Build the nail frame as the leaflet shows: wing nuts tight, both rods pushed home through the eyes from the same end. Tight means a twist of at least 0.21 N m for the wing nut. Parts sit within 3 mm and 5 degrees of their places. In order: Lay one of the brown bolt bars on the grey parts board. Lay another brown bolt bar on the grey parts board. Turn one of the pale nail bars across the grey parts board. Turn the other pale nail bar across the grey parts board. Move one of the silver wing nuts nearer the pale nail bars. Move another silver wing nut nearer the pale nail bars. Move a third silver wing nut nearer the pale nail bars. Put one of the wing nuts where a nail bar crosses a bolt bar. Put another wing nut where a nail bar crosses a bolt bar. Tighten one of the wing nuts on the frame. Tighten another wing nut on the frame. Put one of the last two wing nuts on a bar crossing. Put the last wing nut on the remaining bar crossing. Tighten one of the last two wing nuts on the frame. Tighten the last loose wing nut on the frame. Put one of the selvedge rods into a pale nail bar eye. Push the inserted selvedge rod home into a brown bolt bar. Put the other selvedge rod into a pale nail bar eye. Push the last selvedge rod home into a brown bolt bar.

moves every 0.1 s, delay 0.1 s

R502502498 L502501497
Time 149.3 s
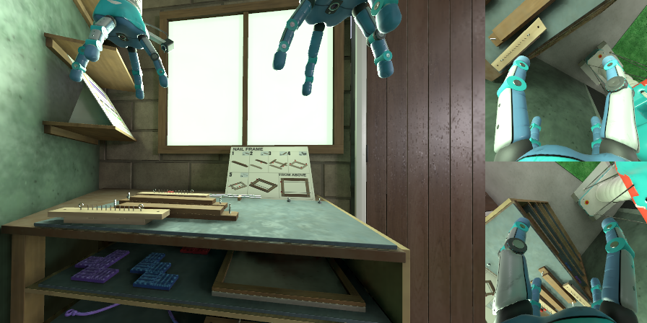C500 R529472305500600501401501487126t500427623i572500623m500572623r428500623e599433277 L445466328500600500599500512126t500573623i573500623m500427623r427500623e409444271 E493498

R501498498 L504498498
R502492498e486500513 L504492497e511498507
R501484497e486493514 L503484496e510490505
R501477497e485488513 L502477495e511485505
R501474497e484487512 L502475496e515484506
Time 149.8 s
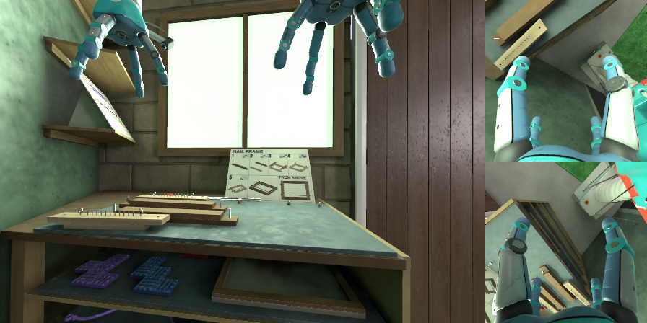C500 R529472305500600500401501487126t500427623i572500623m500572623r428500623e599434278 L446465328500600500599500512126t500573623i573500623m500427623r427500623e410443270 E493498

R501476498e484487512 L502477497e515485507
R502478499e485487512 L502479498e513486507
R502478498e485486511 L502480498e513486507
R501480498e485486511 L503480497e513486507
R501480498e485486511 L503480496e512487507
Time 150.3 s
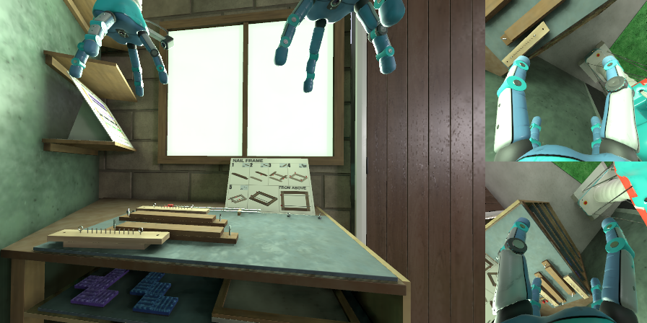C500 R529471305501600500401501487126t500427623i572500623m500572623r428500623e599436278 L446465328500600499599500512126t500573623i573500623m500427623r427500623e412443269 E493498

R501479498e484487512 L502481496e513487508
R501482498e484489513 L502483497e512488508
R501489498e486492514 L502490497e509492508
Re486499513 L502497497
L502501497
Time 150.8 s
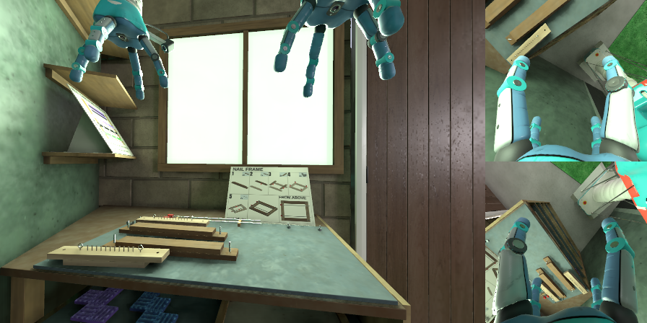C500 R529474305500600500401500487126t500427623i572500623m500572623r428500623e599439279 L446467328500600499599500512126t500573623i573500623m500427623r427500623e411445268 E493498

hold
R502499498
R502499498
E500502
E500519
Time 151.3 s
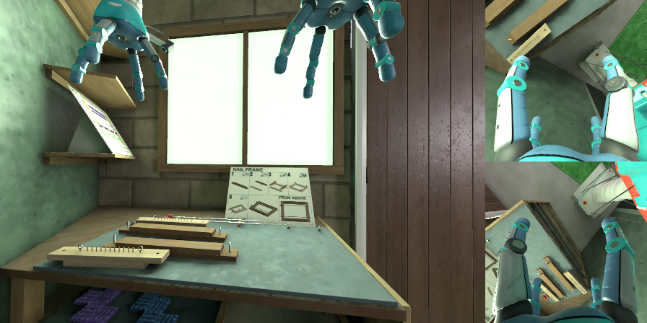C500 R529473305501600500401501487126t500427623i572500623m500572623r428500623e599439279 L446467328500600499599500512126t500573623i573500623m500427623r427500623e412444268 E493498

E500548
E500579
E500599
E500599
E500578
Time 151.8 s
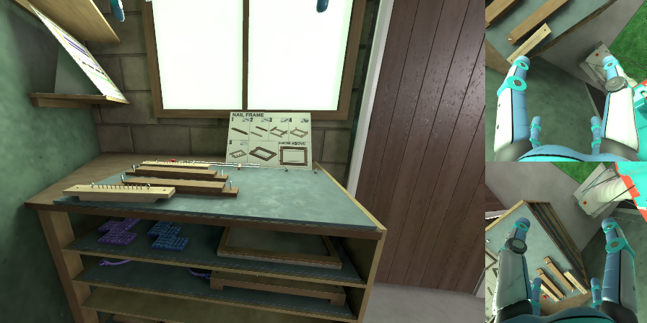C522 R529464303501600500401501487126t500427623i572500623m500572623r428500623e599429277 L446458325500600499599500512126t500573623i573500623m500427623r427500623e412435266 E493521

hold
hold
hold
hold
hold
hold
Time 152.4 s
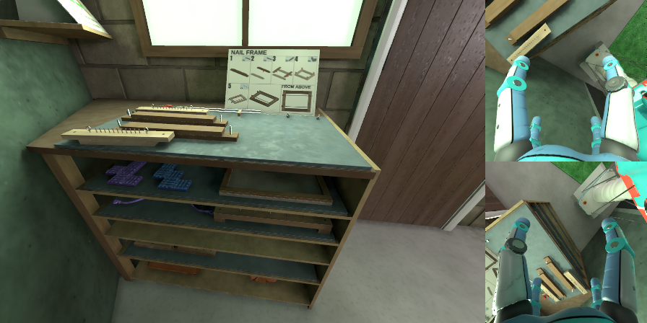C531 R529460303501600500401501487126t500427623i572500623m500572623r428500623e599425277 L446453326500600499599500513126t500573623i573500623m500427623r427500623e411431266 E493530

hold
B501500498
B504500491
B509500479
B514499464
L505502499 B520499451
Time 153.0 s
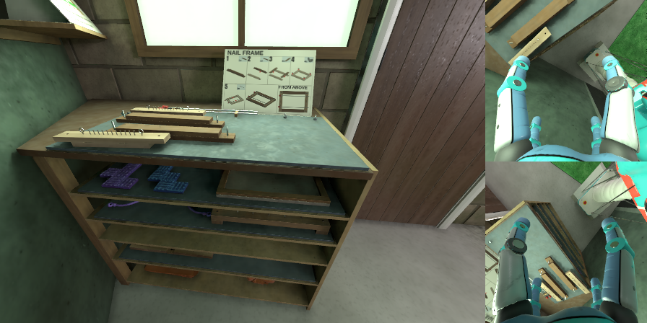C531 R529460303501600500401501487126t500427623i572500623m500572623r428500623e599425278 L446453326500600500599500513126t500573623i573500623m500427623r427500623e411431264 E493530

R504501499 B524498442
L503501497 B529497432
B533496424
L504503499 B535496420
R502501498 B536495421
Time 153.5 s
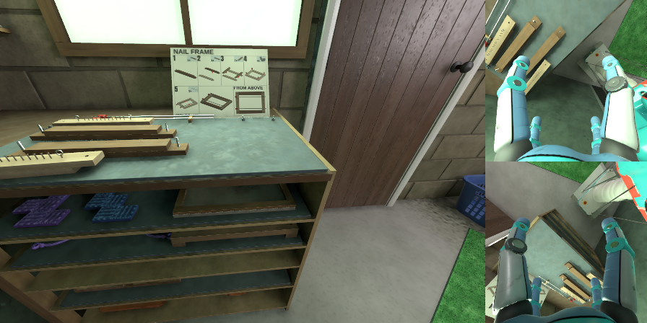C531 R529460303500600500401501487126t500427623i572500623m500572623r428500623e600425277 L446454326500600499599500513126t500573623i573500623m500427623r427500623e412431266 E493530

B537494420
L503500495 B537494419
R503501500 B534494426
B530494438
B527493444
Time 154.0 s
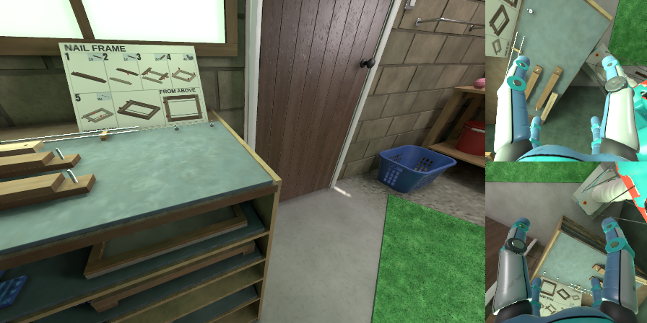C532 R529460303500600500401500487126t500427623i572500623m500572623r428500623e598425277 L446454326500600499599500513126t500573623i573500623m500427623r427500623e411431262 E493530

B526493447
L504502499 B522494461
R502503504 L503504502 B514494483
R497499494 B507494488
R495496487 L495498485
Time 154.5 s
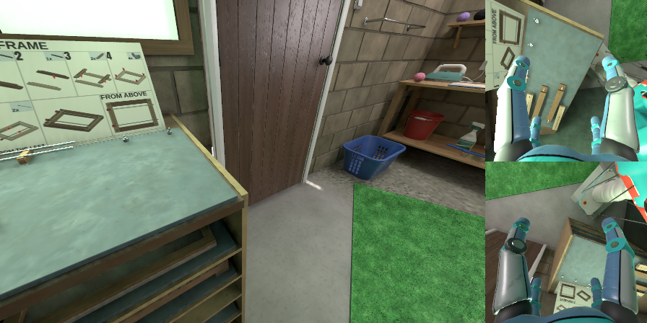C532 R529460303500600499401500487126t500427623i572500623m500572623r428500623e598425274 L446454326499600498599501513126t500573623i573500623m500427623r427500623e411430263 E493530

hold
L506503492
L511506504
hold
hold
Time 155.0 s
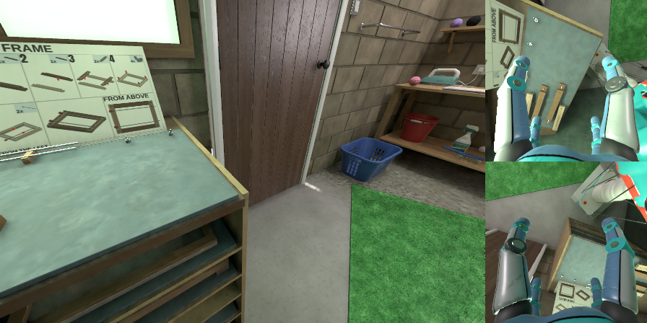C531 R529460303500600500401500487126t500427623i572500623m500572623r428500623e598425277 L446454326500600499599500512126t500573623i573500623m500427623r427500623e411431265 E493530

hold
hold
L502500495
hold
R504503502 B500500500 E503500
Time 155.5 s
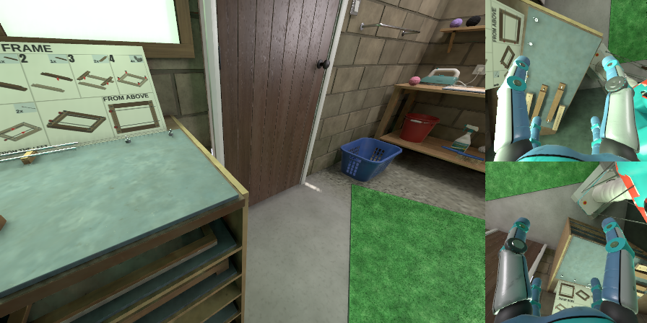C531 R529460303501600501401501487126t500427623i572500623m500572623r428500623e599425278 L445453326500600500599500513126t500573623i573500623m500427623r427500623e411431266 E493530

R502501497 E520500
E550500
E584500
E611500
E624500
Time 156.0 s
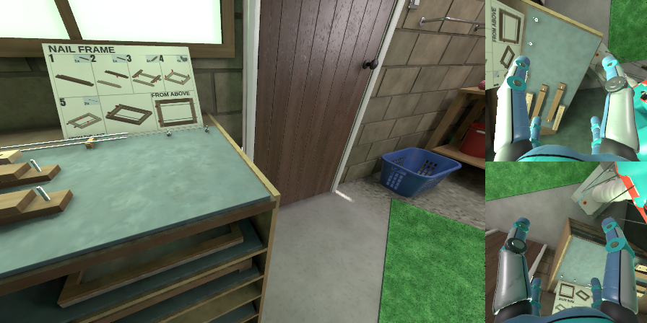C531 R551460290501600500401501517126t500427623i572500623m500572623r428500623e611425246 L478453337500600499598500482126t500573623i573500623m500427623r427500623e428431291 E510530

E620500
E601500
E567500
hold
hold
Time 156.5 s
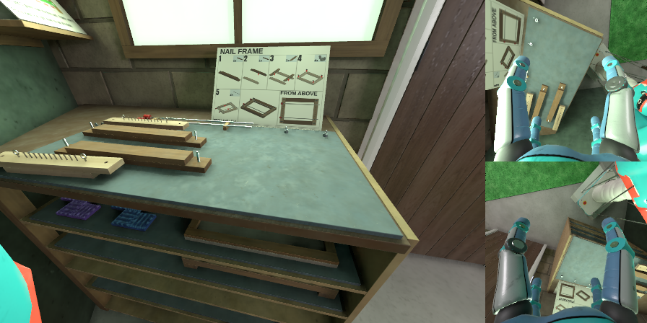C531 R575460259501600500421501562126t500427623i572500623m500572623r428500623e607425191 L534453334500600500578500438126t500573623i573500623m500427623r427500623e467431317 E539530

hold
hold
hold
hold
L494506496t500498500i498500500m500502500r502500500e507507501
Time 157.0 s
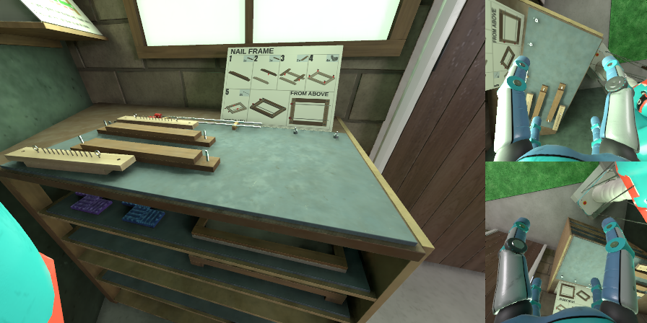C531 R576460257501600500422501563126t500427623i572500623m500572623r428500623e606425189 L535453334500600500577500437126t500573623i573500623m500427623r427500623e468431318 E539530

L489512498500501500500t500490500i490500500m500510500r510500500e497506505
L480520500500503499500t500488500i488500500m500512500r512500500e484505510
L471529500500504499500t500489500i489500500m500511500r511500500e472506513
L462537501500504500500t500492500i489500500m500511500r511500500e467513516
L458542503500505500500t500494500i490500500m500510500r510500500e465521518
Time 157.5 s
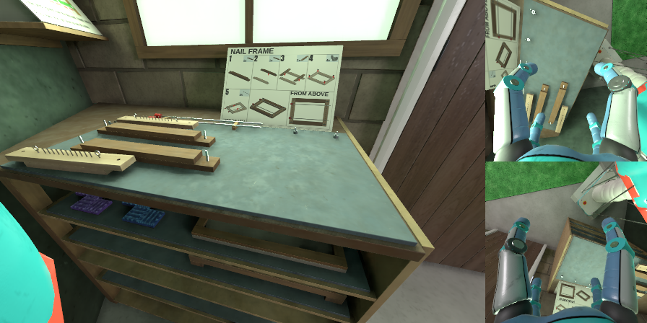C531 R576460257501600500422501563126t500427623i572500623m500572623r428500623e606425189 L522466335500600501574500433104t500559623i559500623m500441623r441500623e450430323 E539530

L457545503499506500500t500495500i496500500m500504500r504500500
L457544503499505500500t500495500i496500500m500504500r504500500
L456545502500505500500t500502500i495500500m500505500r505500500
L456544502500506500500t500491500i478500498m500522498r522500498
L457543502500506500500t500498500i499500500m500501500r501500500
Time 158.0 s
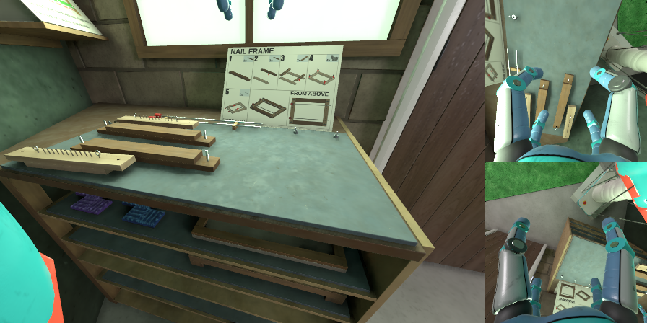C531 R576460257500600500422500563126t500427623i572500623m500572623r428500623e606425189 L501489338500600500568500426092t500554624i551500623m500449623r449500623e428439327 E539530

L457543502500505501500t500490499i491500499m500509499r509500499
L457543503500505501500t500501499i510500500m500490500r490500500
L457544503500505500500i507500500m500493500r493500500
L456544503500505500500t500504500
L456543503500505500500
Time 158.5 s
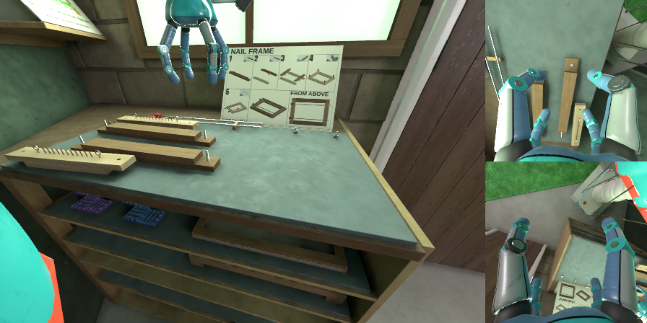C531 R576460258501600500422501563126t500427623i572500623m500572623r428500623e607425189 L475516341500600500559500419086t500550623i549500623m500451623r451500623e401451322 E539530

L457543503500505500500
L458542502500505500500
L462539502500505500500
L469535502500504500500
L482526500
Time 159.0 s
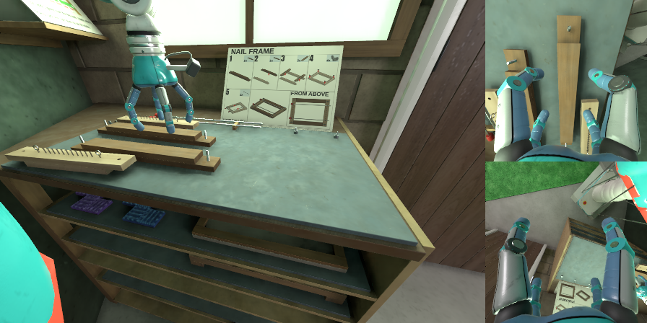C531 R576460258501600500422501563126t500427623i572500623m500572623r428500623e607425189 L454538344500600500552500414088t500551623i551500623m500449623r449500623e389454314 E539530

L493517499500501501500
L499509498
hold
hold
hold
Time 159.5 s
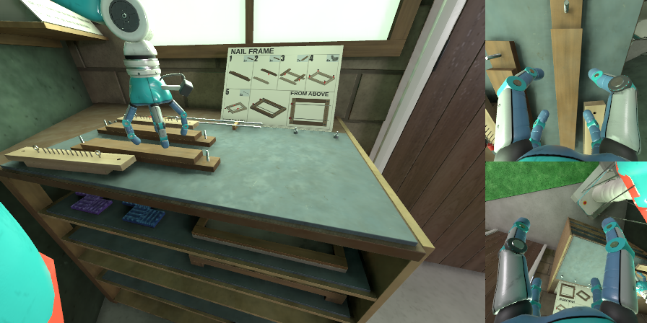C531 R576460258501600500422501563126t500427623i572500623m500572623r428500623e607425189 L452543344500600500551500414088t500551623i551500623m500449623r449500623e389455315 E539530

hold
hold
L500499497
L500499496
hold
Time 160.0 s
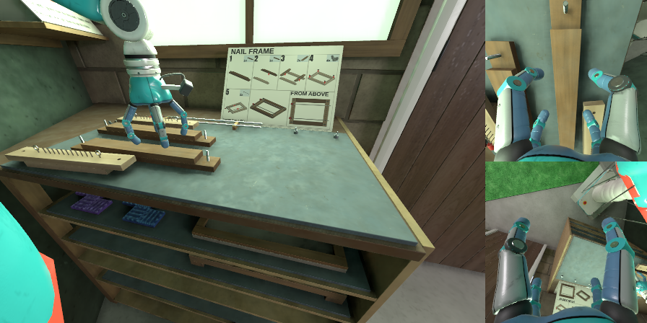C531 R576460258501600500422501563126t500427623i572500623m500572623r428500623e607425189 L452543344500600500551500414088t500551623i551500623m500449623r449500623e389455315 E539530

hold
hold
L500506498t500503500i503500500m500497500r497500500
L500513498500499500500
L499520498
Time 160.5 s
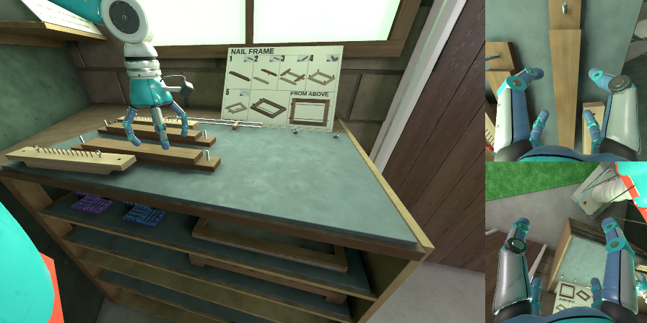C531 R576460258501600500422501563126t500427623i572500623m500572623r428500623e607425189 L452545344500600500551500414092t500553623i552500623m500448623r448500623e390456316 E539530

L500524498
L499521498
L499515498
L500508498
hold
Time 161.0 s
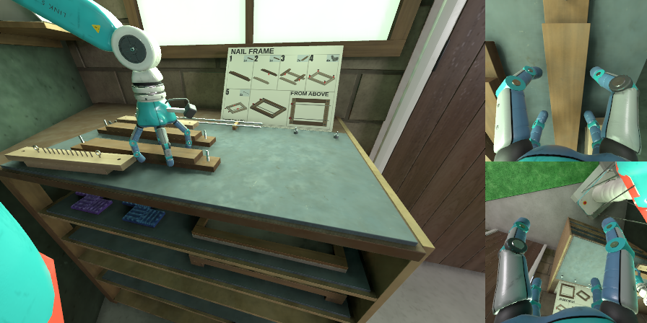C531 R576460258501600500422501563126t500427623i572500623m500572623r428500623e607425189 L452555344500600500551500414094t500554623i553500623m500447623r447500623e392460319 E539530

hold
hold
Lt500493500i496500500m500504500r504500500
hold
Li496500500m500504500r504500500
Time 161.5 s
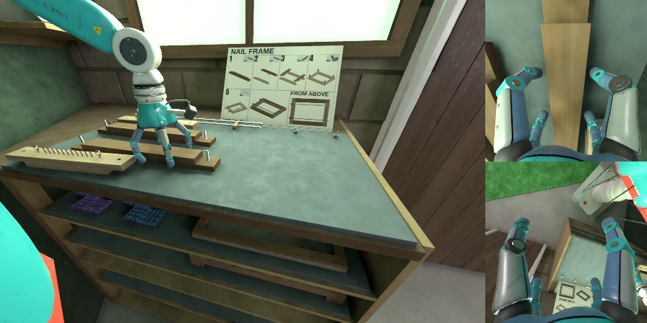C531 R576460258501600500422501563126t500427623i572500623m500572623r428500623e607425189 L452555344500600500552500414087t500549623i551500623m500449623r449500623e392460319 E539530

Lt500498500i495500500m500504500r504500500
Li495500500m500505500r505500500
Lt500504500
Li495500500m500505500r505500500
Lt500504500i495500500m500505500r505500500
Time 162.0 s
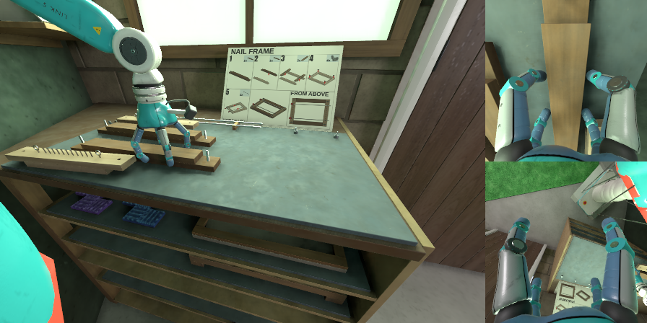C531 R576460258501600500422501563126t500427623i572500623m500572623r428500623e607425189 L452555344500600500552500414081t500549623i546500623m500454623r454500623e392460319 E539530

Li495500500m500505500r505500500
Li495500500m500505500r505500500
Li495500500m500505500r505500500
Li495500500m500505500r505500500
Li499500500m500502500r501500500
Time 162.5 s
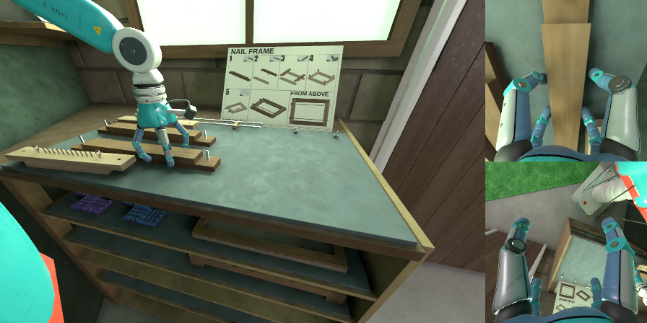C531 R576460258501600500422501563126t500427623i572500623m500572623r428500623e607425189 L452555344500600500552500414078t500551623i539500623m500461623r460500623e392460319 E539530

Lt500492500i491500498m500509498r509500498
Lt500483498i479500494m500520494r521500494
Lt500475496i468500488m500531488r532500488
Lt500479495i469500487m500532487r534500487
Lt500482496i471500488r534500487
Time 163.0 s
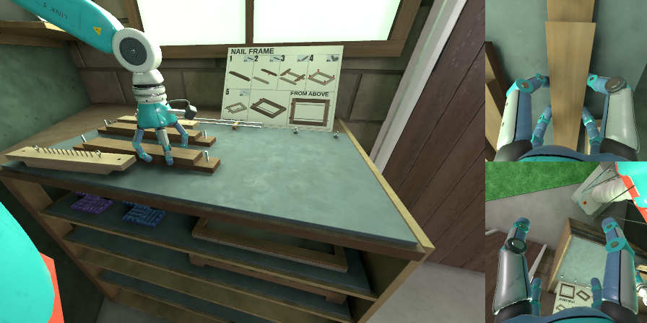C531 R576460258501600500422501563126t500427623i572500623m500572623r428500623e607425189 L452555344500600499552500414063t500541623i534500622m500465622r461500623e392460319 E539530

hold
hold
L499494498
L499486498
L500474497
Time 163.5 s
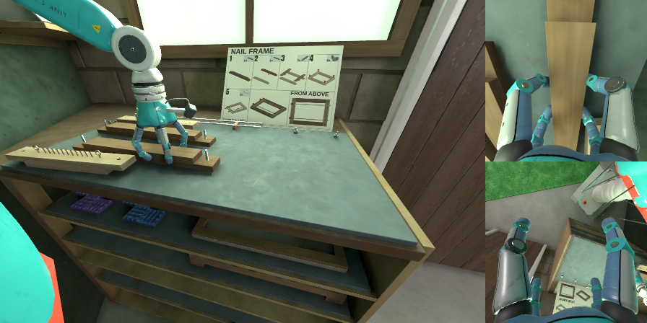C531 R576460258501600500422501563126t500427623i572500623m500572623r428500623e607425189 L452552344500600499552499414062t500541622i533500622m500465622r462500623e391459318 E539530

L503465496
L514465490e513495509
L527473483
L538485478
L542495475
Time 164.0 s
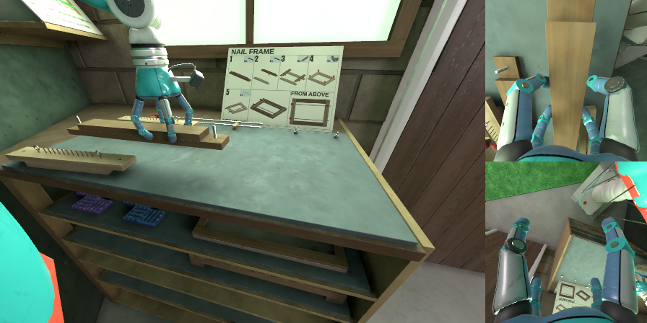C531 R576460258501600500422501563126t500427623i572500623m500572623r428500623e607425189 L460538339500600500552499414062t500541622i533500622m500465622r462500623e392455317 E539530

L543499474500500500500
L544500473e550511529
L543499473e554510526
L543499473501500501500e557510522
L544499473
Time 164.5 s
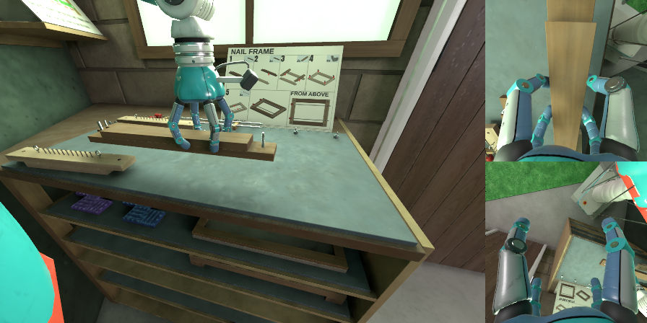C531 R576460258501600500422501563126t500427623i572500623m500572623r428500623e607425189 L484538326501600499551499414062t500541622i533500622m500465622r462500623e411458329 E539530

L544499473
L544499473
L543500473
L543499474
L543499474i472499489m499530488r533499487
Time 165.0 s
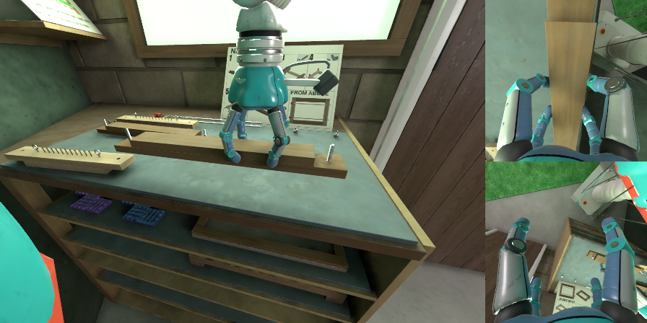C531 R576459257501600500422501563126t500427623i572500623m500572623r428500623e606425189 L511537311500600499552499414062t500541622i533500622m500465622r462500623e445462335 E539530

L542503473i472499489m499530488r533499487e551512494
L539509475i472499489m499530488r533499487e548514491
Re498505517 L526521483i472499489m499530488r534499487e534520493
L511531491i472499489m499530488r533499487e518525496
L502527496i472499489m498530488r533499487
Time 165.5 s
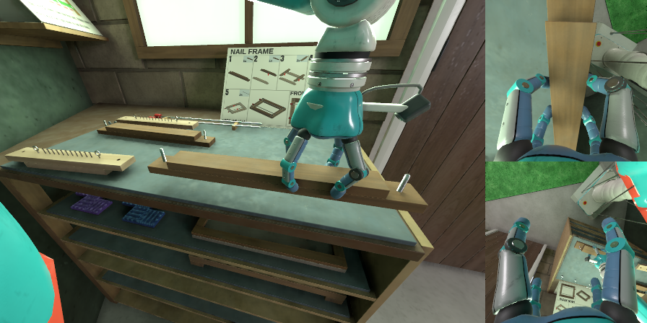C531 R576460257501600500422501563126t500427623i572500623m500572623r428500623e606425189 L527546301500600499552499414062t500541622i533500622m500465622r462500623e465469331 E539530

L499516498i472499489m498530488r533499487
L499507498i472499489m498530488r534499487
Li472499489m498530488r534499487
Li472499489m498530488r534499487
Li472499489m498530488r533499487
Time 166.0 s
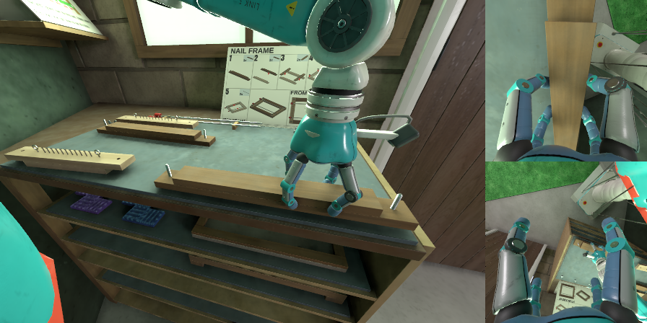C531 R576459257501600500422501563126t500427623i572500623m500572623r428500623e606425189 L527551301501600499552499414062t500541622i533500622m500465622r462500623e466471331 E539530

Li472499489m498530488r533499487
Li472499489m498530488r534499487
Li472498489m498530488r534498487
Li472498489m498530488r534498487
L501501497501499502500i472498489m498530488r534498487
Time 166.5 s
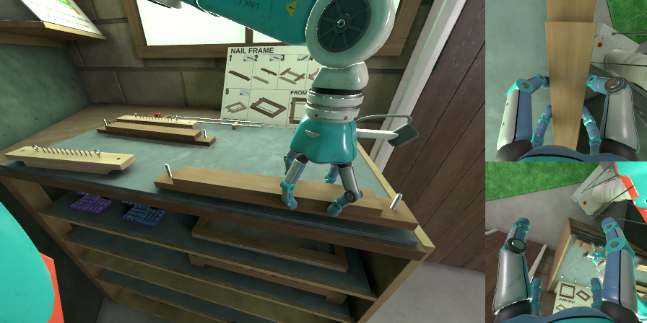C531 R576460257501600500422501563126t500427623i572500623m500572623r428500623e606425189 L527551301501600499552499414062t500541622i533500622m500465622r462500623e465471331 E539530

L503505495501498504500i472498489m498530488r534498487
L503507494501498504500i472498489m498530488r534498487
L502507496i472498489m498530488r534498487
L501504497i472498489m498530488r534498487
L500501498i472498489m497530488r534498487
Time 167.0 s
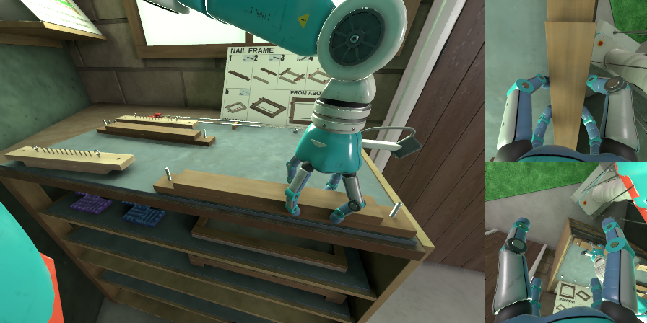C531 R576460257501600500422501563126t500427623i572500623m500572623r428500623e606425189 L528554300497600500554501416062t500541622i533500622m500465622r462500623e469473330 E539530

Li472498489m497530488r534498487
Li472498489m497530488r534498487
Li472498489m497530488r534498487
L499500498t500491499i485499496m498516496r518499496
Lt500500499i499500500m500501500r501500500
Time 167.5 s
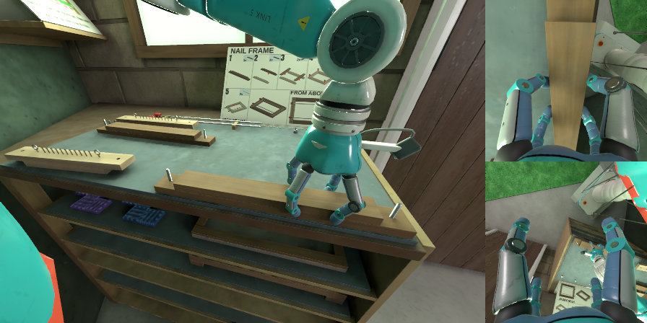C531 R576460257501600500422501563126t500427623i572500623m500572623r428500623e606425189 L528554300497600500554501416063t500541622i533500622m500465622r461500623e469474330 E539530

L499500497t500502500i501500500m500499500r499500500
Lt500503500i502500500m500498500r498500500
Lt500503501i503500500m500497500r497500500
Lt500507500i512500500m500490500r492500500
L500500497500499500500t500514500i520500500m500482500r485500500
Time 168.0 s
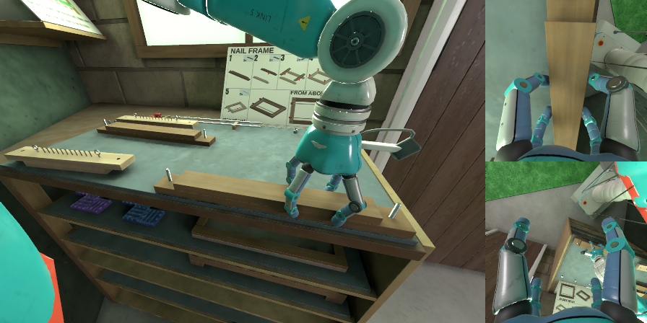C531 R576460257501600500422501563126t500427623i572500623m500572623r428500623e606425189 L528554300497600500554502416073t500546623i539500622m500460623r457500623e469474330 E539530

Lt500509500r488500500
Lt500504500i509500500m500491500r493500500
Lm500498500r499500500
hold
hold
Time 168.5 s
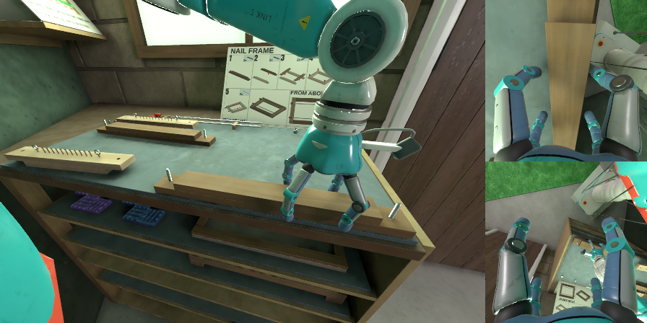C531 R576460257501600500422501563126t500427623i572500623m500572623r428500623e606425189 L528554300497600500554502416095t500554623i554500623m500446623r446500623e469474330 E539530

hold
hold
hold
L499501498
hold
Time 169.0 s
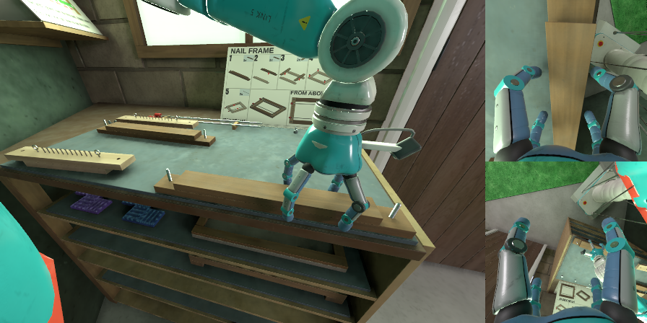C531 R576460257501600500422501563126t500427623i572500623m500572623r428500623e606425189 L528554300497600500554502416095t500554623i554500623m500446623r446500623e469474330 E539530

hold
hold
L500494497
L500485498
L497471499500498500500
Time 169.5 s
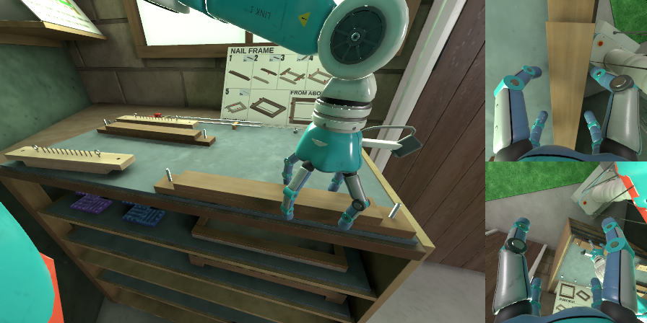C531 R576460257501600500422501563126t500427623i572500623m500572623r428500623e606425189 L528551300497600500554502416095t500554623i554500623m500446623r446500623e468472330 E539530

L492463503500494500500
L477469515500481500500
L462481527500468500500
L454491533501461500500
L453498534501459500500e447497506
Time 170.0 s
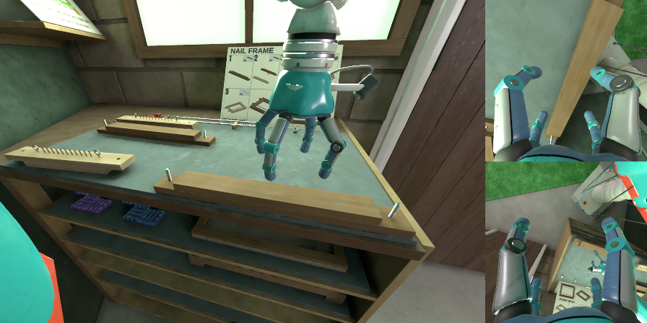C531 R576459257501600500422501563126t500427623i572500623m500572623r428500623e606425189 L514538312498600499585501447095t500554623i554500623m500446623r446500623e448463335 E539530

L453500534500459500500
L453500534500460500500
L453501534501460500500
L453500534501460500500
L453500535501459501500
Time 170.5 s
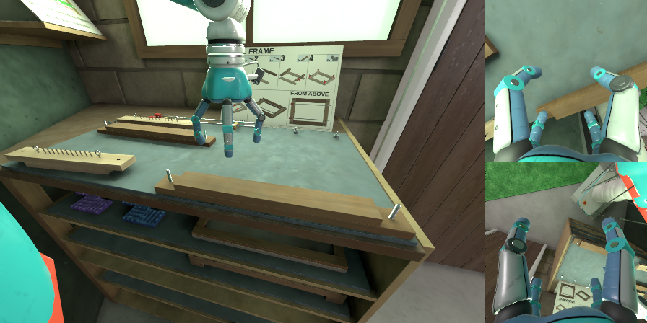C531 R576460257501600500422501563126t500427623i572500623m500572623r428500623e606425189 L488538332499600499598501522095t500554623i554500623m500446623r446500623e417460331 E539530

L453500535501460500500
L453500535501460500500e475497489
L453499535501460501500
L454499535501460501500
L453500534500460500500
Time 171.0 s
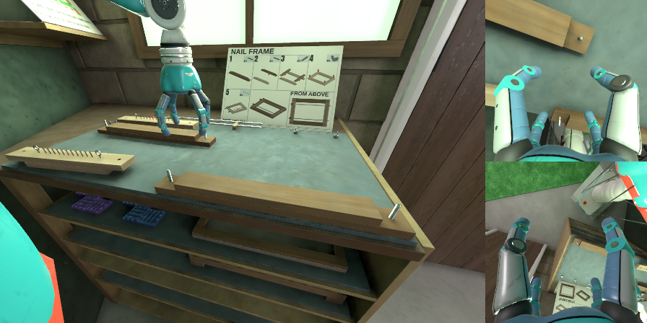C531 R576460258501600500422501563126t500427623i572500623m500572623r428500623e607425189 L462538353499600499554501584095t500554623i554500623m500446623r446500623e398456322 E539530

L452500535501459500500
L453500534501460501500
L453499534501460501500
L454499534501461500500
L458502530501464500500
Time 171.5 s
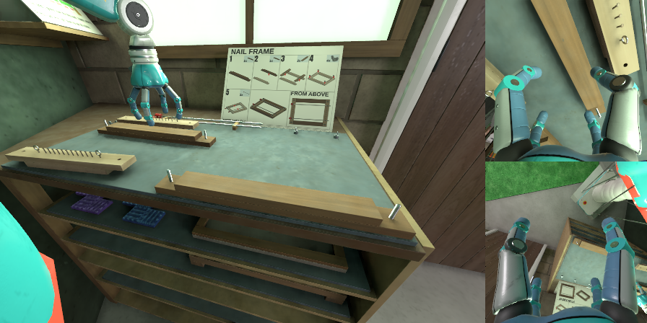C531 R576460258501600500422501563126t500427623i572500623m500572623r428500623e607425189 L439538371500600499487501599095t500554623i554500623m500446623r446500623e391456316 E539530

L464504525501469501500
L478508515501481501500
L491511504501492501500
L498507499
hold
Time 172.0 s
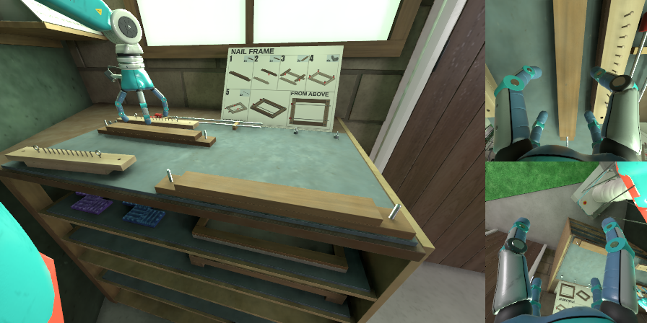C531 R576460258501600500422501563126t500427623i572500623m500572623r428500623e607425189 L426542381499600500450499587095t500554623i554500623m500446623r446500623e391458317 E539530

hold
hold
hold
hold
L500499498
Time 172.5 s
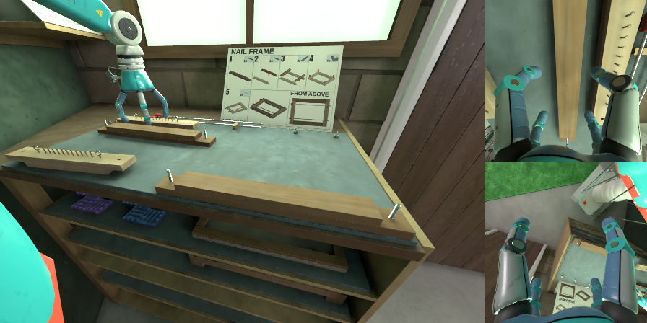C531 R576460258501600500422501563126t500427623i572500623m500572623r428500623e607425189 L426542381499600500450499587095t500554623i554500623m500446623r446500623e391458317 E539530

hold
L500499497
L500499497
hold
L500503498
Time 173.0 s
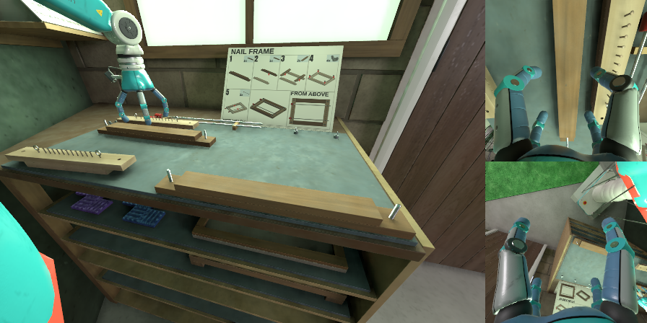C531 R576460258501600500422501563126t500427623i572500623m500572623r428500623e607425189 L426542381499600500450499587095t500554623i554500623m500446623r446500623e391458317 E539530

L501509499500500499500
L501516499e523514520
L500522499500501499500
L501521499
L500518498
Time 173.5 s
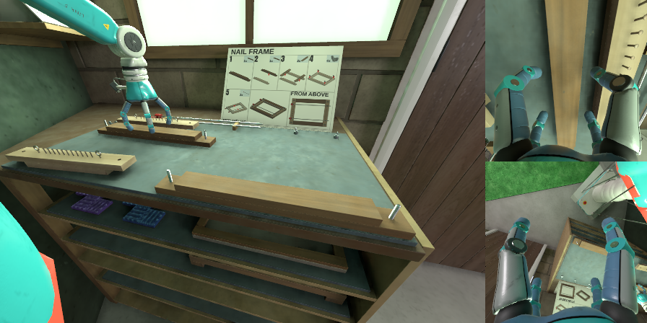C531 R576460258501600500422501563126t500427623i572500623m500572623r428500623e607425189 L427551382501600500451500587095t500554623i554500623m500446623r446500623e394461320 E539530

L499511498
L499505497
hold
hold
Lt500495501i495500501m500504500r503500500
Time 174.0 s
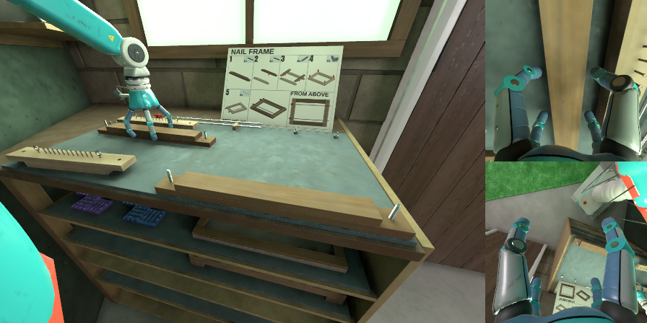C531 R576460258501600500422501563126t500427623i572500623m500572623r428500623e607425189 L427555382501600500451500587095t500554623i554500623m500446623r446500623e395462321 E539530

Lt500494501i494500501m500505500r504500500
Lt500495500i494500500m500505500r504500500
Li495500500m500505500r504500500
Li496500500m500505500r504500500
Lt500499500i495500500m500505500r504500500
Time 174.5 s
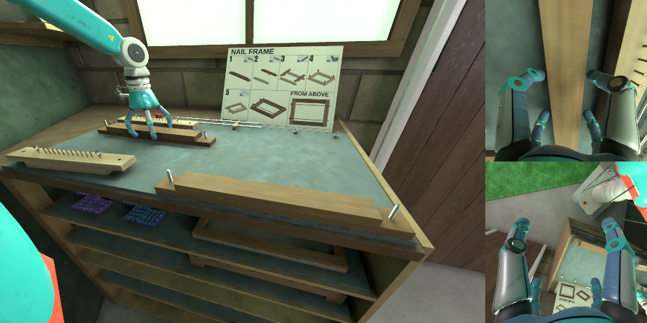C531 R576460258501600500422501563126t500427623i572500623m500572623r428500623e607425189 L427555382501600500451500587082t500548623i547500623m500453623r451500623e395462321 E539530

Lt500498500i495500500m500505500r504500500
Lt500497500i495500500m500505500r505500500
Lt500495500i495500500m500505500r505500500
Lt500495500i495500500m500505500r505500500
Lt500495500i495500500m500505500r505500500
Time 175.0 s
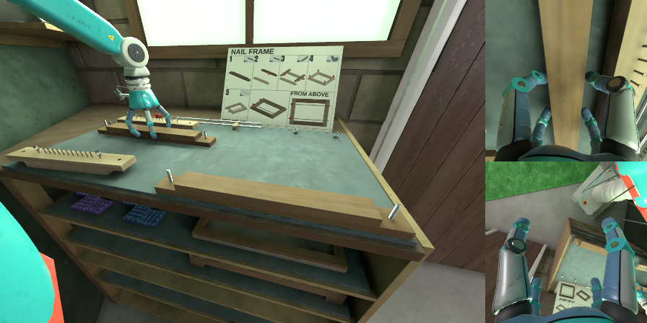C531 R576460258501600500422501563126t500427623i572500623m500572623r428500623e607425189 L427555382501600500451500587071t500543623i541500623m500459623r457500623e395462321 E539530

Lt500495500i495500500m500505500r505500500
Lt500495500i500500499m500501500r505500500
Lt500498500i501500500r500500499
Lt500492498i486500497m500513497r513500497
Lt500483495i472500491m500527491r526500492
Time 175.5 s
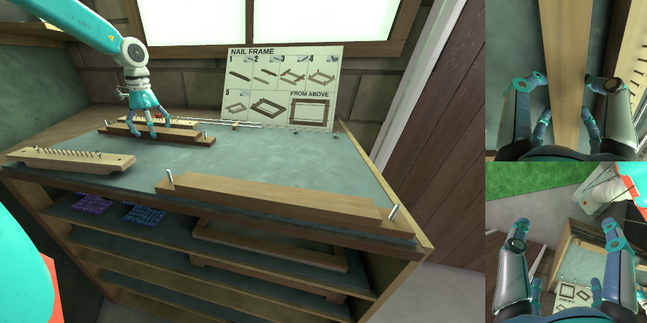C531 R576460258501600500422501563126t500427623i572500623m500572623r428500623e607425189 L427555382501600500451500587066t500540623i540500623m500460623r460500623e395462321 E539530

Lt500476492i464500485m500536485r534500487
Li466500486m500534486
Lt500478493i467500487m500533487
hold
hold
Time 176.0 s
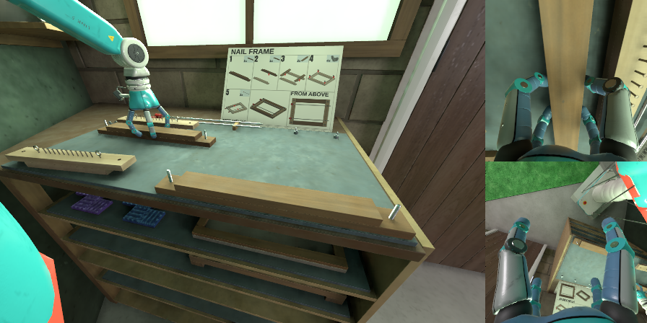C531 R576460258501600500422501563126t500427623i572500623m500572623r428500623e607425189 L427555382501600500451500587060t500537622i536500622m500464622r463500623e395462321 E539530

L499493497
L500485497
L500472497
L503462497
L518464496
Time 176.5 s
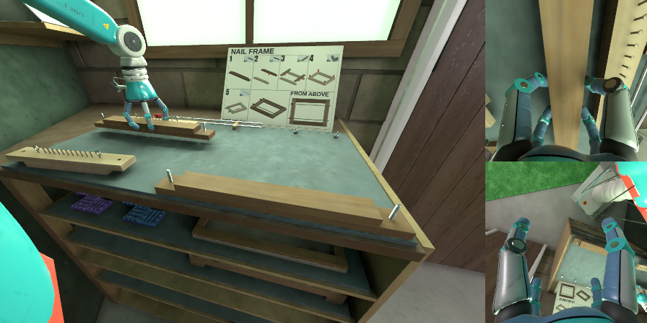C531 R576460258501600500422501563126t500427623i572500623m500572623r428500623e607425189 L427544382501600500451500587060t500537622i536500622m500464622r463500623e392459318 E539530

L534474494
L545486493
L550494493500499500500
L551498492
L550499492
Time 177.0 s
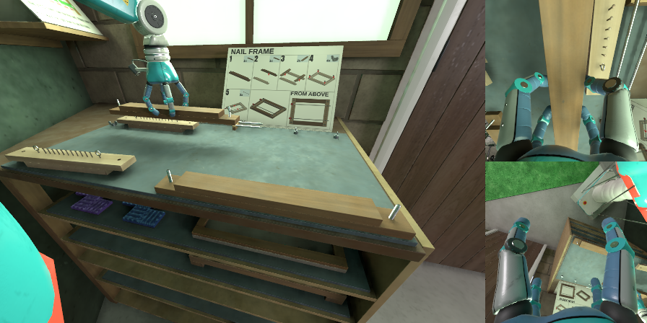C531 R576460258501600500422501563126t500427623i572500623m500572623r428500623e607425189 L448537380501600500451500587060t500537622i536500622m500464622r463500623e398458322 E539530

L551499492
L551498492500499500500e551512523
L550498492e554511521
L550498492
L550499492
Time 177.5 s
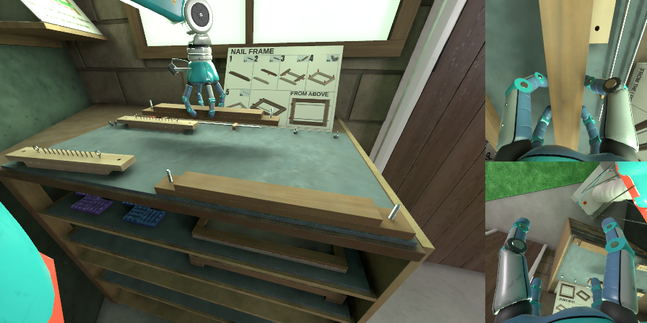C531 R576460258501600500422501563126t500427623i572500623m500572623r428500623e606425189 L479538376500600499450501586060t500537622i536500622m500464622r463500623e419460332 E539530

L550498492
L550498492501499500500
L551498491
L550498491
L549499491
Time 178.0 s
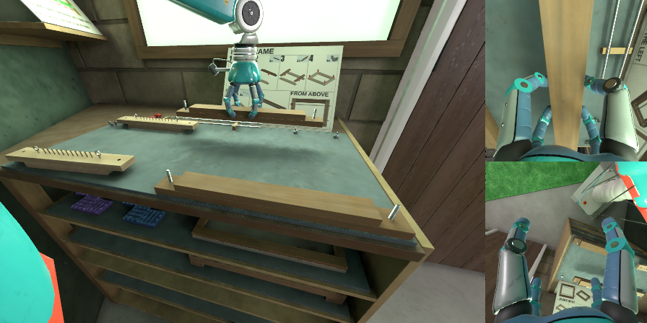C531 R576460257501600500422501563126t500427623i572500623m500572623r428500623e606425189 L504537374500600500449500586060t500537622i536500622m500464622r463500623e437463335 E539530

L548502488500501500500
L547507486
L531520486500502500500
L515531486i468499487m501532487r532499488
L504528488i468499487m501532487r532499488
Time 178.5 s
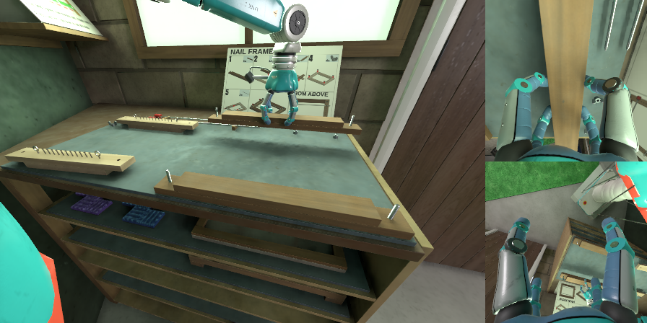C531 R576460257501600500422501563126t500427623i572500623m500572623r428500623e606425189 L527546371500600499448500586060t500537622i536500622m500464622r463500623e462472332 E539530

L500518486i468499487m501532487r532499488
L501508484i468499487m501532487r532499488
Li468499487m501532487r532499488
L502500484i468499487m501532487r532499488
Li468499487m501532487r532499488
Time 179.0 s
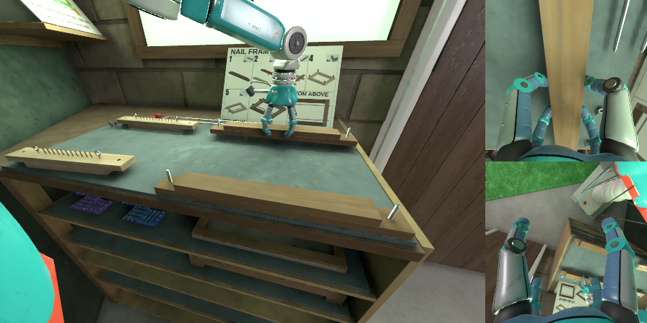C531 R576460257501600500422501563126t500427623i572500623m500572623r428500623e606425189 L527551372500600500447500585060t500537622i536500622m500464622r463500623e463475332 E539530

Li468499487m501532487r532498488
L501500483i468498487m501532487r532498488
L502501482499505501500i468498487m501532487r532498488
L502503481i468498488m501532487r532498488
L501505480i468498487m501532487r532498488
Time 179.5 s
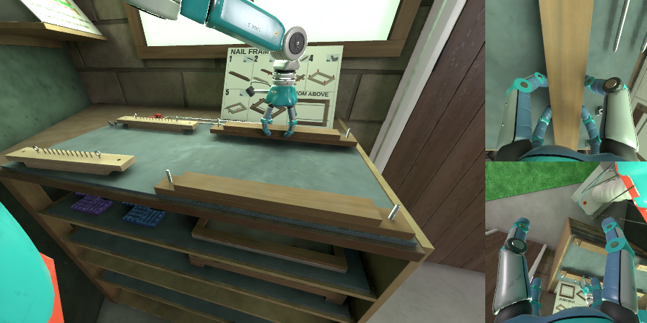C531 R576460257501600500422501563126t500427623i572500623m500572623r428500623e606425189 L527551371500600500448500586060t500537622i536500622m500464622r463500623e463475332 E539530

L500506480499504500500i468498487m501532487r532498488
L501506481i468498487m501532487r532498488
L501504483499504500500i468498488m501532487r532498488
Li468498488m501532487r532498488
L501500485i468498488m501532487r532498488
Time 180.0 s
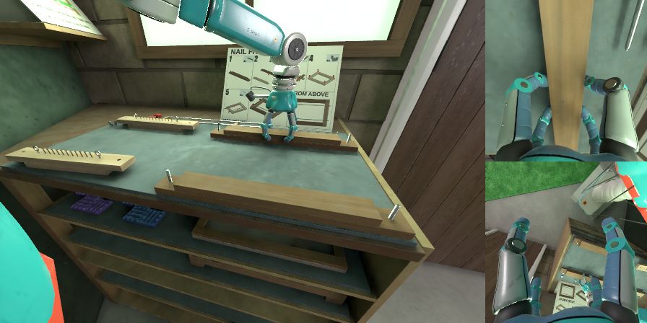C531 R576460257501600500422501563126t500427623i572500623m500572623r428500623e606425189 L527554370500600500449500586060t500537622i536500622m500464622r463500623e462476332 E539530

Li468498487m501532487r532498488
Li468498487m501532487r532498488
Li468498487m501532487r532498488
Li468498487m501532487r532498488
Li468498487m501532487r532498488
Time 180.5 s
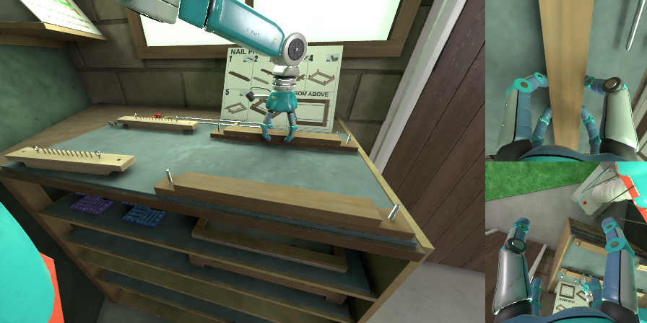C531 R576460257501600500422501563126t500427623i572500623m500572623r428500623e606425189 L527554369500600500449500586060t500537622i536500622m500464622r463500623e462476332 E539530

L501500485i468498487m501532487r532498488
Li468498487m501532487r532498488
L501500485i468498487m501532487r532498488
Li468498487m501532487r532498488
Li468498487m502532487r532498488
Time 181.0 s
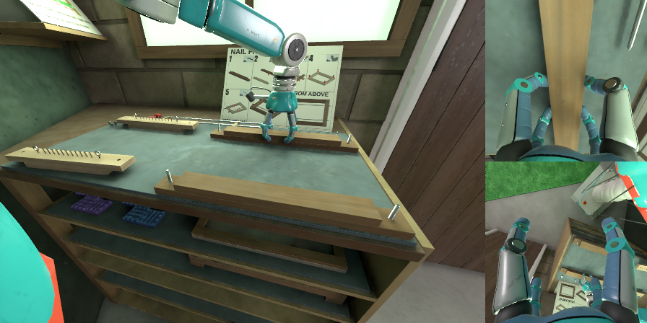C531 R576460257501600500422501563126t500427623i572500623m500572623r428500623e606425189 L527554369500600500449500586060t500537622i536500622m500464622r463500623e462476332 E539530

L501499486i468498487m502532487r532498488
Li468498487m502532487r532498488
L501498487i468498487m502532487r532498488
L501498488i468498487m502532487r532498488
Li468498487m502532487r532498488
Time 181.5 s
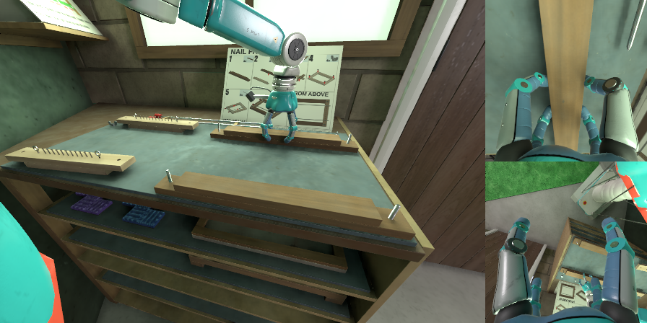C531 R576460257501600500422501563126t500427623i572500623m500572623r428500623e606425189 L527554369500600500449500586060t500537622i536500622m500464622r463500623e462476332 E539530

Li468498487m502532487r532498488
Li468498487m502532487r532497488
Li468497488m502532487r532497488
Li468497488m502532487r532497488
Li468497487m502532487r532497488
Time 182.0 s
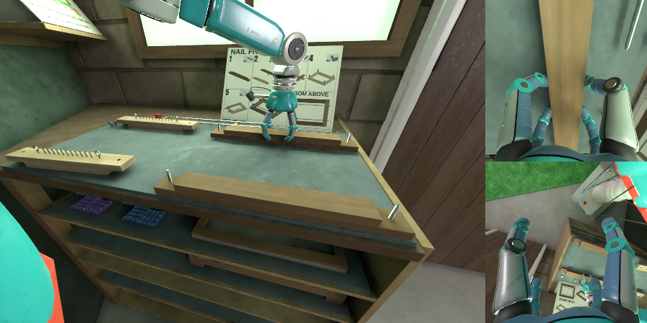C531 R576460257501600500422501563126t500427623i572500623m500572623r428500623e606425189 L527554370500600500449500586060t500537622i536500623m500464622r463500623e463476332 E539530

L501501485i468497487m502532487r532497488
L501502485499503500500i468497487m502532487r532497488
L501502486i468497488m502532487r532497488
L501502486i468497488m502532487r532497488
Li468497487m502532487r532497488
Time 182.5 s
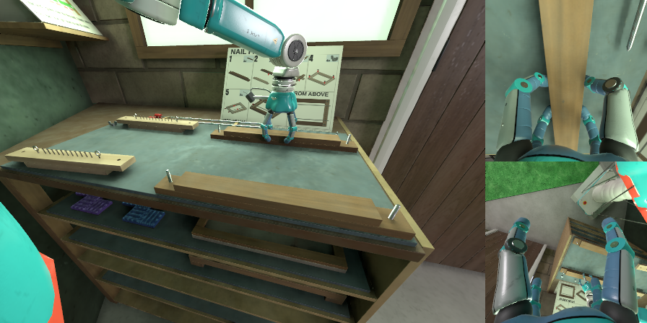C531 R576460257501600500422501563126t500427623i572500623m500572623r428500623e606425189 L527555370501600500449501586060t500537622i536500623m500464622r463500623e463476332 E539530

Li468497487m502532487r532497488
L501501485i468497487m502532487r532497488
Li468497488m502532487r532497488
Li468497488m502532487r532497488
L501502485t500489498i483498496m501517496r517498496
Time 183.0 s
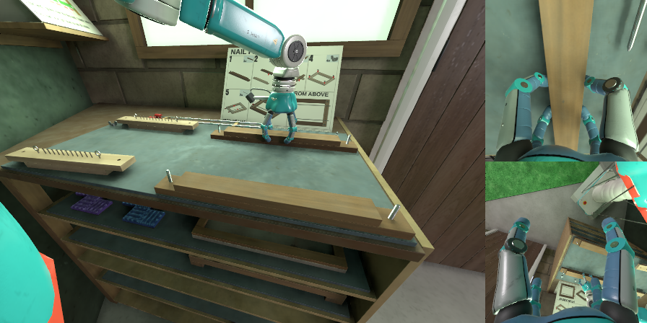C531 R576460257501600500422501563126t500427623i572500623m500572623r428500623e606425189 L527555370501600500449501586060t500537622i536500623m500464622r463500623e463476332 E539530

Lt500499500i499500500m500501500r501500500
Lt500501500i501500500m500499500r499500500
Lt500502500i502500500m500498500r498500500
Lt500503500i503500500m500497500r497500500
Lt500508500i508500500m500492500r493500500
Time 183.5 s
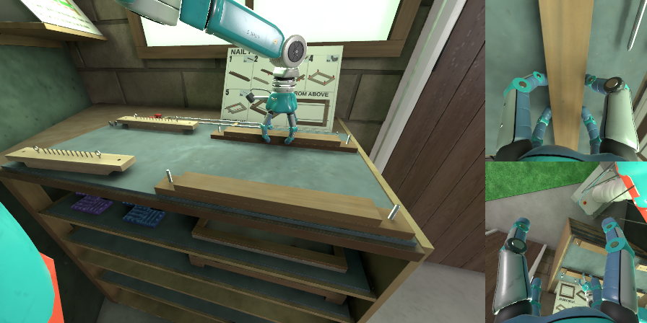C531 R576460257501600500422501563126t500427623i572500623m500572623r428500623e606425189 L527555370501600500449501586066t500540623i540500623m500461623r459500623e463477332 E539530

Lt500516500i517500500m500483500r484500500
Lt500514500i514500500m500485500r486500500
Lt500507500i508500500m500491500r492500500
Lm500498500
hold
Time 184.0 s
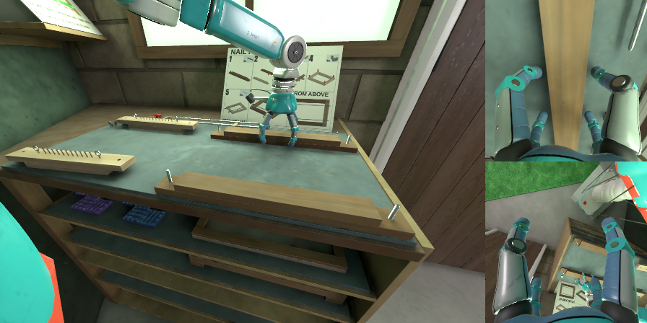C531 R576460257501600500422501563126t500427623i572500623m500572623r428500623e606425189 L527555370501600500449501586095t500554623i554500623m500446623r446500623e463477332 E539530

hold
hold
hold
hold
hold
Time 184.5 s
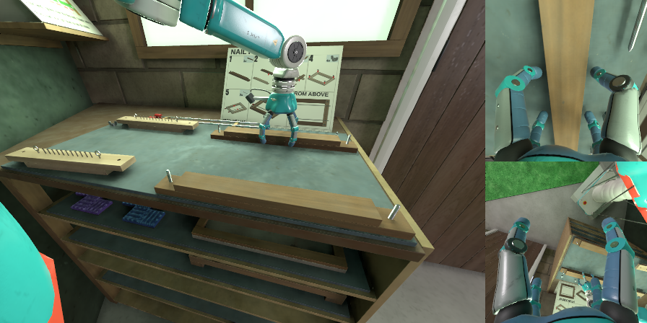C531 R576460257501600500422501563126t500427623i572500623m500572623r428500623e606425189 L527555370501600500449501586095t500554623i554500623m500446623r446500623e463477332 E539530

hold
hold
L501494486
L501485487
L498472488
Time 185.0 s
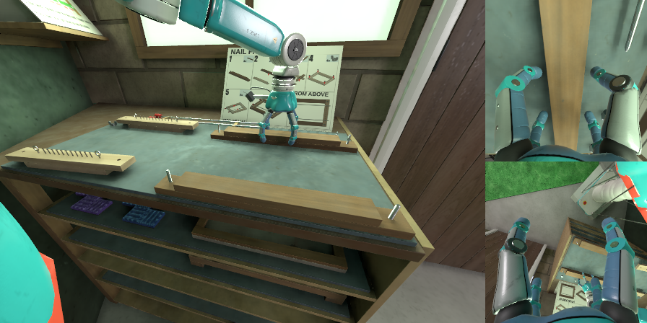C531 R576460257501600500422501563126t500427623i572500623m500572623r428500623e606425189 L527552370501600500449501586095t500554623i554500623m500446623r446500623e462475332 E539530

L492464490499502501500
L473469498
L453482505499502500500
L442493510
L440499511500501500500
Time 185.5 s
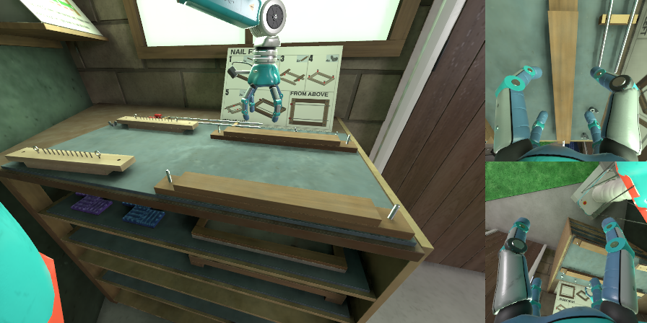C531 R576460257501600500422501563126t500427623i572500623m500572623r428500623e606425189 L508539377501600500448501585095t500554623i554500623m500446623r446500623e444466335 E539530

L442500512500501501500e478506500
L441500514e482508500
L441500516e484509499
L440500516
L439499516500499501500
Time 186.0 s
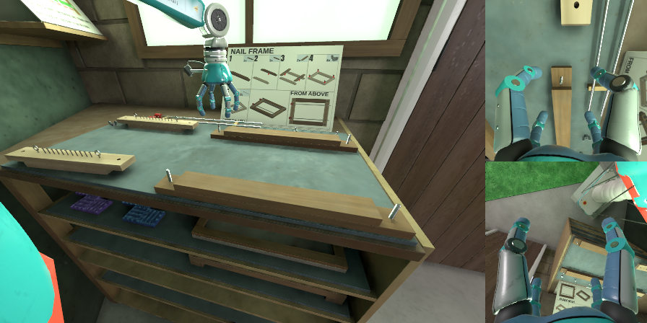C531 R576460257501600500422501563126t500427623i572500623m500572623r428500623e606425189 L476539386501600500449501586095t500554623i554500623m500446623r446500623e421463333 E539530

L439499515
L439499516
L441500516
L449502512
L457504509499500501500
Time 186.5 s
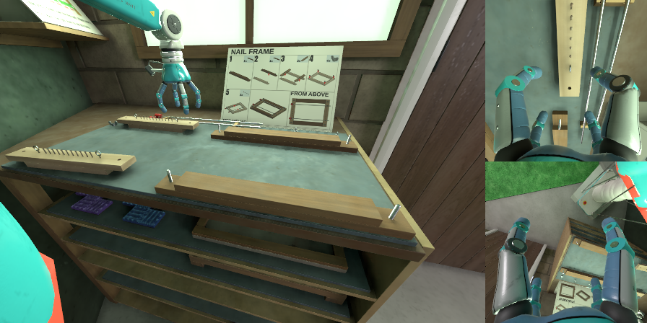C531 R576460258501600500422501563126t500427623i572500623m500572623r428500623e607425189 L444539396500600499448501585095t500554623i554500623m500446623r446500623e409464329 E539530

L475508503
L490511498500501500500
L499507496
hold
hold
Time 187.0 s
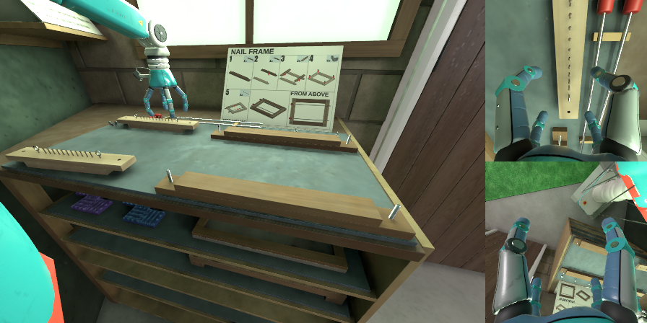C531 R576460258501600500422501563126t500427623i572500623m500572623r428500623e607425189 L437543399500600499448502586095t500554623i554500623m500446623r446500623e408467329 E539530

hold
hold
hold
L502499495
hold
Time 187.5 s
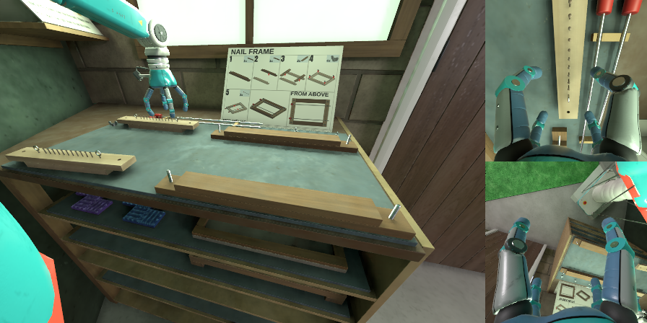C531 R576460258501600500422501563126t500427623i572500623m500572623r428500623e607425189 L437543399500600499448501585095t500554623i554500623m500446623r446500623e408467329 E539530

hold
hold
L502507495t500493500i495500500m500505500r505500500
L501514496501501500500
L501520496t500495500i495500500m500505500r505500500
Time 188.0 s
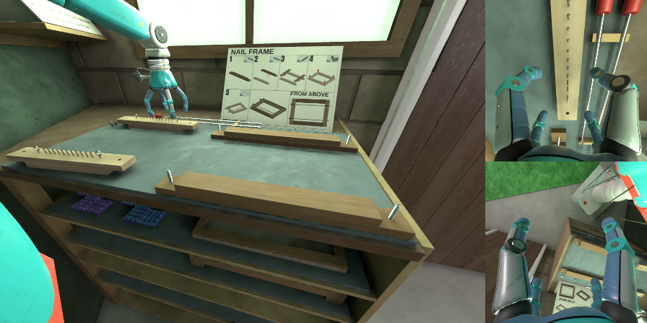C531 R576460258501600500422501563126t500427623i572500623m500572623r428500623e607425189 L437546400501600499448501585087t500549623i551500623m500449623r449500623e409468330 E539530

L501523495i495500500m500505500r505500500
L502521494r504500500
L503516492t500499500
L503508492t500498500
Li494500500m500506500r506500500
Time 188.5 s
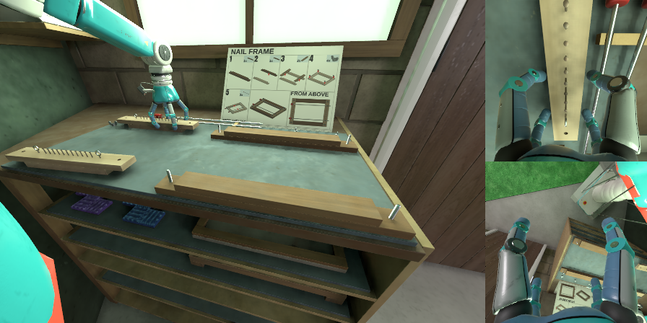C531 R576460258501600500422501563126t500427623i572500623m500572623r428500623e607425189 L436555400500600500447500585080t500547623i546500623m500454623r453500623e411473331 E539530

Lt500490499i484500498m500517498r517500498
Lt500499500i501500500m500499500r499500500
Lt500497500i498500500m500501500r502500500
Lt500496500i501500500m500498500r499500500
Lt500495500i499500500r501500500
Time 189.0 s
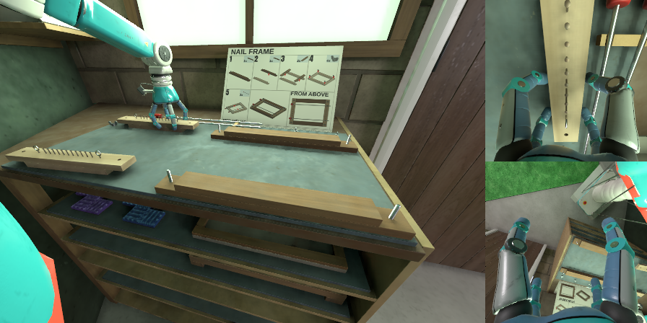C531 R576460258501600500422501563126t500427623i572500623m500572623r428500623e607425189 L436555400500600500447500585071t500543623i541500623m500458623r459500623e411473331 E539530

Lt500495500i501500500r499500500
Li493500499m500507499r507500499
Lt500487497i479500495m500521495r521500495
Lt500479493i468500489m500532489r532500489
L504500492t500477492i468500488m500532488r532500488
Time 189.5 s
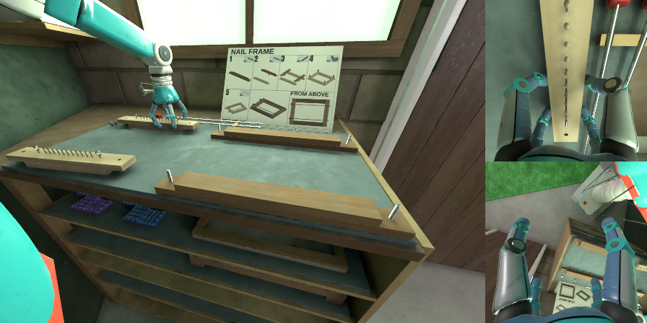C531 R576460258501600500422501563126t500427623i572500623m500572623r428500623e607425189 L436555400500600500447500585062t500538623i537500622m500463622r463500622e411473331 E539530

L504494492
L504486492
L503473493r530500489
L502462491500503501500
L507465482501510501500
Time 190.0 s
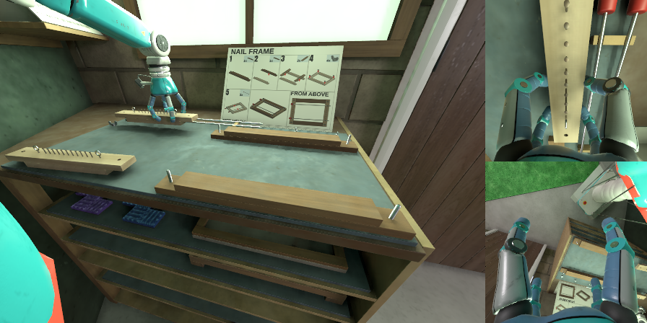C531 R576460258501600500422501563126t500427623i572500623m500572623r428500623e607425189 L436544400500600500449500586061t500537622i537500622m500463622r463500622e408467329 E539530

L513475471501518500500
L516488465500522500500
L516496465500523501500
L518499465500523501500
L518499465500523501500e509501505
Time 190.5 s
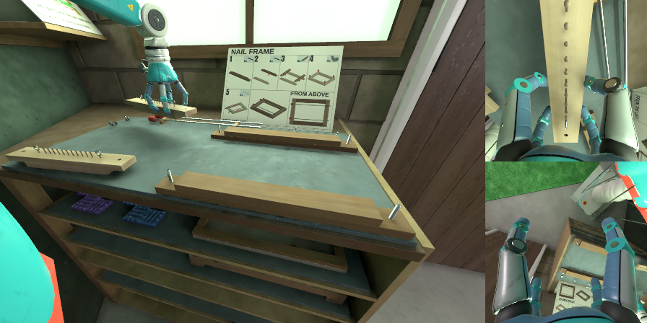C531 R576460258501600500422501563126t500427623i572500623m500572623r428500623e607425189 L445538383500600501486499599061t500537622i537500622m500463622r463500622e399460323 E539530

L517499464500524500500e510501506
L517499463500524500500
L516499463500523501500
L518499464500524501500
L518499464500524500500
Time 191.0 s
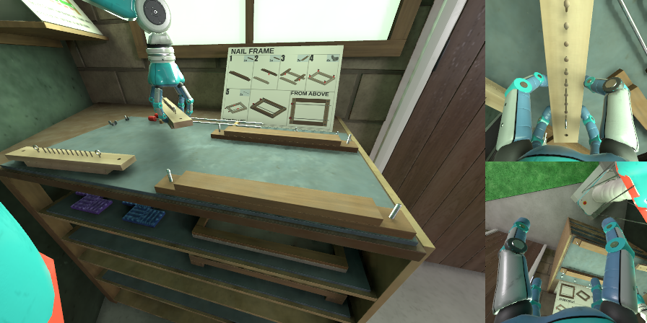C531 R576460258501600500422501563126t500427623i572500623m500572623r428500623e607425189 L455538365500600501532499595061t500537622i537500622m500463622r463500622e396457320 E539530

L517499464500523500500
L517499464500523500500
L517499464500524500500i469501488r530501489
L517500464500524501500i469501488r530501489
L517501464500523501500i469501488r530501489
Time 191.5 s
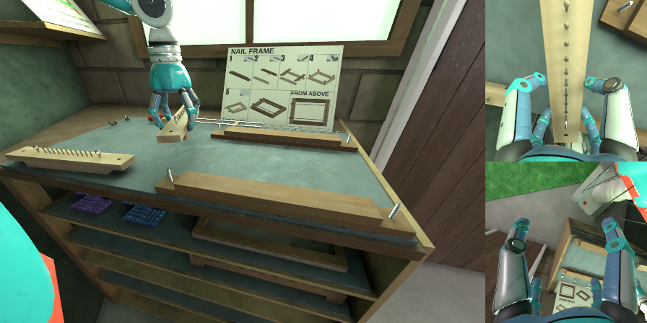C531 R576460258501600500422501563126t500427623i572500623m500572623r428500623e607425189 L464538346500600501570500571061t500537622i537500622m500463622r463500622e396457321 E539530

L516507468500520500500i469501488r530501489
L513514474500516500500i469502488r530502489e522509516
L506517484501509500500i469502488r530502489
L502514493501503500500i469502488r530502489
L499508497i469502488r530502489
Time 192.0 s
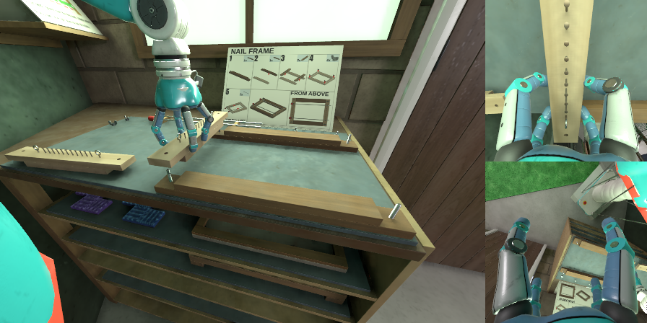C531 R576460258501600500422501563126t500427623i572500623m500572623r428500623e606425189 L469544335500600501586500552060t500537622i537500622m500463622r463500622e401459324 E539530

Li469502488r530502489
Li469502488r530502489
Li469502488r530502489
Li469502488r530502489
Li469502488r530502489
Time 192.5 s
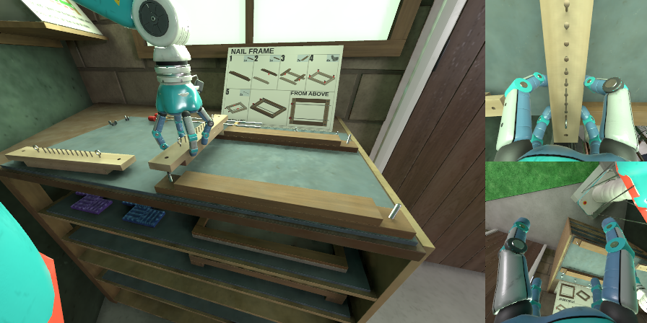C531 R576460258501600500422501563126t500427623i572500623m500572623r428500623e606425189 L469545336500600501585500552060t500537622i537500622m500463622r463500622e401459324 E539530

Li469502488r530502489
Li469502488m500530489r530502489
L500500497i469502488r530502489
Li469502488r530502489
L499499497i469502488r530502489
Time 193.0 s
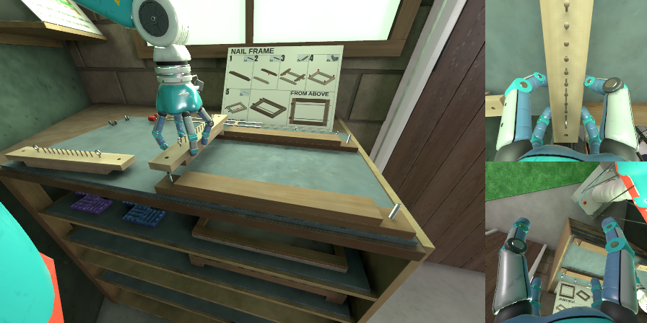C531 R576460258501600500422501563126t500427623i572500623m500572623r428500623e606425189 L469545336500600501585500552060t500537622i537500622m500463622r463500622e401460325 E539530

L499499497i469502488r530502489
Li469502488r530503489
Li469503488r530503489
L500501497501501499500i469503488r530503489
L499504496i469503488r530503488
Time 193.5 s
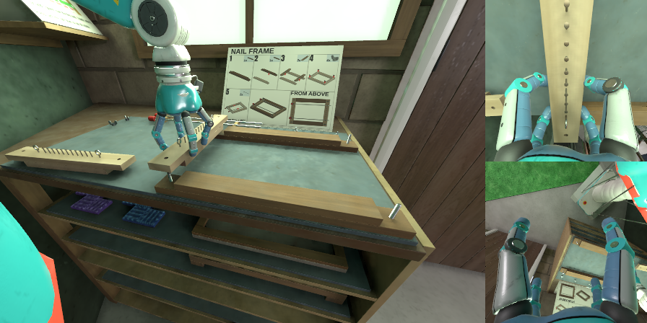C531 R576460258501600500422501563126t500427623i572500623m500572623r428500623e606425189 L469545335501600501586499552060t500537622i537500622m500463622r463500622e401460324 E539530

L498505496501500499500i469503488r530503488
L499506497i469503488r530503489
L500506497i469503488r530503489
L500505497i469503488r530503489
L500503498t500479493i469503488r530503489
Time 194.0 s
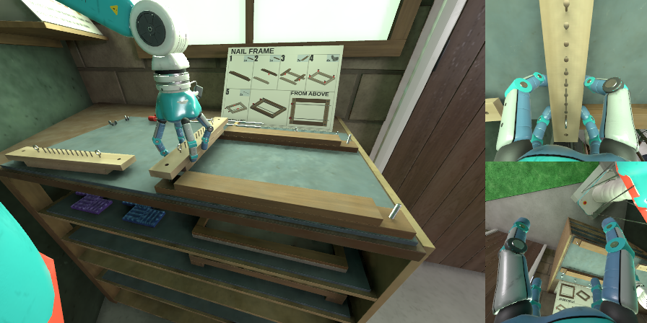C531 R576460258501600500422501563126t500427623i572500623m500572623r428500623e607425189 L469549335502600501586498552060t500537622i537500622m500463622r464500622e401461325 E539530

Li469503488r530503489
Li469503489r530503489
Li469503488r530503489
Li469503488r530503489
Li469503488r530503489
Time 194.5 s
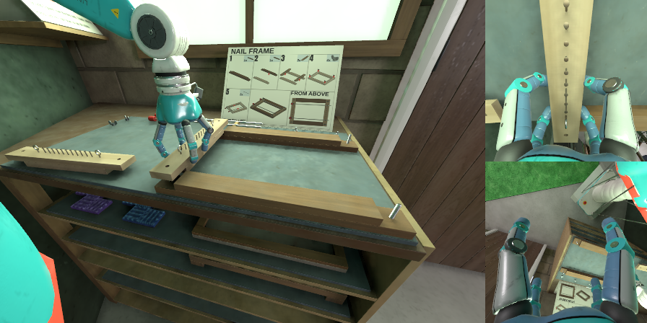C531 R576460258501600500422501563126t500427623i572500623m500572623r428500623e606425189 L469549335501600501586498552060t500537622i537500622m500463622r464500622e401461325 E539530

Li469503488r530503489
L499500498501500500500i469503488r530503489
L499502498502500500500i469503488r530503489
L499503498503500501500i469503488r530504489
L500503498i469504488r530504489
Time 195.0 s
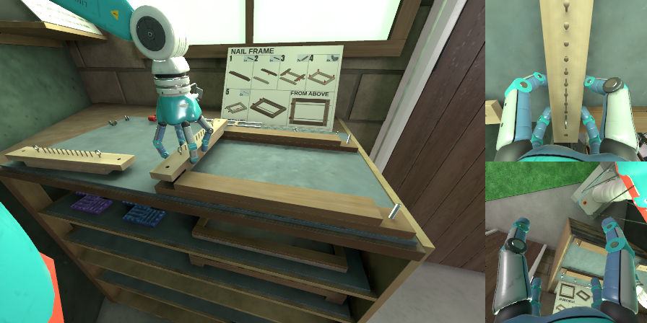C531 R576460258501600500422501563126t500427623i572500623m500572623r428500623e606425189 L469550335501600503586497552060t500537622i537500622m500463622r464500622e401461325 E539530

L500503498i469504488r530504489
L499503498i469504488r530504489
L499502497i469504488r530504489
L499501495i469504488r530504488
L499500495500500500500i469504488r530504488
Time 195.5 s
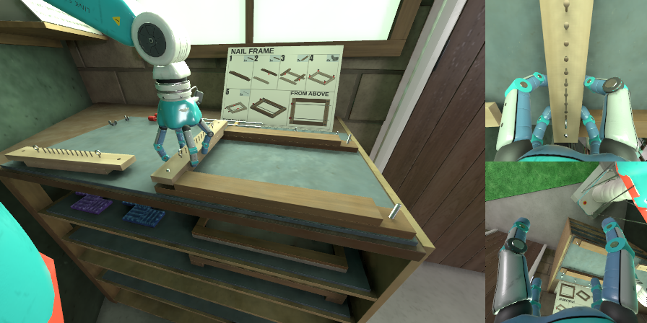C531 R576460258501600500422501563126t500427623i572500623m500572623r428500623e606425189 L469551335501600504586498552060t500537622i537500622m500463622r464500622e402462325 E539530

L500500497499500500500i469504488r530504489
L500501498498500500500i469504488r530504489
L500503499i469504488r530504489
L500505499i469504488r530504488
L500506499i469504488r530504488
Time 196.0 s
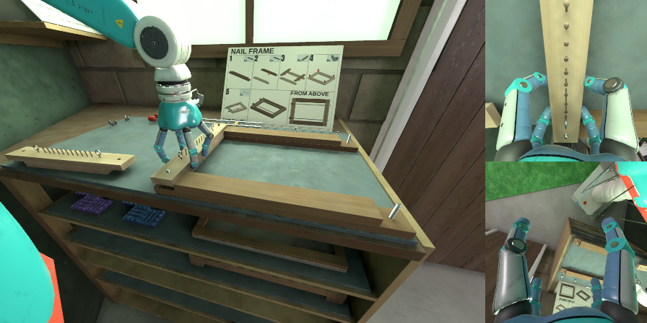C531 R576460258501600500422501563126t500427623i572500623m500572623r428500623e606425189 L469553335501600501586499552060t500537622i537500622m500463622r464500622e402463326 E539530

L500504498i469504488r530504489
L499502498i469504488r530504489
L499501498i469504488r530504488
Li469504488r530504488
Li469504488r530504488
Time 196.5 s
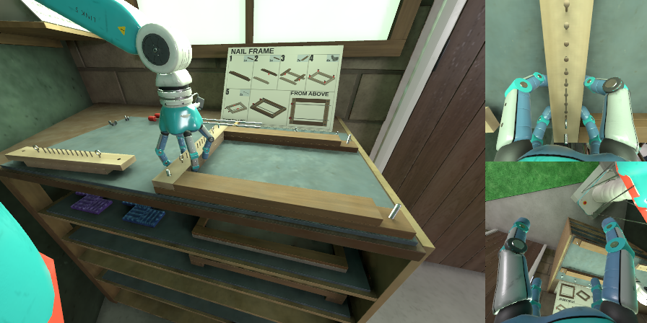C531 R576460258501600500422501563126t500427623i572500623m500572623r428500623e606425189 L469554335501600501586499552060t500537622i537500622m500463622r464500622e403464326 E539530

Li469504488r530504489
Li469504488r530504489
L500501498500500501500t500489497i484502496m500516496r516502496
Lt500500499i499500500m500501500r501500500
Lt500502500i501500500m500499500r499500500
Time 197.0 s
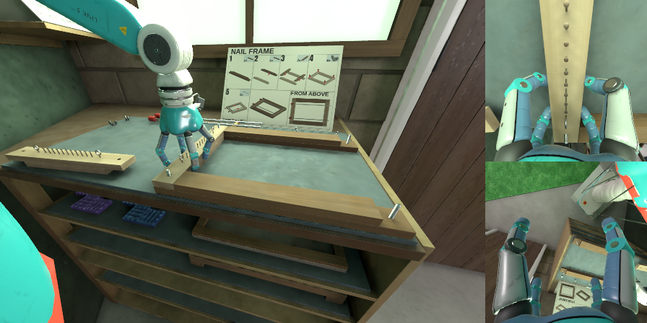C531 R576460258501600500422501563126t500427623i572500623m500572623r428500623e607425189 L469554335500600501586500552062t500538622i537500623m500462622r463500622e403464327 E539530

Lt500502500i502500500m500498500r498500500
Lt500503500i503500500m500497500r497500500
Lt500508500i508500500m500492500r492500500
Lt500512500i512500500m500489500r488500500
Lt500509501
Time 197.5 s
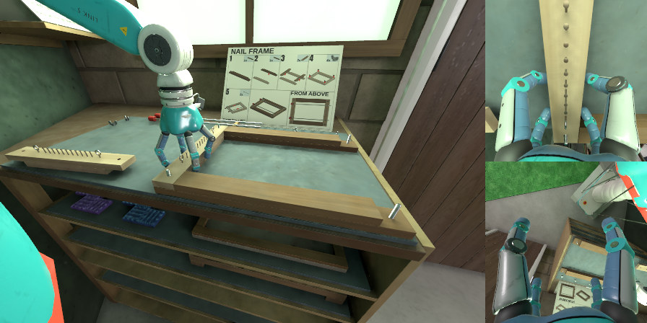C531 R576460258501600500422501563126t500427623i572500623m500572623r428500623e606425189 L469555335500600501586500552078t500546622i545500623m500455623r455500623e403464326 E539530

Lt500504501i505500501m500495501r495500501
Lt500500501
Li499500500
Lm500501500
hold
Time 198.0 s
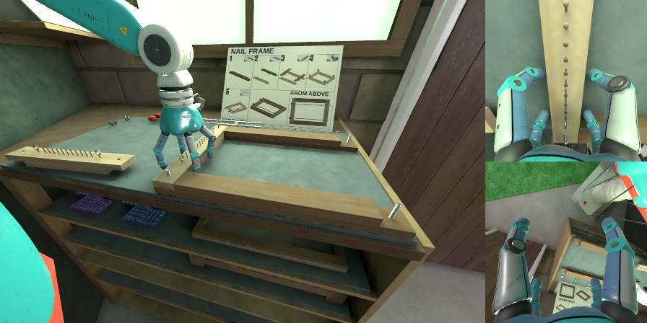C531 R576460258501600500422501563126t500427623i572500623m500572623r428500623e606425189 L469555335500600501586500552087t500550623i550500623m500449623r450500623e403464326 E539530

hold
L499494498t500504500i504500500m500496500r496500500
L499487498m500496500
L499476498500499500500
L494467498500496500500
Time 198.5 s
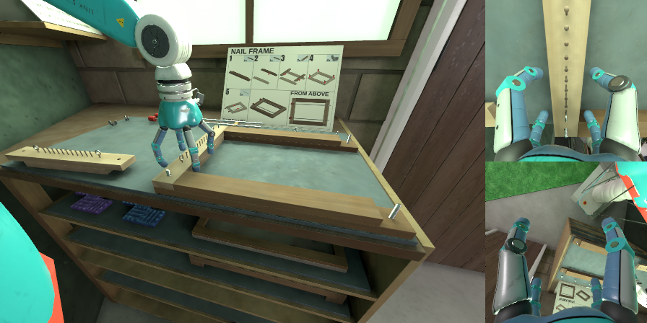C531 R576460258501600500422501563126t500427623i572500623m500572623r428500623e606425189 L469551335500600501586500552092t500553623i552500623m500447623r447500624e402463326 E539530

L479468498500485500500
L462476498500472500500
L452487499500465500500
L449496499500463500500
L449500499500463500500
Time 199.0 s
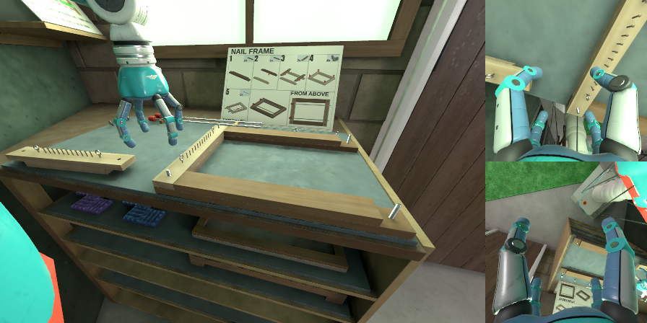C531 R576460257501600500422501563126t500427623i572500623m500572623r428500623e607425189 L449538335500600501549499587094t500554623i553500623m500446623r446500623e384453309 E539530

L449501500500463500500
L449501500499462500500
L448500499499462500500
L448500499500463500500e492499486
L449500500500464500500
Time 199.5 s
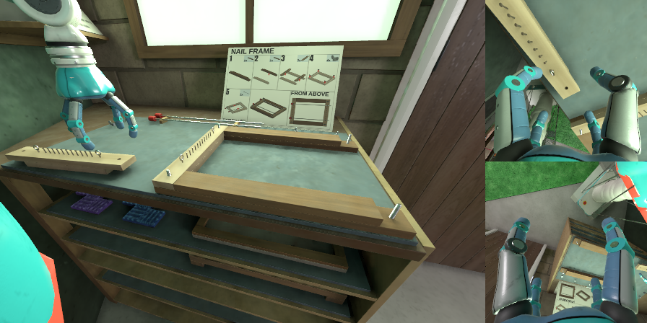C531 R576460258501600500422501563126t500427623i572500623m500572623r428500623e607425189 L424538336500600500487500599094t500554623i553500623m500446623r446500623e375447292 E539530

L454502500500466501500
L460505499500471501500
L476509498500483500500
L491511498500494500500
L498507498
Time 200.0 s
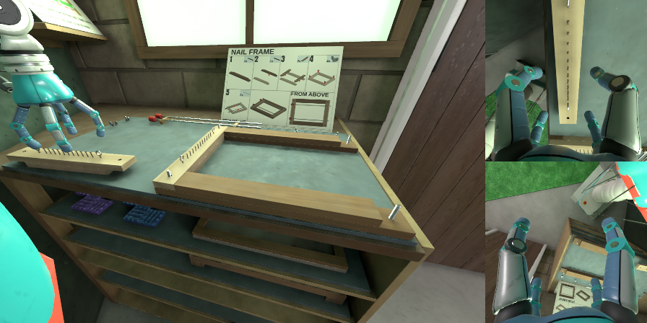C531 R576460258501600500422501563126t500427623i572500623m500572623r428500623e607425189 L405542337500600500441501581094t500554623i553500623m500446623r446500623e371444282 E539530

hold
hold
hold
hold
L500506499
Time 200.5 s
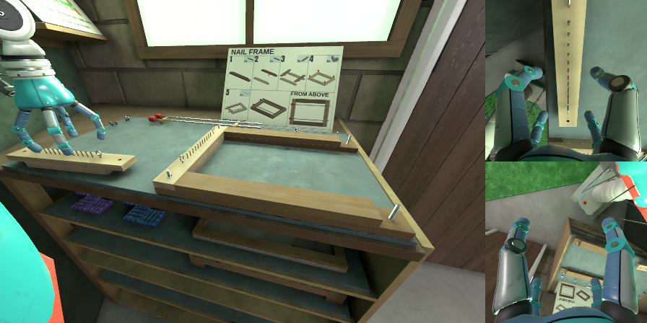C531 R576460258501600500422501563126t500427623i572500623m500572623r428500623e607425189 L405543336500600500441500581094t500554623i553500623m500446623r446500623e371444282 E539530

L500513500500499501500
L499520500
L499524500501500501500
L499521499
L500515498
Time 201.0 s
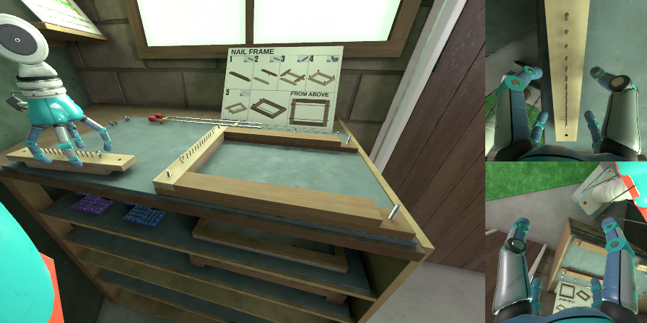C531 R576460258501600500422501563126t500427623i572500623m500572623r428500623e607425189 L405553337499600500441499581094t500554623i553500623m500446623r446500623e373447290 E539530

L500508497
L499503498
hold
hold
Lt500493500i496500500m500504500r503500500
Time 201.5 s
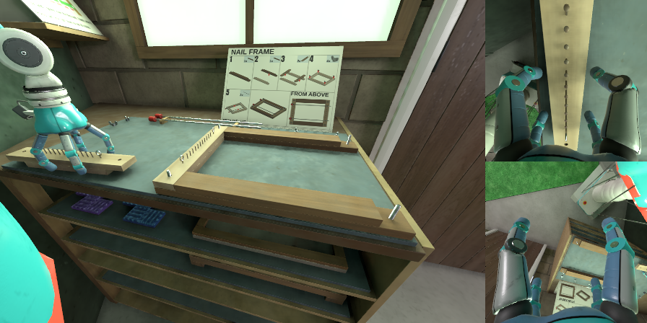C531 R576460258501600500422501563126t500427623i572500623m500572623r428500623e607425189 L405555337499600500441499581094t500554623i553500623m500446623r446500623e374447292 E539530

Li495500500m500505500r504500500
Li495500500r504500500
Lt500498500i495500500m500505500r504500500
Li495500500m500505500r504500500
Li495500500m500505500r505500500
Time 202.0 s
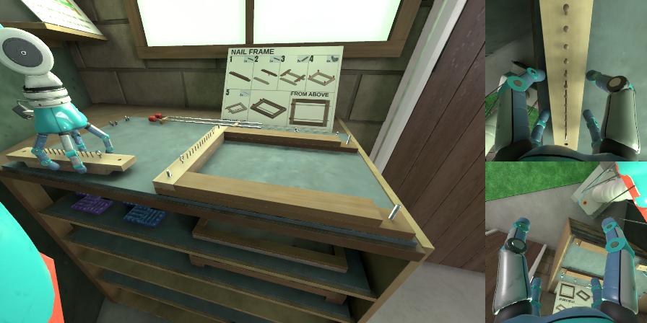C531 R576460258501600500422501563126t500427623i572500623m500572623r428500623e607425189 L405555337499600500441499581082t500547623i548500623m500452623r451500623e374447292 E539530

Lt500499500i495500500m500505500r505500500
Lt500497500i495500500m500505500r505500500
Lt500496500i495500500m500505500r505500500
Lt500495500i495500500m500505500r505500500
Lt500495500i495500500m500505500r505500500
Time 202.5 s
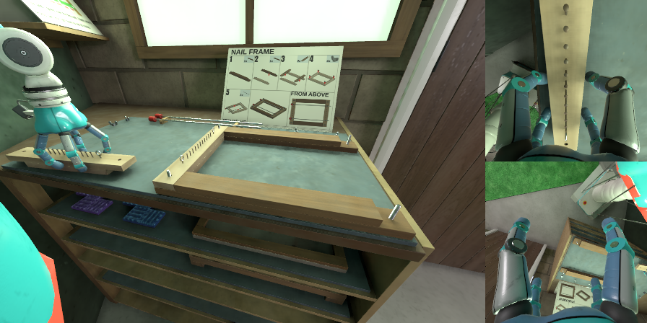C531 R576460258501600500422501563126t500427623i572500623m500572623r428500623e607425189 L405555337499600500441499581071t500543623i540500623m500459623r458500623e374447292 E539530

Lt500495500i499500500m500505500r505500500
Lt500495500i501500500m500501500r502500500
Lt500496499i494500499m500506499r506500499
Lt500488497i479500495m500519495r519500495
Lt500479493i468500488m500532488r531500489
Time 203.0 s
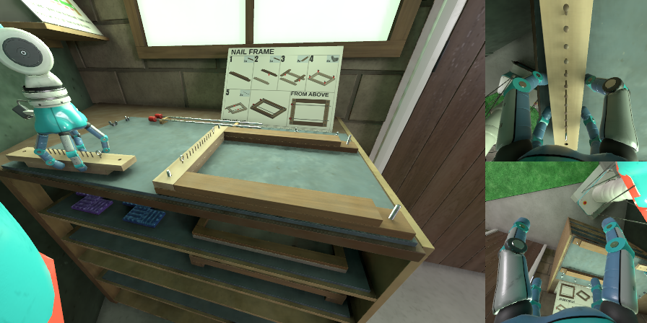C531 R576460258501600500422501563126t500427623i572500623m500572623r428500623e607425189 L405555337499600500441499581063t500539623i538500623m500462623r461500623e374447292 E539530

Lt500477492i466500486m500534486r534500487
Li467500487
hold
hold
L500493497
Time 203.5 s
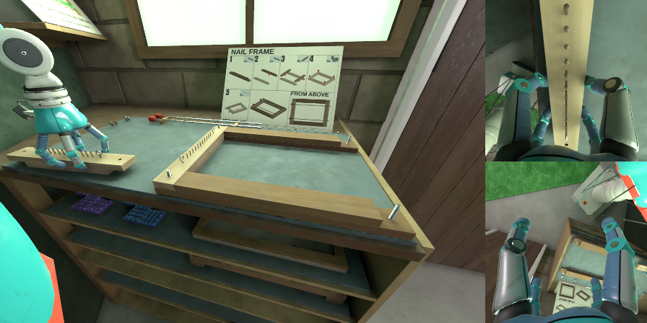C531 R576460258501600500422501563126t500427623i572500623m500572623r428500623e607425189 L405555337499600500441499581060t500537622i536500622m500464623r463500623e374447292 E539530

L500484497
L500471498e498503498
L504462497500501500500
L520466495500507500500
L537478494500512500500
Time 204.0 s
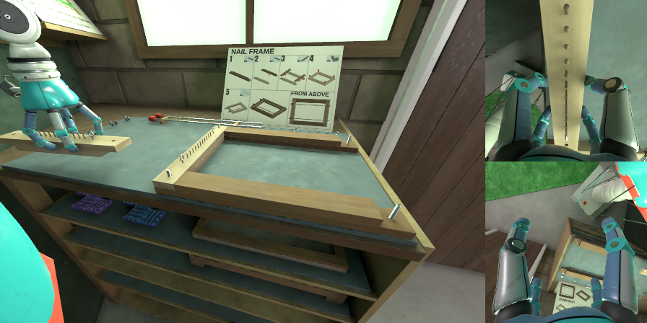C531 R576460258501600500422501563126t500427623i572500623m500572623r428500623e607425190 L409540337499600500445499583060t500537622i536500622m500464623r463500623e371445283 E539530

L548490494500514501500
L552496493500515501500
L553499492500516500500
L552500492500516500500
L552500492499516500500
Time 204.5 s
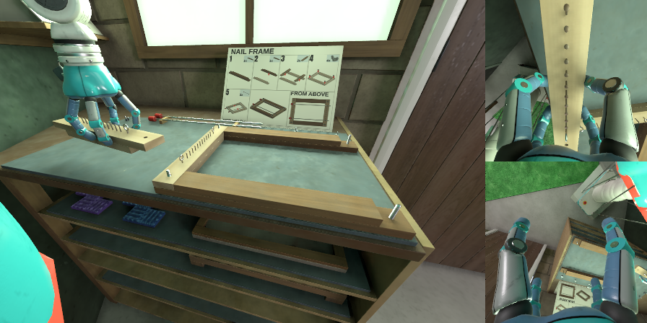C531 R576460258501600500422501563126t500427623i572500623m500572623r428500623e607425189 L437538334498600500471499596060t500537622i536500622m500464623r463500623e378449299 E539530

L553499492499516499500
L553499492500516499500
L552500492501516500500e548517548
L552500493501516500500
L552499493500515500500
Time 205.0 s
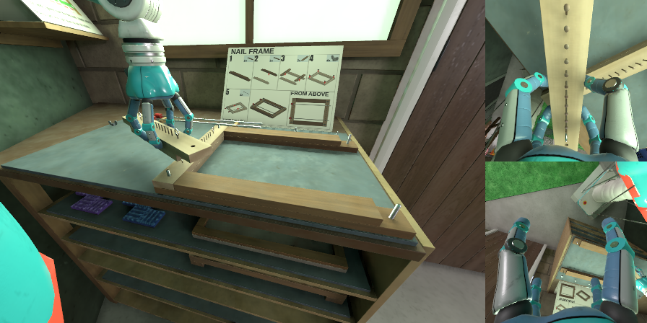C531 R576460258501600500422501563126t500427623i572500623m500572623r428500623e607425189 L466537331499600500502500600060t500537622i536500622m500464623r463500623e396456321 E539530

L553499492500516500500
L553499492500516500500
L553499492500516500500
L553500492500516500500t500479493i468499487m501532487r532499487e561514518
L553499492500516500500i468499487m501532487r532499487e563511512
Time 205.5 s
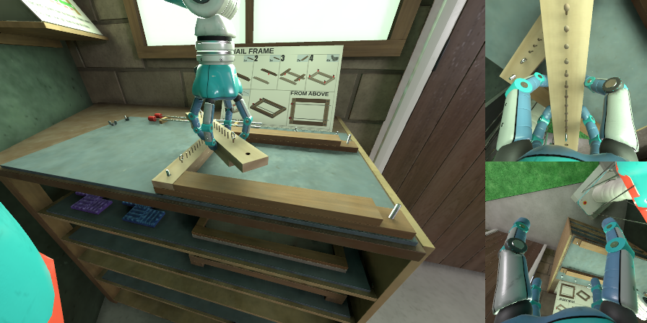C531 R576460257501600500422501563126t500427623i572500623m500572623r428500623e606425189 L495538327499600500532501595060t500537622i536500622m500464622r463500623e425462334 E539530

L552499492501516500500i468499487m501532487r532499487
L552499491501516500500i468499487m501532487r532499487
L553499492500516499500i468499487m501532487r532499487
L553500492500515500500i468499487m501532487r532499487
L552499492501515500500i468499487m501532487r532499487
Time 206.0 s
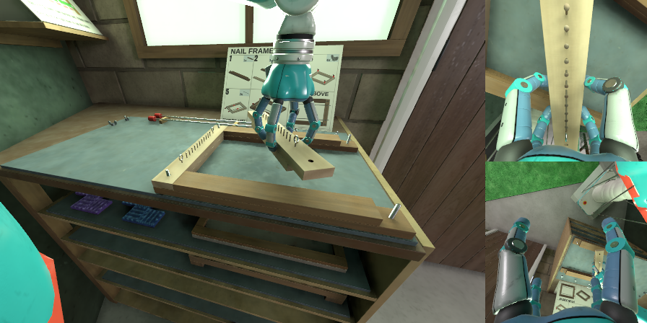C531 R576460257501600500422501563126t500427623i572500623m500572623r428500623e606425189 L524537324498600500559501581060t500537622i536500622m500464622r463500623e454465334 E539530

L552498492501516500500i468498487m501532487r532498487
L553499491500516499500i468498487m501532487r532498487
L551499491500516499500i468498487m501532487r532498487
L550500492501515500500i468498487m501532487r532498487
L543507493501513500500i468498487m501532487r532498487
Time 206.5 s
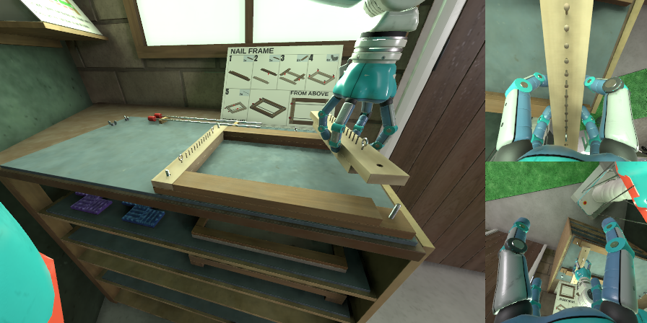C531 R576460257501600500422501563126t500427623i572500623m500572623r428500623e606425189 L553537321498600500580502560060t500537622i536500622m500464622r463500623e480470324 E539530

L534514493501511500500i468498487m501532487r532498487
L517516496501506499500i468498487m501532487r532498487
L503514497i468498487m501532487r532498487
L497508498i468498487m501532487r532498487
Li468498487m501532487r532498487
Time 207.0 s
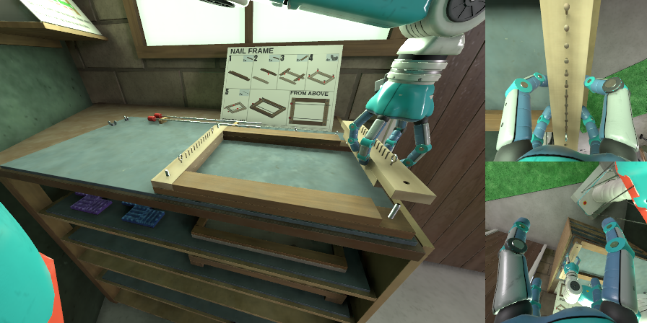C531 R576460257501600500422501563126t500427623i572500623m500572623r428500623e606425189 L563545319499600500586501551060t500537622i536500622m500464622r463500623e490475317 E539530

Li468498487m501532487r532498487
L499499498i468498487m501532487r532498487
Li468498487m501532487r532498487
Li468498487m501532487r532498487
L498499496i468498487m501532487r532498487
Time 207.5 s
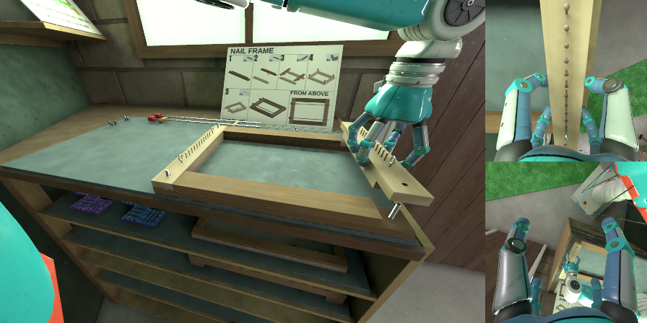C531 R576460257501600500422501563126t500427623i572500623m500572623r428500623e606425189 L563545320499600500586501551060t500537622i536500622m500464622r463500623e490475317 E539530

L497500495i468498487m501532487r532498487
L497502493501500499500i468498487m501532487r532498487
L497503493i468498487m501532487r532498487
L497502493501500499500i468498487m502532487r532498487
L498501494501500499500i468498487m502532487r532498487
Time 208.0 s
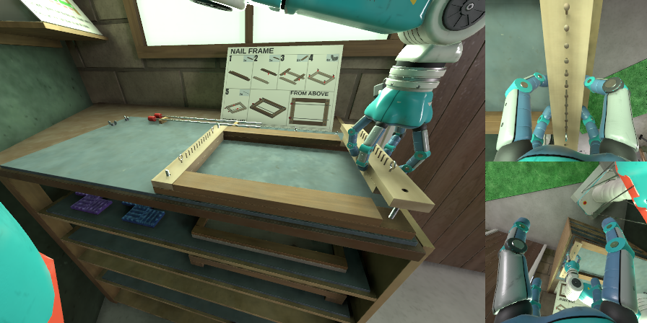C531 R576460257501600500422501563126t500427623i572500623m500572623r428500623e606425189 L562546318500600501586500551060t500537622i536500622m500464622r463500623e489475318 E539530

L498500496i468498487m502532487r532498487
Li468498487m502532487r532498487
Li468497487m502532487r532497487
Li468497487m502532487r532497487
Li468497487m502532487r532497487
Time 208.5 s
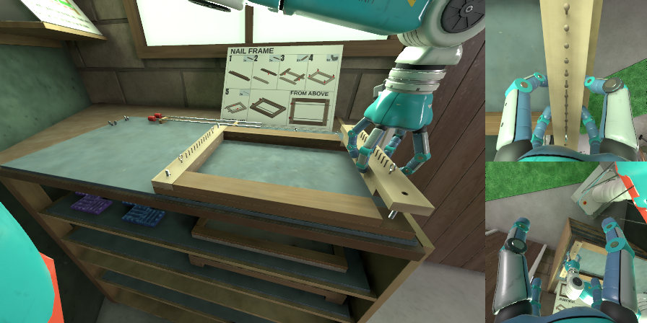C531 R576460257501600500422501563126t500427623i572500623m500572623r428500623e606425189 L562546317500600501586499551060t500537622i536500622m500464622r463500623e488475318 E539530

Li468497487m502532487r532497487
Li468497487m502532487r532497487
L499499498i468497487m502532487r532497487
Li468497487m502532487r532497487
Li468497487m502532487r532497487
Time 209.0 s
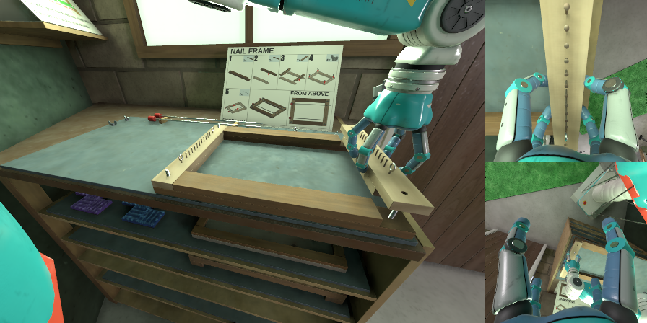C531 R576460257501600500422501563126t500427623i572500623m500572623r428500623e606425189 L562546318500600501586499551060t500537622i536500622m500464622r463500623e489476318 E539530

Li468497487m502532487r532497487
Li468497487m502532487r532497487
Li468497487m502532487r532497487
L498500497i468497487m502532487r532497487
L498502497501500499500i468497487m502532487r532497487
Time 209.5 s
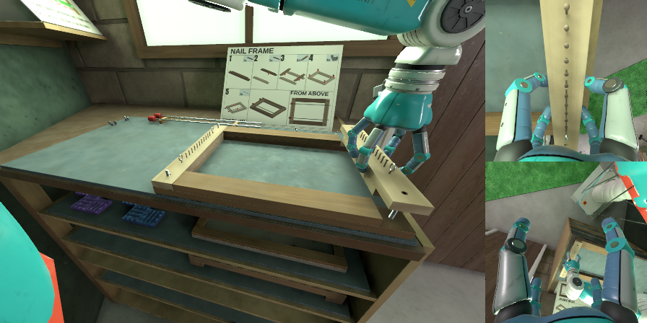C531 R576460257501600500422501563126t500427623i572500623m500572623r428500623e606425189 L562547318500600501586499551060t500537622i536500622m500464622r463500623e488476318 E539530

L498503497i468497487m502532487r532497487
L499503497501499500500i468497487m502532487r532497487
L499504497i468497487m502532487r532497487
L499504498i468497487m502532487r532497488
Li468497487m502532487r532497488
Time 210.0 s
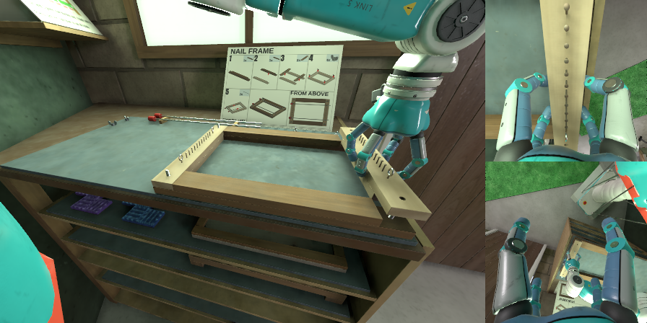C531 R576460257501600500422501563126t500427623i572500623m500572623r428500623e606425189 L562549318501600502585499552060t500537622i536500622m500464622r463500623e489477318 E539530

Li468497487m502532487r532497488
L498499497i468497487m502532487r532497488
Li468497487m502532487r532497488
Li468497487m502532487r532497488
Li468497487m502532487r532497488
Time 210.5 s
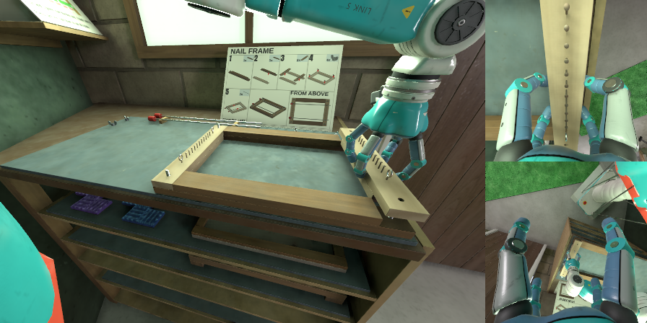C531 R576460257501600500422501563126t500427623i572500623m500572623r428500623e606425189 L562549318501600502585499552060t500537622i536500622m500464622r463500623e488477318 E539530

Lt500479494i468497487m502532487r532497488
L499500497501500500500i468497487m502532487r531497488
L499501498503501499500i468497487m502532487r531497488
L499502498i468497487m502532488r531497488
L499501498i468497487m502532487r531497488
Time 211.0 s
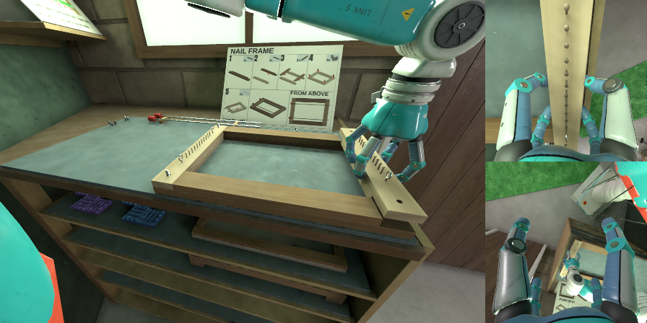C531 R576460257501600500422501563126t500427623i572500623m500572623r428500623e606425189 L562550318502600504586497551060t500537623i536500622m500464622r463500623e488477318 E539530

L499502497501500500500i468497487m502532487r531497488
L499503497i468497487m502532487r531497488
L499502496i468497487m502532487r531497488
L498500495i468497487m502532487r531496488
L498499495500500500500i468497487m502532487r531496488
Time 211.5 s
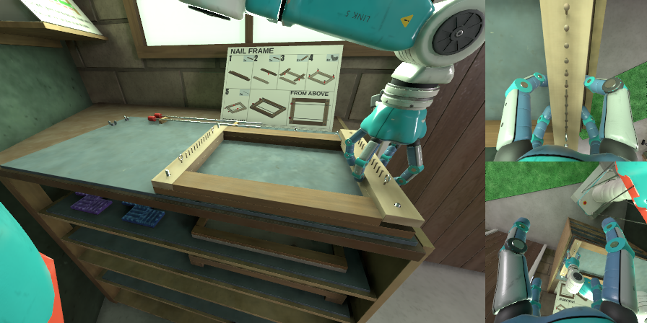C531 R576460257501600500422501563126t500427623i572500623m500572623r428500623e606425189 L562551317501600504586497551060t500537623i536500622m500464622r463500623e489478318 E539530

L499499497498500500500i468497487m502532487r531496488
L499501497498500501500i468496487m502532487r531496488
L499504498499500501500i468496487m502532487r531496488
L499505498i468496487m502532487r531496488
L498505498i468496487m502532487r531496488
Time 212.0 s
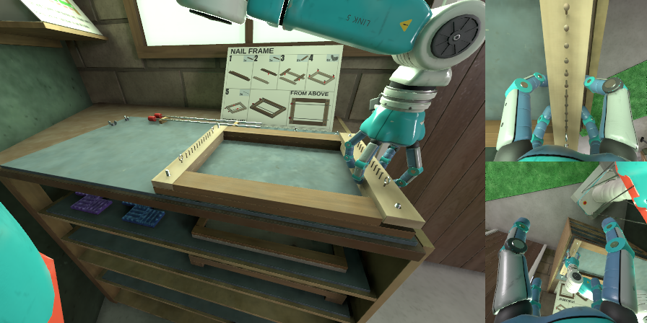C531 R576460257501600500422501563126t500427623i572500623m500572623r428500623e606425189 L562553317500600501586499551060t500537623i536500622m500464622r463500623e489479317 E539530

L498504498i468496487m502532487r531496488
Li468496487m502532487r531496488
Li468496487m502532487r531496488
L499500497i468496487m502532487r531496488
Li468496487m502532487r531496488
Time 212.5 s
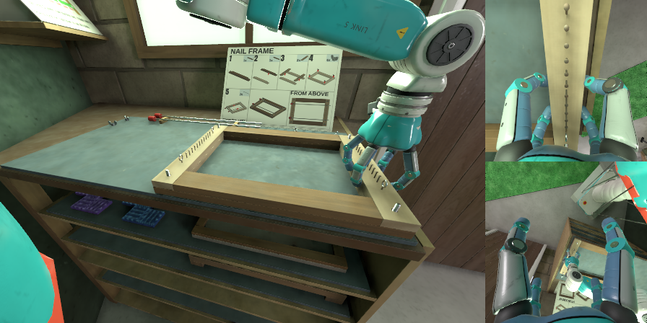C531 R576460257501600500422501563126t500427623i572500623m500572623r428500623e606425189 L562554318501600502586499551060t500537623i536500622m500464622r463500623e489480317 E539530

Li468496487m502532487r531496488
Li468496487m503532487r531496488
L498501497500500500500t500489498i483498496m501517496r517498496
Lt500501500i499500500m500501500r501500500
Lt500501500i501500500m500499500r499500500
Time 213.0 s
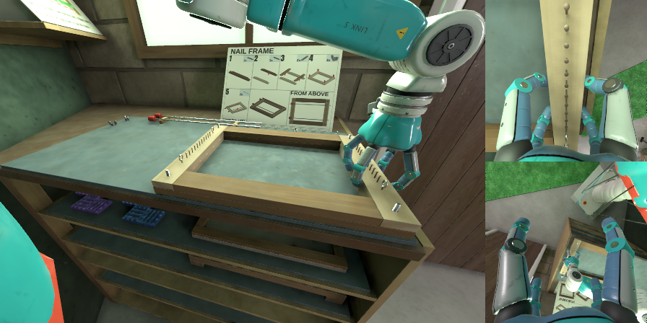C531 R576460257501600500422501563126t500427623i572500623m500572623r428500623e606425189 L562554318501600501586499551061t500538623i537500623m500463623r463500623e489480317 E539530

Lt500502500i502500500m500498500r498500500
Lt500503500i503500500m500497500r497500500
L499500498t500508500i508500500m500492500r493500500
Lt500512500i512500500m500487500r488500500
Lt500509500m500489500r490500500
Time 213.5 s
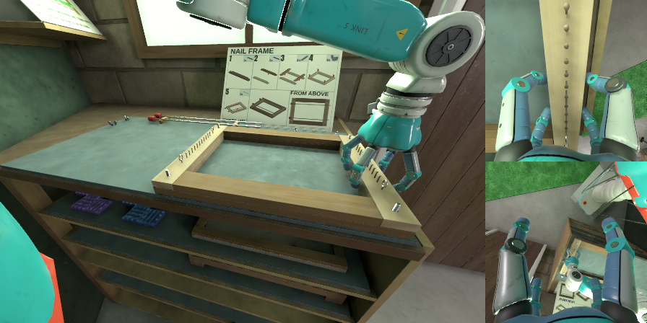C531 R576460257501600500422501563126t500427623i572500623m500572623r428500623e606425189 L562555318501600501586499551078t500546623i545500623m500455623r455500623e489480317 E539530

L498499497t500504500i505500500m500495500r495500500
hold
Lt500499500
hold
hold
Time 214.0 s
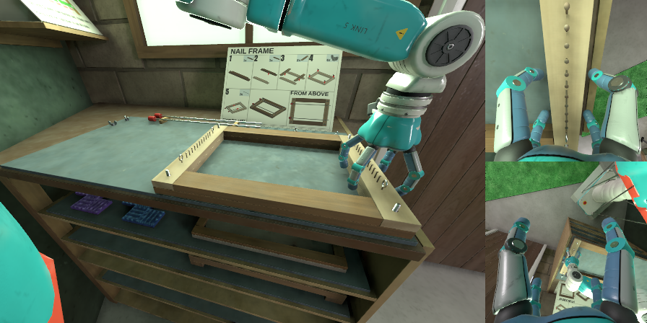C531 R576460257501600500422501563126t500427623i572500623m500572623r428500623e606425189 L562555318501600501586499551087t500550623i550500623m500450623r450500623e489480317 E539530

L499493497
L498484497
L497471498
L493461499
L477463502500498500500
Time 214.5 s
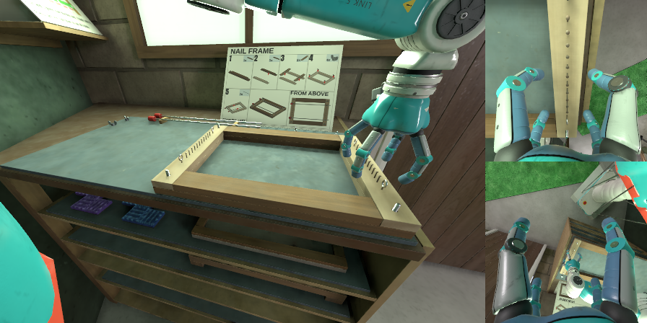C531 R576460257501600500422501563126t500427623i572500623m500572623r428500623e606425189 L561543318501600502586498551087t500550623i550500623m500450623r450500623e487473319 E539530

L458470505500497500500
L445483509499497500500
L440492509499496500500
L438497509499496501500
L439498509499496501500e451497513
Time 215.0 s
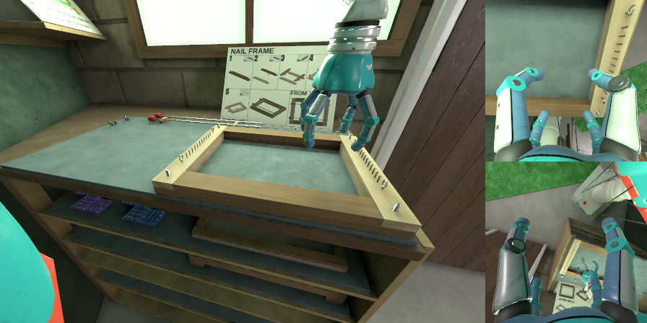C531 R576460257501600500422501563126t500427623i572500623m500572623r428500623e606425189 L532534323501600501582498557087t500550623i550500623m500450623r450500623e459465333 E539530

L439498510500496501500e449497509
L438497510500496501500e447500505
L438497509499496501500e448499500
L439497509499496501500
L439497510499496501500
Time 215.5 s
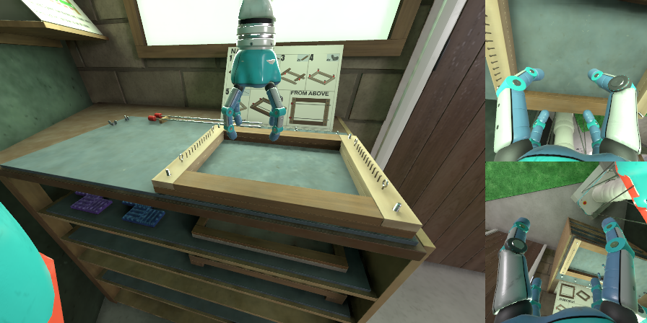C531 R576459257501600500422501563126t500427623i572500623m500572623r428500623e606425189 L502532329501600500578499562087t500550623i550500623m500450623r450500623e433460335 E539530

L439497510499496500500
L439497509500496500500
L438496509500496501500
L438496510500496501500
L439497510499496501500
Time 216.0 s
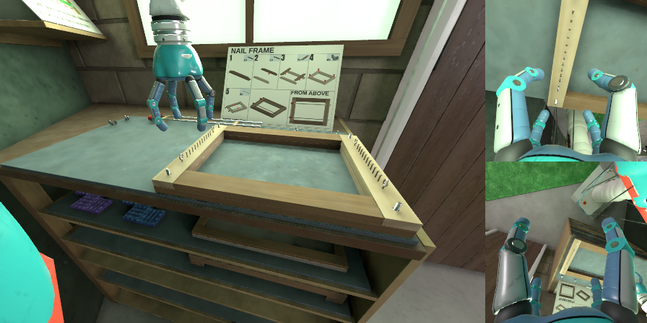C531 R576459258501600500422501563126t500427623i572500623m500572623r428500623e606425189 L465530337501600500573499569087t500550623i550500623m500450623r450500623e394454318 E539530

L445497509499497501500
L454497507500497500500
L468498504
L480499502500498501500
L491499501500499501500
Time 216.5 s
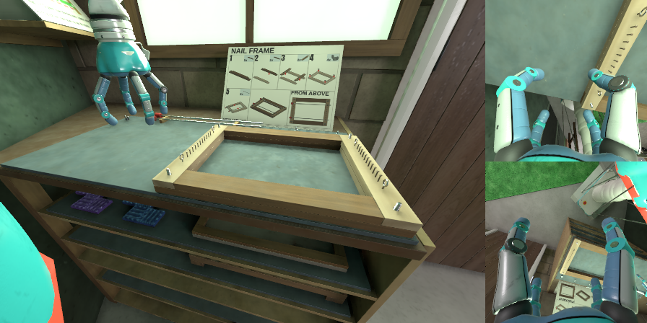C531 R576459258501600500422501563126t500427623i572500623m500572623r428500623e607425190 L444529341501600499569500572087t500550623i550500623m500450623r450500623e381450304 E539530

hold
hold
hold
hold
hold
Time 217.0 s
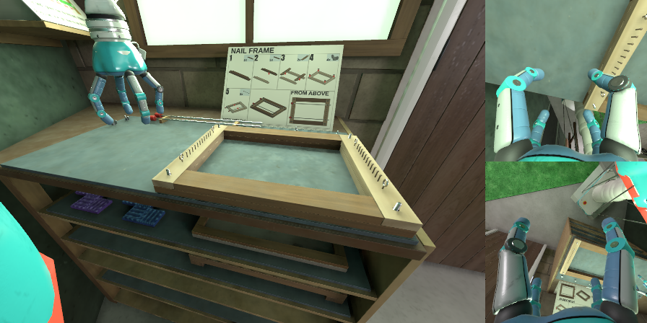C531 R576459258501600500422501563126t500427623i572500623m500572623r428500623e607425189 L443529341500600499569501572087t500550623i550500623m500450623r450500623e380450303 E539530

hold
L499500497
hold
hold
hold
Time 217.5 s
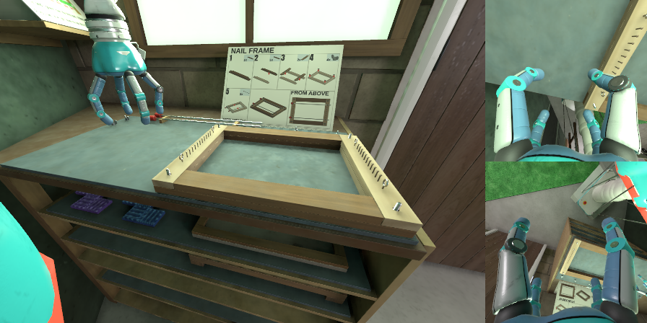C531 R576459258501600500422501563126t500427623i572500623m500572623r428500623e607425189 L443529341500600499569501572087t500550623i550500623m500450623r450500623e380450303 E539530

B500500498
L500499498 B500500492
B500500483
B500500471
R502501497 L502500499 B500499460
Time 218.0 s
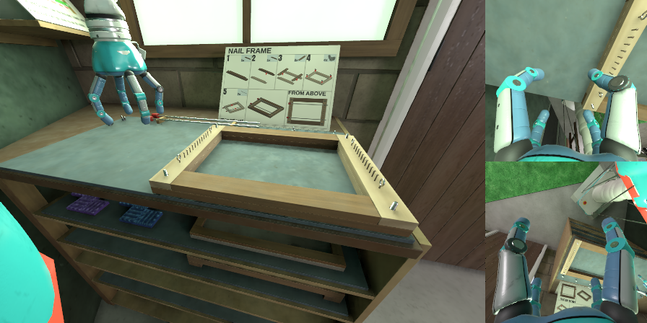C531 R576459258501600500422501563126t500427623i572500623m500572623r428500623e607425190 L443529341500600499569501572087t500550623i550500623m500450623r450500623e380450302 E539530

B499498451
B498497442
L497500498 B498495430
R497499497 L498500498 B498493419
L501500499 B498490410
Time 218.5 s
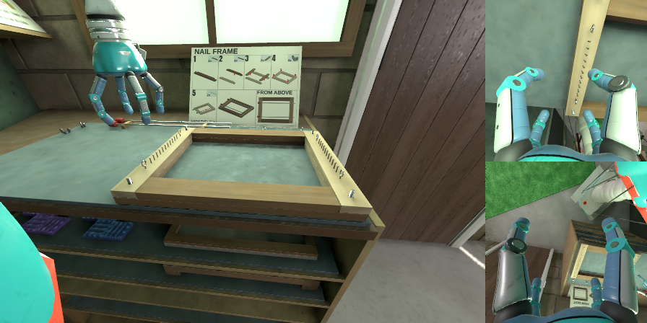C531 R576459258501600500422501563126t500427623i572500623m500572623r428500623e606425190 L443529341500600499569500572087t500550623i550500623m500450623r450500623e380450304 E539530

B498487403
R497499499 L498500500 B497484397
B501478416
B503474428
B503479437
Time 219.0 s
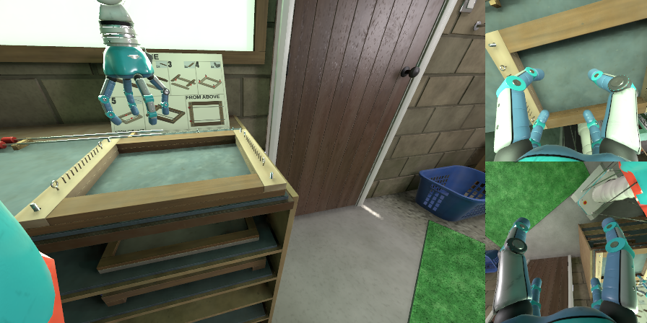C530 R578460261500600500422500563126t500427623i572500623m500572623r428500623e607427198 L446530345500600499570501572087t500550623i550500623m500450623r450500623e385452313 E539530

R498498501 L497499500 B502481437
R488492493501500498500 B501477433
B501474435
B501473434
R502501504 B500475433
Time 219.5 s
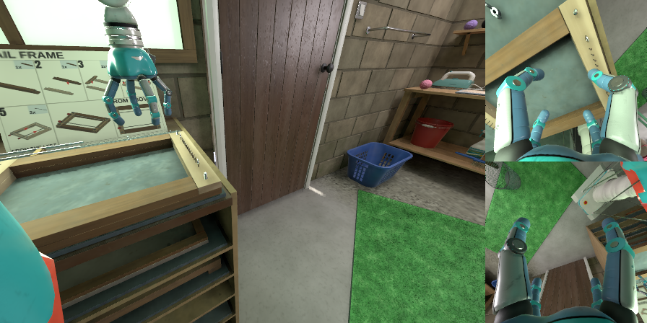C530 R579460262501600500423500563126t500427623i572500623m500572623r428500623e608427201 L446529346500600499569501572087t500550623i550500623m500450623r450500623e384452312 E539530

B505472422
B512468420
L521500507499501502500 B505474455
B502479481
R480491499 L484500498 B500478473
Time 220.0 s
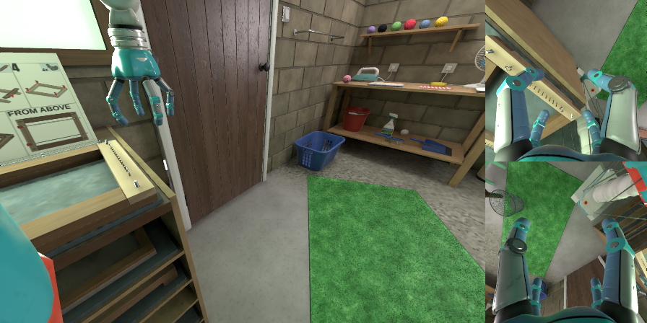C530 R580461263501600500422501563126t500427623i572500623m500572623r428500623e610428202 L447530347500600499569501572087t500550623i550500623m500450623r450500623e388453316 E539530

B499477473
B497478478
B498477484
R491495499
L500499499
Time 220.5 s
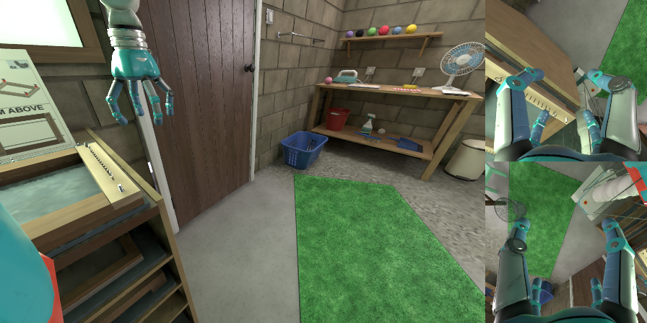C530 R580460264501600500422501563126t500427623i572500623m500572623r428500623e610428202 L447530347501600499569500572087t500550623i550500623m500450623r450500623e389453316 E539530

hold
hold
hold
hold
hold
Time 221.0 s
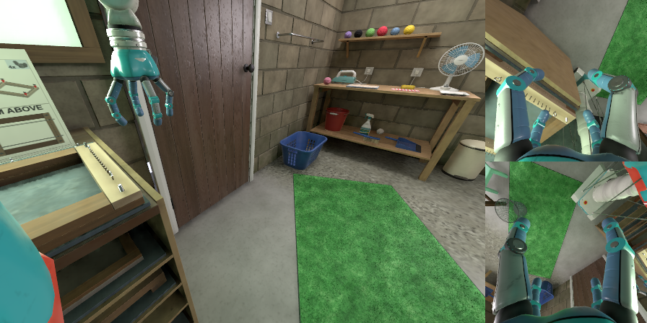C530 R580460264501600500422501563126t500427623i572500623m500572623r428500623e610428202 L447530347501600499569500572087t500550623i550500623m500450623r450500623e388453316 E539530

L501499501
hold
hold
B498500499
B489500492
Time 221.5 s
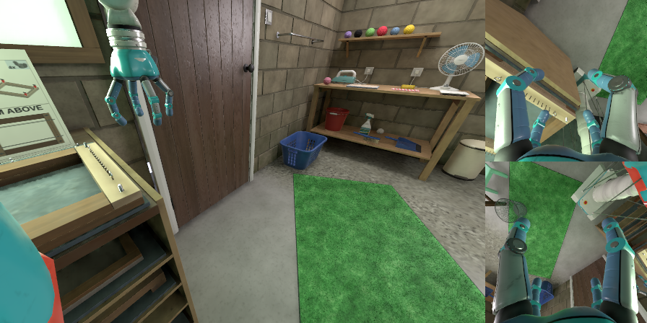C530 R580460264501600500422501563126t500427623i572500623m500572623r428500623e609428202 L447530347501600499569500572087t500550623i550500623m500450623r450500623e388453316 E539530

B473500480
R499498497 L500498498 B459501465
B450503448
R505500500 L505499501 B445506440
B446508446
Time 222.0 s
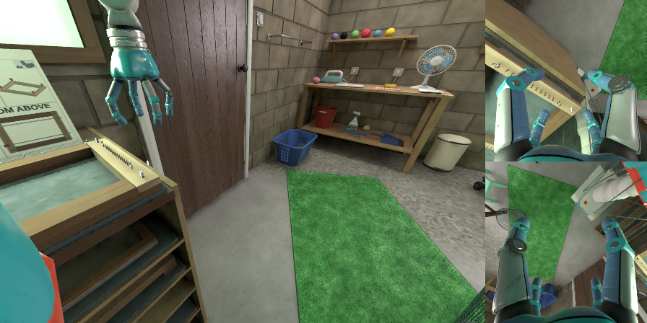C530 R580461263501600500423501563126t500427623i572500623m500572623r428500623e610428202 L447530347501600499570500572087t500550623i550500623m500450623r450500623e388453316 E539530

B453510463
B467511482
R502500504 L500500502 B484513507
B497514524
B501513529
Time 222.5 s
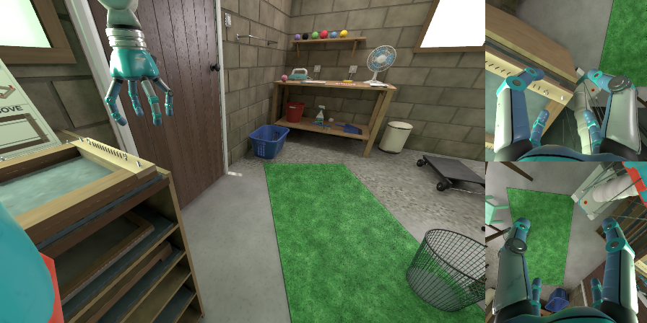C530 R579461263500600499423501563126t500427623i572500623m500572623r428500623e608427199 L446530346500600499569501572087t500550623i550500623m500450623r450500623e385452313 E539530

R495496495 L496497496 B500513532
B498513538
R501500502 B496514548
L499500502 B495515560
B493516568
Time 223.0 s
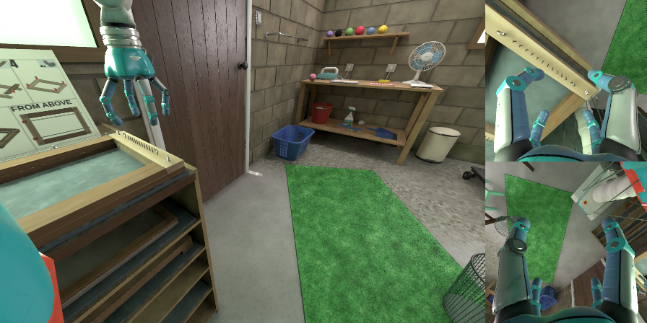C530 R578460262501600500422501563126t500427623i572500623m500572623r428500623e608427199 L445530345500600499569500572087t500550623i550500623m500450623r450500623e385452312 E539530

B492518573
R500498500 B492520582
R499499502 L499499500 B493521590
B493523590
L500498499 B493526587
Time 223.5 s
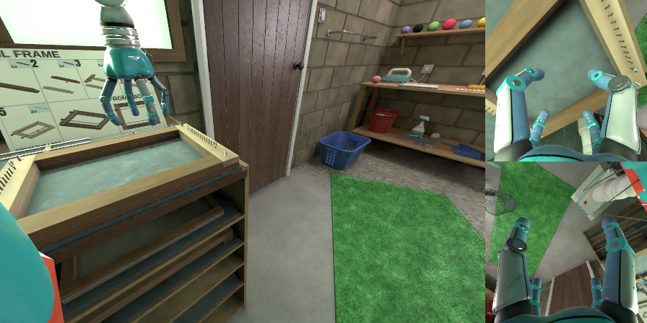C530 R578460263501600500422501563126t500427623i572500623m500572623r428500623e608427199 L445530345501600499569500572087t500550623i550500623m500450623r450500623e385452312 E539530

R500498499 B495528588
B496529588
B498531579
B500533568
B502535553
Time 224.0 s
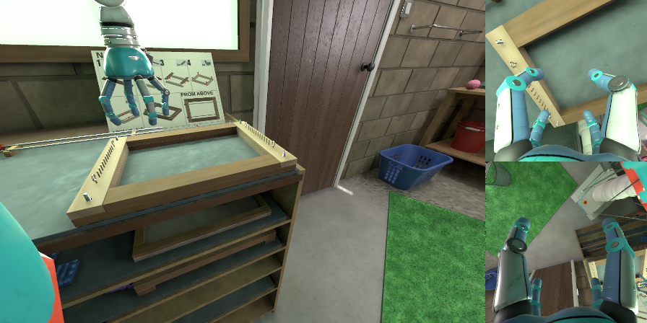C530 R578460263501600500422501563126t500427623i572500623m500572623r428500623e608427200 L445530345501600499569500572087t500550623i550500623m500450623r450500623e385452312 E539530

L501499501 B502537533
R501499499 B502538514
L502498499 B502538508
hold
hold
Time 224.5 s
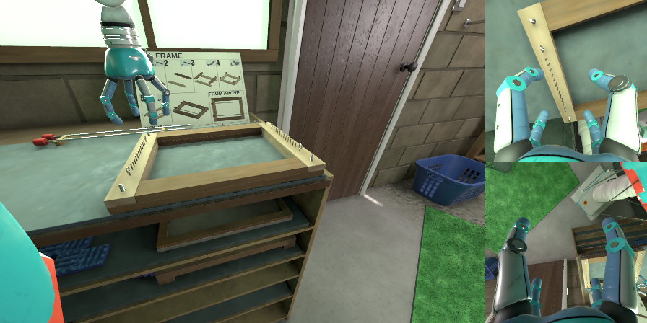C530 R578460262501600500422501563126t500427623i572500623m500572623r428500623e608427199 L445530345501600499570500572087t500550623i550500623m500450623r450500623e385452312 E539530

L500498500
hold
hold
hold
B500500500 E506497
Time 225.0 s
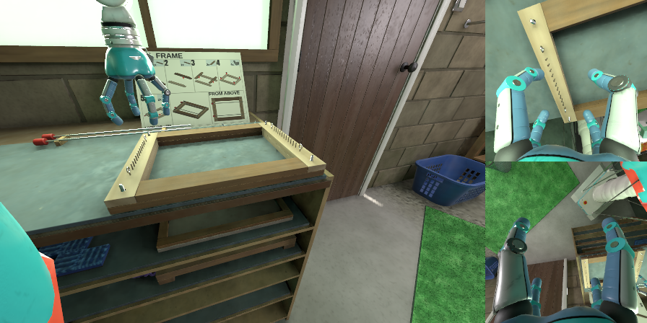C530 R578460262501600500422501563126t500427623i572500623m500572623r428500623e608427199 L445530345501600499569500572087t500550623i550500623m500450623r450500623e385452312 E539530

E526490
E553479
L499499499 E573472
L501499500 E574472
R500499499 E552480
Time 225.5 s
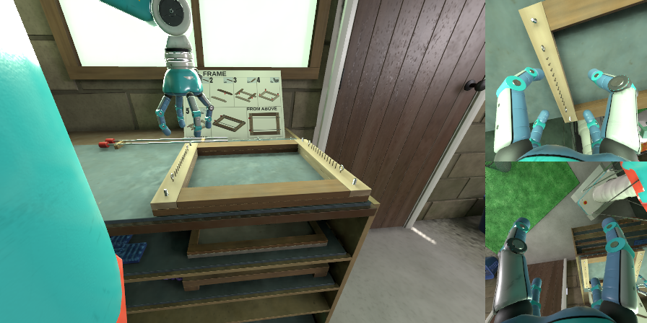C524 R585463240501600500442501581126t500427623i572500623m500572623r428500623e597429172 L479532355500600499586500551087t500550623i550500623m500450623r450500623e412454339 E555524

hold
hold
hold
L499498500
hold
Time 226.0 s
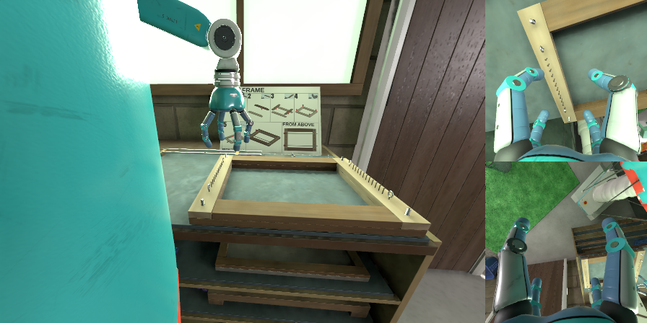C522 R586464232501600500450501586126t500427623i572500623m500572623r428500623e592430163 L491533357500600499590500543087t500550623i550500623m500450623r450500623e423455347 E560522

R499498500
Lt500497500i496500500m500504500r504500500
L494499502500496500500t500489500i488500500m500512500r512500500
L487500504501492500500t500489500i487500500m500512500r512500500
L476502508501484501500t500489500i488500500m500512500r512500500
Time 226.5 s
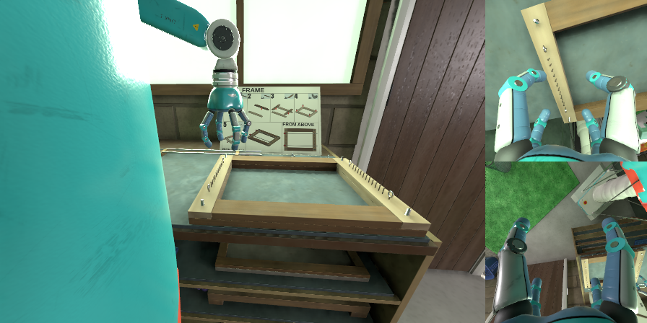C522 R586464232501600500450501586126t500427623i572500623m500572623r428500623e592430163 L489534358500600499588500548070t500542623i542500623m500458623r458500623e421455346 E560522

L465503513502476501500t500489500i488500500m500512500r512500500
L457504517503470501500t500488500i488500500m500512500r512500500
L452504518503467501500t500488500i488500500m500512500r512500500
L450505519503466501500t500495498i493500498m500507498r507500498
L450505520503465502500t500498500i498500500m500502500r502500500
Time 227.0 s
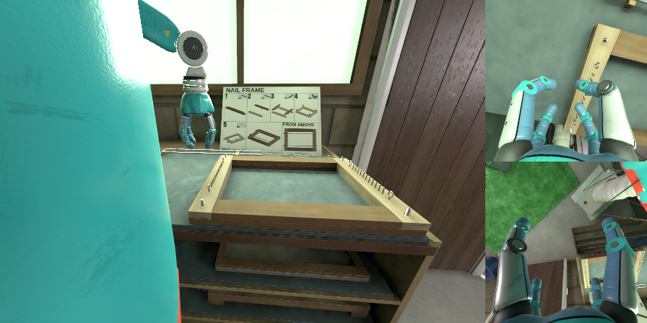C522 R586464232501600500450501586126t500427623i572500623m500572623r428500623e592430163 L468536366498600503554499584041t500527623i527500623m500472623r472500623e412451338 E560522

L451505519503466502500t500496499i495500498m500506498r506500498e486495484
L450505519503465501500t500487496i483500494m500517494r517500494
L451504520503466501500t500499500i500500501m500500501r501500500
L450504520502466502500t500494498i491500497m500509497r509500497
L451505519503465502500t500506503i507500504m500493504r493500504
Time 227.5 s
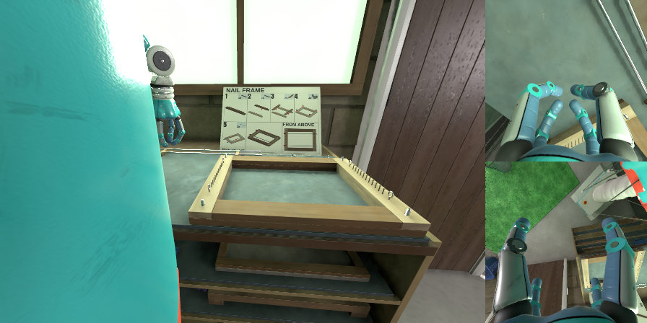C522 R586464232501600500450501586126t500427623i572500623m500572623r428500623e592430163 L441540377492600504491495599024t500520621i518500621m500482621r482500620e405447329 E560522

L451505519503465502500i505500502m500495502
L450505520503466502500e499504501
L450505520503466502500
L455504518503469501500
L458504515503473501500r499500500
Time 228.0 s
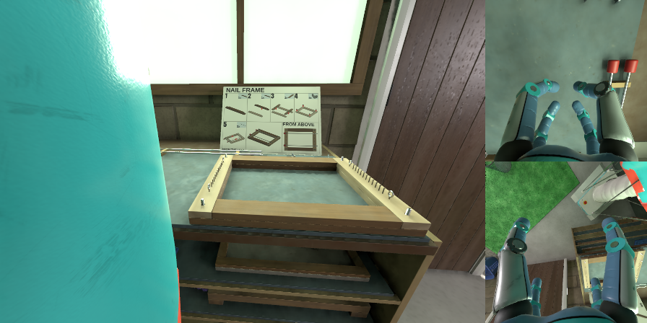C522 R586464232501600500450501586126t500427623i572500623m500572623r428500623e592430163 L412544389487599502428489569034t500524623i523500623m500477623r477500623e405448330 E560522

L464504512502480501500
L467504510501486501500
L469505509501492501500
L469506507500496501500
L469507506500498500500
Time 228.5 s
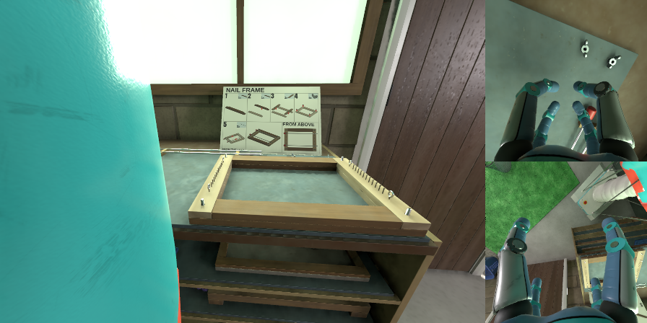C522 R586464232501600500450501586126t500427623i572500623m500572623r428500623e592430163 L393547395485599500414487549034t500524623i523500623m500476623r476500623e408452336 E560522

L469507506500499500500e511510514
L469506506e515511517
L470506505e517515519
L476505504
L483503503
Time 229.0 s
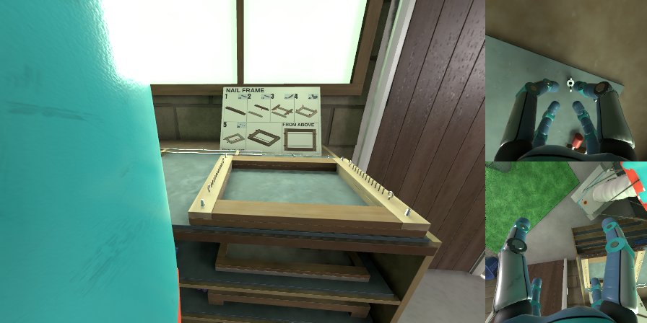C522 R586464232501600500450501586126t500427623i572500623m500572623r428500623e592430163 L377552398485599500413487548034t500524623i523500623m500476623r476500623e416460344 E560522

L491500502
hold
hold
L500499500
hold
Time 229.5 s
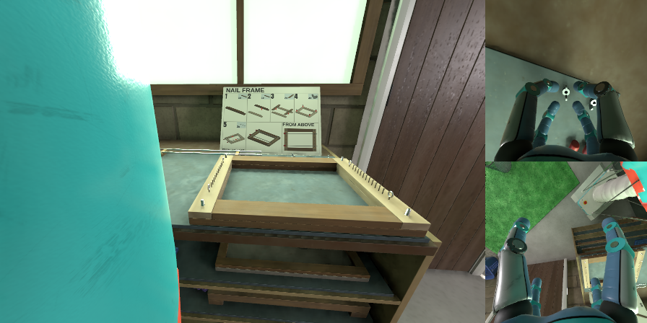C522 R586464232501600500450501586126t500427623i572500623m500572623r428500623e592430163 L375552398485599500413487548034t500524623i523500623m500476623r476500623e417462346 E560522

L500500500
L502503501501500500500
L504507502
L505511502501501499500e502507503
L504513502e501509503
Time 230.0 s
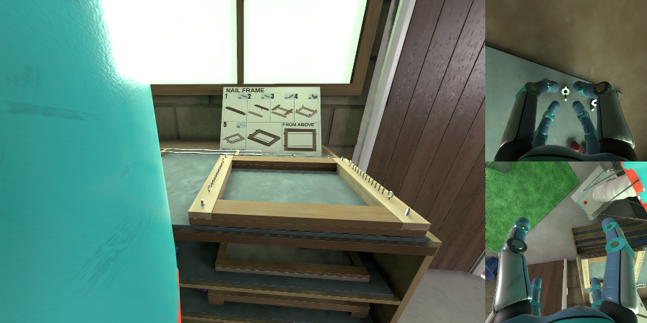C522 R586464232501600500450501586126t500427623i572500623m500572623r428500623e592430163 L377556399486599502414487549034t500524623i523500623m500476623r476500623e418464347 E560522

L502512501
L500510500
L500508500
L500505500
hold
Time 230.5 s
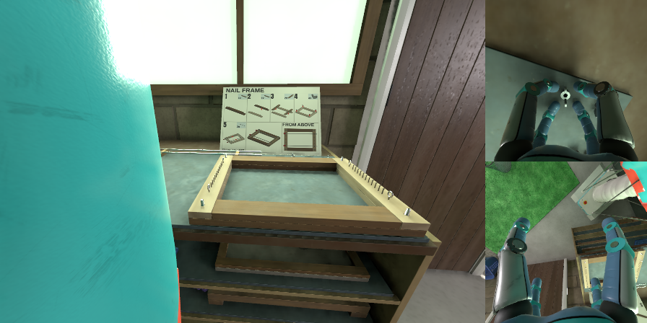C522 R586464232501600500450501586126t500427623i572500623m500572623r428500623e591430163 L377561400486599502414487549033t500524623i523500623m500477622r477500623e419468349 E560522

hold
L500502500m500498502
L500500500
hold
Lm500497502
Lm500497502
hold
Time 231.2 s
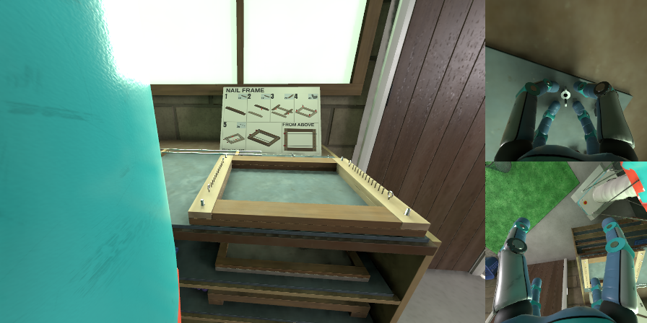C522 R586464232501600500450501586126t500427623i572500623m500572623r428500623e592430163 L378560399486599502414487549033t500524623i523500623m500478623r476500623e419467349 E560522

Lt500495500i496500500m500502501r504500500
Lm500504501r505500500
Lt500495500i496500500r505500500
Lt500495500i495500500m500505500r505500500
Lt500495500m500505500r505500500
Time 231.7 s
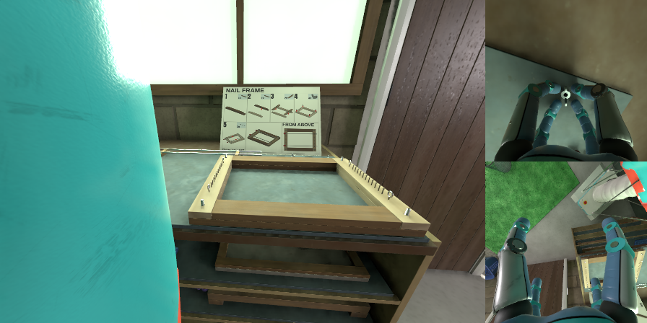C522 R586464232501600500450501586126t500427623i572500623m500572623r428500623e592430163 L378561399486599502414487549023t500518623i519500623m500482623r481500623e419467348 E560522

L499500500t500495500i495500500m500505500r505500500
Lt500495500i495500500r506500500
Lt500495500i495500500m500504500r506500500
Lt500495500i495500500m500504500r506500500
Lt500500499i499500500m500502501r506500500
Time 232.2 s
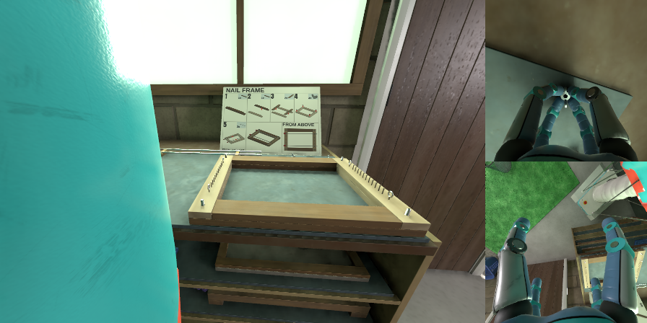C522 R586464232501600500450501586126t500427623i572500623m500572623r428500623e592430163 L377561400486599502414487549011t500512624i514500624m500487623r488500624e419468349 E560522

Lt500497498i497500498m500502499r503500498
Lt500494496i491500495m500507496r507500495
Lt500491496i487500493m500510494r510500493
Lr510500495
Lr509500496
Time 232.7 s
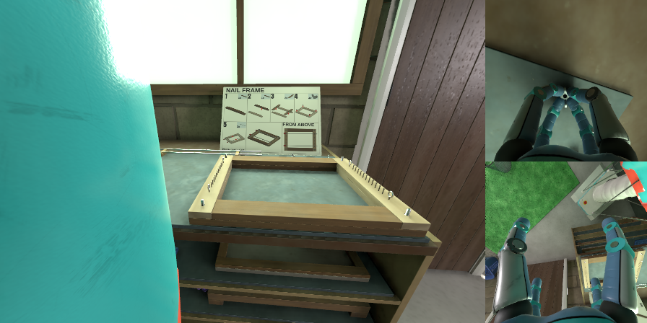C522 R586464232501600500450501586126t500427623i572500623m500572623r428500623e592430163 L378561399486599502414487549009t500511623i514500623m500488622r490500622e419468348 E560522

L500498500t500493497i489500495
L500493500
L501487499
L509482498t500496498i491500496m501507497r507500496
L519480496t500497499m500506497r508500496
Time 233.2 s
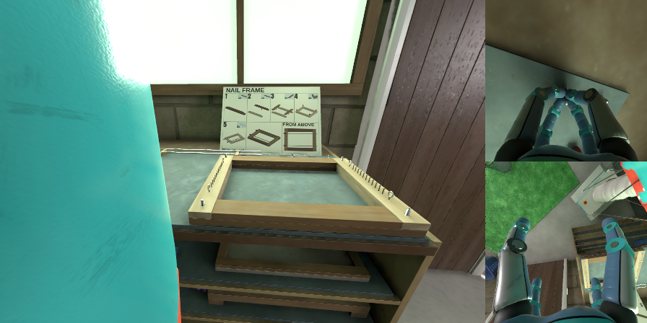C522 R586464232501600500450501586126t500427623i572500623m500572623r428500623e592430163 L379556399486599502414487549003t500507621i510500622m500490622r491500623e418463346 E560522

L531480493t500497498i492500496m500507496r508500495e490469483
L541480491500501500500
L545477489500508500500
L545476488500516499500
L545484484500523500500
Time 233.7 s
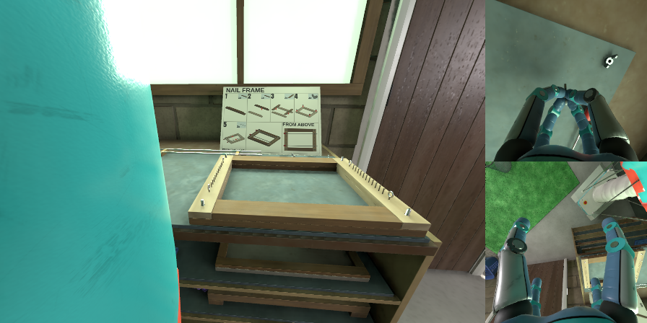C522 R586464232501600499450501586126t500427623i572500623m500572623r428500623e592430163 L398547395486599503418487556003t500507621i510500622m500490621r491500622e414449338 E560522

L549494481500528500500
L551499480500530499500t500498499i493500496m500506497r506500497
L551499480500531499500t500499500i495500497m500504498r504500498e499492492
L551499480500531500500e499495495
L551499480500530500500e501498499
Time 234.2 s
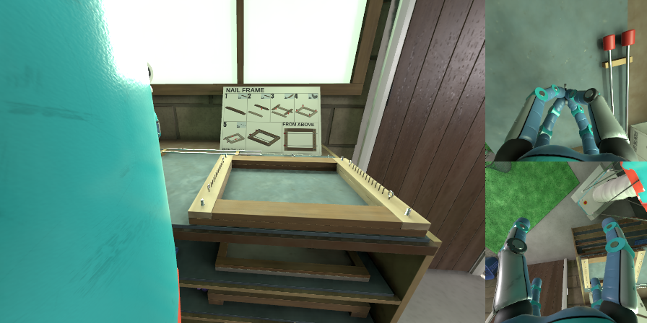C522 R586464232501600499450501586126t500427623i572500623m500572623r428500623e592430163 L428544383490599511464486592003t500507621i510500622m500490621r491500622e413439331 E560522

L551499480500530500500r506500497
L550499480499530500500t500499499
L550498480499530500500
L551499480500531499500
L551499480500530499500m500505498
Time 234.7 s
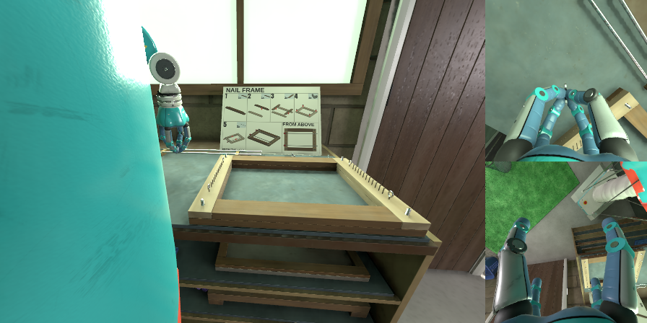C522 R586464232501600500450501586126t500427623i572500623m500572623r428500623e592430163 L457544372498599515521486597003t500507621i509500621m500490621r491500622e415441334 E560522

L550499481500530500500i495500498
L550499481500530500500t500498499
L551499480500530499500r507500497
L550498481500530499500
L550499480500530500500i495500497m500506497r507500496
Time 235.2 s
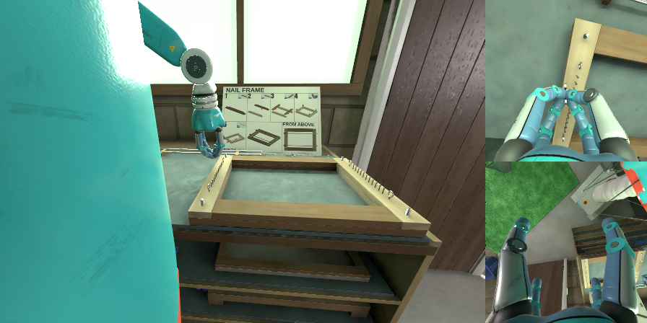C522 R586464232501600500450501586126t500427623i572500623m500572623r428500623e592430163 L485544362507599514571486569003t500507621i509500622m500490622r491500622e421452345 E560522

L551499481500530500500
L549500482500529500500
L543506483501526500500i494500497r507500496e530532519
L534513487501520500500
L519515492500512500500t500497499r508500496
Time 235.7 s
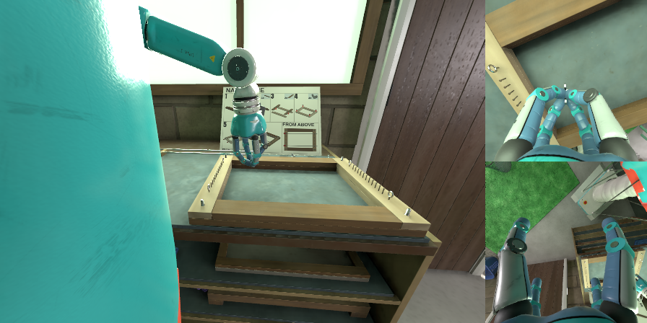C522 R586464232501600500450501586126t500427623i572500623m500572623r428500623e592430163 L510548352512599510596486526003t500506621i509500621m500490622r491500622e435471356 E560522

L505513497
L499507499500500499500m500507496
hold
hold
hold
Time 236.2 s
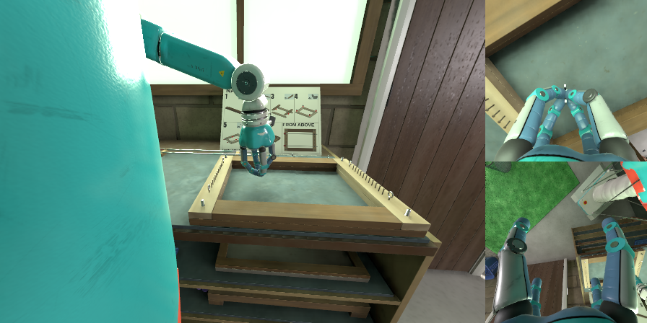C522 R586464232501600500450501586126t500427623i572500623m500572623r428500623e592430163 L511552352513599509596485523002t500506622i509500621m500491622r491500622e437474356 E560522

hold
hold
L499497501
hold
L500497501
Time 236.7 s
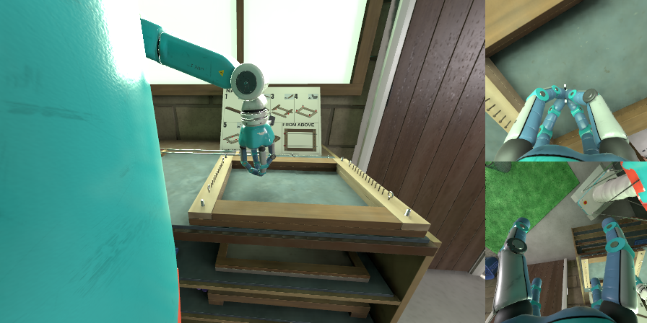C522 R586464232501600500450501586126t500427623i572500623m500572623r428500623e592430163 L511552352513599509596485523002t500506622i509500621m500491622r491500622e437474356 E560522

hold
hold
L499502498504500498500
L498507496509500495500
L497510495511500493500
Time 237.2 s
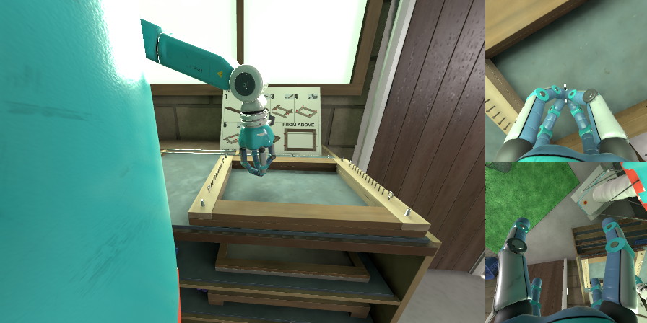C522 R586464232501600500450501586126t500427623i572500623m500572623r428500623e592430163 L511553352516597515596481522002t500506622i509500621m500491622r492500622e436474356 E560522

L498511495511500493500
L498509496508500495500
L499506497505500497500
L500504498
L499503499t500498498
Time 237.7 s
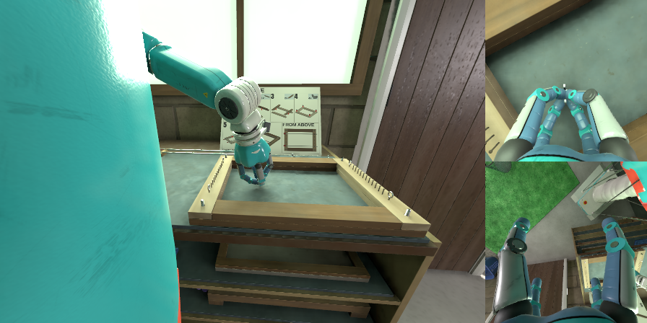C522 R586464232501600500450501586126t500427623i572500623m500572623r428500623e592430163 L511558350524593528594470519002t500506621i507500621m500490622r492500622e435478356 E560522

L499501500i496500498
hold
hold
Lt500498499i496500498m500505497r506500497
Lt500499499i499500499m500502499r502500499
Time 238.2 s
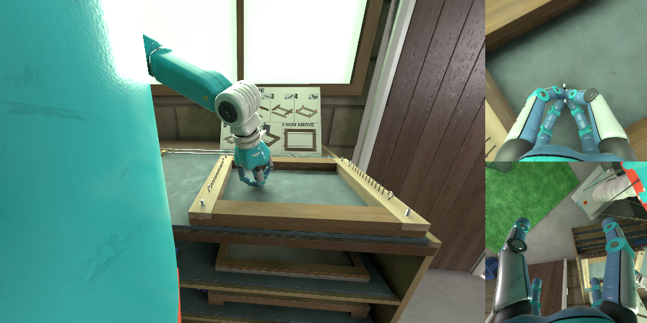C522 R586464232501600500450501586126t500427623i572500623m500572623r428500623e592430163 L511559350524593528594471519003t500506621i508500621m500490622r492500622e435479356 E560522

L500499500t500501500i501500500m500499500r499500500
Lt500502500i502500500m500498500r498500500
Lt500504500i504500500m500497500r496500500
L499498500t500505500i505500500m500496500r496500500
Lt500513501i512500501m500487500r487500500
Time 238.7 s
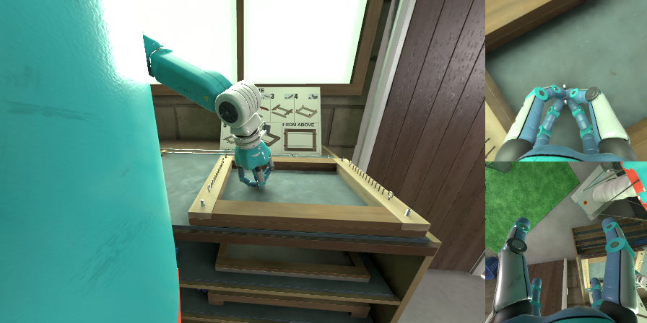C522 R586464232501600500450501586126t500427623i572500623m500572623r428500623e592430163 L511559350524593528594471519010t500510621i511500621m500487622r488500622e435479356 E560522

Lt500512502i511500502m500489501r488500501
Lt500510502i510500502m500492501
hold
hold
Lt500501500
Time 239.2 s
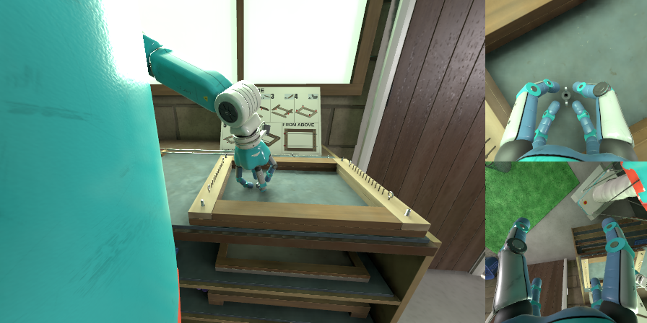C522 R586464232501600500450501586126t500427623i572500623m500572623r428500623e592430163 L511559350524593528594471519032t500523623i523500623m500477623r477500623e435479356 E560522

hold
hold
hold
hold
L498493498
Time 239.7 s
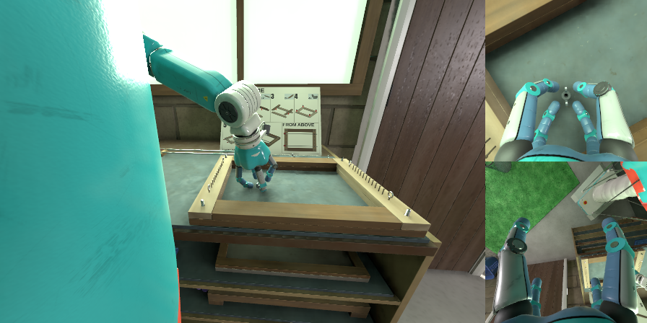C522 R586464232501600500450501586126t500427623i572500623m500572623r428500623e592430163 L511559350524593528594471519033t500523623i523500623m500477623r477500623e435479356 E560522

L496487496
L495479494
L494472493
L494466494
L493463497499498500500
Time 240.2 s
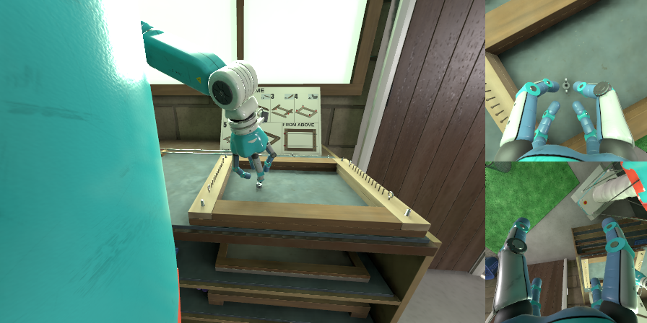C522 R586464232501600500450501586126t500427623i572500623m500572623r428500623e592430163 L508547348524593528594470519033t500523623i523500623m500477623r477500623e432470354 E560522

L481467504498490500500
L467473511496482500500
L455479515494476499500
L450484517493472499500e470456463
L447486519493470499500e474462461
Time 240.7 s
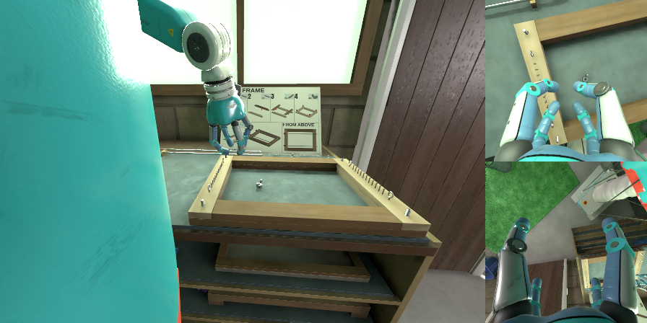C522 R586464232501600500450501586126t500427623i572500623m500572623r428500623e592430163 L490534354515595527580473553033t500523623i523500623m500477623r477500623e418447341 E560522

L447485520493470499500
L447485519493471500500
L447485519493471500500
L446485519493470500500
L447486519493471499500
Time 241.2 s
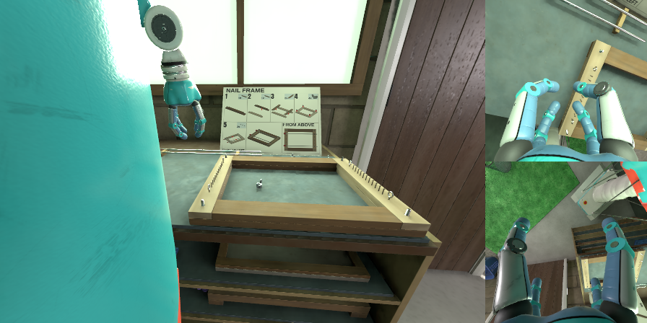C522 R586464232501600500450501586126t500427623i572500623m500572623r428500623e592430163 L460527364503598519538482591033t500523623i523500623m500477623r477500623e409433321 E560522

L447486519493471499500e491495481
L448486519493471500500e492499487
L454487516493474500500
L462489513495479500500
L474492509497486500500
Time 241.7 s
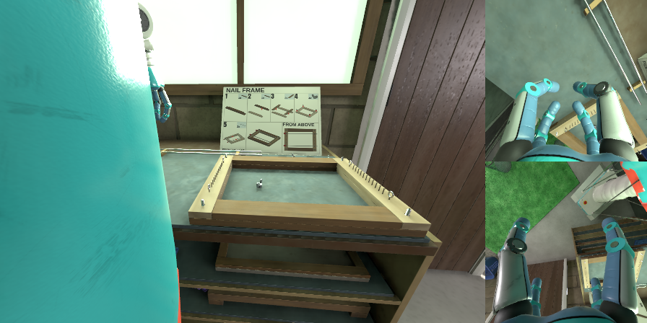C522 R586464232501600500450501586126t500427623i572500623m500572623r428500623e592430163 L435520374498600506490493599033t500523623i523500623m500477623r477500623e406431314 E560522

L484495505498491501500
L492497502
L497498501500499500500
hold
hold
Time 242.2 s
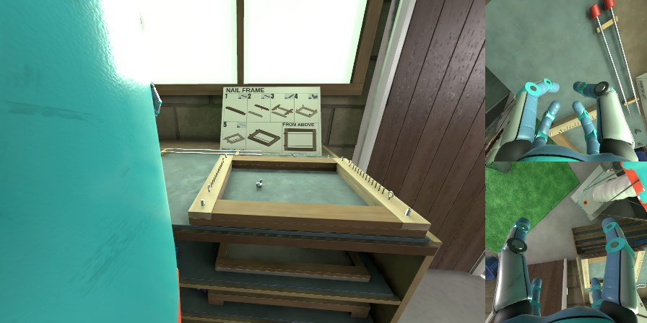C522 R586464232501600500450501586126t500427623i572500623m500572623r428500623e592430163 L430519375498600505481495598033t500523623i523500623m500477623r477500623e405431314 E560522

hold
hold
L500499500
L501499500
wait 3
R500501500 L499501499
R500507500e502511501 L499507500e511499502
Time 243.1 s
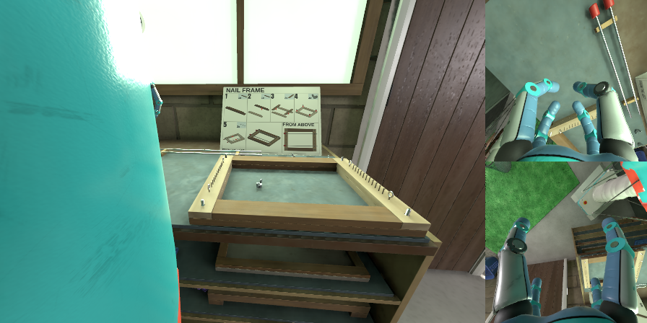C522 R586464232501600500450501586126t500427623i572500623m500572623r428500623e592430163 L430520375498600505481495598033t500523623i523500623m500477623r477500623e406431314 E560522

R500514500e503521502 L500514500e518502502
R500521500e504526502 L501520500500500501500e518508503
R500525500e505527501 L500524500e517511505
R499524499e505525500 L499523500e515513504
R499520500e503523501 L500520500e510515502
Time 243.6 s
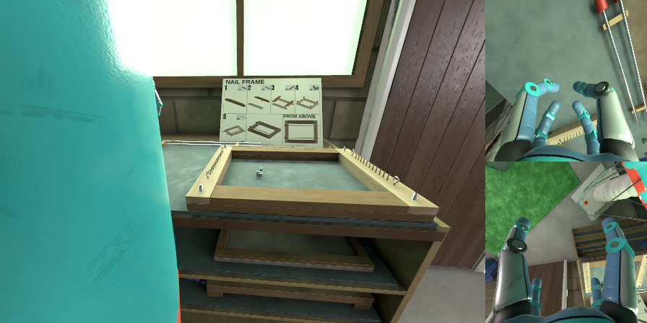C522 R586466232501600499450501586126t500427623i572500623m500572623r428500623e594433163 L430521375497600504481495598033t500523623i523500623m500477623r477500623e415425316 E560522

R500518500e503522502 L500518499e503519500
R500516500e503522502 L499517499e497522498
R499516499e503522501 L499516500e493525497
R499512499e502520502 L499512500e491525495
R499504499e501512502 L499505499e493516495
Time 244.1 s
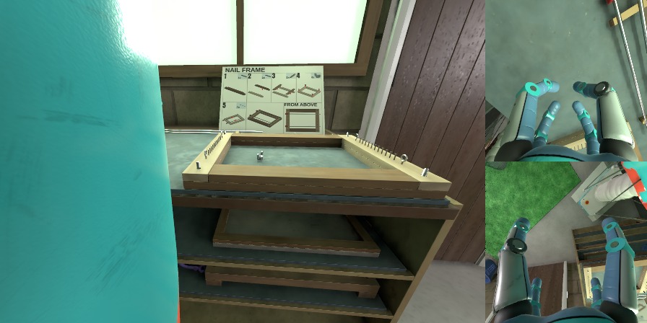C522 R586464232501600500450501586126t500427623i572500623m500572623r428500623e596433164 L430519375497600504482495598033t500523623i523500623m500477623r477500623e413425315 E560522

hold
hold
hold
hold
L495500504500499500500
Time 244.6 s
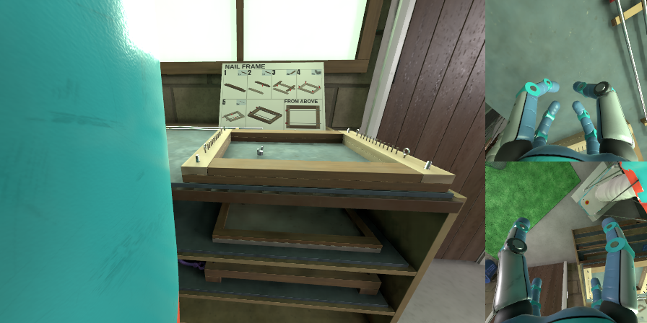C522 R586463232501600500450501586126t500427623i572500623m500572623r428500623e596433164 L430519375497600504481495598033t500523623i523500623m500477623r477500623e412426314 E560522

L489501508500498500500
L480503515500497499500
L472504522501495500500
L464505528501494500500
L460506531501493500500
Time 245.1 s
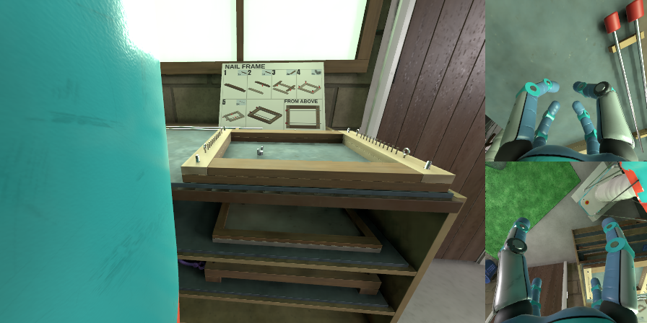C522 R586463232501600500450501586126t500427623i572500623m500572623r428500623e596433164 L418521385497600505474495596033t500523623i523500623m500477623r477500623e411431320 E560522

L459507532501493500500
L460506531501494501500
L466505526501495501500
L471504521501497500500
L473504518501498500500
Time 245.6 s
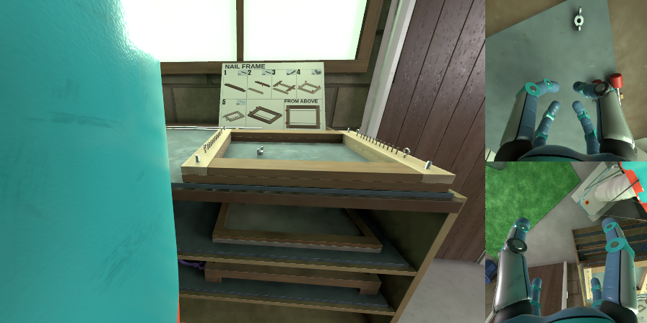C522 R586463232501600500450501586126t500427623i572500623m500572623r428500623e596433164 L398525400497600506464493593033t500523623i523500623m500477623r477500623e412442332 E560522

L474504517
L474505517
L475505516
L478503514
L482501511500499501500
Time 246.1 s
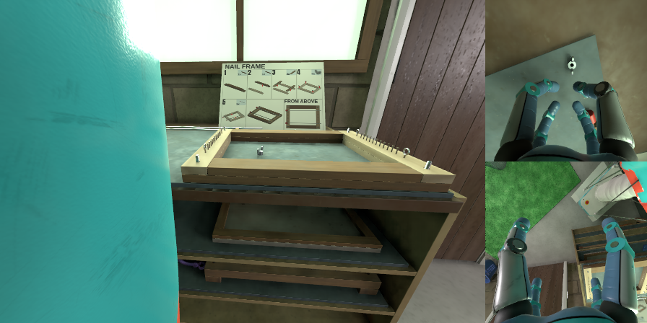C522 R586463232501600500450501586126t500427623i572500623m500572623r428500623e596433164 L385528409497600506464493593033t500523623i523500623m500477623r477500623e416455343 E560522

L484500510
L485498511501499501500
L489498511
L493501506
L497503501500501499500
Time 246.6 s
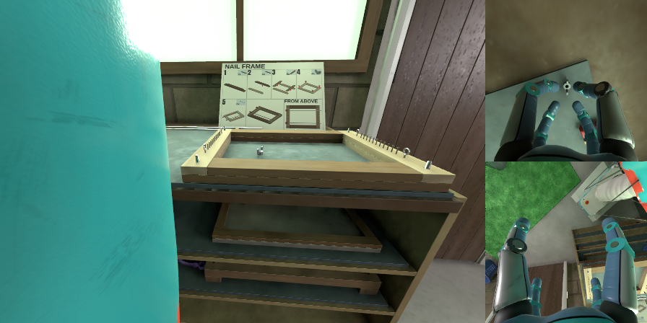C522 R586463232501600500450501586126t500427623i572500623m500572623r428500623e596433164 L378529414495600506463492593033t500523623i523500623m500477623r477500623e420469350 E560522

R499498499
hold
hold
hold
L500503501
L501509502
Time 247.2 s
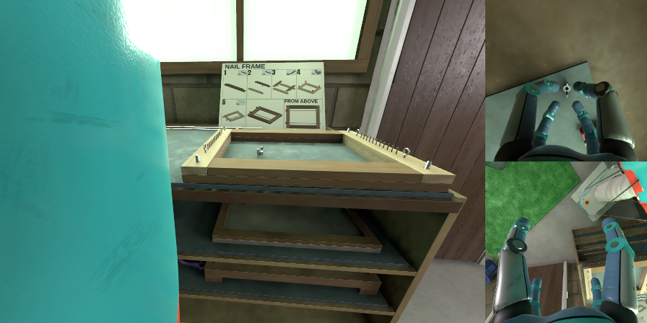C522 R586463232501600500450501586126t500427623i572500623m500572623r428500623e596433164 L378530414496600507463492593033t500523623i523500623m500477623r477500623e419475349 E560522

L502512502500501500500
L501512501
L500510500
L499508500
L499504500
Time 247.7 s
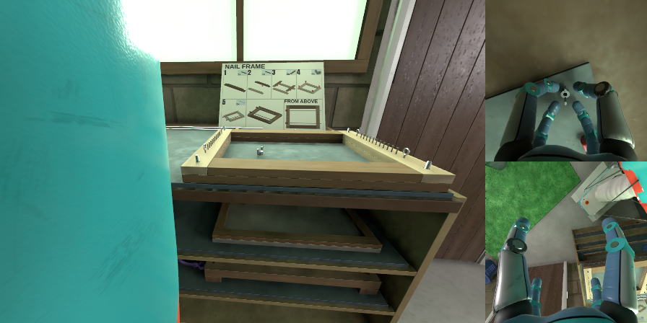C522 R586463232501600500450501586126t500427623i572500623m500572623r428500623e596433164 L379536415496600507464493593033t500523623i523500623m500477623r477500623e418479350 E560522

hold
hold
L500499500
Re499500500 L500500500e502493501
Le503494501
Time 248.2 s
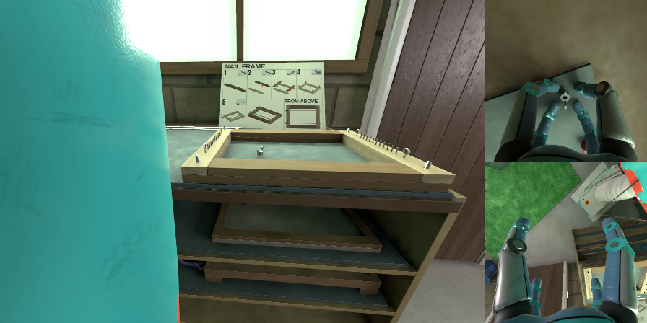C522 R586463232501600500450501586126t500427623i572500623m500572623r428500623e596433164 L379538415496600507464492593033t500523623i523500623m500477623r477500623e419479350 E560522

L500500500m500499501
hold
Lm500498501
Lt500496500i497500500m500503501r504500500
Lt500495500i496500500m500504500r505500500
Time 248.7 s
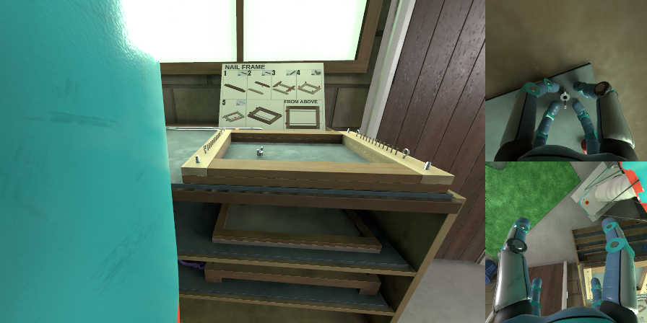C522 R586464232501600500450501586126t500427623i572500623m500572623r428500623e596433164 L379538415496600507464492593032t500523623i523500623m500478623r477500623e418480350 E560522

Li496500500r505500500
Lt500495500i496500500m500505500r505500500
Lt500495500i496500500m500504500r505500500
Lt500495500i496500500m500504500r505500500
Lt500495500i495500500m500504500r505500500
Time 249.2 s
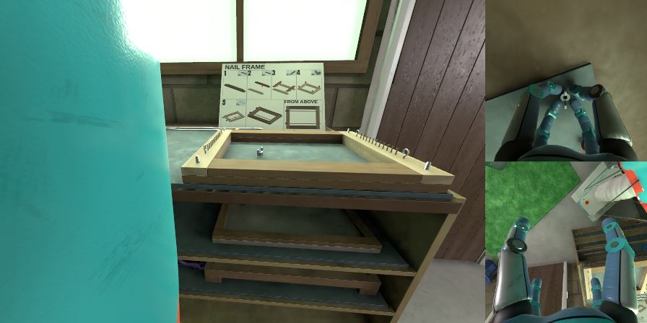C522 R586464232501600500450501586126t500427623i572500623m500572623r428500623e596433164 L379538415496600507464492593018t500515623i517500623m500483623r484500623e418480350 E560522

Lt500495500i495500500m500504500r505500500
Lt500495500i495500500m500504500r505500500
Li495500500m500504500r505500500
Lt500498499i498500499m500501499r502500499
Lt500495497i493500496m500507496r507500496
Lt500494496i491500495m500509495r509500495
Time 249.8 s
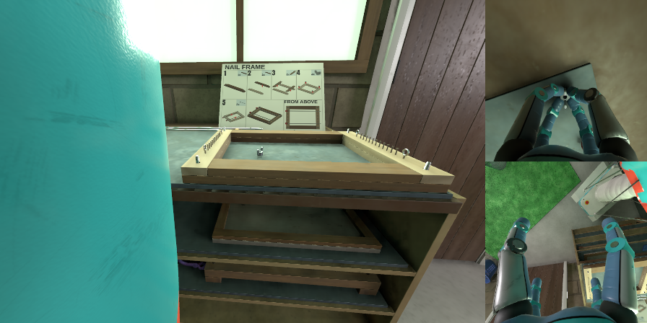C522 R586464232501600500450501586126t500427623i572500623m500572623r428500623e596433164 L379538415496600507464492593012t500511624i513500624m500486623r488500624e418480350 E560522

hold
Li492500496
L499498500m500508497
L499493500r507500496
Re499500500 L500487500e503483501
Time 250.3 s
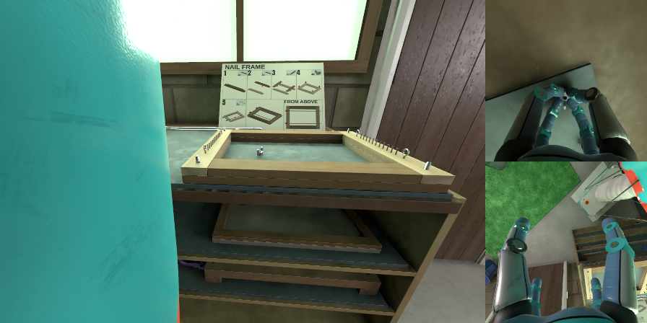C522 R586464232501600500450501586126t500427623i572500623m500572623r428500623e596433164 L379538415496600506464493593010t500510623i512500623m500486623r489500623e418480350 E560522

L504483498501499500500e508465501
L507484493m500509496
L509487491
L514488487
L522487483
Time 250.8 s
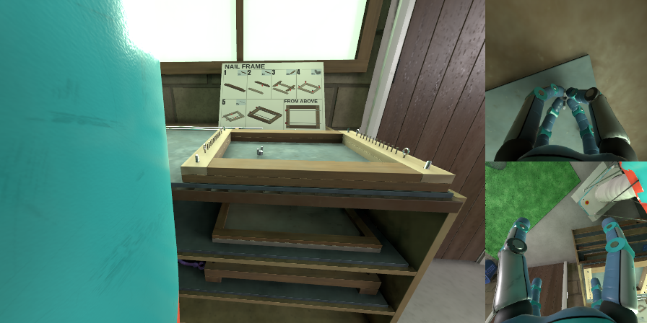C522 R586463232501600499450501586126t500427623i572500623m500572623r428500623e595433164 L382531412496600507463492593010t500510622i512500623m500486623r490500623e418458345 E560522

L528485481500502500500e487461473
L534486479499509500500
L541487477499517500500
L545491476500523500500
L547496474500527500500t500496498i492499496m501509495r506499497
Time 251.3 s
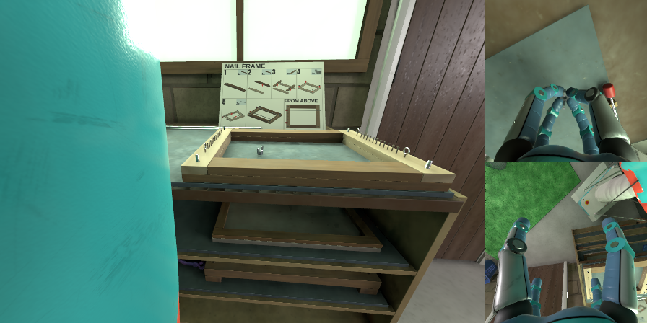C522 R586463232501600499450501586126t500427623i572500623m500572623r428500623e595433164 L401524401497600508480491598010t500510622i513500623m500486623r490500622e413438330 E560522

L548499475499528499500
L548499475499528499500
L547499475499528499500e496491487
L547499475499528499500i492499496m501509496r506499497e493496489
L548499476500528500500i491499495m501509496r506499497e496498493
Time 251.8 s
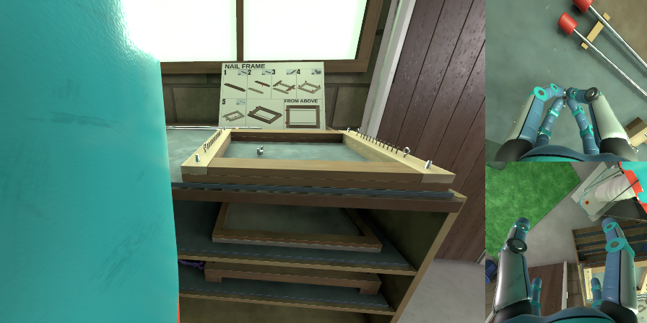C522 R586463232501600500450501586126t500427623i572500623m500572623r428500623e595433164 L427524387501600508533492594010t500510623i513500623m500486623r490500622e412432322 E560522

L547499476500528500500i491499496m501509496r506499498
L543501477500526499500i491499496m501509496r506499498
L535504481500521499500i492499495m501509495r506499497
L521508489499512500500i492499496m501509496r506499497
L508510496499504500500i492499496m501509496r506499497
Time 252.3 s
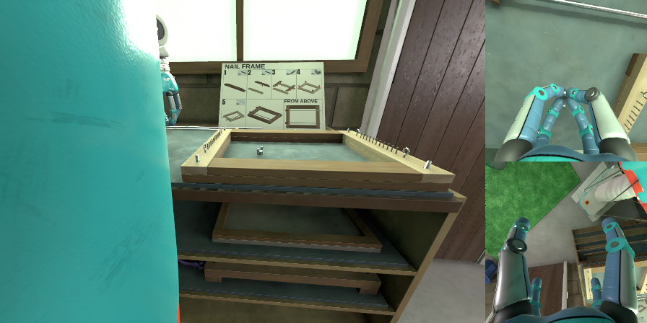C522 R586463232501600500450501586126t500427623i572500623m500572623r428500623e596433164 L450525376505600507571491570010t500510623i512500623m500486623r490500623e413432323 E560522

L502506499500501499500i492499496m501509496r506498497
Li491498496m501509495r506498497
Li491498496m501509495r506498497
Li491498496m501509496r506498497
L499499500t500497499i491498496m501509496r506498497
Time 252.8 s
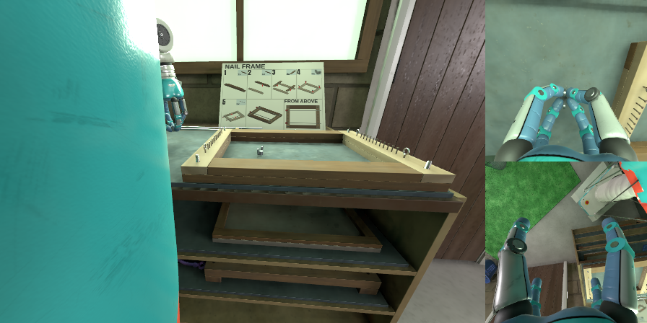C522 R586463232501600500450501586126t500427623i572500623m500572623r428500623e596433164 L451528375506600507573491568010t500510623i513500623m500486622r490500623e413432324 E560522

Li491498496m501509496r506498497
Li491498495m501510495r506498497
Lt500496498i491498495m501509495r505498497
L500501500i491498495m501509495r505498497
L500506499i492498496m501509496r506498497
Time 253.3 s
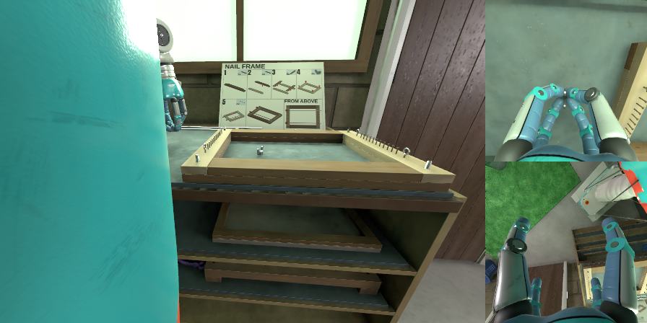C522 R586463232501600500450501586126t500427623i572500623m500572623r428500623e595433164 L451528375506600507572491568010t500510623i512500623m500487622r489500623e413432324 E560522

L499511499i492498496m501509496r506498497
L499514499499499501500i492498496m501509496r506498497
L500514500i492498496m501509495r506498497
L500510500500500500500i492498496m501509495r506498497
L499507499i492498496m501509495r506498497
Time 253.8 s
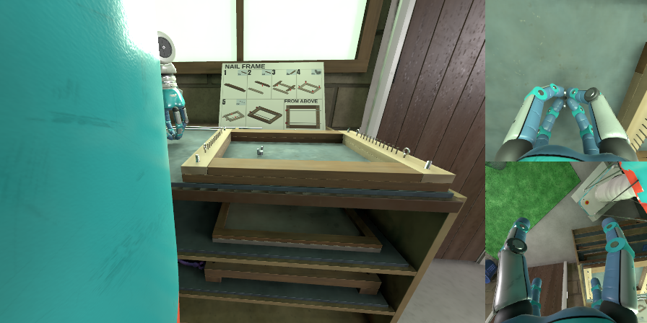C522 R586463232501600500450501586126t500427623i572500623m500572623r428500623e595433164 L451535375505600506572493569010t500510623i512500622m500486622r489500623e415435328 E560522

L500506499i492498496m501509496r506498497
L500504500i492498496m501509496r506498497
Li492498496m501509496r505498497
Li492498496m501509496r505498498
Li492498496m501509496r505498498
Li492498496m501509496r505498498
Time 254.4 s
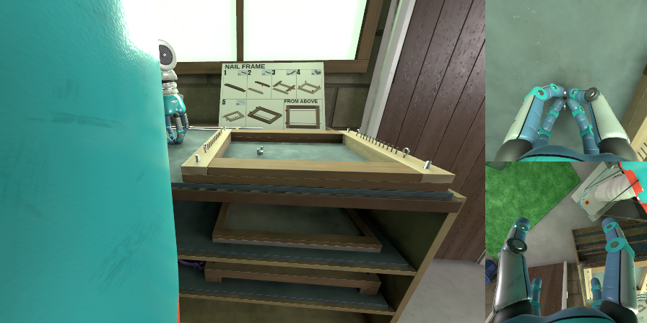C522 R586463232501600500450501586126t500427623i572500623m500572623r428500623e596433164 L451537375505600506572492569010t500510623i513500623m500487622r490500622e415435329 E560522

Lt500498499i496499498m501505498r503499499
Lt500501500i499500500m500501500r500500499
Lt500502500i501500500m500498500r498500500
Lt500503500i503500500m500497500r497500500
Lt500504500i504500500m500495500r496500500
Lt500509500i509500500m500490501r491500500
Lt500512500i515500500m500484501r484500501
Lt500510500i516500501m500482502r483500501
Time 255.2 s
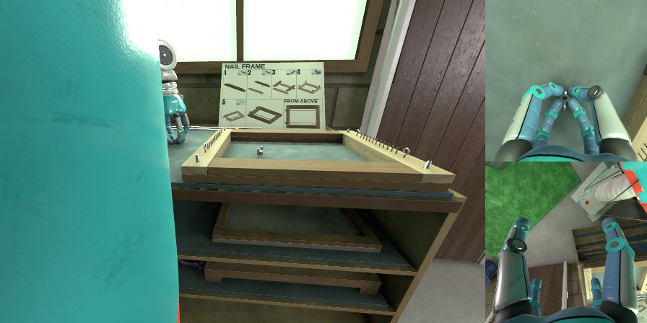C522 R586463232501600500450501586126t500427623i572500623m500572623r428500623e595433164 L451538375505600506572492569022t500517623i518500622m500483621r484500622e415435329 E560522

Lm500482502r485500501
Li501500501m500484502r488500501
Lm500486502
Li496500500r496500501
Lm500490503r499500501
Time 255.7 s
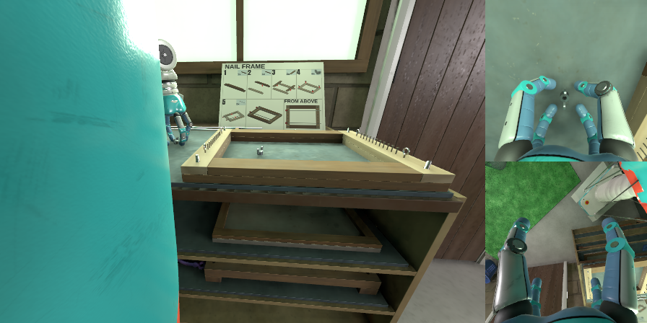C522 R586463232501600500450501586126t500427623i572500623m500572623r428500623e595433164 L451537375505600506572492569043t500525623i528500623m500469621r468500623e415435329 E560522

Lr501500501
Lm500492503r502500501
R499496500 L499499499m500493504r503500501
R499490500e500493500 L499493499r505500500e504489501
R498482500e499485500 L499485499m500494503r505500500e507477502
R499475499e498479500 L499476499m500502500e507472500
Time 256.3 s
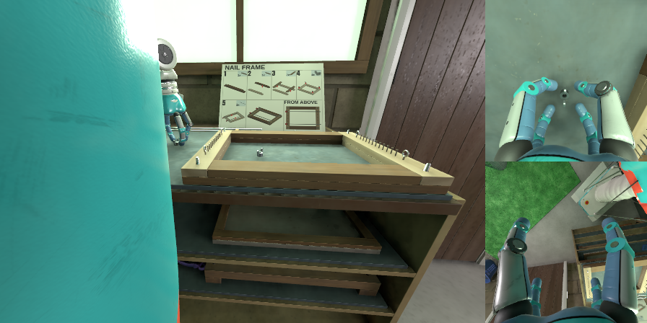C522 R586463232501600500450501586126t500427623i572500623m500572623r428500623e595433164 L451538375505600506572493569049t500525623i526500623m500463625r472500624e417434330 E560522

R499472499e497478501 L499471499m500510498e505471497
R499475500e498479501 L500474500m500511498e503475498
R500478500e499481500 L500478501e503478500
R500480500e499482500 L500480500m500505499e503479501
R500481500e499482500 L499480500e503479501
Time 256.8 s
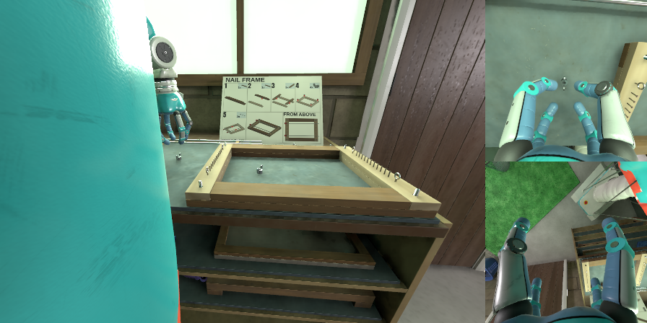C522 R586461232501600500450501586126t500427623i572500623m500572623r428500623e594433165 L451536375505600506572492569039t500525623i526500623m500473623r474500624e419432329 E560522

R500481500e500482500 L499480500e504478501
R500485500e501483499 L500485500e505480504
Re501490499 L500492500e505488504
hold
hold
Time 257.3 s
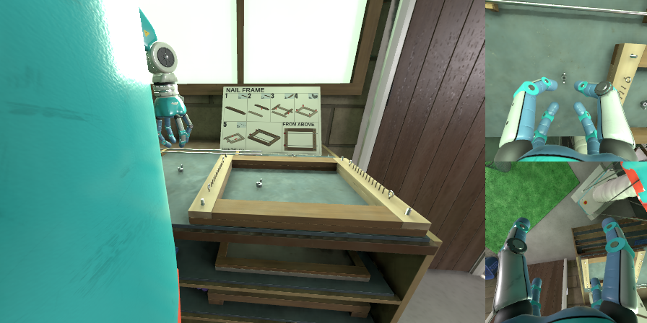C522 R586464232501600499450501586126t500427623i572500623m500572623r428500623e595435164 L451539375505600506572492569038t500525623i526500623m500474623r474500624e421432331 E560522

hold
hold
R499497499
B506500492
B518500478
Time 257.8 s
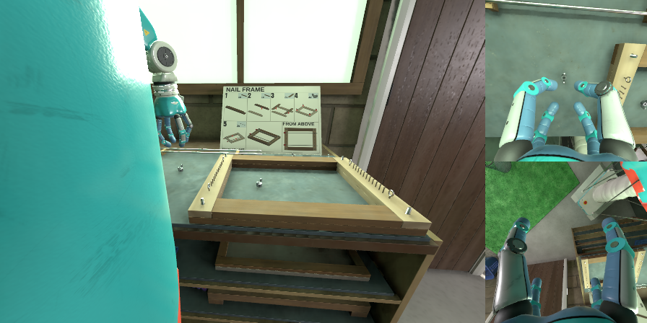C522 R586464232501600500450501586126t500427623i572500623m500572623r428500623e594435164 L451538375505600506572492569038t500525623i526500623m500474623r474500624e421432330 E560522

L503499501 B529499460
L506499501 B539499445
B547498435
R499498499 B550497430
B550495434
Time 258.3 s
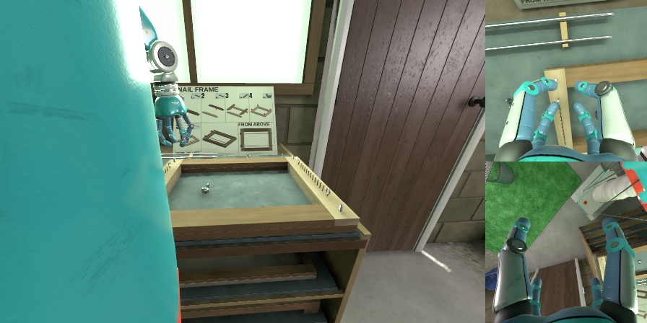C522 R586464232501600499450501586126t500427623i572500623m500572623r428500623e595434164 L452539375505600506572492569038t500525623i526500623m500474623r474500624e421432330 E560522

L501498500 B546494443
L499498500 B538493461
B527492485
R497497500 L495498498 B513490506
hold
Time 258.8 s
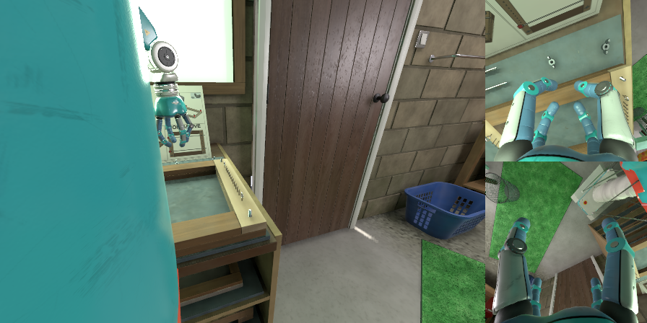C522 R586464232500600499450501586126t500427623i572500623m500572623r428500623e593434164 L451538375504600506572493569038t500525623i526500623m500474623r474500624e420432330 E560522

hold
R499499499
hold
hold
hold
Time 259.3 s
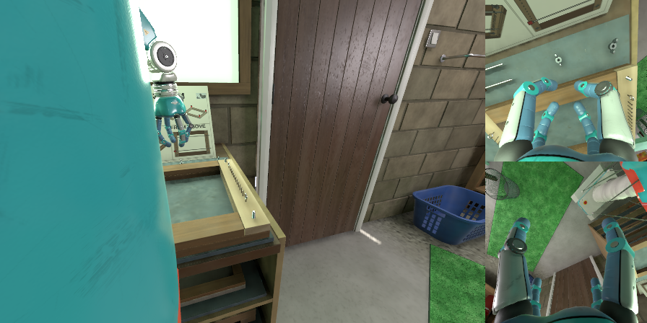C522 R586464232501600499450501586126t500427623i572500623m500572623r428500623e594434164 L451538375505600506572492569038t500525623i526500623m500474623r474500624e421432330 E560522

hold
hold
hold
L499500504499496500500 B500500500
L497501509498490501500
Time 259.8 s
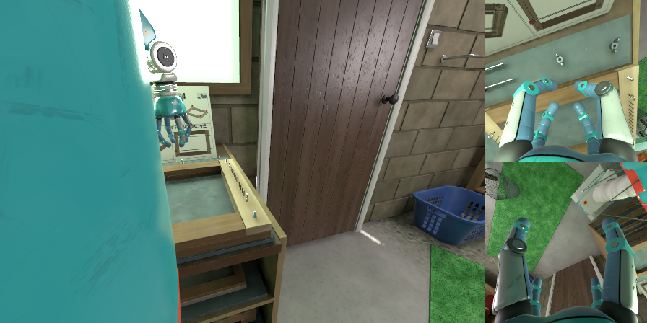C522 R586464232501600500450501586126t500427623i572500623m500572623r428500623e595435165 L451539376505600506570493571038t500525623i526500623m500474623r474500624e421432331 E560522

L497503517497482502500
L496506522497476502500
L495511521497477501500
L496516517497482501500
R500499500 L498515510498490501500
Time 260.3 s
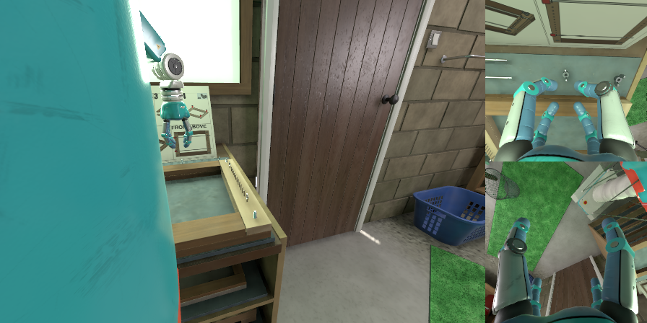C522 R586464232501600500450501586126t500427623i572500623m500572623r428500623e594434164 L449544386501600500539500592038t500525623i526500623m500474623r474500624e422442339 E560522

L499510503500497500500
hold
L500500499
hold
hold
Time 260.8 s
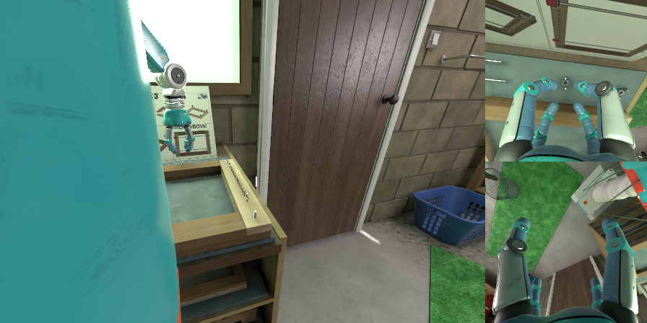C522 R586464232501600500450501586126t500427623i572500623m500572623r428500623e594435164 L449548387501600500537500593038t500525623i526500623m500474623r474500624e422444341 E560522

hold
L499503499
L499509499
L500516498
L500519498500499500500
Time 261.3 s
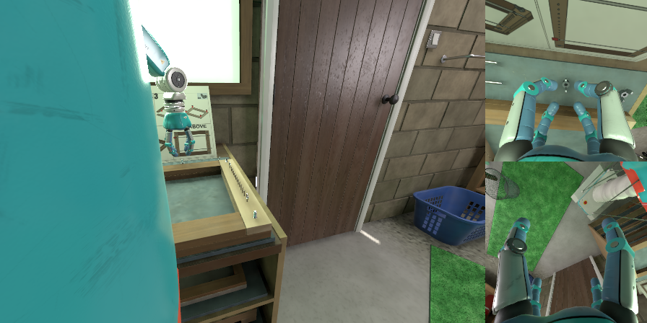C522 R586464232501600500450501586126t500427623i572500623m500572623r428500623e594435164 L449552386501600500537500593038t500525623i526500623m500474623r474500624e422447342 E560522

L500518499
L500514500
L500511499
L500509499
L499505500
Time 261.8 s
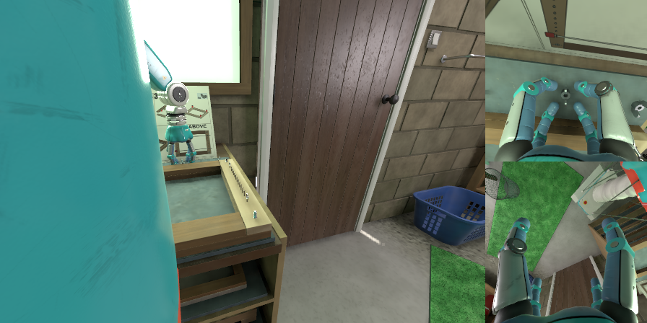C522 R586464232501600500450501586126t500427623i572500623m500572623r428500623e594435164 L450560386501600500536500593038t500525623i526500623m500474623r474500623e421453345 E560522

hold
hold
L499501500
L499500500i499500500
L499499500r501500500
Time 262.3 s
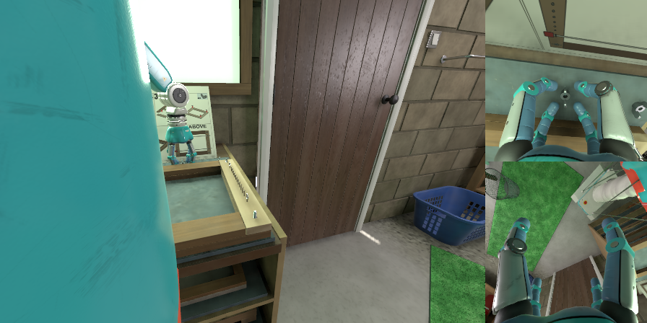C522 R586464232501600500450501586126t500427623i572500623m500572623r428500623e594435164 L450560386501600500536500593038t500525623i526500623m500474623r474500623e421453345 E560522

hold
hold
Lt500495500i495500500m500504500r505500500
hold
Lt500495500m500505500r505500500
Lt500495500i495500500m500505500r505500500
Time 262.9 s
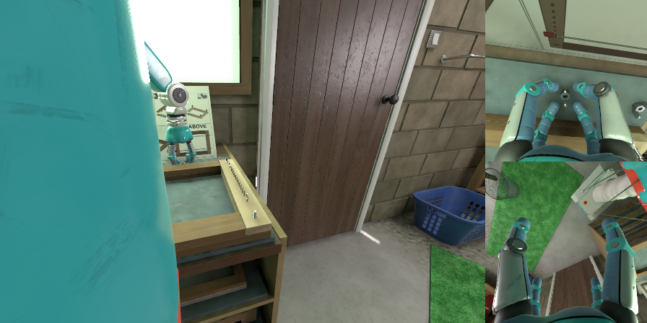C522 R586464232501600500450501586126t500427623i572500623m500572623r428500623e594435164 L450560386501600500536500593031t500521623i522500623m500477623r477500623e421453345 E560522

Lt500495500i495500500m500505500r505500500
Lt500495500i495500500m500505500r505500500
Lt500495500i495500500m500505500r505500500
Lt500495500i495500500m500505500r505500500
Lt500495500i495500500m500505500r505500500
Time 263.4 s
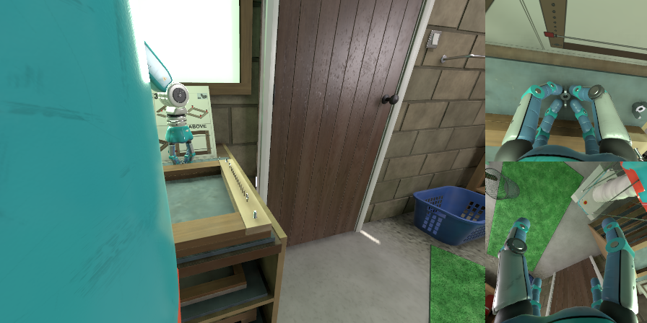C522 R586464232501600500450501586126t500427623i572500623m500572623r428500623e594435164 L450560386501600500536500593017t500514623i516500623m500484623r483500623e421453345 E560522

Lt500495500i495500500m500505500r505500500
Lt500498500i495500500m500503500r505500500
Lt500500499i500500499m500500499r505500500
Lt500497498i496500498m500504498r503500498
Lt500493496i491500495m500509495r508500495
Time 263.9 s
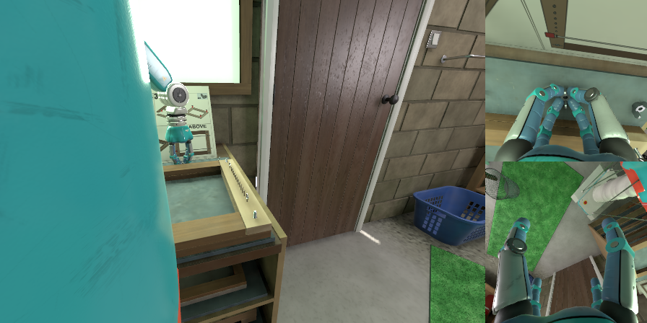C522 R586464232501600500450501586126t500427623i572500623m500572623r428500623e594435164 L449560386500600500536500593013t500512624i513500624m500486624r488500624e421453345 E560522

Lt500491496i487500494m500512494r510500494
L499496500
L500490500i489500495m500512495
L500482500
L500475499
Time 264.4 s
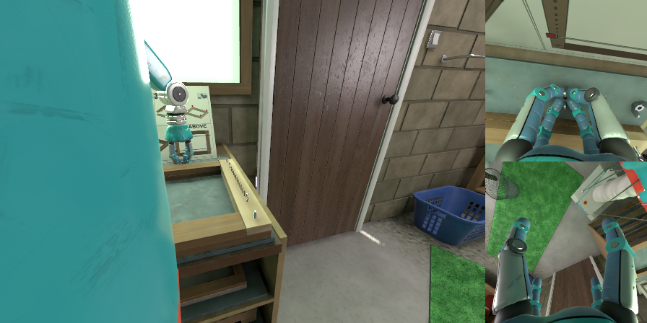C522 R586464232501600500450501586126t500427623i572500623m500572623r428500623e594435164 L449559386500600500536500593010t500510623i512500623m500487623r489500623e421452344 E560522

L500471499i489500494
L500471499500501500500
L502476491500505500500
L507484479500512500500
L512492467500520500500
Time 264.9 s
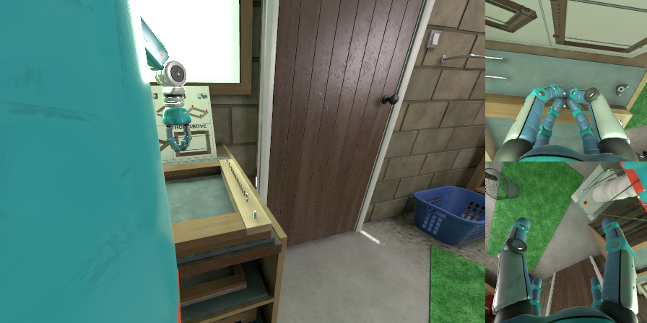C522 R586464232501600499450501586126t500427623i572500623m500572623r428500623e594434164 L450545383500600500541500591010t500510623i512500623m500487624r489500623e423439338 E560522

L515497457499527500500
L517498451499530500500
L517498449500531500500
L517499449500531500500
L518499449499531499500e504491494
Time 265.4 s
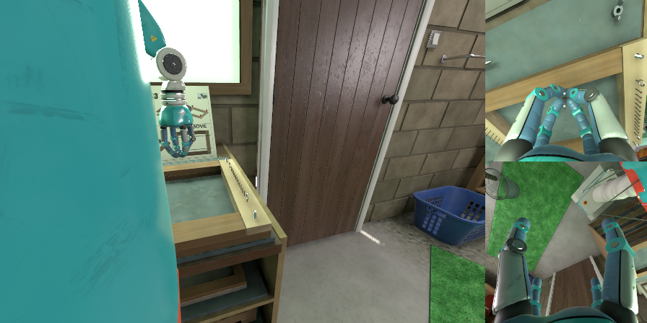C522 R586464232501600499450501586126t500427623i572500623m500572623r428500623e594435164 L458544361500600500578500562010t500510623i512500623m500487624r489500623e425432333 E560522

L517502453499528499500t500494497i489499495m501513494r508499496e504498500
L514508460500524500500
L509513472500517500500
L504514488i489499494m501513493r508499496
L501510498
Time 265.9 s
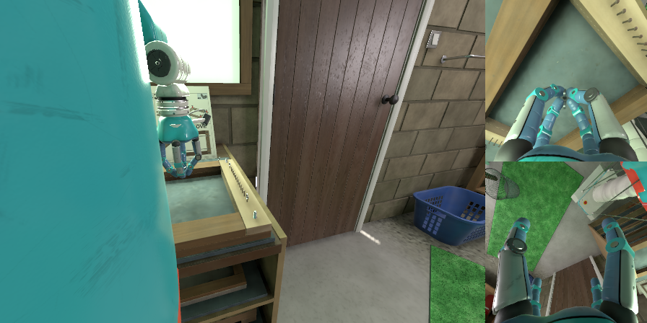C522 R586464232501600500450501586126t500427623i572500623m500572623r428500623e594435164 L466547339500600500598500519010t500510623i512500623m500487624r489500623e428432335 E560522

L500504500
L499500500500500500500
Li489499494m501513493r508499496
Li489499494m501513493r508499496
Li489499494m501513493r508499496
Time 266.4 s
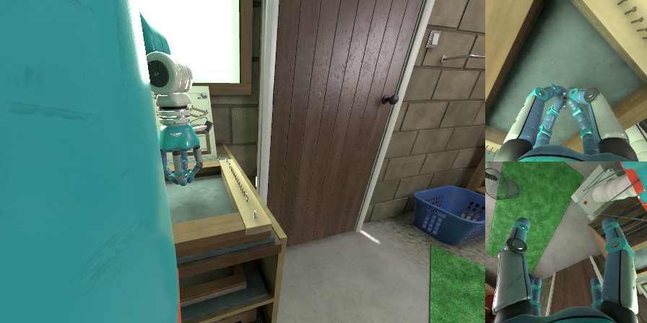C522 R586464232501600500450501586126t500427623i572500623m500572623r428500623e594435164 L466551338500600500598500518010t500510623i512500623m500487624r489500623e427436337 E560522

L500498500i489499494m501513493r508499496
L500500500i489499494m501513493r508499496
L500505500i489499494m501513493r508499496
L499510500i489499494m501513493r508499496
L499514500i489499494m501513493r508499496
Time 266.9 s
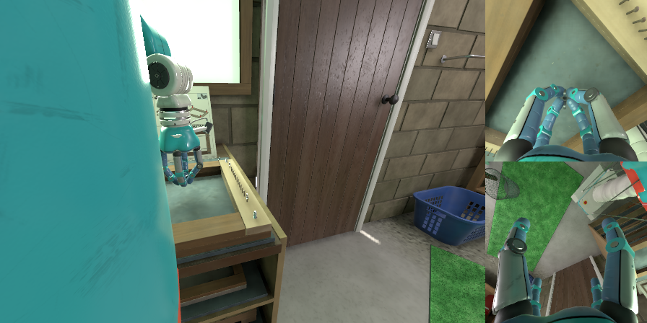C522 R586464232501600500450501586126t500427623i572500623m500572623r428500623e594435164 L466552338500600500598500518010t500510623i512500623m500487623r489500623e426439339 E560522

L499513500i489498494m501513493r508498496
L499510500i489498494m501513493r508498496
L499507499i489498494m501513493r507498496
L499505499i489498494m501513493r507498496
L499503500i489498494m501513493r507498496
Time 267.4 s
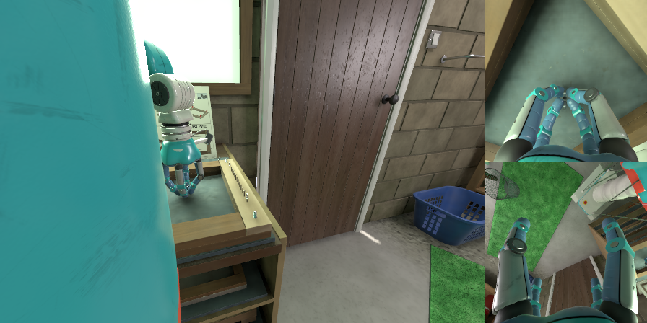C522 R586464232501600500450501586126t500427623i572500623m500572623r428500623e594435164 L466559338500600500598500518010t500510623i511500623m500487623r489500623e424446343 E560522

Li489498494m501513493r508498496
Li489498494m501513493r508498496
Li489498495m501513493r508498497
Li489498495m501513493r508498497
Lt500497499i495499498m501507497r504499499
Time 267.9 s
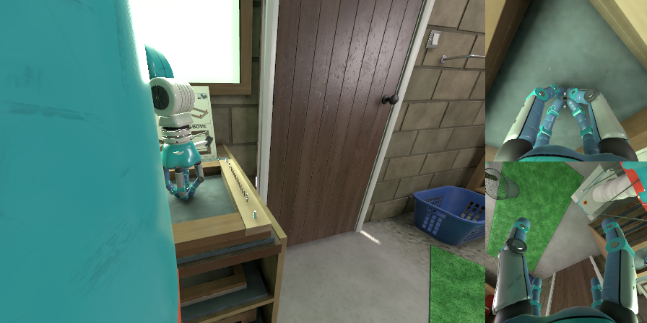C522 R586464232501600500450501586126t500427623i572500623m500572623r428500623e594435164 L466560338500600500598500518010t500510623i511500623m500487623r489500623e424447343 E560522

Lt500499500i500500499m500501500r500500499
Lt500501500i501500500m500499500r499500500
Lt500503499i502500499m500497499r497500499
Lt500504499i503500499m500496499r496500499
Lt500509500i508500500m500492500r492500500
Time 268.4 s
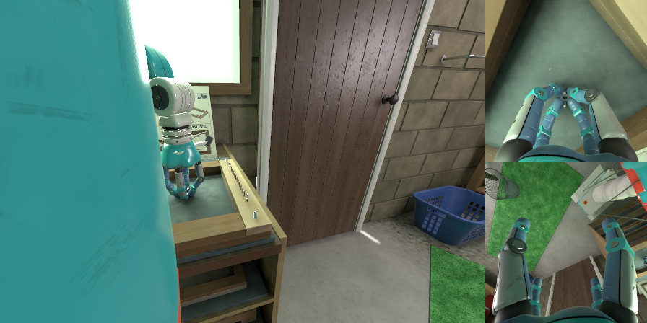C522 R586464232501600500450501586126t500427623i572500623m500572623r428500623e594435164 L466560338500600500598500518013t500512623i513500623m500485624r487500623e424447343 E560522

Lt500513500i512500500m500489500r488500500
Lm500492500r490500501
hold
Lt500502500
hold
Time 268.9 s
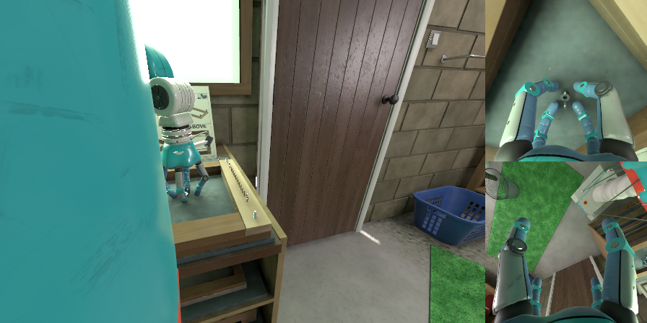C522 R586464232501600500450501586126t500427623i572500623m500572623r428500623e594435164 L466560338500600500598500518037t500525623i525500623m500475623r475500623e424447343 E560522

hold
L500492500
L500483500
L500470500500499500500
L500460503500496500500
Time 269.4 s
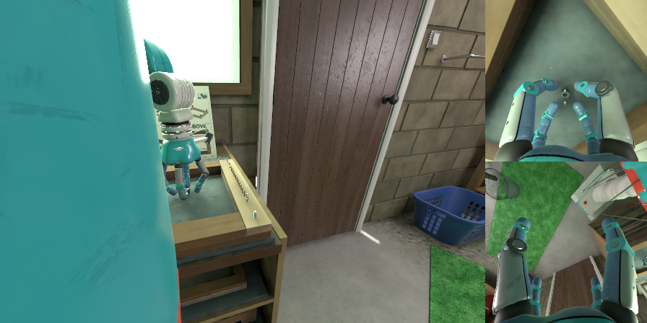C522 R586464232501600499450501586126t500427623i572500623m500572623r428500623e595435164 L466555338500600500598500518038t500526623i526500623m500474623r475500623e426438339 E560522

L503462515500483500500
L506472527500470500500
L508484534500462500500
L509493536500460500500
L508498536500460500500
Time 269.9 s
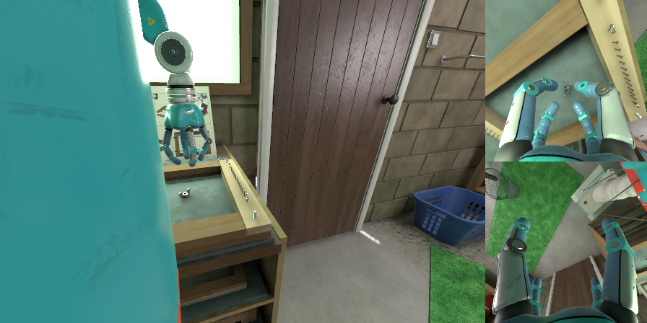C522 R586464232501600500450501586126t500427623i572500623m500572623r428500623e595435164 L469541351500600500579500561038t500526623i526500623m500474623r475500623e428431333 E560522

L508499537500459500500
L508499536500459500500
L508498535501460500500
L509498536501460500500
L509499536501460500500
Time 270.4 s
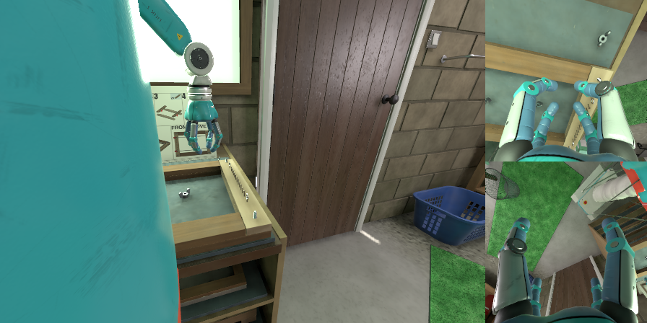C522 R586464232501600500450501586126t500427623i572500623m500572623r428500623e594435164 L474540371500600500514500599038t500526623i526500623m500474623r475500623e427441341 E560522

L509499536501460500500
L509499536501460499500
L507503535501461499500e485572518
L506509532500465500500e497563514
L505513518500479500500e504537508
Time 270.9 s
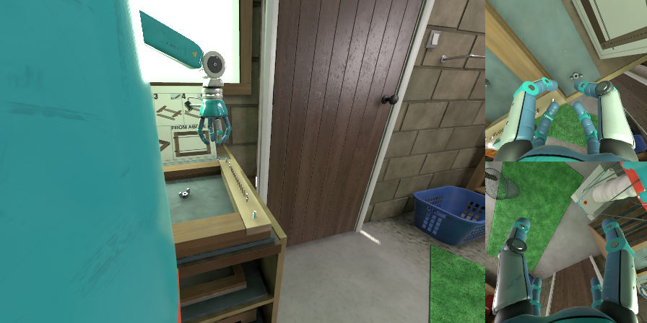C522 R586464232501600500450501586126t500427623i572500623m500572623r428500623e595435164 L478541389501600500448500585038t500526623i526500623m500474623r475500623e421465349 E560522

L503512504
L500507499
hold
hold
hold
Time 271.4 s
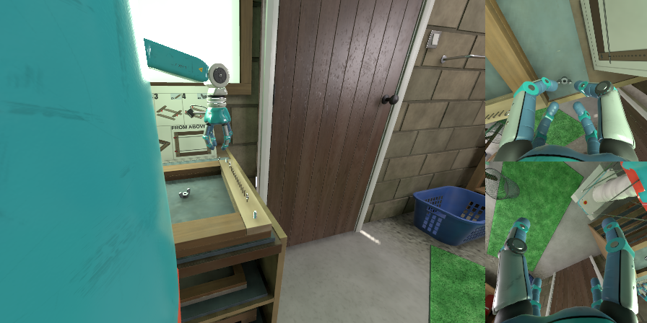C522 R586464232501600500450501586126t500427623i572500623m500572623r428500623e595435164 L480547393501600500433501574038t500526623i526500623m500474623r475500623e423476351 E560522

hold
hold
L499503499
L498509498
L498516497500501500500
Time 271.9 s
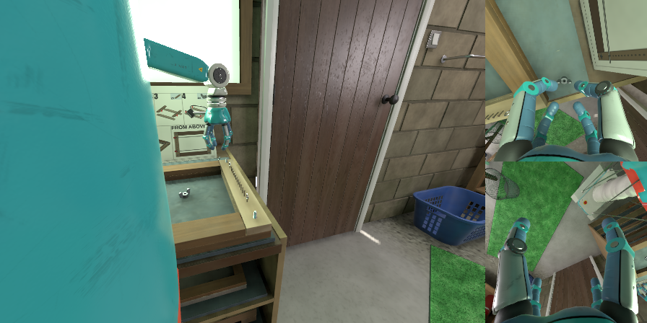C522 R586464232501600500450501586126t500427623i572500623m500572623r428500623e594435164 L480548393501600500433501574038t500526623i526500623m500474623r475500623e422477351 E560522

L498518497
L499518498
L499514499
L499511500
L499509500
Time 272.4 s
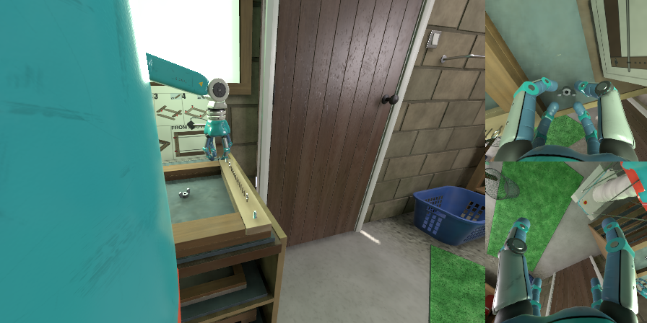C522 R586464232501600500450501586126t500427623i572500623m500572623r428500623e594435164 L479558392501600500434501575038t500526623i526500623m500474623r475500623e423483351 E560522

hold
hold
L500498500
hold
hold
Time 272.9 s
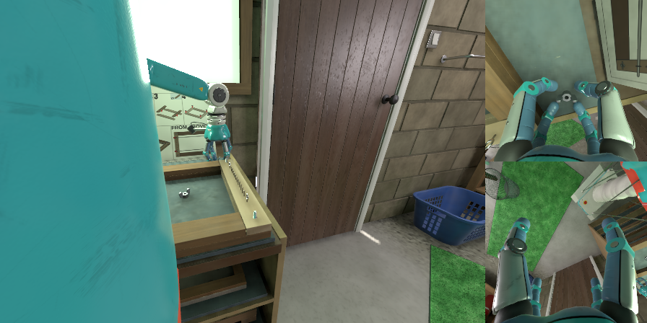C522 R586464232501600500450501586126t500427623i572500623m500572623r428500623e594435164 L479560392501600500434501575038t500526623i526500623m500474623r475500623e423484352 E560522

L499499500
L499500500
hold
hold
Lt500496500i497500500m500504500r504500500
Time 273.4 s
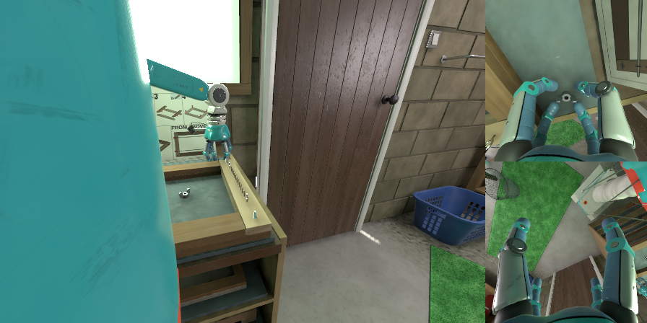C522 R586464232501600500450501586126t500427623i572500623m500572623r428500623e594435164 L479560392501600500434501575038t500526623i526500623m500474623r475500623e423484352 E560522

Li496500500r505500500
Lt500495500i496500500m500505500
Lt500495500i496500500m500505500r505500500
Lt500496500i496500500m500505500r505500500
Lt500496500i496500500m500505500r505500500
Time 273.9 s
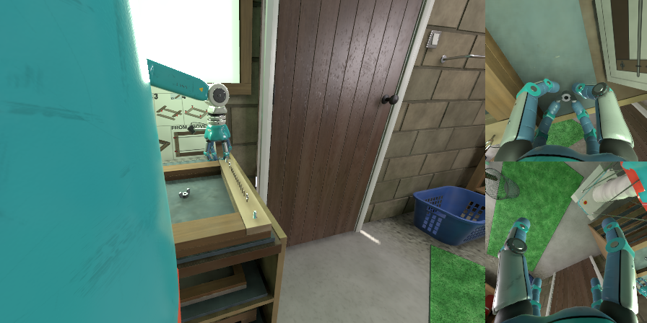C522 R586464232501600500450501586126t500427623i572500623m500572623r428500623e594435164 L479560392501600500434501575027t500519623i522500623m500479623r480500623e423484352 E560522

Lt500496500i496500500m500505500r505500500
L499500499t500496500i496500500m500505500r505500500
Lt500496500i496500500m500505500r505500500
Lt500496500i495500500m500505500r505500500
Lt500496500i495500500m500505500r505500500
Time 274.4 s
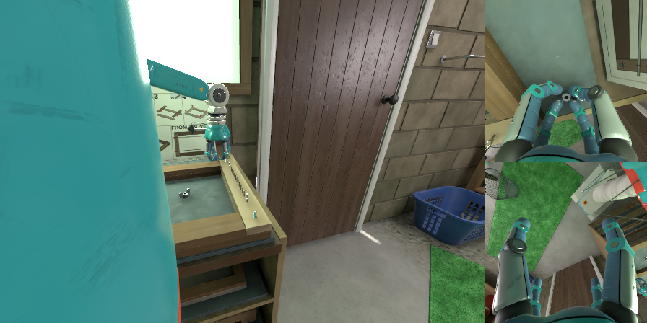C522 R586464232501600500450501586126t500427623i572500623m500572623r428500623e594435164 L479560392501600500434501575015t500514623i516500623m500486623r486500623e423484352 E560522

Lt500495500i495500500m500505500r505500500
Lt500501500i495500500m500500499r501500500
Lt500497498i496500498m500505497r505500497
L499501500500500500500t500494496i492500495m500510495r510500495
Lt500492496i491500495m500511495r512500494
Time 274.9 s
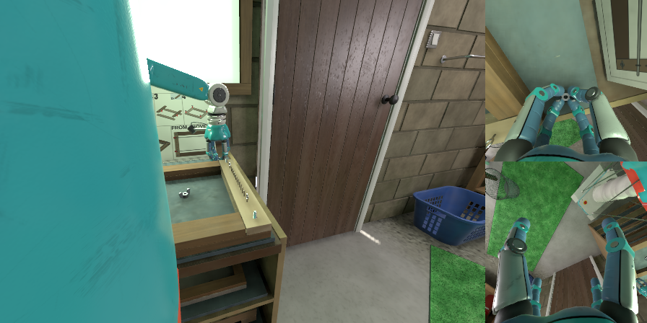C522 R586464232501600500450501586126t500427623i572500623m500572623r428500623e594435164 L479560392501600500434501575012t500512623i513500623m500487623r488500624e423484352 E560522

Li491500495
L499499499r510500495
L499494499i490500495
L499487499
L499479500
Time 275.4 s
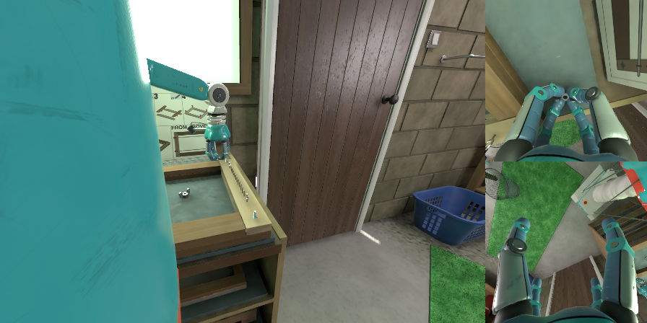C522 R586464232501600499450501586126t500427623i572500623m500572623r428500623e594435164 L479559392501600500434501575010t500511623i513500623m500488623r490500623e422483351 E560522

L499473499
L500470498
L501470496500501500500
L504473491500503500500
L507478483500505500500
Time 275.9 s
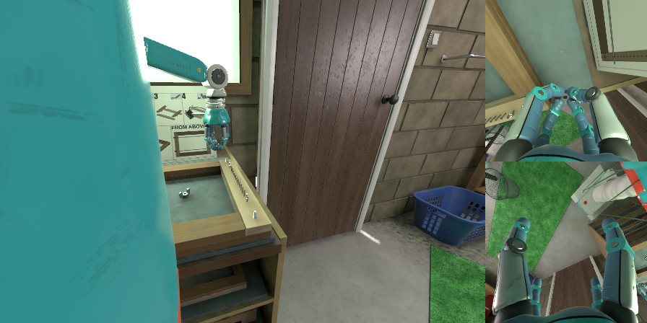C522 R586464232501600500450501586126t500427623i572500623m500572623r428500623e594435164 L480545391501600500435500576010t500511623i513500623m500488623r490500623e422471350 E560522

L511485473500507500500
L514491465500509500500
L517494459500511500500
L519494455499513500500
L520494452499513500500
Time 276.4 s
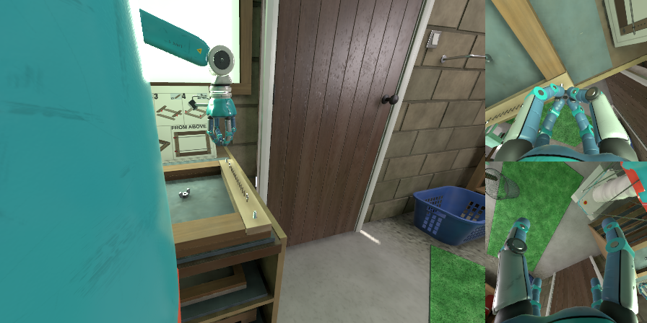C522 R586464232501600499450501586126t500427623i572500623m500572623r428500623e594435164 L487539373501600501448500586010t500511623i513500623m500488623r490500623e422463349 E560522

L520495452500513500500
L520495453500513500500
L520495454500513499500
L518495458500512499500
L515495464499510500500
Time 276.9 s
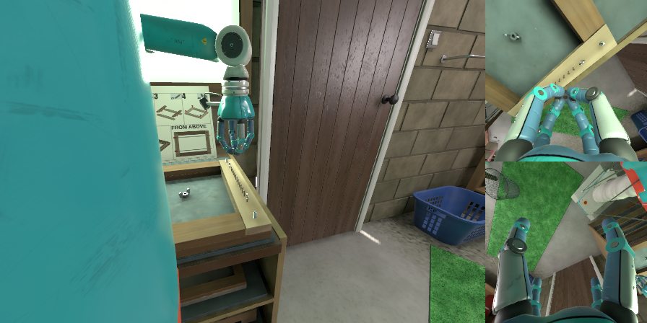C522 R586464232501600500450501586126t500427623i572500623m500572623r428500623e594435164 L498537347501600501471500596010t500511623i513500623m500488623r490500623e427477353 E560522

L511496474499507500500
L506498485500504500500
L502498492
hold
hold
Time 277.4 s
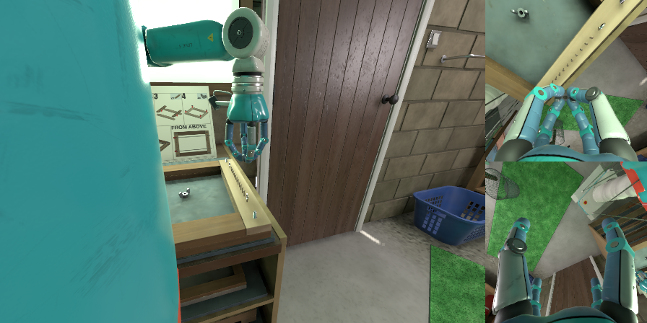C522 R586464232501600500450501586126t500427623i572500623m500572623r428500623e594435164 L503536337501600501480500598010t500511623i513500623m500488623r490500623e432483355 E560522

hold
Le501492500
Le500481500
Le501474499
Le502476499
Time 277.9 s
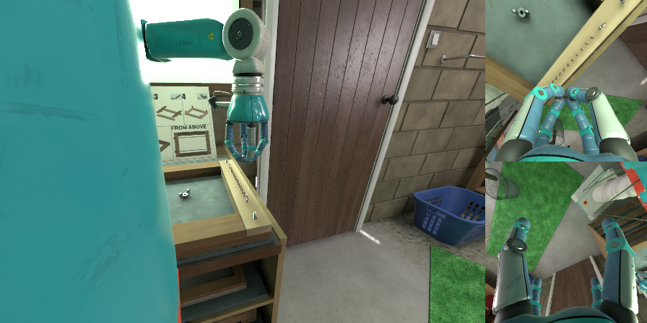C522 R586464232501600500450501586126t500427623i572500623m500572623r428500623e595435164 L503537337501600500480500598010t500511623i513500623m500488623r490500623e432479355 E560522

Lt500494497m501510495r509500495e501481499
Le501481499
Le503482498
Lm501510495e503484498
Lm501510495e501489499
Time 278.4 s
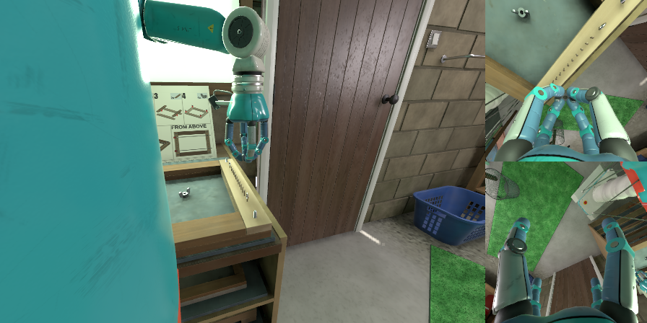C522 R586464232501600499450501586126t500427623i572500623m500572623r428500623e594434164 L503536337501600501481500598010t500511623i513500623m500488623r490500623e433467355 E560522

L499499500m501510495e502490499
Lm501510495e502489499
Li489500494m501510495
Lm502510495e501491499
Lm502510495
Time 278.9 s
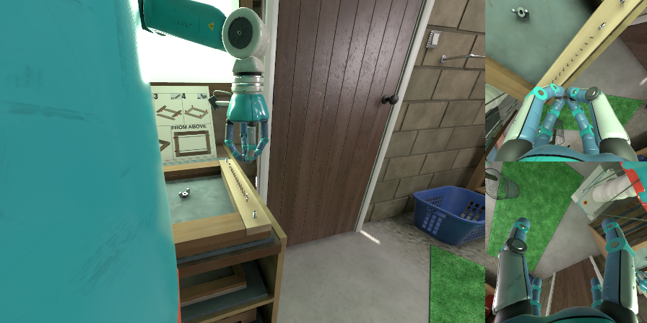C522 R586464232501600500450501586126t500427623i572500623m500572623r428500623e594435164 L503536337501600500481500598010t500511623i513500623m500488623r489500623e435461354 E560522

Lm502510495e503489498
L499499499499500500500m502510495
Lm502510495e502491498
Lm502510495
Lm502511495e503491499
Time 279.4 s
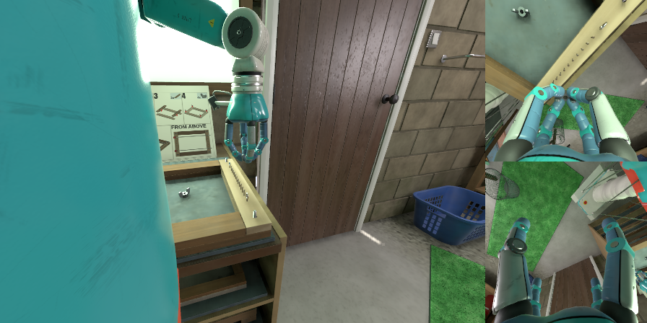C522 R586464232501600500450501586126t500427623i572500623m500572623r428500623e594434164 L503536338501600500481500598010t500511623i512500623m500488623r489500623e436456353 E560522

Lm502511495e504490498
Lm502510495e504490498
L499498499m502510495e504491498
Lm502510495e504490498
Lm502510495e504491498
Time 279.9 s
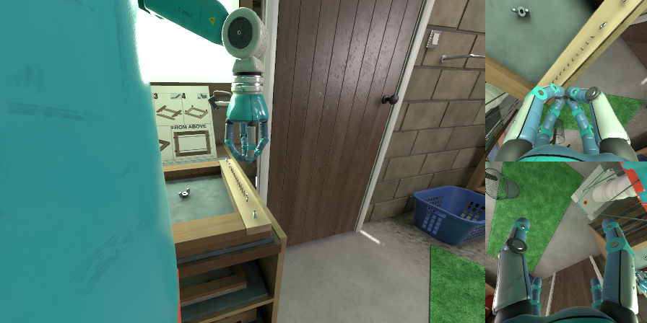C522 R586464232501600500450501586126t500427623i572500623m500572623r428500623e594435164 L503536337501600500481500598010t500511623i512500623m500488623r489500623e438451352 E560522

Lm502510495r509500496e506488497
Lm502510495e507486496
L500498499m502510495e508486496
Lm502510494e507488497
Lm502510494
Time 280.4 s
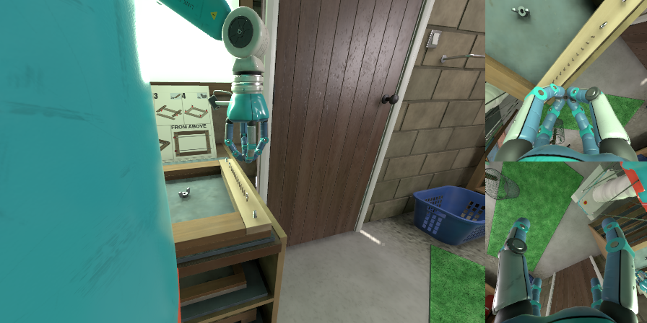C522 R586464232501600500450501586126t500427623i572500623m500572623r428500623e594434164 L503536337501600500480500598009t500511623i512500622m500488623r489500623e442444350 E560522

Lm502510495
Li490500495m502510495
Lm502510495
Lm502510495
Lm502510495 B501500498
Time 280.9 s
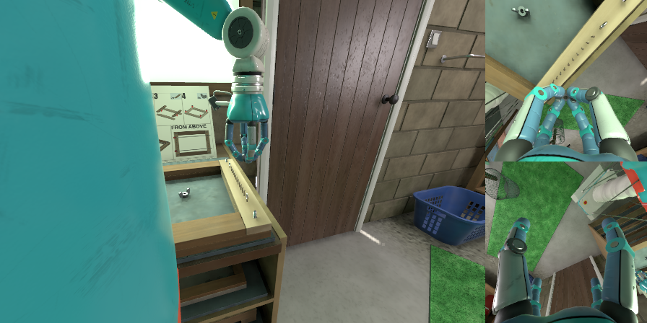C522 R586464232501600500450501586126t500427623i572500623m500572623r428500623e594434164 L503536337501600500480500598010t500511623i512500622m500488623r489500623e442444350 E560522

Lm502510495r510500495 B508500488
Lm502510495 B519500471
R503500500 Lm502510495 B528499453
Lm502510495 B535498440
L499499500m502510495 B542496428
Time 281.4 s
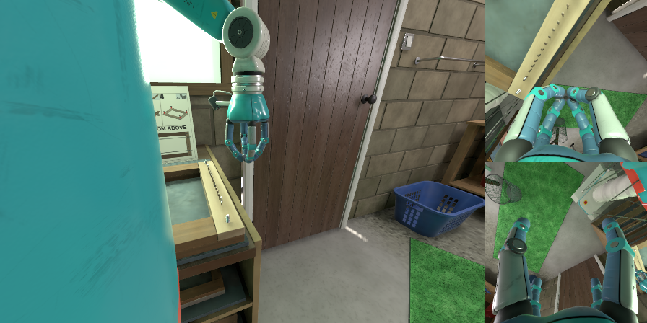C522 R586464232500600500450501586126t500427623i572500623m500572623r428500623e595435165 L503536337501600501480500598010t500511623i512500622m500488623r489500623e442444351 E560522

R499497501 L501500502m502510495 B550491415
R523506502500501502500 L519502503500501502500m502510495 B545494431
L511501502m502510495 B532501462
R486493505 Lm502510495 B518501463
L490497498m502510495
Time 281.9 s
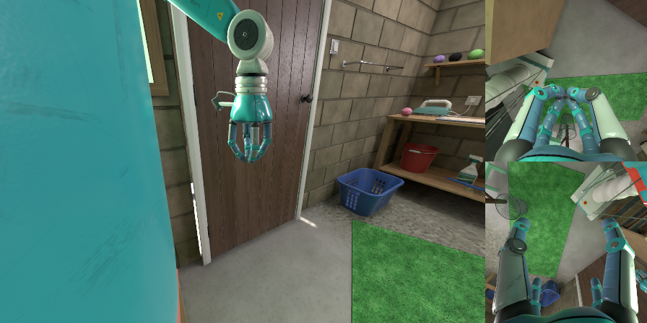C522 R587463233501600499450502586126t500427623i572500623m500572623r428500623e598435164 L504537338501600499481501598010t500511623i512500622m500488623r489500623e447444349 E560522

Lm502510495 B498498489
R505502493 L502497494m502510495 B492498506
L494498498m502510495 B487498520
Lm502510495 B482498537
Li491500495m502510495 B479496550
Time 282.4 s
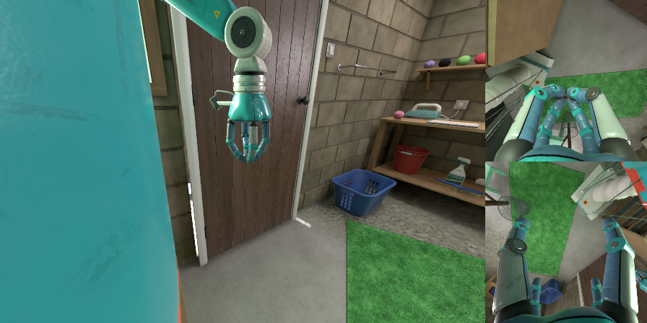C522 R588464232501600501450500587126t500427623i572500623m500572623r428500623e598436167 L504535338501600501481499598010t500511623i512500622m500488623r489500623e447444353 E560522

R505502509 L503503507m502510495 B476494550
R500498500500499500500 L499499499500499500500m502510495 B474492552
Lm502510495 B474490563
Lm502510495 B475488574
Lm502510496 B469484560
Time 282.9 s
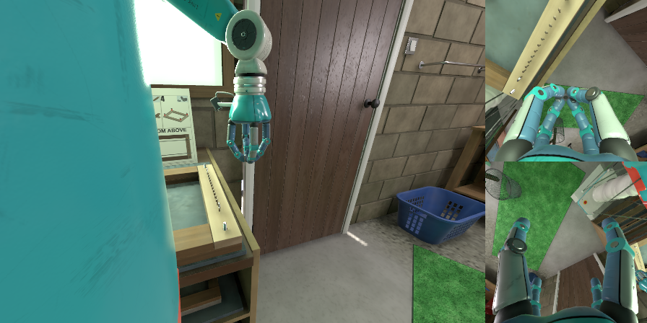C522 R587465233500600499449501586126t500427623i572500623m500572623r428500623e594435165 L503537338500600500480500598010t500511623i512500622m500488623r489500623e442444350 E560522

Lm502510496 B464483552
Li491500496m502510495r510500494 B461488550
Lm502510495 B461493549
Lm502510495 B462496552
R510505508 Lm502509495 B465494554
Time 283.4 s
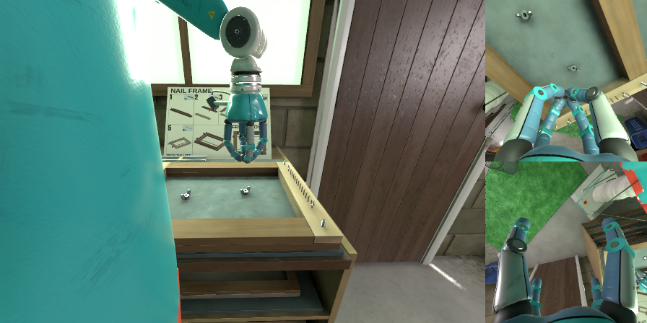C522 R586464232501600499449501586126t500427623i572500623m500572623r428500623e595434164 L502536337501600500480500598009t500511623i513500623m500489623r490500623e441444350 E560522

Li490500495m502509495r509500495 B468494548
Lm502509495 B470498541
Lm502510495 B473500544
Lm502510495 B478500544
Lm502509495 B482500538
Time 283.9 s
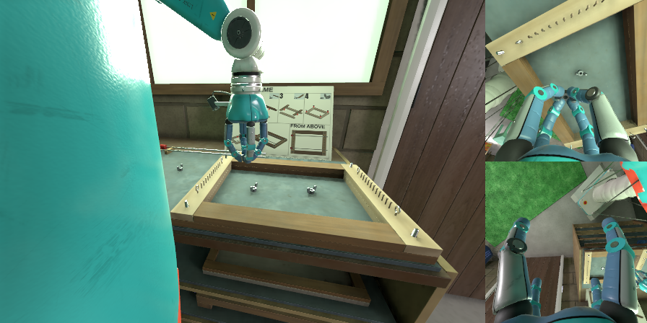C522 R586464233501600499449501586126t500427623i572500623m500572623r428500623e595434164 L502536337501600500480500598009t500511623i513500623m500489623r490500623e441444350 E560522

L501497498m502509495 B486502531
Lm502509495 B491503524
Lm502509496 B496503517
R501499500 Lm502509496r509500496
L501498499m502509496
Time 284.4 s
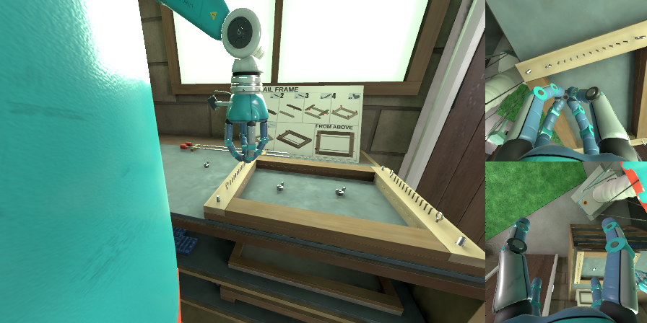C522 R586464232500600499449501586126t500427623i572500623m500572623r428500623e594434164 L502536337501600500480500598010t500511623i513500623m500488623r490500623e441444350 E560522

Lm502510495
Lm502510495
Lm502510495
Lm502510495
Lm502510495
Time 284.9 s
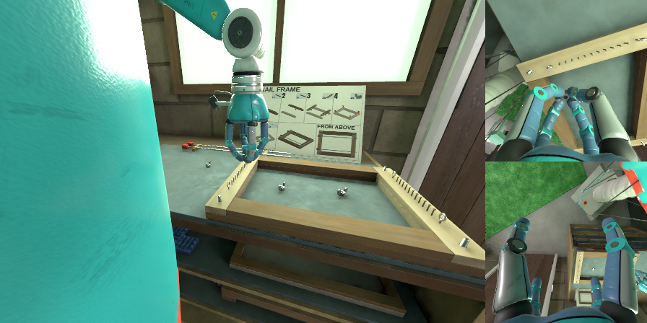C522 R586464232500600499449501586126t500427623i572500623m500572623r428500623e594434164 L503536337501600500480500598009t500511623i513500623m500488623r489500623e442444350 E560522

Lm502510495
Lm502510495
Lm502510495 B500500500
Lm502510495 B504500502
Lm502510495 B512500505
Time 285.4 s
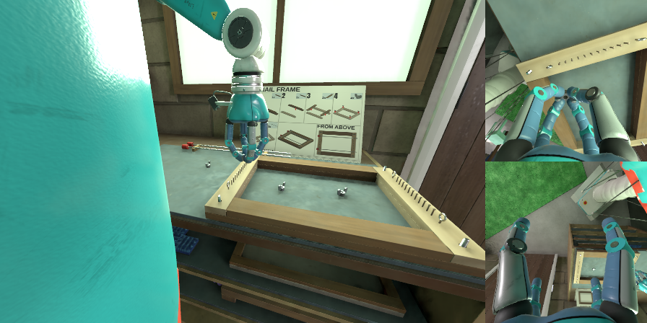C522 R586464232501600500449501586126t500427623i572500623m500572623r428500623e595435165 L503536337501600500480500598009t500511623i513500623m500488623r489500623e442444350 E560522

Lm502510495 B517500504
Lm502510495 B513500498
Lm502510495 B505500499
L496497497m502510495 B502500512
Lm502510495 B504500532
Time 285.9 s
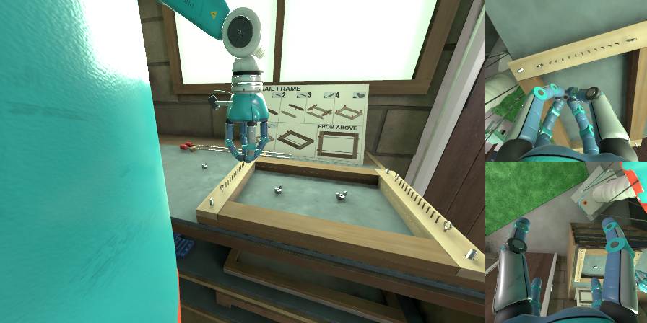C522 R586463232501600500449501586126t500427623i572500623m500572623r428500623e595434165 L503536337501600500480500598009t500511623i513500623m500488623r489500623e442444350 E560522

R501501503 L500500502m502510495 B505501550
Lm502510495 B505500562
L498498499i490501495m502509495r509501495 B506502566
R498497498 Li490501495m502509495r509501495 B506505561
Li490501495m502509495r509501495 B506507556
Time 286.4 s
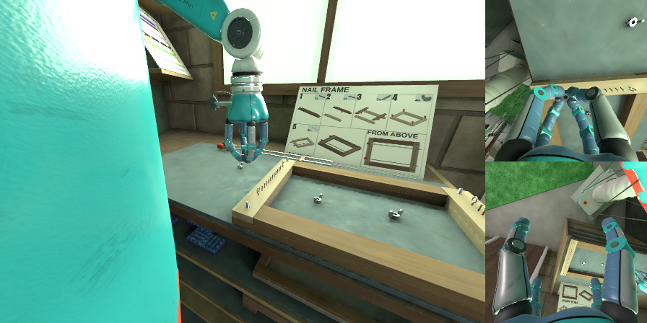C522 R586464232501600500449501586126t500427623i572500623m500572623r428500623e595435165 L502536338501600500480500598009t500511623i512500623m500489623r489500623e441445350 E560522

Li490501495m502509496r509501495 B505508552
Li490501495m502509496r509501495 B503510537
Li490501495m502509496r509501495 B502512526
Li490501495m502509495r509501495 B500514510
R493496495 L496497497i490501495m502509495r509501495 B500515507
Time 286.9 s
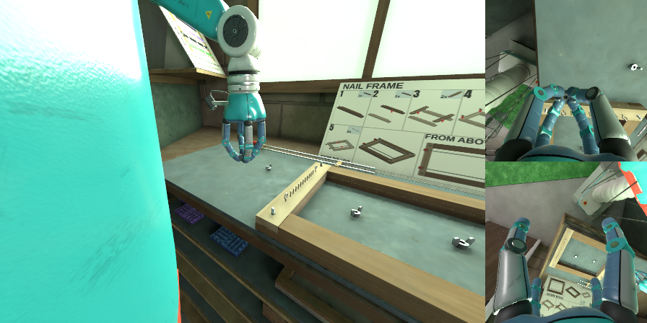C522 R585464231501600499449501586126t500427623i572500623m500572623r428500623e592434163 L501536336501600500480500598009t500511623i512500623m500488623r489500623e437445349 E560522

Li490501495m502509495r509501495 B503515521
R502500501 L500499500i490501495m502509496r509501496 B507516538
Li490501495m502509496r509501496 B511518546
R497498500 Li490501495m502509496r509501496 B514521542
Li490501495m502509495r509501495 B515524544
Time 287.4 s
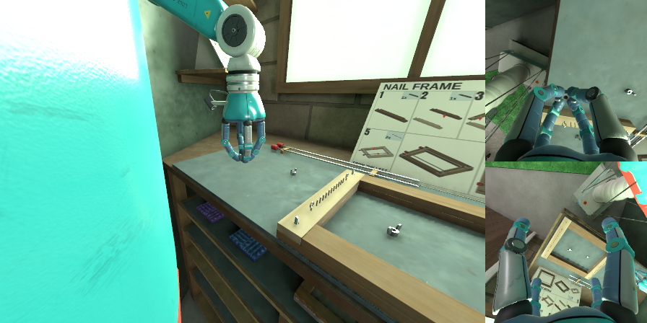C522 R584463231501600499449501586126t500427623i572500623m500572623r428500623e590434160 L501536336501600500480500598010t500511623i512500622m500488623r489500623e439445349 E560522

L499498499i490501495m502509495r509501495 B515527545
Li490501495m502509495r510501495 B514530539
Li490501495m502509496r509501495 B511533528
Li490501495m502509496r509501495 B507535516
Li490501495m502509496r509501495 B503538499
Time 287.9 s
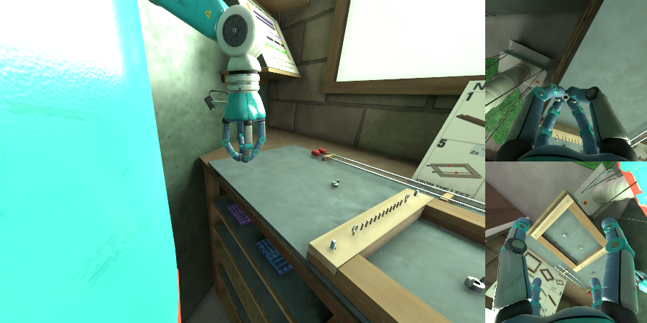C522 R585463232501600500449501586126t500427623i572500623m500572623r428500623e594434164 L502536337501600500480500598009t500511623i512500622m500488623r489500623e440445350 E560522

Li490501495m502509495r509501495
L504500502i490501495m502509495r509501495
Li490501495m502509495r509501495
Li490501496m502509496r509501496
Li490501495m502509496r509501496
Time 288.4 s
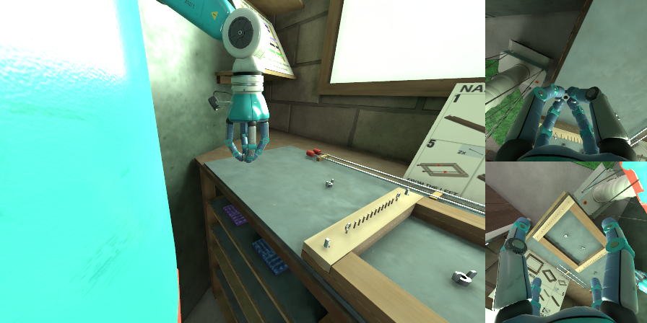C522 R586464232501600500449501586126t500427623i572500623m500572623r428500623e594435165 L503536338501600500480500598009t500511623i512500622m500489623r489500623e442444351 E560522

L499499500i490501495m502509496r509501496
Lt500493496i490501495m502509495r510501495
Li491501495m502509495r510501495
Li491501495m502509495r510501495
Li491501495m502509496r510501495
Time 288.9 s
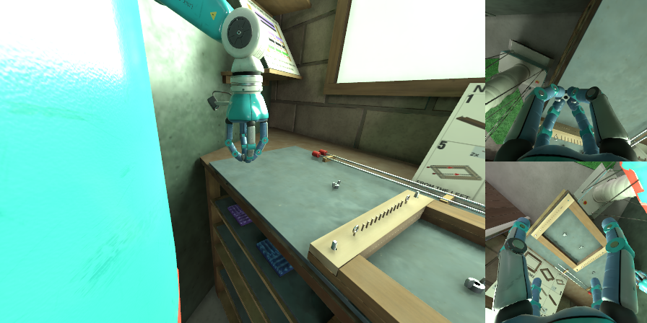C522 R586464232501600499449501586126t500427623i572500623m500572623r428500623e595434165 L502536338501600500480500598009t500511623i512500622m500489623r489500623e441444350 E560522

Lt500493497i491501496m502509496r510501495 B500500500 E495501
Li491501496m502509496r510501495 E477506
Li491501496m502509496r510501495 E448512
Li490501495m502509495r510501495 E414520
Li490501495m502509495r509501495 E384527
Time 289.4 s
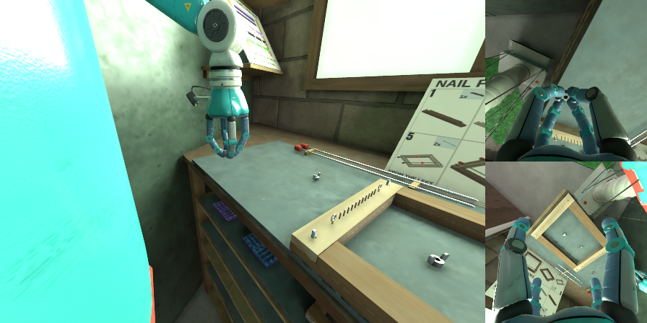C525 R583463248501600500434501575126t500427623i572500623m500572623r428500623e604433183 L482535336501600500463500593010t500511623i512500623m500488623r489500623e419443337 E549524

Li490501495m502509495r509501495 E364532
Li490501495m502509496r509501495 E357533
Li490501495m502508496r509501495 E363532
Li490502495m502508496r509502495 E380528
Li490502495m502509496r509502495 E409521
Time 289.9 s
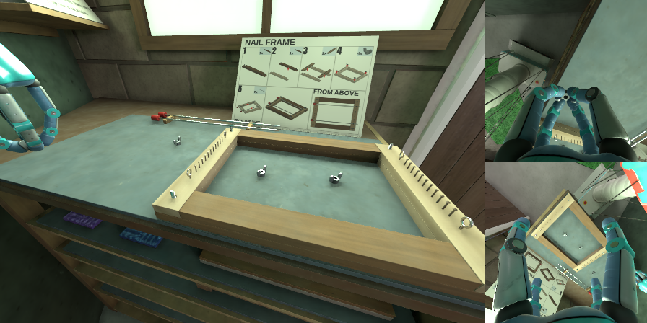C534 R546458298501600500401501512126t500427623i572500623m500572623r428500623e605429264 L412531295500600501410500544010t500511623i512500623m500488623r489500623e365439254 E507534

Li490502495m502509496r509502495 E444513
Li490502495m502509496r509502496
Li490502495m502509496r509502496
Li490502495m502509496r509502496
Li490502495m502509495r509502495
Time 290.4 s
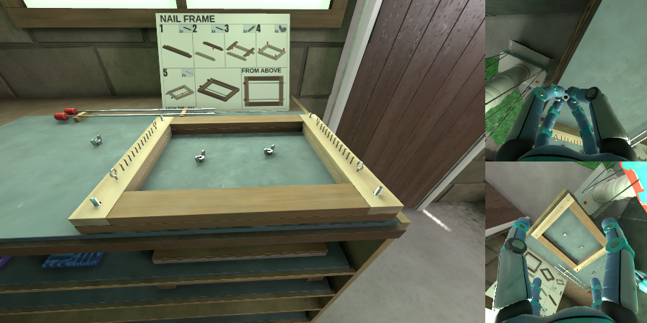C537 R531457306501600500400501493126t500427623i572500623m500572623r428500623e596428284 L400530277500600501403500525009t500511623i512500623m500488623r489500623e362438228 E496537

Li490502495m502509495r510502495
Li490502495m502509495r510502495
R500499499500499500500t500503500i497500500m500497500r503500500 Li491502495m502508496r509502495
R497503500500494500500t500512500i488500500m500488500r511500500e499499500 Li491502495m502508496r509502495
R493508501500487500500r512500500e497496499 Li491502495m502508496r509502495
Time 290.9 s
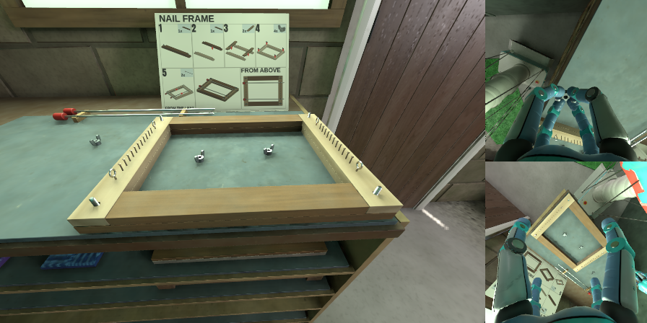C537 R531458306501600500400501491126t500429623i571500623m500571623r429500623e595428284 L400530277500600501403500525009t500511623i512500623m500489623r489500623e362438228 E496537

R487517502500476500500t500510499i489500499m500489499r511500499e493496500 Li491502495m502508496r509502495
R482525503500466500500t500507499i490500499m500490499r510500499e490505507 Li491502495m502508496r509502495
R480528504500461500500t500506500i489500500m500489500r511500500 Li491502495m502508496r509502495
R479530505500460500500t500505500i488500500m500488500r512500500 Li491502496m502508496r509502496
R479530505500460501500t500506500i487500500m500487500r513500500 Li491502496m502508496r509502496
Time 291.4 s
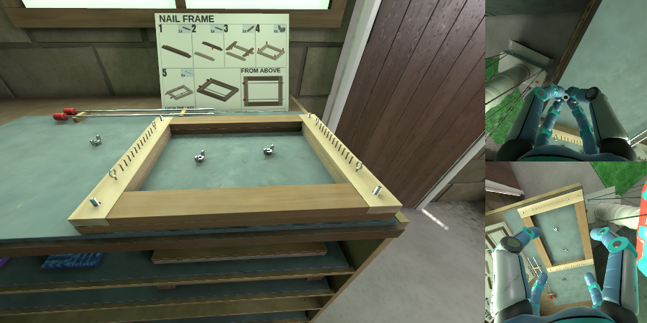C537 R521472309501600500426501433093t500445623i551500623m500551623r449500623e589432289 L400530277500600501403500525009t500511623i512500622m500489623r489500623e362438228 E496537

R479529504500459501500t500507500i488500500m500488500r512500500 Li491502496m502508496r509502496
R479529504500459500500t500508500i488500500m500488500r512500500 Lt500492496i490502495m502508496r509502495
R479530505500460500500t500509500i488500500m500488500r512500500 Li490502495m502508496r509502495
R479530505500460500500t500509500i488500500m500488500r512500500 Li490502495m502508496r509502495
R479529504500459501500t500511500i488500500m500488500r512500500 Lt500493496i490502495m502508496r509502495
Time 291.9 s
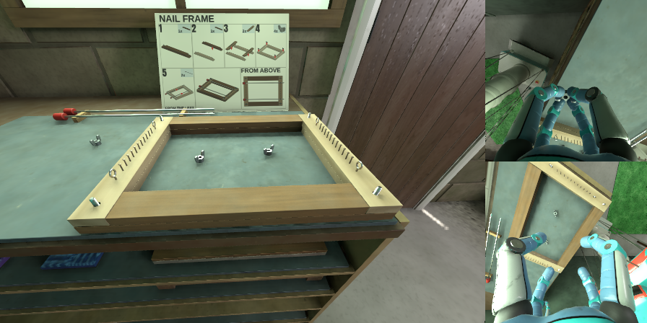C537 R509490312501600500493500400063t500457623i534500623m500534623r466500623e579445296 L400530277500600501403500525009t500511623i512500623m500488623r489500623e362438228 E496537

R479529504500459501500t500512500i495500500m500495500r505500500 Li490502495m502508496r509502495
R479530504501459500500t500512500i495500500m500495500r505500500 Li490502495m502508496r509502495
R479530505501460500500t500512500i497500500m500497500r503500500 Li490502495m502508496r509502496
R479529505500459500500t500505498i488500496m500488496r512500496 Li490502495m502508496r509502496
R479529504500459500500t500502500i498500500m500498500r502500500 Li490502495m502508496r509502496
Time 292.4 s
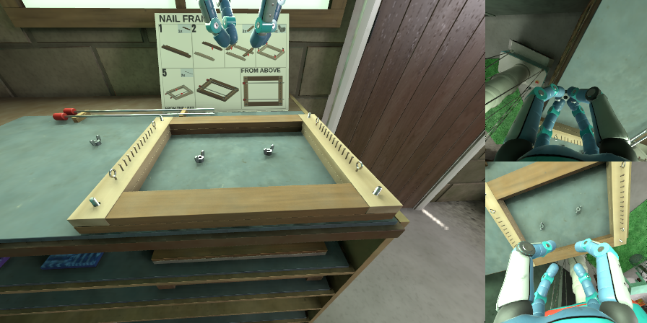C537 R499505314500600500559500419040t500473623i526500623m500526623r474500623e571455299 L400530277500600501403500525009t500511623i512500623m500488623r489500623e362438228 E496537

R479530504500459501500t500506498i492500497m500491497r509500497 Li491502495m502508496r509502495
R479530504500459501500t500516494i482500491m500482491r518500491 Li491502495m502508496r509502495
R479530505500459500500t500500501i501500500m500501500r499500500 Li491502495m502508496r509502495
R479530505500459500500t500496502i508500503m500509503r491500503 Li491502496m501508496r509502496
R479529504500460501500t500492504 Li491502496m501508496r509502496
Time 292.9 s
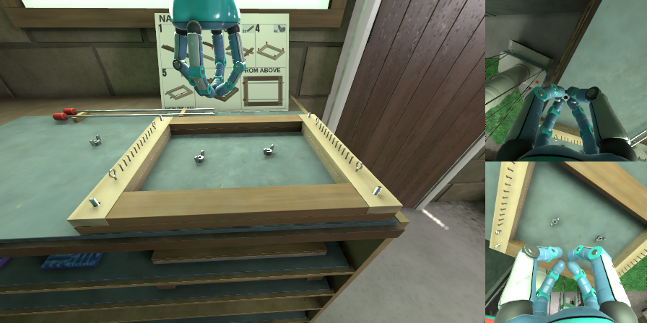C537 R486525318500600499600500492025t500478622i517500620m500517620r483500620e556468300 L400530277500600501403500525009t500511623i512500622m500488623r489500623e362438228 E496537

R481532504501463501500m500508503r492500503 Li491502496m501508496r509502496
R484533503501468500500 Li491502495m501508496r509502495
R490527502500480500500 Li491502495m501508496r509502495
R496517500 Li491502495m501508496r509502495
R500508499 Li491502496m501508496r509502495
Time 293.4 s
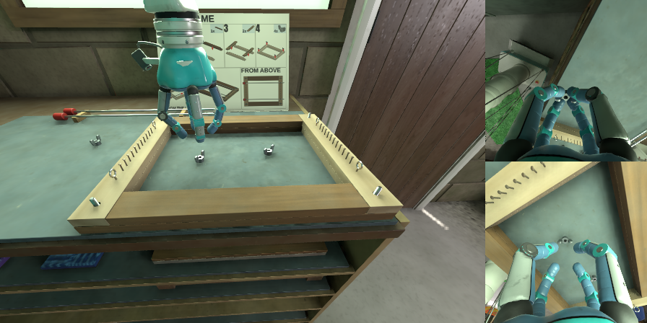C537 R479540319500600499593500537036t500475623i524500623m500524623r475500623e547477297 L400530277500600501403500525009t500511623i512500622m500488623r489500623e362438228 E496537

R501501499501500500500 Li491502496m501508496r509502495
Li491502496m501508496r509502496
Li490502495m501508496r509502495
Li490502495m501508496r509502495
Li491502495m501508496r509502495
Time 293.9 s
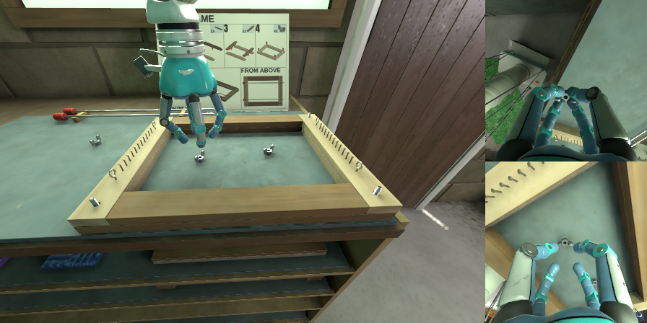C537 R479541319500600500593500537036t500475623i524500623m500524623r475500623e547478297 L400530277500600501403500525009t500511623i512500623m500488623r489500623e362438228 E496537

Li491502495m501508496r509502495
Li491502496m501508496r509502496
R500497499 Li491502496m501508496r509502496
R500496499 Li491502496m501508496r509502496
Li491502495m501508496r509502495
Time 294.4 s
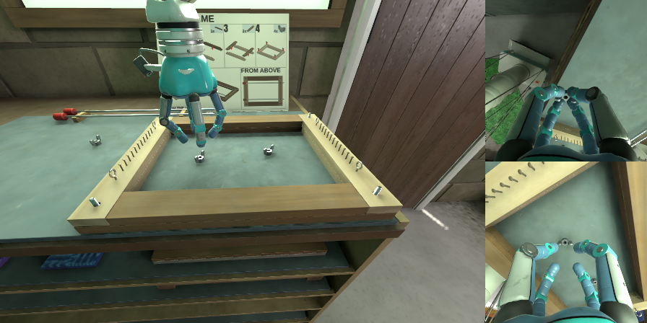C537 R479541319500600500593500537036t500475623i524500623m500524623r475500623e547477297 L400530277500600501403500525009t500511623i512500623m500488623r489500623e362438228 E496537

Li491502495m501508496r509502495
Li491502495m501508496r509503495
Li491502496m501508496r509503496
R500500499 Li491503496m501508496r509503496
R500505499 Li491503496m501508496r509503496
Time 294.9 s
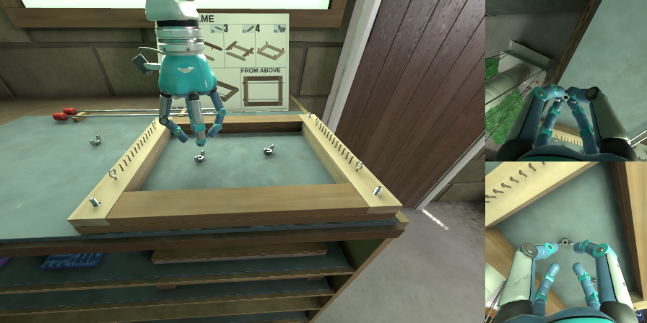C537 R479541319500600500593500537036t500475623i524500623m500524623r475500623e547477297 L400530277500600501403500525009t500511623i512500623m500488623r489500623e362438228 E496537

R499511498500499501500 Li491503495m501508496r509503495
R498516498 Li491503495m501508496r509503495
R499518499 Li491503495m501508496r509503495
R500516499500499500500 Li491503496m501508496r509503495
R500513499 Li491503496m501508496r509503495
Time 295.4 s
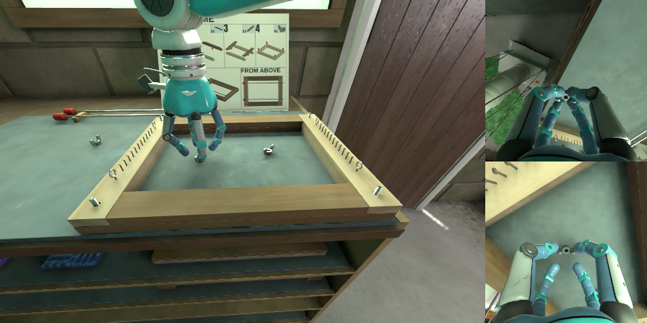C537 R478550319499600500592501538036t500475623i524500623m500524623r475500623e546482296 L400530277500600501403500525009t500511623i512500622m500488623r489500623e362438228 E496537

R500511499 Li491503496m501508496r509503495
R500507499 Li491503495m501508496r509503495
R500502499 Li491503495m501508496r509503495
Li491503495m501508496r509503496
Li491503495m501508496r509503495
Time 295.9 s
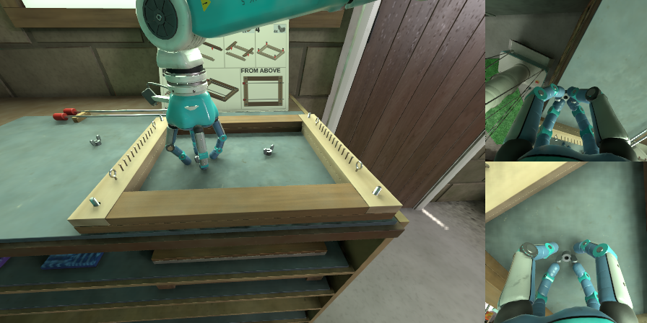C537 R478553319499600500592501539036t500475623i524500623m500524623r475500623e546484296 L400530277500600501403500525009t500511623i512500622m500488623r489500623e362438228 E496537

Li491503496m501508496r509503496
Rt500505500i496500500m500495500r505500500 Li491503496m501508496r509503495
Li491503496m501508496r509503495
Rt500505500i496500500 Li491503495m501508496r509503495
Rt500505500i496500500m500495500r505500500 Li491503495m501508496r509503495
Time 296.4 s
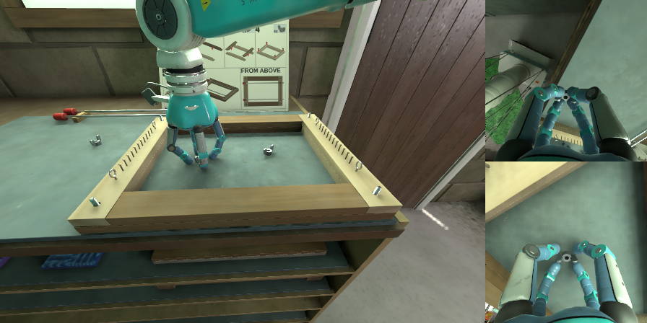C537 R478553319499600500592501539028t500479623i521500623m500521623r479500623e546484296 L400530277500600501403500525009t500511623i512500623m500488623r489500623e362438228 E496537

R500500500t500505500i496500500m500495500r505500500 Li491503495m501508496r509503496
Rt500505500i496500500r505500500 Li491503496m501508496r509503496
Rt500505500i496500500m500495500r505500500 Li491503496m501508496r509503496
Rt500505500i496500500m500495500r505500500 Li491503496m501508496r509503495
Rt500505500i495500500m500495500r505500500 Li491503496m501508496r509503495
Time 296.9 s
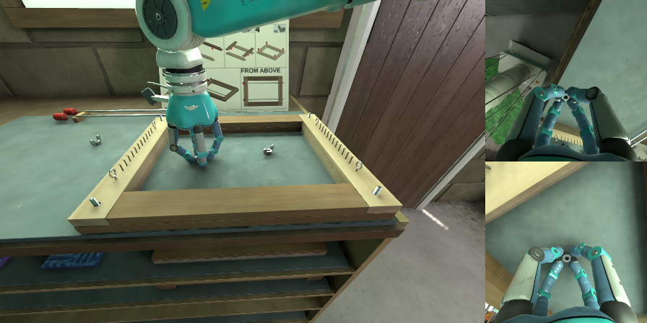C537 R478553319499600500592501539015t500486623i516500623m500515623r485500623e546484296 L400530277500600501403500525009t500511623i512500623m500488623r489500623e362438228 E496537

R501499500t500506500i495500500m500495500r505500500 Li491503495m501508496r509503495
Rt500502500i495500500m500499500r505500500 Li491503495m501508496r509503495
Rt500500499i500500499r506500500 Li491503495m501508496r509503495
Rt500505497i494500497m500494497r505500497 Li491503496m501508496r509503496
Rt500509495i489500494m500488494r509500494 Li491503496m501508496r509503496
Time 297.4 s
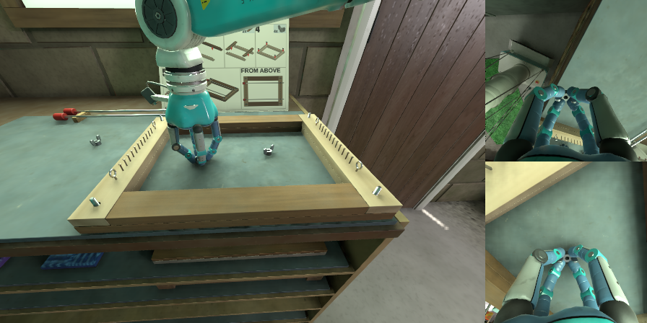C537 R478553319499600500592501539012t500488623i514500623m500513624r489500624e546484296 L400530277500600501403500525009t500511623i512500622m500488623r489500623e362438228 E496537

Ri488500494m500488494r509500494 Li491503496m501508496r509503496
Li491503495m501508496r509503495
Rt500507497i489500495 Li491503495m501508496r509503495
Li491503495m501508496r509503495
Li491503496m501508496r509503495
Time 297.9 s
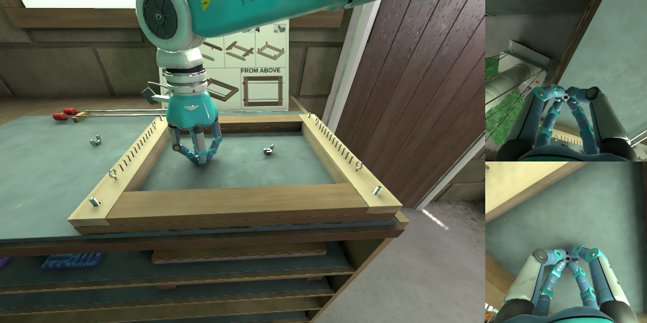C537 R478553319499600500592501539009t500490623i513500623m500512623r490500623e546484296 L400530277500600501403500525009t500511623i512500622m500488623r489500623e362438228 E496537

Li491503496m501508496r509503495
Li491503496m501508496r509503495
Li491503496m501508496r509503496
R500497499 L502498500i491503495m501508496r509503496
R500491499 L507499500500502500500i491503495m501508496r509503496
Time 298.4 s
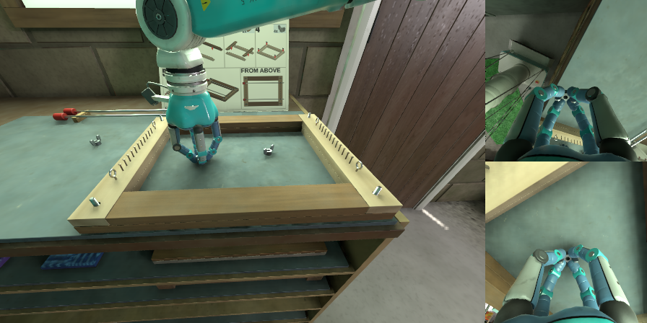C537 R478553319499600500592501539009t500490623i514500623m500512623r490500623e546484296 L400530277500600501403500525009t500511623i512500623m500488623r489500623e362438228 E496537

R500482499 L515499501500504500500i491503495m501508496r509503495e504499513
R500470500i488501494m501489495r508501496 L527500503500506500500i491503496m501508496r509503495e507500524
R505462503500498500500i488501494m501489495r508501496 L537501504500508500500i492503496m501508496r509503495e511500534
R517460510500492500500i488501494m502489495r508501496 L546501506500510500500i492503496m501508496r509503495e515503542
R530467516500485500500i488501494m502489494r508501496 L551502507500511500500i491503496m501508496r509503496e520504547
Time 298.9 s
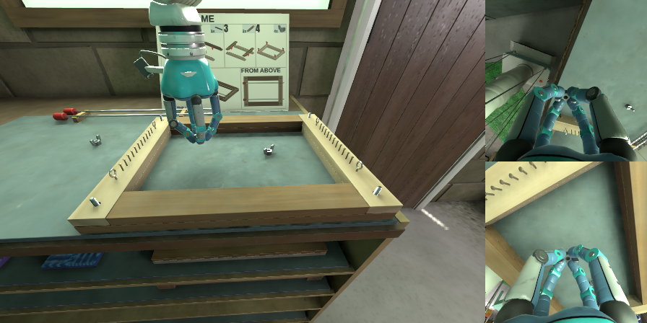C537 R481538321499600500590501544009t500490623i513500623m500513623r490500623e551476298 L417531280500600500407500538009t500511623i512500622m500488623r489500623e367438243 E496537

R540482522500480500500i488501494m502489494r508501496 L552502506501512499500i491503496m501508496r509503496e530500548
R545493525499478500500i488501494m502489494r508501496 L552502506501512499500i491503496m501508496r509503496
R547498526499477500500i488501494m502489494r507501496 L552502506500512500500i491503496m501508496r509503495
R546498527500477500500i488501494m502489494r507501496 L549504506500511500500i491503496m501508496r509503495
R546499527500477499500i488501494m502489494r507501496 L541508505500509499500i491503495m501508496r509503495
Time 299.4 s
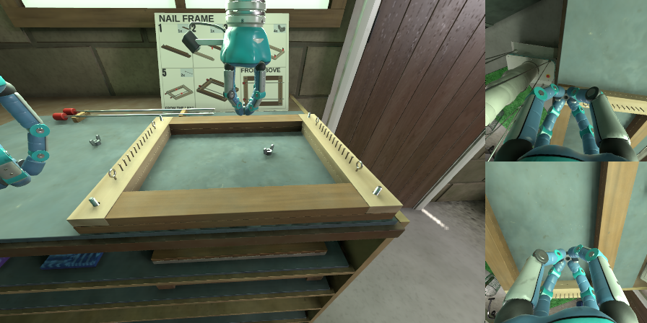C537 R505533335499600499565501576009t500490623i513500623m500512623r490500622e570473301 L445533283500600500418500557009t500511623i512500623m500488623r489500623e387438269 E496537

R547498526500476499500i488501494m502489494r507501496 L529511503500507499500i491503495m501508496r509503495
R547498526500476500500i488501494m502489495r507501497 L514512501i491503495m501508496r509503495e517507514
R547499526500476500500i488501494m502489495r507501497 L504509500i492503496m501508496r509503495
R546499526501476500500i488501494m502489495r507501497 L500504499i492503496m501508496r509503495
R543500525501478500500t501506497i488501494m502489494r507501496 Li492503496m501508496r509503495
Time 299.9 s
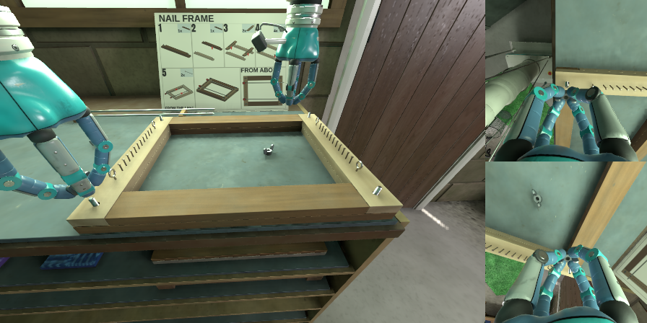C537 R531533350499600500525501597009t500490623i513500623m500513623r490500623e583473300 L453539284501600500422501562009t500511623i512500622m500488623r489500623e395441276 E496537

R538505522500481500500i488501494m502488494r507501496 L499499499i492503496m501508496r509503496
R528509515500485500500t501506497i488501494m502488494r507501496 Li492503496m501508496r509503496
R514511507t501506497i488501494m502489495r507501497 Li492503496m501508496r509503496
R503510501t501506497i488501494m502489494r506501497 Li492503496m501508496r510503495
Rt501506497i488501494m503489494r506501497 Li492503496m501508496r510503495
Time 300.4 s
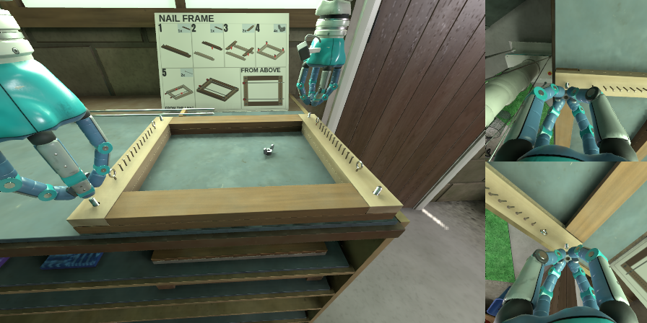C537 R543538357499600499504501600009t500490623i513500623m500513623r490500623e586476299 L453539284501600500422501562009t500511623i512500622m500488623r489500623e395441276 E496537

Rt501506497i488501494m503488494r507501497 Li492503496m501508496r510504495
Rt501506497i488501494m503489495r507501497 Li492503496r510504495
R500498499500499500500t501506497i488501494m503489495r506502497 Li492503496r510504495
Rt501506497i488502494m503489495r506502497 Li492503496r510504495
R500499499t501506497i488502494m503488494r506502497 Li492503496r510504495
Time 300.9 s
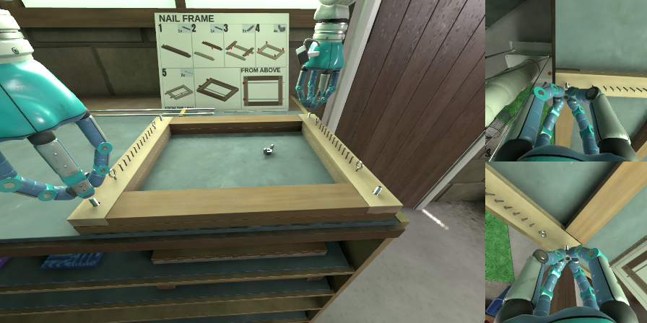C537 R543539357499600500504501600009t500490623i513500623m500513623r490500623e586476299 L453539284501600500422501562009t500511623i512500622m500488623r489500623e395441276 E496537

Rt501506497i488502494m503488494r506502497 Li492503496r510504495
Rt501506497i488502494m503488494r506502497 Li492503496r510504495
R500499499t501506497i488502494m503488494r506502497 Li492503496r510504495
Rt501505497i488502494m503488494r506502497 Li492503496r510504495
Rt501505497i488502494m503488494r506502497 Li492503496r510504495
Rt501505497i488502494m503488494r506502497 Li492503496r510504495
Ri488502494m503488494r506502497 Li492503496r510504495
Rt501506498i488502494m503488494r506502497 Li492503496r510504495
R501501499t501506498i488502494m503489494r506502497 L500501499i492503496r510504495
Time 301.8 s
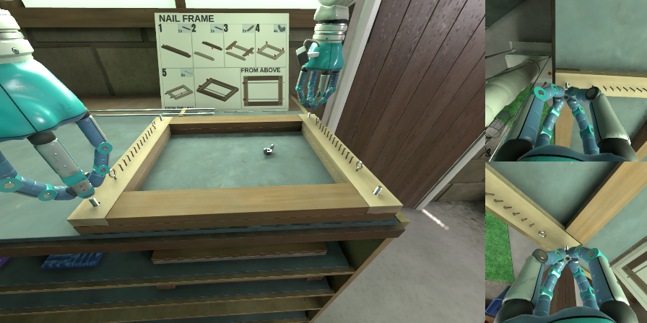C537 R543539357499600499504501600009t500490623i513500623m500512623r490500623e586476299 L453539284501600500422501562009t500511623i512500622m500488623r489500623e395441276 E496537

R501503499t501506498i488502494m503489494r506502497 L499503500500500501500i492503496r510504495
R501505498t501506497i488502494m503489494r506502497 L499505500i492503496r510504495
R501505498t501506497i488502494m503489494r506502497 L499506500499500501500i492503496r510504495
R501505499t501506496i488502493m503489494r505502497 L499505500i492503496r510504495
R501503500t501506497i488502493m503489494r505502497 L499503500i492503496r510504495
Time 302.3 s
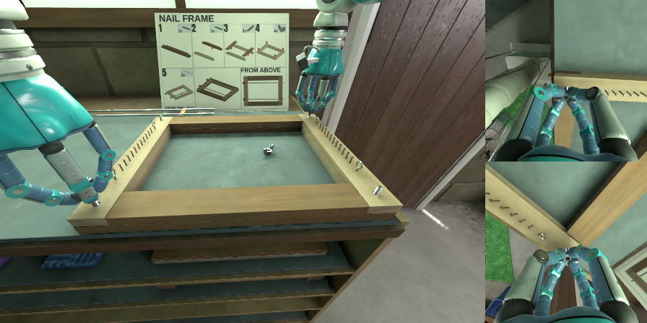C537 R543542357499600499504501600009t500490624i513500623m500512623r490500623e586478299 L452542285500600499422500562009t500511623i512500622m500488623r489500623e396443277 E496537

R500502499t501506497i488502494m503489494r505502497 L500502499i492503496r510504495
R500502499t501505497i488502494m503489494r506502497 L501502499i492503496r510504495
R500502499t501506497i488502494m503489494r506502497 Li492503496r510504495
Rt501506497i488502494m503489494r506502497 L500500499i492503496r510504495
Rt501506497i488502494m504489494r505502497 Li492503496r510504495
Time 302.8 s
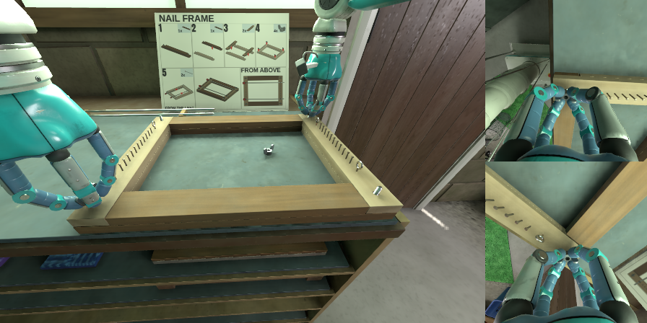C537 R543544357499600499504501600009t500490623i513500623m500512623r490500623e586479299 L452544285500600499422500562009t500511623i512500622m500488623r489500623e396445278 E496537

Rt501506497i488502494m504489494r505502497 Li492503496r510504495
Rt501506497i488502494m504489494r505502497 Li492503496r510504495
Rt501506497i488502494m504489495r505502498 Li492503496r510504495
Rt501506497i488502494m504489495r505502498 Li492503496r510504495
Rt501506497i488502494m504489495r505502498 Li492503496r510504495
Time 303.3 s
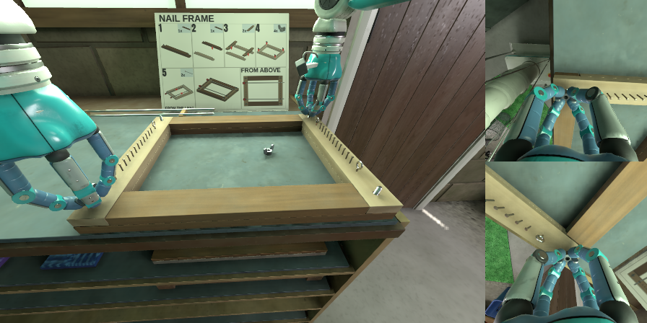C537 R543544357499600499504501600009t500490623i513500623m500512623r490500623e586479299 L452544285500600499422500562009t500511623i512500622m500488623r489500623e396445278 E496537

Rt501506497i488502494m504489494r506502497 Li492503496r510504495
Rt501506497i488502494m504489494r506502497 Li492503497r510504495
Rt501506497i488502494m504489494r506502497 Li492503497r510504495
Rt501506497i488502494m504489494r505502497 Li492503496r510504495
Rt501506497i488502494m504489494r505502497 Li492503496r510504495
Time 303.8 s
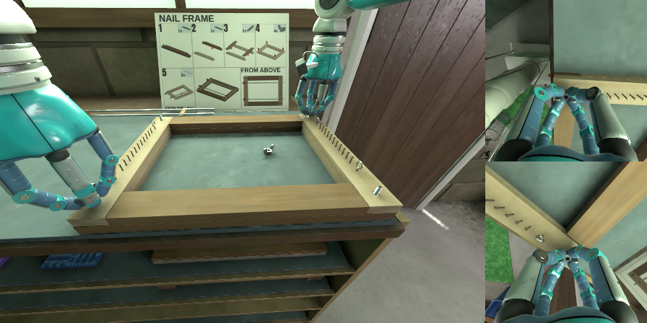C537 R543544357499600499504501600009t500490623i513500623m500512623r490500623e586479299 L452544285500600499422500562009t500511623i512500623m500488623r489500623e396445278 E496537

R500500499t501506497i488502494m504489494r505502497 L500501500i492503496r510504495
R500502499t501506497i488502494m503489495r505502498 L500503500i492503496r510504495
R500503499t501506497i488502494m503489495r505502498 L500503499i492503496r510504495
R499502499500509500500t501506497i488502494m503489495r505502498 L500502499500509500500i492503496r510504495
R499501498500532500500t501506497i488502494m503489494r505502498 L500501499500530500500i492503496r510504495e503499501
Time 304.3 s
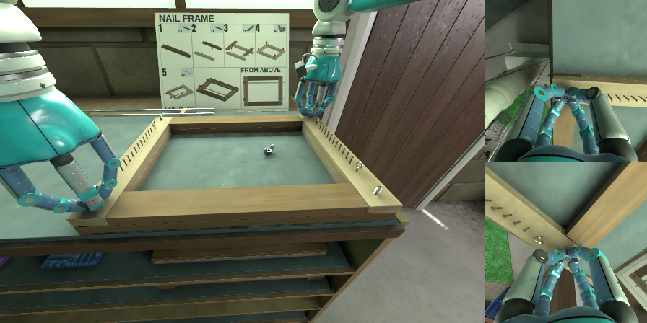C537 R543545357499600500509500600009t500490623i513500623m500512623r490500623e585479299 L452545285500600499425500566009t500511623i512500623m500488623r489500623e396446279 E496537

R499501498500550500500t501506497i488502494m503489494r505502498 L500501499500548500500i492503496r510504495
R499501498500557500500t501506497i488502494m503489494r505502497 L500500499500555500500i492503496r509504495
R499501499500558500500t501506497i488502494m503489495r505502498 L500500499500556500500i491503495r509504495e504497501
R499501499500559500500t501506497i488502494m503489495r505502498 L500500499500556500500i491503495r509504495
R499501499499558500500t501506497i488502494m503489495r505502498 L500500499500556500500i491503496r509504496
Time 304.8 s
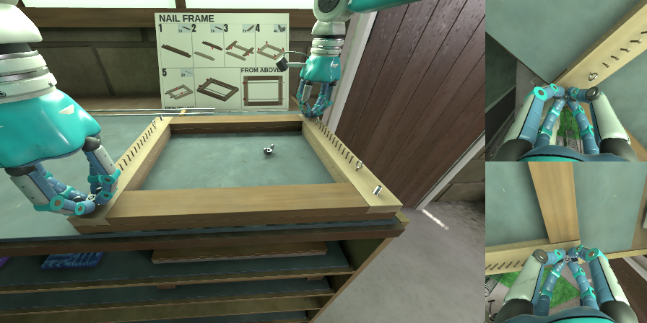C537 R543545357499600500584500554009t500490623i513500623m500512623r490500623e586479299 L452545285500600500502500600009t500511623i512500623m500488623r489500623e398444279 E496537

R498501499499558500500t501506497i488502494m503489495r505502498 L500500499499556500500i491503496r509504496e503498501
R499501499500559500500t501506497i488502494m503489495r505502498 L500500499499556500500i491503496r509504496
R499501500500558500500t501506497i488502494m503489494r505502497 L500500499500556500500i491503496r509504496e503498501
R499501500500558500500t501506497i488502494m503489494r505502497 L500500499500557500500t500493496i491503496r509504496
R499501500500559500500t501506497i488502494m503489494r505502497 L500500499500557500500i491503496r509503496
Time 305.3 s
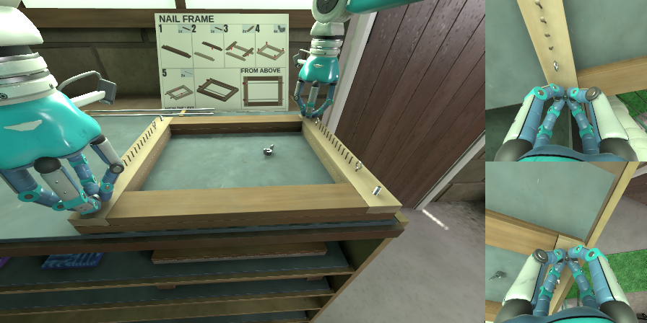C537 R542545357499600501581501442009t500489623i513500623m500512623r490500622e585479299 L452546285499600500592501539009t500511622i513500623m500488623r490500623e399443279 E496537

R499501500500559500500t501506497i488502494m503489495r505502498 L500500499500556500500i491503496r509503496e503498500
R499500500499558500500t501506497i488502494m503489495r505502498 L500500500499556500500t500493497i491503496r508503496
R500500501499558500500t501506497i488502494m503489495r505502498 L500500500499556500500i490503496r509503496e503498501
R500501501500559500500t501506497i488502494m503489495r505502498 L500500500500556499500i490503496r509503496
R500501500500559500500t501506497i488502494m503489494r505502498 L500500500500556499500i491503496r509503496
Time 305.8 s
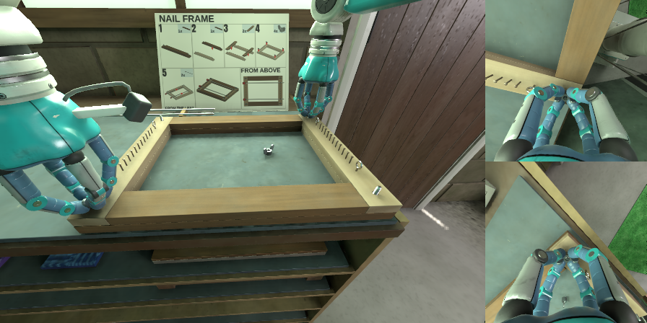C537 R542545358500600500485500401009t500489623i513500623m500512623r490500623e584480299 L452546285499600500580500439010t500511623i512500623m500488623r489500623e400442279 E496537

R501500500500558500500t501506497i488502494m503489494r505502498 L500500500499556500500i491503495r509503495e503497500
R501501500500559500500t501506497i488502494m503489494r505502498 L500500500500557500500i491503495r509503495
R501500500500559500500t501506497i488502494m503490495r505502498 L500500500500557500500i491503495r509503495
R501500500500550500500t501507497i488502494m503490495r505502498 L500500500500548500500i492503496r510503495e503499501
R501501500500528500500t501507497i488502494m503490495r505502498 L500500500500526500500i491503496r509503496
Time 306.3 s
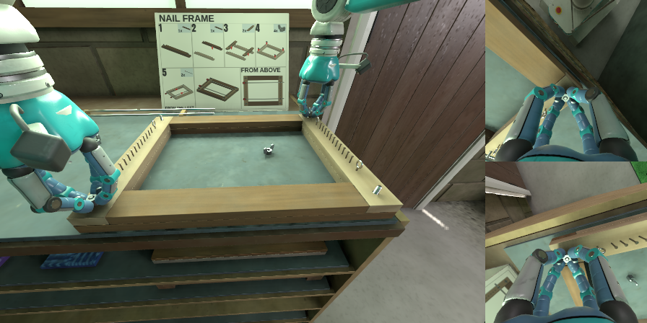C537 R543545358500600500410500456009t500489623i513500623m500512623r489500623e585479299 L452545285500600500499500400010t500511623i512500622m500488623r489500623e401441279 E496537

Rt501507497i488502494m503490495r505502498 Li491503496r509503496
Rt501507497i488502494m503490495r505502498 Li491503496r509503496
Rt501507497i488502494m503490495r505502498 Li491503495r509503495
Rt501507496i488502494m503490495r505502498 Li491503495r509503495
Rt501507496i488502494m503490495r505502498 Li491503495m500509495r509503495
Rt501504498i493501497m502494497r503501499 Lt500496498i495502498m500506498r506502498
Rt500501500i499500500m500499500r501500500 Lt500499500i499500500m500501500r501500500
Rt500499500i501500500m500501500r499500500 Lt500501500i501500500m500499500r499500500
Rt500497500i502500500m500502500r497500500 Lt500502500i502500500m500497500r498500500
Rt500496500i503500500m500503500r496500500 Lt500504500i504500500m500496500r496500500
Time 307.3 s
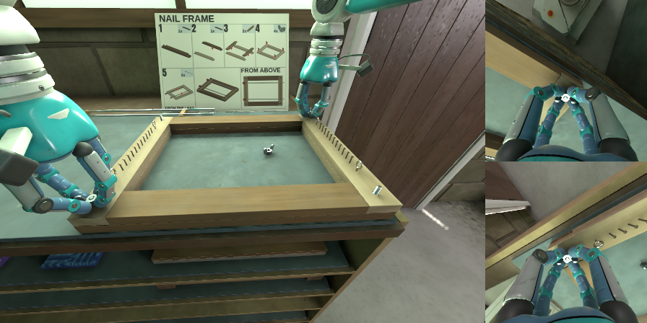C537 R543545358500600500405500469012t500488624i515500623m500513623r489500623e584480299 L452545285500600500486500401012t500512623i513500623m500487623r488500623e401440279 E496537

Rt500492500i506500500m500506500r493500500 Lt500507500i507500500m500493500r493500500
Rt500484500i515500500m500513500r486500500 Lt500513500i512500500m500489500r487500500
Rt500483499i516500499m500511500r488500500 Lt500510500i509500501r489500500
Rt500486499i512500500
R500498499t500495500i508500500 Li503500500
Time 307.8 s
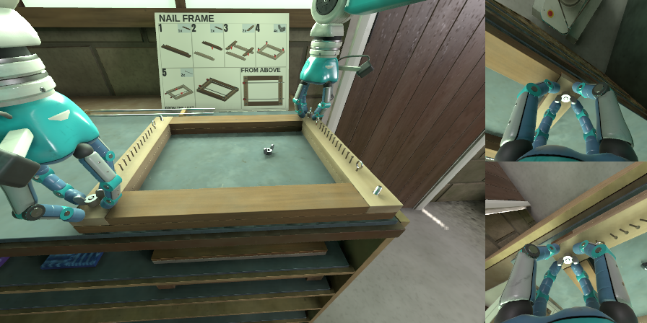C537 R543545358500600500405500470037t500472623i528500623m500523623r477500623e584480299 L452546285500600500486500401035t500525623i524500623m500477623r476500623e401440279 E496537

Rt500502501i500500501m500504501
Rt500505501i496500501m500502501 Li501500500
Ri494500500
Ri494500500m500499500
hold
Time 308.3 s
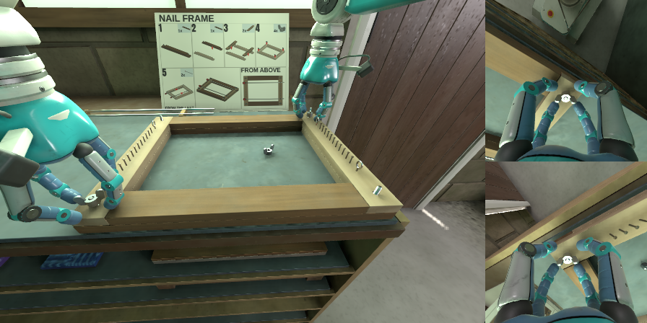C537 R543545358500600500405500470040t500473623i528500623m500527623r474500623e584479299 L452546285500600500486500401038t500525623i526500623m500475623r474500623e401440279 E496537

Ri498500500
R500497499 L501497499
R500492498i501500500 L501492499
R500487498 L500487499
R499485498 L500486499500501500500
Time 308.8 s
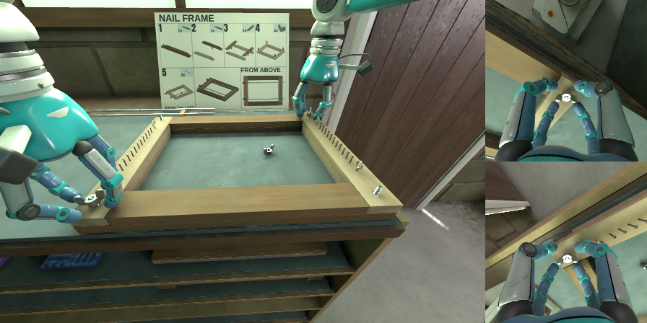C537 R543543357500600500405500470039t500474623i525500623m500526623r474500623e585478299 L452544285500600500486500401038t500526623i526500623m500475623r474500623e401438278 E496537

R498488498500491500500 L500489499499491500500
R499493498500470500500 L500493499500469500500e501495498
R501497499500452500500 L500497500500450500500e503495499
R501498499500445500500 L501498499500443500500
R500499499500444500500 L500499499500443500500
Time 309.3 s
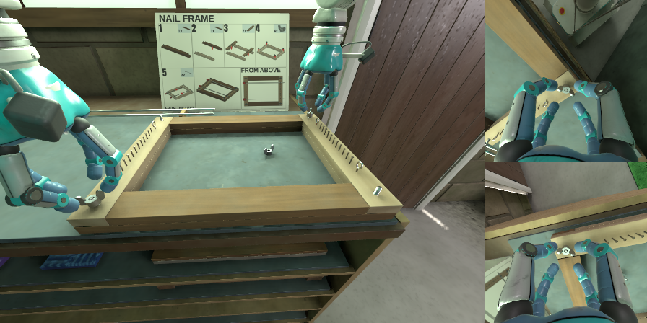C537 R543540357500600500432500427039t500474623i526500623m500526623r474500623e586477299 L452540285500600499537499407038t500526623i526500623m500475623r474500623e401436276 E496537

R500499499500444500500 L500499499500442500500
R500499499500444500500 L500499499500442500500e505499501
R500498499500444500500 L500499499501442501500
R500498499500444500500 L500499499501442501500
R500499499500444500500 L500499499500443500500e502499500
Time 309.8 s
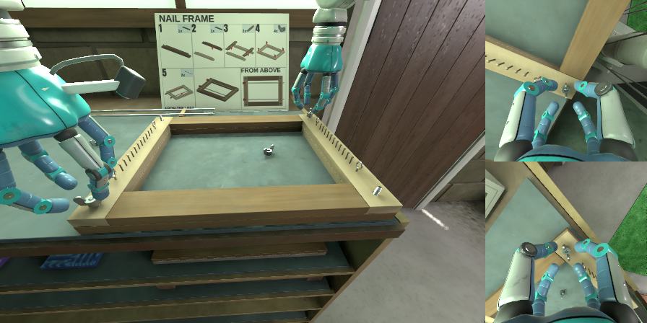C537 R543540357500600500531500405039t500474623i526500623m500526623r474500623e585477299 L452540285499600500600501491038t500526623i526500623m500475623r474500623e401436277 E496537

R500499499500444500500 L500498499500443500500
R501498499500444501500 L500498499501442500500
R501498499500444501500 L500498499501442500500e503497500
R500499499500444500500 L500499499500442500500
R500499500500445500500 L501499499500443500500e503497500
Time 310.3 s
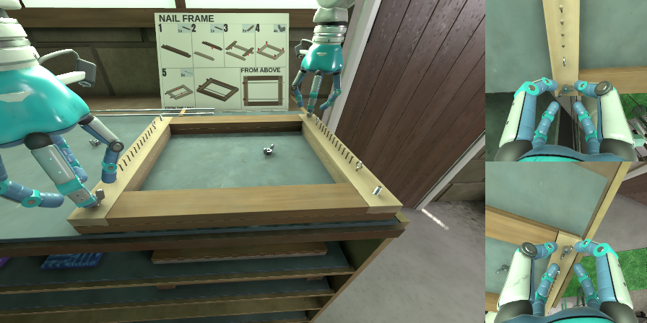C537 R543540357499600500598500481039t500474623i526500623m500526623r474500623e586477299 L452540285500600500554500584038t500526623i526500623m500475623r474500623e403434277 E496537

R500499500500444500500 L500499499500442500500
R499498499500444500500 L500499499500442501500e504498501
R500498499500444501500 L500498499500443500500
R500498499500444501500 L500498499501442500500e504495499
R500499499500444500500 L500499499501442500500
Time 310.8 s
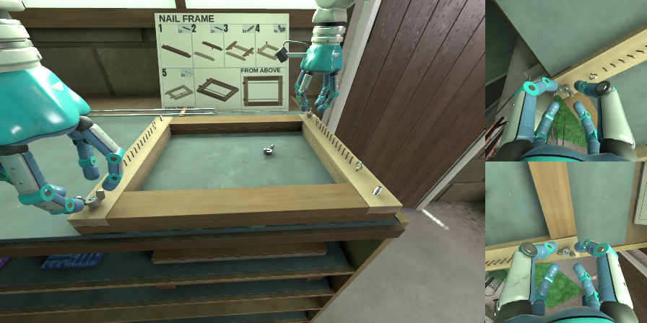C537 R543540357500600500572501569039t500474623i526500623m500526623r474500623e585477299 L452540285500600499460500592038t500526623i526500623m500475623r474500623e403433276 E496537

R500498499501444500500 L500499499500451501500
R500498499500444500500 L500499499500473500500
R500499499500453500500 L500499500500492500500
R500499499500475500500
R501498499500492500500
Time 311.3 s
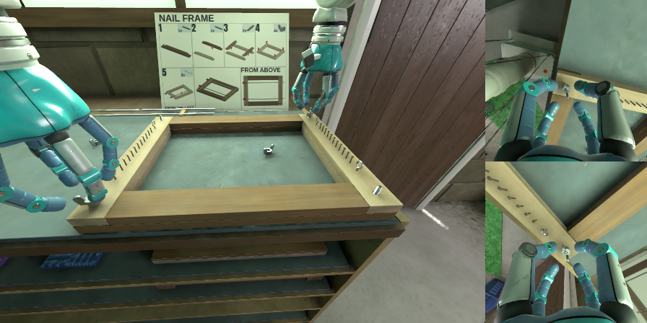C537 R543540357500600500476500597039t500474623i526500623m500526623r474500623e586477299 L452540285499600500411500546038t500526623i526500623m500475623r474500623e405432276 E496537

R500498499
hold
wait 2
Rt500506500i495500500m500495500r504500500 Lt500495500i495500500m500505500r505500500
hold
Rt500506500i494500500m500495500r504500500 Lt500495500i495500500m500505500r505500500
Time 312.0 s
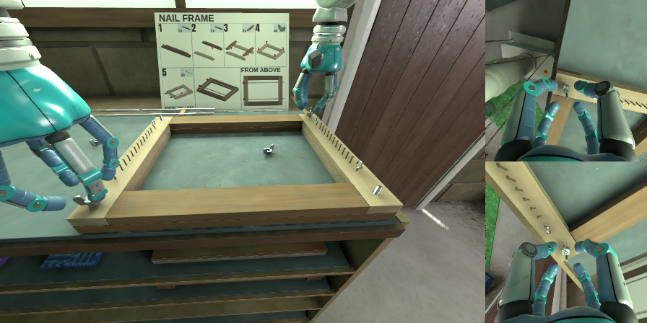C537 R543540357500600500474500596034t500476623i524500623m500524623r475500623e586477299 L452540285499600500411500546034t500523623i524500623m500476623r476500623e405432276 E496537

Rt500505500i494500500m500494500r505500500 Lt500495500i494500500m500505500r506500500
Ri495500500r505500500 Lt500498499i497500499m500503499r503500499
Lt500494498i492500497m500508497r508500497
Rt500503499i496500498m500496498r503500499 Lt500499499i498500499m500502499r502500499
Rt500501500i499500500m500499500r502500500 Lt500496499i494500498m500505498r506500498
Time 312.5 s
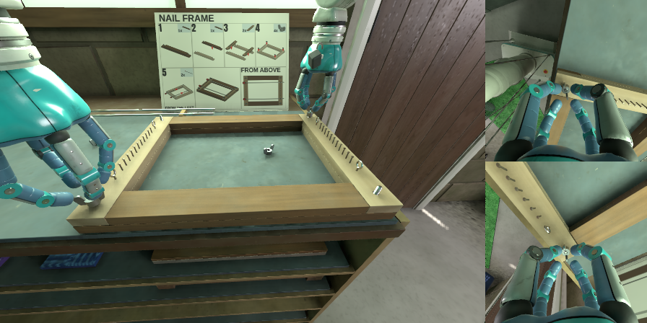C537 R543540357500600500474500596021t500483623i517500623m500517623r481500623e586477299 L452540285499600500411500546019t500517622i516500622m500484622r484500622e405432276 E496537

Lt500495498i493500497m500507497r507500497
Li493500497r507500497
R500500499500498500500 L500500499500498500500t500502501i504500502m500497502r496500502
R500503499500493500500 L500503499500492500500t500504503
R501505499500489500500 L500506499500487500500e506503504
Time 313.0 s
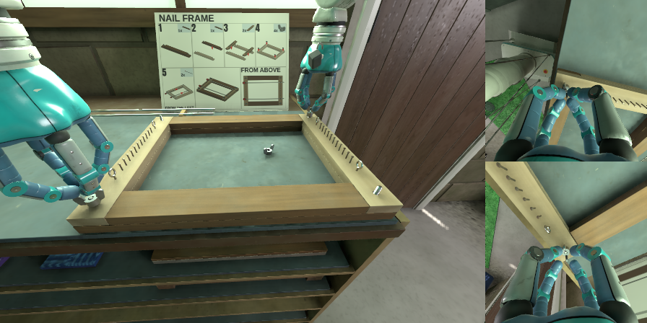C537 R543540357500600500472500596020t500484623i517500623m500517623r483500623e585477299 L452540285499600500411500545009t500512621i511500620m500489620r489500620e405432276 E496537

R501506500500488500500 L500508499500485500500t500502501
R500505500500498500500 L501506499500496500500i501500501r499500501
R499501499500525500500 L500503499500523500500
R500499499501547500500 L500499500500546500500e500502501
R500498499501555500500 L500498499500555500500
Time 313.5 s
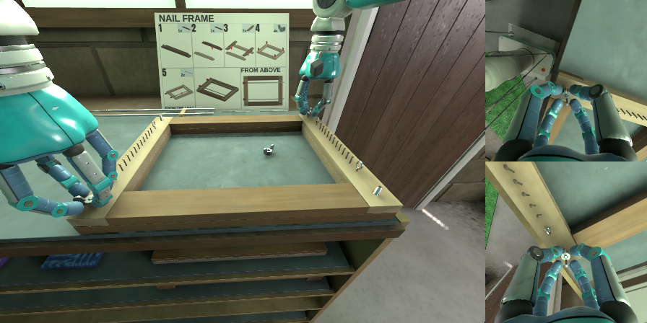C537 R543543357500600500485500599020t500483624i517500623m500517623r483500623e585479299 L452544285499600499415500552019t500517623i517500623m500484623r483500623e406435278 E496537

R500498499500555500500 L500499499500556499500e500499500
R499498499500555500500 L500499499500555499500
R499498499500556500500t500500499 L500499499500556500500i499500499
R500499499500555500500m500500499 L500499499500555500500r501500499
R500499499500556500500 L500499500500556500500i498500499e501500500
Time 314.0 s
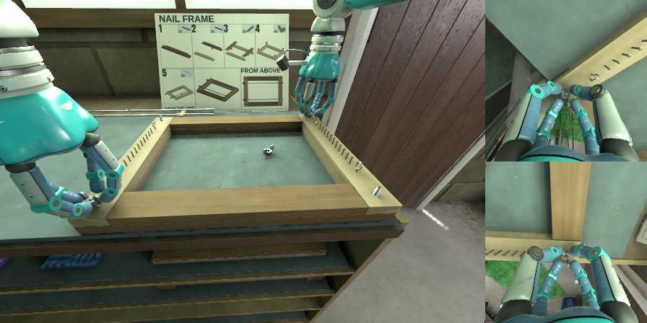C537 R543543357500600500578500563021t500483623i517500623m500517624r483500623e585479299 L452544285499600499503501600019t500517623i518500623m500484623r483500624e405436279 E496537

R500498499500557500500m500499499 L500498499500556500500
R500498499500556500500 L500498499500556500500
R500498499500555500500 L500499500500556499500e500500500
R500498499500556500500 L500499500500556499500
R500498499500556500500 L500498499500555500500r502500499
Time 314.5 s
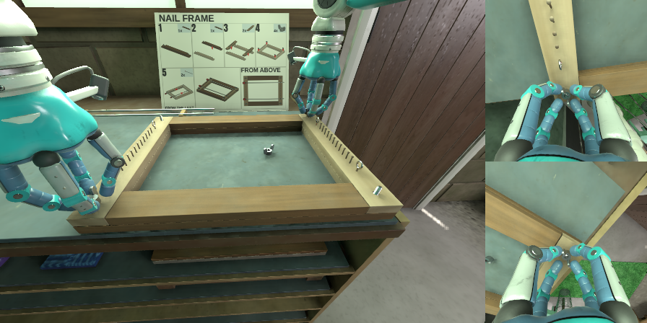C537 R543543357499600500593500463021t500483623i517500623m500518623r483500623e585479299 L452544285500600500589500546019t500517623i517500623m500484623r482500623e406435278 E496537

R500499499500556499500t500501500m500498500 L500498499500556500500e501500500
R500498499500556499500 L500499499500556500500
R500498499500555500500 L501499499500555500500i498500500r502500500
R500498499500555500500t500501500 L500498499500556500500e500500500
R500499499500555500500 L500498499500556500500r503500500
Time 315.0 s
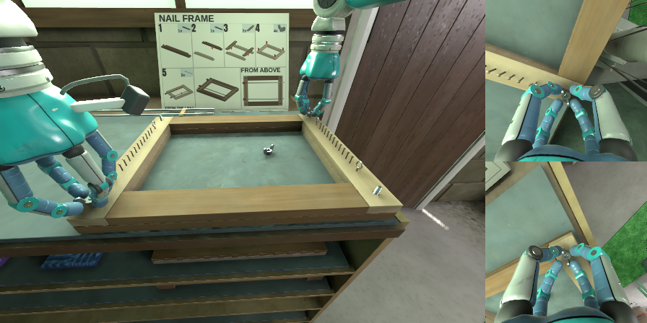C537 R543543357499600500513500401021t500483623i517500623m500517623r483500623e585479299 L452544285499600500584500446019t500517623i517500623m500484623r483500623e405435278 E496537

R500499499500556500500m500498499 L500499499500555500500
R500499499500556499500t500501500 L500499499499555500500i498500499e499500500
R500498499500555499500 L500499499499556500500
R500498499500556500500 L501499499500556500500r502500499e501500501
R500498500500556500500 L500499499500555500500
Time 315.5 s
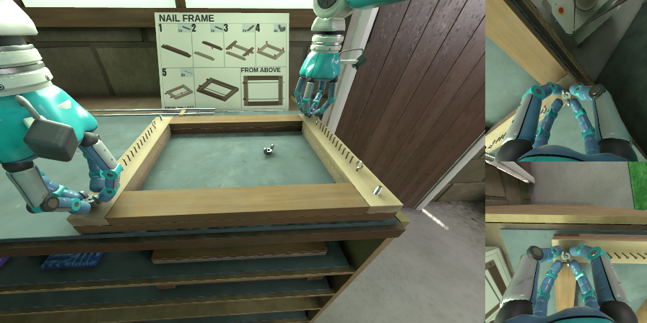C537 R543543357500600500421500439020t500483623i517500623m500516623r483500623e585479299 L452544285499600499494499400019t500517623i516500623m500484623r484500624e405436278 E496537

R500497499500547500500 L500497499500548500500i499500499
R500494499500526500500 L500494500500526500500
R500491499 L500491499500508500500
R500489499 L500489499
R500490499500491500500 L500491499500491500500e501493496
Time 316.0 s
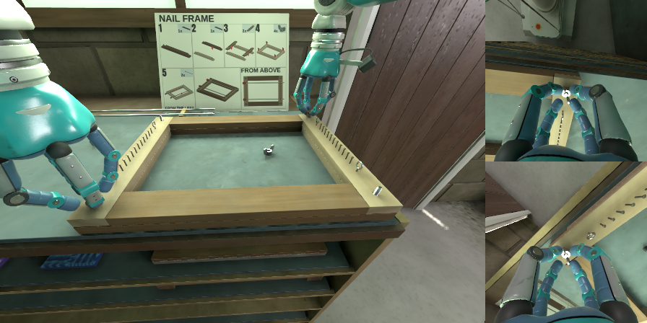C537 R543541357499600500401499489019t500483623i517500623m500516623r483500623e586478299 L452542285499600500443499418019t500517623i516500623m500484623r484500623e404434277 E496537

R500495499500470500500m500501500 L500495499500469500500i501500500r500500499e504494498
R500498499500452500500 L500498499500452500500r499500500e504497500
R500499499500445500500t500499500 L500499499500446500500
R500499499500445500500 L500499499501445500500i501500501r498500501e504498500
R501499499500444500500 L500499499501444500500
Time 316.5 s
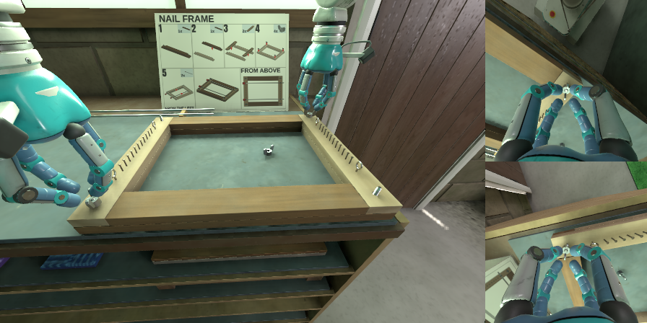C537 R543540357500600500433500426020t500483623i517500623m500516623r483500623e585477299 L452541285500600499512499401019t500517623i516500623m500484623r484500623e406432277 E496537

R501498499500444500500 L500498499500444500500e504496499
R500498499501445500500 L500498499500444500500e495504500
R499498499500445501500 L500499499500445500500
R500499500500444501500 L500499499500445500500
R500499500500444500500 L500498500501444500500
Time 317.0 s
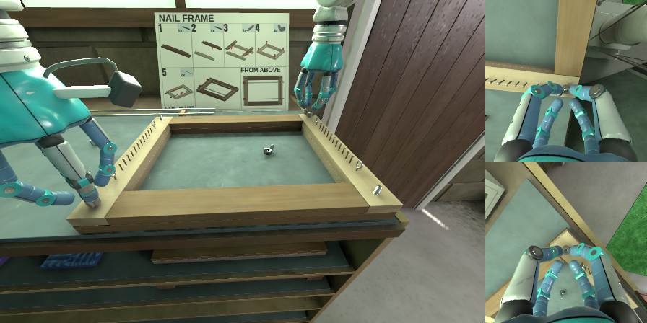C537 R543539357500600500531500405020t500483623i517500623m500517623r483500623e586477299 L452540285500600499592500462019t500517623i517500623m500484623r483500623e404433276 E496537

R501498499500445500500 L500499499501444501500e504497501
R500498499500444500500 L500499499500444500500
R500499499500444501500 L501499499500445500500e505497500
R500499499500444501500 L500499499500444500500
R500498499501445500500 L500498499500444500500e497503500
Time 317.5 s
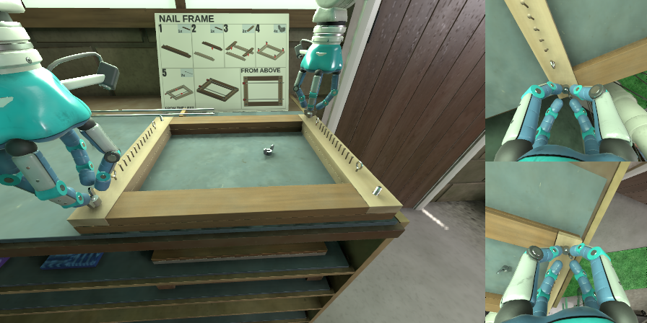C537 R543539357499600499598500480020t500483623i517500623m500517623r483500623e586477299 L452540285500600499579501561019t500517623i517500623m500484623r483500623e406431276 E496537

R500498499501444500500 L500498499501443500500e493506501
R500498499500444500500 L500499499501444500500
R500499499500444500500 L500499499500444500500e502499500
R500499499500444500500 L500499499500445500500
R500498499500444500500 L500498499500444501500
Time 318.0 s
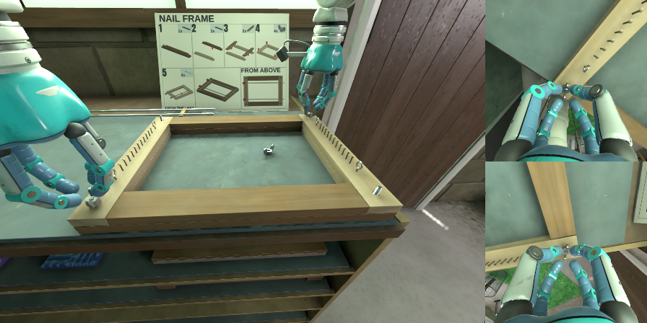C537 R543540357500600500574500568020t500483623i517500623m500517623r483500623e586477299 L452541285500600500496500600019t500517623i517500623m500484623r483500623e405433276 E496537

R500498499500445500500 L500498499500444500500e505497500
R500498499500444500500 L500499500500444500500
R501498499500444500500 L500499499500444500500
R500499499500453500500 L500499499500454500500e505497500
R500499499500475500500 L500498499500475500500
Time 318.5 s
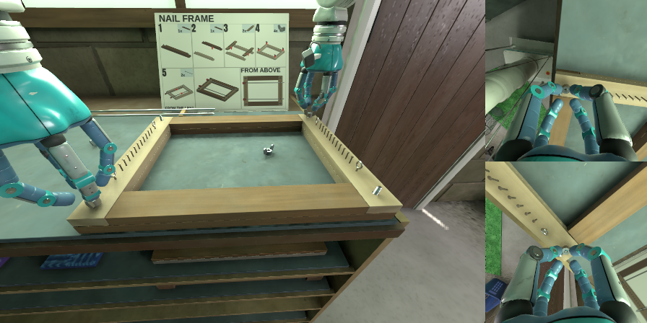C537 R543539357500600500468500595020t500483623i517500623m500517623r483500623e586477299 L452540285500600499407500537019t500517623i517500623m500484623r483500623e407431276 E496537

R500499499500493500500
L500499499
R500498499
hold
hold
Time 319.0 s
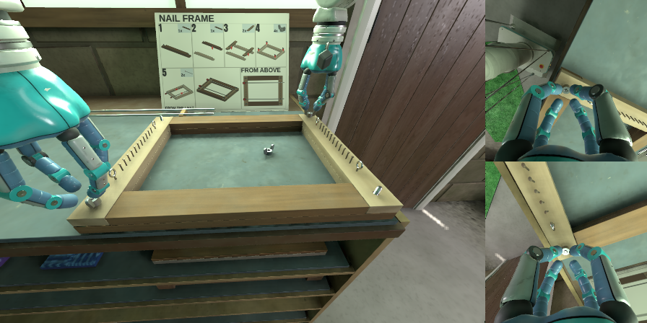C537 R543540357500600500456500590020t500483623i517500623m500517623r483500623e586477299 L452540285500600499403500525019t500517623i517500623m500484623r483500623e407430276 E496537

R500502499500502500500 L500502499500507500500
R500506499500505500500 L500506499500515500500
R500508499500506500500 L500508499500518500500
R500506500500509500500 L500506500500520500500
R500502500500526500500 L500503500500533500500e492511503
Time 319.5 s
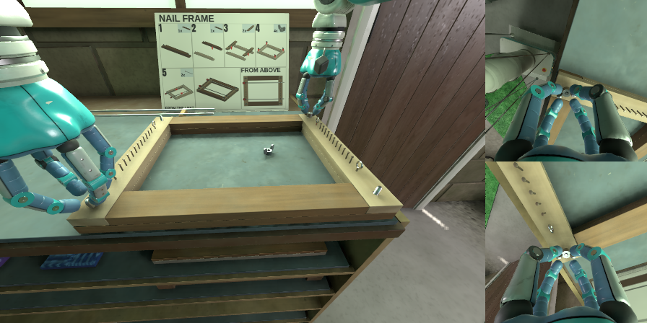C537 R543543357500600500463500593020t500483623i517500623m500517623r483500623e585479299 L452543284500600499411500545019t500517623i517500623m500484623r483500623e408433278 E496537

R500500499500545500500 L500500499501548500500
R500499499500554500500 L500499499501554500500
R500498499500556500500 L501499499500555500500
R500498499500555500500 L500499499499555500500
R500498499500556500500i500500499r501500500 L500499499500556500500e500500500
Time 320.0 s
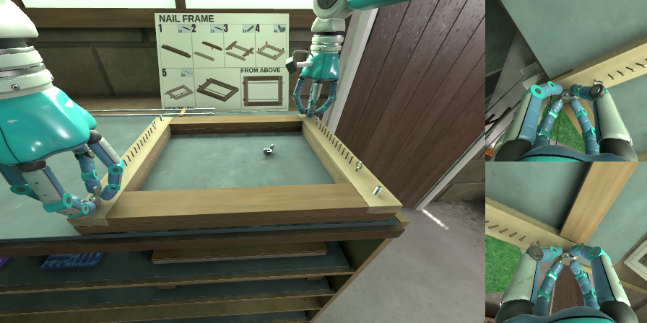C537 R543543357500600500548501588020t500483623i517500624m500517623r483500623e585479299 L452544285499600500481500598020t500517623i517500623m500483623r483500623e404436278 E496537

R500499499500556500500 L500499499500557500500
R500499499500556499500 L500498499500557500500
R500498499500556499500 L500499500500556500500e500498500
R500498499501556500500i499500500 L500499499500555500500
R500498499501556500500 L501498499500555500500m500500501
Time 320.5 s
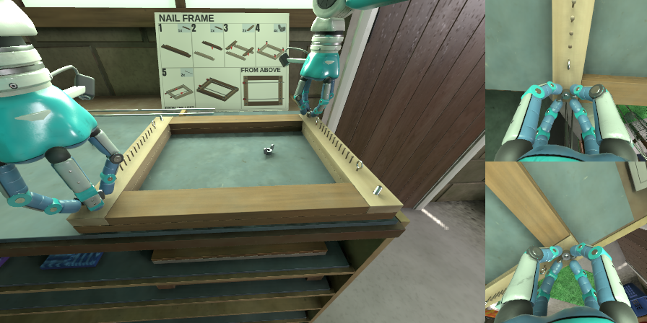C537 R543543357500600500600500502020t500483623i517500623m500517623r483500623e586479299 L452544285499600500577501564021t500517623i517500623m500483623r483500623e405436278 E496537

R500499499500556500500 L500499499499556500500e500501501
R500499500500556500500 L499499499499556500500m500501500
R500499499500555500500 L500499499500556500500e501499500
R500499499500556500500 L500499499500556499500t500499500
R500498499500556500500i499500500r502500499 L500499500500556500500
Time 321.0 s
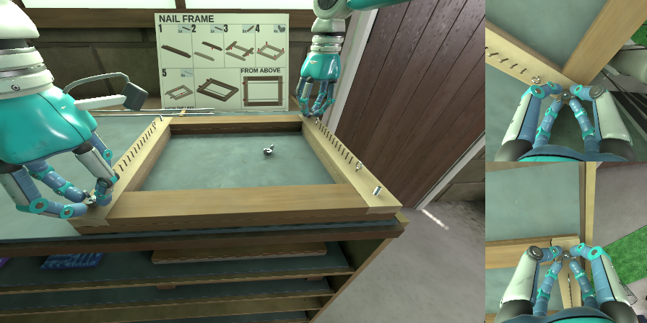C537 R543543357499600500551500414020t500483623i517500623m500517623r483500623e585479299 L452544285499600500594501465021t500517623i517500623m500483624r483500623e405436278 E496537

R500498499500555499500 L500499500500555500500e503500501
R500499499500556499500 L500499499500556500500m500501499
R500499499500556500500i498500500 L500499499500556500500
R500499499500556500500 L500499499499556500500m500502499
R500498499500556500500 L500499499499555500500t500499500e502499500
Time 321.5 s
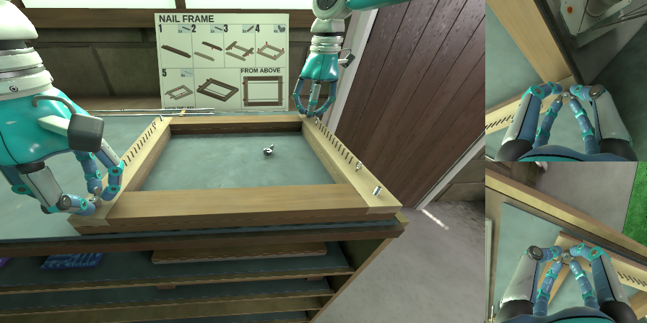C537 R543544357500600500450500413020t500483623i517500624m500517623r483500623e585479299 L452545285500600500516500401021t500517623i517500623m500483623r483500623e404437279 E496537

R500498499500556500500 L500499499500556500500
R500498499500555500500i499500499 L501498499500556500500
R500498499500552500500 L500498499500552500500t500499499
R500495499500532500500i499500499 L500495499500532500500e500497499
R500491499500511500500r501500500 L500492499500511500500e501493497
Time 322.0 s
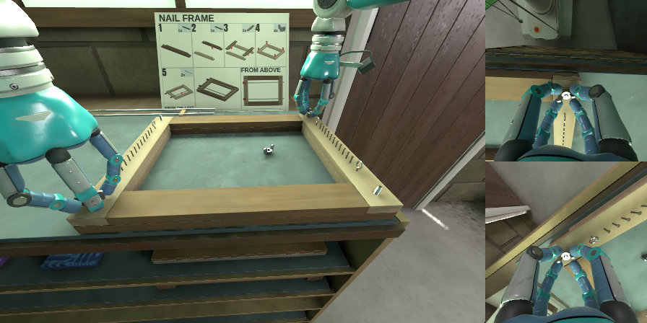C537 R543543357500600500401500488020t500483623i517500623m500517623r483500623e585479299 L452544285499600500430499428020t500517624i517500623m500483623r483500623e405436278 E496537

R500489499 L500490499
R500490499500496500500 L500490499500496500500
R500493500500477500500 L500493500500477500500m500501500
R501497500500456500500i501500500r499500500 L500497499500456500500m500499500e503499500
R500499499500446500500 L500499499500446500500t500501501
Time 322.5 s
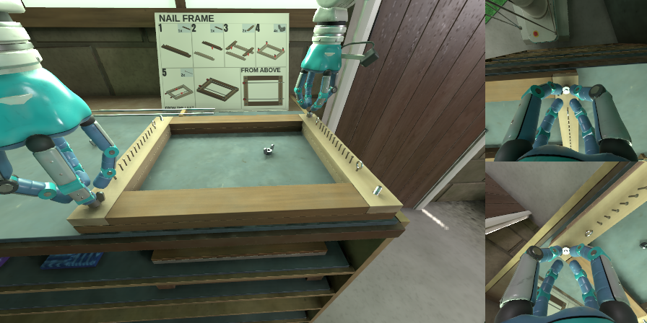C537 R543539357500600500403500474020t500483623i516500623m500517623r484500623e586477299 L452540285499600499441499419018t500516623i517500623m500484623r483500623e404433277 E496537

R500499499500444500500 L500499499501444500500e504497500
R500499499500444500500 L500499499501444500500
R500499499500444500500 L500499499500444500500e504497500
R500499499500445501500 L500499499500444500500
R500498499500445501500 L500498499500445500500
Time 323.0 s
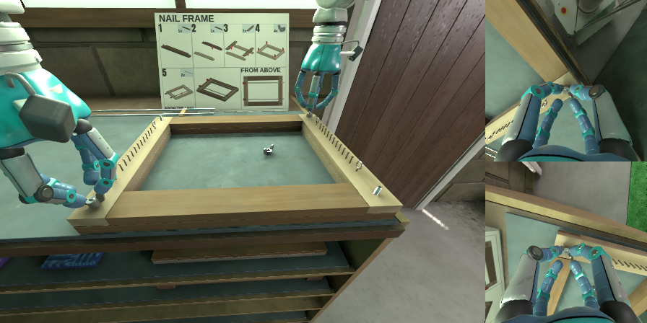C537 R543540357500600500475500403020t500483623i517500623m500517623r483500623e585477299 L452541285500600499542500409021t500517624i517500623m500483623r483500623e406432277 E496537

R500498499501444500500 L500498499500445500500e493506500
R500498499501444500500 L500499499501445500500
R500499499500445500500 L500499499501444500500
R501498499500445500500 L501498499500444500500e503498500
R500498499500444500500 L500499499500444500500
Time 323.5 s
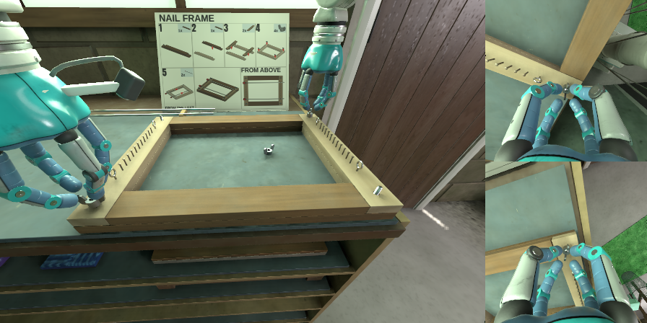C537 R543540357500600500564500423020t500483623i517500623m500517623r483500623e586477299 L452541285500600500598500480021t500517624i517500623m500483623r483500623e404433277 E496537

R500498499500444500500 L500499499500445500500
R500499499500444500500 L500499499500444500500e504497500
R500499499500444501500 L500498500500444501500
R501499499500445501500 L500498499500445501500
R500498499500444500500 L500499499501444500500e494506501
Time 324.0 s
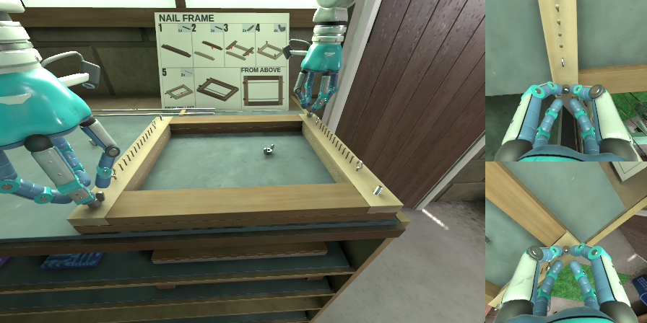C537 R543540357499600500596501528020t500483623i517500623m500517623r483500623e586477299 L452540285499600499557501582021t500517624i517500623m500483623r483500623e406431276 E496537

R500498499500445500500 L500499499501445500500
R500498500500444500500 L500499499500444500500
R501499499500444500500 L500499499500444500500
R500499499500444500500 L500499499500444500500e504497500
R499498499500444500500 L500499499500444500500
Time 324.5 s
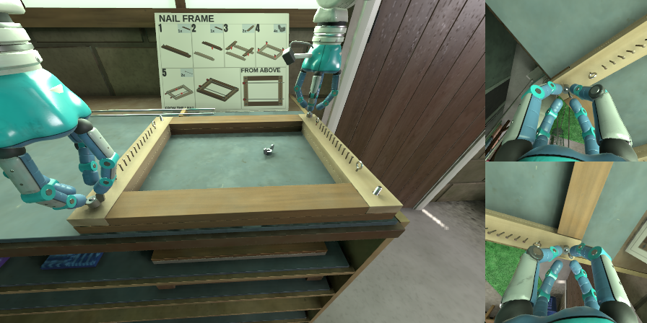C537 R543540357500600500523500597020t500483623i517500623m500517623r483500623e586477299 L452541285500600500457500590021t500517624i517500623m500483623r483500623e405433277 E496537

R500498499500448500500 L501498500500448501500
R500498499500468500500 L500498499500468501500
R500499499500489500500 L500498499501489500500
L500499499
L500499499500500500500
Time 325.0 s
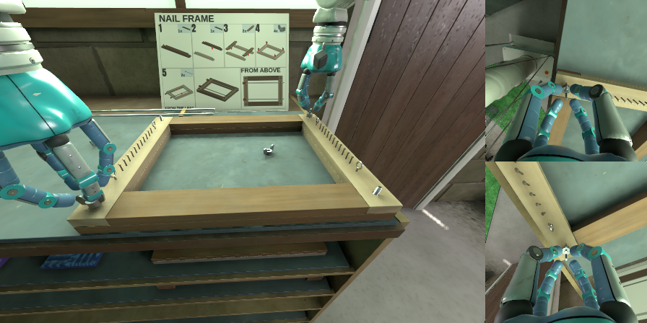C537 R543540357500600500464500593020t500483623i517500623m500517623r483500623e586477299 L452541285499600500413500549021t500517624i517500623m500483623r483500623e406432277 E496537

hold
hold
R500502499 L500502499
R500505499 L500506499
R500507499 L500508499500501500500
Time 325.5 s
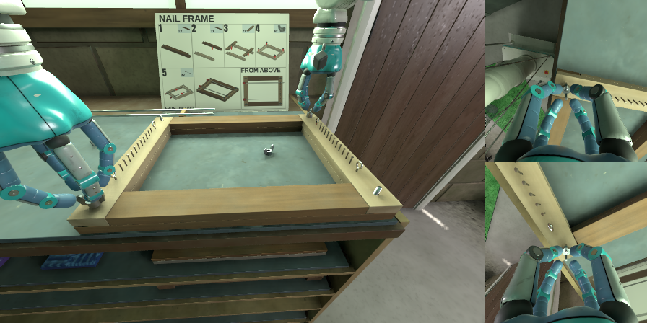C537 R543541357500600500464500593020t500483623i517500623m500517623r483500623e585478299 L452542285499600500413500549021t500517624i517500623m500483623r483500623e406433278 E496537

R500506499500504500500 L501507499500505500500e505504504
R500503499500524500500 L501503500500524500500e504500502
R500500499501545500500 L500499500500544500500
R500498499501554500500 L500498499500554500500
R500498499500555500500 L500499499500555500500e500501501
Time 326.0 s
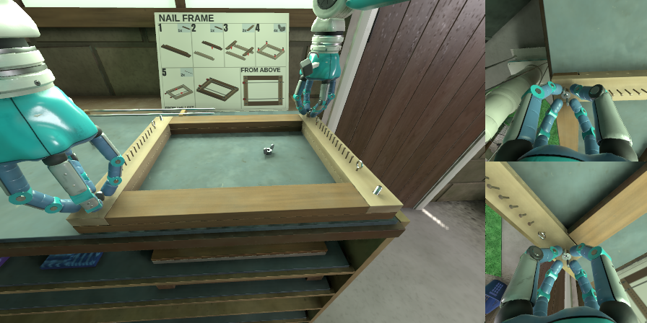C537 R543543357500600500509500600021t500483623i517500623m500517623r483500623e585479299 L452544285499600499444500583021t500517624i517500624m500483623r483500623e407435278 E496537

R500498500500555500500t500501500 L500499499500555500500
R501499499500556500500 L500499499500556500500i499500499e500500500
R501499499500556500500 L500499499500556499500
R500498499500556500500m500499500 L500498500500556500500r501500499e500500500
R500498499500556500500t500501499 L500498500500556500500
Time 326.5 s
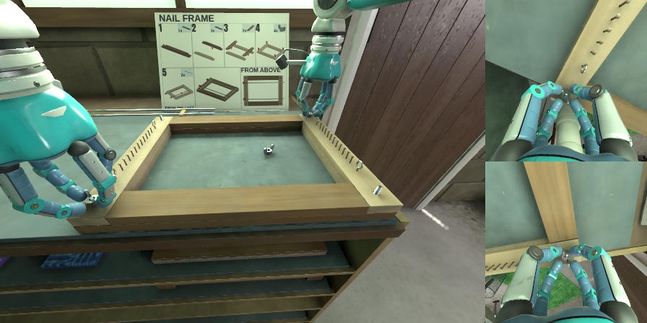C537 R543543357499600500586501551021t500483624i517500623m500517623r483500623e585479299 L452544284500600500534500594021t500517624i517500623m500483623r483500623e407435279 E496537

R500499499500555500500 L500499500500555500500
R500499499500555500500m500499500 L500499499500555500500r501500500e501500500
R500498499500556499500 L500499499500556500500i498500500
R501498499500556499500 L501498499499556500500
R500498499500556500500 L501498499499556500500e500499500
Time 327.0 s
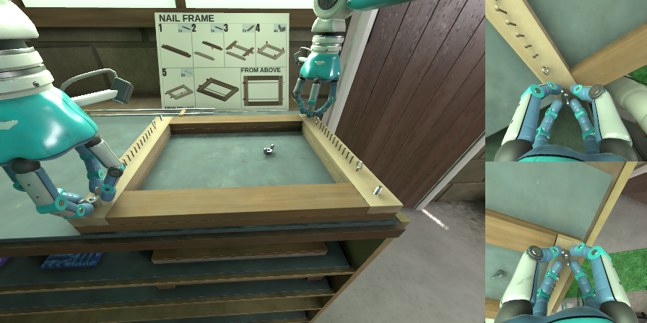C537 R543543357500600500581500442021t500483623i517500623m500517623r483500623e585479299 L452544285499600500600501506021t500517624i517500623m500483623r483500623e406435279 E496537

R500498499500556500500 L500499499500556499500
R500499499500556500500 L501499499500556500500e500501501
R500499499500556499500 L500499499500556500500
R500499499500556499500 L500499499500556500500e501500500
R500498499500556500500 L500499499500556500500
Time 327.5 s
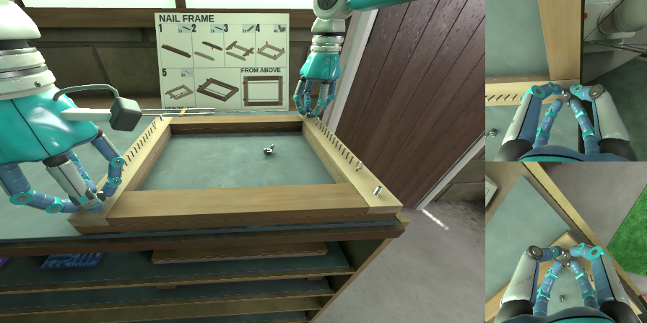C537 R543544357500600500490500401020t500483623i517500623m500517623r483500623e585480299 L452545285500600500555500416021t500517624i516500623m500483623r483500623e406435278 E496537

R500498499501556500500 L500499499500556500500
R500499499500556500500 L500499499499556500500i500500499e501500501
R500499499500556500500 L500499499499556500500
R500498499500556500500 L500498499500556500500
R500498499500552500500 L500498499500552500500e501499500
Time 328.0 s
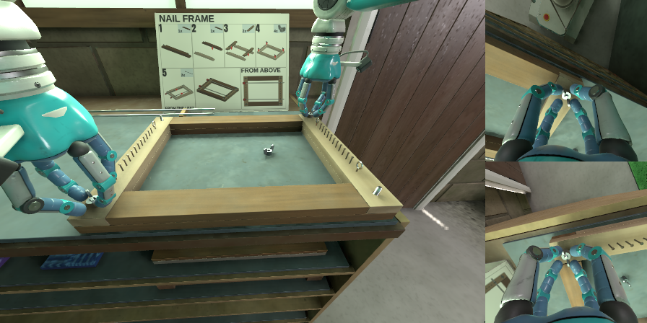C537 R543544357499600500408499460021t500483623i517500623m500517623r483500623e585480299 L452545285499600499454499411021t500517624i516500623m500483623r483500623e406436279 E496537

R500495499500532500500t500502500 L500495499500532500500r502500499
R501491499500512500500m500499499 L501491499500512500500i500500501
R500489499 L500490499
R500490499500496500500t500501500 L500490499500496500500
R500494499500476500500t500499500 L501494499500476500500r501500500
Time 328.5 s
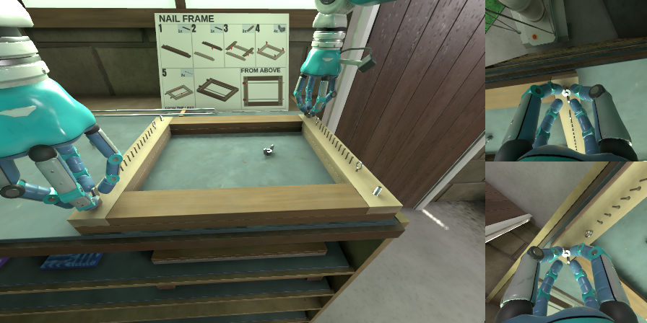C537 R543541357499600500400499498018t500485623i517500623m500516623r483500623e586478299 L452542285499600499423499436021t500517624i517500624m500483623r484500623e405433277 E496537

R500496499500455500500m500501500 L501497499500455500500r499500500e503497499
R500498499500446500500 L500499499501446500500
R500498500500445500500m500501501 L500499499501445500500e504496500
R500498500500445500500 L500499499500445500500e496503501
R500499499501444500500 L500498500500444500500
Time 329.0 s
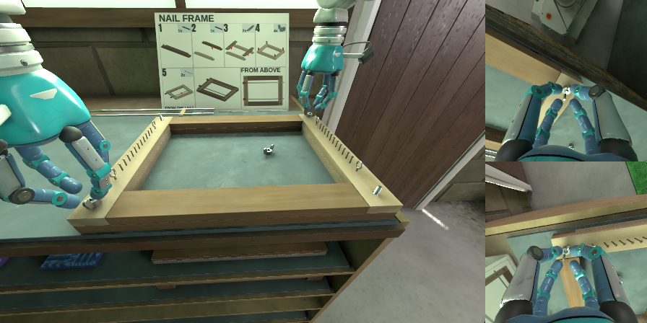C537 R543540357500600500436499423020t500484623i517500623m500517623r483500623e585478299 L452541285500600500499500400021t500517624i517500624m500483623r483500623e406432277 E496537

R500499499501444500500 L499499500500444500500
R501499499500444500500 L500499499500444500500
R500498499500445500500 L500499499500445500500
R499498499500444500500 L500498499500444501500e504497500
R500498499500444500500 L500498499501444501500
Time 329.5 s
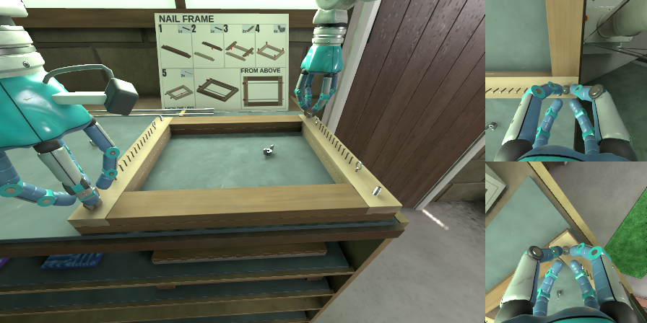C537 R543540357500600500536500407020t500484623i517500623m500517623r483500623e586478299 L452541285500600499587500450021t500517624i517500624m500483623r483500623e405433277 E496537

R501499499500445500500 L500498499501445500500e504497499
R500499499500444501500 L500499499500444500500
R500498499500444501500 L500499499500444500500
R501498499500444500500 L500499499501444500500e494506501
R500499499500444500500 L500499499501444500500
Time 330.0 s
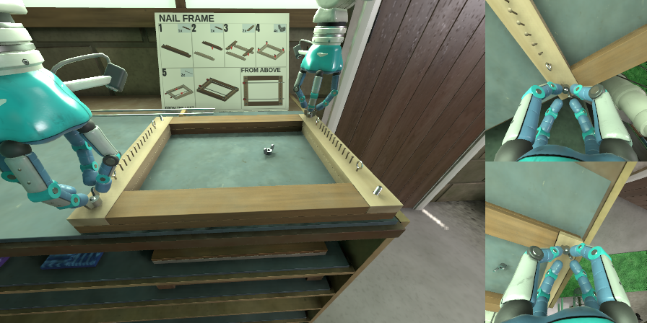C537 R543540357499600500599501485020t500484623i517500623m500517623r483500623e586477299 L452541285500600499586501551021t500517624i517500624m500483623r483500623e405433277 E496537

R499499499500445500500 L500499499500445500500
R500499499500444500500 L500498499500444500500e503498500
R501498499500444500500 L500498499500444500500
R500498499500444501500 L500499499500444500500e505497500
R500498499500444501500 L500499499500444500500
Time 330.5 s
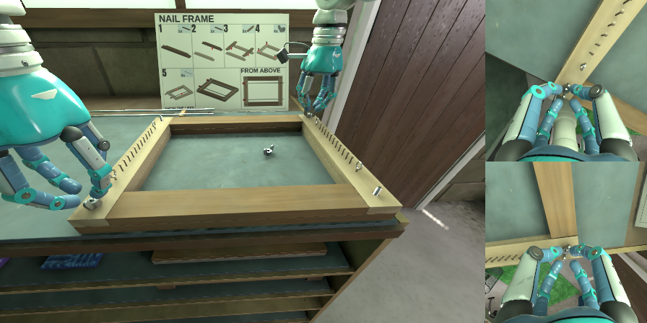C537 R543540357500600500562500579020t500484623i517500623m500517623r483500623e586478299 L452541285500600499498501600021t500517624i517500624m500483623r483500623e405432277 E496537

R500498499500444500500 L501498499500444501500
R500498499500445500500 L500498499500444501500e505497500
R500498499500448500500 L500499500501448500500
R500499499500468500500 L500499499501469500500
L500499499500489500500
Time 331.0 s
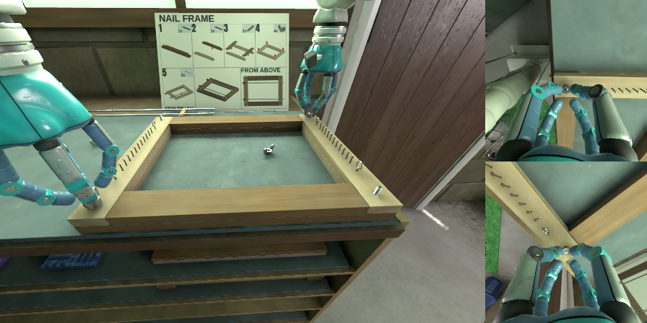C537 R543540357500600500474500597020t500484623i517500623m500517623r483500623e586477299 L452541285500600500419500558021t500517624i517500624m500483623r483500623e407431277 E496537

R500499500500498500500
hold
R500498499
hold
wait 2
R500502499500502500500 L500502499
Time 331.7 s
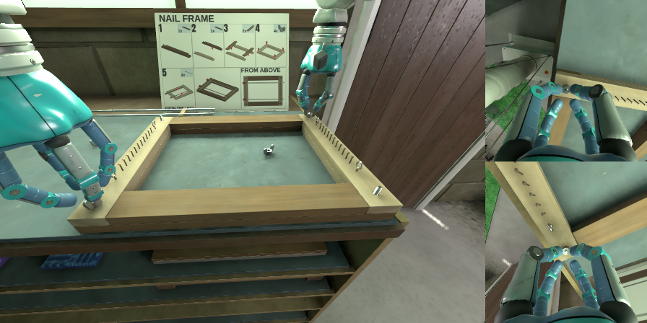C537 R543540357500600500464500593020t500484623i517500623m500517623r483500623e586477299 L452541285500600500414500550021t500517624i517500624m500483623r483500623e407431277 E496537

R500506499500504500500 L500506499500499500500
R500508499500505500500 L500507499
R500506499501509500500 L500506500500504500500e496511504
R500502499501526500500 L500503500500523500500e492512503
R500500499500545500500 L500501499500544500500
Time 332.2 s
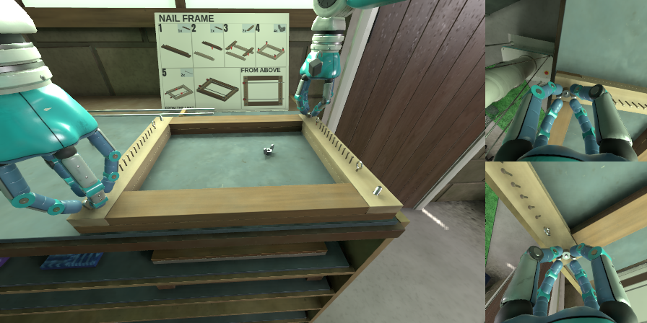C537 R543543357500600500478500597020t500484623i517500623m500517623r483500623e585479299 L452544285500600499417500556021t500517624i517500624m500483623r483500623e406435279 E496537

R500499499500554500500 L500499499500554500500
R500499499500555500500 L501498499500555500500
R500499499500556500500 L501498499500556500500t500499499e501499500
R500499499500556500500 L500499499500556500500
R500499499500556500500r501500500 L500499499500556500500e501499500
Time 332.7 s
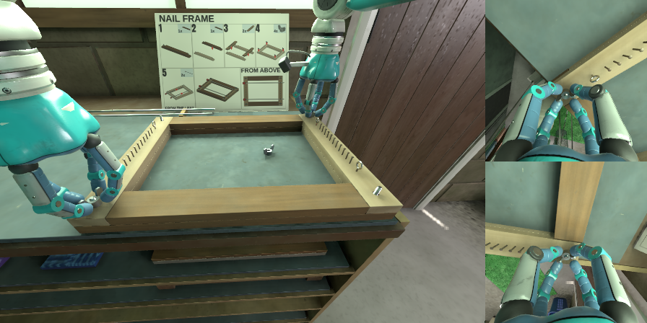C537 R543544357500600500563500578020t500484623i517500623m500517623r483500623e585479299 L452545285499600500492500600021t500518624i517500624m500483623r483500623e405436279 E496537

R500498499500556500500 L500498499500556499500
R500498499500556500500i499500501 L501498499500556500500t500499499
R500499499500556500500 L500499499500556500500m500501500e503500501
R500499499500556499500 L500499499499556500500t500498499
R500499499500556499500i499500500 L500498500500556500500m500501501
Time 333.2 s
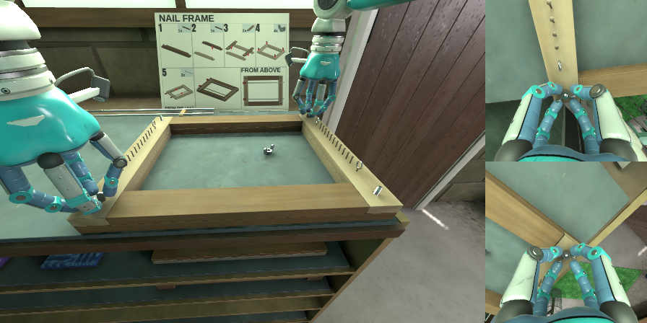C537 R543544357499600500596501473020t500484623i517500624m500517623r483500623e585480299 L452545285499600500588501547021t500517623i517500624m500483623r483500623e406436279 E496537

R500499499500556500500i499500499 L500499500500556500500t500498500
R501499499500556500500 L500499499500556500500m500502500e501499500
R501499499500556500500 L500499499500556500500
R500498499500556500500 L500499500499556500500
R500498499500556499500 L500499500499556500500e500500500
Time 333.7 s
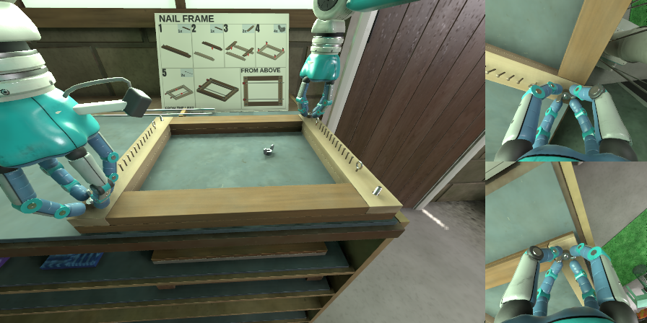C537 R543544357499600500534500406020t500484623i517500623m500517623r483500623e585480299 L452545285499600500589501455020t500516623i517500624m500483624r483500623e405436279 E496537

R500499499500556499500 L500499499500556499500
R500499499500556500500 L501498499500556499500m500501499e501499500
R500498499500556500500 L501498499500556500500
R500498499500556500500i499500499r501500499 L501499499500556500500t500500499
R500499499500556500500 L500499499500556500500t500501500e501501500
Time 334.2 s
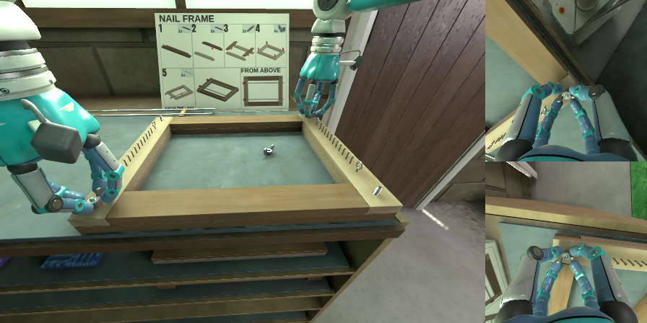C537 R543544357500600500427500431020t500484623i517500623m500517623r483500623e585480299 L452545285499600500495500400019t500516623i517500624m500483623r483500623e405436279 E496537

R500498499500556500500 L500499499500556500500
R500497499500552500500r501500500 L500498499500552500500
R500494499500532500500i499500500 L500495499500532500500
R500491499500511500500 L500492499500511500500
R500490499500502500500 L500490499t500499500
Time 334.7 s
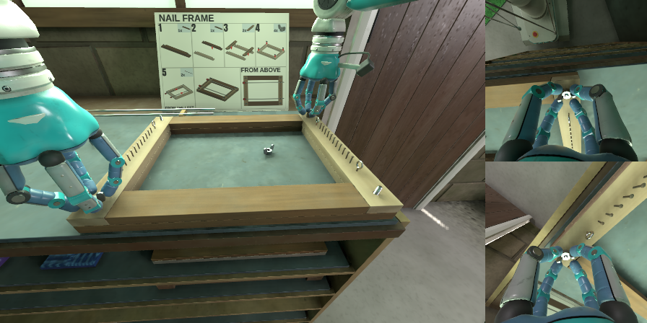C537 R543543357499600500400499505020t500484623i517500623m500517623r483500623e586479299 L453544285500600500424500435021t500517623i517500624m500483623r483500623e405435278 E496537

R500490499500496500500r502500499 L500490499500496500500
R500493500500477500500i501500500r501500500 L500493499500477500500m500500499e503493498
R500497500500456500500i501500500r499500500 L500497499500456500500m500499500e505494499
R500499499500446500500r499500500 L500499499500446501500
R500499499500445500500r499500500 L500499499500445500500
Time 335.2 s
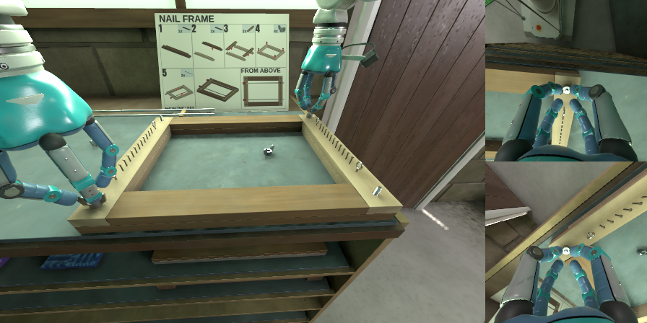C537 R543540357499600500408499462020t500484623i517500623m500517623r484500623e586478299 L452541285500600500459499409019t500516623i517500624m500484622r483500623e405433277 E496537

R500498499501444500500 L500498500500445500500e503497500
R500498499501444500500 L500499499500445500500
R501498499500444500500 L501499499501444500500
R500499499500445500500 L500499499501444500500e493505500
R500499499500445500500 L499499499500444500500
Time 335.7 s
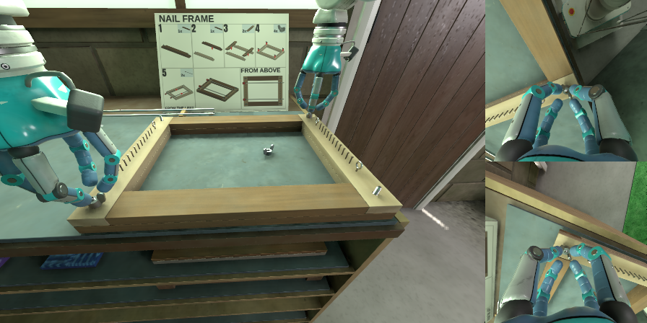C537 R543540357500600500488500401020t500484623i517500623m500517623r483500623e586478299 L453541285500600500559500420020t500516623i517500624m500483623r483500623e405433277 E496537

R500498500500445500500 L499499499500445500500
R500498500500444500500 L500498499500444501500e503499501
R500499499500443501500 L501498499500444500500
R500499499500444501500 L500499499501444500500e505497500
R500499499500445500500 L500499499501444500500
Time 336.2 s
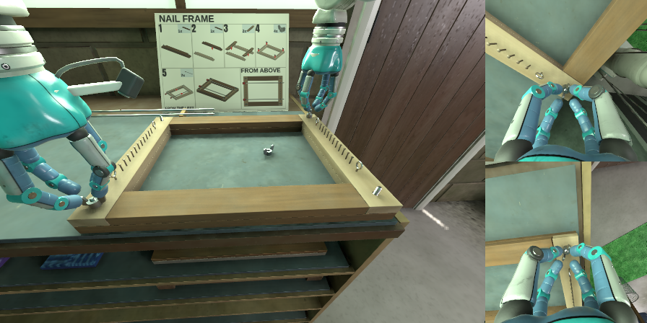C537 R543540357499600500580500440020t500484623i517500623m500517623r483500623e586478299 L453541285500600499599500512020t500516623i517500624m500483623r483500623e405433277 E496537

R500498499500444500500 L501498499500444500500e505497500
R500498499500444500500 L500498499500444500500
R500498499500444500500 L500499500500444501500e497504501
R500498499500445501500 L500499499500445500500
R500498499500444501500 L499499499501444500500
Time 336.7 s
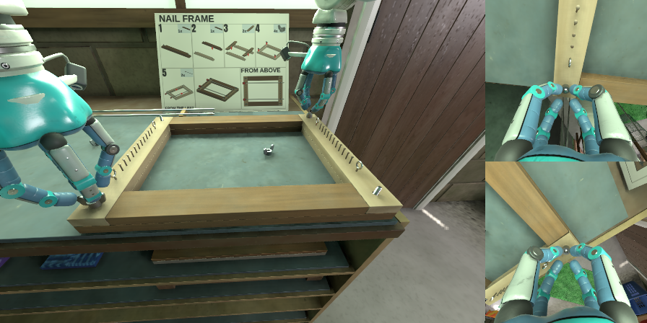C537 R543540357500600500592500540020t500484623i517500623m500517623r483500623e585478299 L453541285499600499539501592020t500516623i517500624m500483623r483500623e405433277 E496537

R501499499500444500500 L500498499501444500500
R501499499500444500500 L501499499500444500500
R500498499500444500500 L500499499500445500500e503499501
R499498499500444500500 L500499499500444500500
R500499499500449501500 L501498499500448500500e505497500
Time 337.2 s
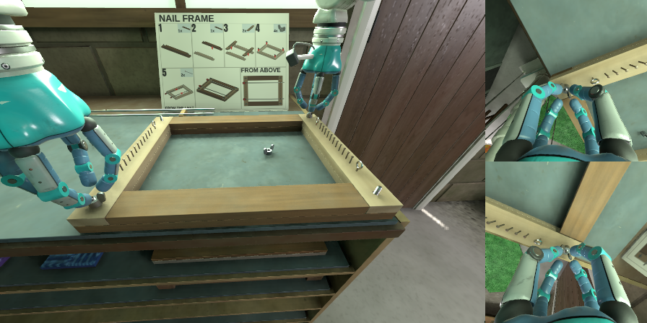C537 R543540357500600500510500600020t500484623i517500623m500517623r483500623e586478299 L452541285500600500439500579020t500516623i517500624m500483623r483500623e406433277 E496537

R500499499500468501500 L500499499500468500500
R501498499500489500500 L499499500500489501500
R500498499
L500498499
hold
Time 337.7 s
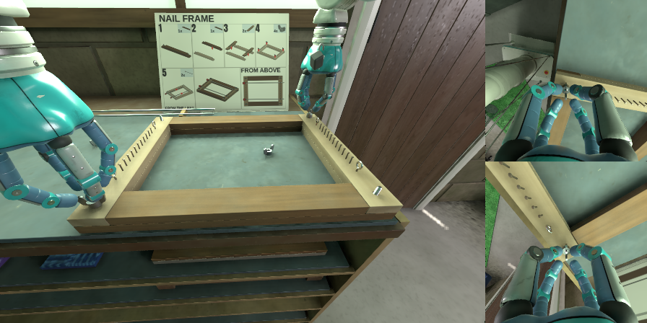C537 R543540357500600500471500596020t500484623i517500623m500517623r483500623e586478299 L452541285499600499413500549020t500516623i517500624m500483623r483500623e407432277 E496537

hold
R500502499500499500500 L501502499
R500505499 L501506499
R500507499 L500508499500499500500
R499506500501499500500 L500506499
R499503499 L500503499
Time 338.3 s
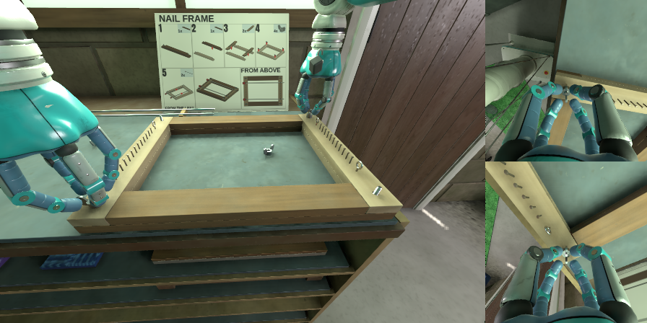C537 R543543357500600500470500595020t500484623i517500623m500517623r483500623e585479299 L453544285499600499413500549020t500516623i517500624m500483623r483500623e408434278 E496537

R500500499
hold
hold
Rt500504500i496500500m500495500r504500500 Lt500496500i495500499m500503500r503500500
Rt500505500m500494500 Lt500495500i494500499m500504500r504500500
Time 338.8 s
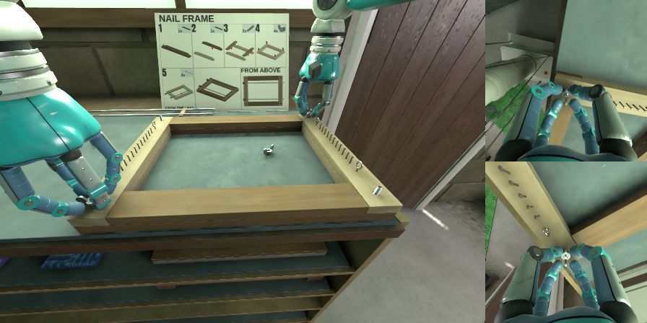C537 R543544357500600500470500595019t500484623i516500623m500517624r484500623e585479299 L453545285499600499413500549019t500516623i516500624m500484623r484500623e408434279 E496537

Rt500505500i496500500r505500500 Lt500495500i494500500
Rt500505500i495500500m500494499r505500500 Lt500495500i495500500m500504500r504500500
Rt500505500i495500500m500494499r505500500 Lt500500499i500500499m500504500r504500500
Rt500500499i495500500m500494500r505500500 Lt500501499i501500499m500504500r504500500
Ri495500500m500499500r500500499 Lm500505500r504500500
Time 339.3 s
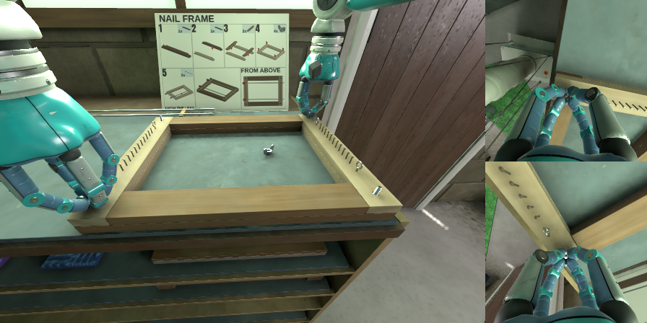C537 R543544357500600500470500595007t500490624i511500623m500510624r489500624e585479299 L452545285499600499413499549011t500513624i512500623m500489623r488500623e408434279 E496537

Rt500506498i495500498m500494497r506500497 Lt500499500i499500500m500501500r501500500
Rt500509497i492500495m500491494r510500495 Lt500493497i491500496m500508495r508500495
Rt500509497i492500495m500490495r511500495
Rt500508496i491500495m500490495r512500494
Rt500509495i490500494m500489494r512500493 Li493500497m500507496r508500496
Ri489500493m500487492r513500492 Lt500495497i492500496m500508495r509500495
R499499499t500510494i487500492r515500491 L501499500t500494497i491500495m500509495r511500494
Rt500511494i486500491m500485491 Lt500494497i490500495m500511494
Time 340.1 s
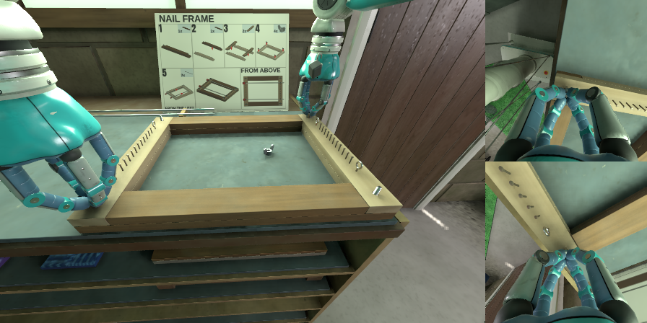C537 R543544357500600500470499595003t500491623i508500623m500508623r491500623e585479299 L453545285499600499413499549003t500508621i509500622m500492621r490500622e408434279 E496537

Rt500512493i485500490m500484489r516500490 Lt500494497i489500494m500511494r513500493
Rt500513492i483500489m500482488r518500489 Li487500493m500512494r514500492
Lt500492496i486500492m500513493r515500491
Rt500514491i481500487m500480486r520500487 Lt500492495i485500490m500514491r516500490
Rt500514491i480500486m500479485r521500486 Lt500491494i484500489m500515490r517500489
Rt500515490i479500485m500478484r522500485 Lt500490494i483500489m500517489r518500488
R499499498t500515490i478500484m500477483r523500484 Lt500489493i482500488m500518488r519500487
Rt500516490i477500483m500476482r524500483 Li481500487m500519487r520500486
Rt500517489i476500482m500475481r525500482 Lt500488492i479500486m500520486r521500485
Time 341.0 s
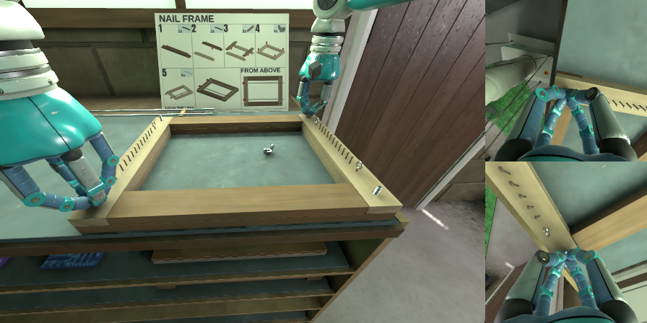C537 R543544357499600501470499595001t500493622i508500623m500508623r491500623e585479299 L453545285499600499413499549002t500508621i509500622m500493621r491500622e408434279 E496537

Rt500517488i475500481m500474480r526500481
Rt500518488i474500480m500473479r527500480 Lt500486491i477500484m500522484r523500484
Rt500519486i473500478m500472477r528500478 Lt500485490i476500483m500523483r524500482
Ri472500477m500471476r529500477 Li475500482m500524482r525500482
Lt500484489i474500481m500525481r526500480
R499499499499503500500 L501499500501503499500t500483488i474500479m500526479r527500479
R499499499499519500500 L501499500501519499500
R499499499500535500500 L501499500500536499500
R499499499500542500500 L501499500500544500500e501499500
R499499499500544500500 L501499500500545500500
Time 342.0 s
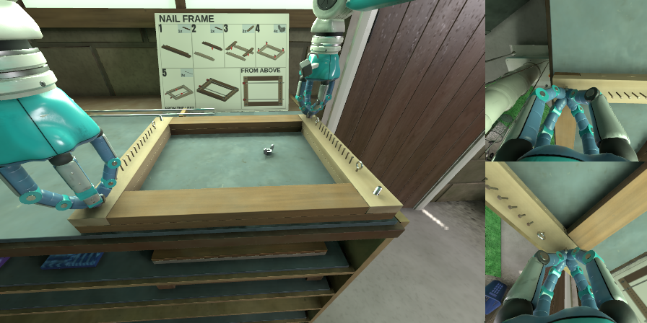C537 R543544357499600500504500600001t500493622i508500623m500508623r491500623e585480299 L453545285499600499435500576002t500508621i509500622m500493621r492500622e408434279 E496537

R498499499499545500500 L500499500500546499500
R498499500499545500500 L500499500500546499500e499501500
R498499500500544500500 L500499500500546499500
R499499500500544500500 L500499500500546500500
R499499500500545500500 L500499500500545500500e500500501
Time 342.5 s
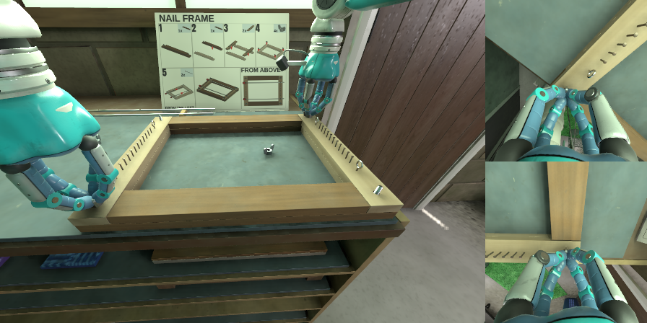C537 R542543357499600500576500565001t500493622i508500623m500508623r491500623e585479299 L452544285499600499515501599002t500508621i509500622m500493621r492500622e407435279 E496537

R499499500500545500500 L500499500500545499500
R500499500500544500500 L501499501500545499500
R500499500500544500500 L501499500500545500500t500485490i476500482m500524482r524500482e501500500
R500499500500544500500 L500499500500545500500t500483488i473500479m500526479r527500479
R500498500500545501500 L500499500499546500500
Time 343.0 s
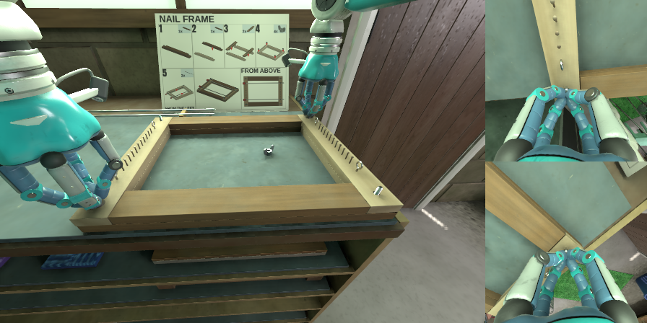C537 R542544357500600500600500495001t500493622i508500623m500508623r491500623e585480299 L453545285499600500580501560002t500508621i509500622m500493621r492500622e407435279 E496537

R500498501500544500500 L501499500499545500500e501500501
R501498501500544500500 L501499500500545499500
R501498500500544500500 L501499500500545499500
R501498500500544501500 L500499500500545500500e501500500
R501498500500545500500 L501499500500546500500
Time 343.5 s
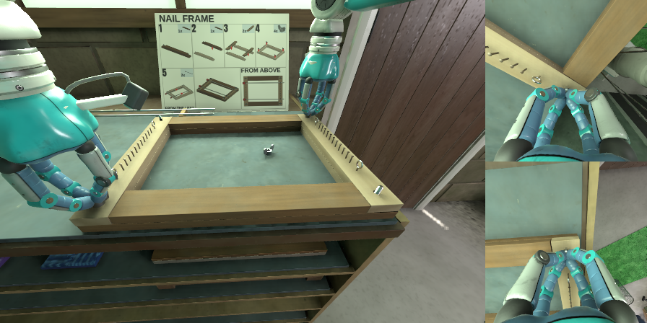C537 R542544357500600500557500418001t500493622i508500623m500508623r491500623e585480299 L453545285500600500596500472002t500508621i509500622m500493621r492500622e407435279 E496537

R501498500500545500500 L501499500499546500500
R501498500500544500500 L500499499499545500500e500501501
R501498499500541500500e501505499 L501499499500542500500
R501499499500526500500 L501499499500527500500
R501499500500510500500
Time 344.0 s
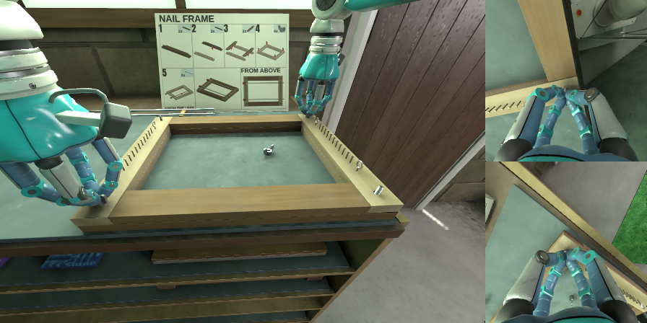C537 R543544357500600500484499401001t500493622i508500623m500508623r492500622e584481299 L453545285500600500547500412002t500507621i509500622m500492622r491500622e406435279 E496537

hold
hold
R500498499501484500500 L500499499500485500500
R499498499501466500500 L501499500500467500500
R499499499500460500500 L501499500499460500500e503500501
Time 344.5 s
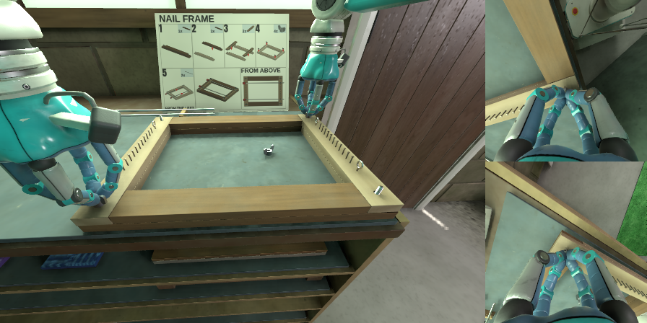C537 R543544357500600500497500400001t500493622i509500623m500508623r492500622e585481299 L453544285500600500558500419002t500507621i509500622m500492622r492500622e406436279 E496537

R499499499500459501500 L501500500500459500500
R499499499500459501500 L501500500500458500500
R499499499500458500500 L501500500500457500500e501502501
R498499499500458500500 L501500500500457500500
R499499499500458501500 L501500500500457500500e503500501
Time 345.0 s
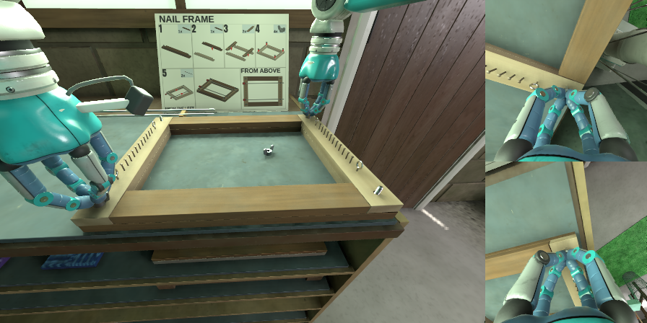C537 R543544357500600500561500421001t500493622i509500623m500508623r492500622e584481299 L453545285500600500596500474002t500507621i509500622m500492622r492500622e407435279 E496537

R499499498500458501500 L501500501500457500500
R498499498500458500500 L501500501500457500500
R498499499500459500500 L500500501501458500500e503500500
R499499499500458501500 L500500501501458500500
R499499498500458501500 L500500501500458500500
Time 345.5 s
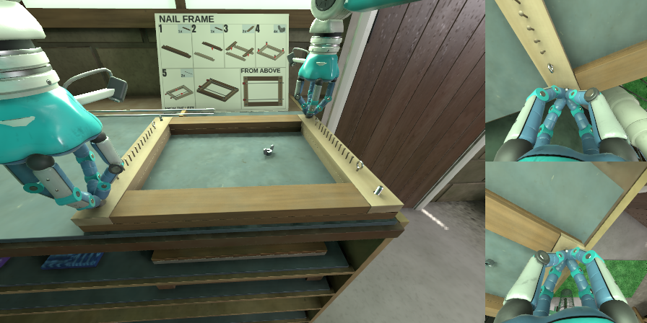C537 R542543357500600500600500495001t500493622i509500623m500508623r492500622e585480299 L453544285500600500583501556002t500507621i509500622m500492622r492500622e407434279 E496537

R499499498499462500500 L500500501500460500500e502500501
R499499498499476500500 L500500501501475500500
hold
R499499499 L500500501500498500500
hold
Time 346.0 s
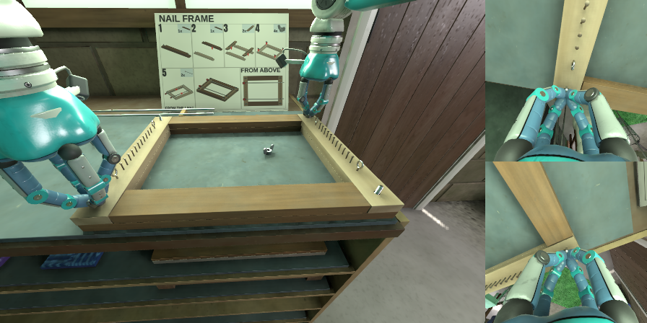C537 R542543357500600500592500539001t500493622i509500623m500508623r492500622e585480299 L453544285500600500550500587002t500507621i509500622m500492622r492500622e408434279 E496537

hold
R500499500 L499500500
R501499500 Le495505501
L498500500
Rt500517488i474500480m500473479r526500480
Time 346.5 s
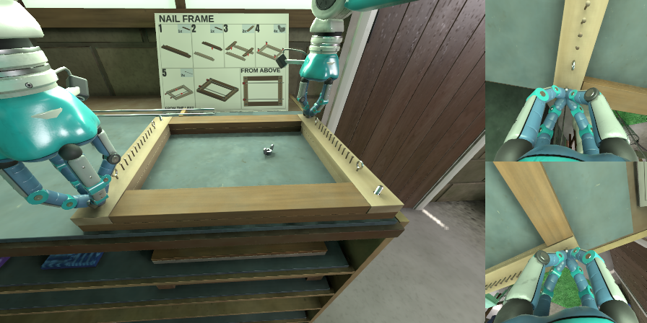C537 R542544357500600500592500539001t500493622i509500623m500508623r492500622e585480299 L453544285500600500550500587002t500507621i509500622m500492622r492500622e406435279 E496537

Rt500515490i478500484m500477483r522500484
R501499500500500500500t500517489i475500482m500474481r525500482
Rt500518487i473500479m500472478r527500479
Rt500519486i471500477m500470476r529500477
hold
L498500499
R502499501
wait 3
L497500499
hold
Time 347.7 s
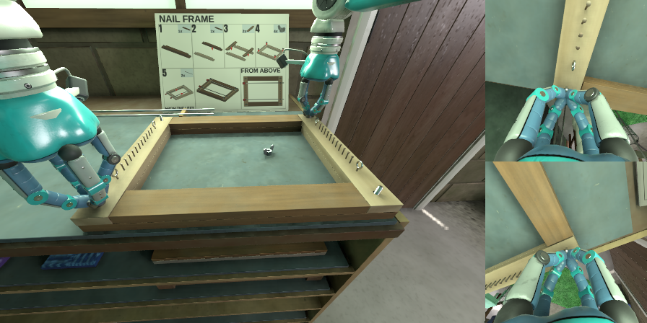C537 R543544357500600500592500539001t500493622i509500623m500508623r492500623e585480299 L453544285500600500550500587002t500507621i509500622m500492622r492500622e406435279 E496537

hold
hold
hold
R502499501 L497500498
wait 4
R500499500500515500500 L499500499500514501500
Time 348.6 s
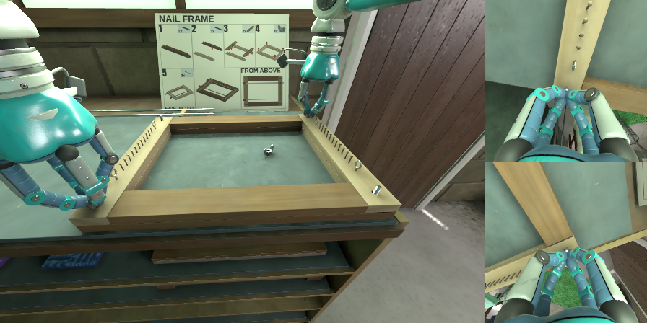C537 R543544358500600500592500539001t500493622i509500623m500508623r492500623e585480299 L452544285500600500550500587002t500507621i509500622m500492622r492500622e406435279 E496537

R500499500500529500500 L500500499500528501500
R500499500500534500500 L500500499500534500500
R500499500500535500500 L500500499499535500500
R500499500500535500500 L500500499499535500500
R500499500500532500500 L500500499500532500500e502499500
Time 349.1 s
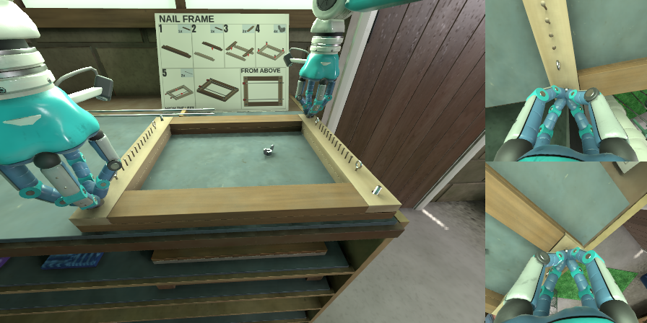C537 R543544358500600500599500486001t500493622i509500623m500508623r492500623e585480299 L452545285499600500587501549002t500507621i509500622m500492622r492500622e405436279 E496537

R500499500500520500500 L500500498500520500500
hold
hold
R499499500500519500500 L500500499500518500500
R499499500500538500500 L500500499500536500500
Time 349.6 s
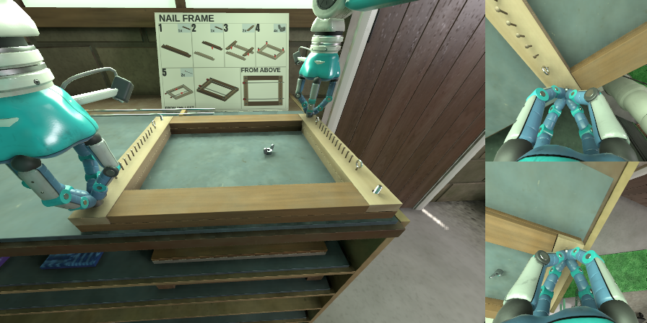C537 R543543358500600500591500459001t500493622i509500623m500508623r492500623e584480299 L452544285499600500597501524002t500507621i509500622m500492622r492500622e406435279 E496537

R499499500500545500500 L500500499499542500500
R500499500500546500500 L500500499499542500500e502500501
R500499500501546500500 L500500499500542500500
R500499500501547500500 L500500498500543500500
R500499500500547500500 L500500498499543500500
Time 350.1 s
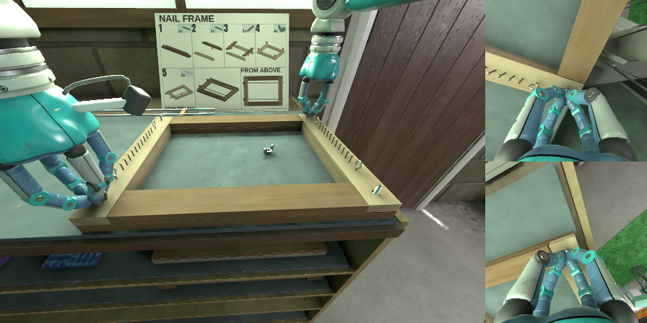C537 R543544358500600500529500404000t500495621i509500623m500508623r492500623e585481299 L452544285499600500586501449001t500506620i509500622m500492622r492500622e405436279 E496537

R500499500500544500500 L500500499499543500500t500489492e501500501
R500499500500528500500 L500500499500543500500
L500500499500541500500
L500500499499526500500
L500500499499511500500
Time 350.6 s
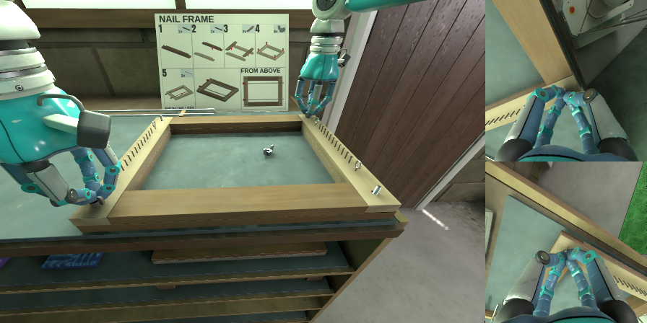C537 R543544358500600500480500402000t500495621i509500623m500508623r492500623e585481299 L452545285500600500530500405000t500503618i509500622m500492622r492500622e405436279 E496537

hold
L500500498500502500500
hold
hold
Rt500517487i472500477m500471476r528500477 Li474500480r526500479
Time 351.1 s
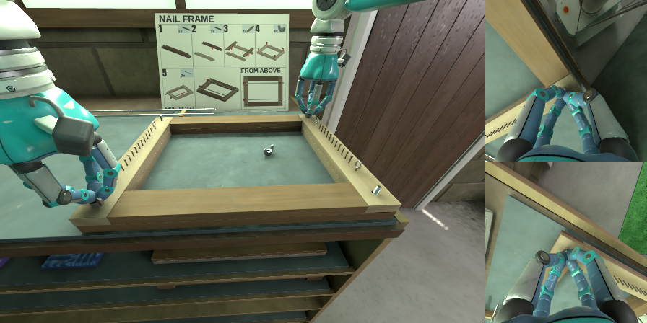C537 R543544358500600500480500402000t500495621i509500623m500508623r492500622e585481299 L452545285500600500526500404000t500503618i510500622m500492622r492500622e405436279 E496537

Rt500509493i480500485m500480485r519500486 Lt500496497i482500487m500518487r518500487
Rt500493499i500500496m500500496r499500496 Lt500510502i500500497m500499497r499500497
Rt500482502i514500500m500515500r485500500 Lt500520505i514500501m500485501r485500501
Rt500479503i517500501m500517501r482500501 Lt500523506i516500502m500483502r483500502
Rt500479504i518500503m500518502r482500503 Lt500517504i517500503m500482503r482500503
Rt500492501i509500501m500509501r491500501 Lt500506501i509500501m500492501r491500501
R500498499t500499500i502500500m500503500r498500500 Li502500500r498500500
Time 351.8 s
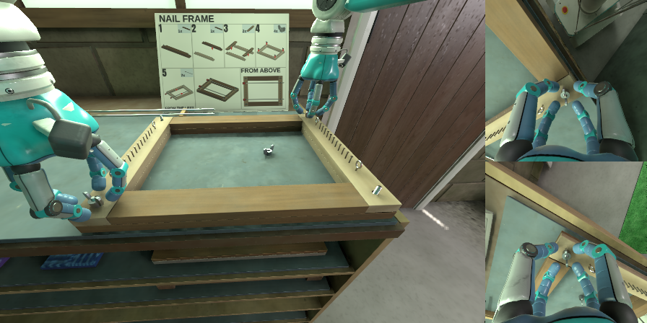C537 R543544358500600500479500402040t500472623i526500623m500526623r474500623e585481299 L452545285500600499525500403038t500526624i526500623m500475623r474500623e405436279 E496537

Rt500503500m500499500r501500500 Lm500501500
hold
Lt500499500
hold
hold
R500492499 L500493499
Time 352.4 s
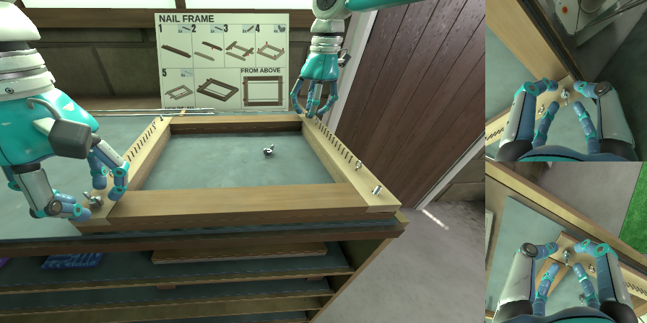C537 R543544358499600500479500402036t500475623i525500623m500525623r475500623e585481299 L452545285500600499525500403036t500525623i525500623m500475623r475500623e405436279 E496537

R500484499500499500500 L499486500500499500500
R497477496500490500500 L495478506500492500500
R493474492500479500500 L490474512500484500500e488484485
R490481488500469500500 L484480521500474500500
R488491486500463500500 L479490527500466500500
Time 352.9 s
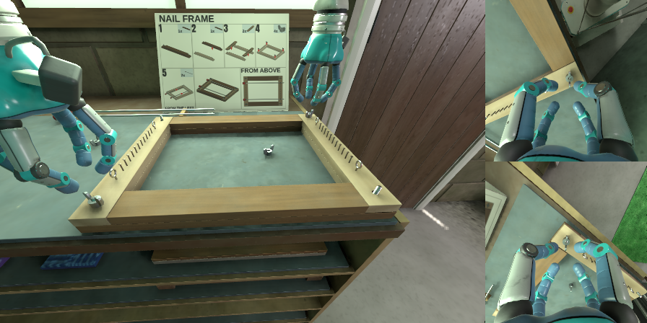C537 R540534355500600500508500400036t500475623i525500623m500525623r475500623e586476299 L448535291500600499547500412036t500525623i525500623m500475623r475500623e400430273 E496537

R487497486500460500500 L477497531500462500500e482512496
R487498486500460500500 L477499531500461501500e484512498
R488498485500459500500 L477499530501462501500e491508499
R488498485500459500500 L477498530501462501500e495505500
R488499485500460500500 L477499530501462500500e492511501
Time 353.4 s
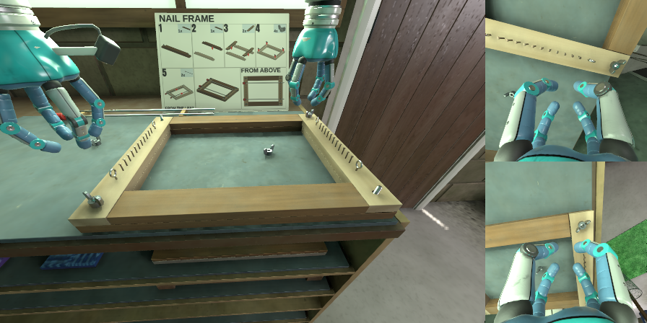C537 R533533347500600500576500434036t500475623i525500623m500525623r475500623e587475299 L435534308499600499594500466036t500525623i525500623m500475623r475500623e393435271 E496537

R487499486500460501500 L477499531501462500500e492514502
R487499486499459500500 L477499530500462500500
R487498485499459500500 L478498531501462501500
R487498485500459500500 L477498531501462501500
R488499486500459500500 L477500529501463500500
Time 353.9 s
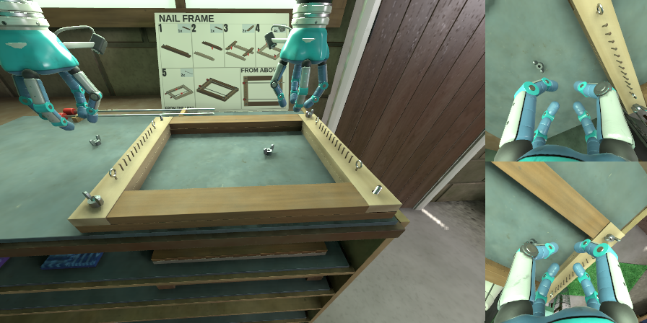C537 R526533340500600500600500506036t500475623i525500623m500525623r475500623e586475299 L423534325500600499593501538036t500525623i525500623m500475623r475500623e391441273 E496537

R487499486500460500500 L479505527501466500500
R487498485500459501500 L482510524501470500500e504518510
R488498485500459501500 L490512514500482501500e502518508
R488499485500460500500 L497511504
R487499485500460500500 L500506499
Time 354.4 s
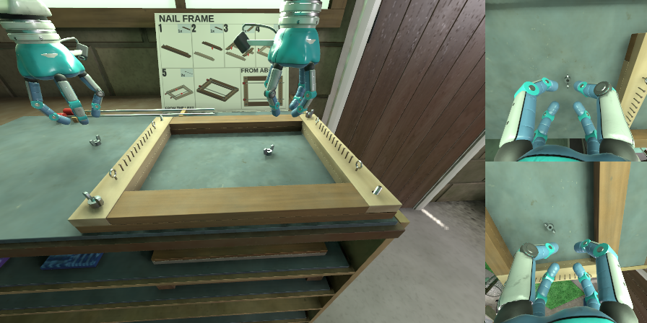C537 R519534332500600500567500575036t500475623i525500623m500525623r475500623e584475299 L415540335499600499568501573036t500525623i525500623m500475623r475500623e393449277 E496537

R487500486500460500500
R488504487500461500500 L500499499
R490509488500465500500
R494513492500479500500
R498513496500493500500
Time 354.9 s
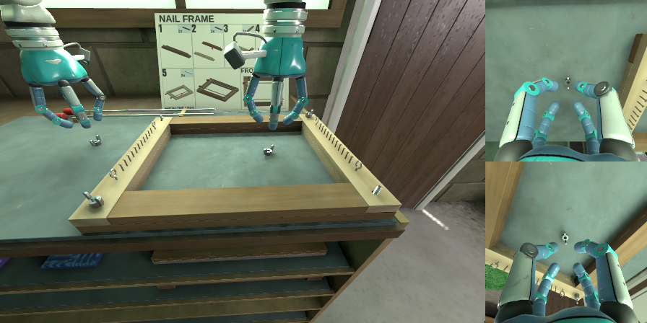C537 R513538326500600500509500600036t500475623i525500623m500525623r475500623e581477300 L415541335499600499569501573036t500525623i525500623m500475623r475500623e393449278 E496537

R500507498
hold
hold
R500505499500500500500 L501502499501496499500
R500513499500499500500 L501506499501491499500
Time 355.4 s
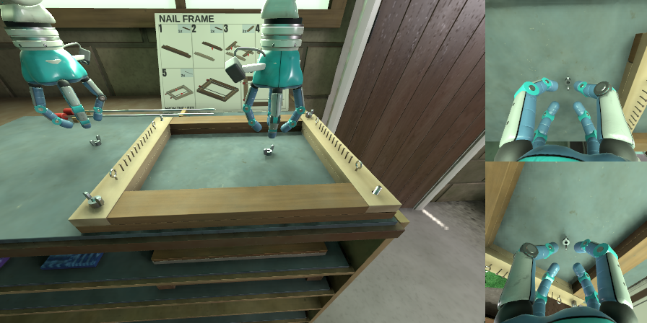C537 R513541326500600500508500600036t500475623i525500623m500525623r475500623e581478300 L416541335500600500567500574036t500525623i525500623m500475623r475500623e393449278 E496537

R500520499 L501509498500487499500
R501522499500499500500 L502510498500486499500
R501520499 L501512498500487500500
R500517499500499501500 L501513498500489500500
R500514499 L501514499501494499500
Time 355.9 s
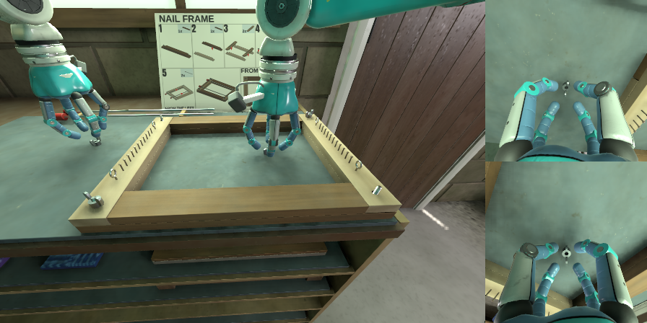C537 R513552326499600500506500600036t500475623i525500623m500525623r475500623e580485299 L416548335501600500548500588036t500525623i525500623m500475623r475500623e394453279 E496537

R500511499 L500513499501497500500
L500511499500499500500
R500508499 L500508500
L500504501
hold
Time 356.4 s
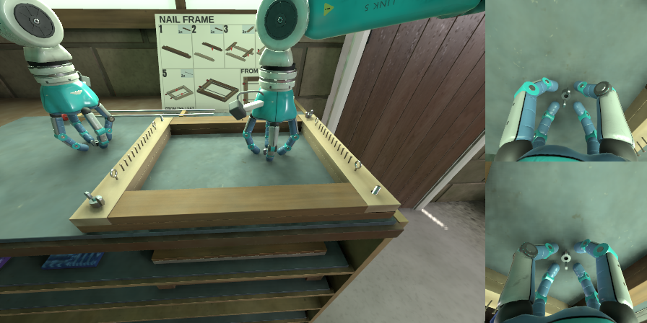C537 R513553326499600500506500600036t500475623i525500623m500524623r476500623e580486299 L416554335501600500545499589036t500524623i525500623m500475623r475500623e394456281 E496537

hold
R500504499i500500501m500501501r499500501 L500500500
R500501499 L500499500
R500500499
Rm500501501r499500501
Lt500501499
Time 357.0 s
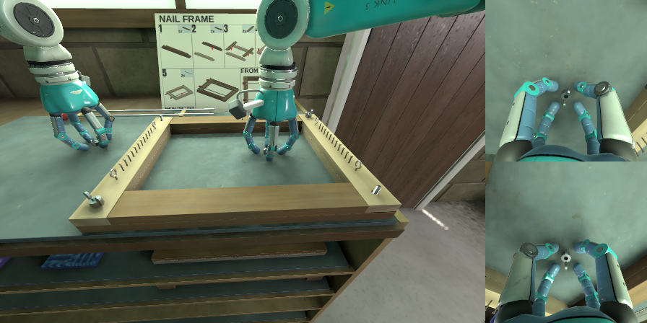C537 R513553326499600500506500600036t500475623i524500623m500524623r475500623e580485299 L416553335501600500545499589036t500525623i525500623m500475623r475500623e394456281 E496537

hold
Rt500505500i495500500m500496501r504500501 Lt500495500i496500500m500504500r504500500
Ri494500500m500495500r505500500 Lt500496500m500505500r505500500
Rt500506500m500494500 Li496500500r505500500
Rt500506500i494500500m500493500r506500500 Lt500495500i495500500m500505500r505500500
Rt500506500i494500500m500494500r506500500 Lm500505500r505500500
Rt500506500i494500500m500494500r505500500 Lt500496500i495500500m500505500r505500500
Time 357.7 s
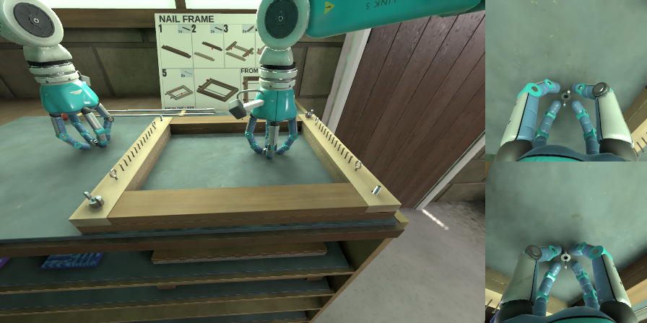C537 R513553326499600500506500600023t500483623i518500624m500519624r480500623e580485299 L416553335501600500546499589025t500519623i520500623m500480623r480500623e394456280 E496537

Rt500506500i494500500m500494500r506500500 Lt500495500i495500500m500505500r505500500
Rt500506500i494500500m500494500r506500500 Li495500500m500505500r505500500
Rt500506500i494500500m500494500r506500500 Lt500496500i495500500m500505500r505500500
R501501498t500501499i498500499m500499499r506500499 Lt500495500i495500500m500505500r505500500
Rt500503498i496500498m500496498r503500498 Li495500500m500505500r505500500
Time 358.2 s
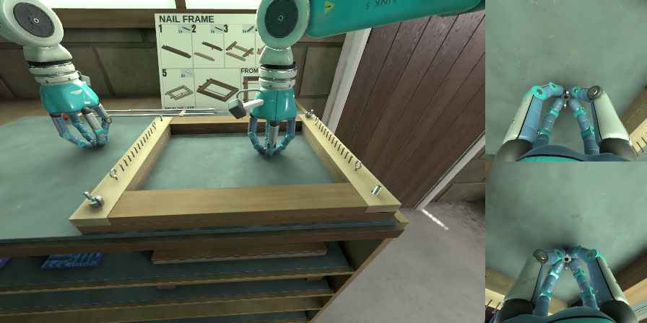C537 R513553326499600500506500600011t500489625i512500625m500514625r487500624e580485299 L416553335501600500546499589013t500513623i514500623m500487623r487500623e394456280 E496537

Rt500507496i490500495m500490495r508500496 Lt500499499i499500499m500502499r502500499
Rt500509495i487500493m500487493r510500494 Lt500496497i494500496m500507496r507500496
Rm500487494 Lt500493495i489500493m500511493r511500493
Rt500508496i489500494 Lt500493496i490500494m500511494r510500494
R500499498i490500495r510500495 L500498500t500494497i491500496m500510495
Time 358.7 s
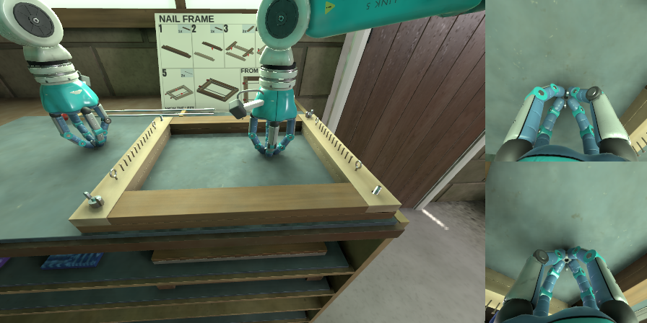C537 R513553326499600500506500600009t500491623i510500623m500513623r488500623e580485299 L416554335501600500546499589010t500512622i512500622m500488623r489500623e394456280 E496537

R500495498t500507497 L500492500
R500488498 L500484500
R501475499t500505498i493500497m500491496r508500497 L501471499r509500496
R502464498500499500500 L502460499500497500500
R509460490500493500500 L507460503500485500500
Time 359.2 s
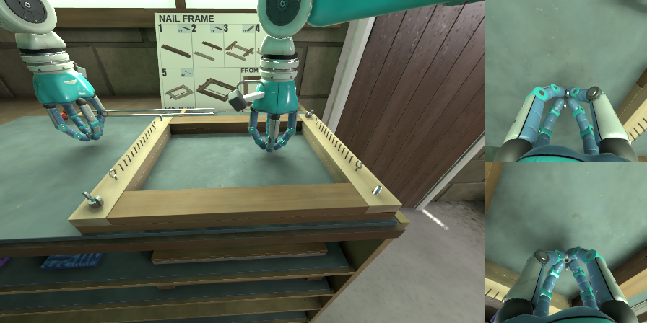C537 R514546326499600500506500600010t500490624i511500623m500514624r488500623e581480299 L416545335501600500545499589010t500512623i512500623m500488623r489500623e393449278 E496537

R518462480500486500500m500490495r508501496 L513467507500473500500
R527475471500478500500 L518480509500465500500
R534489464500473500500t500507496i491501495m500488494r509501495 L519492509500461500500
R536497461500471500500i490501495m500487494r510501495 L519498509500460500500
R536499461500470500500t500508496r511501495 L520498510500461500500e517505509
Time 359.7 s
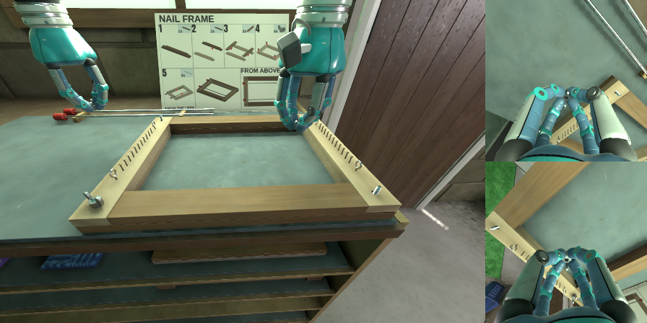C537 R527533312499600500470499595010t500491623i511500623m500513624r488500623e600473295 L424534339501600500489500599010t500512623i512500623m500488623r489500623e402444280 E496537

R536499461499470500500t500507496i490501495r511501494 L519498510500460500500e514508508
R535500462499471500500i490501495r511501495 L518499509500460500500
R530504467500475500500i490501495r511501494 L519498509500460500500
R524509474500481500500 L520498509500460500500e517507508
R513511486499489500500 L519499510501460499500
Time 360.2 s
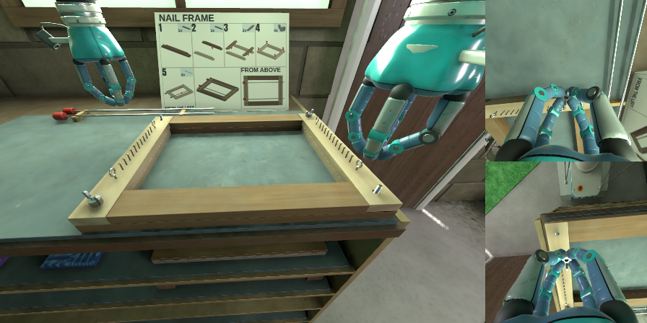C537 R545534293499600500426499567009t500491623i510500623m500514624r488500623e618471284 L435533345501600500423500564010t500512623i512500623m500488623r489500623e411447285 E496537

R504511495i490501495r511501495 L518500510501461499500
R500506499i490501495r511501494 L519498510500460500500
Ri490501495r511501494 L520498509500460500500e519511508
Ri490502495r511502494 L519502509500461500500
Ri490502495r511502494 L515508508500465500500
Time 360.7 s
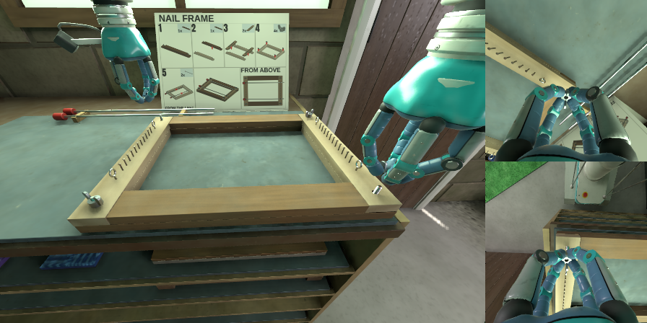C537 R547539290499600499422500562009t500491623i510500623m500514624r488500623e619473283 L446534351501600501400501494010t500512623i512500623m500488623r489500623e421452289 E496537

Ri490502495r511502494 L510511505500479500500
Ri490502495m499487493r511502494 L504511501500492500500
Rt500506497i490502495r511502494 L500506499
R500499499i490502495r511502494
Ri490502495r511502494
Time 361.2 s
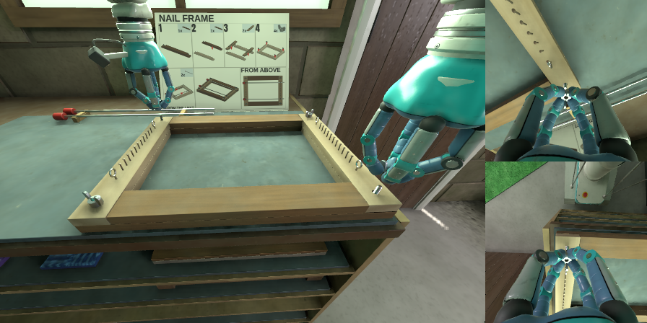C537 R547539290499600499422500562009t500491623i510500623m500513624r488500623e619473283 L449539352501600500405501468010t500512623i512500623m500488623r489500623e426456290 E496537

Ri491502495m499487493r511502494 L500499499
Ri491502495r511502494
Ri491502495r511502494
Ri491502495m499487493r511502494
R500501499i491502495m499487493r511502494 L500501499
R500504498i491502495m499486493r511502494 L500504498
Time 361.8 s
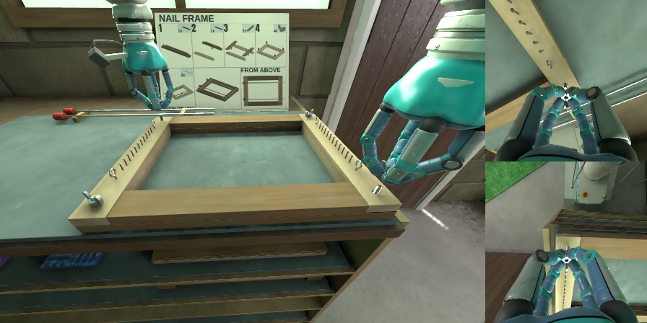C537 R547539290499600499422500563009t500491623i510500623m500513624r488500623e619473283 L449539352501600500405501468010t500512623i512500623m500488623r489500623e425456290 E496537

R501506498i491502495m499486493r511502494 L500505498
R501506498i491502496m499486493r511502495 L500505498
R500505498i491502496m499486493r511502495 L500505498i492501496m499509496r510501495
R500504499501500500500i491502496m499486493r511502495 L500504499
R500502500i491502495m499486493r511502494 L500502499
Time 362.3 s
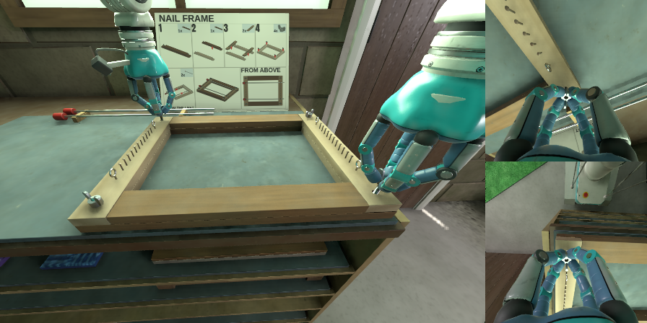C537 R547542290499600499422500562009t500491623i510500623m500513623r488500623e619476283 L449543352501600500405501468010t500512623i512500623m500488623r489500623e425458290 E496537

R500502499i491502495m499486493r511502494 L501501499
Ri491502496m499486493r511502494 L500501500
Ri492502496m499487493r511502494
Ri492502496m499487493r511502494
Ri492502496m499487493r511502494
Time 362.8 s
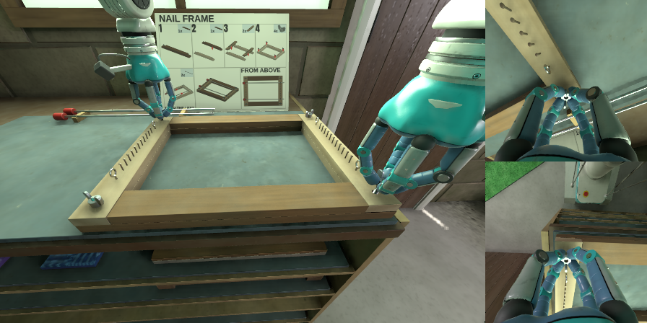C537 R547543290499600500422499562009t500491623i510500623m500513623r487500623e619476283 L449544352501600500405501468010t500512623i512500623m500488623r489500623e426459290 E496537

Ri492502496m499487493r511502494
Ri492502497m499487494r512502495
Ri492502497m499487494r512502495
Ri492502497m499487494r512502495 L500497499
Ri492502496m499487494r512502494
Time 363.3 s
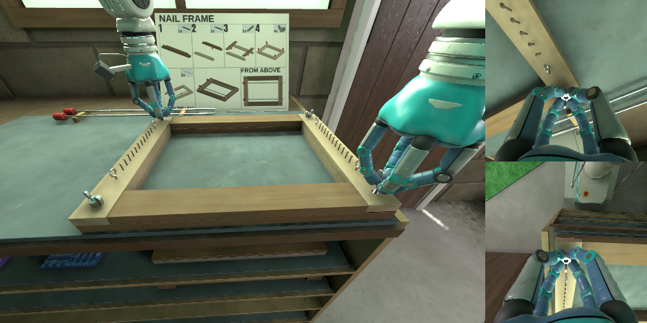C537 R547543290499600500422499562009t500491623i510500623m500513623r487500623e619476283 L449544352501600500405501468010t500512623i512500623m500488623r489500623e426459290 E496537

Ri492503496m499487494r512502494
Ri492503496m498487494r512502494
Ri493503496m498487494r512502494
Ri493503496m498487494r512503494
R500498500i493503496m498487493r512503493
R500497499i493503497m498487494r512503494
R500498498i492503497m498487494r512503494
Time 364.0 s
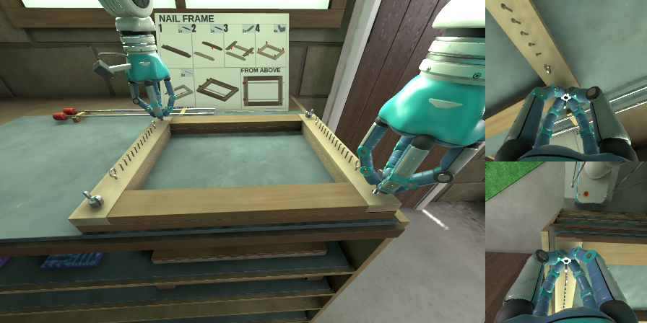C537 R547542290499600500422499562009t500491623i510500623m500513623r488500623e619476283 L449544352501600500405501468010t500512623i512500623m500488623r489500623e426459290 E496537

R500498497i492503496m498487493r512503494
Ri492503496m498486493r511503494
R500500499i492503496m498486493r511503494
R500502499i492503496m498486493r511503494
R500503499i492503496m498486493r511503494
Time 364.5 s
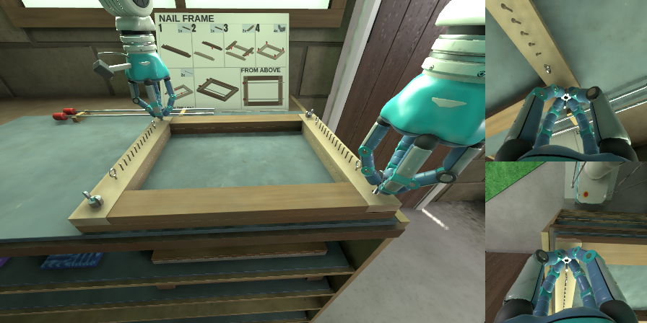C537 R547543290499600500422499562009t500491623i510500623m500513623r488500623e619476283 L449543352501600500405501468010t500512623i512500623m500488623r489500623e426459290 E496537

Ri492503496m498487493r511503494
Ri493503496m498487493r512503494
Ri493503496m498487493r512503494
Ri493503497m498487494r512503495 Li492501496m499510495r510501495
R500500499i493503497m498487494r512503494
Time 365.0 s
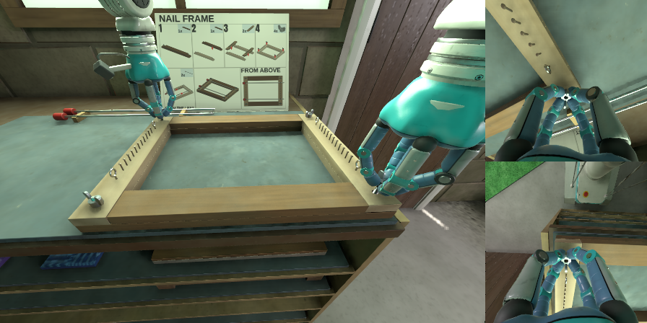C537 R547543290499600500422499562009t500491623i510500623m500513623r488500623e619476283 L449544352501600500405501468010t500512623i512500623m500488623r489500623e426459290 E496537

R500498499i493503497m498487494r512503494
R500498500499500499500t499506497i493503497m498487494r512503494
R500498501i493503496m498487493r512503494
Ri493503496m498486493r512503494
Ri492503496m498486493r512503494
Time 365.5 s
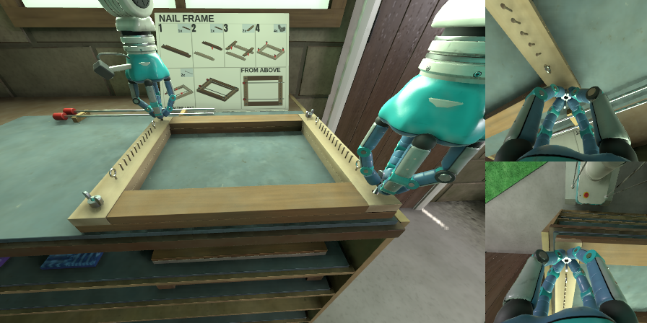C537 R547542290499600499422500562009t500491623i510500623m500513623r488500623e619476283 L449544352501600500405501468010t500512623i512500623m500488623r489500623e426459290 E496537

R500500500i493503497m498486493r512503494
R500502500i493503497m498486493r512503494
R500502499i493503497m498487493r512503494
R500502499i493503496m498487493r512503494
Ri493503497m498487494r512503494
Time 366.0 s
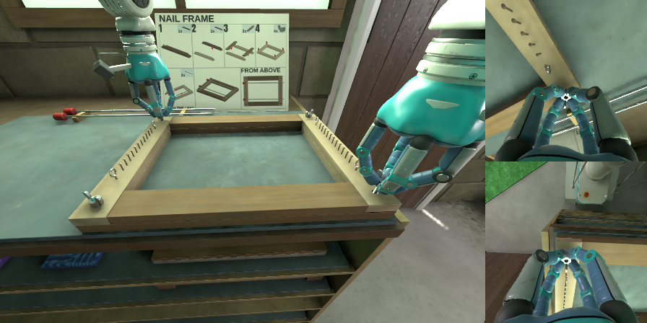C537 R547543290499600499422500562009t500490623i510500623m500513623r488500623e619476284 L449544352501600500405501468010t500512623i512500623m500488623r489500623e426459290 E496537

Ri493503497m498487494r512503494
Ri493503497m498487494r512503494 Li492501496m499510495r510501495
R500500499i493503497m498487494r512503494 Li492501496m499510495r510501495
R501498499t499506497i493503497m498487494r512503494 Li492501496m499510495r510501495
R501498499i493503497m498487494r512503494 Li492501497m499510495r510501495
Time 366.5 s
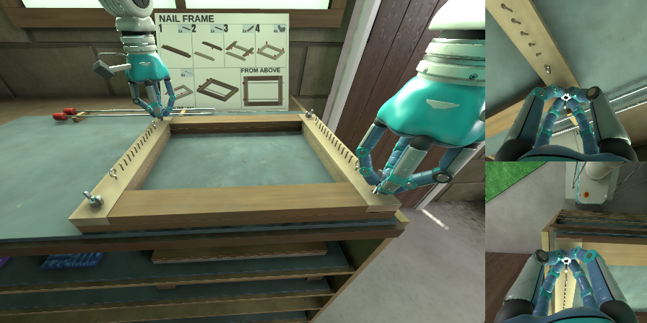C537 R547543290499600499422500562009t500491623i510500623m500513623r488500623e619476283 L449544352501600500405501468010t500512623i512500623m500488623r489500623e426459290 E496537

R500498498i493503497m498486493r512503494 Li492501497m499510495r510501495
Ri493503496m498486493r511503494 Li492501496m499510495r510501495
R500499499i493503496m498486493r511503494 Li492501496m499510495r510501495
R500500499i493503496m498486493r511503494 Li492501496m499510495r510501495
R500502499i493503497m498486493r511503494 Li492501496m499510495r510501495
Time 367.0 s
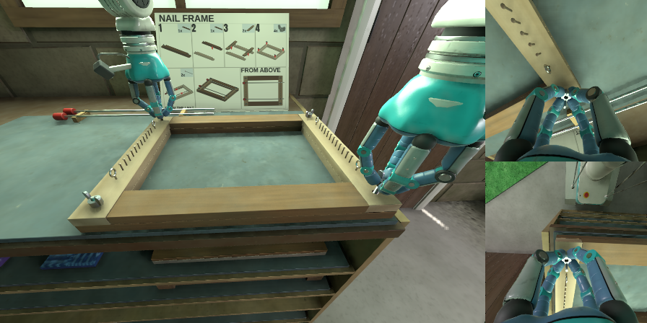C537 R547543290499600499422500562009t500491623i510500623m500513623r488500623e619476283 L449543352501600500405501468010t500512623i512500623m500488623r489500623e426459290 E496537

R500503499i493503497m498486493r511503494 Li492501496m499510495r510501495
Ri493503497m498487493r511503494 Li492501496m499510495r510501495
Rt499506497i493503497m498487493r511503494 Li492501496m499510495r510501495
Rt499506497i493503497m498487493r511503494 Li492501496m499510495r510501495
Rt499506497i493503497m498487494r512503494 Li492501496m499510495r510501495
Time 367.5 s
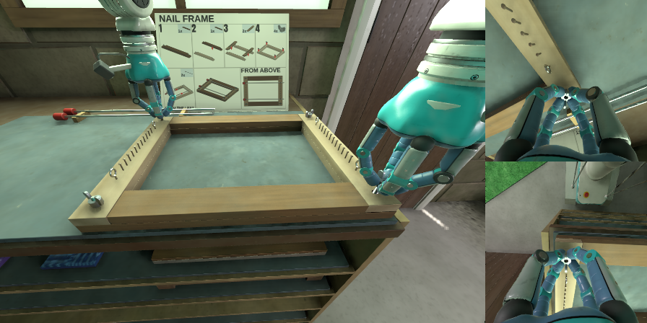C537 R547543290499600499422500562009t500490623i510500623m500513623r488500623e619476283 L449544352501600500405501468010t500512623i512500623m500488623r489500623e426459290 E496537

R500500499t499506497i494503497m498487494r512503494 Li492501496m499510495r510501495
R500498499t499506497i494503497m497487494r512503494 Li492501496m499510495r510501495
R500498500t499506497i494503497m497487494r511503495 Li492501496m499510495r510501495
R500498500i493503498m497487494r511503495 Li492501496m499510495r510501495
R500498500t499506497i493503497m497487493r511503494 Li492501496m499510495r510501495
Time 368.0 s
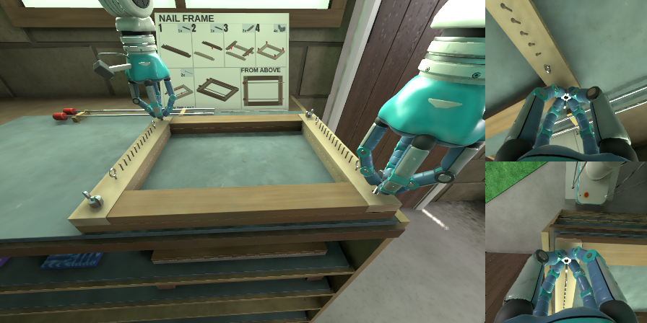C537 R547543290499600499422500562009t500491623i510500623m500513623r488500623e619476283 L449544352501600500405501468010t500512623i512500623m500488623r489500623e426459290 E496537

R500499500t499506497i493503497m497486493r511503494 Li492501496m499510495r510501495
R500500500t499506497i493503496m497486493r511503494 Li492501496m499510495r510501495
R500502500i493503497m497486494r511503495 Li492501496m499510495r510501495
R500503499i493503497m497487494r511503495 Li492501496m499510495r510501495
Rt499506497i493503497m497487494r511503495 Li492501496m499510495r510501495
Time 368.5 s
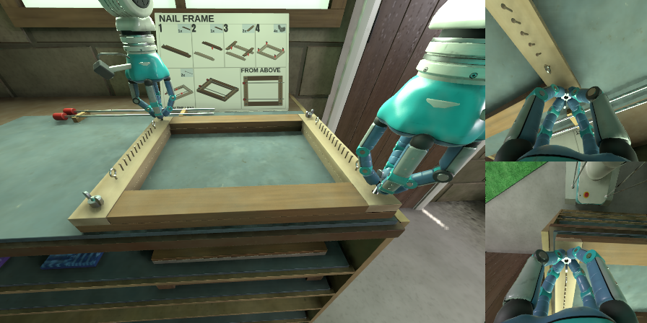C537 R547543290499600499422500562009t500490623i510500623m500513623r488500623e619476284 L449544352501600500405501468010t500512623i512500623m500488623r489500623e426459290 E496537

Rt499506497i494503497m497487493r511503494 Li492501496m499510495r510501495
Rt499506497i494503497m497487493r511503494 Li492502496m499510495r510501495
Rt499506497i494503497m497487493r511503494 Li492502496m499510495r510501495
R500501500t499506497i494503497m497487493r511503494 Li492502496m499510495r510502495
R500498500t499506497i494503497m497487494r511503495 Li492502496m499510495r510502495
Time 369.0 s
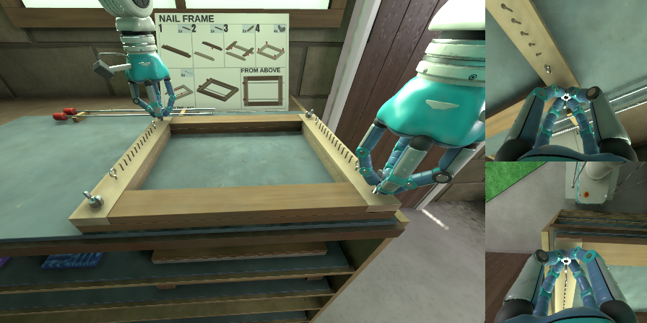C537 R547543290499600499422500562009t500490623i510500623m500513623r487500623e619476284 L449544352501600500405501468010t500512623i512500623m500488623r489500623e426459290 E496537

R500497499t499506497i494503497m497487494r511503495 Li492502496m499510495r510502495
R500498498t499506497i494503497m497487494r511503495 Li492502496m499510495r510502495
R500498497t499506497i494503497m497487493r511503494 Li492502496m499510495r510502495
Rt499506497i494503497m497486493r511503494 Li492502496m499510495r510502495
R501500499t499506497i494503497m497486493r511503494 Li492502496m499510495r510502495
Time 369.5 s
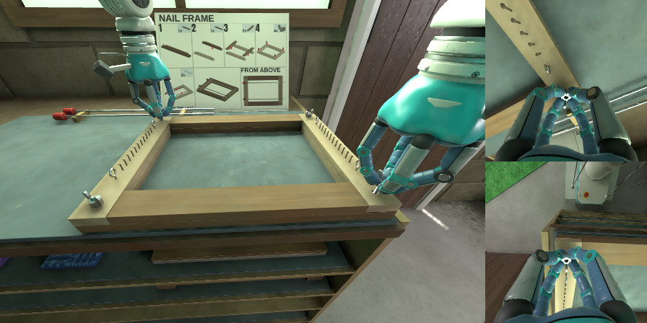C537 R547542289499600499422500563009t500490623i510500623m500513623r488500623e619476283 L449543352501600500405501468010t500512623i512500623m500488623r489500623e426459290 E496537

R501502499t499506497i494503497m497486493r511503495 Li492502496m499509495r510502495
R500503499t499506497i494503497m497486493r511503495 Li492502496m499509495r510502495
R500502499t499506497i494503497m497487493r511503495 Li492502496m499509495r510502495
Rt499506497i494503498m497487494r511503495 Li492502496m499509495r510502495
Rt499506497i494503498m497487494r511503495 Li492502496m499509495r510502495
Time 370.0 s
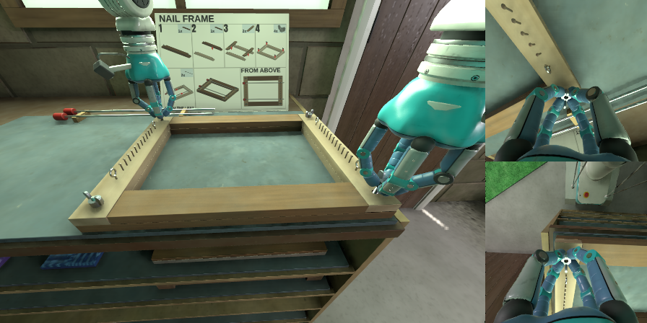C537 R547543290499600499422500562009t500490623i510500623m500513623r488500623e619476283 L449544352501600500405501468010t500512623i512500623m500488623r489500623e426459290 E496537

Rt499506497i494503498m497487494r511503495 Li492502496m499509496r510502495
R500500499t499506497i494503497m497487494r511503495 Li492502496m499509496r510502495
R500498499t499506497i494503497m497487494r511503495 Li492502496m499509496r510502495
R500498500t499506497i494503497m497487494r511503495 Li492502496m499509495r510502495
R500498501t499506497i494503497m497487493r511504494 Li492502496m499509495r510502495
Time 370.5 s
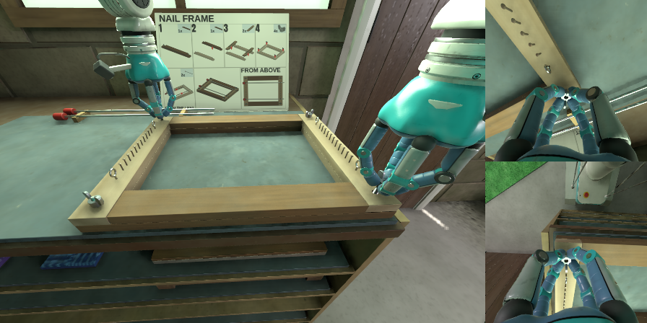C537 R547543290499600499422500562009t500490623i510500623m500513623r488500623e619476283 L449544352501600500405501468010t500512623i512500623m500488623r489500623e426459290 E496537

Rt499506497i494503497m497486493r511504495 Li492502496m499509495r510502495
R500499500t499506497i494503497m497486493r511504495 Li492502496m499509496r510502495
R500500500t499506497i494503497m497486493r511504495 Li492502496m499509496r510502495
R500502499t499506497i494503497m497487493r511504494 Li492502496m499509496r510502495
R500503499t499506497i494503497m497487493r511504494 Li492502496m499509495r510502495
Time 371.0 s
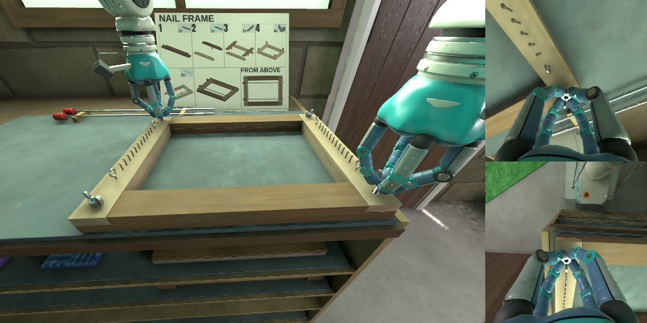C537 R547543290499600499422500562009t500490623i510500623m500513623r488500623e619476283 L449544352501600500405501468010t500512623i512500623m500488623r489500623e426459290 E496537

Rt499506497i494503497m497487493r511503494 Li492502496m499509495r510502495
Rt499506497i494503498m497487494r511503495 Li492502496m499509495r510502495
Rt499506497i494503498m497487494r511503495 Li492502495m499509495r510502494
Rt499506497i494503498m497487494r511503495 Li492502496m499509496r510502495
R500500499t499506497i494503498m497487494r511503495 Li492502496m499509496r510502495
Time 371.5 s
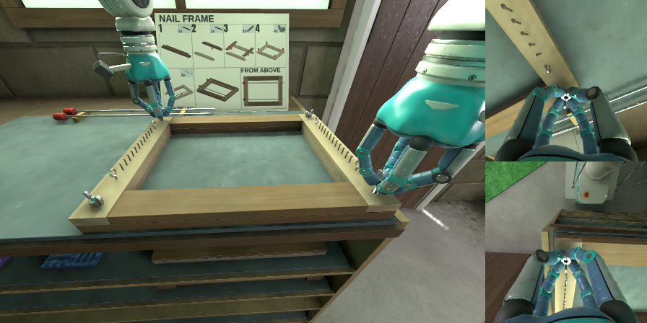C537 R547543290499600499422500562009t500490623i510500623m500513623r487500623e619476284 L449544352501600500405501468010t500512623i512500623m500488623r489500623e426459290 E496537

R500498500t499506497i494503497m497487494r511503494 Li492502496m499509496r510502495
R499498499t499506497i494503497m497487494r511503495 Li492502496m499509495r510502495
R498498499t499506497i494503497m497487494r511503495 Li492502496m499509495r510502495
R498498498t499506497i494503497m497487493r511503495 Li492502496m499509495r510502495
R499499499t499506497i494503497m497487493r511504494 Li492502496m499509496r510502495
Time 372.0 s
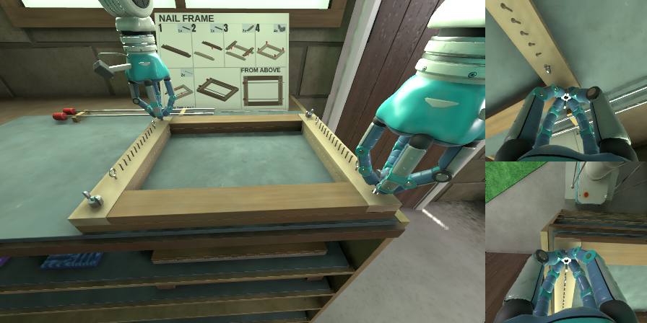C537 R547543290499600499422500563009t500491623i510500623m500513624r487500623e618476284 L449544352501600500405501468010t500512623i512500623m500488623r489500623e426459290 E496537

R500500499t499506497i494503497m497487493r511504494 Li492502496m499509496r510502495
R500502499t499506497i494503497m497487493r511504494 Li492502496m499509496r510502495
R500502499t499506497i494503497m497487493r511503495 Li492502496m499509495r510502495
R500501499t499506497i494503497m497487493r511503495 Li492502496m499509495r510502495
Rt499506497i494503497m497487493r511503495 Li492502496m499509495r510502495
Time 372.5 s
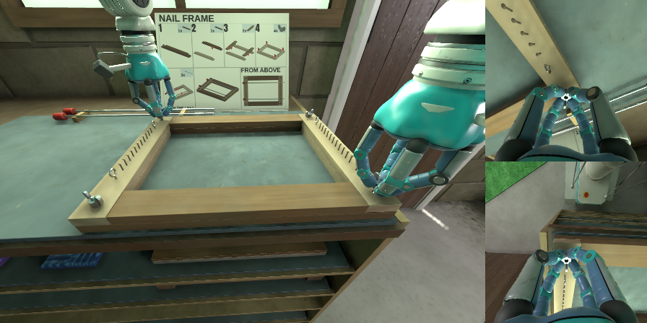C537 R547544290500600499422500562009t500490623i510500623m500513623r487500623e618477284 L449543352501600500405501468010t500512623i512500623m500488623r489500623e426459290 E496537

Rt499506497i494503497m497487493r511504494 Li492502496m499509496r510502495
Rt499506497i494503497m497487493r511504494 Li492502496m499509496r510502495
Rt499506497i494503497m497487493r511503494 Li492502496m499509496r510502495
Rt499506497i494503497m497487493r511503495 Li492502496m499509495r510502495
R500499499t499506497i494503497m497487493r511503495 L500500499i492502496m499509495r510502495
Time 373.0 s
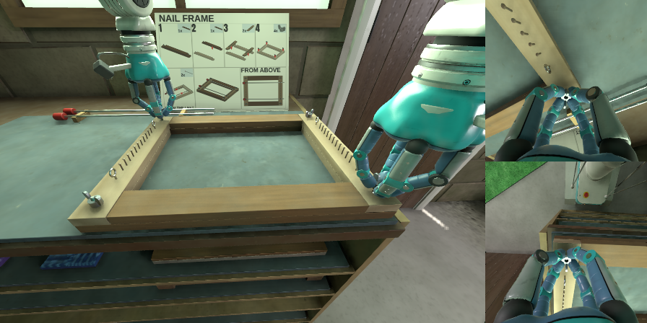C537 R547544290499600499422500562009t500490623i510500623m500513623r488500623e618477284 L449543352501600500405501468010t500512623i512500623m500488623r489500623e426459290 E496537

R500501499t499506497i494503497m497487493r511503495 L500501499i492502496m499509495r510502495
R500503499t499506497i494503497m497487493r511503494 L500502499i492502496m499509496r510502495
R500503499t499506497i494503497m497487493r511503494 L500503499i492502496m499509496r510502495
R500502499499513500500t499506497i494503497m497487493r511503494 L500502499500512500500i492502496m499509496r510502495
R500502499499537500500t499506497i494503497m497487493r511503494 L500501499500534500500i492502496m499509495r510502495
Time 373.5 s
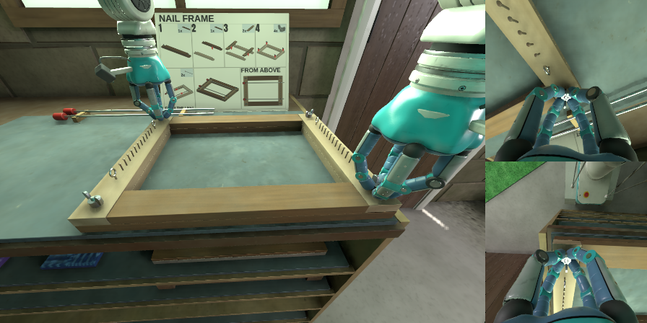C537 R547545290499600499427500568009t500491623i510500623m500513623r488500623e618478284 L450545352501600500403501475010t500512623i512500623m500488623r489500623e426460290 E496537

R499501499500553500500t499506497i494503497m497487494r511503495 L500500499500549500500i492502496m499509495r510502495
R499501499500557499500t499506497i493503497m497487494r510503495 L500500499500554501500t500494497i492502496m499509495r510502495
R499501499500559500500t499506497i493503497m497487494r510503495e500506499 L500500499500555501500i492502496m499509496r510502495
R500501499500559500500t499506497i493503497m497486493r511503495 L500500499500554500500i492502496m499509496r510502495
R500501499500558500500t499506497i493503497m497486493r510504495 L500500499500554500500i492502496m499509496r510502495
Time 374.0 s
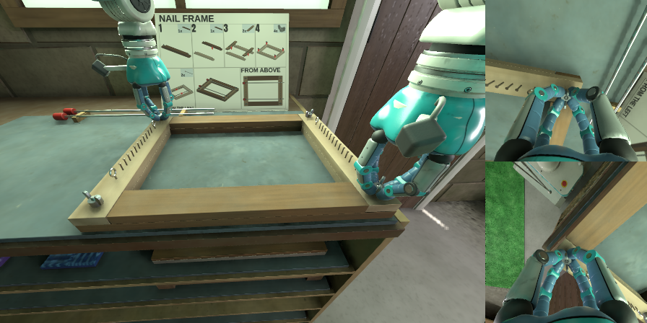C537 R546545290498600500522500597009t500491623i510500623m500514623r488500623e619482283 L450545352501600501425500567010t500512622i512500623m500488623r489500623e422463290 E496537

R500501499499558500500t499505497i493503496m497486493r511504495 L500500499500554500500i492502496m499509496r510502495
R500501499499558500500t499505497i493503496m497486493r510504495 L500500499500554500500i492502496m499509496r510502495
R500501499500559500500t499505497i493503496m497486493r510504495 L500500499500555501500i492502496m499509496r510502495
R500501499500558500500t499506497i492503496m497486493r510503495 L500500499500554501500i492502496m499509496r510502495
R501501499500558500500t499506498i492503497m497486493r510503495 L500500499500554500500i492502496m498509495r510502495
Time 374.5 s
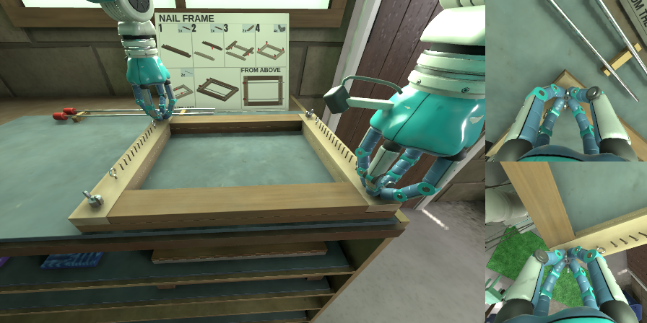C537 R546545290498600501597501525009t500491623i511500623m500513623r489500622e619487282 L449545352501600500518500598010t500512622i512500623m500489623r489500623e420466290 E496537

R501501500500558500500t499505498i492503497m497486493r510503495 L500500499500554500500i492502496m498509495r510502495
R501501499499559500500t499506497i492503496m497486493r510503495e499508498 L500500499500555500500i492502496m498509495r510502495e500503500
R501501499499559500500t499506497i491503496m498487493r509503496 L500500499500555500500i492502496m498509496r510502495
R501501499500559499500t499506497i491503496m498487493r509503496 L500499499500555501500i492502496m498508496r510502495
R501501499500559499500t499506497i491503496m498487493r509503496 L500499499500555501500i492502496m498509496r510502495
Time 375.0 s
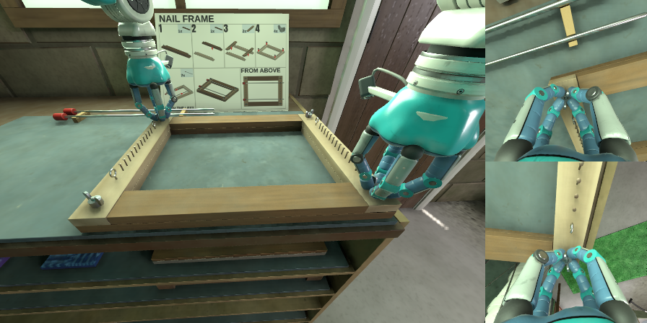C537 R546545291500600502567501426009t500490623i511500624m500513623r489500622e618492281 L449545352501600500594499535010t500512622i512500623m500489623r489500623e419468290 E496537

R501501499500558500500t499506497i491503496m498487493r510503495 L500500500500554500500i492502496m498509496r510502495
R501501498500558500500t499506497i491503496m498487494r510503496 L500500500500554500500i492502496m498509496r510502495
R501501498500559500500t499506497i491503496m498487494r509503496 L500499499500554500500i492502496m498509496r510502495
R501501498499546500500t499506497i491503496m498487494r509503496 L500499499500542500500i492502496m498509495r510502495
R501501498499522500500t499506497i491503496m498487494r509503496 L500500499500521501500i492502496m498509495r510502495
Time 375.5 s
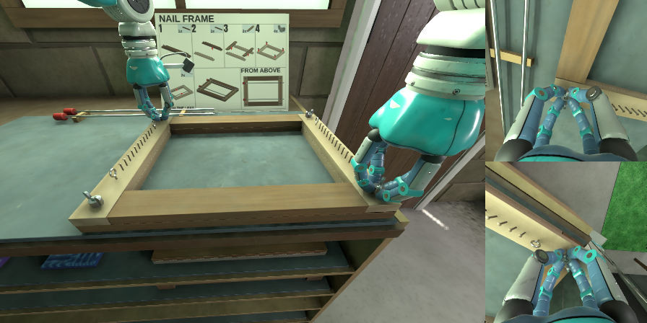C537 R547545291501600501478501403009t500490623i511500624m500513623r489500623e618497279 L449545352501600500586499449010t500512622i512500623m500489623r489500623e418470290 E496537

Rt499506497i491503496m498487494r509503496 Li492502496m498509495r510502495
Rt499506497i491503496m498487494r509503496 Li492502496m498508496r510502495
Rt499506497i491503495m498487493r509503495 Li492502496m498508496r510502495
Rt499506497i491503495m498487493r509503495 Li492502496m498508496r510502495
Rt499506497i491503496m498487493r509503496 Li492502496m498508496r510502495
Rt500503498i495502498m499493497r505502498 Lt500497499i496501498m499504498r505501498
Rt500501500i500500501m500500501r500500501 Lt500501500i499500500m500501500r501500500
Rt500499500i501500500m500502500r499500500 Lt500502500i501500500m500499500r498500500
Rt500497500i503500500m500503500r497500500 Lt500503500i503500500m500497500r497500500
Rt500496500i504500500m500504500r496500500 Lt500504500i504500500m500496500r496500500
Rt500491500i509500500m500508500r492500500 Lt500508500i509500500m500491500r491500500
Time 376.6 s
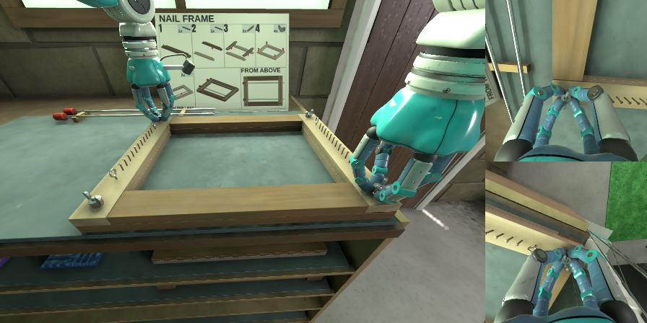C537 R547546291501600500468501405013t500488623i513500623m500514623r486500623e618499279 L449546352500600500580500440016t500515623i514500623m500486623r486500623e418470290 E496537

Rt500483500i516500500m500516500r484500500 Lt500510500i511500500m500488500r489500500
Rt500483499i517500499m500517499r483500499 Lr490500500
Rt500485499i515500499m500516499r484500499 Lt500505500
Rt500491499i510500499m500511500r488500500
Rt500501500i499500500m500499500r500500501
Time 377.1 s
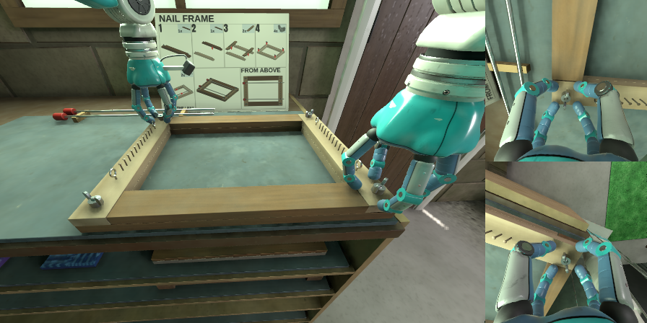C537 R547546290501600500468501405048t500469622i530500622m500531622r470500621e618499278 L449546352500600500580500440037t500525623i525500623m500475623r475500623e418471290 E496537

Rt500508499i489500498m500489498r510500499
R499496499t500511499i485500498m500485498r513500499 L500495500
R500490499r512500498 L500489500
R499485499500500501500 L501485500
R499484498t500503500i496500499m500495499r505500499 L501485499
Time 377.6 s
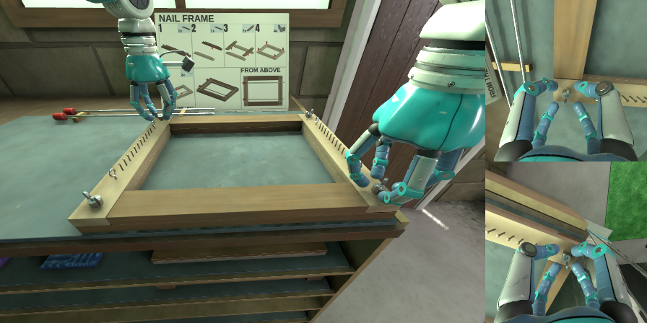C537 R546543290500600500467500405028t500478621i518500620m500519620r481500620e618497279 L450543352500600500580500440038t500525623i525500623m500474623r474500623e417469290 E496537

R500489498500488501500t500496502i508500503m500506503r493500503 L500489499500487499500
R500494499500466500500 L500494499500463499500
R500497500500450500500 L500497499500447500500
R500498500500446500500 L500498499500443500500e504493501
R500498499500445500500 L500498499501442500500
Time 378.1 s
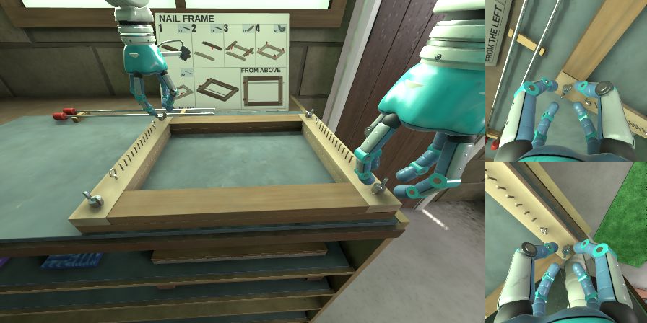C537 R546540290500600500531500405037t500475623i525500623m500525623r475500623e618493280 L450540352501600500600499505038t500525623i525500623m500474623r474500623e418465290 E496537

R500499499500445500500m500501500e501490502 L500498499501442500500
R500499499500444500500 L499498499500441499500
R501499499500445500500 L500499499500442499500
R500499499500445500500 L501499499500442500500
R500498499500445500500 L500498499500443500500
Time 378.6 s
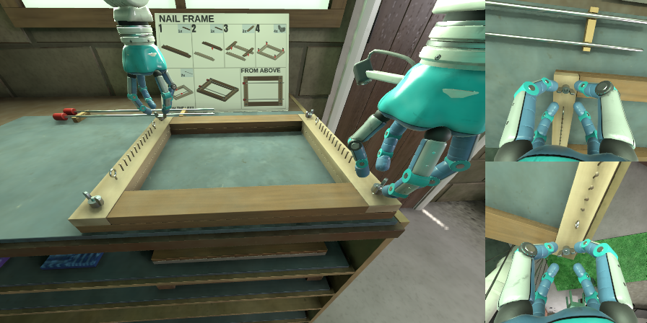C537 R546540290500600500598500479038t500474623i525500623m500526623r474500623e618488282 L450540352501600500541500591038t500525623i525500623m500474623r474500623e419463290 E496537

R500498499500444501500 L500498499500441500500
R500499499500445500500 L500499499500442500500
R500499499500445500500 L500499499500442500500
R500498499500445500500 L500498499500442500500e507493500
R500498499500445500500 L500497499500442500500
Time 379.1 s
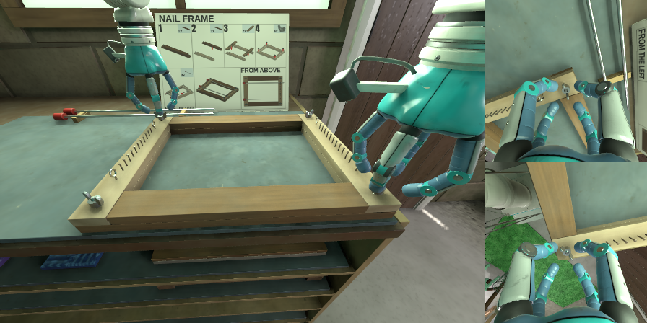C537 R546540290500600500574500567038t500474623i525500623m500526623r474500623e619486282 L449540352501600500446500584038t500525623i525500623m500474623r474500623e421461290 E496537

R500499499500445500500 L500497499501442500500
R500499499500445500500 L500499499500442500500
R500498500500445500500 L500499500500442499500
R500498499500445500500 L500498499500442499500
R500498499500445500500 L500498499500442500500
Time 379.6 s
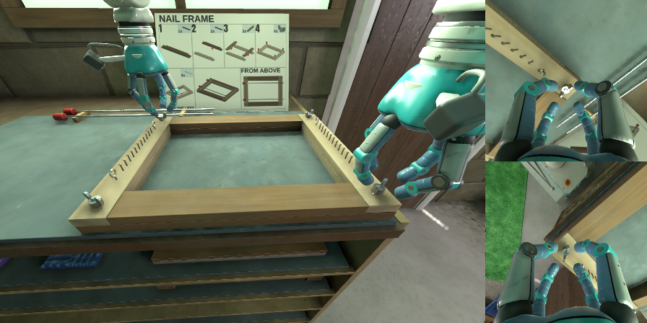C537 R546540290500600500469500595038t500474623i525500623m500526623r474500623e619482283 L449540352501600500402501479038t500525623i525500623m500474623r474500623e424457290 E496537

R500498499500445500500 L500498499500455500500
R500499499500445500500 L500498499500479500500
R500499499500457500500e500494501 L500499499500495500500
R500498499500480500500
L500498499
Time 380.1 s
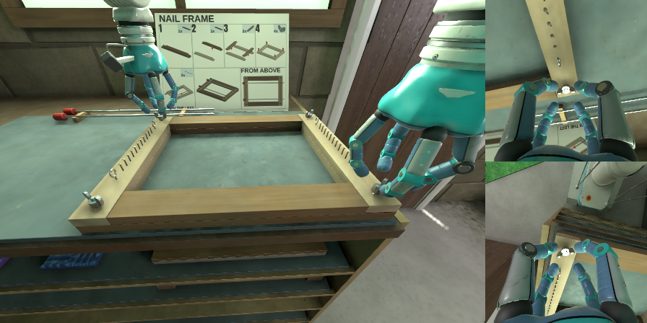C537 R546540290500600500410500544038t500474623i525500623m500526623r474500623e618479283 L450540352501600500419501441038t500525623i525500623m500474623r474500623e426457290 E496537

hold
R500499499500500500500
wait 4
L500499498
hold
hold
hold
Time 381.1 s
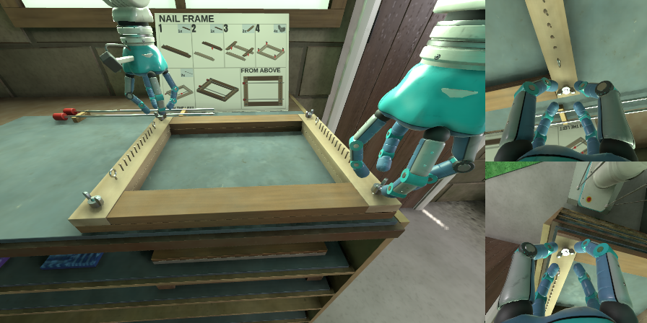C537 R546540290500600500410500543038t500474623i525500623m500526623r474500623e618479283 L450540352501600500419501442038t500525623i525500623m500474623r474500623e426456290 E496537

Rt500505500i495500500m500495500r505500500 Lt500496500i496500500m500507500r505500500
Lm500509500
Ri495500500m500495500r505500500 Lt500496500i496500500m500504500
Rt500505500i495500500m500495500r506500500 Lt500496500i496500500m500504500r505500500
Rt500501499i498500499m500498499r502500499 Lt500496500i496500500m500503500r505500500
Rt500504498i493500497m500493497r507500497 Lt500496500i496500500
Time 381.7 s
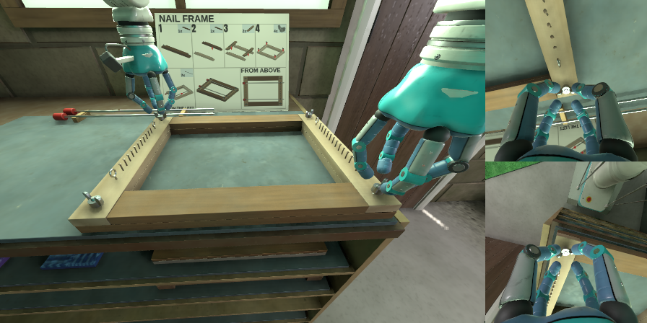C537 R546540290500600500410500543025t500481623i519500623m500519623r481500623e618479283 L450540352501600500419501442025t500519623i520500623m500481623r481500623e426456290 E496537

Rt500502500i498500500m500497500r502500500 Lt500498499i496500498m500504498r504500498
Rt500502500i497500499m500497499r504500499 Lt500499500i498500500m500501500r501500500
Rt500504499i494500498m500494498r507500498 Lt500498500i497500499m500504499r504500499
Rt500500501i500500501m500501501r500500501 Lt500495498i493500497m500508497r508500497
Rt500501500i498500500m500498500r502500500 Lt500500501i500500501m500499501r499500501
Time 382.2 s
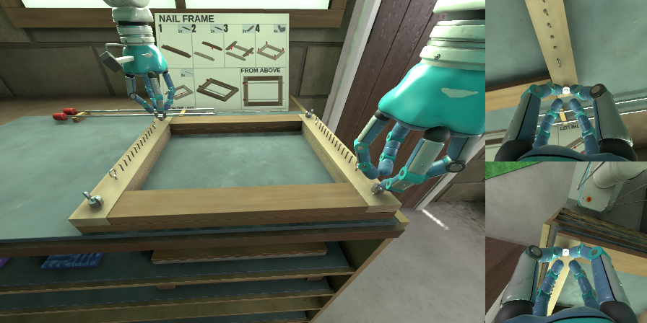C537 R546540290500600500410500543015t500485622i513500621m500514621r487500621e618479283 L450540352501600500419501442016t500516622i515500622m500486622r486500622e426456290 E496537

Rt500497501i504500502m500504502r497500502 Lt500501501r497500501
R500500500500496500500t500499501i502500501m500502501r497500501 L500501499500497500500
R500503500500488500500 L500505499500493500500
R500506499500482500500 L500508499500491500500
R500506499500481500500 L501508499500490500500
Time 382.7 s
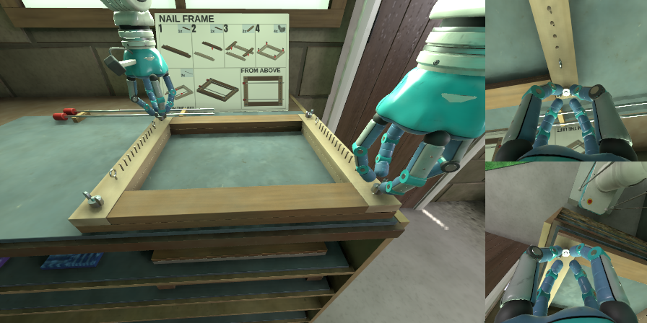C537 R546542290500600500404500529020t500483623i516500623m500516623r484500623e618479283 L450543352501600500424500435020t500516623i516500623m500483623r483500623e426458290 E496537

R500504499500498500500 L500505499500505500500
R500502499500528500500 L500502499500532500500
R500499500500549500500 L500499499501549500500
R500498500500555500500 L500499499501555500500
R500499499500556500500 L500499499500556500500e498504501
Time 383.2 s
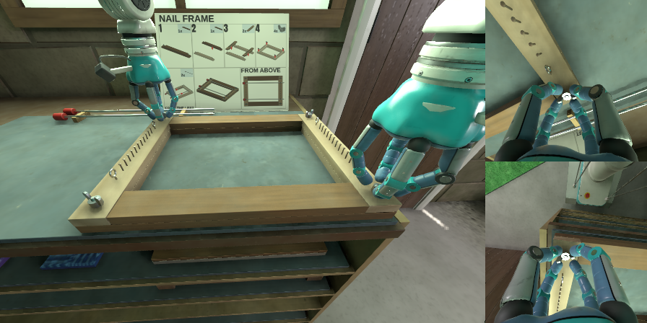C537 R546543290500600500432500573020t500483623i517500623m500516623r483500623e618482283 L450545352501600500401501489021t500517623i516500623m500483623r483500623e424460290 E496537

R500499499500556500500 L500498499500555501500
R501499499500556499500 L501498499500556501500
R500499499500556499500e500504500 L500499499500556500500m500501499
R500499499500556500500 L500499500500556500500
R501499499500556500500r501500500 L501498500500556500500
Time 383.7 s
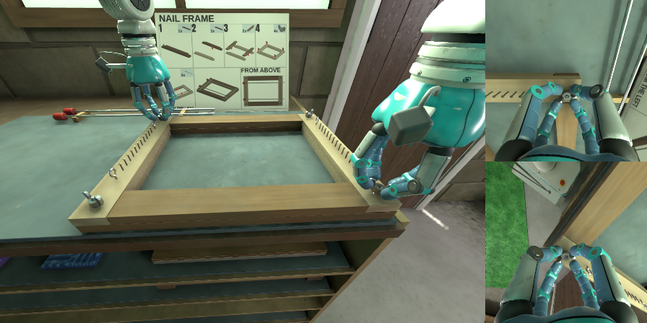C537 R546543290500600500530500595020t500483623i517500623m500516623r483500623e619486282 L450544352501600500441500581021t500517623i516500623m500482623r483500623e422463290 E496537

R500499498501556500500 L501498499500556500500
R500498499501556500500 L501499499500556500500m500501500
R500499499500556500500 L501498499500557500500
R500499499500555500500r501500499 L501498499501556500500t500500499
R500499499500556500500 L501499499500556500500
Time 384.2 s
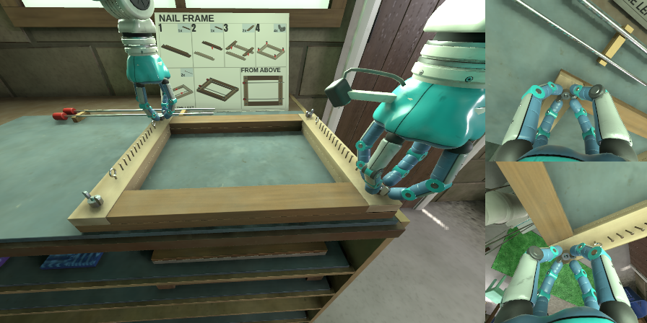C537 R546543290500600500598500521020t500483624i517500623m500516623r483500623e619490281 L450544352501600500542499591020t500517623i516500623m500483623r483500623e419465290 E496537

R500499499500556500500 L500499499500555500500
R500499499500556500500i499500500 L500499499500555500500t500499500
R500498499500556499500 L500498499500556501500
R500498499500556500500 L500498499500556501500
R500499499501555500500i498500499 L500499499500555500500e499501500
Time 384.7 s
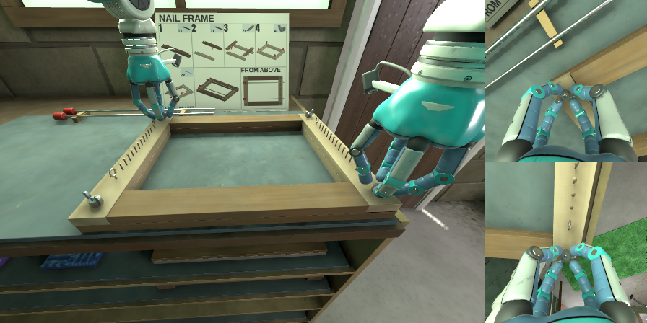C537 R546543290500600500566500425020t500483624i517500624m500516623r483500623e618496279 L450544352500600500600500509021t500517623i516500623m500483623r483500623e418468290 E496537

R500499499500555500500 L500499499500555500500t500498500
R500499499500556500500 L500498500500557500500
R500498499500556499500e498506498 L500498500500556500500
R500498499500556499500e498496502 L500498499500556500500
R500497499500543500500 L500496499500543500500t500500499
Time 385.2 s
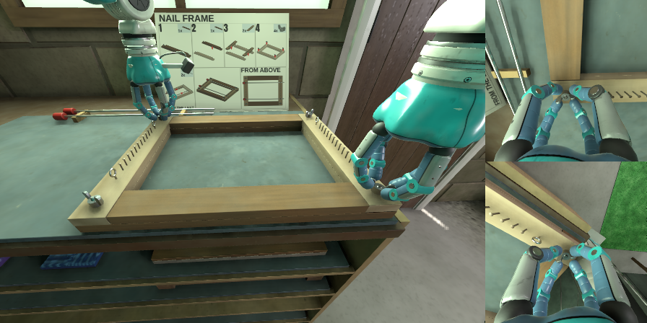C537 R547544290500600500468500405020t500483624i517500623m500516623r483500623e617500278 L450545352501600500557500418020t500516623i516500623m500483623r483500623e417470290 E496537

R500493499500521500500 L501493499500521500500
R500490499r501500500 L501490499
R500489499 L500489499t500501500
R500492499500487500500r500500501 L500491499500487500500
R500496500500464500500i501500500 L500495499500465500500
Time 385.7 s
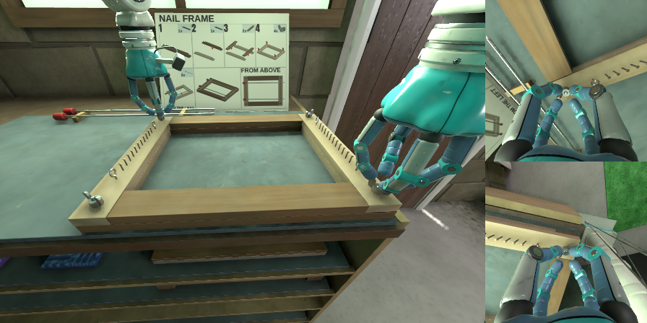C537 R546540290500600500458500409020t500483624i516500623m500516623r484500623e617498279 L450541352501600500547500412020t500517623i516500623m500483623r483500623e416468290 E496537

R500498499500448500500r499500500 L500498499500450500500
R500498499500443500500 L500498499500445500500
R500498499500442501500 L500498499500444500500
R500499499500442501500 L500498500501444500500
R500499499500442500500 L500499500501444500500
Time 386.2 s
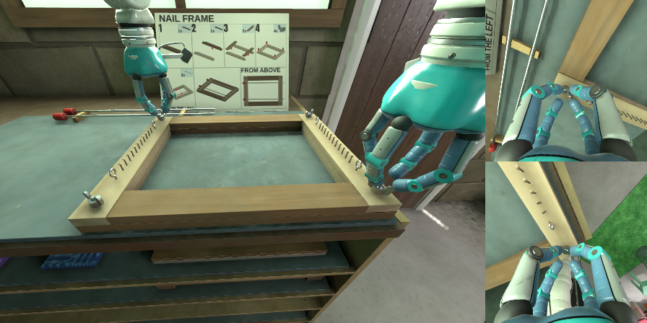C537 R546540290500600500548500412020t500483624i517500623m500516623r483500623e618494280 L450541352500600500598500482020t500517623i517500623m500483623r483500623e417467290 E496537

R500499499500442500500 L500499499500444499500e503493500
R500498500500443500500 L499498499500445499500
R501498499500443500500 L500497499500445500500
R500498499500442500500 L500498499500444500500
R500498499500442500500 L500499499500443500500
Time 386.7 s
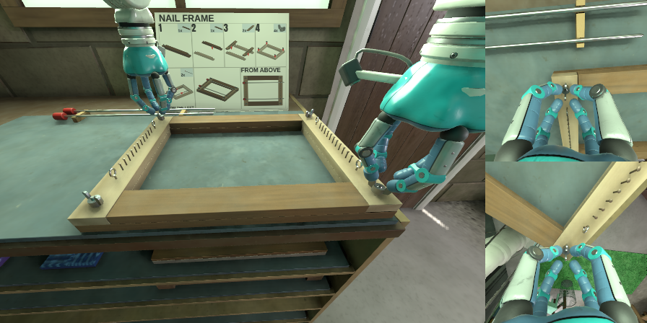C537 R546540290500600500599500513020t500483624i517500623m500516623r483500623e618488282 L450541352501600500555500583020t500517623i517500623m500483623r483500623e419463290 E496537

R500499499500442501500 L501499499500444500500
R500499499500442501500e501490501 L500498499501444500500
R500499499500443500500 L500498499501445500500
R500498499500442500500 L500498499500444499500
R500498499500455500500 L500499499500444499500
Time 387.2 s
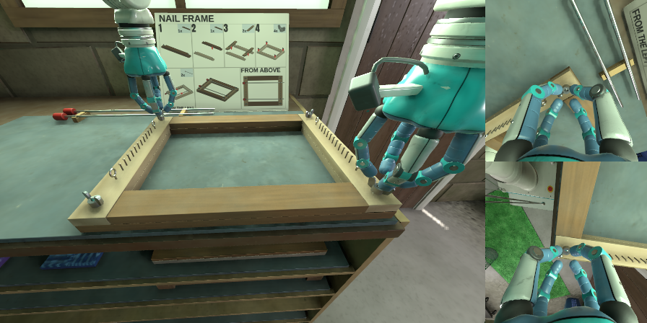C537 R546540290500600500545500589020t500483624i517500623m500516623r483500623e619484282 L450541352501600500465500594020t500517623i517500623m500483623r483500623e420461290 E496537

R500498499500478500500 L500498499500444500500e507493500
R500498499 L500497499500444500500
L500498499500444500500
R500499499500500500500 L500499499500444500500
L500499499500444500500
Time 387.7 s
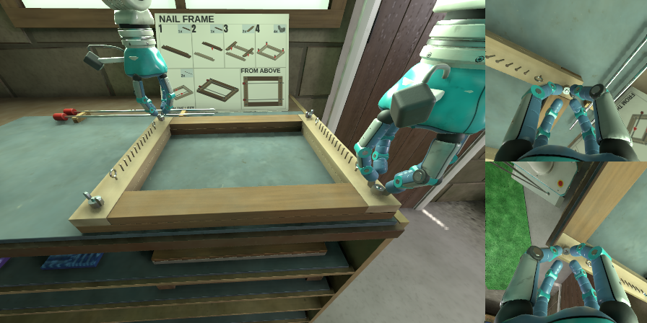C537 R546540290500600500516500599020t500483624i517500623m500516623r483500623e619483282 L450541352500600500400500504020t500517623i517500623m500483623r483500623e424458290 E496537

L500498499500445499500
L500498499500444499500e503498500
L500498499500457500500
L500498499500480500500
L500498499500495500500
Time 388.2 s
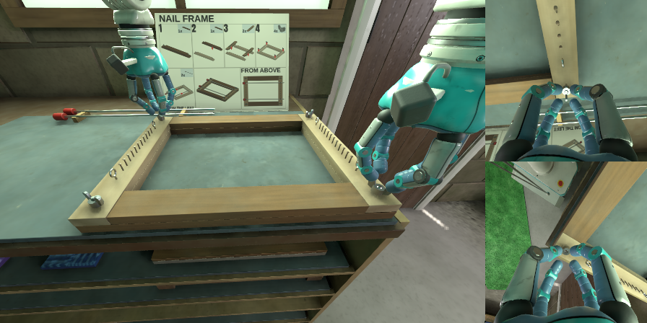C537 R546540290500600500516500599020t500483624i517500623m500516623r483500623e619483283 L450541352501600500428501430020t500517623i517500623m500483623r483500623e426457290 E496537

hold
hold
hold
R500503499 L500502500500501500500
R500506499 L500505500500502500500
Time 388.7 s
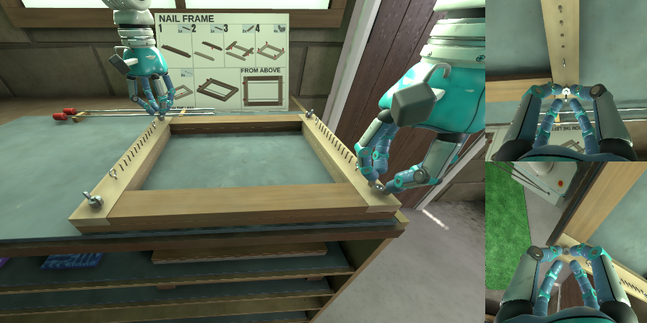C537 R546540290500600500516500599020t500483624i517500623m500516623r483500623e619484283 L450542352501600500428500430020t500517623i517500623m500483623r483500623e426457290 E496537

R501507499 L500507500500502500500
R501506499500504500500 L499506501501505500500
R501503499500524500500 L500503500501524500500
R500501499500545500500 L500500499500545500500
R500499500500554500500 L499499499500554501500
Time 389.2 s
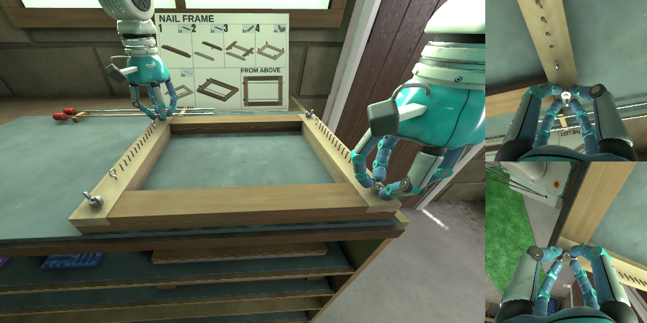C537 R547544290500600500549500587020t500483624i517500623m500516623r483500623e619487282 L450545352501600500408501461020t500517623i517500623m500483623r483500623e425461290 E496537

R500499500500555500500 L500498500500555501500
R500498499500556499500r501500500 L500498499500556500500
R500498499500556499500 L499499499500556500500
R500499500501556500500 L499498500500556501500
R501499499501556500500i499500501 L499498500500556501500
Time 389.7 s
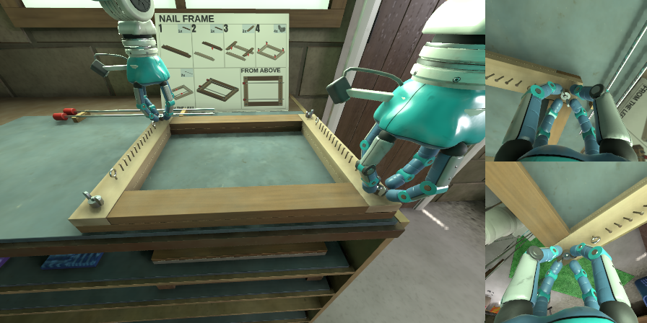C537 R547544290500600500600500500020t500483624i517500623m500516623r483500623e619492280 L450545352501600500421500561020t500517623i517500623m500483623r483500623e422464290 E496537

R501498499500556500500 L500498500500555500500
R500499499500557500500e499507498 L500498500500556500500i499500499
R500499499500556500500 L500498500500556500500
R500499499500556500500 L500498499500556500500
R500499499500556500500 L501498499501556500500
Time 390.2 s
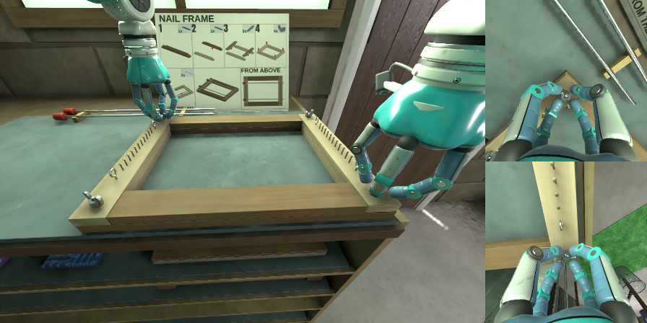C537 R547544290499600500549500413020t500483624i516500624m500516623r483500623e618497279 L449545352501600500514500599020t500517623i517500623m500483623r483500623e420467290 E496537

R501498499500556500500 L501498499500556500500
R500498499500556500500 L500498499500556500500i498500499
R500499499500556500500i500500499e499499501 L500499499500555500500r501500500
R500499499500556500500 L500498499500555500500
R500499499500556500500 L500498499500556501500i498500500
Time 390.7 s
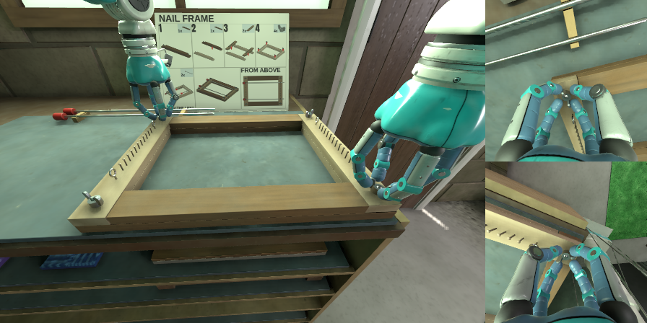C537 R547544290500600500448500415020t500483624i517500623m500516623r483500623e618500278 L450545352501600500593499537020t500517623i517500623m500483623r482500623e418469290 E496537

R500499499500556500500 L500499499500556501500r502500500
R500498499500552500500e497508498 L500499499500556500500i498500500
R500495499500532500500 L500499499500556500500
R500491499500511500500r502500499 L499499499500556500500r503500499e499499499
R500489500500502500500 L500498499500555500500
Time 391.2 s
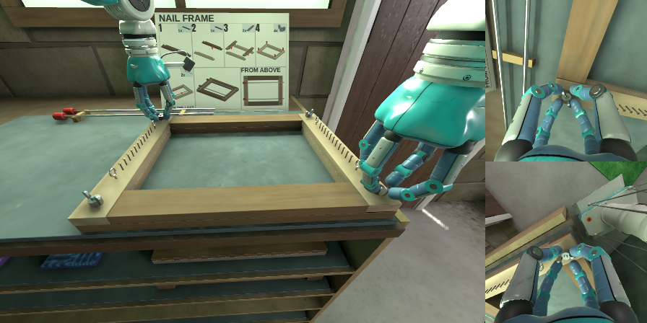C537 R547542290499600500405500469020t500483624i517500623m500516623r482500624e617503277 L449545352501600500578499437020t500517623i516500623m500483623r483500624e418470290 E496537

R500490500500496500500e501486506 L500497500500552500500
R500494499500477500500r501500500e502479507 L500495500500532500500
R500497499500456500500r499500500 L500491500500511500500
R500498499500446500500 L500488499i501500500r502500498
R500498499500445500500 L501489499500496500500
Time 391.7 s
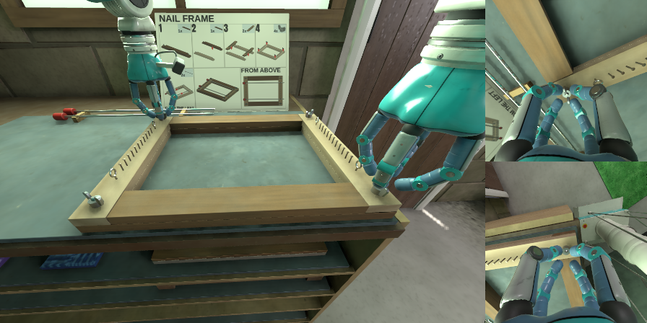C537 R547540290500600500427500431020t500483624i517500623m500516623r484500623e618497279 L449543352501600500538499408020t500517623i516500623m500483623r483500624e417470290 E496537

R501498500500444500500 L501493500500477500500
R501499499500444500500 L500497499500456500500r499500500
R500498499500444500500 L500498499501446500500r498500501
R499498499500444500500 L500498499501444500500
R500498499500444500500 L499498499500444500500
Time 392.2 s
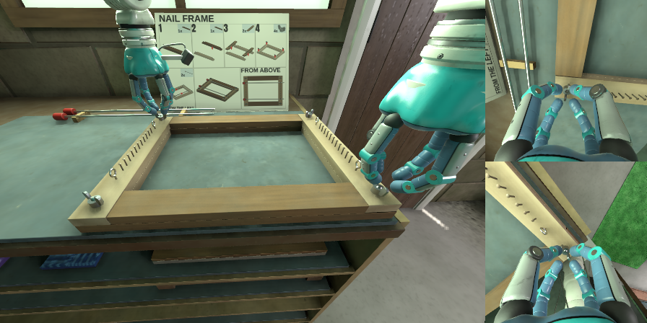C537 R547540290500600500534500406020t500483624i517500623m500516623r483500623e618491281 L449541352500600500592500460020t500517623i517500623m500483623r484500622e417468290 E496537

R501499499500444500500 L500499499500444499500
R500498499500444501500 L500498499500444499500
R499498499500445501500 L500498499500445500500
R500499499500444500500 L500498499500444500500
R501499499500444500500 L500498499500444500500e503494500
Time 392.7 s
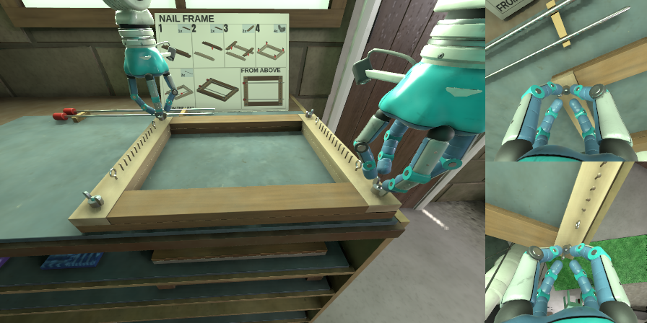C537 R547540290500600500599500483020t500483624i517500623m500516623r483500623e619487282 L449541352501600500580499560020t500517623i517500623m500483623r484500623e418466290 E496537

R500498499500444500500 L500498499500444500500
R500498499500444500500e500490502 L501499499500444500500
R500499499500445500500e500495501 L501498499501445500500
R500499499500444500500 L500498499501444500500
R500499499500443501500 L499499499500444499500
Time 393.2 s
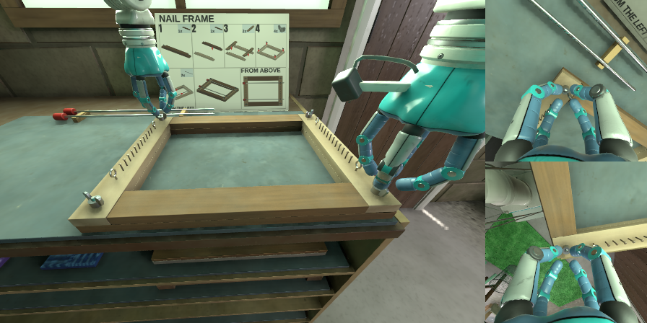C537 R547540290500600500563500578020t500483624i517500623m500516623r483500623e619484282 L449541352500600500487500599020t500517623i517500623m500483623r484500623e420463290 E496537

R500498500500444501500 L500498499500444499500
R500498499500445500500 L500498499500444500500
R500499499500445500500 L501499499500445500500e508493500
R500499499500444500500 L500499499500444500500
R500499499500448500500 L500498499500444500500
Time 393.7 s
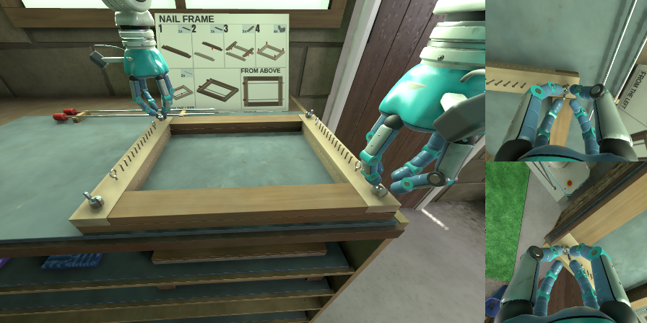C537 R547541290500600500474500596020t500483624i517500623m500516623r483500623e619482283 L450542352501600500412500547020t500517623i517500623m500483623r484500623e422461290 E496537

R500499499500468500500 L500499499500444500500
R500498499500489500500 L499498500500445500500
L500497499500444499500
L500498499500449499500
L500499499500468500500
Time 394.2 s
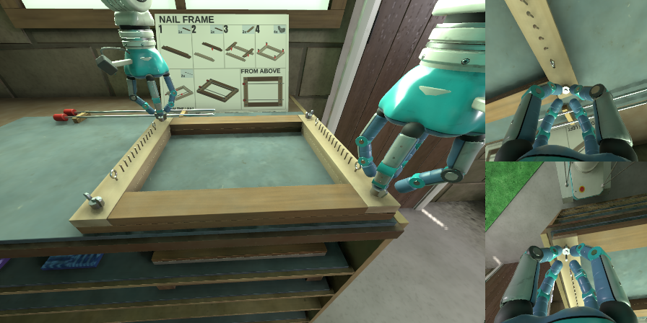C537 R547540290500600500438500579020t500483624i517500623m500516623r483500623e619480283 L449542352501600500420501440020t500517623i517500623m500483623r484500623e425459290 E496537

L500498499500488500500
L500498499
hold
hold
hold
R500503500 L500502499
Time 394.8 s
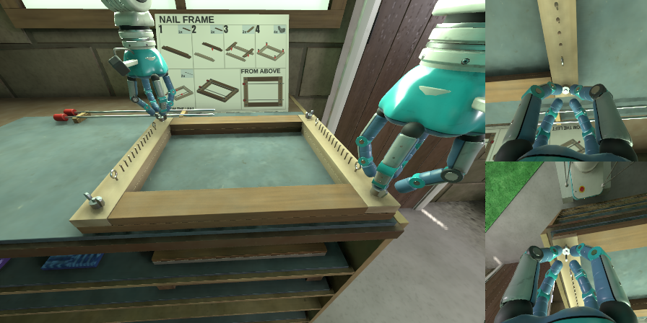C537 R547540290500600500439500579020t500483624i517500623m500516623r483500623e619480283 L449542352501600500427501432020t500517623i517500623m500483623r484500623e426458290 E496537

R500506499 L500506499500501500500
R500507499500499500500 L500507500
R500506499500503500500 L500506500500505500500
R499503499500523500500 L500503500501524500500
R499501499501544500500 L500500499501545501500
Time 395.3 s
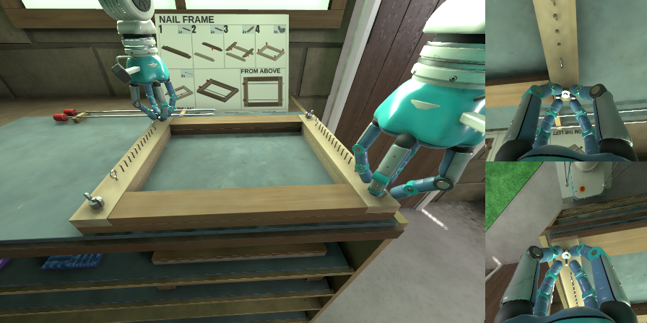C537 R547544290500600500444500583020t500483624i517500623m500516623r483500623e618483283 L449545353501600500421501438020t500517623i517500623m500483623r484500623e426462290 E496537

R500499499501553500500 L500498499500553501500
R500498499500555500500 L500498500500555500500
R500499500500556500500 L500499500500556500500t500499500
R501499500500557500500t500501499 L500498500500556500500
R501498499500556500500 L501498499500556500500t500498500
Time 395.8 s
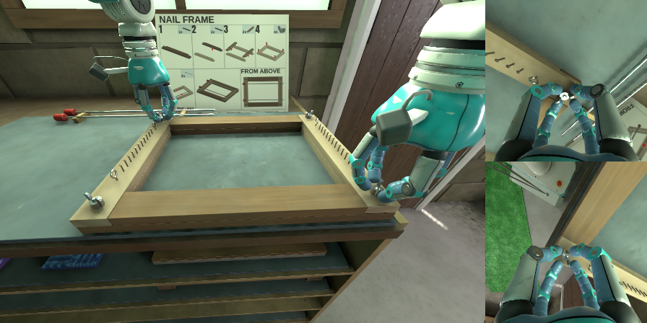C537 R546544290500600500540500592021t500482624i517500623m500517623r483500623e619488281 L449546353501600500406501534021t500518623i517500623m500483623r484500623e423465290 E496537

R500498499500555500500 L500498499500556500500
R500499499500556500500 L500499499500556501500
R500499499500556500500t500501500 L500499499501555501500t500498499
R500499499500556499500 L500498499500556500500
R500499499500556499500e499506500 L499498499500556500500
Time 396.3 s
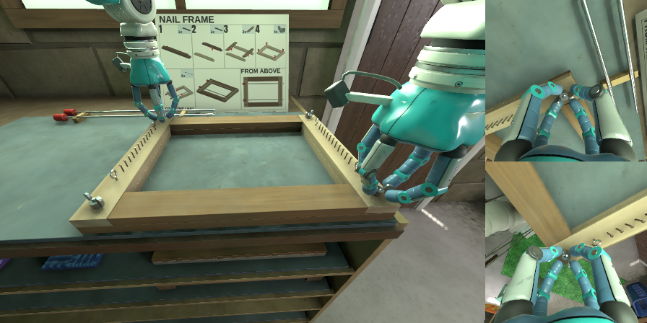C537 R546544290499600500598501520021t500483623i517500623m500517623r483500623e619492280 L450546353500600500473500596021t500517624i517500623m500482623r484500623e421467290 E496537

R500499498500555500500 L499499499500555500500e498502500
R500498498501555500500 L499499499500556500500
R500498499501556500500 L500498500501556500500t500501500
R500499499500556500500 L499498500501555500500
R500499499500556500500 L499498500500556501500
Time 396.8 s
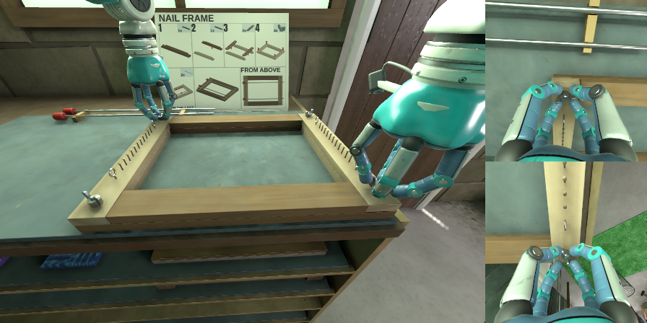C537 R546544290500600500558501418021t500483623i517500623m500517623r483500623e618497279 L450545353501600500578499563020t500516623i517500623m500483623r484500623e419468290 E496537

R500499499500556500500m500499500 L499498500500556501500m500501500
R500499499500556500500e499501500 L500498500500556500500m500501500
R500498499500556500500t500502499 L500498500500556500500
R500498500500555500500e500502499 L500498500500555500500
R500499499500556500500e500497501 L501498500500556500500
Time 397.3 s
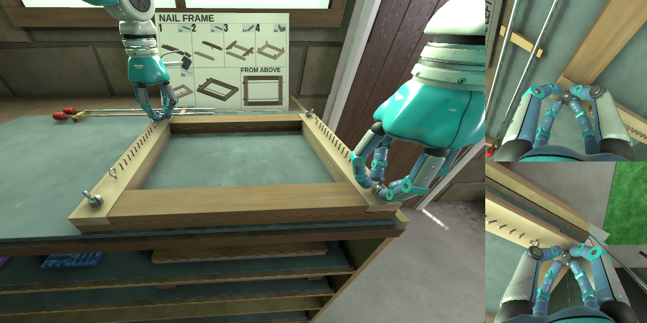C537 R547544290500600500467500405021t500483623i517500623m500517623r483500623e618500278 L449545353500600500596500474021t500517623i517500623m500483623r484500623e418470290 E496537

R500498499500557500500 L501498499500557500500t500499500
R500497499500552500500 L500498499500552500500
R500495499500532500500 L500495499500532500500m500502499
R500492499500511500500 L500491499500511500500
R500490499 L500489499t500498500
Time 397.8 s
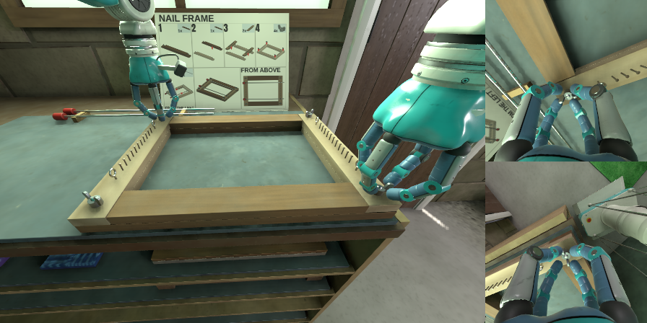C537 R546543290500600500405500469020t500484623i517500623m500517624r483500623e617501278 L449544353501600500538500407022t500518623i517500623m500483624r484500623e417471290 E496537

R500490499500496500500t500501500 L500489499500496500500
R500493499500477500500t500499500 L500493499500477500500m500502499
R500497499500456500500m500501500 L500497499500456500500m500499500
R500499499500446500500e502487504 L500499499500446500500m500499500e502494500
R500498499500445500500 L500498499500445500500t500501500
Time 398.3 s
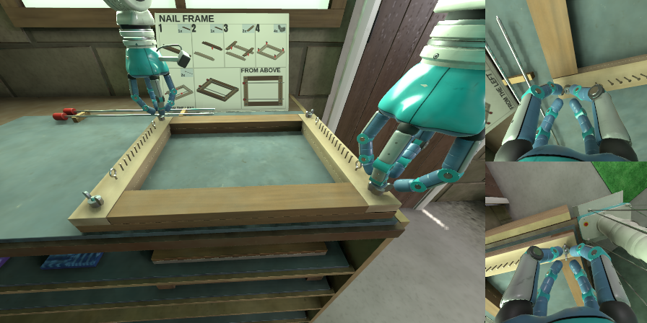C537 R546540290500600500428500431020t500484623i517500623m500517623r483500623e618497279 L449541353501600500574499433019t500516623i517500623m500484623r484500623e418468290 E496537

R500498499500445500500 L500498499501445500500
R500499499500445500500 L500499499501445500500
R500499499500444500500 L502499498500444499500
R501499500500444500500 L502499499500444499500r500500501
R501498500500444500500 L502498499500444499500r499500501
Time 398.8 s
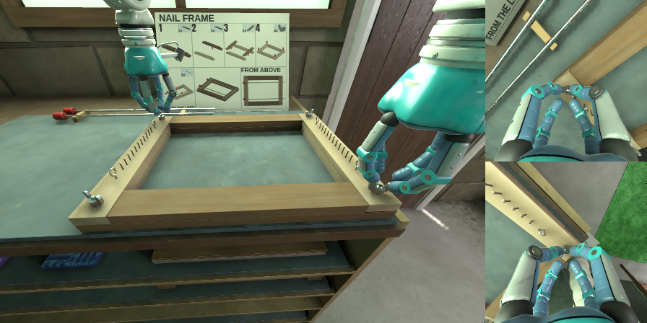C537 R546540290500600500524500403021t500483623i517500623m500517623r483500623e618492281 L449541353501600500595500531020t500517624i517500623m500483623r484500622e418466290 E496537

R500498499500444501500 L502498499501444499500
R500498499500445501500 L501498500501445500500
R500498499500445500500 L501498500500445500500e506494501
R500498499500444500500 L501498500500444500500
R500499499500444500500 L500498500500444500500
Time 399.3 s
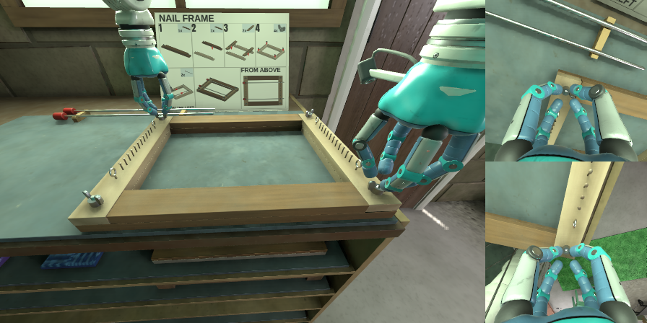C537 R546540290500600500593500463021t500483623i517500623m500517623r483500623e619488282 L449541353501600500531500595020t500517623i517500623m500483623r483500623e420465290 E496537

R500499499500445500500 L499499499500444500500
R500498500500444500500 L500498499500444500500
R500498499500444501500 L500498499500445500500
R500498499500444501500 L500498499501445500500
R501499499500445500500 L500499499501444500500
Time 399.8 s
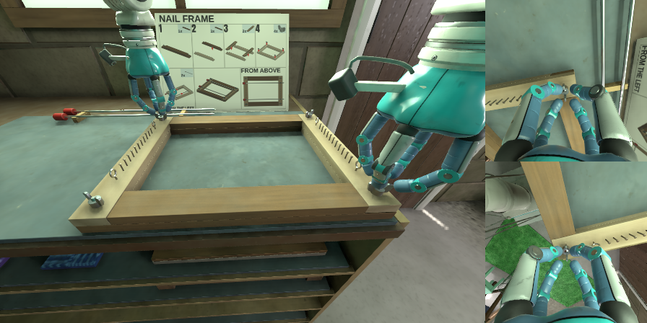C537 R546540290500600500570500571021t500483623i517500623m500517623r483500623e619484282 L449541353500600500425500566020t500517623i517500623m500483623r483500623e422462290 E496537

R500499499500444500500 L500499499500444499500e507494500
R500499500500444500500 L500498499500444499500
R500498499500444500500 L500498499500444500500
R500498499500444500500 L500497499500444500500
R500498499500449500500 L500498499500449500500
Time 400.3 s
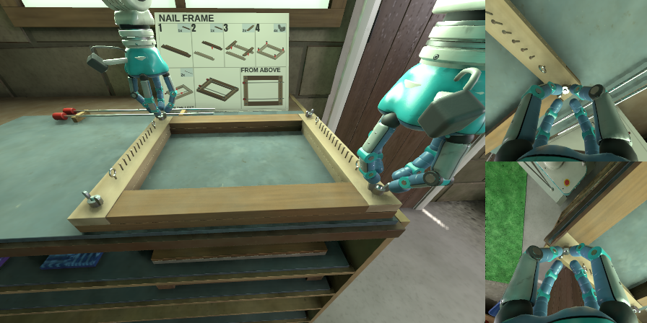C537 R546540290500600500472500596021t500483623i517500623m500517623r483500623e619481283 L449541353501600500406501466021t500517623i517500623m500483623r483500623e425458290 E496537

R500499499500468500500 L500498499500468500500
R500499499500488500500 L500499499500488500500
hold
L500498499
hold
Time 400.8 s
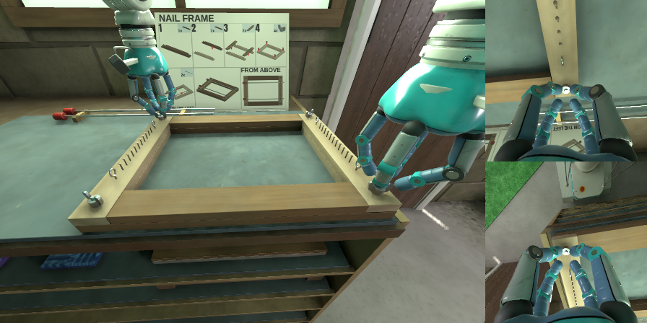C537 R546540290500600500438500578021t500483623i517500623m500517623r483500623e618480283 L450541353500600500426500433021t500517623i517500623m500483623r483500623e426458290 E496537

hold
R500502499500503500500 L500502499500504500500
R500506499500506500500 L500506499500507500500
R500508499500507500500 L500508499500509500500
R500507499500510500500 L500506499500512500500
R500503499500527500500 L501502499500528500500
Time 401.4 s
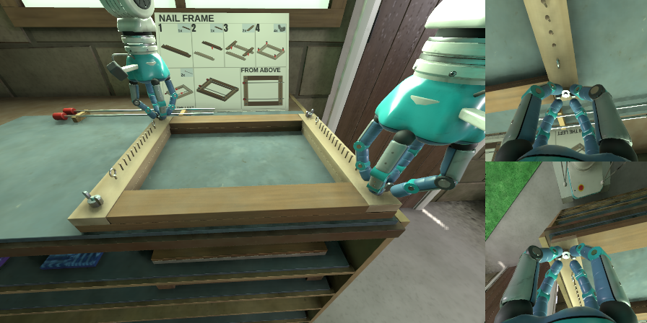C537 R546543290500600500447500585021t500483623i517500623m500517623r483500623e618483283 L449545353501600500417500444021t500517624i517500623m500483623r483500623e426461290 E496537

R500500499500545500500 L501500499500546500500
R500499500500553500500 L500499500501554500500
R500499499500555500500 L500499500501556500500t500499499
R500498499501555500500 L500498500500556500500
R500498499501554500500r501500501 L501498499500556500500t500498499
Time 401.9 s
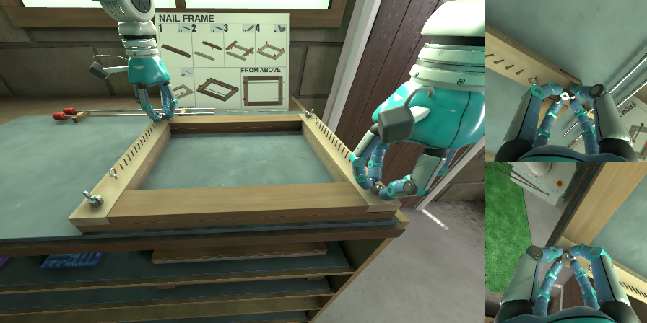C537 R546544290500600500539500592021t500483623i517500623m500517623r483500623e619487282 L450545353501600500407501537022t500518624i517500623m500483623r483500623e423463290 E496537

R500499499500554500500 L500498499500556500500
R500499499500555500500 L500498499500556501500t500497499
R500499499500555500500r501500500 L500498499500555501500t500497499m500501500
R500499499500554500500i500500501 L500498499500555500500t500497499
R500499499500554500500 L500498499500556500500m500502500
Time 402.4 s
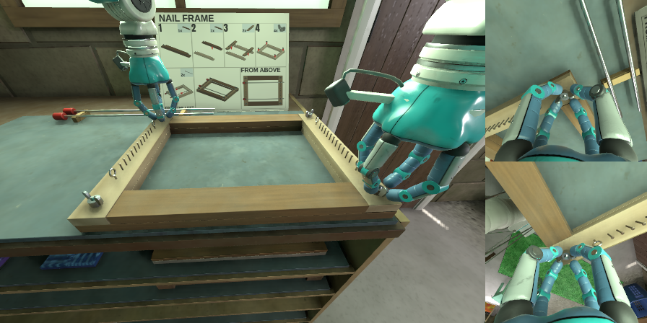C537 R546544290500600500599500515021t500483623i517500623m500517623r483500624e619492280 L450545353501600500485500599022t500517623i517500623m500482623r483500623e421466290 E496537

R500498499500555500500r501500499 L500498499500556500500
R500499499500555499500 L499498499500556500500e498502500
R500499499500554499500i499500499 L499499499501556500500m500503499
R500499499500554500500 L500499500501556500500t500498499
R500499499501555500500 L500499500500556500500t500499500m500503499
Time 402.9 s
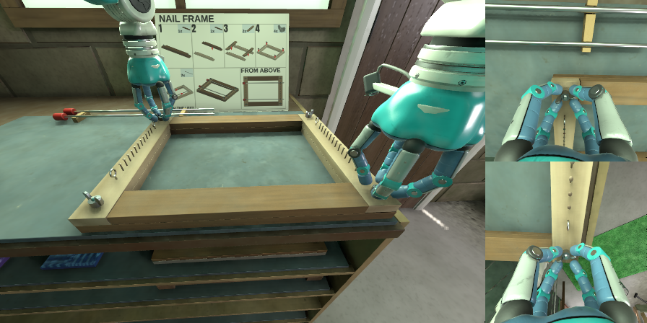C537 R546544290500600500563500422021t500483623i517500623m500517623r483500623e618498279 L450545353501600500580499561019t500515623i517500623m500483624r483500623e419468290 E496537

R500498499500555500500 L500498500500555501500t500501501
R500498499500554500500e499505499 L500498500500555500500t500502501
R500499499500554500500e500496502 L500498500500556500500
R500498499500554500500 L500498500500556500500m500502499
R500498499500555500500e499503499 L501498500500556500500
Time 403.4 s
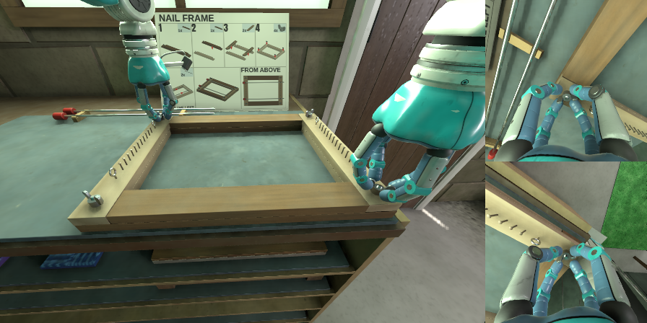C537 R547544290499600500466500406021t500483623i517500623m500517623r483500623e618500278 L449545353501600500592499461019t500517623i517500623m500484623r483500623e418470290 E496537

R500499499500555500500e500497501 L501498499500555500500m500501499
R500499499500555500500 L501498499500556500500
R500497499500550500500 L501497499500552500500
R500494499500532500500 L501494499500532500500
R500492499 L501491499500512500500m500501500
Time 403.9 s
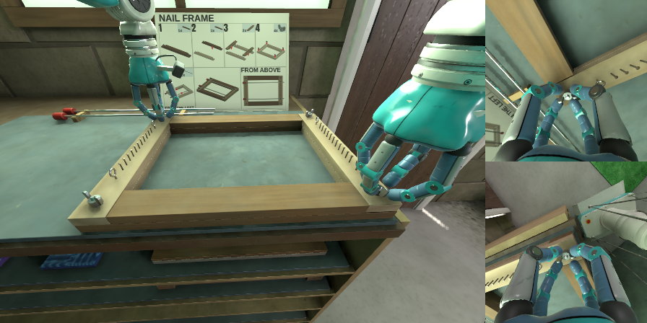C537 R546543290500600500405500468021t500483623i517500623m500517623r483500623e617502277 L450545353501600500526499404020t500517624i517500623m500484623r483500623e417472290 E496537

R500490499 L500489499m500501500
R500490499500496500500i498500500 L500490499500496500500t500499499
R500494500500477500500i499500500r499500500 L500493499500476500500
R500497500500456500500i501500500 L500497499500455500500m500499500e501494499
R500498499500446500500i501500500 L500499499500446500500m500499500
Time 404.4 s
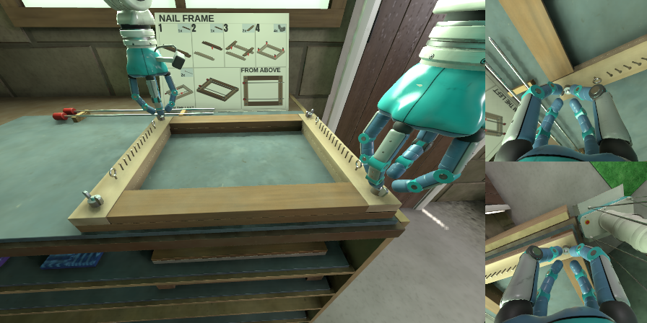C537 R546540290500600500421500439021t500483623i516500623m500517623r483500623e617498279 L450541353501600500556499417019t500516623i517500623m500484623r483500623e417469290 E496537

R500498499500444500500 L500498499500445500500
R500499499500444500500 L500498499501444500500
R500499499500445500500 L500499499501444500500
R501499499500444500500r501500500 L501499498500445499500
R501499499500444500500 L502499499500445499500
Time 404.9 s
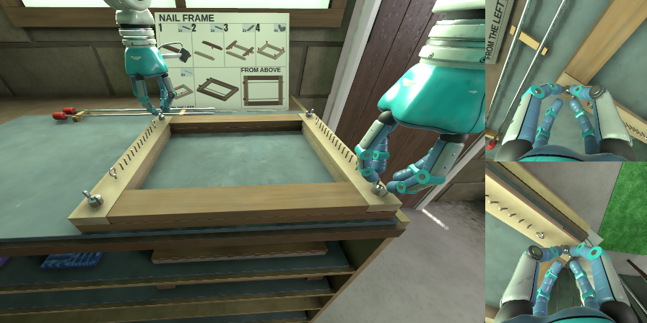C537 R546540290500600500514500401021t500483623i517500623m500517623r483500623e618493280 L449541353500600500600500507020t500516623i517500623m500483623r483500623e418467290 E496537

R500498499500444500500e500488503 L502498499500444499500e504493500
R500498499500445501500 L501498500501444500500
R501498499500444501500 L501498500501444500500
R500498499500444500500 L501498499500444500500
R500498500500444500500 L500498499500444500500
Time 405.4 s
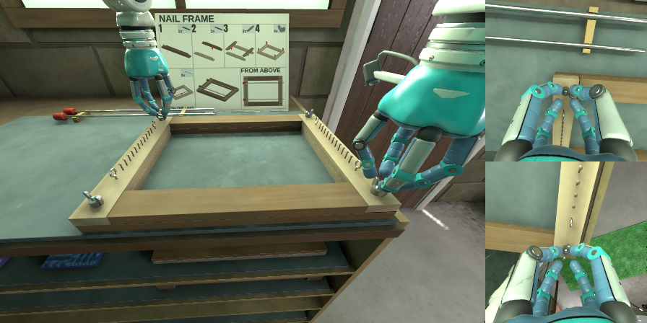C537 R546540290500600500593500463021t500483623i517500623m500517623r484500623e619488282 L450542353501600500543500590020t500516623i517500623m500483623r483500623e420465290 E496537

R500498499500444500500 L499498499500443500500
R500498499500444500500 L500497499500444499500
R500499499500444500500 L500498499500444500500
R500499499500444501500 L499499499500444500500
R500498499500444501500 L500498499500444500500
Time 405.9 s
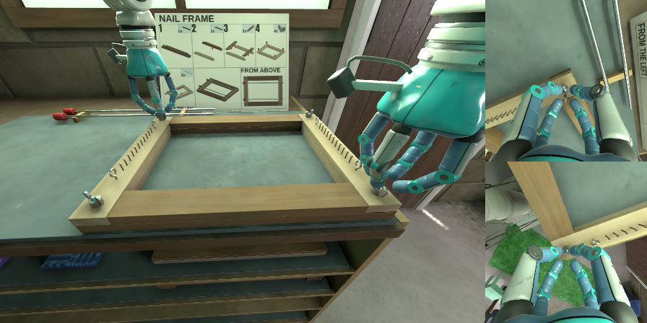C537 R546540290500600500577500563021t500483623i517500623m500517623r484500623e619485282 L450542353501600500442500581020t500516623i517500623m500483623r483500623e421463290 E496537

R500498499500444500500 L500497499500444500500e507493500
R500499499500444500500 L500499499500444500500
R500499500500445500500 L500499499501445500500
R500499499500444500500 L500498499501445500500
R500498499500444500500 L500497499500444499500
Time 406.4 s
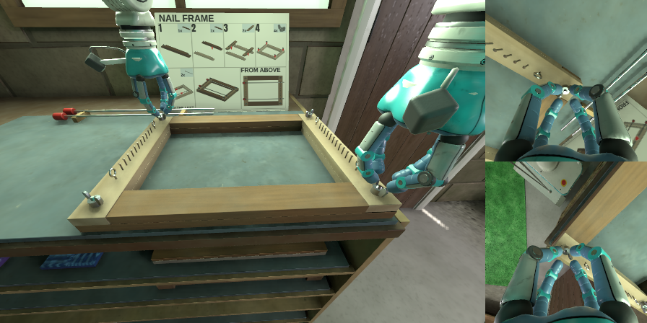C537 R546540290500600500483500599021t500483623i517500623m500517623r484500623e619482283 L450541353500600500401500490020t500516623i517500623m500483623r483500623e424459290 E496537

R500498499500448500500 L500498499500448499500
R500499499500468500500 L500499500500468500500
hold
L500498499500498500500
R500498499500500500500
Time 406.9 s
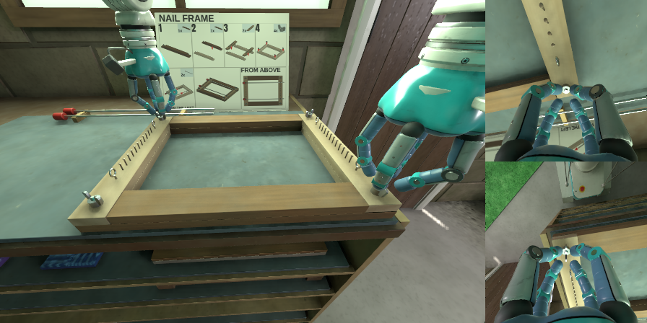C537 R546540290500600500438500578021t500483623i517500623m500517623r484500623e618480283 L450541353501600500418501443020t500516623i517500623m500483623r483500623e426459290 E496537

hold
hold
L500502499500510500500
L500506499500520500500
L500507499500524500500
L500506499500526500500
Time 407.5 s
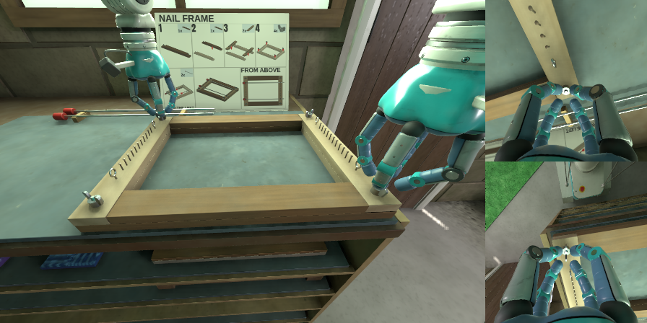C537 R546540290500600500438500578021t500483623i517500623m500517623r484500623e619480283 L450543353501600500408501460020t500516623i517500623m500483623r483500623e425461290 E496537

L500503499500536500500
L500500500500547500500
L500499500500553500500t500500501
L501499500501554500500
L501499499501554500500
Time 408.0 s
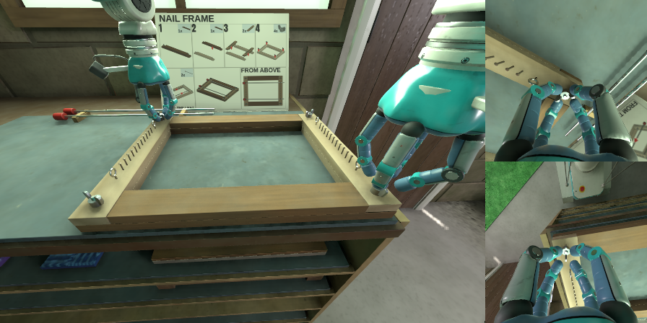C537 R546540290500600500438500578021t500483623i517500623m500517623r484500623e619480283 L449545353501600500408501539021t500518623i517500623m500483623r483500623e423464290 E496537

L501498499500554501500
L500498499500554501500t500498499
L500499499500554500500
L499498499500554500500t500498499e498500499
L499498499500555501500t500498499m500501500
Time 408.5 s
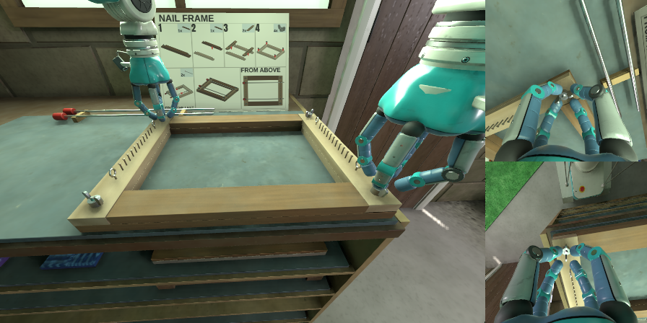C537 R546540290500600500438500578021t500483623i517500623m500517623r484500623e618480283 L450545353501600500475500597022t500518624i517500623m500482623r483500623e421466290 E496537

L499498499500554501500t500498499
L499499499500554500500
L499499499500554500500t500498499m500502499
L499498500500554500500t500500499m500502499
L499498500500554500500t500501500
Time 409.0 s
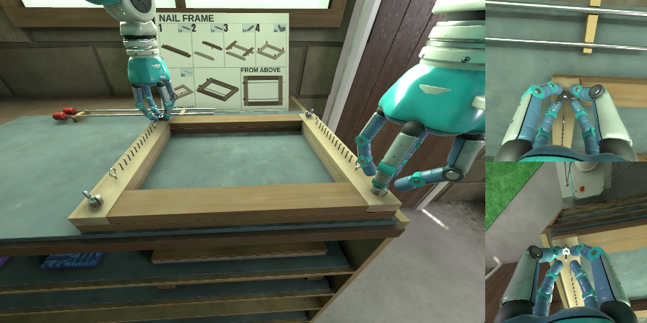C537 R546540290500600500438500578021t500483623i517500623m500517623r484500623e619480283 L450545352501600500570500571020t500516623i517500623m500483623r483500623e420468290 E496537

L500498500501554500500
L500498500501554500500m500502500
L500498500500554500500
L500498500500554500500m500501500
L501498500500554500500
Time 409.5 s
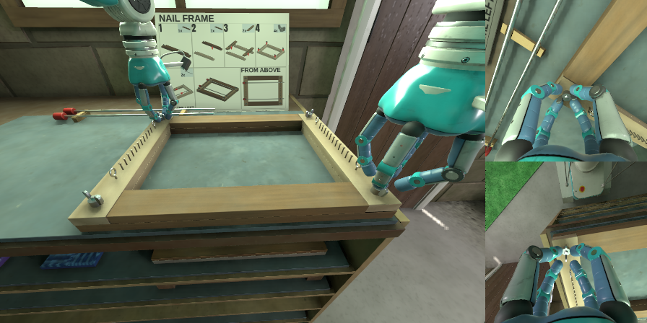C537 R546540290500600500438500578021t500483623i517500623m500517623r484500623e618480283 L449545353501600500594499467019t500517623i517500623m500485623r483500623e418471290 E496537

L501498500500554500500m500499500
L502497500500551500500
L501494499500532500500
L501491499
L500489499t500499500
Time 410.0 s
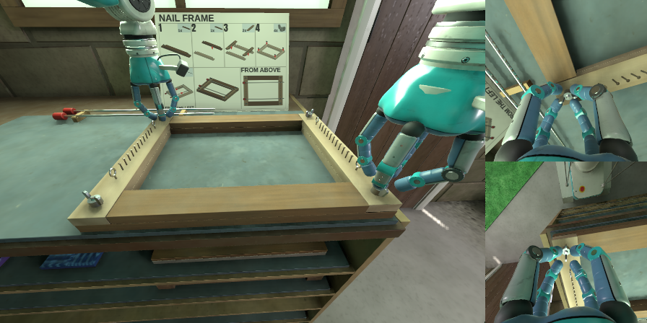C537 R546540290500600500438500578021t500483623i517500623m500517623r484500623e618480283 L450544353501600500543499410022t500518623i517500623m500482624r483500623e417471290 E496537

L500489498500496500500
L500493499500476500500e501491499
L500497499500454500500
L500499499500444500500
L500499499500443500500
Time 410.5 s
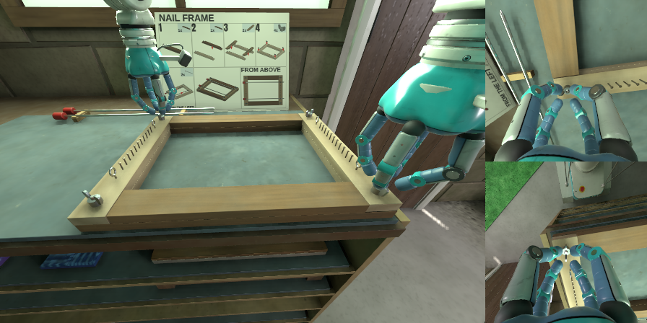C537 R546540290500600500438500578021t500483623i517500623m500517623r484500623e618480283 L450541353501600500579499439020t500517623i517500623m500483623r483500623e418467290 E496537

L500498499500442500500
L501498499501442499500
L501498499501443499500
L501498499500442500500
L501498499500442500500
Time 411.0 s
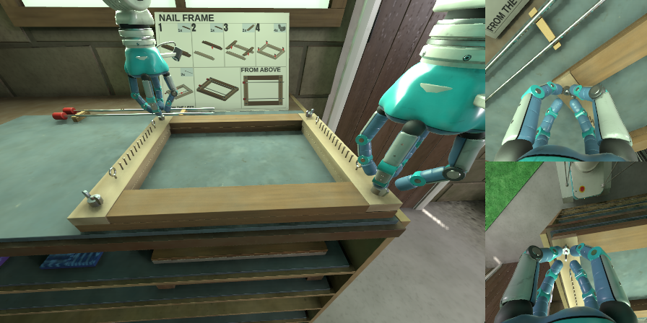C537 R546540290500600500438500578021t500483623i517500623m500517623r484500623e619480283 L449541353501600500591499541020t500517623i517500623m500483623r483500623e419466290 E496537

L501499499500442500500r501500499
L501498500500443499500
L500498500501442500500e505493501
L500498499500442500500
L500498498500442499500r499500501
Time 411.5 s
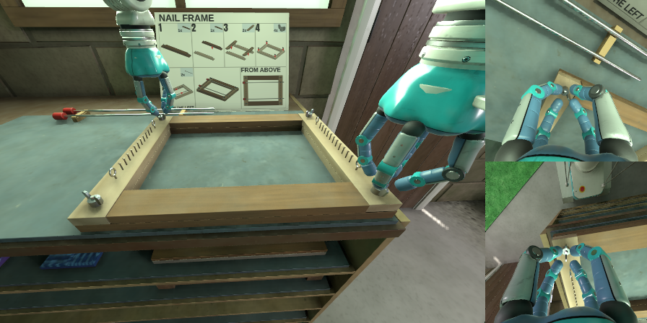C537 R546541290500600500438500578021t500483623i517500623m500517623r484500623e618481283 L450542353500600500505500600020t500517623i517500623m500483623r484500623e421464290 E496537

L500499499500443500500
L499498500500447500500
L500498499500467500500
L500498499500488500500
hold
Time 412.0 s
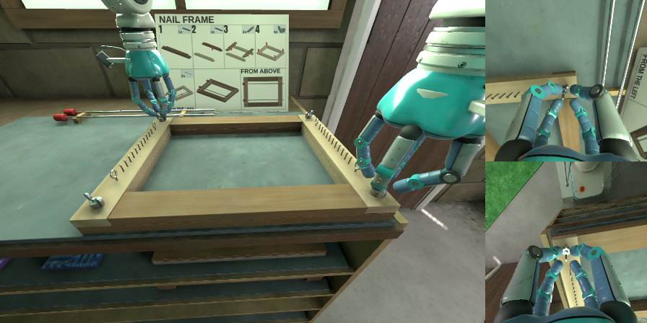C537 R546541290500600500438500578021t500483623i517500623m500517623r484500623e618481283 L450542353501600500429500570020t500517623i517500623m500483623r483500624e422463290 E496537

hold
hold
L501502498500510500500
L501506498500520500500
L501507498500524500500
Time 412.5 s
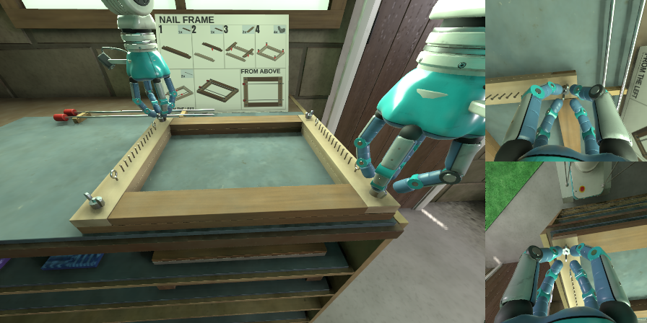C537 R546541290500600500438500578021t500483623i517500623m500517623r484500623e618481283 L450544352501600500439501579020t500517623i517500623m500483623r483500624e422464290 E496537

L501505499501526500500
L501503499501535500500
L500500499500546500500
L500498499500551500500
L500498499500551500500
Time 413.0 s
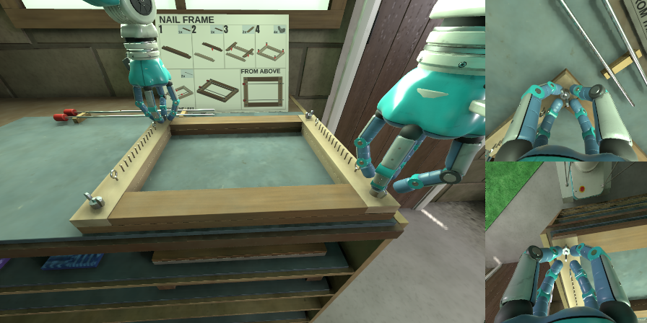C537 R546541290500600500438500578021t500483623i517500623m500517623r484500623e618481283 L450546352501600500508500600020t500517623i517500623m500484623r483500624e420467290 E496537

L500498500500551501500e500502500
L500498500500552500500
L501498500500552500500
L500497500501548500500
L501494500501530500500
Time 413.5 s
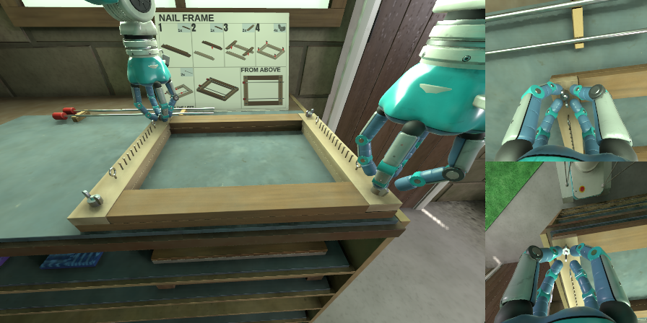C537 R546540290500600500438500579021t500483623i517500623m500517623r484500623e619480283 L450545352501600500586499551020t500517623i517500623m500484623r483500624e419468290 E496537

L502491499500511500500
L501489499
L501489499500496500500i497500499
L500493499500478500500i496500499
L499497499500460500500i498500499
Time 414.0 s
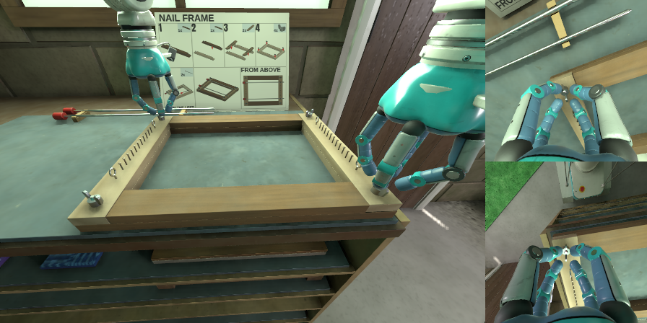C537 R546540290500600500438500578021t500483623i517500623m500517623r484500623e618480283 L450541352501600500584499555020t500517623i517500623m500484623r483500624e419466290 E496537

L500499499500451500500
L501499499500449499500e504494501
L500498499500449500500i501500500
L500498499500449500500
L499499499500449500500
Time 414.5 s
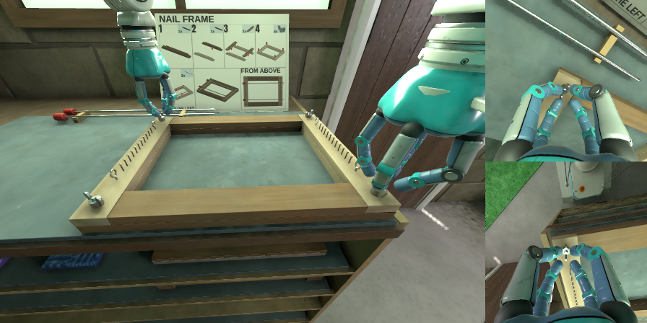C537 R546541290500600500438500578021t500483623i517500623m500517623r484500623e618480283 L450542352501600500504500600020t500517623i516500623m500483623r483500624e420464290 E496537

L500498499500449500500
L500497499500449500500
L500498499501453500500
L500499499501471500500
L500499499500490500500
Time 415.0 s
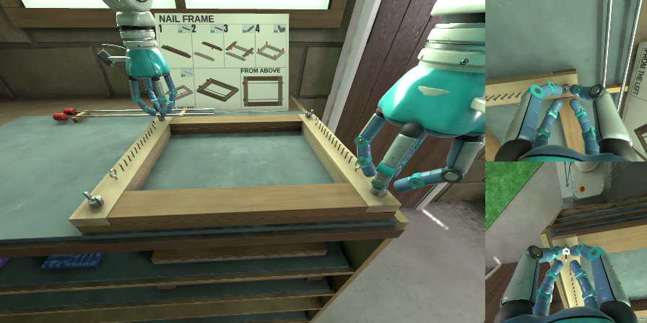C537 R546541290500600500438500578021t500483623i517500623m500517623r484500623e618480283 L450542352501600501430500571020t500517623i517500623m500483623r483500624e422462290 E496537

hold
hold
R500502499 L500498499500488500500
R500506499 L499499499500478500500
R500507499 L499502499500484500500
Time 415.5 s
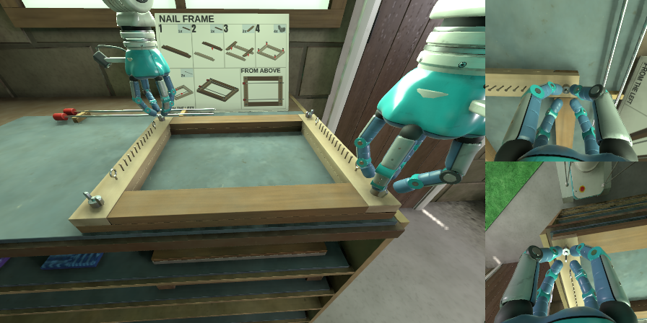C537 R546542290500600500438500578021t500483623i517500623m500517623r484500623e618481283 L450542352501600500418500557020t500517623i517500623m500483623r483500624e422461290 E496537

R500506499 L500505499500494500500
R500503499 L500506499
L500506499
L500504499
R500499499
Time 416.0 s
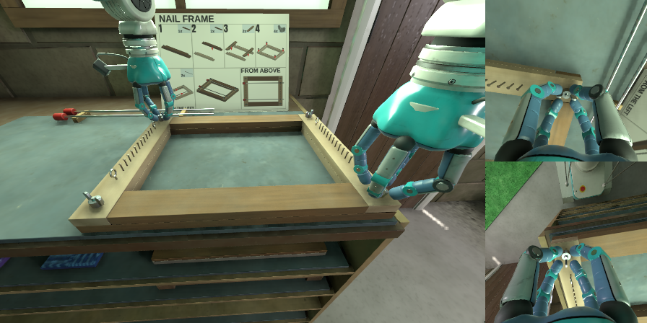C537 R546544290500600500438500578021t500483623i517500623m500517623r484500623e618483283 L450545352500600500415500552020t500517623i517500623m500483623r483500624e423463290 E496537

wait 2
Rt500504501i495500500m500495500r505500500 Lt500495500i496500500m500505500r506500499
hold
Rt500504500i495500500m500494500r505500500 Lt500495500i496500500m500505500r506500500
Rt500506500i494500500m500494500r505500500 Lt500500499i501500500m500505500r505500500
Rt500506500i495500500m500494500r505500500 Lt500501500m500505500r499500500
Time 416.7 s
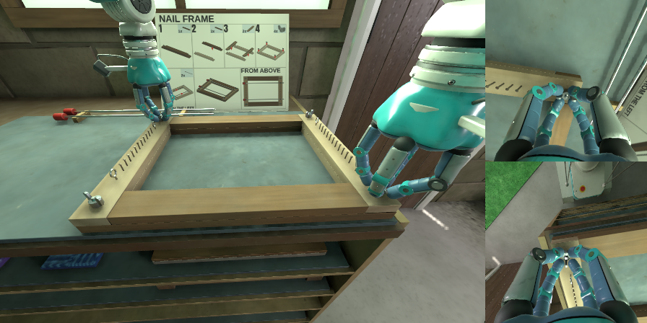C537 R546544290500600500438500578012t500487623i512500623m500513624r488500623e618483283 L450545352500600500415500553012t500513624i515500623m500488623r487500624e423464290 E496537

Rt500505500i494500500r501500500 Lt500498499i497500499m500502499r502500499
Rt500504497i493500496m500493496r507500496 Lt500489495i484500492m500512492r513500492
Rt500507496i490500494m500489494r511500494 Lt500481489i474500484m500523484r525500484
Rt500510495i487500493m500487493r514500494 Li477500486
Rt500510495i487500493m500487494r513500494 Lm500522485
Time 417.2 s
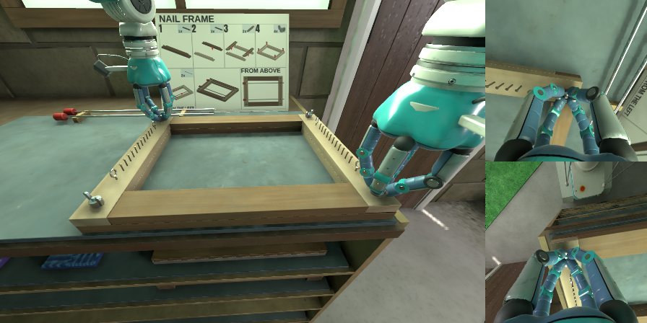C537 R546544290500600500438500578005t500491623i509500623m500509623r491500623e618483283 L450545352501600500415500553004t500509621i511500622m500491622r491500622e423464290 E496537

Rt500511494i486500492m500486492r514500492 Li479500486
Ri484500491m500484491r515500491 Lt500487492i478500485m500522484r521500485
Rt500512493i483500490m500483490r517500490 Lt500486491i477500484m500523483r522500484
Rt500513492i482500489m500482489r518500489 Li476500483m500524482r523500483
Ri481500488m500481488r519500488 Lt500485490i475500482m500525481r524500482
R500500499500510500500t500514491i480500487m500480486r520500487 L500500499500510500500t500484489i474500481m500526480r525500481
R500500499500528500500t500515491i479500486m500478486r521500486 L501500499500528500500i473500480m500526479r526500480
R500500499499540500500i478500485m500477484r523500485 L501500499499540500500
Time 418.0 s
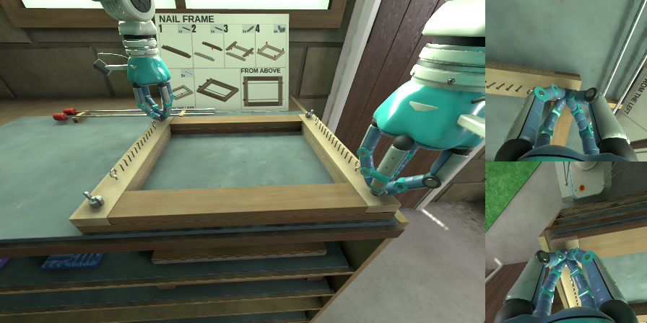C537 R546544290500600501448499585003t500492623i508500623m500508624r491500623e619483283 L450545352501600501422500562002t500507621i510500622m500492622r492500621e422464290 E496537

R500500499499544500500t500516490i477500484m500476483r524500484 L501499499499544501500
R500500499500546500500t500516490i476500483m500475482r525500483 L501499499500546501500
R500500499500545500500t500516489i474500482m500474481r526500482 L501500499500545500500
R500500499500545500500i473500481m500473480r526500481e500506499 L502500498500545500500e499502500
R500500500500546500500t500517488i472500479m500472479r527500479 L502499498500545500500
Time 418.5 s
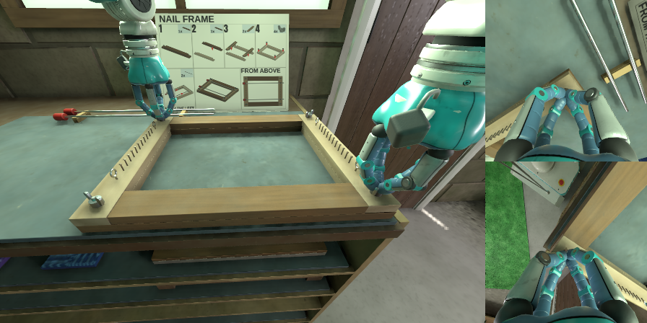C537 R546544290500600500527500596001t500494622i508500623m500508624r492500623e619487282 L450545352501600500493500600002t500507621i510500622m500492622r492500621e420466290 E496537

R500500500499546500500t500518487i471500478m500471477r528500478 L502499498500545500500
R500500500500545500500t500519486i471500477m500470476r529500477 L502499498500545500500
R500500500500545500500i470500476m500469475r530500476 L502499498499546500500
R501500499500546500500 L502499498499546500500
R501500499500546500500 L502499498500545500500
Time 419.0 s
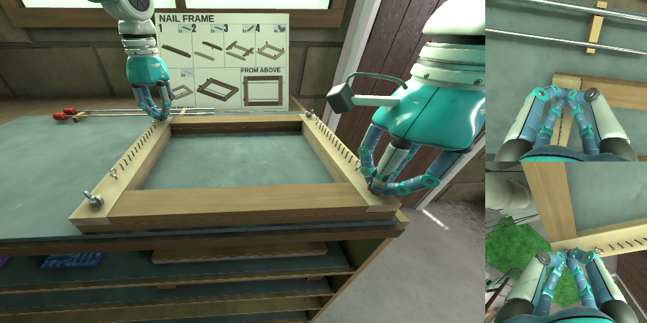C537 R547544290500600500590500544001t500494622i508500623m500508624r492500623e619490281 L450545352501600500570499572002t500507621i510500621m500492622r492500621e419467290 E496537

R501500499500546500500 L502499498500545500500
R501499499500545500500 L502500498500546501500
R501499499500546500500 L501500498500547501500
R501500499500545500500i469500474m500469474r530500475 L501500498500536500500
R501500499500545500500 L501500497500518500500
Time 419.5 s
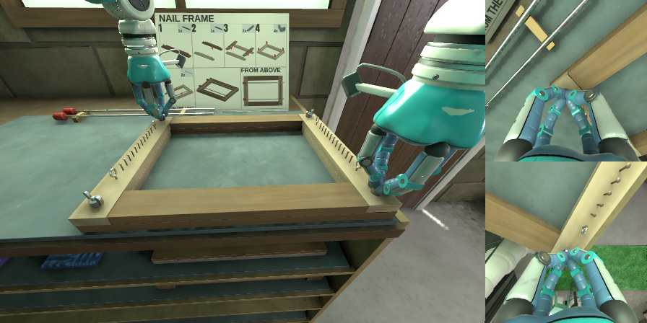C537 R547544290499600500592501461000t500495622i508500623m500508624r492500623e619495279 L450545352500600500600500498002t500507621i509500621m500491622r491500622e418469290 E496537

R501499499500545499500
R501499499500545499500
R501499499500545500500
R501499499500545500500
R501499499500545500500e499506498
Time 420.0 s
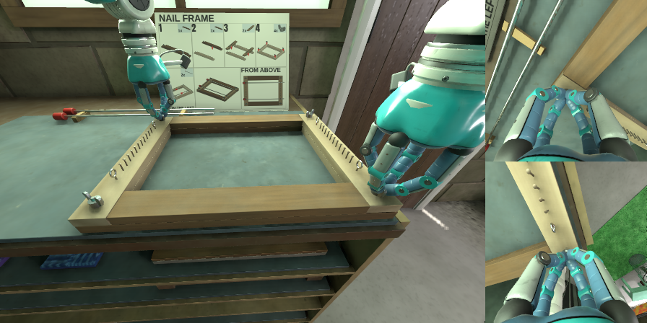C537 R547544290500600500532500405000t500495622i508500623m500508624r492500623e618500278 L450545352500600500599500490002t500507621i509500621m500491622r491500622e418469290 E496537

R500499499500545500500e501497501
R500499498500545500500
R500499498500545500500
R500499498500545500500e500500500
R500499499500545500500e502496501
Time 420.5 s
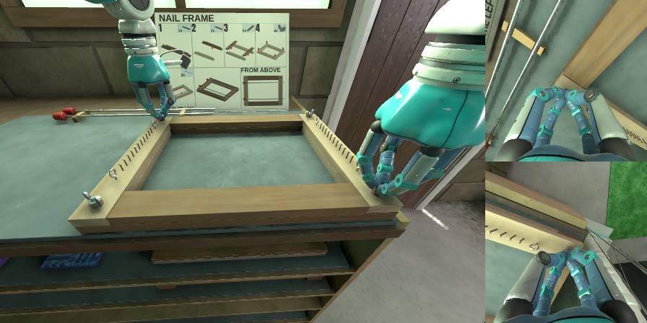C537 R547544290500600501451500413000t500495622i508500623m500508624r492500623e618500278 L450544352500600500599500490002t500507621i509500621m500491622r491500622e417469290 E496537

R500499499500536500500
R500499499500518500500
hold
hold
hold
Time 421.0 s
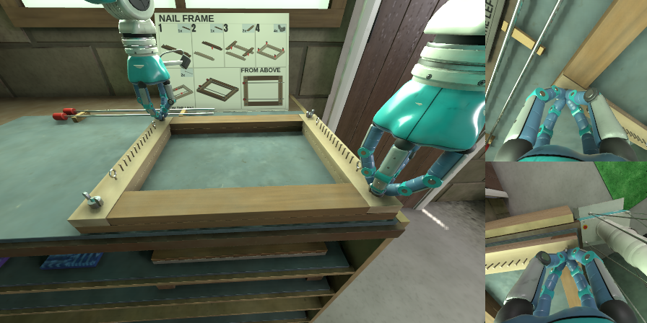C537 R547544290500600500421501439000t500495622i509500624m500508624r492500623e617500278 L450545352500600500599500490002t500507621i509500621m500491622r491500622e417469290 E496537

R500499499500502501500
Rt500515489i473500479m500473479r526500480 Lt500488491i479500484m500523482r523500482
Rt500498497i492500492m500492492r507500492 Lt500503498i496500495m500505494r505500494
Rt500481501i517500499m500517499r482500500 Lt500519502i518500501m500483500r482500500
R500499499t500471502i526500500m500526500r473500500 Lt500524503i526500502m500474501r474500501
R500498499500501500500t500469503i529500501m500530501r471500502 Lt500528503i527500503m500472503r472500503
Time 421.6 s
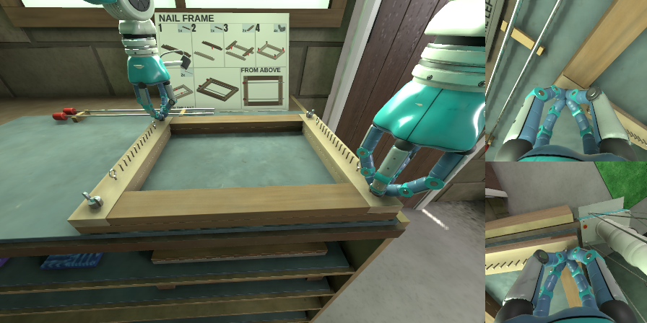C537 R547544290500600500420500439012t500487621i513500621m500513621r487500621e618500278 L450545351500600500599500489016t500516621i514500620m500486620r486500620e417469290 E496537

Rt500482501i518500501m500519501r482500501 Lt500515501i516500502m500483502r484500502
Rt500495500i507500500m500507500r493500500 Lt500506500m500493500
Li501500500m500499500
Lt500499500r497500500
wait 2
Lr497500500
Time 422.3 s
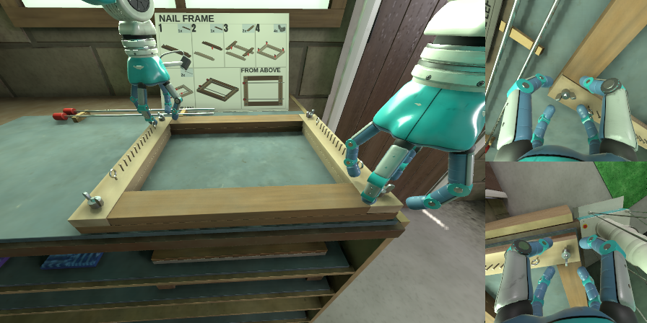C537 R547544290500600500420500440057t500465623i535500623m500535623r465500623e618500278 L450545351501600500599500489056t500535623i534500623m500465623r465500623e417469290 E496537

Lr497500501
Lr496500501
hold
R501495499t500491500i509500500m500508500r491500500 L500495499
R501490499t500488500i512500500m500511500r488500500 L501489499
R496482502e496489508 L497481500500495499500
R489474508501499500500t500495500i506500500r494500500e490478517 L491475501499486498500r501500500
R477476518501498500500m500503500e479477524 L484477504499476497500
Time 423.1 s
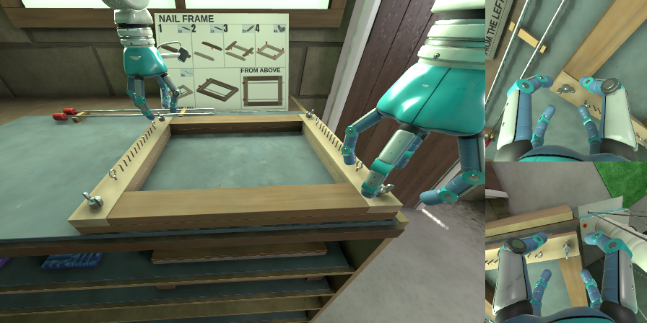C537 R544537292499600501420500439078t500454623i546500623m500545623r454500623e616495282 L448538352502600500600498498056t500535623i534500623m500465623r463500624e415465289 E496537

R465486528501497500500e465488527 L478486505499468496500r502500499
R456494535502496500500 L475494506499462495500e487496496
R453497537503496500500 L474498506499460495500r501500500
R454498537503496500500 L474497506499461495500
R455499537503496500500 L474499505499462495500
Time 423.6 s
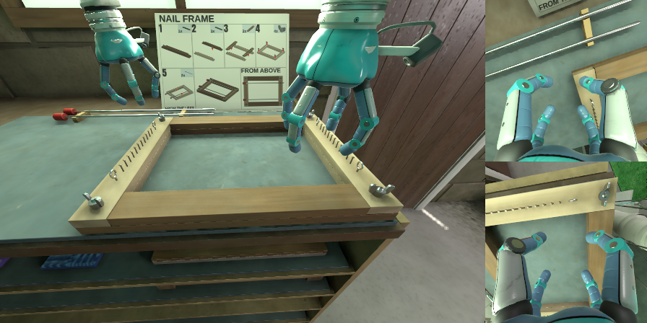C537 R522534310500600503425502434079t500453623i547500623m500546623r454500623e593491295 L435535355511599502578491562056t500535623i534500623m500465623r465500623e408464287 E496537

R454499538503496500500 L475499505499461495500
R454499537503495500500 L476499505501461495500
R454499537503495500500 L475498505502460495500
R454498537503496501500 L475498505503461496500
R457498535503496501500 L475499505503461496500
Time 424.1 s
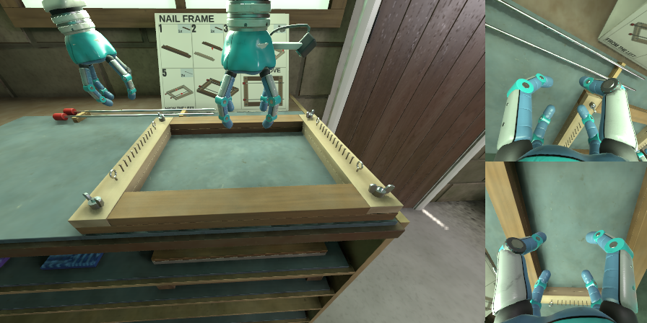C537 R496534331500600507430505428079t500453623i547500623m500546623r454500623e563486299 L422535359515598513513485598056t500535623i534500623m500465623r465500623e399462284 E496537

R463499530503497500500 L477499505504461497500
R472500522503498500500 L477498505504461497500e493488494
R483500514502498501500 L476498505505461497500
R492500507 L477502505505462497500
L479508505504464497500
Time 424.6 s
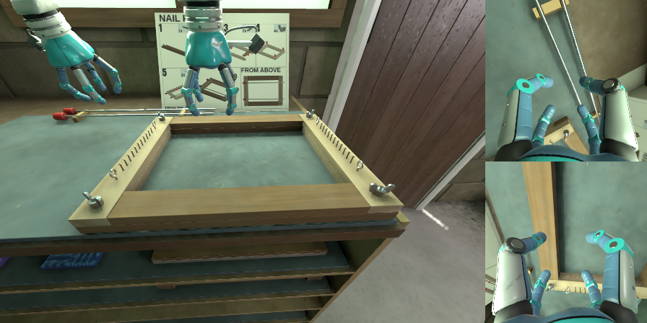C537 R483534342499600510433507426079t500453623i547500623m500546623r454500623e544481296 L408535363505596529443479580056t500535623i534500623m500465623r465500623e395457281 E496537

R499499500501500500500 L485513503502474498500
L494514501501488499500
L499510500
L500503499
hold
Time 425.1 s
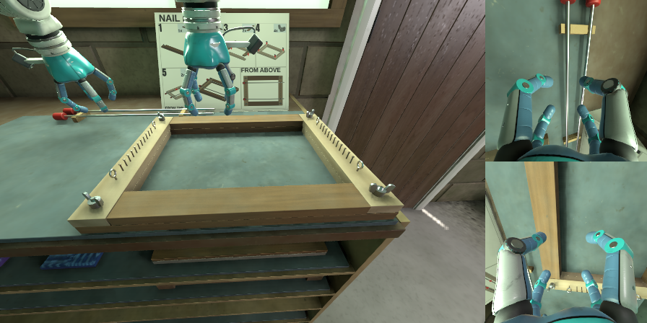C537 R483534342499599511434507426079t500453623i547500623m500546623r454500623e543481295 L404542364500595531426479563056t500535623i534500623m500465623r465500623e396460282 E496537

hold
hold
L500503501500500501500t500496500i496500500m500504500r505500500
L500508503t500488500i488500500m500511500r513500500
L500514504t500488500m500511500
L500517506t500498500i497500500m500503500r504500499
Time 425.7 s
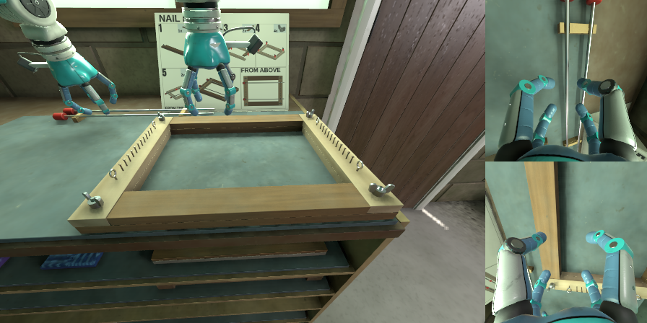C537 R483534342499599511433507426079t500453623i547500623m500546623r454500623e543481295 L404545366499595531426478563040t500526623i526500623m500473623r474500624e398464283 E496537

L501515505t500491496i486500495m500514495r514500494
L501511504t500498500i498500500m500503500r502500500
L500507503t500490497i488500496m500512496r513500496
L500506501t500486494i482500491m500518491r519500491
L499503500t500499500i498500500m500501500r501500500
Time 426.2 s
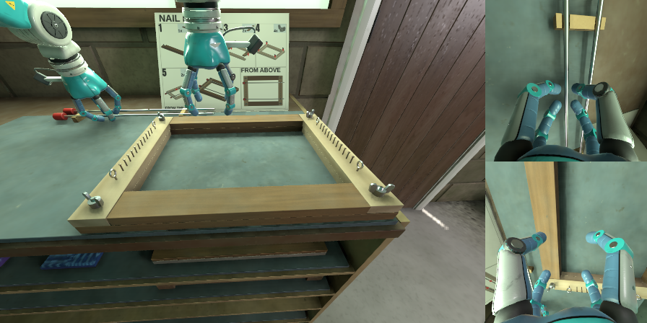C537 R483534342499599511433507426079t500453623i547500623m500546623r454500623e543481295 L404552368499595531426479563016t500516620i514500619m500486619r487500619e401472285 E496537

Lt500506503i508500504m500492504r491500504
Lt500511505i513500506m500488506r486500506
Lt500505503i509500504r491500504
Lt500498501i498500501m500501501r502500501
Lt500495500m500503501r506500500
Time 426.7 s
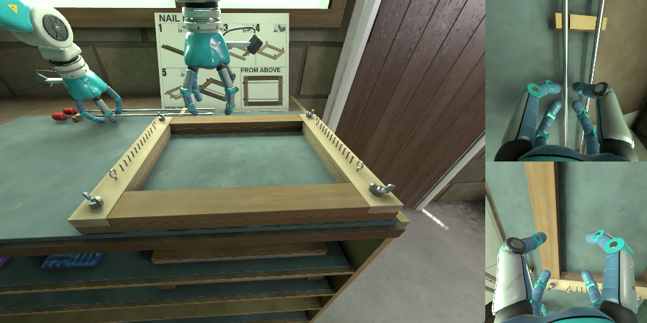C537 R483534342499599511433507426079t500453623i547500623m500546623r454500623e543481296 L404552368499595531426478563029t500521624i520500623m500479623r477500624e401472285 E496537

Lt500494499i496500500m500504500r507500499
Lt500494500i495500500m500504500r507500499
Lt500495500i495500500m500505500r506500499
Lt500496500i495500500r505500500
Lt500495500i495500500m500504500r505500500
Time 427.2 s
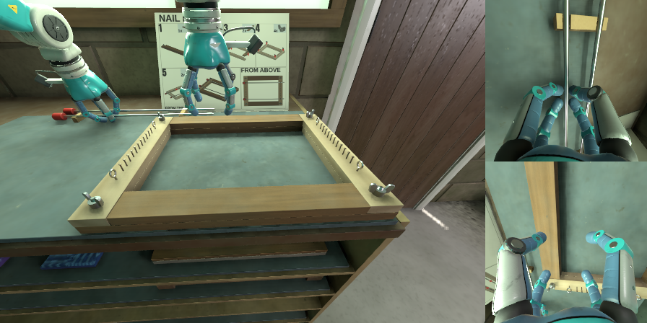C537 R483534342499599511433507426079t500453623i547500623m500546623r454500623e543481296 L404553368499595531426479563014t500513623i513500623m500486623r487500623e401472285 E496537

Lt500495500i495500500m500505500r505500500
Lt500495500i495500500r505500500
Lt500499500i499500500m500505500r506500500
Lm500505500r501500500
Lt500496498i494500497m500505498r505500497
Lt500492496i490500495m500507495r509500494
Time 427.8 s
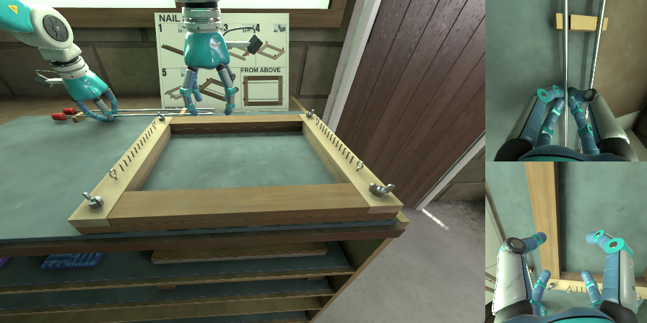C537 R483534342499599511433507426079t500453623i547500623m500546623r454500623e543481295 L404553368499595531426479563006t500510624i510500624m500491624r491500624e401472285 E496537

hold
L501494499i491500496m500507496
L500490499t500496499i495500498m500503499r505500498
L500484499t500501500i501500500m500498501r499500500
L500478498t500497498i495500497m500503498r504500498
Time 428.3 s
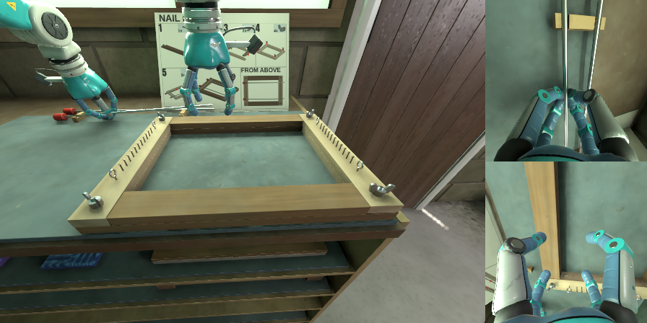C537 R483534342499599511433507426079t500453623i547500623m500546623r454500623e543481295 L404551368499595531426479563001t500507623i507500623m500493622r494500622e400469285 E496537

L500475498t500499500i500500501m500502501r502500501
L499475497t500499500i500500501m500503501r504500501
L495478494498500500500t500501500i501500500m500504500
L490481490497500498500t500498499i497500499m500503499r503500499
L485487485496500497500t500494497i491500496m500507496r508500495
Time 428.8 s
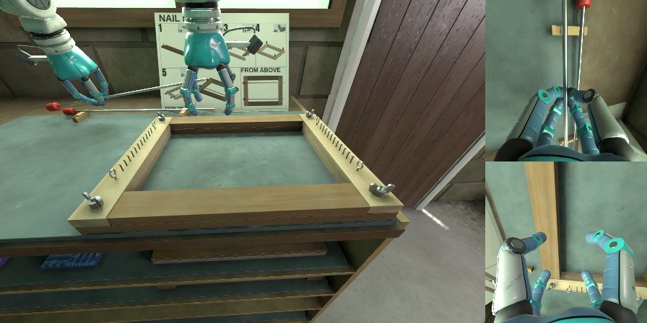C537 R483534342499599511433507426079t500453623i547500623m500546623r454500623e543481295 L403539366499596529426480564004t500509624i510500624m500492624r493500625e396461282 E496537

L479493480495500496500t500492496i489500494m500510494r511500493
L474498475494501495500
L470499472493501495500
L469498471492501494500
L468498471492501494500
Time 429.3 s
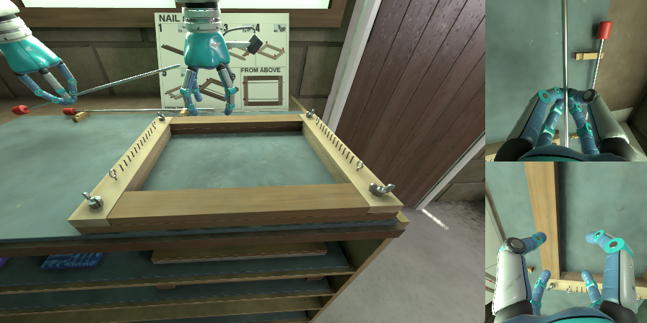C537 R483534342499599511433507426079t500453623i547500623m500546623r454500623e544481295 L389537354508598519425493566000t500508623i507500623m500494623r495500623e384460274 E496537

L468498471492501494500
L470498472492501495500
L473499475493501495500r509500495
L477501478494500496500
L482507483496500497500
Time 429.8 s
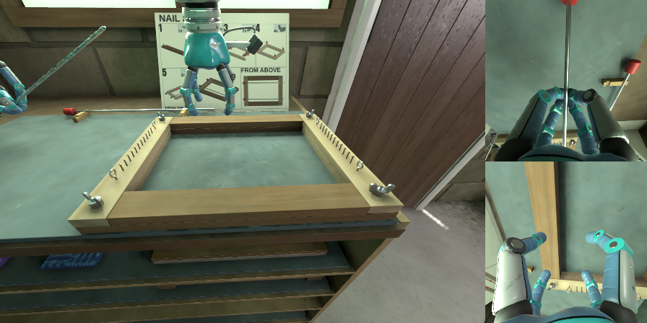C537 R483534342499599511433507426079t500453623i547500623m500546623r454500623e543481295 L373537339518598505427510567001t500507623i507500623m500493623r494500624e377463268 E496537

L488512489497501498500i491500496
L494516494
L499518497
L500515499
L500510499
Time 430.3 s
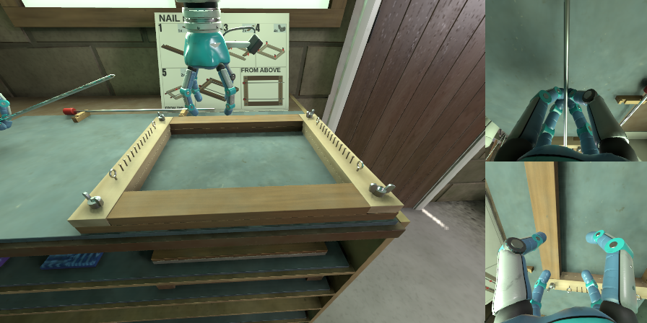C537 R483534342499599511433507426079t500453623i547500623m500546623r454500623e543481295 L369546335521598501427515567001t500507623i507500623m500493623r494500623e377469269 E496537

L500509499
L501509499
L501508500
L502506499
L503502499
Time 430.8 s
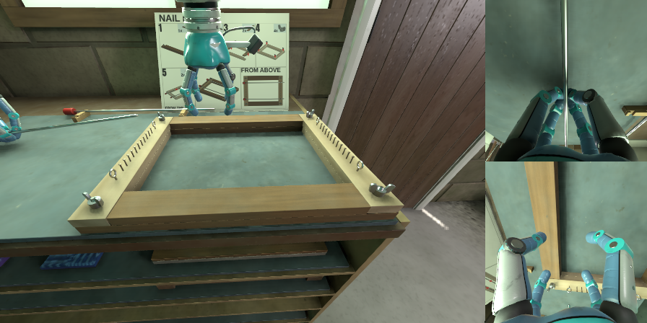C537 R483534342499599511433507426079t500453623i547500623m500546623r454500623e543481295 L369551335521598501427515567001t500507623i507500623m500493623r494500623e377472270 E496537

L503499499
L502498500
hold
hold
hold
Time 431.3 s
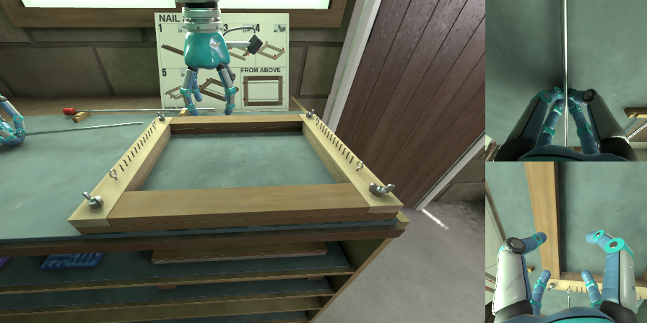C537 R483534342499599511433507426079t500453623i547500623m500546623r454500623e543481295 L370552335521598501427515567001t500507623i507500623m500493623r494500623e378473270 E496537

L503499499
L505499499
L505499500
L504499500
L503498499
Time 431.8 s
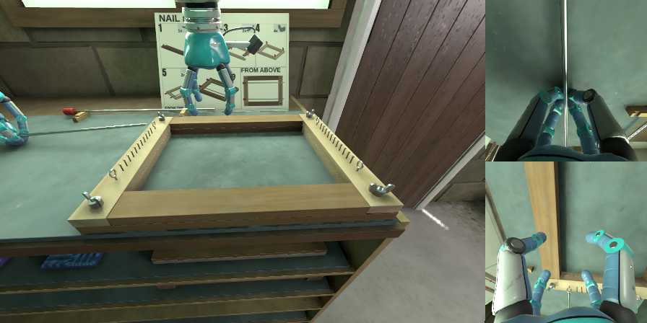C537 R483534342499599511433507426079t500453623i547500623m500546623r454500623e543481295 L372553336521598501427515567001t500507623i507500623m500493623r494500623e378472270 E496537

hold
L500498499
hold
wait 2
L502498499
L504498499
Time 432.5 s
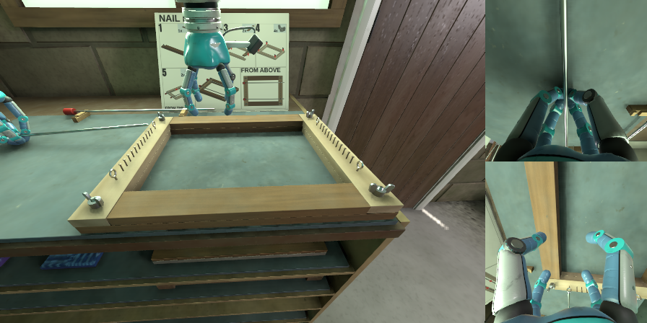C537 R483534342499599511433507426079t500453623i547500623m500546623r454500623e543481295 L373553336521598501427515567001t500507623i507500623m500493623r495500623e378472270 E496537

L506498500
L507498500
L508498499
L508498499
L509498500e502496502
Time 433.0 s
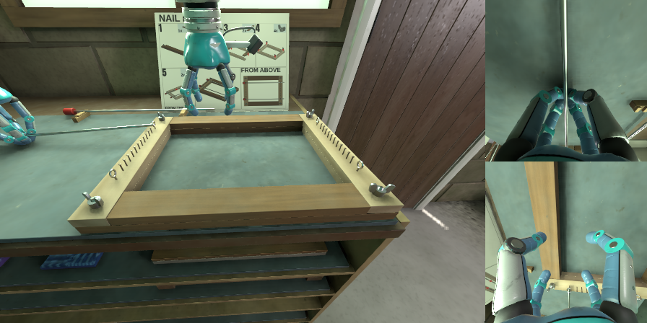C537 R483534342499599511433507426079t500453623i547500623m500546623r454500623e543481295 L376552336521598501427515567001t500507623i507500623m500493623r494500623e378470270 E496537

L509498500e502496502
L508498500e502495500
L506498499
hold
hold
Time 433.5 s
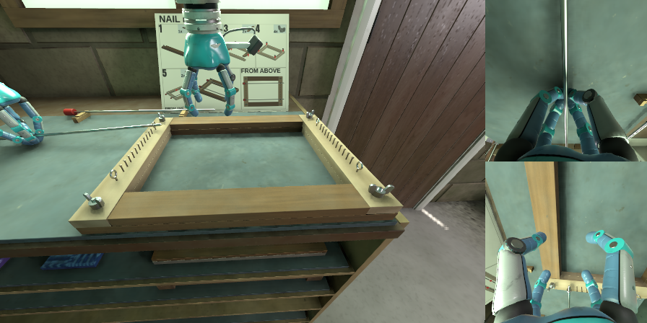C537 R483534342499599511433507426079t500453623i547500623m500546623r454500623e543481295 L380553336521598501427515567001t500507623i507500623m500494623r495500623e378469270 E496537

hold
hold
hold
R501498499500494500500t500504500i496500500m500496500r504500500 L504498499500500501500
R503498499500486500500t500512500i488500500m500488500r512500500 L508497499500500502500
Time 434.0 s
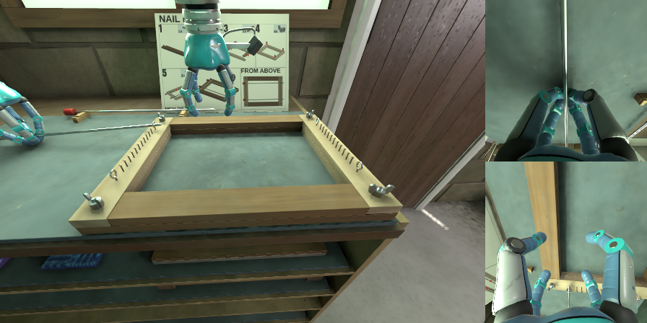C537 R483534342499599511436507423079t500454623i546500623m500546623r454500623e544481296 L381553336520598501427514567001t500507623i507500623m500494623r495500623e379469270 E496537

R505498499499475499500t500512500i488500500m500488500r512500500 L515496500500500505500
R506497499499465499500t500511500i489500500m500489500r511500500 L521495500500500507500
R507496500499460499500t500506498i491500498m500491498r509500498 L526494501500500507500
R507497499499458499500t500503500i497500500m500497500r503500500 L529495501500500506500
R506497499499456499500t500506498i492500498m500492498r508500498 L530496501500500504500
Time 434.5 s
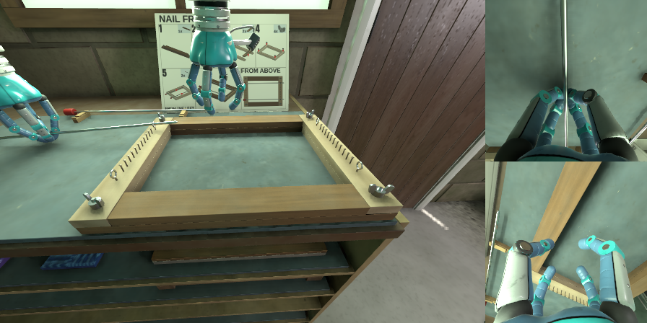C537 R486534342495600507495507400050t500468622i532500622m500531622r469500622e548481297 L392551337509600500426506567001t500507623i507500623m500494623r495500623e382462273 E496537

R506497499499456499500t500513496i483500494m500483494r518500494 L530496501500500502500
R507497500499457499500t500503499i495500499m500495499r505500499 L529496500
R507497500500457499500t500495502i505500502m500506502r494500502 L529497501
R507496499500456499500 L529497501500500499500
R506496499500456499500 L529497501
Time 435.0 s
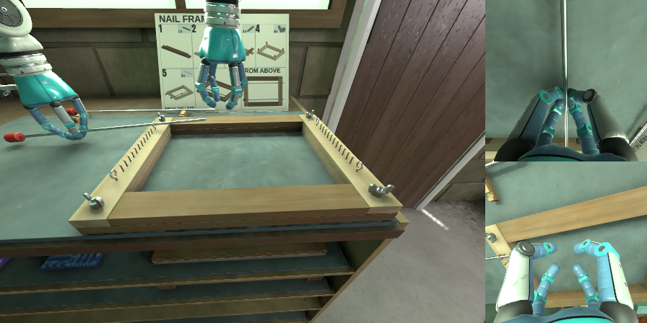C537 R490533342494600501571505430045t500470623i528500622m500529622r471500622e551479298 L408550338508600500426505567001t500507623i507500623m500494623r495500623e388459277 E496537

R506497499500457499500 L529497501500500499500
R507497499501457499500 L529497501500500498500
R507497499502456499500e504500502 L529496501
R507497499502456499500e503503502 L529496501501500498500
R507497499501456499500e504500501 L528497501
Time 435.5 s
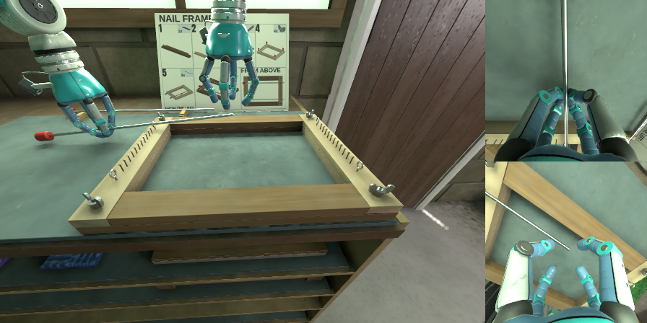C537 R493532342496600499600503497050t500468623i531500623m500532623r468500623e552478298 L423549338510600500426507567001t500507623i507500623m500494623r495500623e394458280 E496537

R506497499501457499500e504497501 L525497500500500498500
R506497499501458499500e504498501 L520497500
R506497499501461499500 L514498500500500498500
R504497499501471499500 L510499500500500497500
R502497499501482500500 L507499499500500496500
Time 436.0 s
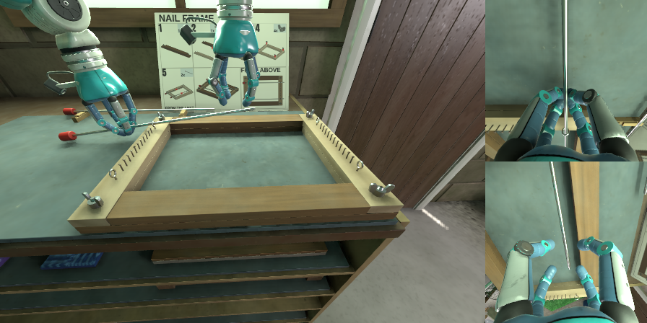C537 R496531342500600500572501570050t500468623i531500623m500532623r468500623e555477299 L434549339514599500426510567001t500507623i507500623m500493623r495500623e399458283 E496537

R501498499500491500500 L503499499
R501499499 L501499499
hold
hold
hold
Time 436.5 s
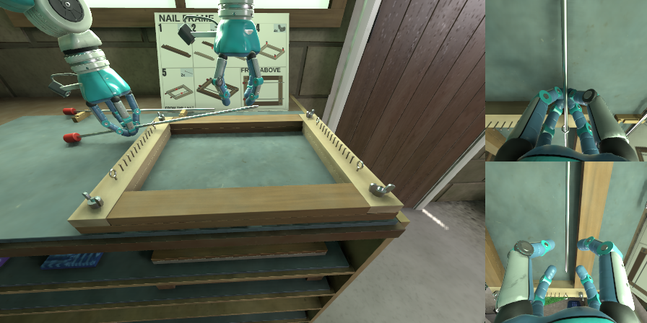C537 R497531342500600499566501575050t500468623i531500623m500532623r468500623e555477299 L435549339516599500427512567001t500507623i507500623m500494623r495500623e399459283 E496537

R500503499 Lt500497498i495500496m500505497r506500496
R500508499 L499498499t500508500i507500499m500493499r493500499
R501512499 L493498499t500517500i521500500m500479500r478500500e498497498
R501514498501500500500 L487497498t500520500i525500500m500475500r474500500
R501516498 L480497497500500501500t500519500i521500501m500479501
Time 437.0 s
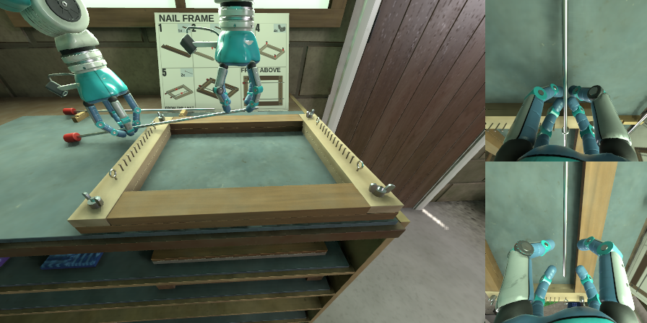C537 R497536342500600500566500575050t500468623i531500623m500532623r468500623e555480299 L432549339516599500427512567029t500521623i521500623m500479623r480500623e397458282 E496537

R500516499 L474498497500500502500
R500516499 L467501496500500504500
R501515499 L461502496500500506500i502500500
R502513499 L458503495500500507500
R501509499 L459503495500500507500
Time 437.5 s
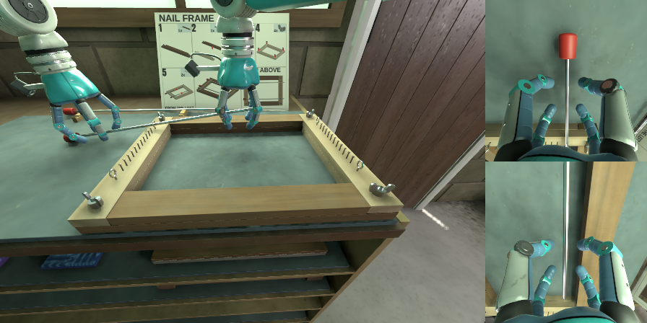C537 R497545342500600500566500575050t500468623i531500623m500532623r468500623e555485298 L414550337508600500426506567052t500533623i533500623m500467623r468500623e391458278 E496537

R500504499 L466502496500500506500
L476502497500499504500
Ri501500500 L485504498
L493506499500500501500
L498504499
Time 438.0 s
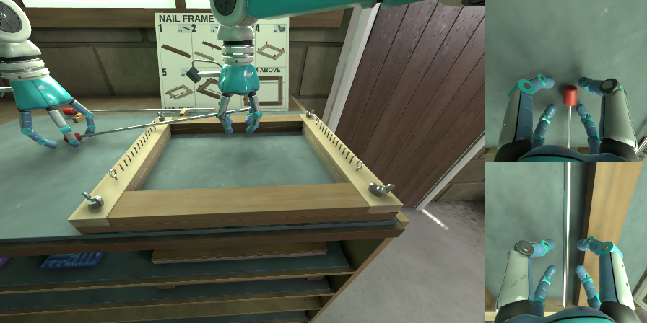C537 R497546342500600500566500575049t500468623i531500623m500531623r468500623e555485298 L401553336501600500425501566052t500533623i533500623m500467623r468500623e387459277 E496537

hold
Ri502500501m500502501
hold
Rt500504500i497500501m500498501r504500500 Lt500496500i496500500m500504500r504500500
Rt500505500i496500500m500496500r505500500 Lt500489500i489500500m500512500r512500500
Rt500505500i495500500m500495500r505500500 Lt500489500i489500500
Rt500505500i494500500m500495500r505500500 Lt500488500i488500500m500512500r512500500
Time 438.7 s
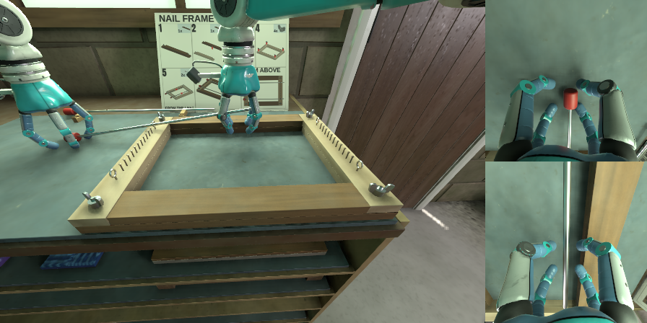C537 R497547342500600500566500575042t500473623i528500623m500528623r472500623e555485298 L401553336501600500425501567037t500525623i526500623m500475623r475500623e387459277 E496537

Rt500505500i495500500m500495500r505500500 Lt500500499i499500499m500501499r501500499
Rt500505500i495500500m500495500r505500500 Lt500495498i493500497m500508497r508500497
Rt500505500i494500500m500495500r505500500 Lt500494498i491500497m500509497r509500497
Rt500505500i494500500m500495500r505500500 Lr509500497
Rt500505500i494500500m500495500r505500500 Li493500498m500507498
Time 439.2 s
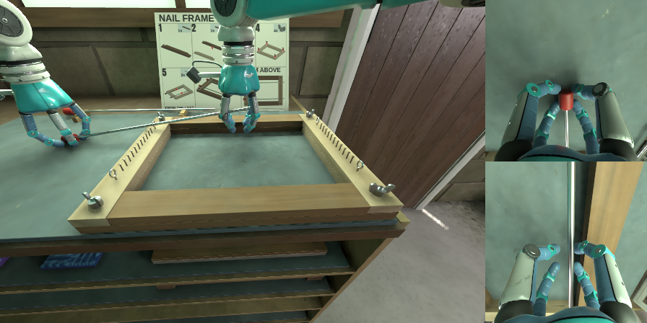C537 R497547342500600500566500575028t500480623i520500624m500521623r479500623e555485298 L401553336501600500425501567024t500519622i520500622m500481622r481500622e387459277 E496537

Rt500505500i494500500m500495500r505500500 Lr508500497
Rt500505500i494500500m500495500r505500500 Lt500498499i496500498m500504498r505500498
Rt500505500i494500500m500495500r505500500
Rt500505500i494500500m500495500r505500500
Rt500505500i494500500m500494500r505500500
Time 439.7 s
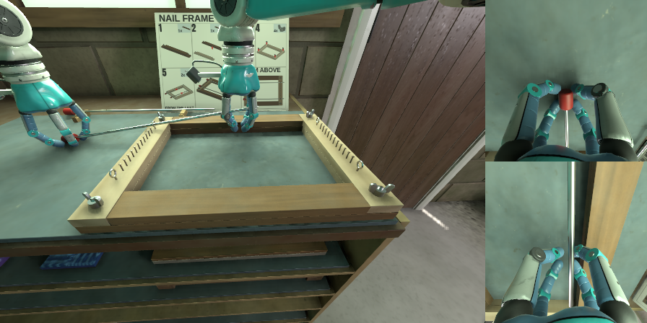C537 R497547342500600500566500575014t500488623i513500624m500515623r485500623e555485298 L401553336501600500425501567025t500519622i520500622m500481622r481500622e387459277 E496537

Rt500505500i494500500m500494500r506500500
Rt500505500i493500499m500494500r506500500
Rt500505500i493500499m500494500r506500500
Rt500506500m500494500r506500500
Rt500503499i496500498m500496499r504500499
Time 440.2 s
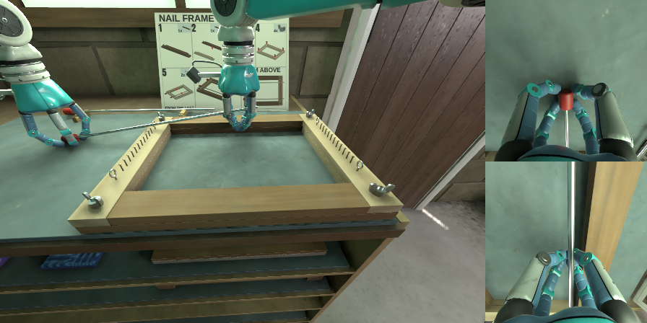C537 R497547342500600500566500575003t500493624i507500625m500509624r491500624e555485298 L401553336501600500425501567025t500519622i520500622m500481622r481500622e387459277 E496537

Rt500507496i489500495m500491495r509500495
Rt500509495i487500493m500488493r512500493
Rt500510495i486500493m500488493r512500493
Ri487500493
hold
Rr511500494 L503498500
L505496500
L509494501
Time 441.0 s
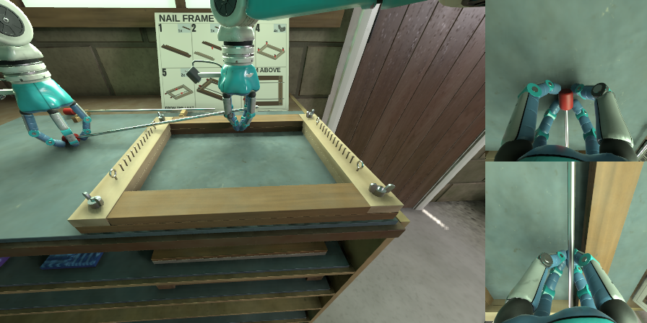C537 R497547342500600500566500575000t500494624i506500625m500507624r493500624e555485298 L402553336501600500425501567025t500519622i520500622m500481622r481500622e388459277 E496537

L512493501
L513493501
L513493501
L510494501
L506495500
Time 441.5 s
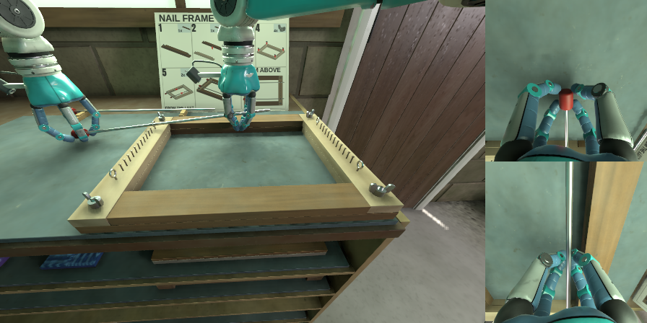C537 R497547342500600500566500575000t500494624i506500625m500507624r493500624e555485298 L409550337501600500426501567025t500519622i520500622m500481622r481500623e391457278 E496537

L503497500
hold
hold
hold
R503498499 L502496499
R506499499 L505493500
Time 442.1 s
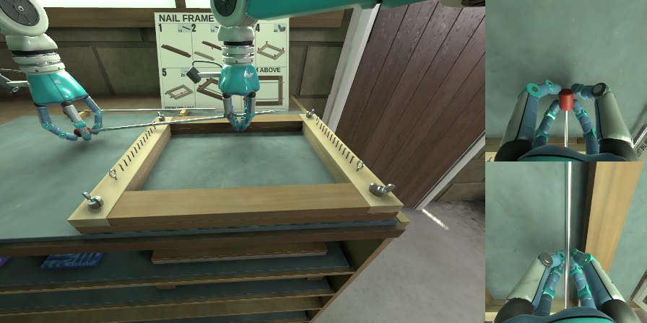C537 R498547342500600500566500575000t500494624i506500625m500507624r493500624e556485298 L410550337501600500425501567025t500519622i520500622m500481622r481500622e391457279 E496537

R511499500 L509491500
R514499500 L512492500t500497499i496499499r505499498
R518498500 L515494501i497499499r505499498
R521498500 L518496501i497499499r505499498
R525498501 L521498501i496499499r506499498
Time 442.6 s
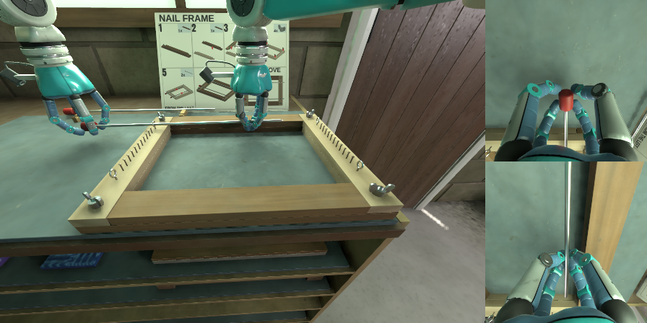C537 R506547342500600500566500575000t500494624i506500625m500507624r493500624e565486299 L417547338501600500425501567024t500519622i519500622m500481622r481500622e394455280 E496537

R527499501 L522498500t500497499i496499499m500505498r506499498
R527499500 L523498500i496499499r506499498e515497507
R524498500 L521498501i496499499r506499498
R518498500500501499500 L515499500i496499499r506499498
R512499500 L510498500i495499498m500506498r506499497
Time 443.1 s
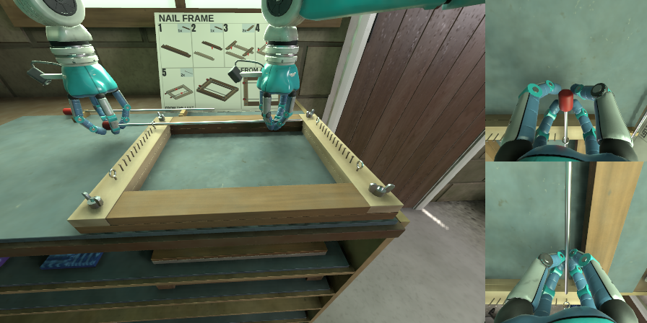C537 R518547343500600501566500575000t500494624i506500625m500507624r493500624e575486299 L427547339501600500425501567024t500518622i519500622m500481622r482500622e400454283 E496537

R506499500500500500500 Li495499498r506499498
Lt500497499i495499498r506499498
Li495499498r506499498
Ri486500494 L500499499i495499498r506499497
Li495499498r506499497
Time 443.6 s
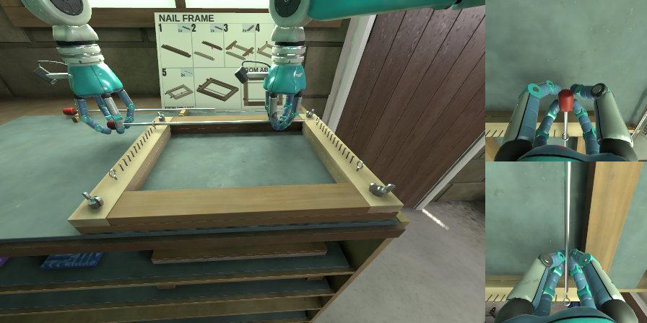C537 R521547343500600500566500575000t500494624i506500625m500507624r493500624e578486299 L429547339501600500425501567023t500518622i519500622m500481622r482500623e402454283 E496537

Ri487500493 Lt500498499i497499499m500503499r503499499
Ri486500493 Lt500501500i500500501m500499500r500500501
Lt500502500i502500500m500498500r498500500
Ri486500494 Lt500503500i503500500m500497500r497500500
Lt500504500i504500500m500496500r496500500
Lt500508500i508500500m500492500r491500500
Lt500509500i508500500m500492500r490500500
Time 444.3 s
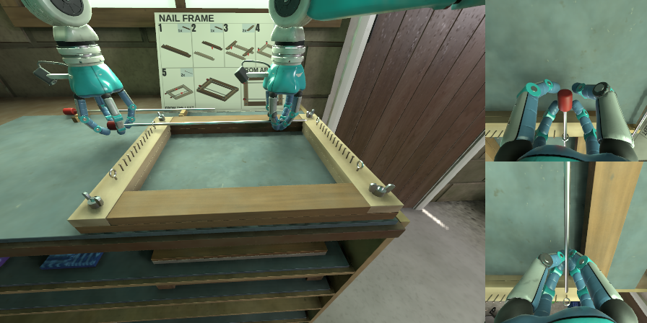C537 R521547343500600500566500575000t500494624i506500627m500507624r493500624e578485299 L429547339501600500425501567031t500522622i522500623m500478622r479500623e402454283 E496537

Li507500500
Lt500504501m500496501
hold
L497498499
R500498499 L491498499m500499500
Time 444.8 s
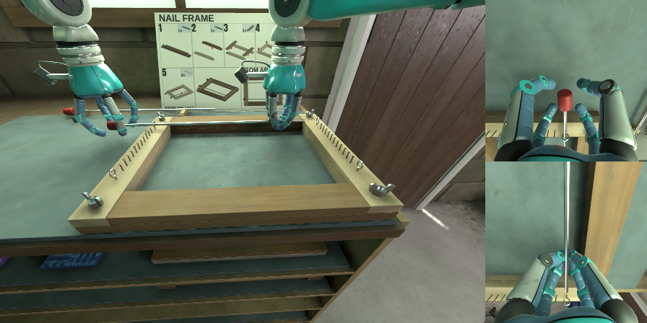C537 R521547343500600500566500575000t500494624i506500627m500507624r493500624e578485299 L429547339501600500425501567047t500530623i530500623m500470623r470500623e401454283 E496537

L484497498
L478494497
L479492497
L483492498
L489494499
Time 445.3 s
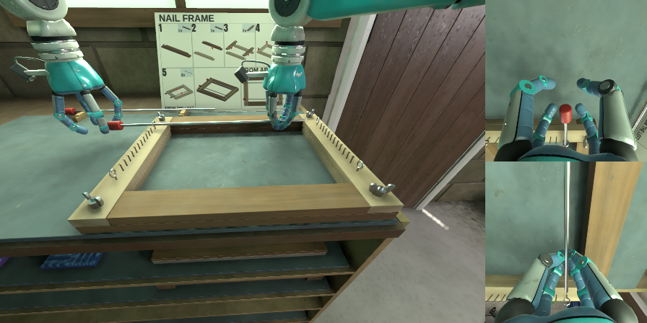C537 R521547343500600500566500575000t500494624i506500627m500507624r493500624e578485299 L419545338501600500425501567048t500530623i530500623m500469623r470500623e395453280 E496537

hold
hold
hold
Lt500494499i496500500m500505500r504500500
R500499499 Lt500494499
Lt500495500
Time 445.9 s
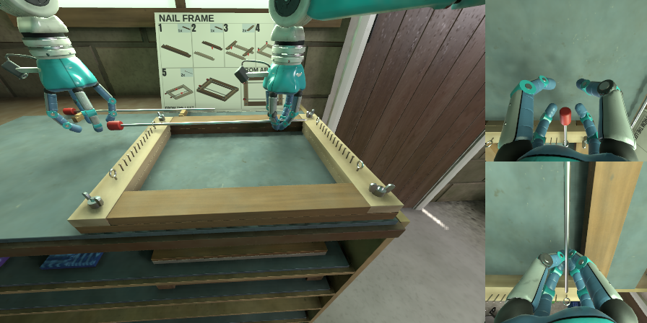C537 R521547343500600500566500575000t500494624i506500627m500507624r493500624e578485299 L417544338501600500425501567044t500528623i529500623m500471623r471500623e395453280 E496537

Lt500496500i496500500m500505500r504500500
R500499499 L502498499t500496500i496500500m500505500r504500500
L505498499t500495500m500505500r504500500
L508499500t500496500i496500500m500505500r504500500
L510499500t500496500i496500500m500505500r504500500
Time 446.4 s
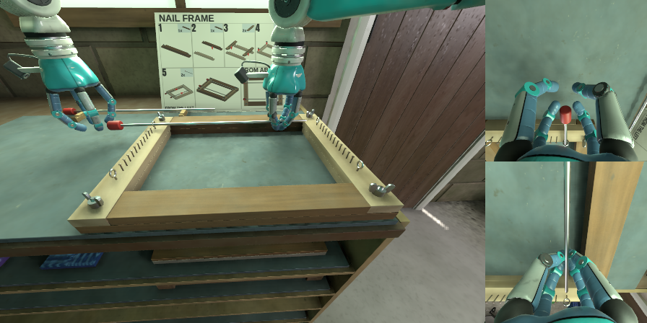C537 R521547343500600500566500575000t500494624i506500627m500507624r493500624e578486299 L419544338501600500425501567028t500520623i523500623m500478623r477500623e396452280 E496537

L511498500t500496500i496500500m500505500r504500500
L512498500t500496500i496500500m500505500r504500500
Ri486500492 L512498500t500496500i496500500m500505500r504500500
Ri487500491 L512499500t500496500i496500500m500505500r504500500
L511499500t500496500i496500500m500505500r504500500
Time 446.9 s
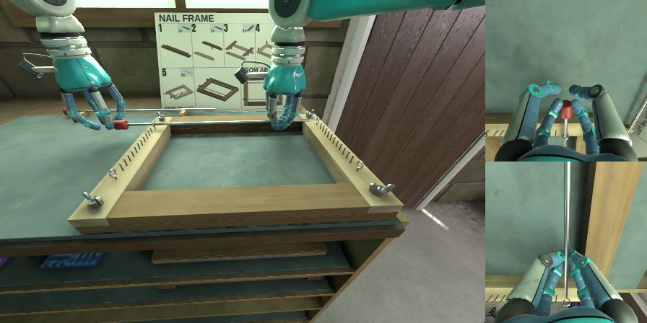C537 R521547343500600500566500575000t500494624i506500626m500507624r493500624e578486299 L426544339501600500425501567016t500514623i518500623m500485623r482500623e399452282 E496537

Rt500508496i489500492m500490495r510500495 L511499500t500496500i496500500m500505500r505500500
L511498500t500496500i496500500m500505500r505500500
L512498500t500496500i496500500m500506500r505500500
L512498500t500496500i496500500m500506500r505500500
L511499499t500496500i495500500m500506499r505500500
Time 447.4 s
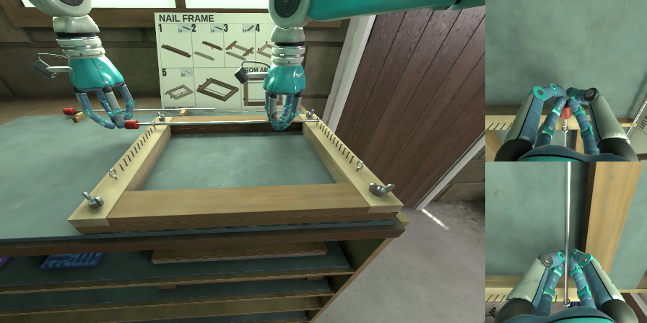C537 R521547343500600500566500575000t500494624i507500625m500507624r493500624e578486299 L431544339501600500425501567004t500509623i513500623m500491624r488500623e402452283 E496537

L509499499t500495500i495500500m500505499r505500500
Ri488500493r511500494 L506498500i495500500r506500500
Rm500489494 L503498500t500496500i494500500r507500500
Ri487500493 Li493500499m500503499r507500499
Lt500496498i495500498m500505498r507500497
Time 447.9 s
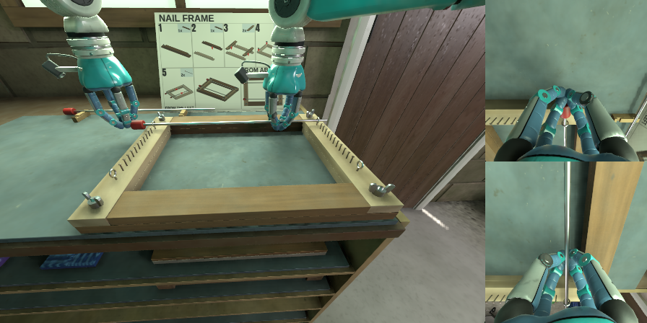C537 R521547343500600500566500575000t500494624i507500625m500507624r493500624e578486299 L435544339501600500425501567000t500506625i509500625m500494624r491500626e404452284 E496537

Rt500509495i485500494 Lt500493496i490500495m500510495r511500494
Rr512500494
Lt500492496i488500494m500512494r513500493
Lt500492496r513500493
hold
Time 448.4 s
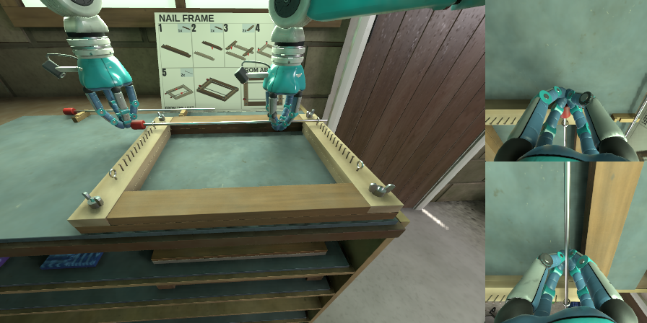C537 R521547343500600500566500575000t500494624i506500626m500507624r493500624e578486299 L435544339501600500425501567000t500505624i508500625m500495624r492500625e404452284 E496537

Li490500494m500510494r512500493
Lr512500494
hold
Li489500494m500511494r512500493
Lr513500493
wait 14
Rt500507496i490500493m500491495r509500495
Rt500503498i496500496m500496498r504500498
Rt500498499i503500497m500503499r498500499
Rt500490499i510500498m500511499r490500499
Rt500480500i517500498m500518499r482500499
Rt500480499i519500499m500519500r481500499
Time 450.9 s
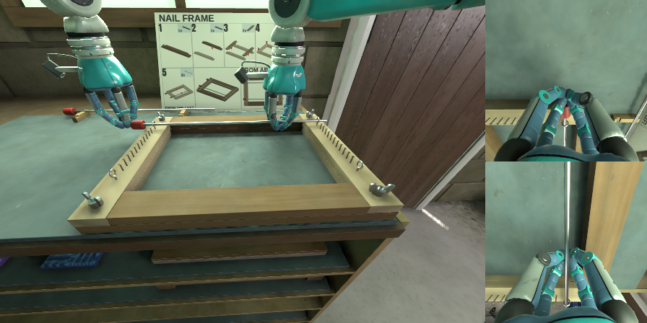C537 R520547343500600500566500575010t500489624i511500624m500512623r489500623e578486299 L435544339501600500425501567000t500505624i508500624m500495624r492500625e404452284 E496537

hold
Rr492500500
hold
hold
hold
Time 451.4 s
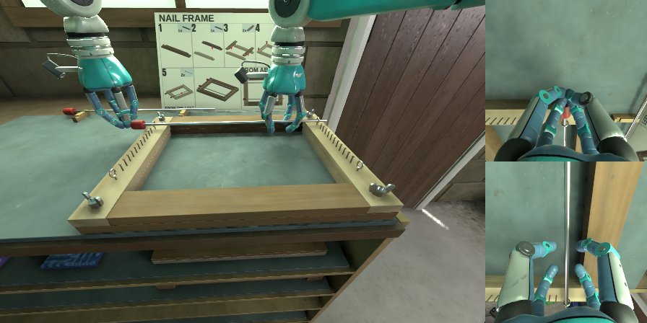C537 R521547343500600500566500575044t500471623i528500623m500528623r472500623e578486299 L435544339501600500425501567000t500505624i508500624m500495624r492500625e404452284 E496537

L502499499
R500497499 L503499499
R500492499 L505498499
R500485499 L507498500
R500474499 L507498500
R500466500 L506498499
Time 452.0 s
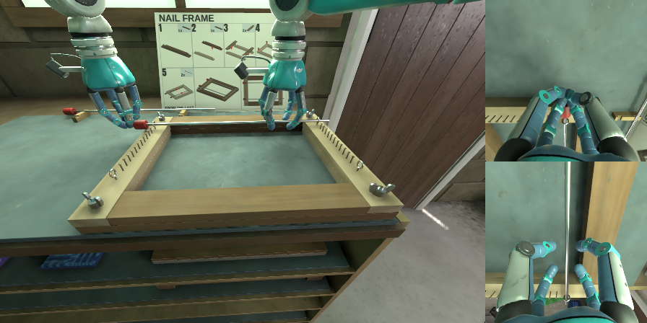C537 R520544343500600500566500575044t500471623i528500623m500528623r472500623e578484299 L437544339501600500426501567000t500505624i508500624m500495624r492500625e406453285 E496537

R500470500 L505498499
R500481499 L504499500
R500490499 L502499500
hold
hold
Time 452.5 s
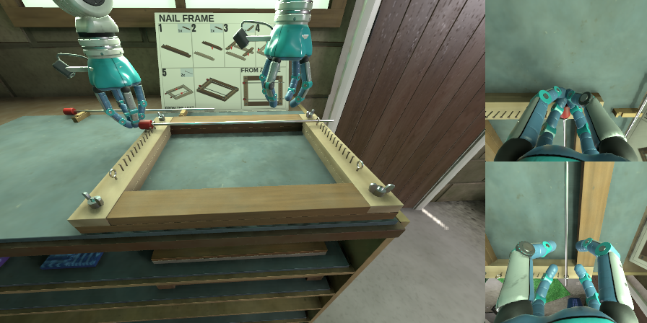C537 R520532343500600500566500575044t500471623i528500623m500528623r472500623e579478300 L439544340501600500425501567000t500505624i508500624m500495624r492500625e407453285 E496537

hold
hold
hold
hold
hold
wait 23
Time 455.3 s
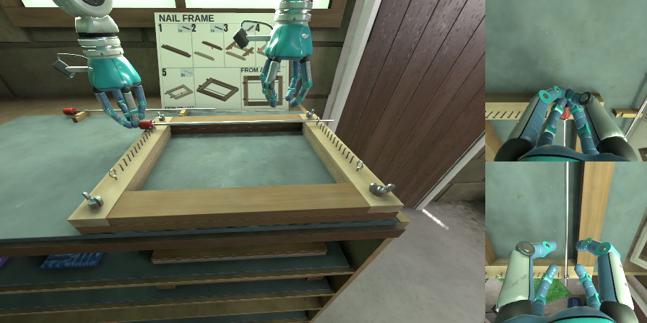C537 R520532343500600500566500575044t500471623i528500623m500528623r472500623e579478300 L439544339501600500425501567000t500505624i508500624m500495624r492500625e407453285 E496537

hold
hold
hold
hold
hold
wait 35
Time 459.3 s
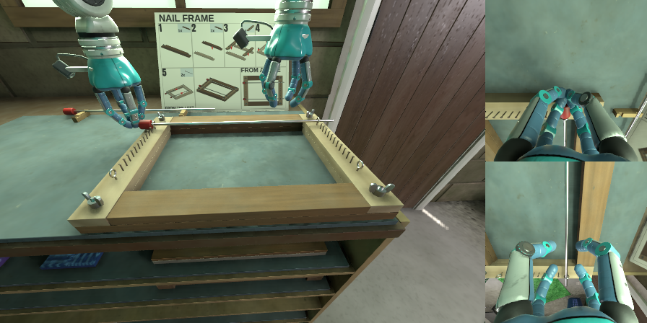C537 R520532343500600500566500575044t500471623i528500623m500528623r472500623e579478300 L439544339501600500425501567000t500505624i508500624m500495624r492500625e407453285 E496537

hold
hold
hold
hold
hold
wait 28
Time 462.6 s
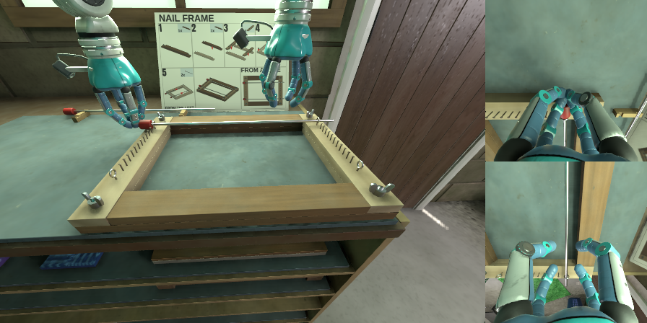C537 R520532343500600500566500575044t500471623i528500623m500528623r472500623e579478300 L439544339501600500425501567000t500505624i508500624m500495624r492500625e407453285 E496537

hold
hold
hold
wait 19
L495496499
L490493498
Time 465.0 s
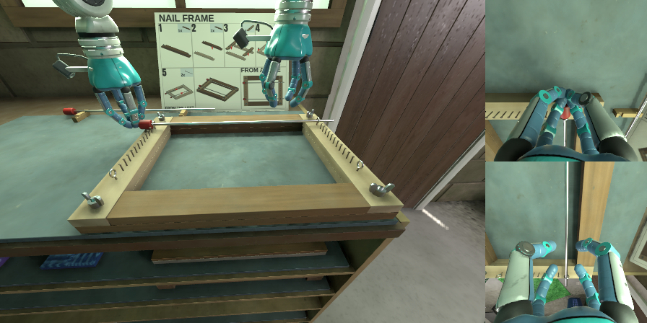C537 R520532343500600500566500575044t500471623i528500623m500528623r472500623e579478300 L438544339501600500425501567000t500505624i508500624m500495624r492500625e407452285 E496537

R500498499 L486482499501500500500
R500499499 L483473504502500501500
R501503499 L476477518508500501500
R500509499 L468486532514500501500
R500515499 L463494539516500501500
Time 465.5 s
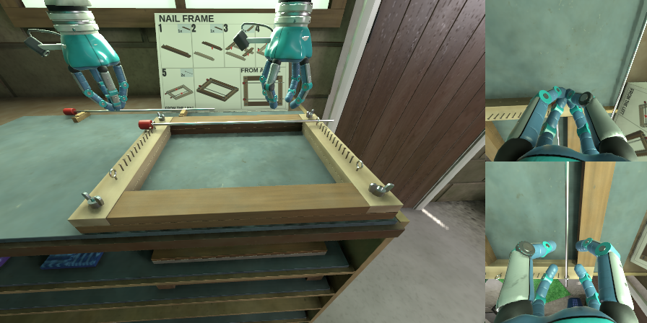C537 R521533343500600500566500575044t500471623i528500623m500528623r472500623e579478300 L428535345500600509425494566000t500505624i508500624m500495624r492500625e402448282 E496537

R500519500 L461498541517500501500
R500520500 L463499540518500501500
R500520499 L464501539518501501500
R500516498 L471508531514501501500
R500511499 L480514522510500501500
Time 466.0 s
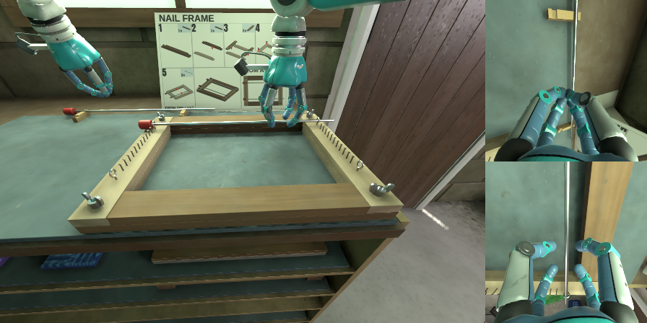C537 R520545343500600500566500575044t500471623i528500623m500528623r472500623e578484299 L407536369499591541426472561000t500505624i508500624m500495624r492500625e396458282 E496537

R500505499 L490514512506500501500
L497511503
L500506499
hold
hold
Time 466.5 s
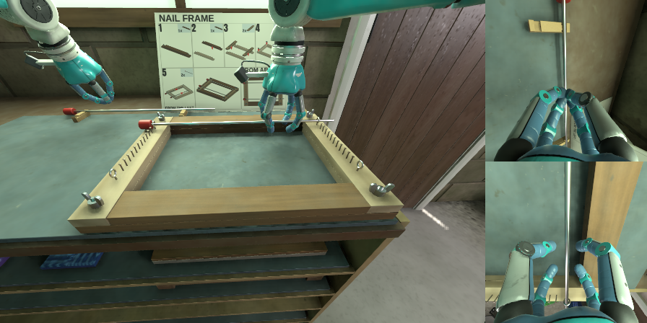C537 R520547343500600500566500575044t500471623i528500623m500528623r472500623e578485299 L404541373498589546426468560000t500505624i508500624m500495624r492500625e397463283 E496537

hold
L500498499
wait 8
Rt500502500i497500500m500496500r503500500
Rt500504500i495500500m500495500r505500500 Lt500497497i494500496m500505496r507500495
Rm500495500 Lt500508499i504500498m500494498r496500497
Rt500504500i495500500m500495500r505500500 Lt500518501i512500499m500485499r488500498
Rt500504500i495500500m500495500r505500500 Lt500515500i513500500m500484500r487500499
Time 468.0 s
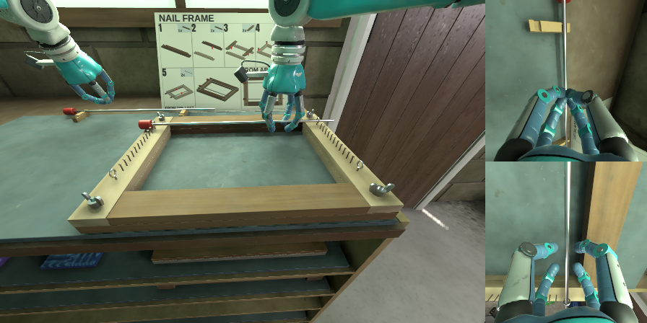C537 R520547343500600500566500575035t500475623i524500623m500523623r476500623e578485299 L404541373498589545426468560007t500512624i511500623m500491622r489500623e397463283 E496537

Rt500504500i495500500m500495500r505500500
Rt500504500i495500500m500494500r505500500
Rt500504500i495500500m500494500r505500500 Li502500500
Rt500504501i495500500m500494500r505500500 Lm500499500
Rt500504501i495500500m500494500r505500500
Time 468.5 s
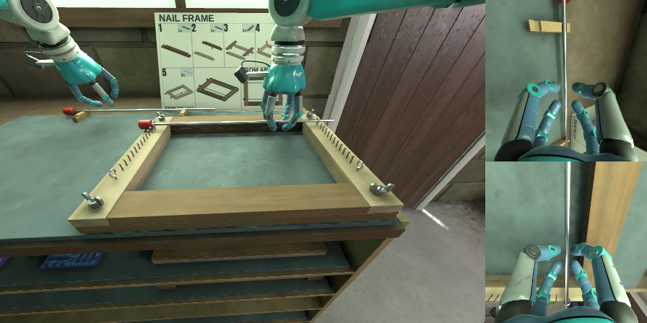C537 R520547343500600500566500575021t500481623i517500623m500516624r483500623e578485299 L404541373498589545426468560030t500521623i521500623m500478623r478500623e397463283 E496537

Rt500505500i495500500m500494500r505500500
Rt500506500i494500500m500494500r505500500
Rt500506500i494500500m500494500r506500500
Rt500505500i494500500m500494500r506500500
Rt500506499i494500499m500493499r506500499
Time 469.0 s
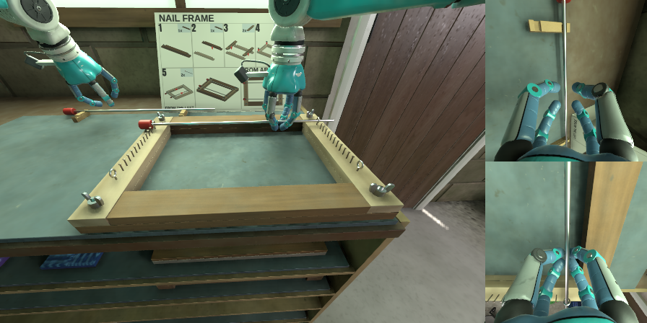C537 R520547343500600500566500575007t500488624i510500624m500509624r489500624e578485299 L404541373498589545426468560030t500521623i521500623m500478623r478500623e397463283 E496537

Rt500506500i494500500r506500500
Rt500505499i494500499r506500499
Rt500506500 L500502501
Rt500505497i491500495m500490495r509500495 L500507503500499500500
Rt500508496i487500493m500486493r512500493 L500513506
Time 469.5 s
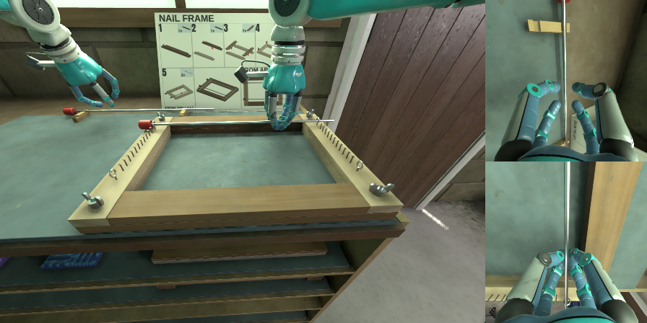C537 R520547343500600500566500575001t500493625i507500625m500507625r492500625e578485299 L404543374498589545426468559030t500521623i521500623m500478623r478500623e398466283 E496537

Rt500507495m500484495 L499516508500499500500
Rt500508496m500484496r512500494 L499515507
L500511505
Rm500484493 L500508504
Rm500483492 L500506503
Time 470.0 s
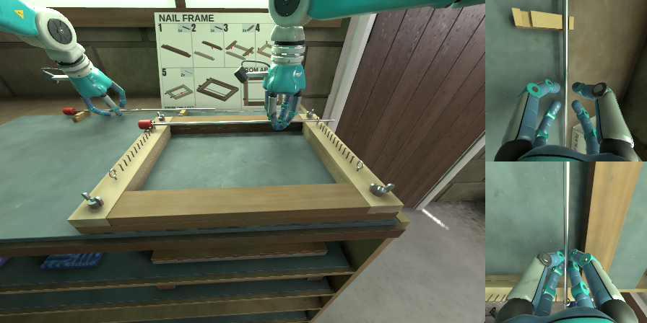C537 R520547343500600500566500575000t500493624i506500624m500506628r494500624e578485299 L404551377498589545425468559030t500521623i521500623m500478623r478500623e403476286 E496537

R499499499t500507496i490500494m500485493r510500494 L500503501
Rt500506497i492500496m500488495r508500496
Li501500500
hold
hold
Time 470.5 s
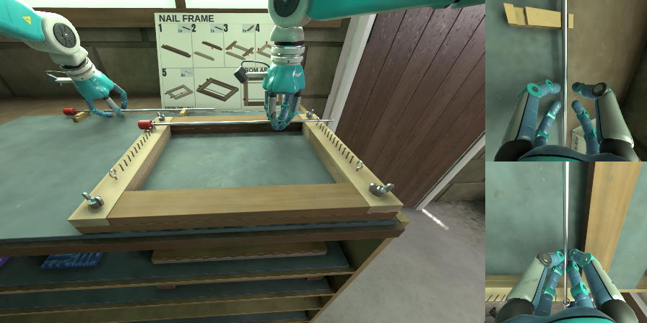C537 R520547344500600500566500575000t500493624i506500625m500507628r493500625e577485299 L404552378498589545425468559029t500521623i521500623m500479623r478500623e404478286 E496537

Rt500506497 Lt500494500i496500501m500504501r505500500
R499498499
Lt500494500r505500500
R499499499 Lt500494500i495500500m500505500r506500500
L500499499t500494500i495500500m500505500r505500500
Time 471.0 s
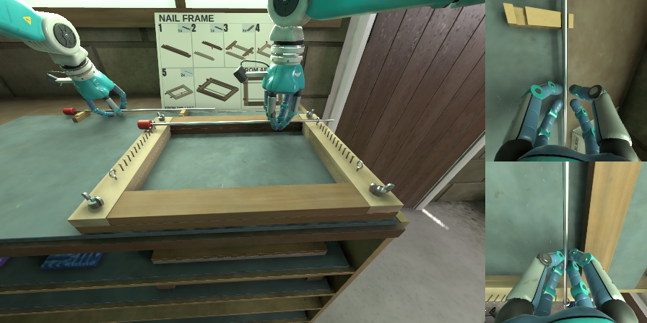C537 R520547344500600500566500575000t500493624i506500625m500506628r493500625e577485299 L404552378498589545425468559017t500514624i516500623m500484623r483500623e404478286 E496537

Lt500494500i495500500m500505500r506500500
Lt500494500i495500500m500505500r506500500
Lt500494500i494500500m500506500r506500500
Lt500500499i499500499m500501499r506500499
Li500500499m500500499r507500499
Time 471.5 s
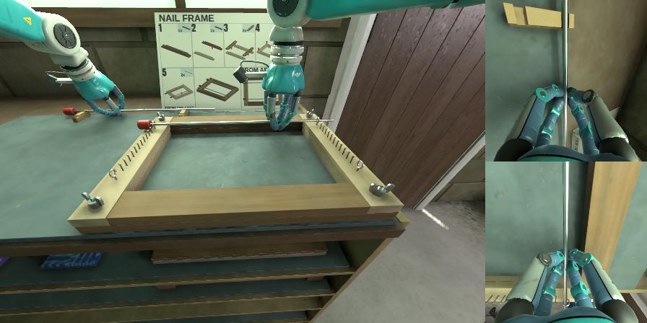C537 R520547344500600500566500575000t500493624i506500625m500506628r493500625e577485299 L404552378498589545425468559006t500508625i511500624m500489624r490500624e404478286 E496537

Lt500494497i494500497m500506497r505500497
Lt500490496i488500495m500511495r508500495
Lr508500494
Li491500496
Lr507500496
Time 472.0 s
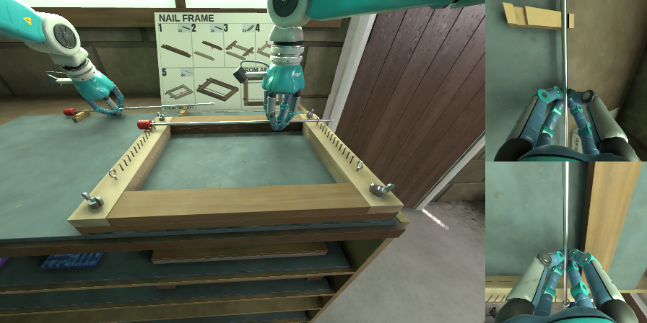C537 R520547344500600500566500575000t500493624i506500625m500506628r493500625e577485299 L404552378498589545425468559000t500506623i507500622m500493622r493500622e404478286 E496537

hold
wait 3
L500495498
R501498499 L500492498
L500486498
L500481498
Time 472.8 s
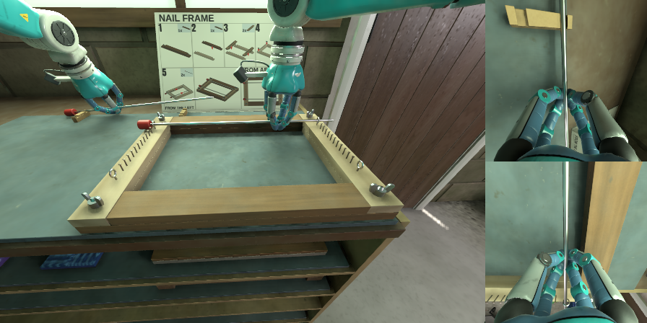C537 R520547344500600500566500575000t500493624i506500625m500506628r493500625e578485299 L404550378498589545426468559000t500506623i507500622m500493622r493500623e403475286 E496537

L500478498
L500478498
L500479497
L500480498
L500485498
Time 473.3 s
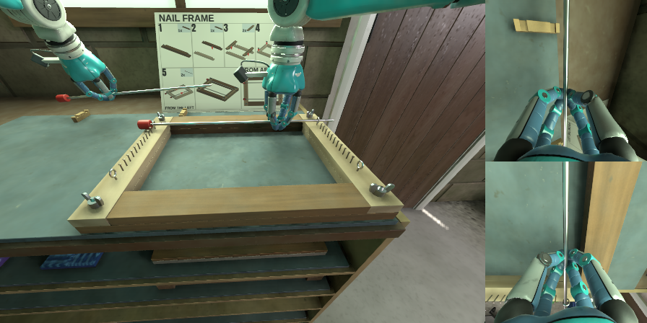C537 R520547344500600500566500575000t500493624i506500625m500506628r493500625e577485299 L404540377497589545425468559000t500506623i507500622m500493622r493500623e400468285 E496537

L501490498500500499500
L500494499
hold
hold
Rt500505498i493500497m500490496r507500497 L499498495
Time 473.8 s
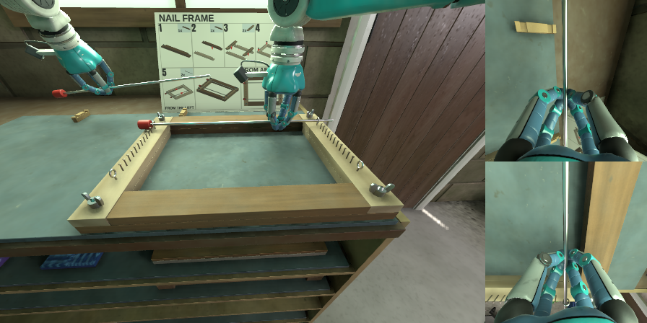C537 R520547344500600500566500575000t500493624i506500625m500506628r493500625e578485299 L404537377498589545425469559000t500506623i507500622m500493622r493500623e399465284 E496537

Rt500502499i498500499m500497499r502500499 L497498490499500500500
Rt500499500i501500500m500501500r499500500 L494497483497500499500e489488494
R500497498t500498500i502500500m500505500r498500500 L491498476496500498500e484483489
R500492498t500495499i505500499m500507497r495500499 L488498468495500497500
R500484499t500488499i511500499m500516496r489500499 L485499461494501497500
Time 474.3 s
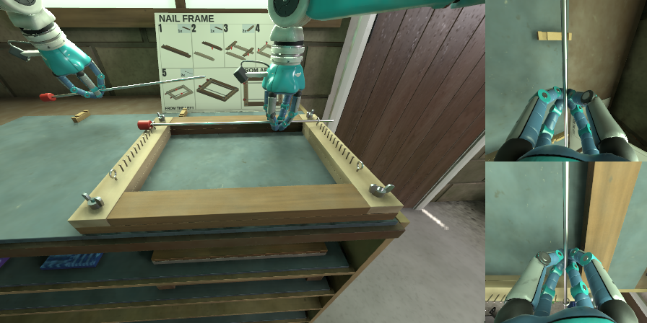C537 R520546343500600500566500575006t500490625i509500625m500509629r491500625e578485299 L400537367501592540425474560000t500506623i507500622m500493622r493500623e391458279 E496537

R500471499t500482499i519500499m500526492r482500499e503490501 L484498457494501497500
R499462497500503500500t500477499i527500498m500539489r474500498 L484498456493501496500
R493473490500519500500t500476499i527500499m500530496r472500499 L484497457493501496500
R486489482500536500500i519500499m500516500r480500499 L484498458493501496500
R483497477500543500500m500503504r490500500 L484499457493501497500
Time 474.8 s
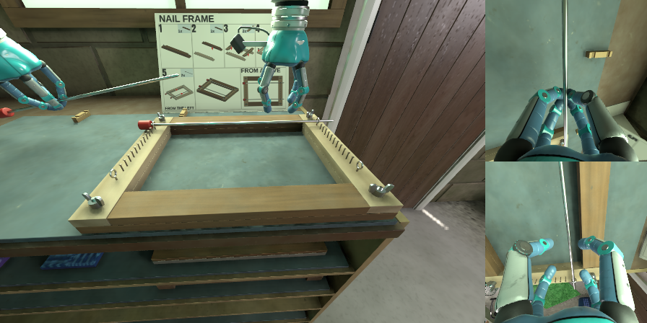C537 R517534339500600500585500553072t500460623i539500623m500545620r461500623e578480300 L391537343507596529424487564000t500506623i507500622m500493622r493500623e376451265 E496537

R483498477500544500500t500497500m500498503 L484498457493501497500
R483499477500545500500i501500500r499500500 L484498458493501496500
R483499477500546500500 L484499457493500496500
R483499477500546500500m500499500 L484499457493500497500
R483499477500545500500 L484498457493501497500
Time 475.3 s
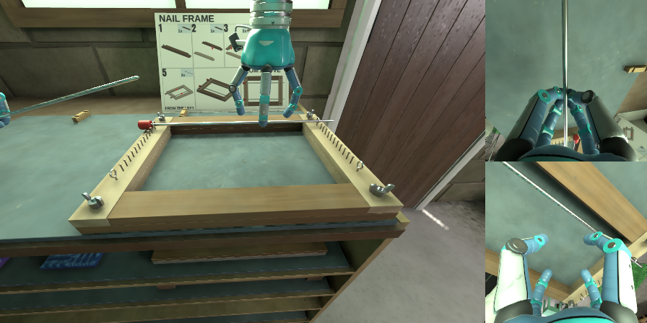C537 R509534328500600500598500480073t500457623i543500623m500543623r457500623e576482300 L383537322513598517425498566000t500506623i507500622m500493622r493500623e367449252 E496537

R483499477500545501500 L484499457493501496500
R483498477500545500500e489510499 L485499458493501496500
R483498477500546500500 L486498461494501497500
R483498477500545500500 L487498466495501498500
R483498477500545500500 L489502472495500498500
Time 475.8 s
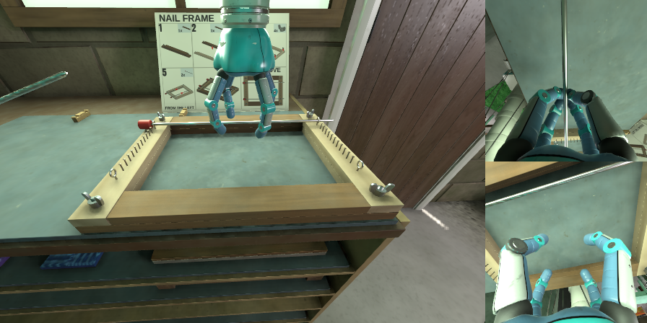C537 R498533315500600500542500409073t500457623i543500623m500543623r457500623e569486299 L374537298520598505426512567000t500506623i507500622m500493622r493500623e359448232 E496537

R483498477500545500500 L492508478496500498500
R483498477500545500500 L495514487
R483498478500545500500 L498519494
R483499479500544500500e486498499 L500517498
R485499479500541500500e487497499 L500513499
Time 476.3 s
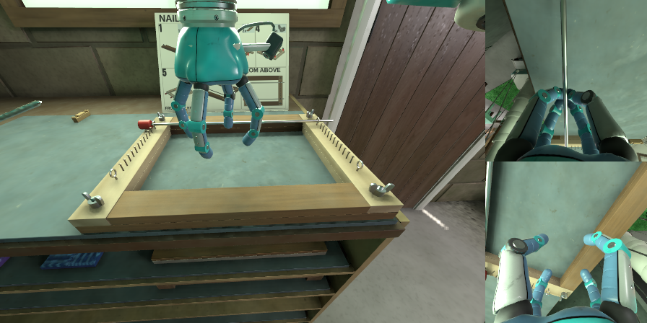C537 R489534303500600500460500409073t500457623i543500623m500543623r457500623e561489298 L372546292522598501427515566000t500506623i507500622m500493622r493500623e358451232 E496537

R489500485500530500500 L500510499500500500500
R494502490500518501500 L500509499
R498501496500508500500 L501508500
R499499498 L502507500
L503504500
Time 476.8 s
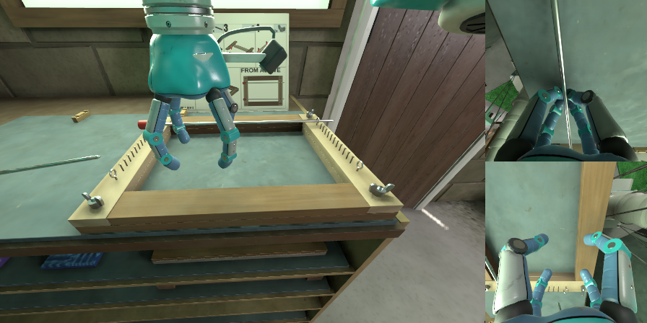C537 R485535298500600500433500425073t500457623i543500623m500543623r457500623e558490297 L372552292522598501427516566000t500506623i507500622m500493622r493500622e358453235 E496537

L503500500
R501499500 L503498499
hold
hold
hold
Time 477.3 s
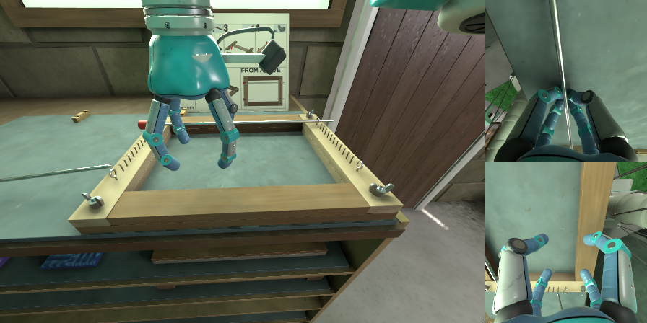C537 R485535298500600500434500425073t500457623i543500623m500543623r457500623e558490297 L373553292522598501427516566000t500506623i507500622m500493622r493500622e359453236 E496537

L501497498
L502497497
L503497496
L503498496
hold
R500498499
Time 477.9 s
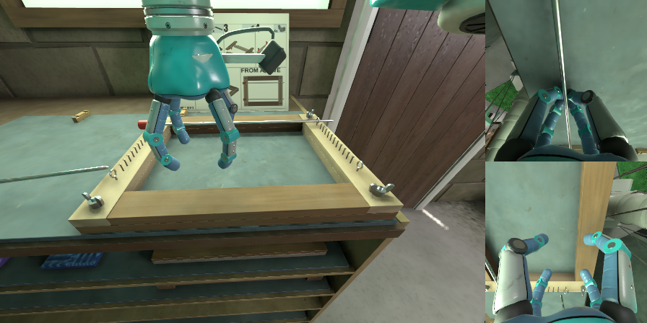C537 R485535298500600500434500425073t500457623i543500623m500543623r457500623e558490297 L374552291521598501427515566000t500506623i507500622m500493622r493500622e358453234 E496537

hold
hold
L502498498
L504497498
L505497498e498503496
L505498498
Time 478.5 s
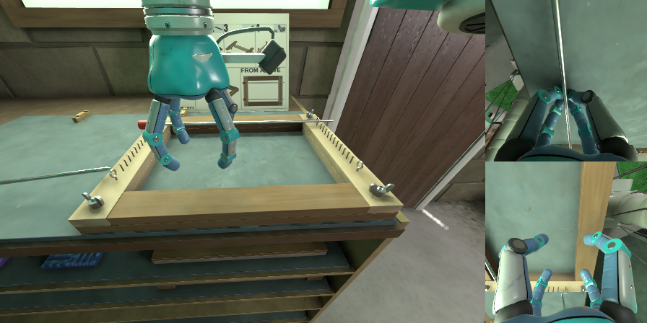C537 R485535298500600500434500425073t500457623i543500623m500543623r457500623e558490297 L376552290521598501427515566000t500506623i507500622m500493622r493500622e358453234 E496537

hold
hold
hold
L502497498
L504497497
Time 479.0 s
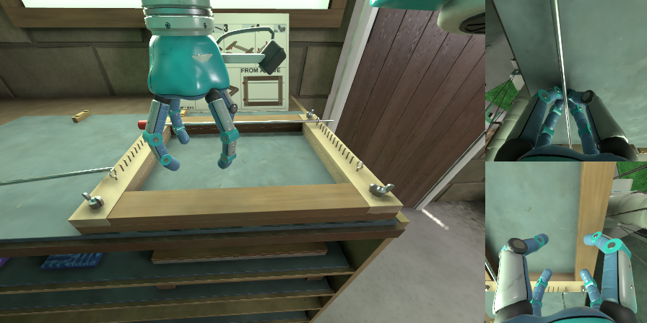C537 R485535298500600500434500425073t500457623i543500623m500543623r457500623e558490297 L376552290521598501427516566000t500506623i507500622m500493622r493500622e358454233 E496537

L504497497
L504497498
hold
L501498499
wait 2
L498498499
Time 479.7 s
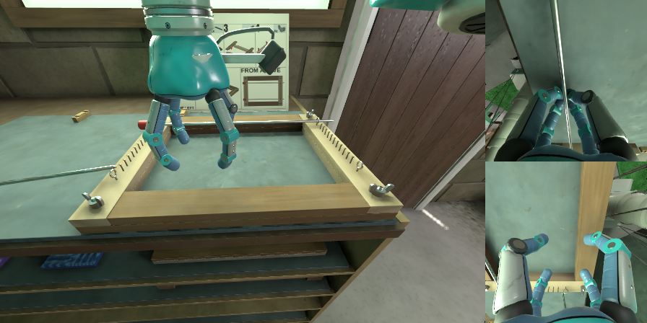C537 R485535298500600500434500425073t500457623i543500623m500543623r457500623e558490297 L378552289521598501426515566000t500506623i507500622m500493622r493500622e358453233 E496537

L496498499
L494498499
L494498499
L495498499
L496498498
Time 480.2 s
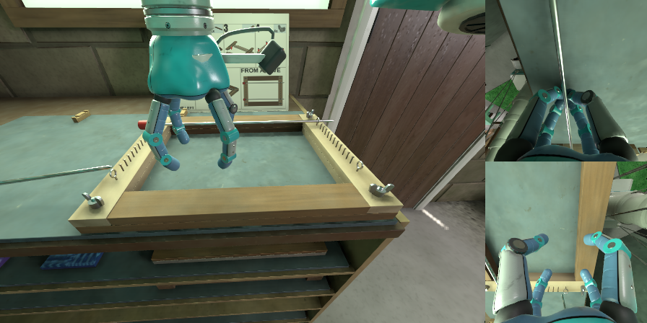C537 R485535298500600500434500425073t500457623i543500623m500543623r457500623e558490297 L375552289522598501427516566000t500506623i507500622m500493622r493500622e357454232 E496537

L499499498
L502499498
L503499498
hold
hold
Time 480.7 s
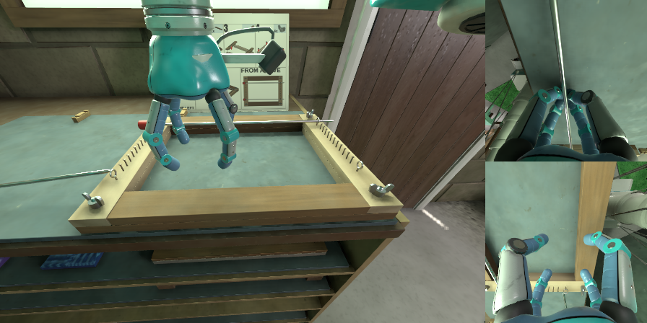C537 R485535298500600500434500425073t500457623i543500623m500543623r457500623e558490297 L375553288521598501427515566000t500506623i507500622m500493622r493500622e357454232 E496537

hold
L499498499
hold
L500497498
L503497498
hold
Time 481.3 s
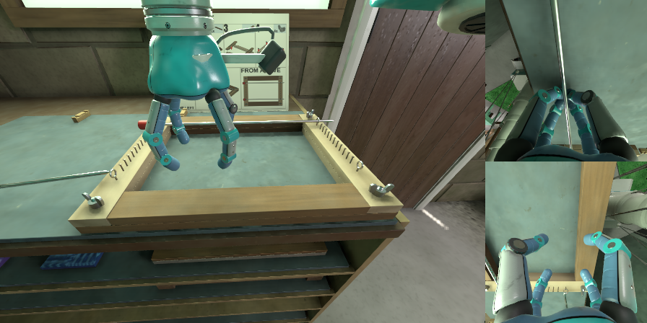C537 R485535298500600500434500425073t500457623i543500623m500543623r457500623e558490297 L376552288522598501427516566000t500506623i507500622m500493622r493500622e357454231 E496537

hold
hold
L498498499
hold
L500498498
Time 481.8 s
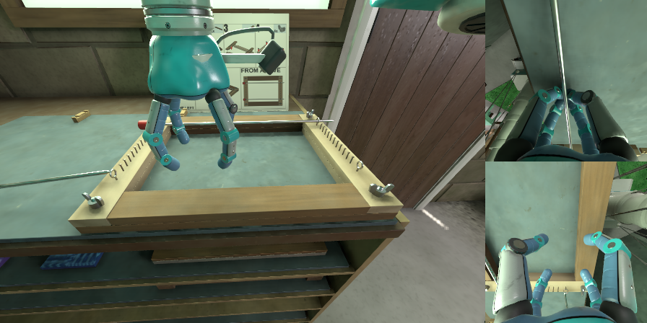C537 R485535298500600500434500425073t500457623i543500623m500543623r457500623e558490297 L375552288521598501427515566000t500506623i507500622m500493622r493500622e357454231 E496537

L503497498
hold
hold
hold
L499498499
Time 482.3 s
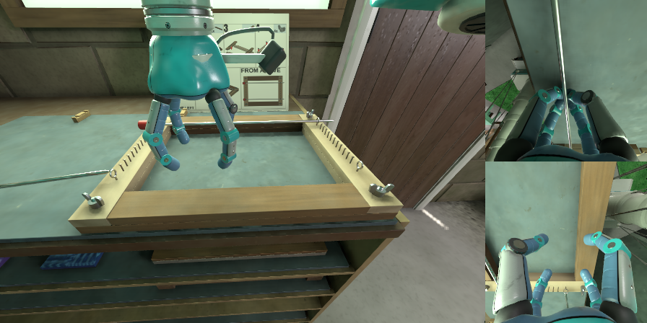C537 R485535298500600500434500425073t500457623i543500623m500543623r457500623e558490297 L376552287521598501426516566000t500506623i507500622m500493622r493500622e357454231 E496537

L497498499
hold
hold
L501499499
L503499499
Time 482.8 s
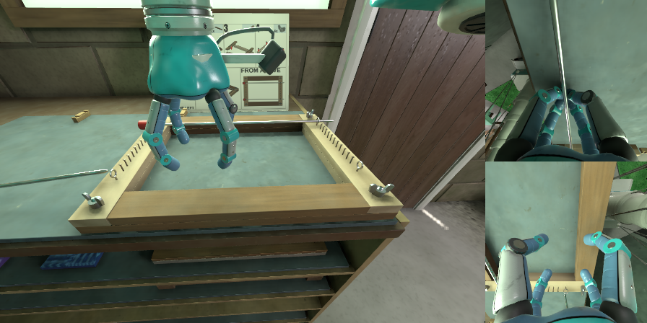C537 R485535298500600500434500425073t500457623i543500623m500543623r457500623e558490297 L375552287521598501427515566000t500506623i507500622m500493622r493500622e357454231 E496537

hold
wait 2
L499497499
L497497499
hold
hold
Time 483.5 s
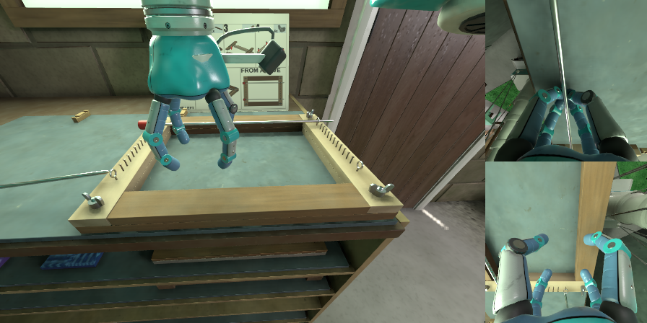C537 R485535298500600500434500425073t500457623i543500623m500543623r457500623e558490297 L375552287521598501427515566000t500506623i507500622m500493622r493500622e357454231 E496537

L501498499
L502498499
L502498499
hold
hold
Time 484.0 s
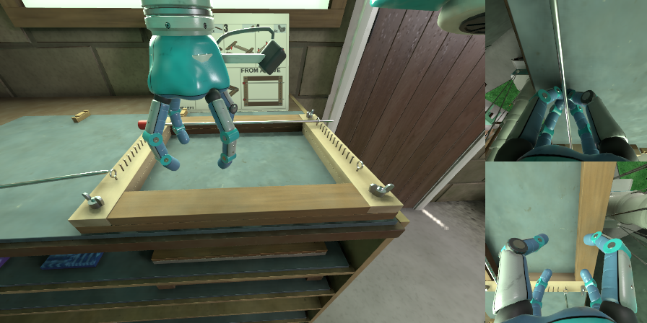C537 R485535298500600500434500425073t500457623i543500623m500543623r457500623e558490297 L376552287521598501426515566000t500506623i507500622m500493622r493500622e357454231 E496537

hold
L499498499
L497498499
hold
L499498499
L501498499
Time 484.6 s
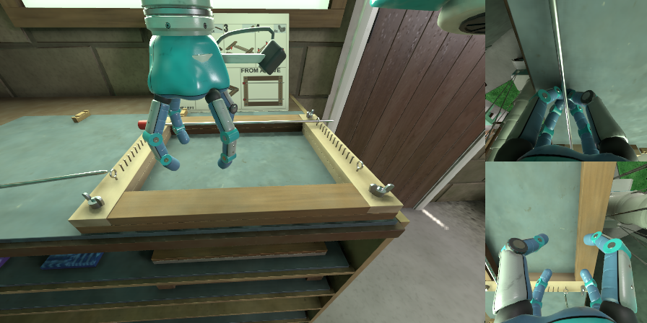C537 R485535298500600500434500425073t500457623i543500623m500543623r457500623e558490297 L375552287522598501427515566000t500506623i507500622m500493622r493500622e357454230 E496537

L502498499
L502498499
hold
hold
L502498499
L504498499
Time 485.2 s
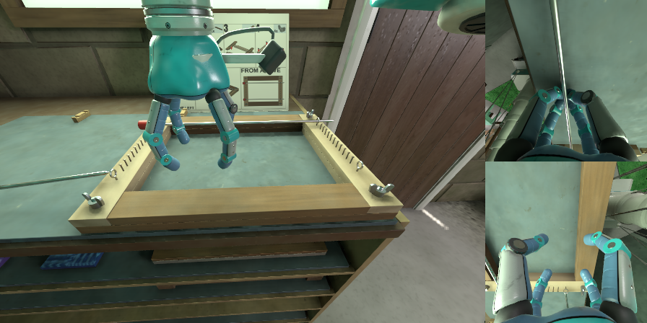C537 R485535298500600500434500425073t500457623i543500623m500543623r457500623e558490297 L376552287521598501426515566000t500506623i507500622m500493622r493500622e357454230 E496537

L507498500
L509498500
L509498500
L509498500
L508498500
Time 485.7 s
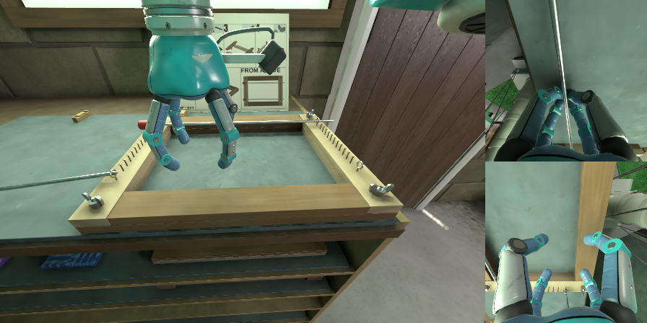C537 R485535298500600500434500425073t500457623i543500623m500543623r457500623e558490297 L380553287521598501426516566000t500506623i507500622m500493622r493500622e357454232 E496537

L507498500
hold
hold
hold
R501498499500494500500t500508500i492500500m500492500r508500500 L504497501500500501500
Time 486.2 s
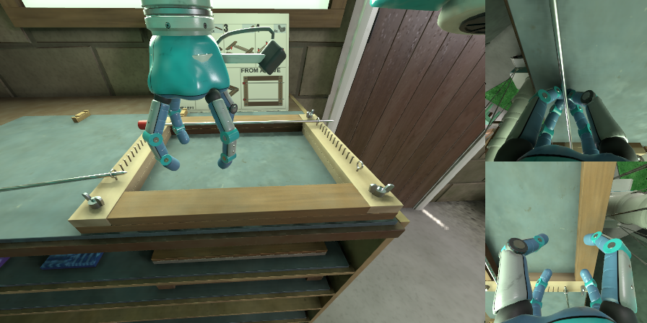C537 R485535298500600500434500425073t500457623i543500623m500543623r457500623e558490297 L382552287521598501427515566000t500506623i507500622m500493622r493500622e358454232 E496537

R502497499500486501500t500502500i497500500m500497500r503500500 L508497503500500502500
R504497500500475501500t500506499i491500499m500491499r509500499 L514496505500500504500
R506497500500465500500t500505500i495500500m500495500r505500500 L519496508500500506500
R506496500500460500500m500495500r505500500 L524495509500500507500
R507496500500457500500t500504500i496500500m500496500r504500500 L528495509499500507500e511494525
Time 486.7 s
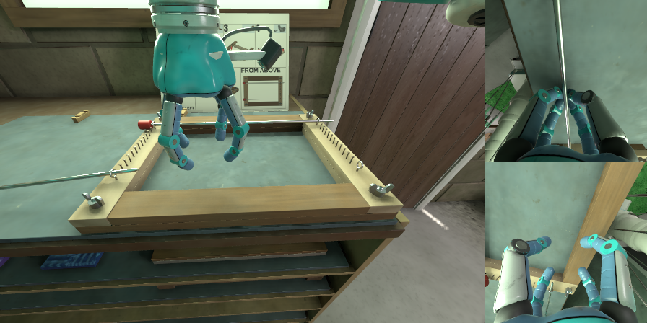C537 R487534298499600500472500404057t500464623i535500623m500535623r465500623e561488298 L389552290514599501426510566000t500506623i507500622m500493622r493500622e360453239 E496537

R507496500500457500500i496500500m500496500r504500500 L529495507500500505500e512495525
R507496500500456500500t500506498i491500498m500491498r509500498 L530496505500500503500e511498522
R506496499500456500500t500502500i498500500m500498500r502500500 L529497503e510498519
R506496499500456500500t500505499i494500498m500494498r506500498 L529497501500500499500
R507496500500457501500t500498501i503500501m500503501r496500501 L530497501
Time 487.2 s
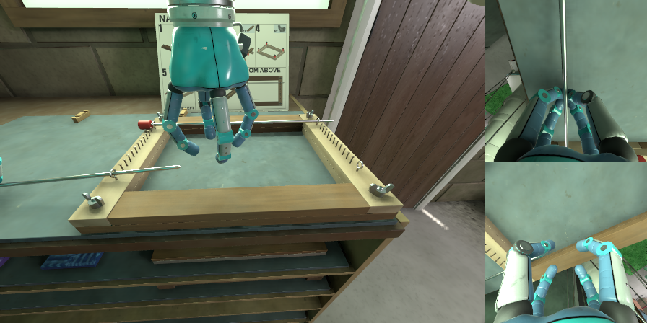C537 R491533299500600499552500414046t500470622i529500622m500529622r472500622e564484299 L405551294508600500425506566000t500506623i507500622m500493622r493500623e366451251 E496537

R507496500500457501500 L530497501500500499500
R507496500500456500500 L529496501500500499500
R506496500501456500500 L529496501500500498500
R506496499500456500500 L529497501
R507496500500456500500 L530497501501500498500e514498517
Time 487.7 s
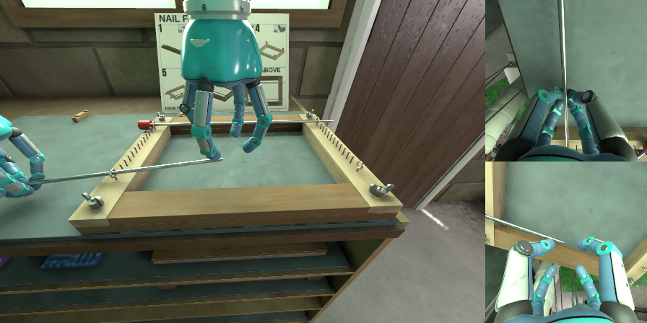C537 R494532299499600500598500480050t500468623i531500623m500531623r468500623e568481300 L421550295510599500425508566000t500506623i507500622m500493622r493500623e372451260 E496537

R507496500500456501500i501500500 L529496501
R507496499500456501500 L526496501500500498500
R506496500500458500500 L520497500500500498500
R505496500501462500500 L514498500500500498500
R504497499500471500500 L510499500500500497500
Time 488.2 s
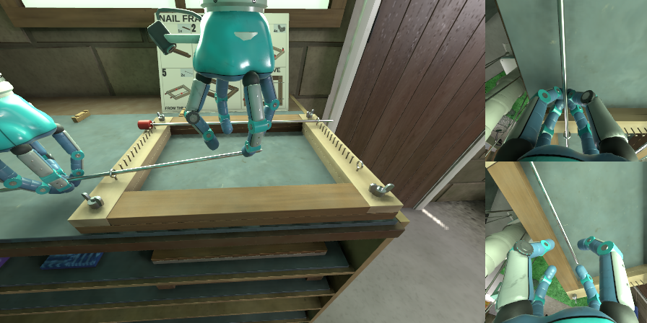C537 R498531299500600499582501557050t500468623i532500623m500531623r468500623e571478300 L435549295513599500425510566000t500506623i507500622m500493622r493500623e378451267 E496537

R503497499500481500500 L507499500500500496500
R502498500500491500500
L501498499
R500498499500500500500
hold
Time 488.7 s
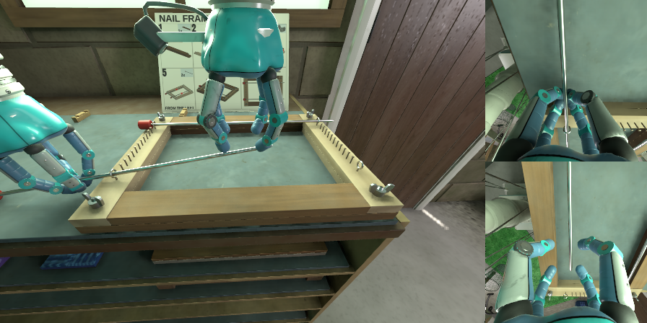C537 R499530300500600499566501575050t500468623i532500623m500531623r468500623e572478300 L437550295517599500426513566000t500506623i507500622m500493622r493500623e378452267 E496537

hold
hold
R500503499 Li494500496
R500508499 L499498499t500502499i501500499m500499499r500500499
R500512499 L494498499t500516501i515500501m500485502r485500501
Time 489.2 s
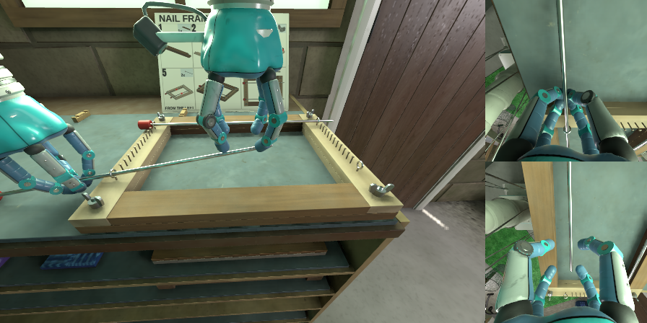C537 R499532299500600499566501575050t500468623i532500623m500531623r468500623e572479300 L437550295517599500426513566000t500506623i507500622m500493622r493500623e378452267 E496537

R500514499 L487497498t500522500i524500501m500476501r476500500
R500515500 L480497497500500501500t500522500i523500501m500477501r477500501
R500515500501501500500 L475498496500500502500t500514499
R500516499 L468500496500500504500e488495484
R499515499 L461502494500500506500t500503500
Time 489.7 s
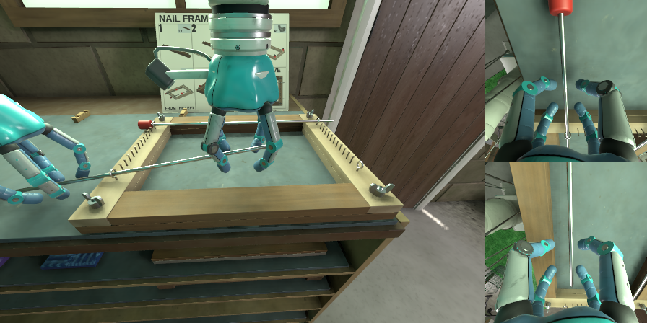C537 R499541300500600500566500575050t500468623i532500623m500531623r468500623e572484300 L427549294515599500426511566048t500531623i531500623m500469623r469500623e372451260 E496537

R500512499 L459502494500500508500
R500509499 L460502494500500508500
R500504500 L467502495500500506500
L476502496499500504500
L486503497499500503500
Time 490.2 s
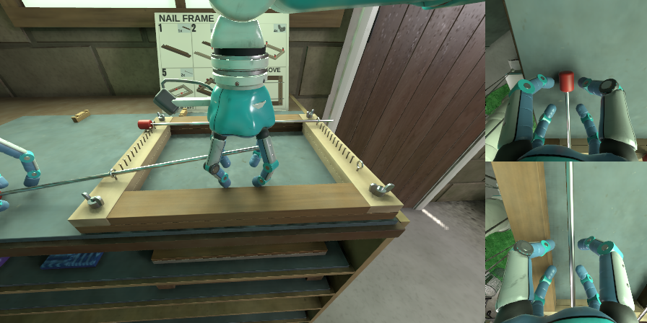C537 R499546300500600500566500575049t500468623i532500623m500531623r468500623e571486299 L408551292504600500425503566052t500533623i533500623m500468623r468500624e367451252 E496537

L493505498
hold
L500500499
R500499499
hold
Rt500504500i496500500m500496500r504500500 Lt500496500i496500500m500504500r504500500
Rm500495500 Lt500488500i488500500m500512500r512500500
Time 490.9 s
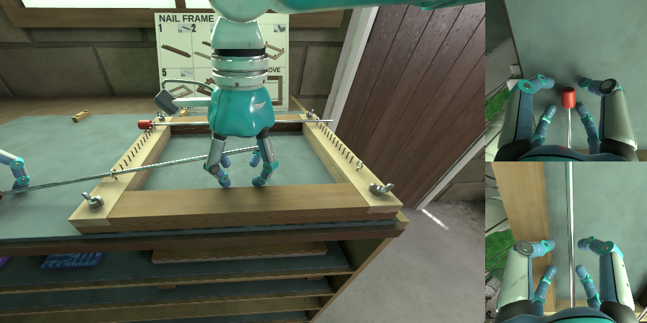C537 R499546300500600500566500575048t500469623i531500623m500531623r469500623e571486299 L404553292501600499425501566051t500532623i532500623m500468623r468500623e366452252 E496537

Rt500504500i496500500r504500500 Lt500488500
Rt500504500i496500500m500495500r504500500 Lt500488500i488500500m500512500r513500500
Rt500504500i496500500m500495500r504500500 Lt500497499i496500499m500504499r504500499
Rt500504500i496500500m500495500r504500500 Lt500494497i491500496m500509496r509500496
Rt500504500i495500500m500495500r505500500
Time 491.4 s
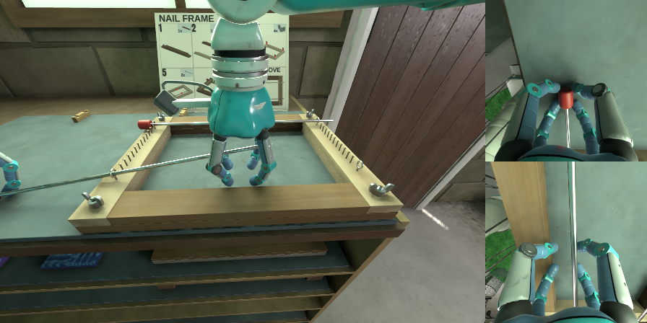C537 R499546300500600500566500575034t500476623i525500623m500523623r475500623e571486299 L404553292501600499425501566026t500520623i521500623m500481622r480500623e366452252 E496537

Rt500504500m500495500 Lt500494498i492500497r507500497
Rt500504500i495500500m500495500r505500500 L502499499i493500498m500505498r506500498
R500498498t500504500i495500500m500495500r505500500 L504498500
Rt500504500i495500500m500495500r505500500 L507496501
R500498498t500504500i495500500m500495500r505500500 L510494503e506497508
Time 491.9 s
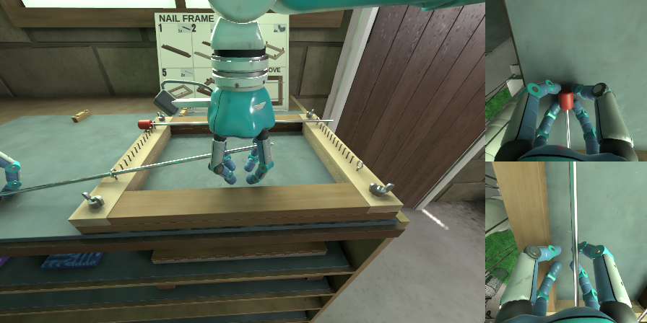C537 R499546300500600500566500575022t500482623i519500623m500517623r481500623e571486299 L405553292501600499425501566024t500519622i520500622m500481622r481500622e367452253 E496537

Rt500504500i495500500m500495500r505500500e500503499 L512493504e507495509
Rt500504500i495500500m500495500r505500500 L513492504
Rt500504500i495500500m500494500r505500500 L512492503
Rt500504500i495500500m500494500r505500500 L509494502
Rt500504500i495500500m500494500r505500500 L506496501
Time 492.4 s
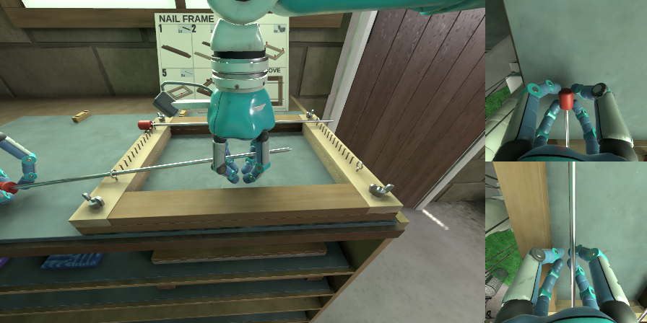C537 R499547299500600500566500575009t500488623i512500623m500510624r488500623e571488299 L411551294501600499425501566024t500519622i520500622m500481622r481500622e370450257 E496537

Rt500505500i495500500m500494499r505500500
Rt500505500i494500500m500495499r506500500
Rt500505500i494500499r506500499
Rt500505500i493500499m500496499r506500499
Rt500502499i495500498m500495498r505500498
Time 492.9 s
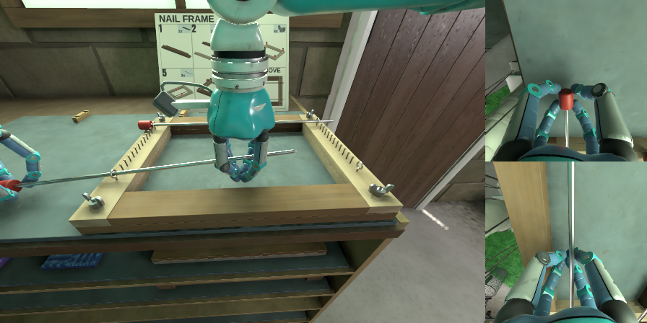C537 R499547299500600500566500575000t500493624i508500625m500507625r492500625e571488299 L412550294501600499425501566024t500519622i520500622m500481622r481500622e370450257 E496537

Rt500506496i489500494m500489494r511500494
R502498500t500508496i487500493m500487493r514500493 L501497500
R504498500t500508496r513500493 L503495500
R507498499 L506493501
R511499499 L509491501
R515499500 L512492501m500506498
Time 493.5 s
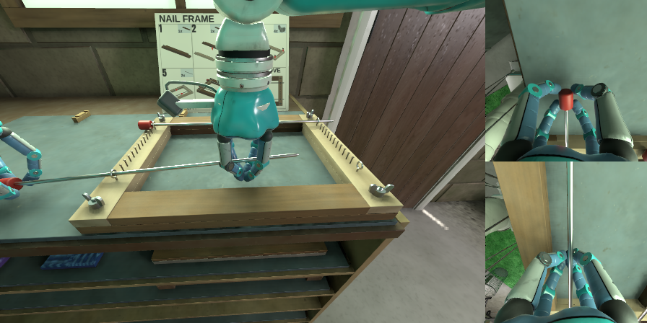C537 R501547299500600500566500575000t500494624i507500624m500506624r493500624e574487299 L414549294501600499425501566024t500518622i519500622m500481622r482500622e371449258 E496537

R519498501 L516494501
R522498501 L519496501r506500498
R525498500m500487494 L521498500
R527498500m500487495 L522498500
R527498501 L522498500
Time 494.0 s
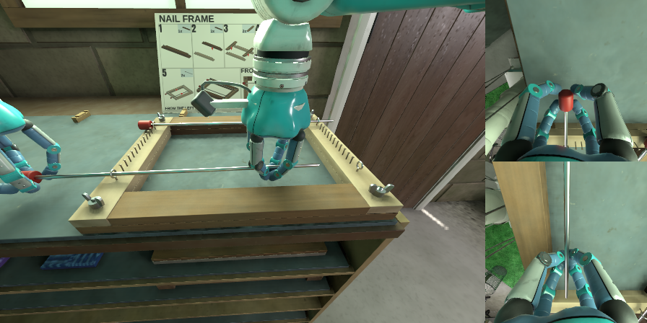C537 R513547300500600500566500575000t500494624i507500625m500506625r493500624e587486297 L423547295501600499425501566023t500518622i519500622m500481622r482500622e376449264 E496537

R524498501 L519498501e512498512
R517498500m500487493 L513498501e512497510
R510498500 L507498500e506499505
L503498499
hold
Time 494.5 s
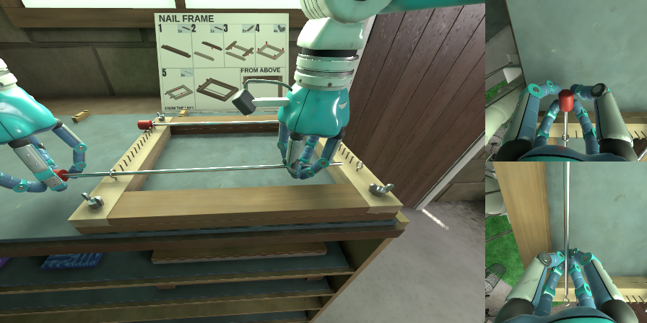C537 R522546301500600500566500575000t500494624i507500625m500505626r493500625e594485295 L431547296501600499425501566023t500518622i519500622m500481622r482500622e380449268 E496537

hold
R500498499
Lt500497499i496500499m500504499r505500498
Lt500499500i499500500m500501500r501500500
Lt500501500i501500500m500499500r499500500
Lt500502500i502500500m500498500r498500500
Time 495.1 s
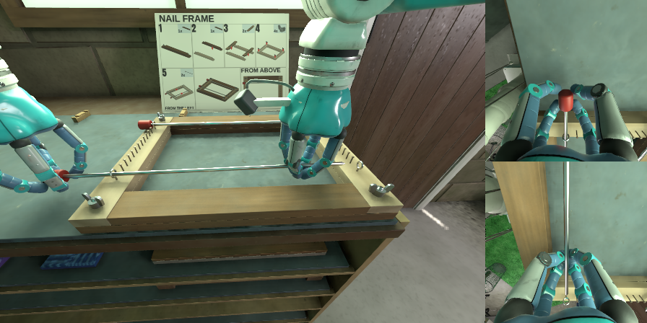C537 R522546301500600500566500575000t500494624i507500625m500505626r493500625e594485295 L431547296501600499425501566024t500518623i519500623m500481623r481500622e380449268 E496537

Lt500504500i503500500m500497500r496500500
Lt500505500i505500500m500495500r495500500
Rm500488492 Lt500509500i509500500m500491500r491500500
Lt500508500r492500500
Li506500500
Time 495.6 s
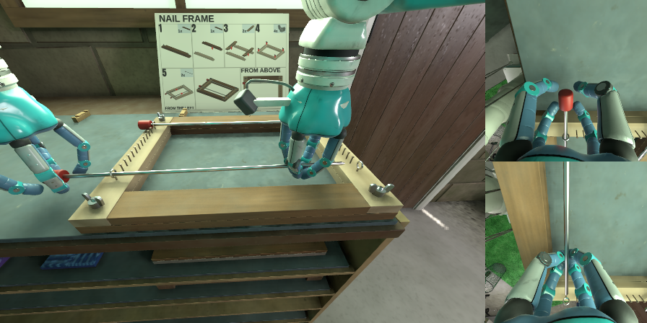C537 R522546301500600500566500575000t500494624i507500625m500505625r493500624e594485295 L431547296501600499425501566042t500528623i527500623m500473623r473500622e380449268 E496537

Lr496500501
L499498499t500501501m500498501
L494498499
L487498498t500501500
L481495498
L479493497
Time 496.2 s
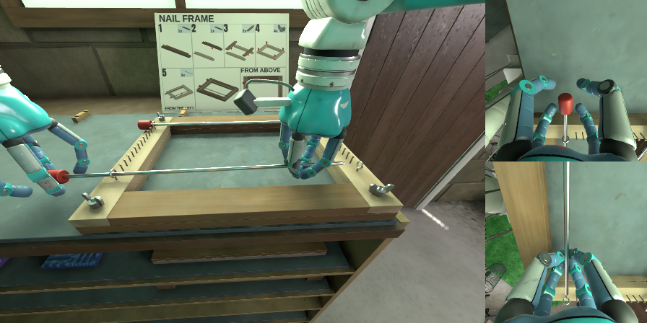C537 R522546301500600500566500575000t500494624i507500625m500506625r493500624e594485295 L427547295501600499425501566048t500530623i530500623m500469624r469500623e377448265 E496537

L482492498
L486494498
L493496499
hold
hold
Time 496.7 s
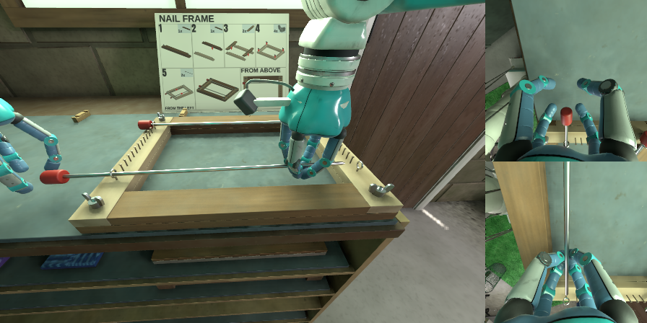C537 R522546301500600500566500575000t500494624i507500625m500506625r493500624e594485295 L420545295501600499425501566049t500531623i530500623m500469624r469500623e373448260 E496537

hold
Lm500502500r501500500
R500499499 Lt500496501i496500501m500506500r506500500
R500500499
R500501499500501501500 Lt500495500i496500500m500506499
Lt500494500i494500500m500506500r506500500
R501499499 L502498500t500494500i494500500m500506500r506500500
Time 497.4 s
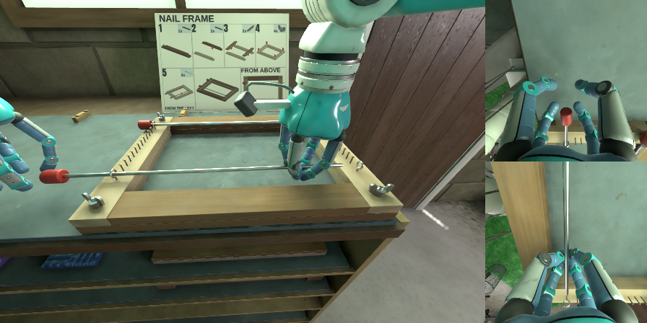C537 R522547301499600500567501574000t500494624i507500625m500506625r493500624e595486295 L420545295501600499425501566036t500526623i526500623m500476623r475500623e373447260 E496537

L504498500t500494500m500505500r506500500
L507498500t500494500i494500500m500506500r506500500
R500498499 L510498499t500494500i494500500m500506500r506500500
L511498499t500494500i494500500m500506500r506500500
L511498500t500494500i494500500m500506500r506500500
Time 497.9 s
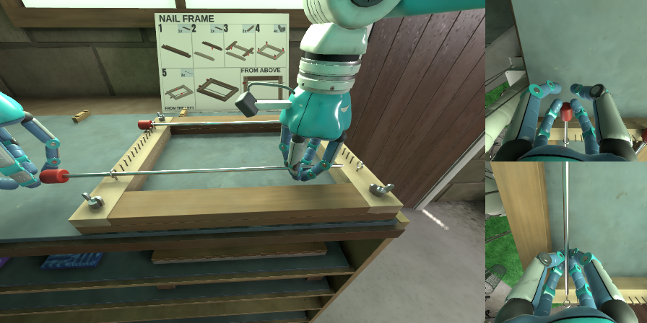C537 R522547301499600500567501574000t500494624i507500625m500506625r493500624e595486295 L424545295501600499425501566019t500516624i518500624m500484624r484500624e375448262 E496537

L511498500t500494499i494500499m500506499r506500499
L511498500t500494499i494500499m500506499r507500499
L509498500t500494500i494500500m500506500r506500500e508497507
L506499500i495500500m500505500r505500500
L503499500t500496500i495500500m500505500r505500500
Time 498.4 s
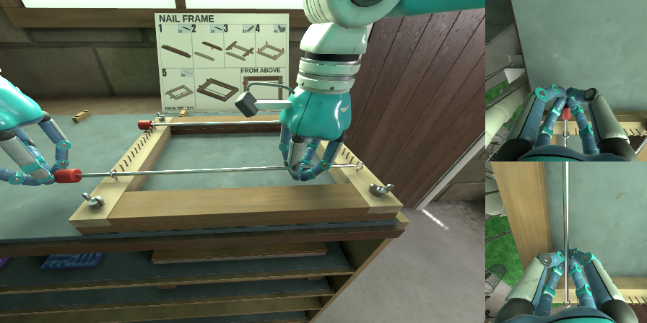C537 R522547301499600500567501574000t500494624i507500625m500506625r493500624e595486295 L429545296501600499425501566003t500508624i510500624m500491624r491500624e379447266 E496537

L501498499t500495499i494500499m500506499r506500499
Lt500495499i494500499
Lt500496498i495500497m500506497r507500497
Lt500492496i489500494m500511494r512500493
Li489500494m500512494r513500493
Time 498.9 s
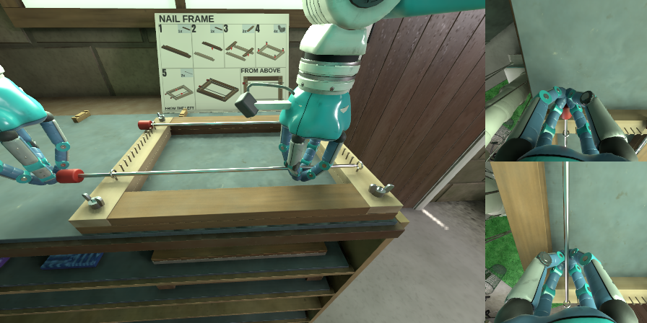C537 R522548301499600500567501574000t500494624i507500625m500506625r493500624e595486295 L429545296501600499425501566000t500506624i508500624m500493624r493500625e379447266 E496537

Lt500492496m500511494
L501499500
L503499500
L505498499
L507498499
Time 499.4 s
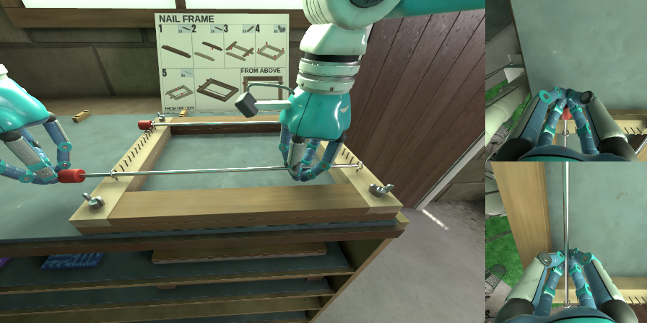C537 R522547301499600500567501574000t500494624i507500625m500506625r493500624e595486295 L430545296501600499425501566000t500506624i507500624m500494624r493500625e380447267 E496537

L509498500
L510498500
L510498500
Rm500487494 L510498500
L508498500
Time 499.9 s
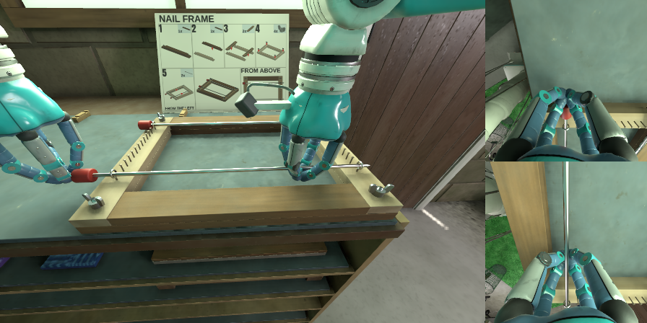C537 R522548301499600500567501574000t500494624i507500625m500506625r493500624e595486295 L435545296501600499425501566000t500506624i507500624m500494624r493500625e382447269 E496537

L507498500
hold
hold
hold
Rt500504497i491500495m500490495r509500495
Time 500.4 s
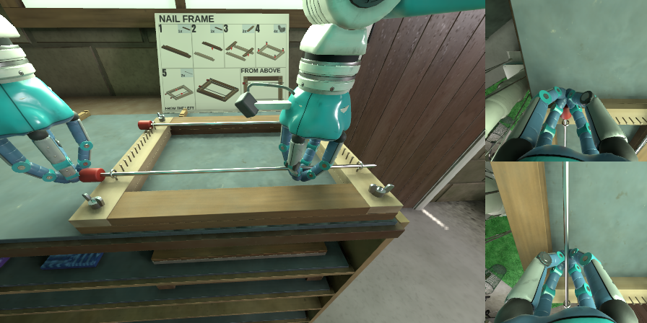C537 R522548301499600500567501574000t500494624i507500625m500505626r493500624e595486295 L437545296501600499425501566000t500506624i507500624m500494624r493500625e384448271 E496537

Rt500494499i503500498m500503498r497500498
Rt500482500i516500499m500518499r483500499
Rt500479500i521500499m500523498r479500499
Ri518500500r482500500
hold
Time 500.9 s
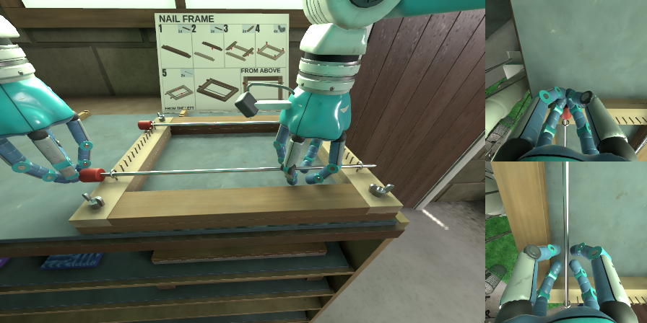C537 R522547301499600500567501574036t500474623i524500623m500523624r476500623e595486295 L437545296501600499425501566000t500506624i507500624m500494624r493500625e384448271 E496537

hold
Rt500498500r497500500
Rt500498500r497500500
hold
Rt500497501r496500501 L501499499
L502498499
R500495498r496500501 L504498499
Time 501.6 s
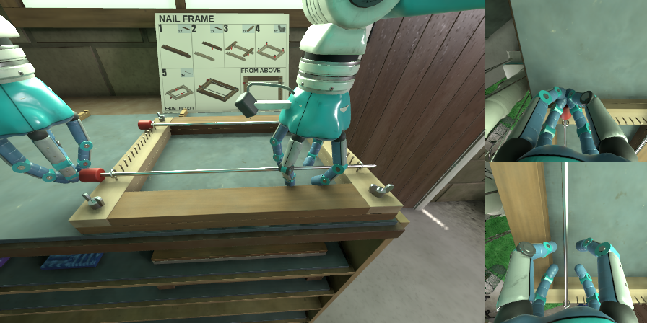C537 R522547301499600500567501574043t500472623i528500623m500529623r473500623e595486295 L437545296501600499425501566000t500506624i507500624m500494624r493500625e384448271 E496537

R500489498r496500501 L506498500
R500479498 L506498500
R501468499r499500500 L505498499
R500467500t500501500r501500500
R500474500r502500500
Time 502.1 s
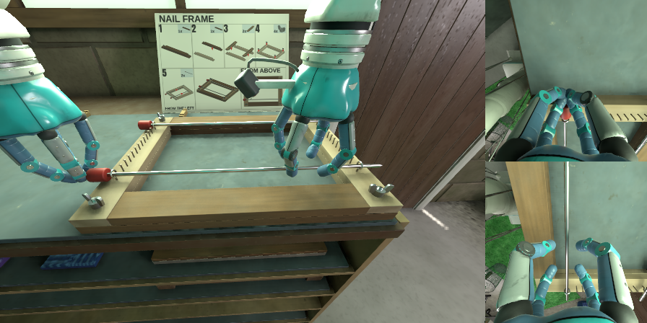C537 R522538300499600500567501574046t500470624i528500623m500529623r469500623e595480296 L440545296501600499425501566000t500506624i507500624m500494624r493500625e386448273 E496537

R500485499
R500493499
hold
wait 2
L501498499
hold
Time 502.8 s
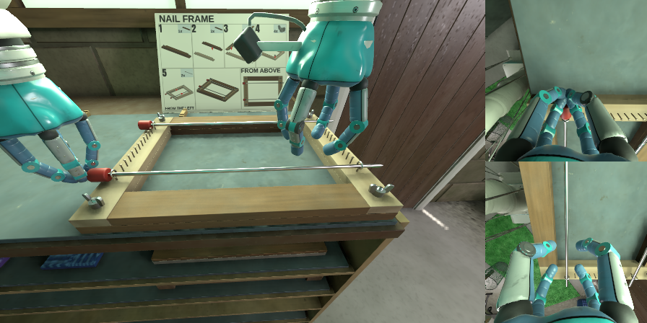C537 R522532301499600500567501574044t500471624i528500623m500529623r471500623e595478296 L440545296501600499425501566000t500506624i507500624m500494624r493500625e386448273 E496537

hold
hold
L496499499
L491498499
L487492498
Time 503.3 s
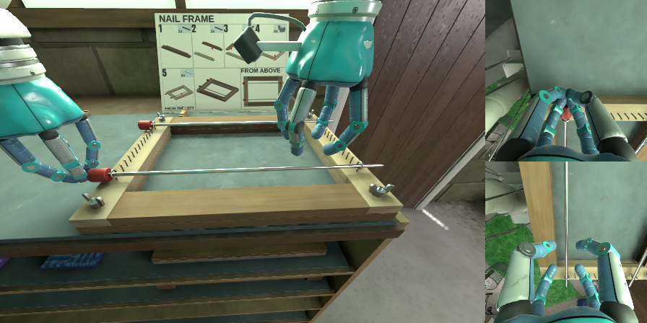C537 R522533301499600500567501574044t500471624i528500623m500529623r471500623e595478296 L439545296501600499425501566000t500506624i507500624m500494624r493500625e385448272 E496537

L486486498
L491489499
L497495499
R501498500
hold
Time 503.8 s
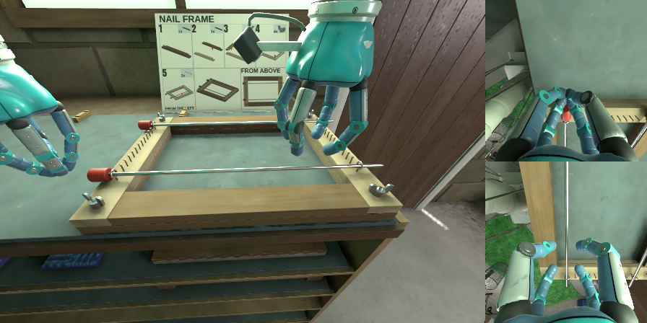C537 R522533301499600500567501574044t500471624i528500623m500529623r471500623e595478296 L434541296501600499425501566000t500506624i507500624m500494624r493500625e381446268 E496537

Rt500497500i504500500m500503500r497500500 L500497499t500493496r512500494
R505495500t500488500i512500500m500512500r488500500 L500493499t500505500i502500499m500497499r499500498
R512491502t500481500i520500500m500520500r480500500 L499487500t500528502i526500502m500473502r474500501
R525487505t500481500i520500500m500520500r480500500 L497478501t500542500i537500501m500459500r460500500
R537484507 L493469502t500535499i540500499m500459499r460500499
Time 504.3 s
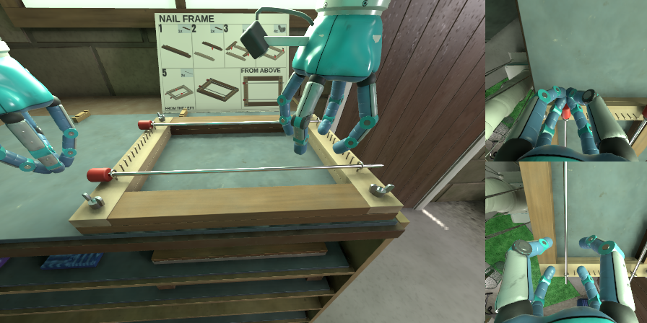C537 R525531301499600500567501574064t500461624i538500624m500538624r462500624e598477295 L434539296501600499425501566010t500513625i512500624m500489624r489500624e381445267 E496537

R545481508t500494499r493500499 L485463504t500523497r472500498e490482479
R549480509 L478461508
R552479510 L476464509
R550479510 L479471507
R547481510 L485479505
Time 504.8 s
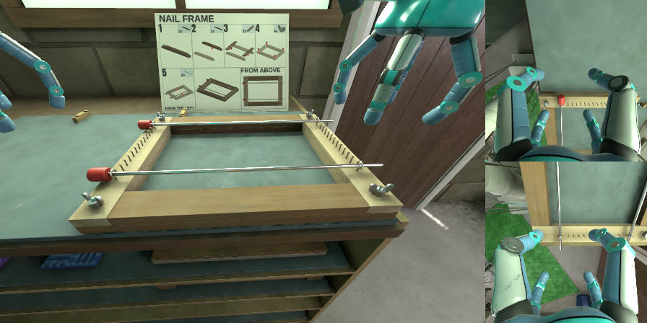C537 R549521307498600500567501574090t500448623i551500624m500551624r449500623e619469283 L425521300501600499425501566089t500551623i551500623m500449623r449500624e375437256 E496537

R541483509 L491487503
R530487506 L497493501
R518491503
R508495501
hold
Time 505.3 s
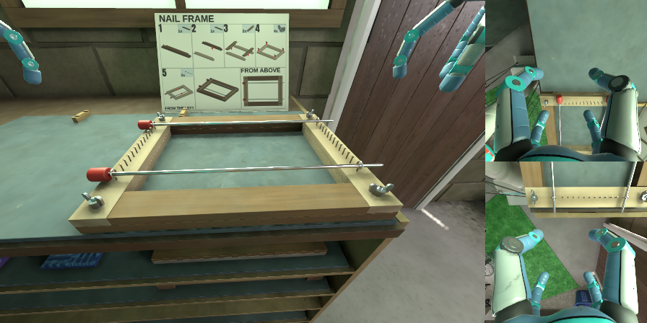C537 R568514311498600500567501574090t500448623i552500624m500551624r449500623e630463272 L421515301501600499425502566090t500552623i551500623m500448623r448500624e373436252 E496537

hold
hold
hold
hold
hold
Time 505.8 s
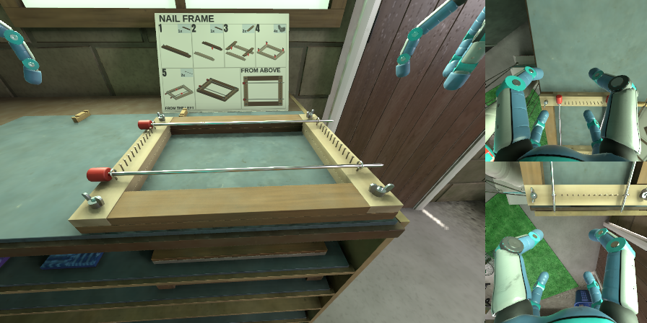C537 R569514311499600500567501574090t500448623i552500624m500551624r449500623e631463271 L421515301501600499425501566090t500552623i551500623m500448623r448500624e373436252 E496537

hold
hold
hold
hold
hold
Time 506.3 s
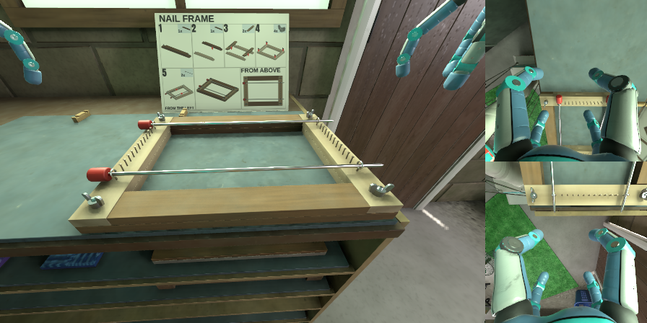C537 R569514311499600500567501574090t500448623i552500624m500551624r449500623e630463271 L421515301501600499425501566090t500552623i551500623m500448623r448500624e373436252 E496537

done
